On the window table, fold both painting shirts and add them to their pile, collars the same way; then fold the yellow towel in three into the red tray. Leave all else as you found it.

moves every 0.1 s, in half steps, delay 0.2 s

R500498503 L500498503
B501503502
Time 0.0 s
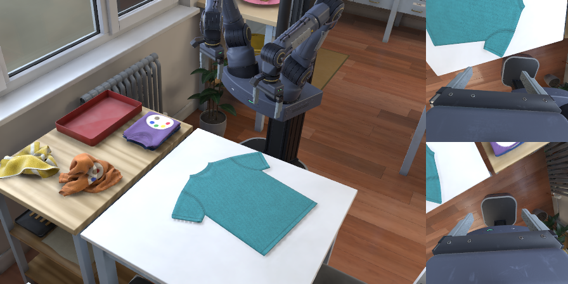C537 R504732673500600500439500579110e506649748 L557732604500600500439500579110e611648655

B504511508
R503500500 B508523517
B511535526
B514544533
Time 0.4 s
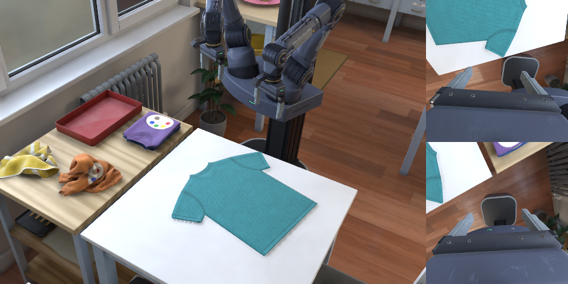C537 R505732670500600500438500578110e507649745 L560731601500600500438500578110e613648653

B516551538
B518558543
B519562546
B520565548
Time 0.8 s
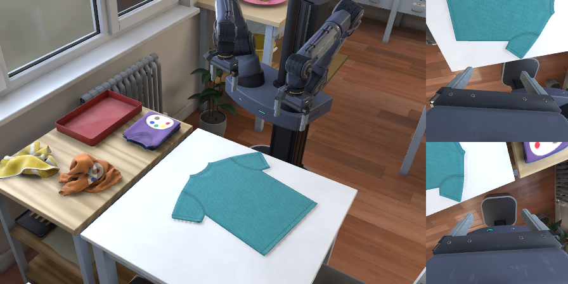C537 R522732639500600500429500571110e515649713 L584732577500600500429500570110e631648635

B519563547
B519562546
B518556542
B515549536
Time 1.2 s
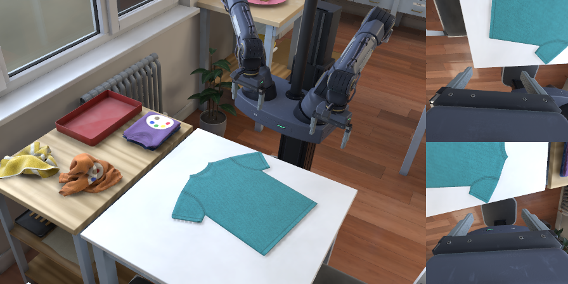C537 R543732610500600500421500561110e525649687 L612732556500600500421500561110e648648621

B512539529
B509529522
B506517514
hold
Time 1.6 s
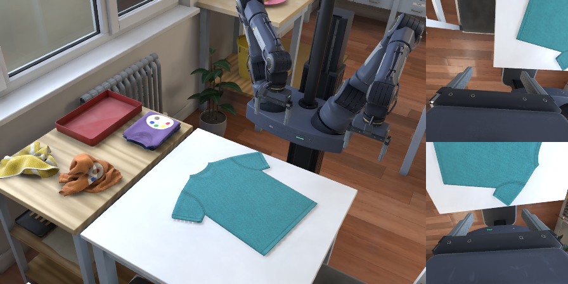C537 R564732587500600500415500553110e540649658 L638732541500600500415500552110e671648608

hold
L500498503
hold
hold
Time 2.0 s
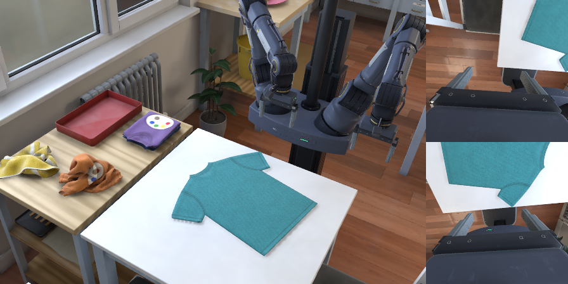C537 R565732586500600500415500552110e541649656 L640732540500600500414500552110e672648607

hold
hold
R498508507500494500460 L493508504500508500460
R497518508500486500460 L486518502500518500460
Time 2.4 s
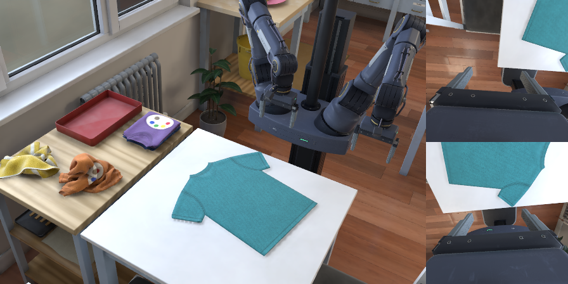C537 R565732585500600500414500552110e541649656 L640732540500600500414500552110e672648607

R495528512500478500460 L476528502500528500460
R493534514500474500500 L471534503500534500500
R492538515500472500500 L469538503500536500460
R493538516500472500460 L470538502498536501460
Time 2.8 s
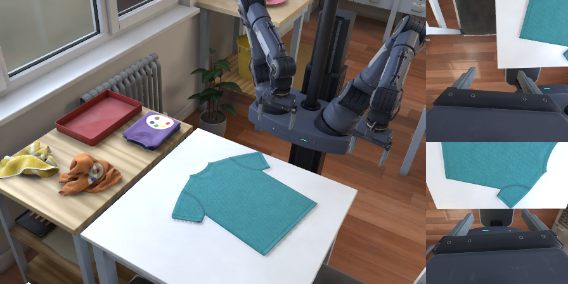C537 R564738587500600501408500539099e540649655 L636738540500600500425500567081e671649603

R493540516500470500460 L470538502498536501470
R493538516499470498470 L469538503500536500500
R493538516499472498500 L467536502500536500500
R493538516500472500500 L469536500500536500500
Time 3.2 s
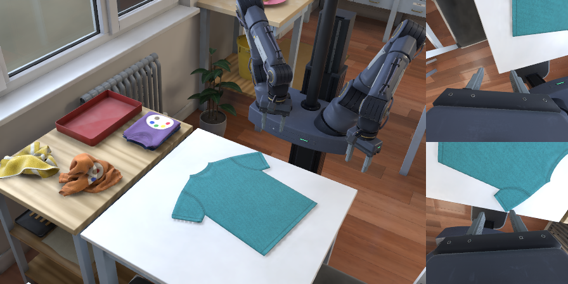C537 R563745590500600501402500521048e538650654 L630745540500600500443500582051e669650599

R493538516500472500500 L470538502500536500500
R493538516500470500500 L470540502498538501500
R492538515498470501500 L469538503498538501500
R493538514498472501500 L470536502500536500500
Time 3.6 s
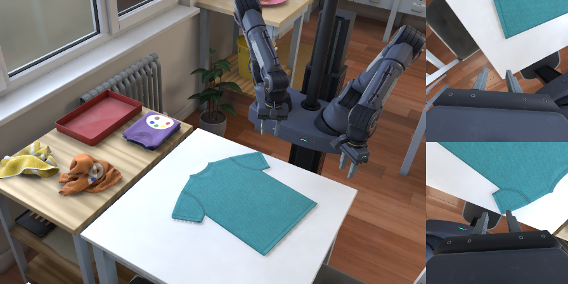C537 R561753593500600500400500500040e536651653 L624753540500600500467500594040e665652591

R495538515500472500500 L470536502500536500500
R495538515500472500500 L469538500498536501500
R493536514500472500500 L470538502498536501500
R493538516500470500500 L469538503500536500500
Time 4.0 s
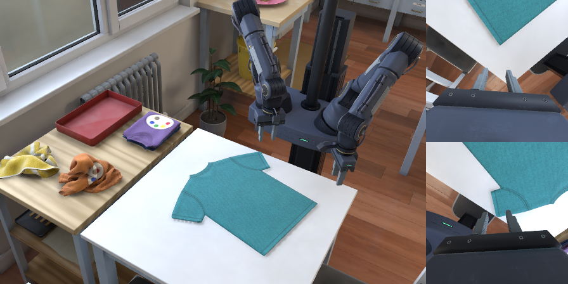C537 R560763596500600500403500477040e534654649 L616763539500600500496500600040e660656583

R493538516500472500500 L470538502500536500500
R493538516500472500500 L470538502500536500500
R493538514500472500500 L470536502498536501500
R492540515500470500500 L469538500498538501500
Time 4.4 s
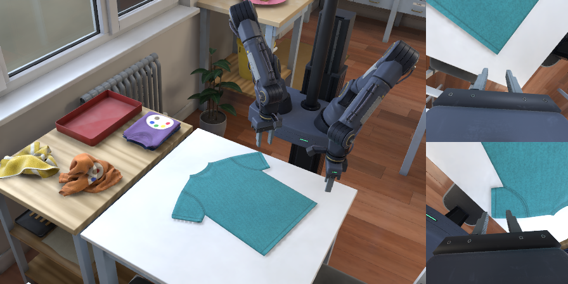C537 R558771599500600500410500457040e531656646 L610771540500600501523499597040e656660575

R493538516499470498500 L469538500498538501500
R495538515499472498500 L470538502500536500500
R495538515498472501500 L470536502500534500500
R495536515498472501500 L470536502500534500500
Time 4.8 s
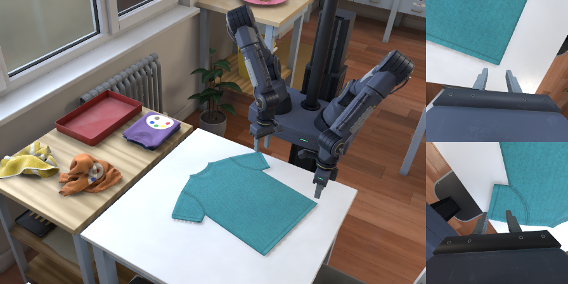C537 R557778601501600500420501440040e530659643 L604779539500600500546500589040e652664570

R495528512500478500500 L476528502498528501500
R497520508500486500500 L483518502498520501500
R500510506500492500500 L491508502500510500500
L498502501
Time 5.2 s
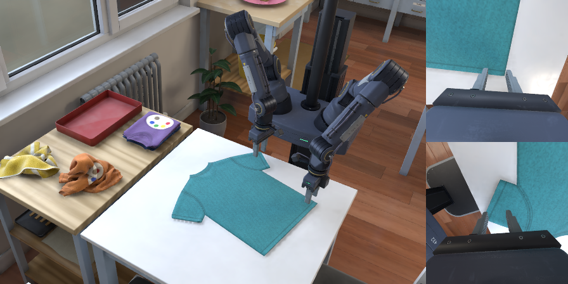C537 R556786603500600500432500427040e528662638 L598786539500600500564500576040e647670564

hold
R498498501
hold
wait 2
L503496503
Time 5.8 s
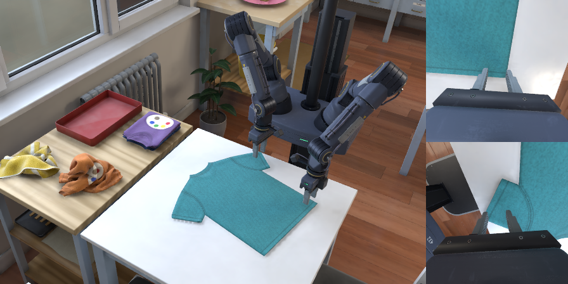C537 R556786604500600500433500425040e528662637 L598787539500600500566500575040e646671563

hold
L500498503
hold
hold
R500504503 L501502502
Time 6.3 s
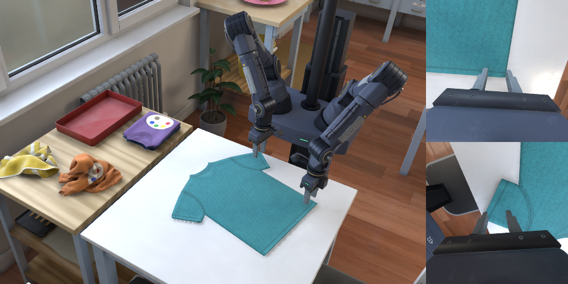C537 R556786604500600500433500425040e528662637 L598786540500600500566500575040e646671564

R500510503 L501508502
R498514504 L501514502
R498518504 L501518502
R497520505 L500520503
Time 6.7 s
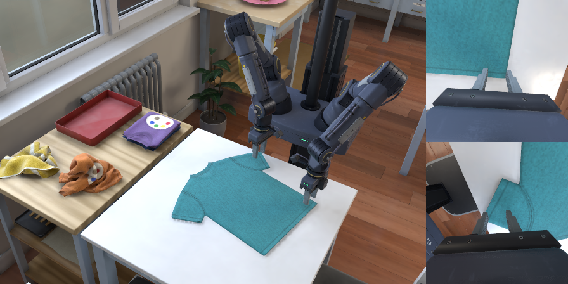C537 R555788604500600500433500425040e528663636 L598788540500600500566500575040e646672563

R497518503 L500518503
R498514504 L500514500
R500510503 L501510502
L501506502
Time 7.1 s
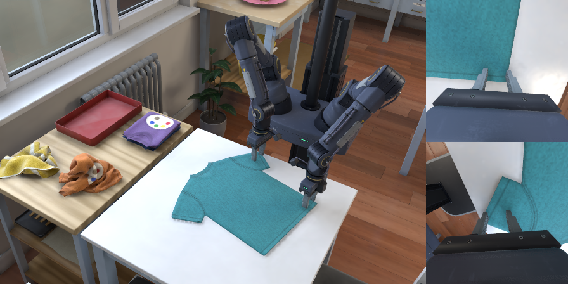C537 R555792604500600500433500425040e529665633 L598792540500600500566500575040e644674562

hold
hold
R498506501500500500497 L500506500500500500497
R497506500 L499506498
R495506497 L497504497
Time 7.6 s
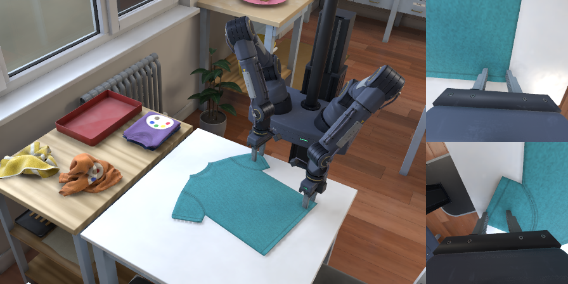C537 R555792604500600500433500425040e529665633 L598792540500600500566500575040e644674561

R493506495500500500497 L496504495502500499496
R492504494 L493504495502500499509
R493504495500500503497 L493504495500500500497
R493504495 L495504494
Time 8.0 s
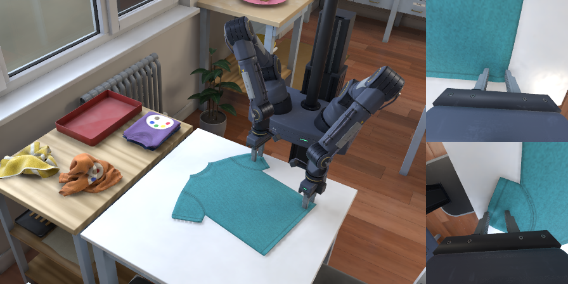C537 R554792604501600500433501425034e528666633 L597792539500600500566500575035e644674561

R493504495500500500497 L496502495
R493504495 L497502497502500499497
R495504497498500501497 L496502498
L498502501500500500497
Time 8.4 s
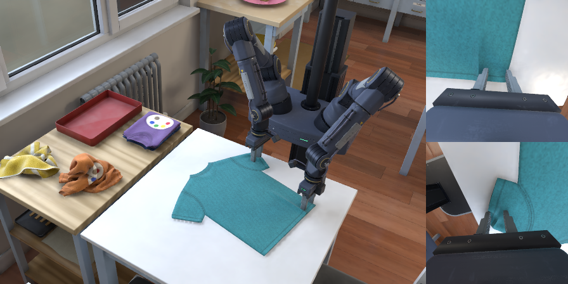C537 R553792602501600500433501425028e527666633 L596792537499600500567500575032e643675560

R498504501500500500497
L501502502500500500497
R498504501500500500497
L501502502502500499497
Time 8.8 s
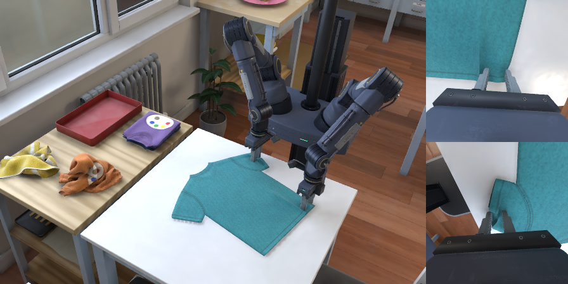C537 R553792602501600500434500425022e527666633 L595792537499600500567501575030e643675560

R500504503498500501497
hold
R500504503500500500497 L501502502500500500497
hold
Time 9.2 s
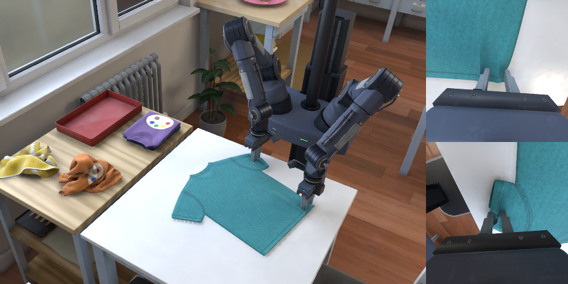C537 R553792602500600499434500425017e527666633 L595792537500600500567500575032e643675560

R500504503501500502497 L503502503500500500497
hold
R500504503500500500497 L501502502500500500497
hold
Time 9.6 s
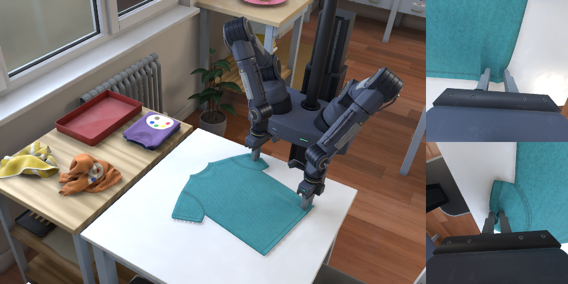C537 R553792602500600500434500425012e527666633 L595792537499600500567501575029e643675560

R500504503500500500497 L501502502500500497497
hold
hold
L501502502500500500496
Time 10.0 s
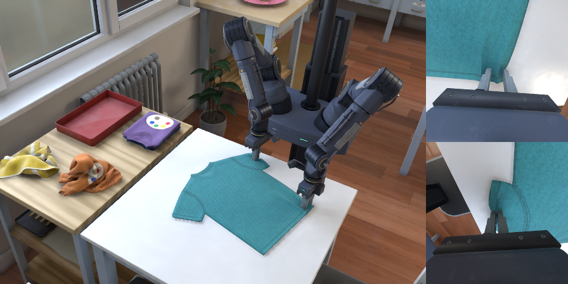C537 R553792602500600500434500425004e527666633 L595792537500600500567500575026e643675560

hold
L503502503500500500497
hold
L503502503502500499497
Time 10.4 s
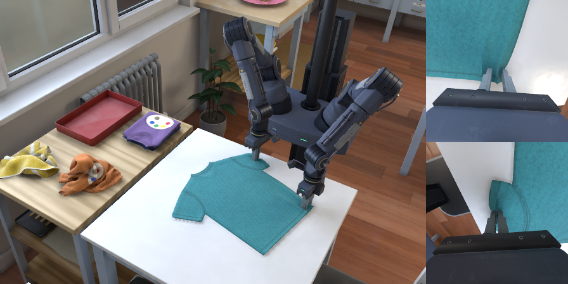C537 R553792602500600500434500425004e527666633 L595792537500600499567501574019e643675560

hold
L501502502500500500497
hold
L501502502500500500497
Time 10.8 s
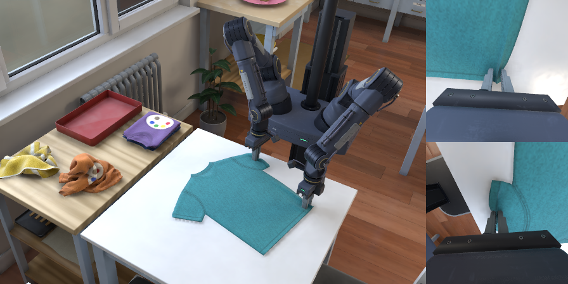C537 R553792602500600500434500425004e527666633 L595792537500600500567500574014e643675560

R500504503500500500497 L501502502502500499495
L500502500502500499497
R498502501 L500502500500500500497
R498502501500500500504 L499502498
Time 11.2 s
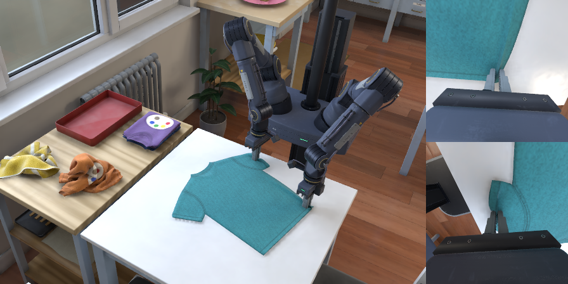C537 R553792602500600500434500425003e527666633 L595792537500600500567500574007e643675560

R500502503 L500500500500500500497
hold
hold
hold
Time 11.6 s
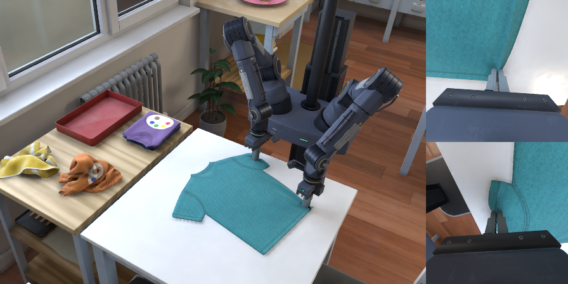C537 R553792602500600500434500425004e527666633 L595792536500600500567500574003e643676560

hold
R498488501502500499500 L500494500502500499504
R496474498503500497500 L498488501505500496500
R491460492506500495500 L497480500508500493500
R488452489508500493500 L497476497508500493500
R487452485508500493500 L496478495508500493500
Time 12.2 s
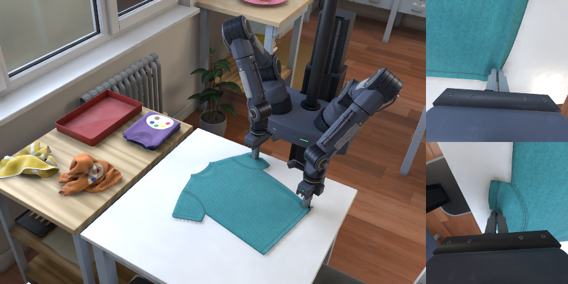C537 R552789602501600501433501425004e525665635 L595791536501600501567498574003e643676560

R484456482508500493500 L495480494508500491500
R478460477508500493500 L492480494508500491500
R474464472508500493500 L491482492508500493500
R470468468508500493500 L491484492508500493500
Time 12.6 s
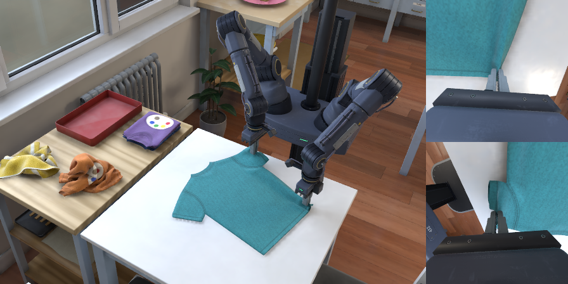C537 R549780598506600506434509426003e520664642 L594786535506600507566490574004e642676560

R467474465508500493500 L491488489508500493500
R466482463506500495500 L489490491508500493500
R467490465506500495500 L489492491508500493500
R466492463506500495500 L489494491508500493500
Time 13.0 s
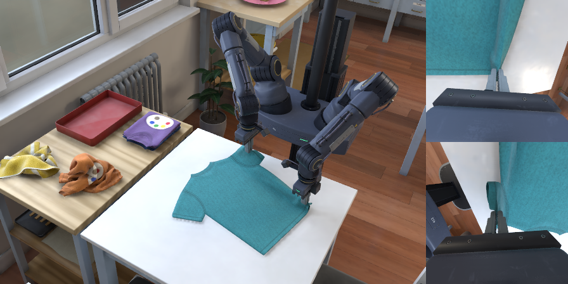C537 R542772590511599512434517427003e516667642 L592783533512598514566482573004e638679558

R465494462506500495500 L491496489508500493500
R465496462505500496500 L491496489505500493500
R465496462505500496500 L490496488505500493500
R465500462506500495500 L490498488508500493500
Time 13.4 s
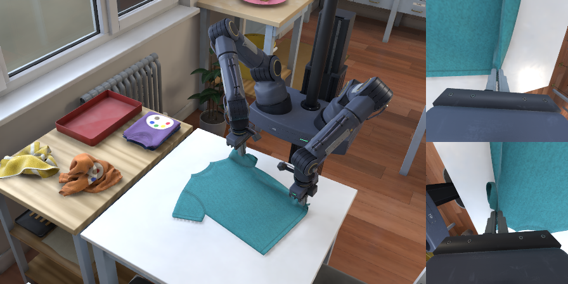C537 R536771583515598516435522427003e514672638 L590782531516597518565476572004e635682556

R466504463506500495500 L491500489508500493500
R467510465506500495500 L491502489506500495500
R466516463506500495500 L489504491505500493500
R469522464506500495500 L489508491508500493500
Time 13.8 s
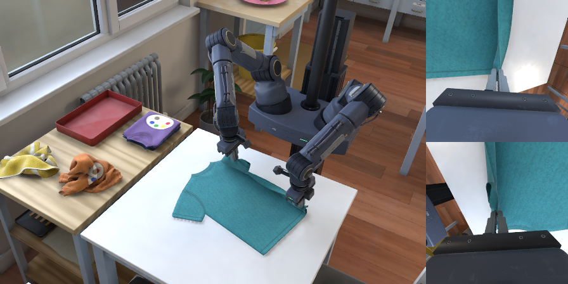C537 R527771574519596521436528429003e512681631 L587782527521595524563469571004e630688554

R471524467506500495500 L492508491508500493500
R474528470506500495500 L492510491508500493500
R474532472506500495500 L492512494506500492500
R478536477506500495500 L493514495508500491500
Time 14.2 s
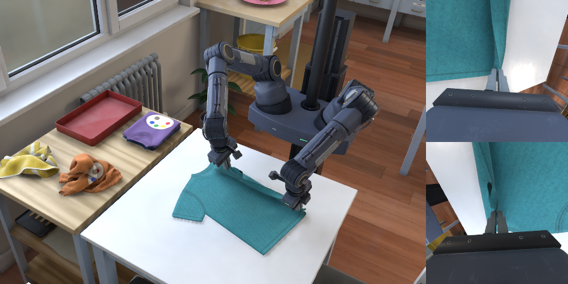C537 R520776566523594526437535430003e511692622 L585783525525592528562462569004e624695553

R480540480506500495500 L496514495509500492500
R487536485506500495500 L497512497506500495500
R492524491 L499508498505500496500
R497512497502500499500 L500504500
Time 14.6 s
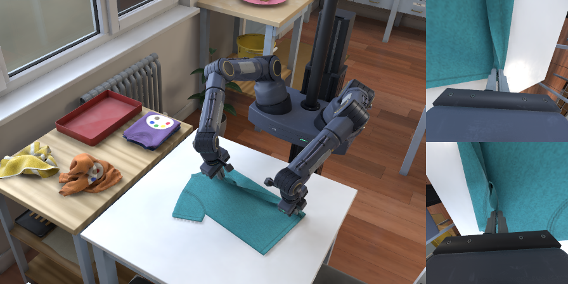C537 R516784561527591530439541432003e512705615 L583787523530589534559455567003e619703552

hold
hold
hold
hold
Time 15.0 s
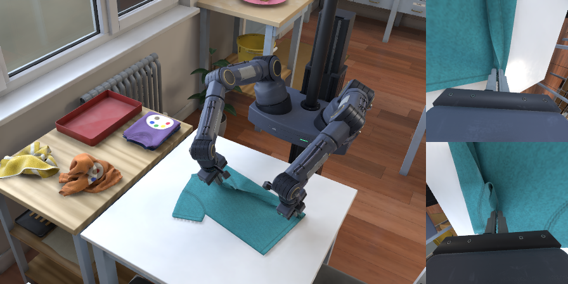C537 R515787560528591532440542433003e513707614 L583788523531588535559453566003e618705552

hold
hold
R501496504
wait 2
R501500502
R501500502500500500527 L503498503500500500526
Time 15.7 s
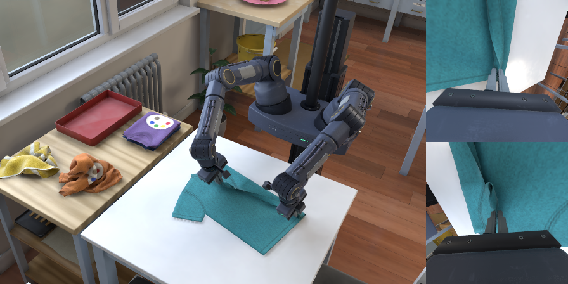C537 R515787560528591532439542433003e513707614 L583788523531588535559453566003e618705552

hold
hold
hold
hold
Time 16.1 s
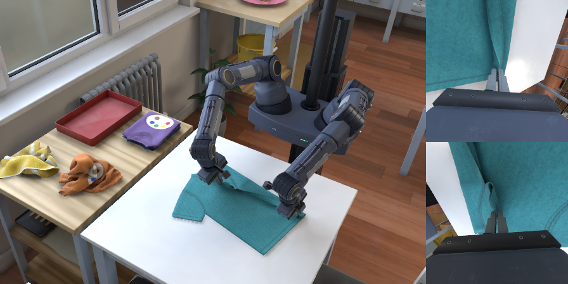C537 R515787560528591532439542433003e513707614 L583788523531588535559453566015e618705552

hold
hold
hold
hold
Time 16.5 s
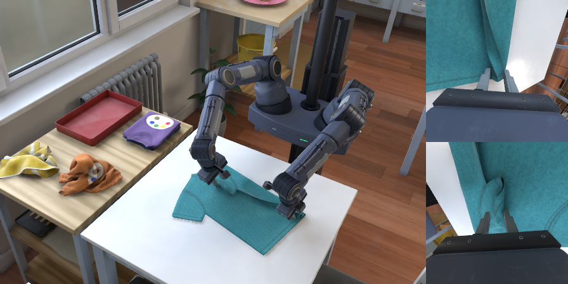C537 R515787560528591532439542433030e513707614 L583788523531588535559453566029e618705552

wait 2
R491498489494500505510 L491498492494500505511
R479498479486500512500 L480498480488500510500
R469494466480500517500 L470494468482500516500
R463490460477500520500 L465488462477500520500
R461480457477500520500 L463478460474500522500
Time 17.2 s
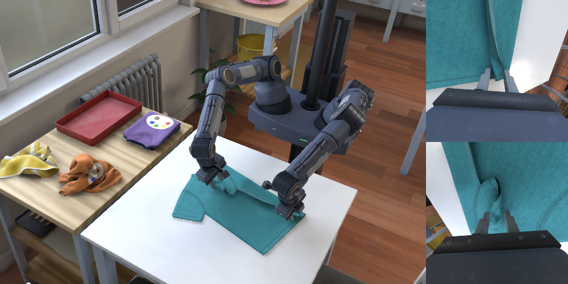C537 R512787557523594526437535430040e513706614 L580788520527591530561460568029e618704552

R462468459477500520500 L463466460475500524500
R463456460480500520500e502484506 L465452459475500524500
R467448465482500518500e502480506 L466446463474500522500
R474454472483500514500e505480503 L474450472479500518500
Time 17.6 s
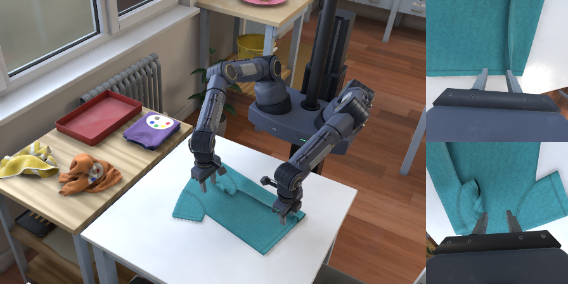C537 R504782548509599510434514426040e514702615 L573782511512598514565482574040e620699553

R483462480488500510500 L482460482486500512500
R493482492 L492480491494500505500
L497490497497500503500
R500498503
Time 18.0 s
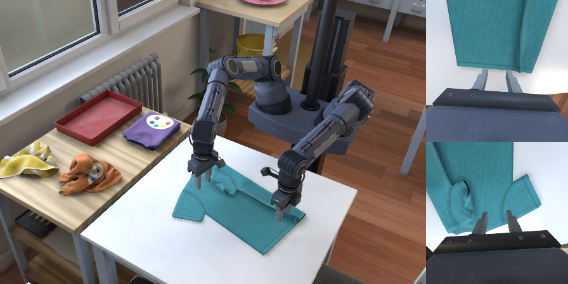C537 R499773542500600500433501425040e515697617 L567773506501600501566499575040e623691555

hold
hold
B501500500
B509500500
B524500501
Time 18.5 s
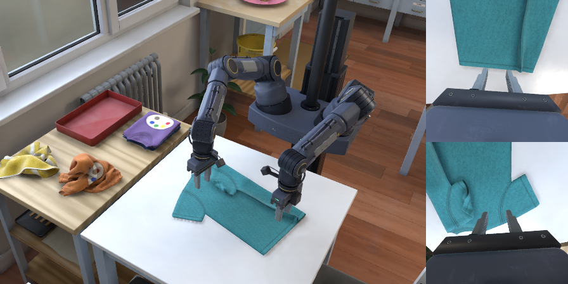C537 R499773542500600500433501425040e515697617 L567773505500600500566500575040e624691555

B537500501
R499504496500500500500 B542500501
B538500501
B526500501
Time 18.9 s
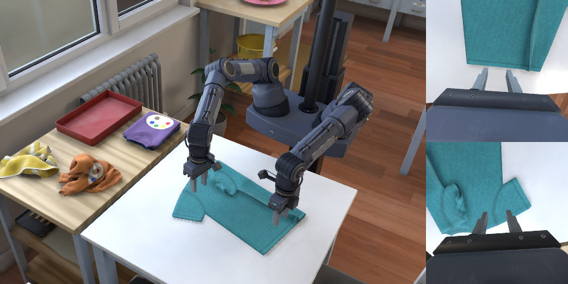C537 R493773532500600501433501425040e508698605 L562773495500600500566500575040e617691544

R504494507
hold
hold
hold
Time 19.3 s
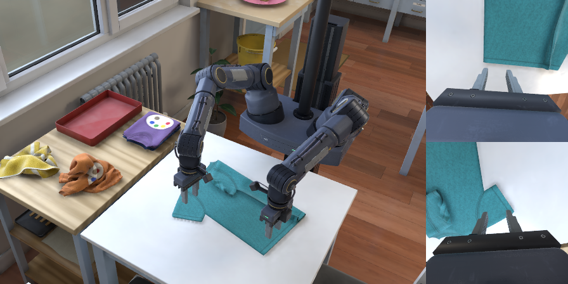C537 R489773524500600500434500425040e505696599 L557773488500600500566500575040e614690538

hold
hold
hold
R490506501500500500490 L493508501500500500489
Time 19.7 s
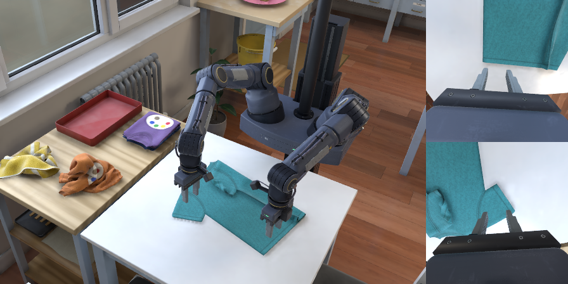C537 R489773524500600500434500425040e505697599 L558773488500600500566500575040e614691538

R480518498 L483518496
R470532496 L475532495
R469538495 L474538494
R473540497 L478542495
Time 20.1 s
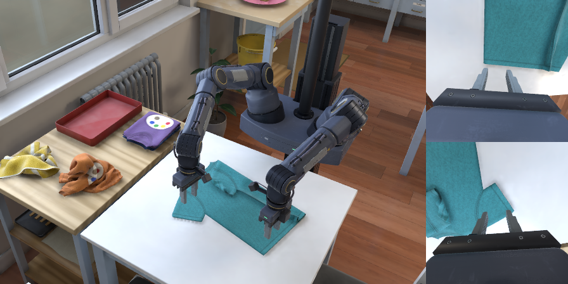C537 R486776524500600500434501425040e504701598 L555776487500600500566500575040e610695537

R479542497 L483544496
R489544499 L492544499498502501500
R496544501 L496542501
R500538503 L500536503
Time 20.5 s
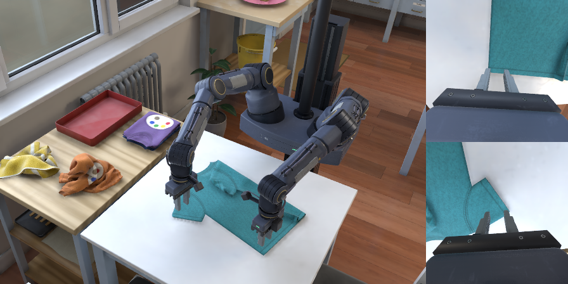C537 R481785522500600501434501425030e504709595 L551785486500600500566499575029e606703536

R501526502 L500526500
R501512502 L501512502
hold
hold
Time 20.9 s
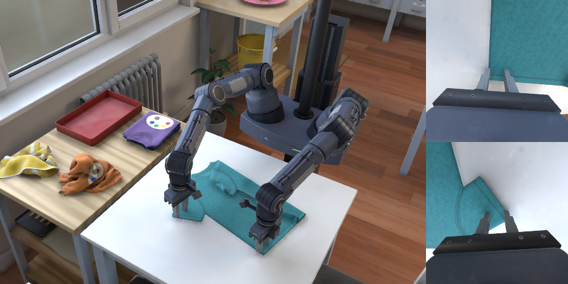C537 R480792522500600500434500425030e504713595 L550792486500600500567500574030e605706536

hold
R503502503500500500497 L503502503500500500497
R504502505 L504502505500500500508
R505502506 L505502506
R507502508500500500508 L507502508
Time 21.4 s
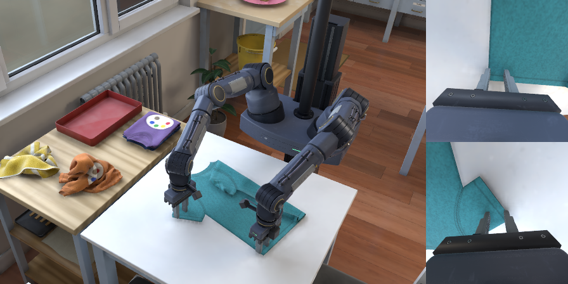C537 R480792522500600500434500425030e504713595 L550792486500600500567500574029e605706536

R508502509500500500497 L507502508500500500497
R508502509 L507502508
R508502509 L507502508
R507502508500500500497 L507502508500500500508
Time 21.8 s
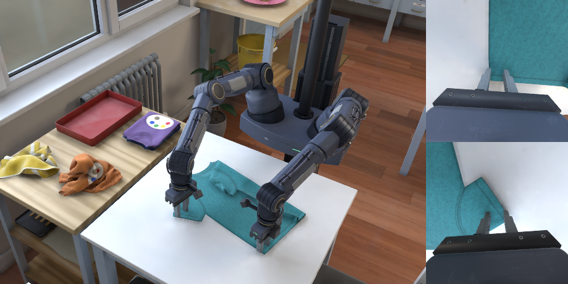C537 R481792523500600500434500425025e503710596 L551792487500600500567500574027e606704536

R507502508 L507502508
R505502506502500499497 L505502506500500500497
hold
R503502503500500500497
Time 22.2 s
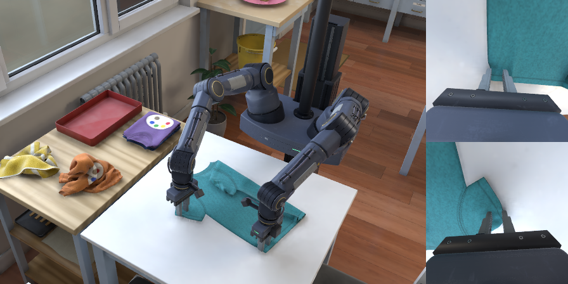C537 R482792524500600499434499425019e502709597 L552792488500600500567500574025e607703536

hold
R503502503500500500497
L501502502500500500497
R503502503502500499497
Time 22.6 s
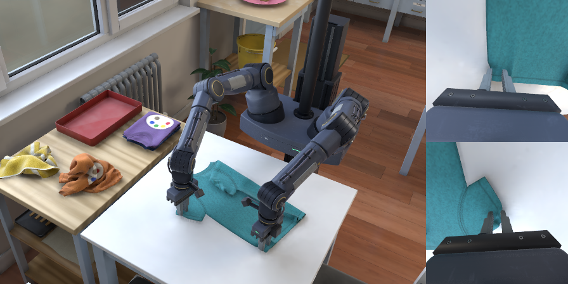C537 R482792524500600499434499425013e502709597 L552792488500600500567500574021e607703536

L501502502500500500497
R503502503500500500497
L501502502500500500497
R503502503500500500497
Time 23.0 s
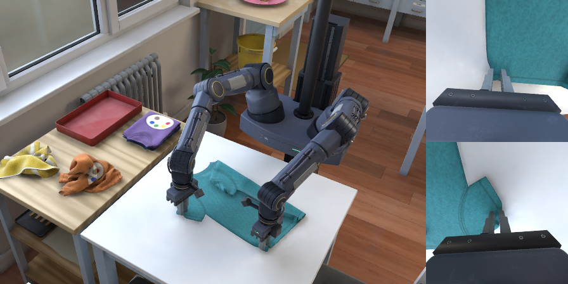C537 R482792524500600500434500425005e502709597 L552792488500600500567500574016e607703536

L501502502500500500497
hold
L501502502500500500497
hold
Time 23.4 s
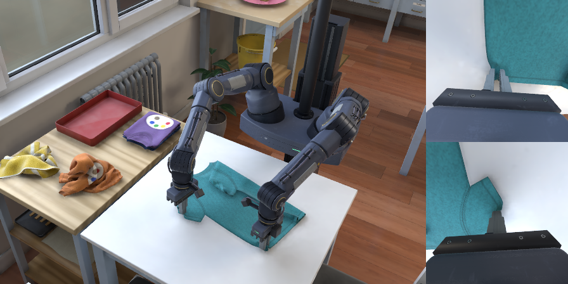C537 R482792524500600499434500425000e502709597 L552792488500600500567500574010e607703536

L501502502500500500497
hold
hold
hold
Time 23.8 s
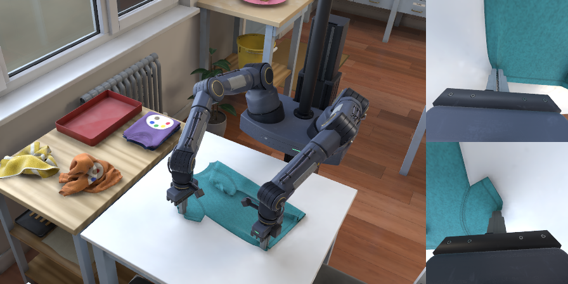C537 R482792524500600499434500425000e502709597 L552792488501600500567500574003e607703536

R503496503
R503490503 L501502502500500500504
R501480502
R501474502
R501476502
R503486503
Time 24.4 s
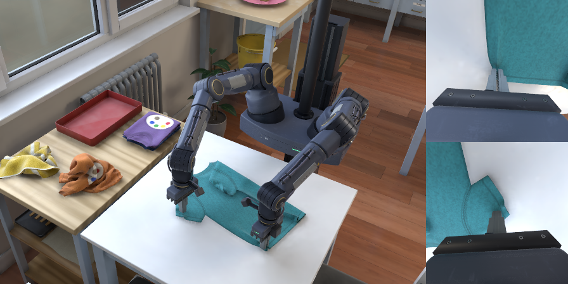C537 R482789524500600500434500425000e502707597 L552792488501600500567500574003e607703536

R501492502
hold
hold
hold
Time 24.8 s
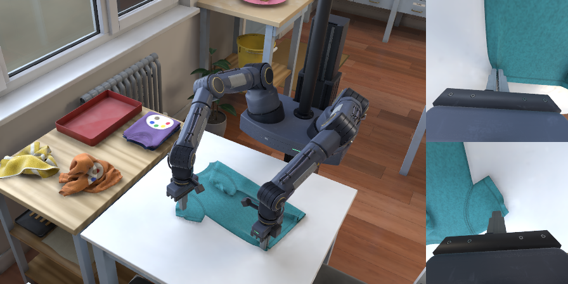C537 R482787524500600500434500425000e502706597 L552792488501600500567500574003e607703536

R505498503500500500540
R510500505500500500540
R510500505500500500540
R507502505500500500540
R505504503500500500540
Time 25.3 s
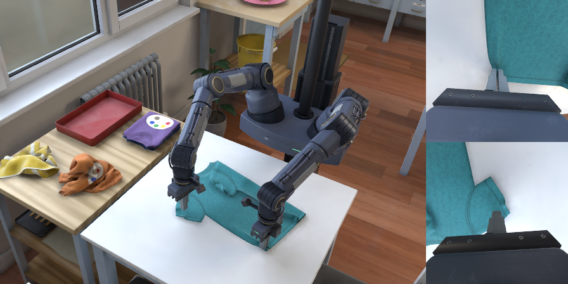C537 R483787525500600500434500425000e502705598 L552792488501600500567500574003e607703536

R504508502500500500528
R501510502
R501510502
R500512503
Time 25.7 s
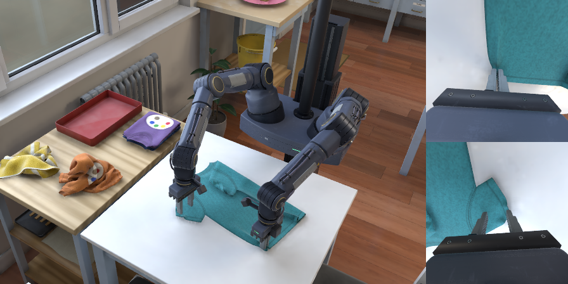C537 R484789525500600500434500425041e502705598 L552792488501600500567500574003e607703536

R501514502
R501512502
R501508502
hold
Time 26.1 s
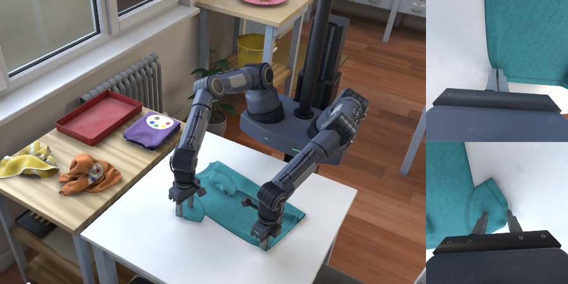C537 R484792525500600500434500425041e502707597 L552792488501600500567500574003e607703536

hold
R503502503500500500497
R504502505500500500496
R507502508500500500508
R508502509
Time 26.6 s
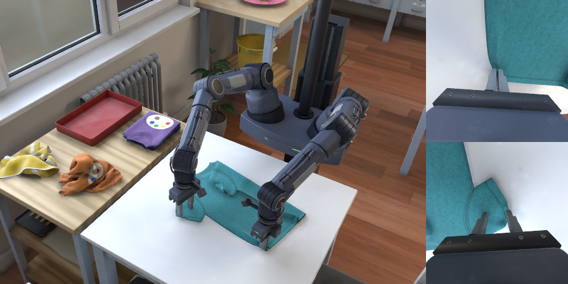C537 R484792525500600500434500425042e502707597 L552792488501600500567500574003e607703536

R508502509
R507502508500500500497
R507502508
R508502509
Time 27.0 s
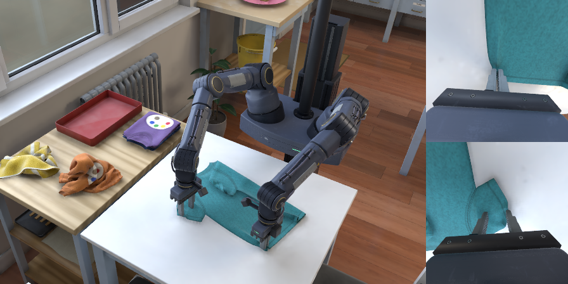C537 R485792526500600499434500425040e502705598 L552792488501600500567500574003e607703536

R508502509
R508502509502500499508
R507502508502500499497
hold
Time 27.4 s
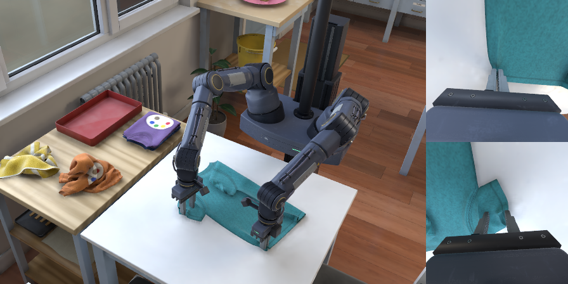C537 R486792527500600499434500425035e501703599 L552792488501600500567500574003e607703536

hold
R503502503500502500497
R503502503500500500497
hold
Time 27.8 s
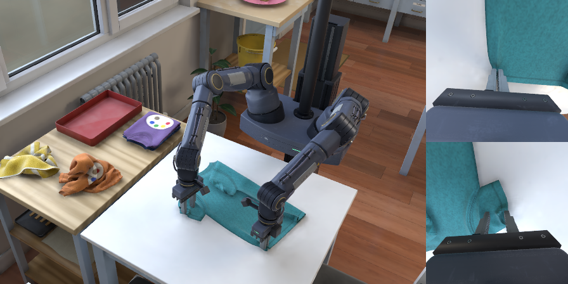C537 R487792528500600500434500425032e501703599 L552792488501600500567500574003e607703536

hold
R503502503500502500497
R503502503500502500497
hold
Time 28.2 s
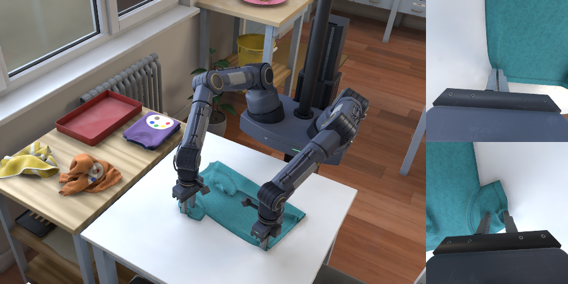C537 R487792528500600500433500425029e501703599 L552792488501600500567500574003e607703536

hold
R501502502500500500496
R501502502500500500496
hold
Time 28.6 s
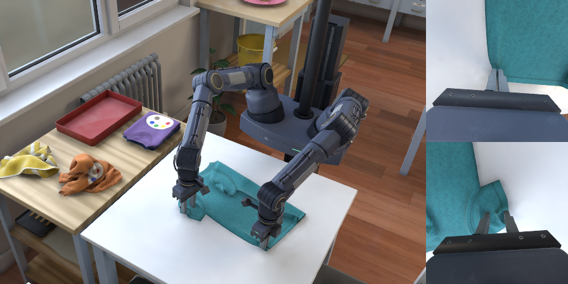C537 R487792528500600500433500426031e501703600 L552792488501600500567500574003e607703536

hold
R501502502502498499496
R501502502502498499496
R503502503500500500500
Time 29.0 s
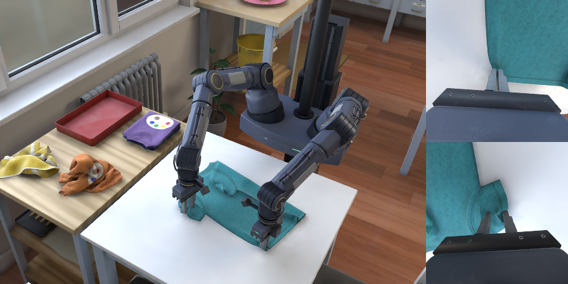C537 R487792528500600500433500425027e501703599 L552792488501600500567500574003e607703536

R503502503500500500496
hold
hold
hold
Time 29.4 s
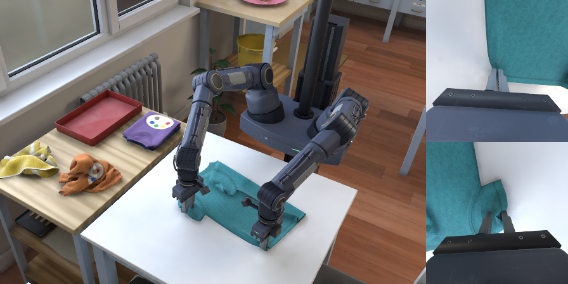C537 R487792528500600500434500425022e501703599 L552792488501600500567500574003e607703536

R503502503500502500496
hold
R501502502500500500496
hold
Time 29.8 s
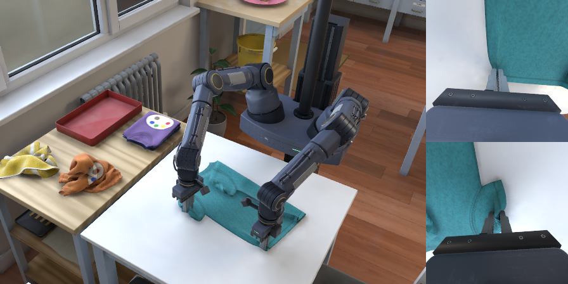C537 R487792528500600500433500426013e501703599 L552792488501600500567500574003e607703536

R501502502500500500497
hold
R503502503500500500497
hold
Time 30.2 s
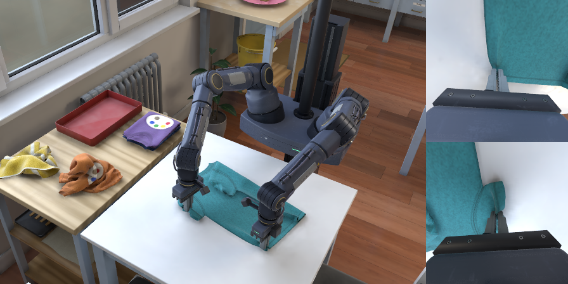C537 R486792528500600500433500426004e501703599 L552792488501600500567500574003e607703536

hold
R501502502500500500505
hold
hold
hold
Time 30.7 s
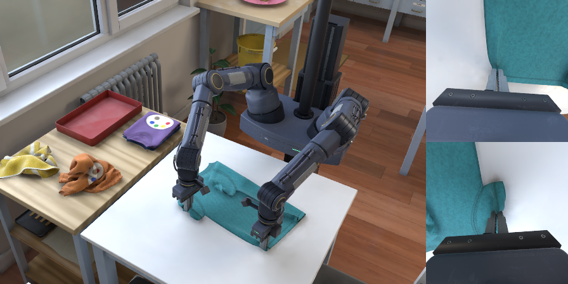C537 R487792528500600500433500425003e501703600 L552792488501600500567500574003e607703536

R503488503497500503500 L503494503495500504500
R505472506494500505500 L504486505492500507500
R511456509489500509500 L505478506491500511500
R513446512488500510500 L508472506489498512500
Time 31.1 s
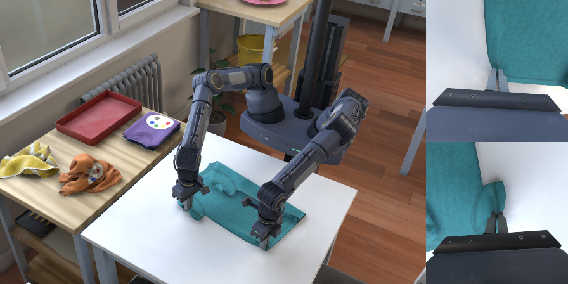C537 R487791528499600499433499425004e501702600 L552791488500600499567501574003e608702536

R516448518488500513500 L509470508486500512500
R520454523488500513500e506440537 L510474512486500512500
R525458529486500512500e508440540 L511478516486500512500
R529460533488500510500 L514480517488500513500
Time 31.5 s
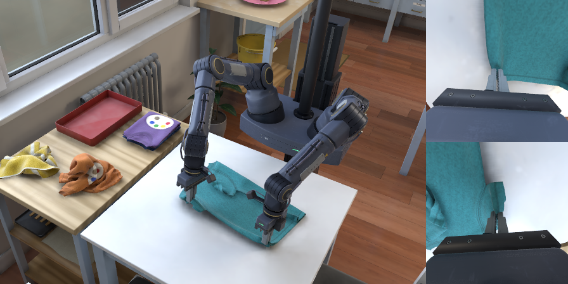C537 R489782531492599491434488426004e502689606 L553787489492599491566512574003e614693537

R533468538488500510500 L514482517486500512500
R535478538488500510500 L517486517488500510500
R537486540488500510500 L517490520488500510500
R535490541488500510500 L518494521489500512500
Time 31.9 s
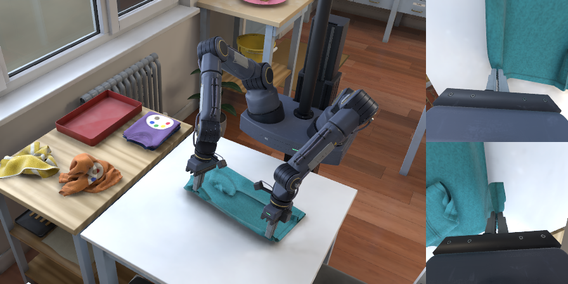C537 R496773538482596480436474428004e507673616 L556782493482596480564527572003e621681541

R536492543489500512500 L518494521489500512500
R536494543489500512500 L517496520488500510500
R538500541488500510500 L518498518487500509500
R535506541488500510500 L517502520486500512500
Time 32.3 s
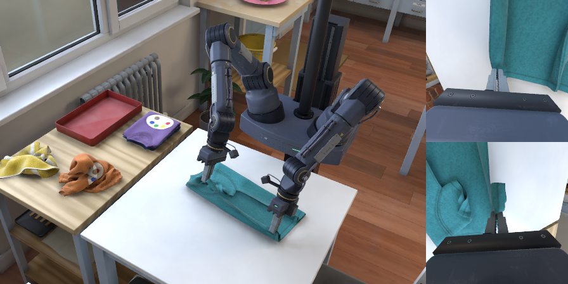C537 R503772546475593472438462431004e515663621 L560781497475593472562538569003e624674546

R535516541488500510500 L516506518486500512500
R535522538486500512500e557486483 L515514521488500510500
R531528536488502513500 L514522522488500510500
R525532532488502513500 L514516517488500510500
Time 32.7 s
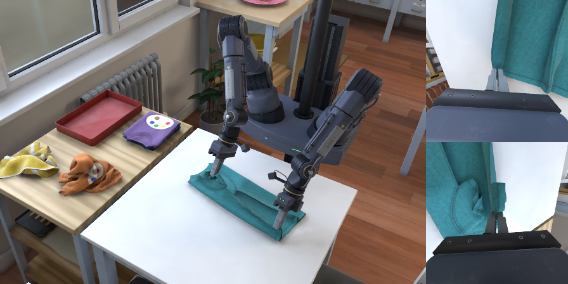C537 R511774555468588464442452434004e527658621 L563782501467587463558549565003e618668553

R521538527486500512500 L512510511486500512500e383510566
R521540521485500510500 L511512507486498512500e397526554
R516534515488500508500 L507512505487500509500
R512526511491500508500 L505510503490500506500
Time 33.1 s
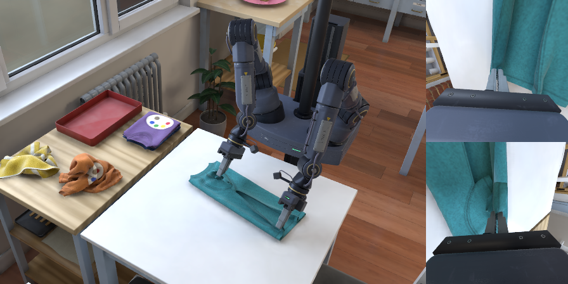C537 R516781561460581456447441439004e529662613 L566786504460581457554559560003e596670566

L504506502
hold
R500498500
hold
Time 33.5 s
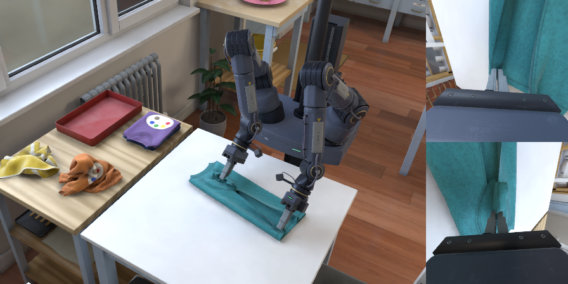C537 R518786563457576452449436443004e528666609 L567788504457577452551564557003e590673568

L501498502
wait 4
R501500502505500496500 L500502503506500498500
R501502502511500491500 L500502503511500491500
R501502502515500484500 L501504504517500486500
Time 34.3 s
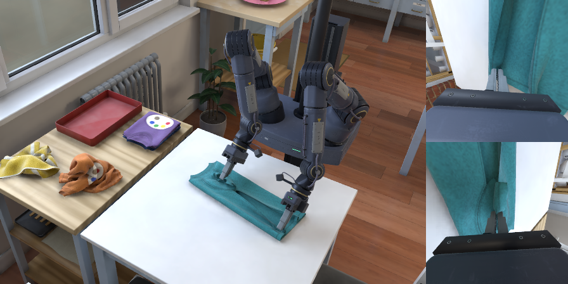C537 R518786563457577453449436442004e528666609 L567788504458577452552564557003e591673567

R500500503518500482500 L501506507520500483500
R501500502518500484500 L501508504518500484500
R503500500514500488500e527488501 L500498497514500488500e642518407
R501500502511500491500 L502490493509500492500e618528428
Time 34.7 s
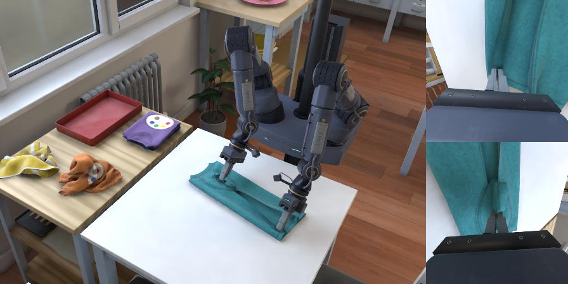C537 R517787563465585461444447437004e529663612 L567790505465585461557552564003e602670561

R500498503511500491500 L502490496509500492500e582528451
R498500501514500488500 L500498503512500490500e547530465
R498502501517500483500 L498502504517500483500
R501502502520500480500 L498502504523500480500
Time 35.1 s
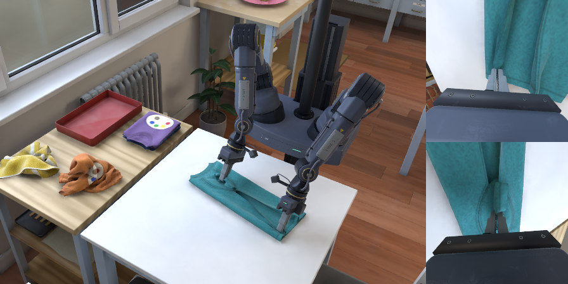C537 R518786563472591470440459432004e531662613 L567789504473591469560541568003e627675545

R501500504521500479500 L500502506523502480500
R504498505521500482500 L501500504520502483500
R503500503517500486500 L501500504515500487500
R503500503511500491500 L501500504511500491500
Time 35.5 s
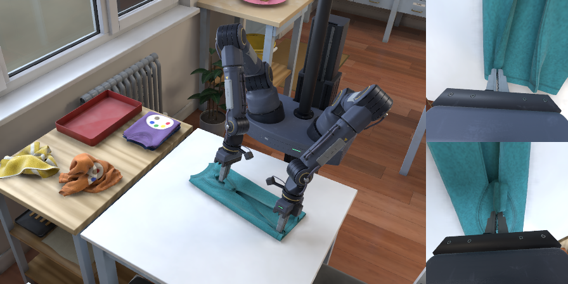C537 R518787563485597484435478428003e516666617 L567789504485598483565522572003e629682539

hold
L501498502
hold
hold
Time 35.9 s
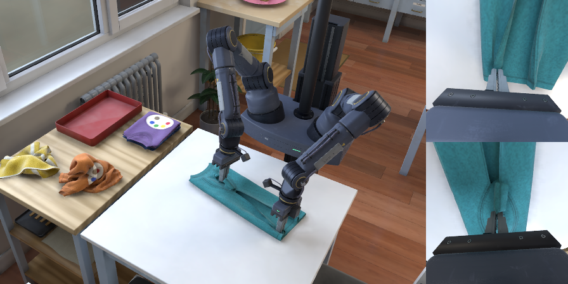C537 R518787563490599490434486426003e512668617 L567789505491599490566514574003e629684538

hold
R501498502500500500516 L501500502500500500513
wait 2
L498498501
hold
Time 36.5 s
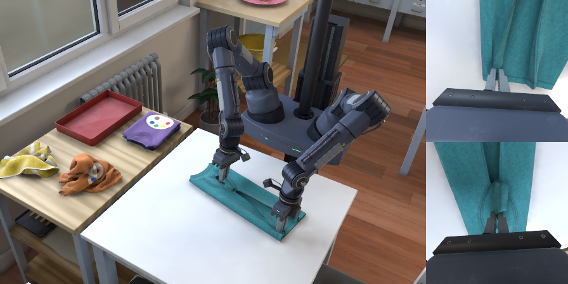C537 R518787563490599490434486426012e512668617 L567789505490599490566514574013e629684538

hold
L501498502
hold
hold
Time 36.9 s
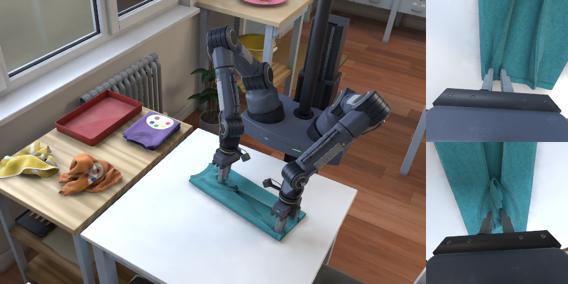C537 R518787563490599490434486426019e512668617 L567789505491599490566514574016e629684538

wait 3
R509500511505500493500 L507500508506500495500
R517502520511500488500 L513502515512500490500
R525504532515500487500 L518502524515500487500
R533504538514500488500 L523500527512500487500
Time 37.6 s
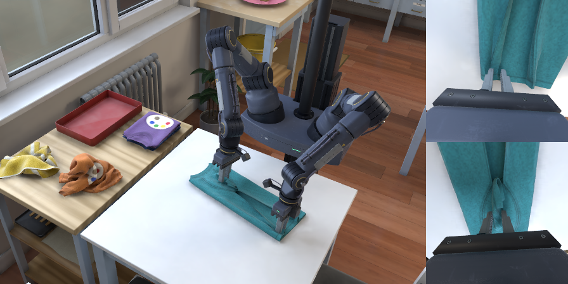C537 R520787565494600493433491426019e510669618 L568790506494600494567509574016e628685538

R535504541 L526498530
R533502538503500497500 L526498530503500497500
R525498526 L522496523
R516494513 L514496517
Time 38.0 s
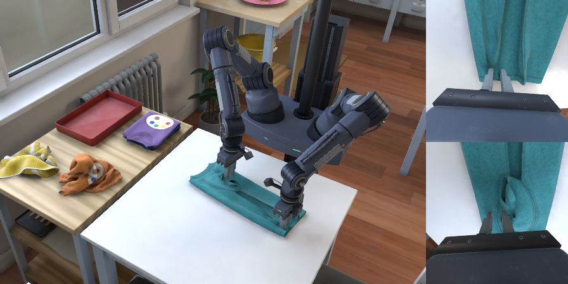C537 R526788572500600500433500426019e510668619 L573790511500600500567500574016e629683539

R511486504 L509488511
R508476501 L509478511
R507462499 L508468509
R506454500 L505462506
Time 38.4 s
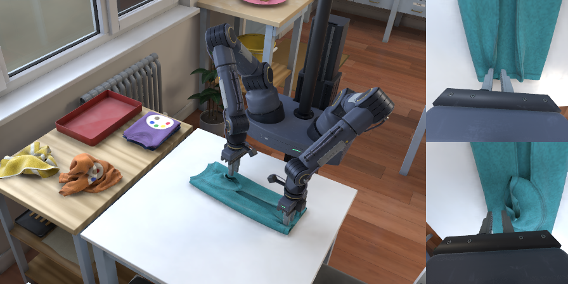C537 R529785574500600500433500426019e512666621 L576787514500600500567500574016e632680540

R506446500 L502454506
R506442500 L502450506
R504448499 L503456503
R504462499 L501468502
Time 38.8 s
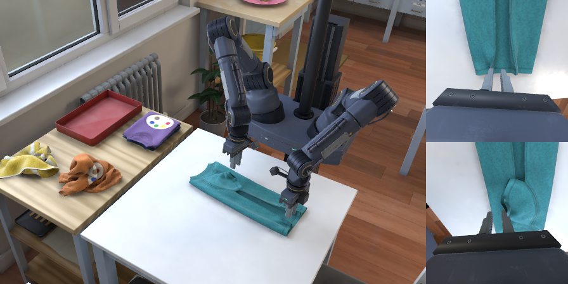C537 R530774573500600500433500426019e513661627 L576778515500600500567500574016e635675543

R503480500 L500484500
hold
L500498503
hold
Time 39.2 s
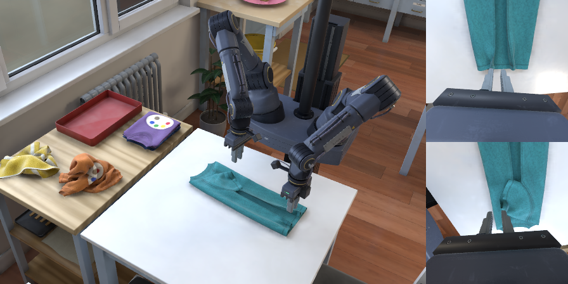C537 R531769573500600500433500426019e514659630 L577774515500600500567500574016e636674545

hold
hold
R502496487500492500526 L509500511498492501530
R504494470500484500500 L515500521497482503500
R508494457500476500500 L522498531498472504500
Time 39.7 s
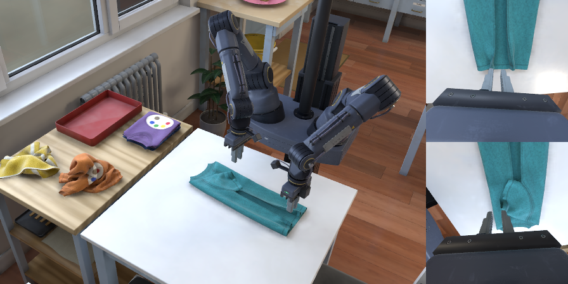C537 R531769573500600500433500426019e514659630 L576774515500600500567500574016e635673545

R510494447500470500500 L525498539498466504500
R511494443500466500500 L530498541497464505500
R513496441498466501500 L527498540497464505500
R514496443497466500500 L524498537498464504500
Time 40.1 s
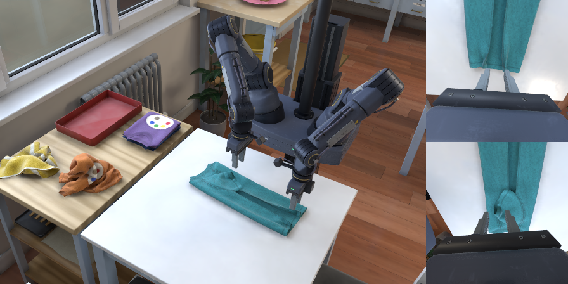C537 R532768565500600501446501416042e513663624 L581774521498600498552503585038e638669549

R517496446499468498500 L521500534498464504500
R518498448500468500500 L520500530497464505500
R520498446498466501500 L519498528497462505500
R521498448498466501500 L517498523497462505500
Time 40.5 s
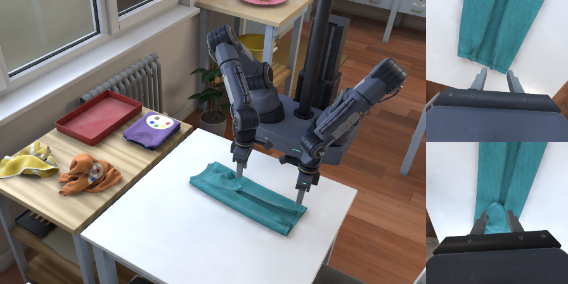C537 R535768551500600500471500404045e513670614 L586775529494600495524507597046e641662557

R524498451500468500500 L511500519497464505500
R526498454500468500500 L509500513498464504500
R525498455500466500500 L505500509498464504500
R529500457497466500500 L502500506500466506500e498496504
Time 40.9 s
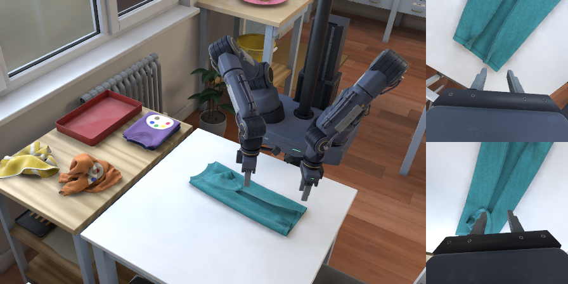C537 R540768540500600501495501400045e516676605 L589775534492599490497509600046e641658561

R530504458497464500500 L500502503498466507500
R530506458500464500500 L500504500499468508500
R532510457500464500500 L498506501501468507500
R534514457500464500500 L498506501501468507500
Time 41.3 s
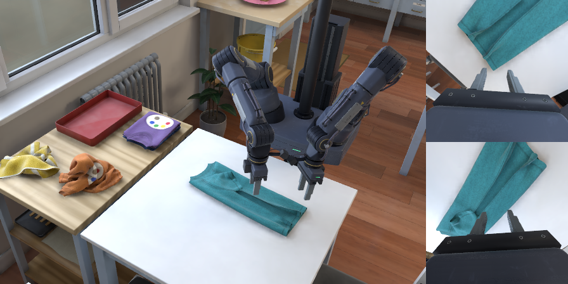C537 R545768531500600500518500402045e519681600 L590775534491599488474509596046e641657563

R537518457498462501500 L497508503501466507500
R537522457497462500500 L497510500499466508500
R537522460499464498500 L497512500499468508500
R538526462500464500500 L497512500500468506500
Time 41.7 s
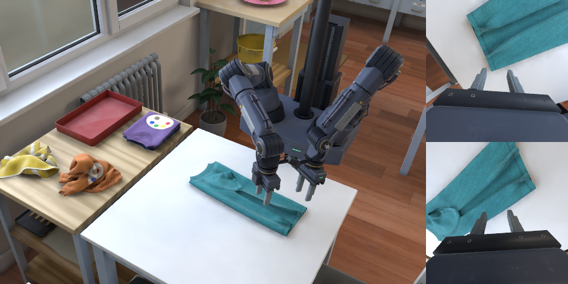C537 R553772521499600500547501412045e527692590 L589777534488598486448506585046e637657563

R541528462498464501500 L496512498500468506500
R544530462497462500500 L493512498499468508500
R543530464499464498500 L493512498499468508500
R535524473500472500500 L496510498500474506500
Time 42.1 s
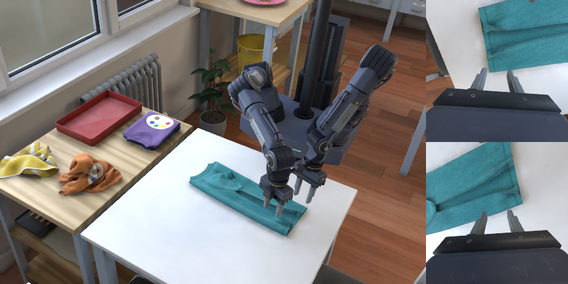C537 R562778512500600500569501427045e537702583 L588780533487598483429503571046e632657564

R524516482498480501500 L497508500500482503500
R512506492
R504502499499496498500
hold
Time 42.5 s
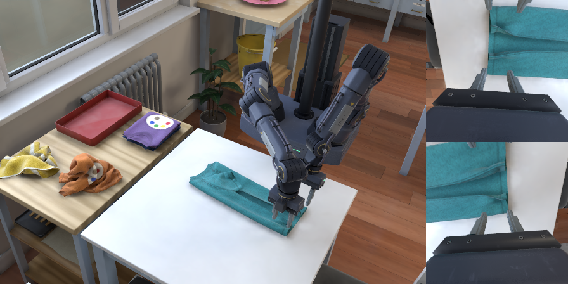C537 R569782506499600500581501442045e545709580 L588782533486597480418500558046e628657565

hold
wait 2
R497496503 L497500503
hold
hold
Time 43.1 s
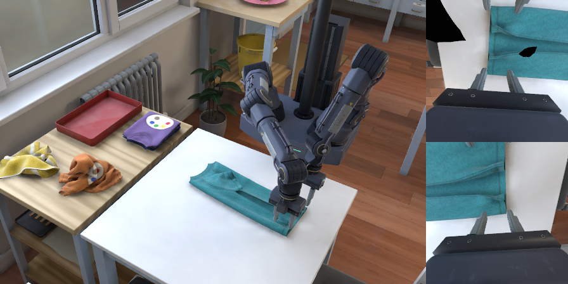C537 R569783506500600500582500443045e544710580 L588782533486597480418500558046e627657565

L500498503
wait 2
R500506503 L500504503
R498512504 L500512503
R495520504 L498520504
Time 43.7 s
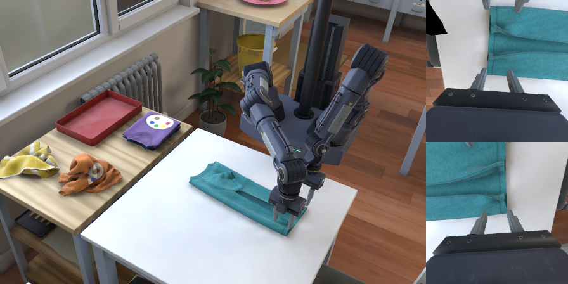C537 R568782506500600500582500443045e544709580 L587782533486597480418500558046e627657565

R495526504 L498524504
R497530505 L500526506
R497526505 L500526506
R497518503 L498520504
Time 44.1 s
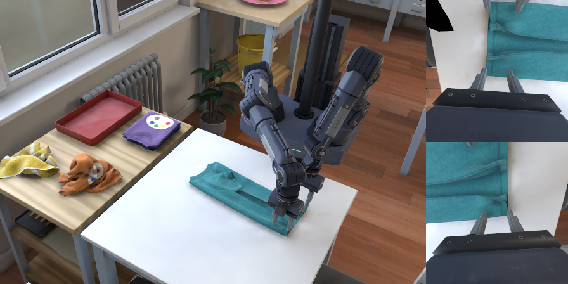C537 R568787506500600500582500443045e544711579 L587786533486597480418500558046e623659563

R498514504 L498514504
R500508503
hold
hold
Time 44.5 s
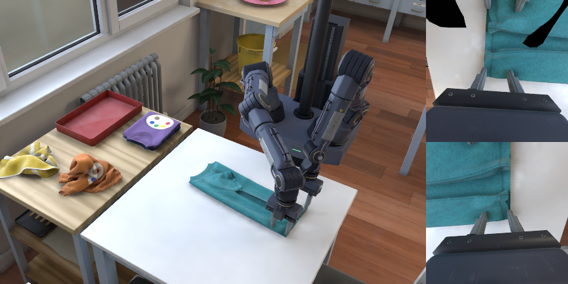C537 R567791507500600500582500443046e543713579 L587791534486597480418500558045e617661563

hold
R498502504500500500497 L500502503500500500497
R498502504500500500508 L498502504
R497502505 L497500505
R495502507500500500497 L495502504500500500496
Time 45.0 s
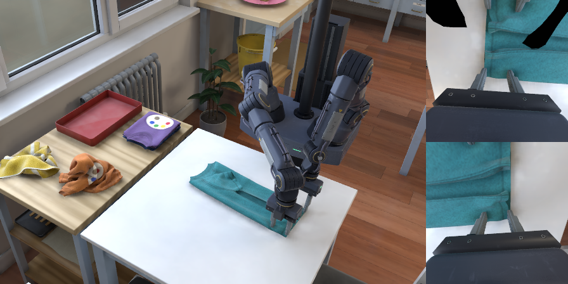C537 R567791507500600500582500442045e543713579 L587791534486597480418500558045e616661563

R494502505 L495502504
R494502505 L495500507500500500497
R495502507501500502508 L495502507
R495502507500500500497 L495502507500500500497
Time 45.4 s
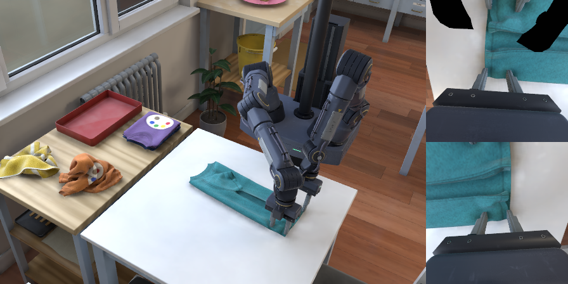C537 R567791507500600500582500442044e542713579 L586791534486597480418500558039e616661563

R495502507 L495500504
R495502507 L495502504500500500497
R495502507 L494502505
R494502505 L495500507500500500497
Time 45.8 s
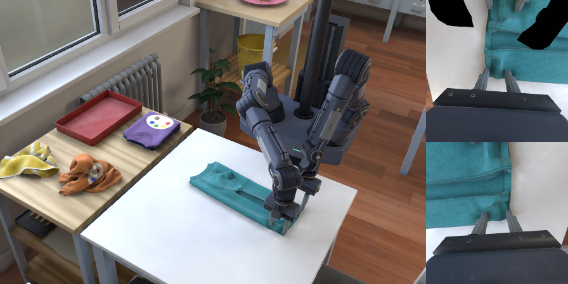C537 R566791508500600500582499442042e541712580 L585791535486597480418500558033e615661564

R495502504501500502497
R497502505 L498502504500500500497
R498502504500500500497
L500500503500500500497
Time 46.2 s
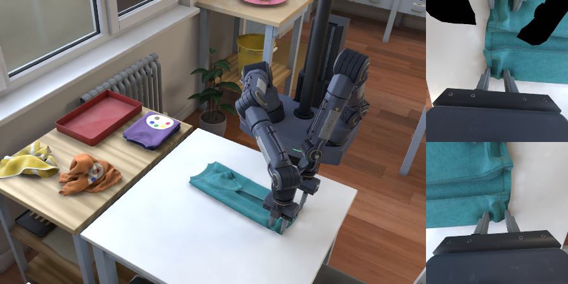C537 R565791508500600500582500442035e540711580 L585791535486597480418500558027e614661564

R500502503500500500497
L500502503500500500497
R500502503500500500497
L500500503500500500497
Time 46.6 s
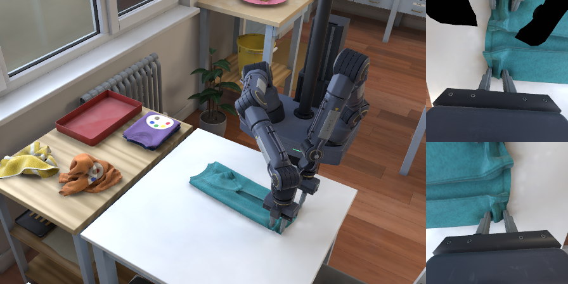C537 R565791508500600500582500442029e540711580 L584791535486597480418500558021e614661564

R500502503500500500497
L500502500500500500497
R500502503500500500497
R500502503500500500495 L501500502500500500495
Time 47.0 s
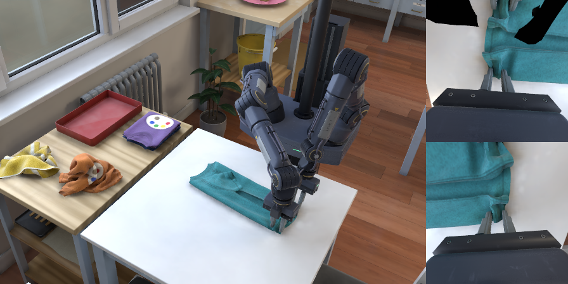C537 R565791508500600500582500442023e540711580 L584791535486597480418500558016e614661564

R500502503500500500495
R500502503500500500495 L501502502500500500497
R500502503500500500495
L501500502500500500497
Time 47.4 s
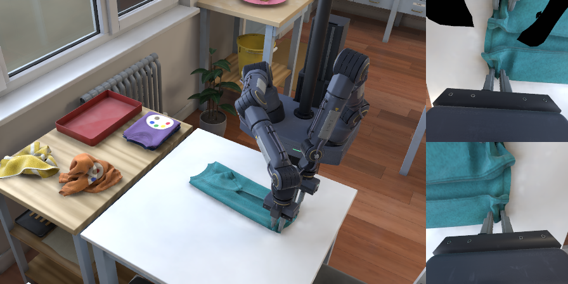C537 R565791509500600500582500442015e540711580 L584791535486597480419500558008e614661564

R500504503500500500497
hold
R500504503500500500497
hold
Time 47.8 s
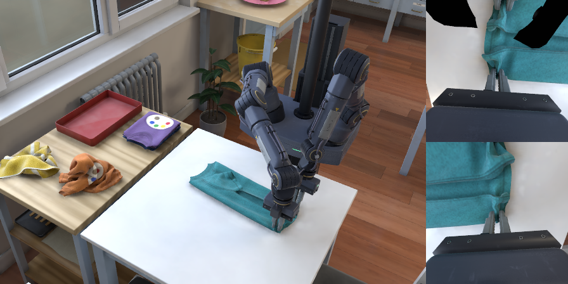C537 R565791509500600500582500442010e540711580 L584791535486597480419500558006e614661564

hold
R500500503 L500500503
R497488505500500500497 L497488505499500498500
R492474509497500497500e475482508 L492472507497500497500
R485454513496500495500e461470515 L485454513496500495500
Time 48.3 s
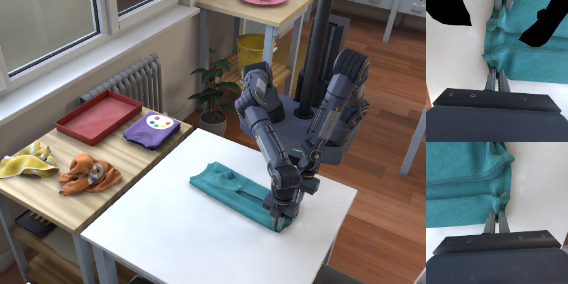C537 R565791509500600500582500442006e539710580 L584790536486597480419500558006e614660565

R479442518495502494500e454458521 L479444518496500493500e531474526
R476442521496502493500 L476444521496500493500e528476526
R473446523496502493500 L473446521495502494500e518480527
R468450525496500493500 L468452525495502494500
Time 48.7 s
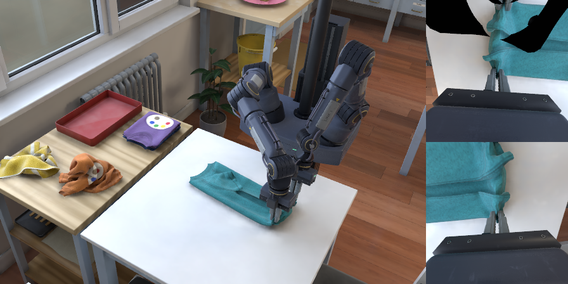C537 R561780512504600497581495442006e530702584 L580780539490597477419505558006e620655571

R465452527495500494500 L465454527495500494500
R461456531495502494500 L461456531495500494500
R459460535498502494500 L459458532495500494500
R458464534498500494500 L456464532496500495500
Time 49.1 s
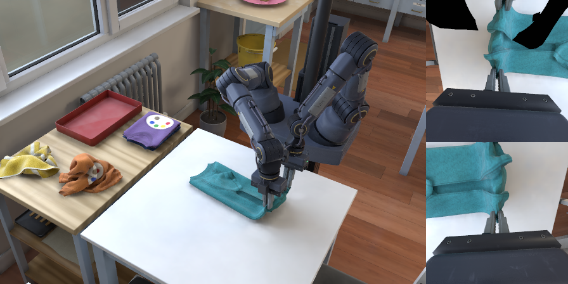C537 R553770517508599493581489442006e520693592 L573770544494596474419511558006e621651577

R456468535496500495500 L456470532498502494500
R455474536495502494500 L456476535496502493500
R455476536496502493500 L455478536495500494500
R452478539498500494500 L453480538496500495500
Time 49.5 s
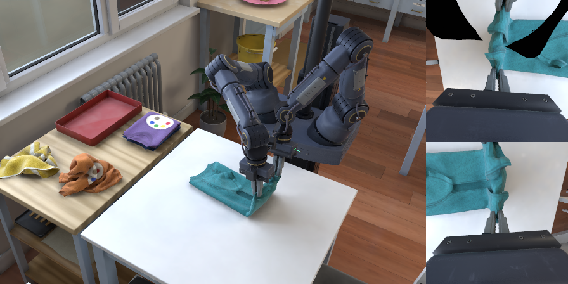C537 R544764524512599490580484442006e510686601 L564763551498596471421516559006e617651582

R450482537496500495500 L450482537496502495500
R452488539496502495500 L452490539495502494500
R452494539498502494500 L453496538495500494500
R450498540496500493500 L452500539496500495500
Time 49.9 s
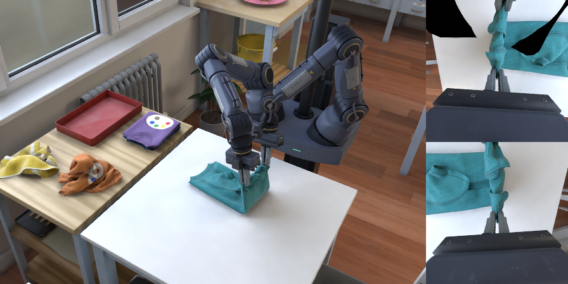C537 R534760532516598487579480442006e502682612 L553760558502595468422521558006e609652586

R450504540496500493500 L450504537496502495500
R450508540496500495500 L450508537496502495500
R452508539496502495500 L453510538496500495500
R455512536496502493500 L455512536496502495500
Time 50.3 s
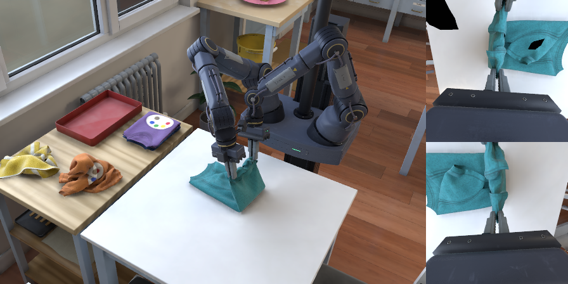C537 R522761540520597484577474442006e494681622 L542761566505594466423526558006e599655591

R455514536496502493500 L456516535495502494500
R455522533495500494500 L456522535495502494500
R456528535496500495500 L456530535495500494500
R458536534496500495500 L459536532495500494500
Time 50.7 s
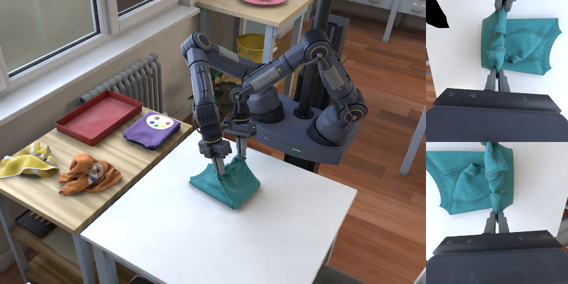C537 R512765548525595481576469442006e488682632 L533765574509592462425531558006e588661596

R461540531496502493500 L462540530496502495500
R468544527496502493500 L467544526496502495500
R473544523495502494500e471538525 L473546521495502494500
R476550521495500494500 L477552520495502494500
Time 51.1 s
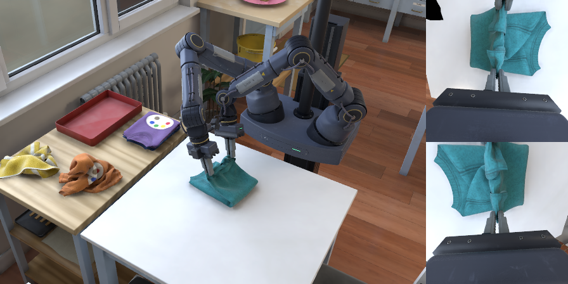C537 R504773554529593478573464443006e482687638 L524773580513591460426536557006e577670601

R479552518495500494500 L480552517495500494500
R485546513496502495500 L485544513496500495500
R491532508497502497500 L491532508497500497500
R498514504499500498505 L498514504
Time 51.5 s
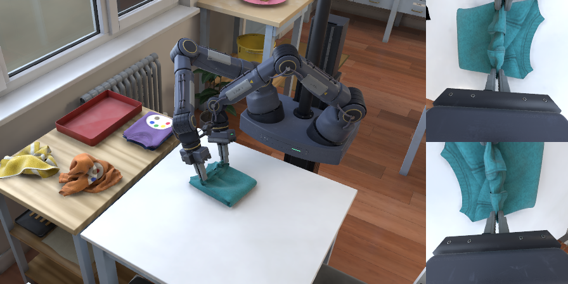C537 R499783557533591475572459444006e478693642 L520783583517588457428541556006e570679605

L501504502
hold
hold
hold
hold
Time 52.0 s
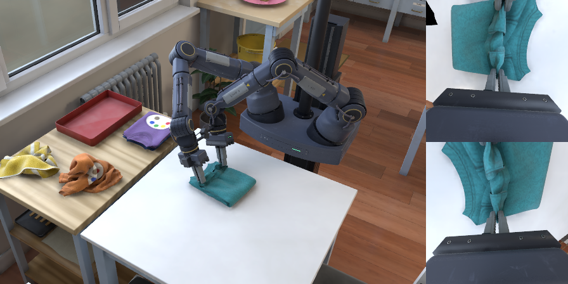C537 R498786558534591475571458444006e476697643 L519786584518588456429542556006e567683606

hold
hold
hold
R504498499 L504498499
hold
L504498499
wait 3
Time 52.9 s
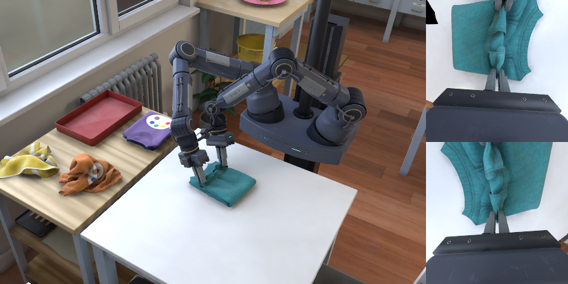C537 R499786558534591475571458444006e476697643 L519786584518588456429542556006e568682606

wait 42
R498500504 L497500503
R492500507 L492500507
R488500510 L488502513
R485500513 L485502516
R489500512 L486502515
R492500509 L491500511
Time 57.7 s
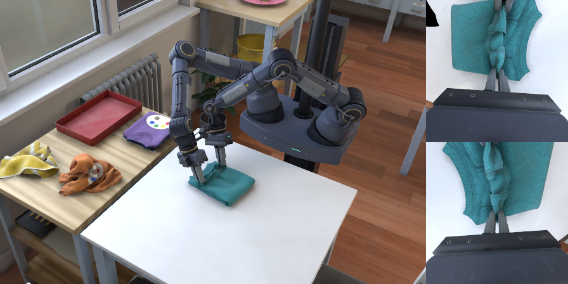C537 R497786559534591474571458444006e476697644 L517786585518588456429542556006e566685607

hold
hold
hold
hold
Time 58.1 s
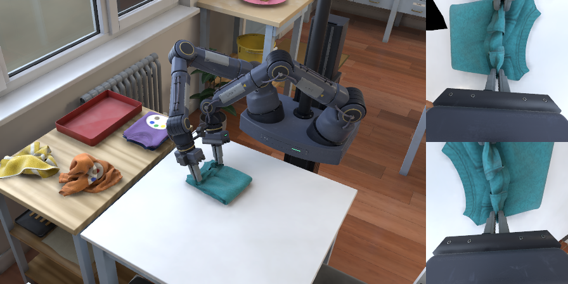C537 R495786561534591474571458444006e476697645 L515787587518588456429542556006e565686608

hold
R501500502500500500519 L503500500500500500519
hold
hold
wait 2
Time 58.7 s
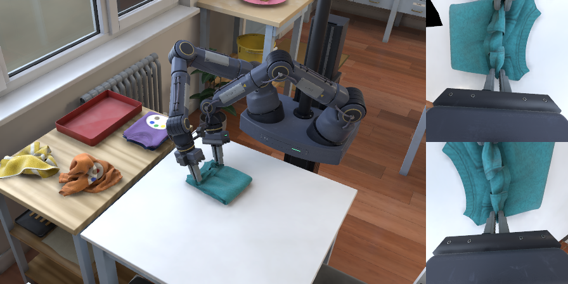C537 R495787561534591475571458444010e476697646 L515787587518588456429542556024e565686608

hold
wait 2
R489484509500500500525 L488484510500500500525
R477468520501500502500 L476470521501500502500
R477456520505500509500 L479458521507502508500
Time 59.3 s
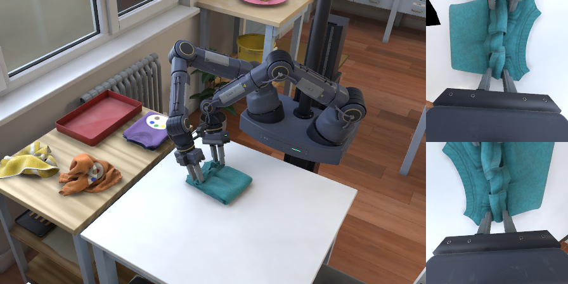C537 R495787561534591475571458444025e476697646 L515787587518588456429542556025e565686608

R489454512511502516500 L491452511513502515500
R503452500520502523500 L502450499521502521500
R512452495523502527500 L510452494525502526500
R516458489523502530500 L516458489525502526500e560438438
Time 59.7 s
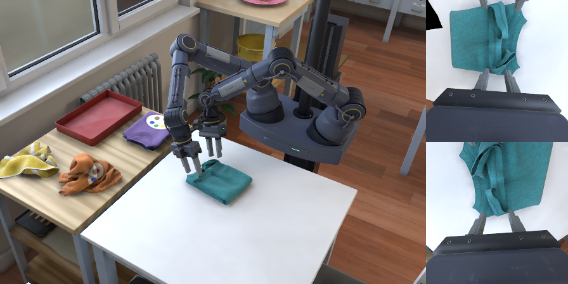C537 R490778564526594480574467441050e480687646 L510778590511592462426533559049e571678605

R520464486523504530500 L520464486525502526500
R524476482521504527500 L523478483524502525500
R528488481517502523500 L528488481520502523500
R534496479514500517500 L534496476514500517500
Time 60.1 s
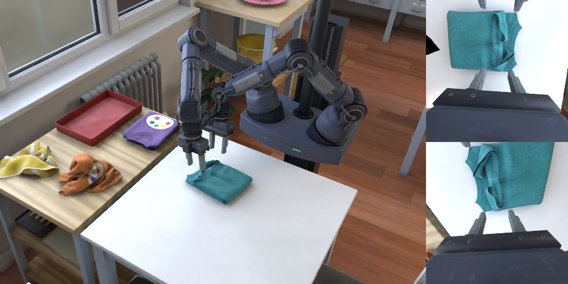C537 R493770562508599494576490436050e487680637 L513771588495597477424511564050e580669595

R541500470512500514500 L539498469512500514500
R548502464510500512500 L547502462510500512500
R556504460510500512500 L556504457509500511500
R561506458510500512500 L563506451509500511500
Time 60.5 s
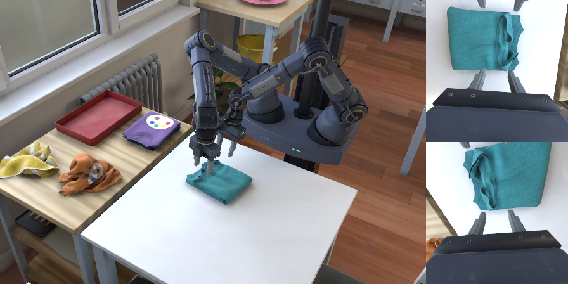C537 R501769556493600506576509436050e496679622 L521769582480597490424491564050e594661583

R569510451509498513500 L569510446510500512500
R572516446508500512500 L574514442510500512500
R572518446509500511500 L574518442509500511500
R560518456508500509500 L561518451508500509500
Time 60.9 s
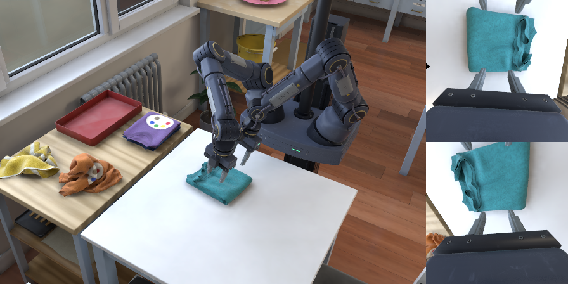C537 R512771548486598512575519437050e503682610 L532771572473596496425481564050e604659575

R545514469505500506500 L545514464505500506500
R522506486 L523506483
L507502496
hold
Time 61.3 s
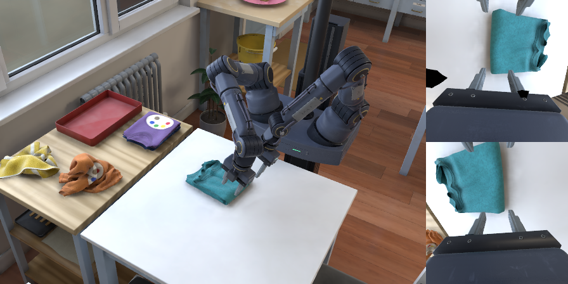C537 R525775538479596518573528438050e515689596 L546775561466594501427473562050e617660564

R501500502
hold
hold
L500500503
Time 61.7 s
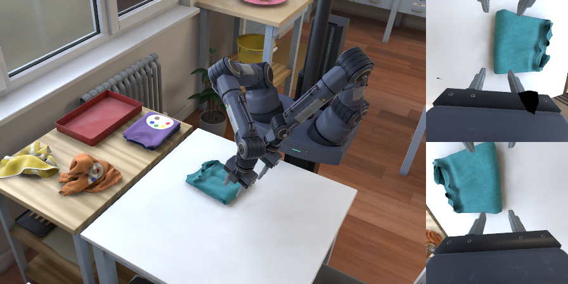C537 R526775537479596518573527438050e515689596 L546775561466594501427473562050e616660564

hold
hold
L500498503
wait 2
R495506507 L494506505502500499500
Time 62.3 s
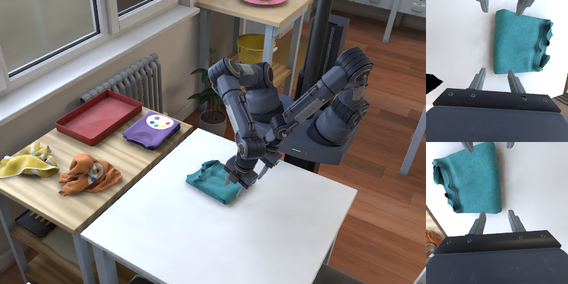C537 R526775537479596518573527438050e515689596 L546775561466594501427473562050e616660564

R491514511 L489514509
R485524513499498498500 L486524515500500497500
R486530515497498497500e475512508 L485528516499500496500
R488534513 L488532513500500494500
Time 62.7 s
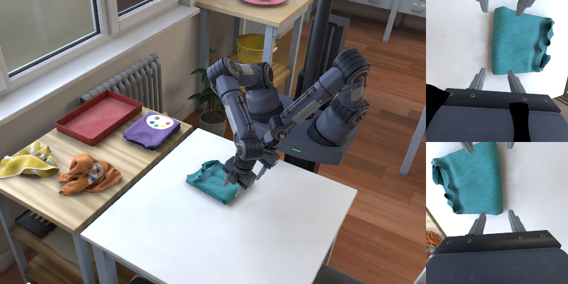C537 R524777539479596518573527438050e514690597 L544777562467594502426473562050e614661564

R495536510497500497500 L492534509500500494500
R498536504 L498536504
R500536503 L500536503
R501528502 L501530502
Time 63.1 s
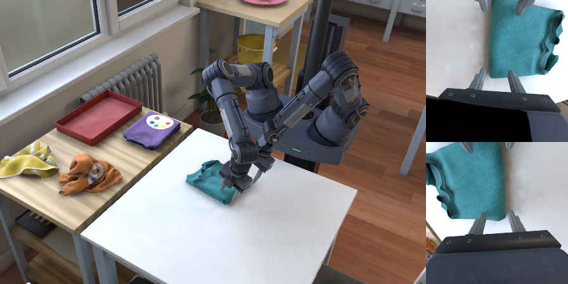C537 R522786541481597516575524438050e510693597 L542786565471596502425476562050e604665564

R501520502 L501520502
R501510502 L501508502
L501504502
hold
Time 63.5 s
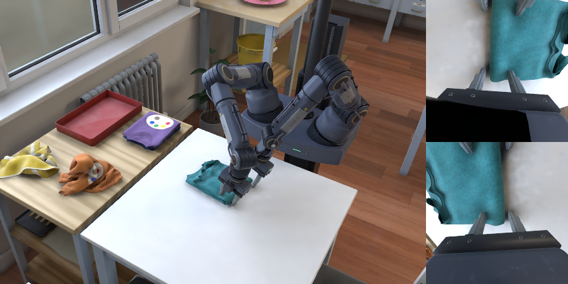C537 R522790541481597516574524438050e510695596 L542790565471596502425476562050e601668564

hold
R500502503500500500497 L500504503500500500497
hold
R498502504 L498504504
R497502505 L497504505
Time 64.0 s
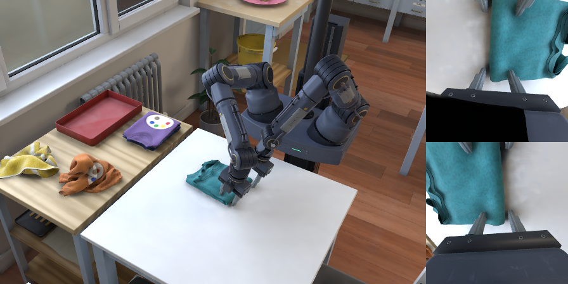C537 R522790541482597515574524438050e510695596 L542790565471596501425477562050e600667564

R494500505500500500497 L495504507
L495502507501500502497
R494500505501500502497 L494502508
L494502505501500502497
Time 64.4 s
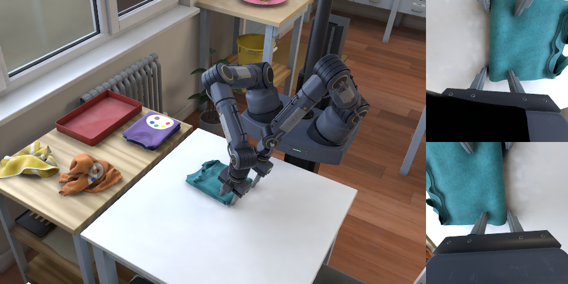C537 R522791541482597515575524438044e509695597 L542790565472596501425477562047e600667565

R497500505500500500497 L492502507
R497500505 L494502505501500502497
R497500505498500501497 L492502507
R495500504 L497502505500500503497
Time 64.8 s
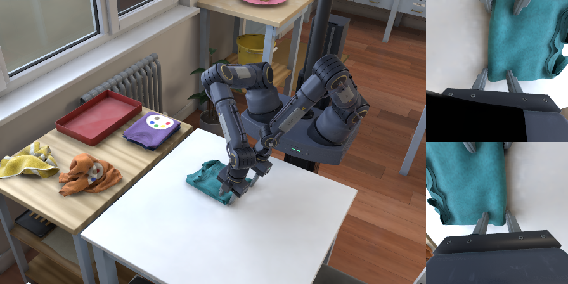C537 R521791542482597516574524438038e509695597 L541790565472596501425477562042e599668565

R498500504500500500497 L495502507
R498500504 L498502504501500502497
R500500503500500500497
L500502503500500500497
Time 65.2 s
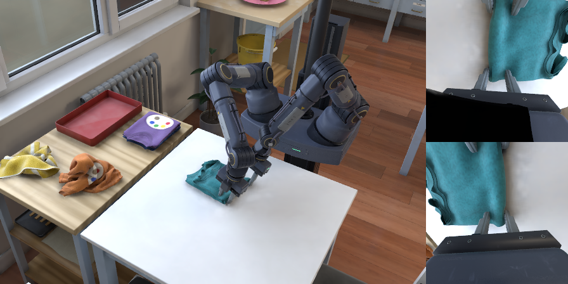C537 R520791543481597515574524438033e508695598 L540790566471596501425476562033e598668565

R501500502500500500497
L500500503500500500497
R501500502500500500497
L500500500500500500497
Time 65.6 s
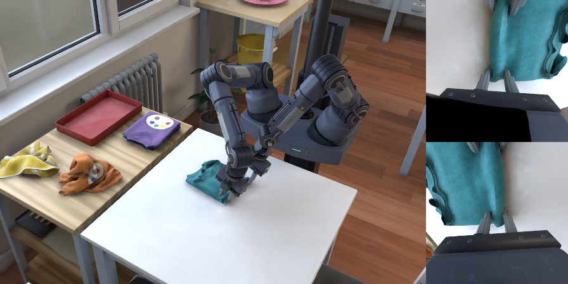C537 R520791543481597516574524438027e508695598 L539790566471596502425476562028e598668566

R501500502500500500497
L503500500500500500497
R502500499499500498497
R502500499499500498495 L503500500500500500495
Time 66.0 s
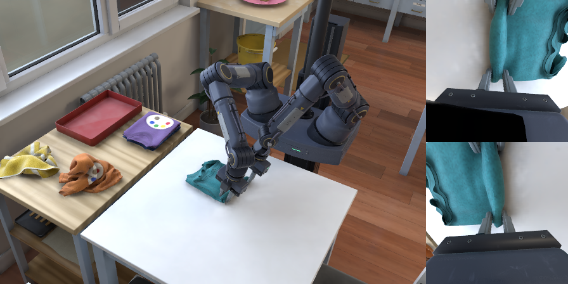C537 R520791543481597516574525438022e509695598 L539790566471596502425476562025e598668565

R501500502500500500495
R501502502 L503502500500500500495
R503502500498498501495
L503502500499500498495
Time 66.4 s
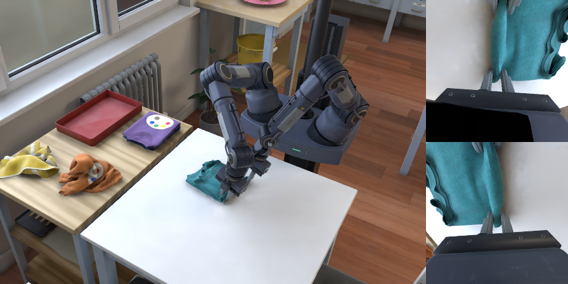C537 R520791543481597516574525438016e508695598 L539790566470596502426476562018e598668565

R502502499499500498496
R500502500 L504502499499500498497
R501502502499500498496
L504504499500500500497
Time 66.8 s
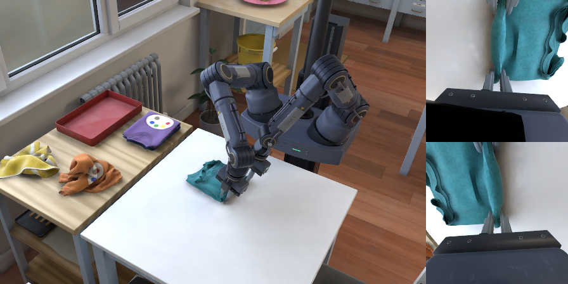C537 R520791543481597516575525438013e509694598 L539790567470595502426476562012e598668565

R502502499500500500505
L504504502500500497497
hold
R501502502
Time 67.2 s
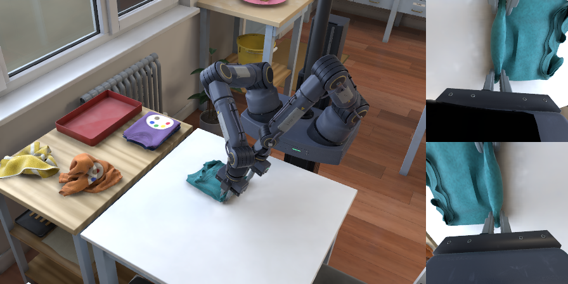C537 R520791543481597516575525438012e509695597 L539790566470595502426475562010e599668565

L504504499
hold
R498494501 L503496500
R495478504497500497500 L498480504497498497500e507490508
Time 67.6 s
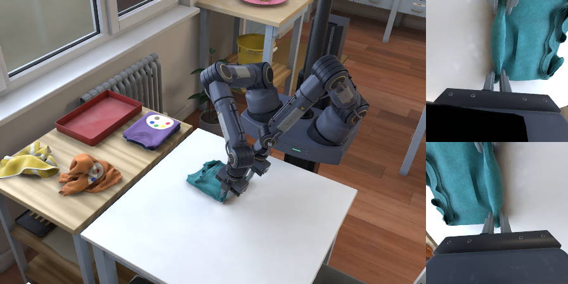C537 R520791543481597516575525438012e509695598 L539790567470595502426475562010e598668565

R492456507495500494500 L494458508495498494497
R489434509492500494505 L489438509493500492500
R488422508492502494500 L489424509493502492500
R490418506493504492500 L494420505493504492500
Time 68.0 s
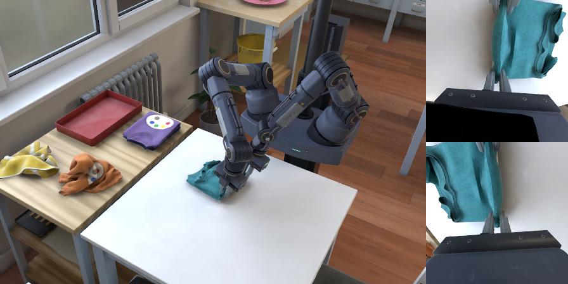C537 R519785543484598514575521438011e507691600 L538784567473596500425479562009e600666567

R491420505495506491500 L496420501493506492500
R493420504493506492500e489472536 L497422500493506492500
R493416501493506492500 L497418497492508491500
R492418499492508491500 L499418496492508491500
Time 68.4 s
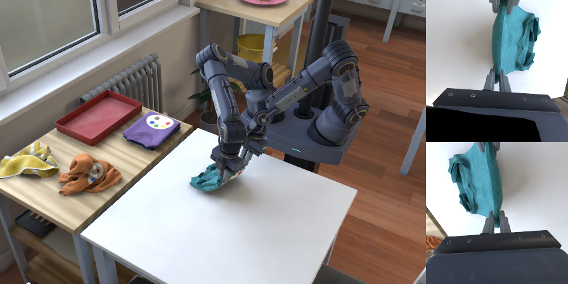C537 R516768545490599509574514435011e504682609 L536768568478597496426486565009e606659572

R490418498491510492500 L496418493492510491500
R487418498491514492500 L497416490491512492500
R486416496489516491500 L497418484489516491500
R481412493489518491500 L495412478488520489500
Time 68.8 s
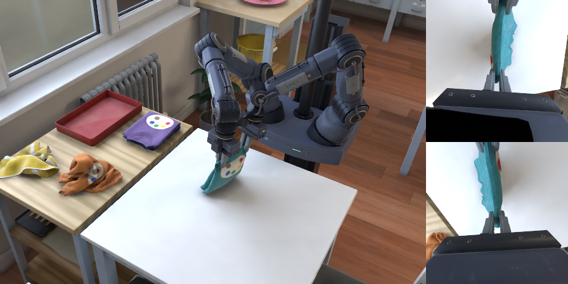C537 R514748544497600503570504428011e503675619 L535748566484598491430496572009e614654577

R478412490489520491500 L491414474488520489500
R475420487488522489500 L490420469488520492497
R474434485488522492500 L490436467488520492500
R473452487488524495500 L489452465488524492500
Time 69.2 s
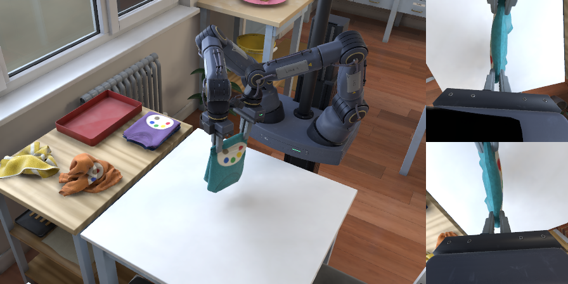C537 R510732542503600496560495420011e503671623 L534732561489598485440505580009e615653578

R473464487488526495500 L486466462486526493500
R473472487486528496500 L485472461486528496500
R471476488486530496500 L483476459486530496500
R470478486486530496500 L482478457487530498500
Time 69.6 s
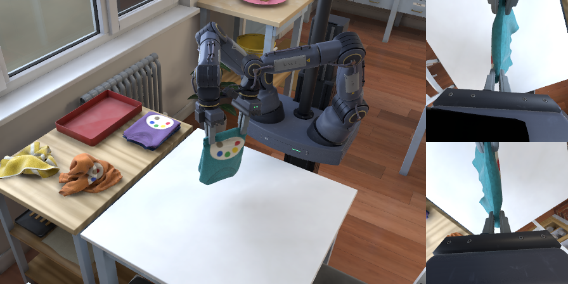C537 R504723539506599486545485412010e503669626 L531723553491597478455516588008e613654578

R469480485486530496500 L481480453487530498500
R471482485487530498500 L480482452487530498500
R470484486487530498505 L478484450486530496500
R471488485487530498500 L477488451486530496500
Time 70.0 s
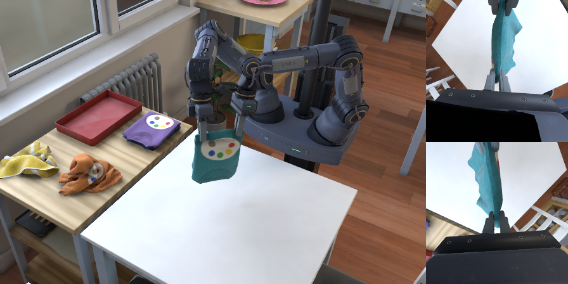C537 R497718536505597475524475406010e502668628 L526719544488595472476525594008e611656576

R470490484487532498500 L474492451487530498500
R472492482486530499500 L472494452487530500500
R472494482486530499500 L471496451486530502500
R472496482486530502500 L470496452486530502500
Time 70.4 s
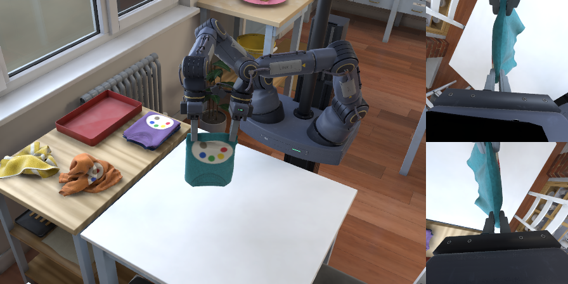C537 R489716532499594465500465406010e502667630 L520716532482592466500535594008e606660571

R472496479485530505500 L468496451485530505500
R472498479485530505500e499502496 L467496449485530505500
R475498480485528505500 L466498451485530505500
R473498481485528505500 L463498450485530505500
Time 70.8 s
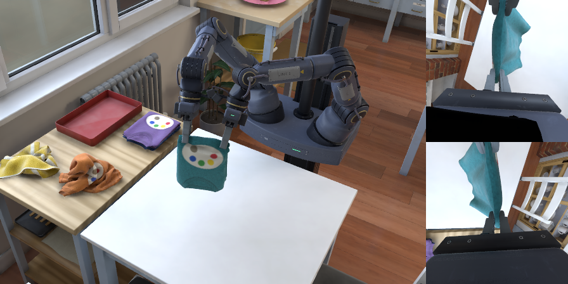C537 R484716528490590457483456412010e503667630 L514716522474589462517543589008e605662568

R473496478485530505500 L463498448487530506500
R473498478487530503500 L461498449487530506500
R477500480488526505500 L465500453488526505500
R483498486490520503500 L473500465490520503500
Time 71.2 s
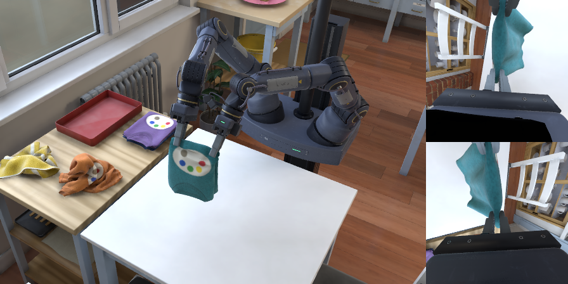C537 R478716523478585452466447422010e504667629 L505716511463584461534552579008e601668563

R491498492494514502500 L485498479493512504500
L493498492496506501500
hold
hold
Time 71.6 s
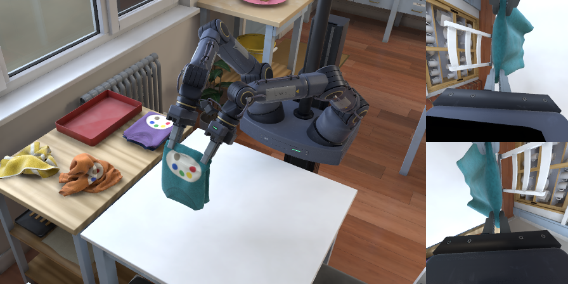C537 R474716520470582451457443430010e505667627 L500716504456581461542557570008e598674559

hold
hold
hold
L504496502
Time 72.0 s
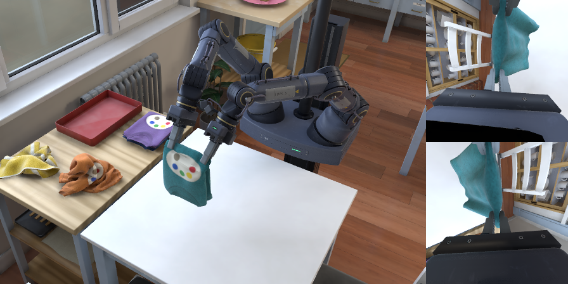C537 R474716520470582451458443430010e506667627 L500716504456581461543557570008e598674559

hold
hold
hold
hold
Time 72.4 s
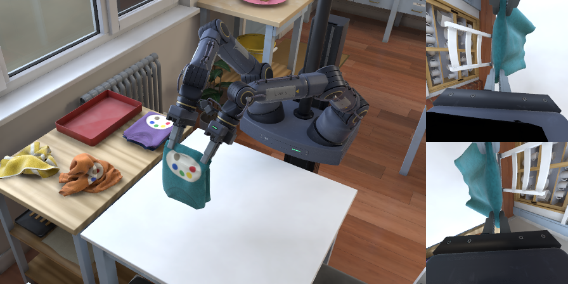C537 R474716520470582451458443430010e506667627 L500716505456581461542557570008e598674559

hold
hold
hold
hold
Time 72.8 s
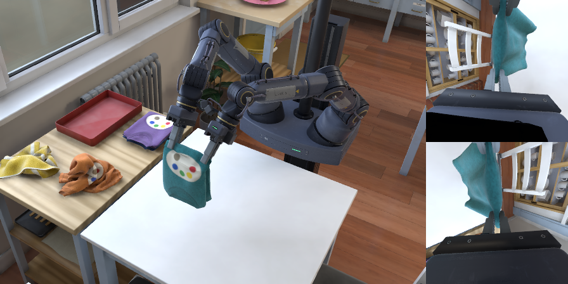C537 R474716520470582451458443430010e506667627 L500716505456581461542557570008e598674559

hold
hold
hold
hold
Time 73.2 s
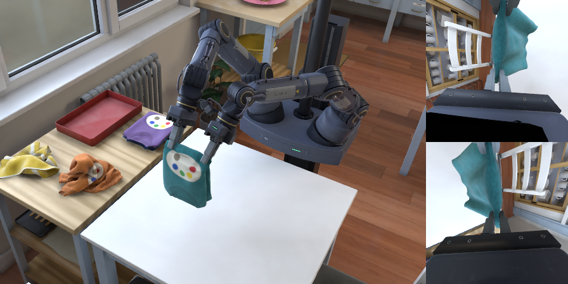C537 R474716520470582451458443430010e506667627 L500716505456581461542557570008e598674559

hold
hold
hold
B500499500
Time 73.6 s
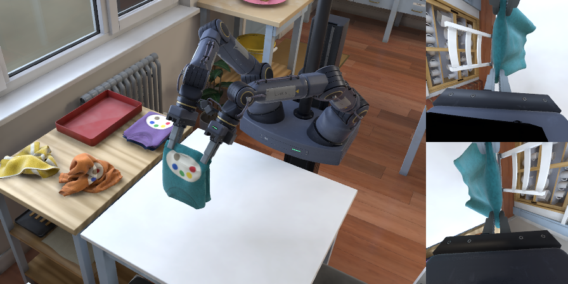C537 R474716520470582451458443430010e506667627 L500716505456581461542557570008e598674559

B497494500
B493487500
B489479500
B485471500
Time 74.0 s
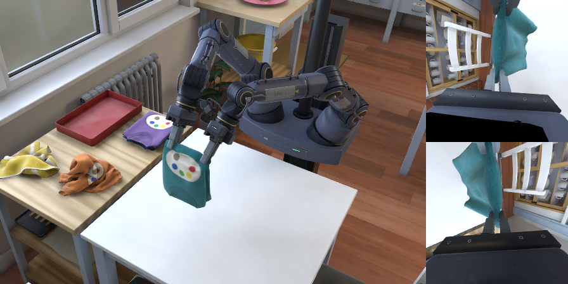C537 R473716522470582451458443430010e504667629 L499716506456581461542557570008e596674562

B481463500
L500498506 B478458499
B475452499
B472446500
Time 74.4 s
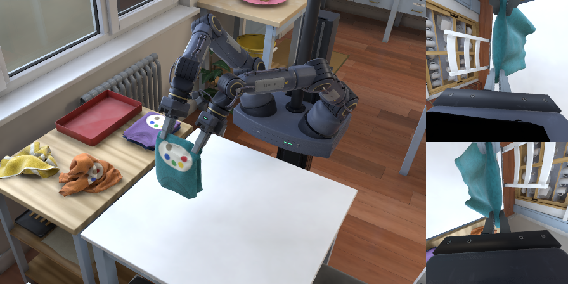C537 R465716535470582451458443430010e498667639 L492716519456581461542557570008e591674571

B470442500
B468440499
B467438499
B467437500
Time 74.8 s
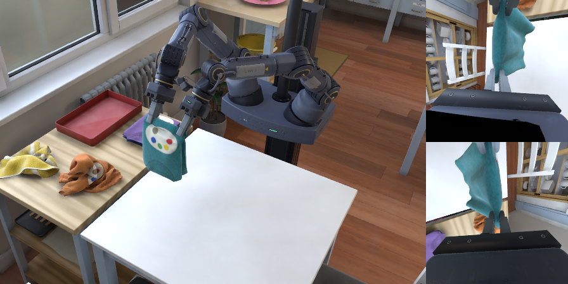C537 R451716557470582451457443430010e485667660 L478716541456581461543557570008e577674592

B467437500
B467436500
B469440499
B470442499
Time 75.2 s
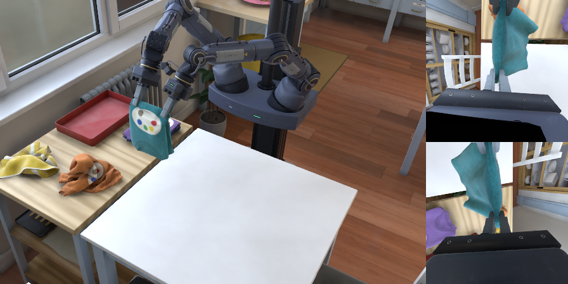C537 R434716586470582451457443430010e466667692 L460716570456581461543557570008e558674624

B472446499
B474450500
B478458500
B481463500
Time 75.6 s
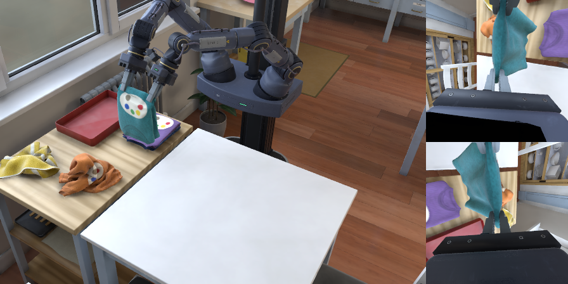C537 R419716609470582451457443430010e452667715 L446716593456581461543557570008e544674647

B484470500
B488478500
B492486500
B497494500
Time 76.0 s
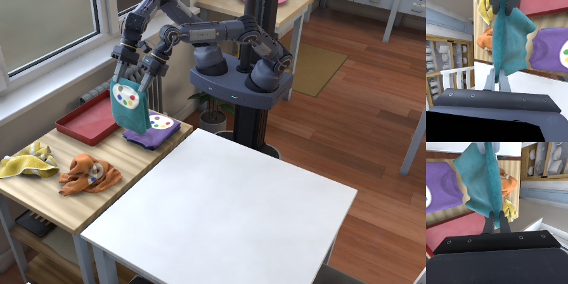C537 R413716621470582451457443430010e446667725 L439716605456581461543557570008e538674657

hold
hold
hold
hold
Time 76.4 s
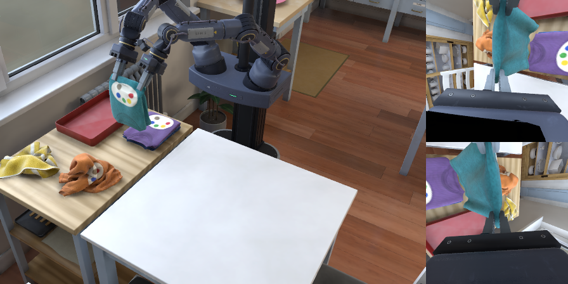C537 R412716622470582451457443430010e444667729 L438716606456581461543557570008e536674661

hold
R503498500 L503498500
hold
hold
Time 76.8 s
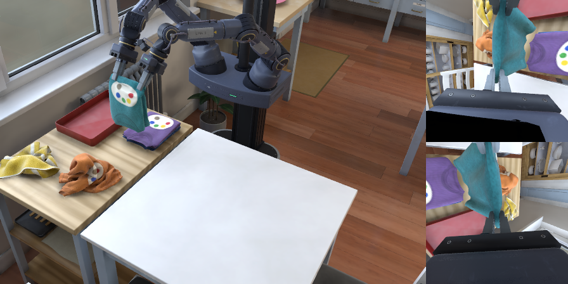C537 R412716623470582451457443430010e444667729 L438716607456581461543557570008e536674661

hold
hold
hold
hold
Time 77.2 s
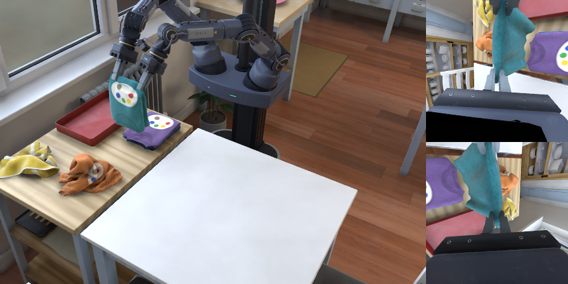C537 R412716623470582451457443430010e444667729 L438716607456581461543557570008e536674661

hold
hold
hold
hold
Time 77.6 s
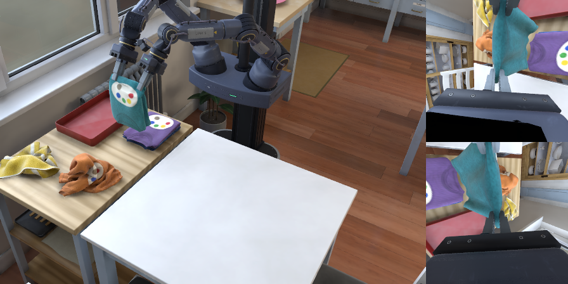C537 R412716623470582451457443430010e444667729 L438716607456581461543557570008e536674661

hold
hold
R499506490498500501500 L499506490498500501500
R496516477 L497516479
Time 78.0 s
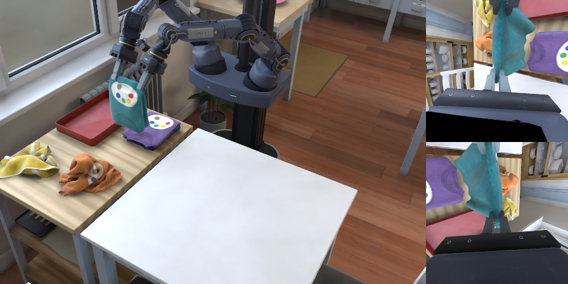C537 R412716623470582451457443430010e444667729 L438716607456581461543557570008e536674661

R493528464497498503500 L495528467497498503500
R489532459494496502500 L494534463494498502500
R489538462494496502500 L493538464494498502500
R490542469494498502500 L492542470494498502500
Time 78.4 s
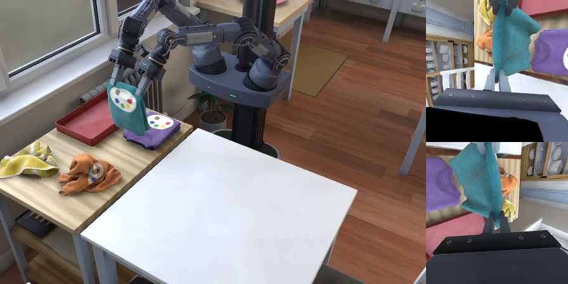C537 R410721617470581450459441430010e443670725 L437720601455580459541559570008e534677659

R492546478494500502500 L493548477495498504500
R494550484494500502500 L494550484495500504500
R495554488495500504500 L495554488494500502500
R496552493495500504500 L496552493494500502500
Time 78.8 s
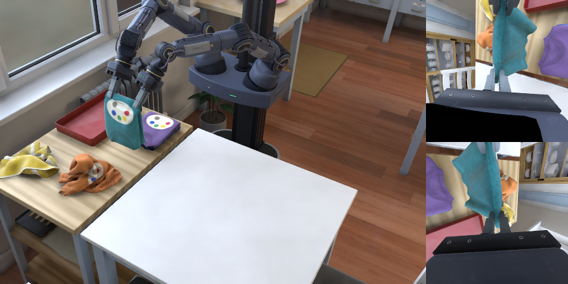C537 R408730611469579446460438432010e441675719 L434730595454577456539562568008e532682657

R503534503494500502500 L503534503
R509516516 L511516516497500503500
R519504534497500503500 L523504533495500504500
R528500548497500503500 L530502548
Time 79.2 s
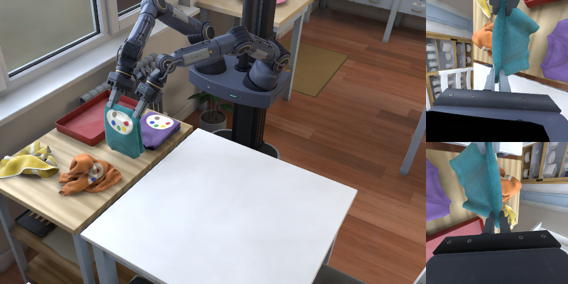C537 R407740610468576444462435434010e440677718 L434740594454576454538564567008e531684655

R537500558 L535500559497500500500
R538502562498500501500 L536500561497500500500
R536504561498500501500 L536502561
R533506556498500501500 L534506555497500503500
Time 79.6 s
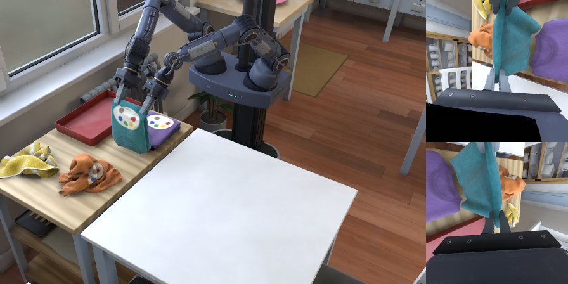C537 R414741621467575442463433435010e444667728 L441741606452574452537566565008e538672662

R529512549498500501500 L530512551
R528518548497500503500 L529518546496500501500
R525524542e517482514 L527524540
R525528542497500503500e519484510 L525530542496500501500e493484532
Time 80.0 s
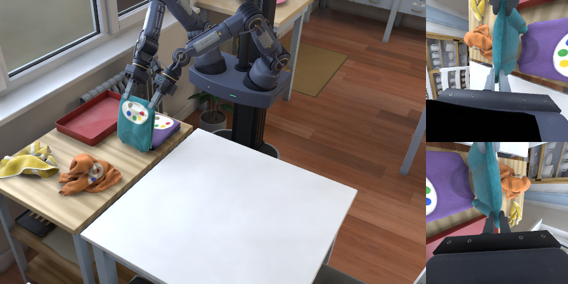C537 R419743631466573441464432436010e448662733 L446743616451572451536568564008e540665668

R525532542496500501500 L525534542e487486537
R525534542496500501505 L525534542497500503500
R524534540 L524532540497500503500
R522536541498502501500 L524534540496500501500
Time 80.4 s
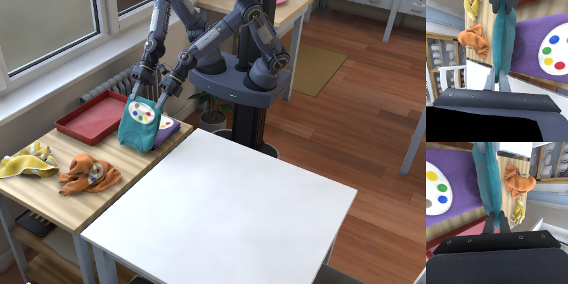C537 R425749640466571439465430438010e452658736 L451749624451571449536570562008e539661676

R521536540497502503500 L525536539496500501500
R521534537495500504500 L524536537
R523536536 L526538536497500503500
R521538534496500501500 L523538533
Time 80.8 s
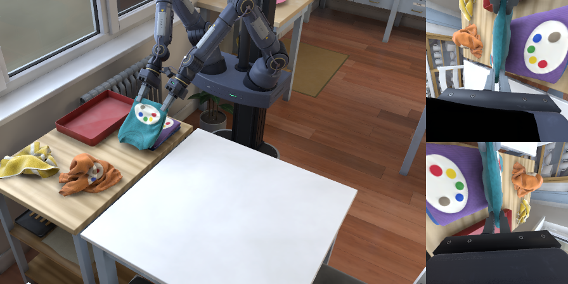C537 R430758649464570438466428439009e450658737 L456758634450569447535572560008e532659690

R521540534496500501500 L521538534495500504500
R521538534494500502500 L520538536494500502500
R520538533 L521540534
R520540533497500503500 L520540533497500503500e480520489
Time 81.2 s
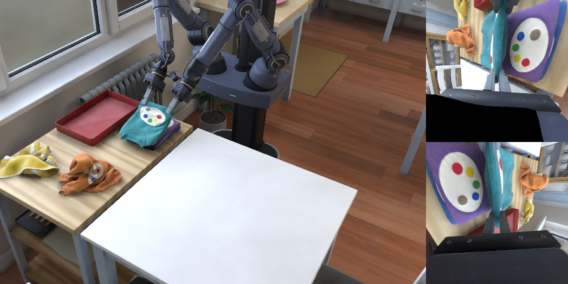C537 R434766656464567436467426441009e443663737 L461766641449566445534574558008e532662683

R520542533497500503500 L520542533497500503500
R519540531495500504500 L519540531497500503500
R514532522 L515532524496500501500
R510522515e487522482 L511522516
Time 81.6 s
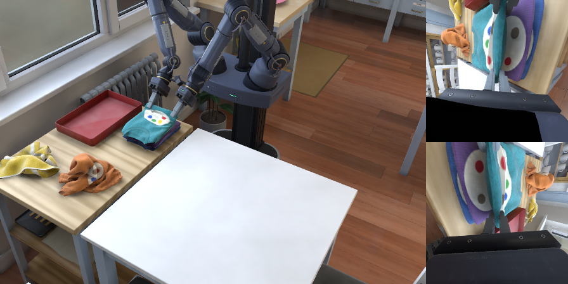C537 R438775663462565434468424443009e437670734 L464775647448564444532576557008e528666681

R506512510498502501500e495510488 L508510509498500501500
Re500504494
R501500502500500500500 L501500502
hold
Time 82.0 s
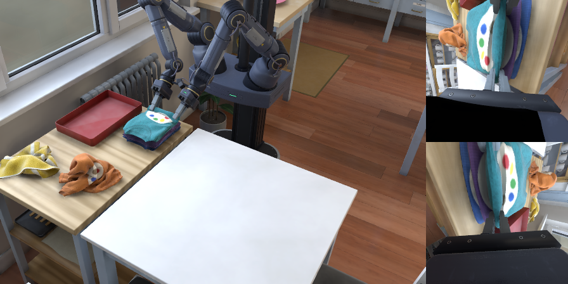C537 R439779665462564433468423444009e435672732 L466778650447563443532577556008e525668680

hold
L503498500
hold
hold
L503500500
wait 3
R501498502500500500516 L502498499500500500518
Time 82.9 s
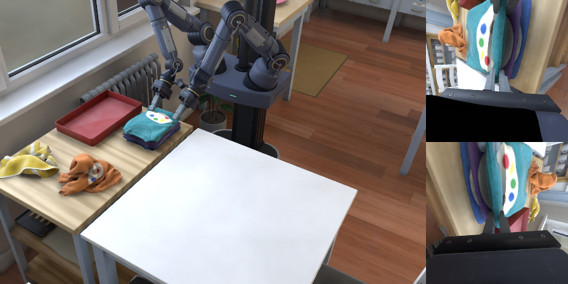C537 R439779665462564433468423444009e435673732 L466779649447563443532577556008e525669680

hold
hold
L504502502
hold
hold
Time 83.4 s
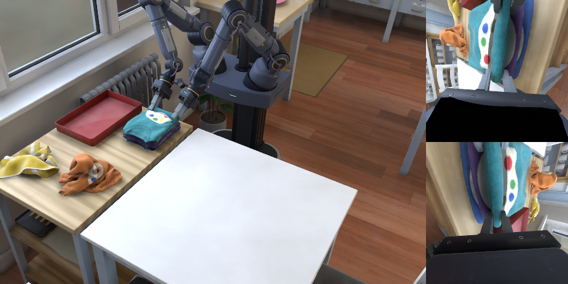C537 R439778665462564433468423444025e435672732 L466778649447563443532577556026e526668680

hold
hold
R512492514 L511496516
R519484528 L519488531
R524472537502500499500 L524474540502500499500
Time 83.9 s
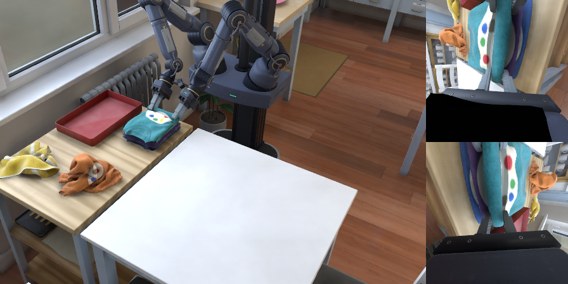C537 R439778666462564434468424444025e435672733 L466778650447563443532577556026e526668680

R522462541506500498500 L525462539506500498500
R518450537512500495500 L525450532512500492500
R512444529515500493500 L522444523515500490500e562444539
R508448519513500491500 L516448515513500491500e555454537
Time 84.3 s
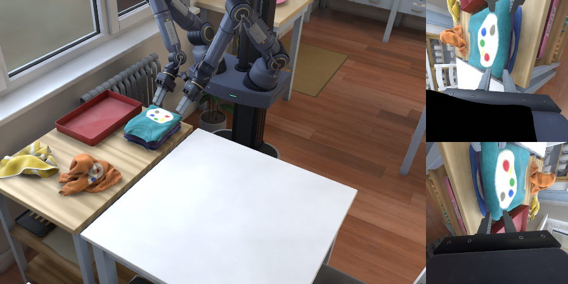C537 R443772673463567435467426442025e439666738 L471772657448566445533574558026e530663684

R503460510510500494500 L509462508509500495500e542470525
R501478504 L504478502506500498500e523486512
R501492502502500499500 Le508496503
hold
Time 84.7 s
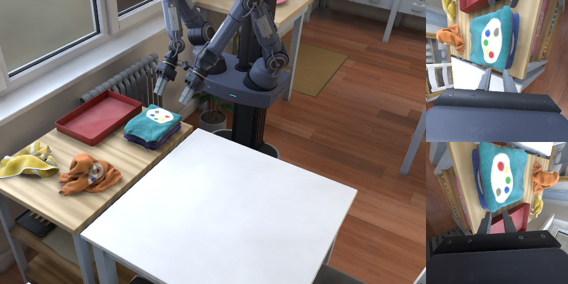C537 R444763677466574442464433436025e451654752 L473763660452573451537567564026e542653691

hold
B501500500
B509499500
B523497499
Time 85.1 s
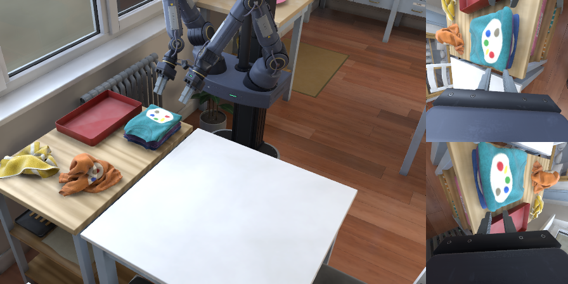C537 R444762677467574442463433436025e451654752 L473763660452573451537567564026e542653691

B539495499
B550494499
B555493498
B554493498
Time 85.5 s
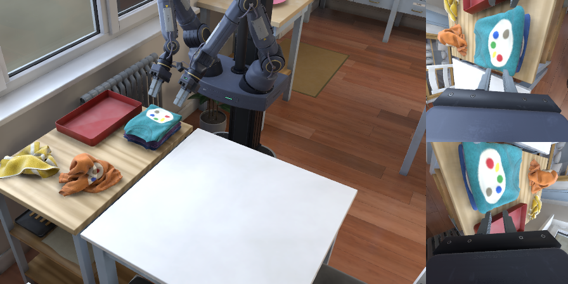C537 R435762666467574442463433436025e442654741 L464763649452573451537567564026e533653680

B547495499
B533497499
B518498499
hold
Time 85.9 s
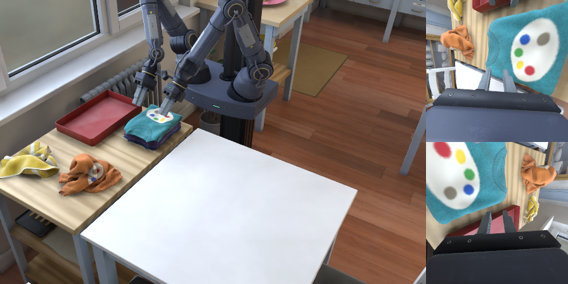C537 R423763651467574442463433436025e432654729 L452763634452573452538567564026e523653667

hold
hold
hold
hold
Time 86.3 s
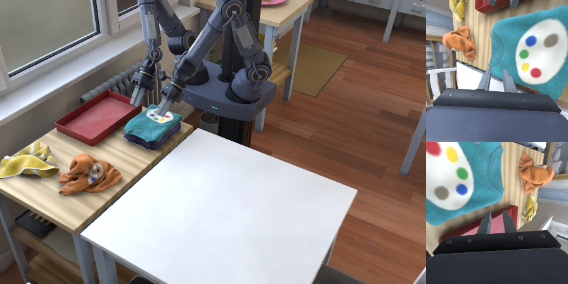C537 R422762650466574442463433436025e430654725 L451762633452573452537567564026e520653663

hold
hold
R491490484506494500519 L500490482504494499519
R479484466513490500500 L496482461511488498500
R475478456514488501500 L495478454514484498500e515498484
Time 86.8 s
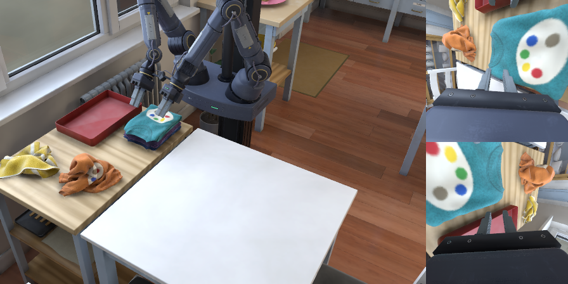C537 R422763650467575442463433435025e430653725 L451763632452573452537567564026e520653663

R478478459514488501500 L495480457513486497500e516502473
R476478460514488501500 L495480460513486497500
R476476457514486501500 L493478456513484497500
R472478452517484501500e460522490 L494478450516482497500
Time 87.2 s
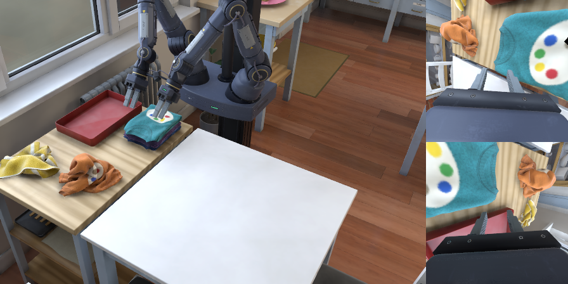C537 R416758640471580448469440426044e434652722 L449758623459579454531559574045e524653658

R467476446520480502500e443532486 L492476444519480497500
R466478445523478502500 L490476440520476496500
R465476441524476500500 L489476438523474496500
R465480441527476501500 L487482442523474496500
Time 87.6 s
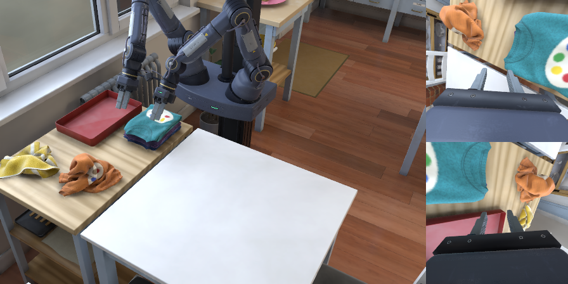C537 R410754631475585454477449417044e428656720 L448754613465584458523551583045e527655650

R465484443527476501500 L486486446523474496500
R469490448522474505500 L482490455521474497500
R467494452515474508500 L480494459518472503500
R467498452509472513500 L477498461512472508500
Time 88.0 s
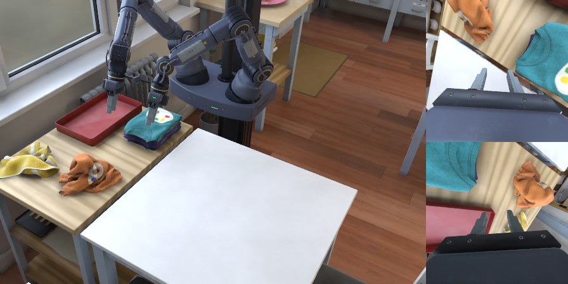C537 R402750617483594469495468405044e418667707 L444750599477592469505533594045e524663638

R468500451503470519500 L477500461505474512500
R470500452501468520500 L479500463503476513500
R470500452498468520500 L479500463505476515500
R469502455498468520500 L477504464505474515500
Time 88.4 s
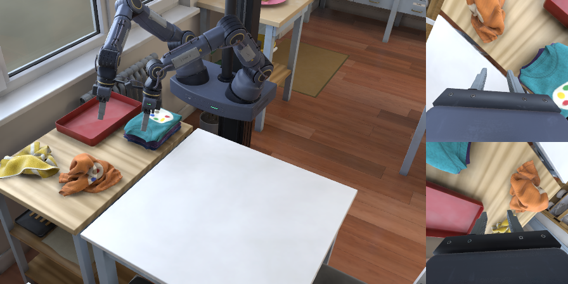C537 R395750607480594471518475405044e416674698 L439750591477593472485525596045e520668635

R471504457498468520500 L479506466505474515500
R472506458498470520500 L478508469503474516500
R473510460498470520500 L481508469503474516500
R473512462498468520500 L482512473503476513500
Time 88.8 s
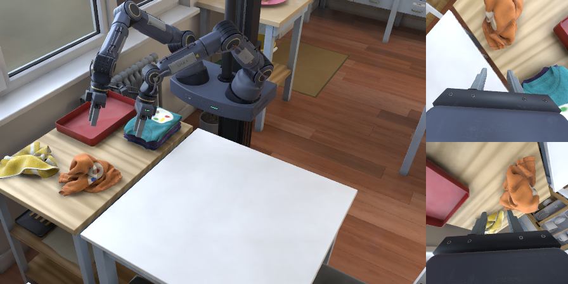C537 R389751598475591466541478411044e415679693 L435751584473592471467520592045e517671633

R473514465500468518500 L484514472503476513500
R477516467500468518500 L485518476505474515500
R480520467498468520500 L486520478505474515500
R481524472498470520500e484540487 L486524480505476515500
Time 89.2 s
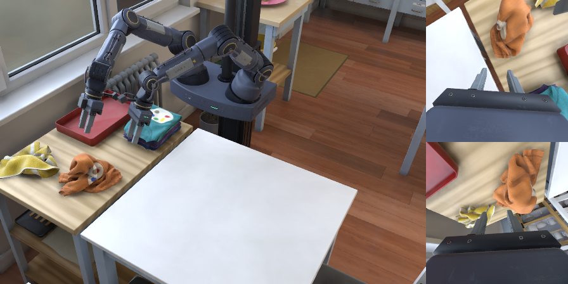C537 R382754589471587459565486425044e413687688 L430754576469590468447512584045e513676631

R482528476498470520500e481544490 L487528485505474515500
R484526482499474517500 L492526488503478513500
R492520488500480513500 L495520494502484509500
R498510494501488507500 L497510497501492504500
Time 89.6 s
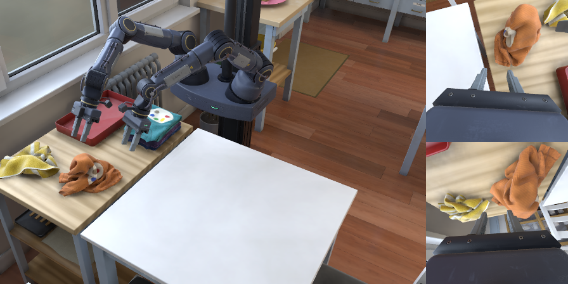C537 R378760583469582452581496442044e410694686 L427760572467587465431503572045e509680631

L500502500
L503498500498500501500
hold
hold
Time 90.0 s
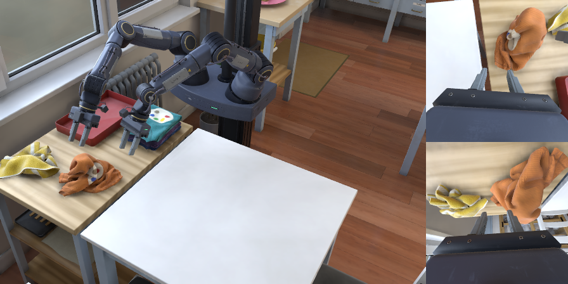C537 R377763581470581450586500448044e410696685 L426762572466587464427500569045e508681631

R496510498
R490524495
R486540493
R485548492
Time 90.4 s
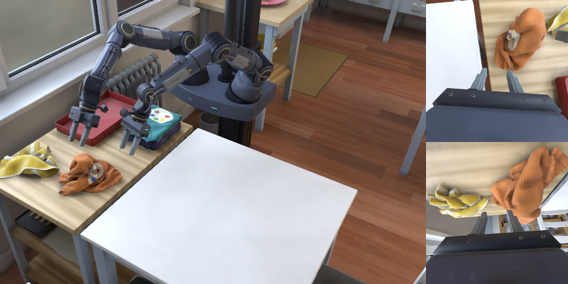C537 R376763581469581450586500448044e410697685 L426762572466586463427500569045e508681631

R485552489
R488552486
R492550488
R495552488
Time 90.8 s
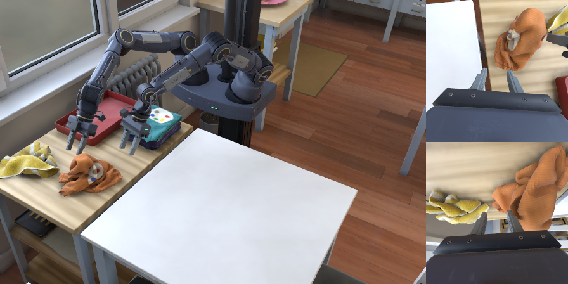C537 R372775578470581450585500448044e409707681 L426762572466586463427500569045e508681631

R500550484
R507548484
R510538487
R508526491
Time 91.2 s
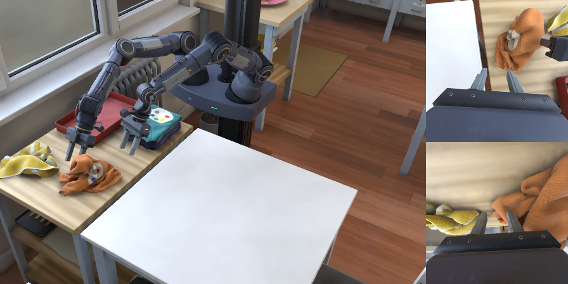C537 R371786575470581450586500448044e411716676 L426762572466586463427500569045e508681631

R506512495
R506506500
R504506502500500500500
hold
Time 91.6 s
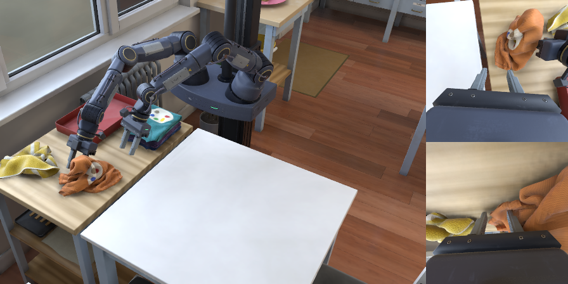C537 R372790573469581450585500448044e412719674 L426762572465586463427500569045e508681631

hold
hold
R504506502503500500497
hold
hold
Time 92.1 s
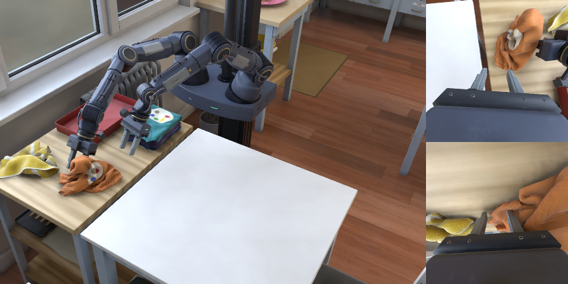C537 R372790573469581449585500448044e412719674 L426762572466586463427500569045e508681631

R503506503500500500497
hold
R501506504501500502497
hold
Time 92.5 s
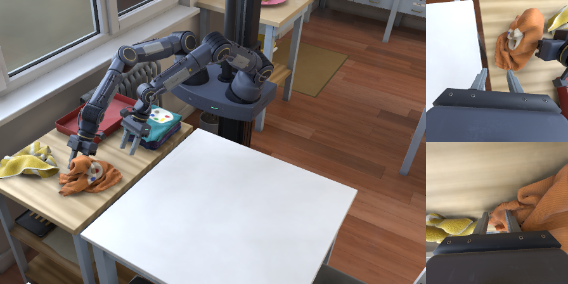C537 R373790573470580449585499448038e412719674 L426762572466586463427500569045e508681631

R501504504503500500497
hold
R501506504503500500497
R501506504501500502500
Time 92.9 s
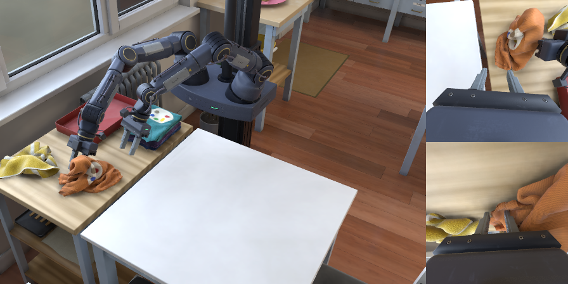C537 R373790573470581449586499448032e412719674 L426762572466586463427500569045e508681631

R501504504501500502497
hold
R500506506503500500497
hold
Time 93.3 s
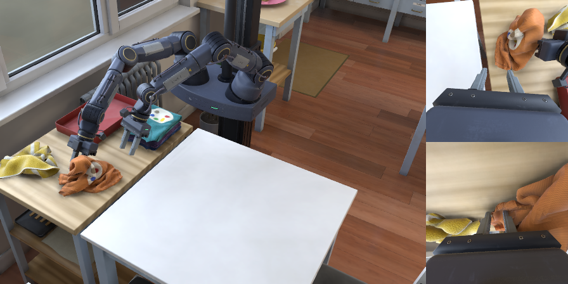C537 R373790572470580449586499448027e412719674 L426762572466586463427500569045e508681631

R500506506503500500497
hold
R500506506501502502497
hold
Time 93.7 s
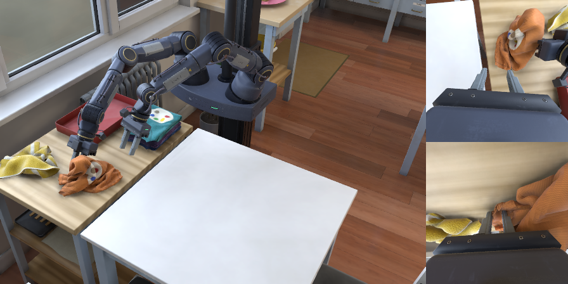C537 R373790572470581449586499449021e412719674 L426762572466586463427500569045e508681631

R500506506503500500497
hold
R500506506503500500497
hold
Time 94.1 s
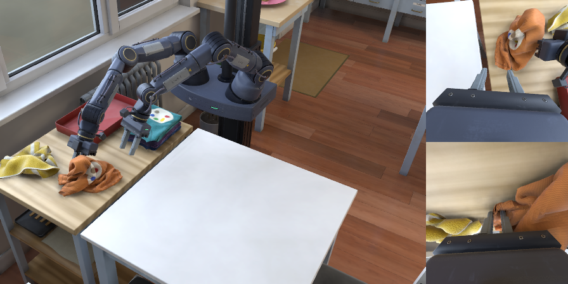C537 R373790572470581449586499448016e413719674 L426762572466586463427500569045e508681631

R500506506501500502497
hold
R500506506503500500497
hold
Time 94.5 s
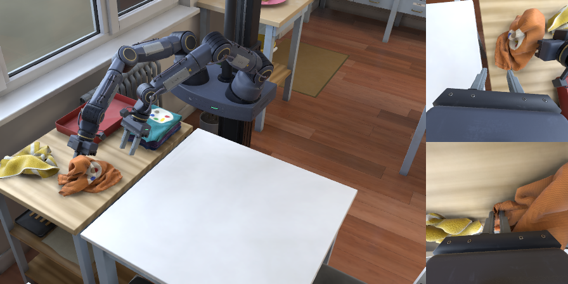C537 R373790572470580449586500449011e412719674 L426762572466586463427500569045e508681631

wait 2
R501504504
hold
R504504505500502500497
R505504503
hold
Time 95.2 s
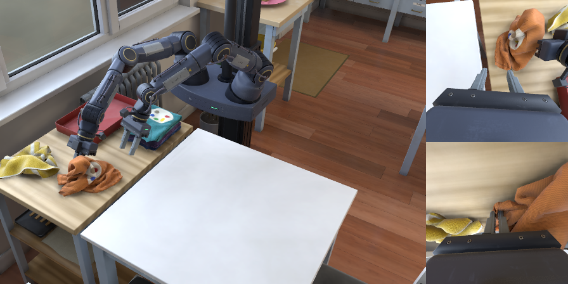C537 R373790572470581449586500448006e413719674 L426762572466586463427500569045e508681631

R504504502
hold
R507502502
R507502502503498500508
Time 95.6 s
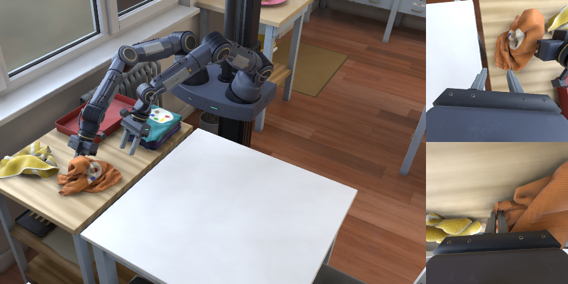C537 R373790572469580449585499448004e413719674 L426762572466586463427500569045e508681631

R507502502
R506502500
R506502500500500500508
hold
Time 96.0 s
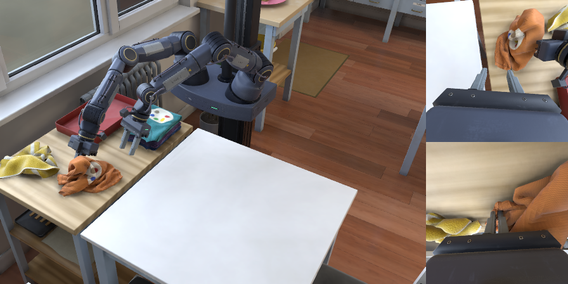C537 R374790572469581450586500448005e413719674 L426762572466586463427500569045e508681631

hold
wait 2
R505502503500500500504
hold
R504502502
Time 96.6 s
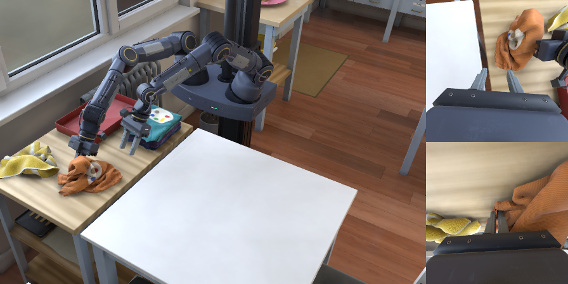C537 R374790572469581449585500448005e413719674 L426762572466586463427500569045e508681631

R504502502502500499500
hold
hold
hold
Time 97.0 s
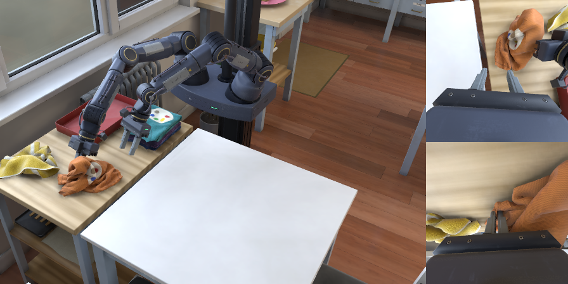C537 R374790572469581449585500448004e413719674 L426762572466586463427500569045e508681631

hold
R503498503 L501496502
R503490503e499498498 L501486502e499492496
R504476502e500482497 L501472502e499478496
R504458502e502468499 L503458500e499464496
R503446503e502458499 L504450502e500460497
R500444503e502456499 L501444502e502458499
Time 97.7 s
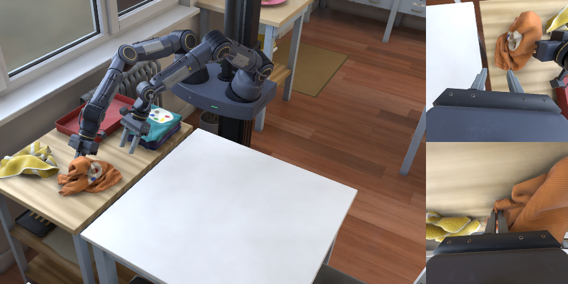C537 R374787572470581450585500448004e413714674 L426759572466586463427500569045e509676631

R501452502e503462497 L501452502e499462498
R503456500e503464497 L501456502e496462498
R504456502e503462497 L501458502e497462497
R503454503e502462499 L501454502e497462497
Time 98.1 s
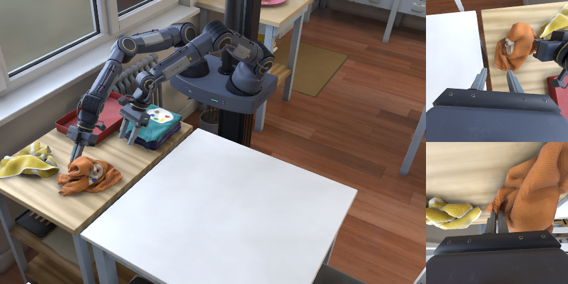C537 R374777572470581450585500448004e413707674 L426749572465586463427500569045e509669631

R501452502e502460499 L503454500e497460497
R503454503e503462497 L503454503e497460497
R503456503e503462497 L503456503e497462497
R501456502e503464497 L501456502e497462497
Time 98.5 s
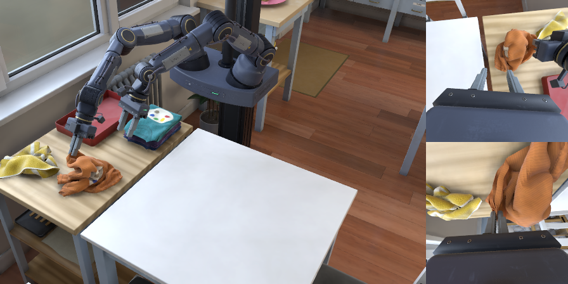C537 R374768572470581450585500448004e413697674 L426740571466586463427500569045e509659631

R501456502e503464497 L501456502e497462497
R503458503e503464497 L503458500e497464497
R503464503e502470496 L503466500e495468497
R504476502e502482496 L501478502e495478497
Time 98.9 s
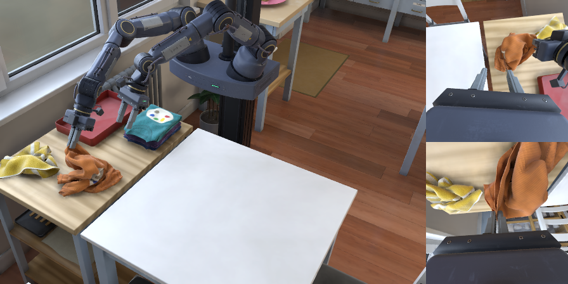C537 R374759572470581450585500448004e413688674 L426731572466586463427500569045e509650631

hold
hold
hold
hold
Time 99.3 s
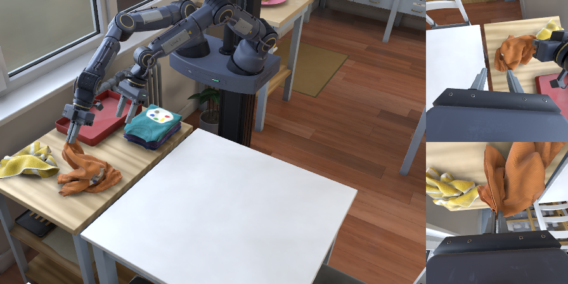C537 R374754572470581450585500448004e413683674 L426726572466586463427500569045e508644631

hold
hold
hold
hold
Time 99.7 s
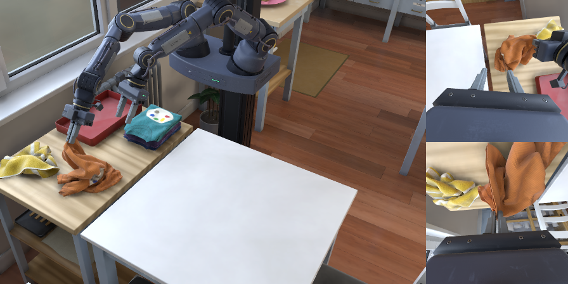C537 R374754572470581450585500448004e413683674 L426726572466586463427500569045e508644631

R507480499499504498500 L518494500500502500500
R514462498496508495500 L537488497498504501500
R523440496492510494500 L557482493497506503500
R529430497489512491500 L564480492497506503500
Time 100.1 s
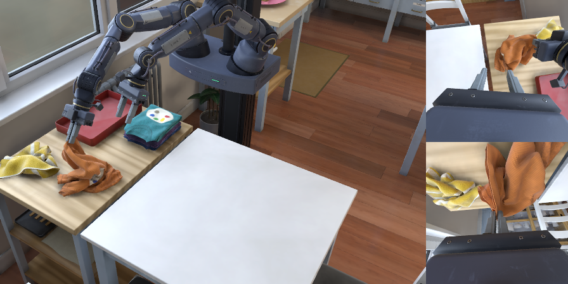C537 R375753572470581450585499447004e413682674 L427726571465587464428500569045e509644630

R529422497491516489500 L569480491497508503500
R529424497491516489500 L567482492497508503500
R532426494491516489500 L566482494497508503500
R530426495490516488500 L566482497497508503500
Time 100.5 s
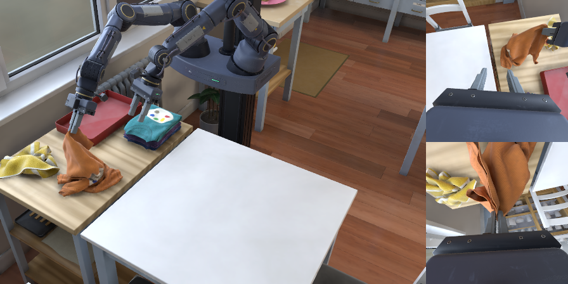C537 R380738571470579448578489439004e414669676 L441722569462585463432501573045e524634629

R533428495491514489500 L564484498497508503500
R533424495491516489500 L563486496497508503500
R534426497491516489500 L561490498496506501500
R533426495488516489500 L560490499497506503500
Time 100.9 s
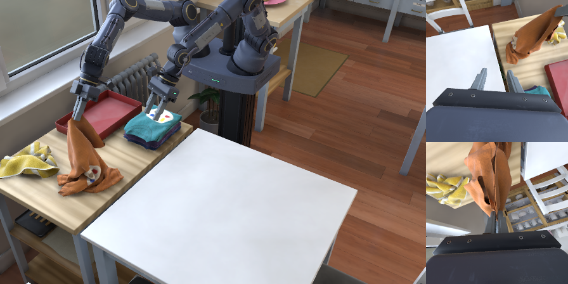C537 R386724569470578445571480432004e416662677 L453719568458583464436501576045e534630629

R534428497488516486500 L555490500497508503500
R534428497490516485500 L555492500495508504500
R537426497489516484500 L554494501495508507500
R536426498487516485500 L554494504495508507500
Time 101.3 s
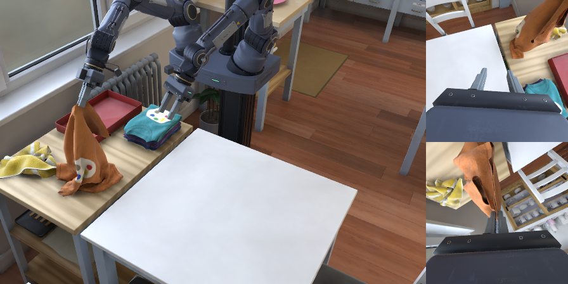C537 R393709568470577443560469426004e420653679 L466717568455582464440502580045e545627629

R538424499487516485500 L554494504497508505500
R538428499489516484500e514480504 L552494505497508505500
R541428499487516482500 L549494505497508508500
R540428500487516482500 L549496505497508508500
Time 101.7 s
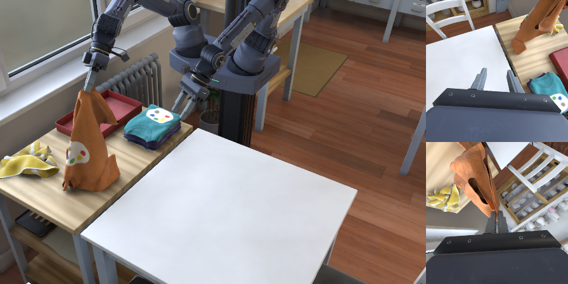C537 R400694567472575440547456423004e424646681 L477716568449578464444502583045e558626629

R541430502489516484500 L548496507495508507500
R543432500489516484500 L545496506495508507500
R545436501487516485500 L545494506495508507500
R547438499487516485500 L542494506495508507500
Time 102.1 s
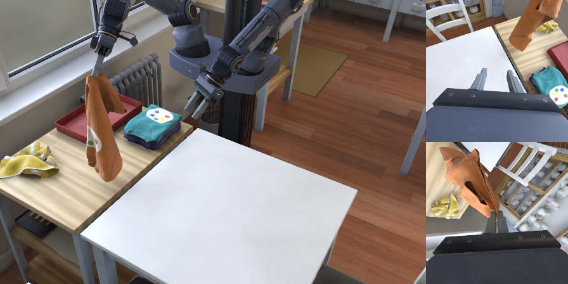C537 R409679566474573437532445423004e428641682 L487716569443574465449502586045e572628630

R550442500489516481500 L541494507497510508500
R552444500490514479500 L541496507498512510500
R557448502489512481500 L538496507499512508500
R559448502487512479500 L538494507499512508500
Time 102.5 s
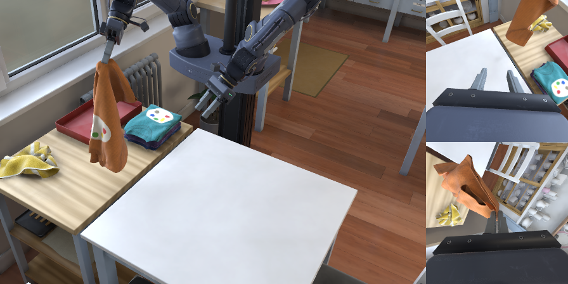C537 R419666566475571434515435425004e434636683 L496715570437570466455502589045e585632631

R562450502489512478500 L535492507498512510500
R562454502490512479500 L535494507498512510500
R565456502489512481500 L532494507497512508500
R568456502487512479500 L531494508497512508500
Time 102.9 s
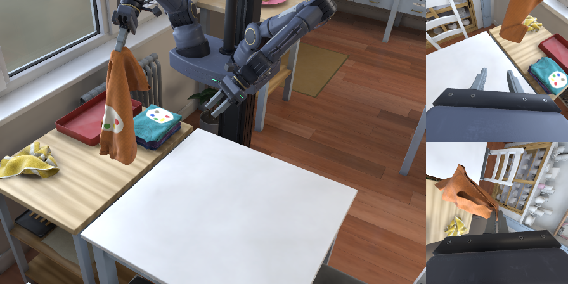C537 R433655565480569430496428431004e441632683 L505714571429565472464501593045e603643633

R571458503489512478500 L529494509498512510500
R571460503490512479500 L531494508498512510500
R558470503491510484500 L524494506498510507500
R541480505494506490500 L515494505498508504500
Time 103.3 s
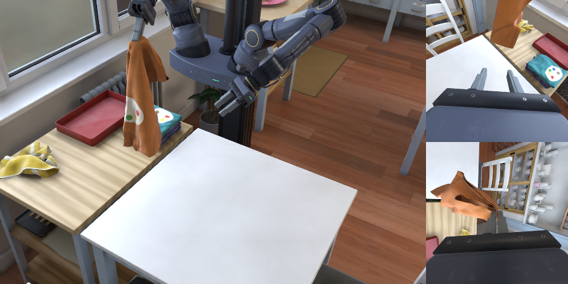C537 R448646565484566426479425438004e447629683 L512713572423560477472500596045e612651636

R518490503
R505496503499502498500
hold
R500498506499500498500
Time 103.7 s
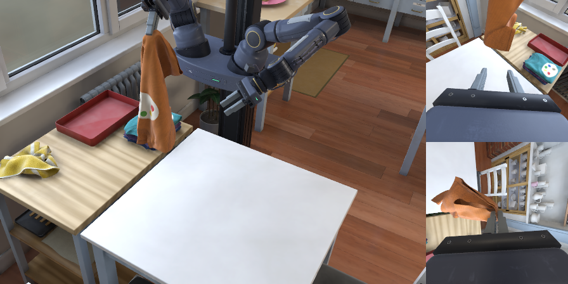C537 R455643565485564425472424441004e450628683 L515712573421557480476501597045e615654637

hold
R498498504
hold
hold
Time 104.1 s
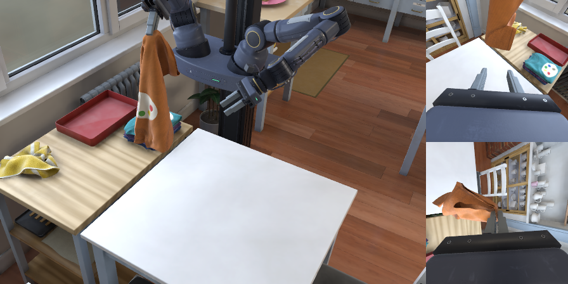C537 R455643565485564425471424441004e450628683 L515712572421557480476500597045e615654637

R498498504 L498498504
R497498505 L497498505
hold
hold
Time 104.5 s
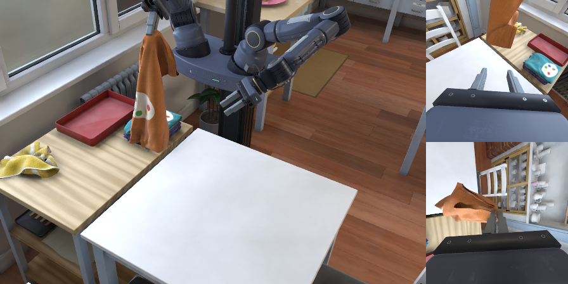C537 R455643565485564425471424441004e450628683 L515712573421557480476500597045e615654637

hold
hold
hold
hold
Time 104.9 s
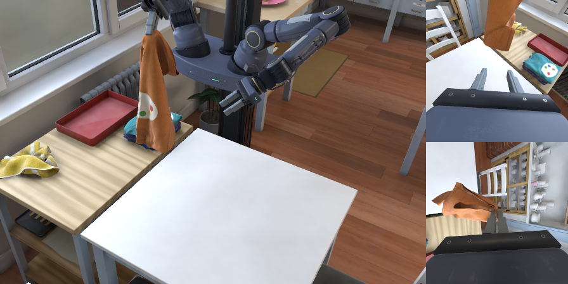C537 R455643565485564425471424441004e449628683 L515712573421558480476500597045e615654636

hold
hold
hold
hold
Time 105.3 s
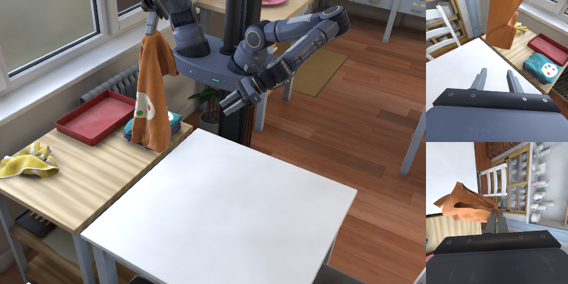C537 R455643565485564425471424441004e449628683 L515712573421558480476500597045e615654636

hold
hold
hold
hold
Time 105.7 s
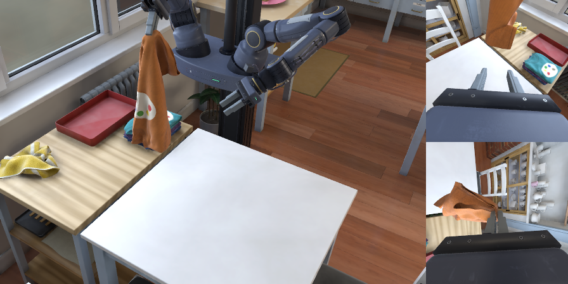C537 R455643565485564425471424441004e449628683 L515712573421558480476500597045e615654636

hold
hold
hold
hold
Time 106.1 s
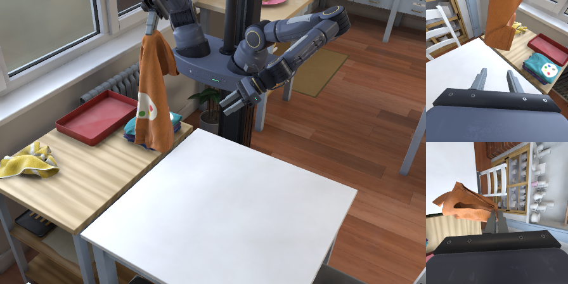C537 R455643565485564425471424441004e449628683 L515712573421558480476500597045e615654636

hold
hold
hold
hold
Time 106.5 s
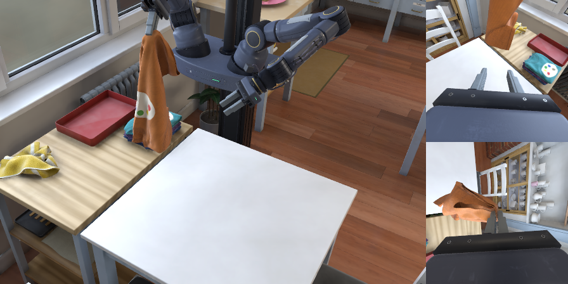C537 R455643565485564425471424441004e449628683 L515712573421558480476500597045e615654636

hold
hold
hold
hold
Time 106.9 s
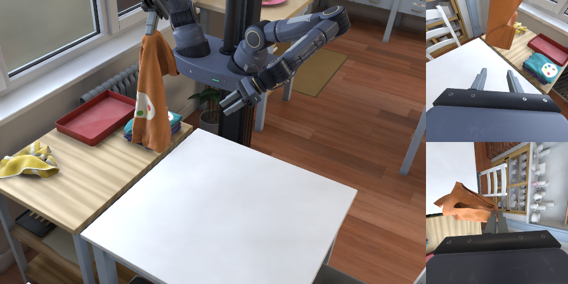C537 R455643565485564425471424441004e449628683 L515712573421558480476500597045e615654636

hold
hold
hold
hold
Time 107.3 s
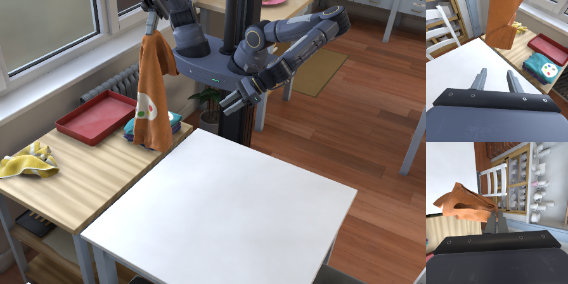C537 R455643565485564425471424441004e449628683 L515712573421558480476500597045e615654636

hold
hold
hold
hold
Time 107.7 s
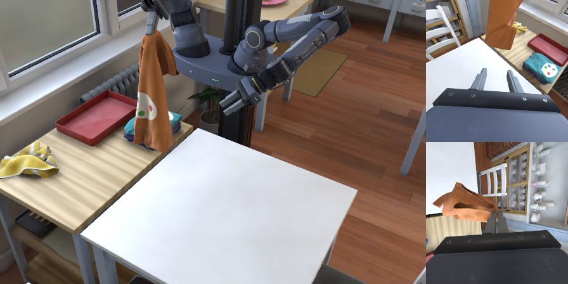C537 R455643565485564425471424441004e449628683 L515712573421558480476500597045e615654636

hold
hold
hold
hold
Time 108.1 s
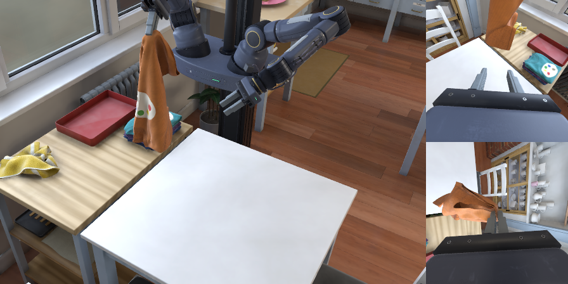C537 R455643565485564425471424441004e449628683 L515712573421558480476500597045e615654636

hold
hold
hold
hold
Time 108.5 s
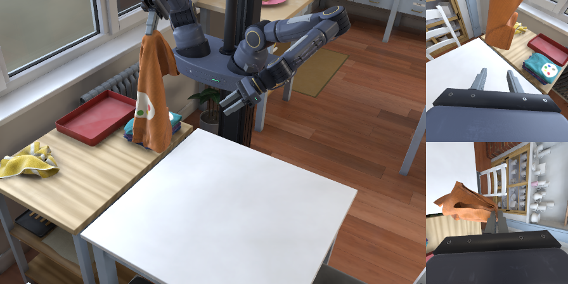C537 R455643565485564425471424441004e449628683 L515712573421558480476500597045e615654636

hold
hold
hold
hold
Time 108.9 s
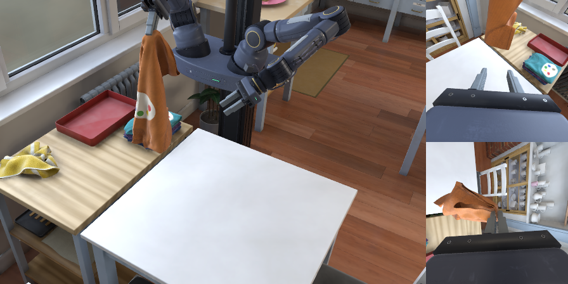C537 R455643565485564425471424441004e449628683 L515712573421558480476500597045e615654636

hold
hold
hold
hold
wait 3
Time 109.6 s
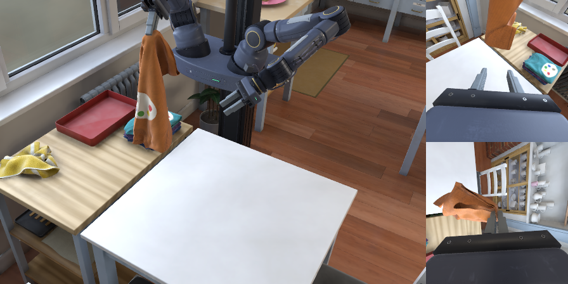C537 R455643565485564425471424441004e449628683 L515712573421558480476500597045e615654636

hold
hold
hold
hold
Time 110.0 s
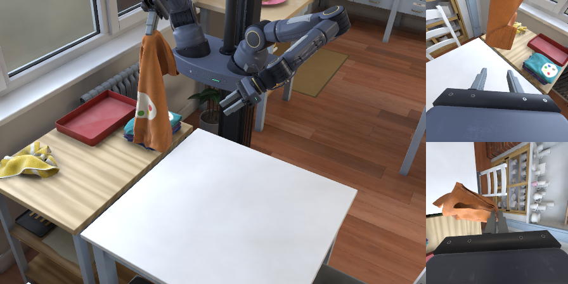C537 R455643565485564425471424441004e449628683 L515712573421558480476500597045e615654636

hold
R500516506 L495494504
R500536506e483504504 L493490504
R498556504e478504505 L490484503500502500500
R497570503 L490480503500504500500
R498578504 L490478503
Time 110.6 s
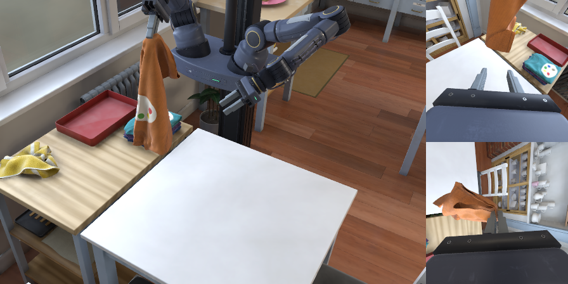C537 R455646565485564425471424441004e448628684 L514712573421557480476500597045e614653636

R501580504 L490480503500502500500
R498576504 L490480503500502500500
R498578504 L488478505500504500500
R500576503 L488478505
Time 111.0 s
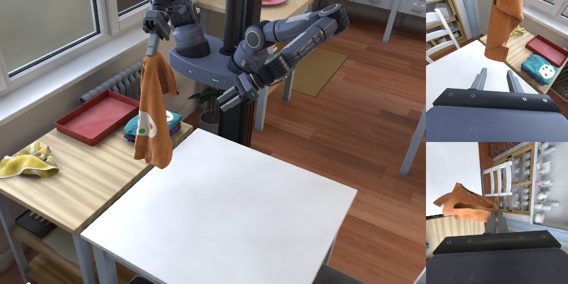C537 R455663565485564425471424442004e444628686 L512708573420558482478500598045e613652636

R500574503 L490480503500502500500
R498562504 L493484504500502500500
R498542504 L494488502
R500518503 L495492504
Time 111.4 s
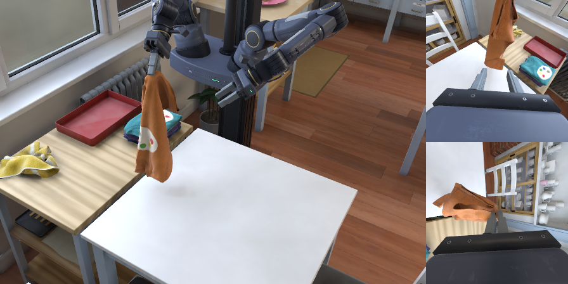C537 R455681565485564425471424441004e444630684 L510703573420558484480500598045e611650636

R501504504
hold
hold
hold
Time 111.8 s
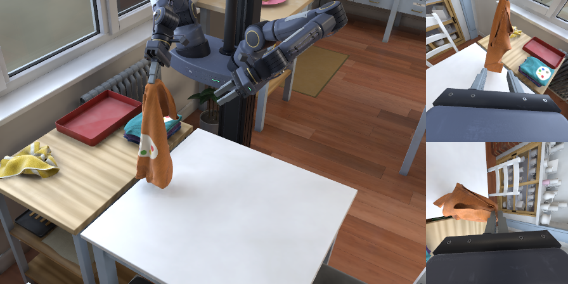C537 R455685565485564425471424441004e444630684 L509702573420558484481500598045e611649636

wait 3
L500498503
hold
R500498503500498500500
R500496503500492500500
R501494502500484500500
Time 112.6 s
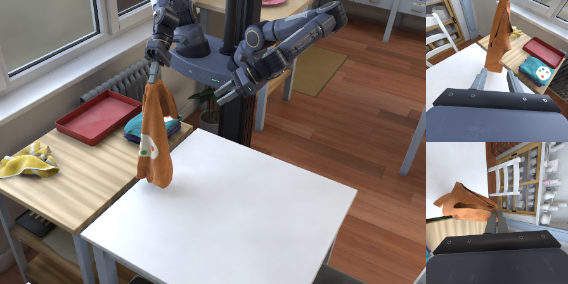C537 R455685565485564425471424441004e444630684 L509702573420558484481500598045e611649636

R501492502500476500500
R504490502500468500500
R506490500499466498500
R506490500499466498500
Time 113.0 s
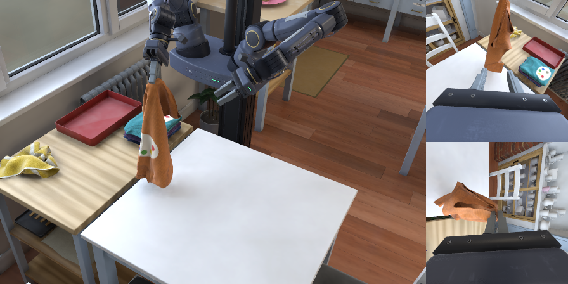C537 R455684565495565424480425438004e437633685 L509702573420558484481500598045e611649636

R504490502500468500500
R504488502500468500500
R505490503499468498500
R505490503499466498500
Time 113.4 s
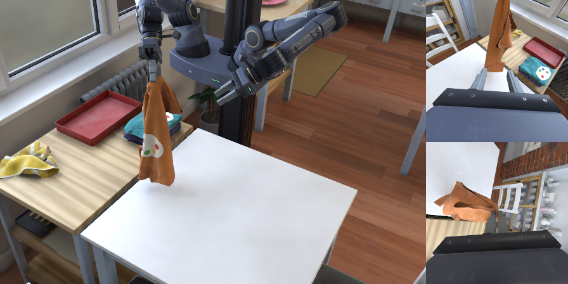C537 R456683565512565425493425435004e429638685 L509702573420558484481500598045e611649636

R504490505500466500500
R504490505498466501500
R504490505497466500500
R504490505499466498500
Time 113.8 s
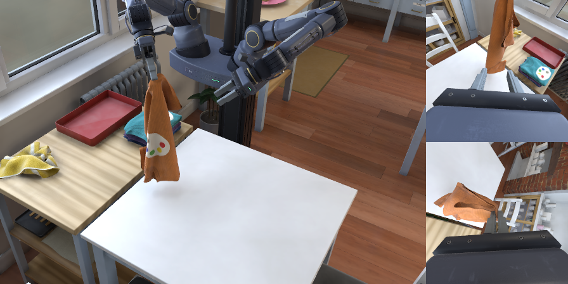C537 R458681565531565430511425435004e421648682 L509702573420558484481500598045e611649636

R504490505500466500500
R507490505500468500500
R505490506500468500500
R502492506500470500500
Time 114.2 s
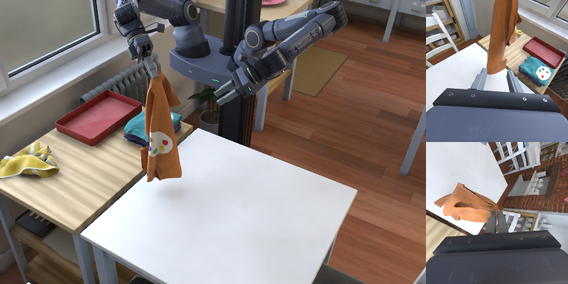C537 R458679565546564438524424439004e420655678 L509702573420558484481500598045e611649636

R502494506500476500500
R501496504500484500500
R501494504
hold
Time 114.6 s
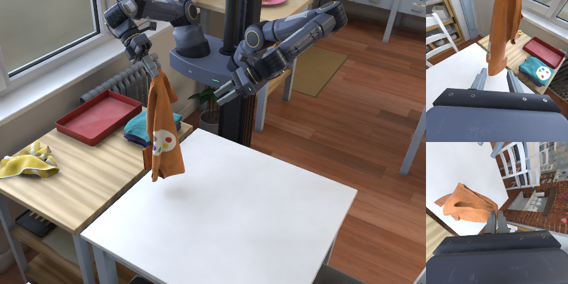C537 R459678565558564450537425446004e427660670 L509702573420558484481500598045e611649636

hold
R498498504498498501500
hold
R501500504500500500500
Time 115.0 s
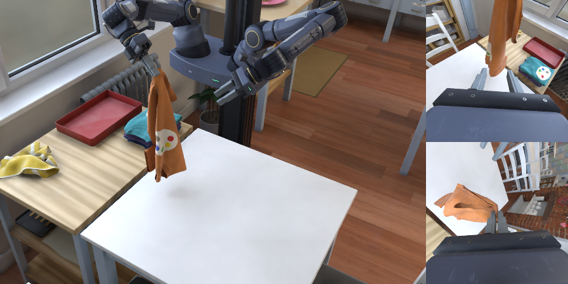C537 R459677565559564452538425446004e427660670 L509702573420558484481500598045e611649636

hold
hold
hold
hold
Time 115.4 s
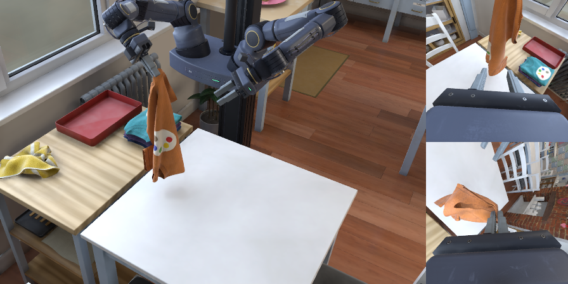C537 R459678565559564452538425446004e427660670 L509702573420558484481500598045e611649636

hold
hold
hold
hold
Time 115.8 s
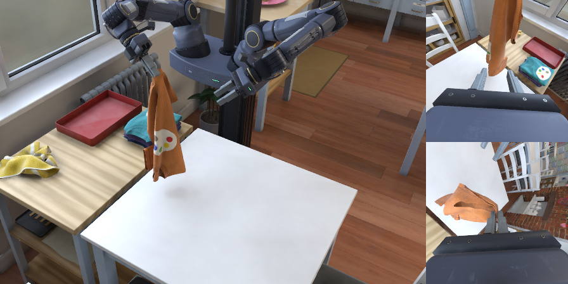C537 R459678565559564452538425446004e427660670 L509702573420558484481500598045e611649636

hold
hold
hold
hold
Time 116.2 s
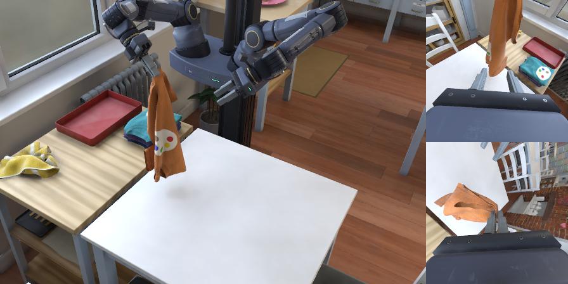C537 R459678565559564452538425446004e427660670 L509702573420558484481500598045e611649636

hold
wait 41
L487500509498498504500
L469502516496494511500
L454506523495490515500
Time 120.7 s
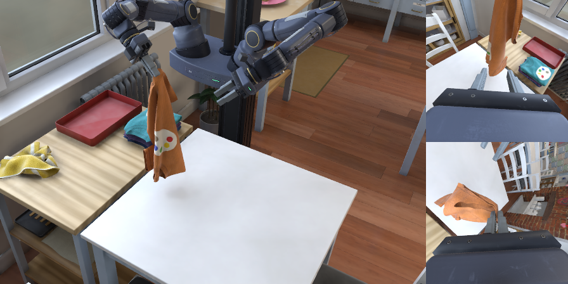C537 R459678565559564452538425446004e427660670 L508703574419557484480500598045e611650636

L444508530493488519500
L439508531494486521500
L441508530494486521500
L439508531491486521500
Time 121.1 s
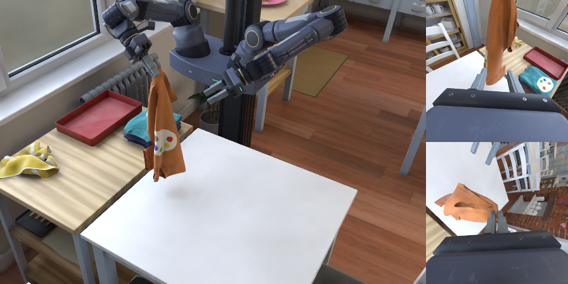C537 R459678566559564452538425446004e427660670 L499704578415547476474501596045e611652634

L439506531491486521500
L439506531493484522500
L444508530494486521500
L454506526495488515500
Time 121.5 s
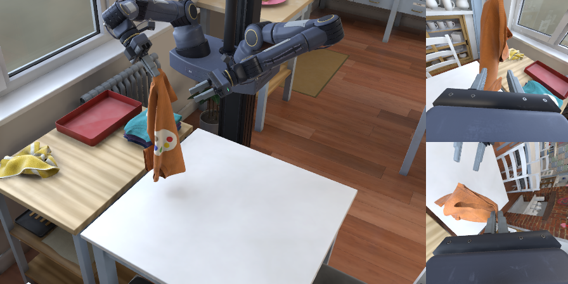C537 R459678566559564452538425446004e427660670 L484706584412530463462501593045e607660624

L467502517496492511500
L482500510
hold
hold
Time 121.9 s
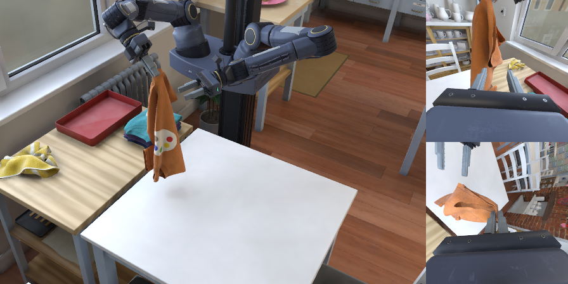C537 R459678565559564452538425446004e427660670 L477708588412521458457500590045e601666617

hold
L503498495
L505500485
L497502479
L487504479
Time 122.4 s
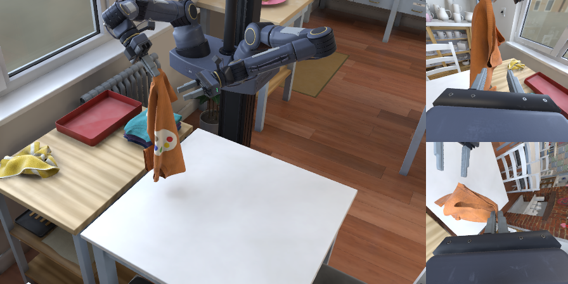C537 R459678566559564452538425446004e427660670 L477708587412521458457500590045e602667618

L477508483
L471508488
L469506495
L476504500
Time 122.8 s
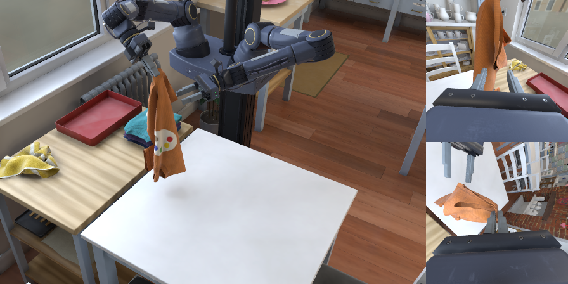C537 R459678565559564452538425446004e427660670 L474709582412521458457500590045e598669614

L486502502
hold
hold
hold
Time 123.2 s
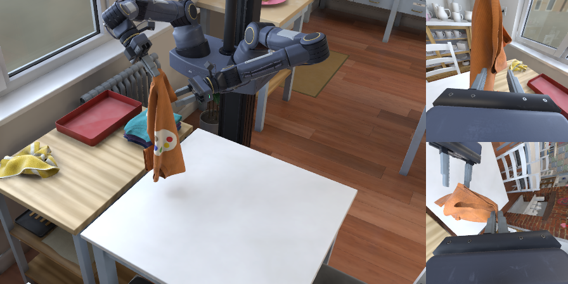C537 R459678565559564452538425446004e427660670 L470710581412521458457500590045e594669612

L496494501500500500494
L493490498
L490490495
L492490497
L494494500500500500494
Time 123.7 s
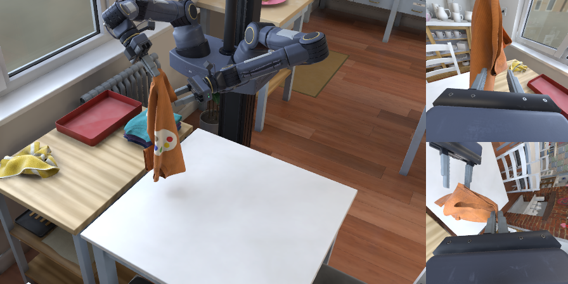C537 R459678566559564452538425446004e427660670 L470709580412521458457500590045e594668612

hold
L500498503498500501494
hold
L500498503500500500494
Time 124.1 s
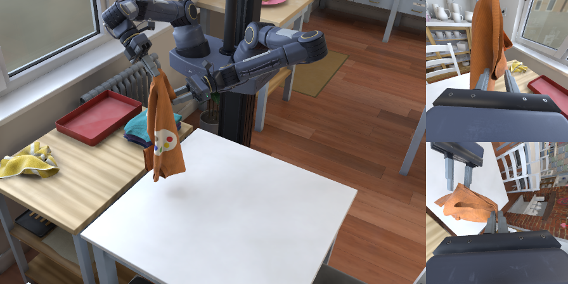C537 R459678565559564452538425446004e427660670 L468708580412521458457500590033e593667612

hold
L500498503499500498494
hold
L498498504500500500495
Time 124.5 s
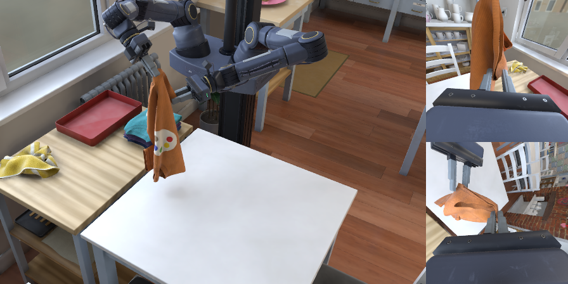C537 R459678566559564452538425446004e427660670 L468708579412521458457500590021e593668612

hold
L500498503500500500497
hold
L500498503500500500497
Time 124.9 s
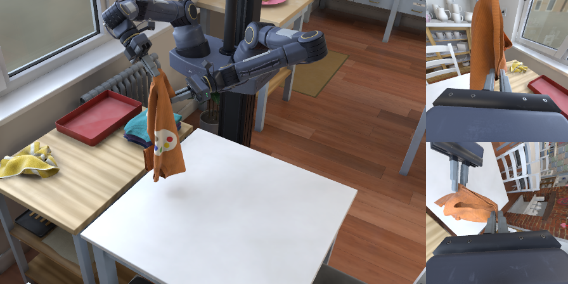C537 R459678565559564452538425446004e427660670 L468708580412521458457500590005e593667612

hold
hold
hold
hold
R497490505500504500500 L507486502502502496504
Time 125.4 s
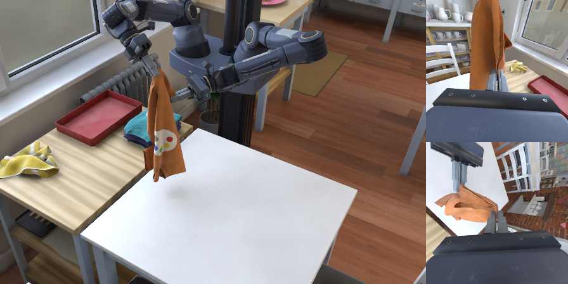C537 R459678565559564452538425446004e427660670 L468708580412521458457500590002e593667612

R494482508500510500500 L517474501502506490500
R489474512498516501500 L525458502504512486500
R486472515498520501500 L530450501506516482500
R485472516500522500500 L528444499507516481500
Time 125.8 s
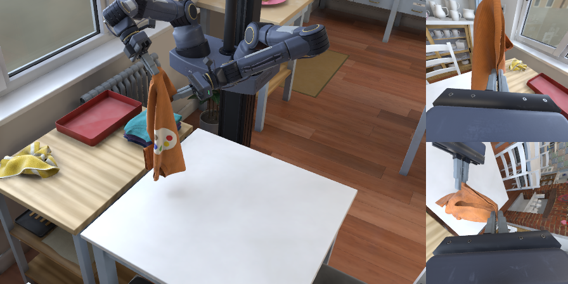C537 R458675566556565448535425444004e425657673 L471704579412527462461500592003e595659616

R487476516499522498500 L526444499507516481500
R489480515499522498500e481478530 L523442499507516481500
R489484515500522500500e485478529 L518442500506516479500
R487488516500522500500 L516442500502514477500
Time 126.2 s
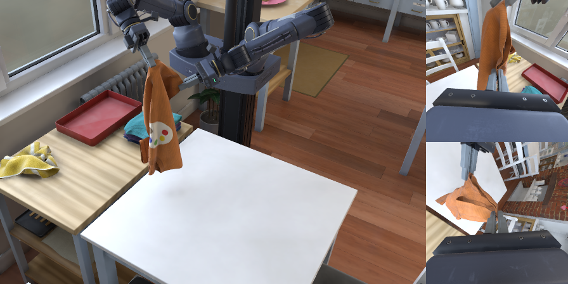C537 R456670569547564439525424440004e420651680 L477692579413541474472500596003e596644627

R489490518500522500500 L514442498497514479500
R489494520500522500500 L514440498495514478500
R491494521500522500500 L511440498493514477500
R491496521500522500500 L510440497493514477500
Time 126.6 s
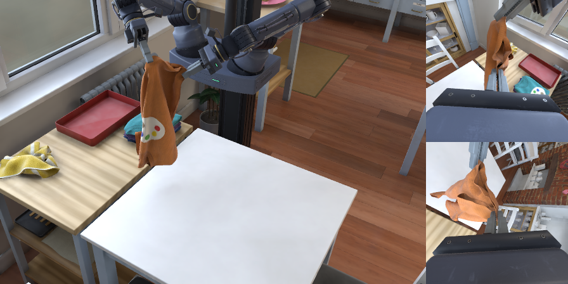C537 R453668572536564433515425436004e418645687 L480680578418555483482504598003e591633633

R491496521500522500500 L509438498495514475500
R491496521500522500500 L509440498495514475500
R493496522500520500500 L506438498493512477500
R496496520500516500500 L503450497494510481500
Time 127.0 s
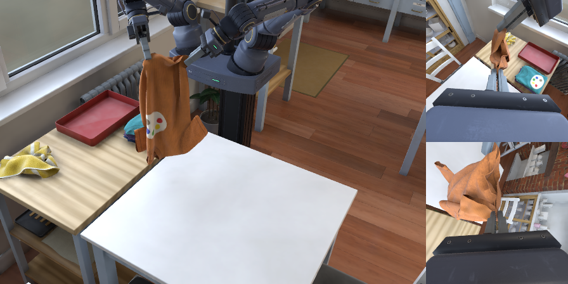C537 R452668575525564428505424435004e419638694 L482668577427568488493511599003e584628635

R497498515500512500500 L502466499497508487500
R499498508 L500484500498504494500
hold
hold
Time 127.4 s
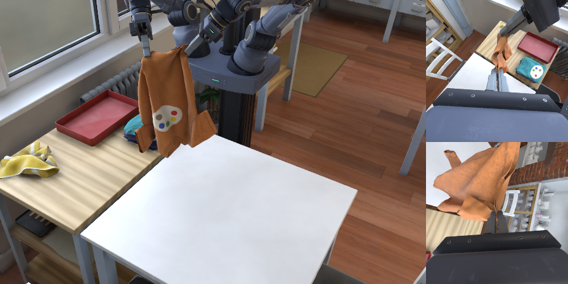C537 R451668578519564426499424434004e421633698 L483660576434574490500514599003e579627634

hold
hold
hold
hold
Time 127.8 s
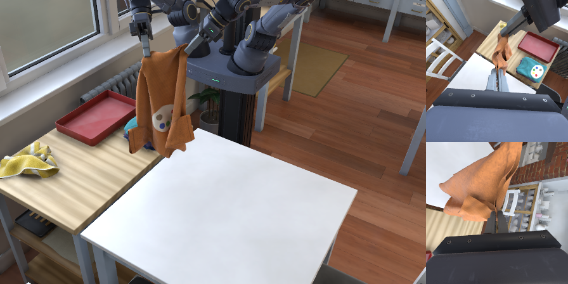C537 R451668578519564426499425434004e421633698 L483660576434574490500514599003e580627634

R503498503
hold
hold
hold
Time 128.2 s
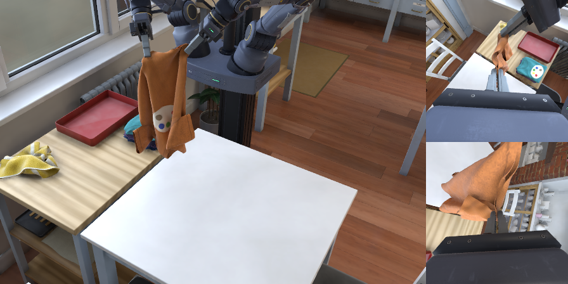C537 R451668578519564426499425434004e421633698 L483660576434574489500514599003e580627634

hold
hold
R500498503500502500500
hold
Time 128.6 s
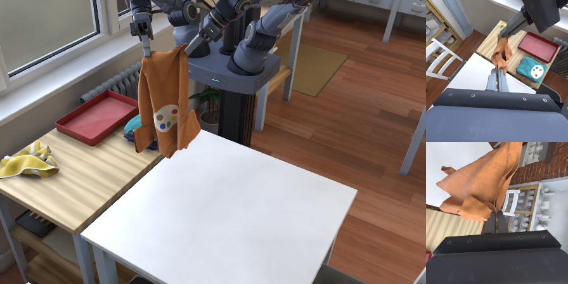C537 R451668578519564426499425434004e421633698 L483660576434574490500514599003e580627634

R500498503500500500540
R500498503500500500540
R500498503500500500540
R500498503500500500540
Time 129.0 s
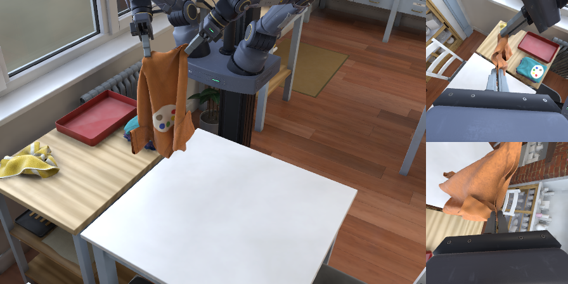C537 R451668578518564426499425434004e421633698 L483660576434574490500514599003e580627634

R500498503500500500528
hold
hold
hold
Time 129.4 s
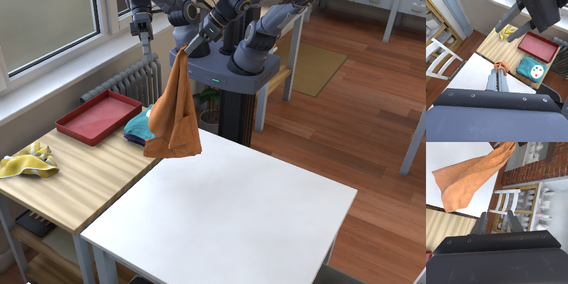C537 R451667578518565426499425434045e421633698 L483660576434574490500514599003e580627634

hold
hold
hold
hold
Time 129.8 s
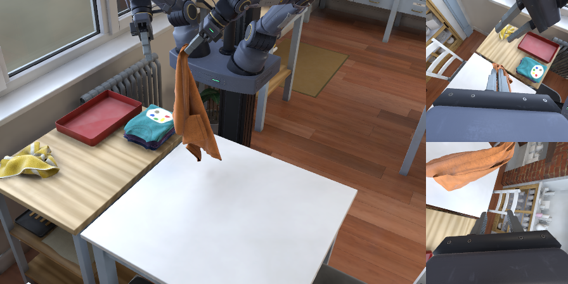C537 R451667578518565426499425434045e421633698 L483660576434574490500514599003e580627634

hold
hold
hold
hold
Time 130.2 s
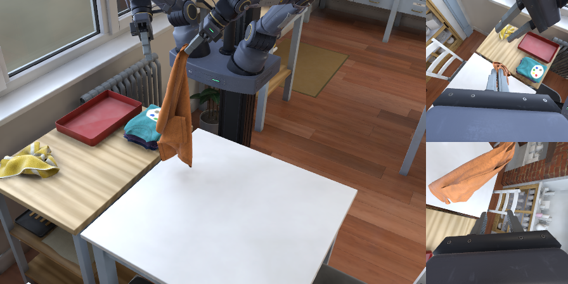C537 R451667578518565426499425434045e421633698 L483660576434574490500514599003e580627634

hold
hold
R489504515499504493500 L501492504497504497500
R479508528500510484500 L501486504496506493500
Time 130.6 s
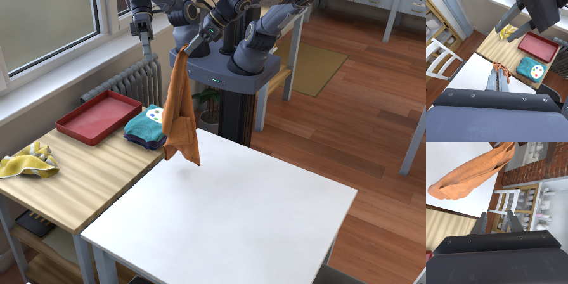C537 R451667578518565426499425434045e421633698 L483660576434574490500514599003e580627634

R467514541499514477500 L501480504492508488500
R464518547499516472500 L501476504490508485500
R464524550500518469500 L501476504491510484500
R465526548501520467500 L501476504491510484500
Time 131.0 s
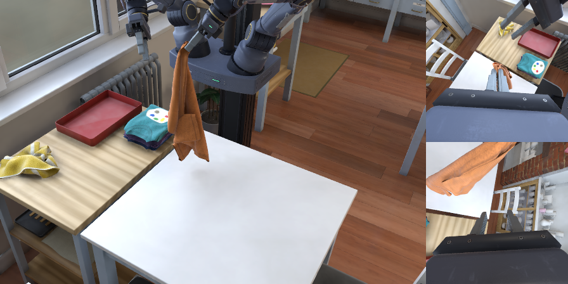C537 R446670584520562424484426435045e418632704 L483657576438578490505517598003e578627633

R471528546502518469500 L503478503490510485500
R478530542501518470500 L503480503490510485500
R486532539501518470500 L501482502491510484500
R490534535502518469500 L501482502491510484500
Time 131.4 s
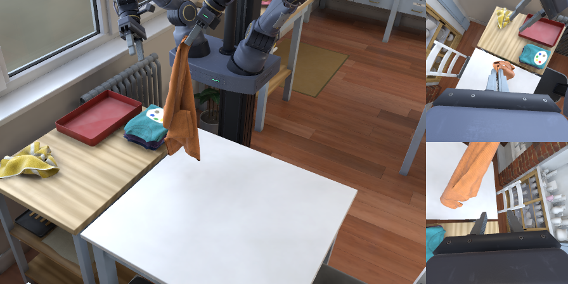C537 R439677594523557421456434439045e412632717 L484652576448585488516523596003e571626632

R499538533503514466500 L503484503491510484500
R505538530503512466500 L504486505493510485500
R509542529503508466500 L503486503494512487500
R512546526503506466500 L501488502495512488500
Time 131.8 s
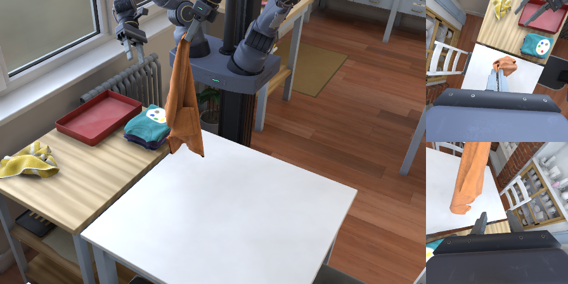C537 R438685601527552419435448445045e408634723 L484649576457589487526526593003e565626630

R513550528503506463500 L501488502497512487500
R513550528503506463500 L503488503495510485500
R515552530504506465500 L503488503494510487500
R515556530504506465500 L503490503495512488500
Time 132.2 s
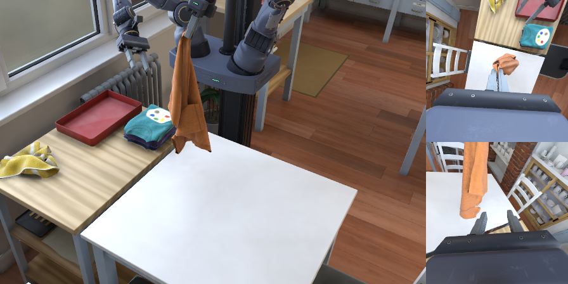C537 R440695606536545419421468447045e400644726 L484647576465593487536526590003e559627629

R518560530503506463500 L503492503497512487500
R516558525503504466500 L503494503497510487500
R514550522503504473500 L503494503495508488500
R511534516503504482500 L503496503496506493500
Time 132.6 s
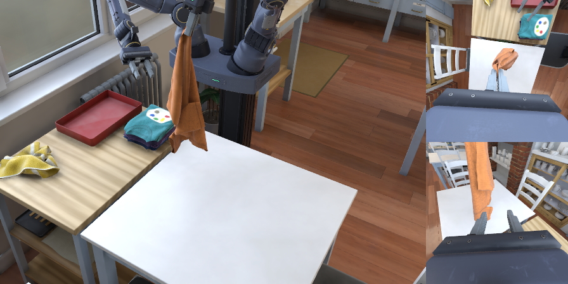C537 R443708612543537418414492450045e391661729 L484645576473595487546524586003e553627628

R508516509501502489500 L504498502499504496500
L503498500
L501498502
hold
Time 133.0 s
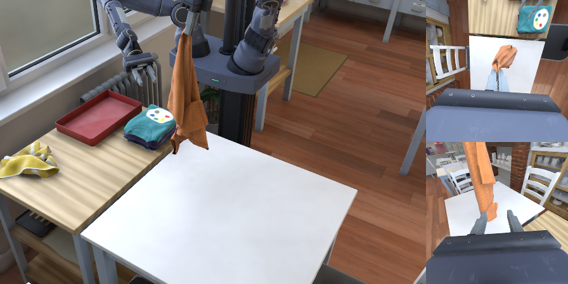C537 R444712614545534418412500452045e388669731 L484645576476596487549523584003e550628628

hold
hold
L504498502
L506498500
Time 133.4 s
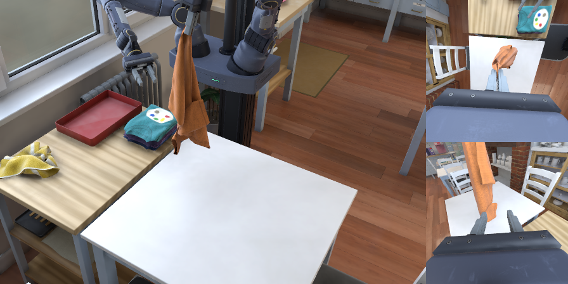C537 R444712614545534418412500452045e388669731 L484645576476596487549524584003e550628628

hold
hold
hold
hold
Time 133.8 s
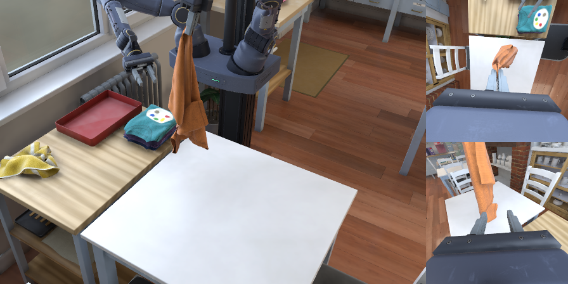C537 R444712614545534418412500452045e388669731 L485645576476596487549524584003e551628628

hold
hold
hold
hold
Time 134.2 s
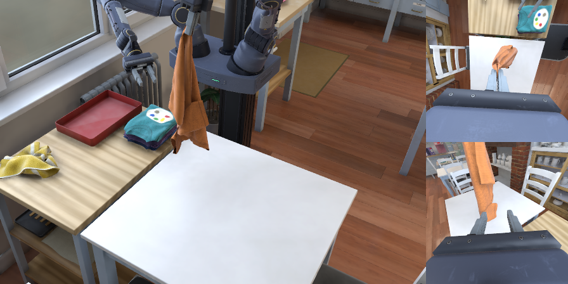C537 R444712614545534418412500452045e388669731 L485645576476596487549524584003e551628628

hold
hold
hold
hold
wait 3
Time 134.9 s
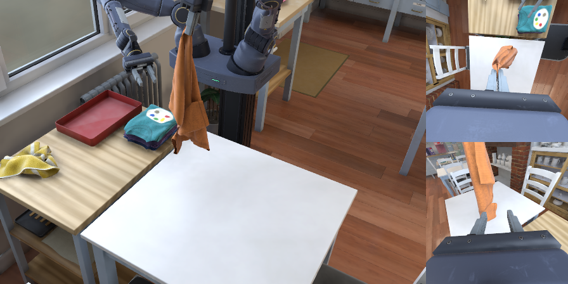C537 R444712614545534418412500452045e388669731 L485645576476596487549524584003e551628628

hold
hold
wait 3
R515498503498508501500
R530496504498516501500
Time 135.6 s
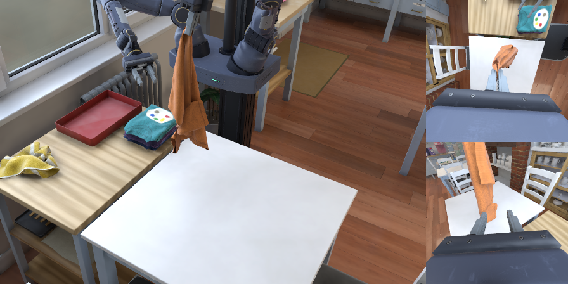C537 R444712614545534418412500452045e388669731 L485645576476596487549524584003e551628628

R544494505497524500500
R548492504496530498500
R551492501496534498500
R550492497496534498500
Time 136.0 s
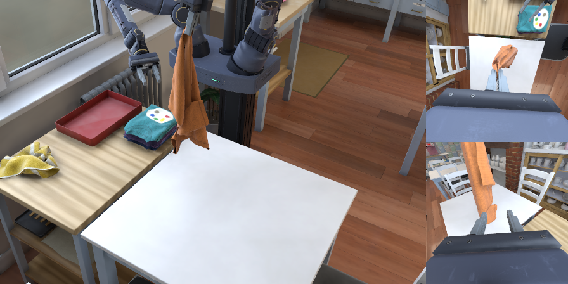C537 R451712614534533412407500463045e393657723 L485645576476596487549524584003e551627628

R546492489496534498500
R541490483496536501500
R537490479496536501500
R539492475496534501500
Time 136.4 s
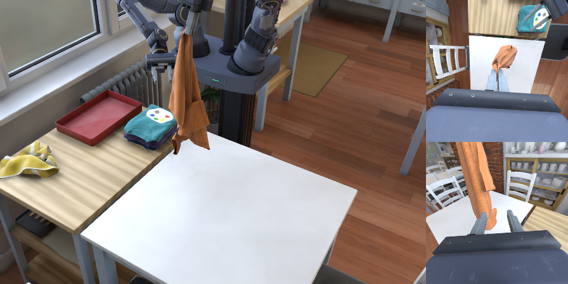C537 R461710613512530405401500487045e403649705 L485645576476596487549524584003e550628628

R538492473496534501500
R540490473496536501500
R540490476496534501500
R539492477496532501500
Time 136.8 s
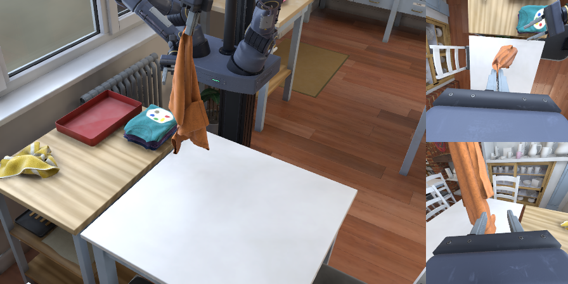C537 R469709607488527404401500513045e417650684 L485645576476596487549524584003e550628628

R531492481497526500500
R524494488497520500500
R512496495
hold
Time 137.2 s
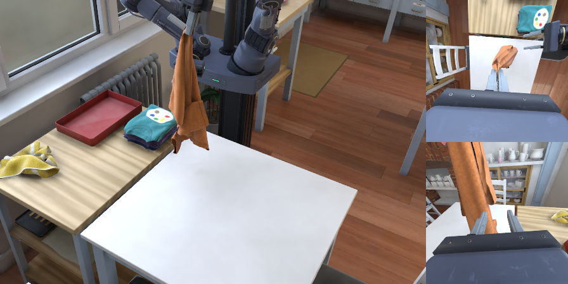C537 R476708602469525408405500532045e429653673 L485645576476596487549524584003e551627628

R497498503500500500500
hold
R500498503
hold
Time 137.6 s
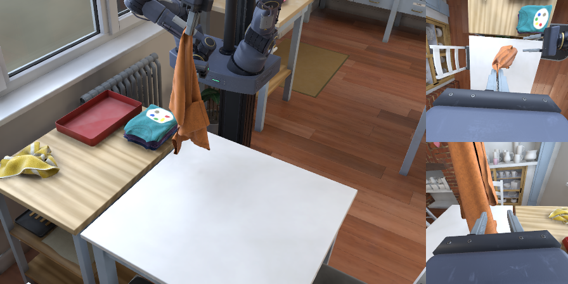C537 R477707601465524409407500536045e432653670 L485645576476596487549524584003e551627628

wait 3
R499506496
R498512489e498518491
R496520480e498524489
R493522474e499522490
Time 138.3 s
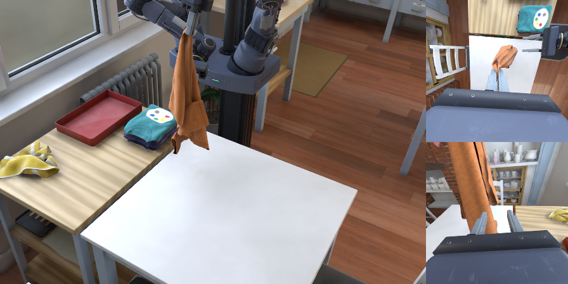C537 R477708601465524409407500536045e432654670 L485645576476596487549524584003e551627628

R491522471e498520491
R491516471
R488516468
R487514464
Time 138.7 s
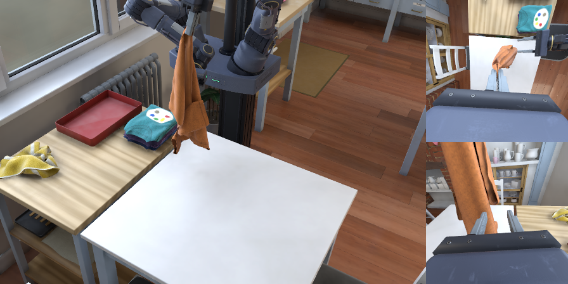C537 R475713594465524409407500536045e432659668 L485645576476596487549524584003e551628628

R486512462
R486510465
R487504472
R490494479
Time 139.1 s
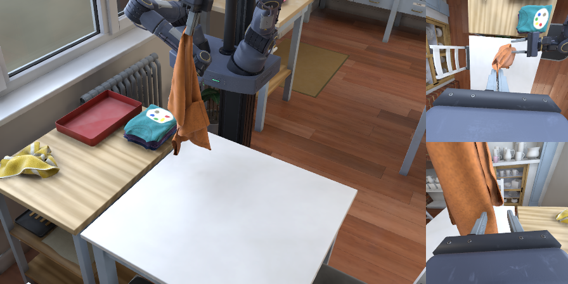C537 R473716586465524409407500536045e432661667 L485645576476596487549524584003e551628628

R494480484e495498504
R495466488e494490508
R498464494
R499470498
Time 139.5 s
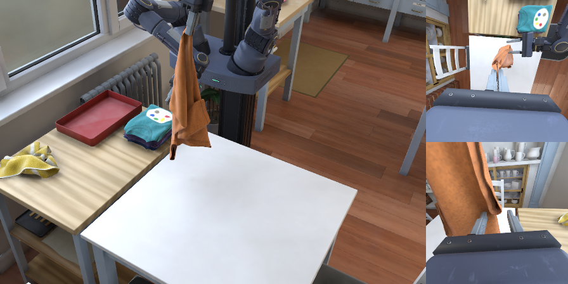C537 R471713581465524409407500536045e431661667 L485645576476596487549524584003e551628628

R500482500
hold
hold
hold
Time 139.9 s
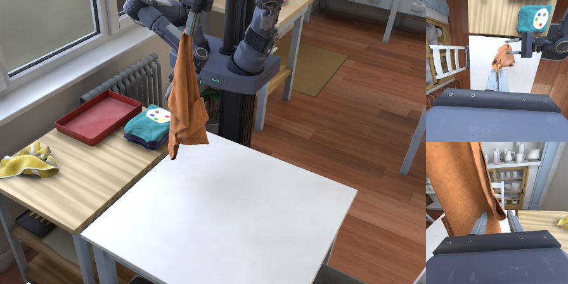C537 R470709580465524409407500536045e431658668 L485645576476596487549524584003e551628628

hold
hold
hold
hold
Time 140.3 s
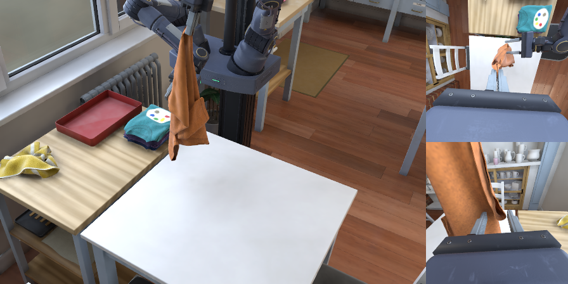C537 R470709580465524409407500536045e431658668 L485645576476596487549524584003e551628628

hold
hold
hold
hold
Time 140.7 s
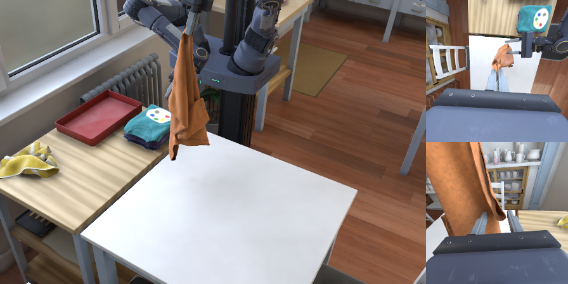C537 R471709580465524409407500536045e431658668 L485645576476596487549524584003e551628628

hold
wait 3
R498498501500500500497
R496496498
R495496497
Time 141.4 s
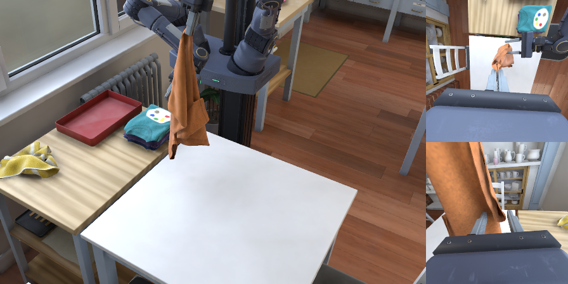C537 R471709580465524409407500536045e431658668 L485645576476596487549524584003e551628628

R492496497
R492494497
R493494495500500500497
R493494495
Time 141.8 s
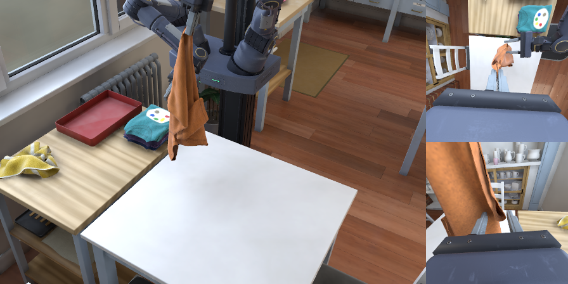C537 R469709579465524409407500536042e431658669 L485645576476596487549524584003e551628628

R493494495500500500497
R493496495
R496496498500500500497
hold
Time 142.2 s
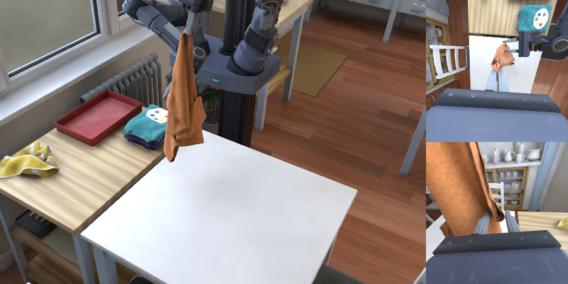C537 R468708577465524409407500536036e430658669 L485645576476596487549524584003e551628628

R500498503500500500497
hold
R500498503498500501497
hold
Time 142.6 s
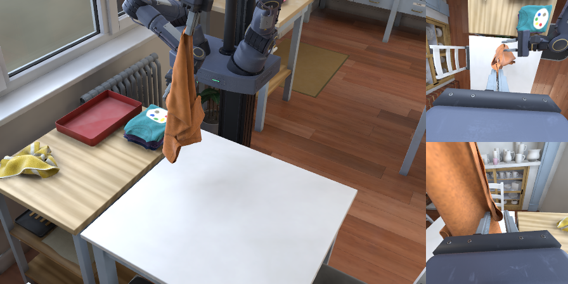C537 R468708577465525410407500536030e430658669 L485645576476596487549524584003e551628628

R500498503499500498497
hold
R500498503500500500497
hold
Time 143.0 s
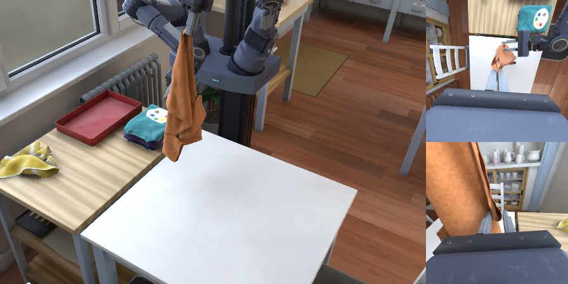C537 R467708577465524409407500536024e430658669 L485645576476596487549524584003e551628628

R500498503500500500497
hold
R500498503500500500497
R500498503500500500494
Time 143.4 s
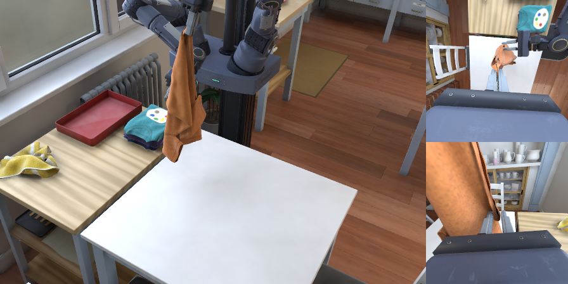C537 R468708577465524409407500536018e430658669 L485645576476596487549524584003e551628628

R500498503500500500495
R500498503500500500496
hold
R501498502500500500497
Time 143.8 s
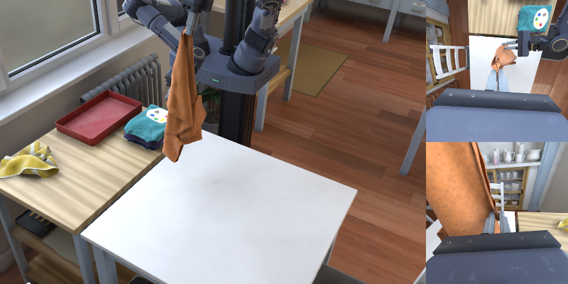C537 R467708577465524409407500536006e430658669 L485645576476596487549524584003e551628628

hold
hold
hold
hold
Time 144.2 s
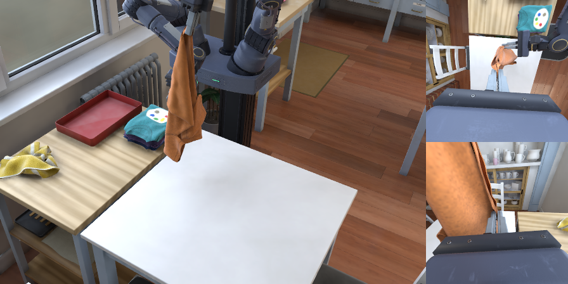C537 R468708577465524409407500536003e430658669 L485645576476596487549524584003e551628628

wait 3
R491496508503494500500 L504502502
R482492513504486499500 L508504501497500500500
R472486519509478498500e444478551 L513508500
R467484523511472498500 L516510500497500500500
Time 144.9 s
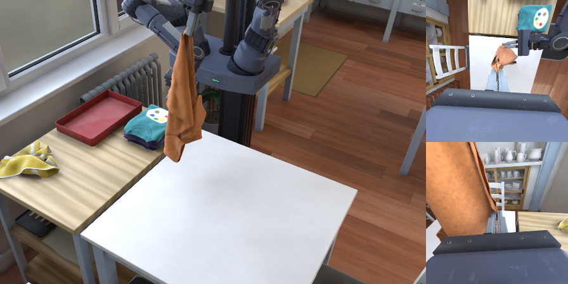C537 R466707578469526408405499531003e427656672 L486645576476596486549524584003e552627628

R466482524514470498500 L517510498497500500500
R470478523514468498500 L519510497496500498500
R475476524514468498500 L517510496496500498500
R475478524514470498500 L517510496496500498500
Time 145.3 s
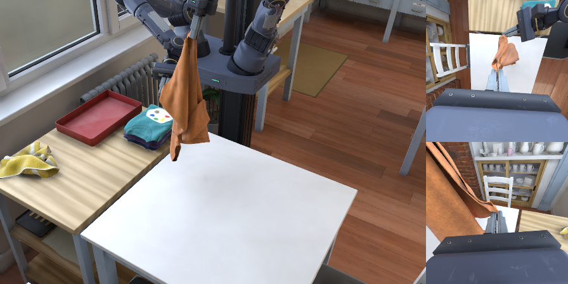C537 R460704582486534407401499514003e418651683 L489648575477596484549526583003e556627629

R477476522515474503500 L517508496
R479474521516476510500 L517508496497500500500
R481474521517480514500 L516508497497500500500
R483478523519482516500e581418530 L516506497497500500500
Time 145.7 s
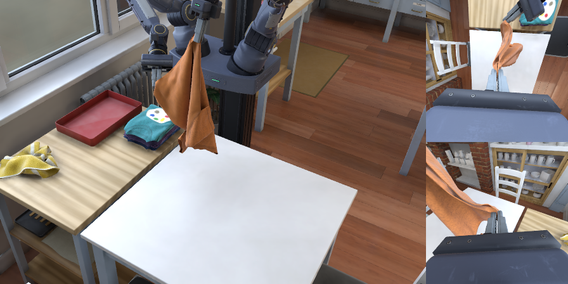C537 R455700586505544410400497493003e414641697 L492650573478596482549527583003e560626630

R489478518512486514500e598424516 L511504498497500500500
R494484508506490510500e608436500 L507502499
R494486508507494508500e611450494 L506502500499500498500
R488478510505496506500e602462499 L506502500
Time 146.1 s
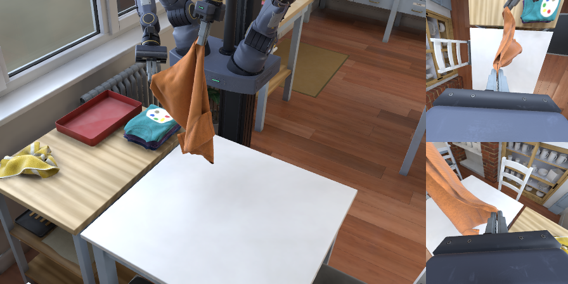C537 R452695589511554417403488480003e435621704 L495651572478595480549528582003e563625631

R486476515505496506500e576474503 L506502500
R489484515507496508500 L506500500497500500500
R489486512508494509500 L506500500
R487476516512488514500 L510502499
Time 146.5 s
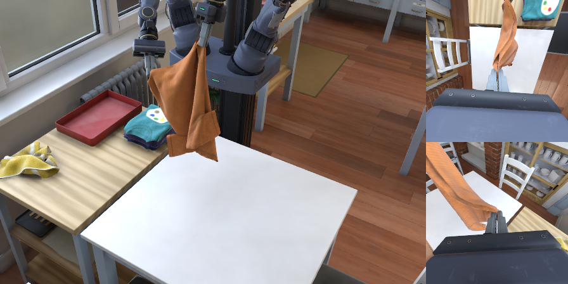C537 R450691591511558419404484476003e451615705 L496652572478596480549529582003e564625631

R487464522516484518500 L511506498497500500500
R488460523518482521500 L514508498
R490462522520484523500 L516506497496498498500
R494464518520484523500 L513506497
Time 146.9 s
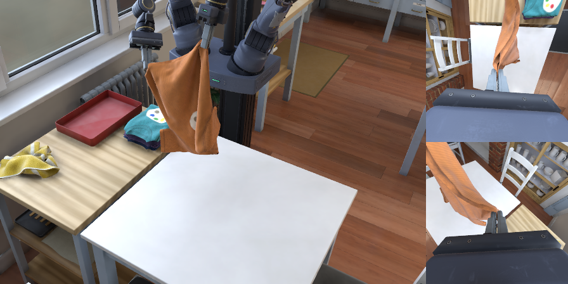C537 R447685595512567427410476464003e461613706 L498654571479595478549530582003e566625632

R499464514518484521500 L513506497
R500464513521484521500 L514506498497500500500
R502466514521486521500 L513506500496500498500
R502466514520486523500 L513506500496500498500
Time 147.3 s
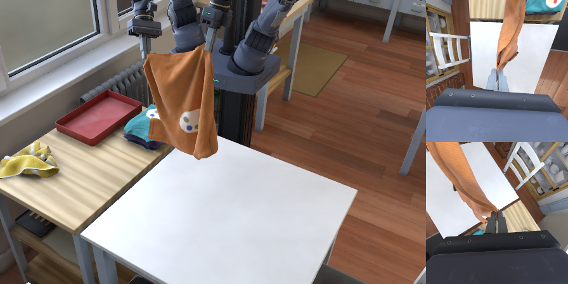C537 R446678597509577437418469451003e466612706 L501655570480595477548531582003e568624633

R502466514520486523500 L513506500
R503468513520486523500 L511506501496500498500
R506468513520486523500 L511506501e511502501
R506468513520486523500 L513506502
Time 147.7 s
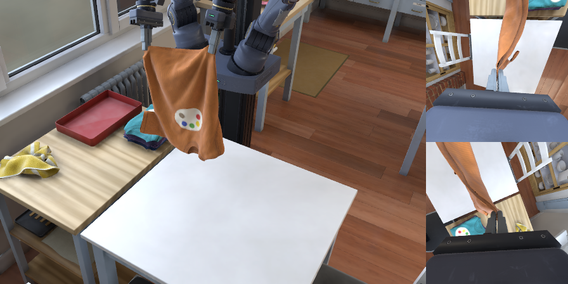C537 R447670600499588452431465437003e472613703 L504657569481595474549532581003e571623635

R509466513520486523500 L511506501497500500500
R510468512520486523500 L511506501496500498500
R510470512518486521500 L511504501
R508476509514490517500 L510502502
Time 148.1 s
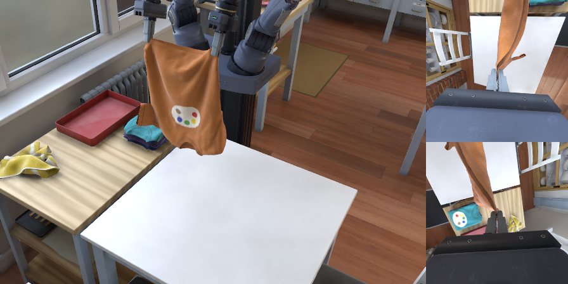C537 R449663602489593464444464425003e476615699 L507659568482594472549533581003e573623636

R505484506510492512500 L505502503497500500500
R504492505
hold
hold
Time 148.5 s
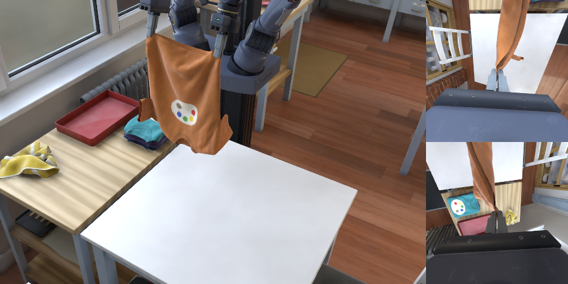C537 R450660603482594471452466419003e478617696 L508660568482594471549534580003e574623638

hold
hold
R498498504
L497498505
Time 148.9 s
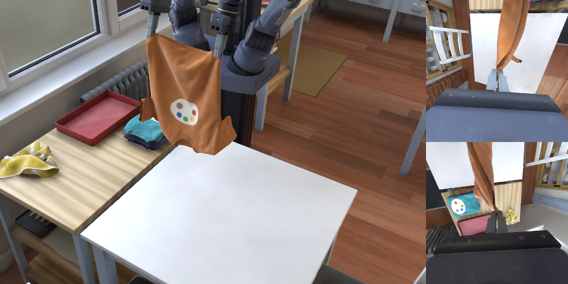C537 R450660603482594471452465420003e478617696 L508660568482594471549534580003e574623638

R497498503
hold
hold
hold
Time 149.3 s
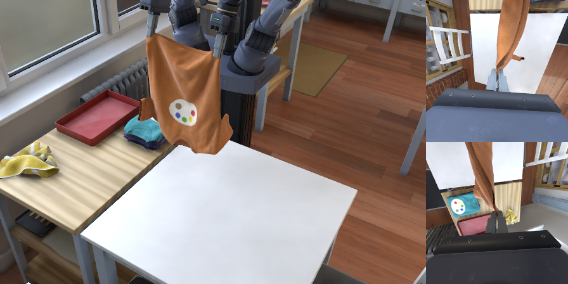C537 R450660603482594471452465420003e478617696 L508660568482594471549534580003e574623638

hold
hold
hold
hold
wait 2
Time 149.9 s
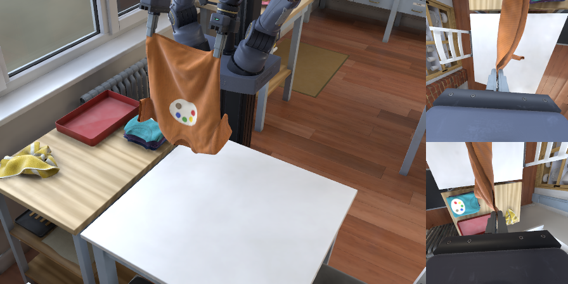C537 R450660603482594471452465420003e478617696 L508660568482594471549534580003e574623638

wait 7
B500502500
B500509500
B500518500
B500528500
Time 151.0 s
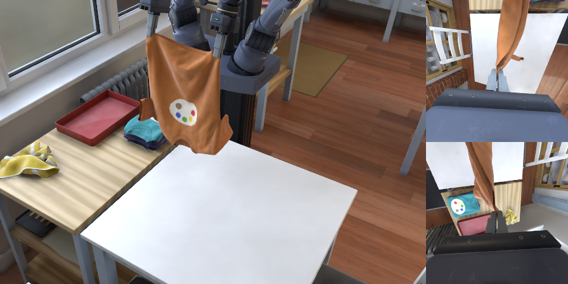C537 R450660603482594471452465420003e478617696 L508660568482594471549534580003e574623637

B499537501
B499546501
B499553500
B500560500
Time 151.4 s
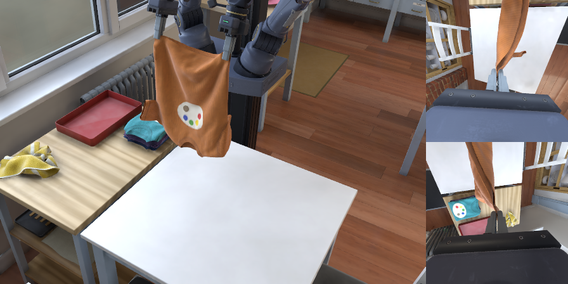C537 R461660596482594470452466420003e492617688 L519660562482594471549534580003e588623630

B499565501
B499568501
B499571500
B499572501
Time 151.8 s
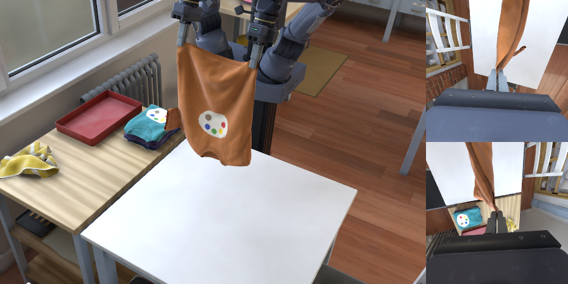C537 R481660585482594470452465419003e509617678 L538660550482594471549534580003e605623620

B499569501
B499567501
L495496504 B499564500
B499561500
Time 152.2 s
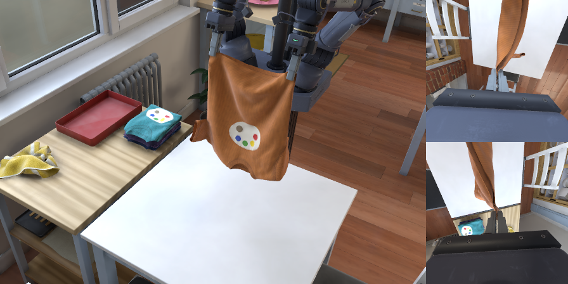C537 R507660569482594471452465419003e535617662 L565660535482594471548534580003e631623604

B499555501
B499548501
B500538500
B500531500
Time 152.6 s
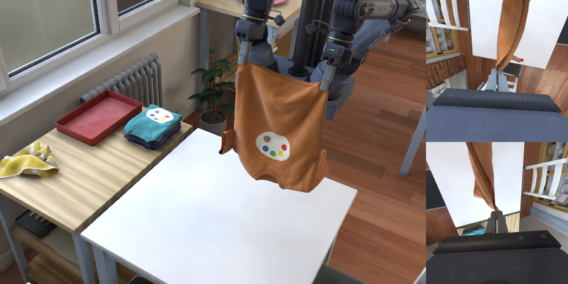C537 R532660554482594471452465419003e561617647 L590660520482594471548534581003e657623589

B500521500
B500511500
hold
hold
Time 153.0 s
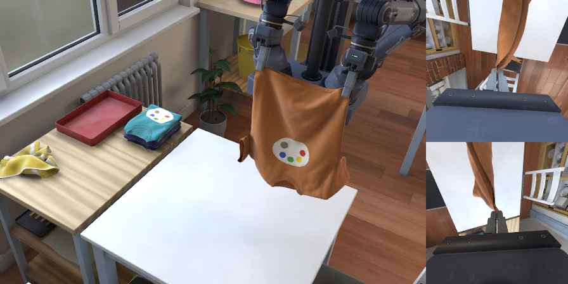C537 R541660549482594471452466419003e568617642 L599660514482594471548534581003e664623584

hold
hold
hold
hold
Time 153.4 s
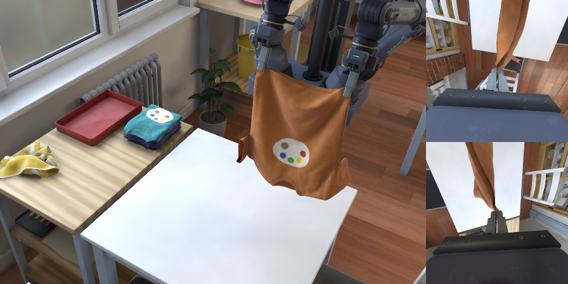C537 R541660549482594470452465419003e569617642 L599660514482594471548534580003e665623584

hold
hold
hold
hold
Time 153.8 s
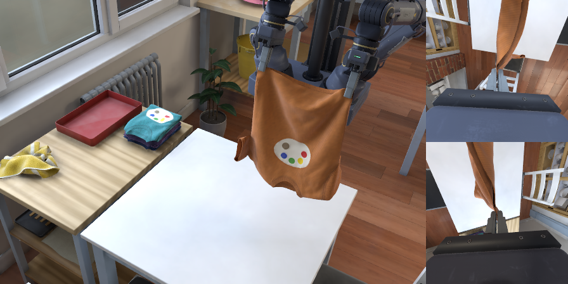C537 R542660549482594470452465419003e569617642 L599660514482594471548534581003e665623584

hold
hold
hold
hold
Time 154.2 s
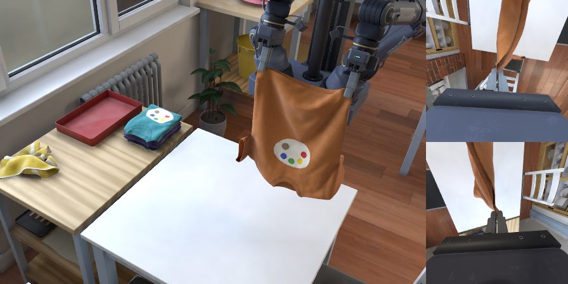C537 R542660549482594470452465419003e569617642 L599660514482594471548534581003e665623584

hold
hold
hold
hold
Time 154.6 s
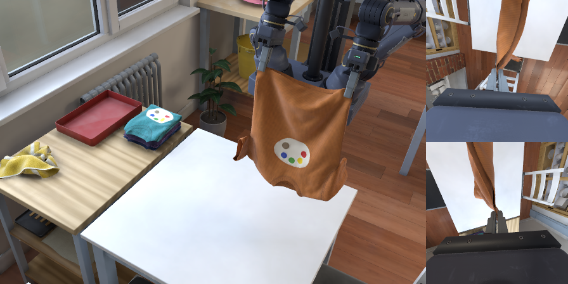C537 R542660549482594470452465419003e569617642 L599660514482594471548534581003e665623584

hold
hold
hold
hold
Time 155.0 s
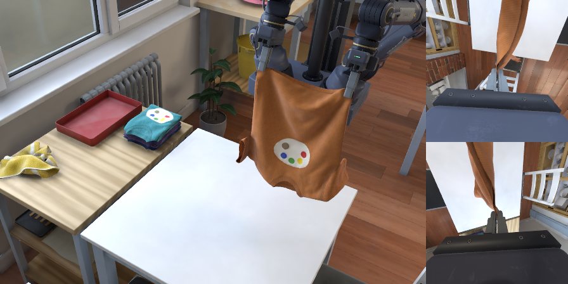C537 R542660549482594470452465419003e569617642 L599660514482594471548534581003e665623584

hold
hold
hold
hold
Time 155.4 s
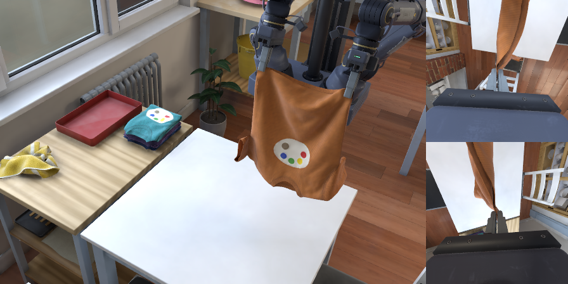C537 R542660549482594470452465419003e569617642 L599660514482594471548534581003e665623584

hold
hold
hold
hold
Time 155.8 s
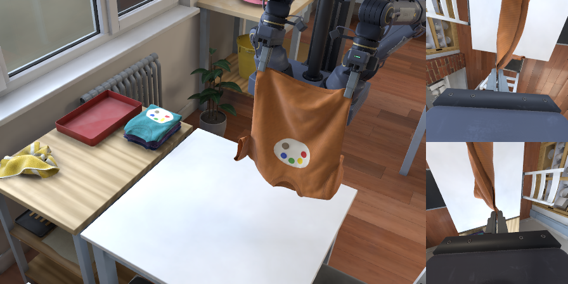C537 R542660549482594470452465419003e569617642 L599660514482594471548534581003e665623584

hold
hold
hold
hold
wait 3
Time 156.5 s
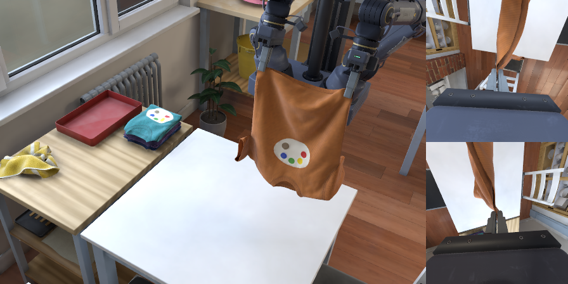C537 R542660549482594470452465419003e569617642 L599660514482594471548534581003e665623584

hold
hold
hold
hold
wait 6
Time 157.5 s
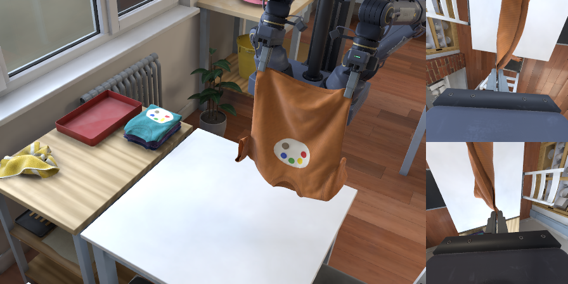C537 R542660549482594470452465419003e569617642 L599660514482594471548534581003e665623584

hold
hold
hold
hold
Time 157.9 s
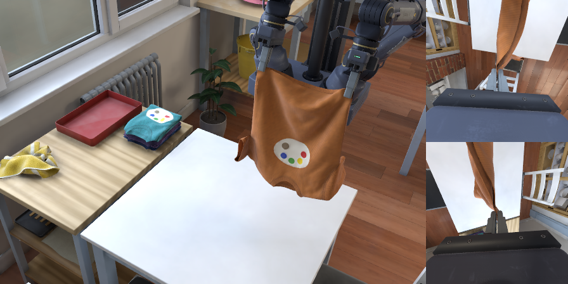C537 R542660549482594470452465419003e569617642 L599660514482594471548534581003e665623584

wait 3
R498500525502500499500 L498498525502500499500
R496500551505500496500 L499500551505500496500
R495500578509500495500 L498500578509500495500
R494502595512500492500 L498502593512500492500
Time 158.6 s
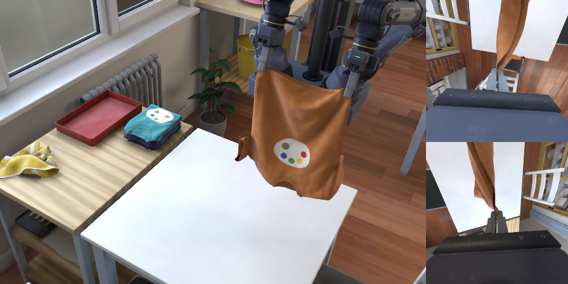C537 R541660551483594471452467419003e569615646 L599660517483594472548533581003e666621586

R494508597513500491500 L500506598512500492500
R495510599515498493500 L500510598512500492500
R500512595513498494500e484482564 L501510594513498494500
R501512594513500494500e482486565 L504512594515500493500
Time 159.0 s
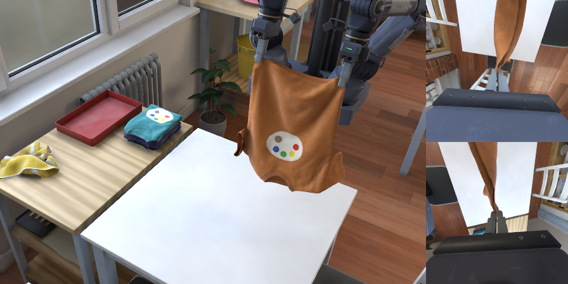C537 R540662570488597479451476417003e564609661 L599661536488597479550525583003e668617596

R503514592513500491500e475490563 L506514593513500491500
R504514594513500491500 L507516594513500491500
R507516594513500494500 L508516593512500492500
R508518596513500494500 L510518594513500494500
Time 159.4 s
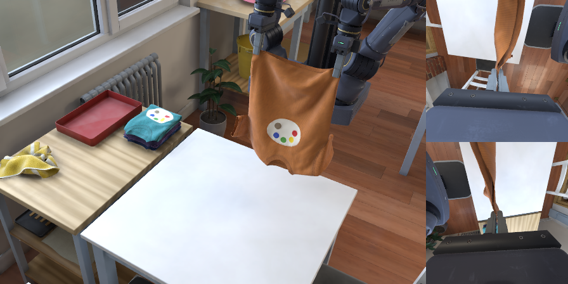C537 R541665589493599488450486415003e559607676 L600665555493599488550514585003e669614605

R512522600512500492500 L512522600513500494500
R516528608513500491500 L516528608512500492500
R517534609513500494500 L517532609512500492500
R516538602513500494500 L516536602512500492500
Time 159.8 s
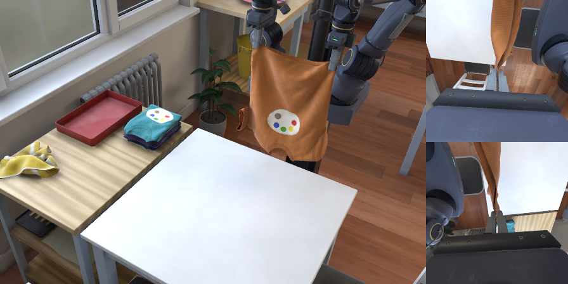C537 R543669610498600496450496414003e543609693 L602669575498600497550504586003e671611618

R516542586513500494500 L515542585513500494500e502498546
R515548566512500492500e431536525 L515548566513500494500
R510554539510500494500e469518510 L511556538510500494500
R506562516507500496500 L506562516507500496500
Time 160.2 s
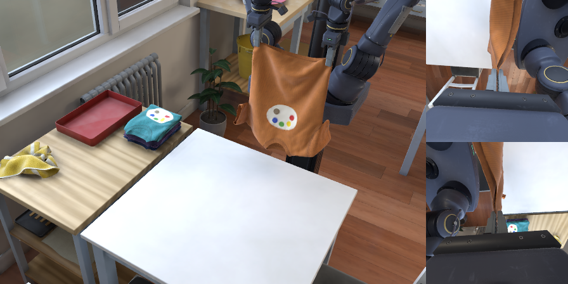C537 R546677628502600504450504414003e525616701 L605676593503600503550496586003e672611627

R503576503 L501578502
R500584497 L499584496
R497572497 L497574497
R496554495 L497554497
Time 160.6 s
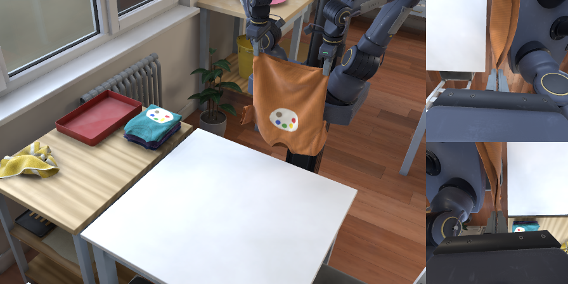C537 R547693633505599509450511414003e527616700 L606693598506599509550489586003e671611620

R500526497 L499526498
R500510500
hold
hold
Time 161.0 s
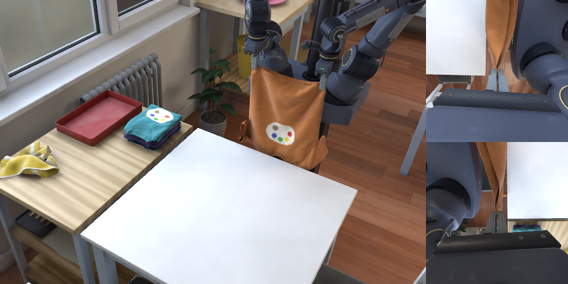C537 R546703632505599509450510414003e534612697 L605703597505599509550489586003e670612613

hold
hold
R503498500 L502500499
R504498499 L503500497
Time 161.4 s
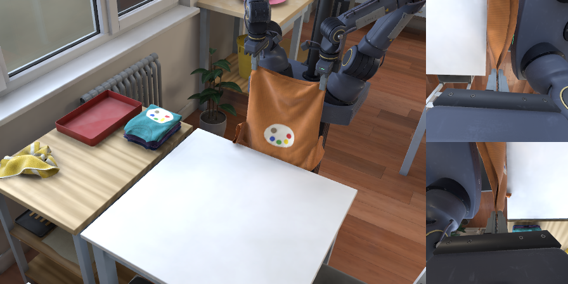C537 R546703632505599509450510414003e534612697 L605702597505599509550490586003e670612613

hold
hold
hold
hold
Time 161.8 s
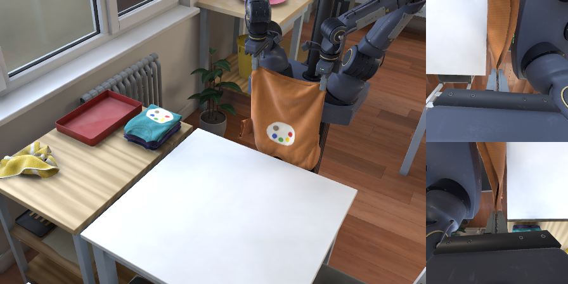C537 R547703631505599509450510414003e535612697 L606702597505599509550490586003e670612613

hold
hold
hold
R491504487 L491506487498500501500
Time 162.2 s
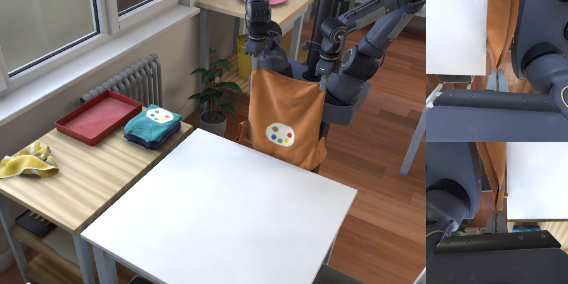C537 R547703631505599509450510414003e535612697 L606702597505599509550490586003e671612613

R481512469497500500500e577474458 L481512469
R473520450496502501500e598472429 L473520450497500503500
R466526439494500505500e586482413 L466526439494500502500
R461530433494500505500e564492403 L462532435493500504500
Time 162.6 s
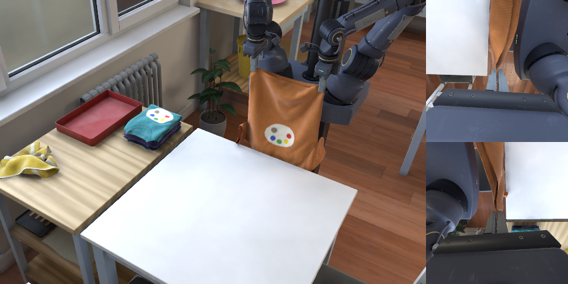C537 R544704627505600508450509414003e548608689 L603704593505600508550490586003e669614603

R460532434493500504500e538502407 L461532436493500504500
R461534439493500504500e521510414 L462532438493500504500
R462536440493500504500e511514417 L462534440493500504500
R465536441493500504500e503518421 L465536441493500504500
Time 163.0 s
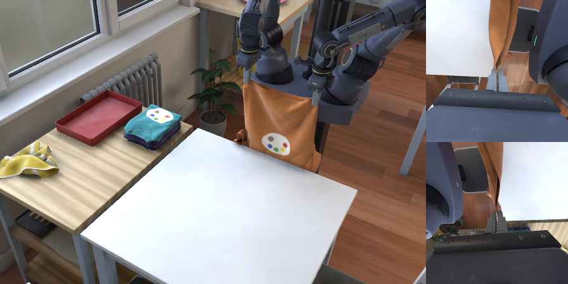C537 R537710615502600505450505414003e558607673 L596710580503600505550495586003e665619589

R466536442493500504500e497520426 L466536442493500504500
R467538444493500504500e491524428 L466540442493500504500
R467542444493500504500e488528431 L465544443494500505500
R466546445493500504500e485532434 L467546446494500505500
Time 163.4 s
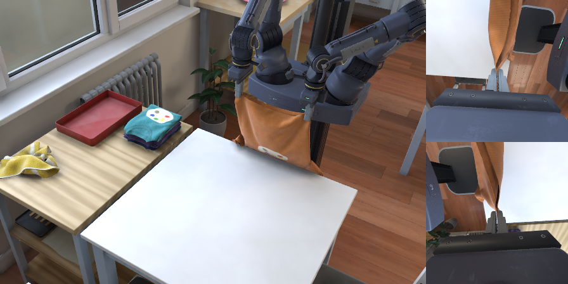C537 R529718602500600500450500414003e559611656 L588718567501600500550499586003e658626577

R467548446493500504500e482534433 L467548446491500505500
R469548448493500504500e481536438 L469548448491500505500
R469550448493500504500e479538439 L469550448493500504500
R469552448493500504500e477542443 L470552449493500504500
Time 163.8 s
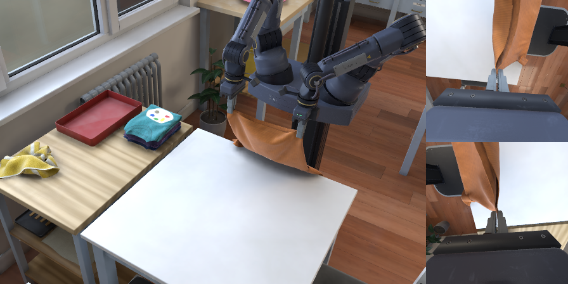C537 R522728589497600496450495414003e556617641 L581728555498600496550505586003e651634568

R469552448493500504500e477544446 L470552449493500504500
R470552449493500504500e477546449 L470552449493500504500
R469552448493500504500e475548450 L469552448493500504500
R469552448491500505500e475550456 L467552449491500505500
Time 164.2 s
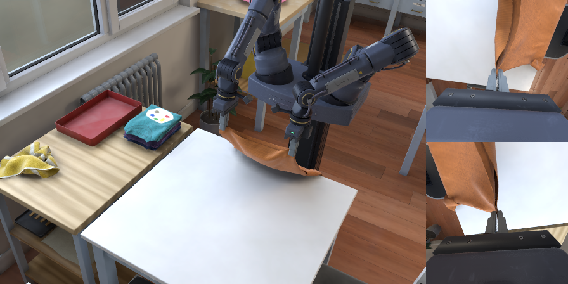C537 R515739578495600492450490414003e552626629 L575739543495600491550510586003e645642561

R467552449490500506500e475552458 L469552448490500506500
R470550449487500506500e477552461 L470550449488500508500
R470552449487500506500e476554463 L470552449488500508500
R470554449488500508500 L468554451488500508500
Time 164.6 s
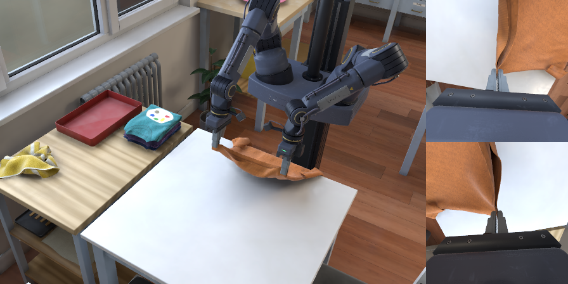C537 R509751567492599486450484415003e547637619 L568751532492599486550516585003e638652555

R470554449488500508500 L470554449488500508500
R470552449487500506500 L470552449488500508500
R469552448487500506500 L469552448488500508500e473560487
R469550448488500508500 L469550448488500508500
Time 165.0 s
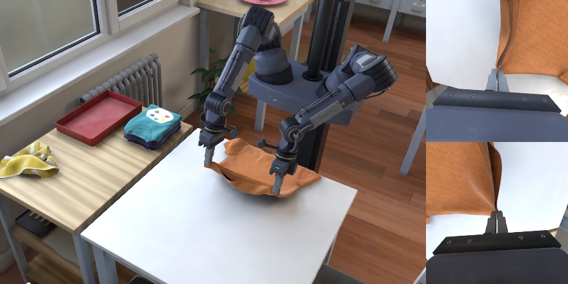C537 R502763555487597478451475416003e542648611 L561763521487597478549525584003e631662552

R467548446487500509500 L469548445485500507500
R467544446484500509500 L467544444484500509500
R466544442482500510500 L465544443481500511500
R465542441481500511500 L466542442481500511500
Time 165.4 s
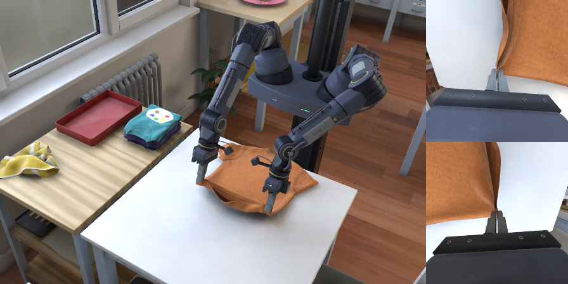C537 R495774544483594470453466419003e537662606 L555774509483594470548534581003e625674550

R466540442481500511500 L465538443481500511500
R472528455484500509500 L472528455485500510500
R481518469488500508500 L480520467488500508500
R490506485 L491508484
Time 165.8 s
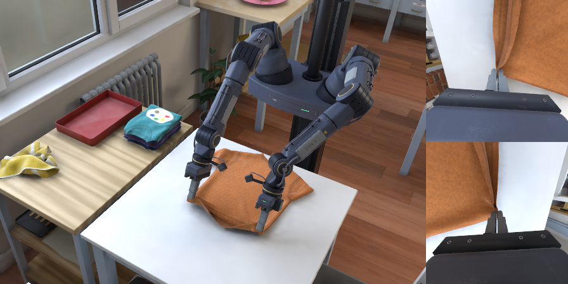C537 R487784530475587458456451425003e533680603 L546784495475587458544549575003e616688550

L497500497
hold
L500496503498500501500
R501498502
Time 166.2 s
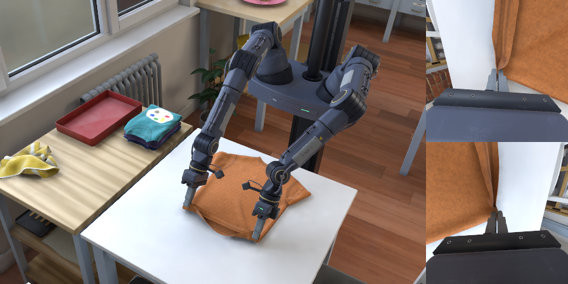C537 R485786527473585455457447427003e533683602 L545786492473585455543553573003e615690551

L501498502
hold
hold
hold
R486508496508500493500
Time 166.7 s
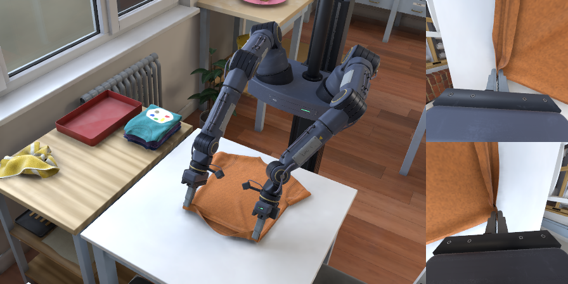C537 R485786527473585455457447427003e533683602 L545786492473585454543553573003e615690551

R472516492516500489500
R478514495513500491500
hold
hold
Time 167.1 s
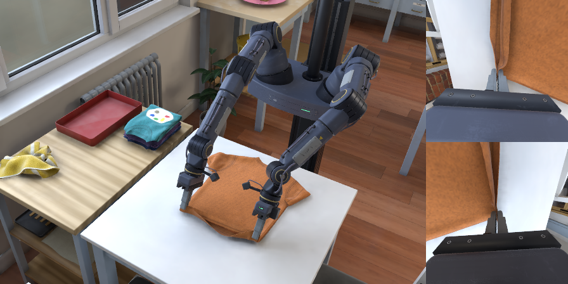C537 R482789525478590462455456423003e530692603 L545786492473585454543553573003e615690551

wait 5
R500498503500500500527
hold
hold
R503498503
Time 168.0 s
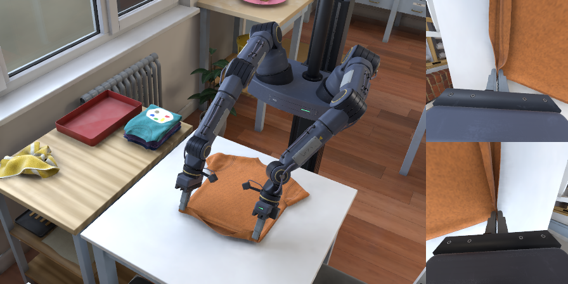C537 R482789525478590462455456423003e529692603 L545786492473585454543553573003e615690551

hold
hold
hold
hold
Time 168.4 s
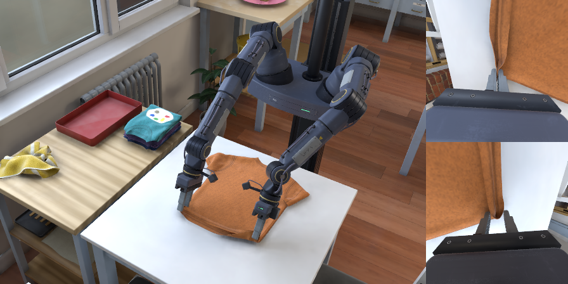C537 R482789525478590462455456423030e530692603 L545786492473585454543553573003e615690551

hold
R501474504499504498510
R501450504499510496500e512466495
R505436506496518493500
R512444511497522487500
R518450518496526483500
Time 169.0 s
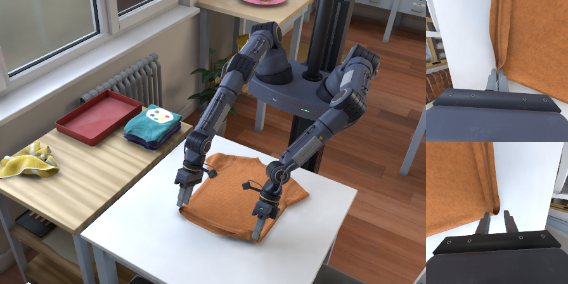C537 R482781526478590462448456427040e532684603 L545786492473585454543553573003e615690551

R526458528496528480500
R538464536497530479500
R545470540496530477500
R552474545496528477500
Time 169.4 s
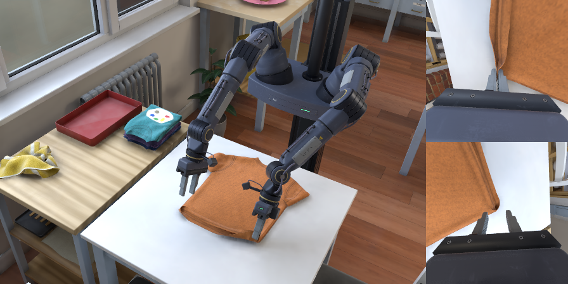C537 R486773530482591463431462438040e533675603 L545786492473585454543553573003e615690551

R554476548497528479500
R557478548497528479500
R557484546497528479500
R553488544497530479500
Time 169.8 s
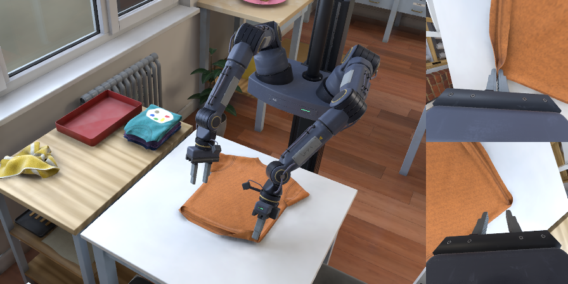C537 R499767540490593464413474458040e537657608 L545786492473585454543553573003e615690551

R549490539497530479500e507468515
R544490536498528476500e503474513
R542492530500526476500e499482511
R538496528502526475500e495486510
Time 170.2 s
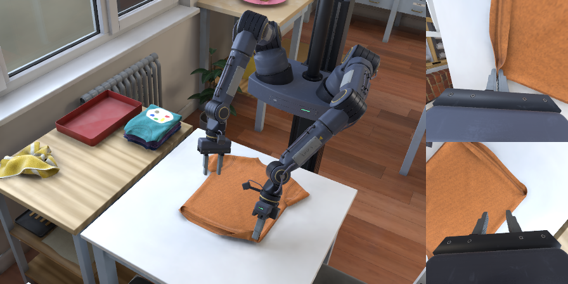C537 R509765548497593463403489479040e538649612 L545786492473585454543553573003e615690551

R538496528502526475500
R538496528502526475500
R539494527502524475500
R536494524502524475500
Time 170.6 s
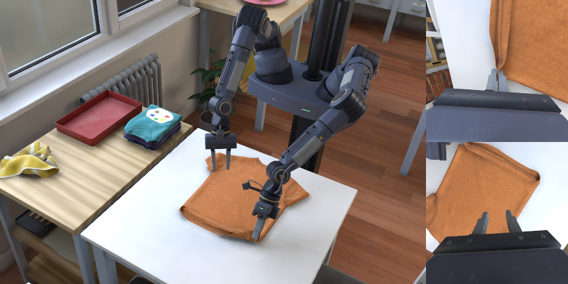C537 R517764554507593464400507498040e537645615 L545786492473585454543553573003e615690551

R536494524502526475500
R535496523502526475500
R535496523502526475500
R533496520502526475500
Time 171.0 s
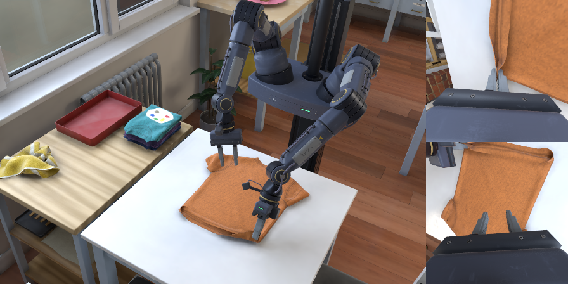C537 R525763559517591463405525517040e533643618 L545786492473585454543553573003e615690551

R533496520502526475500
R531496518502524475500
R530496516502524475500
R525498513502520480500e484504506
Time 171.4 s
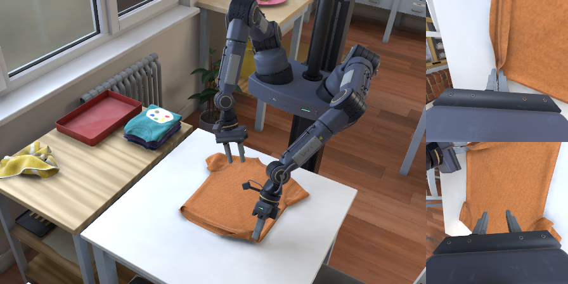C537 R532763562527588460416541535040e528642621 L545786492473585454543553573003e615690551

R515498508501514486500e491504502
R510498505
hold
hold
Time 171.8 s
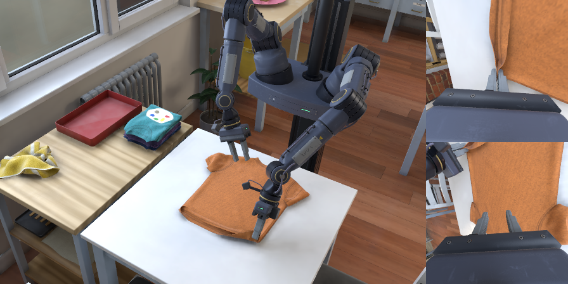C537 R535763564531585458425550544040e526642622 L545786492473585454543553573003e615690551

hold
R500500503 L500498503
R501500507 L499498508 B502501500
R499498511 L498498513e500502500 B504503501
R497498515 L497498515 B506504501
R498500520 L498500520 B507505501
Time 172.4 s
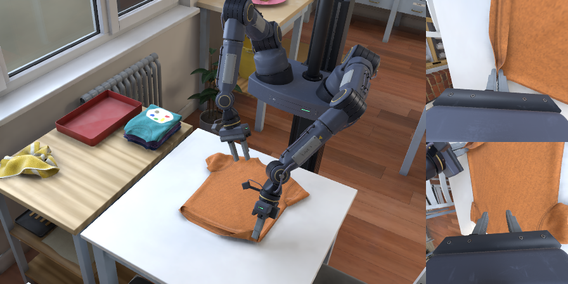C537 R535762564532585457425550544040e525642622 L544786492473585454543553573003e615689550

R498498525499502498500 L495496525 B509506501
R496498530 L498498528 B510507502
R496498532 L495498531 B511508502
R497500534 L495498534 B512509502
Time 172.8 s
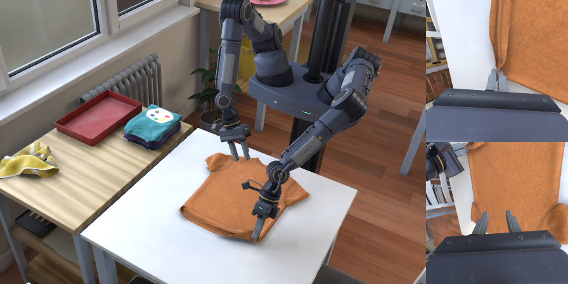C537 R535762564532584457426550544040e522641621 L544786492473585454542553573003e615687546

R496500535 L494498536500502500500 B513510502
R496500535 L495498534 B513510502
R499500535 L495498534 B513509502
R496498538500502500500 L494496536e493492504 B513509502
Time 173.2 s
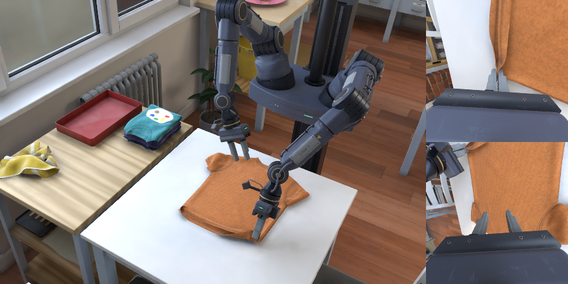C537 R535763564532584457425550543040e519640618 L545786492473585454543553573003e614683541

R496500532 L495500534 B512508502
R498498531 L496498532 B511508502
R498498528e493496511 L495498528 B511508502
R498500523 L498498523 B509506501
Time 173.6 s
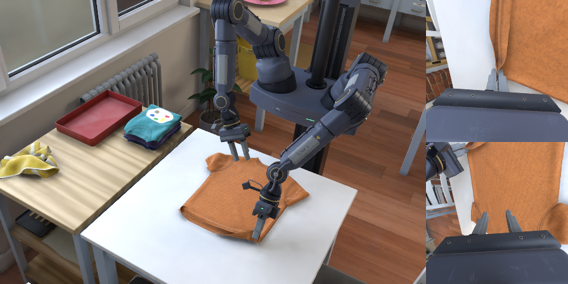C537 R535763564532584457425550543040e515639616 L545786492473585454542553573003e614681537

R498500520 L498498520500502500500 B507505501
R499498517 L497498515 B505504501
R502498511 L499498511 B504503501
R502500506
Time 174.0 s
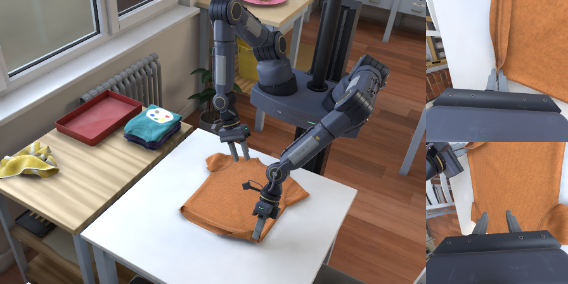C537 R535762564532584457425550543040e514638613 L545786492473585454543553573003e613680533

hold
hold
hold
hold
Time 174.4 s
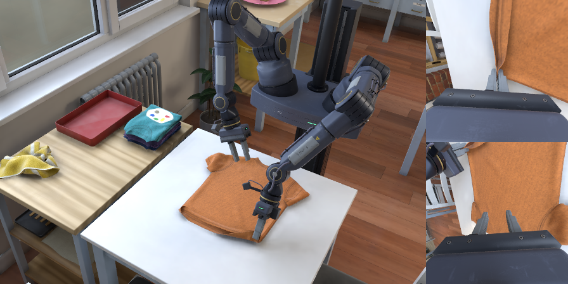C537 R535762564532584457425551543040e514638613 L545786492473585454543553573003e613680532

L501498502
R501498502
Re506500500 L501496502e500502500
Re511502504 Le503504500
Re518502506 Le506506500
Re521502506 Le506508500
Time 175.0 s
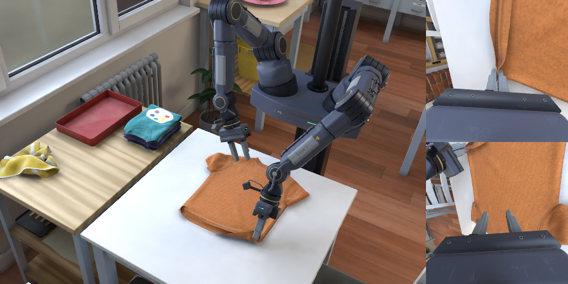C537 R535762564532584457425550543040e515638614 L545786492473585454543553573003e613680532

R501496502e523504509 Le507508502
Re526506512 Le508510501
R501498502e529508515 Le510512502
Re531510515 Le510514502
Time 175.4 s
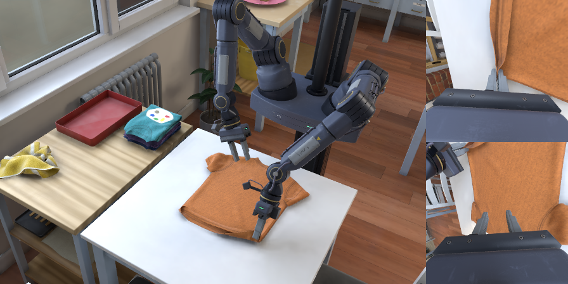C537 R535762564532584457425550543040e519639616 L545786492473585454543553573003e615681532

Re533512517 Le511514504
Re533514520 Le513516502
Re531516521 Le513516502
Re528518521 Le511518504
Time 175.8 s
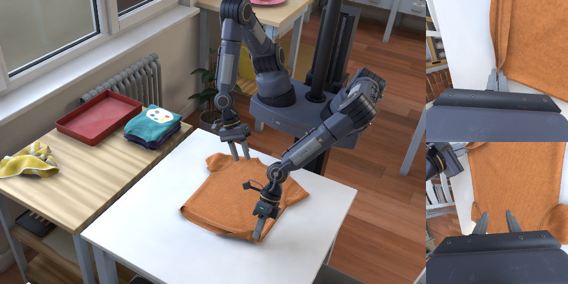C537 R535762564532584457425550543040e526641620 L545786492473585454543553573003e617684533

Re527518522 Le511518504
Re525520523 Le511518504
Re522520523 Le511518504
R501500502e520520520 Le511518504
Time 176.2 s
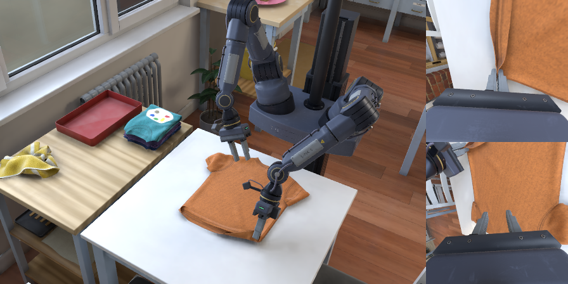C537 R535762564532584457425550543040e530644624 L545786492473585454543553573003e619686534

Re514518517 Le508516503
Re510516512 Le507514502
R501500502e508512509 L501500502e504512502
Re505510503 L501500502e501510502
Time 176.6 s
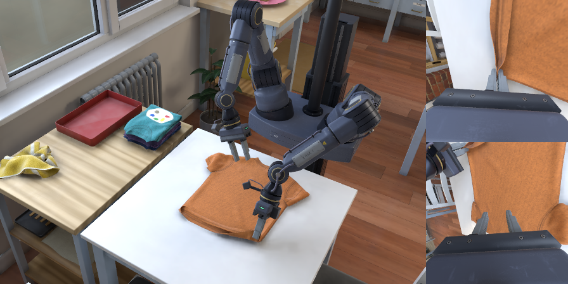C537 R536762564532584457425550543040e534647629 L545786492473585454543553573003e622689535

hold
hold
hold
R514508498500500497500
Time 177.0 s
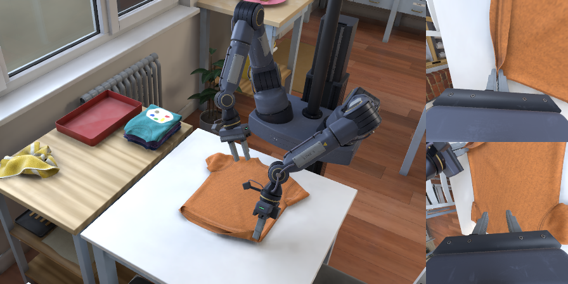C537 R536762564532584457425550543040e536649631 L545786492473585454543553573003e623691535

R531514497499502496500
R547522494499504493500
R559528492499504493500
R563530491501504492500
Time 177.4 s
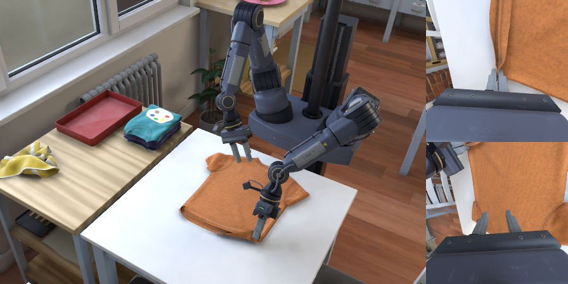C537 R538764564534584457426552543040e535650630 L545786492473585454543553573003e622691535

R564530492499504490500
R564530492499506490500
R562530492498506491500e483526467
R563528491498504491500
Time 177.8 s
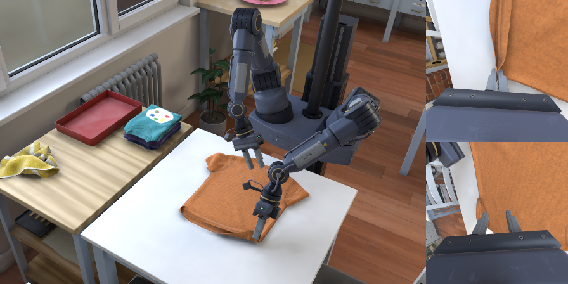C537 R551770561538582456431556545040e533653624 L545786492473585454543553573003e622691535

R562528492499504490500
R550522494499504493500
R533516495499502496500
R519506497
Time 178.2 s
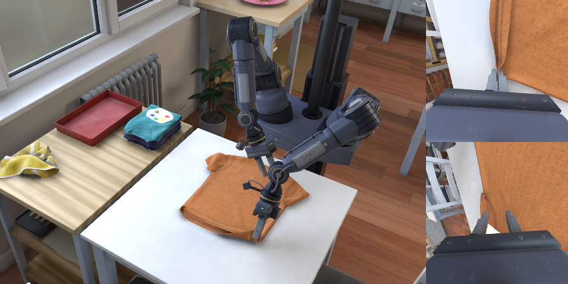C537 R565777559542579454437561548040e530660615 L545786492473585454543553573003e623691535

R506502500
hold
hold
R506506498
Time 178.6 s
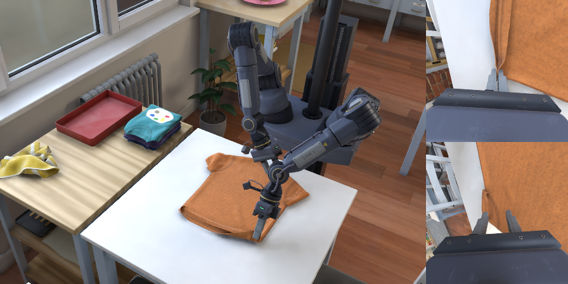C537 R569779559542578454438562548040e531661613 L545786492473585454543553573003e623691535

R513514494
R522520489502502499500
R528522487
R531522487502502499500
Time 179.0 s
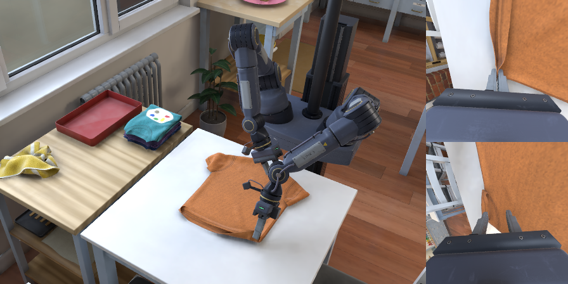C537 R570781558542578454438562548040e533663609 L545786492473585454543553573003e623691535

R531518484
R530514482502500499500
R530510482502500499500
R531508481
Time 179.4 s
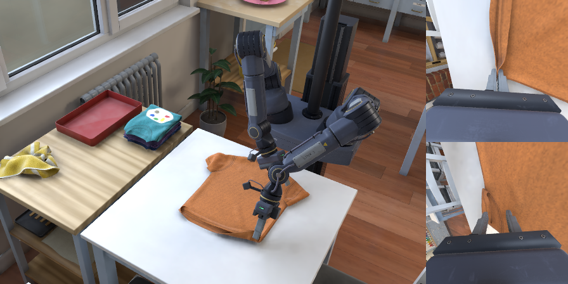C537 R576785554543578454440562550040e538665604 L545786492473585454543553573003e623691535

R531504478
R530502477
R529498478
R524498482
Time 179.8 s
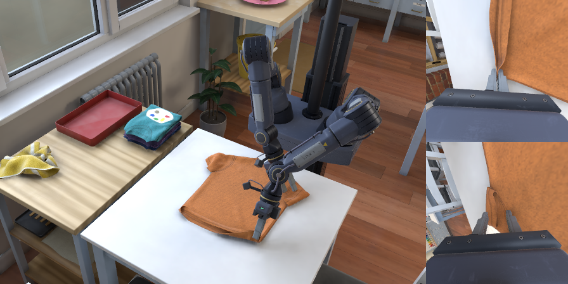C537 R583787549543578455440562550040e544668599 L545786492473585454543553573003e623691535

R516500489
R509498495
R504498499
hold
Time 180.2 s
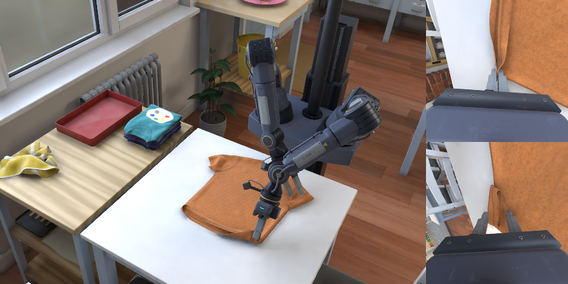C537 R587787546543578455440562550040e546669597 L545786492473585454543553573003e623691535

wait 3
R500500503
R497500503
hold
R500500503
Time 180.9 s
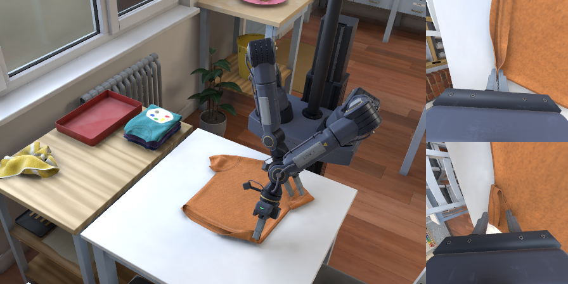C537 R588787545543578455440562550040e547669597 L545786492473585454543553573003e623691535

hold
hold
hold
R504502502504500505500
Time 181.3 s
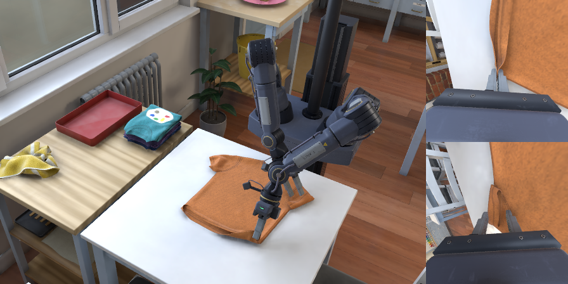C537 R587787546543578455440562550039e547669597 L545786492473585454543553573003e623691535

R507504502509502511500
R508506503514502517500
R510508502517502523500
R507508502518504524500e488512492
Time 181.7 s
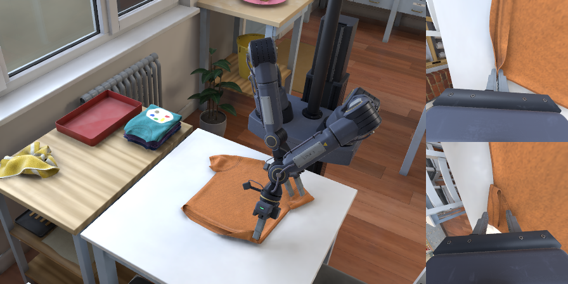C537 R588788546537583459436555554039e547668597 L545786492473585454543553573003e623691535

R505508503518504524500
R504508502518504524500
R501508502518504524500
R500506503514504520500
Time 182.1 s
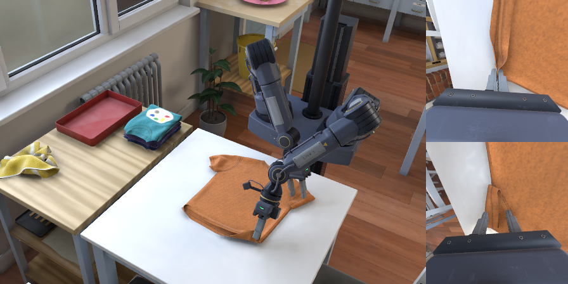C537 R589789546523592468430538561039e546670596 L545786492473585454543553573003e623691535

R501504504509502513500
R501502504507500508500
hold
hold
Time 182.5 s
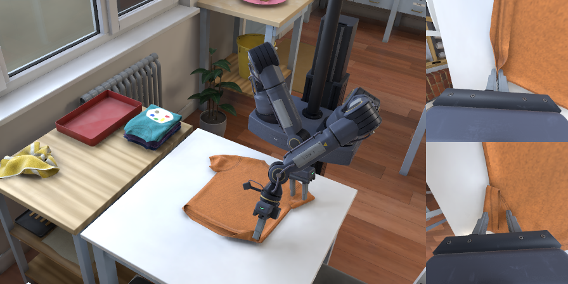C537 R589790546510597477427523565040e548672594 L545786492473585454543553573003e623691535

hold
R498500501499500498497
hold
R497500505
R497502505500500500496
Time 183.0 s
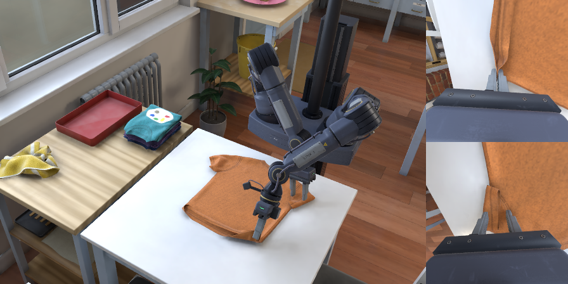C537 R589790546510597477428523565039e548672594 L545786492473585454543553573003e623691535

R497502505500500500508
R497502505
R495502507
hold
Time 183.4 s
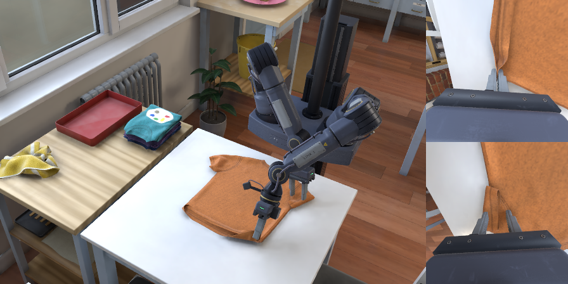C537 R589790546510597477428523565039e547672594 L545786492473585454543553573003e623691535

R495502504498500501497
R495504504
R497504505
R495504507
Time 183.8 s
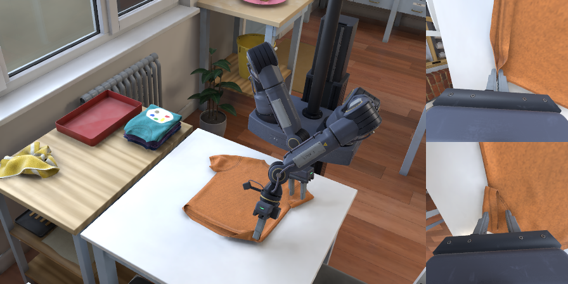C537 R588790547510597477427523565037e547672594 L545786492473585454543553573003e623691535

R494504505500500500508
R494504505500500500497
hold
hold
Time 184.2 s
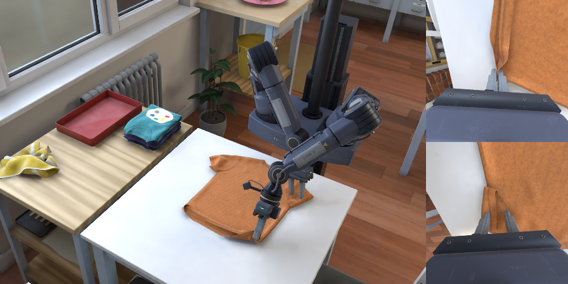C537 R587790548510597477427523565034e547671595 L545786492473585454543553573003e623691535

hold
R498504504499500498497
hold
R498504501500500500497
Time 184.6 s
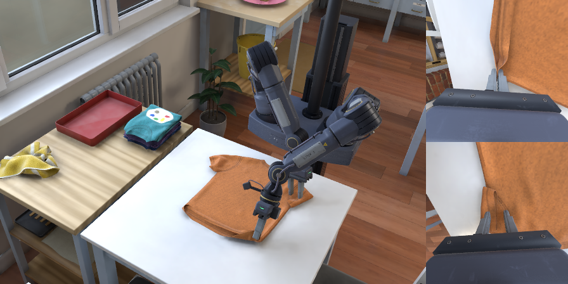C537 R587791548510597477427522565027e547671595 L545786492473585454543553573003e623691535

hold
R500502500500500500497
hold
R501502502499500498497
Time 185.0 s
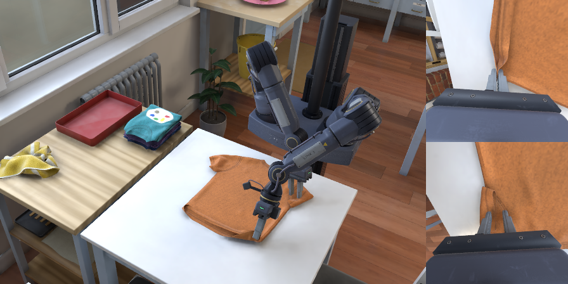C537 R586791548510597478427522565021e547672595 L545786492473585454543553573003e623691535

hold
R500500500500502500497
R500502500500502500495
R501500502498500501495
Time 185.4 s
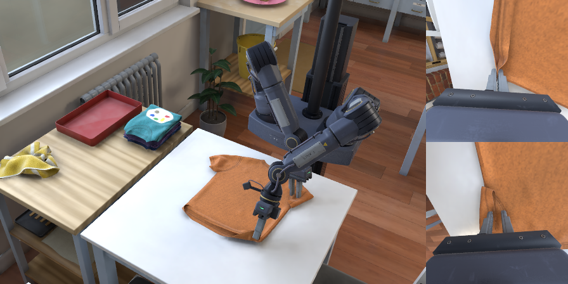C537 R587791548510597477427523565018e546672595 L545786492473585454543553573003e623691535

R501500502498500501496
R501500502500500500497
hold
R500500500499500498497
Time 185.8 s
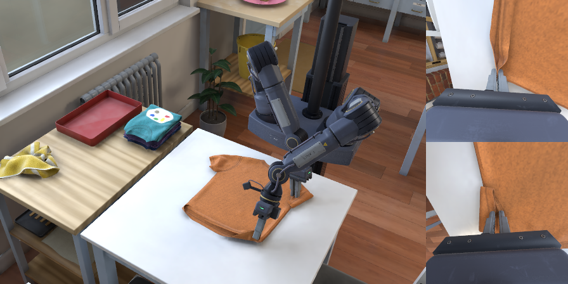C537 R587791548509597477428522565004e547672594 L545786492473585454543553573003e623691535

hold
hold
R503492503501502504500
R503484503502504506500
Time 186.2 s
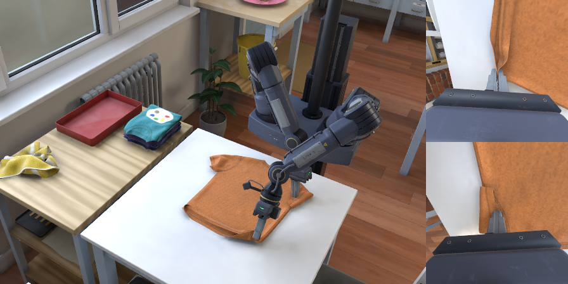C537 R587791548510597477428523565000e547672594 L545786492473585454543553573003e623691535

R504476505502506509500
R502472506503506510500
R505476506503506510500
R504484505504504507500
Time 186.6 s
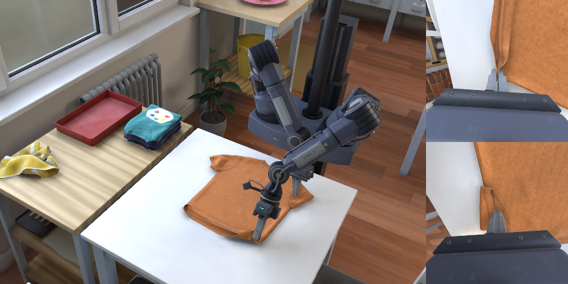C537 R587788548506597478429519568000e549670596 L545786492473585454543553573003e623691535

R503492503
hold
hold
R510498499502504506540
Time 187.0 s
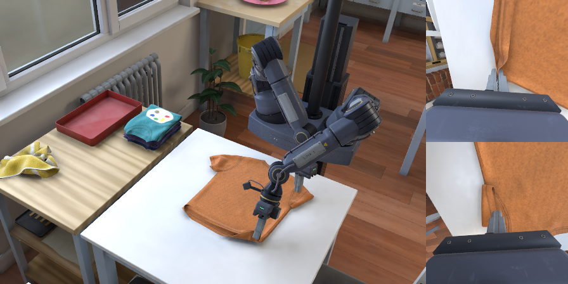C537 R588785549500598480430514570000e551668597 L545786492473585454543553573003e623691535

R522496495505506512540e541506489
R533496493507508518540e555512484
R536496493510510521540e562518481
R529496494510512521540
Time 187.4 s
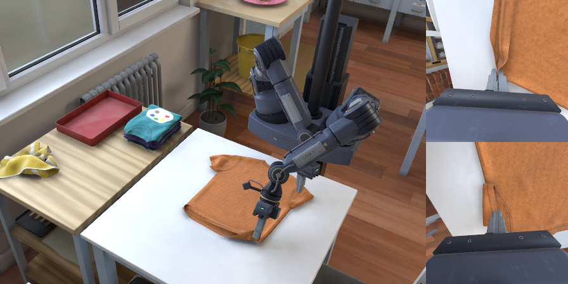C537 R590785548496598482431510572000e555669596 L545786492473585454543553573003e623691535

R522498495510512521530
R513502500507508518500
R504508502505504512500
R500520503
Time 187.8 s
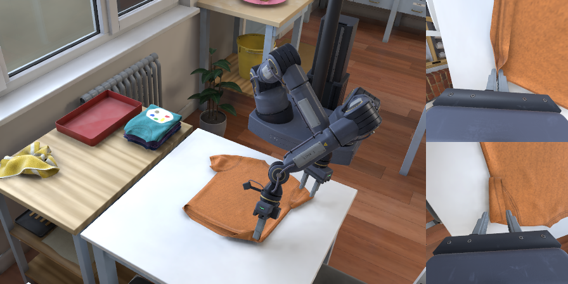C537 R597784547478597491437493578048e569674591 L545786492473585454543553573003e622691535

R498532501
R500534503500502500500
R500526503
R498512501
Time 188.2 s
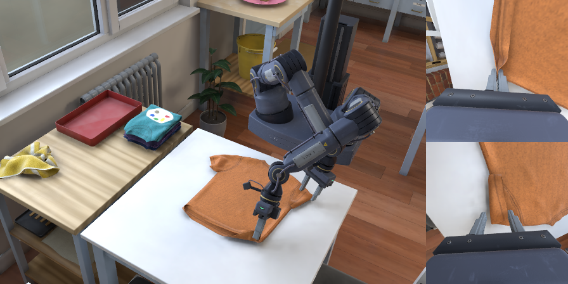C537 R597789547475596493439489578048e572678589 L545786492473585454543553573003e622691535

R498506501
hold
hold
R498506501500500500497
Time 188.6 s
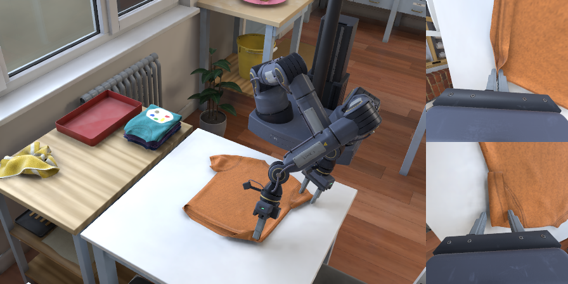C537 R597791547475597493439490579047e572678588 L545786492473585454543553573003e622691535

hold
hold
R498504504501500502497
hold
R497504505501500502497
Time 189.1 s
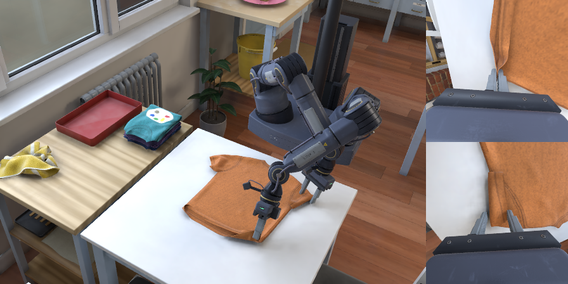C537 R597791546475597492439491579041e572678588 L545786492473585454543553573003e622691535

hold
R497504505501500502497
hold
R497504505501500502497
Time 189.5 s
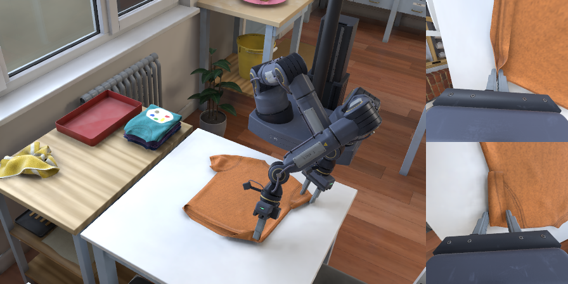C537 R597791546475597493439490579036e572678588 L545786492473585454543553573003e623691535

hold
R497504503501500502497
hold
R497504503501500502497
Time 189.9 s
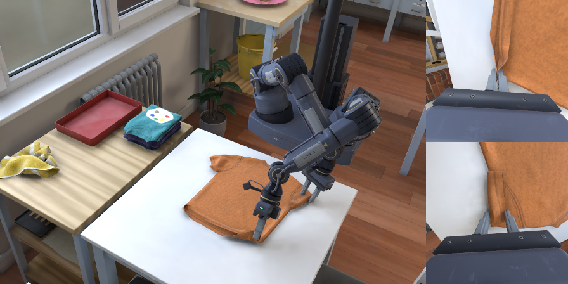C537 R597791547475597492439490579033e572678588 L545786492473585454543553573003e623691535

hold
R498504504500500500497
hold
R498504504500500500497
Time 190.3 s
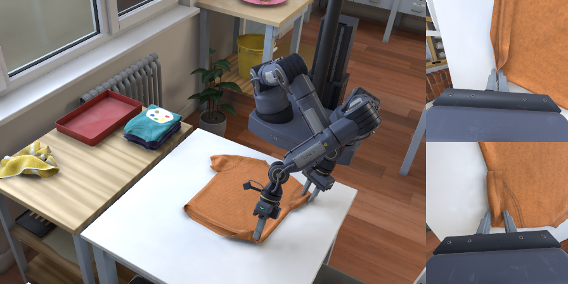C537 R597791547474596493439489579025e572679588 L545786492473585454543553573003e622691535

hold
R500504503500498500497
hold
R498504501500500500497
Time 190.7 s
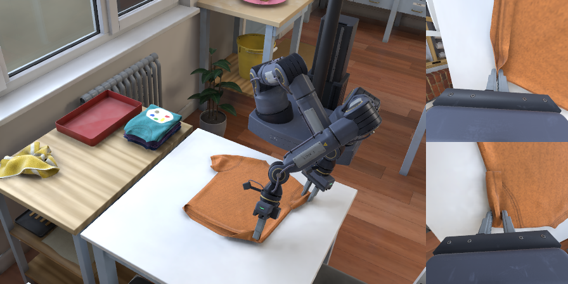C537 R597791547474596493439489579022e572679588 L545786492473585454543553573003e622691535

hold
R501504502499500498497
hold
R500504500499500498497
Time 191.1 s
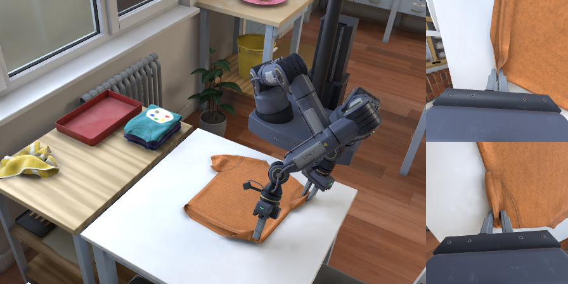C537 R596791547474596494439489578014e572679588 L545786492473585454543553573003e622691535

hold
R501504502499500498497
R501504502
hold
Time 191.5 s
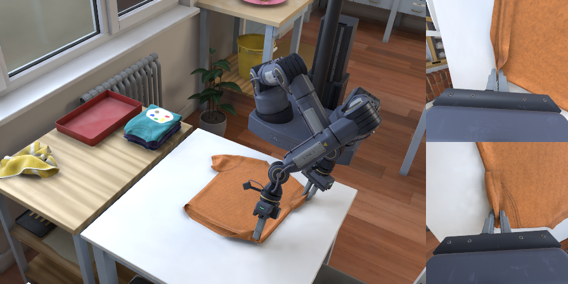C537 R596791547474596494439489578009e572679588 L545786492473585454543553573003e622691535

hold
R500504503
hold
R498504504
hold
R497504505
hold
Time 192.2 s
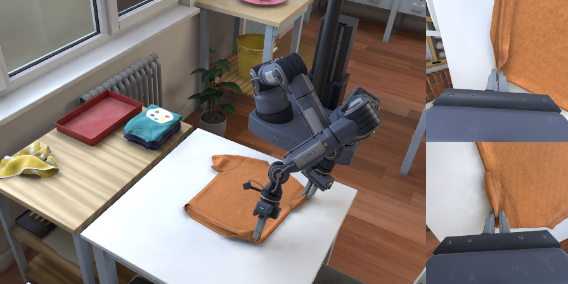C537 R596791547475596493439490578009e572678588 L545786492473585454543553573003e623691535

R495504507
hold
R495504507
R495504507
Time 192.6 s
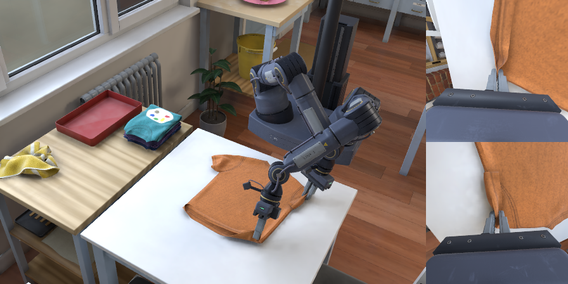C537 R596791547475596493439490578008e571678589 L545786492473585454543553573003e623691535

R495504507
R495504507
hold
R495504507
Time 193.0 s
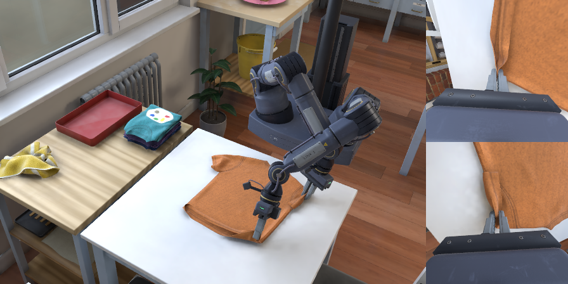C537 R596791548475596493439490578008e571678589 L545786492473585454543553573003e623691535

R497504508
R497504508
hold
R497504505
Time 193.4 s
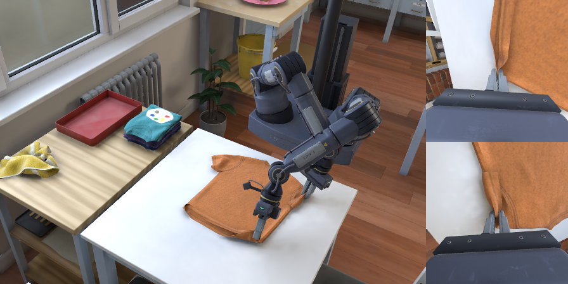C537 R595791548475596493439490579008e571677589 L545786492473585454543553573003e622691535

hold
hold
hold
R498504504500500500497
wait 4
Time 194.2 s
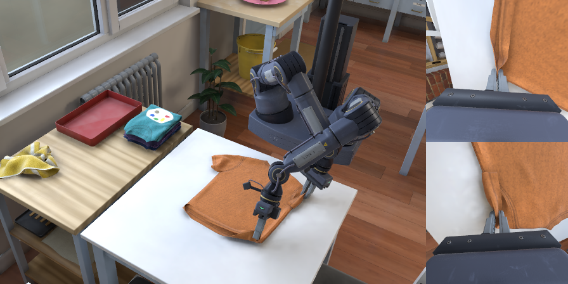C537 R595791549475596493439490579006e571677589 L545786492473585454543553573003e622691535

R497498505499498498500 L498496501503492503500
R497494505496496495500e497488508 L498494501505484506500
R495486504495496494500 L497492503508478512500
R495480504492494491500 L497488503510472515500
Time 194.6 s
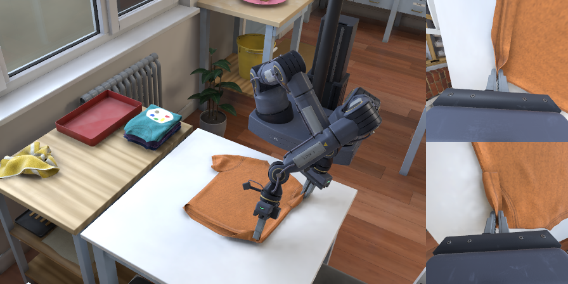C537 R595791549475597492438491578006e570677589 L545786492474585454539552576003e622691535

R495478504492494491500 L497488503510468515500
R494478505492492491500 L495488504512466514500
R495478507492492491500 L494490505513468515500
R494480508491492489500 L494490505513468515500
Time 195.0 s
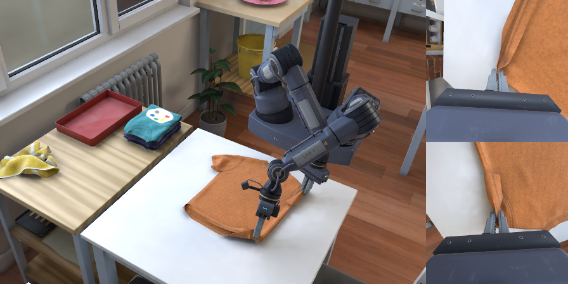C537 R594787549482597485434499575006e566671594 L545784492475586455514549586003e622690536

R492482507492494491500 L495490504510468515500
R491482508492494491500 L493490504510468515500
R489482509493494492500 L493492504510468515500
R488484510496494493500 L492492507512468514500
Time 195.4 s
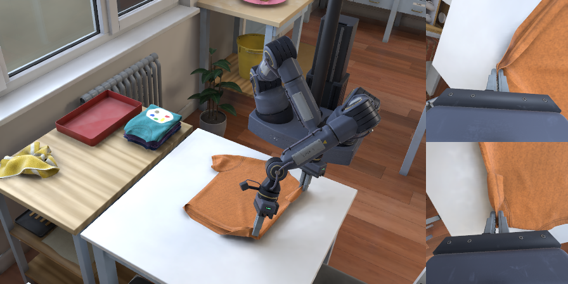C537 R593783550489597480431507572006e562667597 L543782493475587457491542590003e622690536

R487484509498494494500 L491490508512466514500
R486484512496494495500 L489490509512466514500e494506500
R485486513496494495500 L488492508510468515500
R485488513495494494500 L488494508510468515500
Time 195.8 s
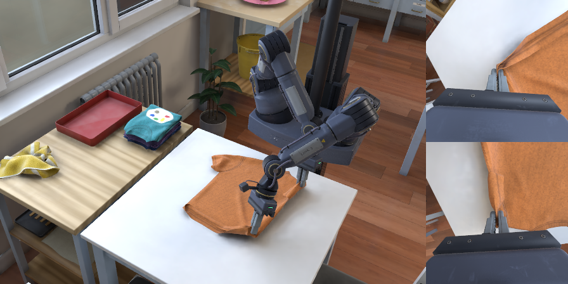C537 R590780552495597476428513568006e556663601 L541780494477588459462531587003e620689537

R485490513498492494500 L487496509512468514500
R482490513498494494500 L489496509512466514500
R482492513495494494500 L489498509510466512500
R482494513495494494500 L489498509509466513500
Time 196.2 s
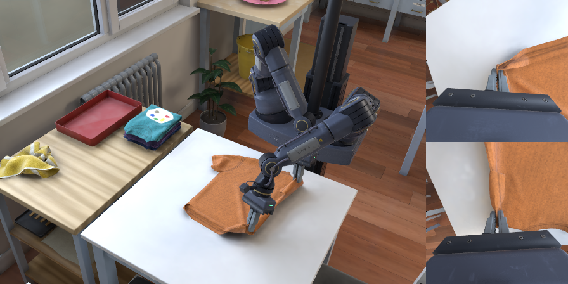C537 R587778555500597474426517565006e552661604 L539780495477589460443521579003e619690537

R482496513496494495500 L487498509509466513500
R480496514496494495500e486492517 L488498508510468512500
R482496516496494495500 L488498510510468512500
R482496516495492494500 L486498512510466515500
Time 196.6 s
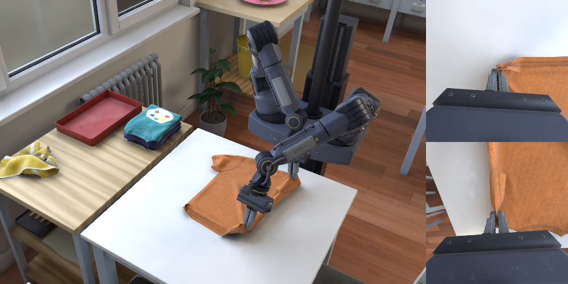C537 R582777557505595471424523560006e547658609 L536780496479590462421507561003e615690539

R480498514495492494500 L487498509509466513500
R480500514496494495500 L487500509510468512500
R483500514496494495500 L487500509510468512500
R483500514495494497500 L489500509510466512500e487510500
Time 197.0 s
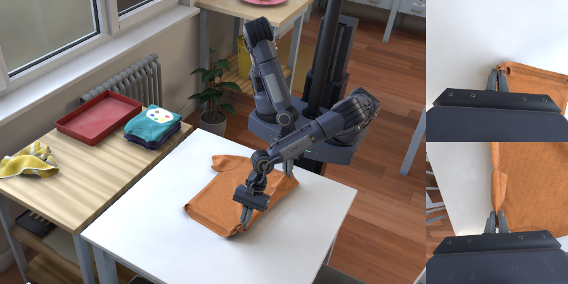C537 R578776560510594468422528556006e543657612 L534780498479590463410497543003e613690540

R482504513493494495500 L489502509510464512500e487512500
R483506514495494494500 L488504508509466511500
R483508514495494494500 L488506508509466511500
R483510514496494495500 L489506509508466512500
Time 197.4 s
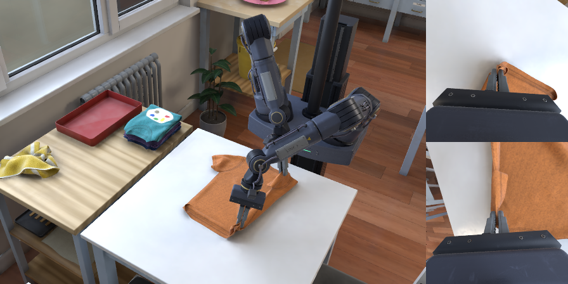C537 R574777563516592465421533551006e541655615 L531781500480592465402485515003e609692541

R487514516496494495500 L491506508509466513500
R488512513495494497500e580490489 L491508508510468512500
R489508509495494497500e568496487 L492508507509466511500
R487510509493494495500 L491506505509466511500
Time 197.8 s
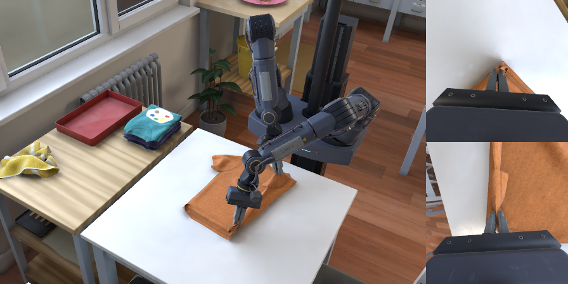C537 R571780565520591463420537547006e546654615 L528782501481592466403477493003e607693542

R487512509493494495500 L490508506509466511500
R489514509493494495500 L492508507509464511500
R491516508495494497500 L494510505508464512500
R491516508495494497500 L495510504508466512500e492514499
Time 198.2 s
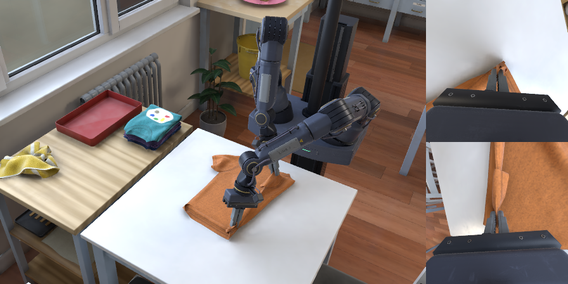C537 R568782567525588460419542541006e557655611 L526784502482593469411471464003e603695543

R492516507493494495500 L494510505509466511500
R492516507493494495500 L495510504508466509500
R495514507496494495500 L495508504507472508500
R498510504497496497500 L497506503505482506500
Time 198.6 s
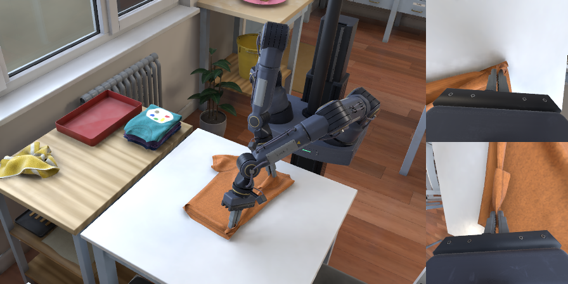C537 R566786568530585457419546536006e557659606 L525787503483594470426467442003e601697544

R500504503 L500502500503490503500
hold
L501500502
hold
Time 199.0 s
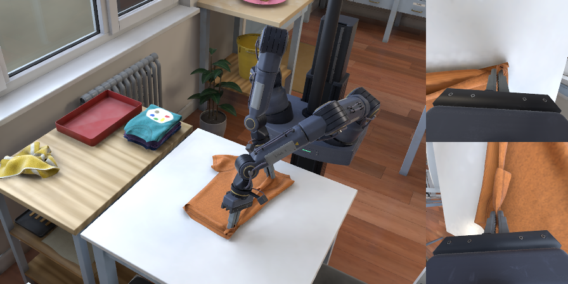C537 R566787568531584457419548534006e557661604 L525788503483594470432467434003e601697544

hold
R501500502
R504498499501500502500 L503496500
R510494497504502505500 L506492498
R518488493508502509500 L510484494500502500500
R525484489510502512500 L516478491500504500500
R528482489510504512500 L518478490
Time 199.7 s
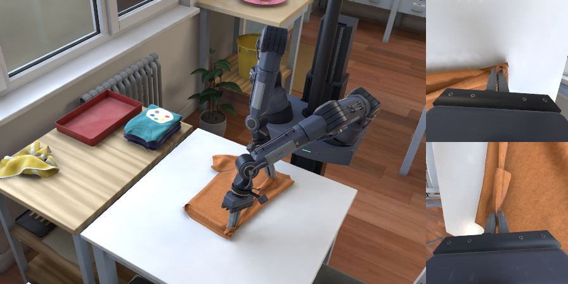C537 R566787568530586458418546535006e558660605 L525787503483594470432467435003e601697544

R525486492512504511500 L516480491499502498500
R520488493512504511500e421498512 L515480493499502498500
R518486490508504512500e380514505 L515482493499502498500
R518480484505504512500e389524500 L515480493500504500500
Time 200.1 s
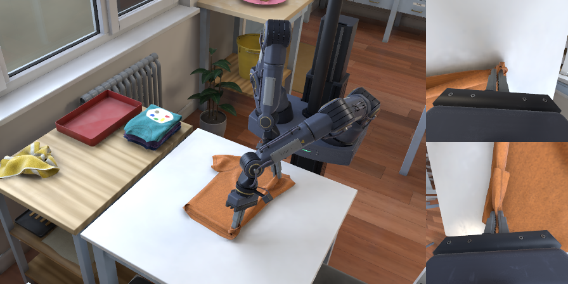C537 R572784565522591464416536541006e558656610 L529783501483594471430467436003e605694543

R522482492509504511500e438522495 L516480491500504500500
R526480491512506511500e479514491 L519478492499504498500
R528480489512508511500e505508488 L521476490499506498500
R531478490512510511500e515504487 L522476489499506498500
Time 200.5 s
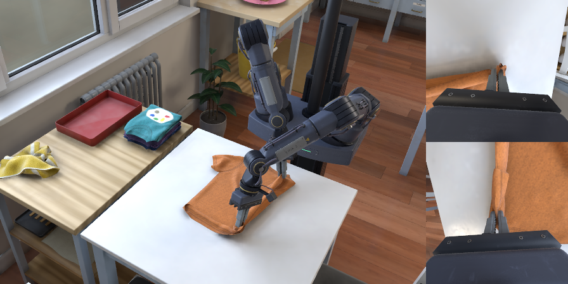C537 R576780562511595470415525546006e539659610 L532779498483594471428467439003e609690542

R526478491509510511500e520504486 L522478489499506498500
R520482493508508509500 L516482491499506498500
R515488495505506506500 L510486494499504498500
R507494499
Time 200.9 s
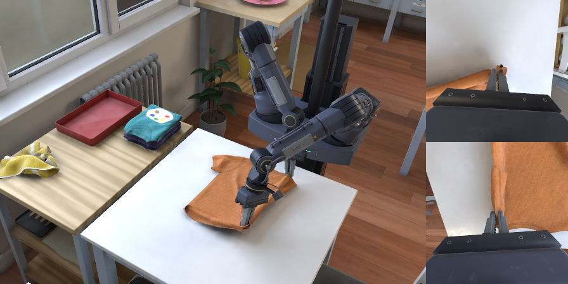C537 R581776560503597477416515553005e541660608 L536775496483594471425468442003e612688541

hold
R501498502500500500500
hold
hold
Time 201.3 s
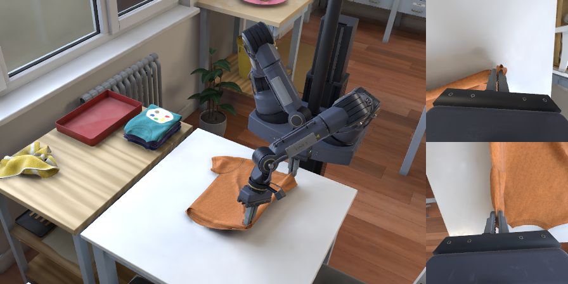C537 R583775559500598479418512555005e543660607 L537773495483594471424468443003e614687541

hold
L501498502
hold
L501498502499502498500
R501500502 L502500499497510497500
R504500499500502500500 L503500497496518495500
R506502498 L505500496496526493500
R507502496500504500500 L505500496494532490500
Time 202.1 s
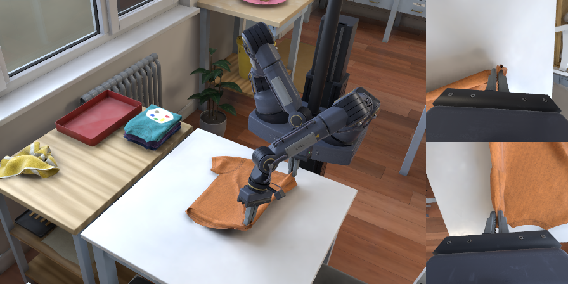C537 R583775559500598479418512556005e543660607 L538773495483594470421469447003e614687541

R507502496 L506502495494536490500e507514489
R507502496498504501500 L506502495494536490500e511514488
R506502498498504501500 L506502495494536490500e507514489
R506502498 L505500496494534490500e503510492
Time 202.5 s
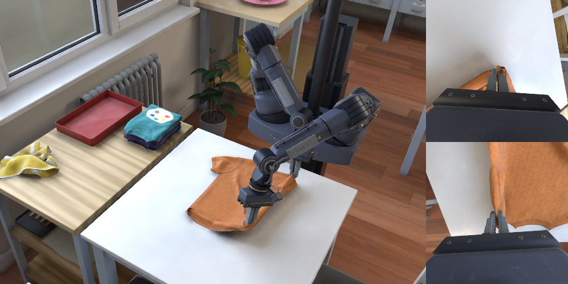C537 R584775558499598479419512557005e544661606 L538774494483594471410473465003e615688540

R506504498500504500500 L506502495492536488500
R507504496 L506504495492536488500
R509504498500504500500 L505504496494534490500
R507502496 L505502496494534490500
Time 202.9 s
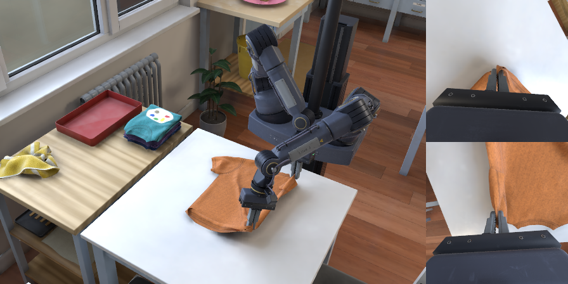C537 R586776557498598478421512560005e547661604 L540775492483594471402481495003e617690537

R507502496498504501500 L507502496494536490500
R507504496 L507504496492536488500
R509504498500504500500 L506504495494536490500
R506504498 L505504496495536488500
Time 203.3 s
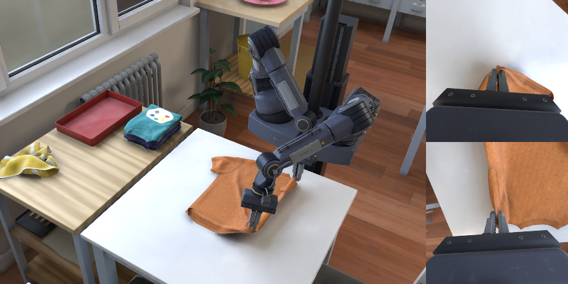C537 R587777556497597478422512562005e549662603 L541776491483594471403489521003e618692536

R507504496499504498500 L506504495495536488500
R507506496 L506506495492536488500
R507506496498504501500 L506506495494536490500e508516491
R507506496 L505506496494536490500e508518491
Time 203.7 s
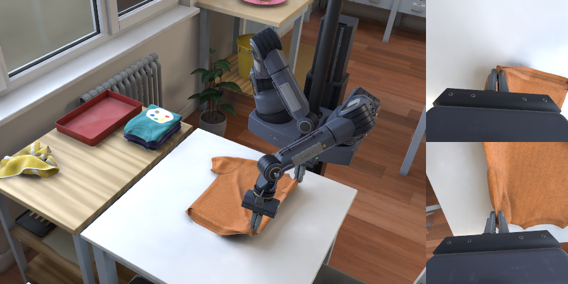C537 R588778555497597478423512563005e550663602 L542777490483595472410497543003e619693535

R507506496500504500500 L506504495494536490500
R506506498 L505506496494536490500
R506506498497504500500 L506506495494536490500
R507506496 L506506495494536490500
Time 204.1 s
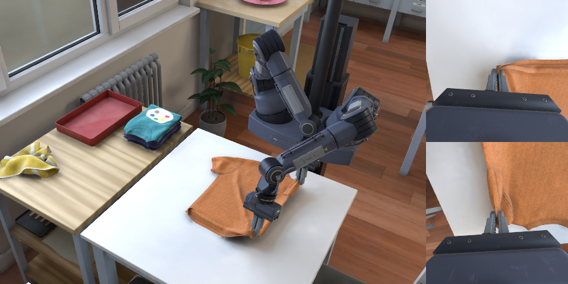C537 R590780553496597478425512565005e553664600 L543778489484595472427507568003e621696534

R509506498500504500500 L506506495494536490500
R506506498500504500500 L505506496494534490500
R506508498 L505506496494536490500
R506508498498502501500 L506506495494536490500
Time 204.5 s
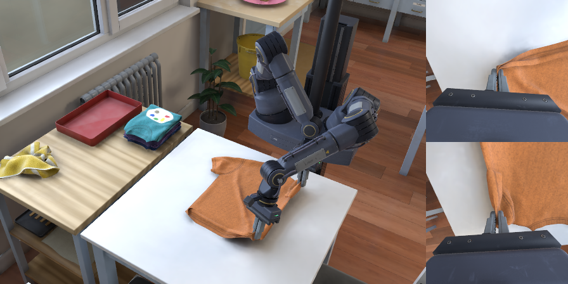C537 R591781553496597477426513567005e555665599 L544780487484595472445514582003e621697533

R507506496498504501500 L506508495494536490500
R507506496500504500500 L505508496494536490500
R507508496500504500500 L505506496494536490500
R506508498500504500500 L505506496494536490500
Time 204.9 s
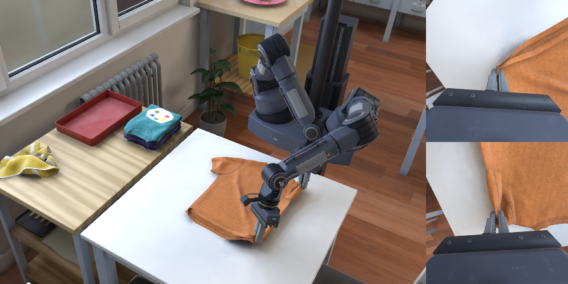C537 R593783552495597476428513568005e557666598 L545782486484595473469521593003e622699532

R506506498499504498500 L506508495494536490500e506518492
R506508498 L506508495494534490500
R507508496498504501500 L506508495494534490500
R507508496498504501500 L505508496494536490500
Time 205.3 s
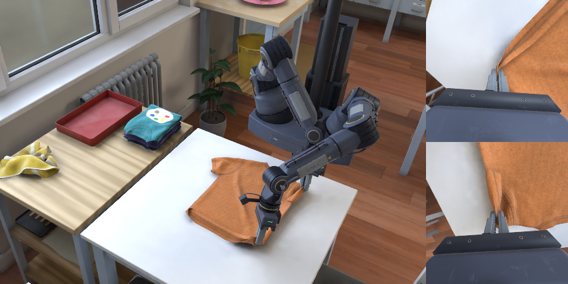C537 R594785550495597476430514570005e559668596 L547784484484595473500527596003e624702530

R507508496 L505508496494536490500
R506510498500504500500 L505508496494536490500
R506510498 L505508496494536490500
R506508498499504498500 L506508495494536490500
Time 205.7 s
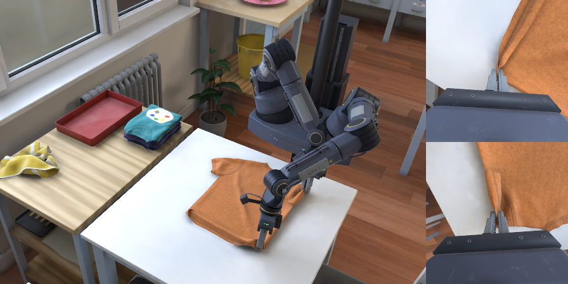C537 R596787549494597476431514571005e562669595 L548786483484595473523530592003e624704530

R506504498 L505506496495528494500
R504504499 L502504499496518495500
L501500502497510497500
hold
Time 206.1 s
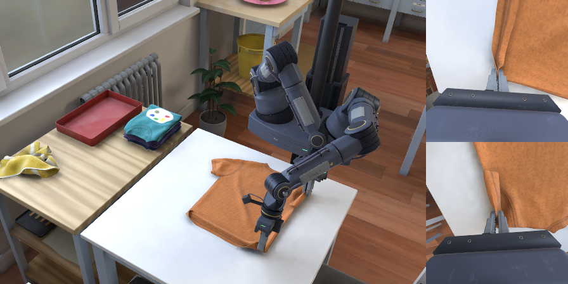C537 R597789548494597475433514573005e563670594 L549788482484595473547531583003e625705529

hold
hold
R500498503
hold
L497498503
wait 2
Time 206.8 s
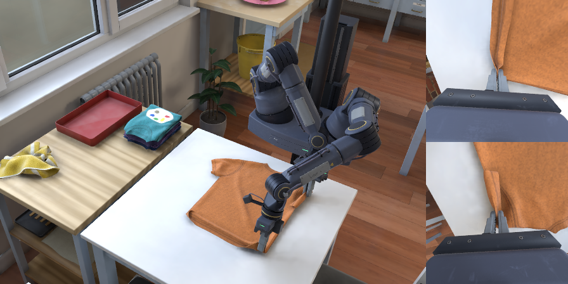C537 R597789548494597475433514573005e564671594 L549788482484595473551531580003e625705529

hold
L500498503500500500513
hold
hold
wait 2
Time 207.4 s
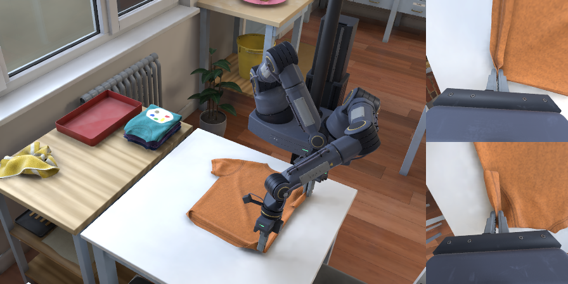C537 R597789548494597475433514573005e564671594 L549788482484595473551531580004e624705529

hold
hold
hold
L491496487502500499500
L482492473504498499500
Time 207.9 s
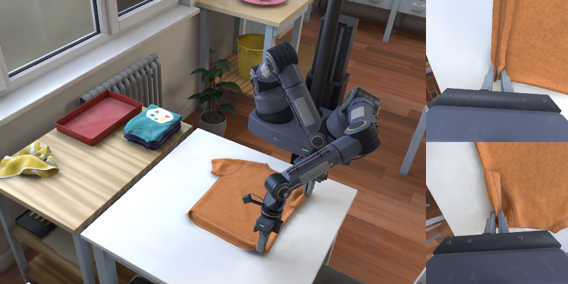C537 R597789548494597475433514573005e564671594 L549788482484595473551531580016e624705529

L484482475506488500500
L492470488505478503500
L496456498505470506500
L501454502507466508500e500486503
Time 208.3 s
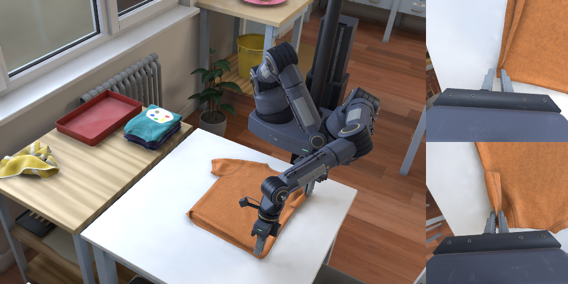C537 R597789548494597475433514573005e564671594 L546785477486596476544528585016e619708530

L501466502505464509500e503492500
L501482502505464509500
L500494503505464509500
L501496504505464509500
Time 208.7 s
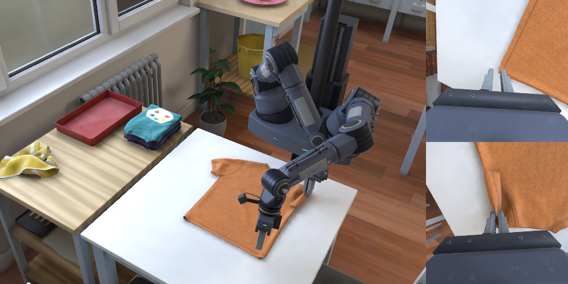C537 R597789548494597475433514573005e564671594 L546778477486596476519526595016e620706531

L501498507505464509500
L501498507505466509500
L501498507506464510500
L501500507505464509500
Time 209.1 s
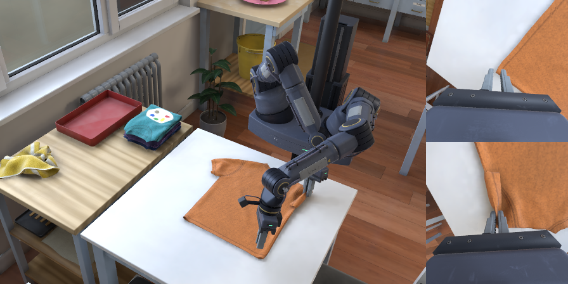C537 R597789548494597475433514573005e564671594 L546778478486596476492523597016e620704531

L502500509505464509500
L503498510505466509500
L503498510505466509500
L503500510507466508500
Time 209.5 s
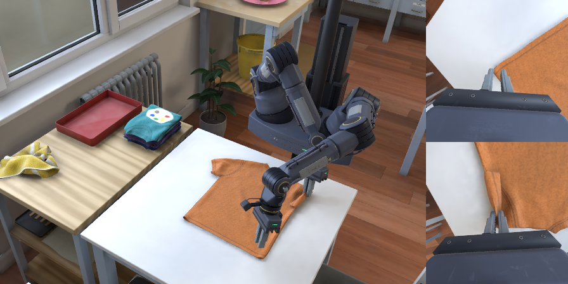C537 R597789548494597475433514573005e564671594 L546778479485596476468518593016e620703531

L503500513508464509500
L505500515506464510500e507498496
L506500513505464509500
L506500513505466509500
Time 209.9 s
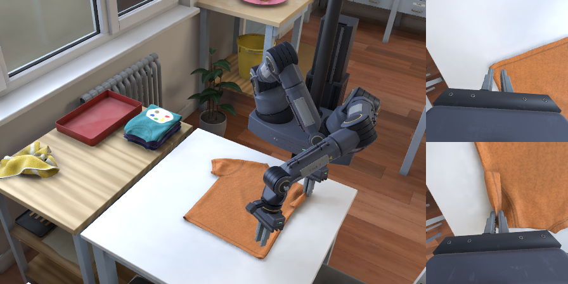C537 R597789548494597475433514573005e564671594 L547779481485596477441510580016e622700531

L505500515505466509500
L505500515505466509500
L505500512505472506500
L502500509504480505500
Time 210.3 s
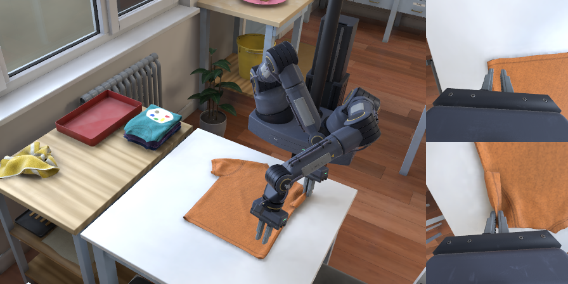C537 R597789548494597475433514573005e564671594 L548779484484596477423503563016e623698532

L501500507
hold
L501498502500500500500
hold
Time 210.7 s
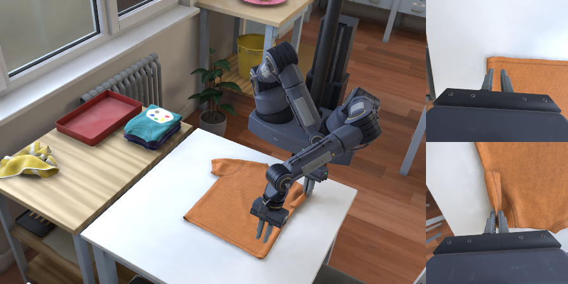C537 R597789548494597475433514573005e564671594 L549779485484596477417500556016e624697532

L498500501500500500522
L499502498
L496506495500498500500
L495514491
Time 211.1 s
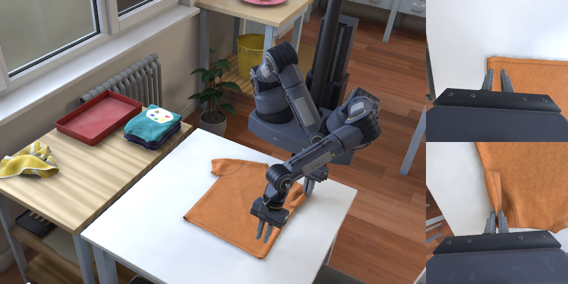C537 R597789548494597475433514573005e564671594 L549780485484596477417500556016e624697532

L494518490500496500500
L497520490
L496520493497496500500
L497522497
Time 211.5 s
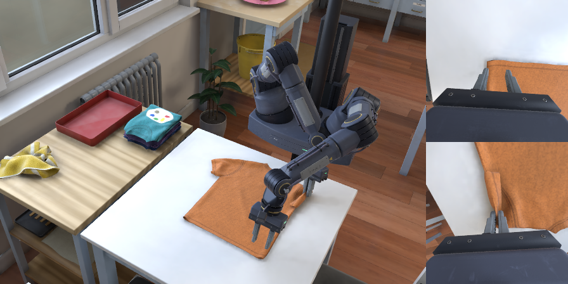C537 R597789548494597475433514573005e564671594 L548784482485596477416500554038e621701532

L498522501
L501522502
L501522502
L498518501
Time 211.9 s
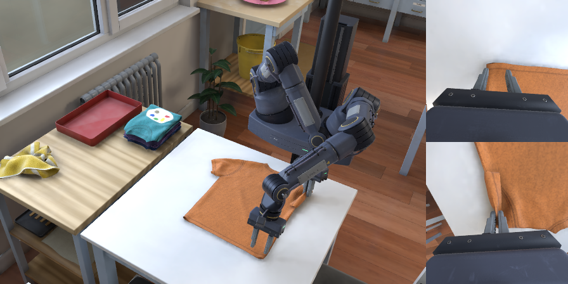C537 R597789548494597475433514573005e564671594 L547789481485596476415500553038e620704531

L498512501
hold
hold
L500504503500500500497
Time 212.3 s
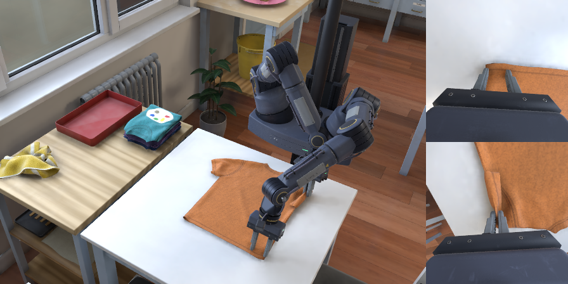C537 R597789548494597475433514573005e564671594 L547791481485596476415500553038e619705531

L498504504
L497504505
L497504505502500499496
L497504505502500499497
L495504507
L495504507500500500497
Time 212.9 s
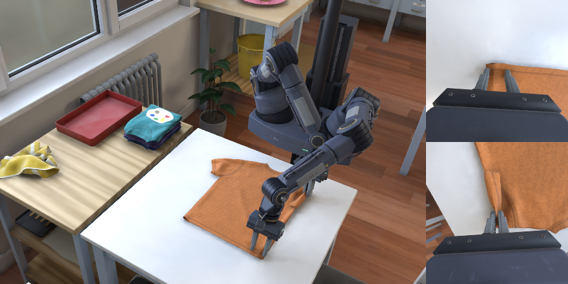C537 R597789548494597475433514573005e564671594 L547791481485596477415500553032e619706531

hold
L497504505500500500497
L495504507
L495504507500500500497
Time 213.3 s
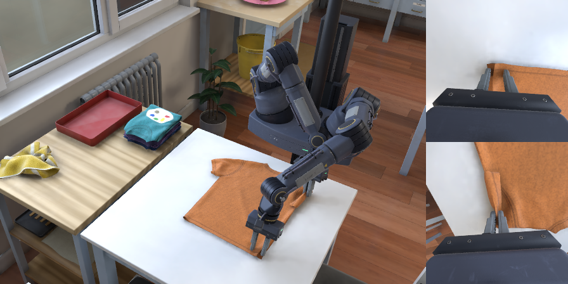C537 R597789548494597475433514573005e563671594 L546791482485596477415500553026e618706531

hold
L498504507500500500497
L497504508
L495504507500500500497
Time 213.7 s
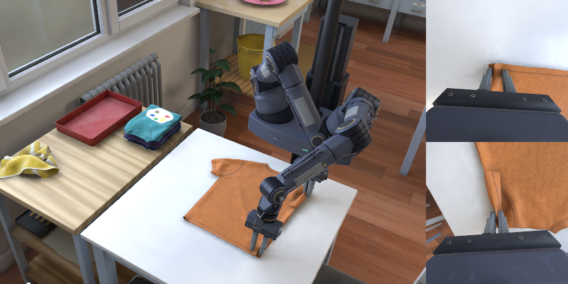C537 R597789548494597475433514573005e563671594 L545791482485596476415500553019e618706532

L495504507
L497504505502502499497
hold
L500502506500500500497
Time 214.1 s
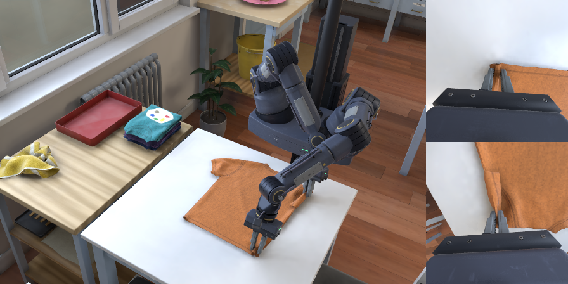C537 R597789548494597475433514573005e564671594 L545791483485596476415500553016e617705532

Le502508496
L498504504500500500497
L500504503
L500502503500500500497
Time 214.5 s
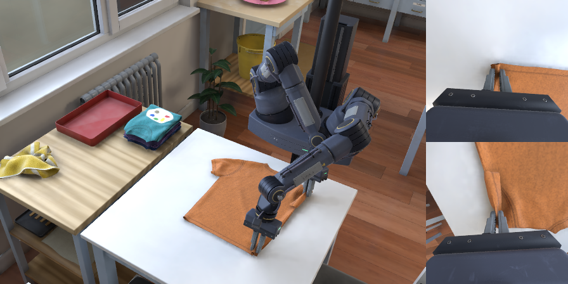C537 R597789548494597475433514573005e563671594 L544791483485596476415500553011e617706532

hold
hold
hold
hold
L500504503500500500505
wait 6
R497486503499498498500 L500492503497500497500
R494474502497496497500 L498480504495500494500
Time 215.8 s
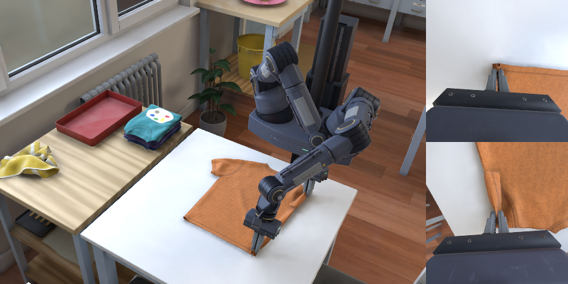C537 R597789548494597475433514573005e564671593 L544791483485596476415500553003e618706531

R488462505498492494500 L494466505491500492500
R485456507498490491500e457474526 L491462508488500492500
R479456513496490493500e456470532 L488462510488502489500
R476462518495490494500e458474534 L486468512491500489500
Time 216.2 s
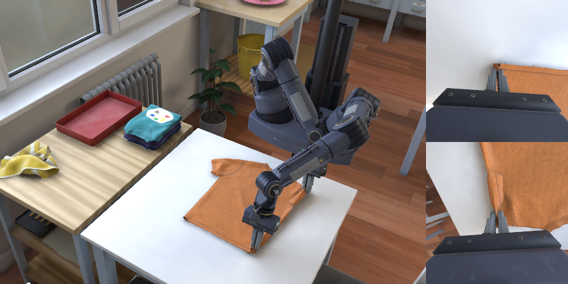C537 R595782549499596474430518569005e557666598 L543786484489595471415507553003e615702534

R470464520495490494500 L482470513492500488500
R464466523495490494500 L480474514492500488500
R461472525493490495500 L477478517492500488500
R461476528493490495500 L477482517492500488500
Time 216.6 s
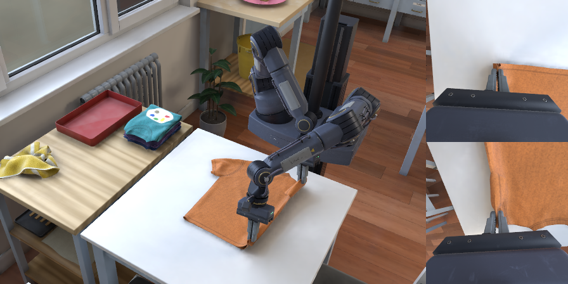C537 R589775553506595470426524563005e547660606 L540780486497594465417517552003e609699538

R459484530493490495500 L477486517492500488500
R458492528493490495500 L479492515492500488500
R454500529493490495500 L477498517494500490500
R451502532493490495500 L476500518492500491500
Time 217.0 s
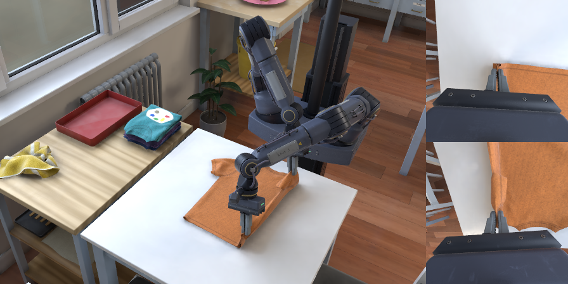C537 R580771558511593466422530556005e539656615 L535777489505592460418527551003e600701543

R451506534493490495500e470492533 L476500518492500491500
R452510533493488495500e478492530 L476502518494500490500
R461512525492488497500e490496519 L480502514494500490500
R470516520493490495500e514494504 L485506510494500490500
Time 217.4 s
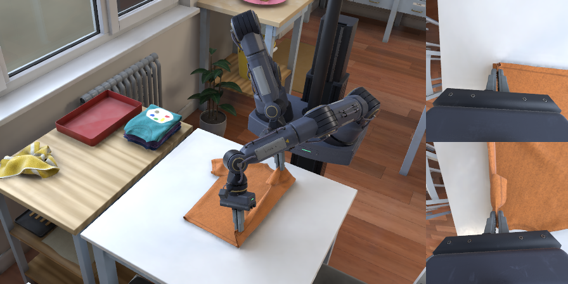C537 R571772564517591463420535549005e533655621 L530777492511589457420534550003e594703547

R488524513493490495500e557490477 L495510504492500491500
R498528504493492495500e580496458 L504516502493500492500
R504538499495494497500e583512440 L510528497495500494500
R504548499495496497500e568528429 L512538495495500494500
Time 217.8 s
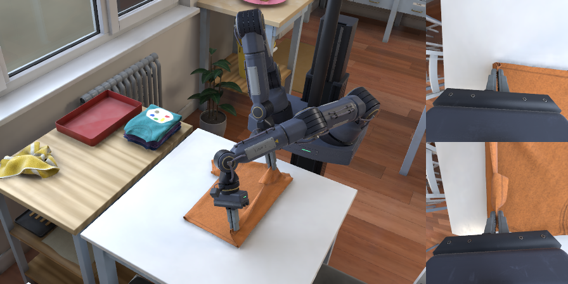C537 R565777567524588459418541540005e542653619 L528780494518586452423542548003e587710552

R502544496493496498500e546534437 L512536492495500494500
R502532499e526530457 L512524495
R501516502497498500500 L507510499
hold
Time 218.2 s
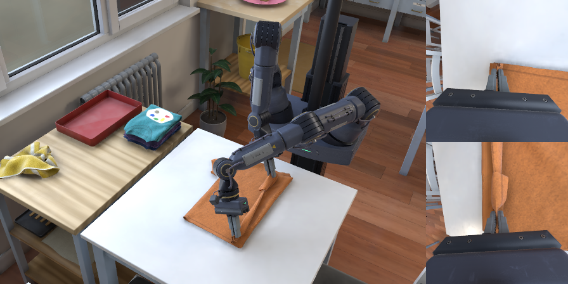C537 R566786567527586457418544536005e553658607 L529787492521584450425547546003e586714553

L501500502
hold
hold
hold
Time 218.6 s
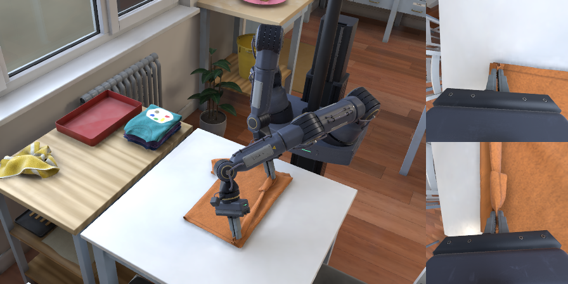C537 R566787567527586456417544535005e553659606 L530788492521584450425547547003e586715552

R503498500
L503496500
R504500502
hold
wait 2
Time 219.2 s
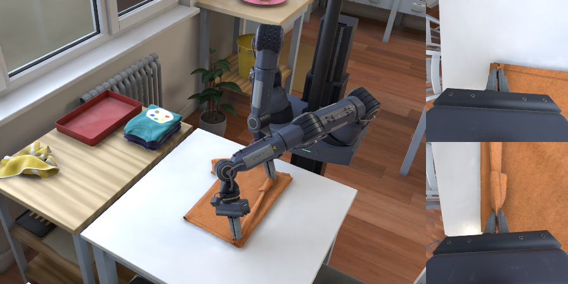C537 R566787567527586457417544535005e554659606 L530787492521584450425547547003e586714552

R503500500504500505500 L501500502504500505500
R503500500508502512500 L503500500509500513500
R503500500511502519500 L504500499514500522500
R503500500515502524500 L506500500518500527500
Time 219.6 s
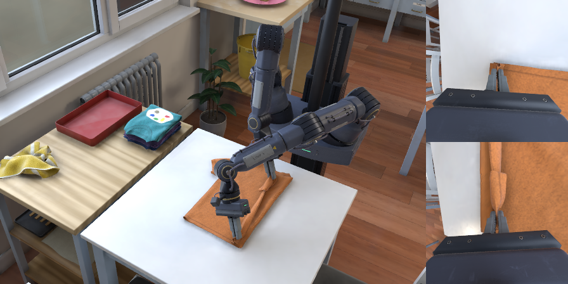C537 R566787567525587458417541536005e556658606 L530788492519585452424544547003e588713550

R503500500516502525500 L504500502519500528500
R503498500516504525500 L501500502519502528500
R501498502514504520500 L501498502515500524500
R501498502509502513500 L501498502510500518500
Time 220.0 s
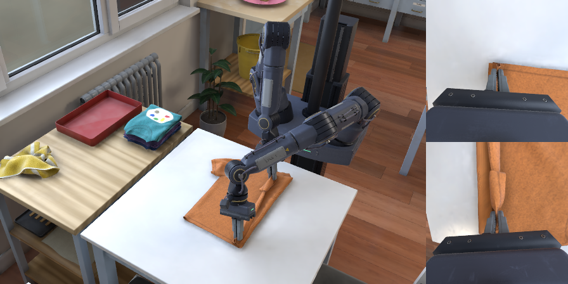C537 R567787566511593466412525541005e559657608 L531788492505592461418526551003e596708544

R498498501504500507500 Le520504486
R501500502
R501500502
hold
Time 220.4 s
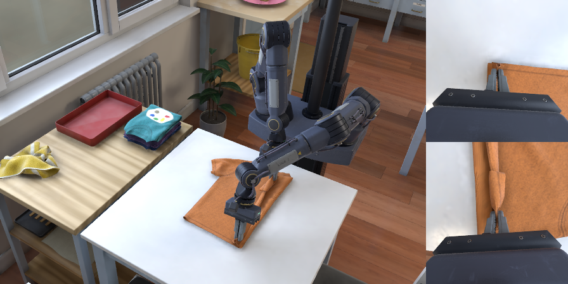C537 R567787566500596473411512544005e559657608 L531788492492594468416511553003e603706539

hold
R500498503500500500517 L501498502500500500515
hold
hold
R501500502
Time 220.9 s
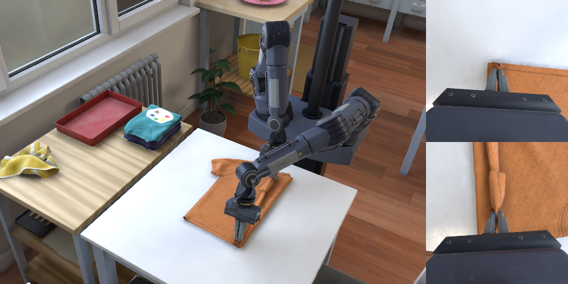C537 R567787566500596473411512544010e559657609 L531788492492595468416511553003e603706539

hold
hold
hold
hold
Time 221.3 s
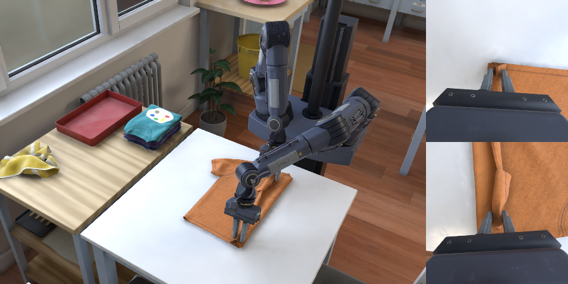C537 R567787566500596473411512544022e559657608 L531788492492595468416511553018e603706539

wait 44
R491500508504500507500 L491500508502500506500
R479502513509500513500 L480500514506500510500
R469504519511500516500 L470502520509500513500
R460504521510500515500e497502497 L463502524508500512500
R460504524505500509500 L460500527
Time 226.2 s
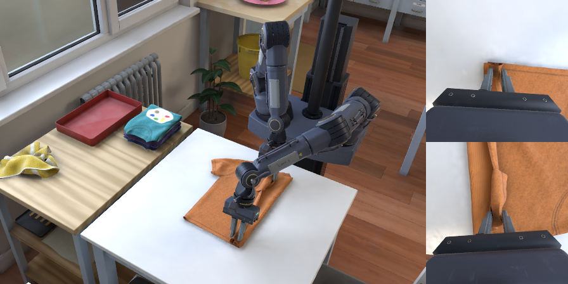C537 R564787568494597477410505544022e558657608 L528788494488595471415505553018e604706539

R461502523 L462496527
R463498521 L466494524
R466492519 L470490520
R469482519 L474482519
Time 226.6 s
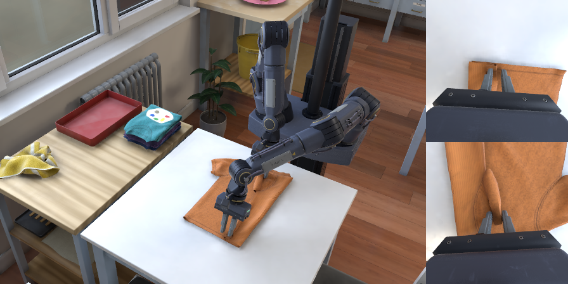C537 R554788573489597480410499544022e557656609 L519788499484595474415500553018e598709542

R470472515 L476470518
R472464513 L477460517
R475462514 L480458514
R481464511 L485460510
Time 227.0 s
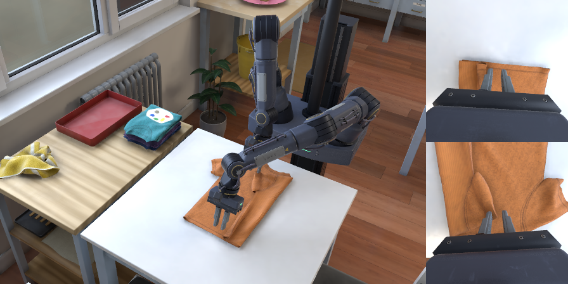C537 R549784575489597480410499544022e550654614 L514784502484595474415500553018e595709545

R487472506 L492470507
R494484502 L498484504
hold
hold
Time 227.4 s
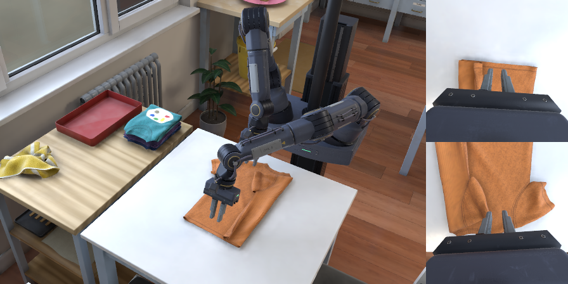C537 R545777577489597480410499544022e541651624 L511777504484595474415500553018e592707548

L503498500
R500500503501500502524 L501498502500500500522
R485502507 L491502508497502503500
R468506515502498499500 L477506517494506505500
R447510524503498497500 L466510524492510507500
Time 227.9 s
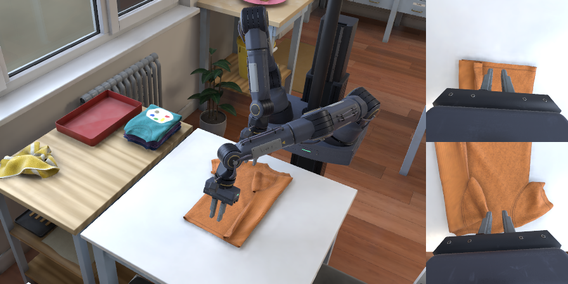C537 R543777578488598481410498544022e540651624 L510777505483595473416500554018e592707548

R435514532505498496500e452510518 L458512528491512508500
R431514533505498496500 L454514532489514509500
R428514533505498496500 L452516533488514510500
R428514533506498498500 L454514532488512510500
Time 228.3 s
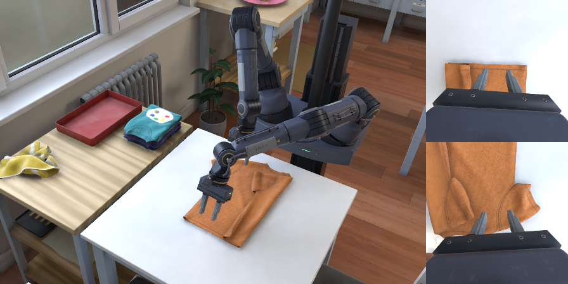C537 R530780583492598484409499542046e530653628 L501780510476592469420500561040e589708551

R429512531504498499500 L455514531489512509500e477522517
R446510526503498497500 L464510526492510507500
R462506517 L476506518494508505500
R482502510 L489502509
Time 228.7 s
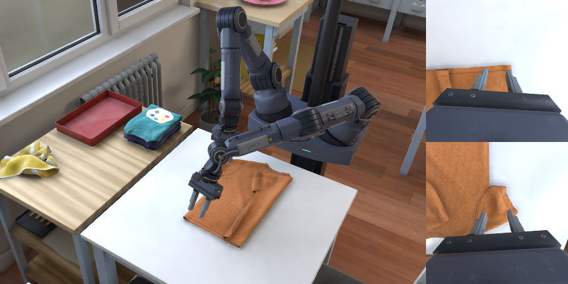C537 R517783589494599486409500541046e521655633 L493783516468588465425500567040e585710554

R497500503501500502500
L503496500498500501500
hold
R501498502 L503498500
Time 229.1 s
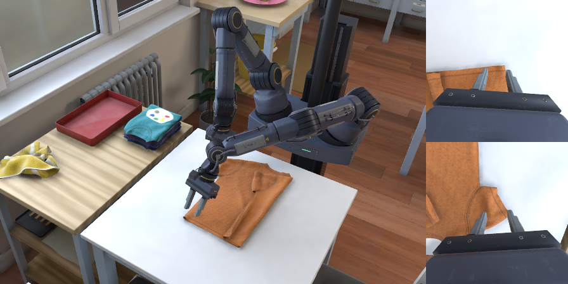C537 R513784591494599487409500541046e517657636 L490784517466587464427500568040e584712556

hold
R507504502 L504502499
R511510501 L506506498
R513518502 L507514499
R513522502 L507518499
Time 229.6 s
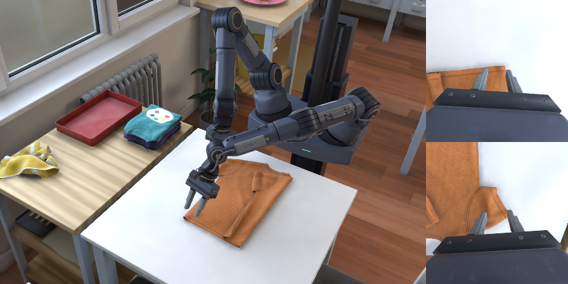C537 R514784591494599487409500541046e518657634 L490784517466586463427500568040e584711555

R510526502 L506522498
R507526502 L504522499
R506520500 L503518500
R503514500 L503512500
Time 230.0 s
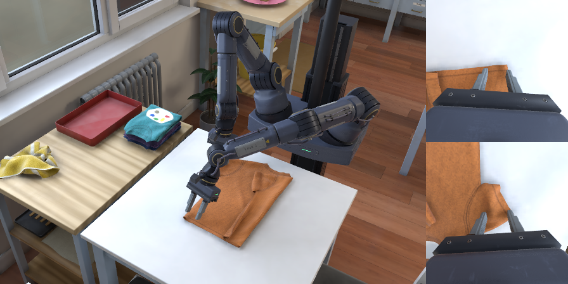C537 R516790591494599487409500541046e518659627 L491789516466586463427500568040e584714555

L503506500
hold
hold
hold
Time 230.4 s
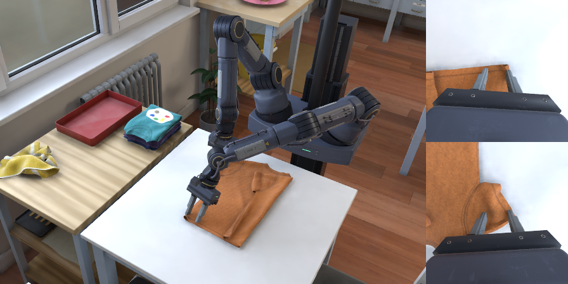C537 R516792591494599487409500541046e519660625 L491790516465586463427500568040e583715555

R503504500500500500497e507502489 L506506500502500499497
R504504499 L506506500502500499496
L507506499500500500508
R506504498500500500496
L507506499
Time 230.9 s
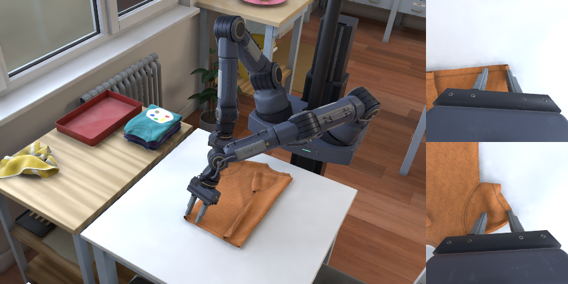C537 R516792591494599487409500541044e519660625 L491790516465586463427500568040e584714555

R506504498500500500497 L507506499502500499497
R506504498 L509506498
R506504498500500500497
R506504498 L507506499
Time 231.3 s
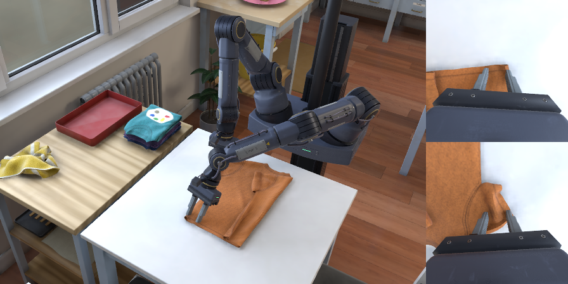C537 R517792591494599488409500541039e520660624 L492790516465586463427500569038e584714554

R506504498500500500497 L507506499500500497497
hold
R504504499500500500497 L506506500502500499497
R506504498 L507506499
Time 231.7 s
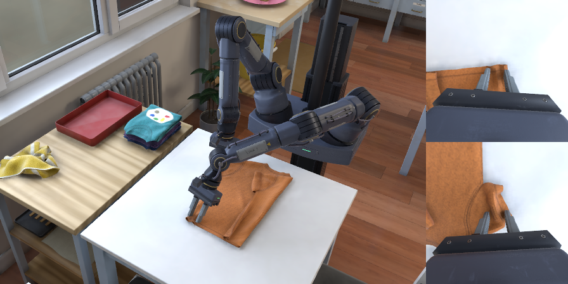C537 R518792590494599488409499541033e520660624 L492790515466586463427500569031e585714554

R506504498500500500497 L507506499500500500497
L507506499
R504504499499500498497 L508506501502500499497
R506504498
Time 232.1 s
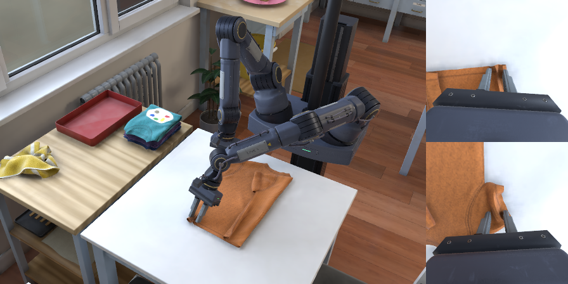C537 R518792590494599488409499541027e521660623 L493790515465586463427500569025e585713553

R506504498500500500497 L507506499502500499497
hold
R503504500500500500497 L506506500499498498497
hold
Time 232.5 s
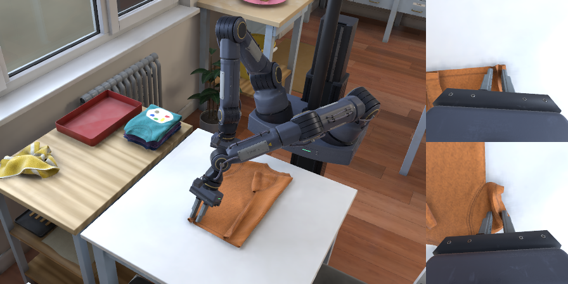C537 R519792589494599488409500541021e521660623 L493790515465586464427500569019e586713553

R501504502500500500497 L504506502502500499497
hold
R501504502500500500497 L504506502502500499497
hold
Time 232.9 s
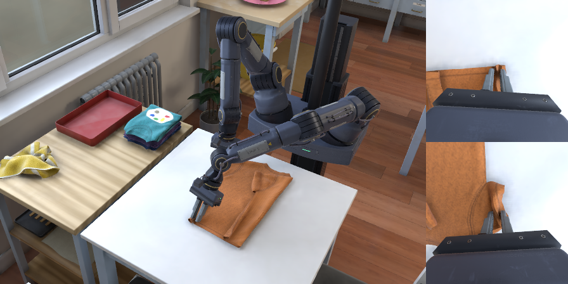C537 R519792589494599488409500541016e521660623 L494790515465586463427500568013e585713553

R501504502500500500497 L504506502500500500497
hold
R501504502500500500497 L504506502502500499497
hold
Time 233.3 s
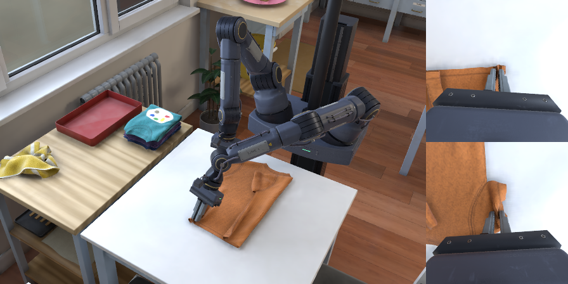C537 R519792589494599488409500540011e521660623 L494790515465586463427500568006e586713553

R501504502500500500497
hold
hold
L504506502499500498505
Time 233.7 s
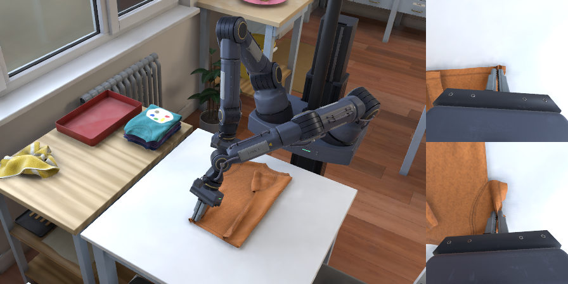C537 R519792589494599487409500540004e521660623 L494790514465586463427500568004e586713553

hold
R501500502500502500505 L503504503502500499500
R504488502501502502500 L504498502503500500500
R507474499501500504500 L504488502504500505500
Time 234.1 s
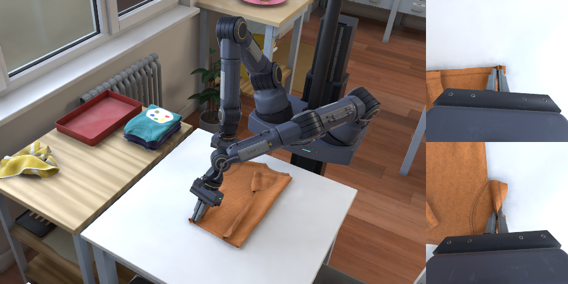C537 R519792589494599488409500541004e521660623 L494790515466586463427500568003e586713553

R510458497504500507500 L506478500504500507500
R513448494505500509500 L507470496505500509500
R516448491505500509500 L510470497505500509500
R519452489507500508500e527478519 L512472495506500510500
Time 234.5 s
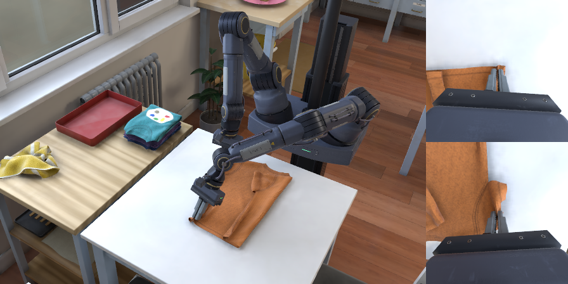C537 R520784588490599490409495541004e524655628 L494787514462586465427495568004e589709551

R527456485507500508500e528482511 L513474494506500510500
R533456483504500507500e523486509 L515476493506500510500
R537458479504500507500e522488505 L518478490506500510500
R540460476505500506500e523492499 L519478489508502512500
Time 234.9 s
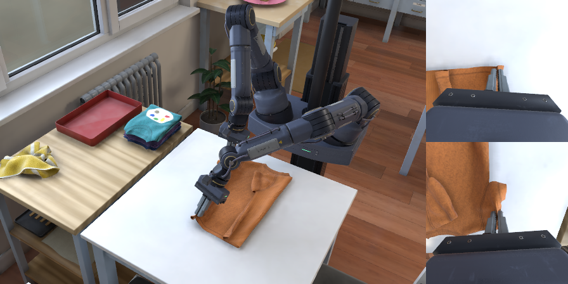C537 R525774585484599493409488541004e530651632 L497782513456584469428487568004e594704546

R542468475505500506500e522496489 L522482489509502511500
R544474475502500506500e524496482 L522484489508500509500
R546484474502500506500 L521490490506500510500e534500476
R546492474502500506500 L521494490506500510500e534504476
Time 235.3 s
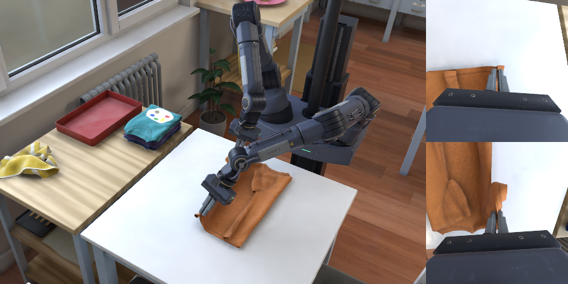C537 R534767580480598496410483540004e535649631 L501778510450582474429478567004e602702541

R549500471504500505500 L524498488506500510500e530506477
R552504469503500503500 L521496487505500509500e533506480
R552508469503500503500 L521500487505500509500
R552510469501500504500 L522502489505500509500
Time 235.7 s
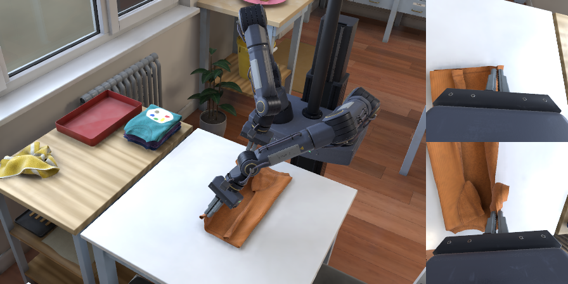C537 R544767574477597499411479540004e540651623 L505777508444580477431470566004e609702537

R551512470501500504500 L521502490506500510500
R546512474501500504500 L516502491505500509500
R537516479503500503500 L509504495505500509500
R527520485503500503500 L503508500505500509500
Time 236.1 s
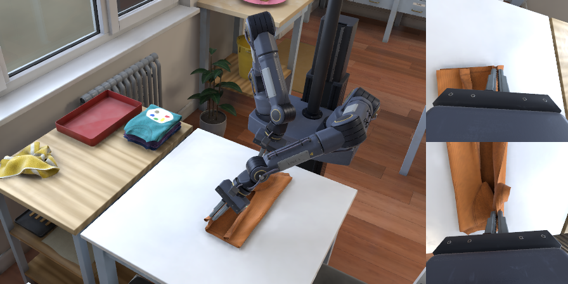C537 R553769568474597500411476540004e545653616 L509778505439577480433464565004e614703534

R519530489503500503500 L500514503505500506500
R516540491501498504500e530524461 L498522504505500506500
R513552494e532528457 L494528505504500507500
R510556497500500503500e527532458 L492532507502500506500
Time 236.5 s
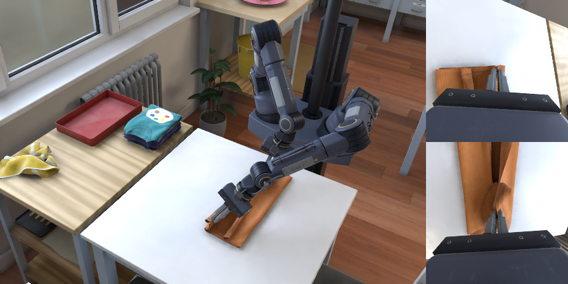C537 R559775564472596502412473539004e550658609 L509780505435574483435458563004e617706532

R506548498e520530465 L491528508501500504500
R503534500501500502500 L494520508
R501516502 L497508505501500502500
L498502504
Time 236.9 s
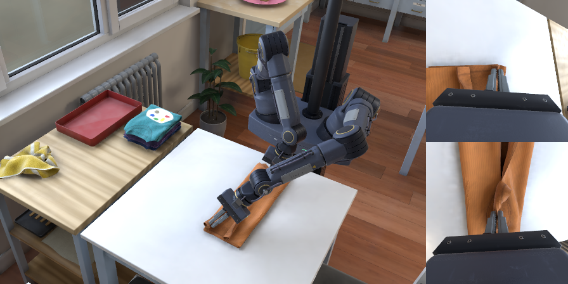C537 R561786563470595503412471538004e557665599 L508787506433572484436454562004e616711531

hold
R500498503
hold
hold
hold
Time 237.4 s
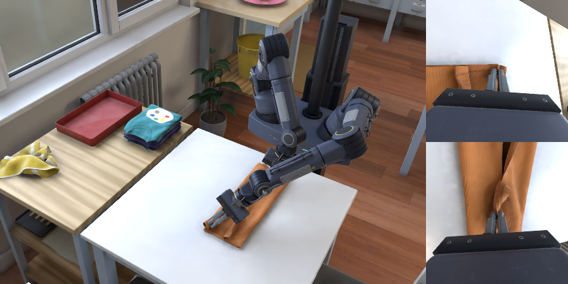C537 R560787563470595503412471538004e557665599 L507788506432572484437454562004e616712531

R498498501
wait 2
L501498502499500498500
R501500502497500497500 L503498500495500494500
R503500500493500492500 L503500500491500487500
R506500500491500487500 L506502500485500476500
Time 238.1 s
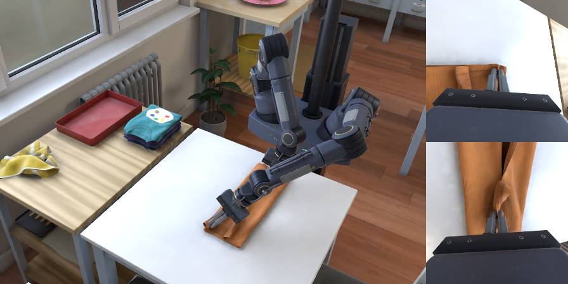C537 R560787563470595503412471538004e557665599 L507788506433572484436455562004e616712531

R506502500491500484500 L507502499482500470500
R504502499491500487500 L506500498484500475500
R503500497494500490500 L504500499487500482500
R503500500
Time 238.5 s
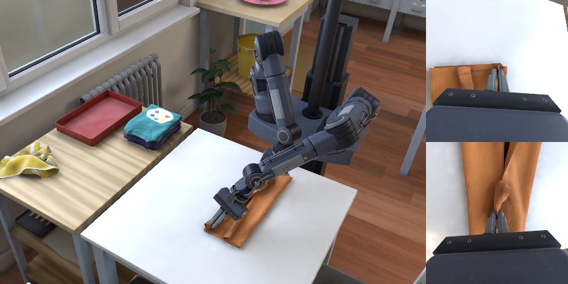C537 R561787563480598496410483540004e552663601 L508788506447581475430475567004e608705537

R501500502499500498500
hold
hold
hold
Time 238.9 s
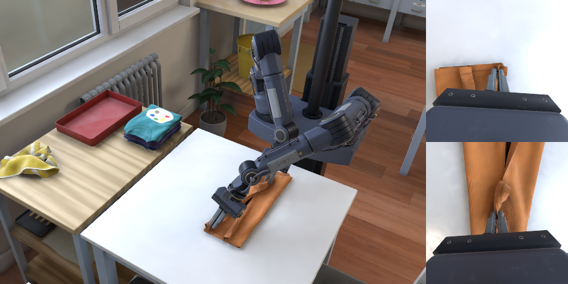C537 R562787562482598495410486540004e551663602 L509788505450582473429479567004e606704538

hold
L501500502499500498500
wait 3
R500500503500500500516 L500498503500500500516
hold
hold
R501498502
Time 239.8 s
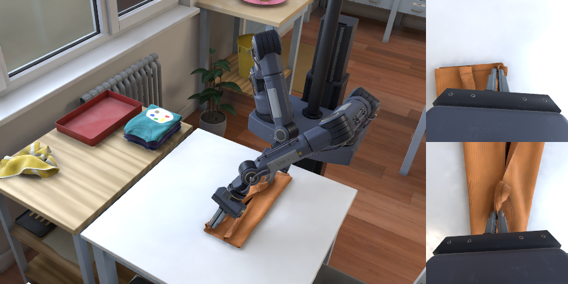C537 R562787563482598495410486540004e551663602 L509788505451583473429480567004e606704538

hold
hold
hold
hold
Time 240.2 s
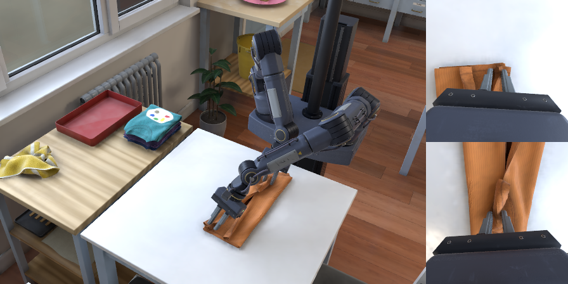C537 R562787563482598495410486540020e551663602 L509788505451583473429480567020e606704538

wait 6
R509500495496500495500 L509500495498500494500
R518502490494500490500 L519500489492500488500
R527502485491500487500 L531500481489500484500
R536500480489500484500 L537498479486500480500
R536500480490500485500e497504497 L540500479489500481500e503494500
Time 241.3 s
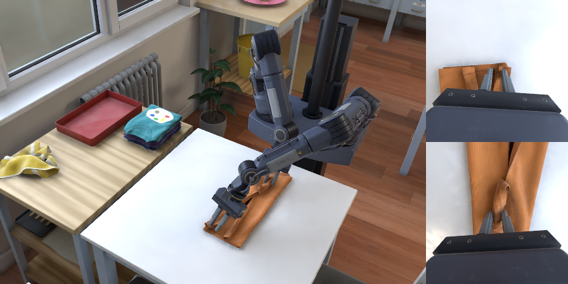C537 R564788561487599492409491540020e550663601 L511789504456584470428486568020e605703539

R530498482492500488500e497504497 L537498482493502485500
R520490486495500491500e491500502 L530490485495508491500
R507478489 L523480490498514494500
R498464489497500497500 L517470498500516497500
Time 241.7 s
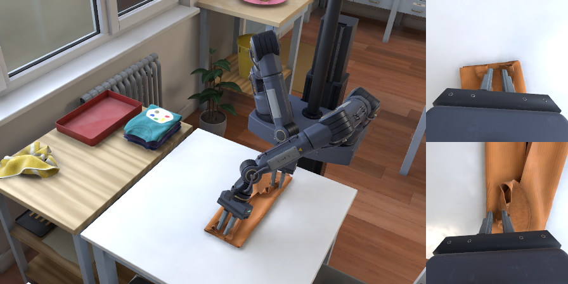C537 R571788557496599486409503541020e549664601 L519789499465587464428500569020e607701538

R494456487497500497500 L515462503500516497500
R495460488497500497500 L510464505500514497500
R496468493 L505472506500510497500
R497482497 L503484503
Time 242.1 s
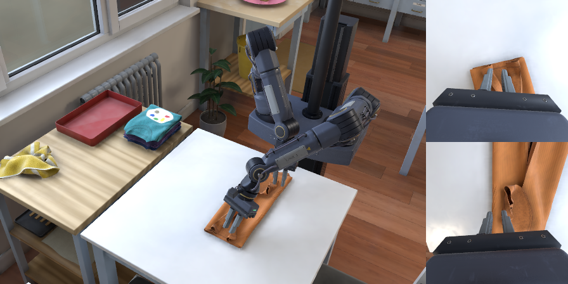C537 R570780554499599484409506541020e544661606 L522782499464587468436502577020e613697537

R500492500
hold
hold
hold
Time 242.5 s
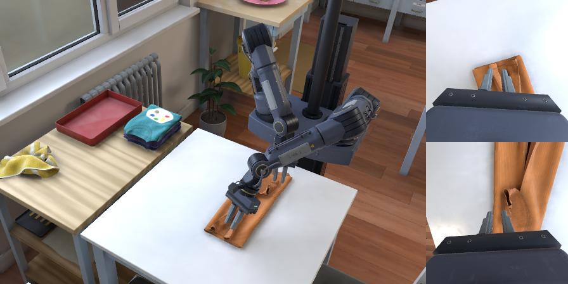C537 R570777553500599484409506541020e543660607 L523779499464588469439502579020e613696537

hold
R486498496493498501526 L504500502502508499526
R468494488486496502500 L508500501500518497500
R453492479479496503500e497488518 L511500498500526494500
R444490472474496504500e503486519 L514500498502532493500
R439490466471492503500 L516500497502536493500
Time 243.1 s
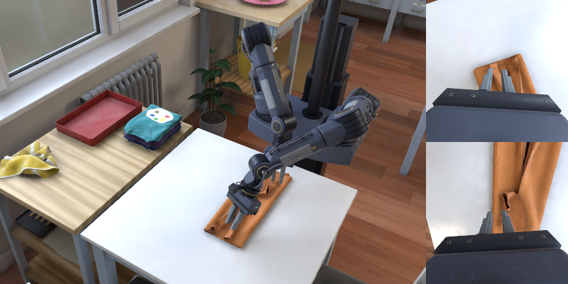C537 R567777552499598479408508539020e542660608 L524780499463588472444503583020e615697535

R439492463471490503500 L516500497500536494500
R439494463473490502500 L516502500502538493500
R442492463474490501500 L516500500501538492500
R443494462477488501500 L516500497501536492500
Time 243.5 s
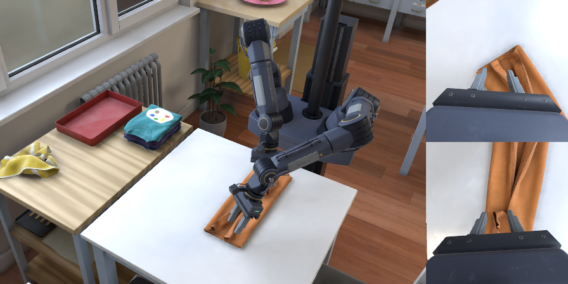C537 R553775544499591458406513531046e541657612 L527780498461591483469504595046e621703531

R446496465480484501500 L514500498501536492500
R449496465482482500500 L516502497502536493500
R453496467482482500500 L516500500500534494500
R458498470484482500500e426532506 L516500500500532494500
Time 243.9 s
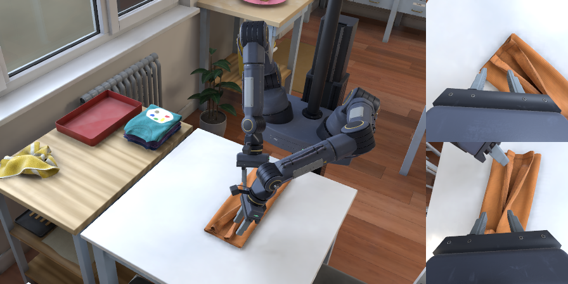C537 R542774536503584446404517521046e539659611 L530780497464593493493505600046e621707530

R465498475489482502500e404540517 L513498500500530494500
R458496473489482502500 L511500498501530492500
R460498469489476502500e475524490 L513502500501532492500
R464502470490472503500 L517502498502534493500
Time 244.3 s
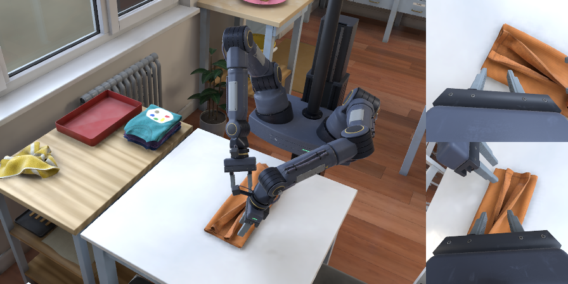C537 R533774530511578438402518506046e523665612 L533781497467594502517504599046e621710529

R464504473494468505500 L519500497502536493500
R465504475495468507500 L514500498500532494500
R471504475498466510500 L508498501499522496500
R472506477502466511500 L506500500500512497500
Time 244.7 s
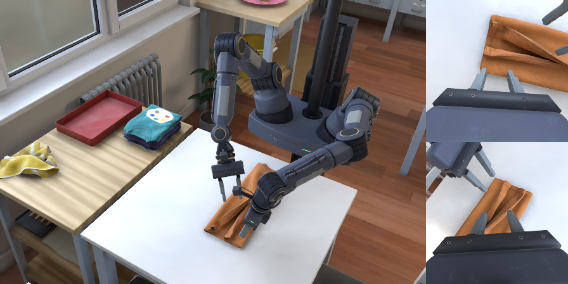C537 R524775522523574436403515482046e521671608 L536781496475596511543501590046e616714530

R475506480502466511500
R477506480503466513500 L501498502
R480508483506468513500
R486506483510468515500
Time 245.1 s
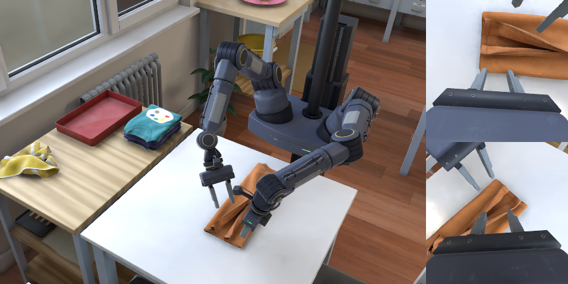C537 R519776518531576443408509461046e522675602 L537782496478597513550500586046e615715531

R485508486510468515500
R487506488509470516500
R488506489510470518500
R492506491513470518500
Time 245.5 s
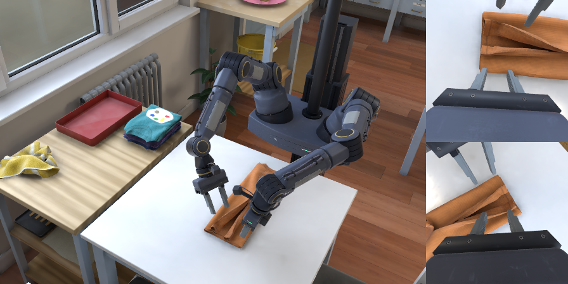C537 R514778514536583458421502438046e525684594 L537781496478597513550500587046e615715531

R492508494514472520500
R493508495514474520500
R498506494514474520500
R496506495514478520500
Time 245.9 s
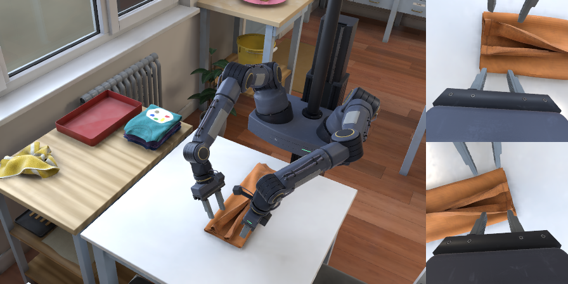C537 R512780512531591473436499423046e529691588 L537781496478597513550500587046e615715531

R499504498510482515500
R500502500507488508500
R501500502503496503500
R501500502501500502500
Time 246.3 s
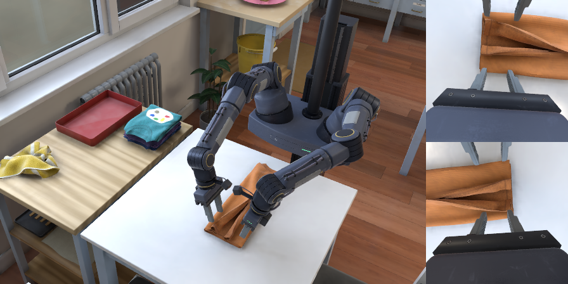C537 R511781511523596485448500415046e532696585 L537781495478597513550500587046e615715531

R501498502
hold
R498502501 L498502501
R497506500 L494508502
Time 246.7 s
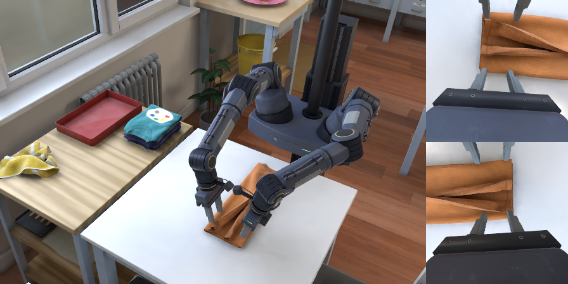C537 R512781510522597487450500414046e532698584 L537781496478597513550500587046e615715531

R496516498 L489516502
R495524497 L486524502
R496530495 L486528502
R496530495 L490530501
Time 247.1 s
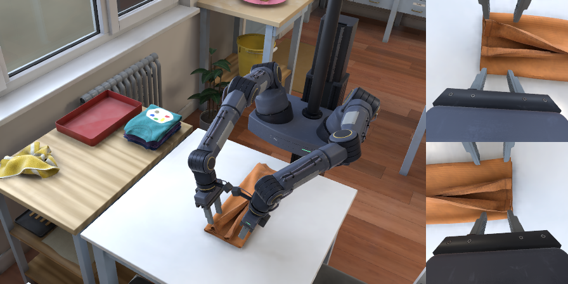C537 R511783510522597487450500414046e532700583 L535783495478597513550500587046e613716532

R497528497 L494528500
R497520500 L500522500
R500512503 L501512502
R500506503
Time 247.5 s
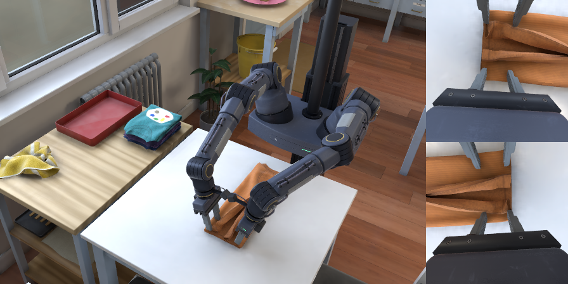C537 R510790509522597487450500414046e530706582 L533790495478597514550500586046e609721533

hold
hold
hold
R501504504500500500497 L503506503499500498497
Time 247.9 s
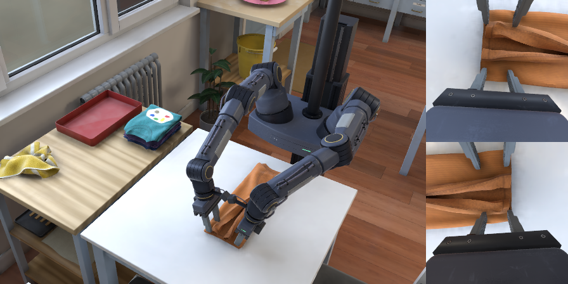C537 R510791508522597487450500414046e530707582 L533791495477596513550500587046e608722534

R502504506
L504504505
R502504506500500500497 L505504506500500500508
R504504507 L505506506500500500497
R504504507503500500497e509506498
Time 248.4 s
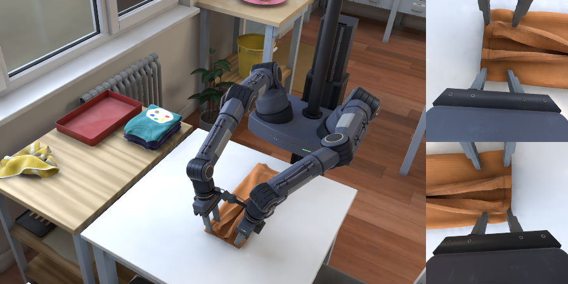C537 R510791508522597486450499414040e530706582 L533791495478597512550501587043e609721533

R504504507 L504504507
R504504507502500499497 L504504507502500499508
L504504505502500499497
R504504507500500500497 L504506507
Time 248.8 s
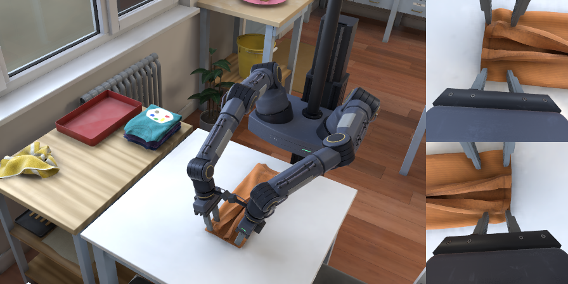C537 R510791509522597487450500414037e531706582 L533791496477597512550501587040e610721533

hold
R504504507503500500497 L505504506e503514497
L505504506500500500497e503512495
R504504507500500500497 L504506507
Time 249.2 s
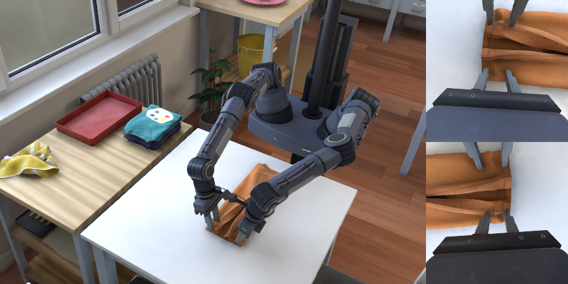C537 R510791510522597486450499414029e531704582 L533791496477597512550501587037e611721532

L504506507500500500497
R504504507500498500497
L505506506502500499497
R504504507502500499497
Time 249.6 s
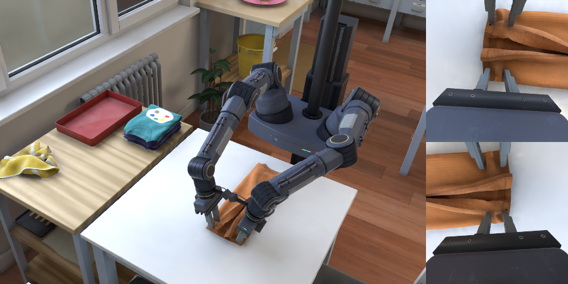C537 R511791510522597486450499414023e532703582 L534791497477597512550501587031e612721532

L505506506502500499497
R504504507502500499497
L505506506502500499497
R501504504501500502497
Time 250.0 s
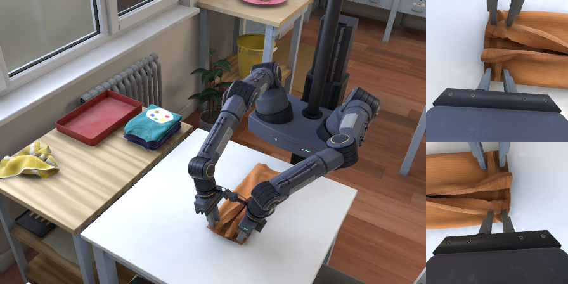C537 R511791511522597486450499413021e532703583 L534791497477597512550501587026e613721532

R501504504 L504506505500500500497
R501504504500500500497
L503506503502500499497
R501504504502500499497
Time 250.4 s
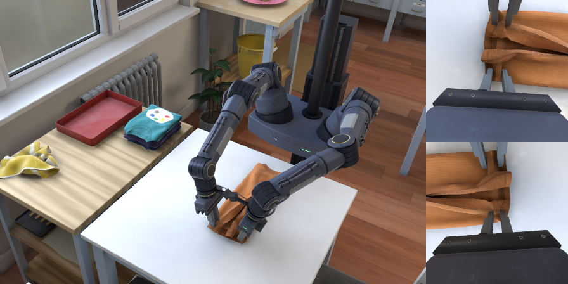C537 R511791511522597487450499413013e532702583 L534791497477596512550501587020e613721531

L501506504500500497497
R501504504501500502497
L502506506500502500497
hold
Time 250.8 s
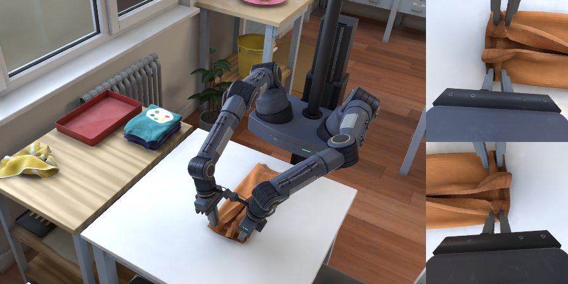C537 R511791511523597487450500413011e532703583 L534791497477597513550500587015e613721531

L504506505502500499497
hold
hold
R501504504500500500497 L501506504500500500497
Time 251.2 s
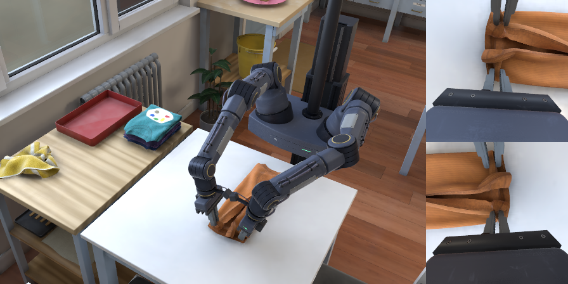C537 R511791511522597487450499413007e532702583 L534791497477597513550501586011e613721531

hold
L503506503502500499497
hold
hold
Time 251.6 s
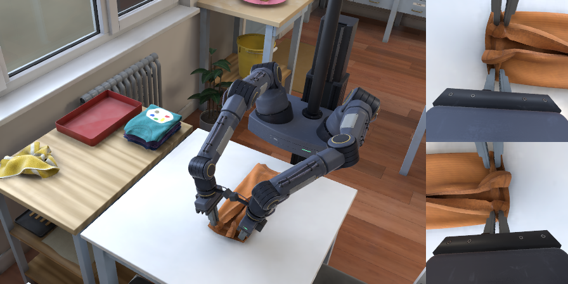C537 R511791511522597486450499413007e532702583 L534791497477597512550501587009e613721531

hold
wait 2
R501504504502500499505
R502496506500500500500 L502498506498500501500
R505484509 L505484509
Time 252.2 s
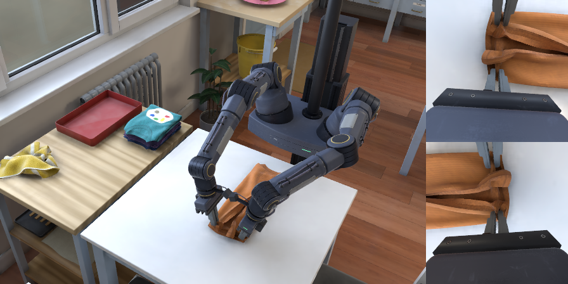C537 R511791511522597486450499413005e532702583 L534791497477597513550500587007e613721532

R507466515497500503500 L509466513496500501500
R510448518494500505500 L511450519493500504500
R515440524492500507500 L516442525493500504500
R519442531491500505500 L520442530493500504500
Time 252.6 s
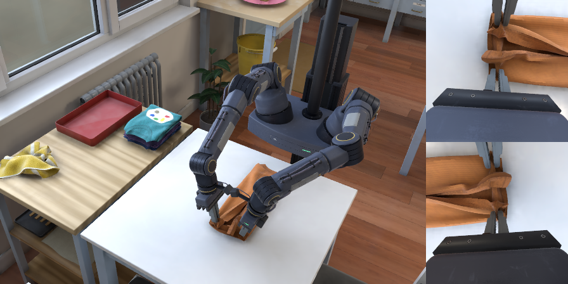C537 R512785513521597484450497414005e533693585 L535785500476597510550504587007e618715530

R520448536493500504500 L521446534493500504500
R523450539493500504500e524432534 L524448540491502505500
R525454542494500505500e527436538 L525454542492502507500
R528462545493500504500e522442541 L526462543494500505500
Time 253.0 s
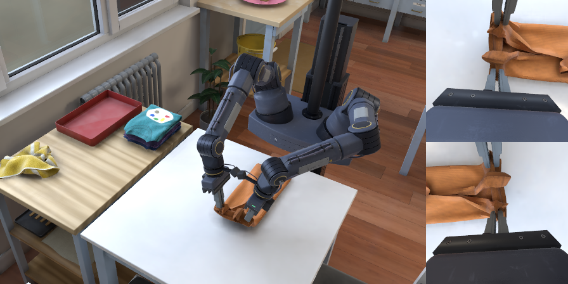C537 R516774520517596478450490414005e538677593 L540773507473596504550510586007e629702529

R526470546493500504500 L528470545493500504500
R529472549493500504500 L529472549493500504500e541464507
R531474552494498505500 L531476552493500504500
R531478552494500505500 L531478552494500505500
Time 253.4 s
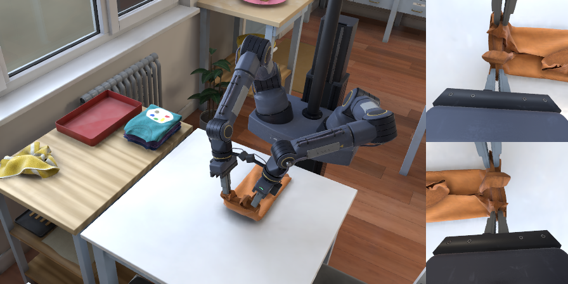C537 R522767529515595473450483415005e542665603 L545767516470595499549517585006e638692531

R531482555493500504500 L531482555493500504500
R533488556493500504500 L533486556493500504500
R533494556494500505500 L533494556493502504500
R533498556494500505500 L534500555494500505500
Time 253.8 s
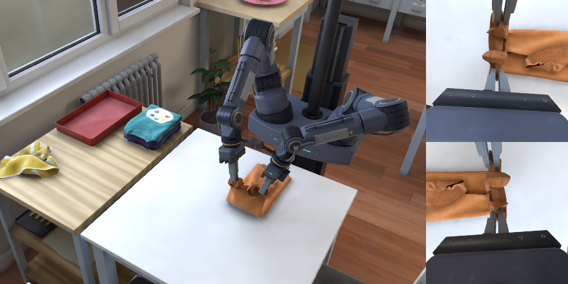C537 R529763540512594468451477416005e545655613 L552763527467594493549523584006e646683535

R533504554493500504500 L533504554495500504500e521474516
R534510555494500502500 L534508555494500502500e516476515
R531514555495500504500 L533514556494500502500
R530514553495500504500 L531516555494500502500
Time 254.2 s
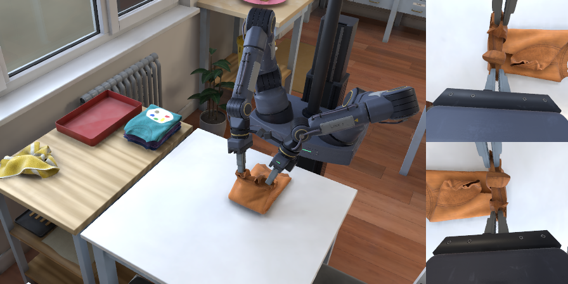C537 R535764551509593464452472417005e546651621 L558764537464593490548528583006e650678538

R531518555494500502500 L531518552494502502497
R531520552494500502500 L530520551494502502500
R529524549495500504500 L529524549495500504500
R528530548495500504500 L529530549497500503500
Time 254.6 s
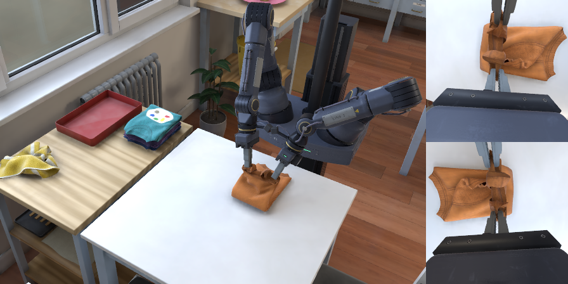C537 R541767562507592460452468418004e545648627 L565767548462591486548532582006e651672542

R526536546494500502500 L529536546497500503500e484510493
R525542544494500502500 L526540543496500501505e479524481
R524544540 L524544540494500502500e474536472
R521546537497500503500e448538463 L521546537494500502500e471548467
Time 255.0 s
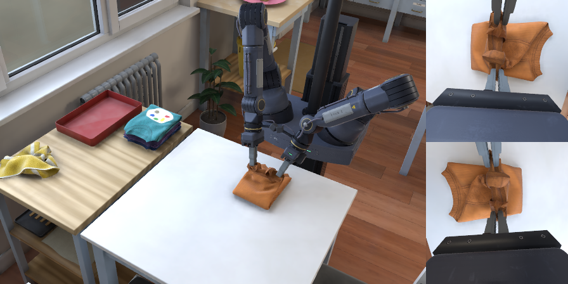C537 R548775572504590456453463420004e536650627 L571775559460590483547536581006e647672542

R519542531e453542461 L518542530e473552468
R514534522496500501500e464536465 L511534522498500501500e478544474
R508520512e482524476 L508520512498500501500
R504508507e491510489 L505508506
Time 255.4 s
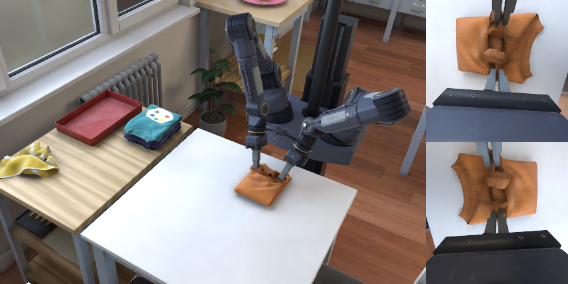C537 R551783578503589455453462420004e529657621 L574783564459589481547538580006e643679537

hold
L501500502
hold
hold
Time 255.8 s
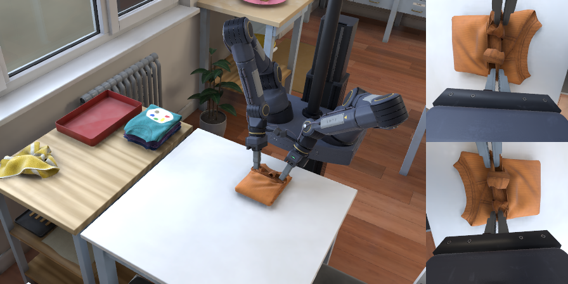C537 R552785579503589454454461421004e526660618 L575785566459589481546539580006e641683535

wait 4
R501500502503500500515 L501498502502500499514
R501500504506500498500 L503498503503500497500
R502498506507500496500 L502498506507500496500
R502498506509500495500 L502500506509500495500
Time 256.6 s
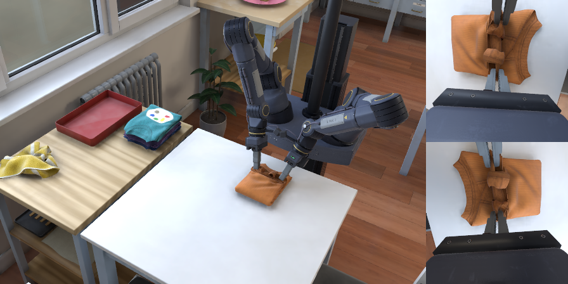C537 R552785579504590456453463420009e527659618 L575785566460590482547538580017e642682535

R504498505509500495500 L504500505509500495500
R504500505509500495500 L502498506509500495500
R503498503507500496500 L502496506507500496500
R501498504505500496500 L501498504505500496500
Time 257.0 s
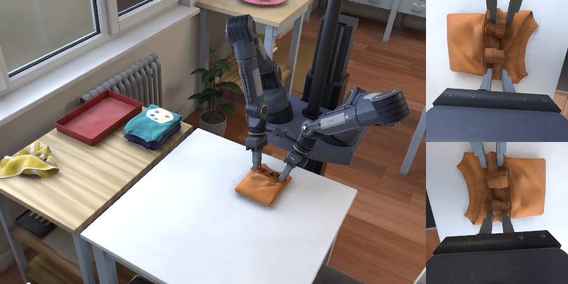C537 R552785580507592462452470418019e530657619 L576785567463592488548530582020e643680537

hold
hold
hold
R509500513506500498500 L509498513506500498500
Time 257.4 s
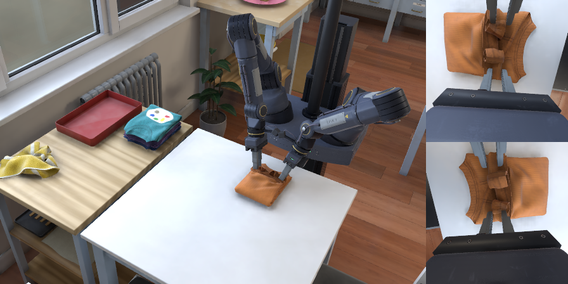C537 R552785581509593464452472417019e530657620 L576785567465593490548528583020e643679537

R515500527513500494500 L515500527513500494500
R518500530516500491500 L518500530516500491500
R515496527518500490500 L515498527518500490500
R510484518518500490500 L511484519516500489500
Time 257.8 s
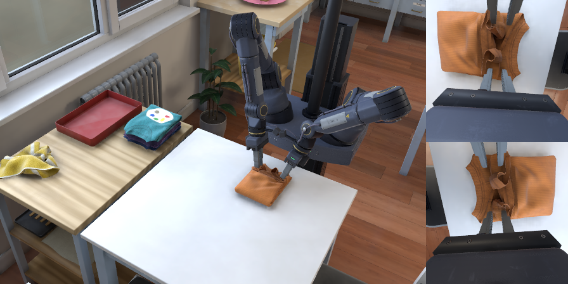C537 R555785585512595471451480415019e533655620 L578785571468595497549520585020e643678538

R505470509512500492500 L506470510512500492500
R504466505508500493500 L502466506509500495500
R503472503505500496500 L501472504506500498500
R501484502 L500484503
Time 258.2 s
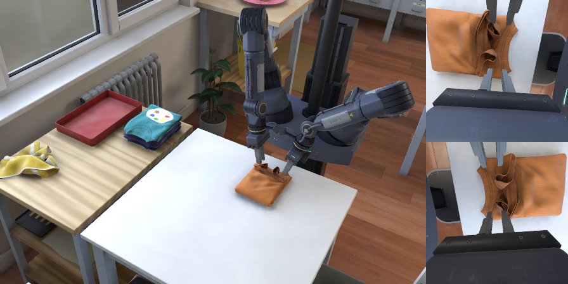C537 R556780587518596480450492414019e541650625 L580781573474596506550509586020e647674541

L500492500
hold
hold
R490490485506500500531 L491490487502500496530
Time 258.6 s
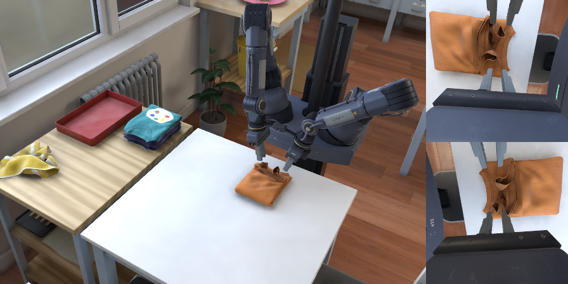C537 R556778587519596481450493414019e543649627 L580778573474596507550507586020e649673541

R480478467510500499500 L480480467506500492500
R469472448514500498500e540502476 L469474448511500488500
R462474438519500497500 L462474438511500485500
R456482427520500496500 L454482428512500487500
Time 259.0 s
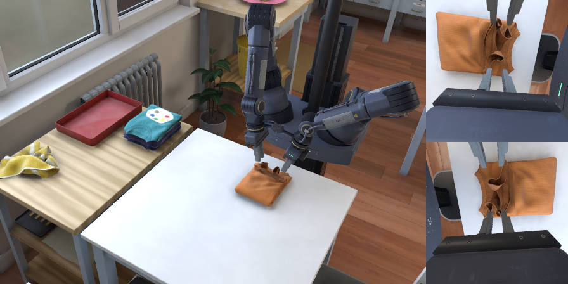C537 R553775581520597487450499414025e548649624 L576775567479597511550501587037e650676539

R453494424518500493500 L453494427514500488500e474556467
R453506424515500493500 L455504426515500490500e469562466
R453510424515500493500 L455510426513500491500e460562471
R457518429513500491500 L456518427513500491500
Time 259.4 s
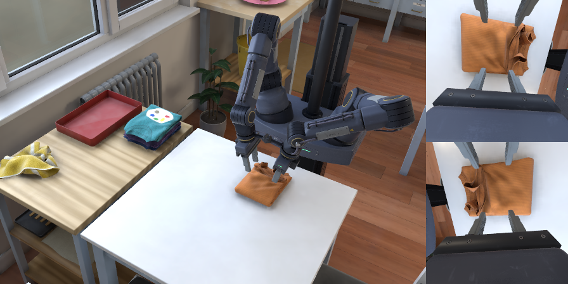C537 R544773567523597499450511414050e550653615 L567773553487597520550489586050e647683534

R462524438512500492500 L461524436512500492500
R470530452509500495500 L471530451509500495500
R481528469505500496500 L481530469503500497500
R493518485 L491518487
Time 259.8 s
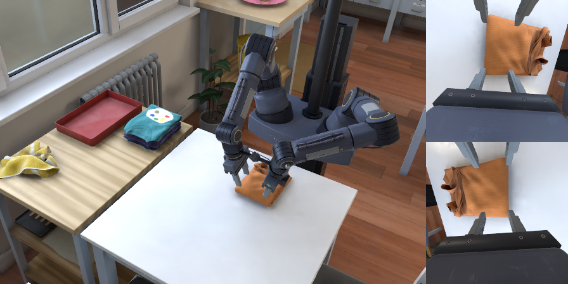C537 R535777552529595509451523416050e545666600 L559777538493595530549477584050e638696529

L497506497500500500500
hold
hold
R501506504 L500504503
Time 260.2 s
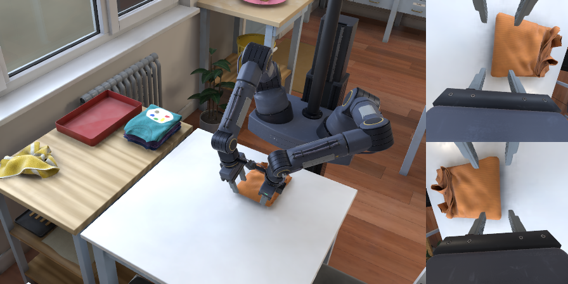C537 R534781549530595510452524416050e543672595 L557781535494595531549476584050e634701528

R502514506 L501512504
R504522507500502500500 L505522506
R505526509e504514489 L505528506500502500500
R505530509500502500500 L504530507
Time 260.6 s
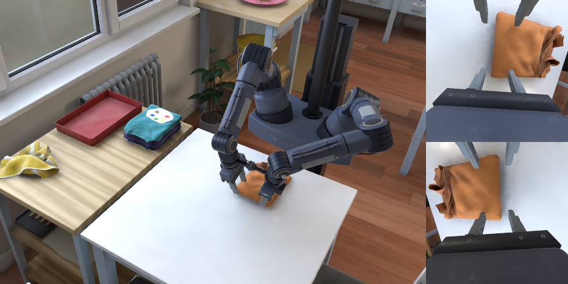C537 R534784550530595510451524416050e542673594 L557784536494595531549476584050e634702528

R507530508 L504528507
R504524507 L504524507
R502514506 L504516505
R500506503 L503508503
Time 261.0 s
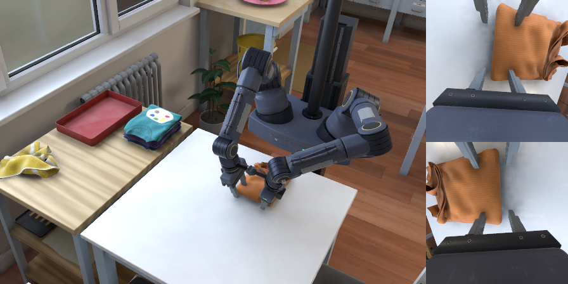C537 R535790551530595510450525417050e542676592 L558790537494595531550475583050e634705527

hold
hold
R500506503500500500497 L503506503502500499497
hold
hold
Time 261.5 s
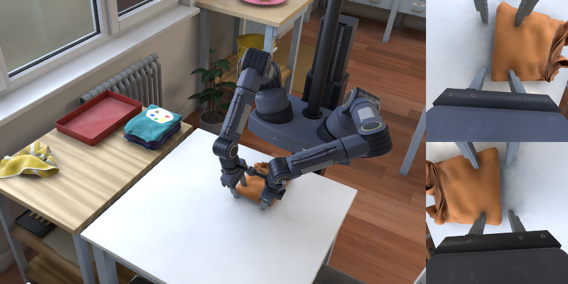C537 R535790551530595509450524417050e542676592 L558790537494595531550477583050e634705527

R500506503503500500496
R501504504 L503506503500500497496
R501504504502500499497
L504506505502500499497
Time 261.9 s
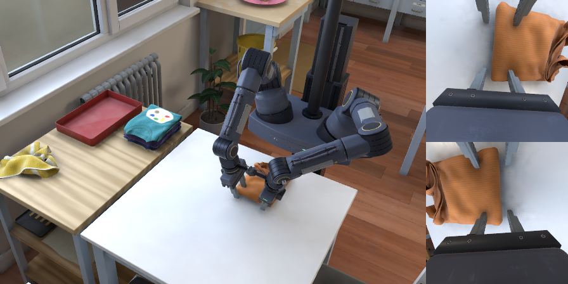C537 R535790551529595509450524416046e542676592 L558790537493595530550477583046e634705527

R503504503500500500497
L502504506502500499497
R503502503502500499497
L501504504502500499497
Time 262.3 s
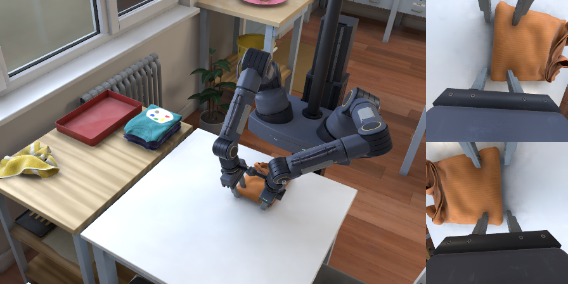C537 R535790551529595509450523416040e542676592 L558790537494595530550477584040e634705527

R503502503502500499497
L501504504503500500497
R501502502500500500497
L501504504502500499497
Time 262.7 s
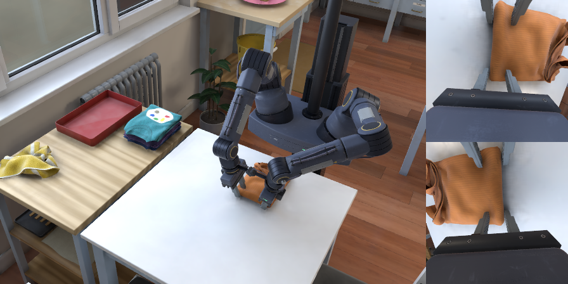C537 R535790551530595510450524417034e542676592 L558790537494595530550477584035e634705527

R501502502500500500497
L501502502500502500497
R500500503500500500497
L500502503500500500497
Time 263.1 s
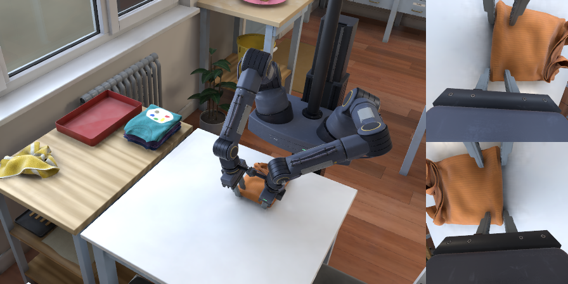C537 R535791551530595510450524417028e542676592 L558790537494595531550476583029e634705527

R500500500500500500497
R500500500 L500502503500500500497
R500500500498500501497
L501500502500500500497
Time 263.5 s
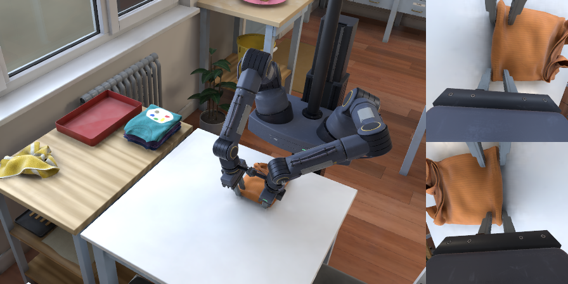C537 R535791551530595510450525417022e542677592 L558791537494595531550476583024e633705527

R501500502500500500497
L500502500500500500497
R498500501500500500497
L500500500500500500497
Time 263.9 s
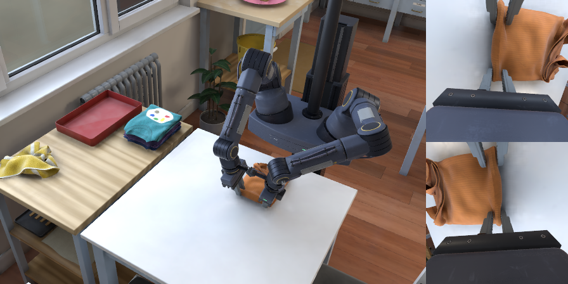C537 R535791551530595510450524417017e542676592 L558791538495595531550476583022e633705527

R498500501498500501497
R501502502 L500502500498500501500
R501502502500500500497 L501502502498500501497
hold
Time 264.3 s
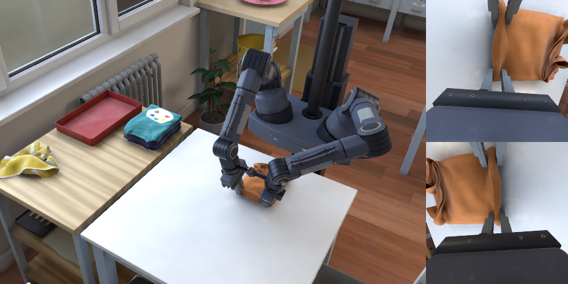C537 R535790551529595510450524417013e542676592 L558790537495595531550475583018e633705527

L500502500500500500497
hold
hold
hold
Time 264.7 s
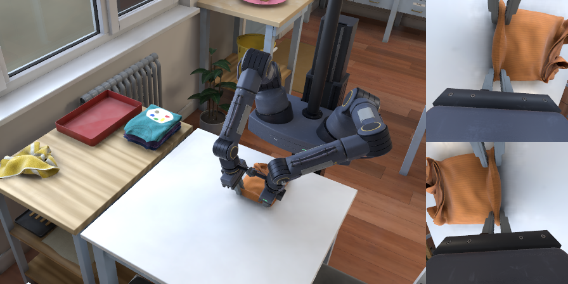C537 R535790551530595510450524417012e542676592 L558790537494595531550475583014e633705527

L501504502
R500504503
hold
hold
L501504502
R501504504
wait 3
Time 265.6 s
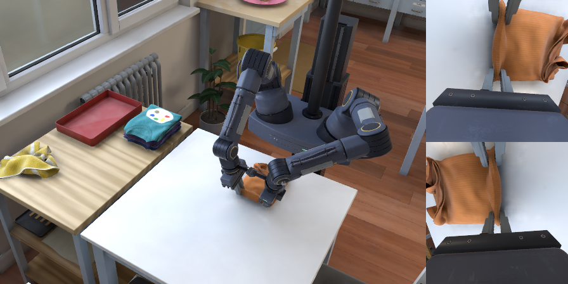C537 R535791551530595510450524417012e542676592 L558791538494595532550475583014e634705527

L503506503
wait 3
R501506504
hold
hold
R501504504500500500496 L501506502497500500495
hold
L503506503500500500500
L501506502500500500497
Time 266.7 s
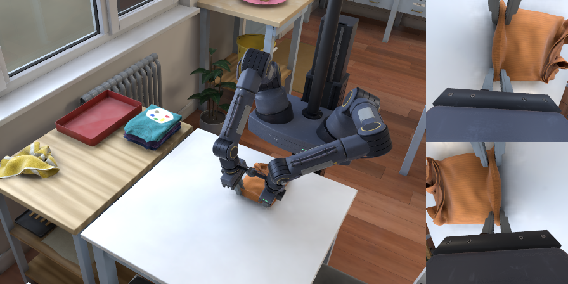C537 R535791551530595510450524417012e542676592 L558791538494595531550476583014e634705527

hold
L501506502499500498497
R501506502500500500497
L501508502498500501500
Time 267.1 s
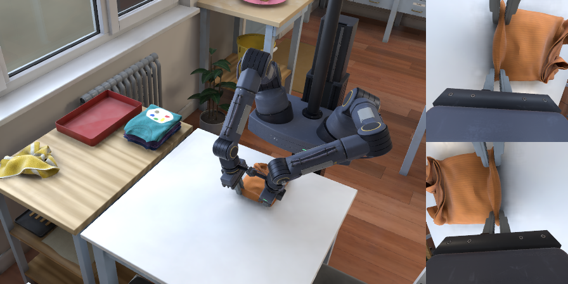C537 R535791552530595510450524417010e542676592 L558790538495595531550475583010e633705527

hold
L501506502500500500497
R500506503
L501508502
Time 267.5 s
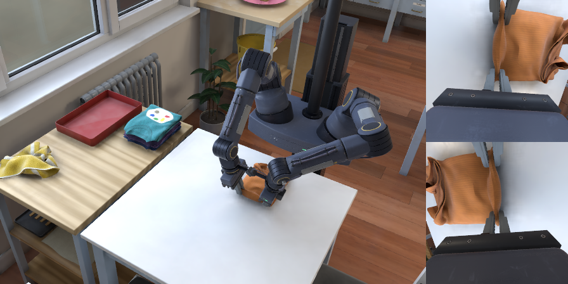C537 R535791551530595510450525417009e542676592 L558790538494595531550475583009e634705527

hold
R501504504498500501500 L501506502497500500500e503508497
R501490504497500503500 L503492503494500502500
R502474506494500505500 L504476505493500504497
R505452509490500506497 L505454509490500506500
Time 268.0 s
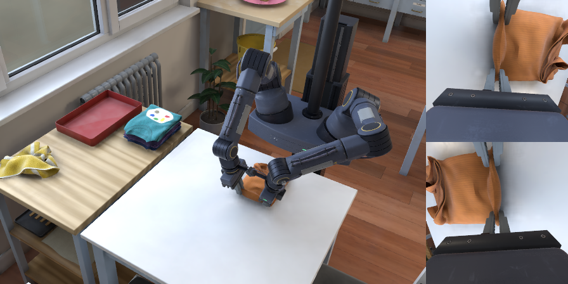C537 R535790552530595510450524417008e542675593 L558790538494595531550476583008e634705527

R505436509487500509500e521446543 L505436509488500508500
R506426510484500509500e525440550 L506426510484500509500
R506428510484498509500 L508428512484500509500
R506428513484498509500 L506428513484500509500
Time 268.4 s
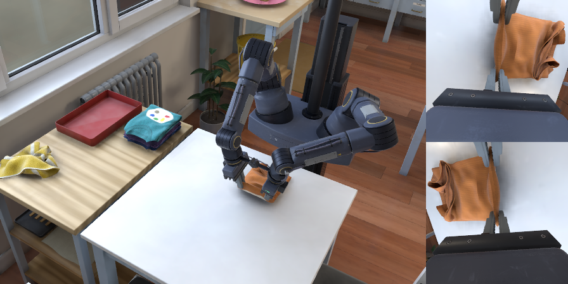C537 R536780553525597502449515415007e546664602 L559780539490597524551485585006e639694530

R505430515485500510500 L506430513485498510500
R506432513484500511500 L506430513485500510500e531450526
R505430512482500510500 L505430512482500510500e529452528
R502428509482500510500 L502428509482500510500
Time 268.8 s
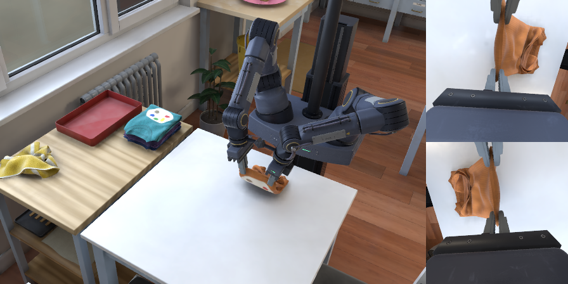C537 R537767555519598492449503414007e549655612 L560767541484598513551497586006e644684534

R497426503482500510500 L498426504482500510500
R495424497485500510500 L493424498484500509500
R489422493485500510500e511480556 L489422493484500509500
R485422489482498510500e509484553 L485420489484500511500
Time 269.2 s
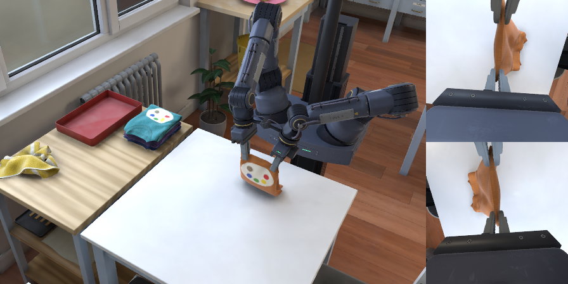C537 R537752556512597479450488414007e552647627 L561752543476597501550512586006e650674541

R483422486482498510500 L483422486484500511500
R480430483482500510500 L479430484482498510500
R476442481484500511500 L477442483482498510500
R472454477485500510500 L473454478484500509500
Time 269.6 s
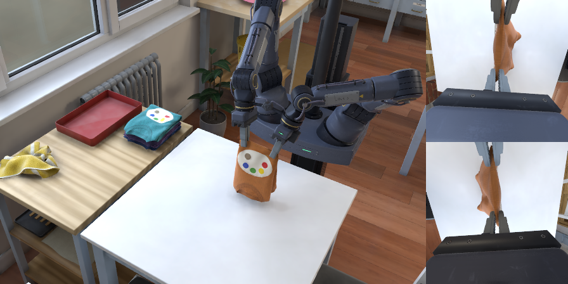C537 R535735554506595468452475416007e553643639 L558735540469595489549525583006e653666547

R467460470487500509500 L468462472487500509500
R459468464487498506500 L459470464490498506500e472510489
R452470457488498505500 L452470457490498506500e463516484
R446474449490500506500 L447472451487498506500e457518484
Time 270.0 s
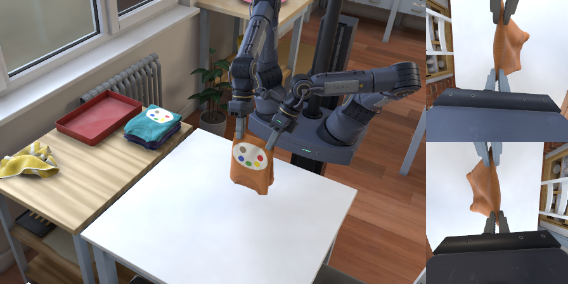C537 R529725549499591458454463420007e552642643 L552725535464591479546537580006e651663550

R443476446488500508500 L444476448487500506500
R442480444488498508500 L443482446488500508500
R443486446488498508500 L443486446488498508500
R444492448490498506500 L444492448490498506500
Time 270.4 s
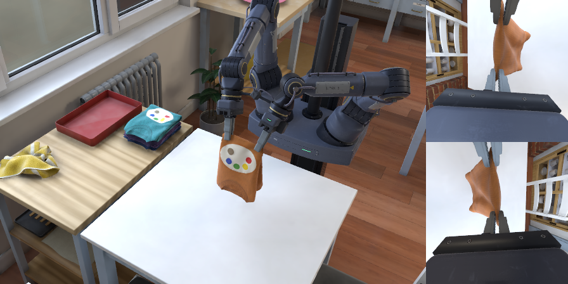C537 R516719537495587450456453423007e548645634 L540719523460587471544546577006e640668546

R447494451490500503500e481522450 L448494452491500505500
R448496452493500504500 L450498454493500504500
R451498452493500504500 L450498454493500504500
R448498452493500504500 L448498452494498505500
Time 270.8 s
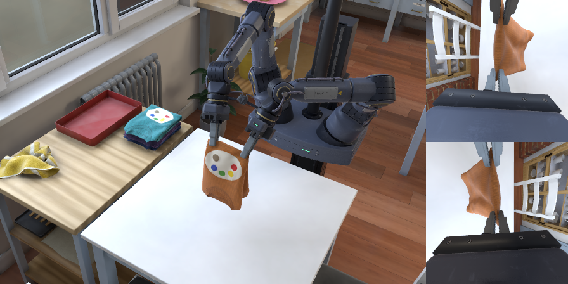C537 R505718526493583445459448425007e545649626 L529718513457584466542552574006e632672545

R448498452493500504500 L449498449492498507500
R450498451493500504500 L450498451491500505500
R451498452493500504500 L451498452493500504500e438542501
R462498462493500504500 L460498463494500502500e447538503
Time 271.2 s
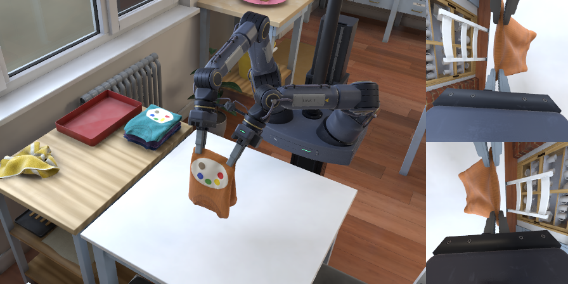C537 R493718515491581441460443428007e538657614 L517718501455580461540557572006e617679544

R472498474 L472500474e458530507
R487498488497500503500 L488498489497500503500
hold
L503496500
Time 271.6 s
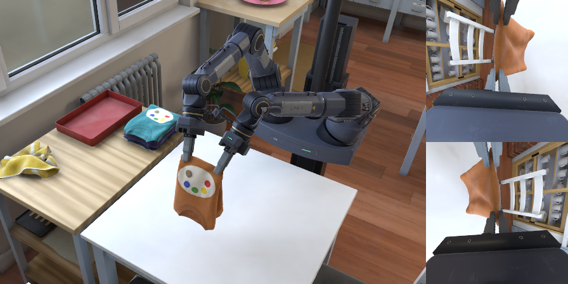C537 R486718507490579439461440430007e534662609 L509718495454579459539559570006e609685545

hold
hold
hold
hold
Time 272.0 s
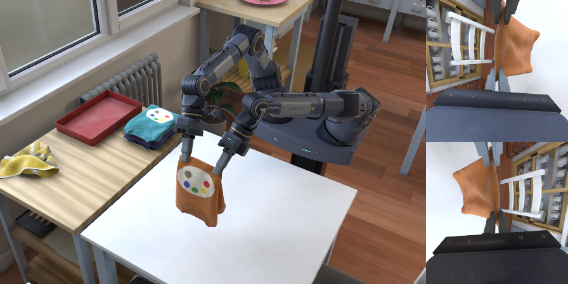C537 R485718507490578438462440430007e534662609 L509718494454578459539560570006e609685545

hold
hold
hold
hold
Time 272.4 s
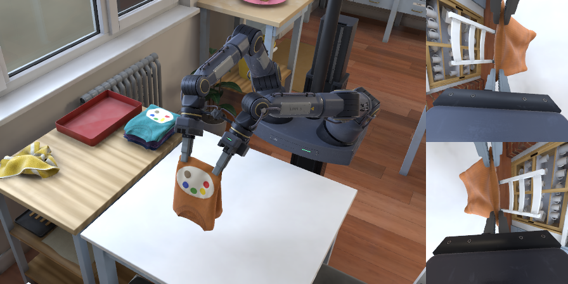C537 R485718507490578438462440430007e534662609 L509718494453578459539560570006e609685545

hold
hold
hold
hold
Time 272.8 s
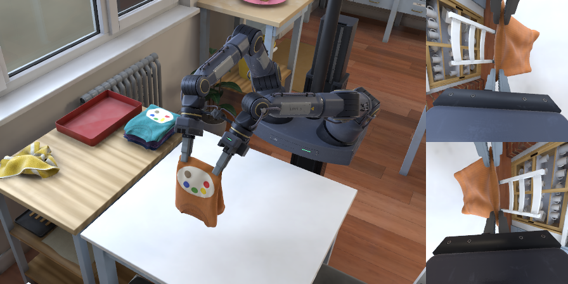C537 R485718507490578438462440430007e534662609 L509718494453578459539560570006e609685545

hold
hold
hold
hold
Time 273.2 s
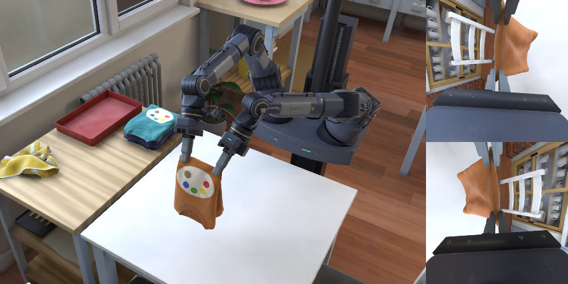C537 R485718507490578438462440430007e534662609 L509718494453578459539560570006e609685545

hold
hold
hold
hold
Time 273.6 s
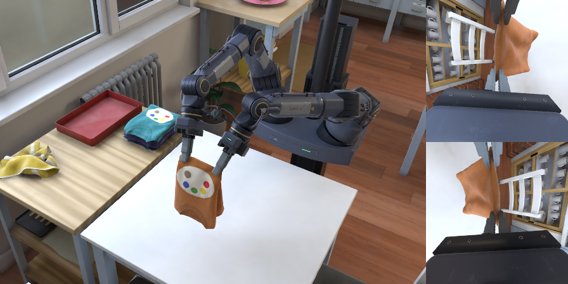C537 R485718507490578438462440430007e534662609 L509718494453578459539560570006e609685545

hold
hold
B499498500
B497493500
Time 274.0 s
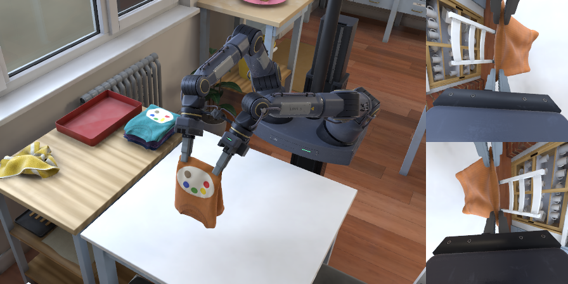C537 R485718507490578438462440430007e534662609 L509718494453578459539560570006e609685545

B494486500
B490478500
B487470500
B484463500
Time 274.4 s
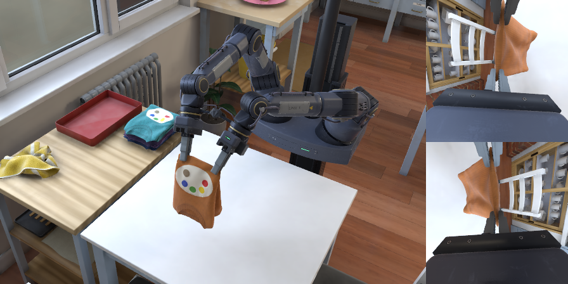C537 R484718509490578439462440430007e532662611 L507718496453578459539560570006e607685547

R500498503 B481456500
B478450500
B476445500
B475442500
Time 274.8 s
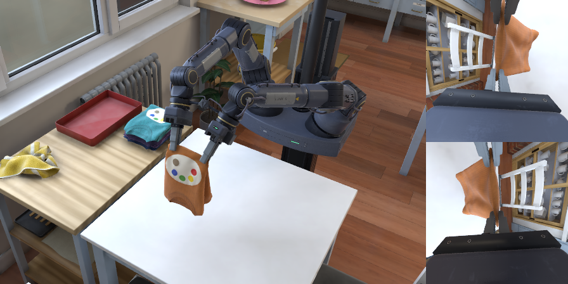C537 R472718525489578439462440430007e519662629 L496718512453578459539560570006e594685565

B473438500
B472435500
B471433500
B471434500
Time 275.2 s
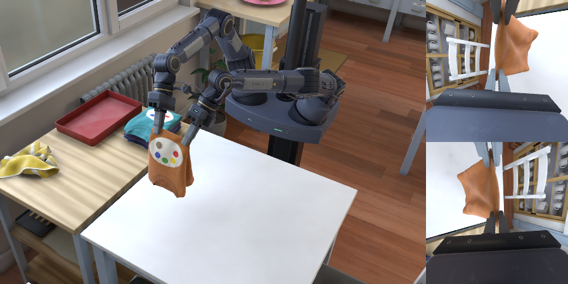C537 R458718544490578439462440430007e507662646 L482718531453578459539560570006e582685582

B471433500
B472435500
B473438500
B474440500
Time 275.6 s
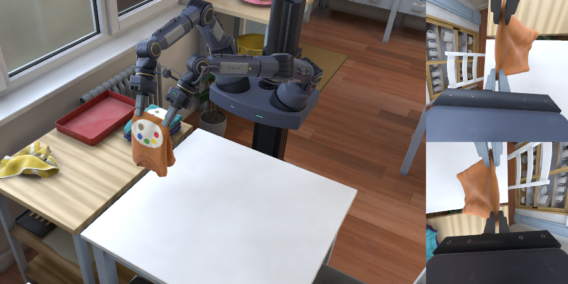C537 R440718569490578438462440430007e489662671 L463718556454578459539560570006e563685607

B476445499
B477449500
B481456500
B483461500
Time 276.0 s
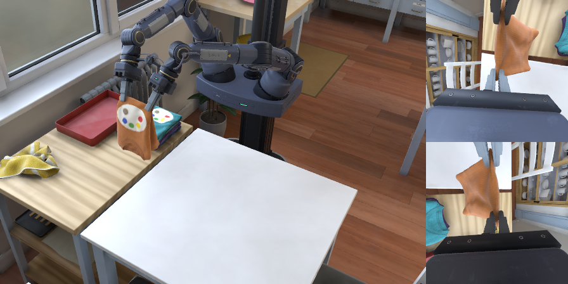C537 R421718594490578438462440430007e469662697 L445718581454578459539560570006e544685633

B486468500
B489475500
B493483500
B497492500
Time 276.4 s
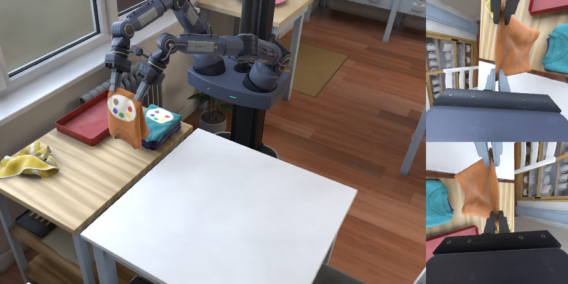C537 R412718606490578438462440430007e461662707 L436718593454578459539560570006e536685644

hold
hold
hold
hold
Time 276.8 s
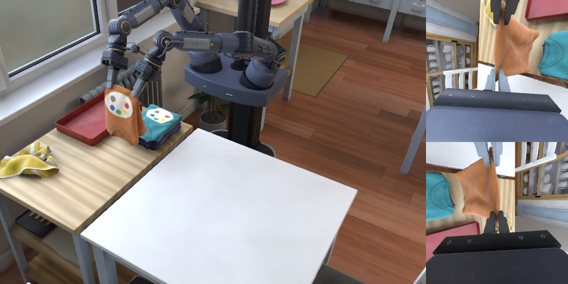C537 R410718609490578439462440430007e458662711 L433718596454578459539560570006e533685647

hold
L503498500
R503498500
hold
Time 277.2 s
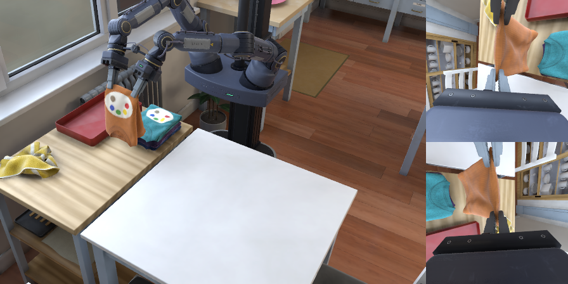C537 R410718610490578438462440430007e458662711 L433718597453578459539560570006e533685647

hold
hold
hold
hold
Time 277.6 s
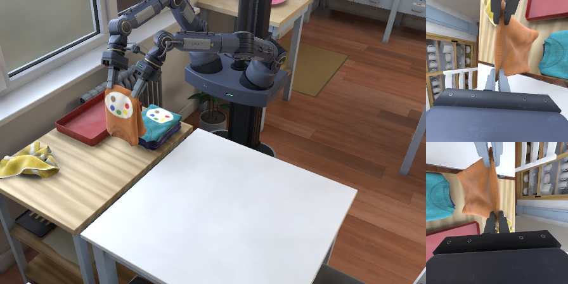C537 R410718609490578438462440430007e458662711 L433718596453578459539560570006e533685647

hold
hold
hold
R500510497 L500510497
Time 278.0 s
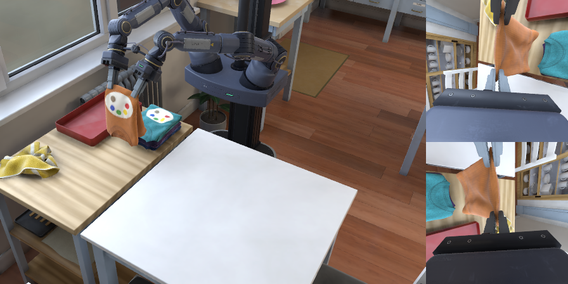C537 R410718609490578438462440430007e458662711 L433718596453578459539560570006e533685647

R499522493 L499522493
R498536489498500501500 L497536490498500501500
R498540489 L498542491
R501546492497500500500 L499546493497500503500
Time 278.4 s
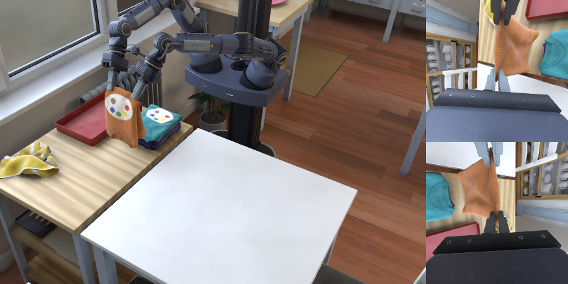C537 R409721609490578439462440430007e458663710 L433720596454578459539560570006e533686647

R500546494 L500548494
R502550499496500501500 L502552499497500503500
R501552502495500504500 L503552503496500501500
R502552506495500504500 L505550506496500501500
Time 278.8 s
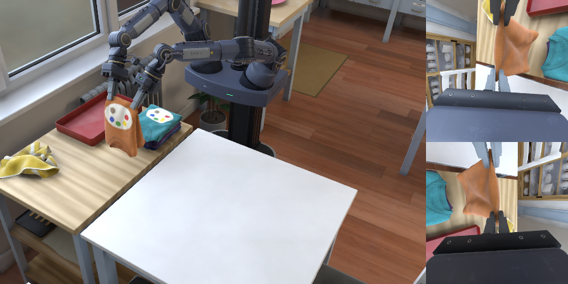C537 R409731606489577437462439431007e456667708 L432732594453577458538561569006e534690644

R506546510 L506546510497500503500e511512488
R510530515496500501500 L510532515497500503500e512506490
R514516522 L514516522497500503500e513494494
R520506536497500503500 L520504536e521480500
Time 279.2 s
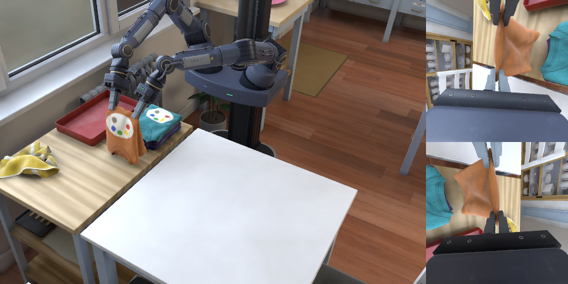C537 R410742607488576436463436432007e454667708 L433742595452575455537564568006e537691642

R526502546 L526502546497500500500e524472503
R530502551 L529502549497500500500
R529502552498500501500 L529502549498500501500
R528504548 L529506549498500501500
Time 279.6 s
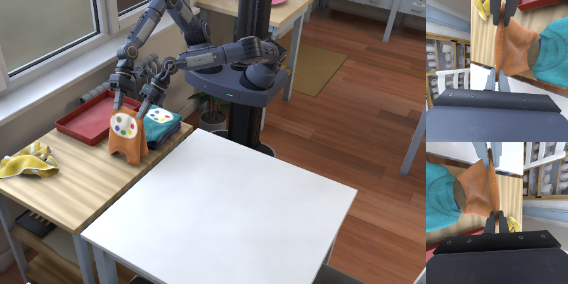C537 R413744614487574434464435434007e454663714 L436744601451574454537565567006e541687642

R526504546496500501500 L526506546497500503500
R525506544 L525504547
R523506546497500503500 L525504544496500501500
R525506542497498503500 L524506543496500501500e512484508
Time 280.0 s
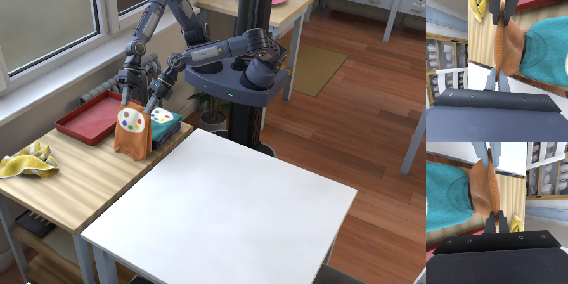C537 R419745624487573433464433435007e453657722 L442745611450573453536567565006e546680644

R525508542496500501500 L524510543497500503500
R524512543496500501500 L525512542497500503500
R524514543497500503500 L524514543496500501500
R522518541497500503500 L524516540496500501500
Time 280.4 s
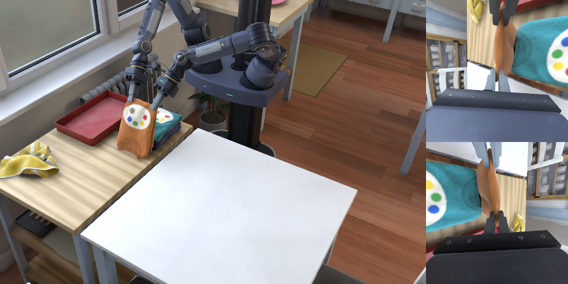C537 R424747634486571431465431437007e450654732 L447747621449571451534569564006e549674647

R524520540494500502500 L524520540496500501497
R523522539 L523522539497500503500
R521522540497500503500e461514528 L521522540497500503500
R523524539497498503500e460516524 L523524539496500501500
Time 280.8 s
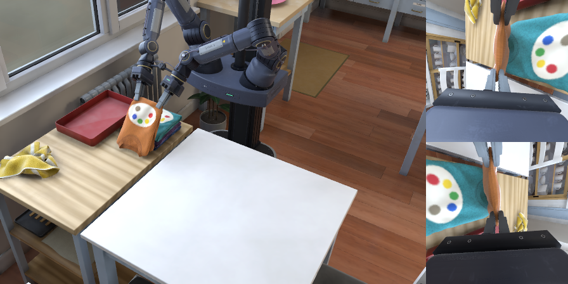C537 R428751641485569429466429438007e446654738 L452751629449569449534571562006e550672649

R520526538496500501500e464518520 L521526537496500501504
R523528536496500501500e469518513 L521530537497500503500
R521528534e470520508 L521530534497500503500
R520530533497498503500e470520505 L520530533496500501500
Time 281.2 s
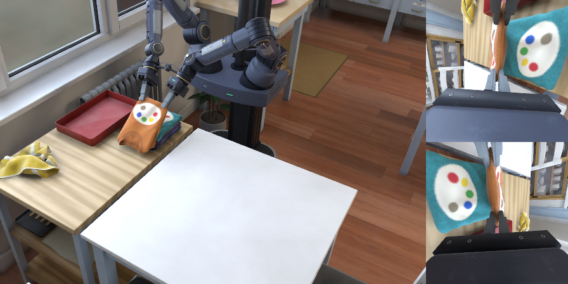C537 R432756649484567427467427440007e439657743 L456756637448567447533573560006e548672649

R519532534497498503500e470524502 L519532534496500501500
R520534533496500501500 L519532534497500503500
R519530531494500502500 L519530531495500504500
R515526524 L515526524
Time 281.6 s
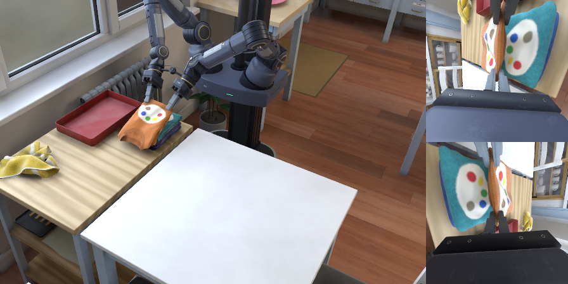C537 R437764657483565426469425442007e431663744 L460764645447565446532575558006e544676648

R510518515 L509518516
R505508509 L507510508
hold
R501498502498500501500
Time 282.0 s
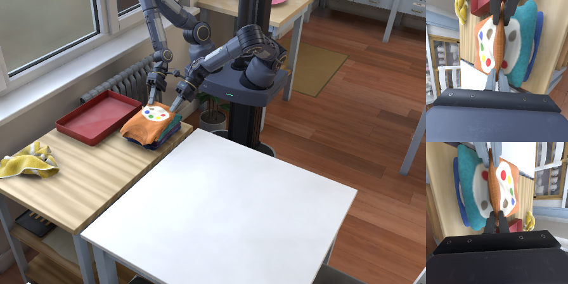C537 R439769662483563424469424443007e427666743 L462769649446563445531576557006e541679647

L501498502498500501500
hold
hold
L503498500
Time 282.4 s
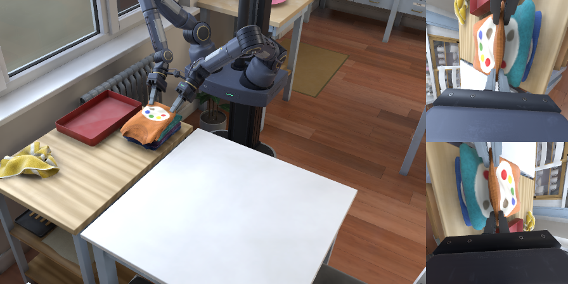C537 R439769662483563424469423444007e427667743 L462769649445563444531577556006e540680647

hold
R503498500
L504498499
R503498500
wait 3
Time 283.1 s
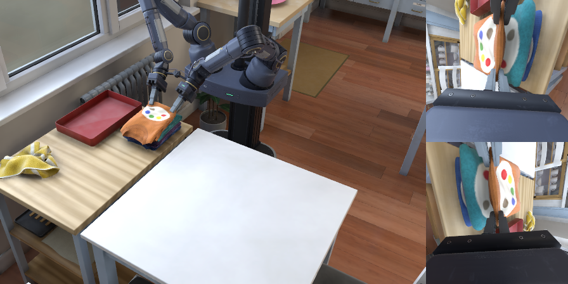C537 R439769662483563424469423444007e427667743 L463769649445563444531577556006e541679647

hold
R505498506 L504500505
R506500510 L506502510
R510502515498500501500 L509502516497500500500
R511502516 L510502518
R510502515497500503500 L510502515498500501500
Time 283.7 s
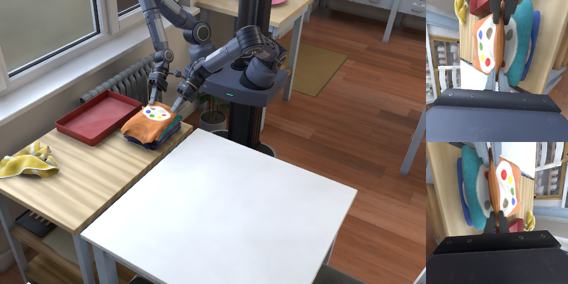C537 R440769663482563424470423444007e427667743 L464769651446562444531577556006e540680647

R508502512 L509500511498500501500
L505500506
hold
R501498502
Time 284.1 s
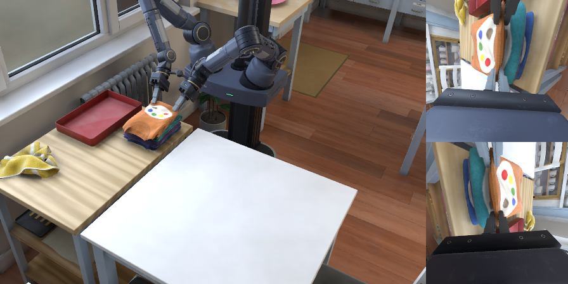C537 R442770666482561423470422445007e426668743 L465770653445562443531578555006e539680647

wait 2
R501498502500500500519 L501498502498500501520
Le500508494
L501498502500500500500
hold
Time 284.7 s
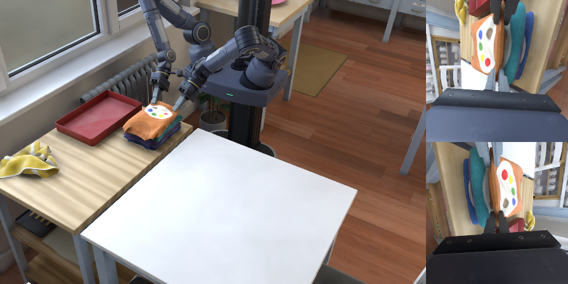C537 R442770666482562423470422444007e426668743 L465770653445561443530578555006e539681647

hold
hold
hold
hold
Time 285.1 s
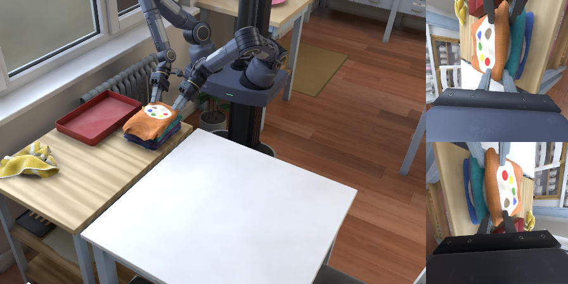C537 R442770666482562423470422445026e426668743 L465770653445562443530578555026e539681647

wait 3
R507496508 L508498509
R511494516502500499500 L513496518502500499500
R516492528503500497500 L515492527504500499500
R519488534505500496500 L517486533504500499500
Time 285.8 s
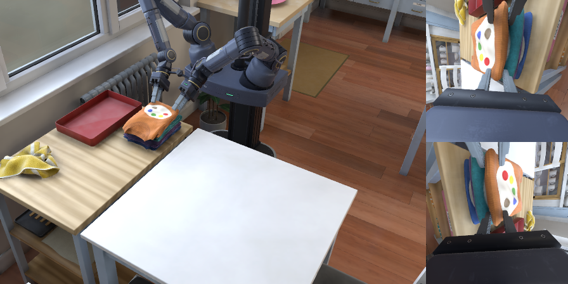C537 R442770667482562423470422445026e426667744 L466770654445562443531578555026e539681647

R520482536507500496500 L520482533507500496500
R519478531510500497500 L520478533509500495500
R513474521512500495500 L514474522510500494500
R509472511510500494500 L508472512510500494500
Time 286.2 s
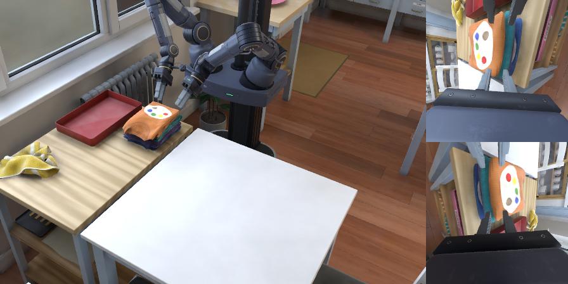C537 R446767674484565426468426441026e430662748 L469767660447565446532574559026e540677649

R504468505510500494500 L504468505510500494500
R503466503512500495500 L503466503510500494500
R501460502512500495500 L503460500510500494500
R503460503510500494500 L501458502512500495500
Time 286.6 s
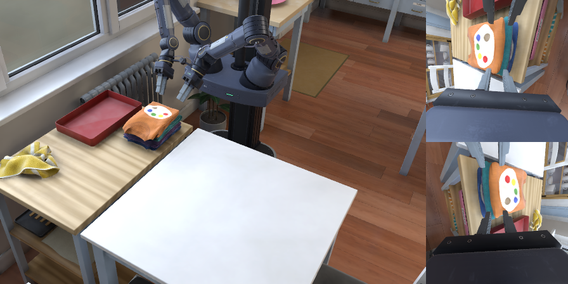C537 R447760676487573433465433435026e443652757 L471760663450572452536567565026e547670652

R501466502507500496500 L501464502507500496500
R503474500505500496500 L501476502506500498500
R502484499 L501486502
hold
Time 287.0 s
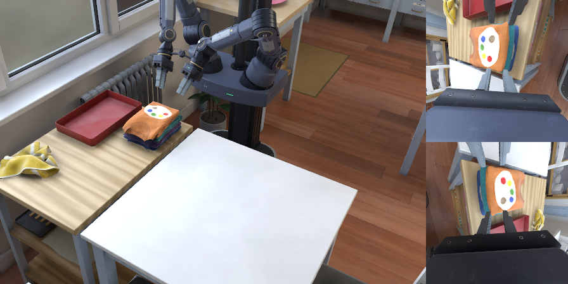C537 R447754676489577437463438431026e453647761 L471753663452576456538563568026e553665654

hold
hold
hold
hold
B503499504
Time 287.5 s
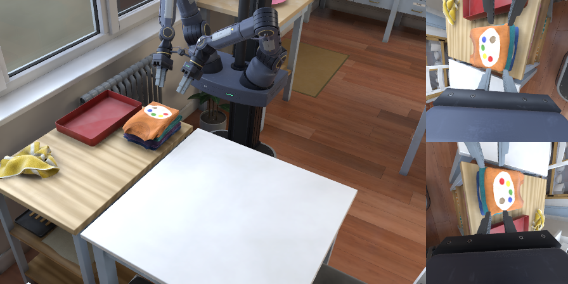C537 R447752676490577437462438431026e456646762 L471752663453577457538562569026e555664654

R501498502 B510498517
B520497535
B530497551
B537497561
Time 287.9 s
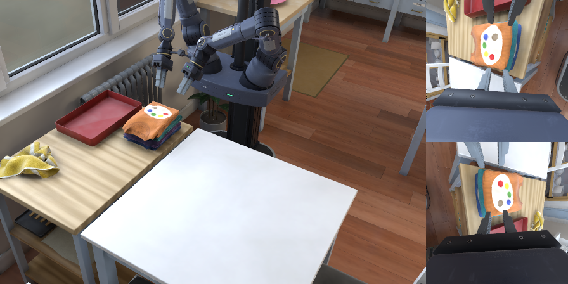C537 R448752671492577437464438430026e455646759 L472752659454577456535562570026e555665653

B539496565
B538496565
B533496557
L503498503 B525497542
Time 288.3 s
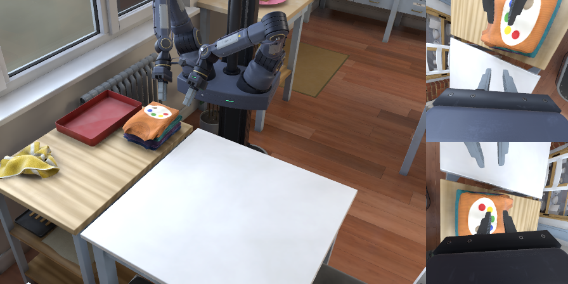C537 R456752640505577436479439424026e444646725 L481752633464577447521562576026e565665644

B515498525
hold
hold
hold
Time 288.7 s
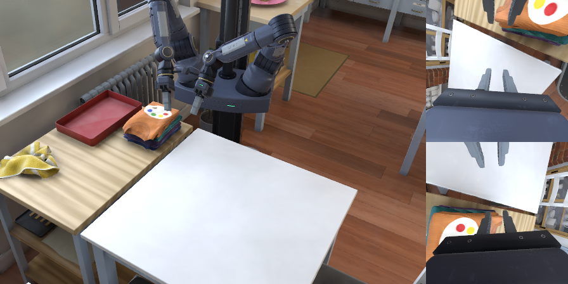C537 R461752628510577437486439422026e442646712 L487752623468577445514561578026e570664641

hold
hold
hold
hold
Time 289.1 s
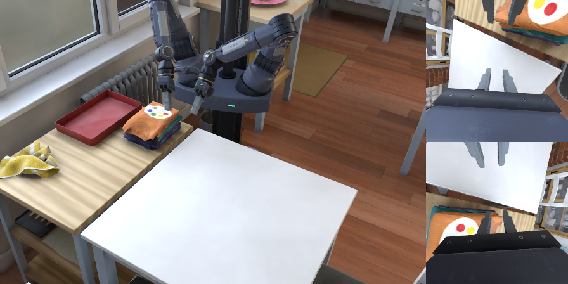C537 R461752628510577437486438422026e442646712 L487752623468577445514562577026e570665641

R493494498497508497514
R485490495495516494500
R475486490494524490500
R470484486492530488500
R464484483490532488500
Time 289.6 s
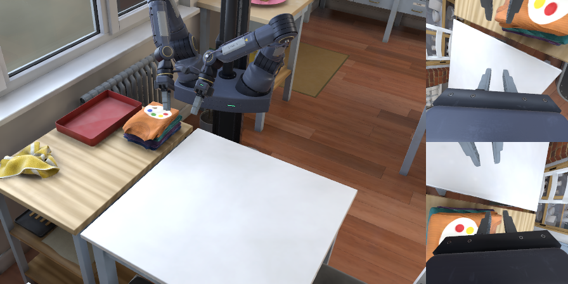C537 R459751627507575435478437425039e441646713 L487752623468577445514562577026e569665641

R464486483490532488500
R464486483491532487500
R463488482491534487500
R466490482491532487500
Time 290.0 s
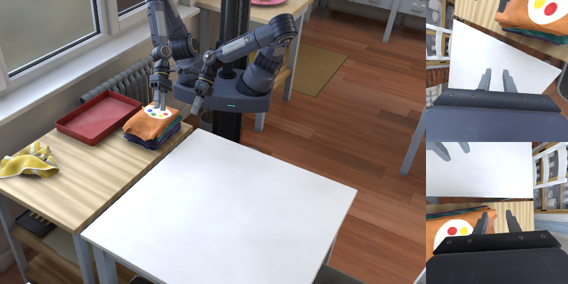C537 R452749624500571430459436435040e439647714 L487752623468577445514562577026e569665641

R465492480491532487500
R462492480490532488500
R462494480490534488500
R462498480492534488500
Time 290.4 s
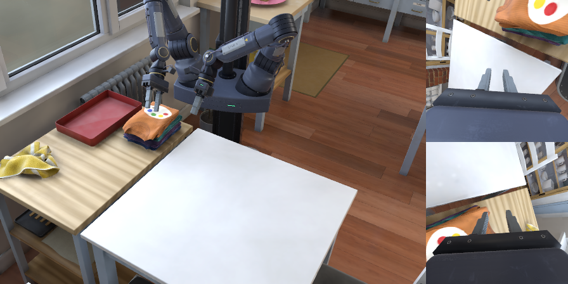C537 R444747619490567427438438452040e438648712 L487752623468577445514562577026e569665641

R462498477492532488500
R462498477491532487500
R459500477491532487500
R459500474490532488500
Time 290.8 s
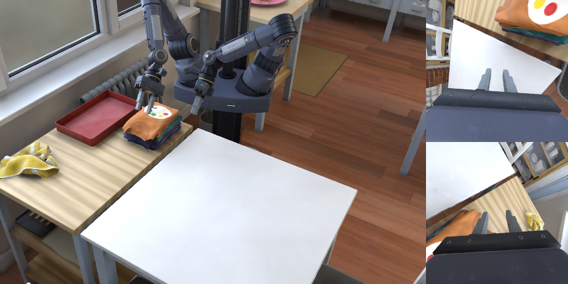C537 R435746614476564427422443475040e436649706 L487752623468577445514562577026e569665641

R459502474490532488500e485516468
R459502474491532487500e485516468
R459502474492532488500e490516467
R460502471490534488500
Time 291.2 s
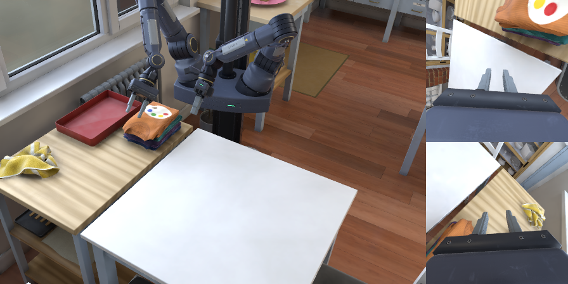C537 R426747608465562429413450499040e434652699 L487752623468577445514562577026e569665641

R461504473490532488500
R459504474491532487500
R458504475492532488500
R461504476492532488500
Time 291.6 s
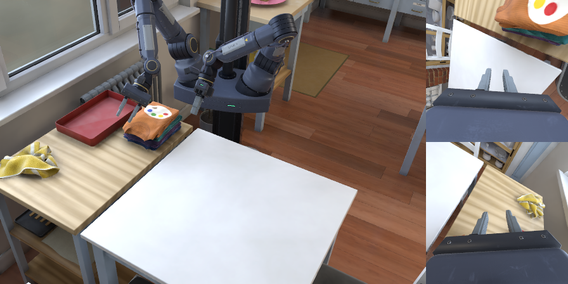C537 R418748603456561434412458520040e433655694 L487752623468577445514562577026e569665641

R462506477491532487500
R464508476490532488500
R465510477490532488500
R464512476491534487500
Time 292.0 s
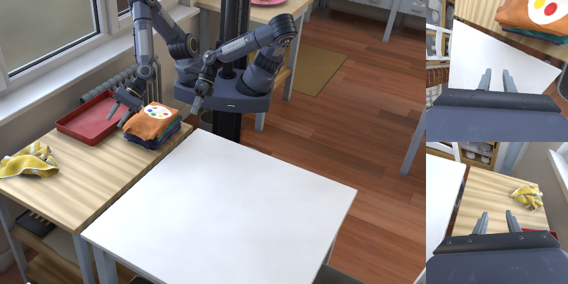C537 R408750596446562443416470546040e431659685 L487752623468577445514562577026e569664641

R465514477491534487500
R465518477491532489500
R462520477490532488500
R461520476491532487500
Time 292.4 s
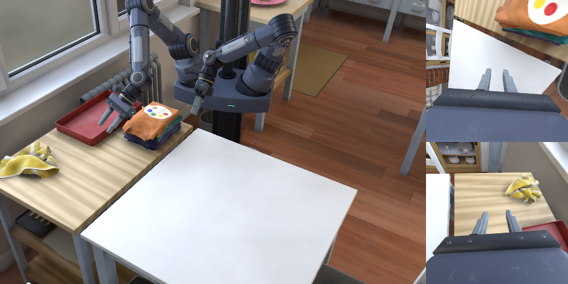C537 R401752592440564452426480565040e431663679 L487752623468577445514562577026e569664641

R457522474491532487500
R454528471492530488500
R447532469492526491500
R440542464493520492500
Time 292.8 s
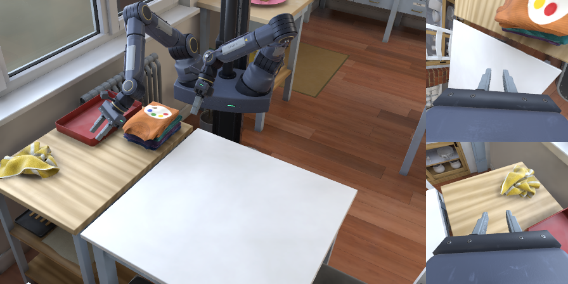C537 R391758585436568464445492583040e428674669 L487752623468577445514562577026e569664641

R433550465493516492500
R441546471496514495500
R460532481497508497500
R482514492
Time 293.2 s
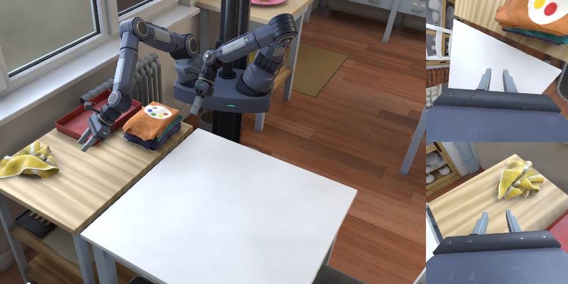C537 R378768578436571471458499591040e424688661 L487752623468577445514562577026e569664641

R494502500
R503496500498500501500
hold
hold
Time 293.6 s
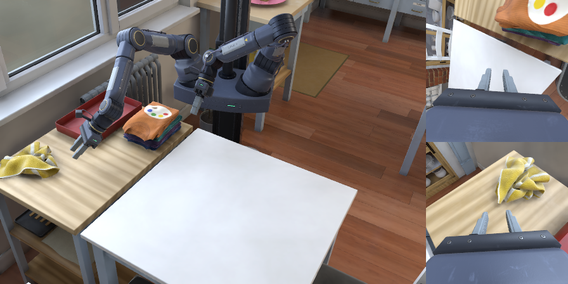C537 R374771576436571472460500592040e423691660 L487752623468577445514562577026e569664641

R501498502
hold
R497502500500500500496
R492510497
R485518495
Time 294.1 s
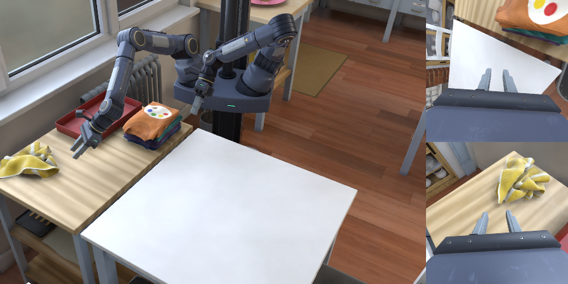C537 R374772576435571472460500592040e423691660 L487752623468577445514562577026e569664641

R477524491
R474530491
R472532489
R472530489
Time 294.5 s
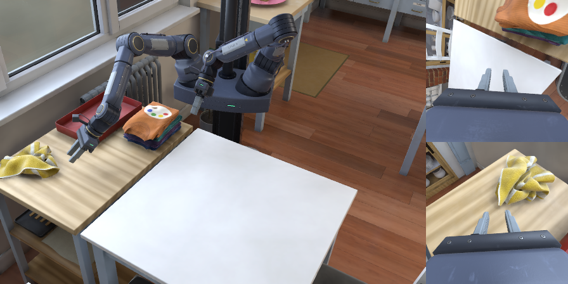C537 R369777574435571472460500592036e422698658 L487752623468577445514562577026e569664641

R471530488
R471530491
R472532489
R477524488
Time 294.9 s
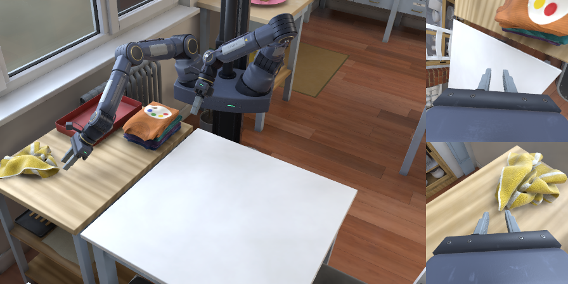C537 R363783571435571472460500592036e421705656 L487752623468577445514562577026e569664641

R481520493
R489510499
hold
hold
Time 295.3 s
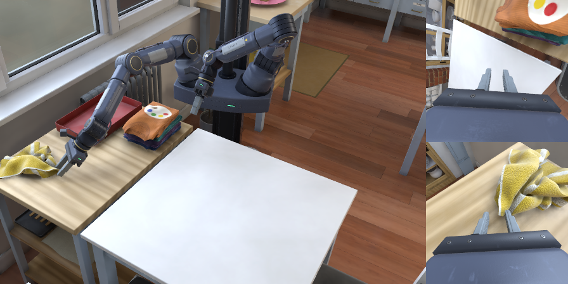C537 R358789569435571472460500592036e420715654 L487752623468577445514562577026e569664641

R503496500
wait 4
R503496500
hold
hold
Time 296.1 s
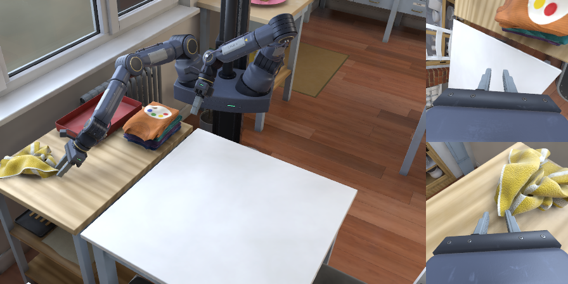C537 R358789569435571472460500592036e420716654 L487752623468577445514562577026e569664641

hold
R501498502500500500508
R498498501
R496500501
R494500500
R494500500
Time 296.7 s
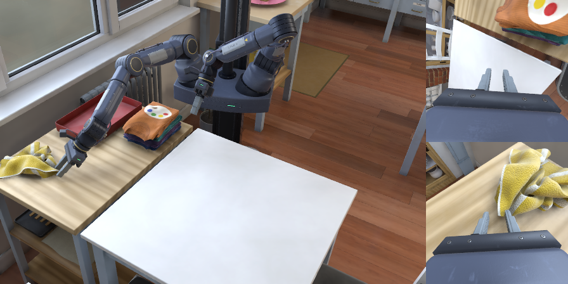C537 R358789569435571472460500592036e421717654 L487752623468577445514562577026e569664641

R494500500
R496500501
hold
hold
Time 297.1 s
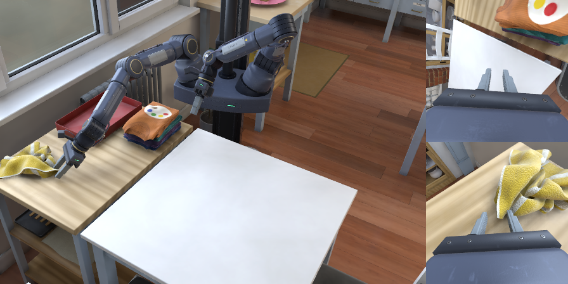C537 R356790568435571472460500592044e421719653 L487752623468577445514562577026e569664641

R501498502
hold
hold
R503496503498500501494
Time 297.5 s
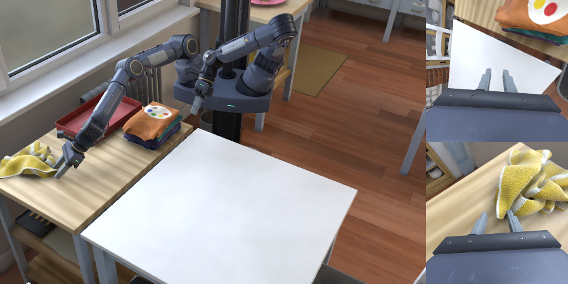C537 R356790568435571472460500592044e421720653 L487752623468577445514562577026e569664641

hold
hold
hold
R501498502500500500494
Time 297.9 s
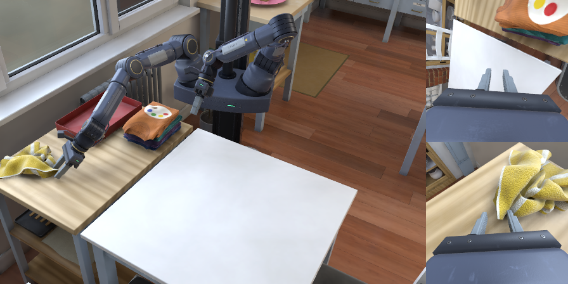C537 R356790568435571471460500592042e421719653 L487752623468577445514562577026e569664641

hold
R501498502500500500494
hold
R504496502500500500494
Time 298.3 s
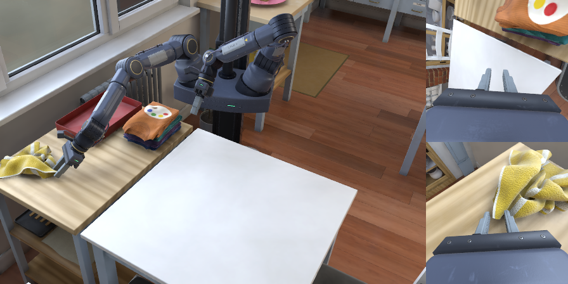C537 R356790568435571472460500592026e421719653 L487752623468577445514562577026e569664641

hold
R501496502500500500494
hold
R503498503500500500496
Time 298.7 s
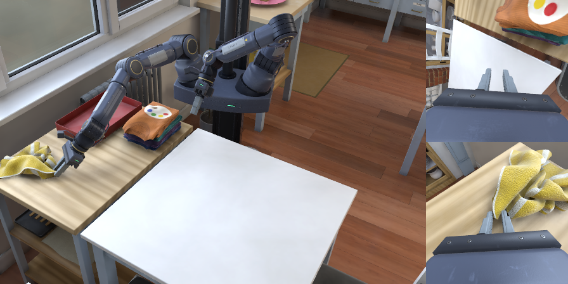C537 R356790568435571472460500592014e421719653 L487752623468577445514562577026e569664641

hold
R501496502500500500497
R501498502
R503498503500500500497
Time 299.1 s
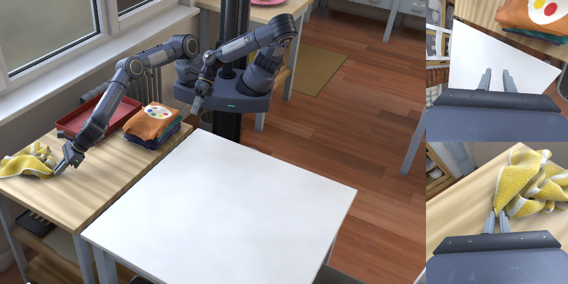C537 R356790568435571472460500592005e421720653 L487752623468577445514562577026e569664641

hold
hold
hold
R504486502501492504500 L504498502501500502519
R504470502502484509504 L507496499501500504500
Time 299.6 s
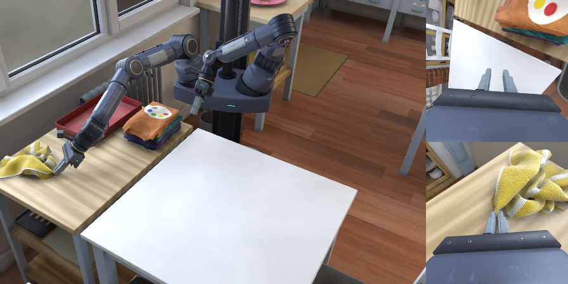C537 R356790568435571472460500592004e421719653 L487752623468577445514562577026e569664641

R505448503500476513500 L513492497502500506500
R511436504502470514500 L517490496502500506500
R514426507502468517500 L520490496504500507500
R516418507502466517500 L523488493503500510500
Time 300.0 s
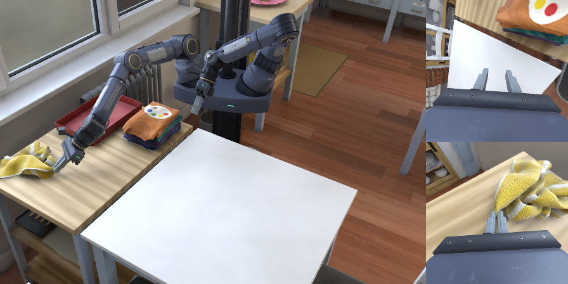C537 R356784568435567466451497587004e419711656 L488752623467577445513561578045e572664642

R522408507497466515500 L528486492506500513500
R525402508496468514500 L532486491506500513500
R526398506496468514500 L536484490507500515500
R528398508496468514500 L538480489507500515500
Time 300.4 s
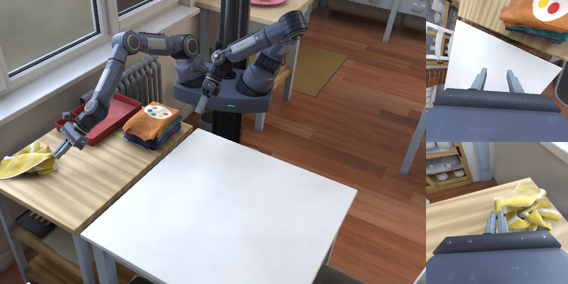C537 R360765570438559448431490571004e418689666 L494749621460576448508559581045e584661646

R531400508495468512500 L544478486509498516500
R532402507493470511500 L545478485508498519500
R535402507493470511500 L549476484510500521500
R536404506495470512500 L549478484511500519500
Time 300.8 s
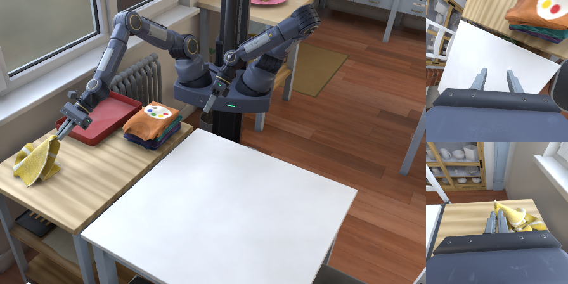C537 R366744571446551433417484554004e420674677 L502745618452574452501554584045e596658656

R538412504493472511500 L545478485510500518500
R541418502495474510500 L541480486507500518500
R540432500497476508500e555456506 L533482490506500516500
R534442500495480507500e560462493 L528486492505500512500
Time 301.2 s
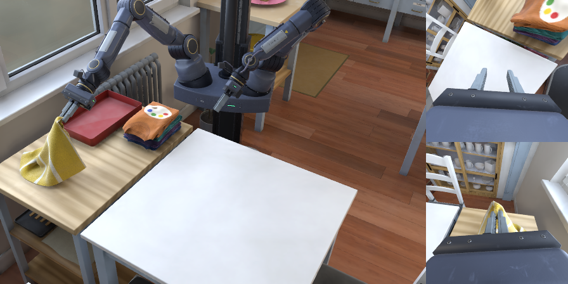C537 R373727572456545422410480539004e422666684 L510741615443570457494548587045e603655666

R530450501497484505500 L525488492505500509500
R528452502497486505500 L523490493505500509500
R537442500495482507500 L528486492505500512500
R548424498495476510500 L535482489507500515500
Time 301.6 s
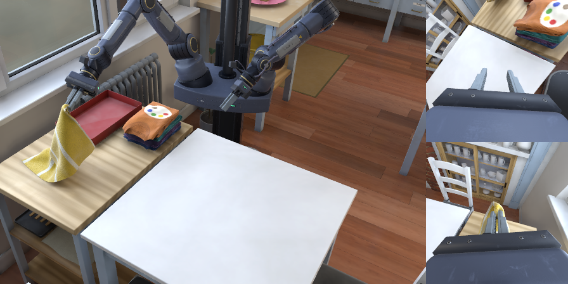C537 R381713571467540415406476525004e435657685 L517738613437566460489544589045e617663668

R561416495496472511500 L539480487509498516500
R566416494496470511500 L541480486507498518500
R566420494493470511500 L538480489507500518500
R567422492493472511500 L538482489509500516500
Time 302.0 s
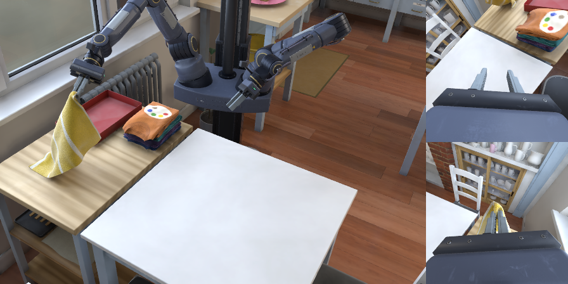C537 R390700571478536410405471512004e439654689 L523735610431562463485538591045e629674668

R574426492496472511500 L536482487509500516500
R579430490499472514500 L538480489507500518500
R580434492499472514500 L538480489507500518500
R583436492499472514500 L538480489507500515500
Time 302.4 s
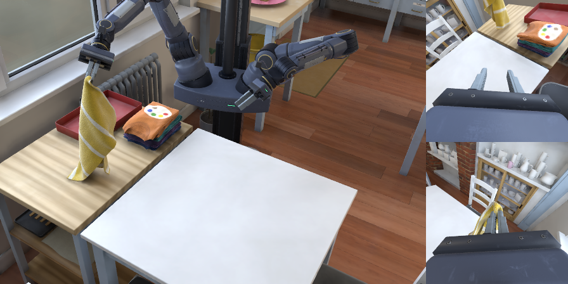C537 R404684569494532405407463493004e442650693 L532731607424555466481531593045e641692671

R584440494499472514500 L535482489507500515500
R585444495499472514500 L535482489507500515500
R590446497500472513500 L535482489507500515500
R589450500502474514500 L533482490507498515500
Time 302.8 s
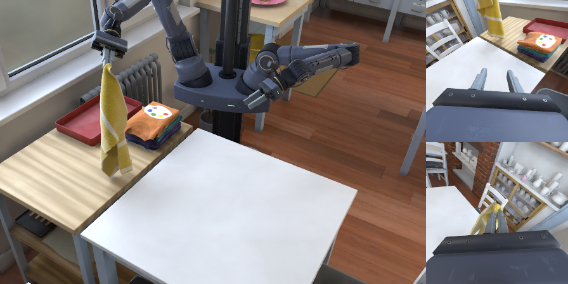C537 R421671567510532406415454475004e445649695 L540727605418548469477523595045e647705674

R590454504502474514500 L531482490507498515500
R592456508502474517500 L532484491506500513500
R591460511502476517500 L531484490506500513500
R592462516503476516500e529496494 L529484491506500513500
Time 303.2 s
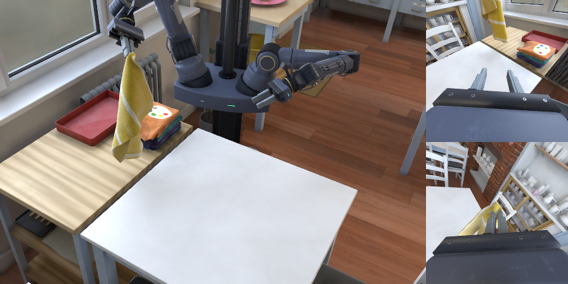C537 R443660566526535410428445458004e450648694 L548723602413539471474514596045e650717677

R592466521504476517500 L525486492505500512500
R594470527506476519500 L523488493503500510500
R591474533507478518500 L519488494505500509500
R592478537508478519500 L517490496505500509500
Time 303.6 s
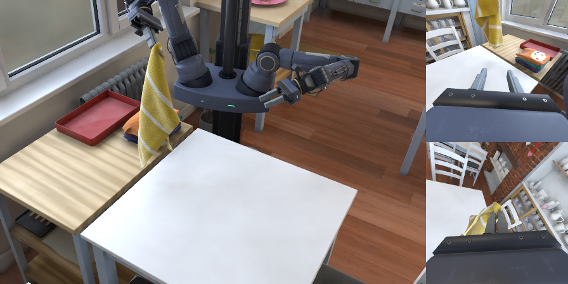C537 R463652569536542416444438445004e455646694 L554721599409532472473508596045e651723678

R589484542507478520500 L517490496504500507500
R586488548508480522500 L516490497504500507500
R582488553511482522500 L511490498502498506500
R579492556511482522500 L509494498501498504500
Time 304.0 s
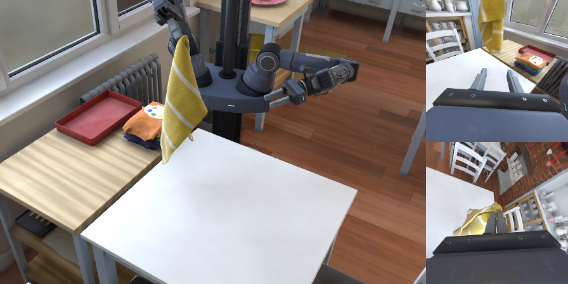C537 R482649577541552425463434434004e461645695 L558719598408527473473503596045e651726678

R567496551508484519500 L507494499501500504500
R547498539507488515500
R525498523 L501496502501500502500
R509498511
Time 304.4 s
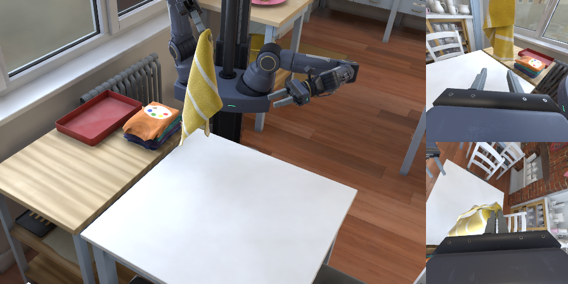C537 R498647588541563434481435426004e466644697 L560718597407524473472501596045e651727678

R500500506500498500500 L498498501
hold
R497498503
hold
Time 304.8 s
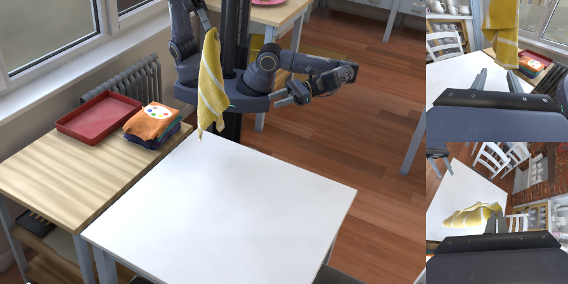C537 R501647589541565436484436425004e466644697 L561717597407524473472500596045e651727678

hold
hold
hold
R495500507 L495498504
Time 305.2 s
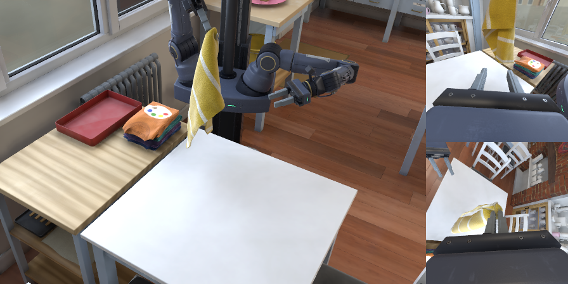C537 R500647589541565436484436425004e466644696 L560718597407524473472500596045e651727678

hold
hold
R497498503
hold
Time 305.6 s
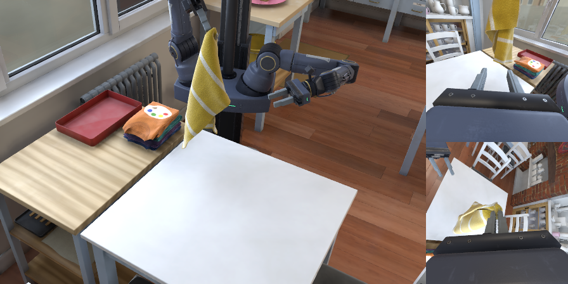C537 R500647590541565436484436425004e466644697 L560717597407524473472500596045e651727678

hold
hold
hold
hold
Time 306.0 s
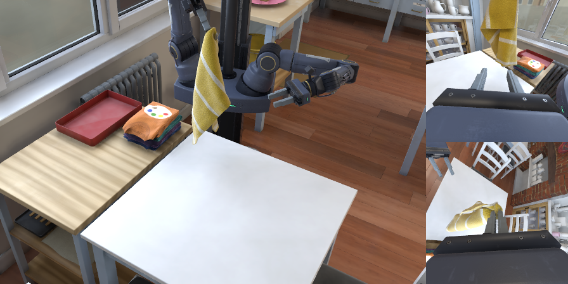C537 R500647590541565436484436425004e466644697 L560718597407524473472500596045e651727678

hold
hold
hold
hold
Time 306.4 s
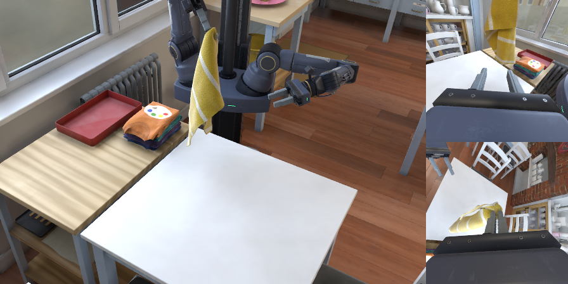C537 R500647590541565436484436425004e466644697 L560718597407524473472500596045e651727678

hold
hold
hold
hold
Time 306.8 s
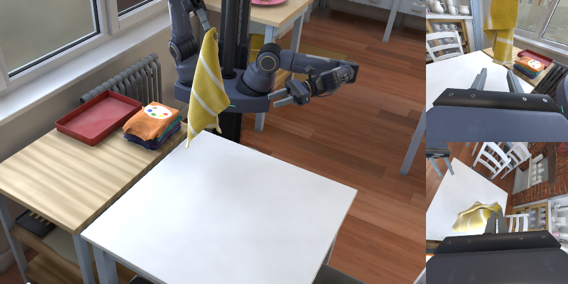C537 R500647590541565436484436425004e466644697 L560718597407524473472500596045e651727678

hold
hold
hold
hold
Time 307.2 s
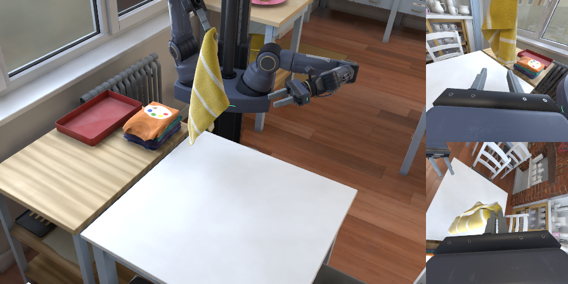C537 R500647590541565436484436425004e466644697 L560718597407524473472500596045e651727678

hold
hold
hold
hold
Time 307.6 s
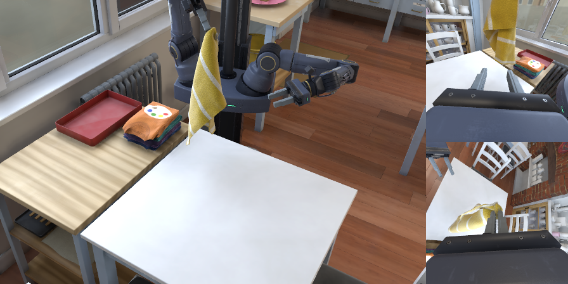C537 R500647590541565436484436425004e466644697 L560718597407524473472500596045e651727678

hold
hold
hold
hold
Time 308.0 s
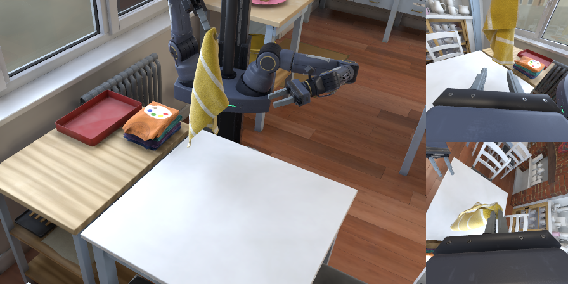C537 R500647590541565436484436425004e466644697 L560718597407524473472500596045e651727678

hold
hold
hold
hold
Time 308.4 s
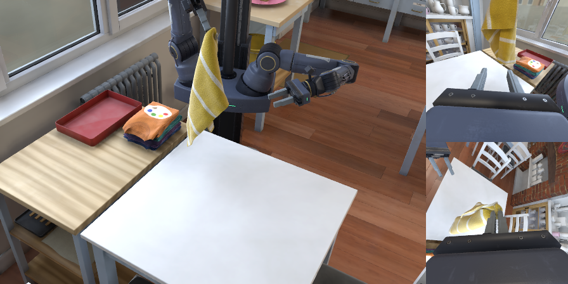C537 R500647590541565436484436425004e466644697 L560718597407524473472500596045e651727678

hold
hold
hold
hold
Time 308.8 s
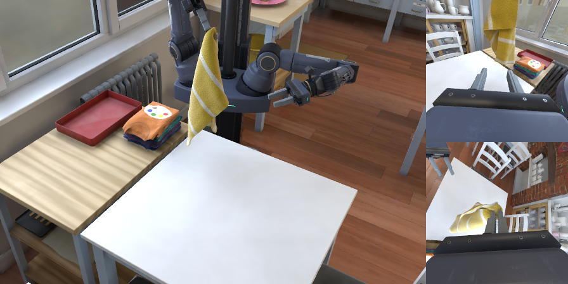C537 R500647590541565436484436425004e466644697 L560718597407524473472500596045e651727678

hold
hold
hold
hold
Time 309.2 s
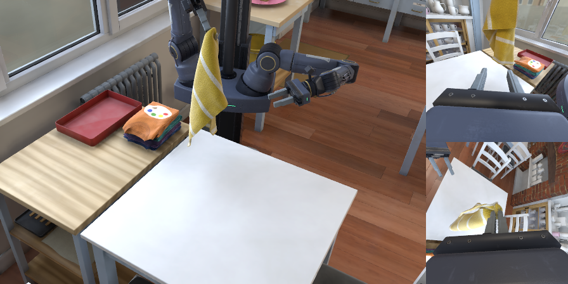C537 R500647590541565436484436425004e466644697 L560718597407524473472500596045e651727678

hold
hold
hold
hold
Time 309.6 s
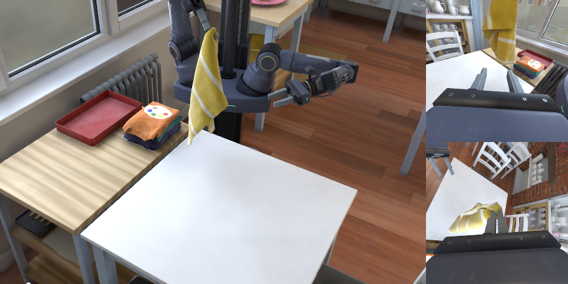C537 R500647590541565436484436425004e466644697 L560718597407524473472500596045e651727678

hold
hold
hold
hold
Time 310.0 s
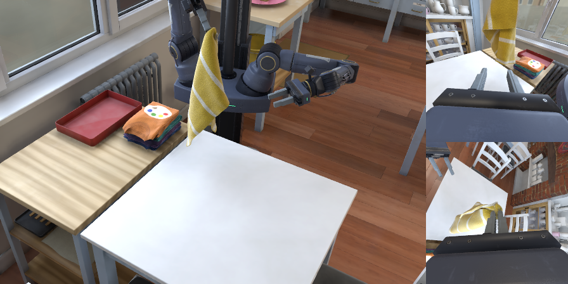C537 R500647590541565436484436425004e466644697 L560718597407524473472500596045e651727678

hold
hold
hold
hold
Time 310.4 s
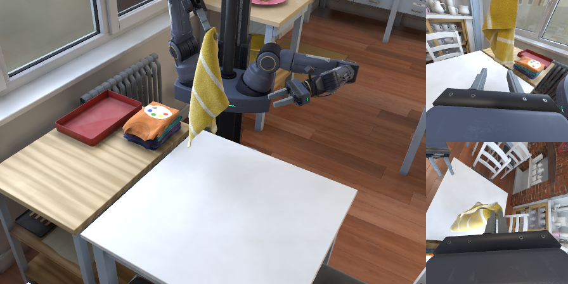C537 R500647590541565436484436425004e466644697 L560718597407524473472500596045e651727678

hold
hold
hold
hold
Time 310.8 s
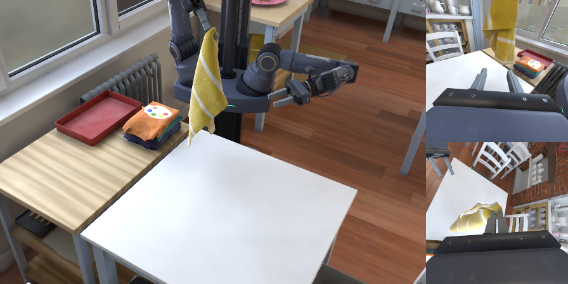C537 R500647590541565436484436425004e466644697 L560718597407524473472500596045e651727678

hold
hold
hold
hold
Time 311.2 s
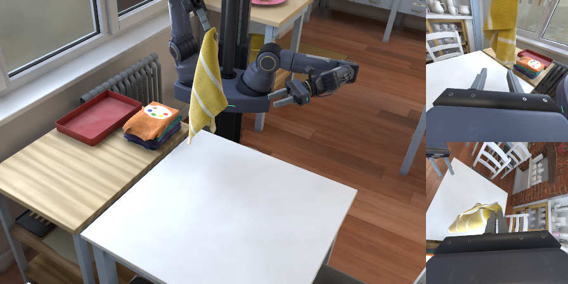C537 R500647590541565436484436425004e466644697 L560718597407524473472500596045e651727678

hold
hold
hold
hold
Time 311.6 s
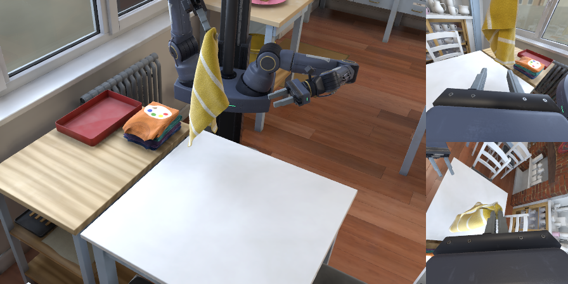C537 R500647590541565436484436425004e466644697 L560718597407524473472500596045e651727678

hold
hold
hold
hold
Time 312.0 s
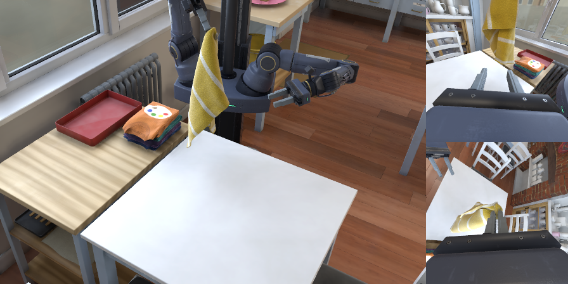C537 R500647590541565436484436425004e466644697 L560718597407524473472500596045e651727678

hold
hold
hold
hold
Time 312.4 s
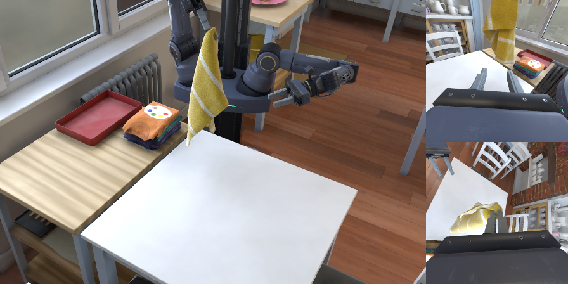C537 R500647590541565436484436425004e466644697 L560718597407524473472500596045e651727678

hold
hold
hold
hold
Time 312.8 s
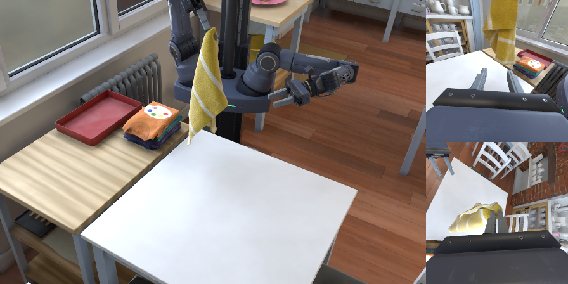C537 R500647590541565436484436425004e466644697 L560718597407524473472500596045e651727678

hold
hold
hold
hold
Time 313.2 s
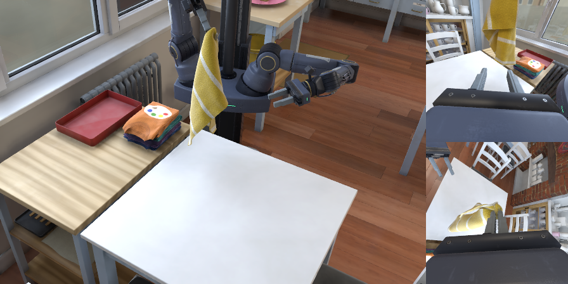C537 R500647590541565436484436425004e466644697 L560718597407524473472500596045e651727678

hold
hold
hold
hold
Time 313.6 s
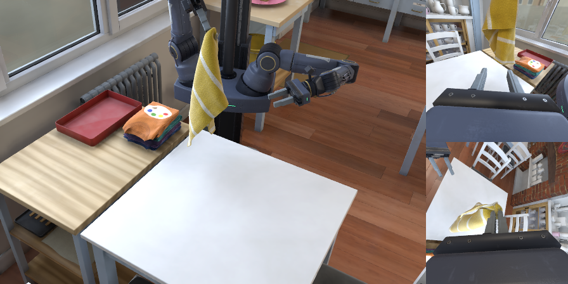C537 R500647590541565436484436425004e466644697 L560718597407524473472500596045e651727678

hold
hold
hold
hold
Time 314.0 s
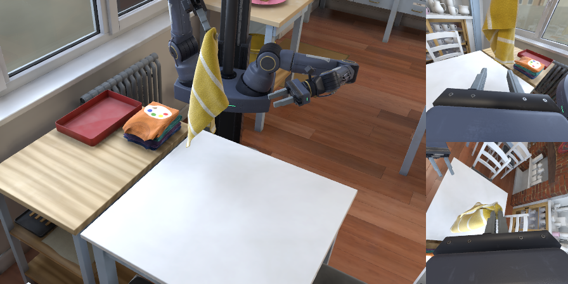C537 R500647590541565436484436425004e466644697 L560718597407524473472500596045e651727678

hold
hold
hold
hold
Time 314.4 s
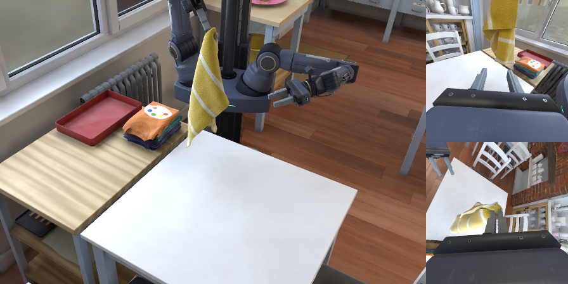C537 R500647590541565436484436425004e466644697 L560718597407524473472500596045e651727678

hold
hold
hold
hold
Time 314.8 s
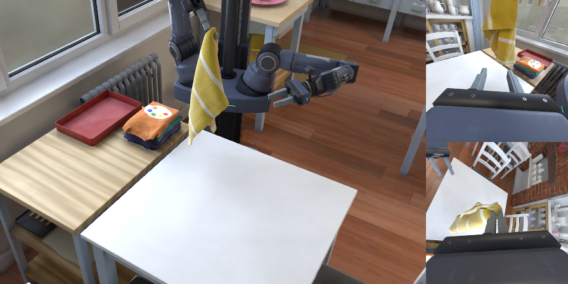C537 R500647590541565436484436425004e466644697 L560718597407524473472500596045e651727678

hold
hold
hold
hold
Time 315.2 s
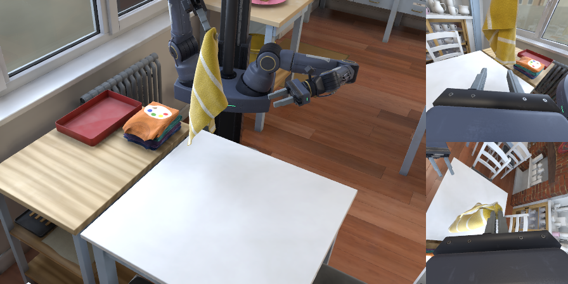C537 R500647590541565436484436425004e466644697 L560718597407524473472500596045e651727678

hold
hold
hold
hold
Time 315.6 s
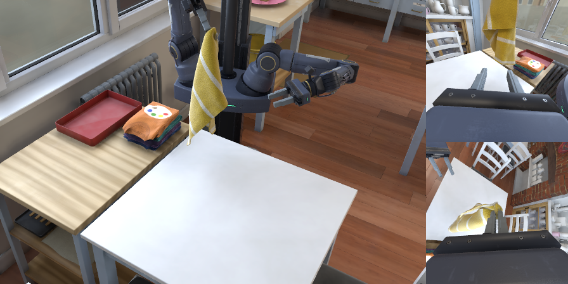C537 R500647590541565436484436425004e466644697 L560718597407524473472500596045e651727678

R495498504498506501500 L490494503500498500491
R493498504498510501500 L481490506500496500500
R491498505500516500500 L472488508500492500500
R488500505500518500500 L468486509500490500500
R487498506500520500500e516496515 L467484507500490500500
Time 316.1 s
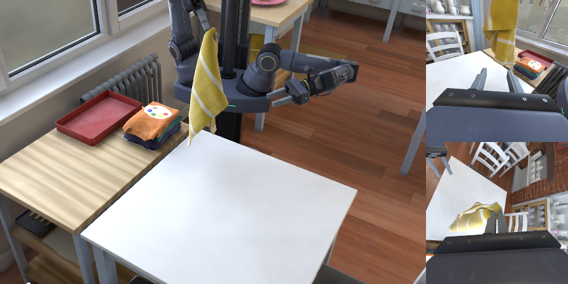C537 R499647590537565433481435426004e466643699 L558716598407524471470500596038e651725679

R487498506500520500500 L467484507500490500500
R488498505500520500500 L467484507500490500500
R487498503500522500500 L464484507499488498500
R487498506500522500500 L464484507499488498500
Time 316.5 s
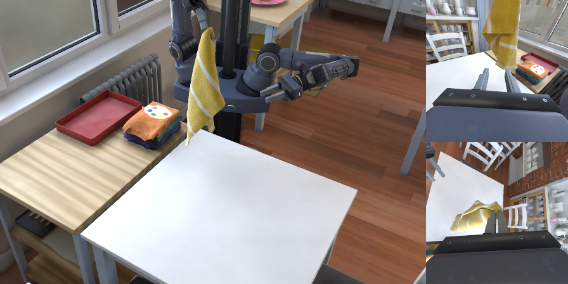C537 R497648590527565429470436430004e469643702 L551714599410524464463500593036e651717679

R488498505500522500500 L465484509500490500500
R488498505500522500500 L465484509500490500500
R488498505500522500500 L465484509500490500500
R487498506500520500500 L465484509500490500500
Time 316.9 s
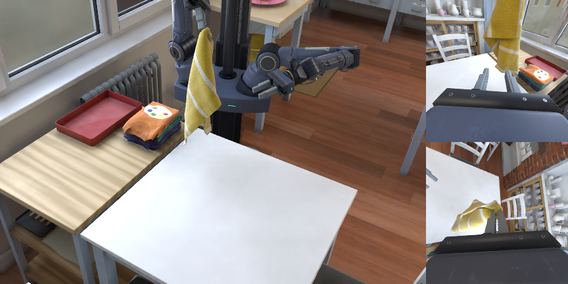C537 R495647590516565426459436435004e472642704 L544711600413525457456500590036e649706680

R485498505500520500500 L465484509500490500500
R488498505499520498500 L464484507500488500500
R488498505497522500500 L464486507500488500500
R488498505498522501500 L465484509500490500500
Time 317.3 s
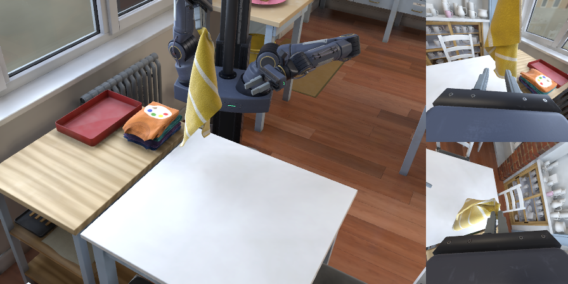C537 R493647591506565424451436441004e474642705 L538708601416525452450500587036e646696680

R488500505500522500500 L467484507500490500500
R487500503500522500500 L467484507500490500500
R485498505500520500500 L464484507499490498500
R488498505500520500500 L464484507499490498500
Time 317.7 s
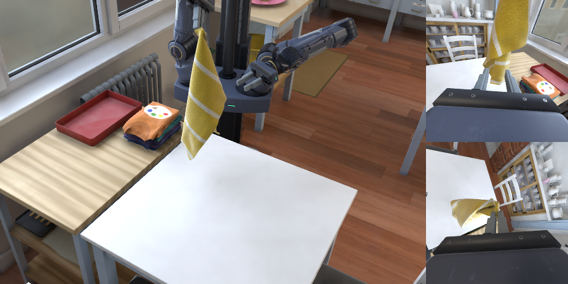C537 R490648591492565424442436451004e479642705 L530705602421525444442500582036e636676682

R488498505499522498500 L464484507500488500500
R488498505499522498500 L465484509500488500500
R488498505500522500500 L465484509500490500500
R487498503500520500500 L467486507500490500500
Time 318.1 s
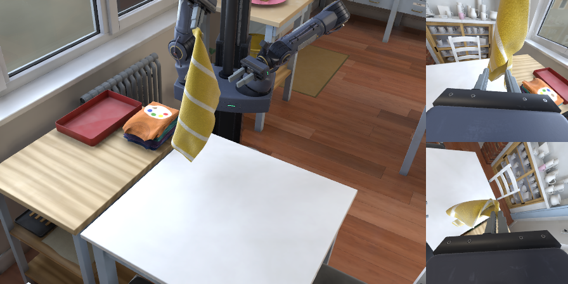C537 R488647591481565426434436460004e484643704 L522702603426525438436500577036e622660686

R487498503498520501500 L467484507500490500500
R487498506498522501500 L465482509500490500500
R488498505500522500500 L465482509500490500500
R488500505500522500500 L465484509500490500500
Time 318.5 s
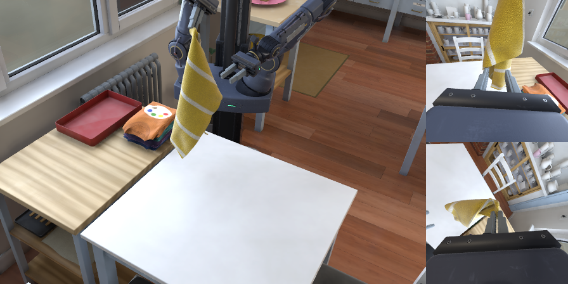C537 R486647592470565430430435470004e488645701 L515699604431526433430500572036e607650692

R487500503500520500500 L466486506499490498500
R488498505497520500500 L467484507499490498500
R488498505497520500500 L467484510500490500500
R491498505500518500500 L471488509500492500500
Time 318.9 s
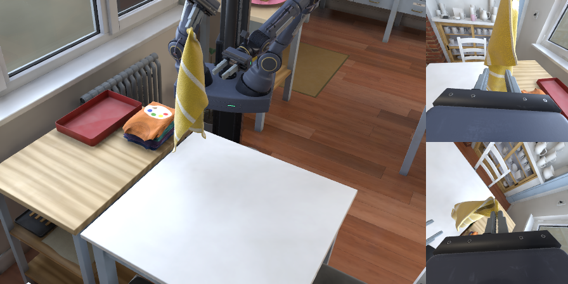C537 R483648592460565435426436481004e492647697 L508696605436526428425500566036e597645694

R493498504500512500500 L481492506500494500500
R496498501500506500500 L493494504
hold
hold
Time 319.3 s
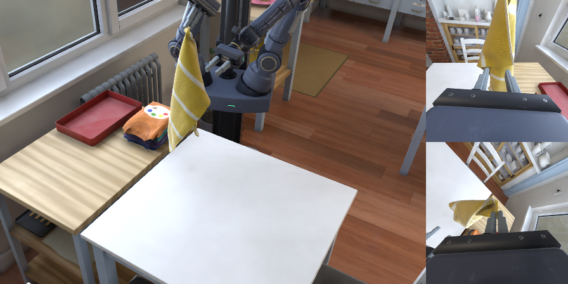C537 R482648592453565440424436489004e494648694 L503694606440526424422500562036e592644696

R498498504
R498498504
hold
hold
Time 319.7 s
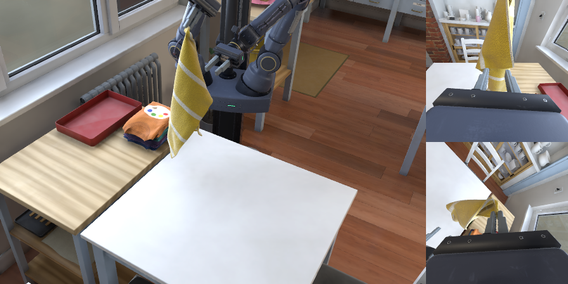C537 R482648592453565440424435489004e494649694 L503694606440526424422500562036e592644696

hold
hold
hold
hold
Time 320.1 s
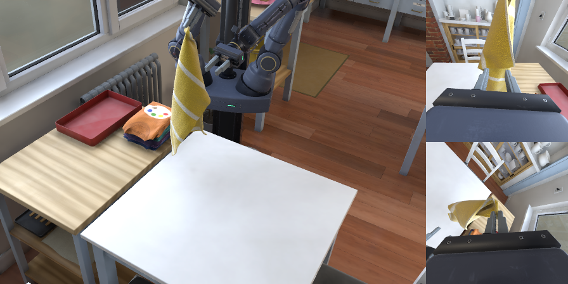C537 R482647592453565440424435489004e494649694 L503694606440526424422500562036e592644696

hold
hold
hold
hold
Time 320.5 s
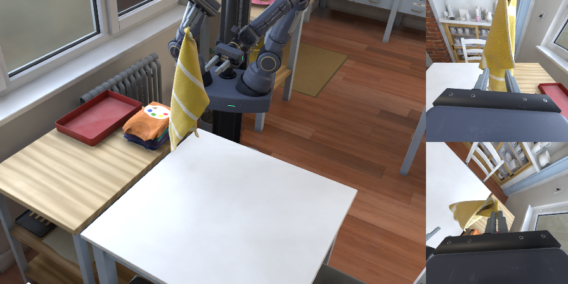C537 R482647592453565440424435489004e494649694 L503694606440526424422500562036e592644696

hold
hold
hold
hold
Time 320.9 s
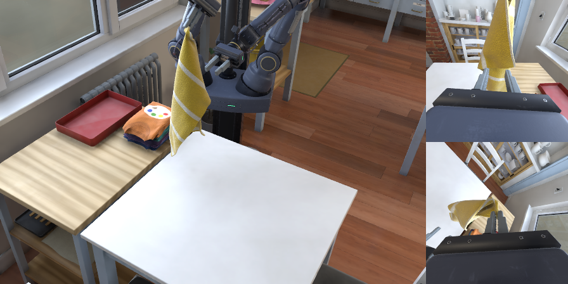C537 R482647592453565440424435489004e494649694 L503694606440526424422500562036e592644696

hold
hold
hold
hold
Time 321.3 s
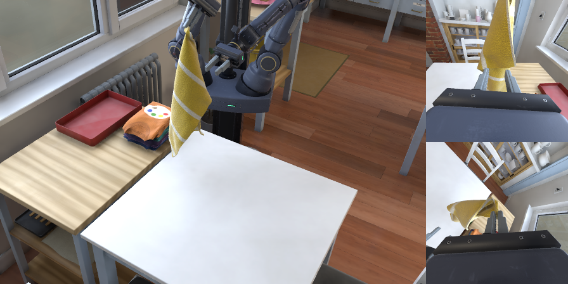C537 R482647592453565440424435489004e494649694 L503694606440526424422500562036e592644696

hold
hold
hold
hold
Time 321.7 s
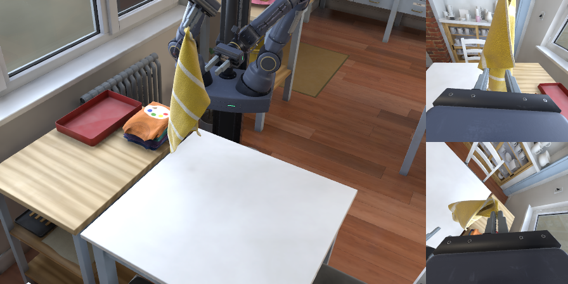C537 R482647592453565440424435489004e494649694 L503694606440526424422500562036e592644696

hold
hold
hold
hold
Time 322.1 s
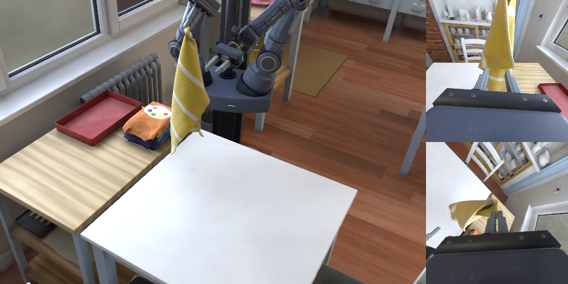C537 R482647592453565440424435489004e494649694 L503694606440526424422500562036e592644696

hold
hold
hold
hold
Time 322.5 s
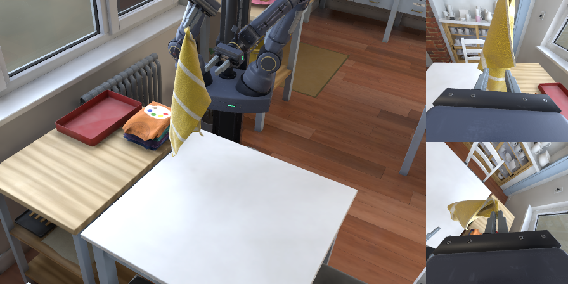C537 R482647592453565440424435489004e494649694 L503694606440526424422500562036e592644696

hold
hold
hold
hold
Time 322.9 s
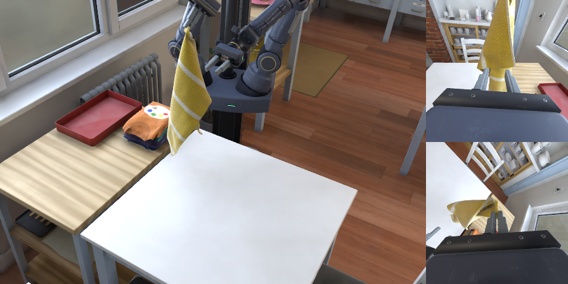C537 R482647592453565440424435489004e494649694 L503694606440526424422500562036e592644696

hold
hold
hold
hold
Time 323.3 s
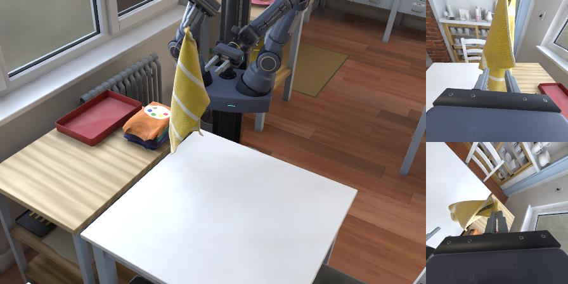C537 R482647592453565440424435489004e494649694 L503694606440526424422500562036e592644696

hold
hold
hold
hold
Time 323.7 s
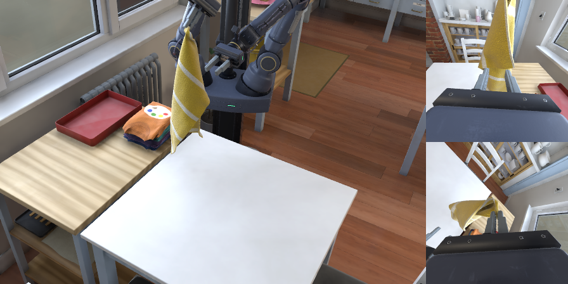C537 R482647592453565440424435489004e494649694 L503694606440526424422500562036e592644696

hold
hold
hold
hold
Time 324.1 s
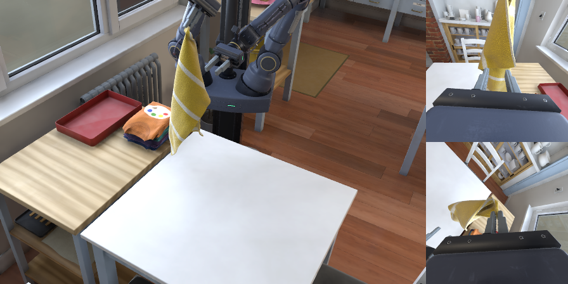C537 R482647592453565440424435489004e494649694 L503694606440526424422500562036e592644696

hold
hold
hold
hold
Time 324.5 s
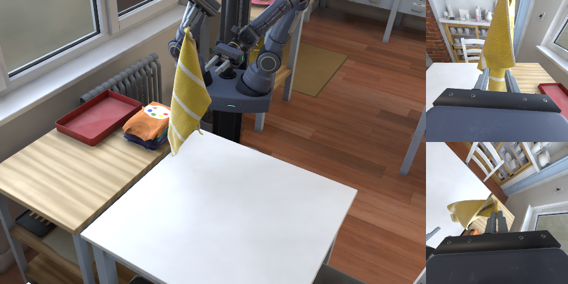C537 R482647592453565440424435489004e494649694 L503694606440526424422500562036e592644696

hold
hold
hold
hold
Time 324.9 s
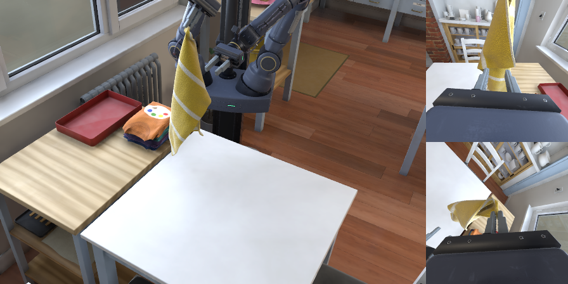C537 R482647592453565440424435489004e494649694 L503694606440526424422500562036e592644696

hold
hold
hold
hold
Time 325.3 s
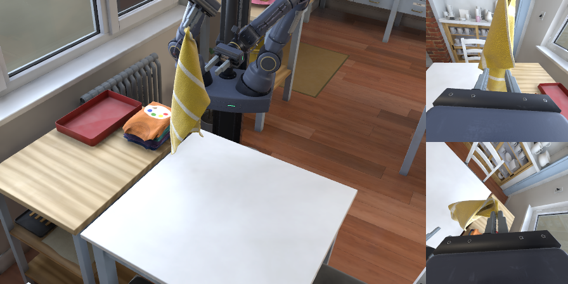C537 R482647592453565440424435489004e494649694 L503694606440526424422500562036e592644696

hold
hold
hold
hold
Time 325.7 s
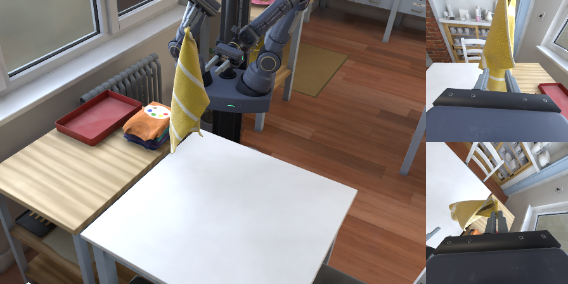C537 R482647592453565440424435489004e494649694 L503694606440526424422500562036e592644696

hold
hold
hold
hold
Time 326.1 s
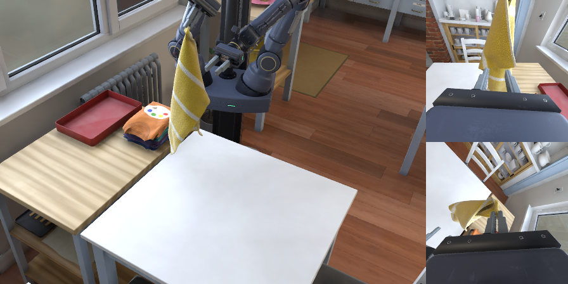C537 R482647592453565440424435489004e494649694 L503694606440526424422500562036e592644696

hold
hold
hold
hold
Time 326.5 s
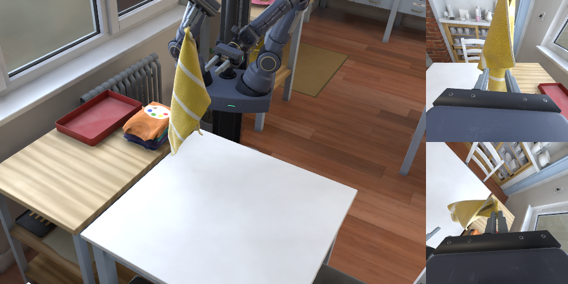C537 R482647592453565440424435489004e494649694 L503694606440526424422500562036e592644696

hold
hold
hold
hold
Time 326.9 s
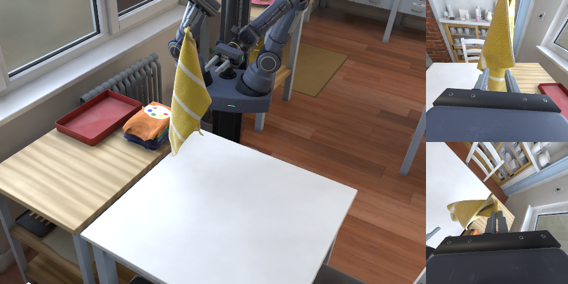C537 R482647592453565440424435489004e494649694 L503694606440526424422500562036e592644696

hold
hold
hold
hold
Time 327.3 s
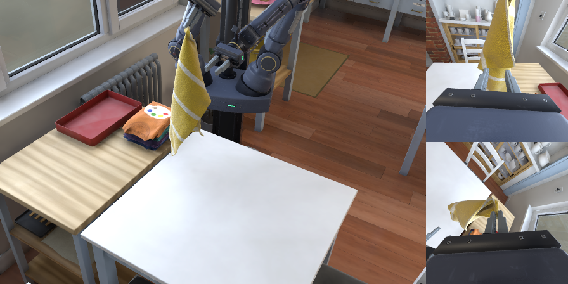C537 R482647592453565440424435489004e494649694 L503694606440526424422500562036e592644696

hold
hold
hold
hold
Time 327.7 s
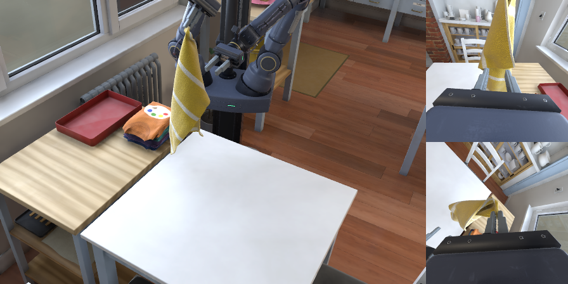C537 R482647592453565440424435489004e494649694 L503694606440526424422500562036e592644696

hold
L497498503500498500510
L488498508500494503500
L480498514501490507500
L470498520501484510500
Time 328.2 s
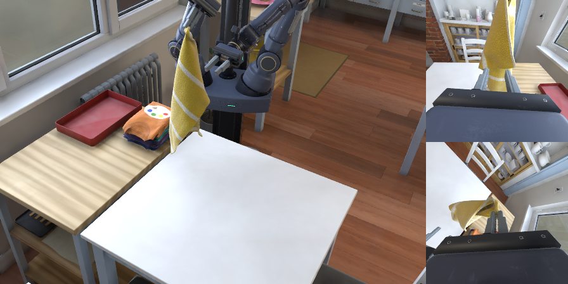C537 R482647592453565440424435489004e494649694 L502693606441525423421499561036e590643696

L467498523502480511500
L467498523503478513500e435490529
L473498521503478513500
L477500517502478514500
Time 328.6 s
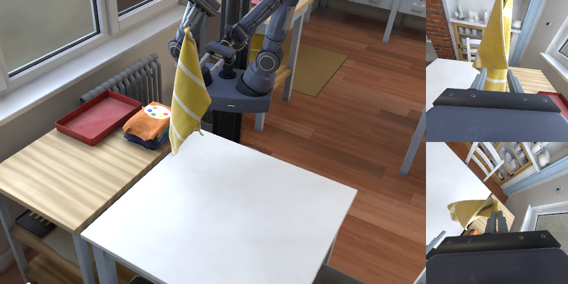C537 R482647593453565440424435489004e494649694 L497693610448523417415493551046e582641700

L480500517500478513500
L483500514502478514500
L485498513503478513500
L489500509503478513500
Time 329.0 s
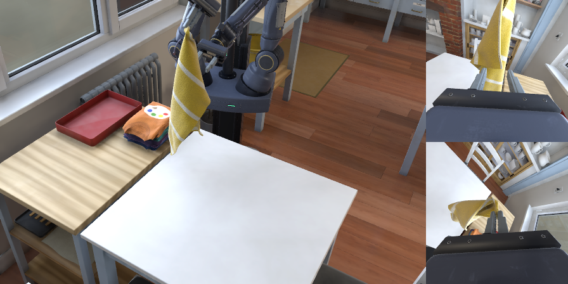C537 R482648593453565440424436489004e494649694 L492694613462519410408482535046e566641708

L491502508502478511500e451508523
L495502507500478513500e456508516
L498502504502478514500
L503502503503478513500
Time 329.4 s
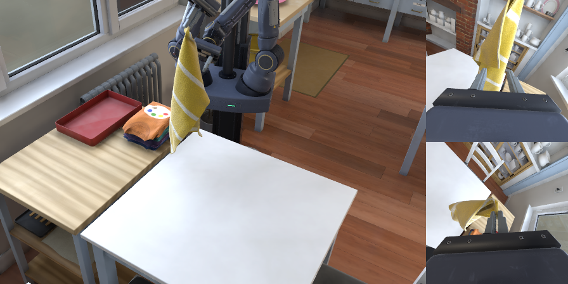C537 R482648592453565440424436489004e494648694 L490694614475518405406473520046e555643713

L502502499503482510500
L500504487501490507500
L497504471
L496504461
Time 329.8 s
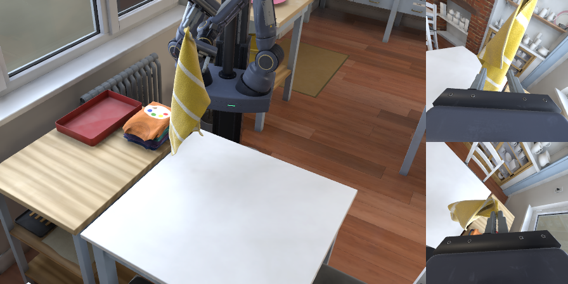C537 R482647593453565440424436489004e494648694 L490695613486518403407465507046e548644715

L495506460
L494506463e475506477
L495504467e478504477
L496502474e483504483
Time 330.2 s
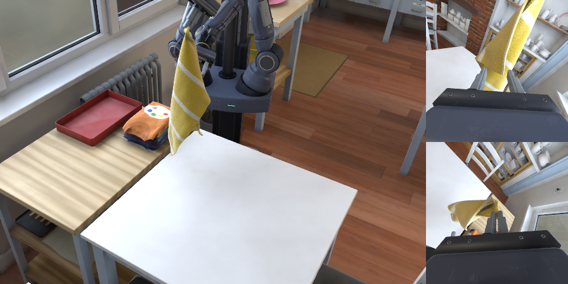C537 R482648592453565440424436489004e494648694 L489696604486518403407465507046e542646712

L498502483e487504488
L499500493
hold
hold
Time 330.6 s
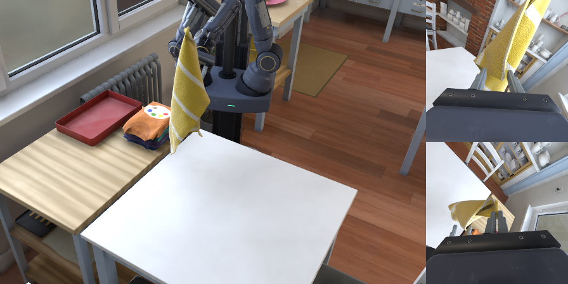C537 R482647593453565440424436489004e494648694 L488697600486518403407465507046e540646709

hold
hold
L501500502
hold
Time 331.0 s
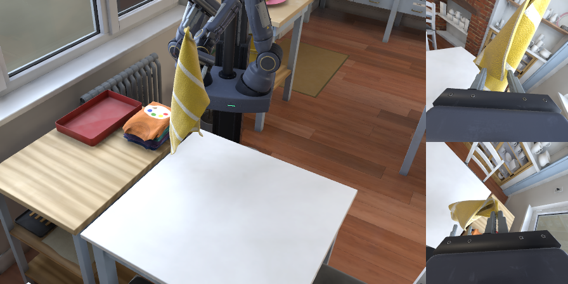C537 R482647593453565440424436489004e494648694 L488697600486518403407465507046e539646709

hold
L501498502
hold
hold
hold
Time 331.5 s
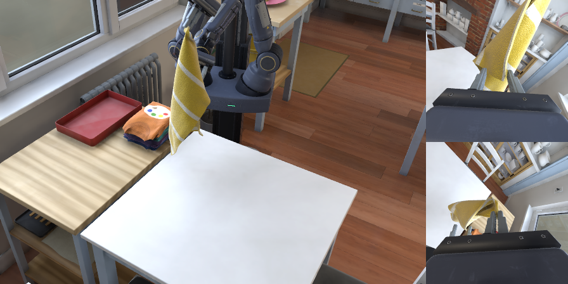C537 R482647592453565440424436489004e494648694 L488697600486518403407465507046e539646709

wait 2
L501498502500500500494
L500498500
hold
L498500501
L498498501499500498494
L498498501
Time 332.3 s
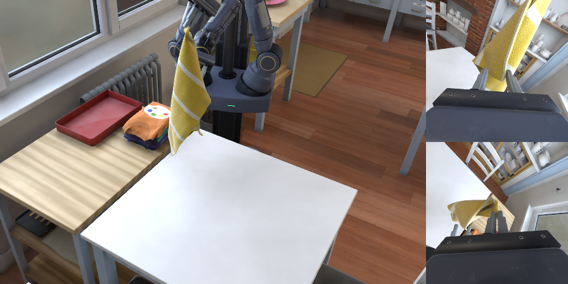C537 R482647592453565440424436489004e494648694 L488697599486518403407465507040e539646709

L500498500500500500494
L500498500
L500498500500500500494
L498498501
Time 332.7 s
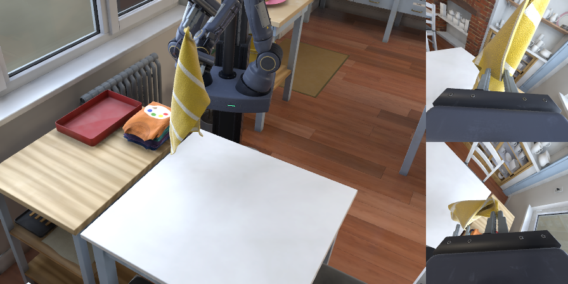C537 R482647593453565440424436489004e494648694 L488697599486518403407465507028e539647709

L498498501500500500494
hold
L501498502500500500494
hold
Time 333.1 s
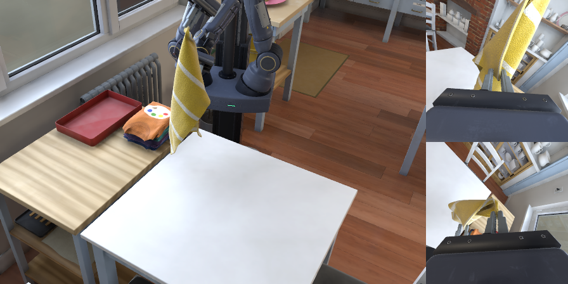C537 R482647592453565440424436489004e494648694 L487697599486518403406465507016e538647708

L500498503500500500497
L500500503
L500500503498500501497
hold
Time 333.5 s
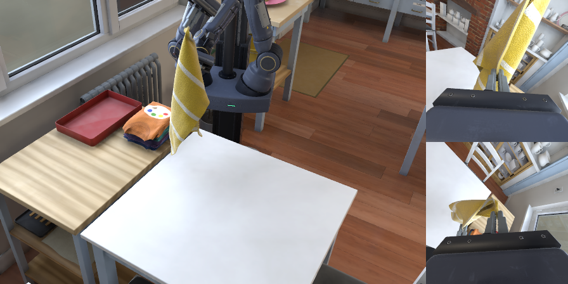C537 R482647592453565440424436489004e494648694 L487697599486518403406465507004e538647708

L501498502
hold
hold
L500498503500500500504
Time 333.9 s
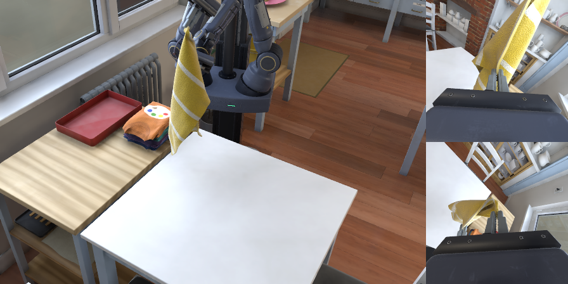C537 R482647592453565440424436489004e494648694 L487697599486517403407465507003e538647709

hold
hold
hold
hold
hold
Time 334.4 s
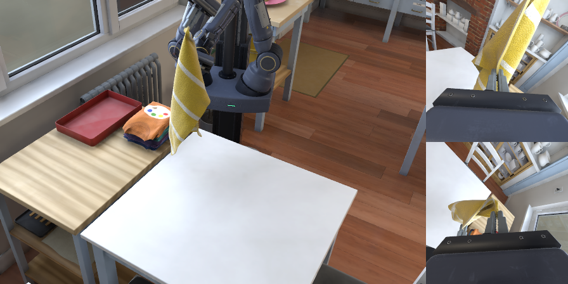C537 R482647592453565440424436489004e494648694 L487697599486517403407465508003e538647709

hold
hold
hold
hold
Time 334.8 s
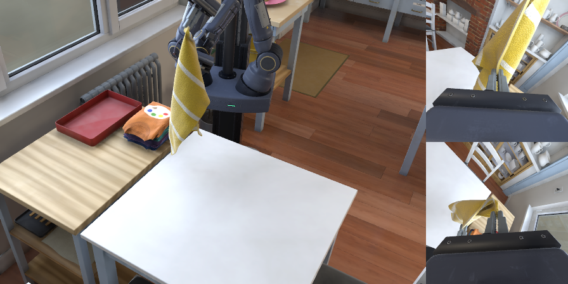C537 R482647592453565440424436489004e494648694 L487697599486517403407465508003e538647709

hold
hold
hold
hold
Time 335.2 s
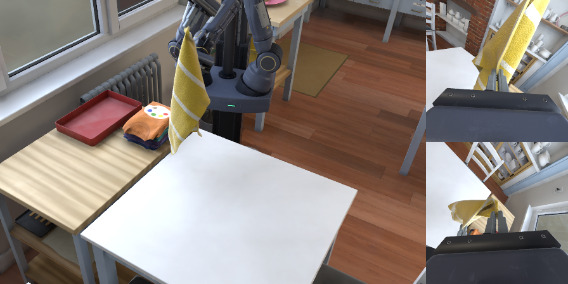C537 R482647592453565440424436489004e494648694 L487697599486517403407465508003e538647709

hold
L501498502
R501498502498498501500 L507498502499502496500
R503500503498496501500 L514498504498508489500
R503500503498492501500 L520498504496512483500
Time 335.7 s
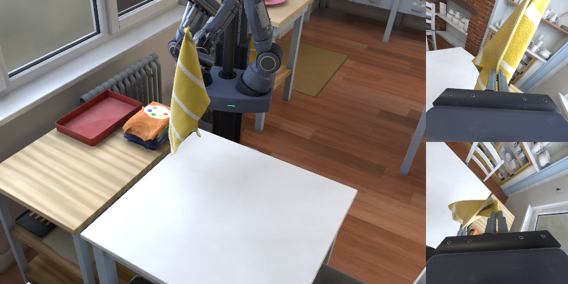C537 R482648592453565440424435489004e494648694 L487697599486517403407465508003e539647709

R505502503498490501500 L525496505494516481500
R504502502498490501500 L525496505495516478500
R504500502500490503500 L525496505495516478500
R504502502500490503500e499496514 L525496505493518477500e552486484
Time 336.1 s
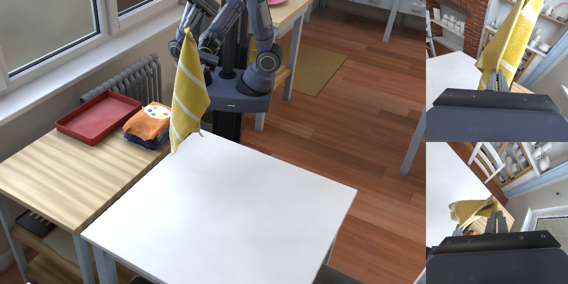C537 R482648592456564437426435485004e493647698 L492697599479517404404477517003e545644708

R504502502500490503500 L527496503493518477500e557486480
R504502502500490503500 L527496503495516478500e557488483
R503500503498488501500 L527494503495516478500
R503502503497488503500 L525494502495516478500
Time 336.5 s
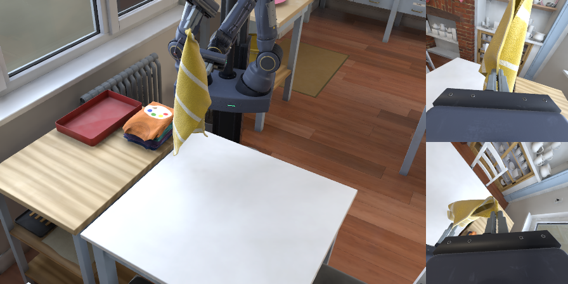C537 R483649592460563434428433480004e492646700 L497696600469517406405495530003e557642705

R503502503498490504500 L524492503495518478500
R504502502500490503500 L527490503493518477500
R504500502500490503500 L528490502495516478500
R503502503500488503500 L528490502495516478500
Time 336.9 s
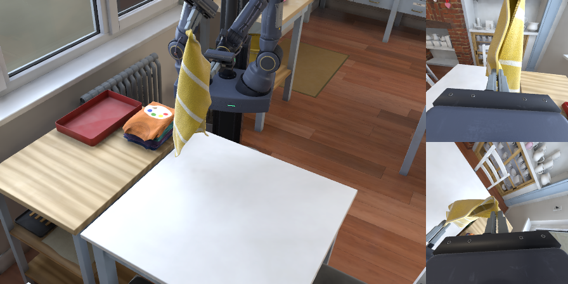C537 R483649592464562430431432476004e490645703 L502695600462519409409509540003e566641703

R504500505500488503500 L527488503495518478500
R504502505500490503500 L527486503493518477500
R504500502498490501500 L527486501493516477500
R503502503498490501500 L524488500493516480500
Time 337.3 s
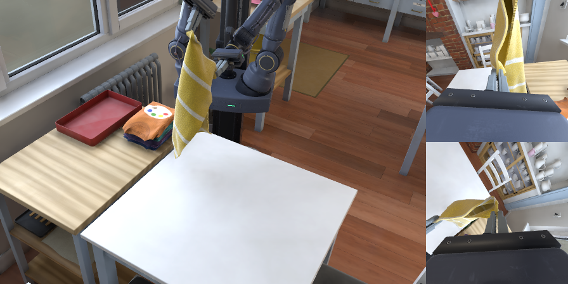C537 R484650592469561428435430469004e487643706 L508693600453523415419527552003e584642701

R503502503500490503500 L521490500494516481500
R503500503500490503500 L523490502496516480500
R501500502500490503500 L523486502495516478500
R501500504498490501500 L521486500493514480500
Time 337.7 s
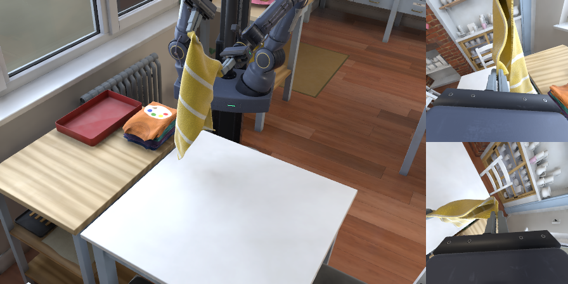C537 R485651592473561425438429465004e484643708 L514691600447527420431541559003e593644701

R503502503498490501500 L523488499494514481500
R503500503500490503500 L523486499496514480500
R503500503500490503500 L523486499495516478500
R503502503500488503500 L524484498495516478500
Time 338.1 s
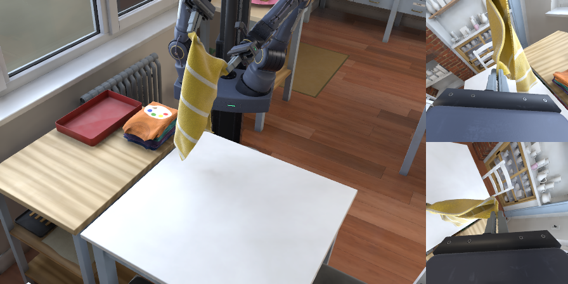C537 R486651592477560423441429462004e482642709 L518689599443531424442551564003e596645703

R503502503500488503500 L523482496495516478500
R501502502500488503500 L526478493493516477500
R503502503498486504500 L526476491493516477500
R504502502498484504500 L529474488495514475500
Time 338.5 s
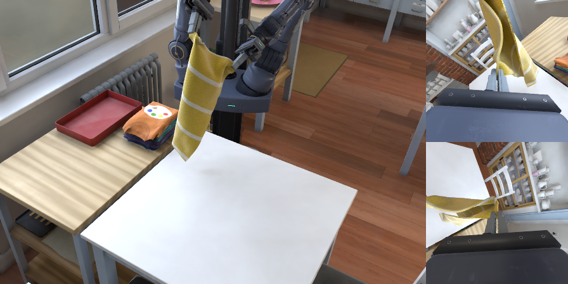C537 R486652592482559422447427457004e478641711 L523685598440539430461563568003e600646704

R505504503498482504500 L532468485493510474500
R504506502498480504500 L535462483493508474500
R505504503498478504500 L535460483493508474500
R505506503498476504500 L536456480493506474500
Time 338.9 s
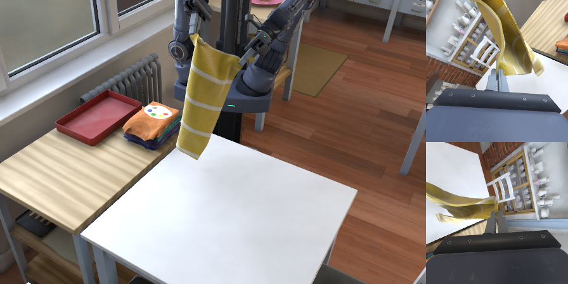C537 R487653592490558419454425452004e474641712 L530679595441546434480571568003e599646704

R507506502500474506500 L532454475495502475500
R507506502498472507500 L529452472493498477500
R507508502498472507500 L526452469493498477500
R508508503500472506500 L521452469492498475500
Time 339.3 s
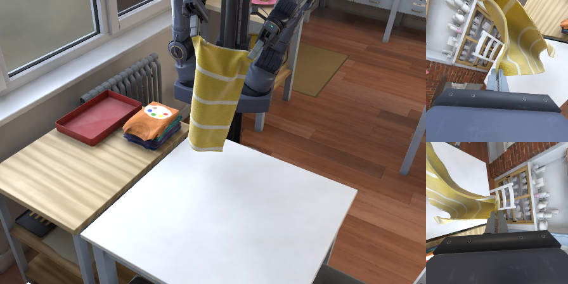C537 R489655592503557418466423445004e467641713 L537670590448554434496576565003e599646700

R510508502500472506500 L516454470492498475500
R507506502497474505500 L512460474492496478500
R505504503498480504500 L507470481494498484500
R504500505500488503500 L502482490497500490500
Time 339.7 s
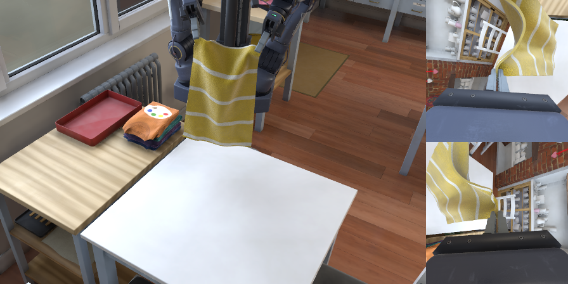C537 R491657591516557420482422441004e462641713 L542661583460559430508578561003e597646692

L502490496
hold
hold
hold
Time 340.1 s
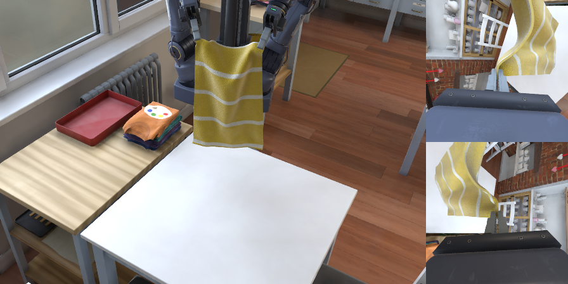C537 R491657591521557421487421440004e461641712 L543658581464560429513579560003e597646690

hold
R500500503 L498498504
hold
hold
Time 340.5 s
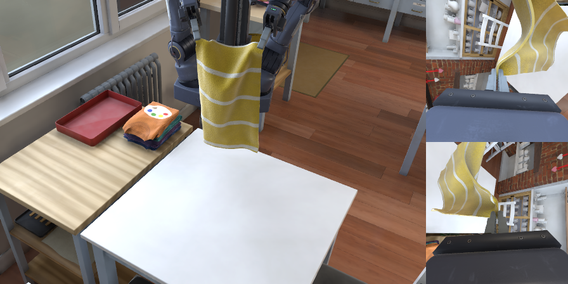C537 R491657591521557421487421440004e461641712 L543658581464560429513579560003e597646690

hold
hold
hold
hold
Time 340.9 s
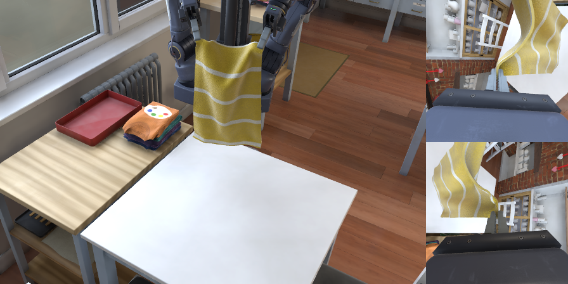C537 R491657591521557421487421440004e461641712 L542657581464560429513579560003e597646690

hold
hold
hold
hold
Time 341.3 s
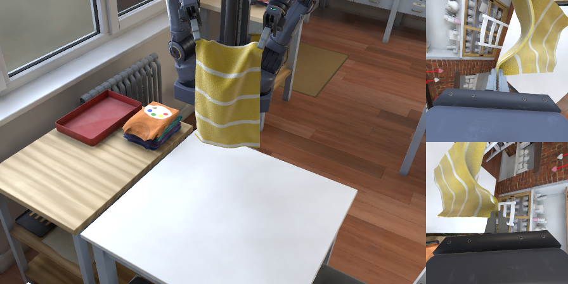C537 R491657591521557421487421440004e461641712 L542657581464560429513579560003e597646690

hold
hold
hold
hold
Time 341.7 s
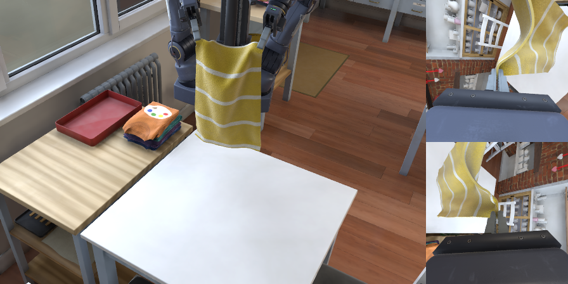C537 R491657591521557421487421440004e461641712 L542657581464560429513579560003e597646690

hold
hold
hold
hold
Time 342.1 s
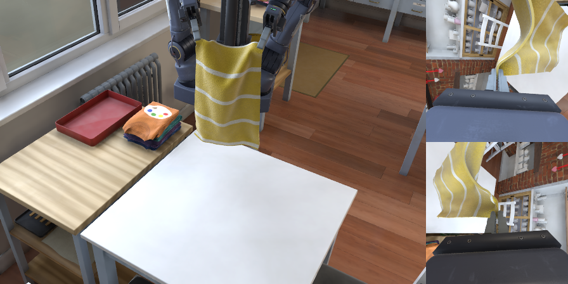C537 R491657591521557421487421440004e461641712 L542657581464560429513579560003e597646690

hold
hold
hold
hold
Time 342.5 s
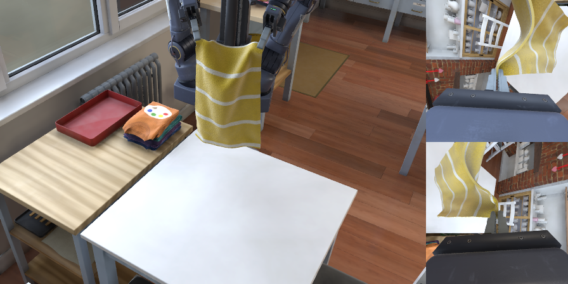C537 R491657591521557421487421440004e461641712 L542657581464560429513579560003e597646690

hold
hold
hold
hold
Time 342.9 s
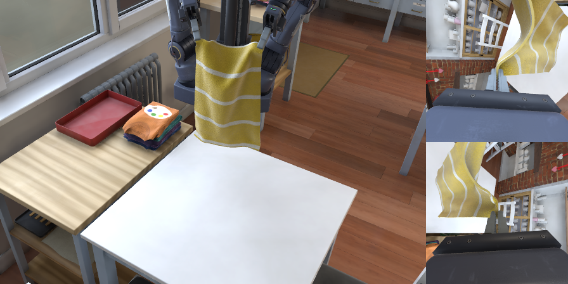C537 R491657591521557421487421440004e461641712 L542657581464560429513579560003e597646690

hold
hold
hold
hold
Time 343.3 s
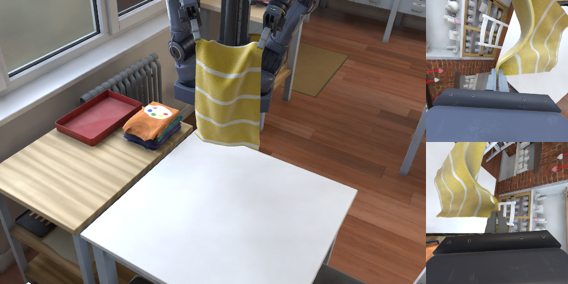C537 R491657591521557421487421440004e461641712 L542657581464560429513579560003e597646690

hold
hold
hold
hold
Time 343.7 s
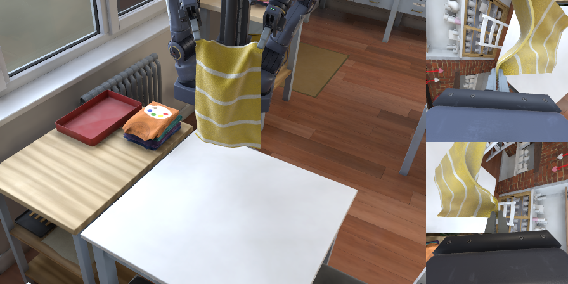C537 R491657591521557421487421440004e461641712 L542657581464560429513579560003e597646690

hold
hold
hold
hold
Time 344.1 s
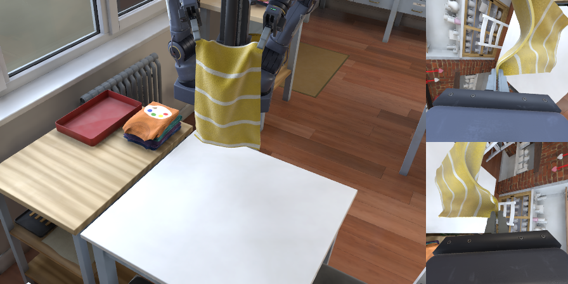C537 R491657591521557421487421440004e461641712 L542657581464560429513579560003e597646690

hold
hold
hold
hold
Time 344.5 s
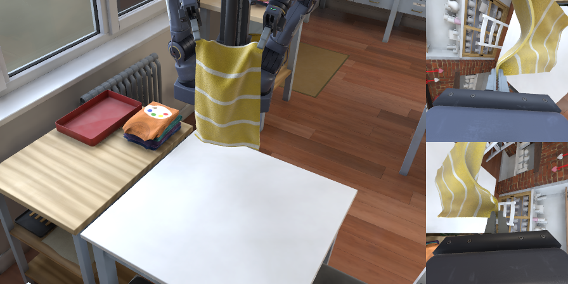C537 R491657591521557421487421440004e461641712 L542657581464560429513579560003e597646690

hold
hold
hold
B500501500
B502507497
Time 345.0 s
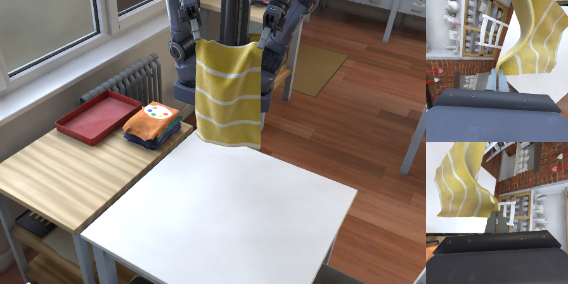C537 R491657591521557421487421440004e461641712 L542657581464560429513579560003e597646690

L500498503 B506516491
B510527485
B513536481
B516545476
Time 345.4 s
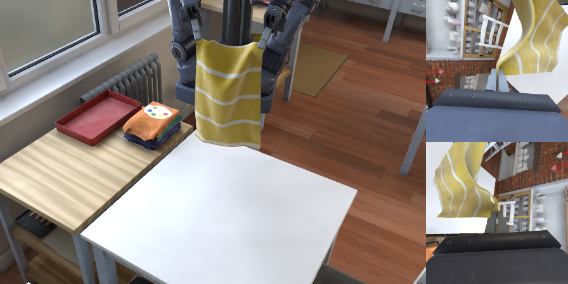C537 R492657590520557420486421440004e463641711 L543657579462560429514579560003e599646687

B518551472
B521557469
B523562467
B524565465
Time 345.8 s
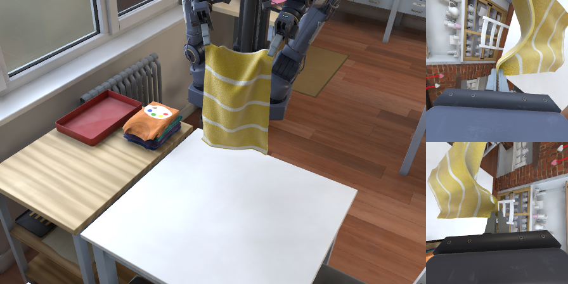C537 R502657580513557419481421442004e484641703 L551657564457560433519579558003e617646667

B524565464
B524563465
B523562467
B520556470
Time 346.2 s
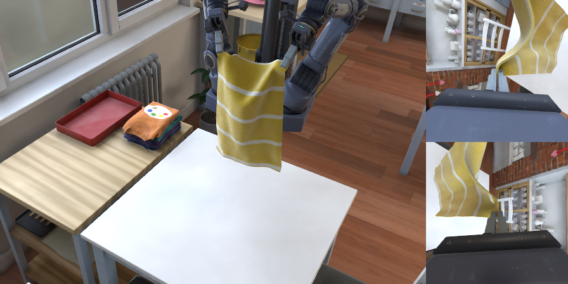C537 R511657567505557418475421444004e506641691 L559657546450560438525579556003e634646641

B519551472
B516543476
B512534482
B509526486
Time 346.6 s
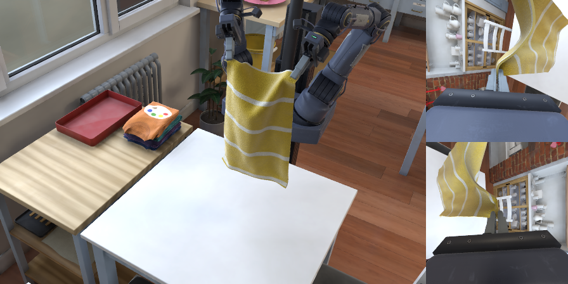C537 R518658555498557418471421446004e523641680 L564658530445560442529579554003e646646620

B505515492
R498498504
hold
hold
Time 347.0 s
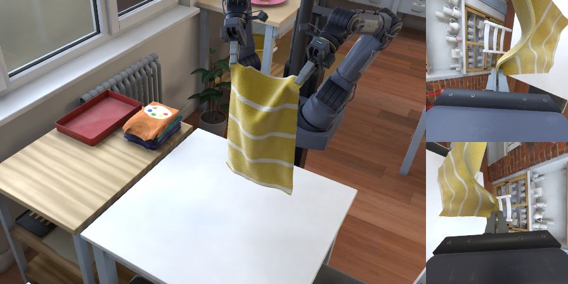C537 R520658551496557418470421447004e528641676 L565658525443560444530579553003e650646613

hold
hold
hold
hold
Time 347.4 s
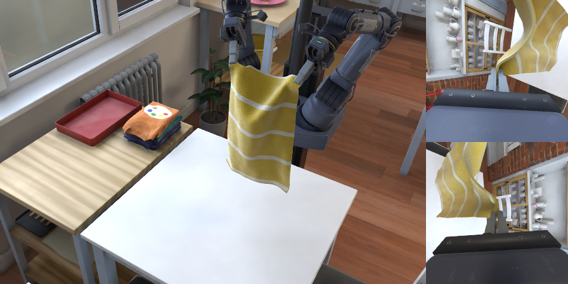C537 R520657552496557418469421447004e528641676 L565657526443560444531579553003e650646613

hold
hold
hold
hold
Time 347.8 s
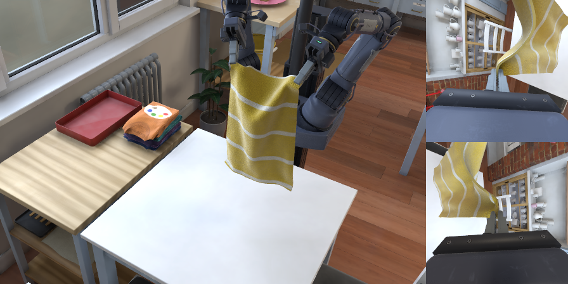C537 R520657552496557418469421447004e528641676 L565657526443560443531579553003e650646613

hold
hold
hold
hold
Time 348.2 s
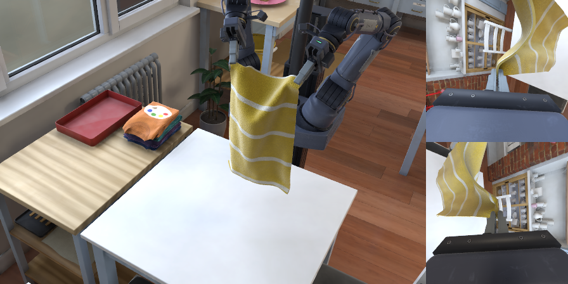C537 R520657552496557418469421447004e528641676 L565657526443560443531579553003e650646613

hold
hold
hold
hold
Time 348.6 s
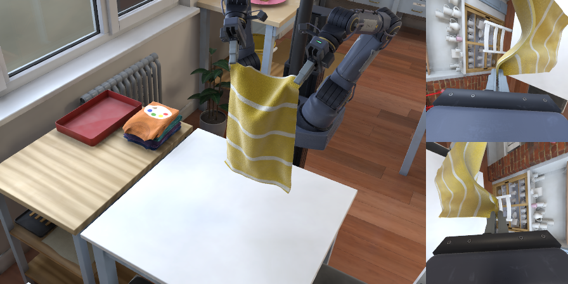C537 R520657552496557418469421447004e528641676 L565657526443560443531579553003e650646613

hold
hold
hold
hold
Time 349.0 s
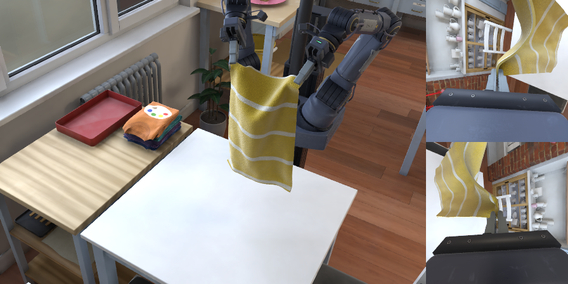C537 R520657552496557418469421447004e528641676 L565657526443560444531579553003e650646613

hold
hold
hold
hold
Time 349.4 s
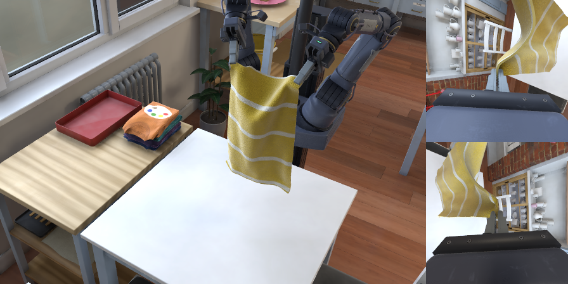C537 R520657552496557418469421447004e528641676 L565657526443560443531579553003e650646613

hold
hold
hold
hold
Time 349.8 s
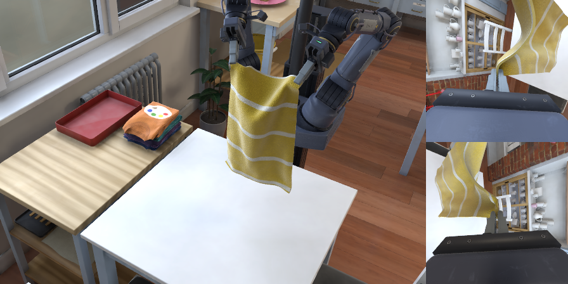C537 R520657552496557418469421447004e528641676 L565657526443560443531579553003e650646613

hold
hold
hold
R489502499 L489502499
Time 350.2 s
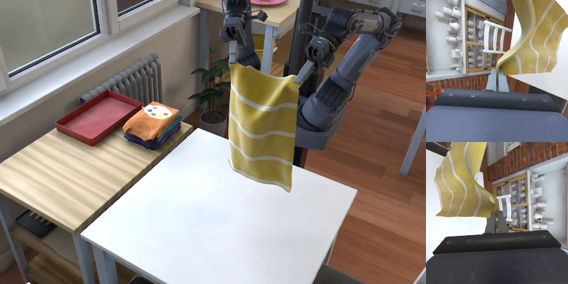C537 R520657552496557418469421447004e528641676 L565657526443560444531579553003e650646613

R475504495 L476504494
R460508490497500500500 L461508489498500501500
R453512488 L453512488
R450514488497502503500 L449512486496502501500
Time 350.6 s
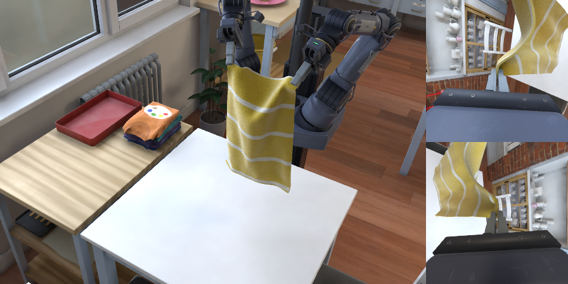C537 R515659550496557418469421447004e527642675 L560659524443560443530579553003e648646609

R449512486497502503500 L447512485496502501500
R449512486 L452514484
R450514488497500500500 L452514484497500503500
R450514488496500501500 L452514484
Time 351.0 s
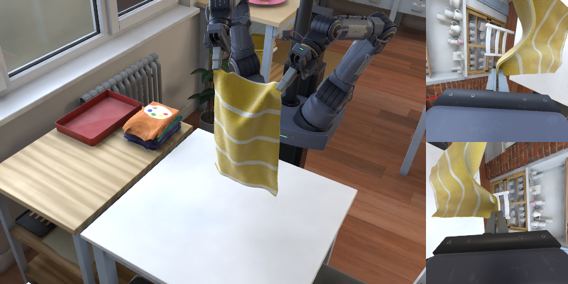C537 R504662547495556417470420448004e525643671 L549662521442558443530580551003e642647603

R449514486 L450512485
R451514486497502503500 L451514486496500501500
R451514486 L452514484
R451514486 L454514484
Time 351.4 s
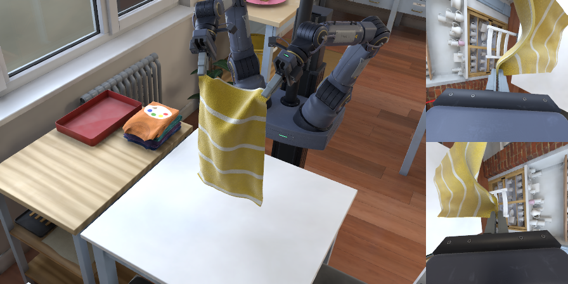C537 R495665544494554416471419450004e522643668 L540665517442557442529581551003e636648598

R450514485497500500500 L453516482498502501500
R450516485496500501500 L452516484497502503500
R453516485 L454516484
R452516484496502501500 L454514484496500501500
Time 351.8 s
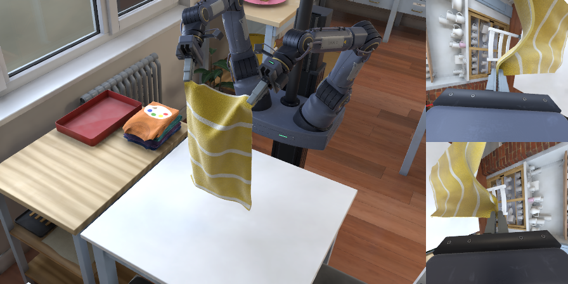C537 R483669540494553415471418451004e518646661 L529669512441556442529582549003e626651591

R453516482 L454516484
R453516485 L454518484
R453518485498500501500 L453518482498500501500
R452518484497500503500 L455518481497500503500
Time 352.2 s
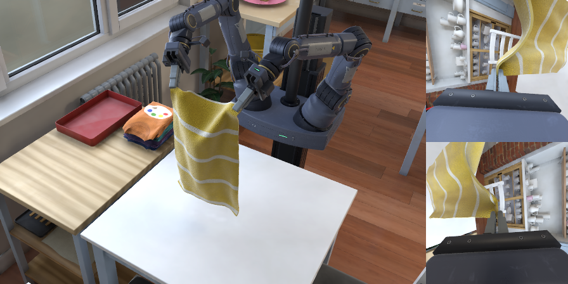C537 R472673536493552415471417452004e513649656 L519673508441555441529583548003e617654587

R453518482 L456518482
R454518484e480524464 L457518484
R454518484497500500500 L456520482498500501500
R456518482496500501500 L459520480497500503500
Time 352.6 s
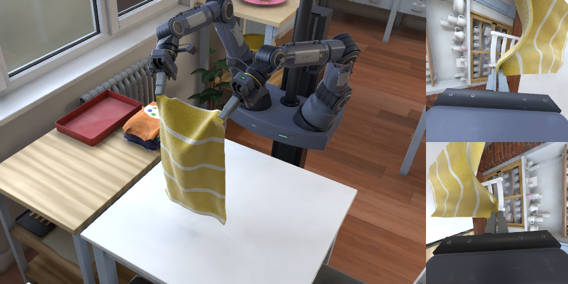C537 R462677532492551414472416453004e508654649 L509677504440553440528584547003e608659583

R457518484 L460518481
R466516487 L467514486
R477510491498500501500 L478510493
R490502498 L493502498
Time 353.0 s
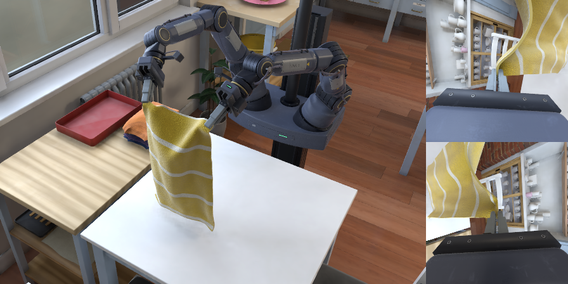C537 R454681528492550413472416454004e504658644 L501681500440552440527584546003e601663580

R500498500 L500500500497500500500
hold
hold
hold
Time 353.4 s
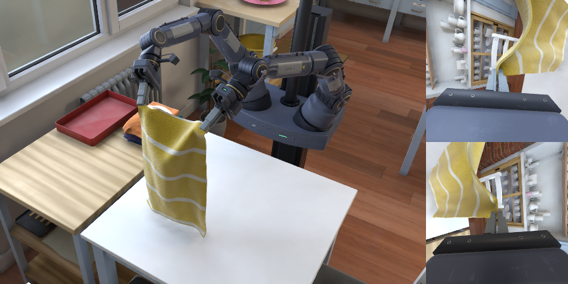C537 R451682527492549413473415454004e502661642 L498682499440552439527585545003e597666579

hold
R503496500 L504496502
R504496499 L506496500
hold
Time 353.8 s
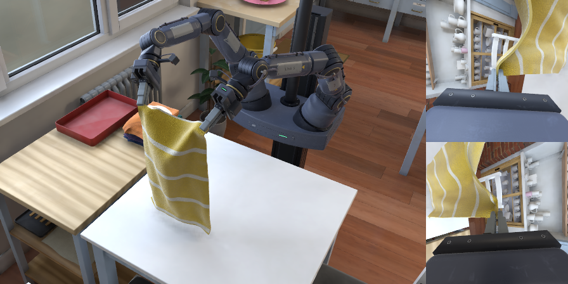C537 R451682527492549413473415454004e502661642 L498682499440552439527585545003e597666579

hold
hold
hold
hold
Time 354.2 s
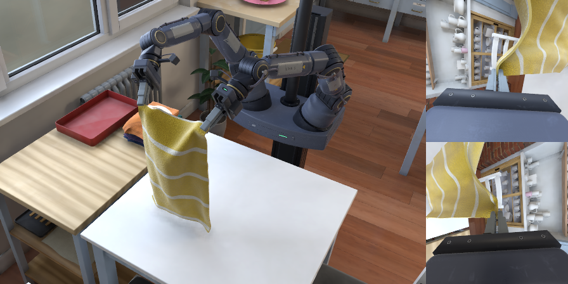C537 R451682527492549413473415454004e502661642 L499682499440552439527585545003e598665579

hold
hold
hold
hold
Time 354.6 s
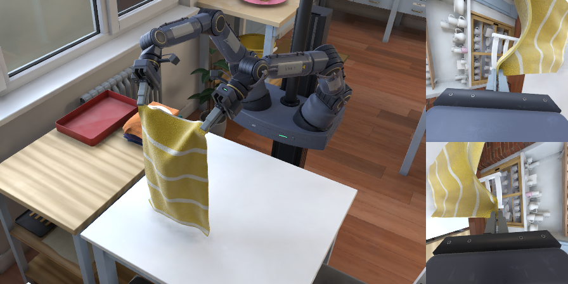C537 R451682527492549413473415454004e502661642 L499682499440552439527585545003e598665579

hold
hold
hold
hold
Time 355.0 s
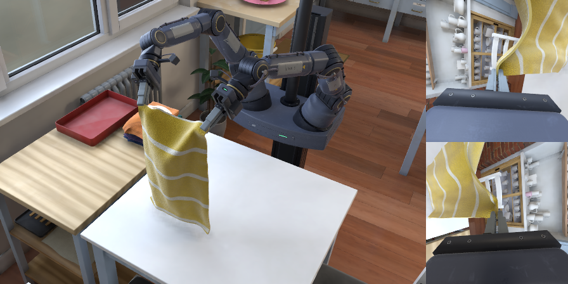C537 R451682527492549413473415454004e502661642 L499682499440552439527585545003e598665579

hold
hold
hold
hold
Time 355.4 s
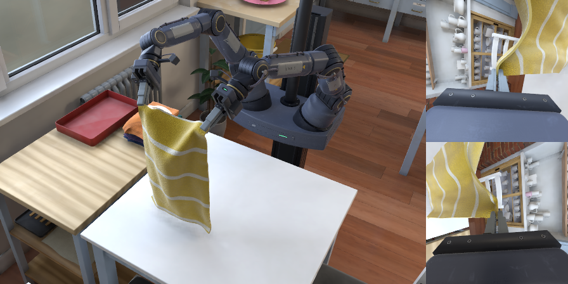C537 R451682527492549413473415454004e502661642 L499682499440552439527585545003e598665579

hold
hold
hold
hold
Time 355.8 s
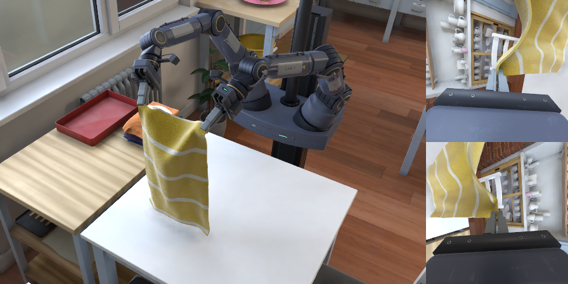C537 R451682527492549413473415454004e502661642 L499682499440552439527585545003e598665579

hold
hold
hold
hold
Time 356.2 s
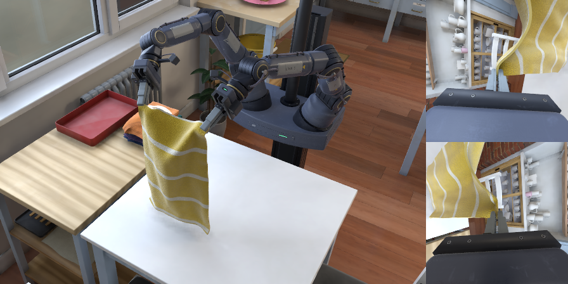C537 R451682527492549413473415454004e502661642 L499682499440552439527585545003e598665579

hold
hold
hold
hold
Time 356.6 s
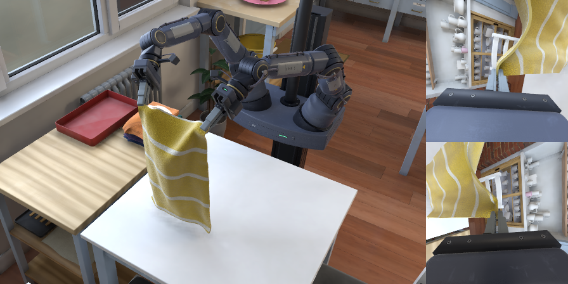C537 R451682527492549413473415454004e502661642 L499682499440552439527585545003e598665579

hold
hold
hold
hold
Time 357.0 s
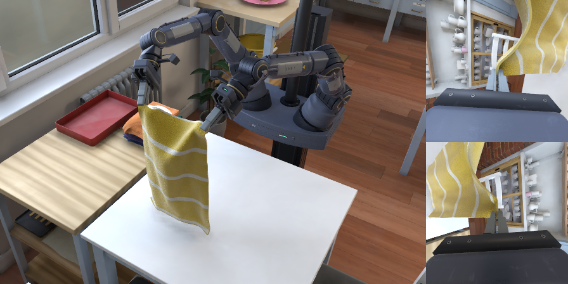C537 R451682527492549413473415454004e502661642 L499682499440552439527585545003e598665579

hold
hold
hold
hold
hold
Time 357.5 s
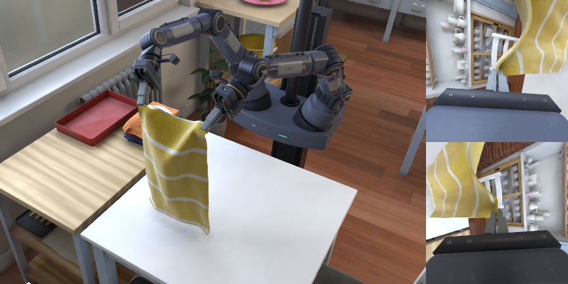C537 R451682527492549413473415454004e502661642 L499682499440552439527585545003e598665579

hold
hold
hold
R505508512 L509508508
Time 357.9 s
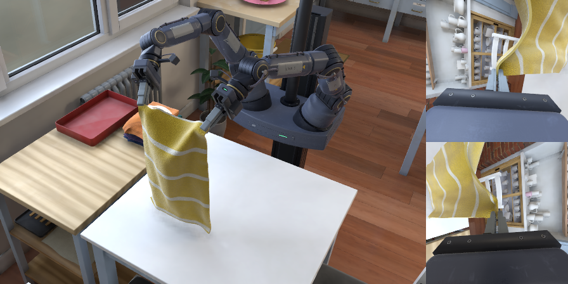C537 R451682527492549413473415454004e502661642 L499682499440552439527585545003e598665579

R507520520502500499500 L516520513503500500500
R510526531503500497500 L524528522504500499500
R514532538504500499500 L528532529503500497500
R518532543504500499500 L530532538503500497500
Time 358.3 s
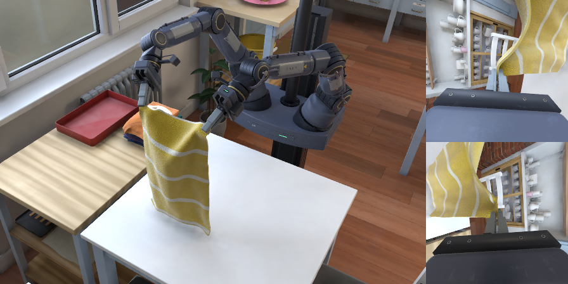C537 R452684529492550413473416454004e502659644 L500684500440552439527585546003e600664580

R522526544505500496500 L531526542505502496500
R526522546505500496500 L531522545505502496500
R528518548506500498500 L531520545506500498500
R529518549 L529518546506500498500
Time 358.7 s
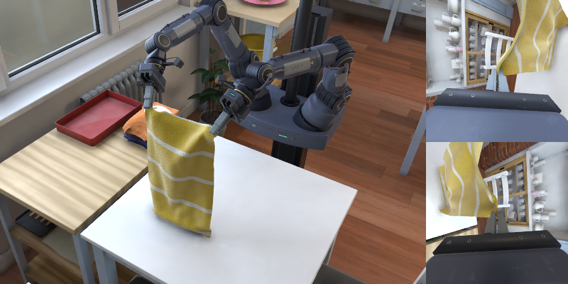C537 R456691538494553415471418451004e504653655 L507691508441556442529582549003e609657584

R529518549505500496500 L529518546505500496500
R529520546505500496500 L529522546505500496500
R528522545506500498500 L529524546505500496500
R528524545506500498500 L529524546506500495500
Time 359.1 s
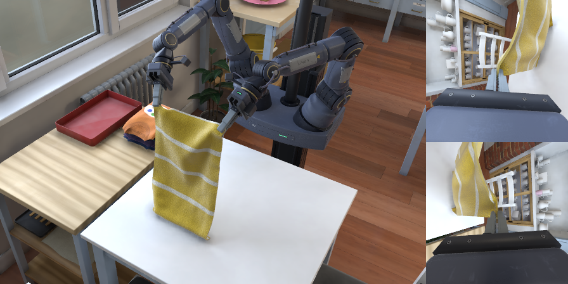C537 R461695547494555417469420449004e506650662 L512695517442558443530580551003e614653588

R528524545507500496500 L528524545507500496500
R528526545506500495500 L528526545507500496500
R528526545505500496500 L528528545506500498500
R526528543506500498500 L526528543505500496500
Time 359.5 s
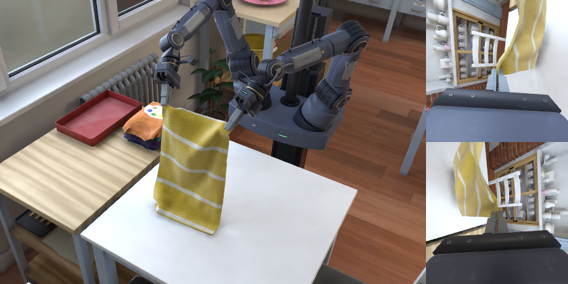C537 R467701558496559420468423445004e508647672 L518701527444562446532577555003e621649594

R525528542507500496500 L525528542506500495500
R525530542507500496500 L525530542506500495500
R525532542506500495500 L525532542507500496500
R525534542506500495500 L525534542507502496500
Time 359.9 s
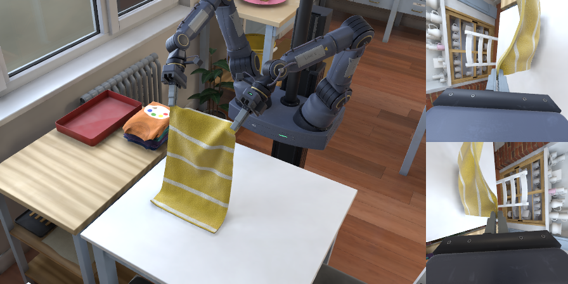C537 R472707566497563422465426442004e510646678 L523707536445566448534574558003e624647598

R527536540507500496500 L525536542507502496500
R525534539507500496500 L525536539507500496500
R524536537507500496500 L525536539506500495500
R523538539507500496500 L524536537506500495500
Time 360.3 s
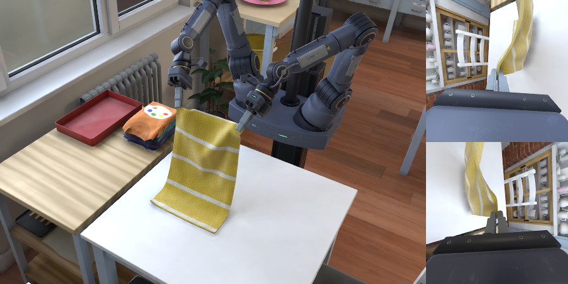C537 R477714574499566425464429439004e511646683 L528714543446569451536571561003e627646600

R523538539507500496500 L523538539507500496500
R523538539509500495500 L523540539507500496500
R524538537509500495500 L523538536509500495500
R524540537509500495500 L523538536510500494500
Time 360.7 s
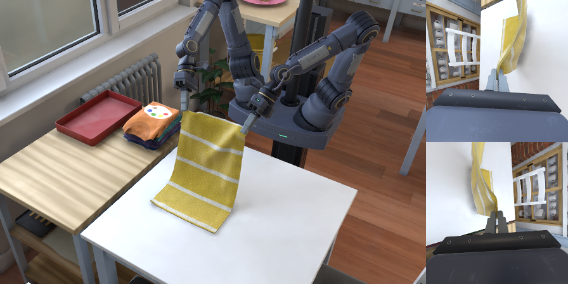C537 R482723583501570428462434435004e512645687 L533723552449573455538566564003e629645603

R523540539510500494500 L523540539510500494500
R521540537510500494500 L523540539510500494500
R521540534510500494500 L523542536510500494500
R521540534510500494500 L523542536510500494500
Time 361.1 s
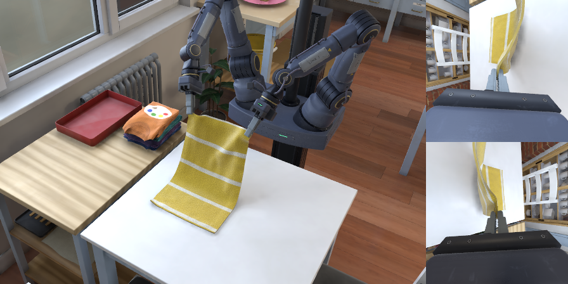C537 R487732590504574433459440431004e513645689 L538732560452578460541560569003e629645603

R521542537512500492500 L523542536510500494500
R521542537512500492500 L523542536510500494500
R521542534510498494500 L521542534510500494500
R518534527509498495500 L516534528509500495500
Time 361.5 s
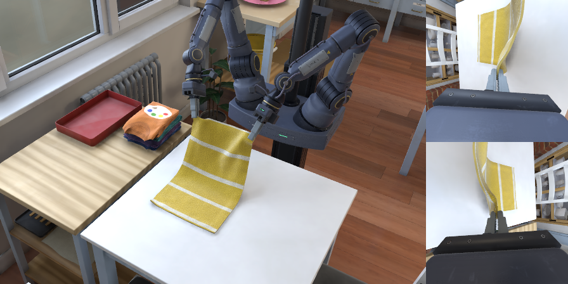C537 R491741598507579439456448427004e512645689 L542741567456583466543553573003e628645603

R511524519506500498500 L511524519506500495500
R506510510 L508510509
L504502505502500499500
R503498500502500499500
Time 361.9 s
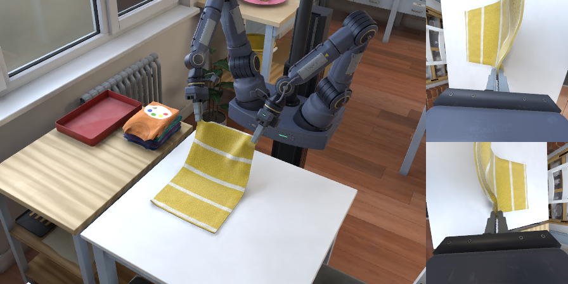C537 R493747602510582443455453424004e512646688 L545747572458586470545548575003e627645603

hold
R501500502
hold
hold
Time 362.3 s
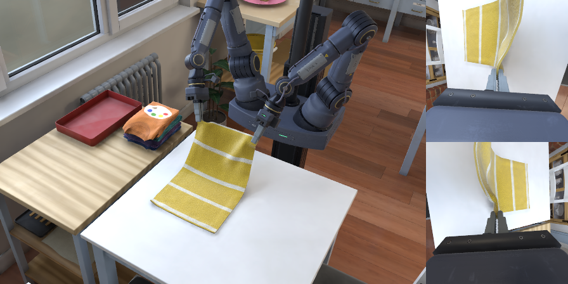C537 R494747602510582444455453424004e512646688 L545747572459586471545547576003e627645602

hold
hold
L501500502
hold
R501500502
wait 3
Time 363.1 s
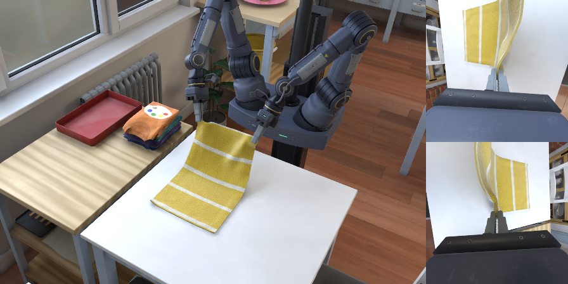C537 R494747603510582444455453424004e512646688 L545747572459586471545547576003e627645602

R507506508502500499500 L505508506504500499500
R510516515506500498500 L510516512506500498500
R515526524509500495500 L517526520509500495500
R520532530510500494500 L521532527510500494500
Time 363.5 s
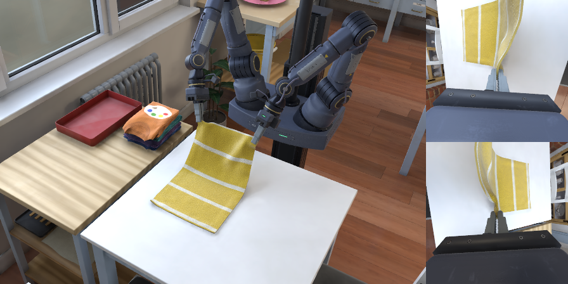C537 R495749604511583445454455423004e511646687 L546749573460587473546545577003e626646602

R521534534510500494500e501500486 L522534529512500492500
R521534534510500494500 L522534529512500492500
R522532531513500494500 L523534530510500494500
R521534534513500494500 L522534531512500495500
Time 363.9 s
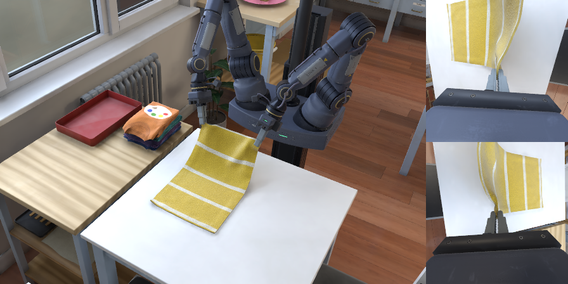C537 R499756610515586451452463420004e511646685 L550756578464591479548537580003e625647600

R521532534512500492500 L520532533513500494500
R520532536512500492500 L520532533513500491500
R520534536515500493500 L521532534513500491500
R523534536515500493500 L523534536513500491500
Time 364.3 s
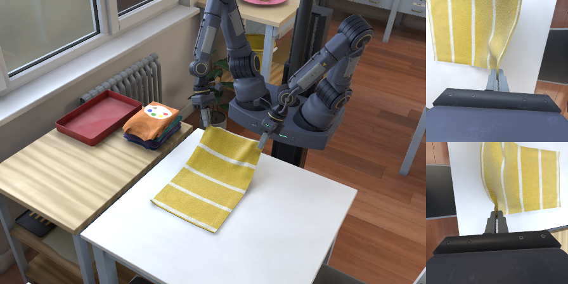C537 R503763617519589459451473417004e510646681 L554763585468594488549527583003e622648597

R523532536513500491500 L524532537515502493500
R523530539515500490500 L523532539516500491500
R523526539516500491500 L523528539516500491500
R523524539515500493500 L524524540513500491500
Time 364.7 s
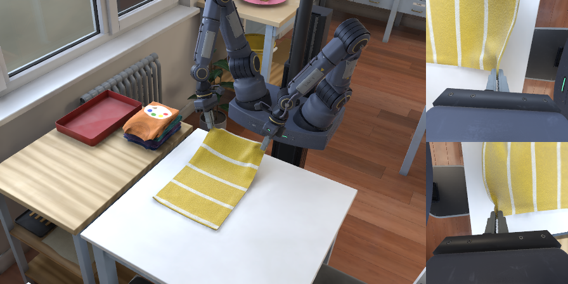C537 R507771625525591468449485415004e507647676 L558771592474597498550516585003e619650593

R527520540515500493500 L526520543513500491500
R526516543513500491500 L525516542513500491500
R521512534510498494500 L521512534510500494500
R516508525507500496500 L516508525507500496500
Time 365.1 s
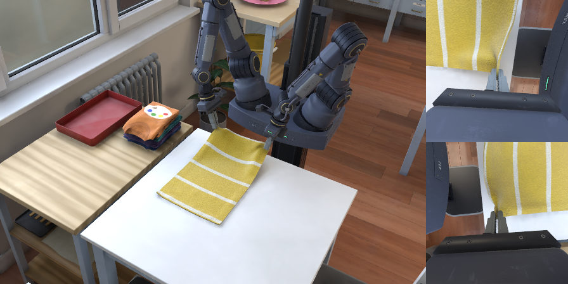C537 R512775632529593477449495414004e506648674 L563775600480598506551505586003e617652591

R508502512504500499500 L509502513
R504500505
hold
hold
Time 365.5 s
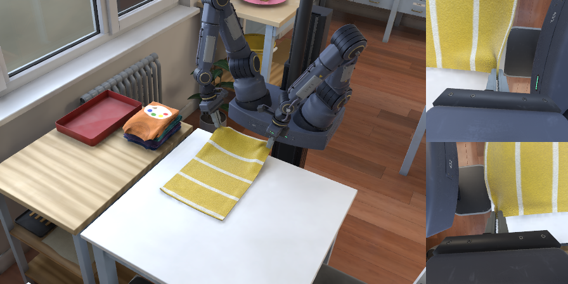C537 R514776636532593481449500414004e506648673 L565776604482598510551500586003e616652589

hold
R496490495502500499500 L499492496503500497500
R491480489505500496500 L495482491506500498500
R485470479506500495500 L493472482507500496500
R482466473509500495500 L489466478507500496500
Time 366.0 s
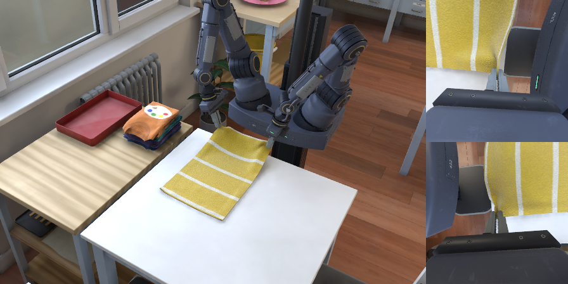C537 R513775636533593482449501414004e507648673 L565775603483598511551499586003e618653588

R481466472509500495500e514496485 L485466473509500495500
R481472469509500495500 L484472472510500494500
R479478466509500495500 L482478470510500494500
R479482466509500495500 L481482469509500495500
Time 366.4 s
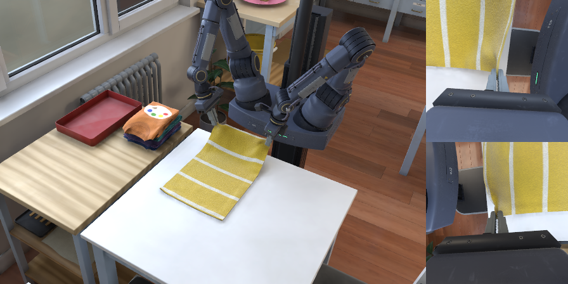C537 R510769631536593487449507414004e509647672 L563769599485598516551493586003e623654586

R479484463509500495500 L479484466509500495500
R480486462509500495500 L477486461509500495500
R478488459508500493500 L476488460509500495500
R476490460508500493500 L476490460509500495500
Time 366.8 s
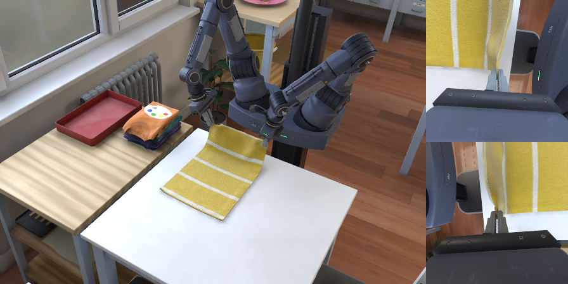C537 R505765623539592493449515415004e509648665 L558765592490597523550485585003e623657582

R477492461509500495500 L476492460509500495500
R477496461509500495500 L476496460509500495500
R477502461509500495500 L477502461509500495500
R476508460509500495500e489532441 L476508460509500495500
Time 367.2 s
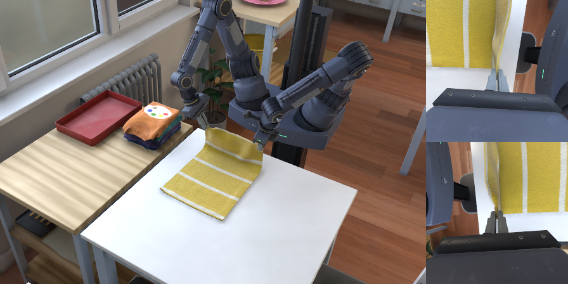C537 R500763613543590500450523416004e507652654 L552763582494595530550477584003e619663575

R476514460509500495500e489536441 L476514460509500495500
R477518461509500495500e486540444 L477518461509500495500
R479520463508502493500e483542449 L480520464508500493500
R480522464508500493500 L480522467508500493500
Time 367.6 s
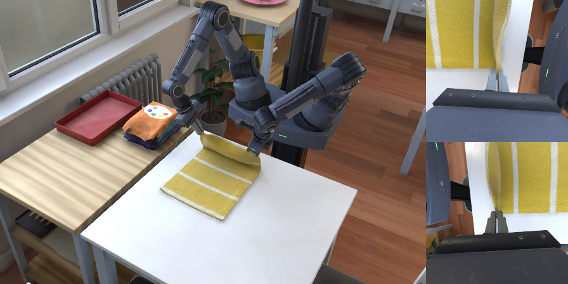C537 R494765605546588506452531418003e504660642 L547765573497593537549469582003e613671568

R481524469507500496500 L481526469509500495500
R482528470507500496500 L482528470509500495500
R485532473509500495500 L485532473507500496500
R486536475509500495500 L485536476507500496500
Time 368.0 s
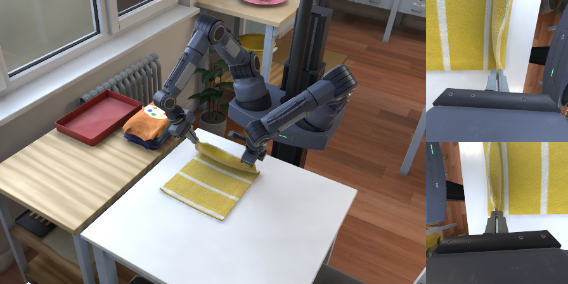C537 R490770597550586511453538420003e500669633 L543771566501590543547462579003e606680563

R486540478507500496500 L486542478509500495500
R489542481507500496500 L487542479509500495500
R491542484507502496500 L490542482506500495500
R493542485506500495500 L493542485506500495500
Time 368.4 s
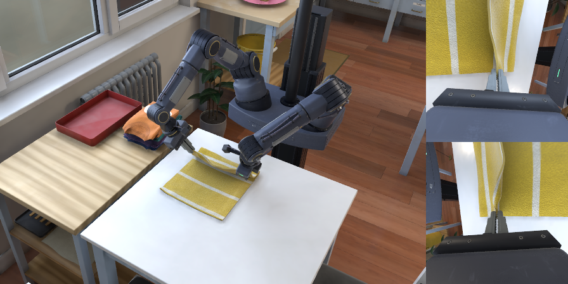C537 R487777592553584516454544422003e497677627 L540778561504588547546456577003e601688560

R495534491506500495500 L495534491506500498500
R496524495 L499524496504500499500
R499512498 L500512500
hold
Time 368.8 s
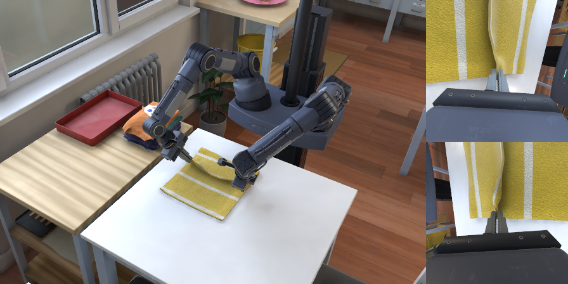C537 R485787589556580521456550425003e493689621 L538787557507585552545451575003e595699558

L501498502
hold
R501498502500500500517 L501498502502500499517
hold
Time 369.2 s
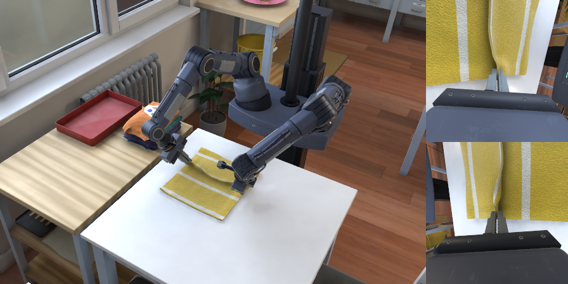C537 R485788589556580520456550425003e493690621 L538788557507585552545451574003e595699558

hold
hold
hold
hold
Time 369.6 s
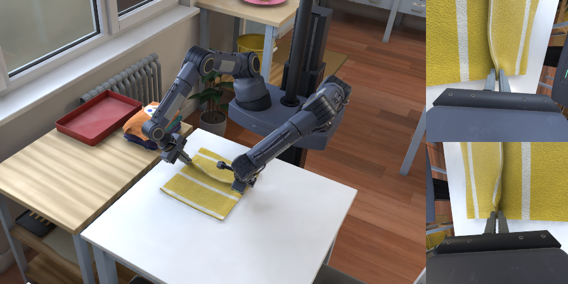C537 R485788589556580520456550425012e493690621 L538788557507585553545450574015e594700558

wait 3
R496498493498500501500 L495498491497500503500
R490498482497500503500 L489496481494500502500
R484494472494500505500 L482494470491500505500
R481492466490500506500e503508495 L480492464490500506500
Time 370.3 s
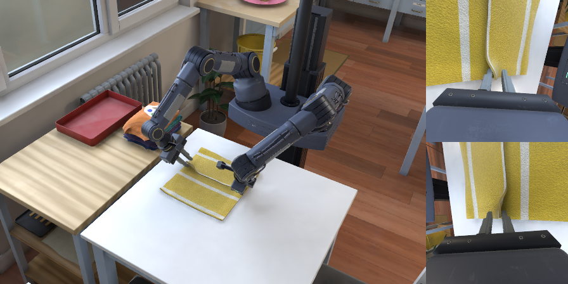C537 R484788587555581520455549425020e493691620 L536788555507586551545452575020e594700558

R479488463482500510500e505498496 L477490461485500510500
R479488463479500513500 L479488463481500511500
R481486469482500510500 L482486470481500511500
R489488478488500508500 L489488478487500509500
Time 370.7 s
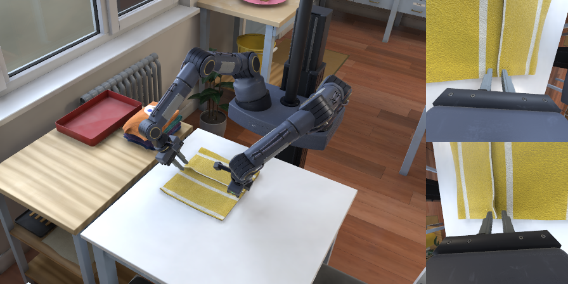C537 R479786579550586511453537420020e494690620 L532786547501591542548462579020e593699559

R494492490
R499496498497500503500
L501498502
hold
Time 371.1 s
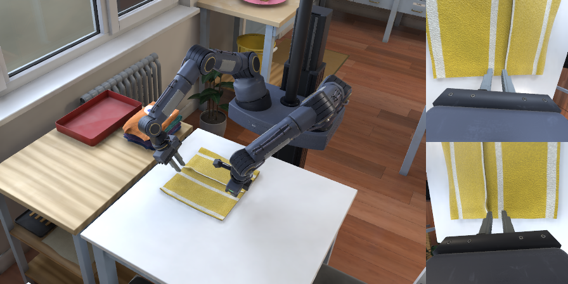C537 R477784576547588506452531418020e494689621 L530785544498593537549469581020e593698559

R502498499498500501522 L499498498498500501522
R494498487497500505500 L491498487494500505500
R487496472491500511500 L482496473489500509500
R478494459486502517500 L472494458485500513500
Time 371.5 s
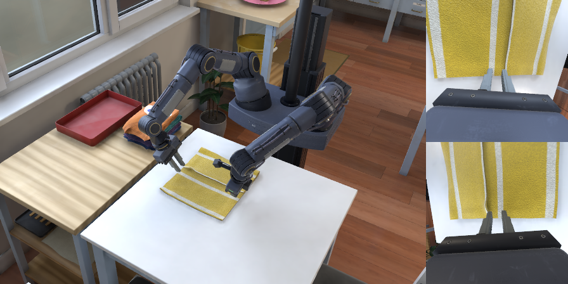C537 R477784575545589505451529418027e494688621 L529784543496593535549471582023e593698559

R474490448483502523500 L466492448480502517500
R470490441481500524500 L462490440477502520500
R470490441481500524500 L462490440477502520500
R475492456486502520500 L469492455483500514500
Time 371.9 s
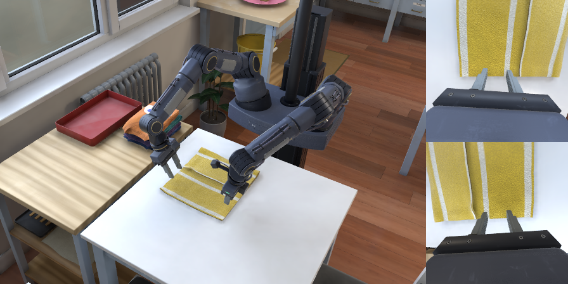C537 R472783566534594495448515416042e496688620 L523783534488596525552485584042e592698559

R484492469490502513500 L478494469488500510500
R493496485495500507500 L490496485
L497498497497500503500
L501498502
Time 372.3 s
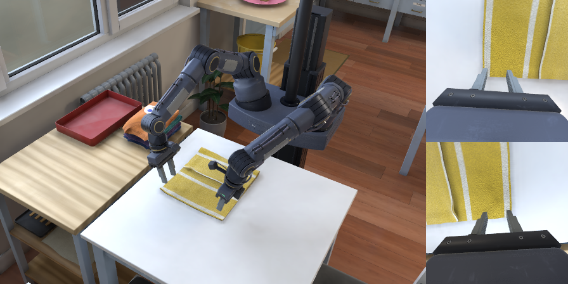C537 R467782557522597486446501416042e498688619 L517782525478597514554499584042e591700559

hold
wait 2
R500504500 L500504500
R500512497 L499512498
R498522494 L499522496
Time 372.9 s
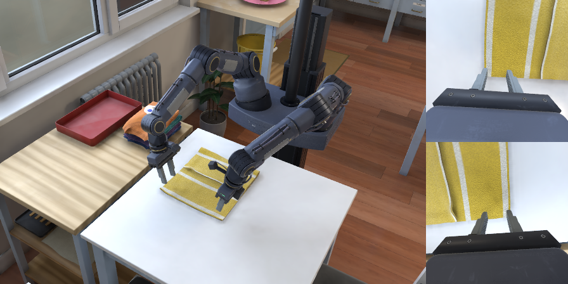C537 R467782557522597486446500416042e498688619 L517782525478597514553500584042e591700559

R498526494 L499528493
R499528496 L499528493
R499528496 L500528497
R499522498 L499522498
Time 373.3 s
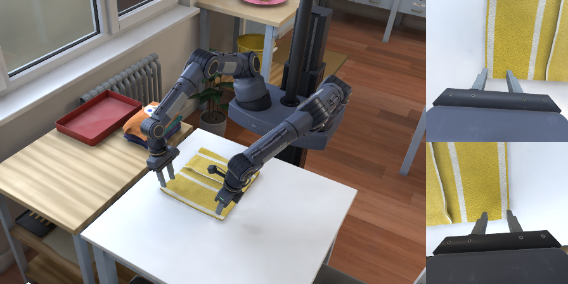C537 R466787555522597487446501416042e496692617 L517787523478597514554500584042e589705559

R500516500 L500516500
L501506502
hold
hold
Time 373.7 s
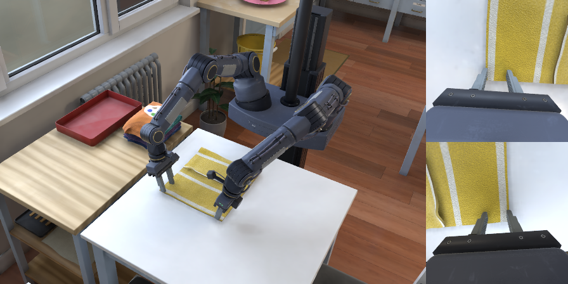C537 R466791555522597486446500416042e496695616 L516791523478597514554500584042e588707558

R503504503500500500497 L503506503500500500497
R504504505500500500496 L503506503500500500496
R504504505500500500508e506502495 L504506505500500500508
R505504506 L505506506
L505506506500500500497
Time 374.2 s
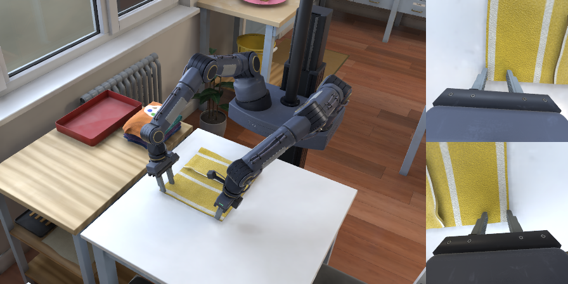C537 R466791555522597486446500416042e496695616 L516791523478597514553500585042e589707558

R505504506 L505506506
R505504506 L505506506
R505504506500500500497 L505506506
R505504506 L505506506500500500497
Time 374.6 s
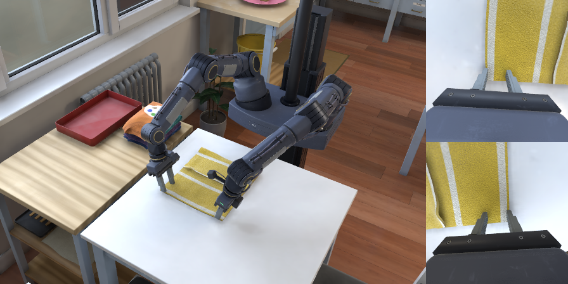C537 R466791555522597486446500416040e497694616 L516791523478596514553501585040e589706558

R504504507
R504504507500500500497 L505506506502500499497
L507506508
R505504506500500500497 L507506508500500500497
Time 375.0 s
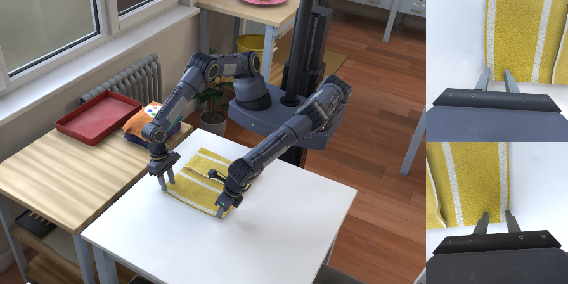C537 R467791556522597486446500416037e497693616 L517791524477596513553501585032e590705558

hold
R504504507501500502497 L505506506500500497497
R504504507 L505506506
R504504507502500499497 L505506506500502500497
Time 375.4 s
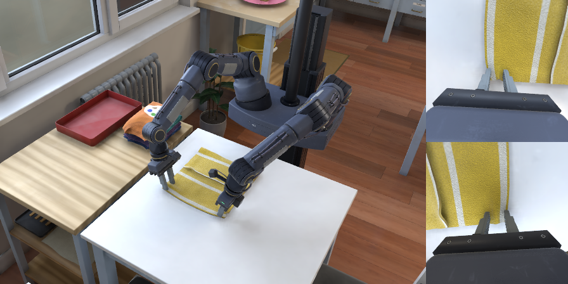C537 R467791556522596485446499416031e497693616 L517791524477596513553501585026e590705558

L507506508
R504504505500500500497 L505506506502500499497
hold
R503504503500500500497 L503506503500500500497
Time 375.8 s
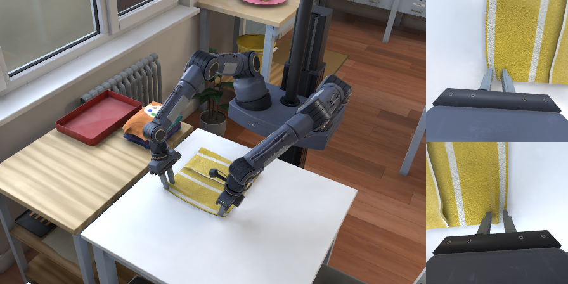C537 R468791557522597486446500416022e497692617 L518791525478596514554501584018e591704558

hold
R501504502500500500497 L503506503500500500497
R503504503500500500495 L503506503500500500495
R501504504500500500495 L501506502500500500497
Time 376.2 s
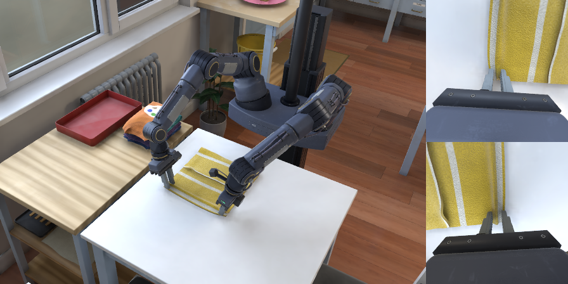C537 R468791557522597486446500416017e497692617 L518791525478596514554500584012e591704558

R500504503500500500495 L501506502499500498497
R501504502501500502497
R501504502501500502497 L501506502500500500497
hold
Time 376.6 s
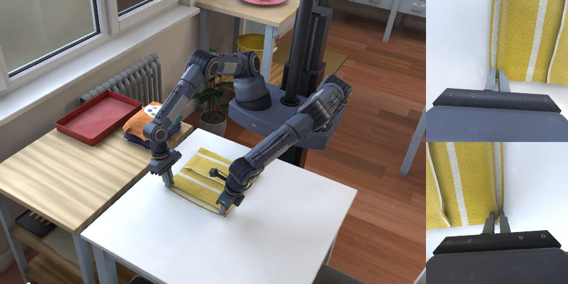C537 R468791557522596486446500416010e497692617 L518791525478597514553500585006e591704558

R500504503500500500497
R500502503 L503504500
R500494503 L503494503
R501482504497500503500 L504484505496500501505
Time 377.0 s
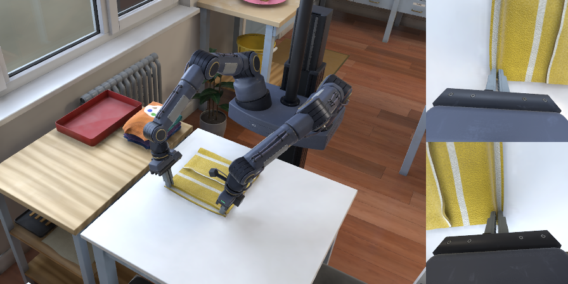C537 R468791557522597486447500415004e497692617 L518791525478597514554500584004e591704558

R504466507493500504500 L507468508493500504500e521470500
R508456512491500505505 L510456512493500504500
R511454516492500507500 L511454516491498505500
R513458521492500507500 L513458521491498505500
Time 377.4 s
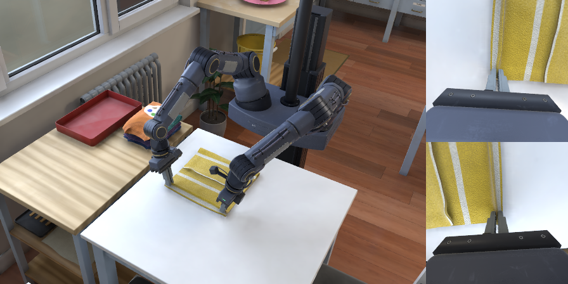C537 R468787558520596483447496416004e498685620 L518787526476597511554504584004e595698558

R515460524491498505500 L516460525491500508500
R516462528491498505500 L518462527491500508500
R518468530491500505500 L518468530491500505500
R518474530490500506500 L519474531491500505500
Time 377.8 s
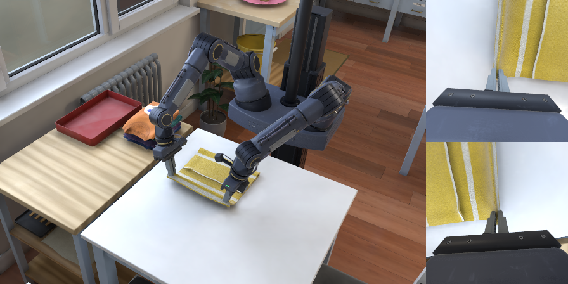C537 R470779562517596478447490416004e500676625 L521779530473596505553511584004e600689560

R519478531490500506500 L521476534491500505500
R521478534492500507500e515462532 L523478536491500505500
R524480537492500507500e515464532 L523480539491500505500
R523484539491498505500e510468536 L524484537491498505500
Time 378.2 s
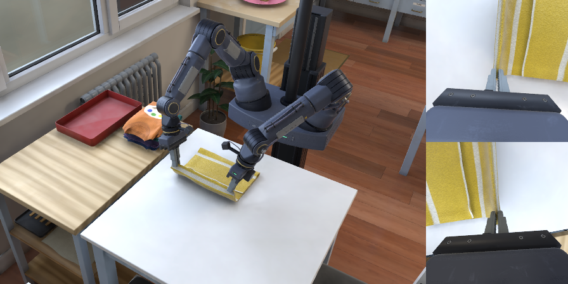C537 R474773568513595471448481417004e502667633 L525773536469595499552518583004e605678564

R523488539491498505500e504474539 L524490537491498505500
R523492539491500505500 L524494540491500505500
R521498537493500504500 L523498539491500505500
R521504537494500505500 L523504539494500505500
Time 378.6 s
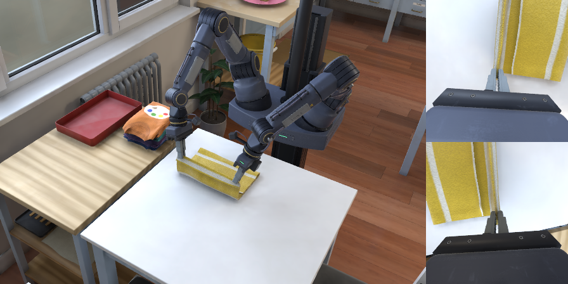C537 R479770577509593465450473418004e505658644 L530770545465593492550527582004e610668572

R523510539492500507500 L524510537494500505500
R524512537491498505500 L524514537491500505500
R521516537491498505500 L523516539491498505500
R520518536493500504500 L521516534493498504500
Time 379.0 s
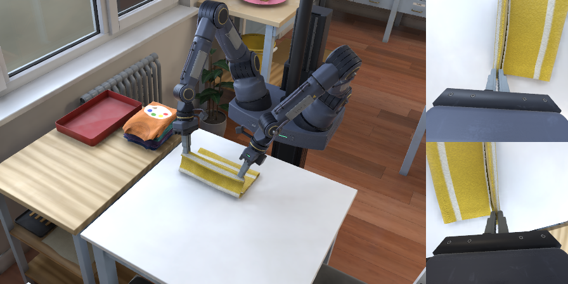C537 R484771584505591460451467419004e503655651 L535772553461591487549533581004e610662578

R520522533493500504500 L521520534493500504500
R519522531493500504500 L521524534493500504500
R519526531493498504500 L520530533493498504500
R516530528494498505500 L519530528493498504500
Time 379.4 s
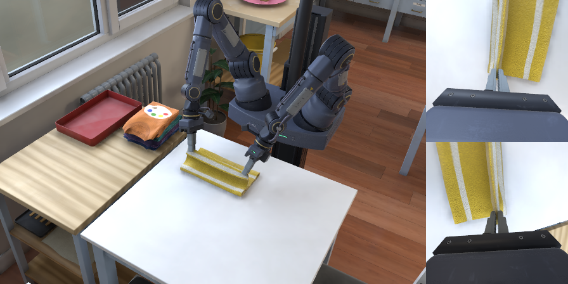C537 R488776591503589455452461421004e496657658 L539776561458589482548539579004e602657588

R516534525494500505500 L516532525493500504500
R514534522493500504500 L515532521491500505500
R511528516493500504500 L511530516493500504500
R506518510494500502500 L508520509494500502500
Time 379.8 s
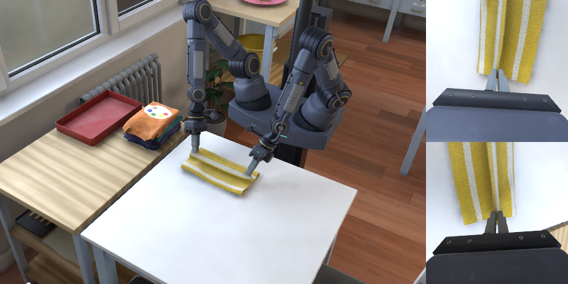C537 R491783597500587451454457423004e484664664 L542783566456587477546544577004e585659601

R505508503 L505510503
R504502502498500501500
hold
hold
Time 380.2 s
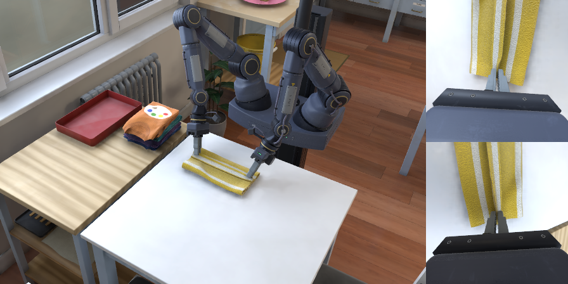C537 R492786599499585448455453424004e479669667 L543786568454585474546547576004e579661604

R501498502502500499516 L501498502502500499516
R503498503506500498500 L503498503506500498500
R504500505509500495500 L504500505509498495500
R505498503512500492500 L505498503510500494500
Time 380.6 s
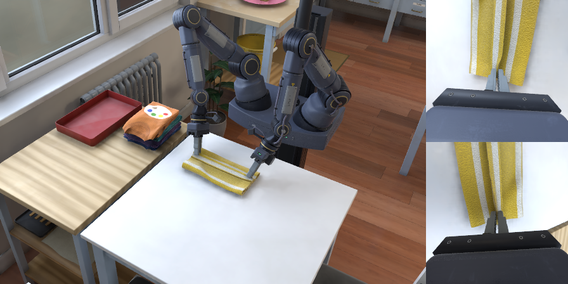C537 R492786599500586449454454424005e480668666 L543786568455586475546546576004e581661602

R503498503512500492500 L504498505512500492500
R504494502512500495500 L504496502512500492500
R503496503509500495500 L503496503509500495500
R503496503507500496500 L503496500506500498500
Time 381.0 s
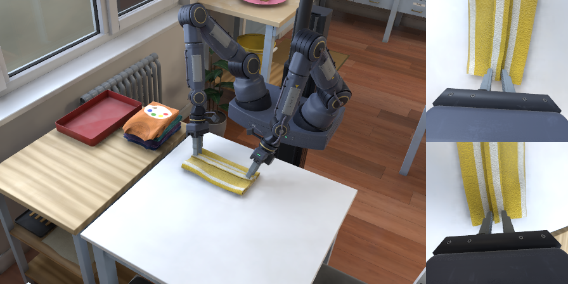C537 R493786599504590456452463420020e488663659 L544786569460590482547537580020e590660593

L503498503504500499500
L501498502
hold
hold
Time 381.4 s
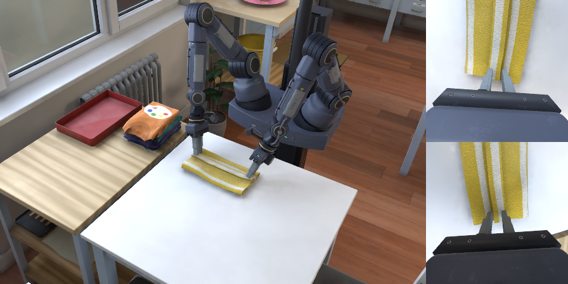C537 R493786600506591460452468419020e491661656 L544786569462591486548533581020e594660589

R507500508506500495500 L506502510506500495500
R510500515513500491500e541486465 L511502516513500491500
R517498523519500489500e556482455 L517498523519500489500
R522494531522500489500e556484457 L520494530524500488500
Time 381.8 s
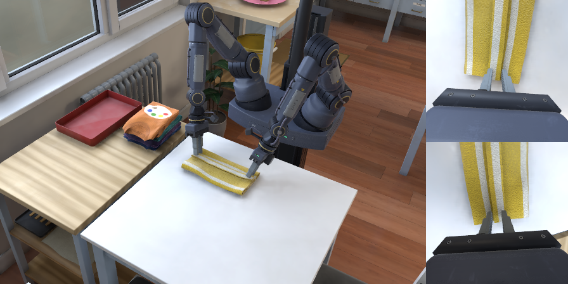C537 R493786601507592461451470418020e492661655 L544786570463592488549530582020e596660587

R520492536522500489500 L521492534522500489500e559524446
R517492533518500490500 L519492531518502490500
R513488521512500492500 L511486522512502492500
R506478510509500495500 L505478512507500496500
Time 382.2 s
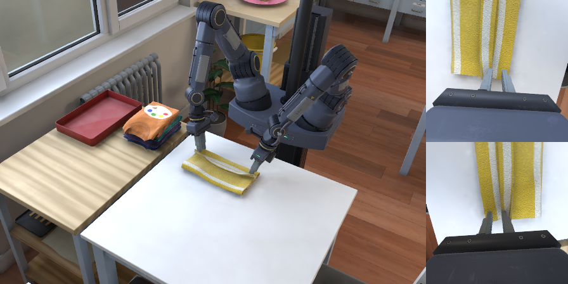C537 R497785607516596477449488415020e504656647 L549785576472596503551512585020e611665574

R503466503 L502468506506500498500
R503460503505500496500 L503460503506500498500
R501464502 L501464502
R501472502 L501472502502500499500
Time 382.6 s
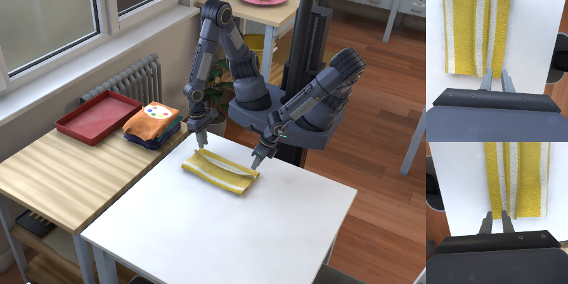C537 R499780609519596482449494414020e509653649 L549780578475596509551505586020e617664573

R501484502503498500500 L501484502502500499500
hold
hold
hold
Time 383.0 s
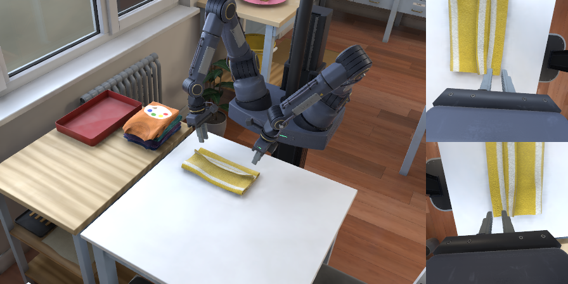C537 R499775609520597484449496414020e511651651 L550775578476597510551504586020e619663574

R498500491501500502496 L493500495499500498496
R495500478503500503500 L484500485498500494500
R491500465505500506500 L475500477498500491500
R490500461508500509500e529512454 L471502472498500489500
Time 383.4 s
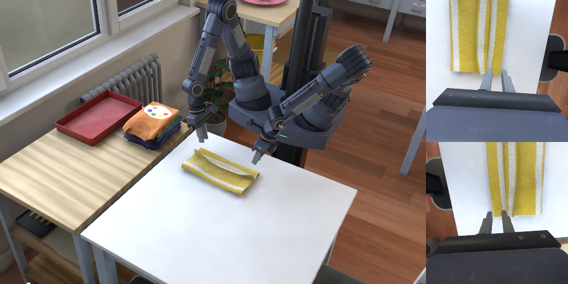C537 R498775608520597485449497414020e512652649 L549775577477597510551503586020e617664574

R490500458508500509500e534516450 L470502471495500488500
R489502459508500509496e528518452 L470502471495500488496
R489506457507502505500 L467504470
R491510455503500503497 L467510470499498496497
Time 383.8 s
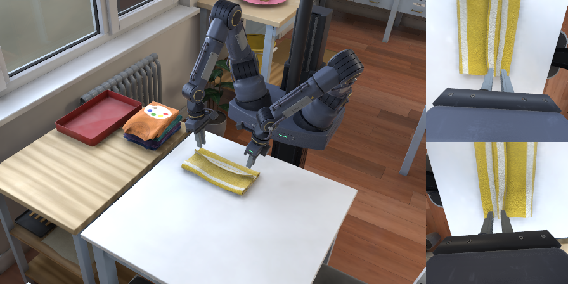C537 R496775599514598490449499414012e518655639 L542776571485599508552501586012e609667572

R490518458501500502500 L468518472
R493524467501500502497 L472524477499500498497
R496532480 L484532485
R497536490498500501497 L493536492
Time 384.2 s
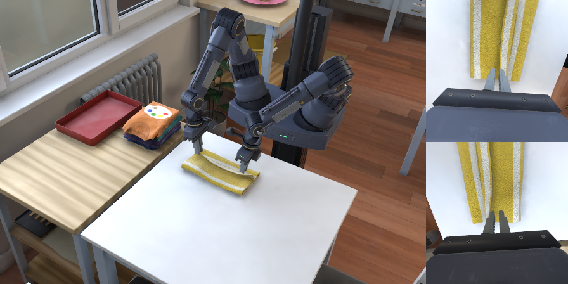C537 R493779590512599493449501414002e518660631 L535779565488599508551499586001e603673569

R497532497 L497532497
R500524500 L500524500
R501512502 L501512502
R501504502 L501504502
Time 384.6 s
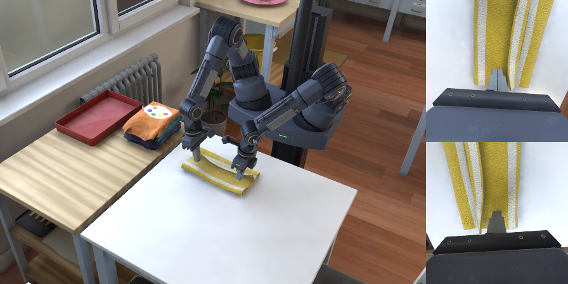C537 R493785588512599493449500414000e516664628 L534785563489599507551500586000e600677568

hold
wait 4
R498496501
hold
hold
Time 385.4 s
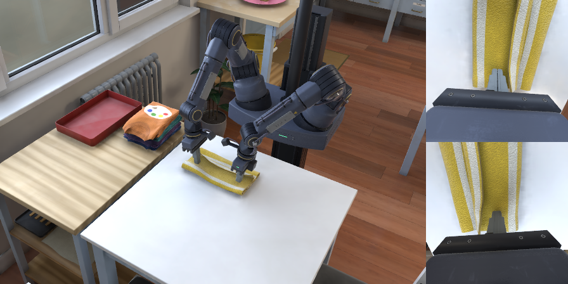C537 R493787588512599493449500414000e516665627 L533787563488599507551500586000e599678567

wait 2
R505500506 L505500506
R509502513 L509500513
R513502521 L513500521
R516500525 L514500525
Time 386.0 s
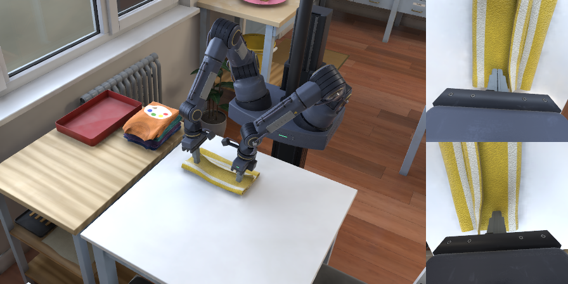C537 R493787588512599493449500414000e516665627 L534787563488599507551500586000e599677567

R518500527e507492508 L515500527
R516500525e507492508 L516500525
R515498527e503492510 L516498525
R516498528e502490511 L516498528
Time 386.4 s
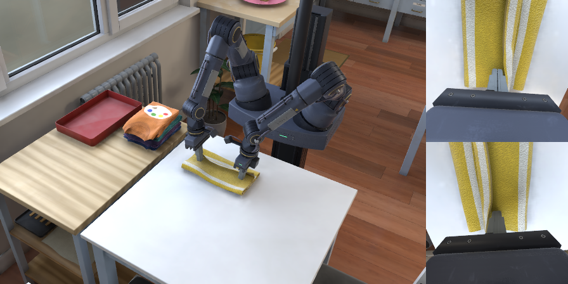C537 R496787593512599493449500414000e517662630 L537787569488599507551500586000e600675569

R516498528e501490510 L516498528
R516498525e501492510 L518500527
R518498527e502492511 L518498527
R518496530e502490514 L516496528
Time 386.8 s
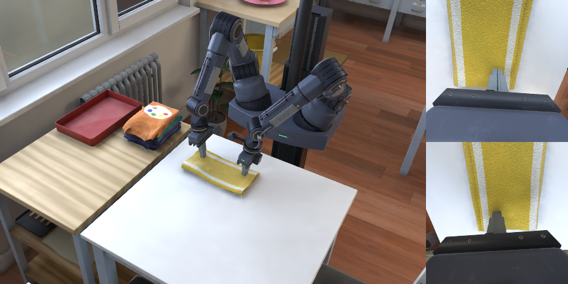C537 R499787599512599493449500414000e517660633 L540787574488599507551500586000e601672571

R515492527e502488514 L515492527
R514488522e505488515 L514488522
R510480515e511486516 L510480515
R506474510e513486518 L506474510
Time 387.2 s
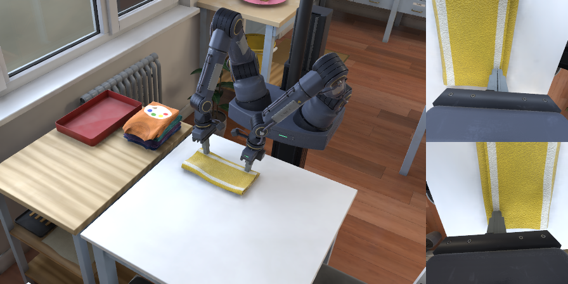C537 R503786604512599493449500414000e517657636 L543786580488599507551500586000e601668574

R502470506e514484520 L502470506
R501470502e514486517 L501470504
R500470500e513488515 L500470500
R499470498e511488516 L499470498
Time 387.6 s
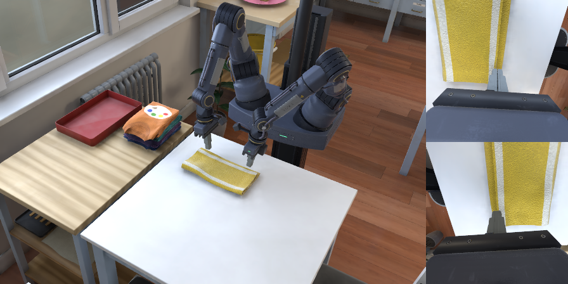C537 R503781606512599493449500414000e521654640 L544781581488599507551500586000e605665576

R500476497e510492512 L500476497
R499482496e507496508 L500484497
Re503498503 L499490498
hold
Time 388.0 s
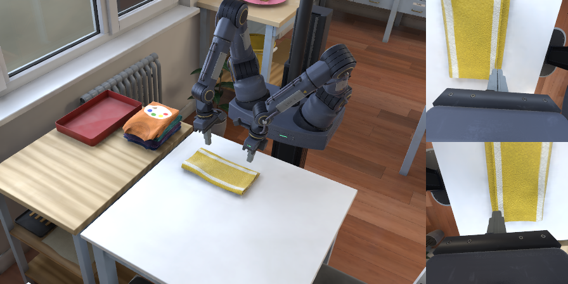C537 R503776605512599493449500414000e523651644 L544776581488599507551500586000e608664577

hold
hold
hold
R508496501499508498540 L499498490500508503540
R520494499496516498540 L496494477501518504540
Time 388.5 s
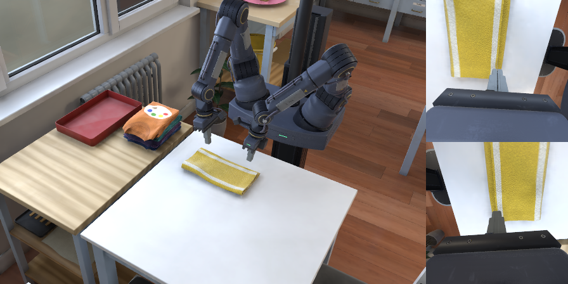C537 R503775605512599493449500414000e523651644 L544775581488599507551500586000e608663577

R530492495493526498540 L494492466501526507540
R538490492492532499540 L490492461502532509540
R541490489492534499537 L492494460502534509540
R541492486492534499500 L492494460502534509540
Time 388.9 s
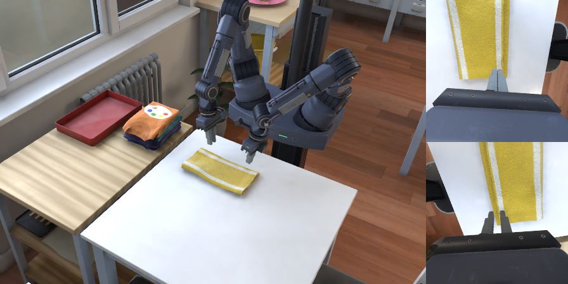C537 R509774604511599487435497424028e526649646 L542774574485598510565502576010e612667572

R541494483492536499500e534494503 L492494462502536509500
R541496480492536499500e538496499 L491494465502536509500
R540498479492534499500e543498495 L492496470499534508500
R540498476493534501500e552502490 L492498472499534508500
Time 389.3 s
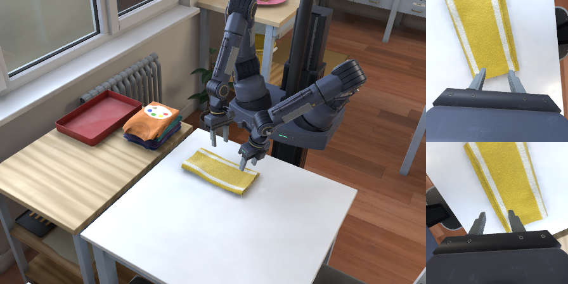C537 R517773600507597479418494444050e533648648 L540773565483597516583505556050e616674565

R543498474497536503500 L493498474500536506500
R543500471498534504500 L496500474500536506500
R545500467497534505500 L496502477498536507500
R547502465498536507500 L496502477498536507500
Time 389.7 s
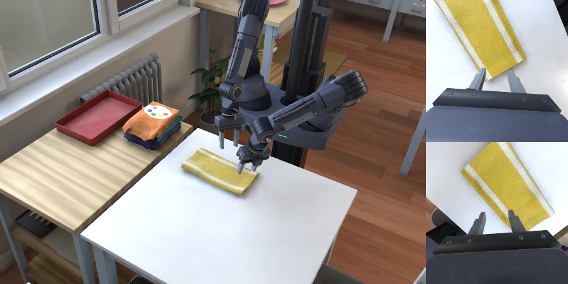C537 R525772595501597475407491464050e542648646 L539772560483597520593509536050e617678562

R545502467500536506500 L496502480498534504500
R544502468498536504500 L496502483498534504500
R541502468498536504500 L495504485498536507500
R536504469500534506500 L500504487498536507500
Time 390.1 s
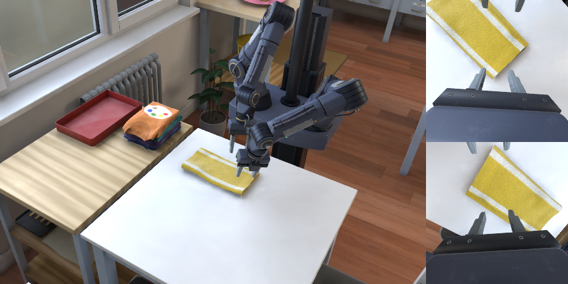C537 R536773587488596476401486493050e571656643 L538773555485596524599513508050e616685557

R535508470500536506500e601572498 L499506490500536506500
R533510471501536507500e591578496 L498508491501536507500
R532512470501536507500e574578492 L499512493502536506500
R526516469501536504500e556574486 L499516493502534506500
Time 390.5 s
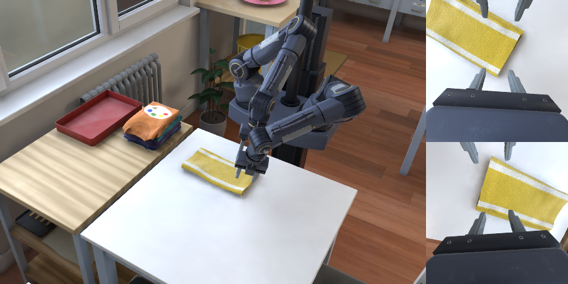C537 R543775580478596480403482518050e592671643 L538775552487595528597518481050e616691555

R525520471501536504500 L499520496502534506500
R523520472502534506500 L500520497501534507500
R520516477501528504500 L502516499500528506500
R511510485500520503500 L502510499500520503500
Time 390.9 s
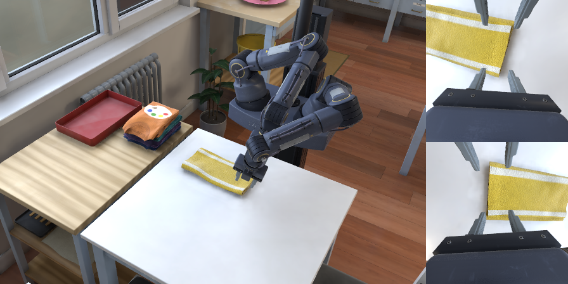C537 R548778574471595487411478539050e601683640 L538778551490594532589522461050e614696553

R505504493 L498504501
hold
R500500503500500500500 L500498503500500500500
hold
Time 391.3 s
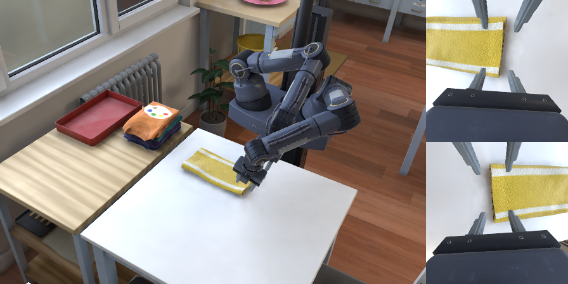C537 R550780571468594491417476550050e604691638 L538781550492594533583524450050e613699552

hold
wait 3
L497498503
hold
hold
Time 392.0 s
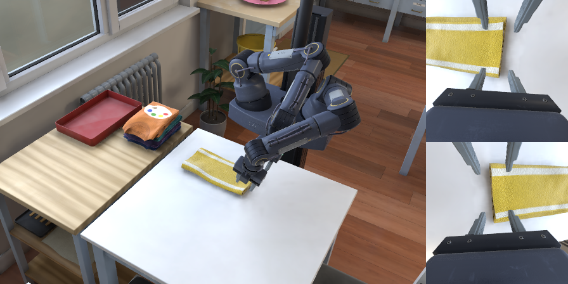C537 R550780571467594491417476550050e604691638 L538780550492594533583524450050e613699552

hold
R497504505499500498500 L497504505499500498500
R494510508 L497510508
R492516509497500497500 L493516511497500497500
R492520509496500495500 L493520511496500495500
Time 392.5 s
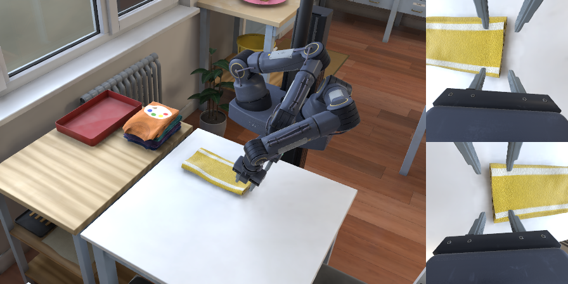C537 R550781572468594491417476550050e604691638 L538781551493594533583524450050e612700552

R492522509496500495500 L492524509496500495500
R494524508496500495500 L494524508496500495500
R492524507498500494500 L494524505498500494500
R494524505498500494500 L494524505498500494500
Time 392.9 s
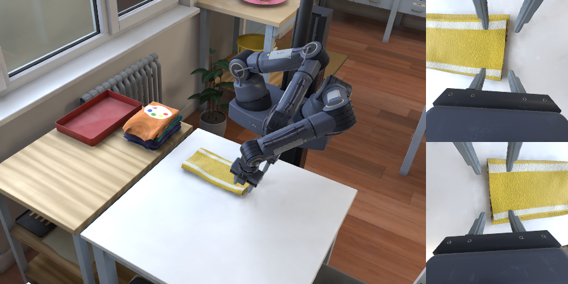C537 R549786573471595489416480550050e602690636 L536786552495595531584520450050e609701552

R495518504496500495500e497506490 L495518504496500495500
R500512503e500506494 L498512501
R500506503499500498500 L500506503499500498500
hold
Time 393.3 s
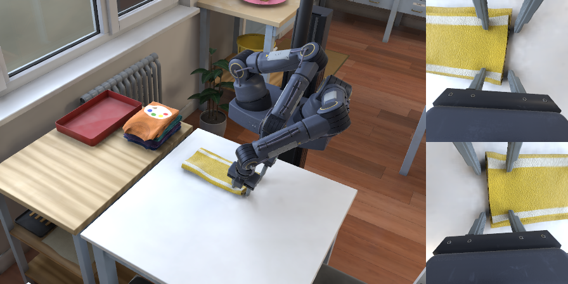C537 R548790573474596487415484551050e601690634 L535790553499596529585516449050e606703553

hold
hold
Le485480510
Le473462521
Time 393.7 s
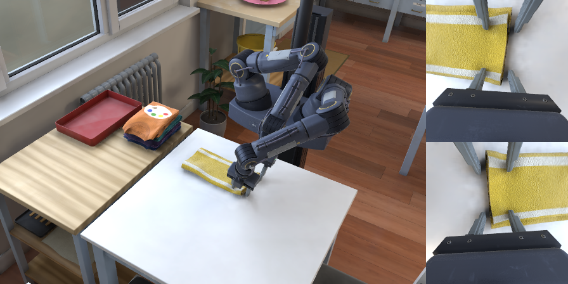C537 R548791573475596487415484551050e600690634 L535790553499596529585516449050e605703553

Le467458526
Le467464526
Le465466527
Le467470529
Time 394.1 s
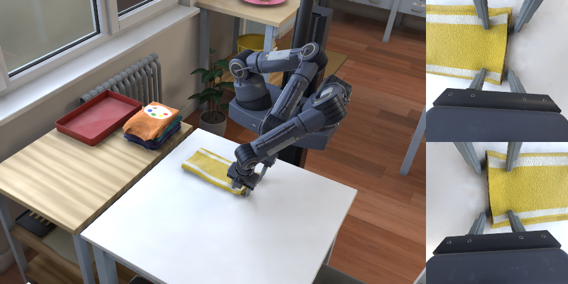C537 R548791573475596487415485551050e600690634 L535790553499596529585516450050e601697556

Le464472531
R500502503500500500497 L500504503500500500497e470480526
R498502504501500502500 L500504503501500502500
R497502503503500503500 L498504504501500504500
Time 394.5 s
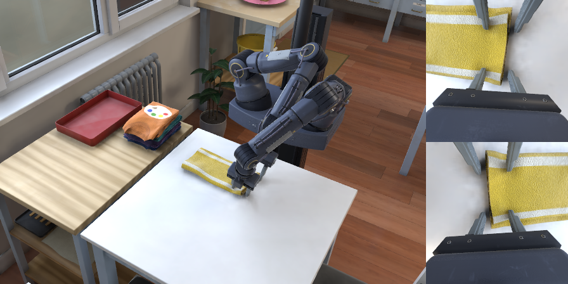C537 R548791573475596487415485551050e600690634 L535790553499596529585516450050e594689562

R497502503504500505500 L498504504501500504500
R497502503504500505497 L498504504503500503500
R497504503501500504500 L497504505504500505497
R495504504501502504497 L495506507502500506500
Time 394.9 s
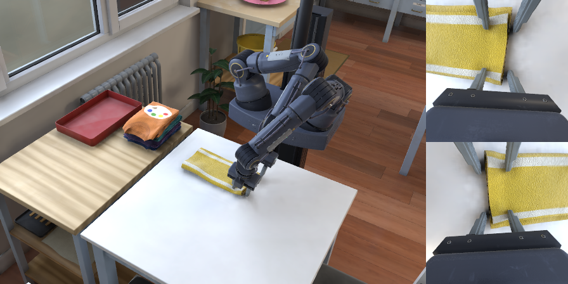C537 R548791574473595488415482550044e601691634 L535790553498596529585517450047e593688564

R495504504501502504500 L495506507502500506497
R495504504504500505497 L495506507504500505500
R494504505504500505500 L494506508505500506497
R494504505502500506497 L492506509
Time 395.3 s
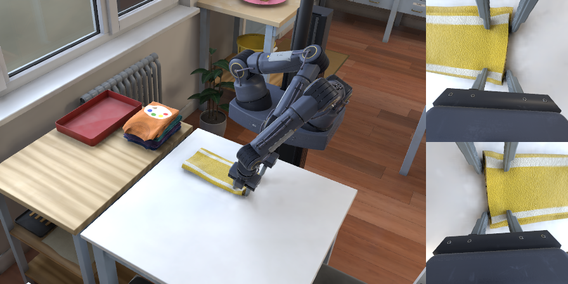C537 R548790574470595489416480550039e602693634 L536790553495595530584520450042e594688563

R494504505502500506500 L492506509504500507497
R493504504504500505497
R493504504504502505500 L492506509505502506497
R493504504502502506497 L492506509505502506500
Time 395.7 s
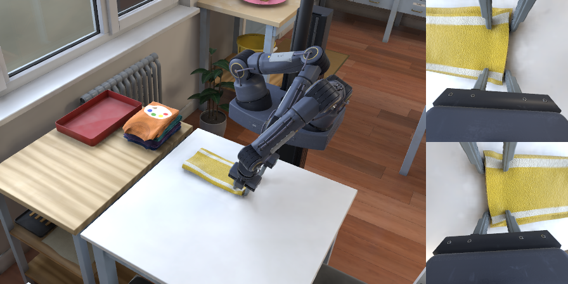C537 R548790574468594490416477549037e603694635 L535790553493595532584522450037e595689562

R491504505502500506500 L494506508505500506497
R493504504502500506497 L492506509504500507500
R493506504502500506500 L494506508504500507497
R495504504502500506497 L494508508504500507500
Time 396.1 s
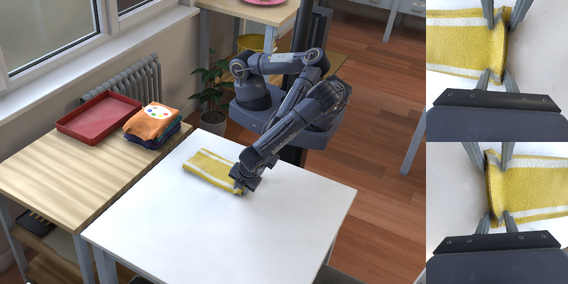C537 R547790574466594493417473549028e604696635 L535790553491594534583526451033e597689561

R493504504502500506500 L494506508505500506497
R493504504502500506497
L492506509504500505497
R495504504501500502497
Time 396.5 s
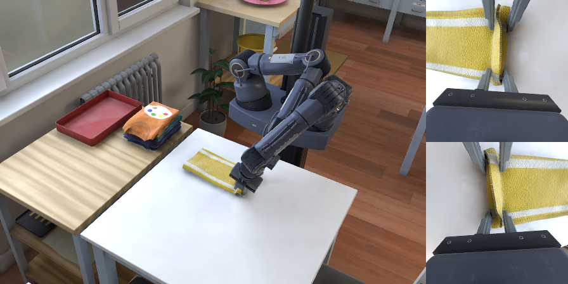C537 R547790574463593494418471549026e605697635 L535790553488593535582529451028e598690560

L495506507501500502497
R495504504500502500497
L495506507501500502497
R497504503500500500497
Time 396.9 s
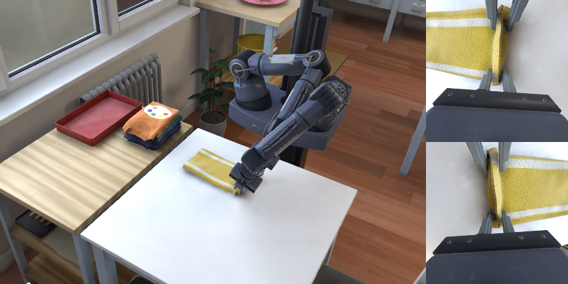C537 R546791574462592495418469548018e605698635 L534790553488593536582530451023e598690560

L497506505501500502497
hold
hold
R497502503498500501495 L498506504501500502495
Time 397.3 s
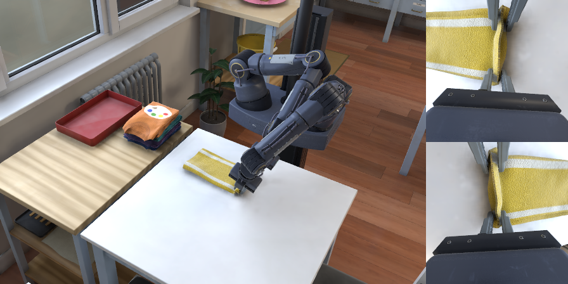C537 R546791574462592495418469549017e605698635 L534790554487592536582530452019e598690560

hold
R498502501500500500500 L500504503500500500495
hold
R498502501500500500495
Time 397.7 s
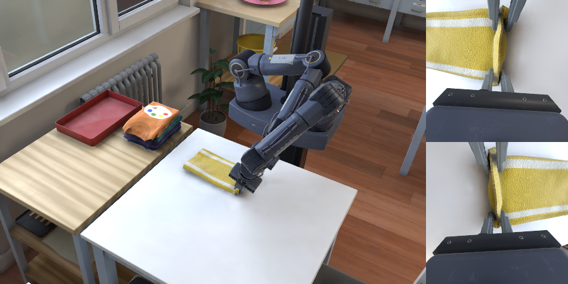C537 R546791574462592494418469549015e605698635 L534790554486592537582531452015e598691560

hold
R500500503499500498505 L501502504499500498496
R498488504497500497500 L498490504497500497505
R495472504498500494500 L497474505496500495500
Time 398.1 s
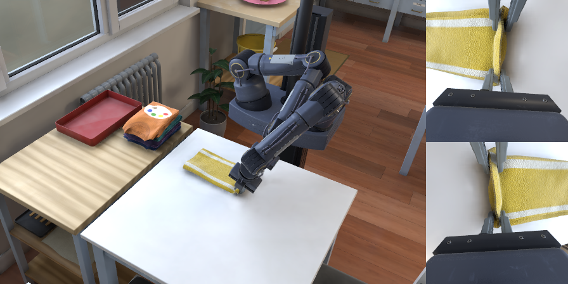C537 R546791574461592495418469548014e606698635 L534790554486592537582531452014e598691560

R492452507495498491500 L494452508495500491505
R489438509494498490500e482442516 L491438508494498490500
R488432510494498490500e482444518 L488432508494498490500
R485434510495498491500 L488434508494498490500
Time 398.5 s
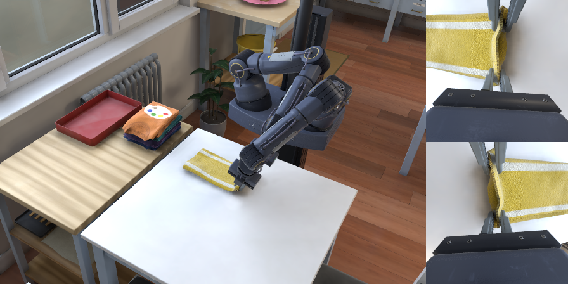C537 R545785575465593493417473549014e603692636 L533786554489593535583528451013e598687562

R485436510496496493500 L485434510495496491500
R484434511496496493500 L484434511496496493500
R481436511496496495500 L484436511498496494500
R479436513496494495500 L482436510498494494500
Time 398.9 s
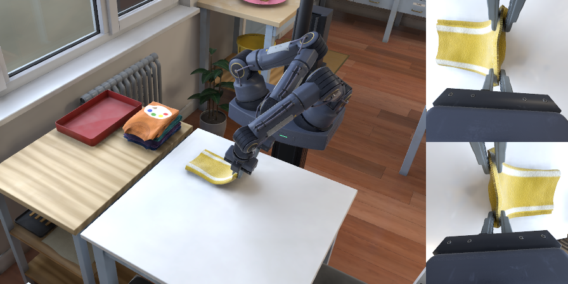C537 R542770577472595488414481547014e598677642 L530770556496595530586519453013e595677569

R481436511498494494500e477460522 L484436511498494494500
R479436513498496494500 L482436510496494495500
R476438512498496494500 L482436510496496495500
R475440514496494495500 L482438510498496494505
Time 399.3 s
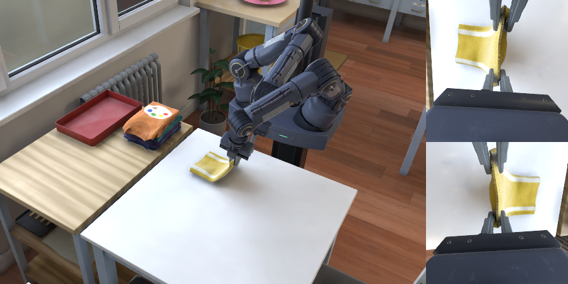C537 R538758579476596485412485545014e594670646 L527758558498596528588515455013e594674573

R475438514497490497500 L481436511499492496500
R472436513500488500500e475470524 L481438511500486500500
R468432512500484503500e476474521 L480434507500484503500
R465434511501482504500 L478432505501482504500
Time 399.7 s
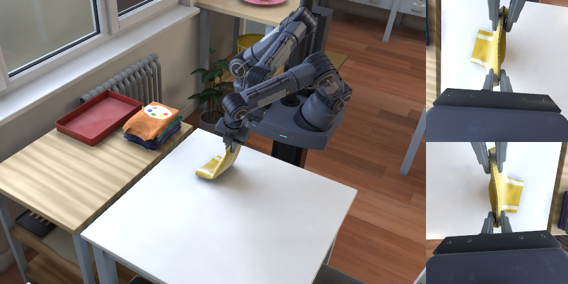C537 R533745581480596482409489541014e587661652 L523745560500596527590511459013e592671577

R464436510502482506500 L478436505503482503500
R462438508502482506500 L477440504501482504500
R461444507501482504500 L477444504501482504500
R458450507501482504500 L476448502501482504500
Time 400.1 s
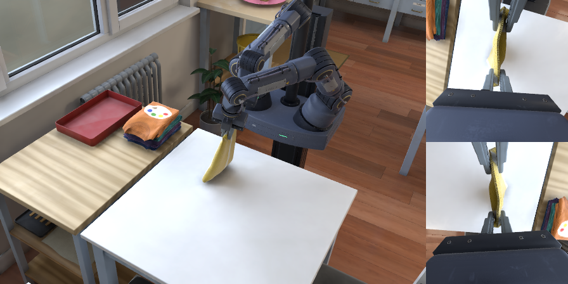C537 R526731583480596481405486529014e582656657 L518731560494596527595514471012e591668580

R459458504501480507500 L477458501500480506500
R457466502499478508500 L476468500499476508500
R457474500498476510500 L476474497499474511500
R456476495499476511500e473490502 L476476494499474511505
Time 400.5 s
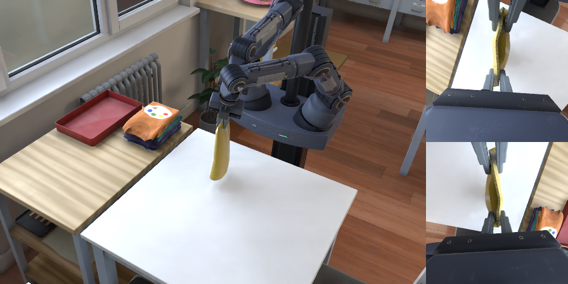C537 R516720584479595478403482513014e572650660 L513720561486596526597518486012e590667582

R455476491498474513505e472490498 L475476492498474513500
R454478489498472513500 L475478490498472513500
R451480486498472513500 L475480490498472513500
R450482485498474513500 L474482488498474513505
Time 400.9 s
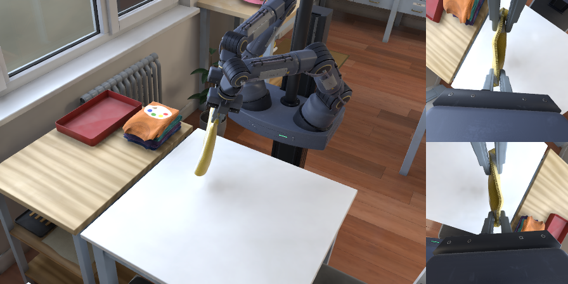C537 R508715583476594474403475498014e567648661 L508716559475594522597525502012e591666583

R448482482498474513500 L473482487499474514500
R450486482498474513500 L473486487498472513500
R449488480498472513500 L473488487498472513500
R449490480498472513505 L471490485498472513500
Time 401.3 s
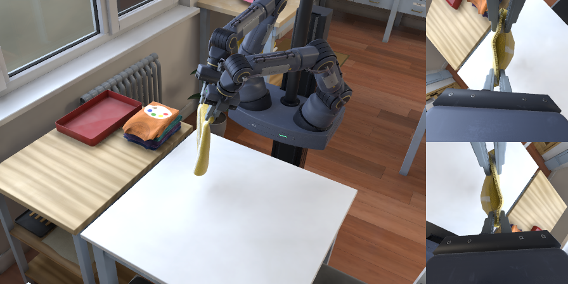C537 R495711579474591467409465477013e556645660 L501711556462591514591535523011e593663585

R449494478496474511500 L470494486496474514500
R449496478493474511500 L469496485495474512500
R448496476491474511500e449500493 L467496483492472509500
R447496475491474511500e448502492 L466496485491472511500
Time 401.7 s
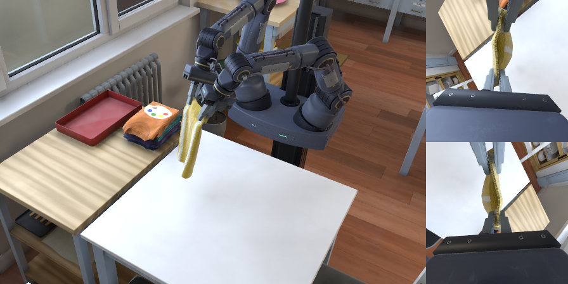C537 R486710574473588461417458462012e548644659 L496710553453588505583542537011e593662586

R445498473491474511505e443504489 L463496484489474512500
R447496472489474509505e443506489 L463496482491474511500
R444496469489474509500 L460498481491472511500
R441498469491474511505 L459498483491472511500
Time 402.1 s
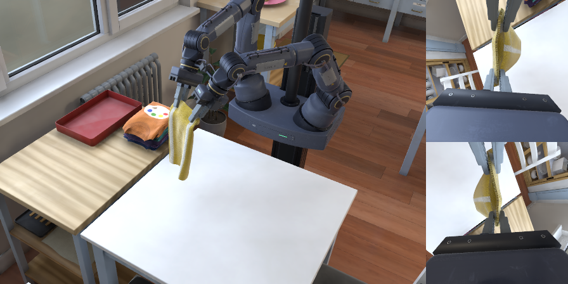C537 R474710569475584451429450450011e537644657 L488710549447584490571550549010e590662590

R443498467491474511500 L459498483491474511505
R443498464489472512500 L457500481491472511500
R442500463489474509500 L456500480491472511500
R442500463489474509500 L457498481491474511500
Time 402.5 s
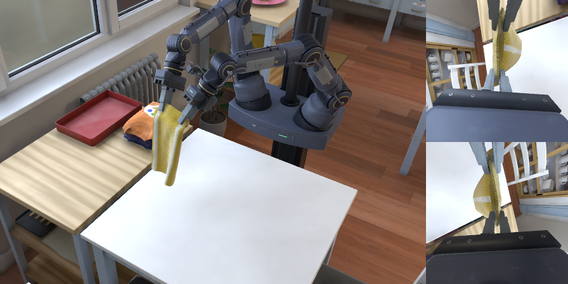C537 R460710561481578440446441440010e521648653 L478710545445579472554559559010e580665595

R453500469491478508500 L464498483491480508500
R472500479495486507500 L478498490492486507500
R488498489498494504500 L492498497495492504500
R500498497498498501500
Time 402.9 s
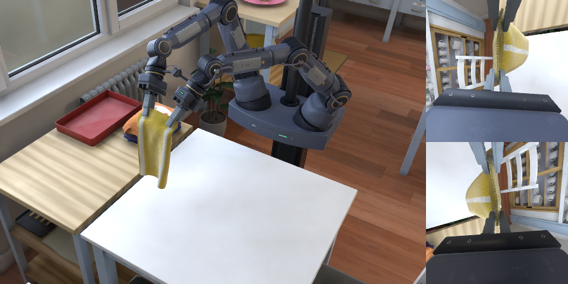C537 R449710553487573433460434436010e510653648 L469710541446573459541566564010e572670599

L504498499
hold
hold
hold
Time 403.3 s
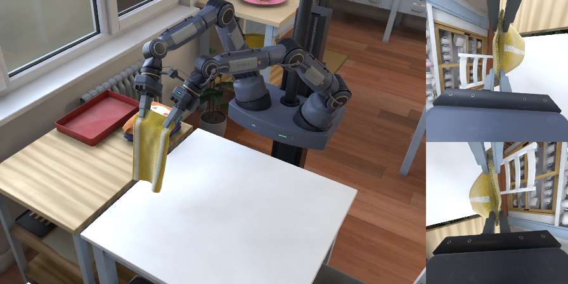C537 R448710553488572432461433436010e510654648 L468710540446572457538567564010e571670600

L506498500
R506498498 L507498499
hold
hold
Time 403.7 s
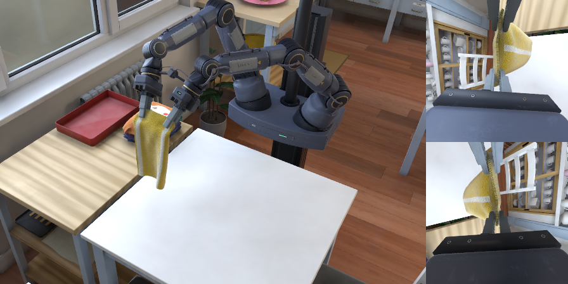C537 R448710552488572432461433436010e510654648 L469710540446572457539567564010e571670600

R503496503
hold
hold
R503498500
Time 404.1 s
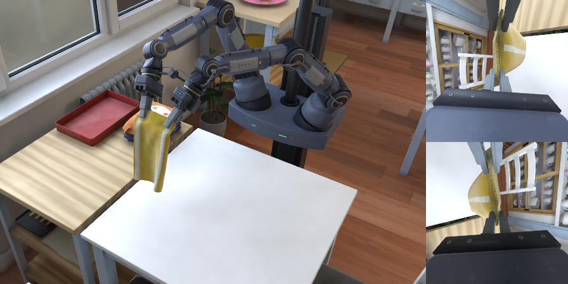C537 R448710552488572432461433436010e510654648 L469710540446572457539567564010e572670600

hold
hold
hold
hold
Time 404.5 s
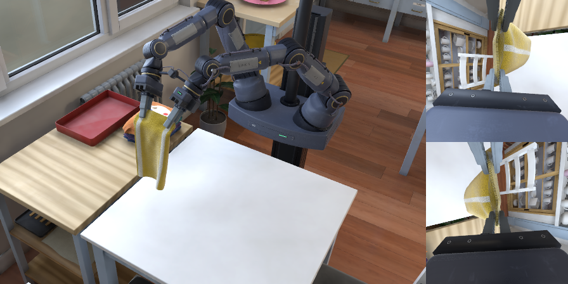C537 R448710552488572432461433436010e510654647 L469710540446572457539567564010e572670600

hold
hold
hold
hold
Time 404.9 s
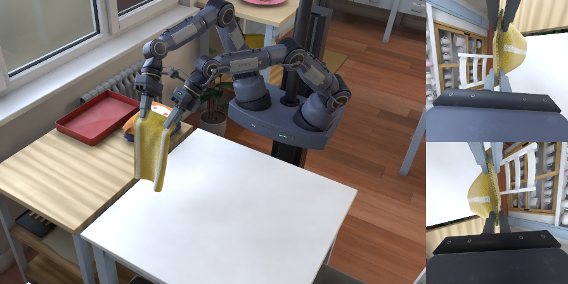C537 R448710552488572432461433436010e510654647 L469710540446572457539567564010e572670600

hold
hold
hold
hold
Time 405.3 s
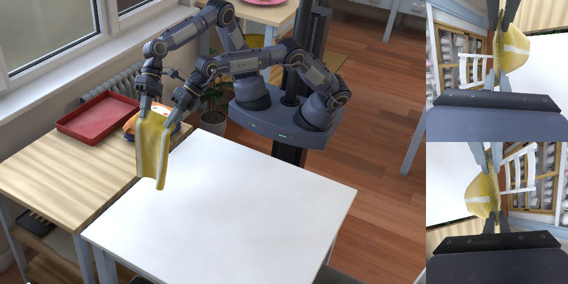C537 R448710552488572432461433436010e510654647 L469710540446572457539567564010e572670600

hold
hold
hold
hold
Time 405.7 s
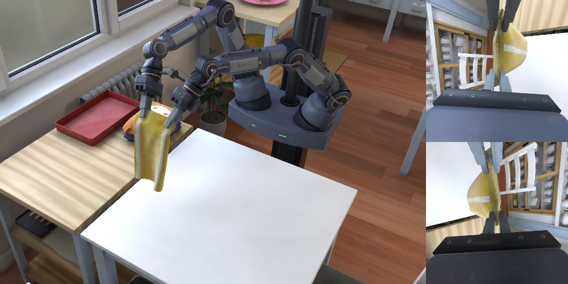C537 R448710552488572432461433436010e510654648 L469710540446572457539567564010e572670600

hold
hold
hold
hold
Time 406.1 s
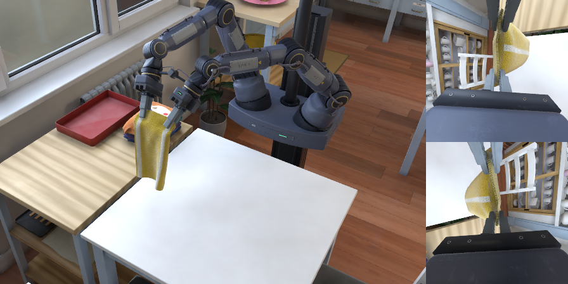C537 R448710552488572432461433436010e510654647 L469710540446572457539567564010e572670600

hold
hold
B499497500
B498490500
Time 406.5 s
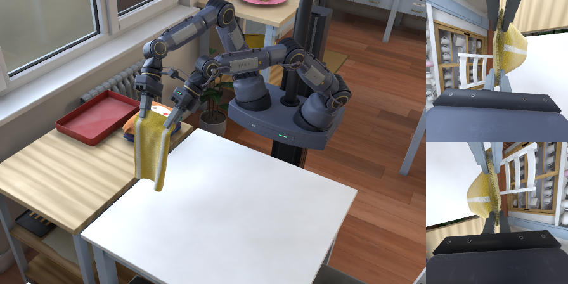C537 R448710552488572432461433436010e510654647 L469710540446572457539567564010e572670600

B497481500
B495473499
B493465499
B492458499
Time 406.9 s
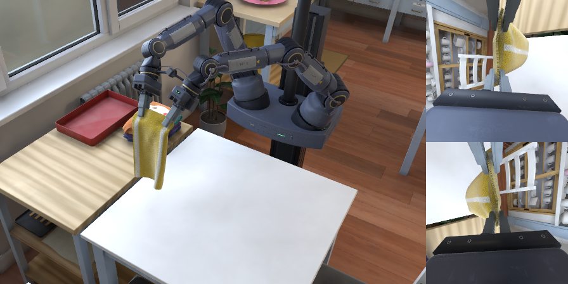C537 R444710555487572432461433436010e504654652 L465710543446572457538567564010e566670604

B491451499
B490444498
B489440498
B488436498
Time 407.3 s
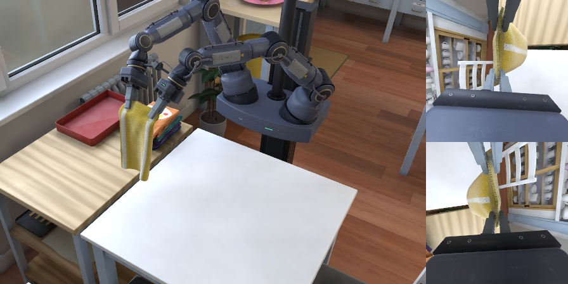C537 R429710569487572432461433436010e489654666 L450710556446572457539567564010e550670618

B487431498
B487430498
B487430498
B487428498
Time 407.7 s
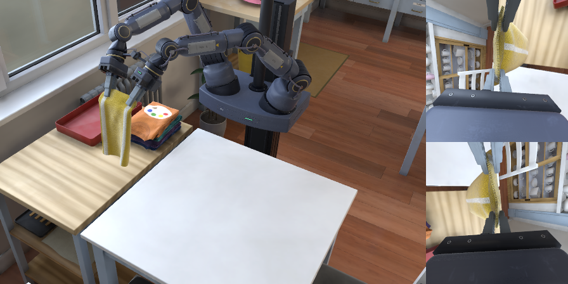C537 R407710588487572432461433437010e467654685 L428710576446572457539567563010e528670636

B487430498
B488433498
B488435498
B489439498
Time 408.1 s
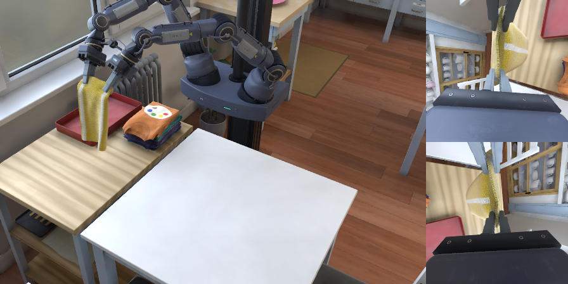C537 R383710609487572432460433437010e444654705 L404710596445572458540567563010e505670656

B489443499
B491451499
B492457499
B493464499
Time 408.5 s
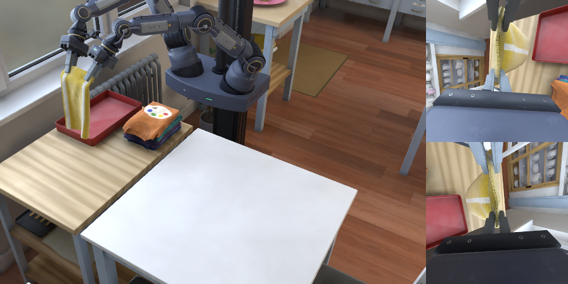C537 R365710625486572432460433437010e430654718 L386710612445572458540567563010e490670669

B495472499
B497480499
B498489499
hold
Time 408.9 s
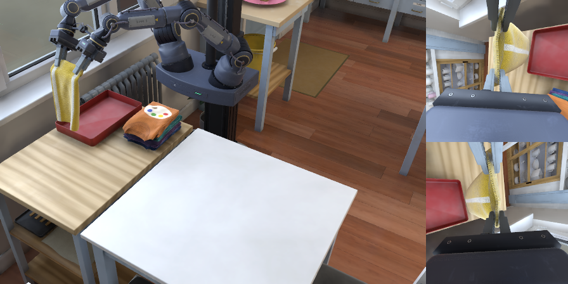C537 R353710636486572432460433437010e418654729 L374710623445572458540567563010e478670680

hold
hold
hold
hold
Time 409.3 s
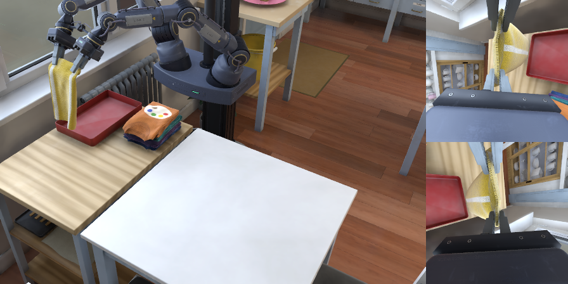C537 R352710637486572432460433437010e415654731 L372710625445572458540567563010e476670682

hold
hold
hold
hold
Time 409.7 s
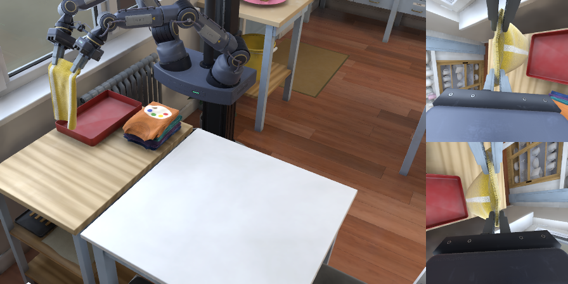C537 R351710638486572432460433437010e415654731 L372710625445572458540567563010e476670682

hold
hold
hold
hold
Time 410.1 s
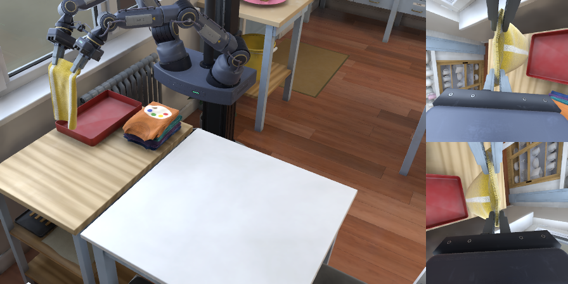C537 R351710637486572432460433437010e415654731 L372710625445572458540567563010e476670682

hold
hold
hold
hold
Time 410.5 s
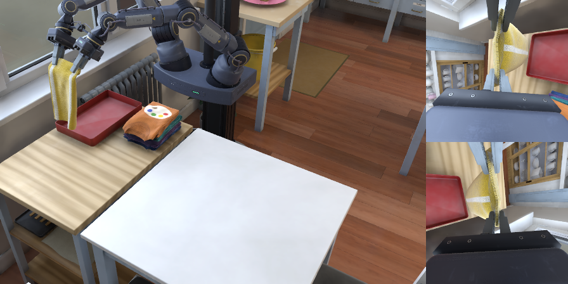C537 R351710637486572432460433437010e415654731 L372710625445572458540567563010e476670682

hold
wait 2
R510500512 L510500512
R518502521500498500500 L520502523500498500500
R527504532 L529504533
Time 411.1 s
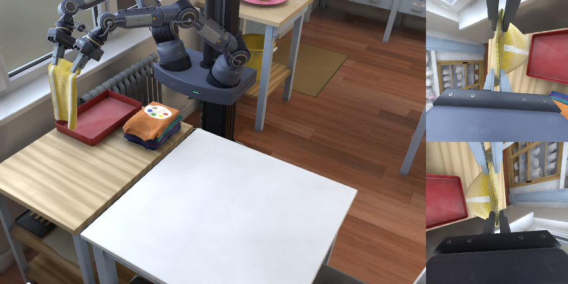C537 R351710638486572432460433437010e416653732 L372710625445572458540567563010e476669682

R530510535500496503500 L530510538498496501500
R526516533 L527516532
R521522524501496502500 L522520526500496500500
R514528517 L514528517
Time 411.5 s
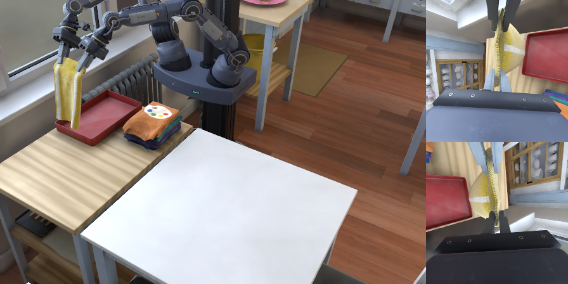C537 R355712643487572432461433437010e417650738 L376712631445572457539567563010e480663686

R509534511 L509536511
R508542509 L507542508
R507546508501502502500 L507546508501500502500
R508546509 L508546509
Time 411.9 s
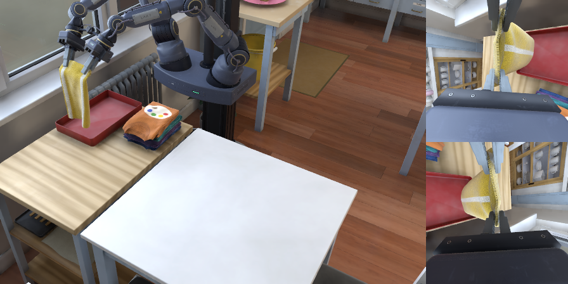C537 R358718647487572432462433436010e417649741 L379718635446572456538567564010e482661689

R510542512500502503500 L510544512
R513540518501502504500e497502500 L514540517
R513536521 L515536521
R517534523503502503500 L517534523
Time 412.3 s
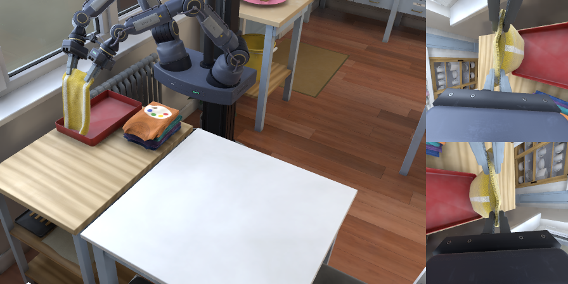C537 R360729649485572432462433436010e415650741 L380729637446572457538567564010e481661691

R516534525504502502500 L518534524503500500500
R518532527 L519532526
R519532528504502499500 L519530528503500500500
R519530531506502500500 L520530530503500500500
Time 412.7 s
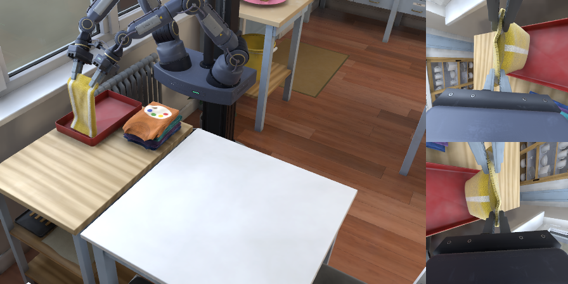C537 R362736653484573434462434436010e414650743 L383736641446573457538566564010e480661694

R520530530 L520530530504500499500
R519532528504502502500 L521530527
R519534528506502500500 L519532528503500497500
R519532528506502500500 L519532528503500497500
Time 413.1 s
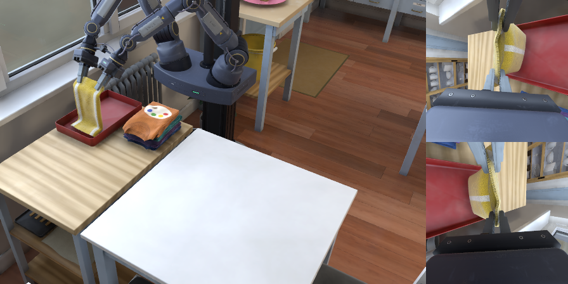C537 R366744660483575436461435434010e413649746 L387743648446574460539564566010e480660699

R519530528506502500500 L519532528504500499500
R518532530506502500500 L519532528504500499500
R519532528506502500500 L521532527504500499500
R518532527 L518530527504500499500
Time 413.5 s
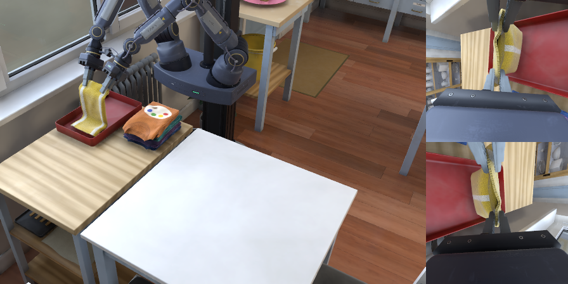C537 R369750665482577439460438433010e412650747 L390750653447575461540562567010e479660701

R519534528506502500500 L521532527503500497500
R518534530 L519532528503500497500
R519534528504500499500 L519534528504500499500
R518534530504500499500 L519534528504500499500
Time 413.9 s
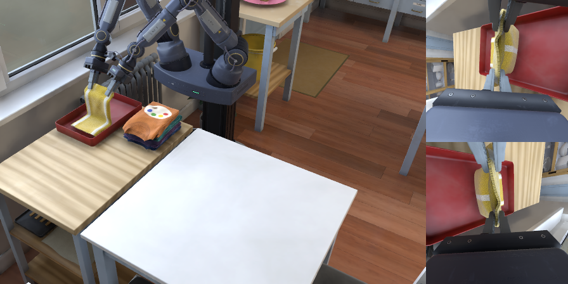C537 R372757671481579442459440431010e409651750 L393757659448577463541560569010e478661705

R518532527504502499500 L519532526503500497500
R518532527506502500500 L519532526503500497500
R518534527e474516507 L518532527504500499500
R518534527504500499500e473516505 L519532528504500499500
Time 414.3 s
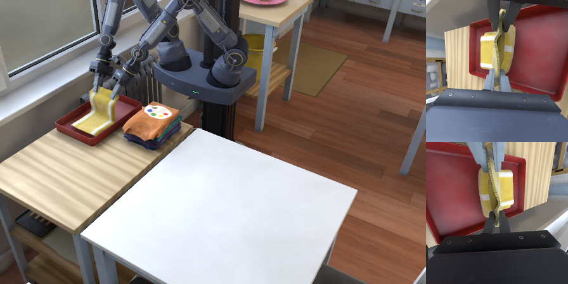C537 R376764677481581444458442430010e403653753 L397764665449579465542558570010e476662709

R518534527504500499500e474516504 L521534527503500497500
R519534528506500498500 L518534527503500497500
R518534527 L519534526505500496500
R514526522503502497505 L515524521
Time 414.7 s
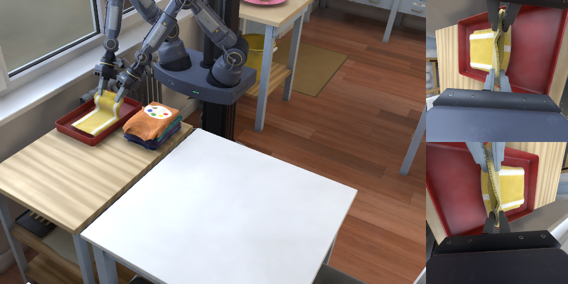C537 R379772682481583447458444428010e397657755 L400772670450580467542556571010e473664714

R510518515 L510516515
R507508508503500500500 L508510509502500499500
L504502502
hold
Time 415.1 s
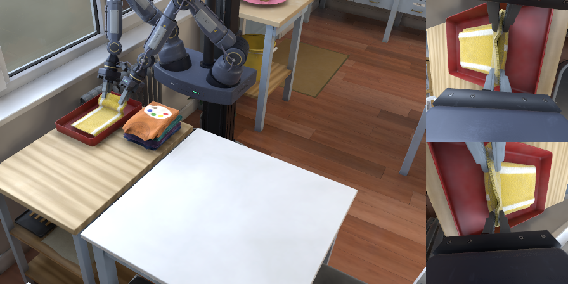C537 R382778687482584449457447427009e393660755 L403778675451582469543554572010e471667717

hold
hold
hold
hold
hold
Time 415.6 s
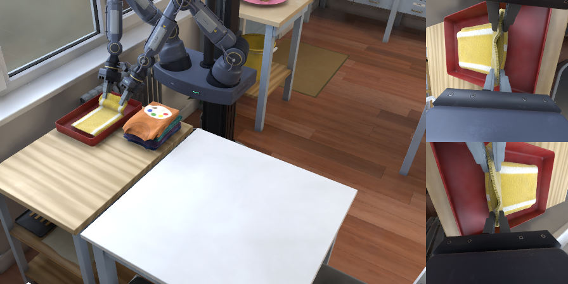C537 R382778687482584449457447427009e393660755 L403778675451582470544553573010e471667716

R500500503
hold
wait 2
R504502507503500497500 L505500506504500499500
R509504513507500496500 L510502512507500496500
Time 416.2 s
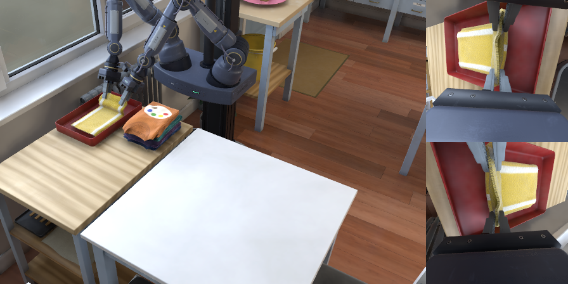C537 R382778687482584449457447427009e393660755 L403778675451582470544553573010e471667716

R513506518509500495500 L514508517510500494500
R514510520512500495500 L517512520512500492500
R513514521513502494500 L514512520510500494500
R511516519512502492500 L513514518510500494505
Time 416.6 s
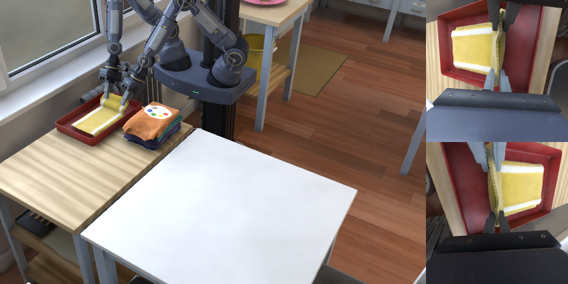C537 R384780690485588454455453424009e396658752 L405780678454585475545546576010e472665711

R510518518510500494500 L511518516510500494500
R509522513509500495500 L509520511509500495500
R504522505504500499500 L505522503
R497520497498500501500 L500520497498500501500
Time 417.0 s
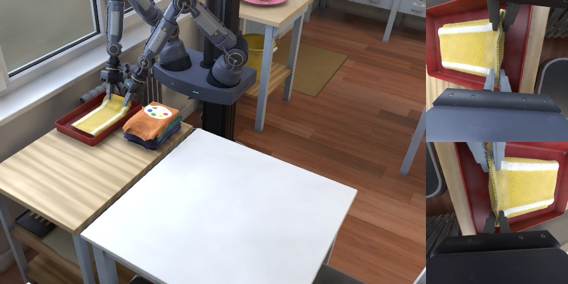C537 R386783693489591460453460421009e398658748 L406783681457588480547540579009e472666707

R494514490494500505500 L495512488493500504500
R491504484490500506500 L493506482490500506500
R491498484490500506500 L493500482491500505500
R491496487491502505500 L495498488493500504500
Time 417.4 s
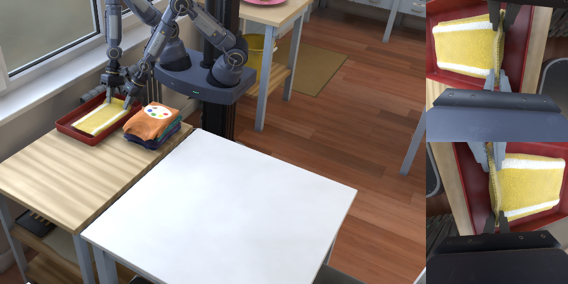C537 R385787692487590458454457422009e391663749 L405787679456587478546543577009e469669709

L499496493
R500498497
hold
hold
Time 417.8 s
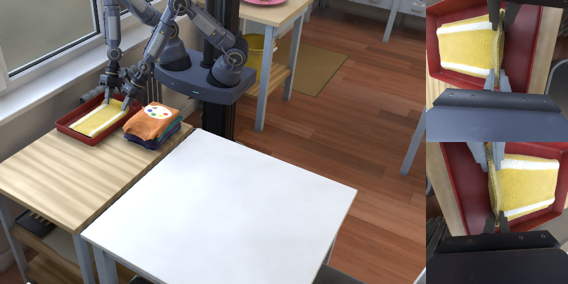C537 R383787690485588454455453424009e388665751 L404787677454585475545546576009e468670711

R501498502500500500523 L503498500498500501523
hold
hold
hold
hold
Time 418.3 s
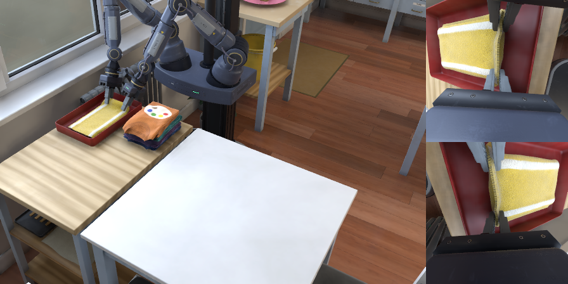C537 R383787690486588454455453424011e388665751 L404787677454585475545547576009e468670712

hold
hold
hold
hold
hold
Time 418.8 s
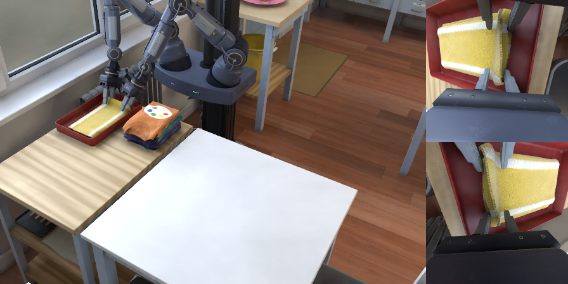C537 R383787690485588454455453424032e388665751 L404787677454585475545547576032e468670712

L500500500
hold
L501500502
L501498502
hold
R501498502501500502500 L501498502502500499500
R507494508506500498500 L507492508507500496500
R510484512512500492500 L510484512510500494500
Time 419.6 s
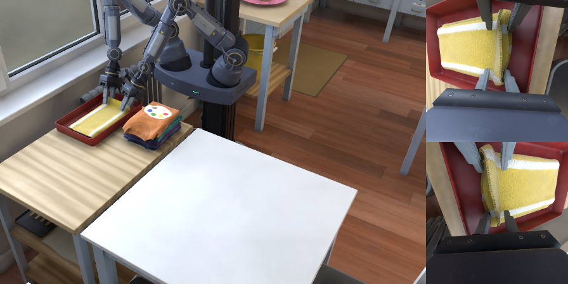C537 R383787690485588454455453424032e389665750 L404787677454585475545547576032e468670712

R513472515515500493500 L513472515512500492500
R511464516513500494500 L511464516513500494500
R510458515509500495500 L510458515512500495500
R508456512507500496500 L508458512509500495500
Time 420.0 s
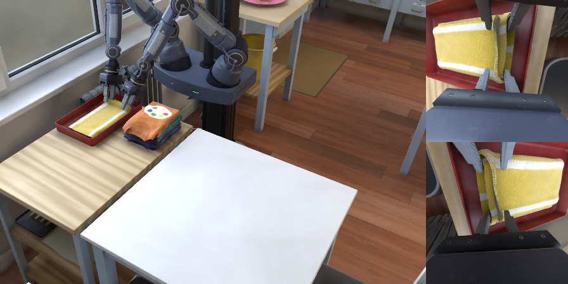C537 R385783692489592462453461421032e402656744 L406783680458589481547539579032e473665702

R508458509507500496500 L506458510505500496500
R505458506 L507456508503500497500
R504458505503500497500 L505456506504500499500
R503456503503500497500 L503456503504500499500
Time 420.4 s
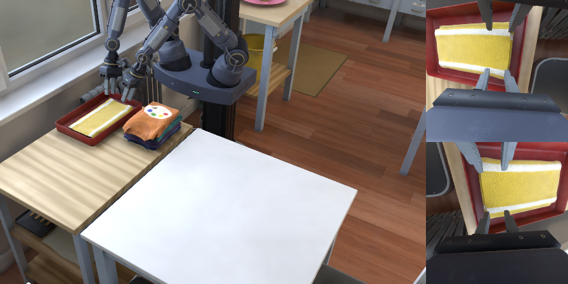C537 R386774694492594467452467419032e415649743 L407774682461591486548533581032e480660698

R503456503504500499500 L501458502503500497500
R503456503 L501456502
R503458500 L503456500502500499500
R503458500502500499500 L501456502
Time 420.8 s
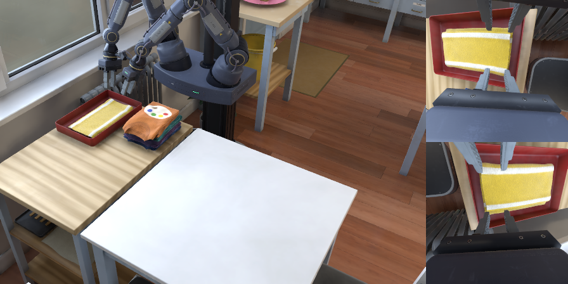C537 R386766695494595468451469418032e421646746 L407766683462592488549531582032e485657696

R503456500e527490519 L501456502502500499500
R501456502503500500500 L503456503502500499500
R503456500503500500500 L504456502503500500500
R503458500 L503458500503500500500
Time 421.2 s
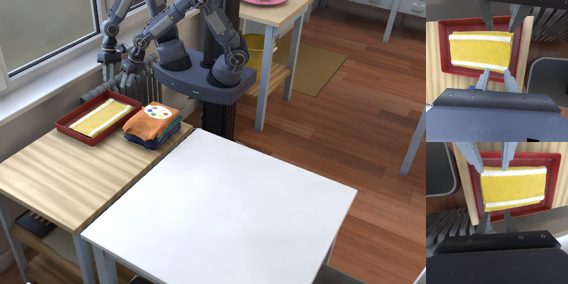C537 R387756695494595469451471418032e429643752 L407756683463592489549529582032e491653695

R503466500502500499500 L503468500
R501476502 L501476502
R501488502 L501486502
hold
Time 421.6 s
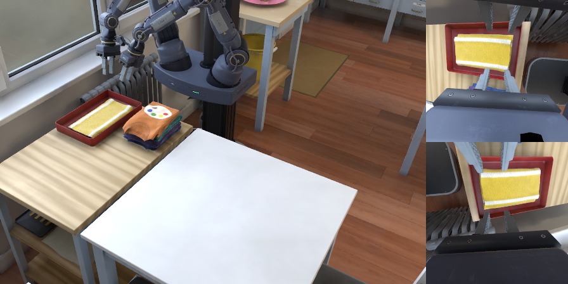C537 R387749695494595471451472418032e430642756 L407749683463593491549528583032e494652694

R503498500
hold
hold
hold
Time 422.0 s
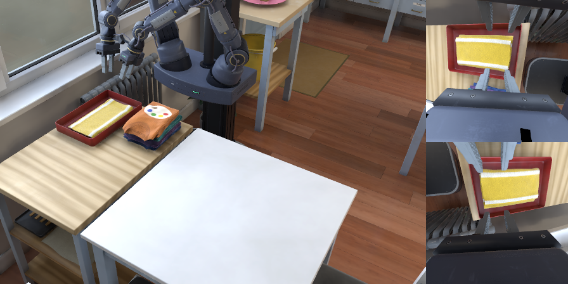C537 R387748695495596471451472417032e431642757 L407747683463593491549528583032e495651694

hold
hold
hold
hold
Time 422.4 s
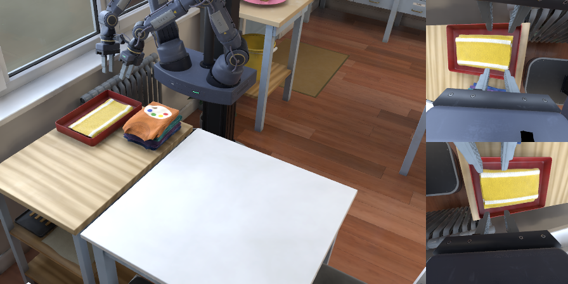C537 R387748695495596471451472417032e431642757 L407747683463593491549528583032e495651694

hold
hold
hold
hold
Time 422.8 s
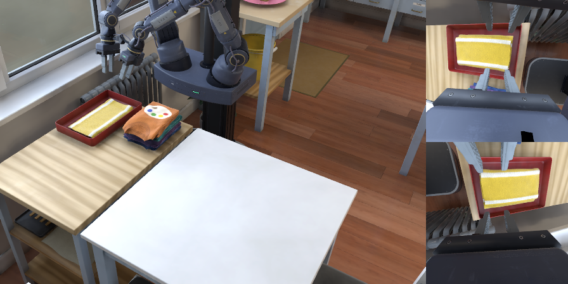C537 R387748695495596471451472417032e431642757 L407748683463593491549528583032e495651694

done
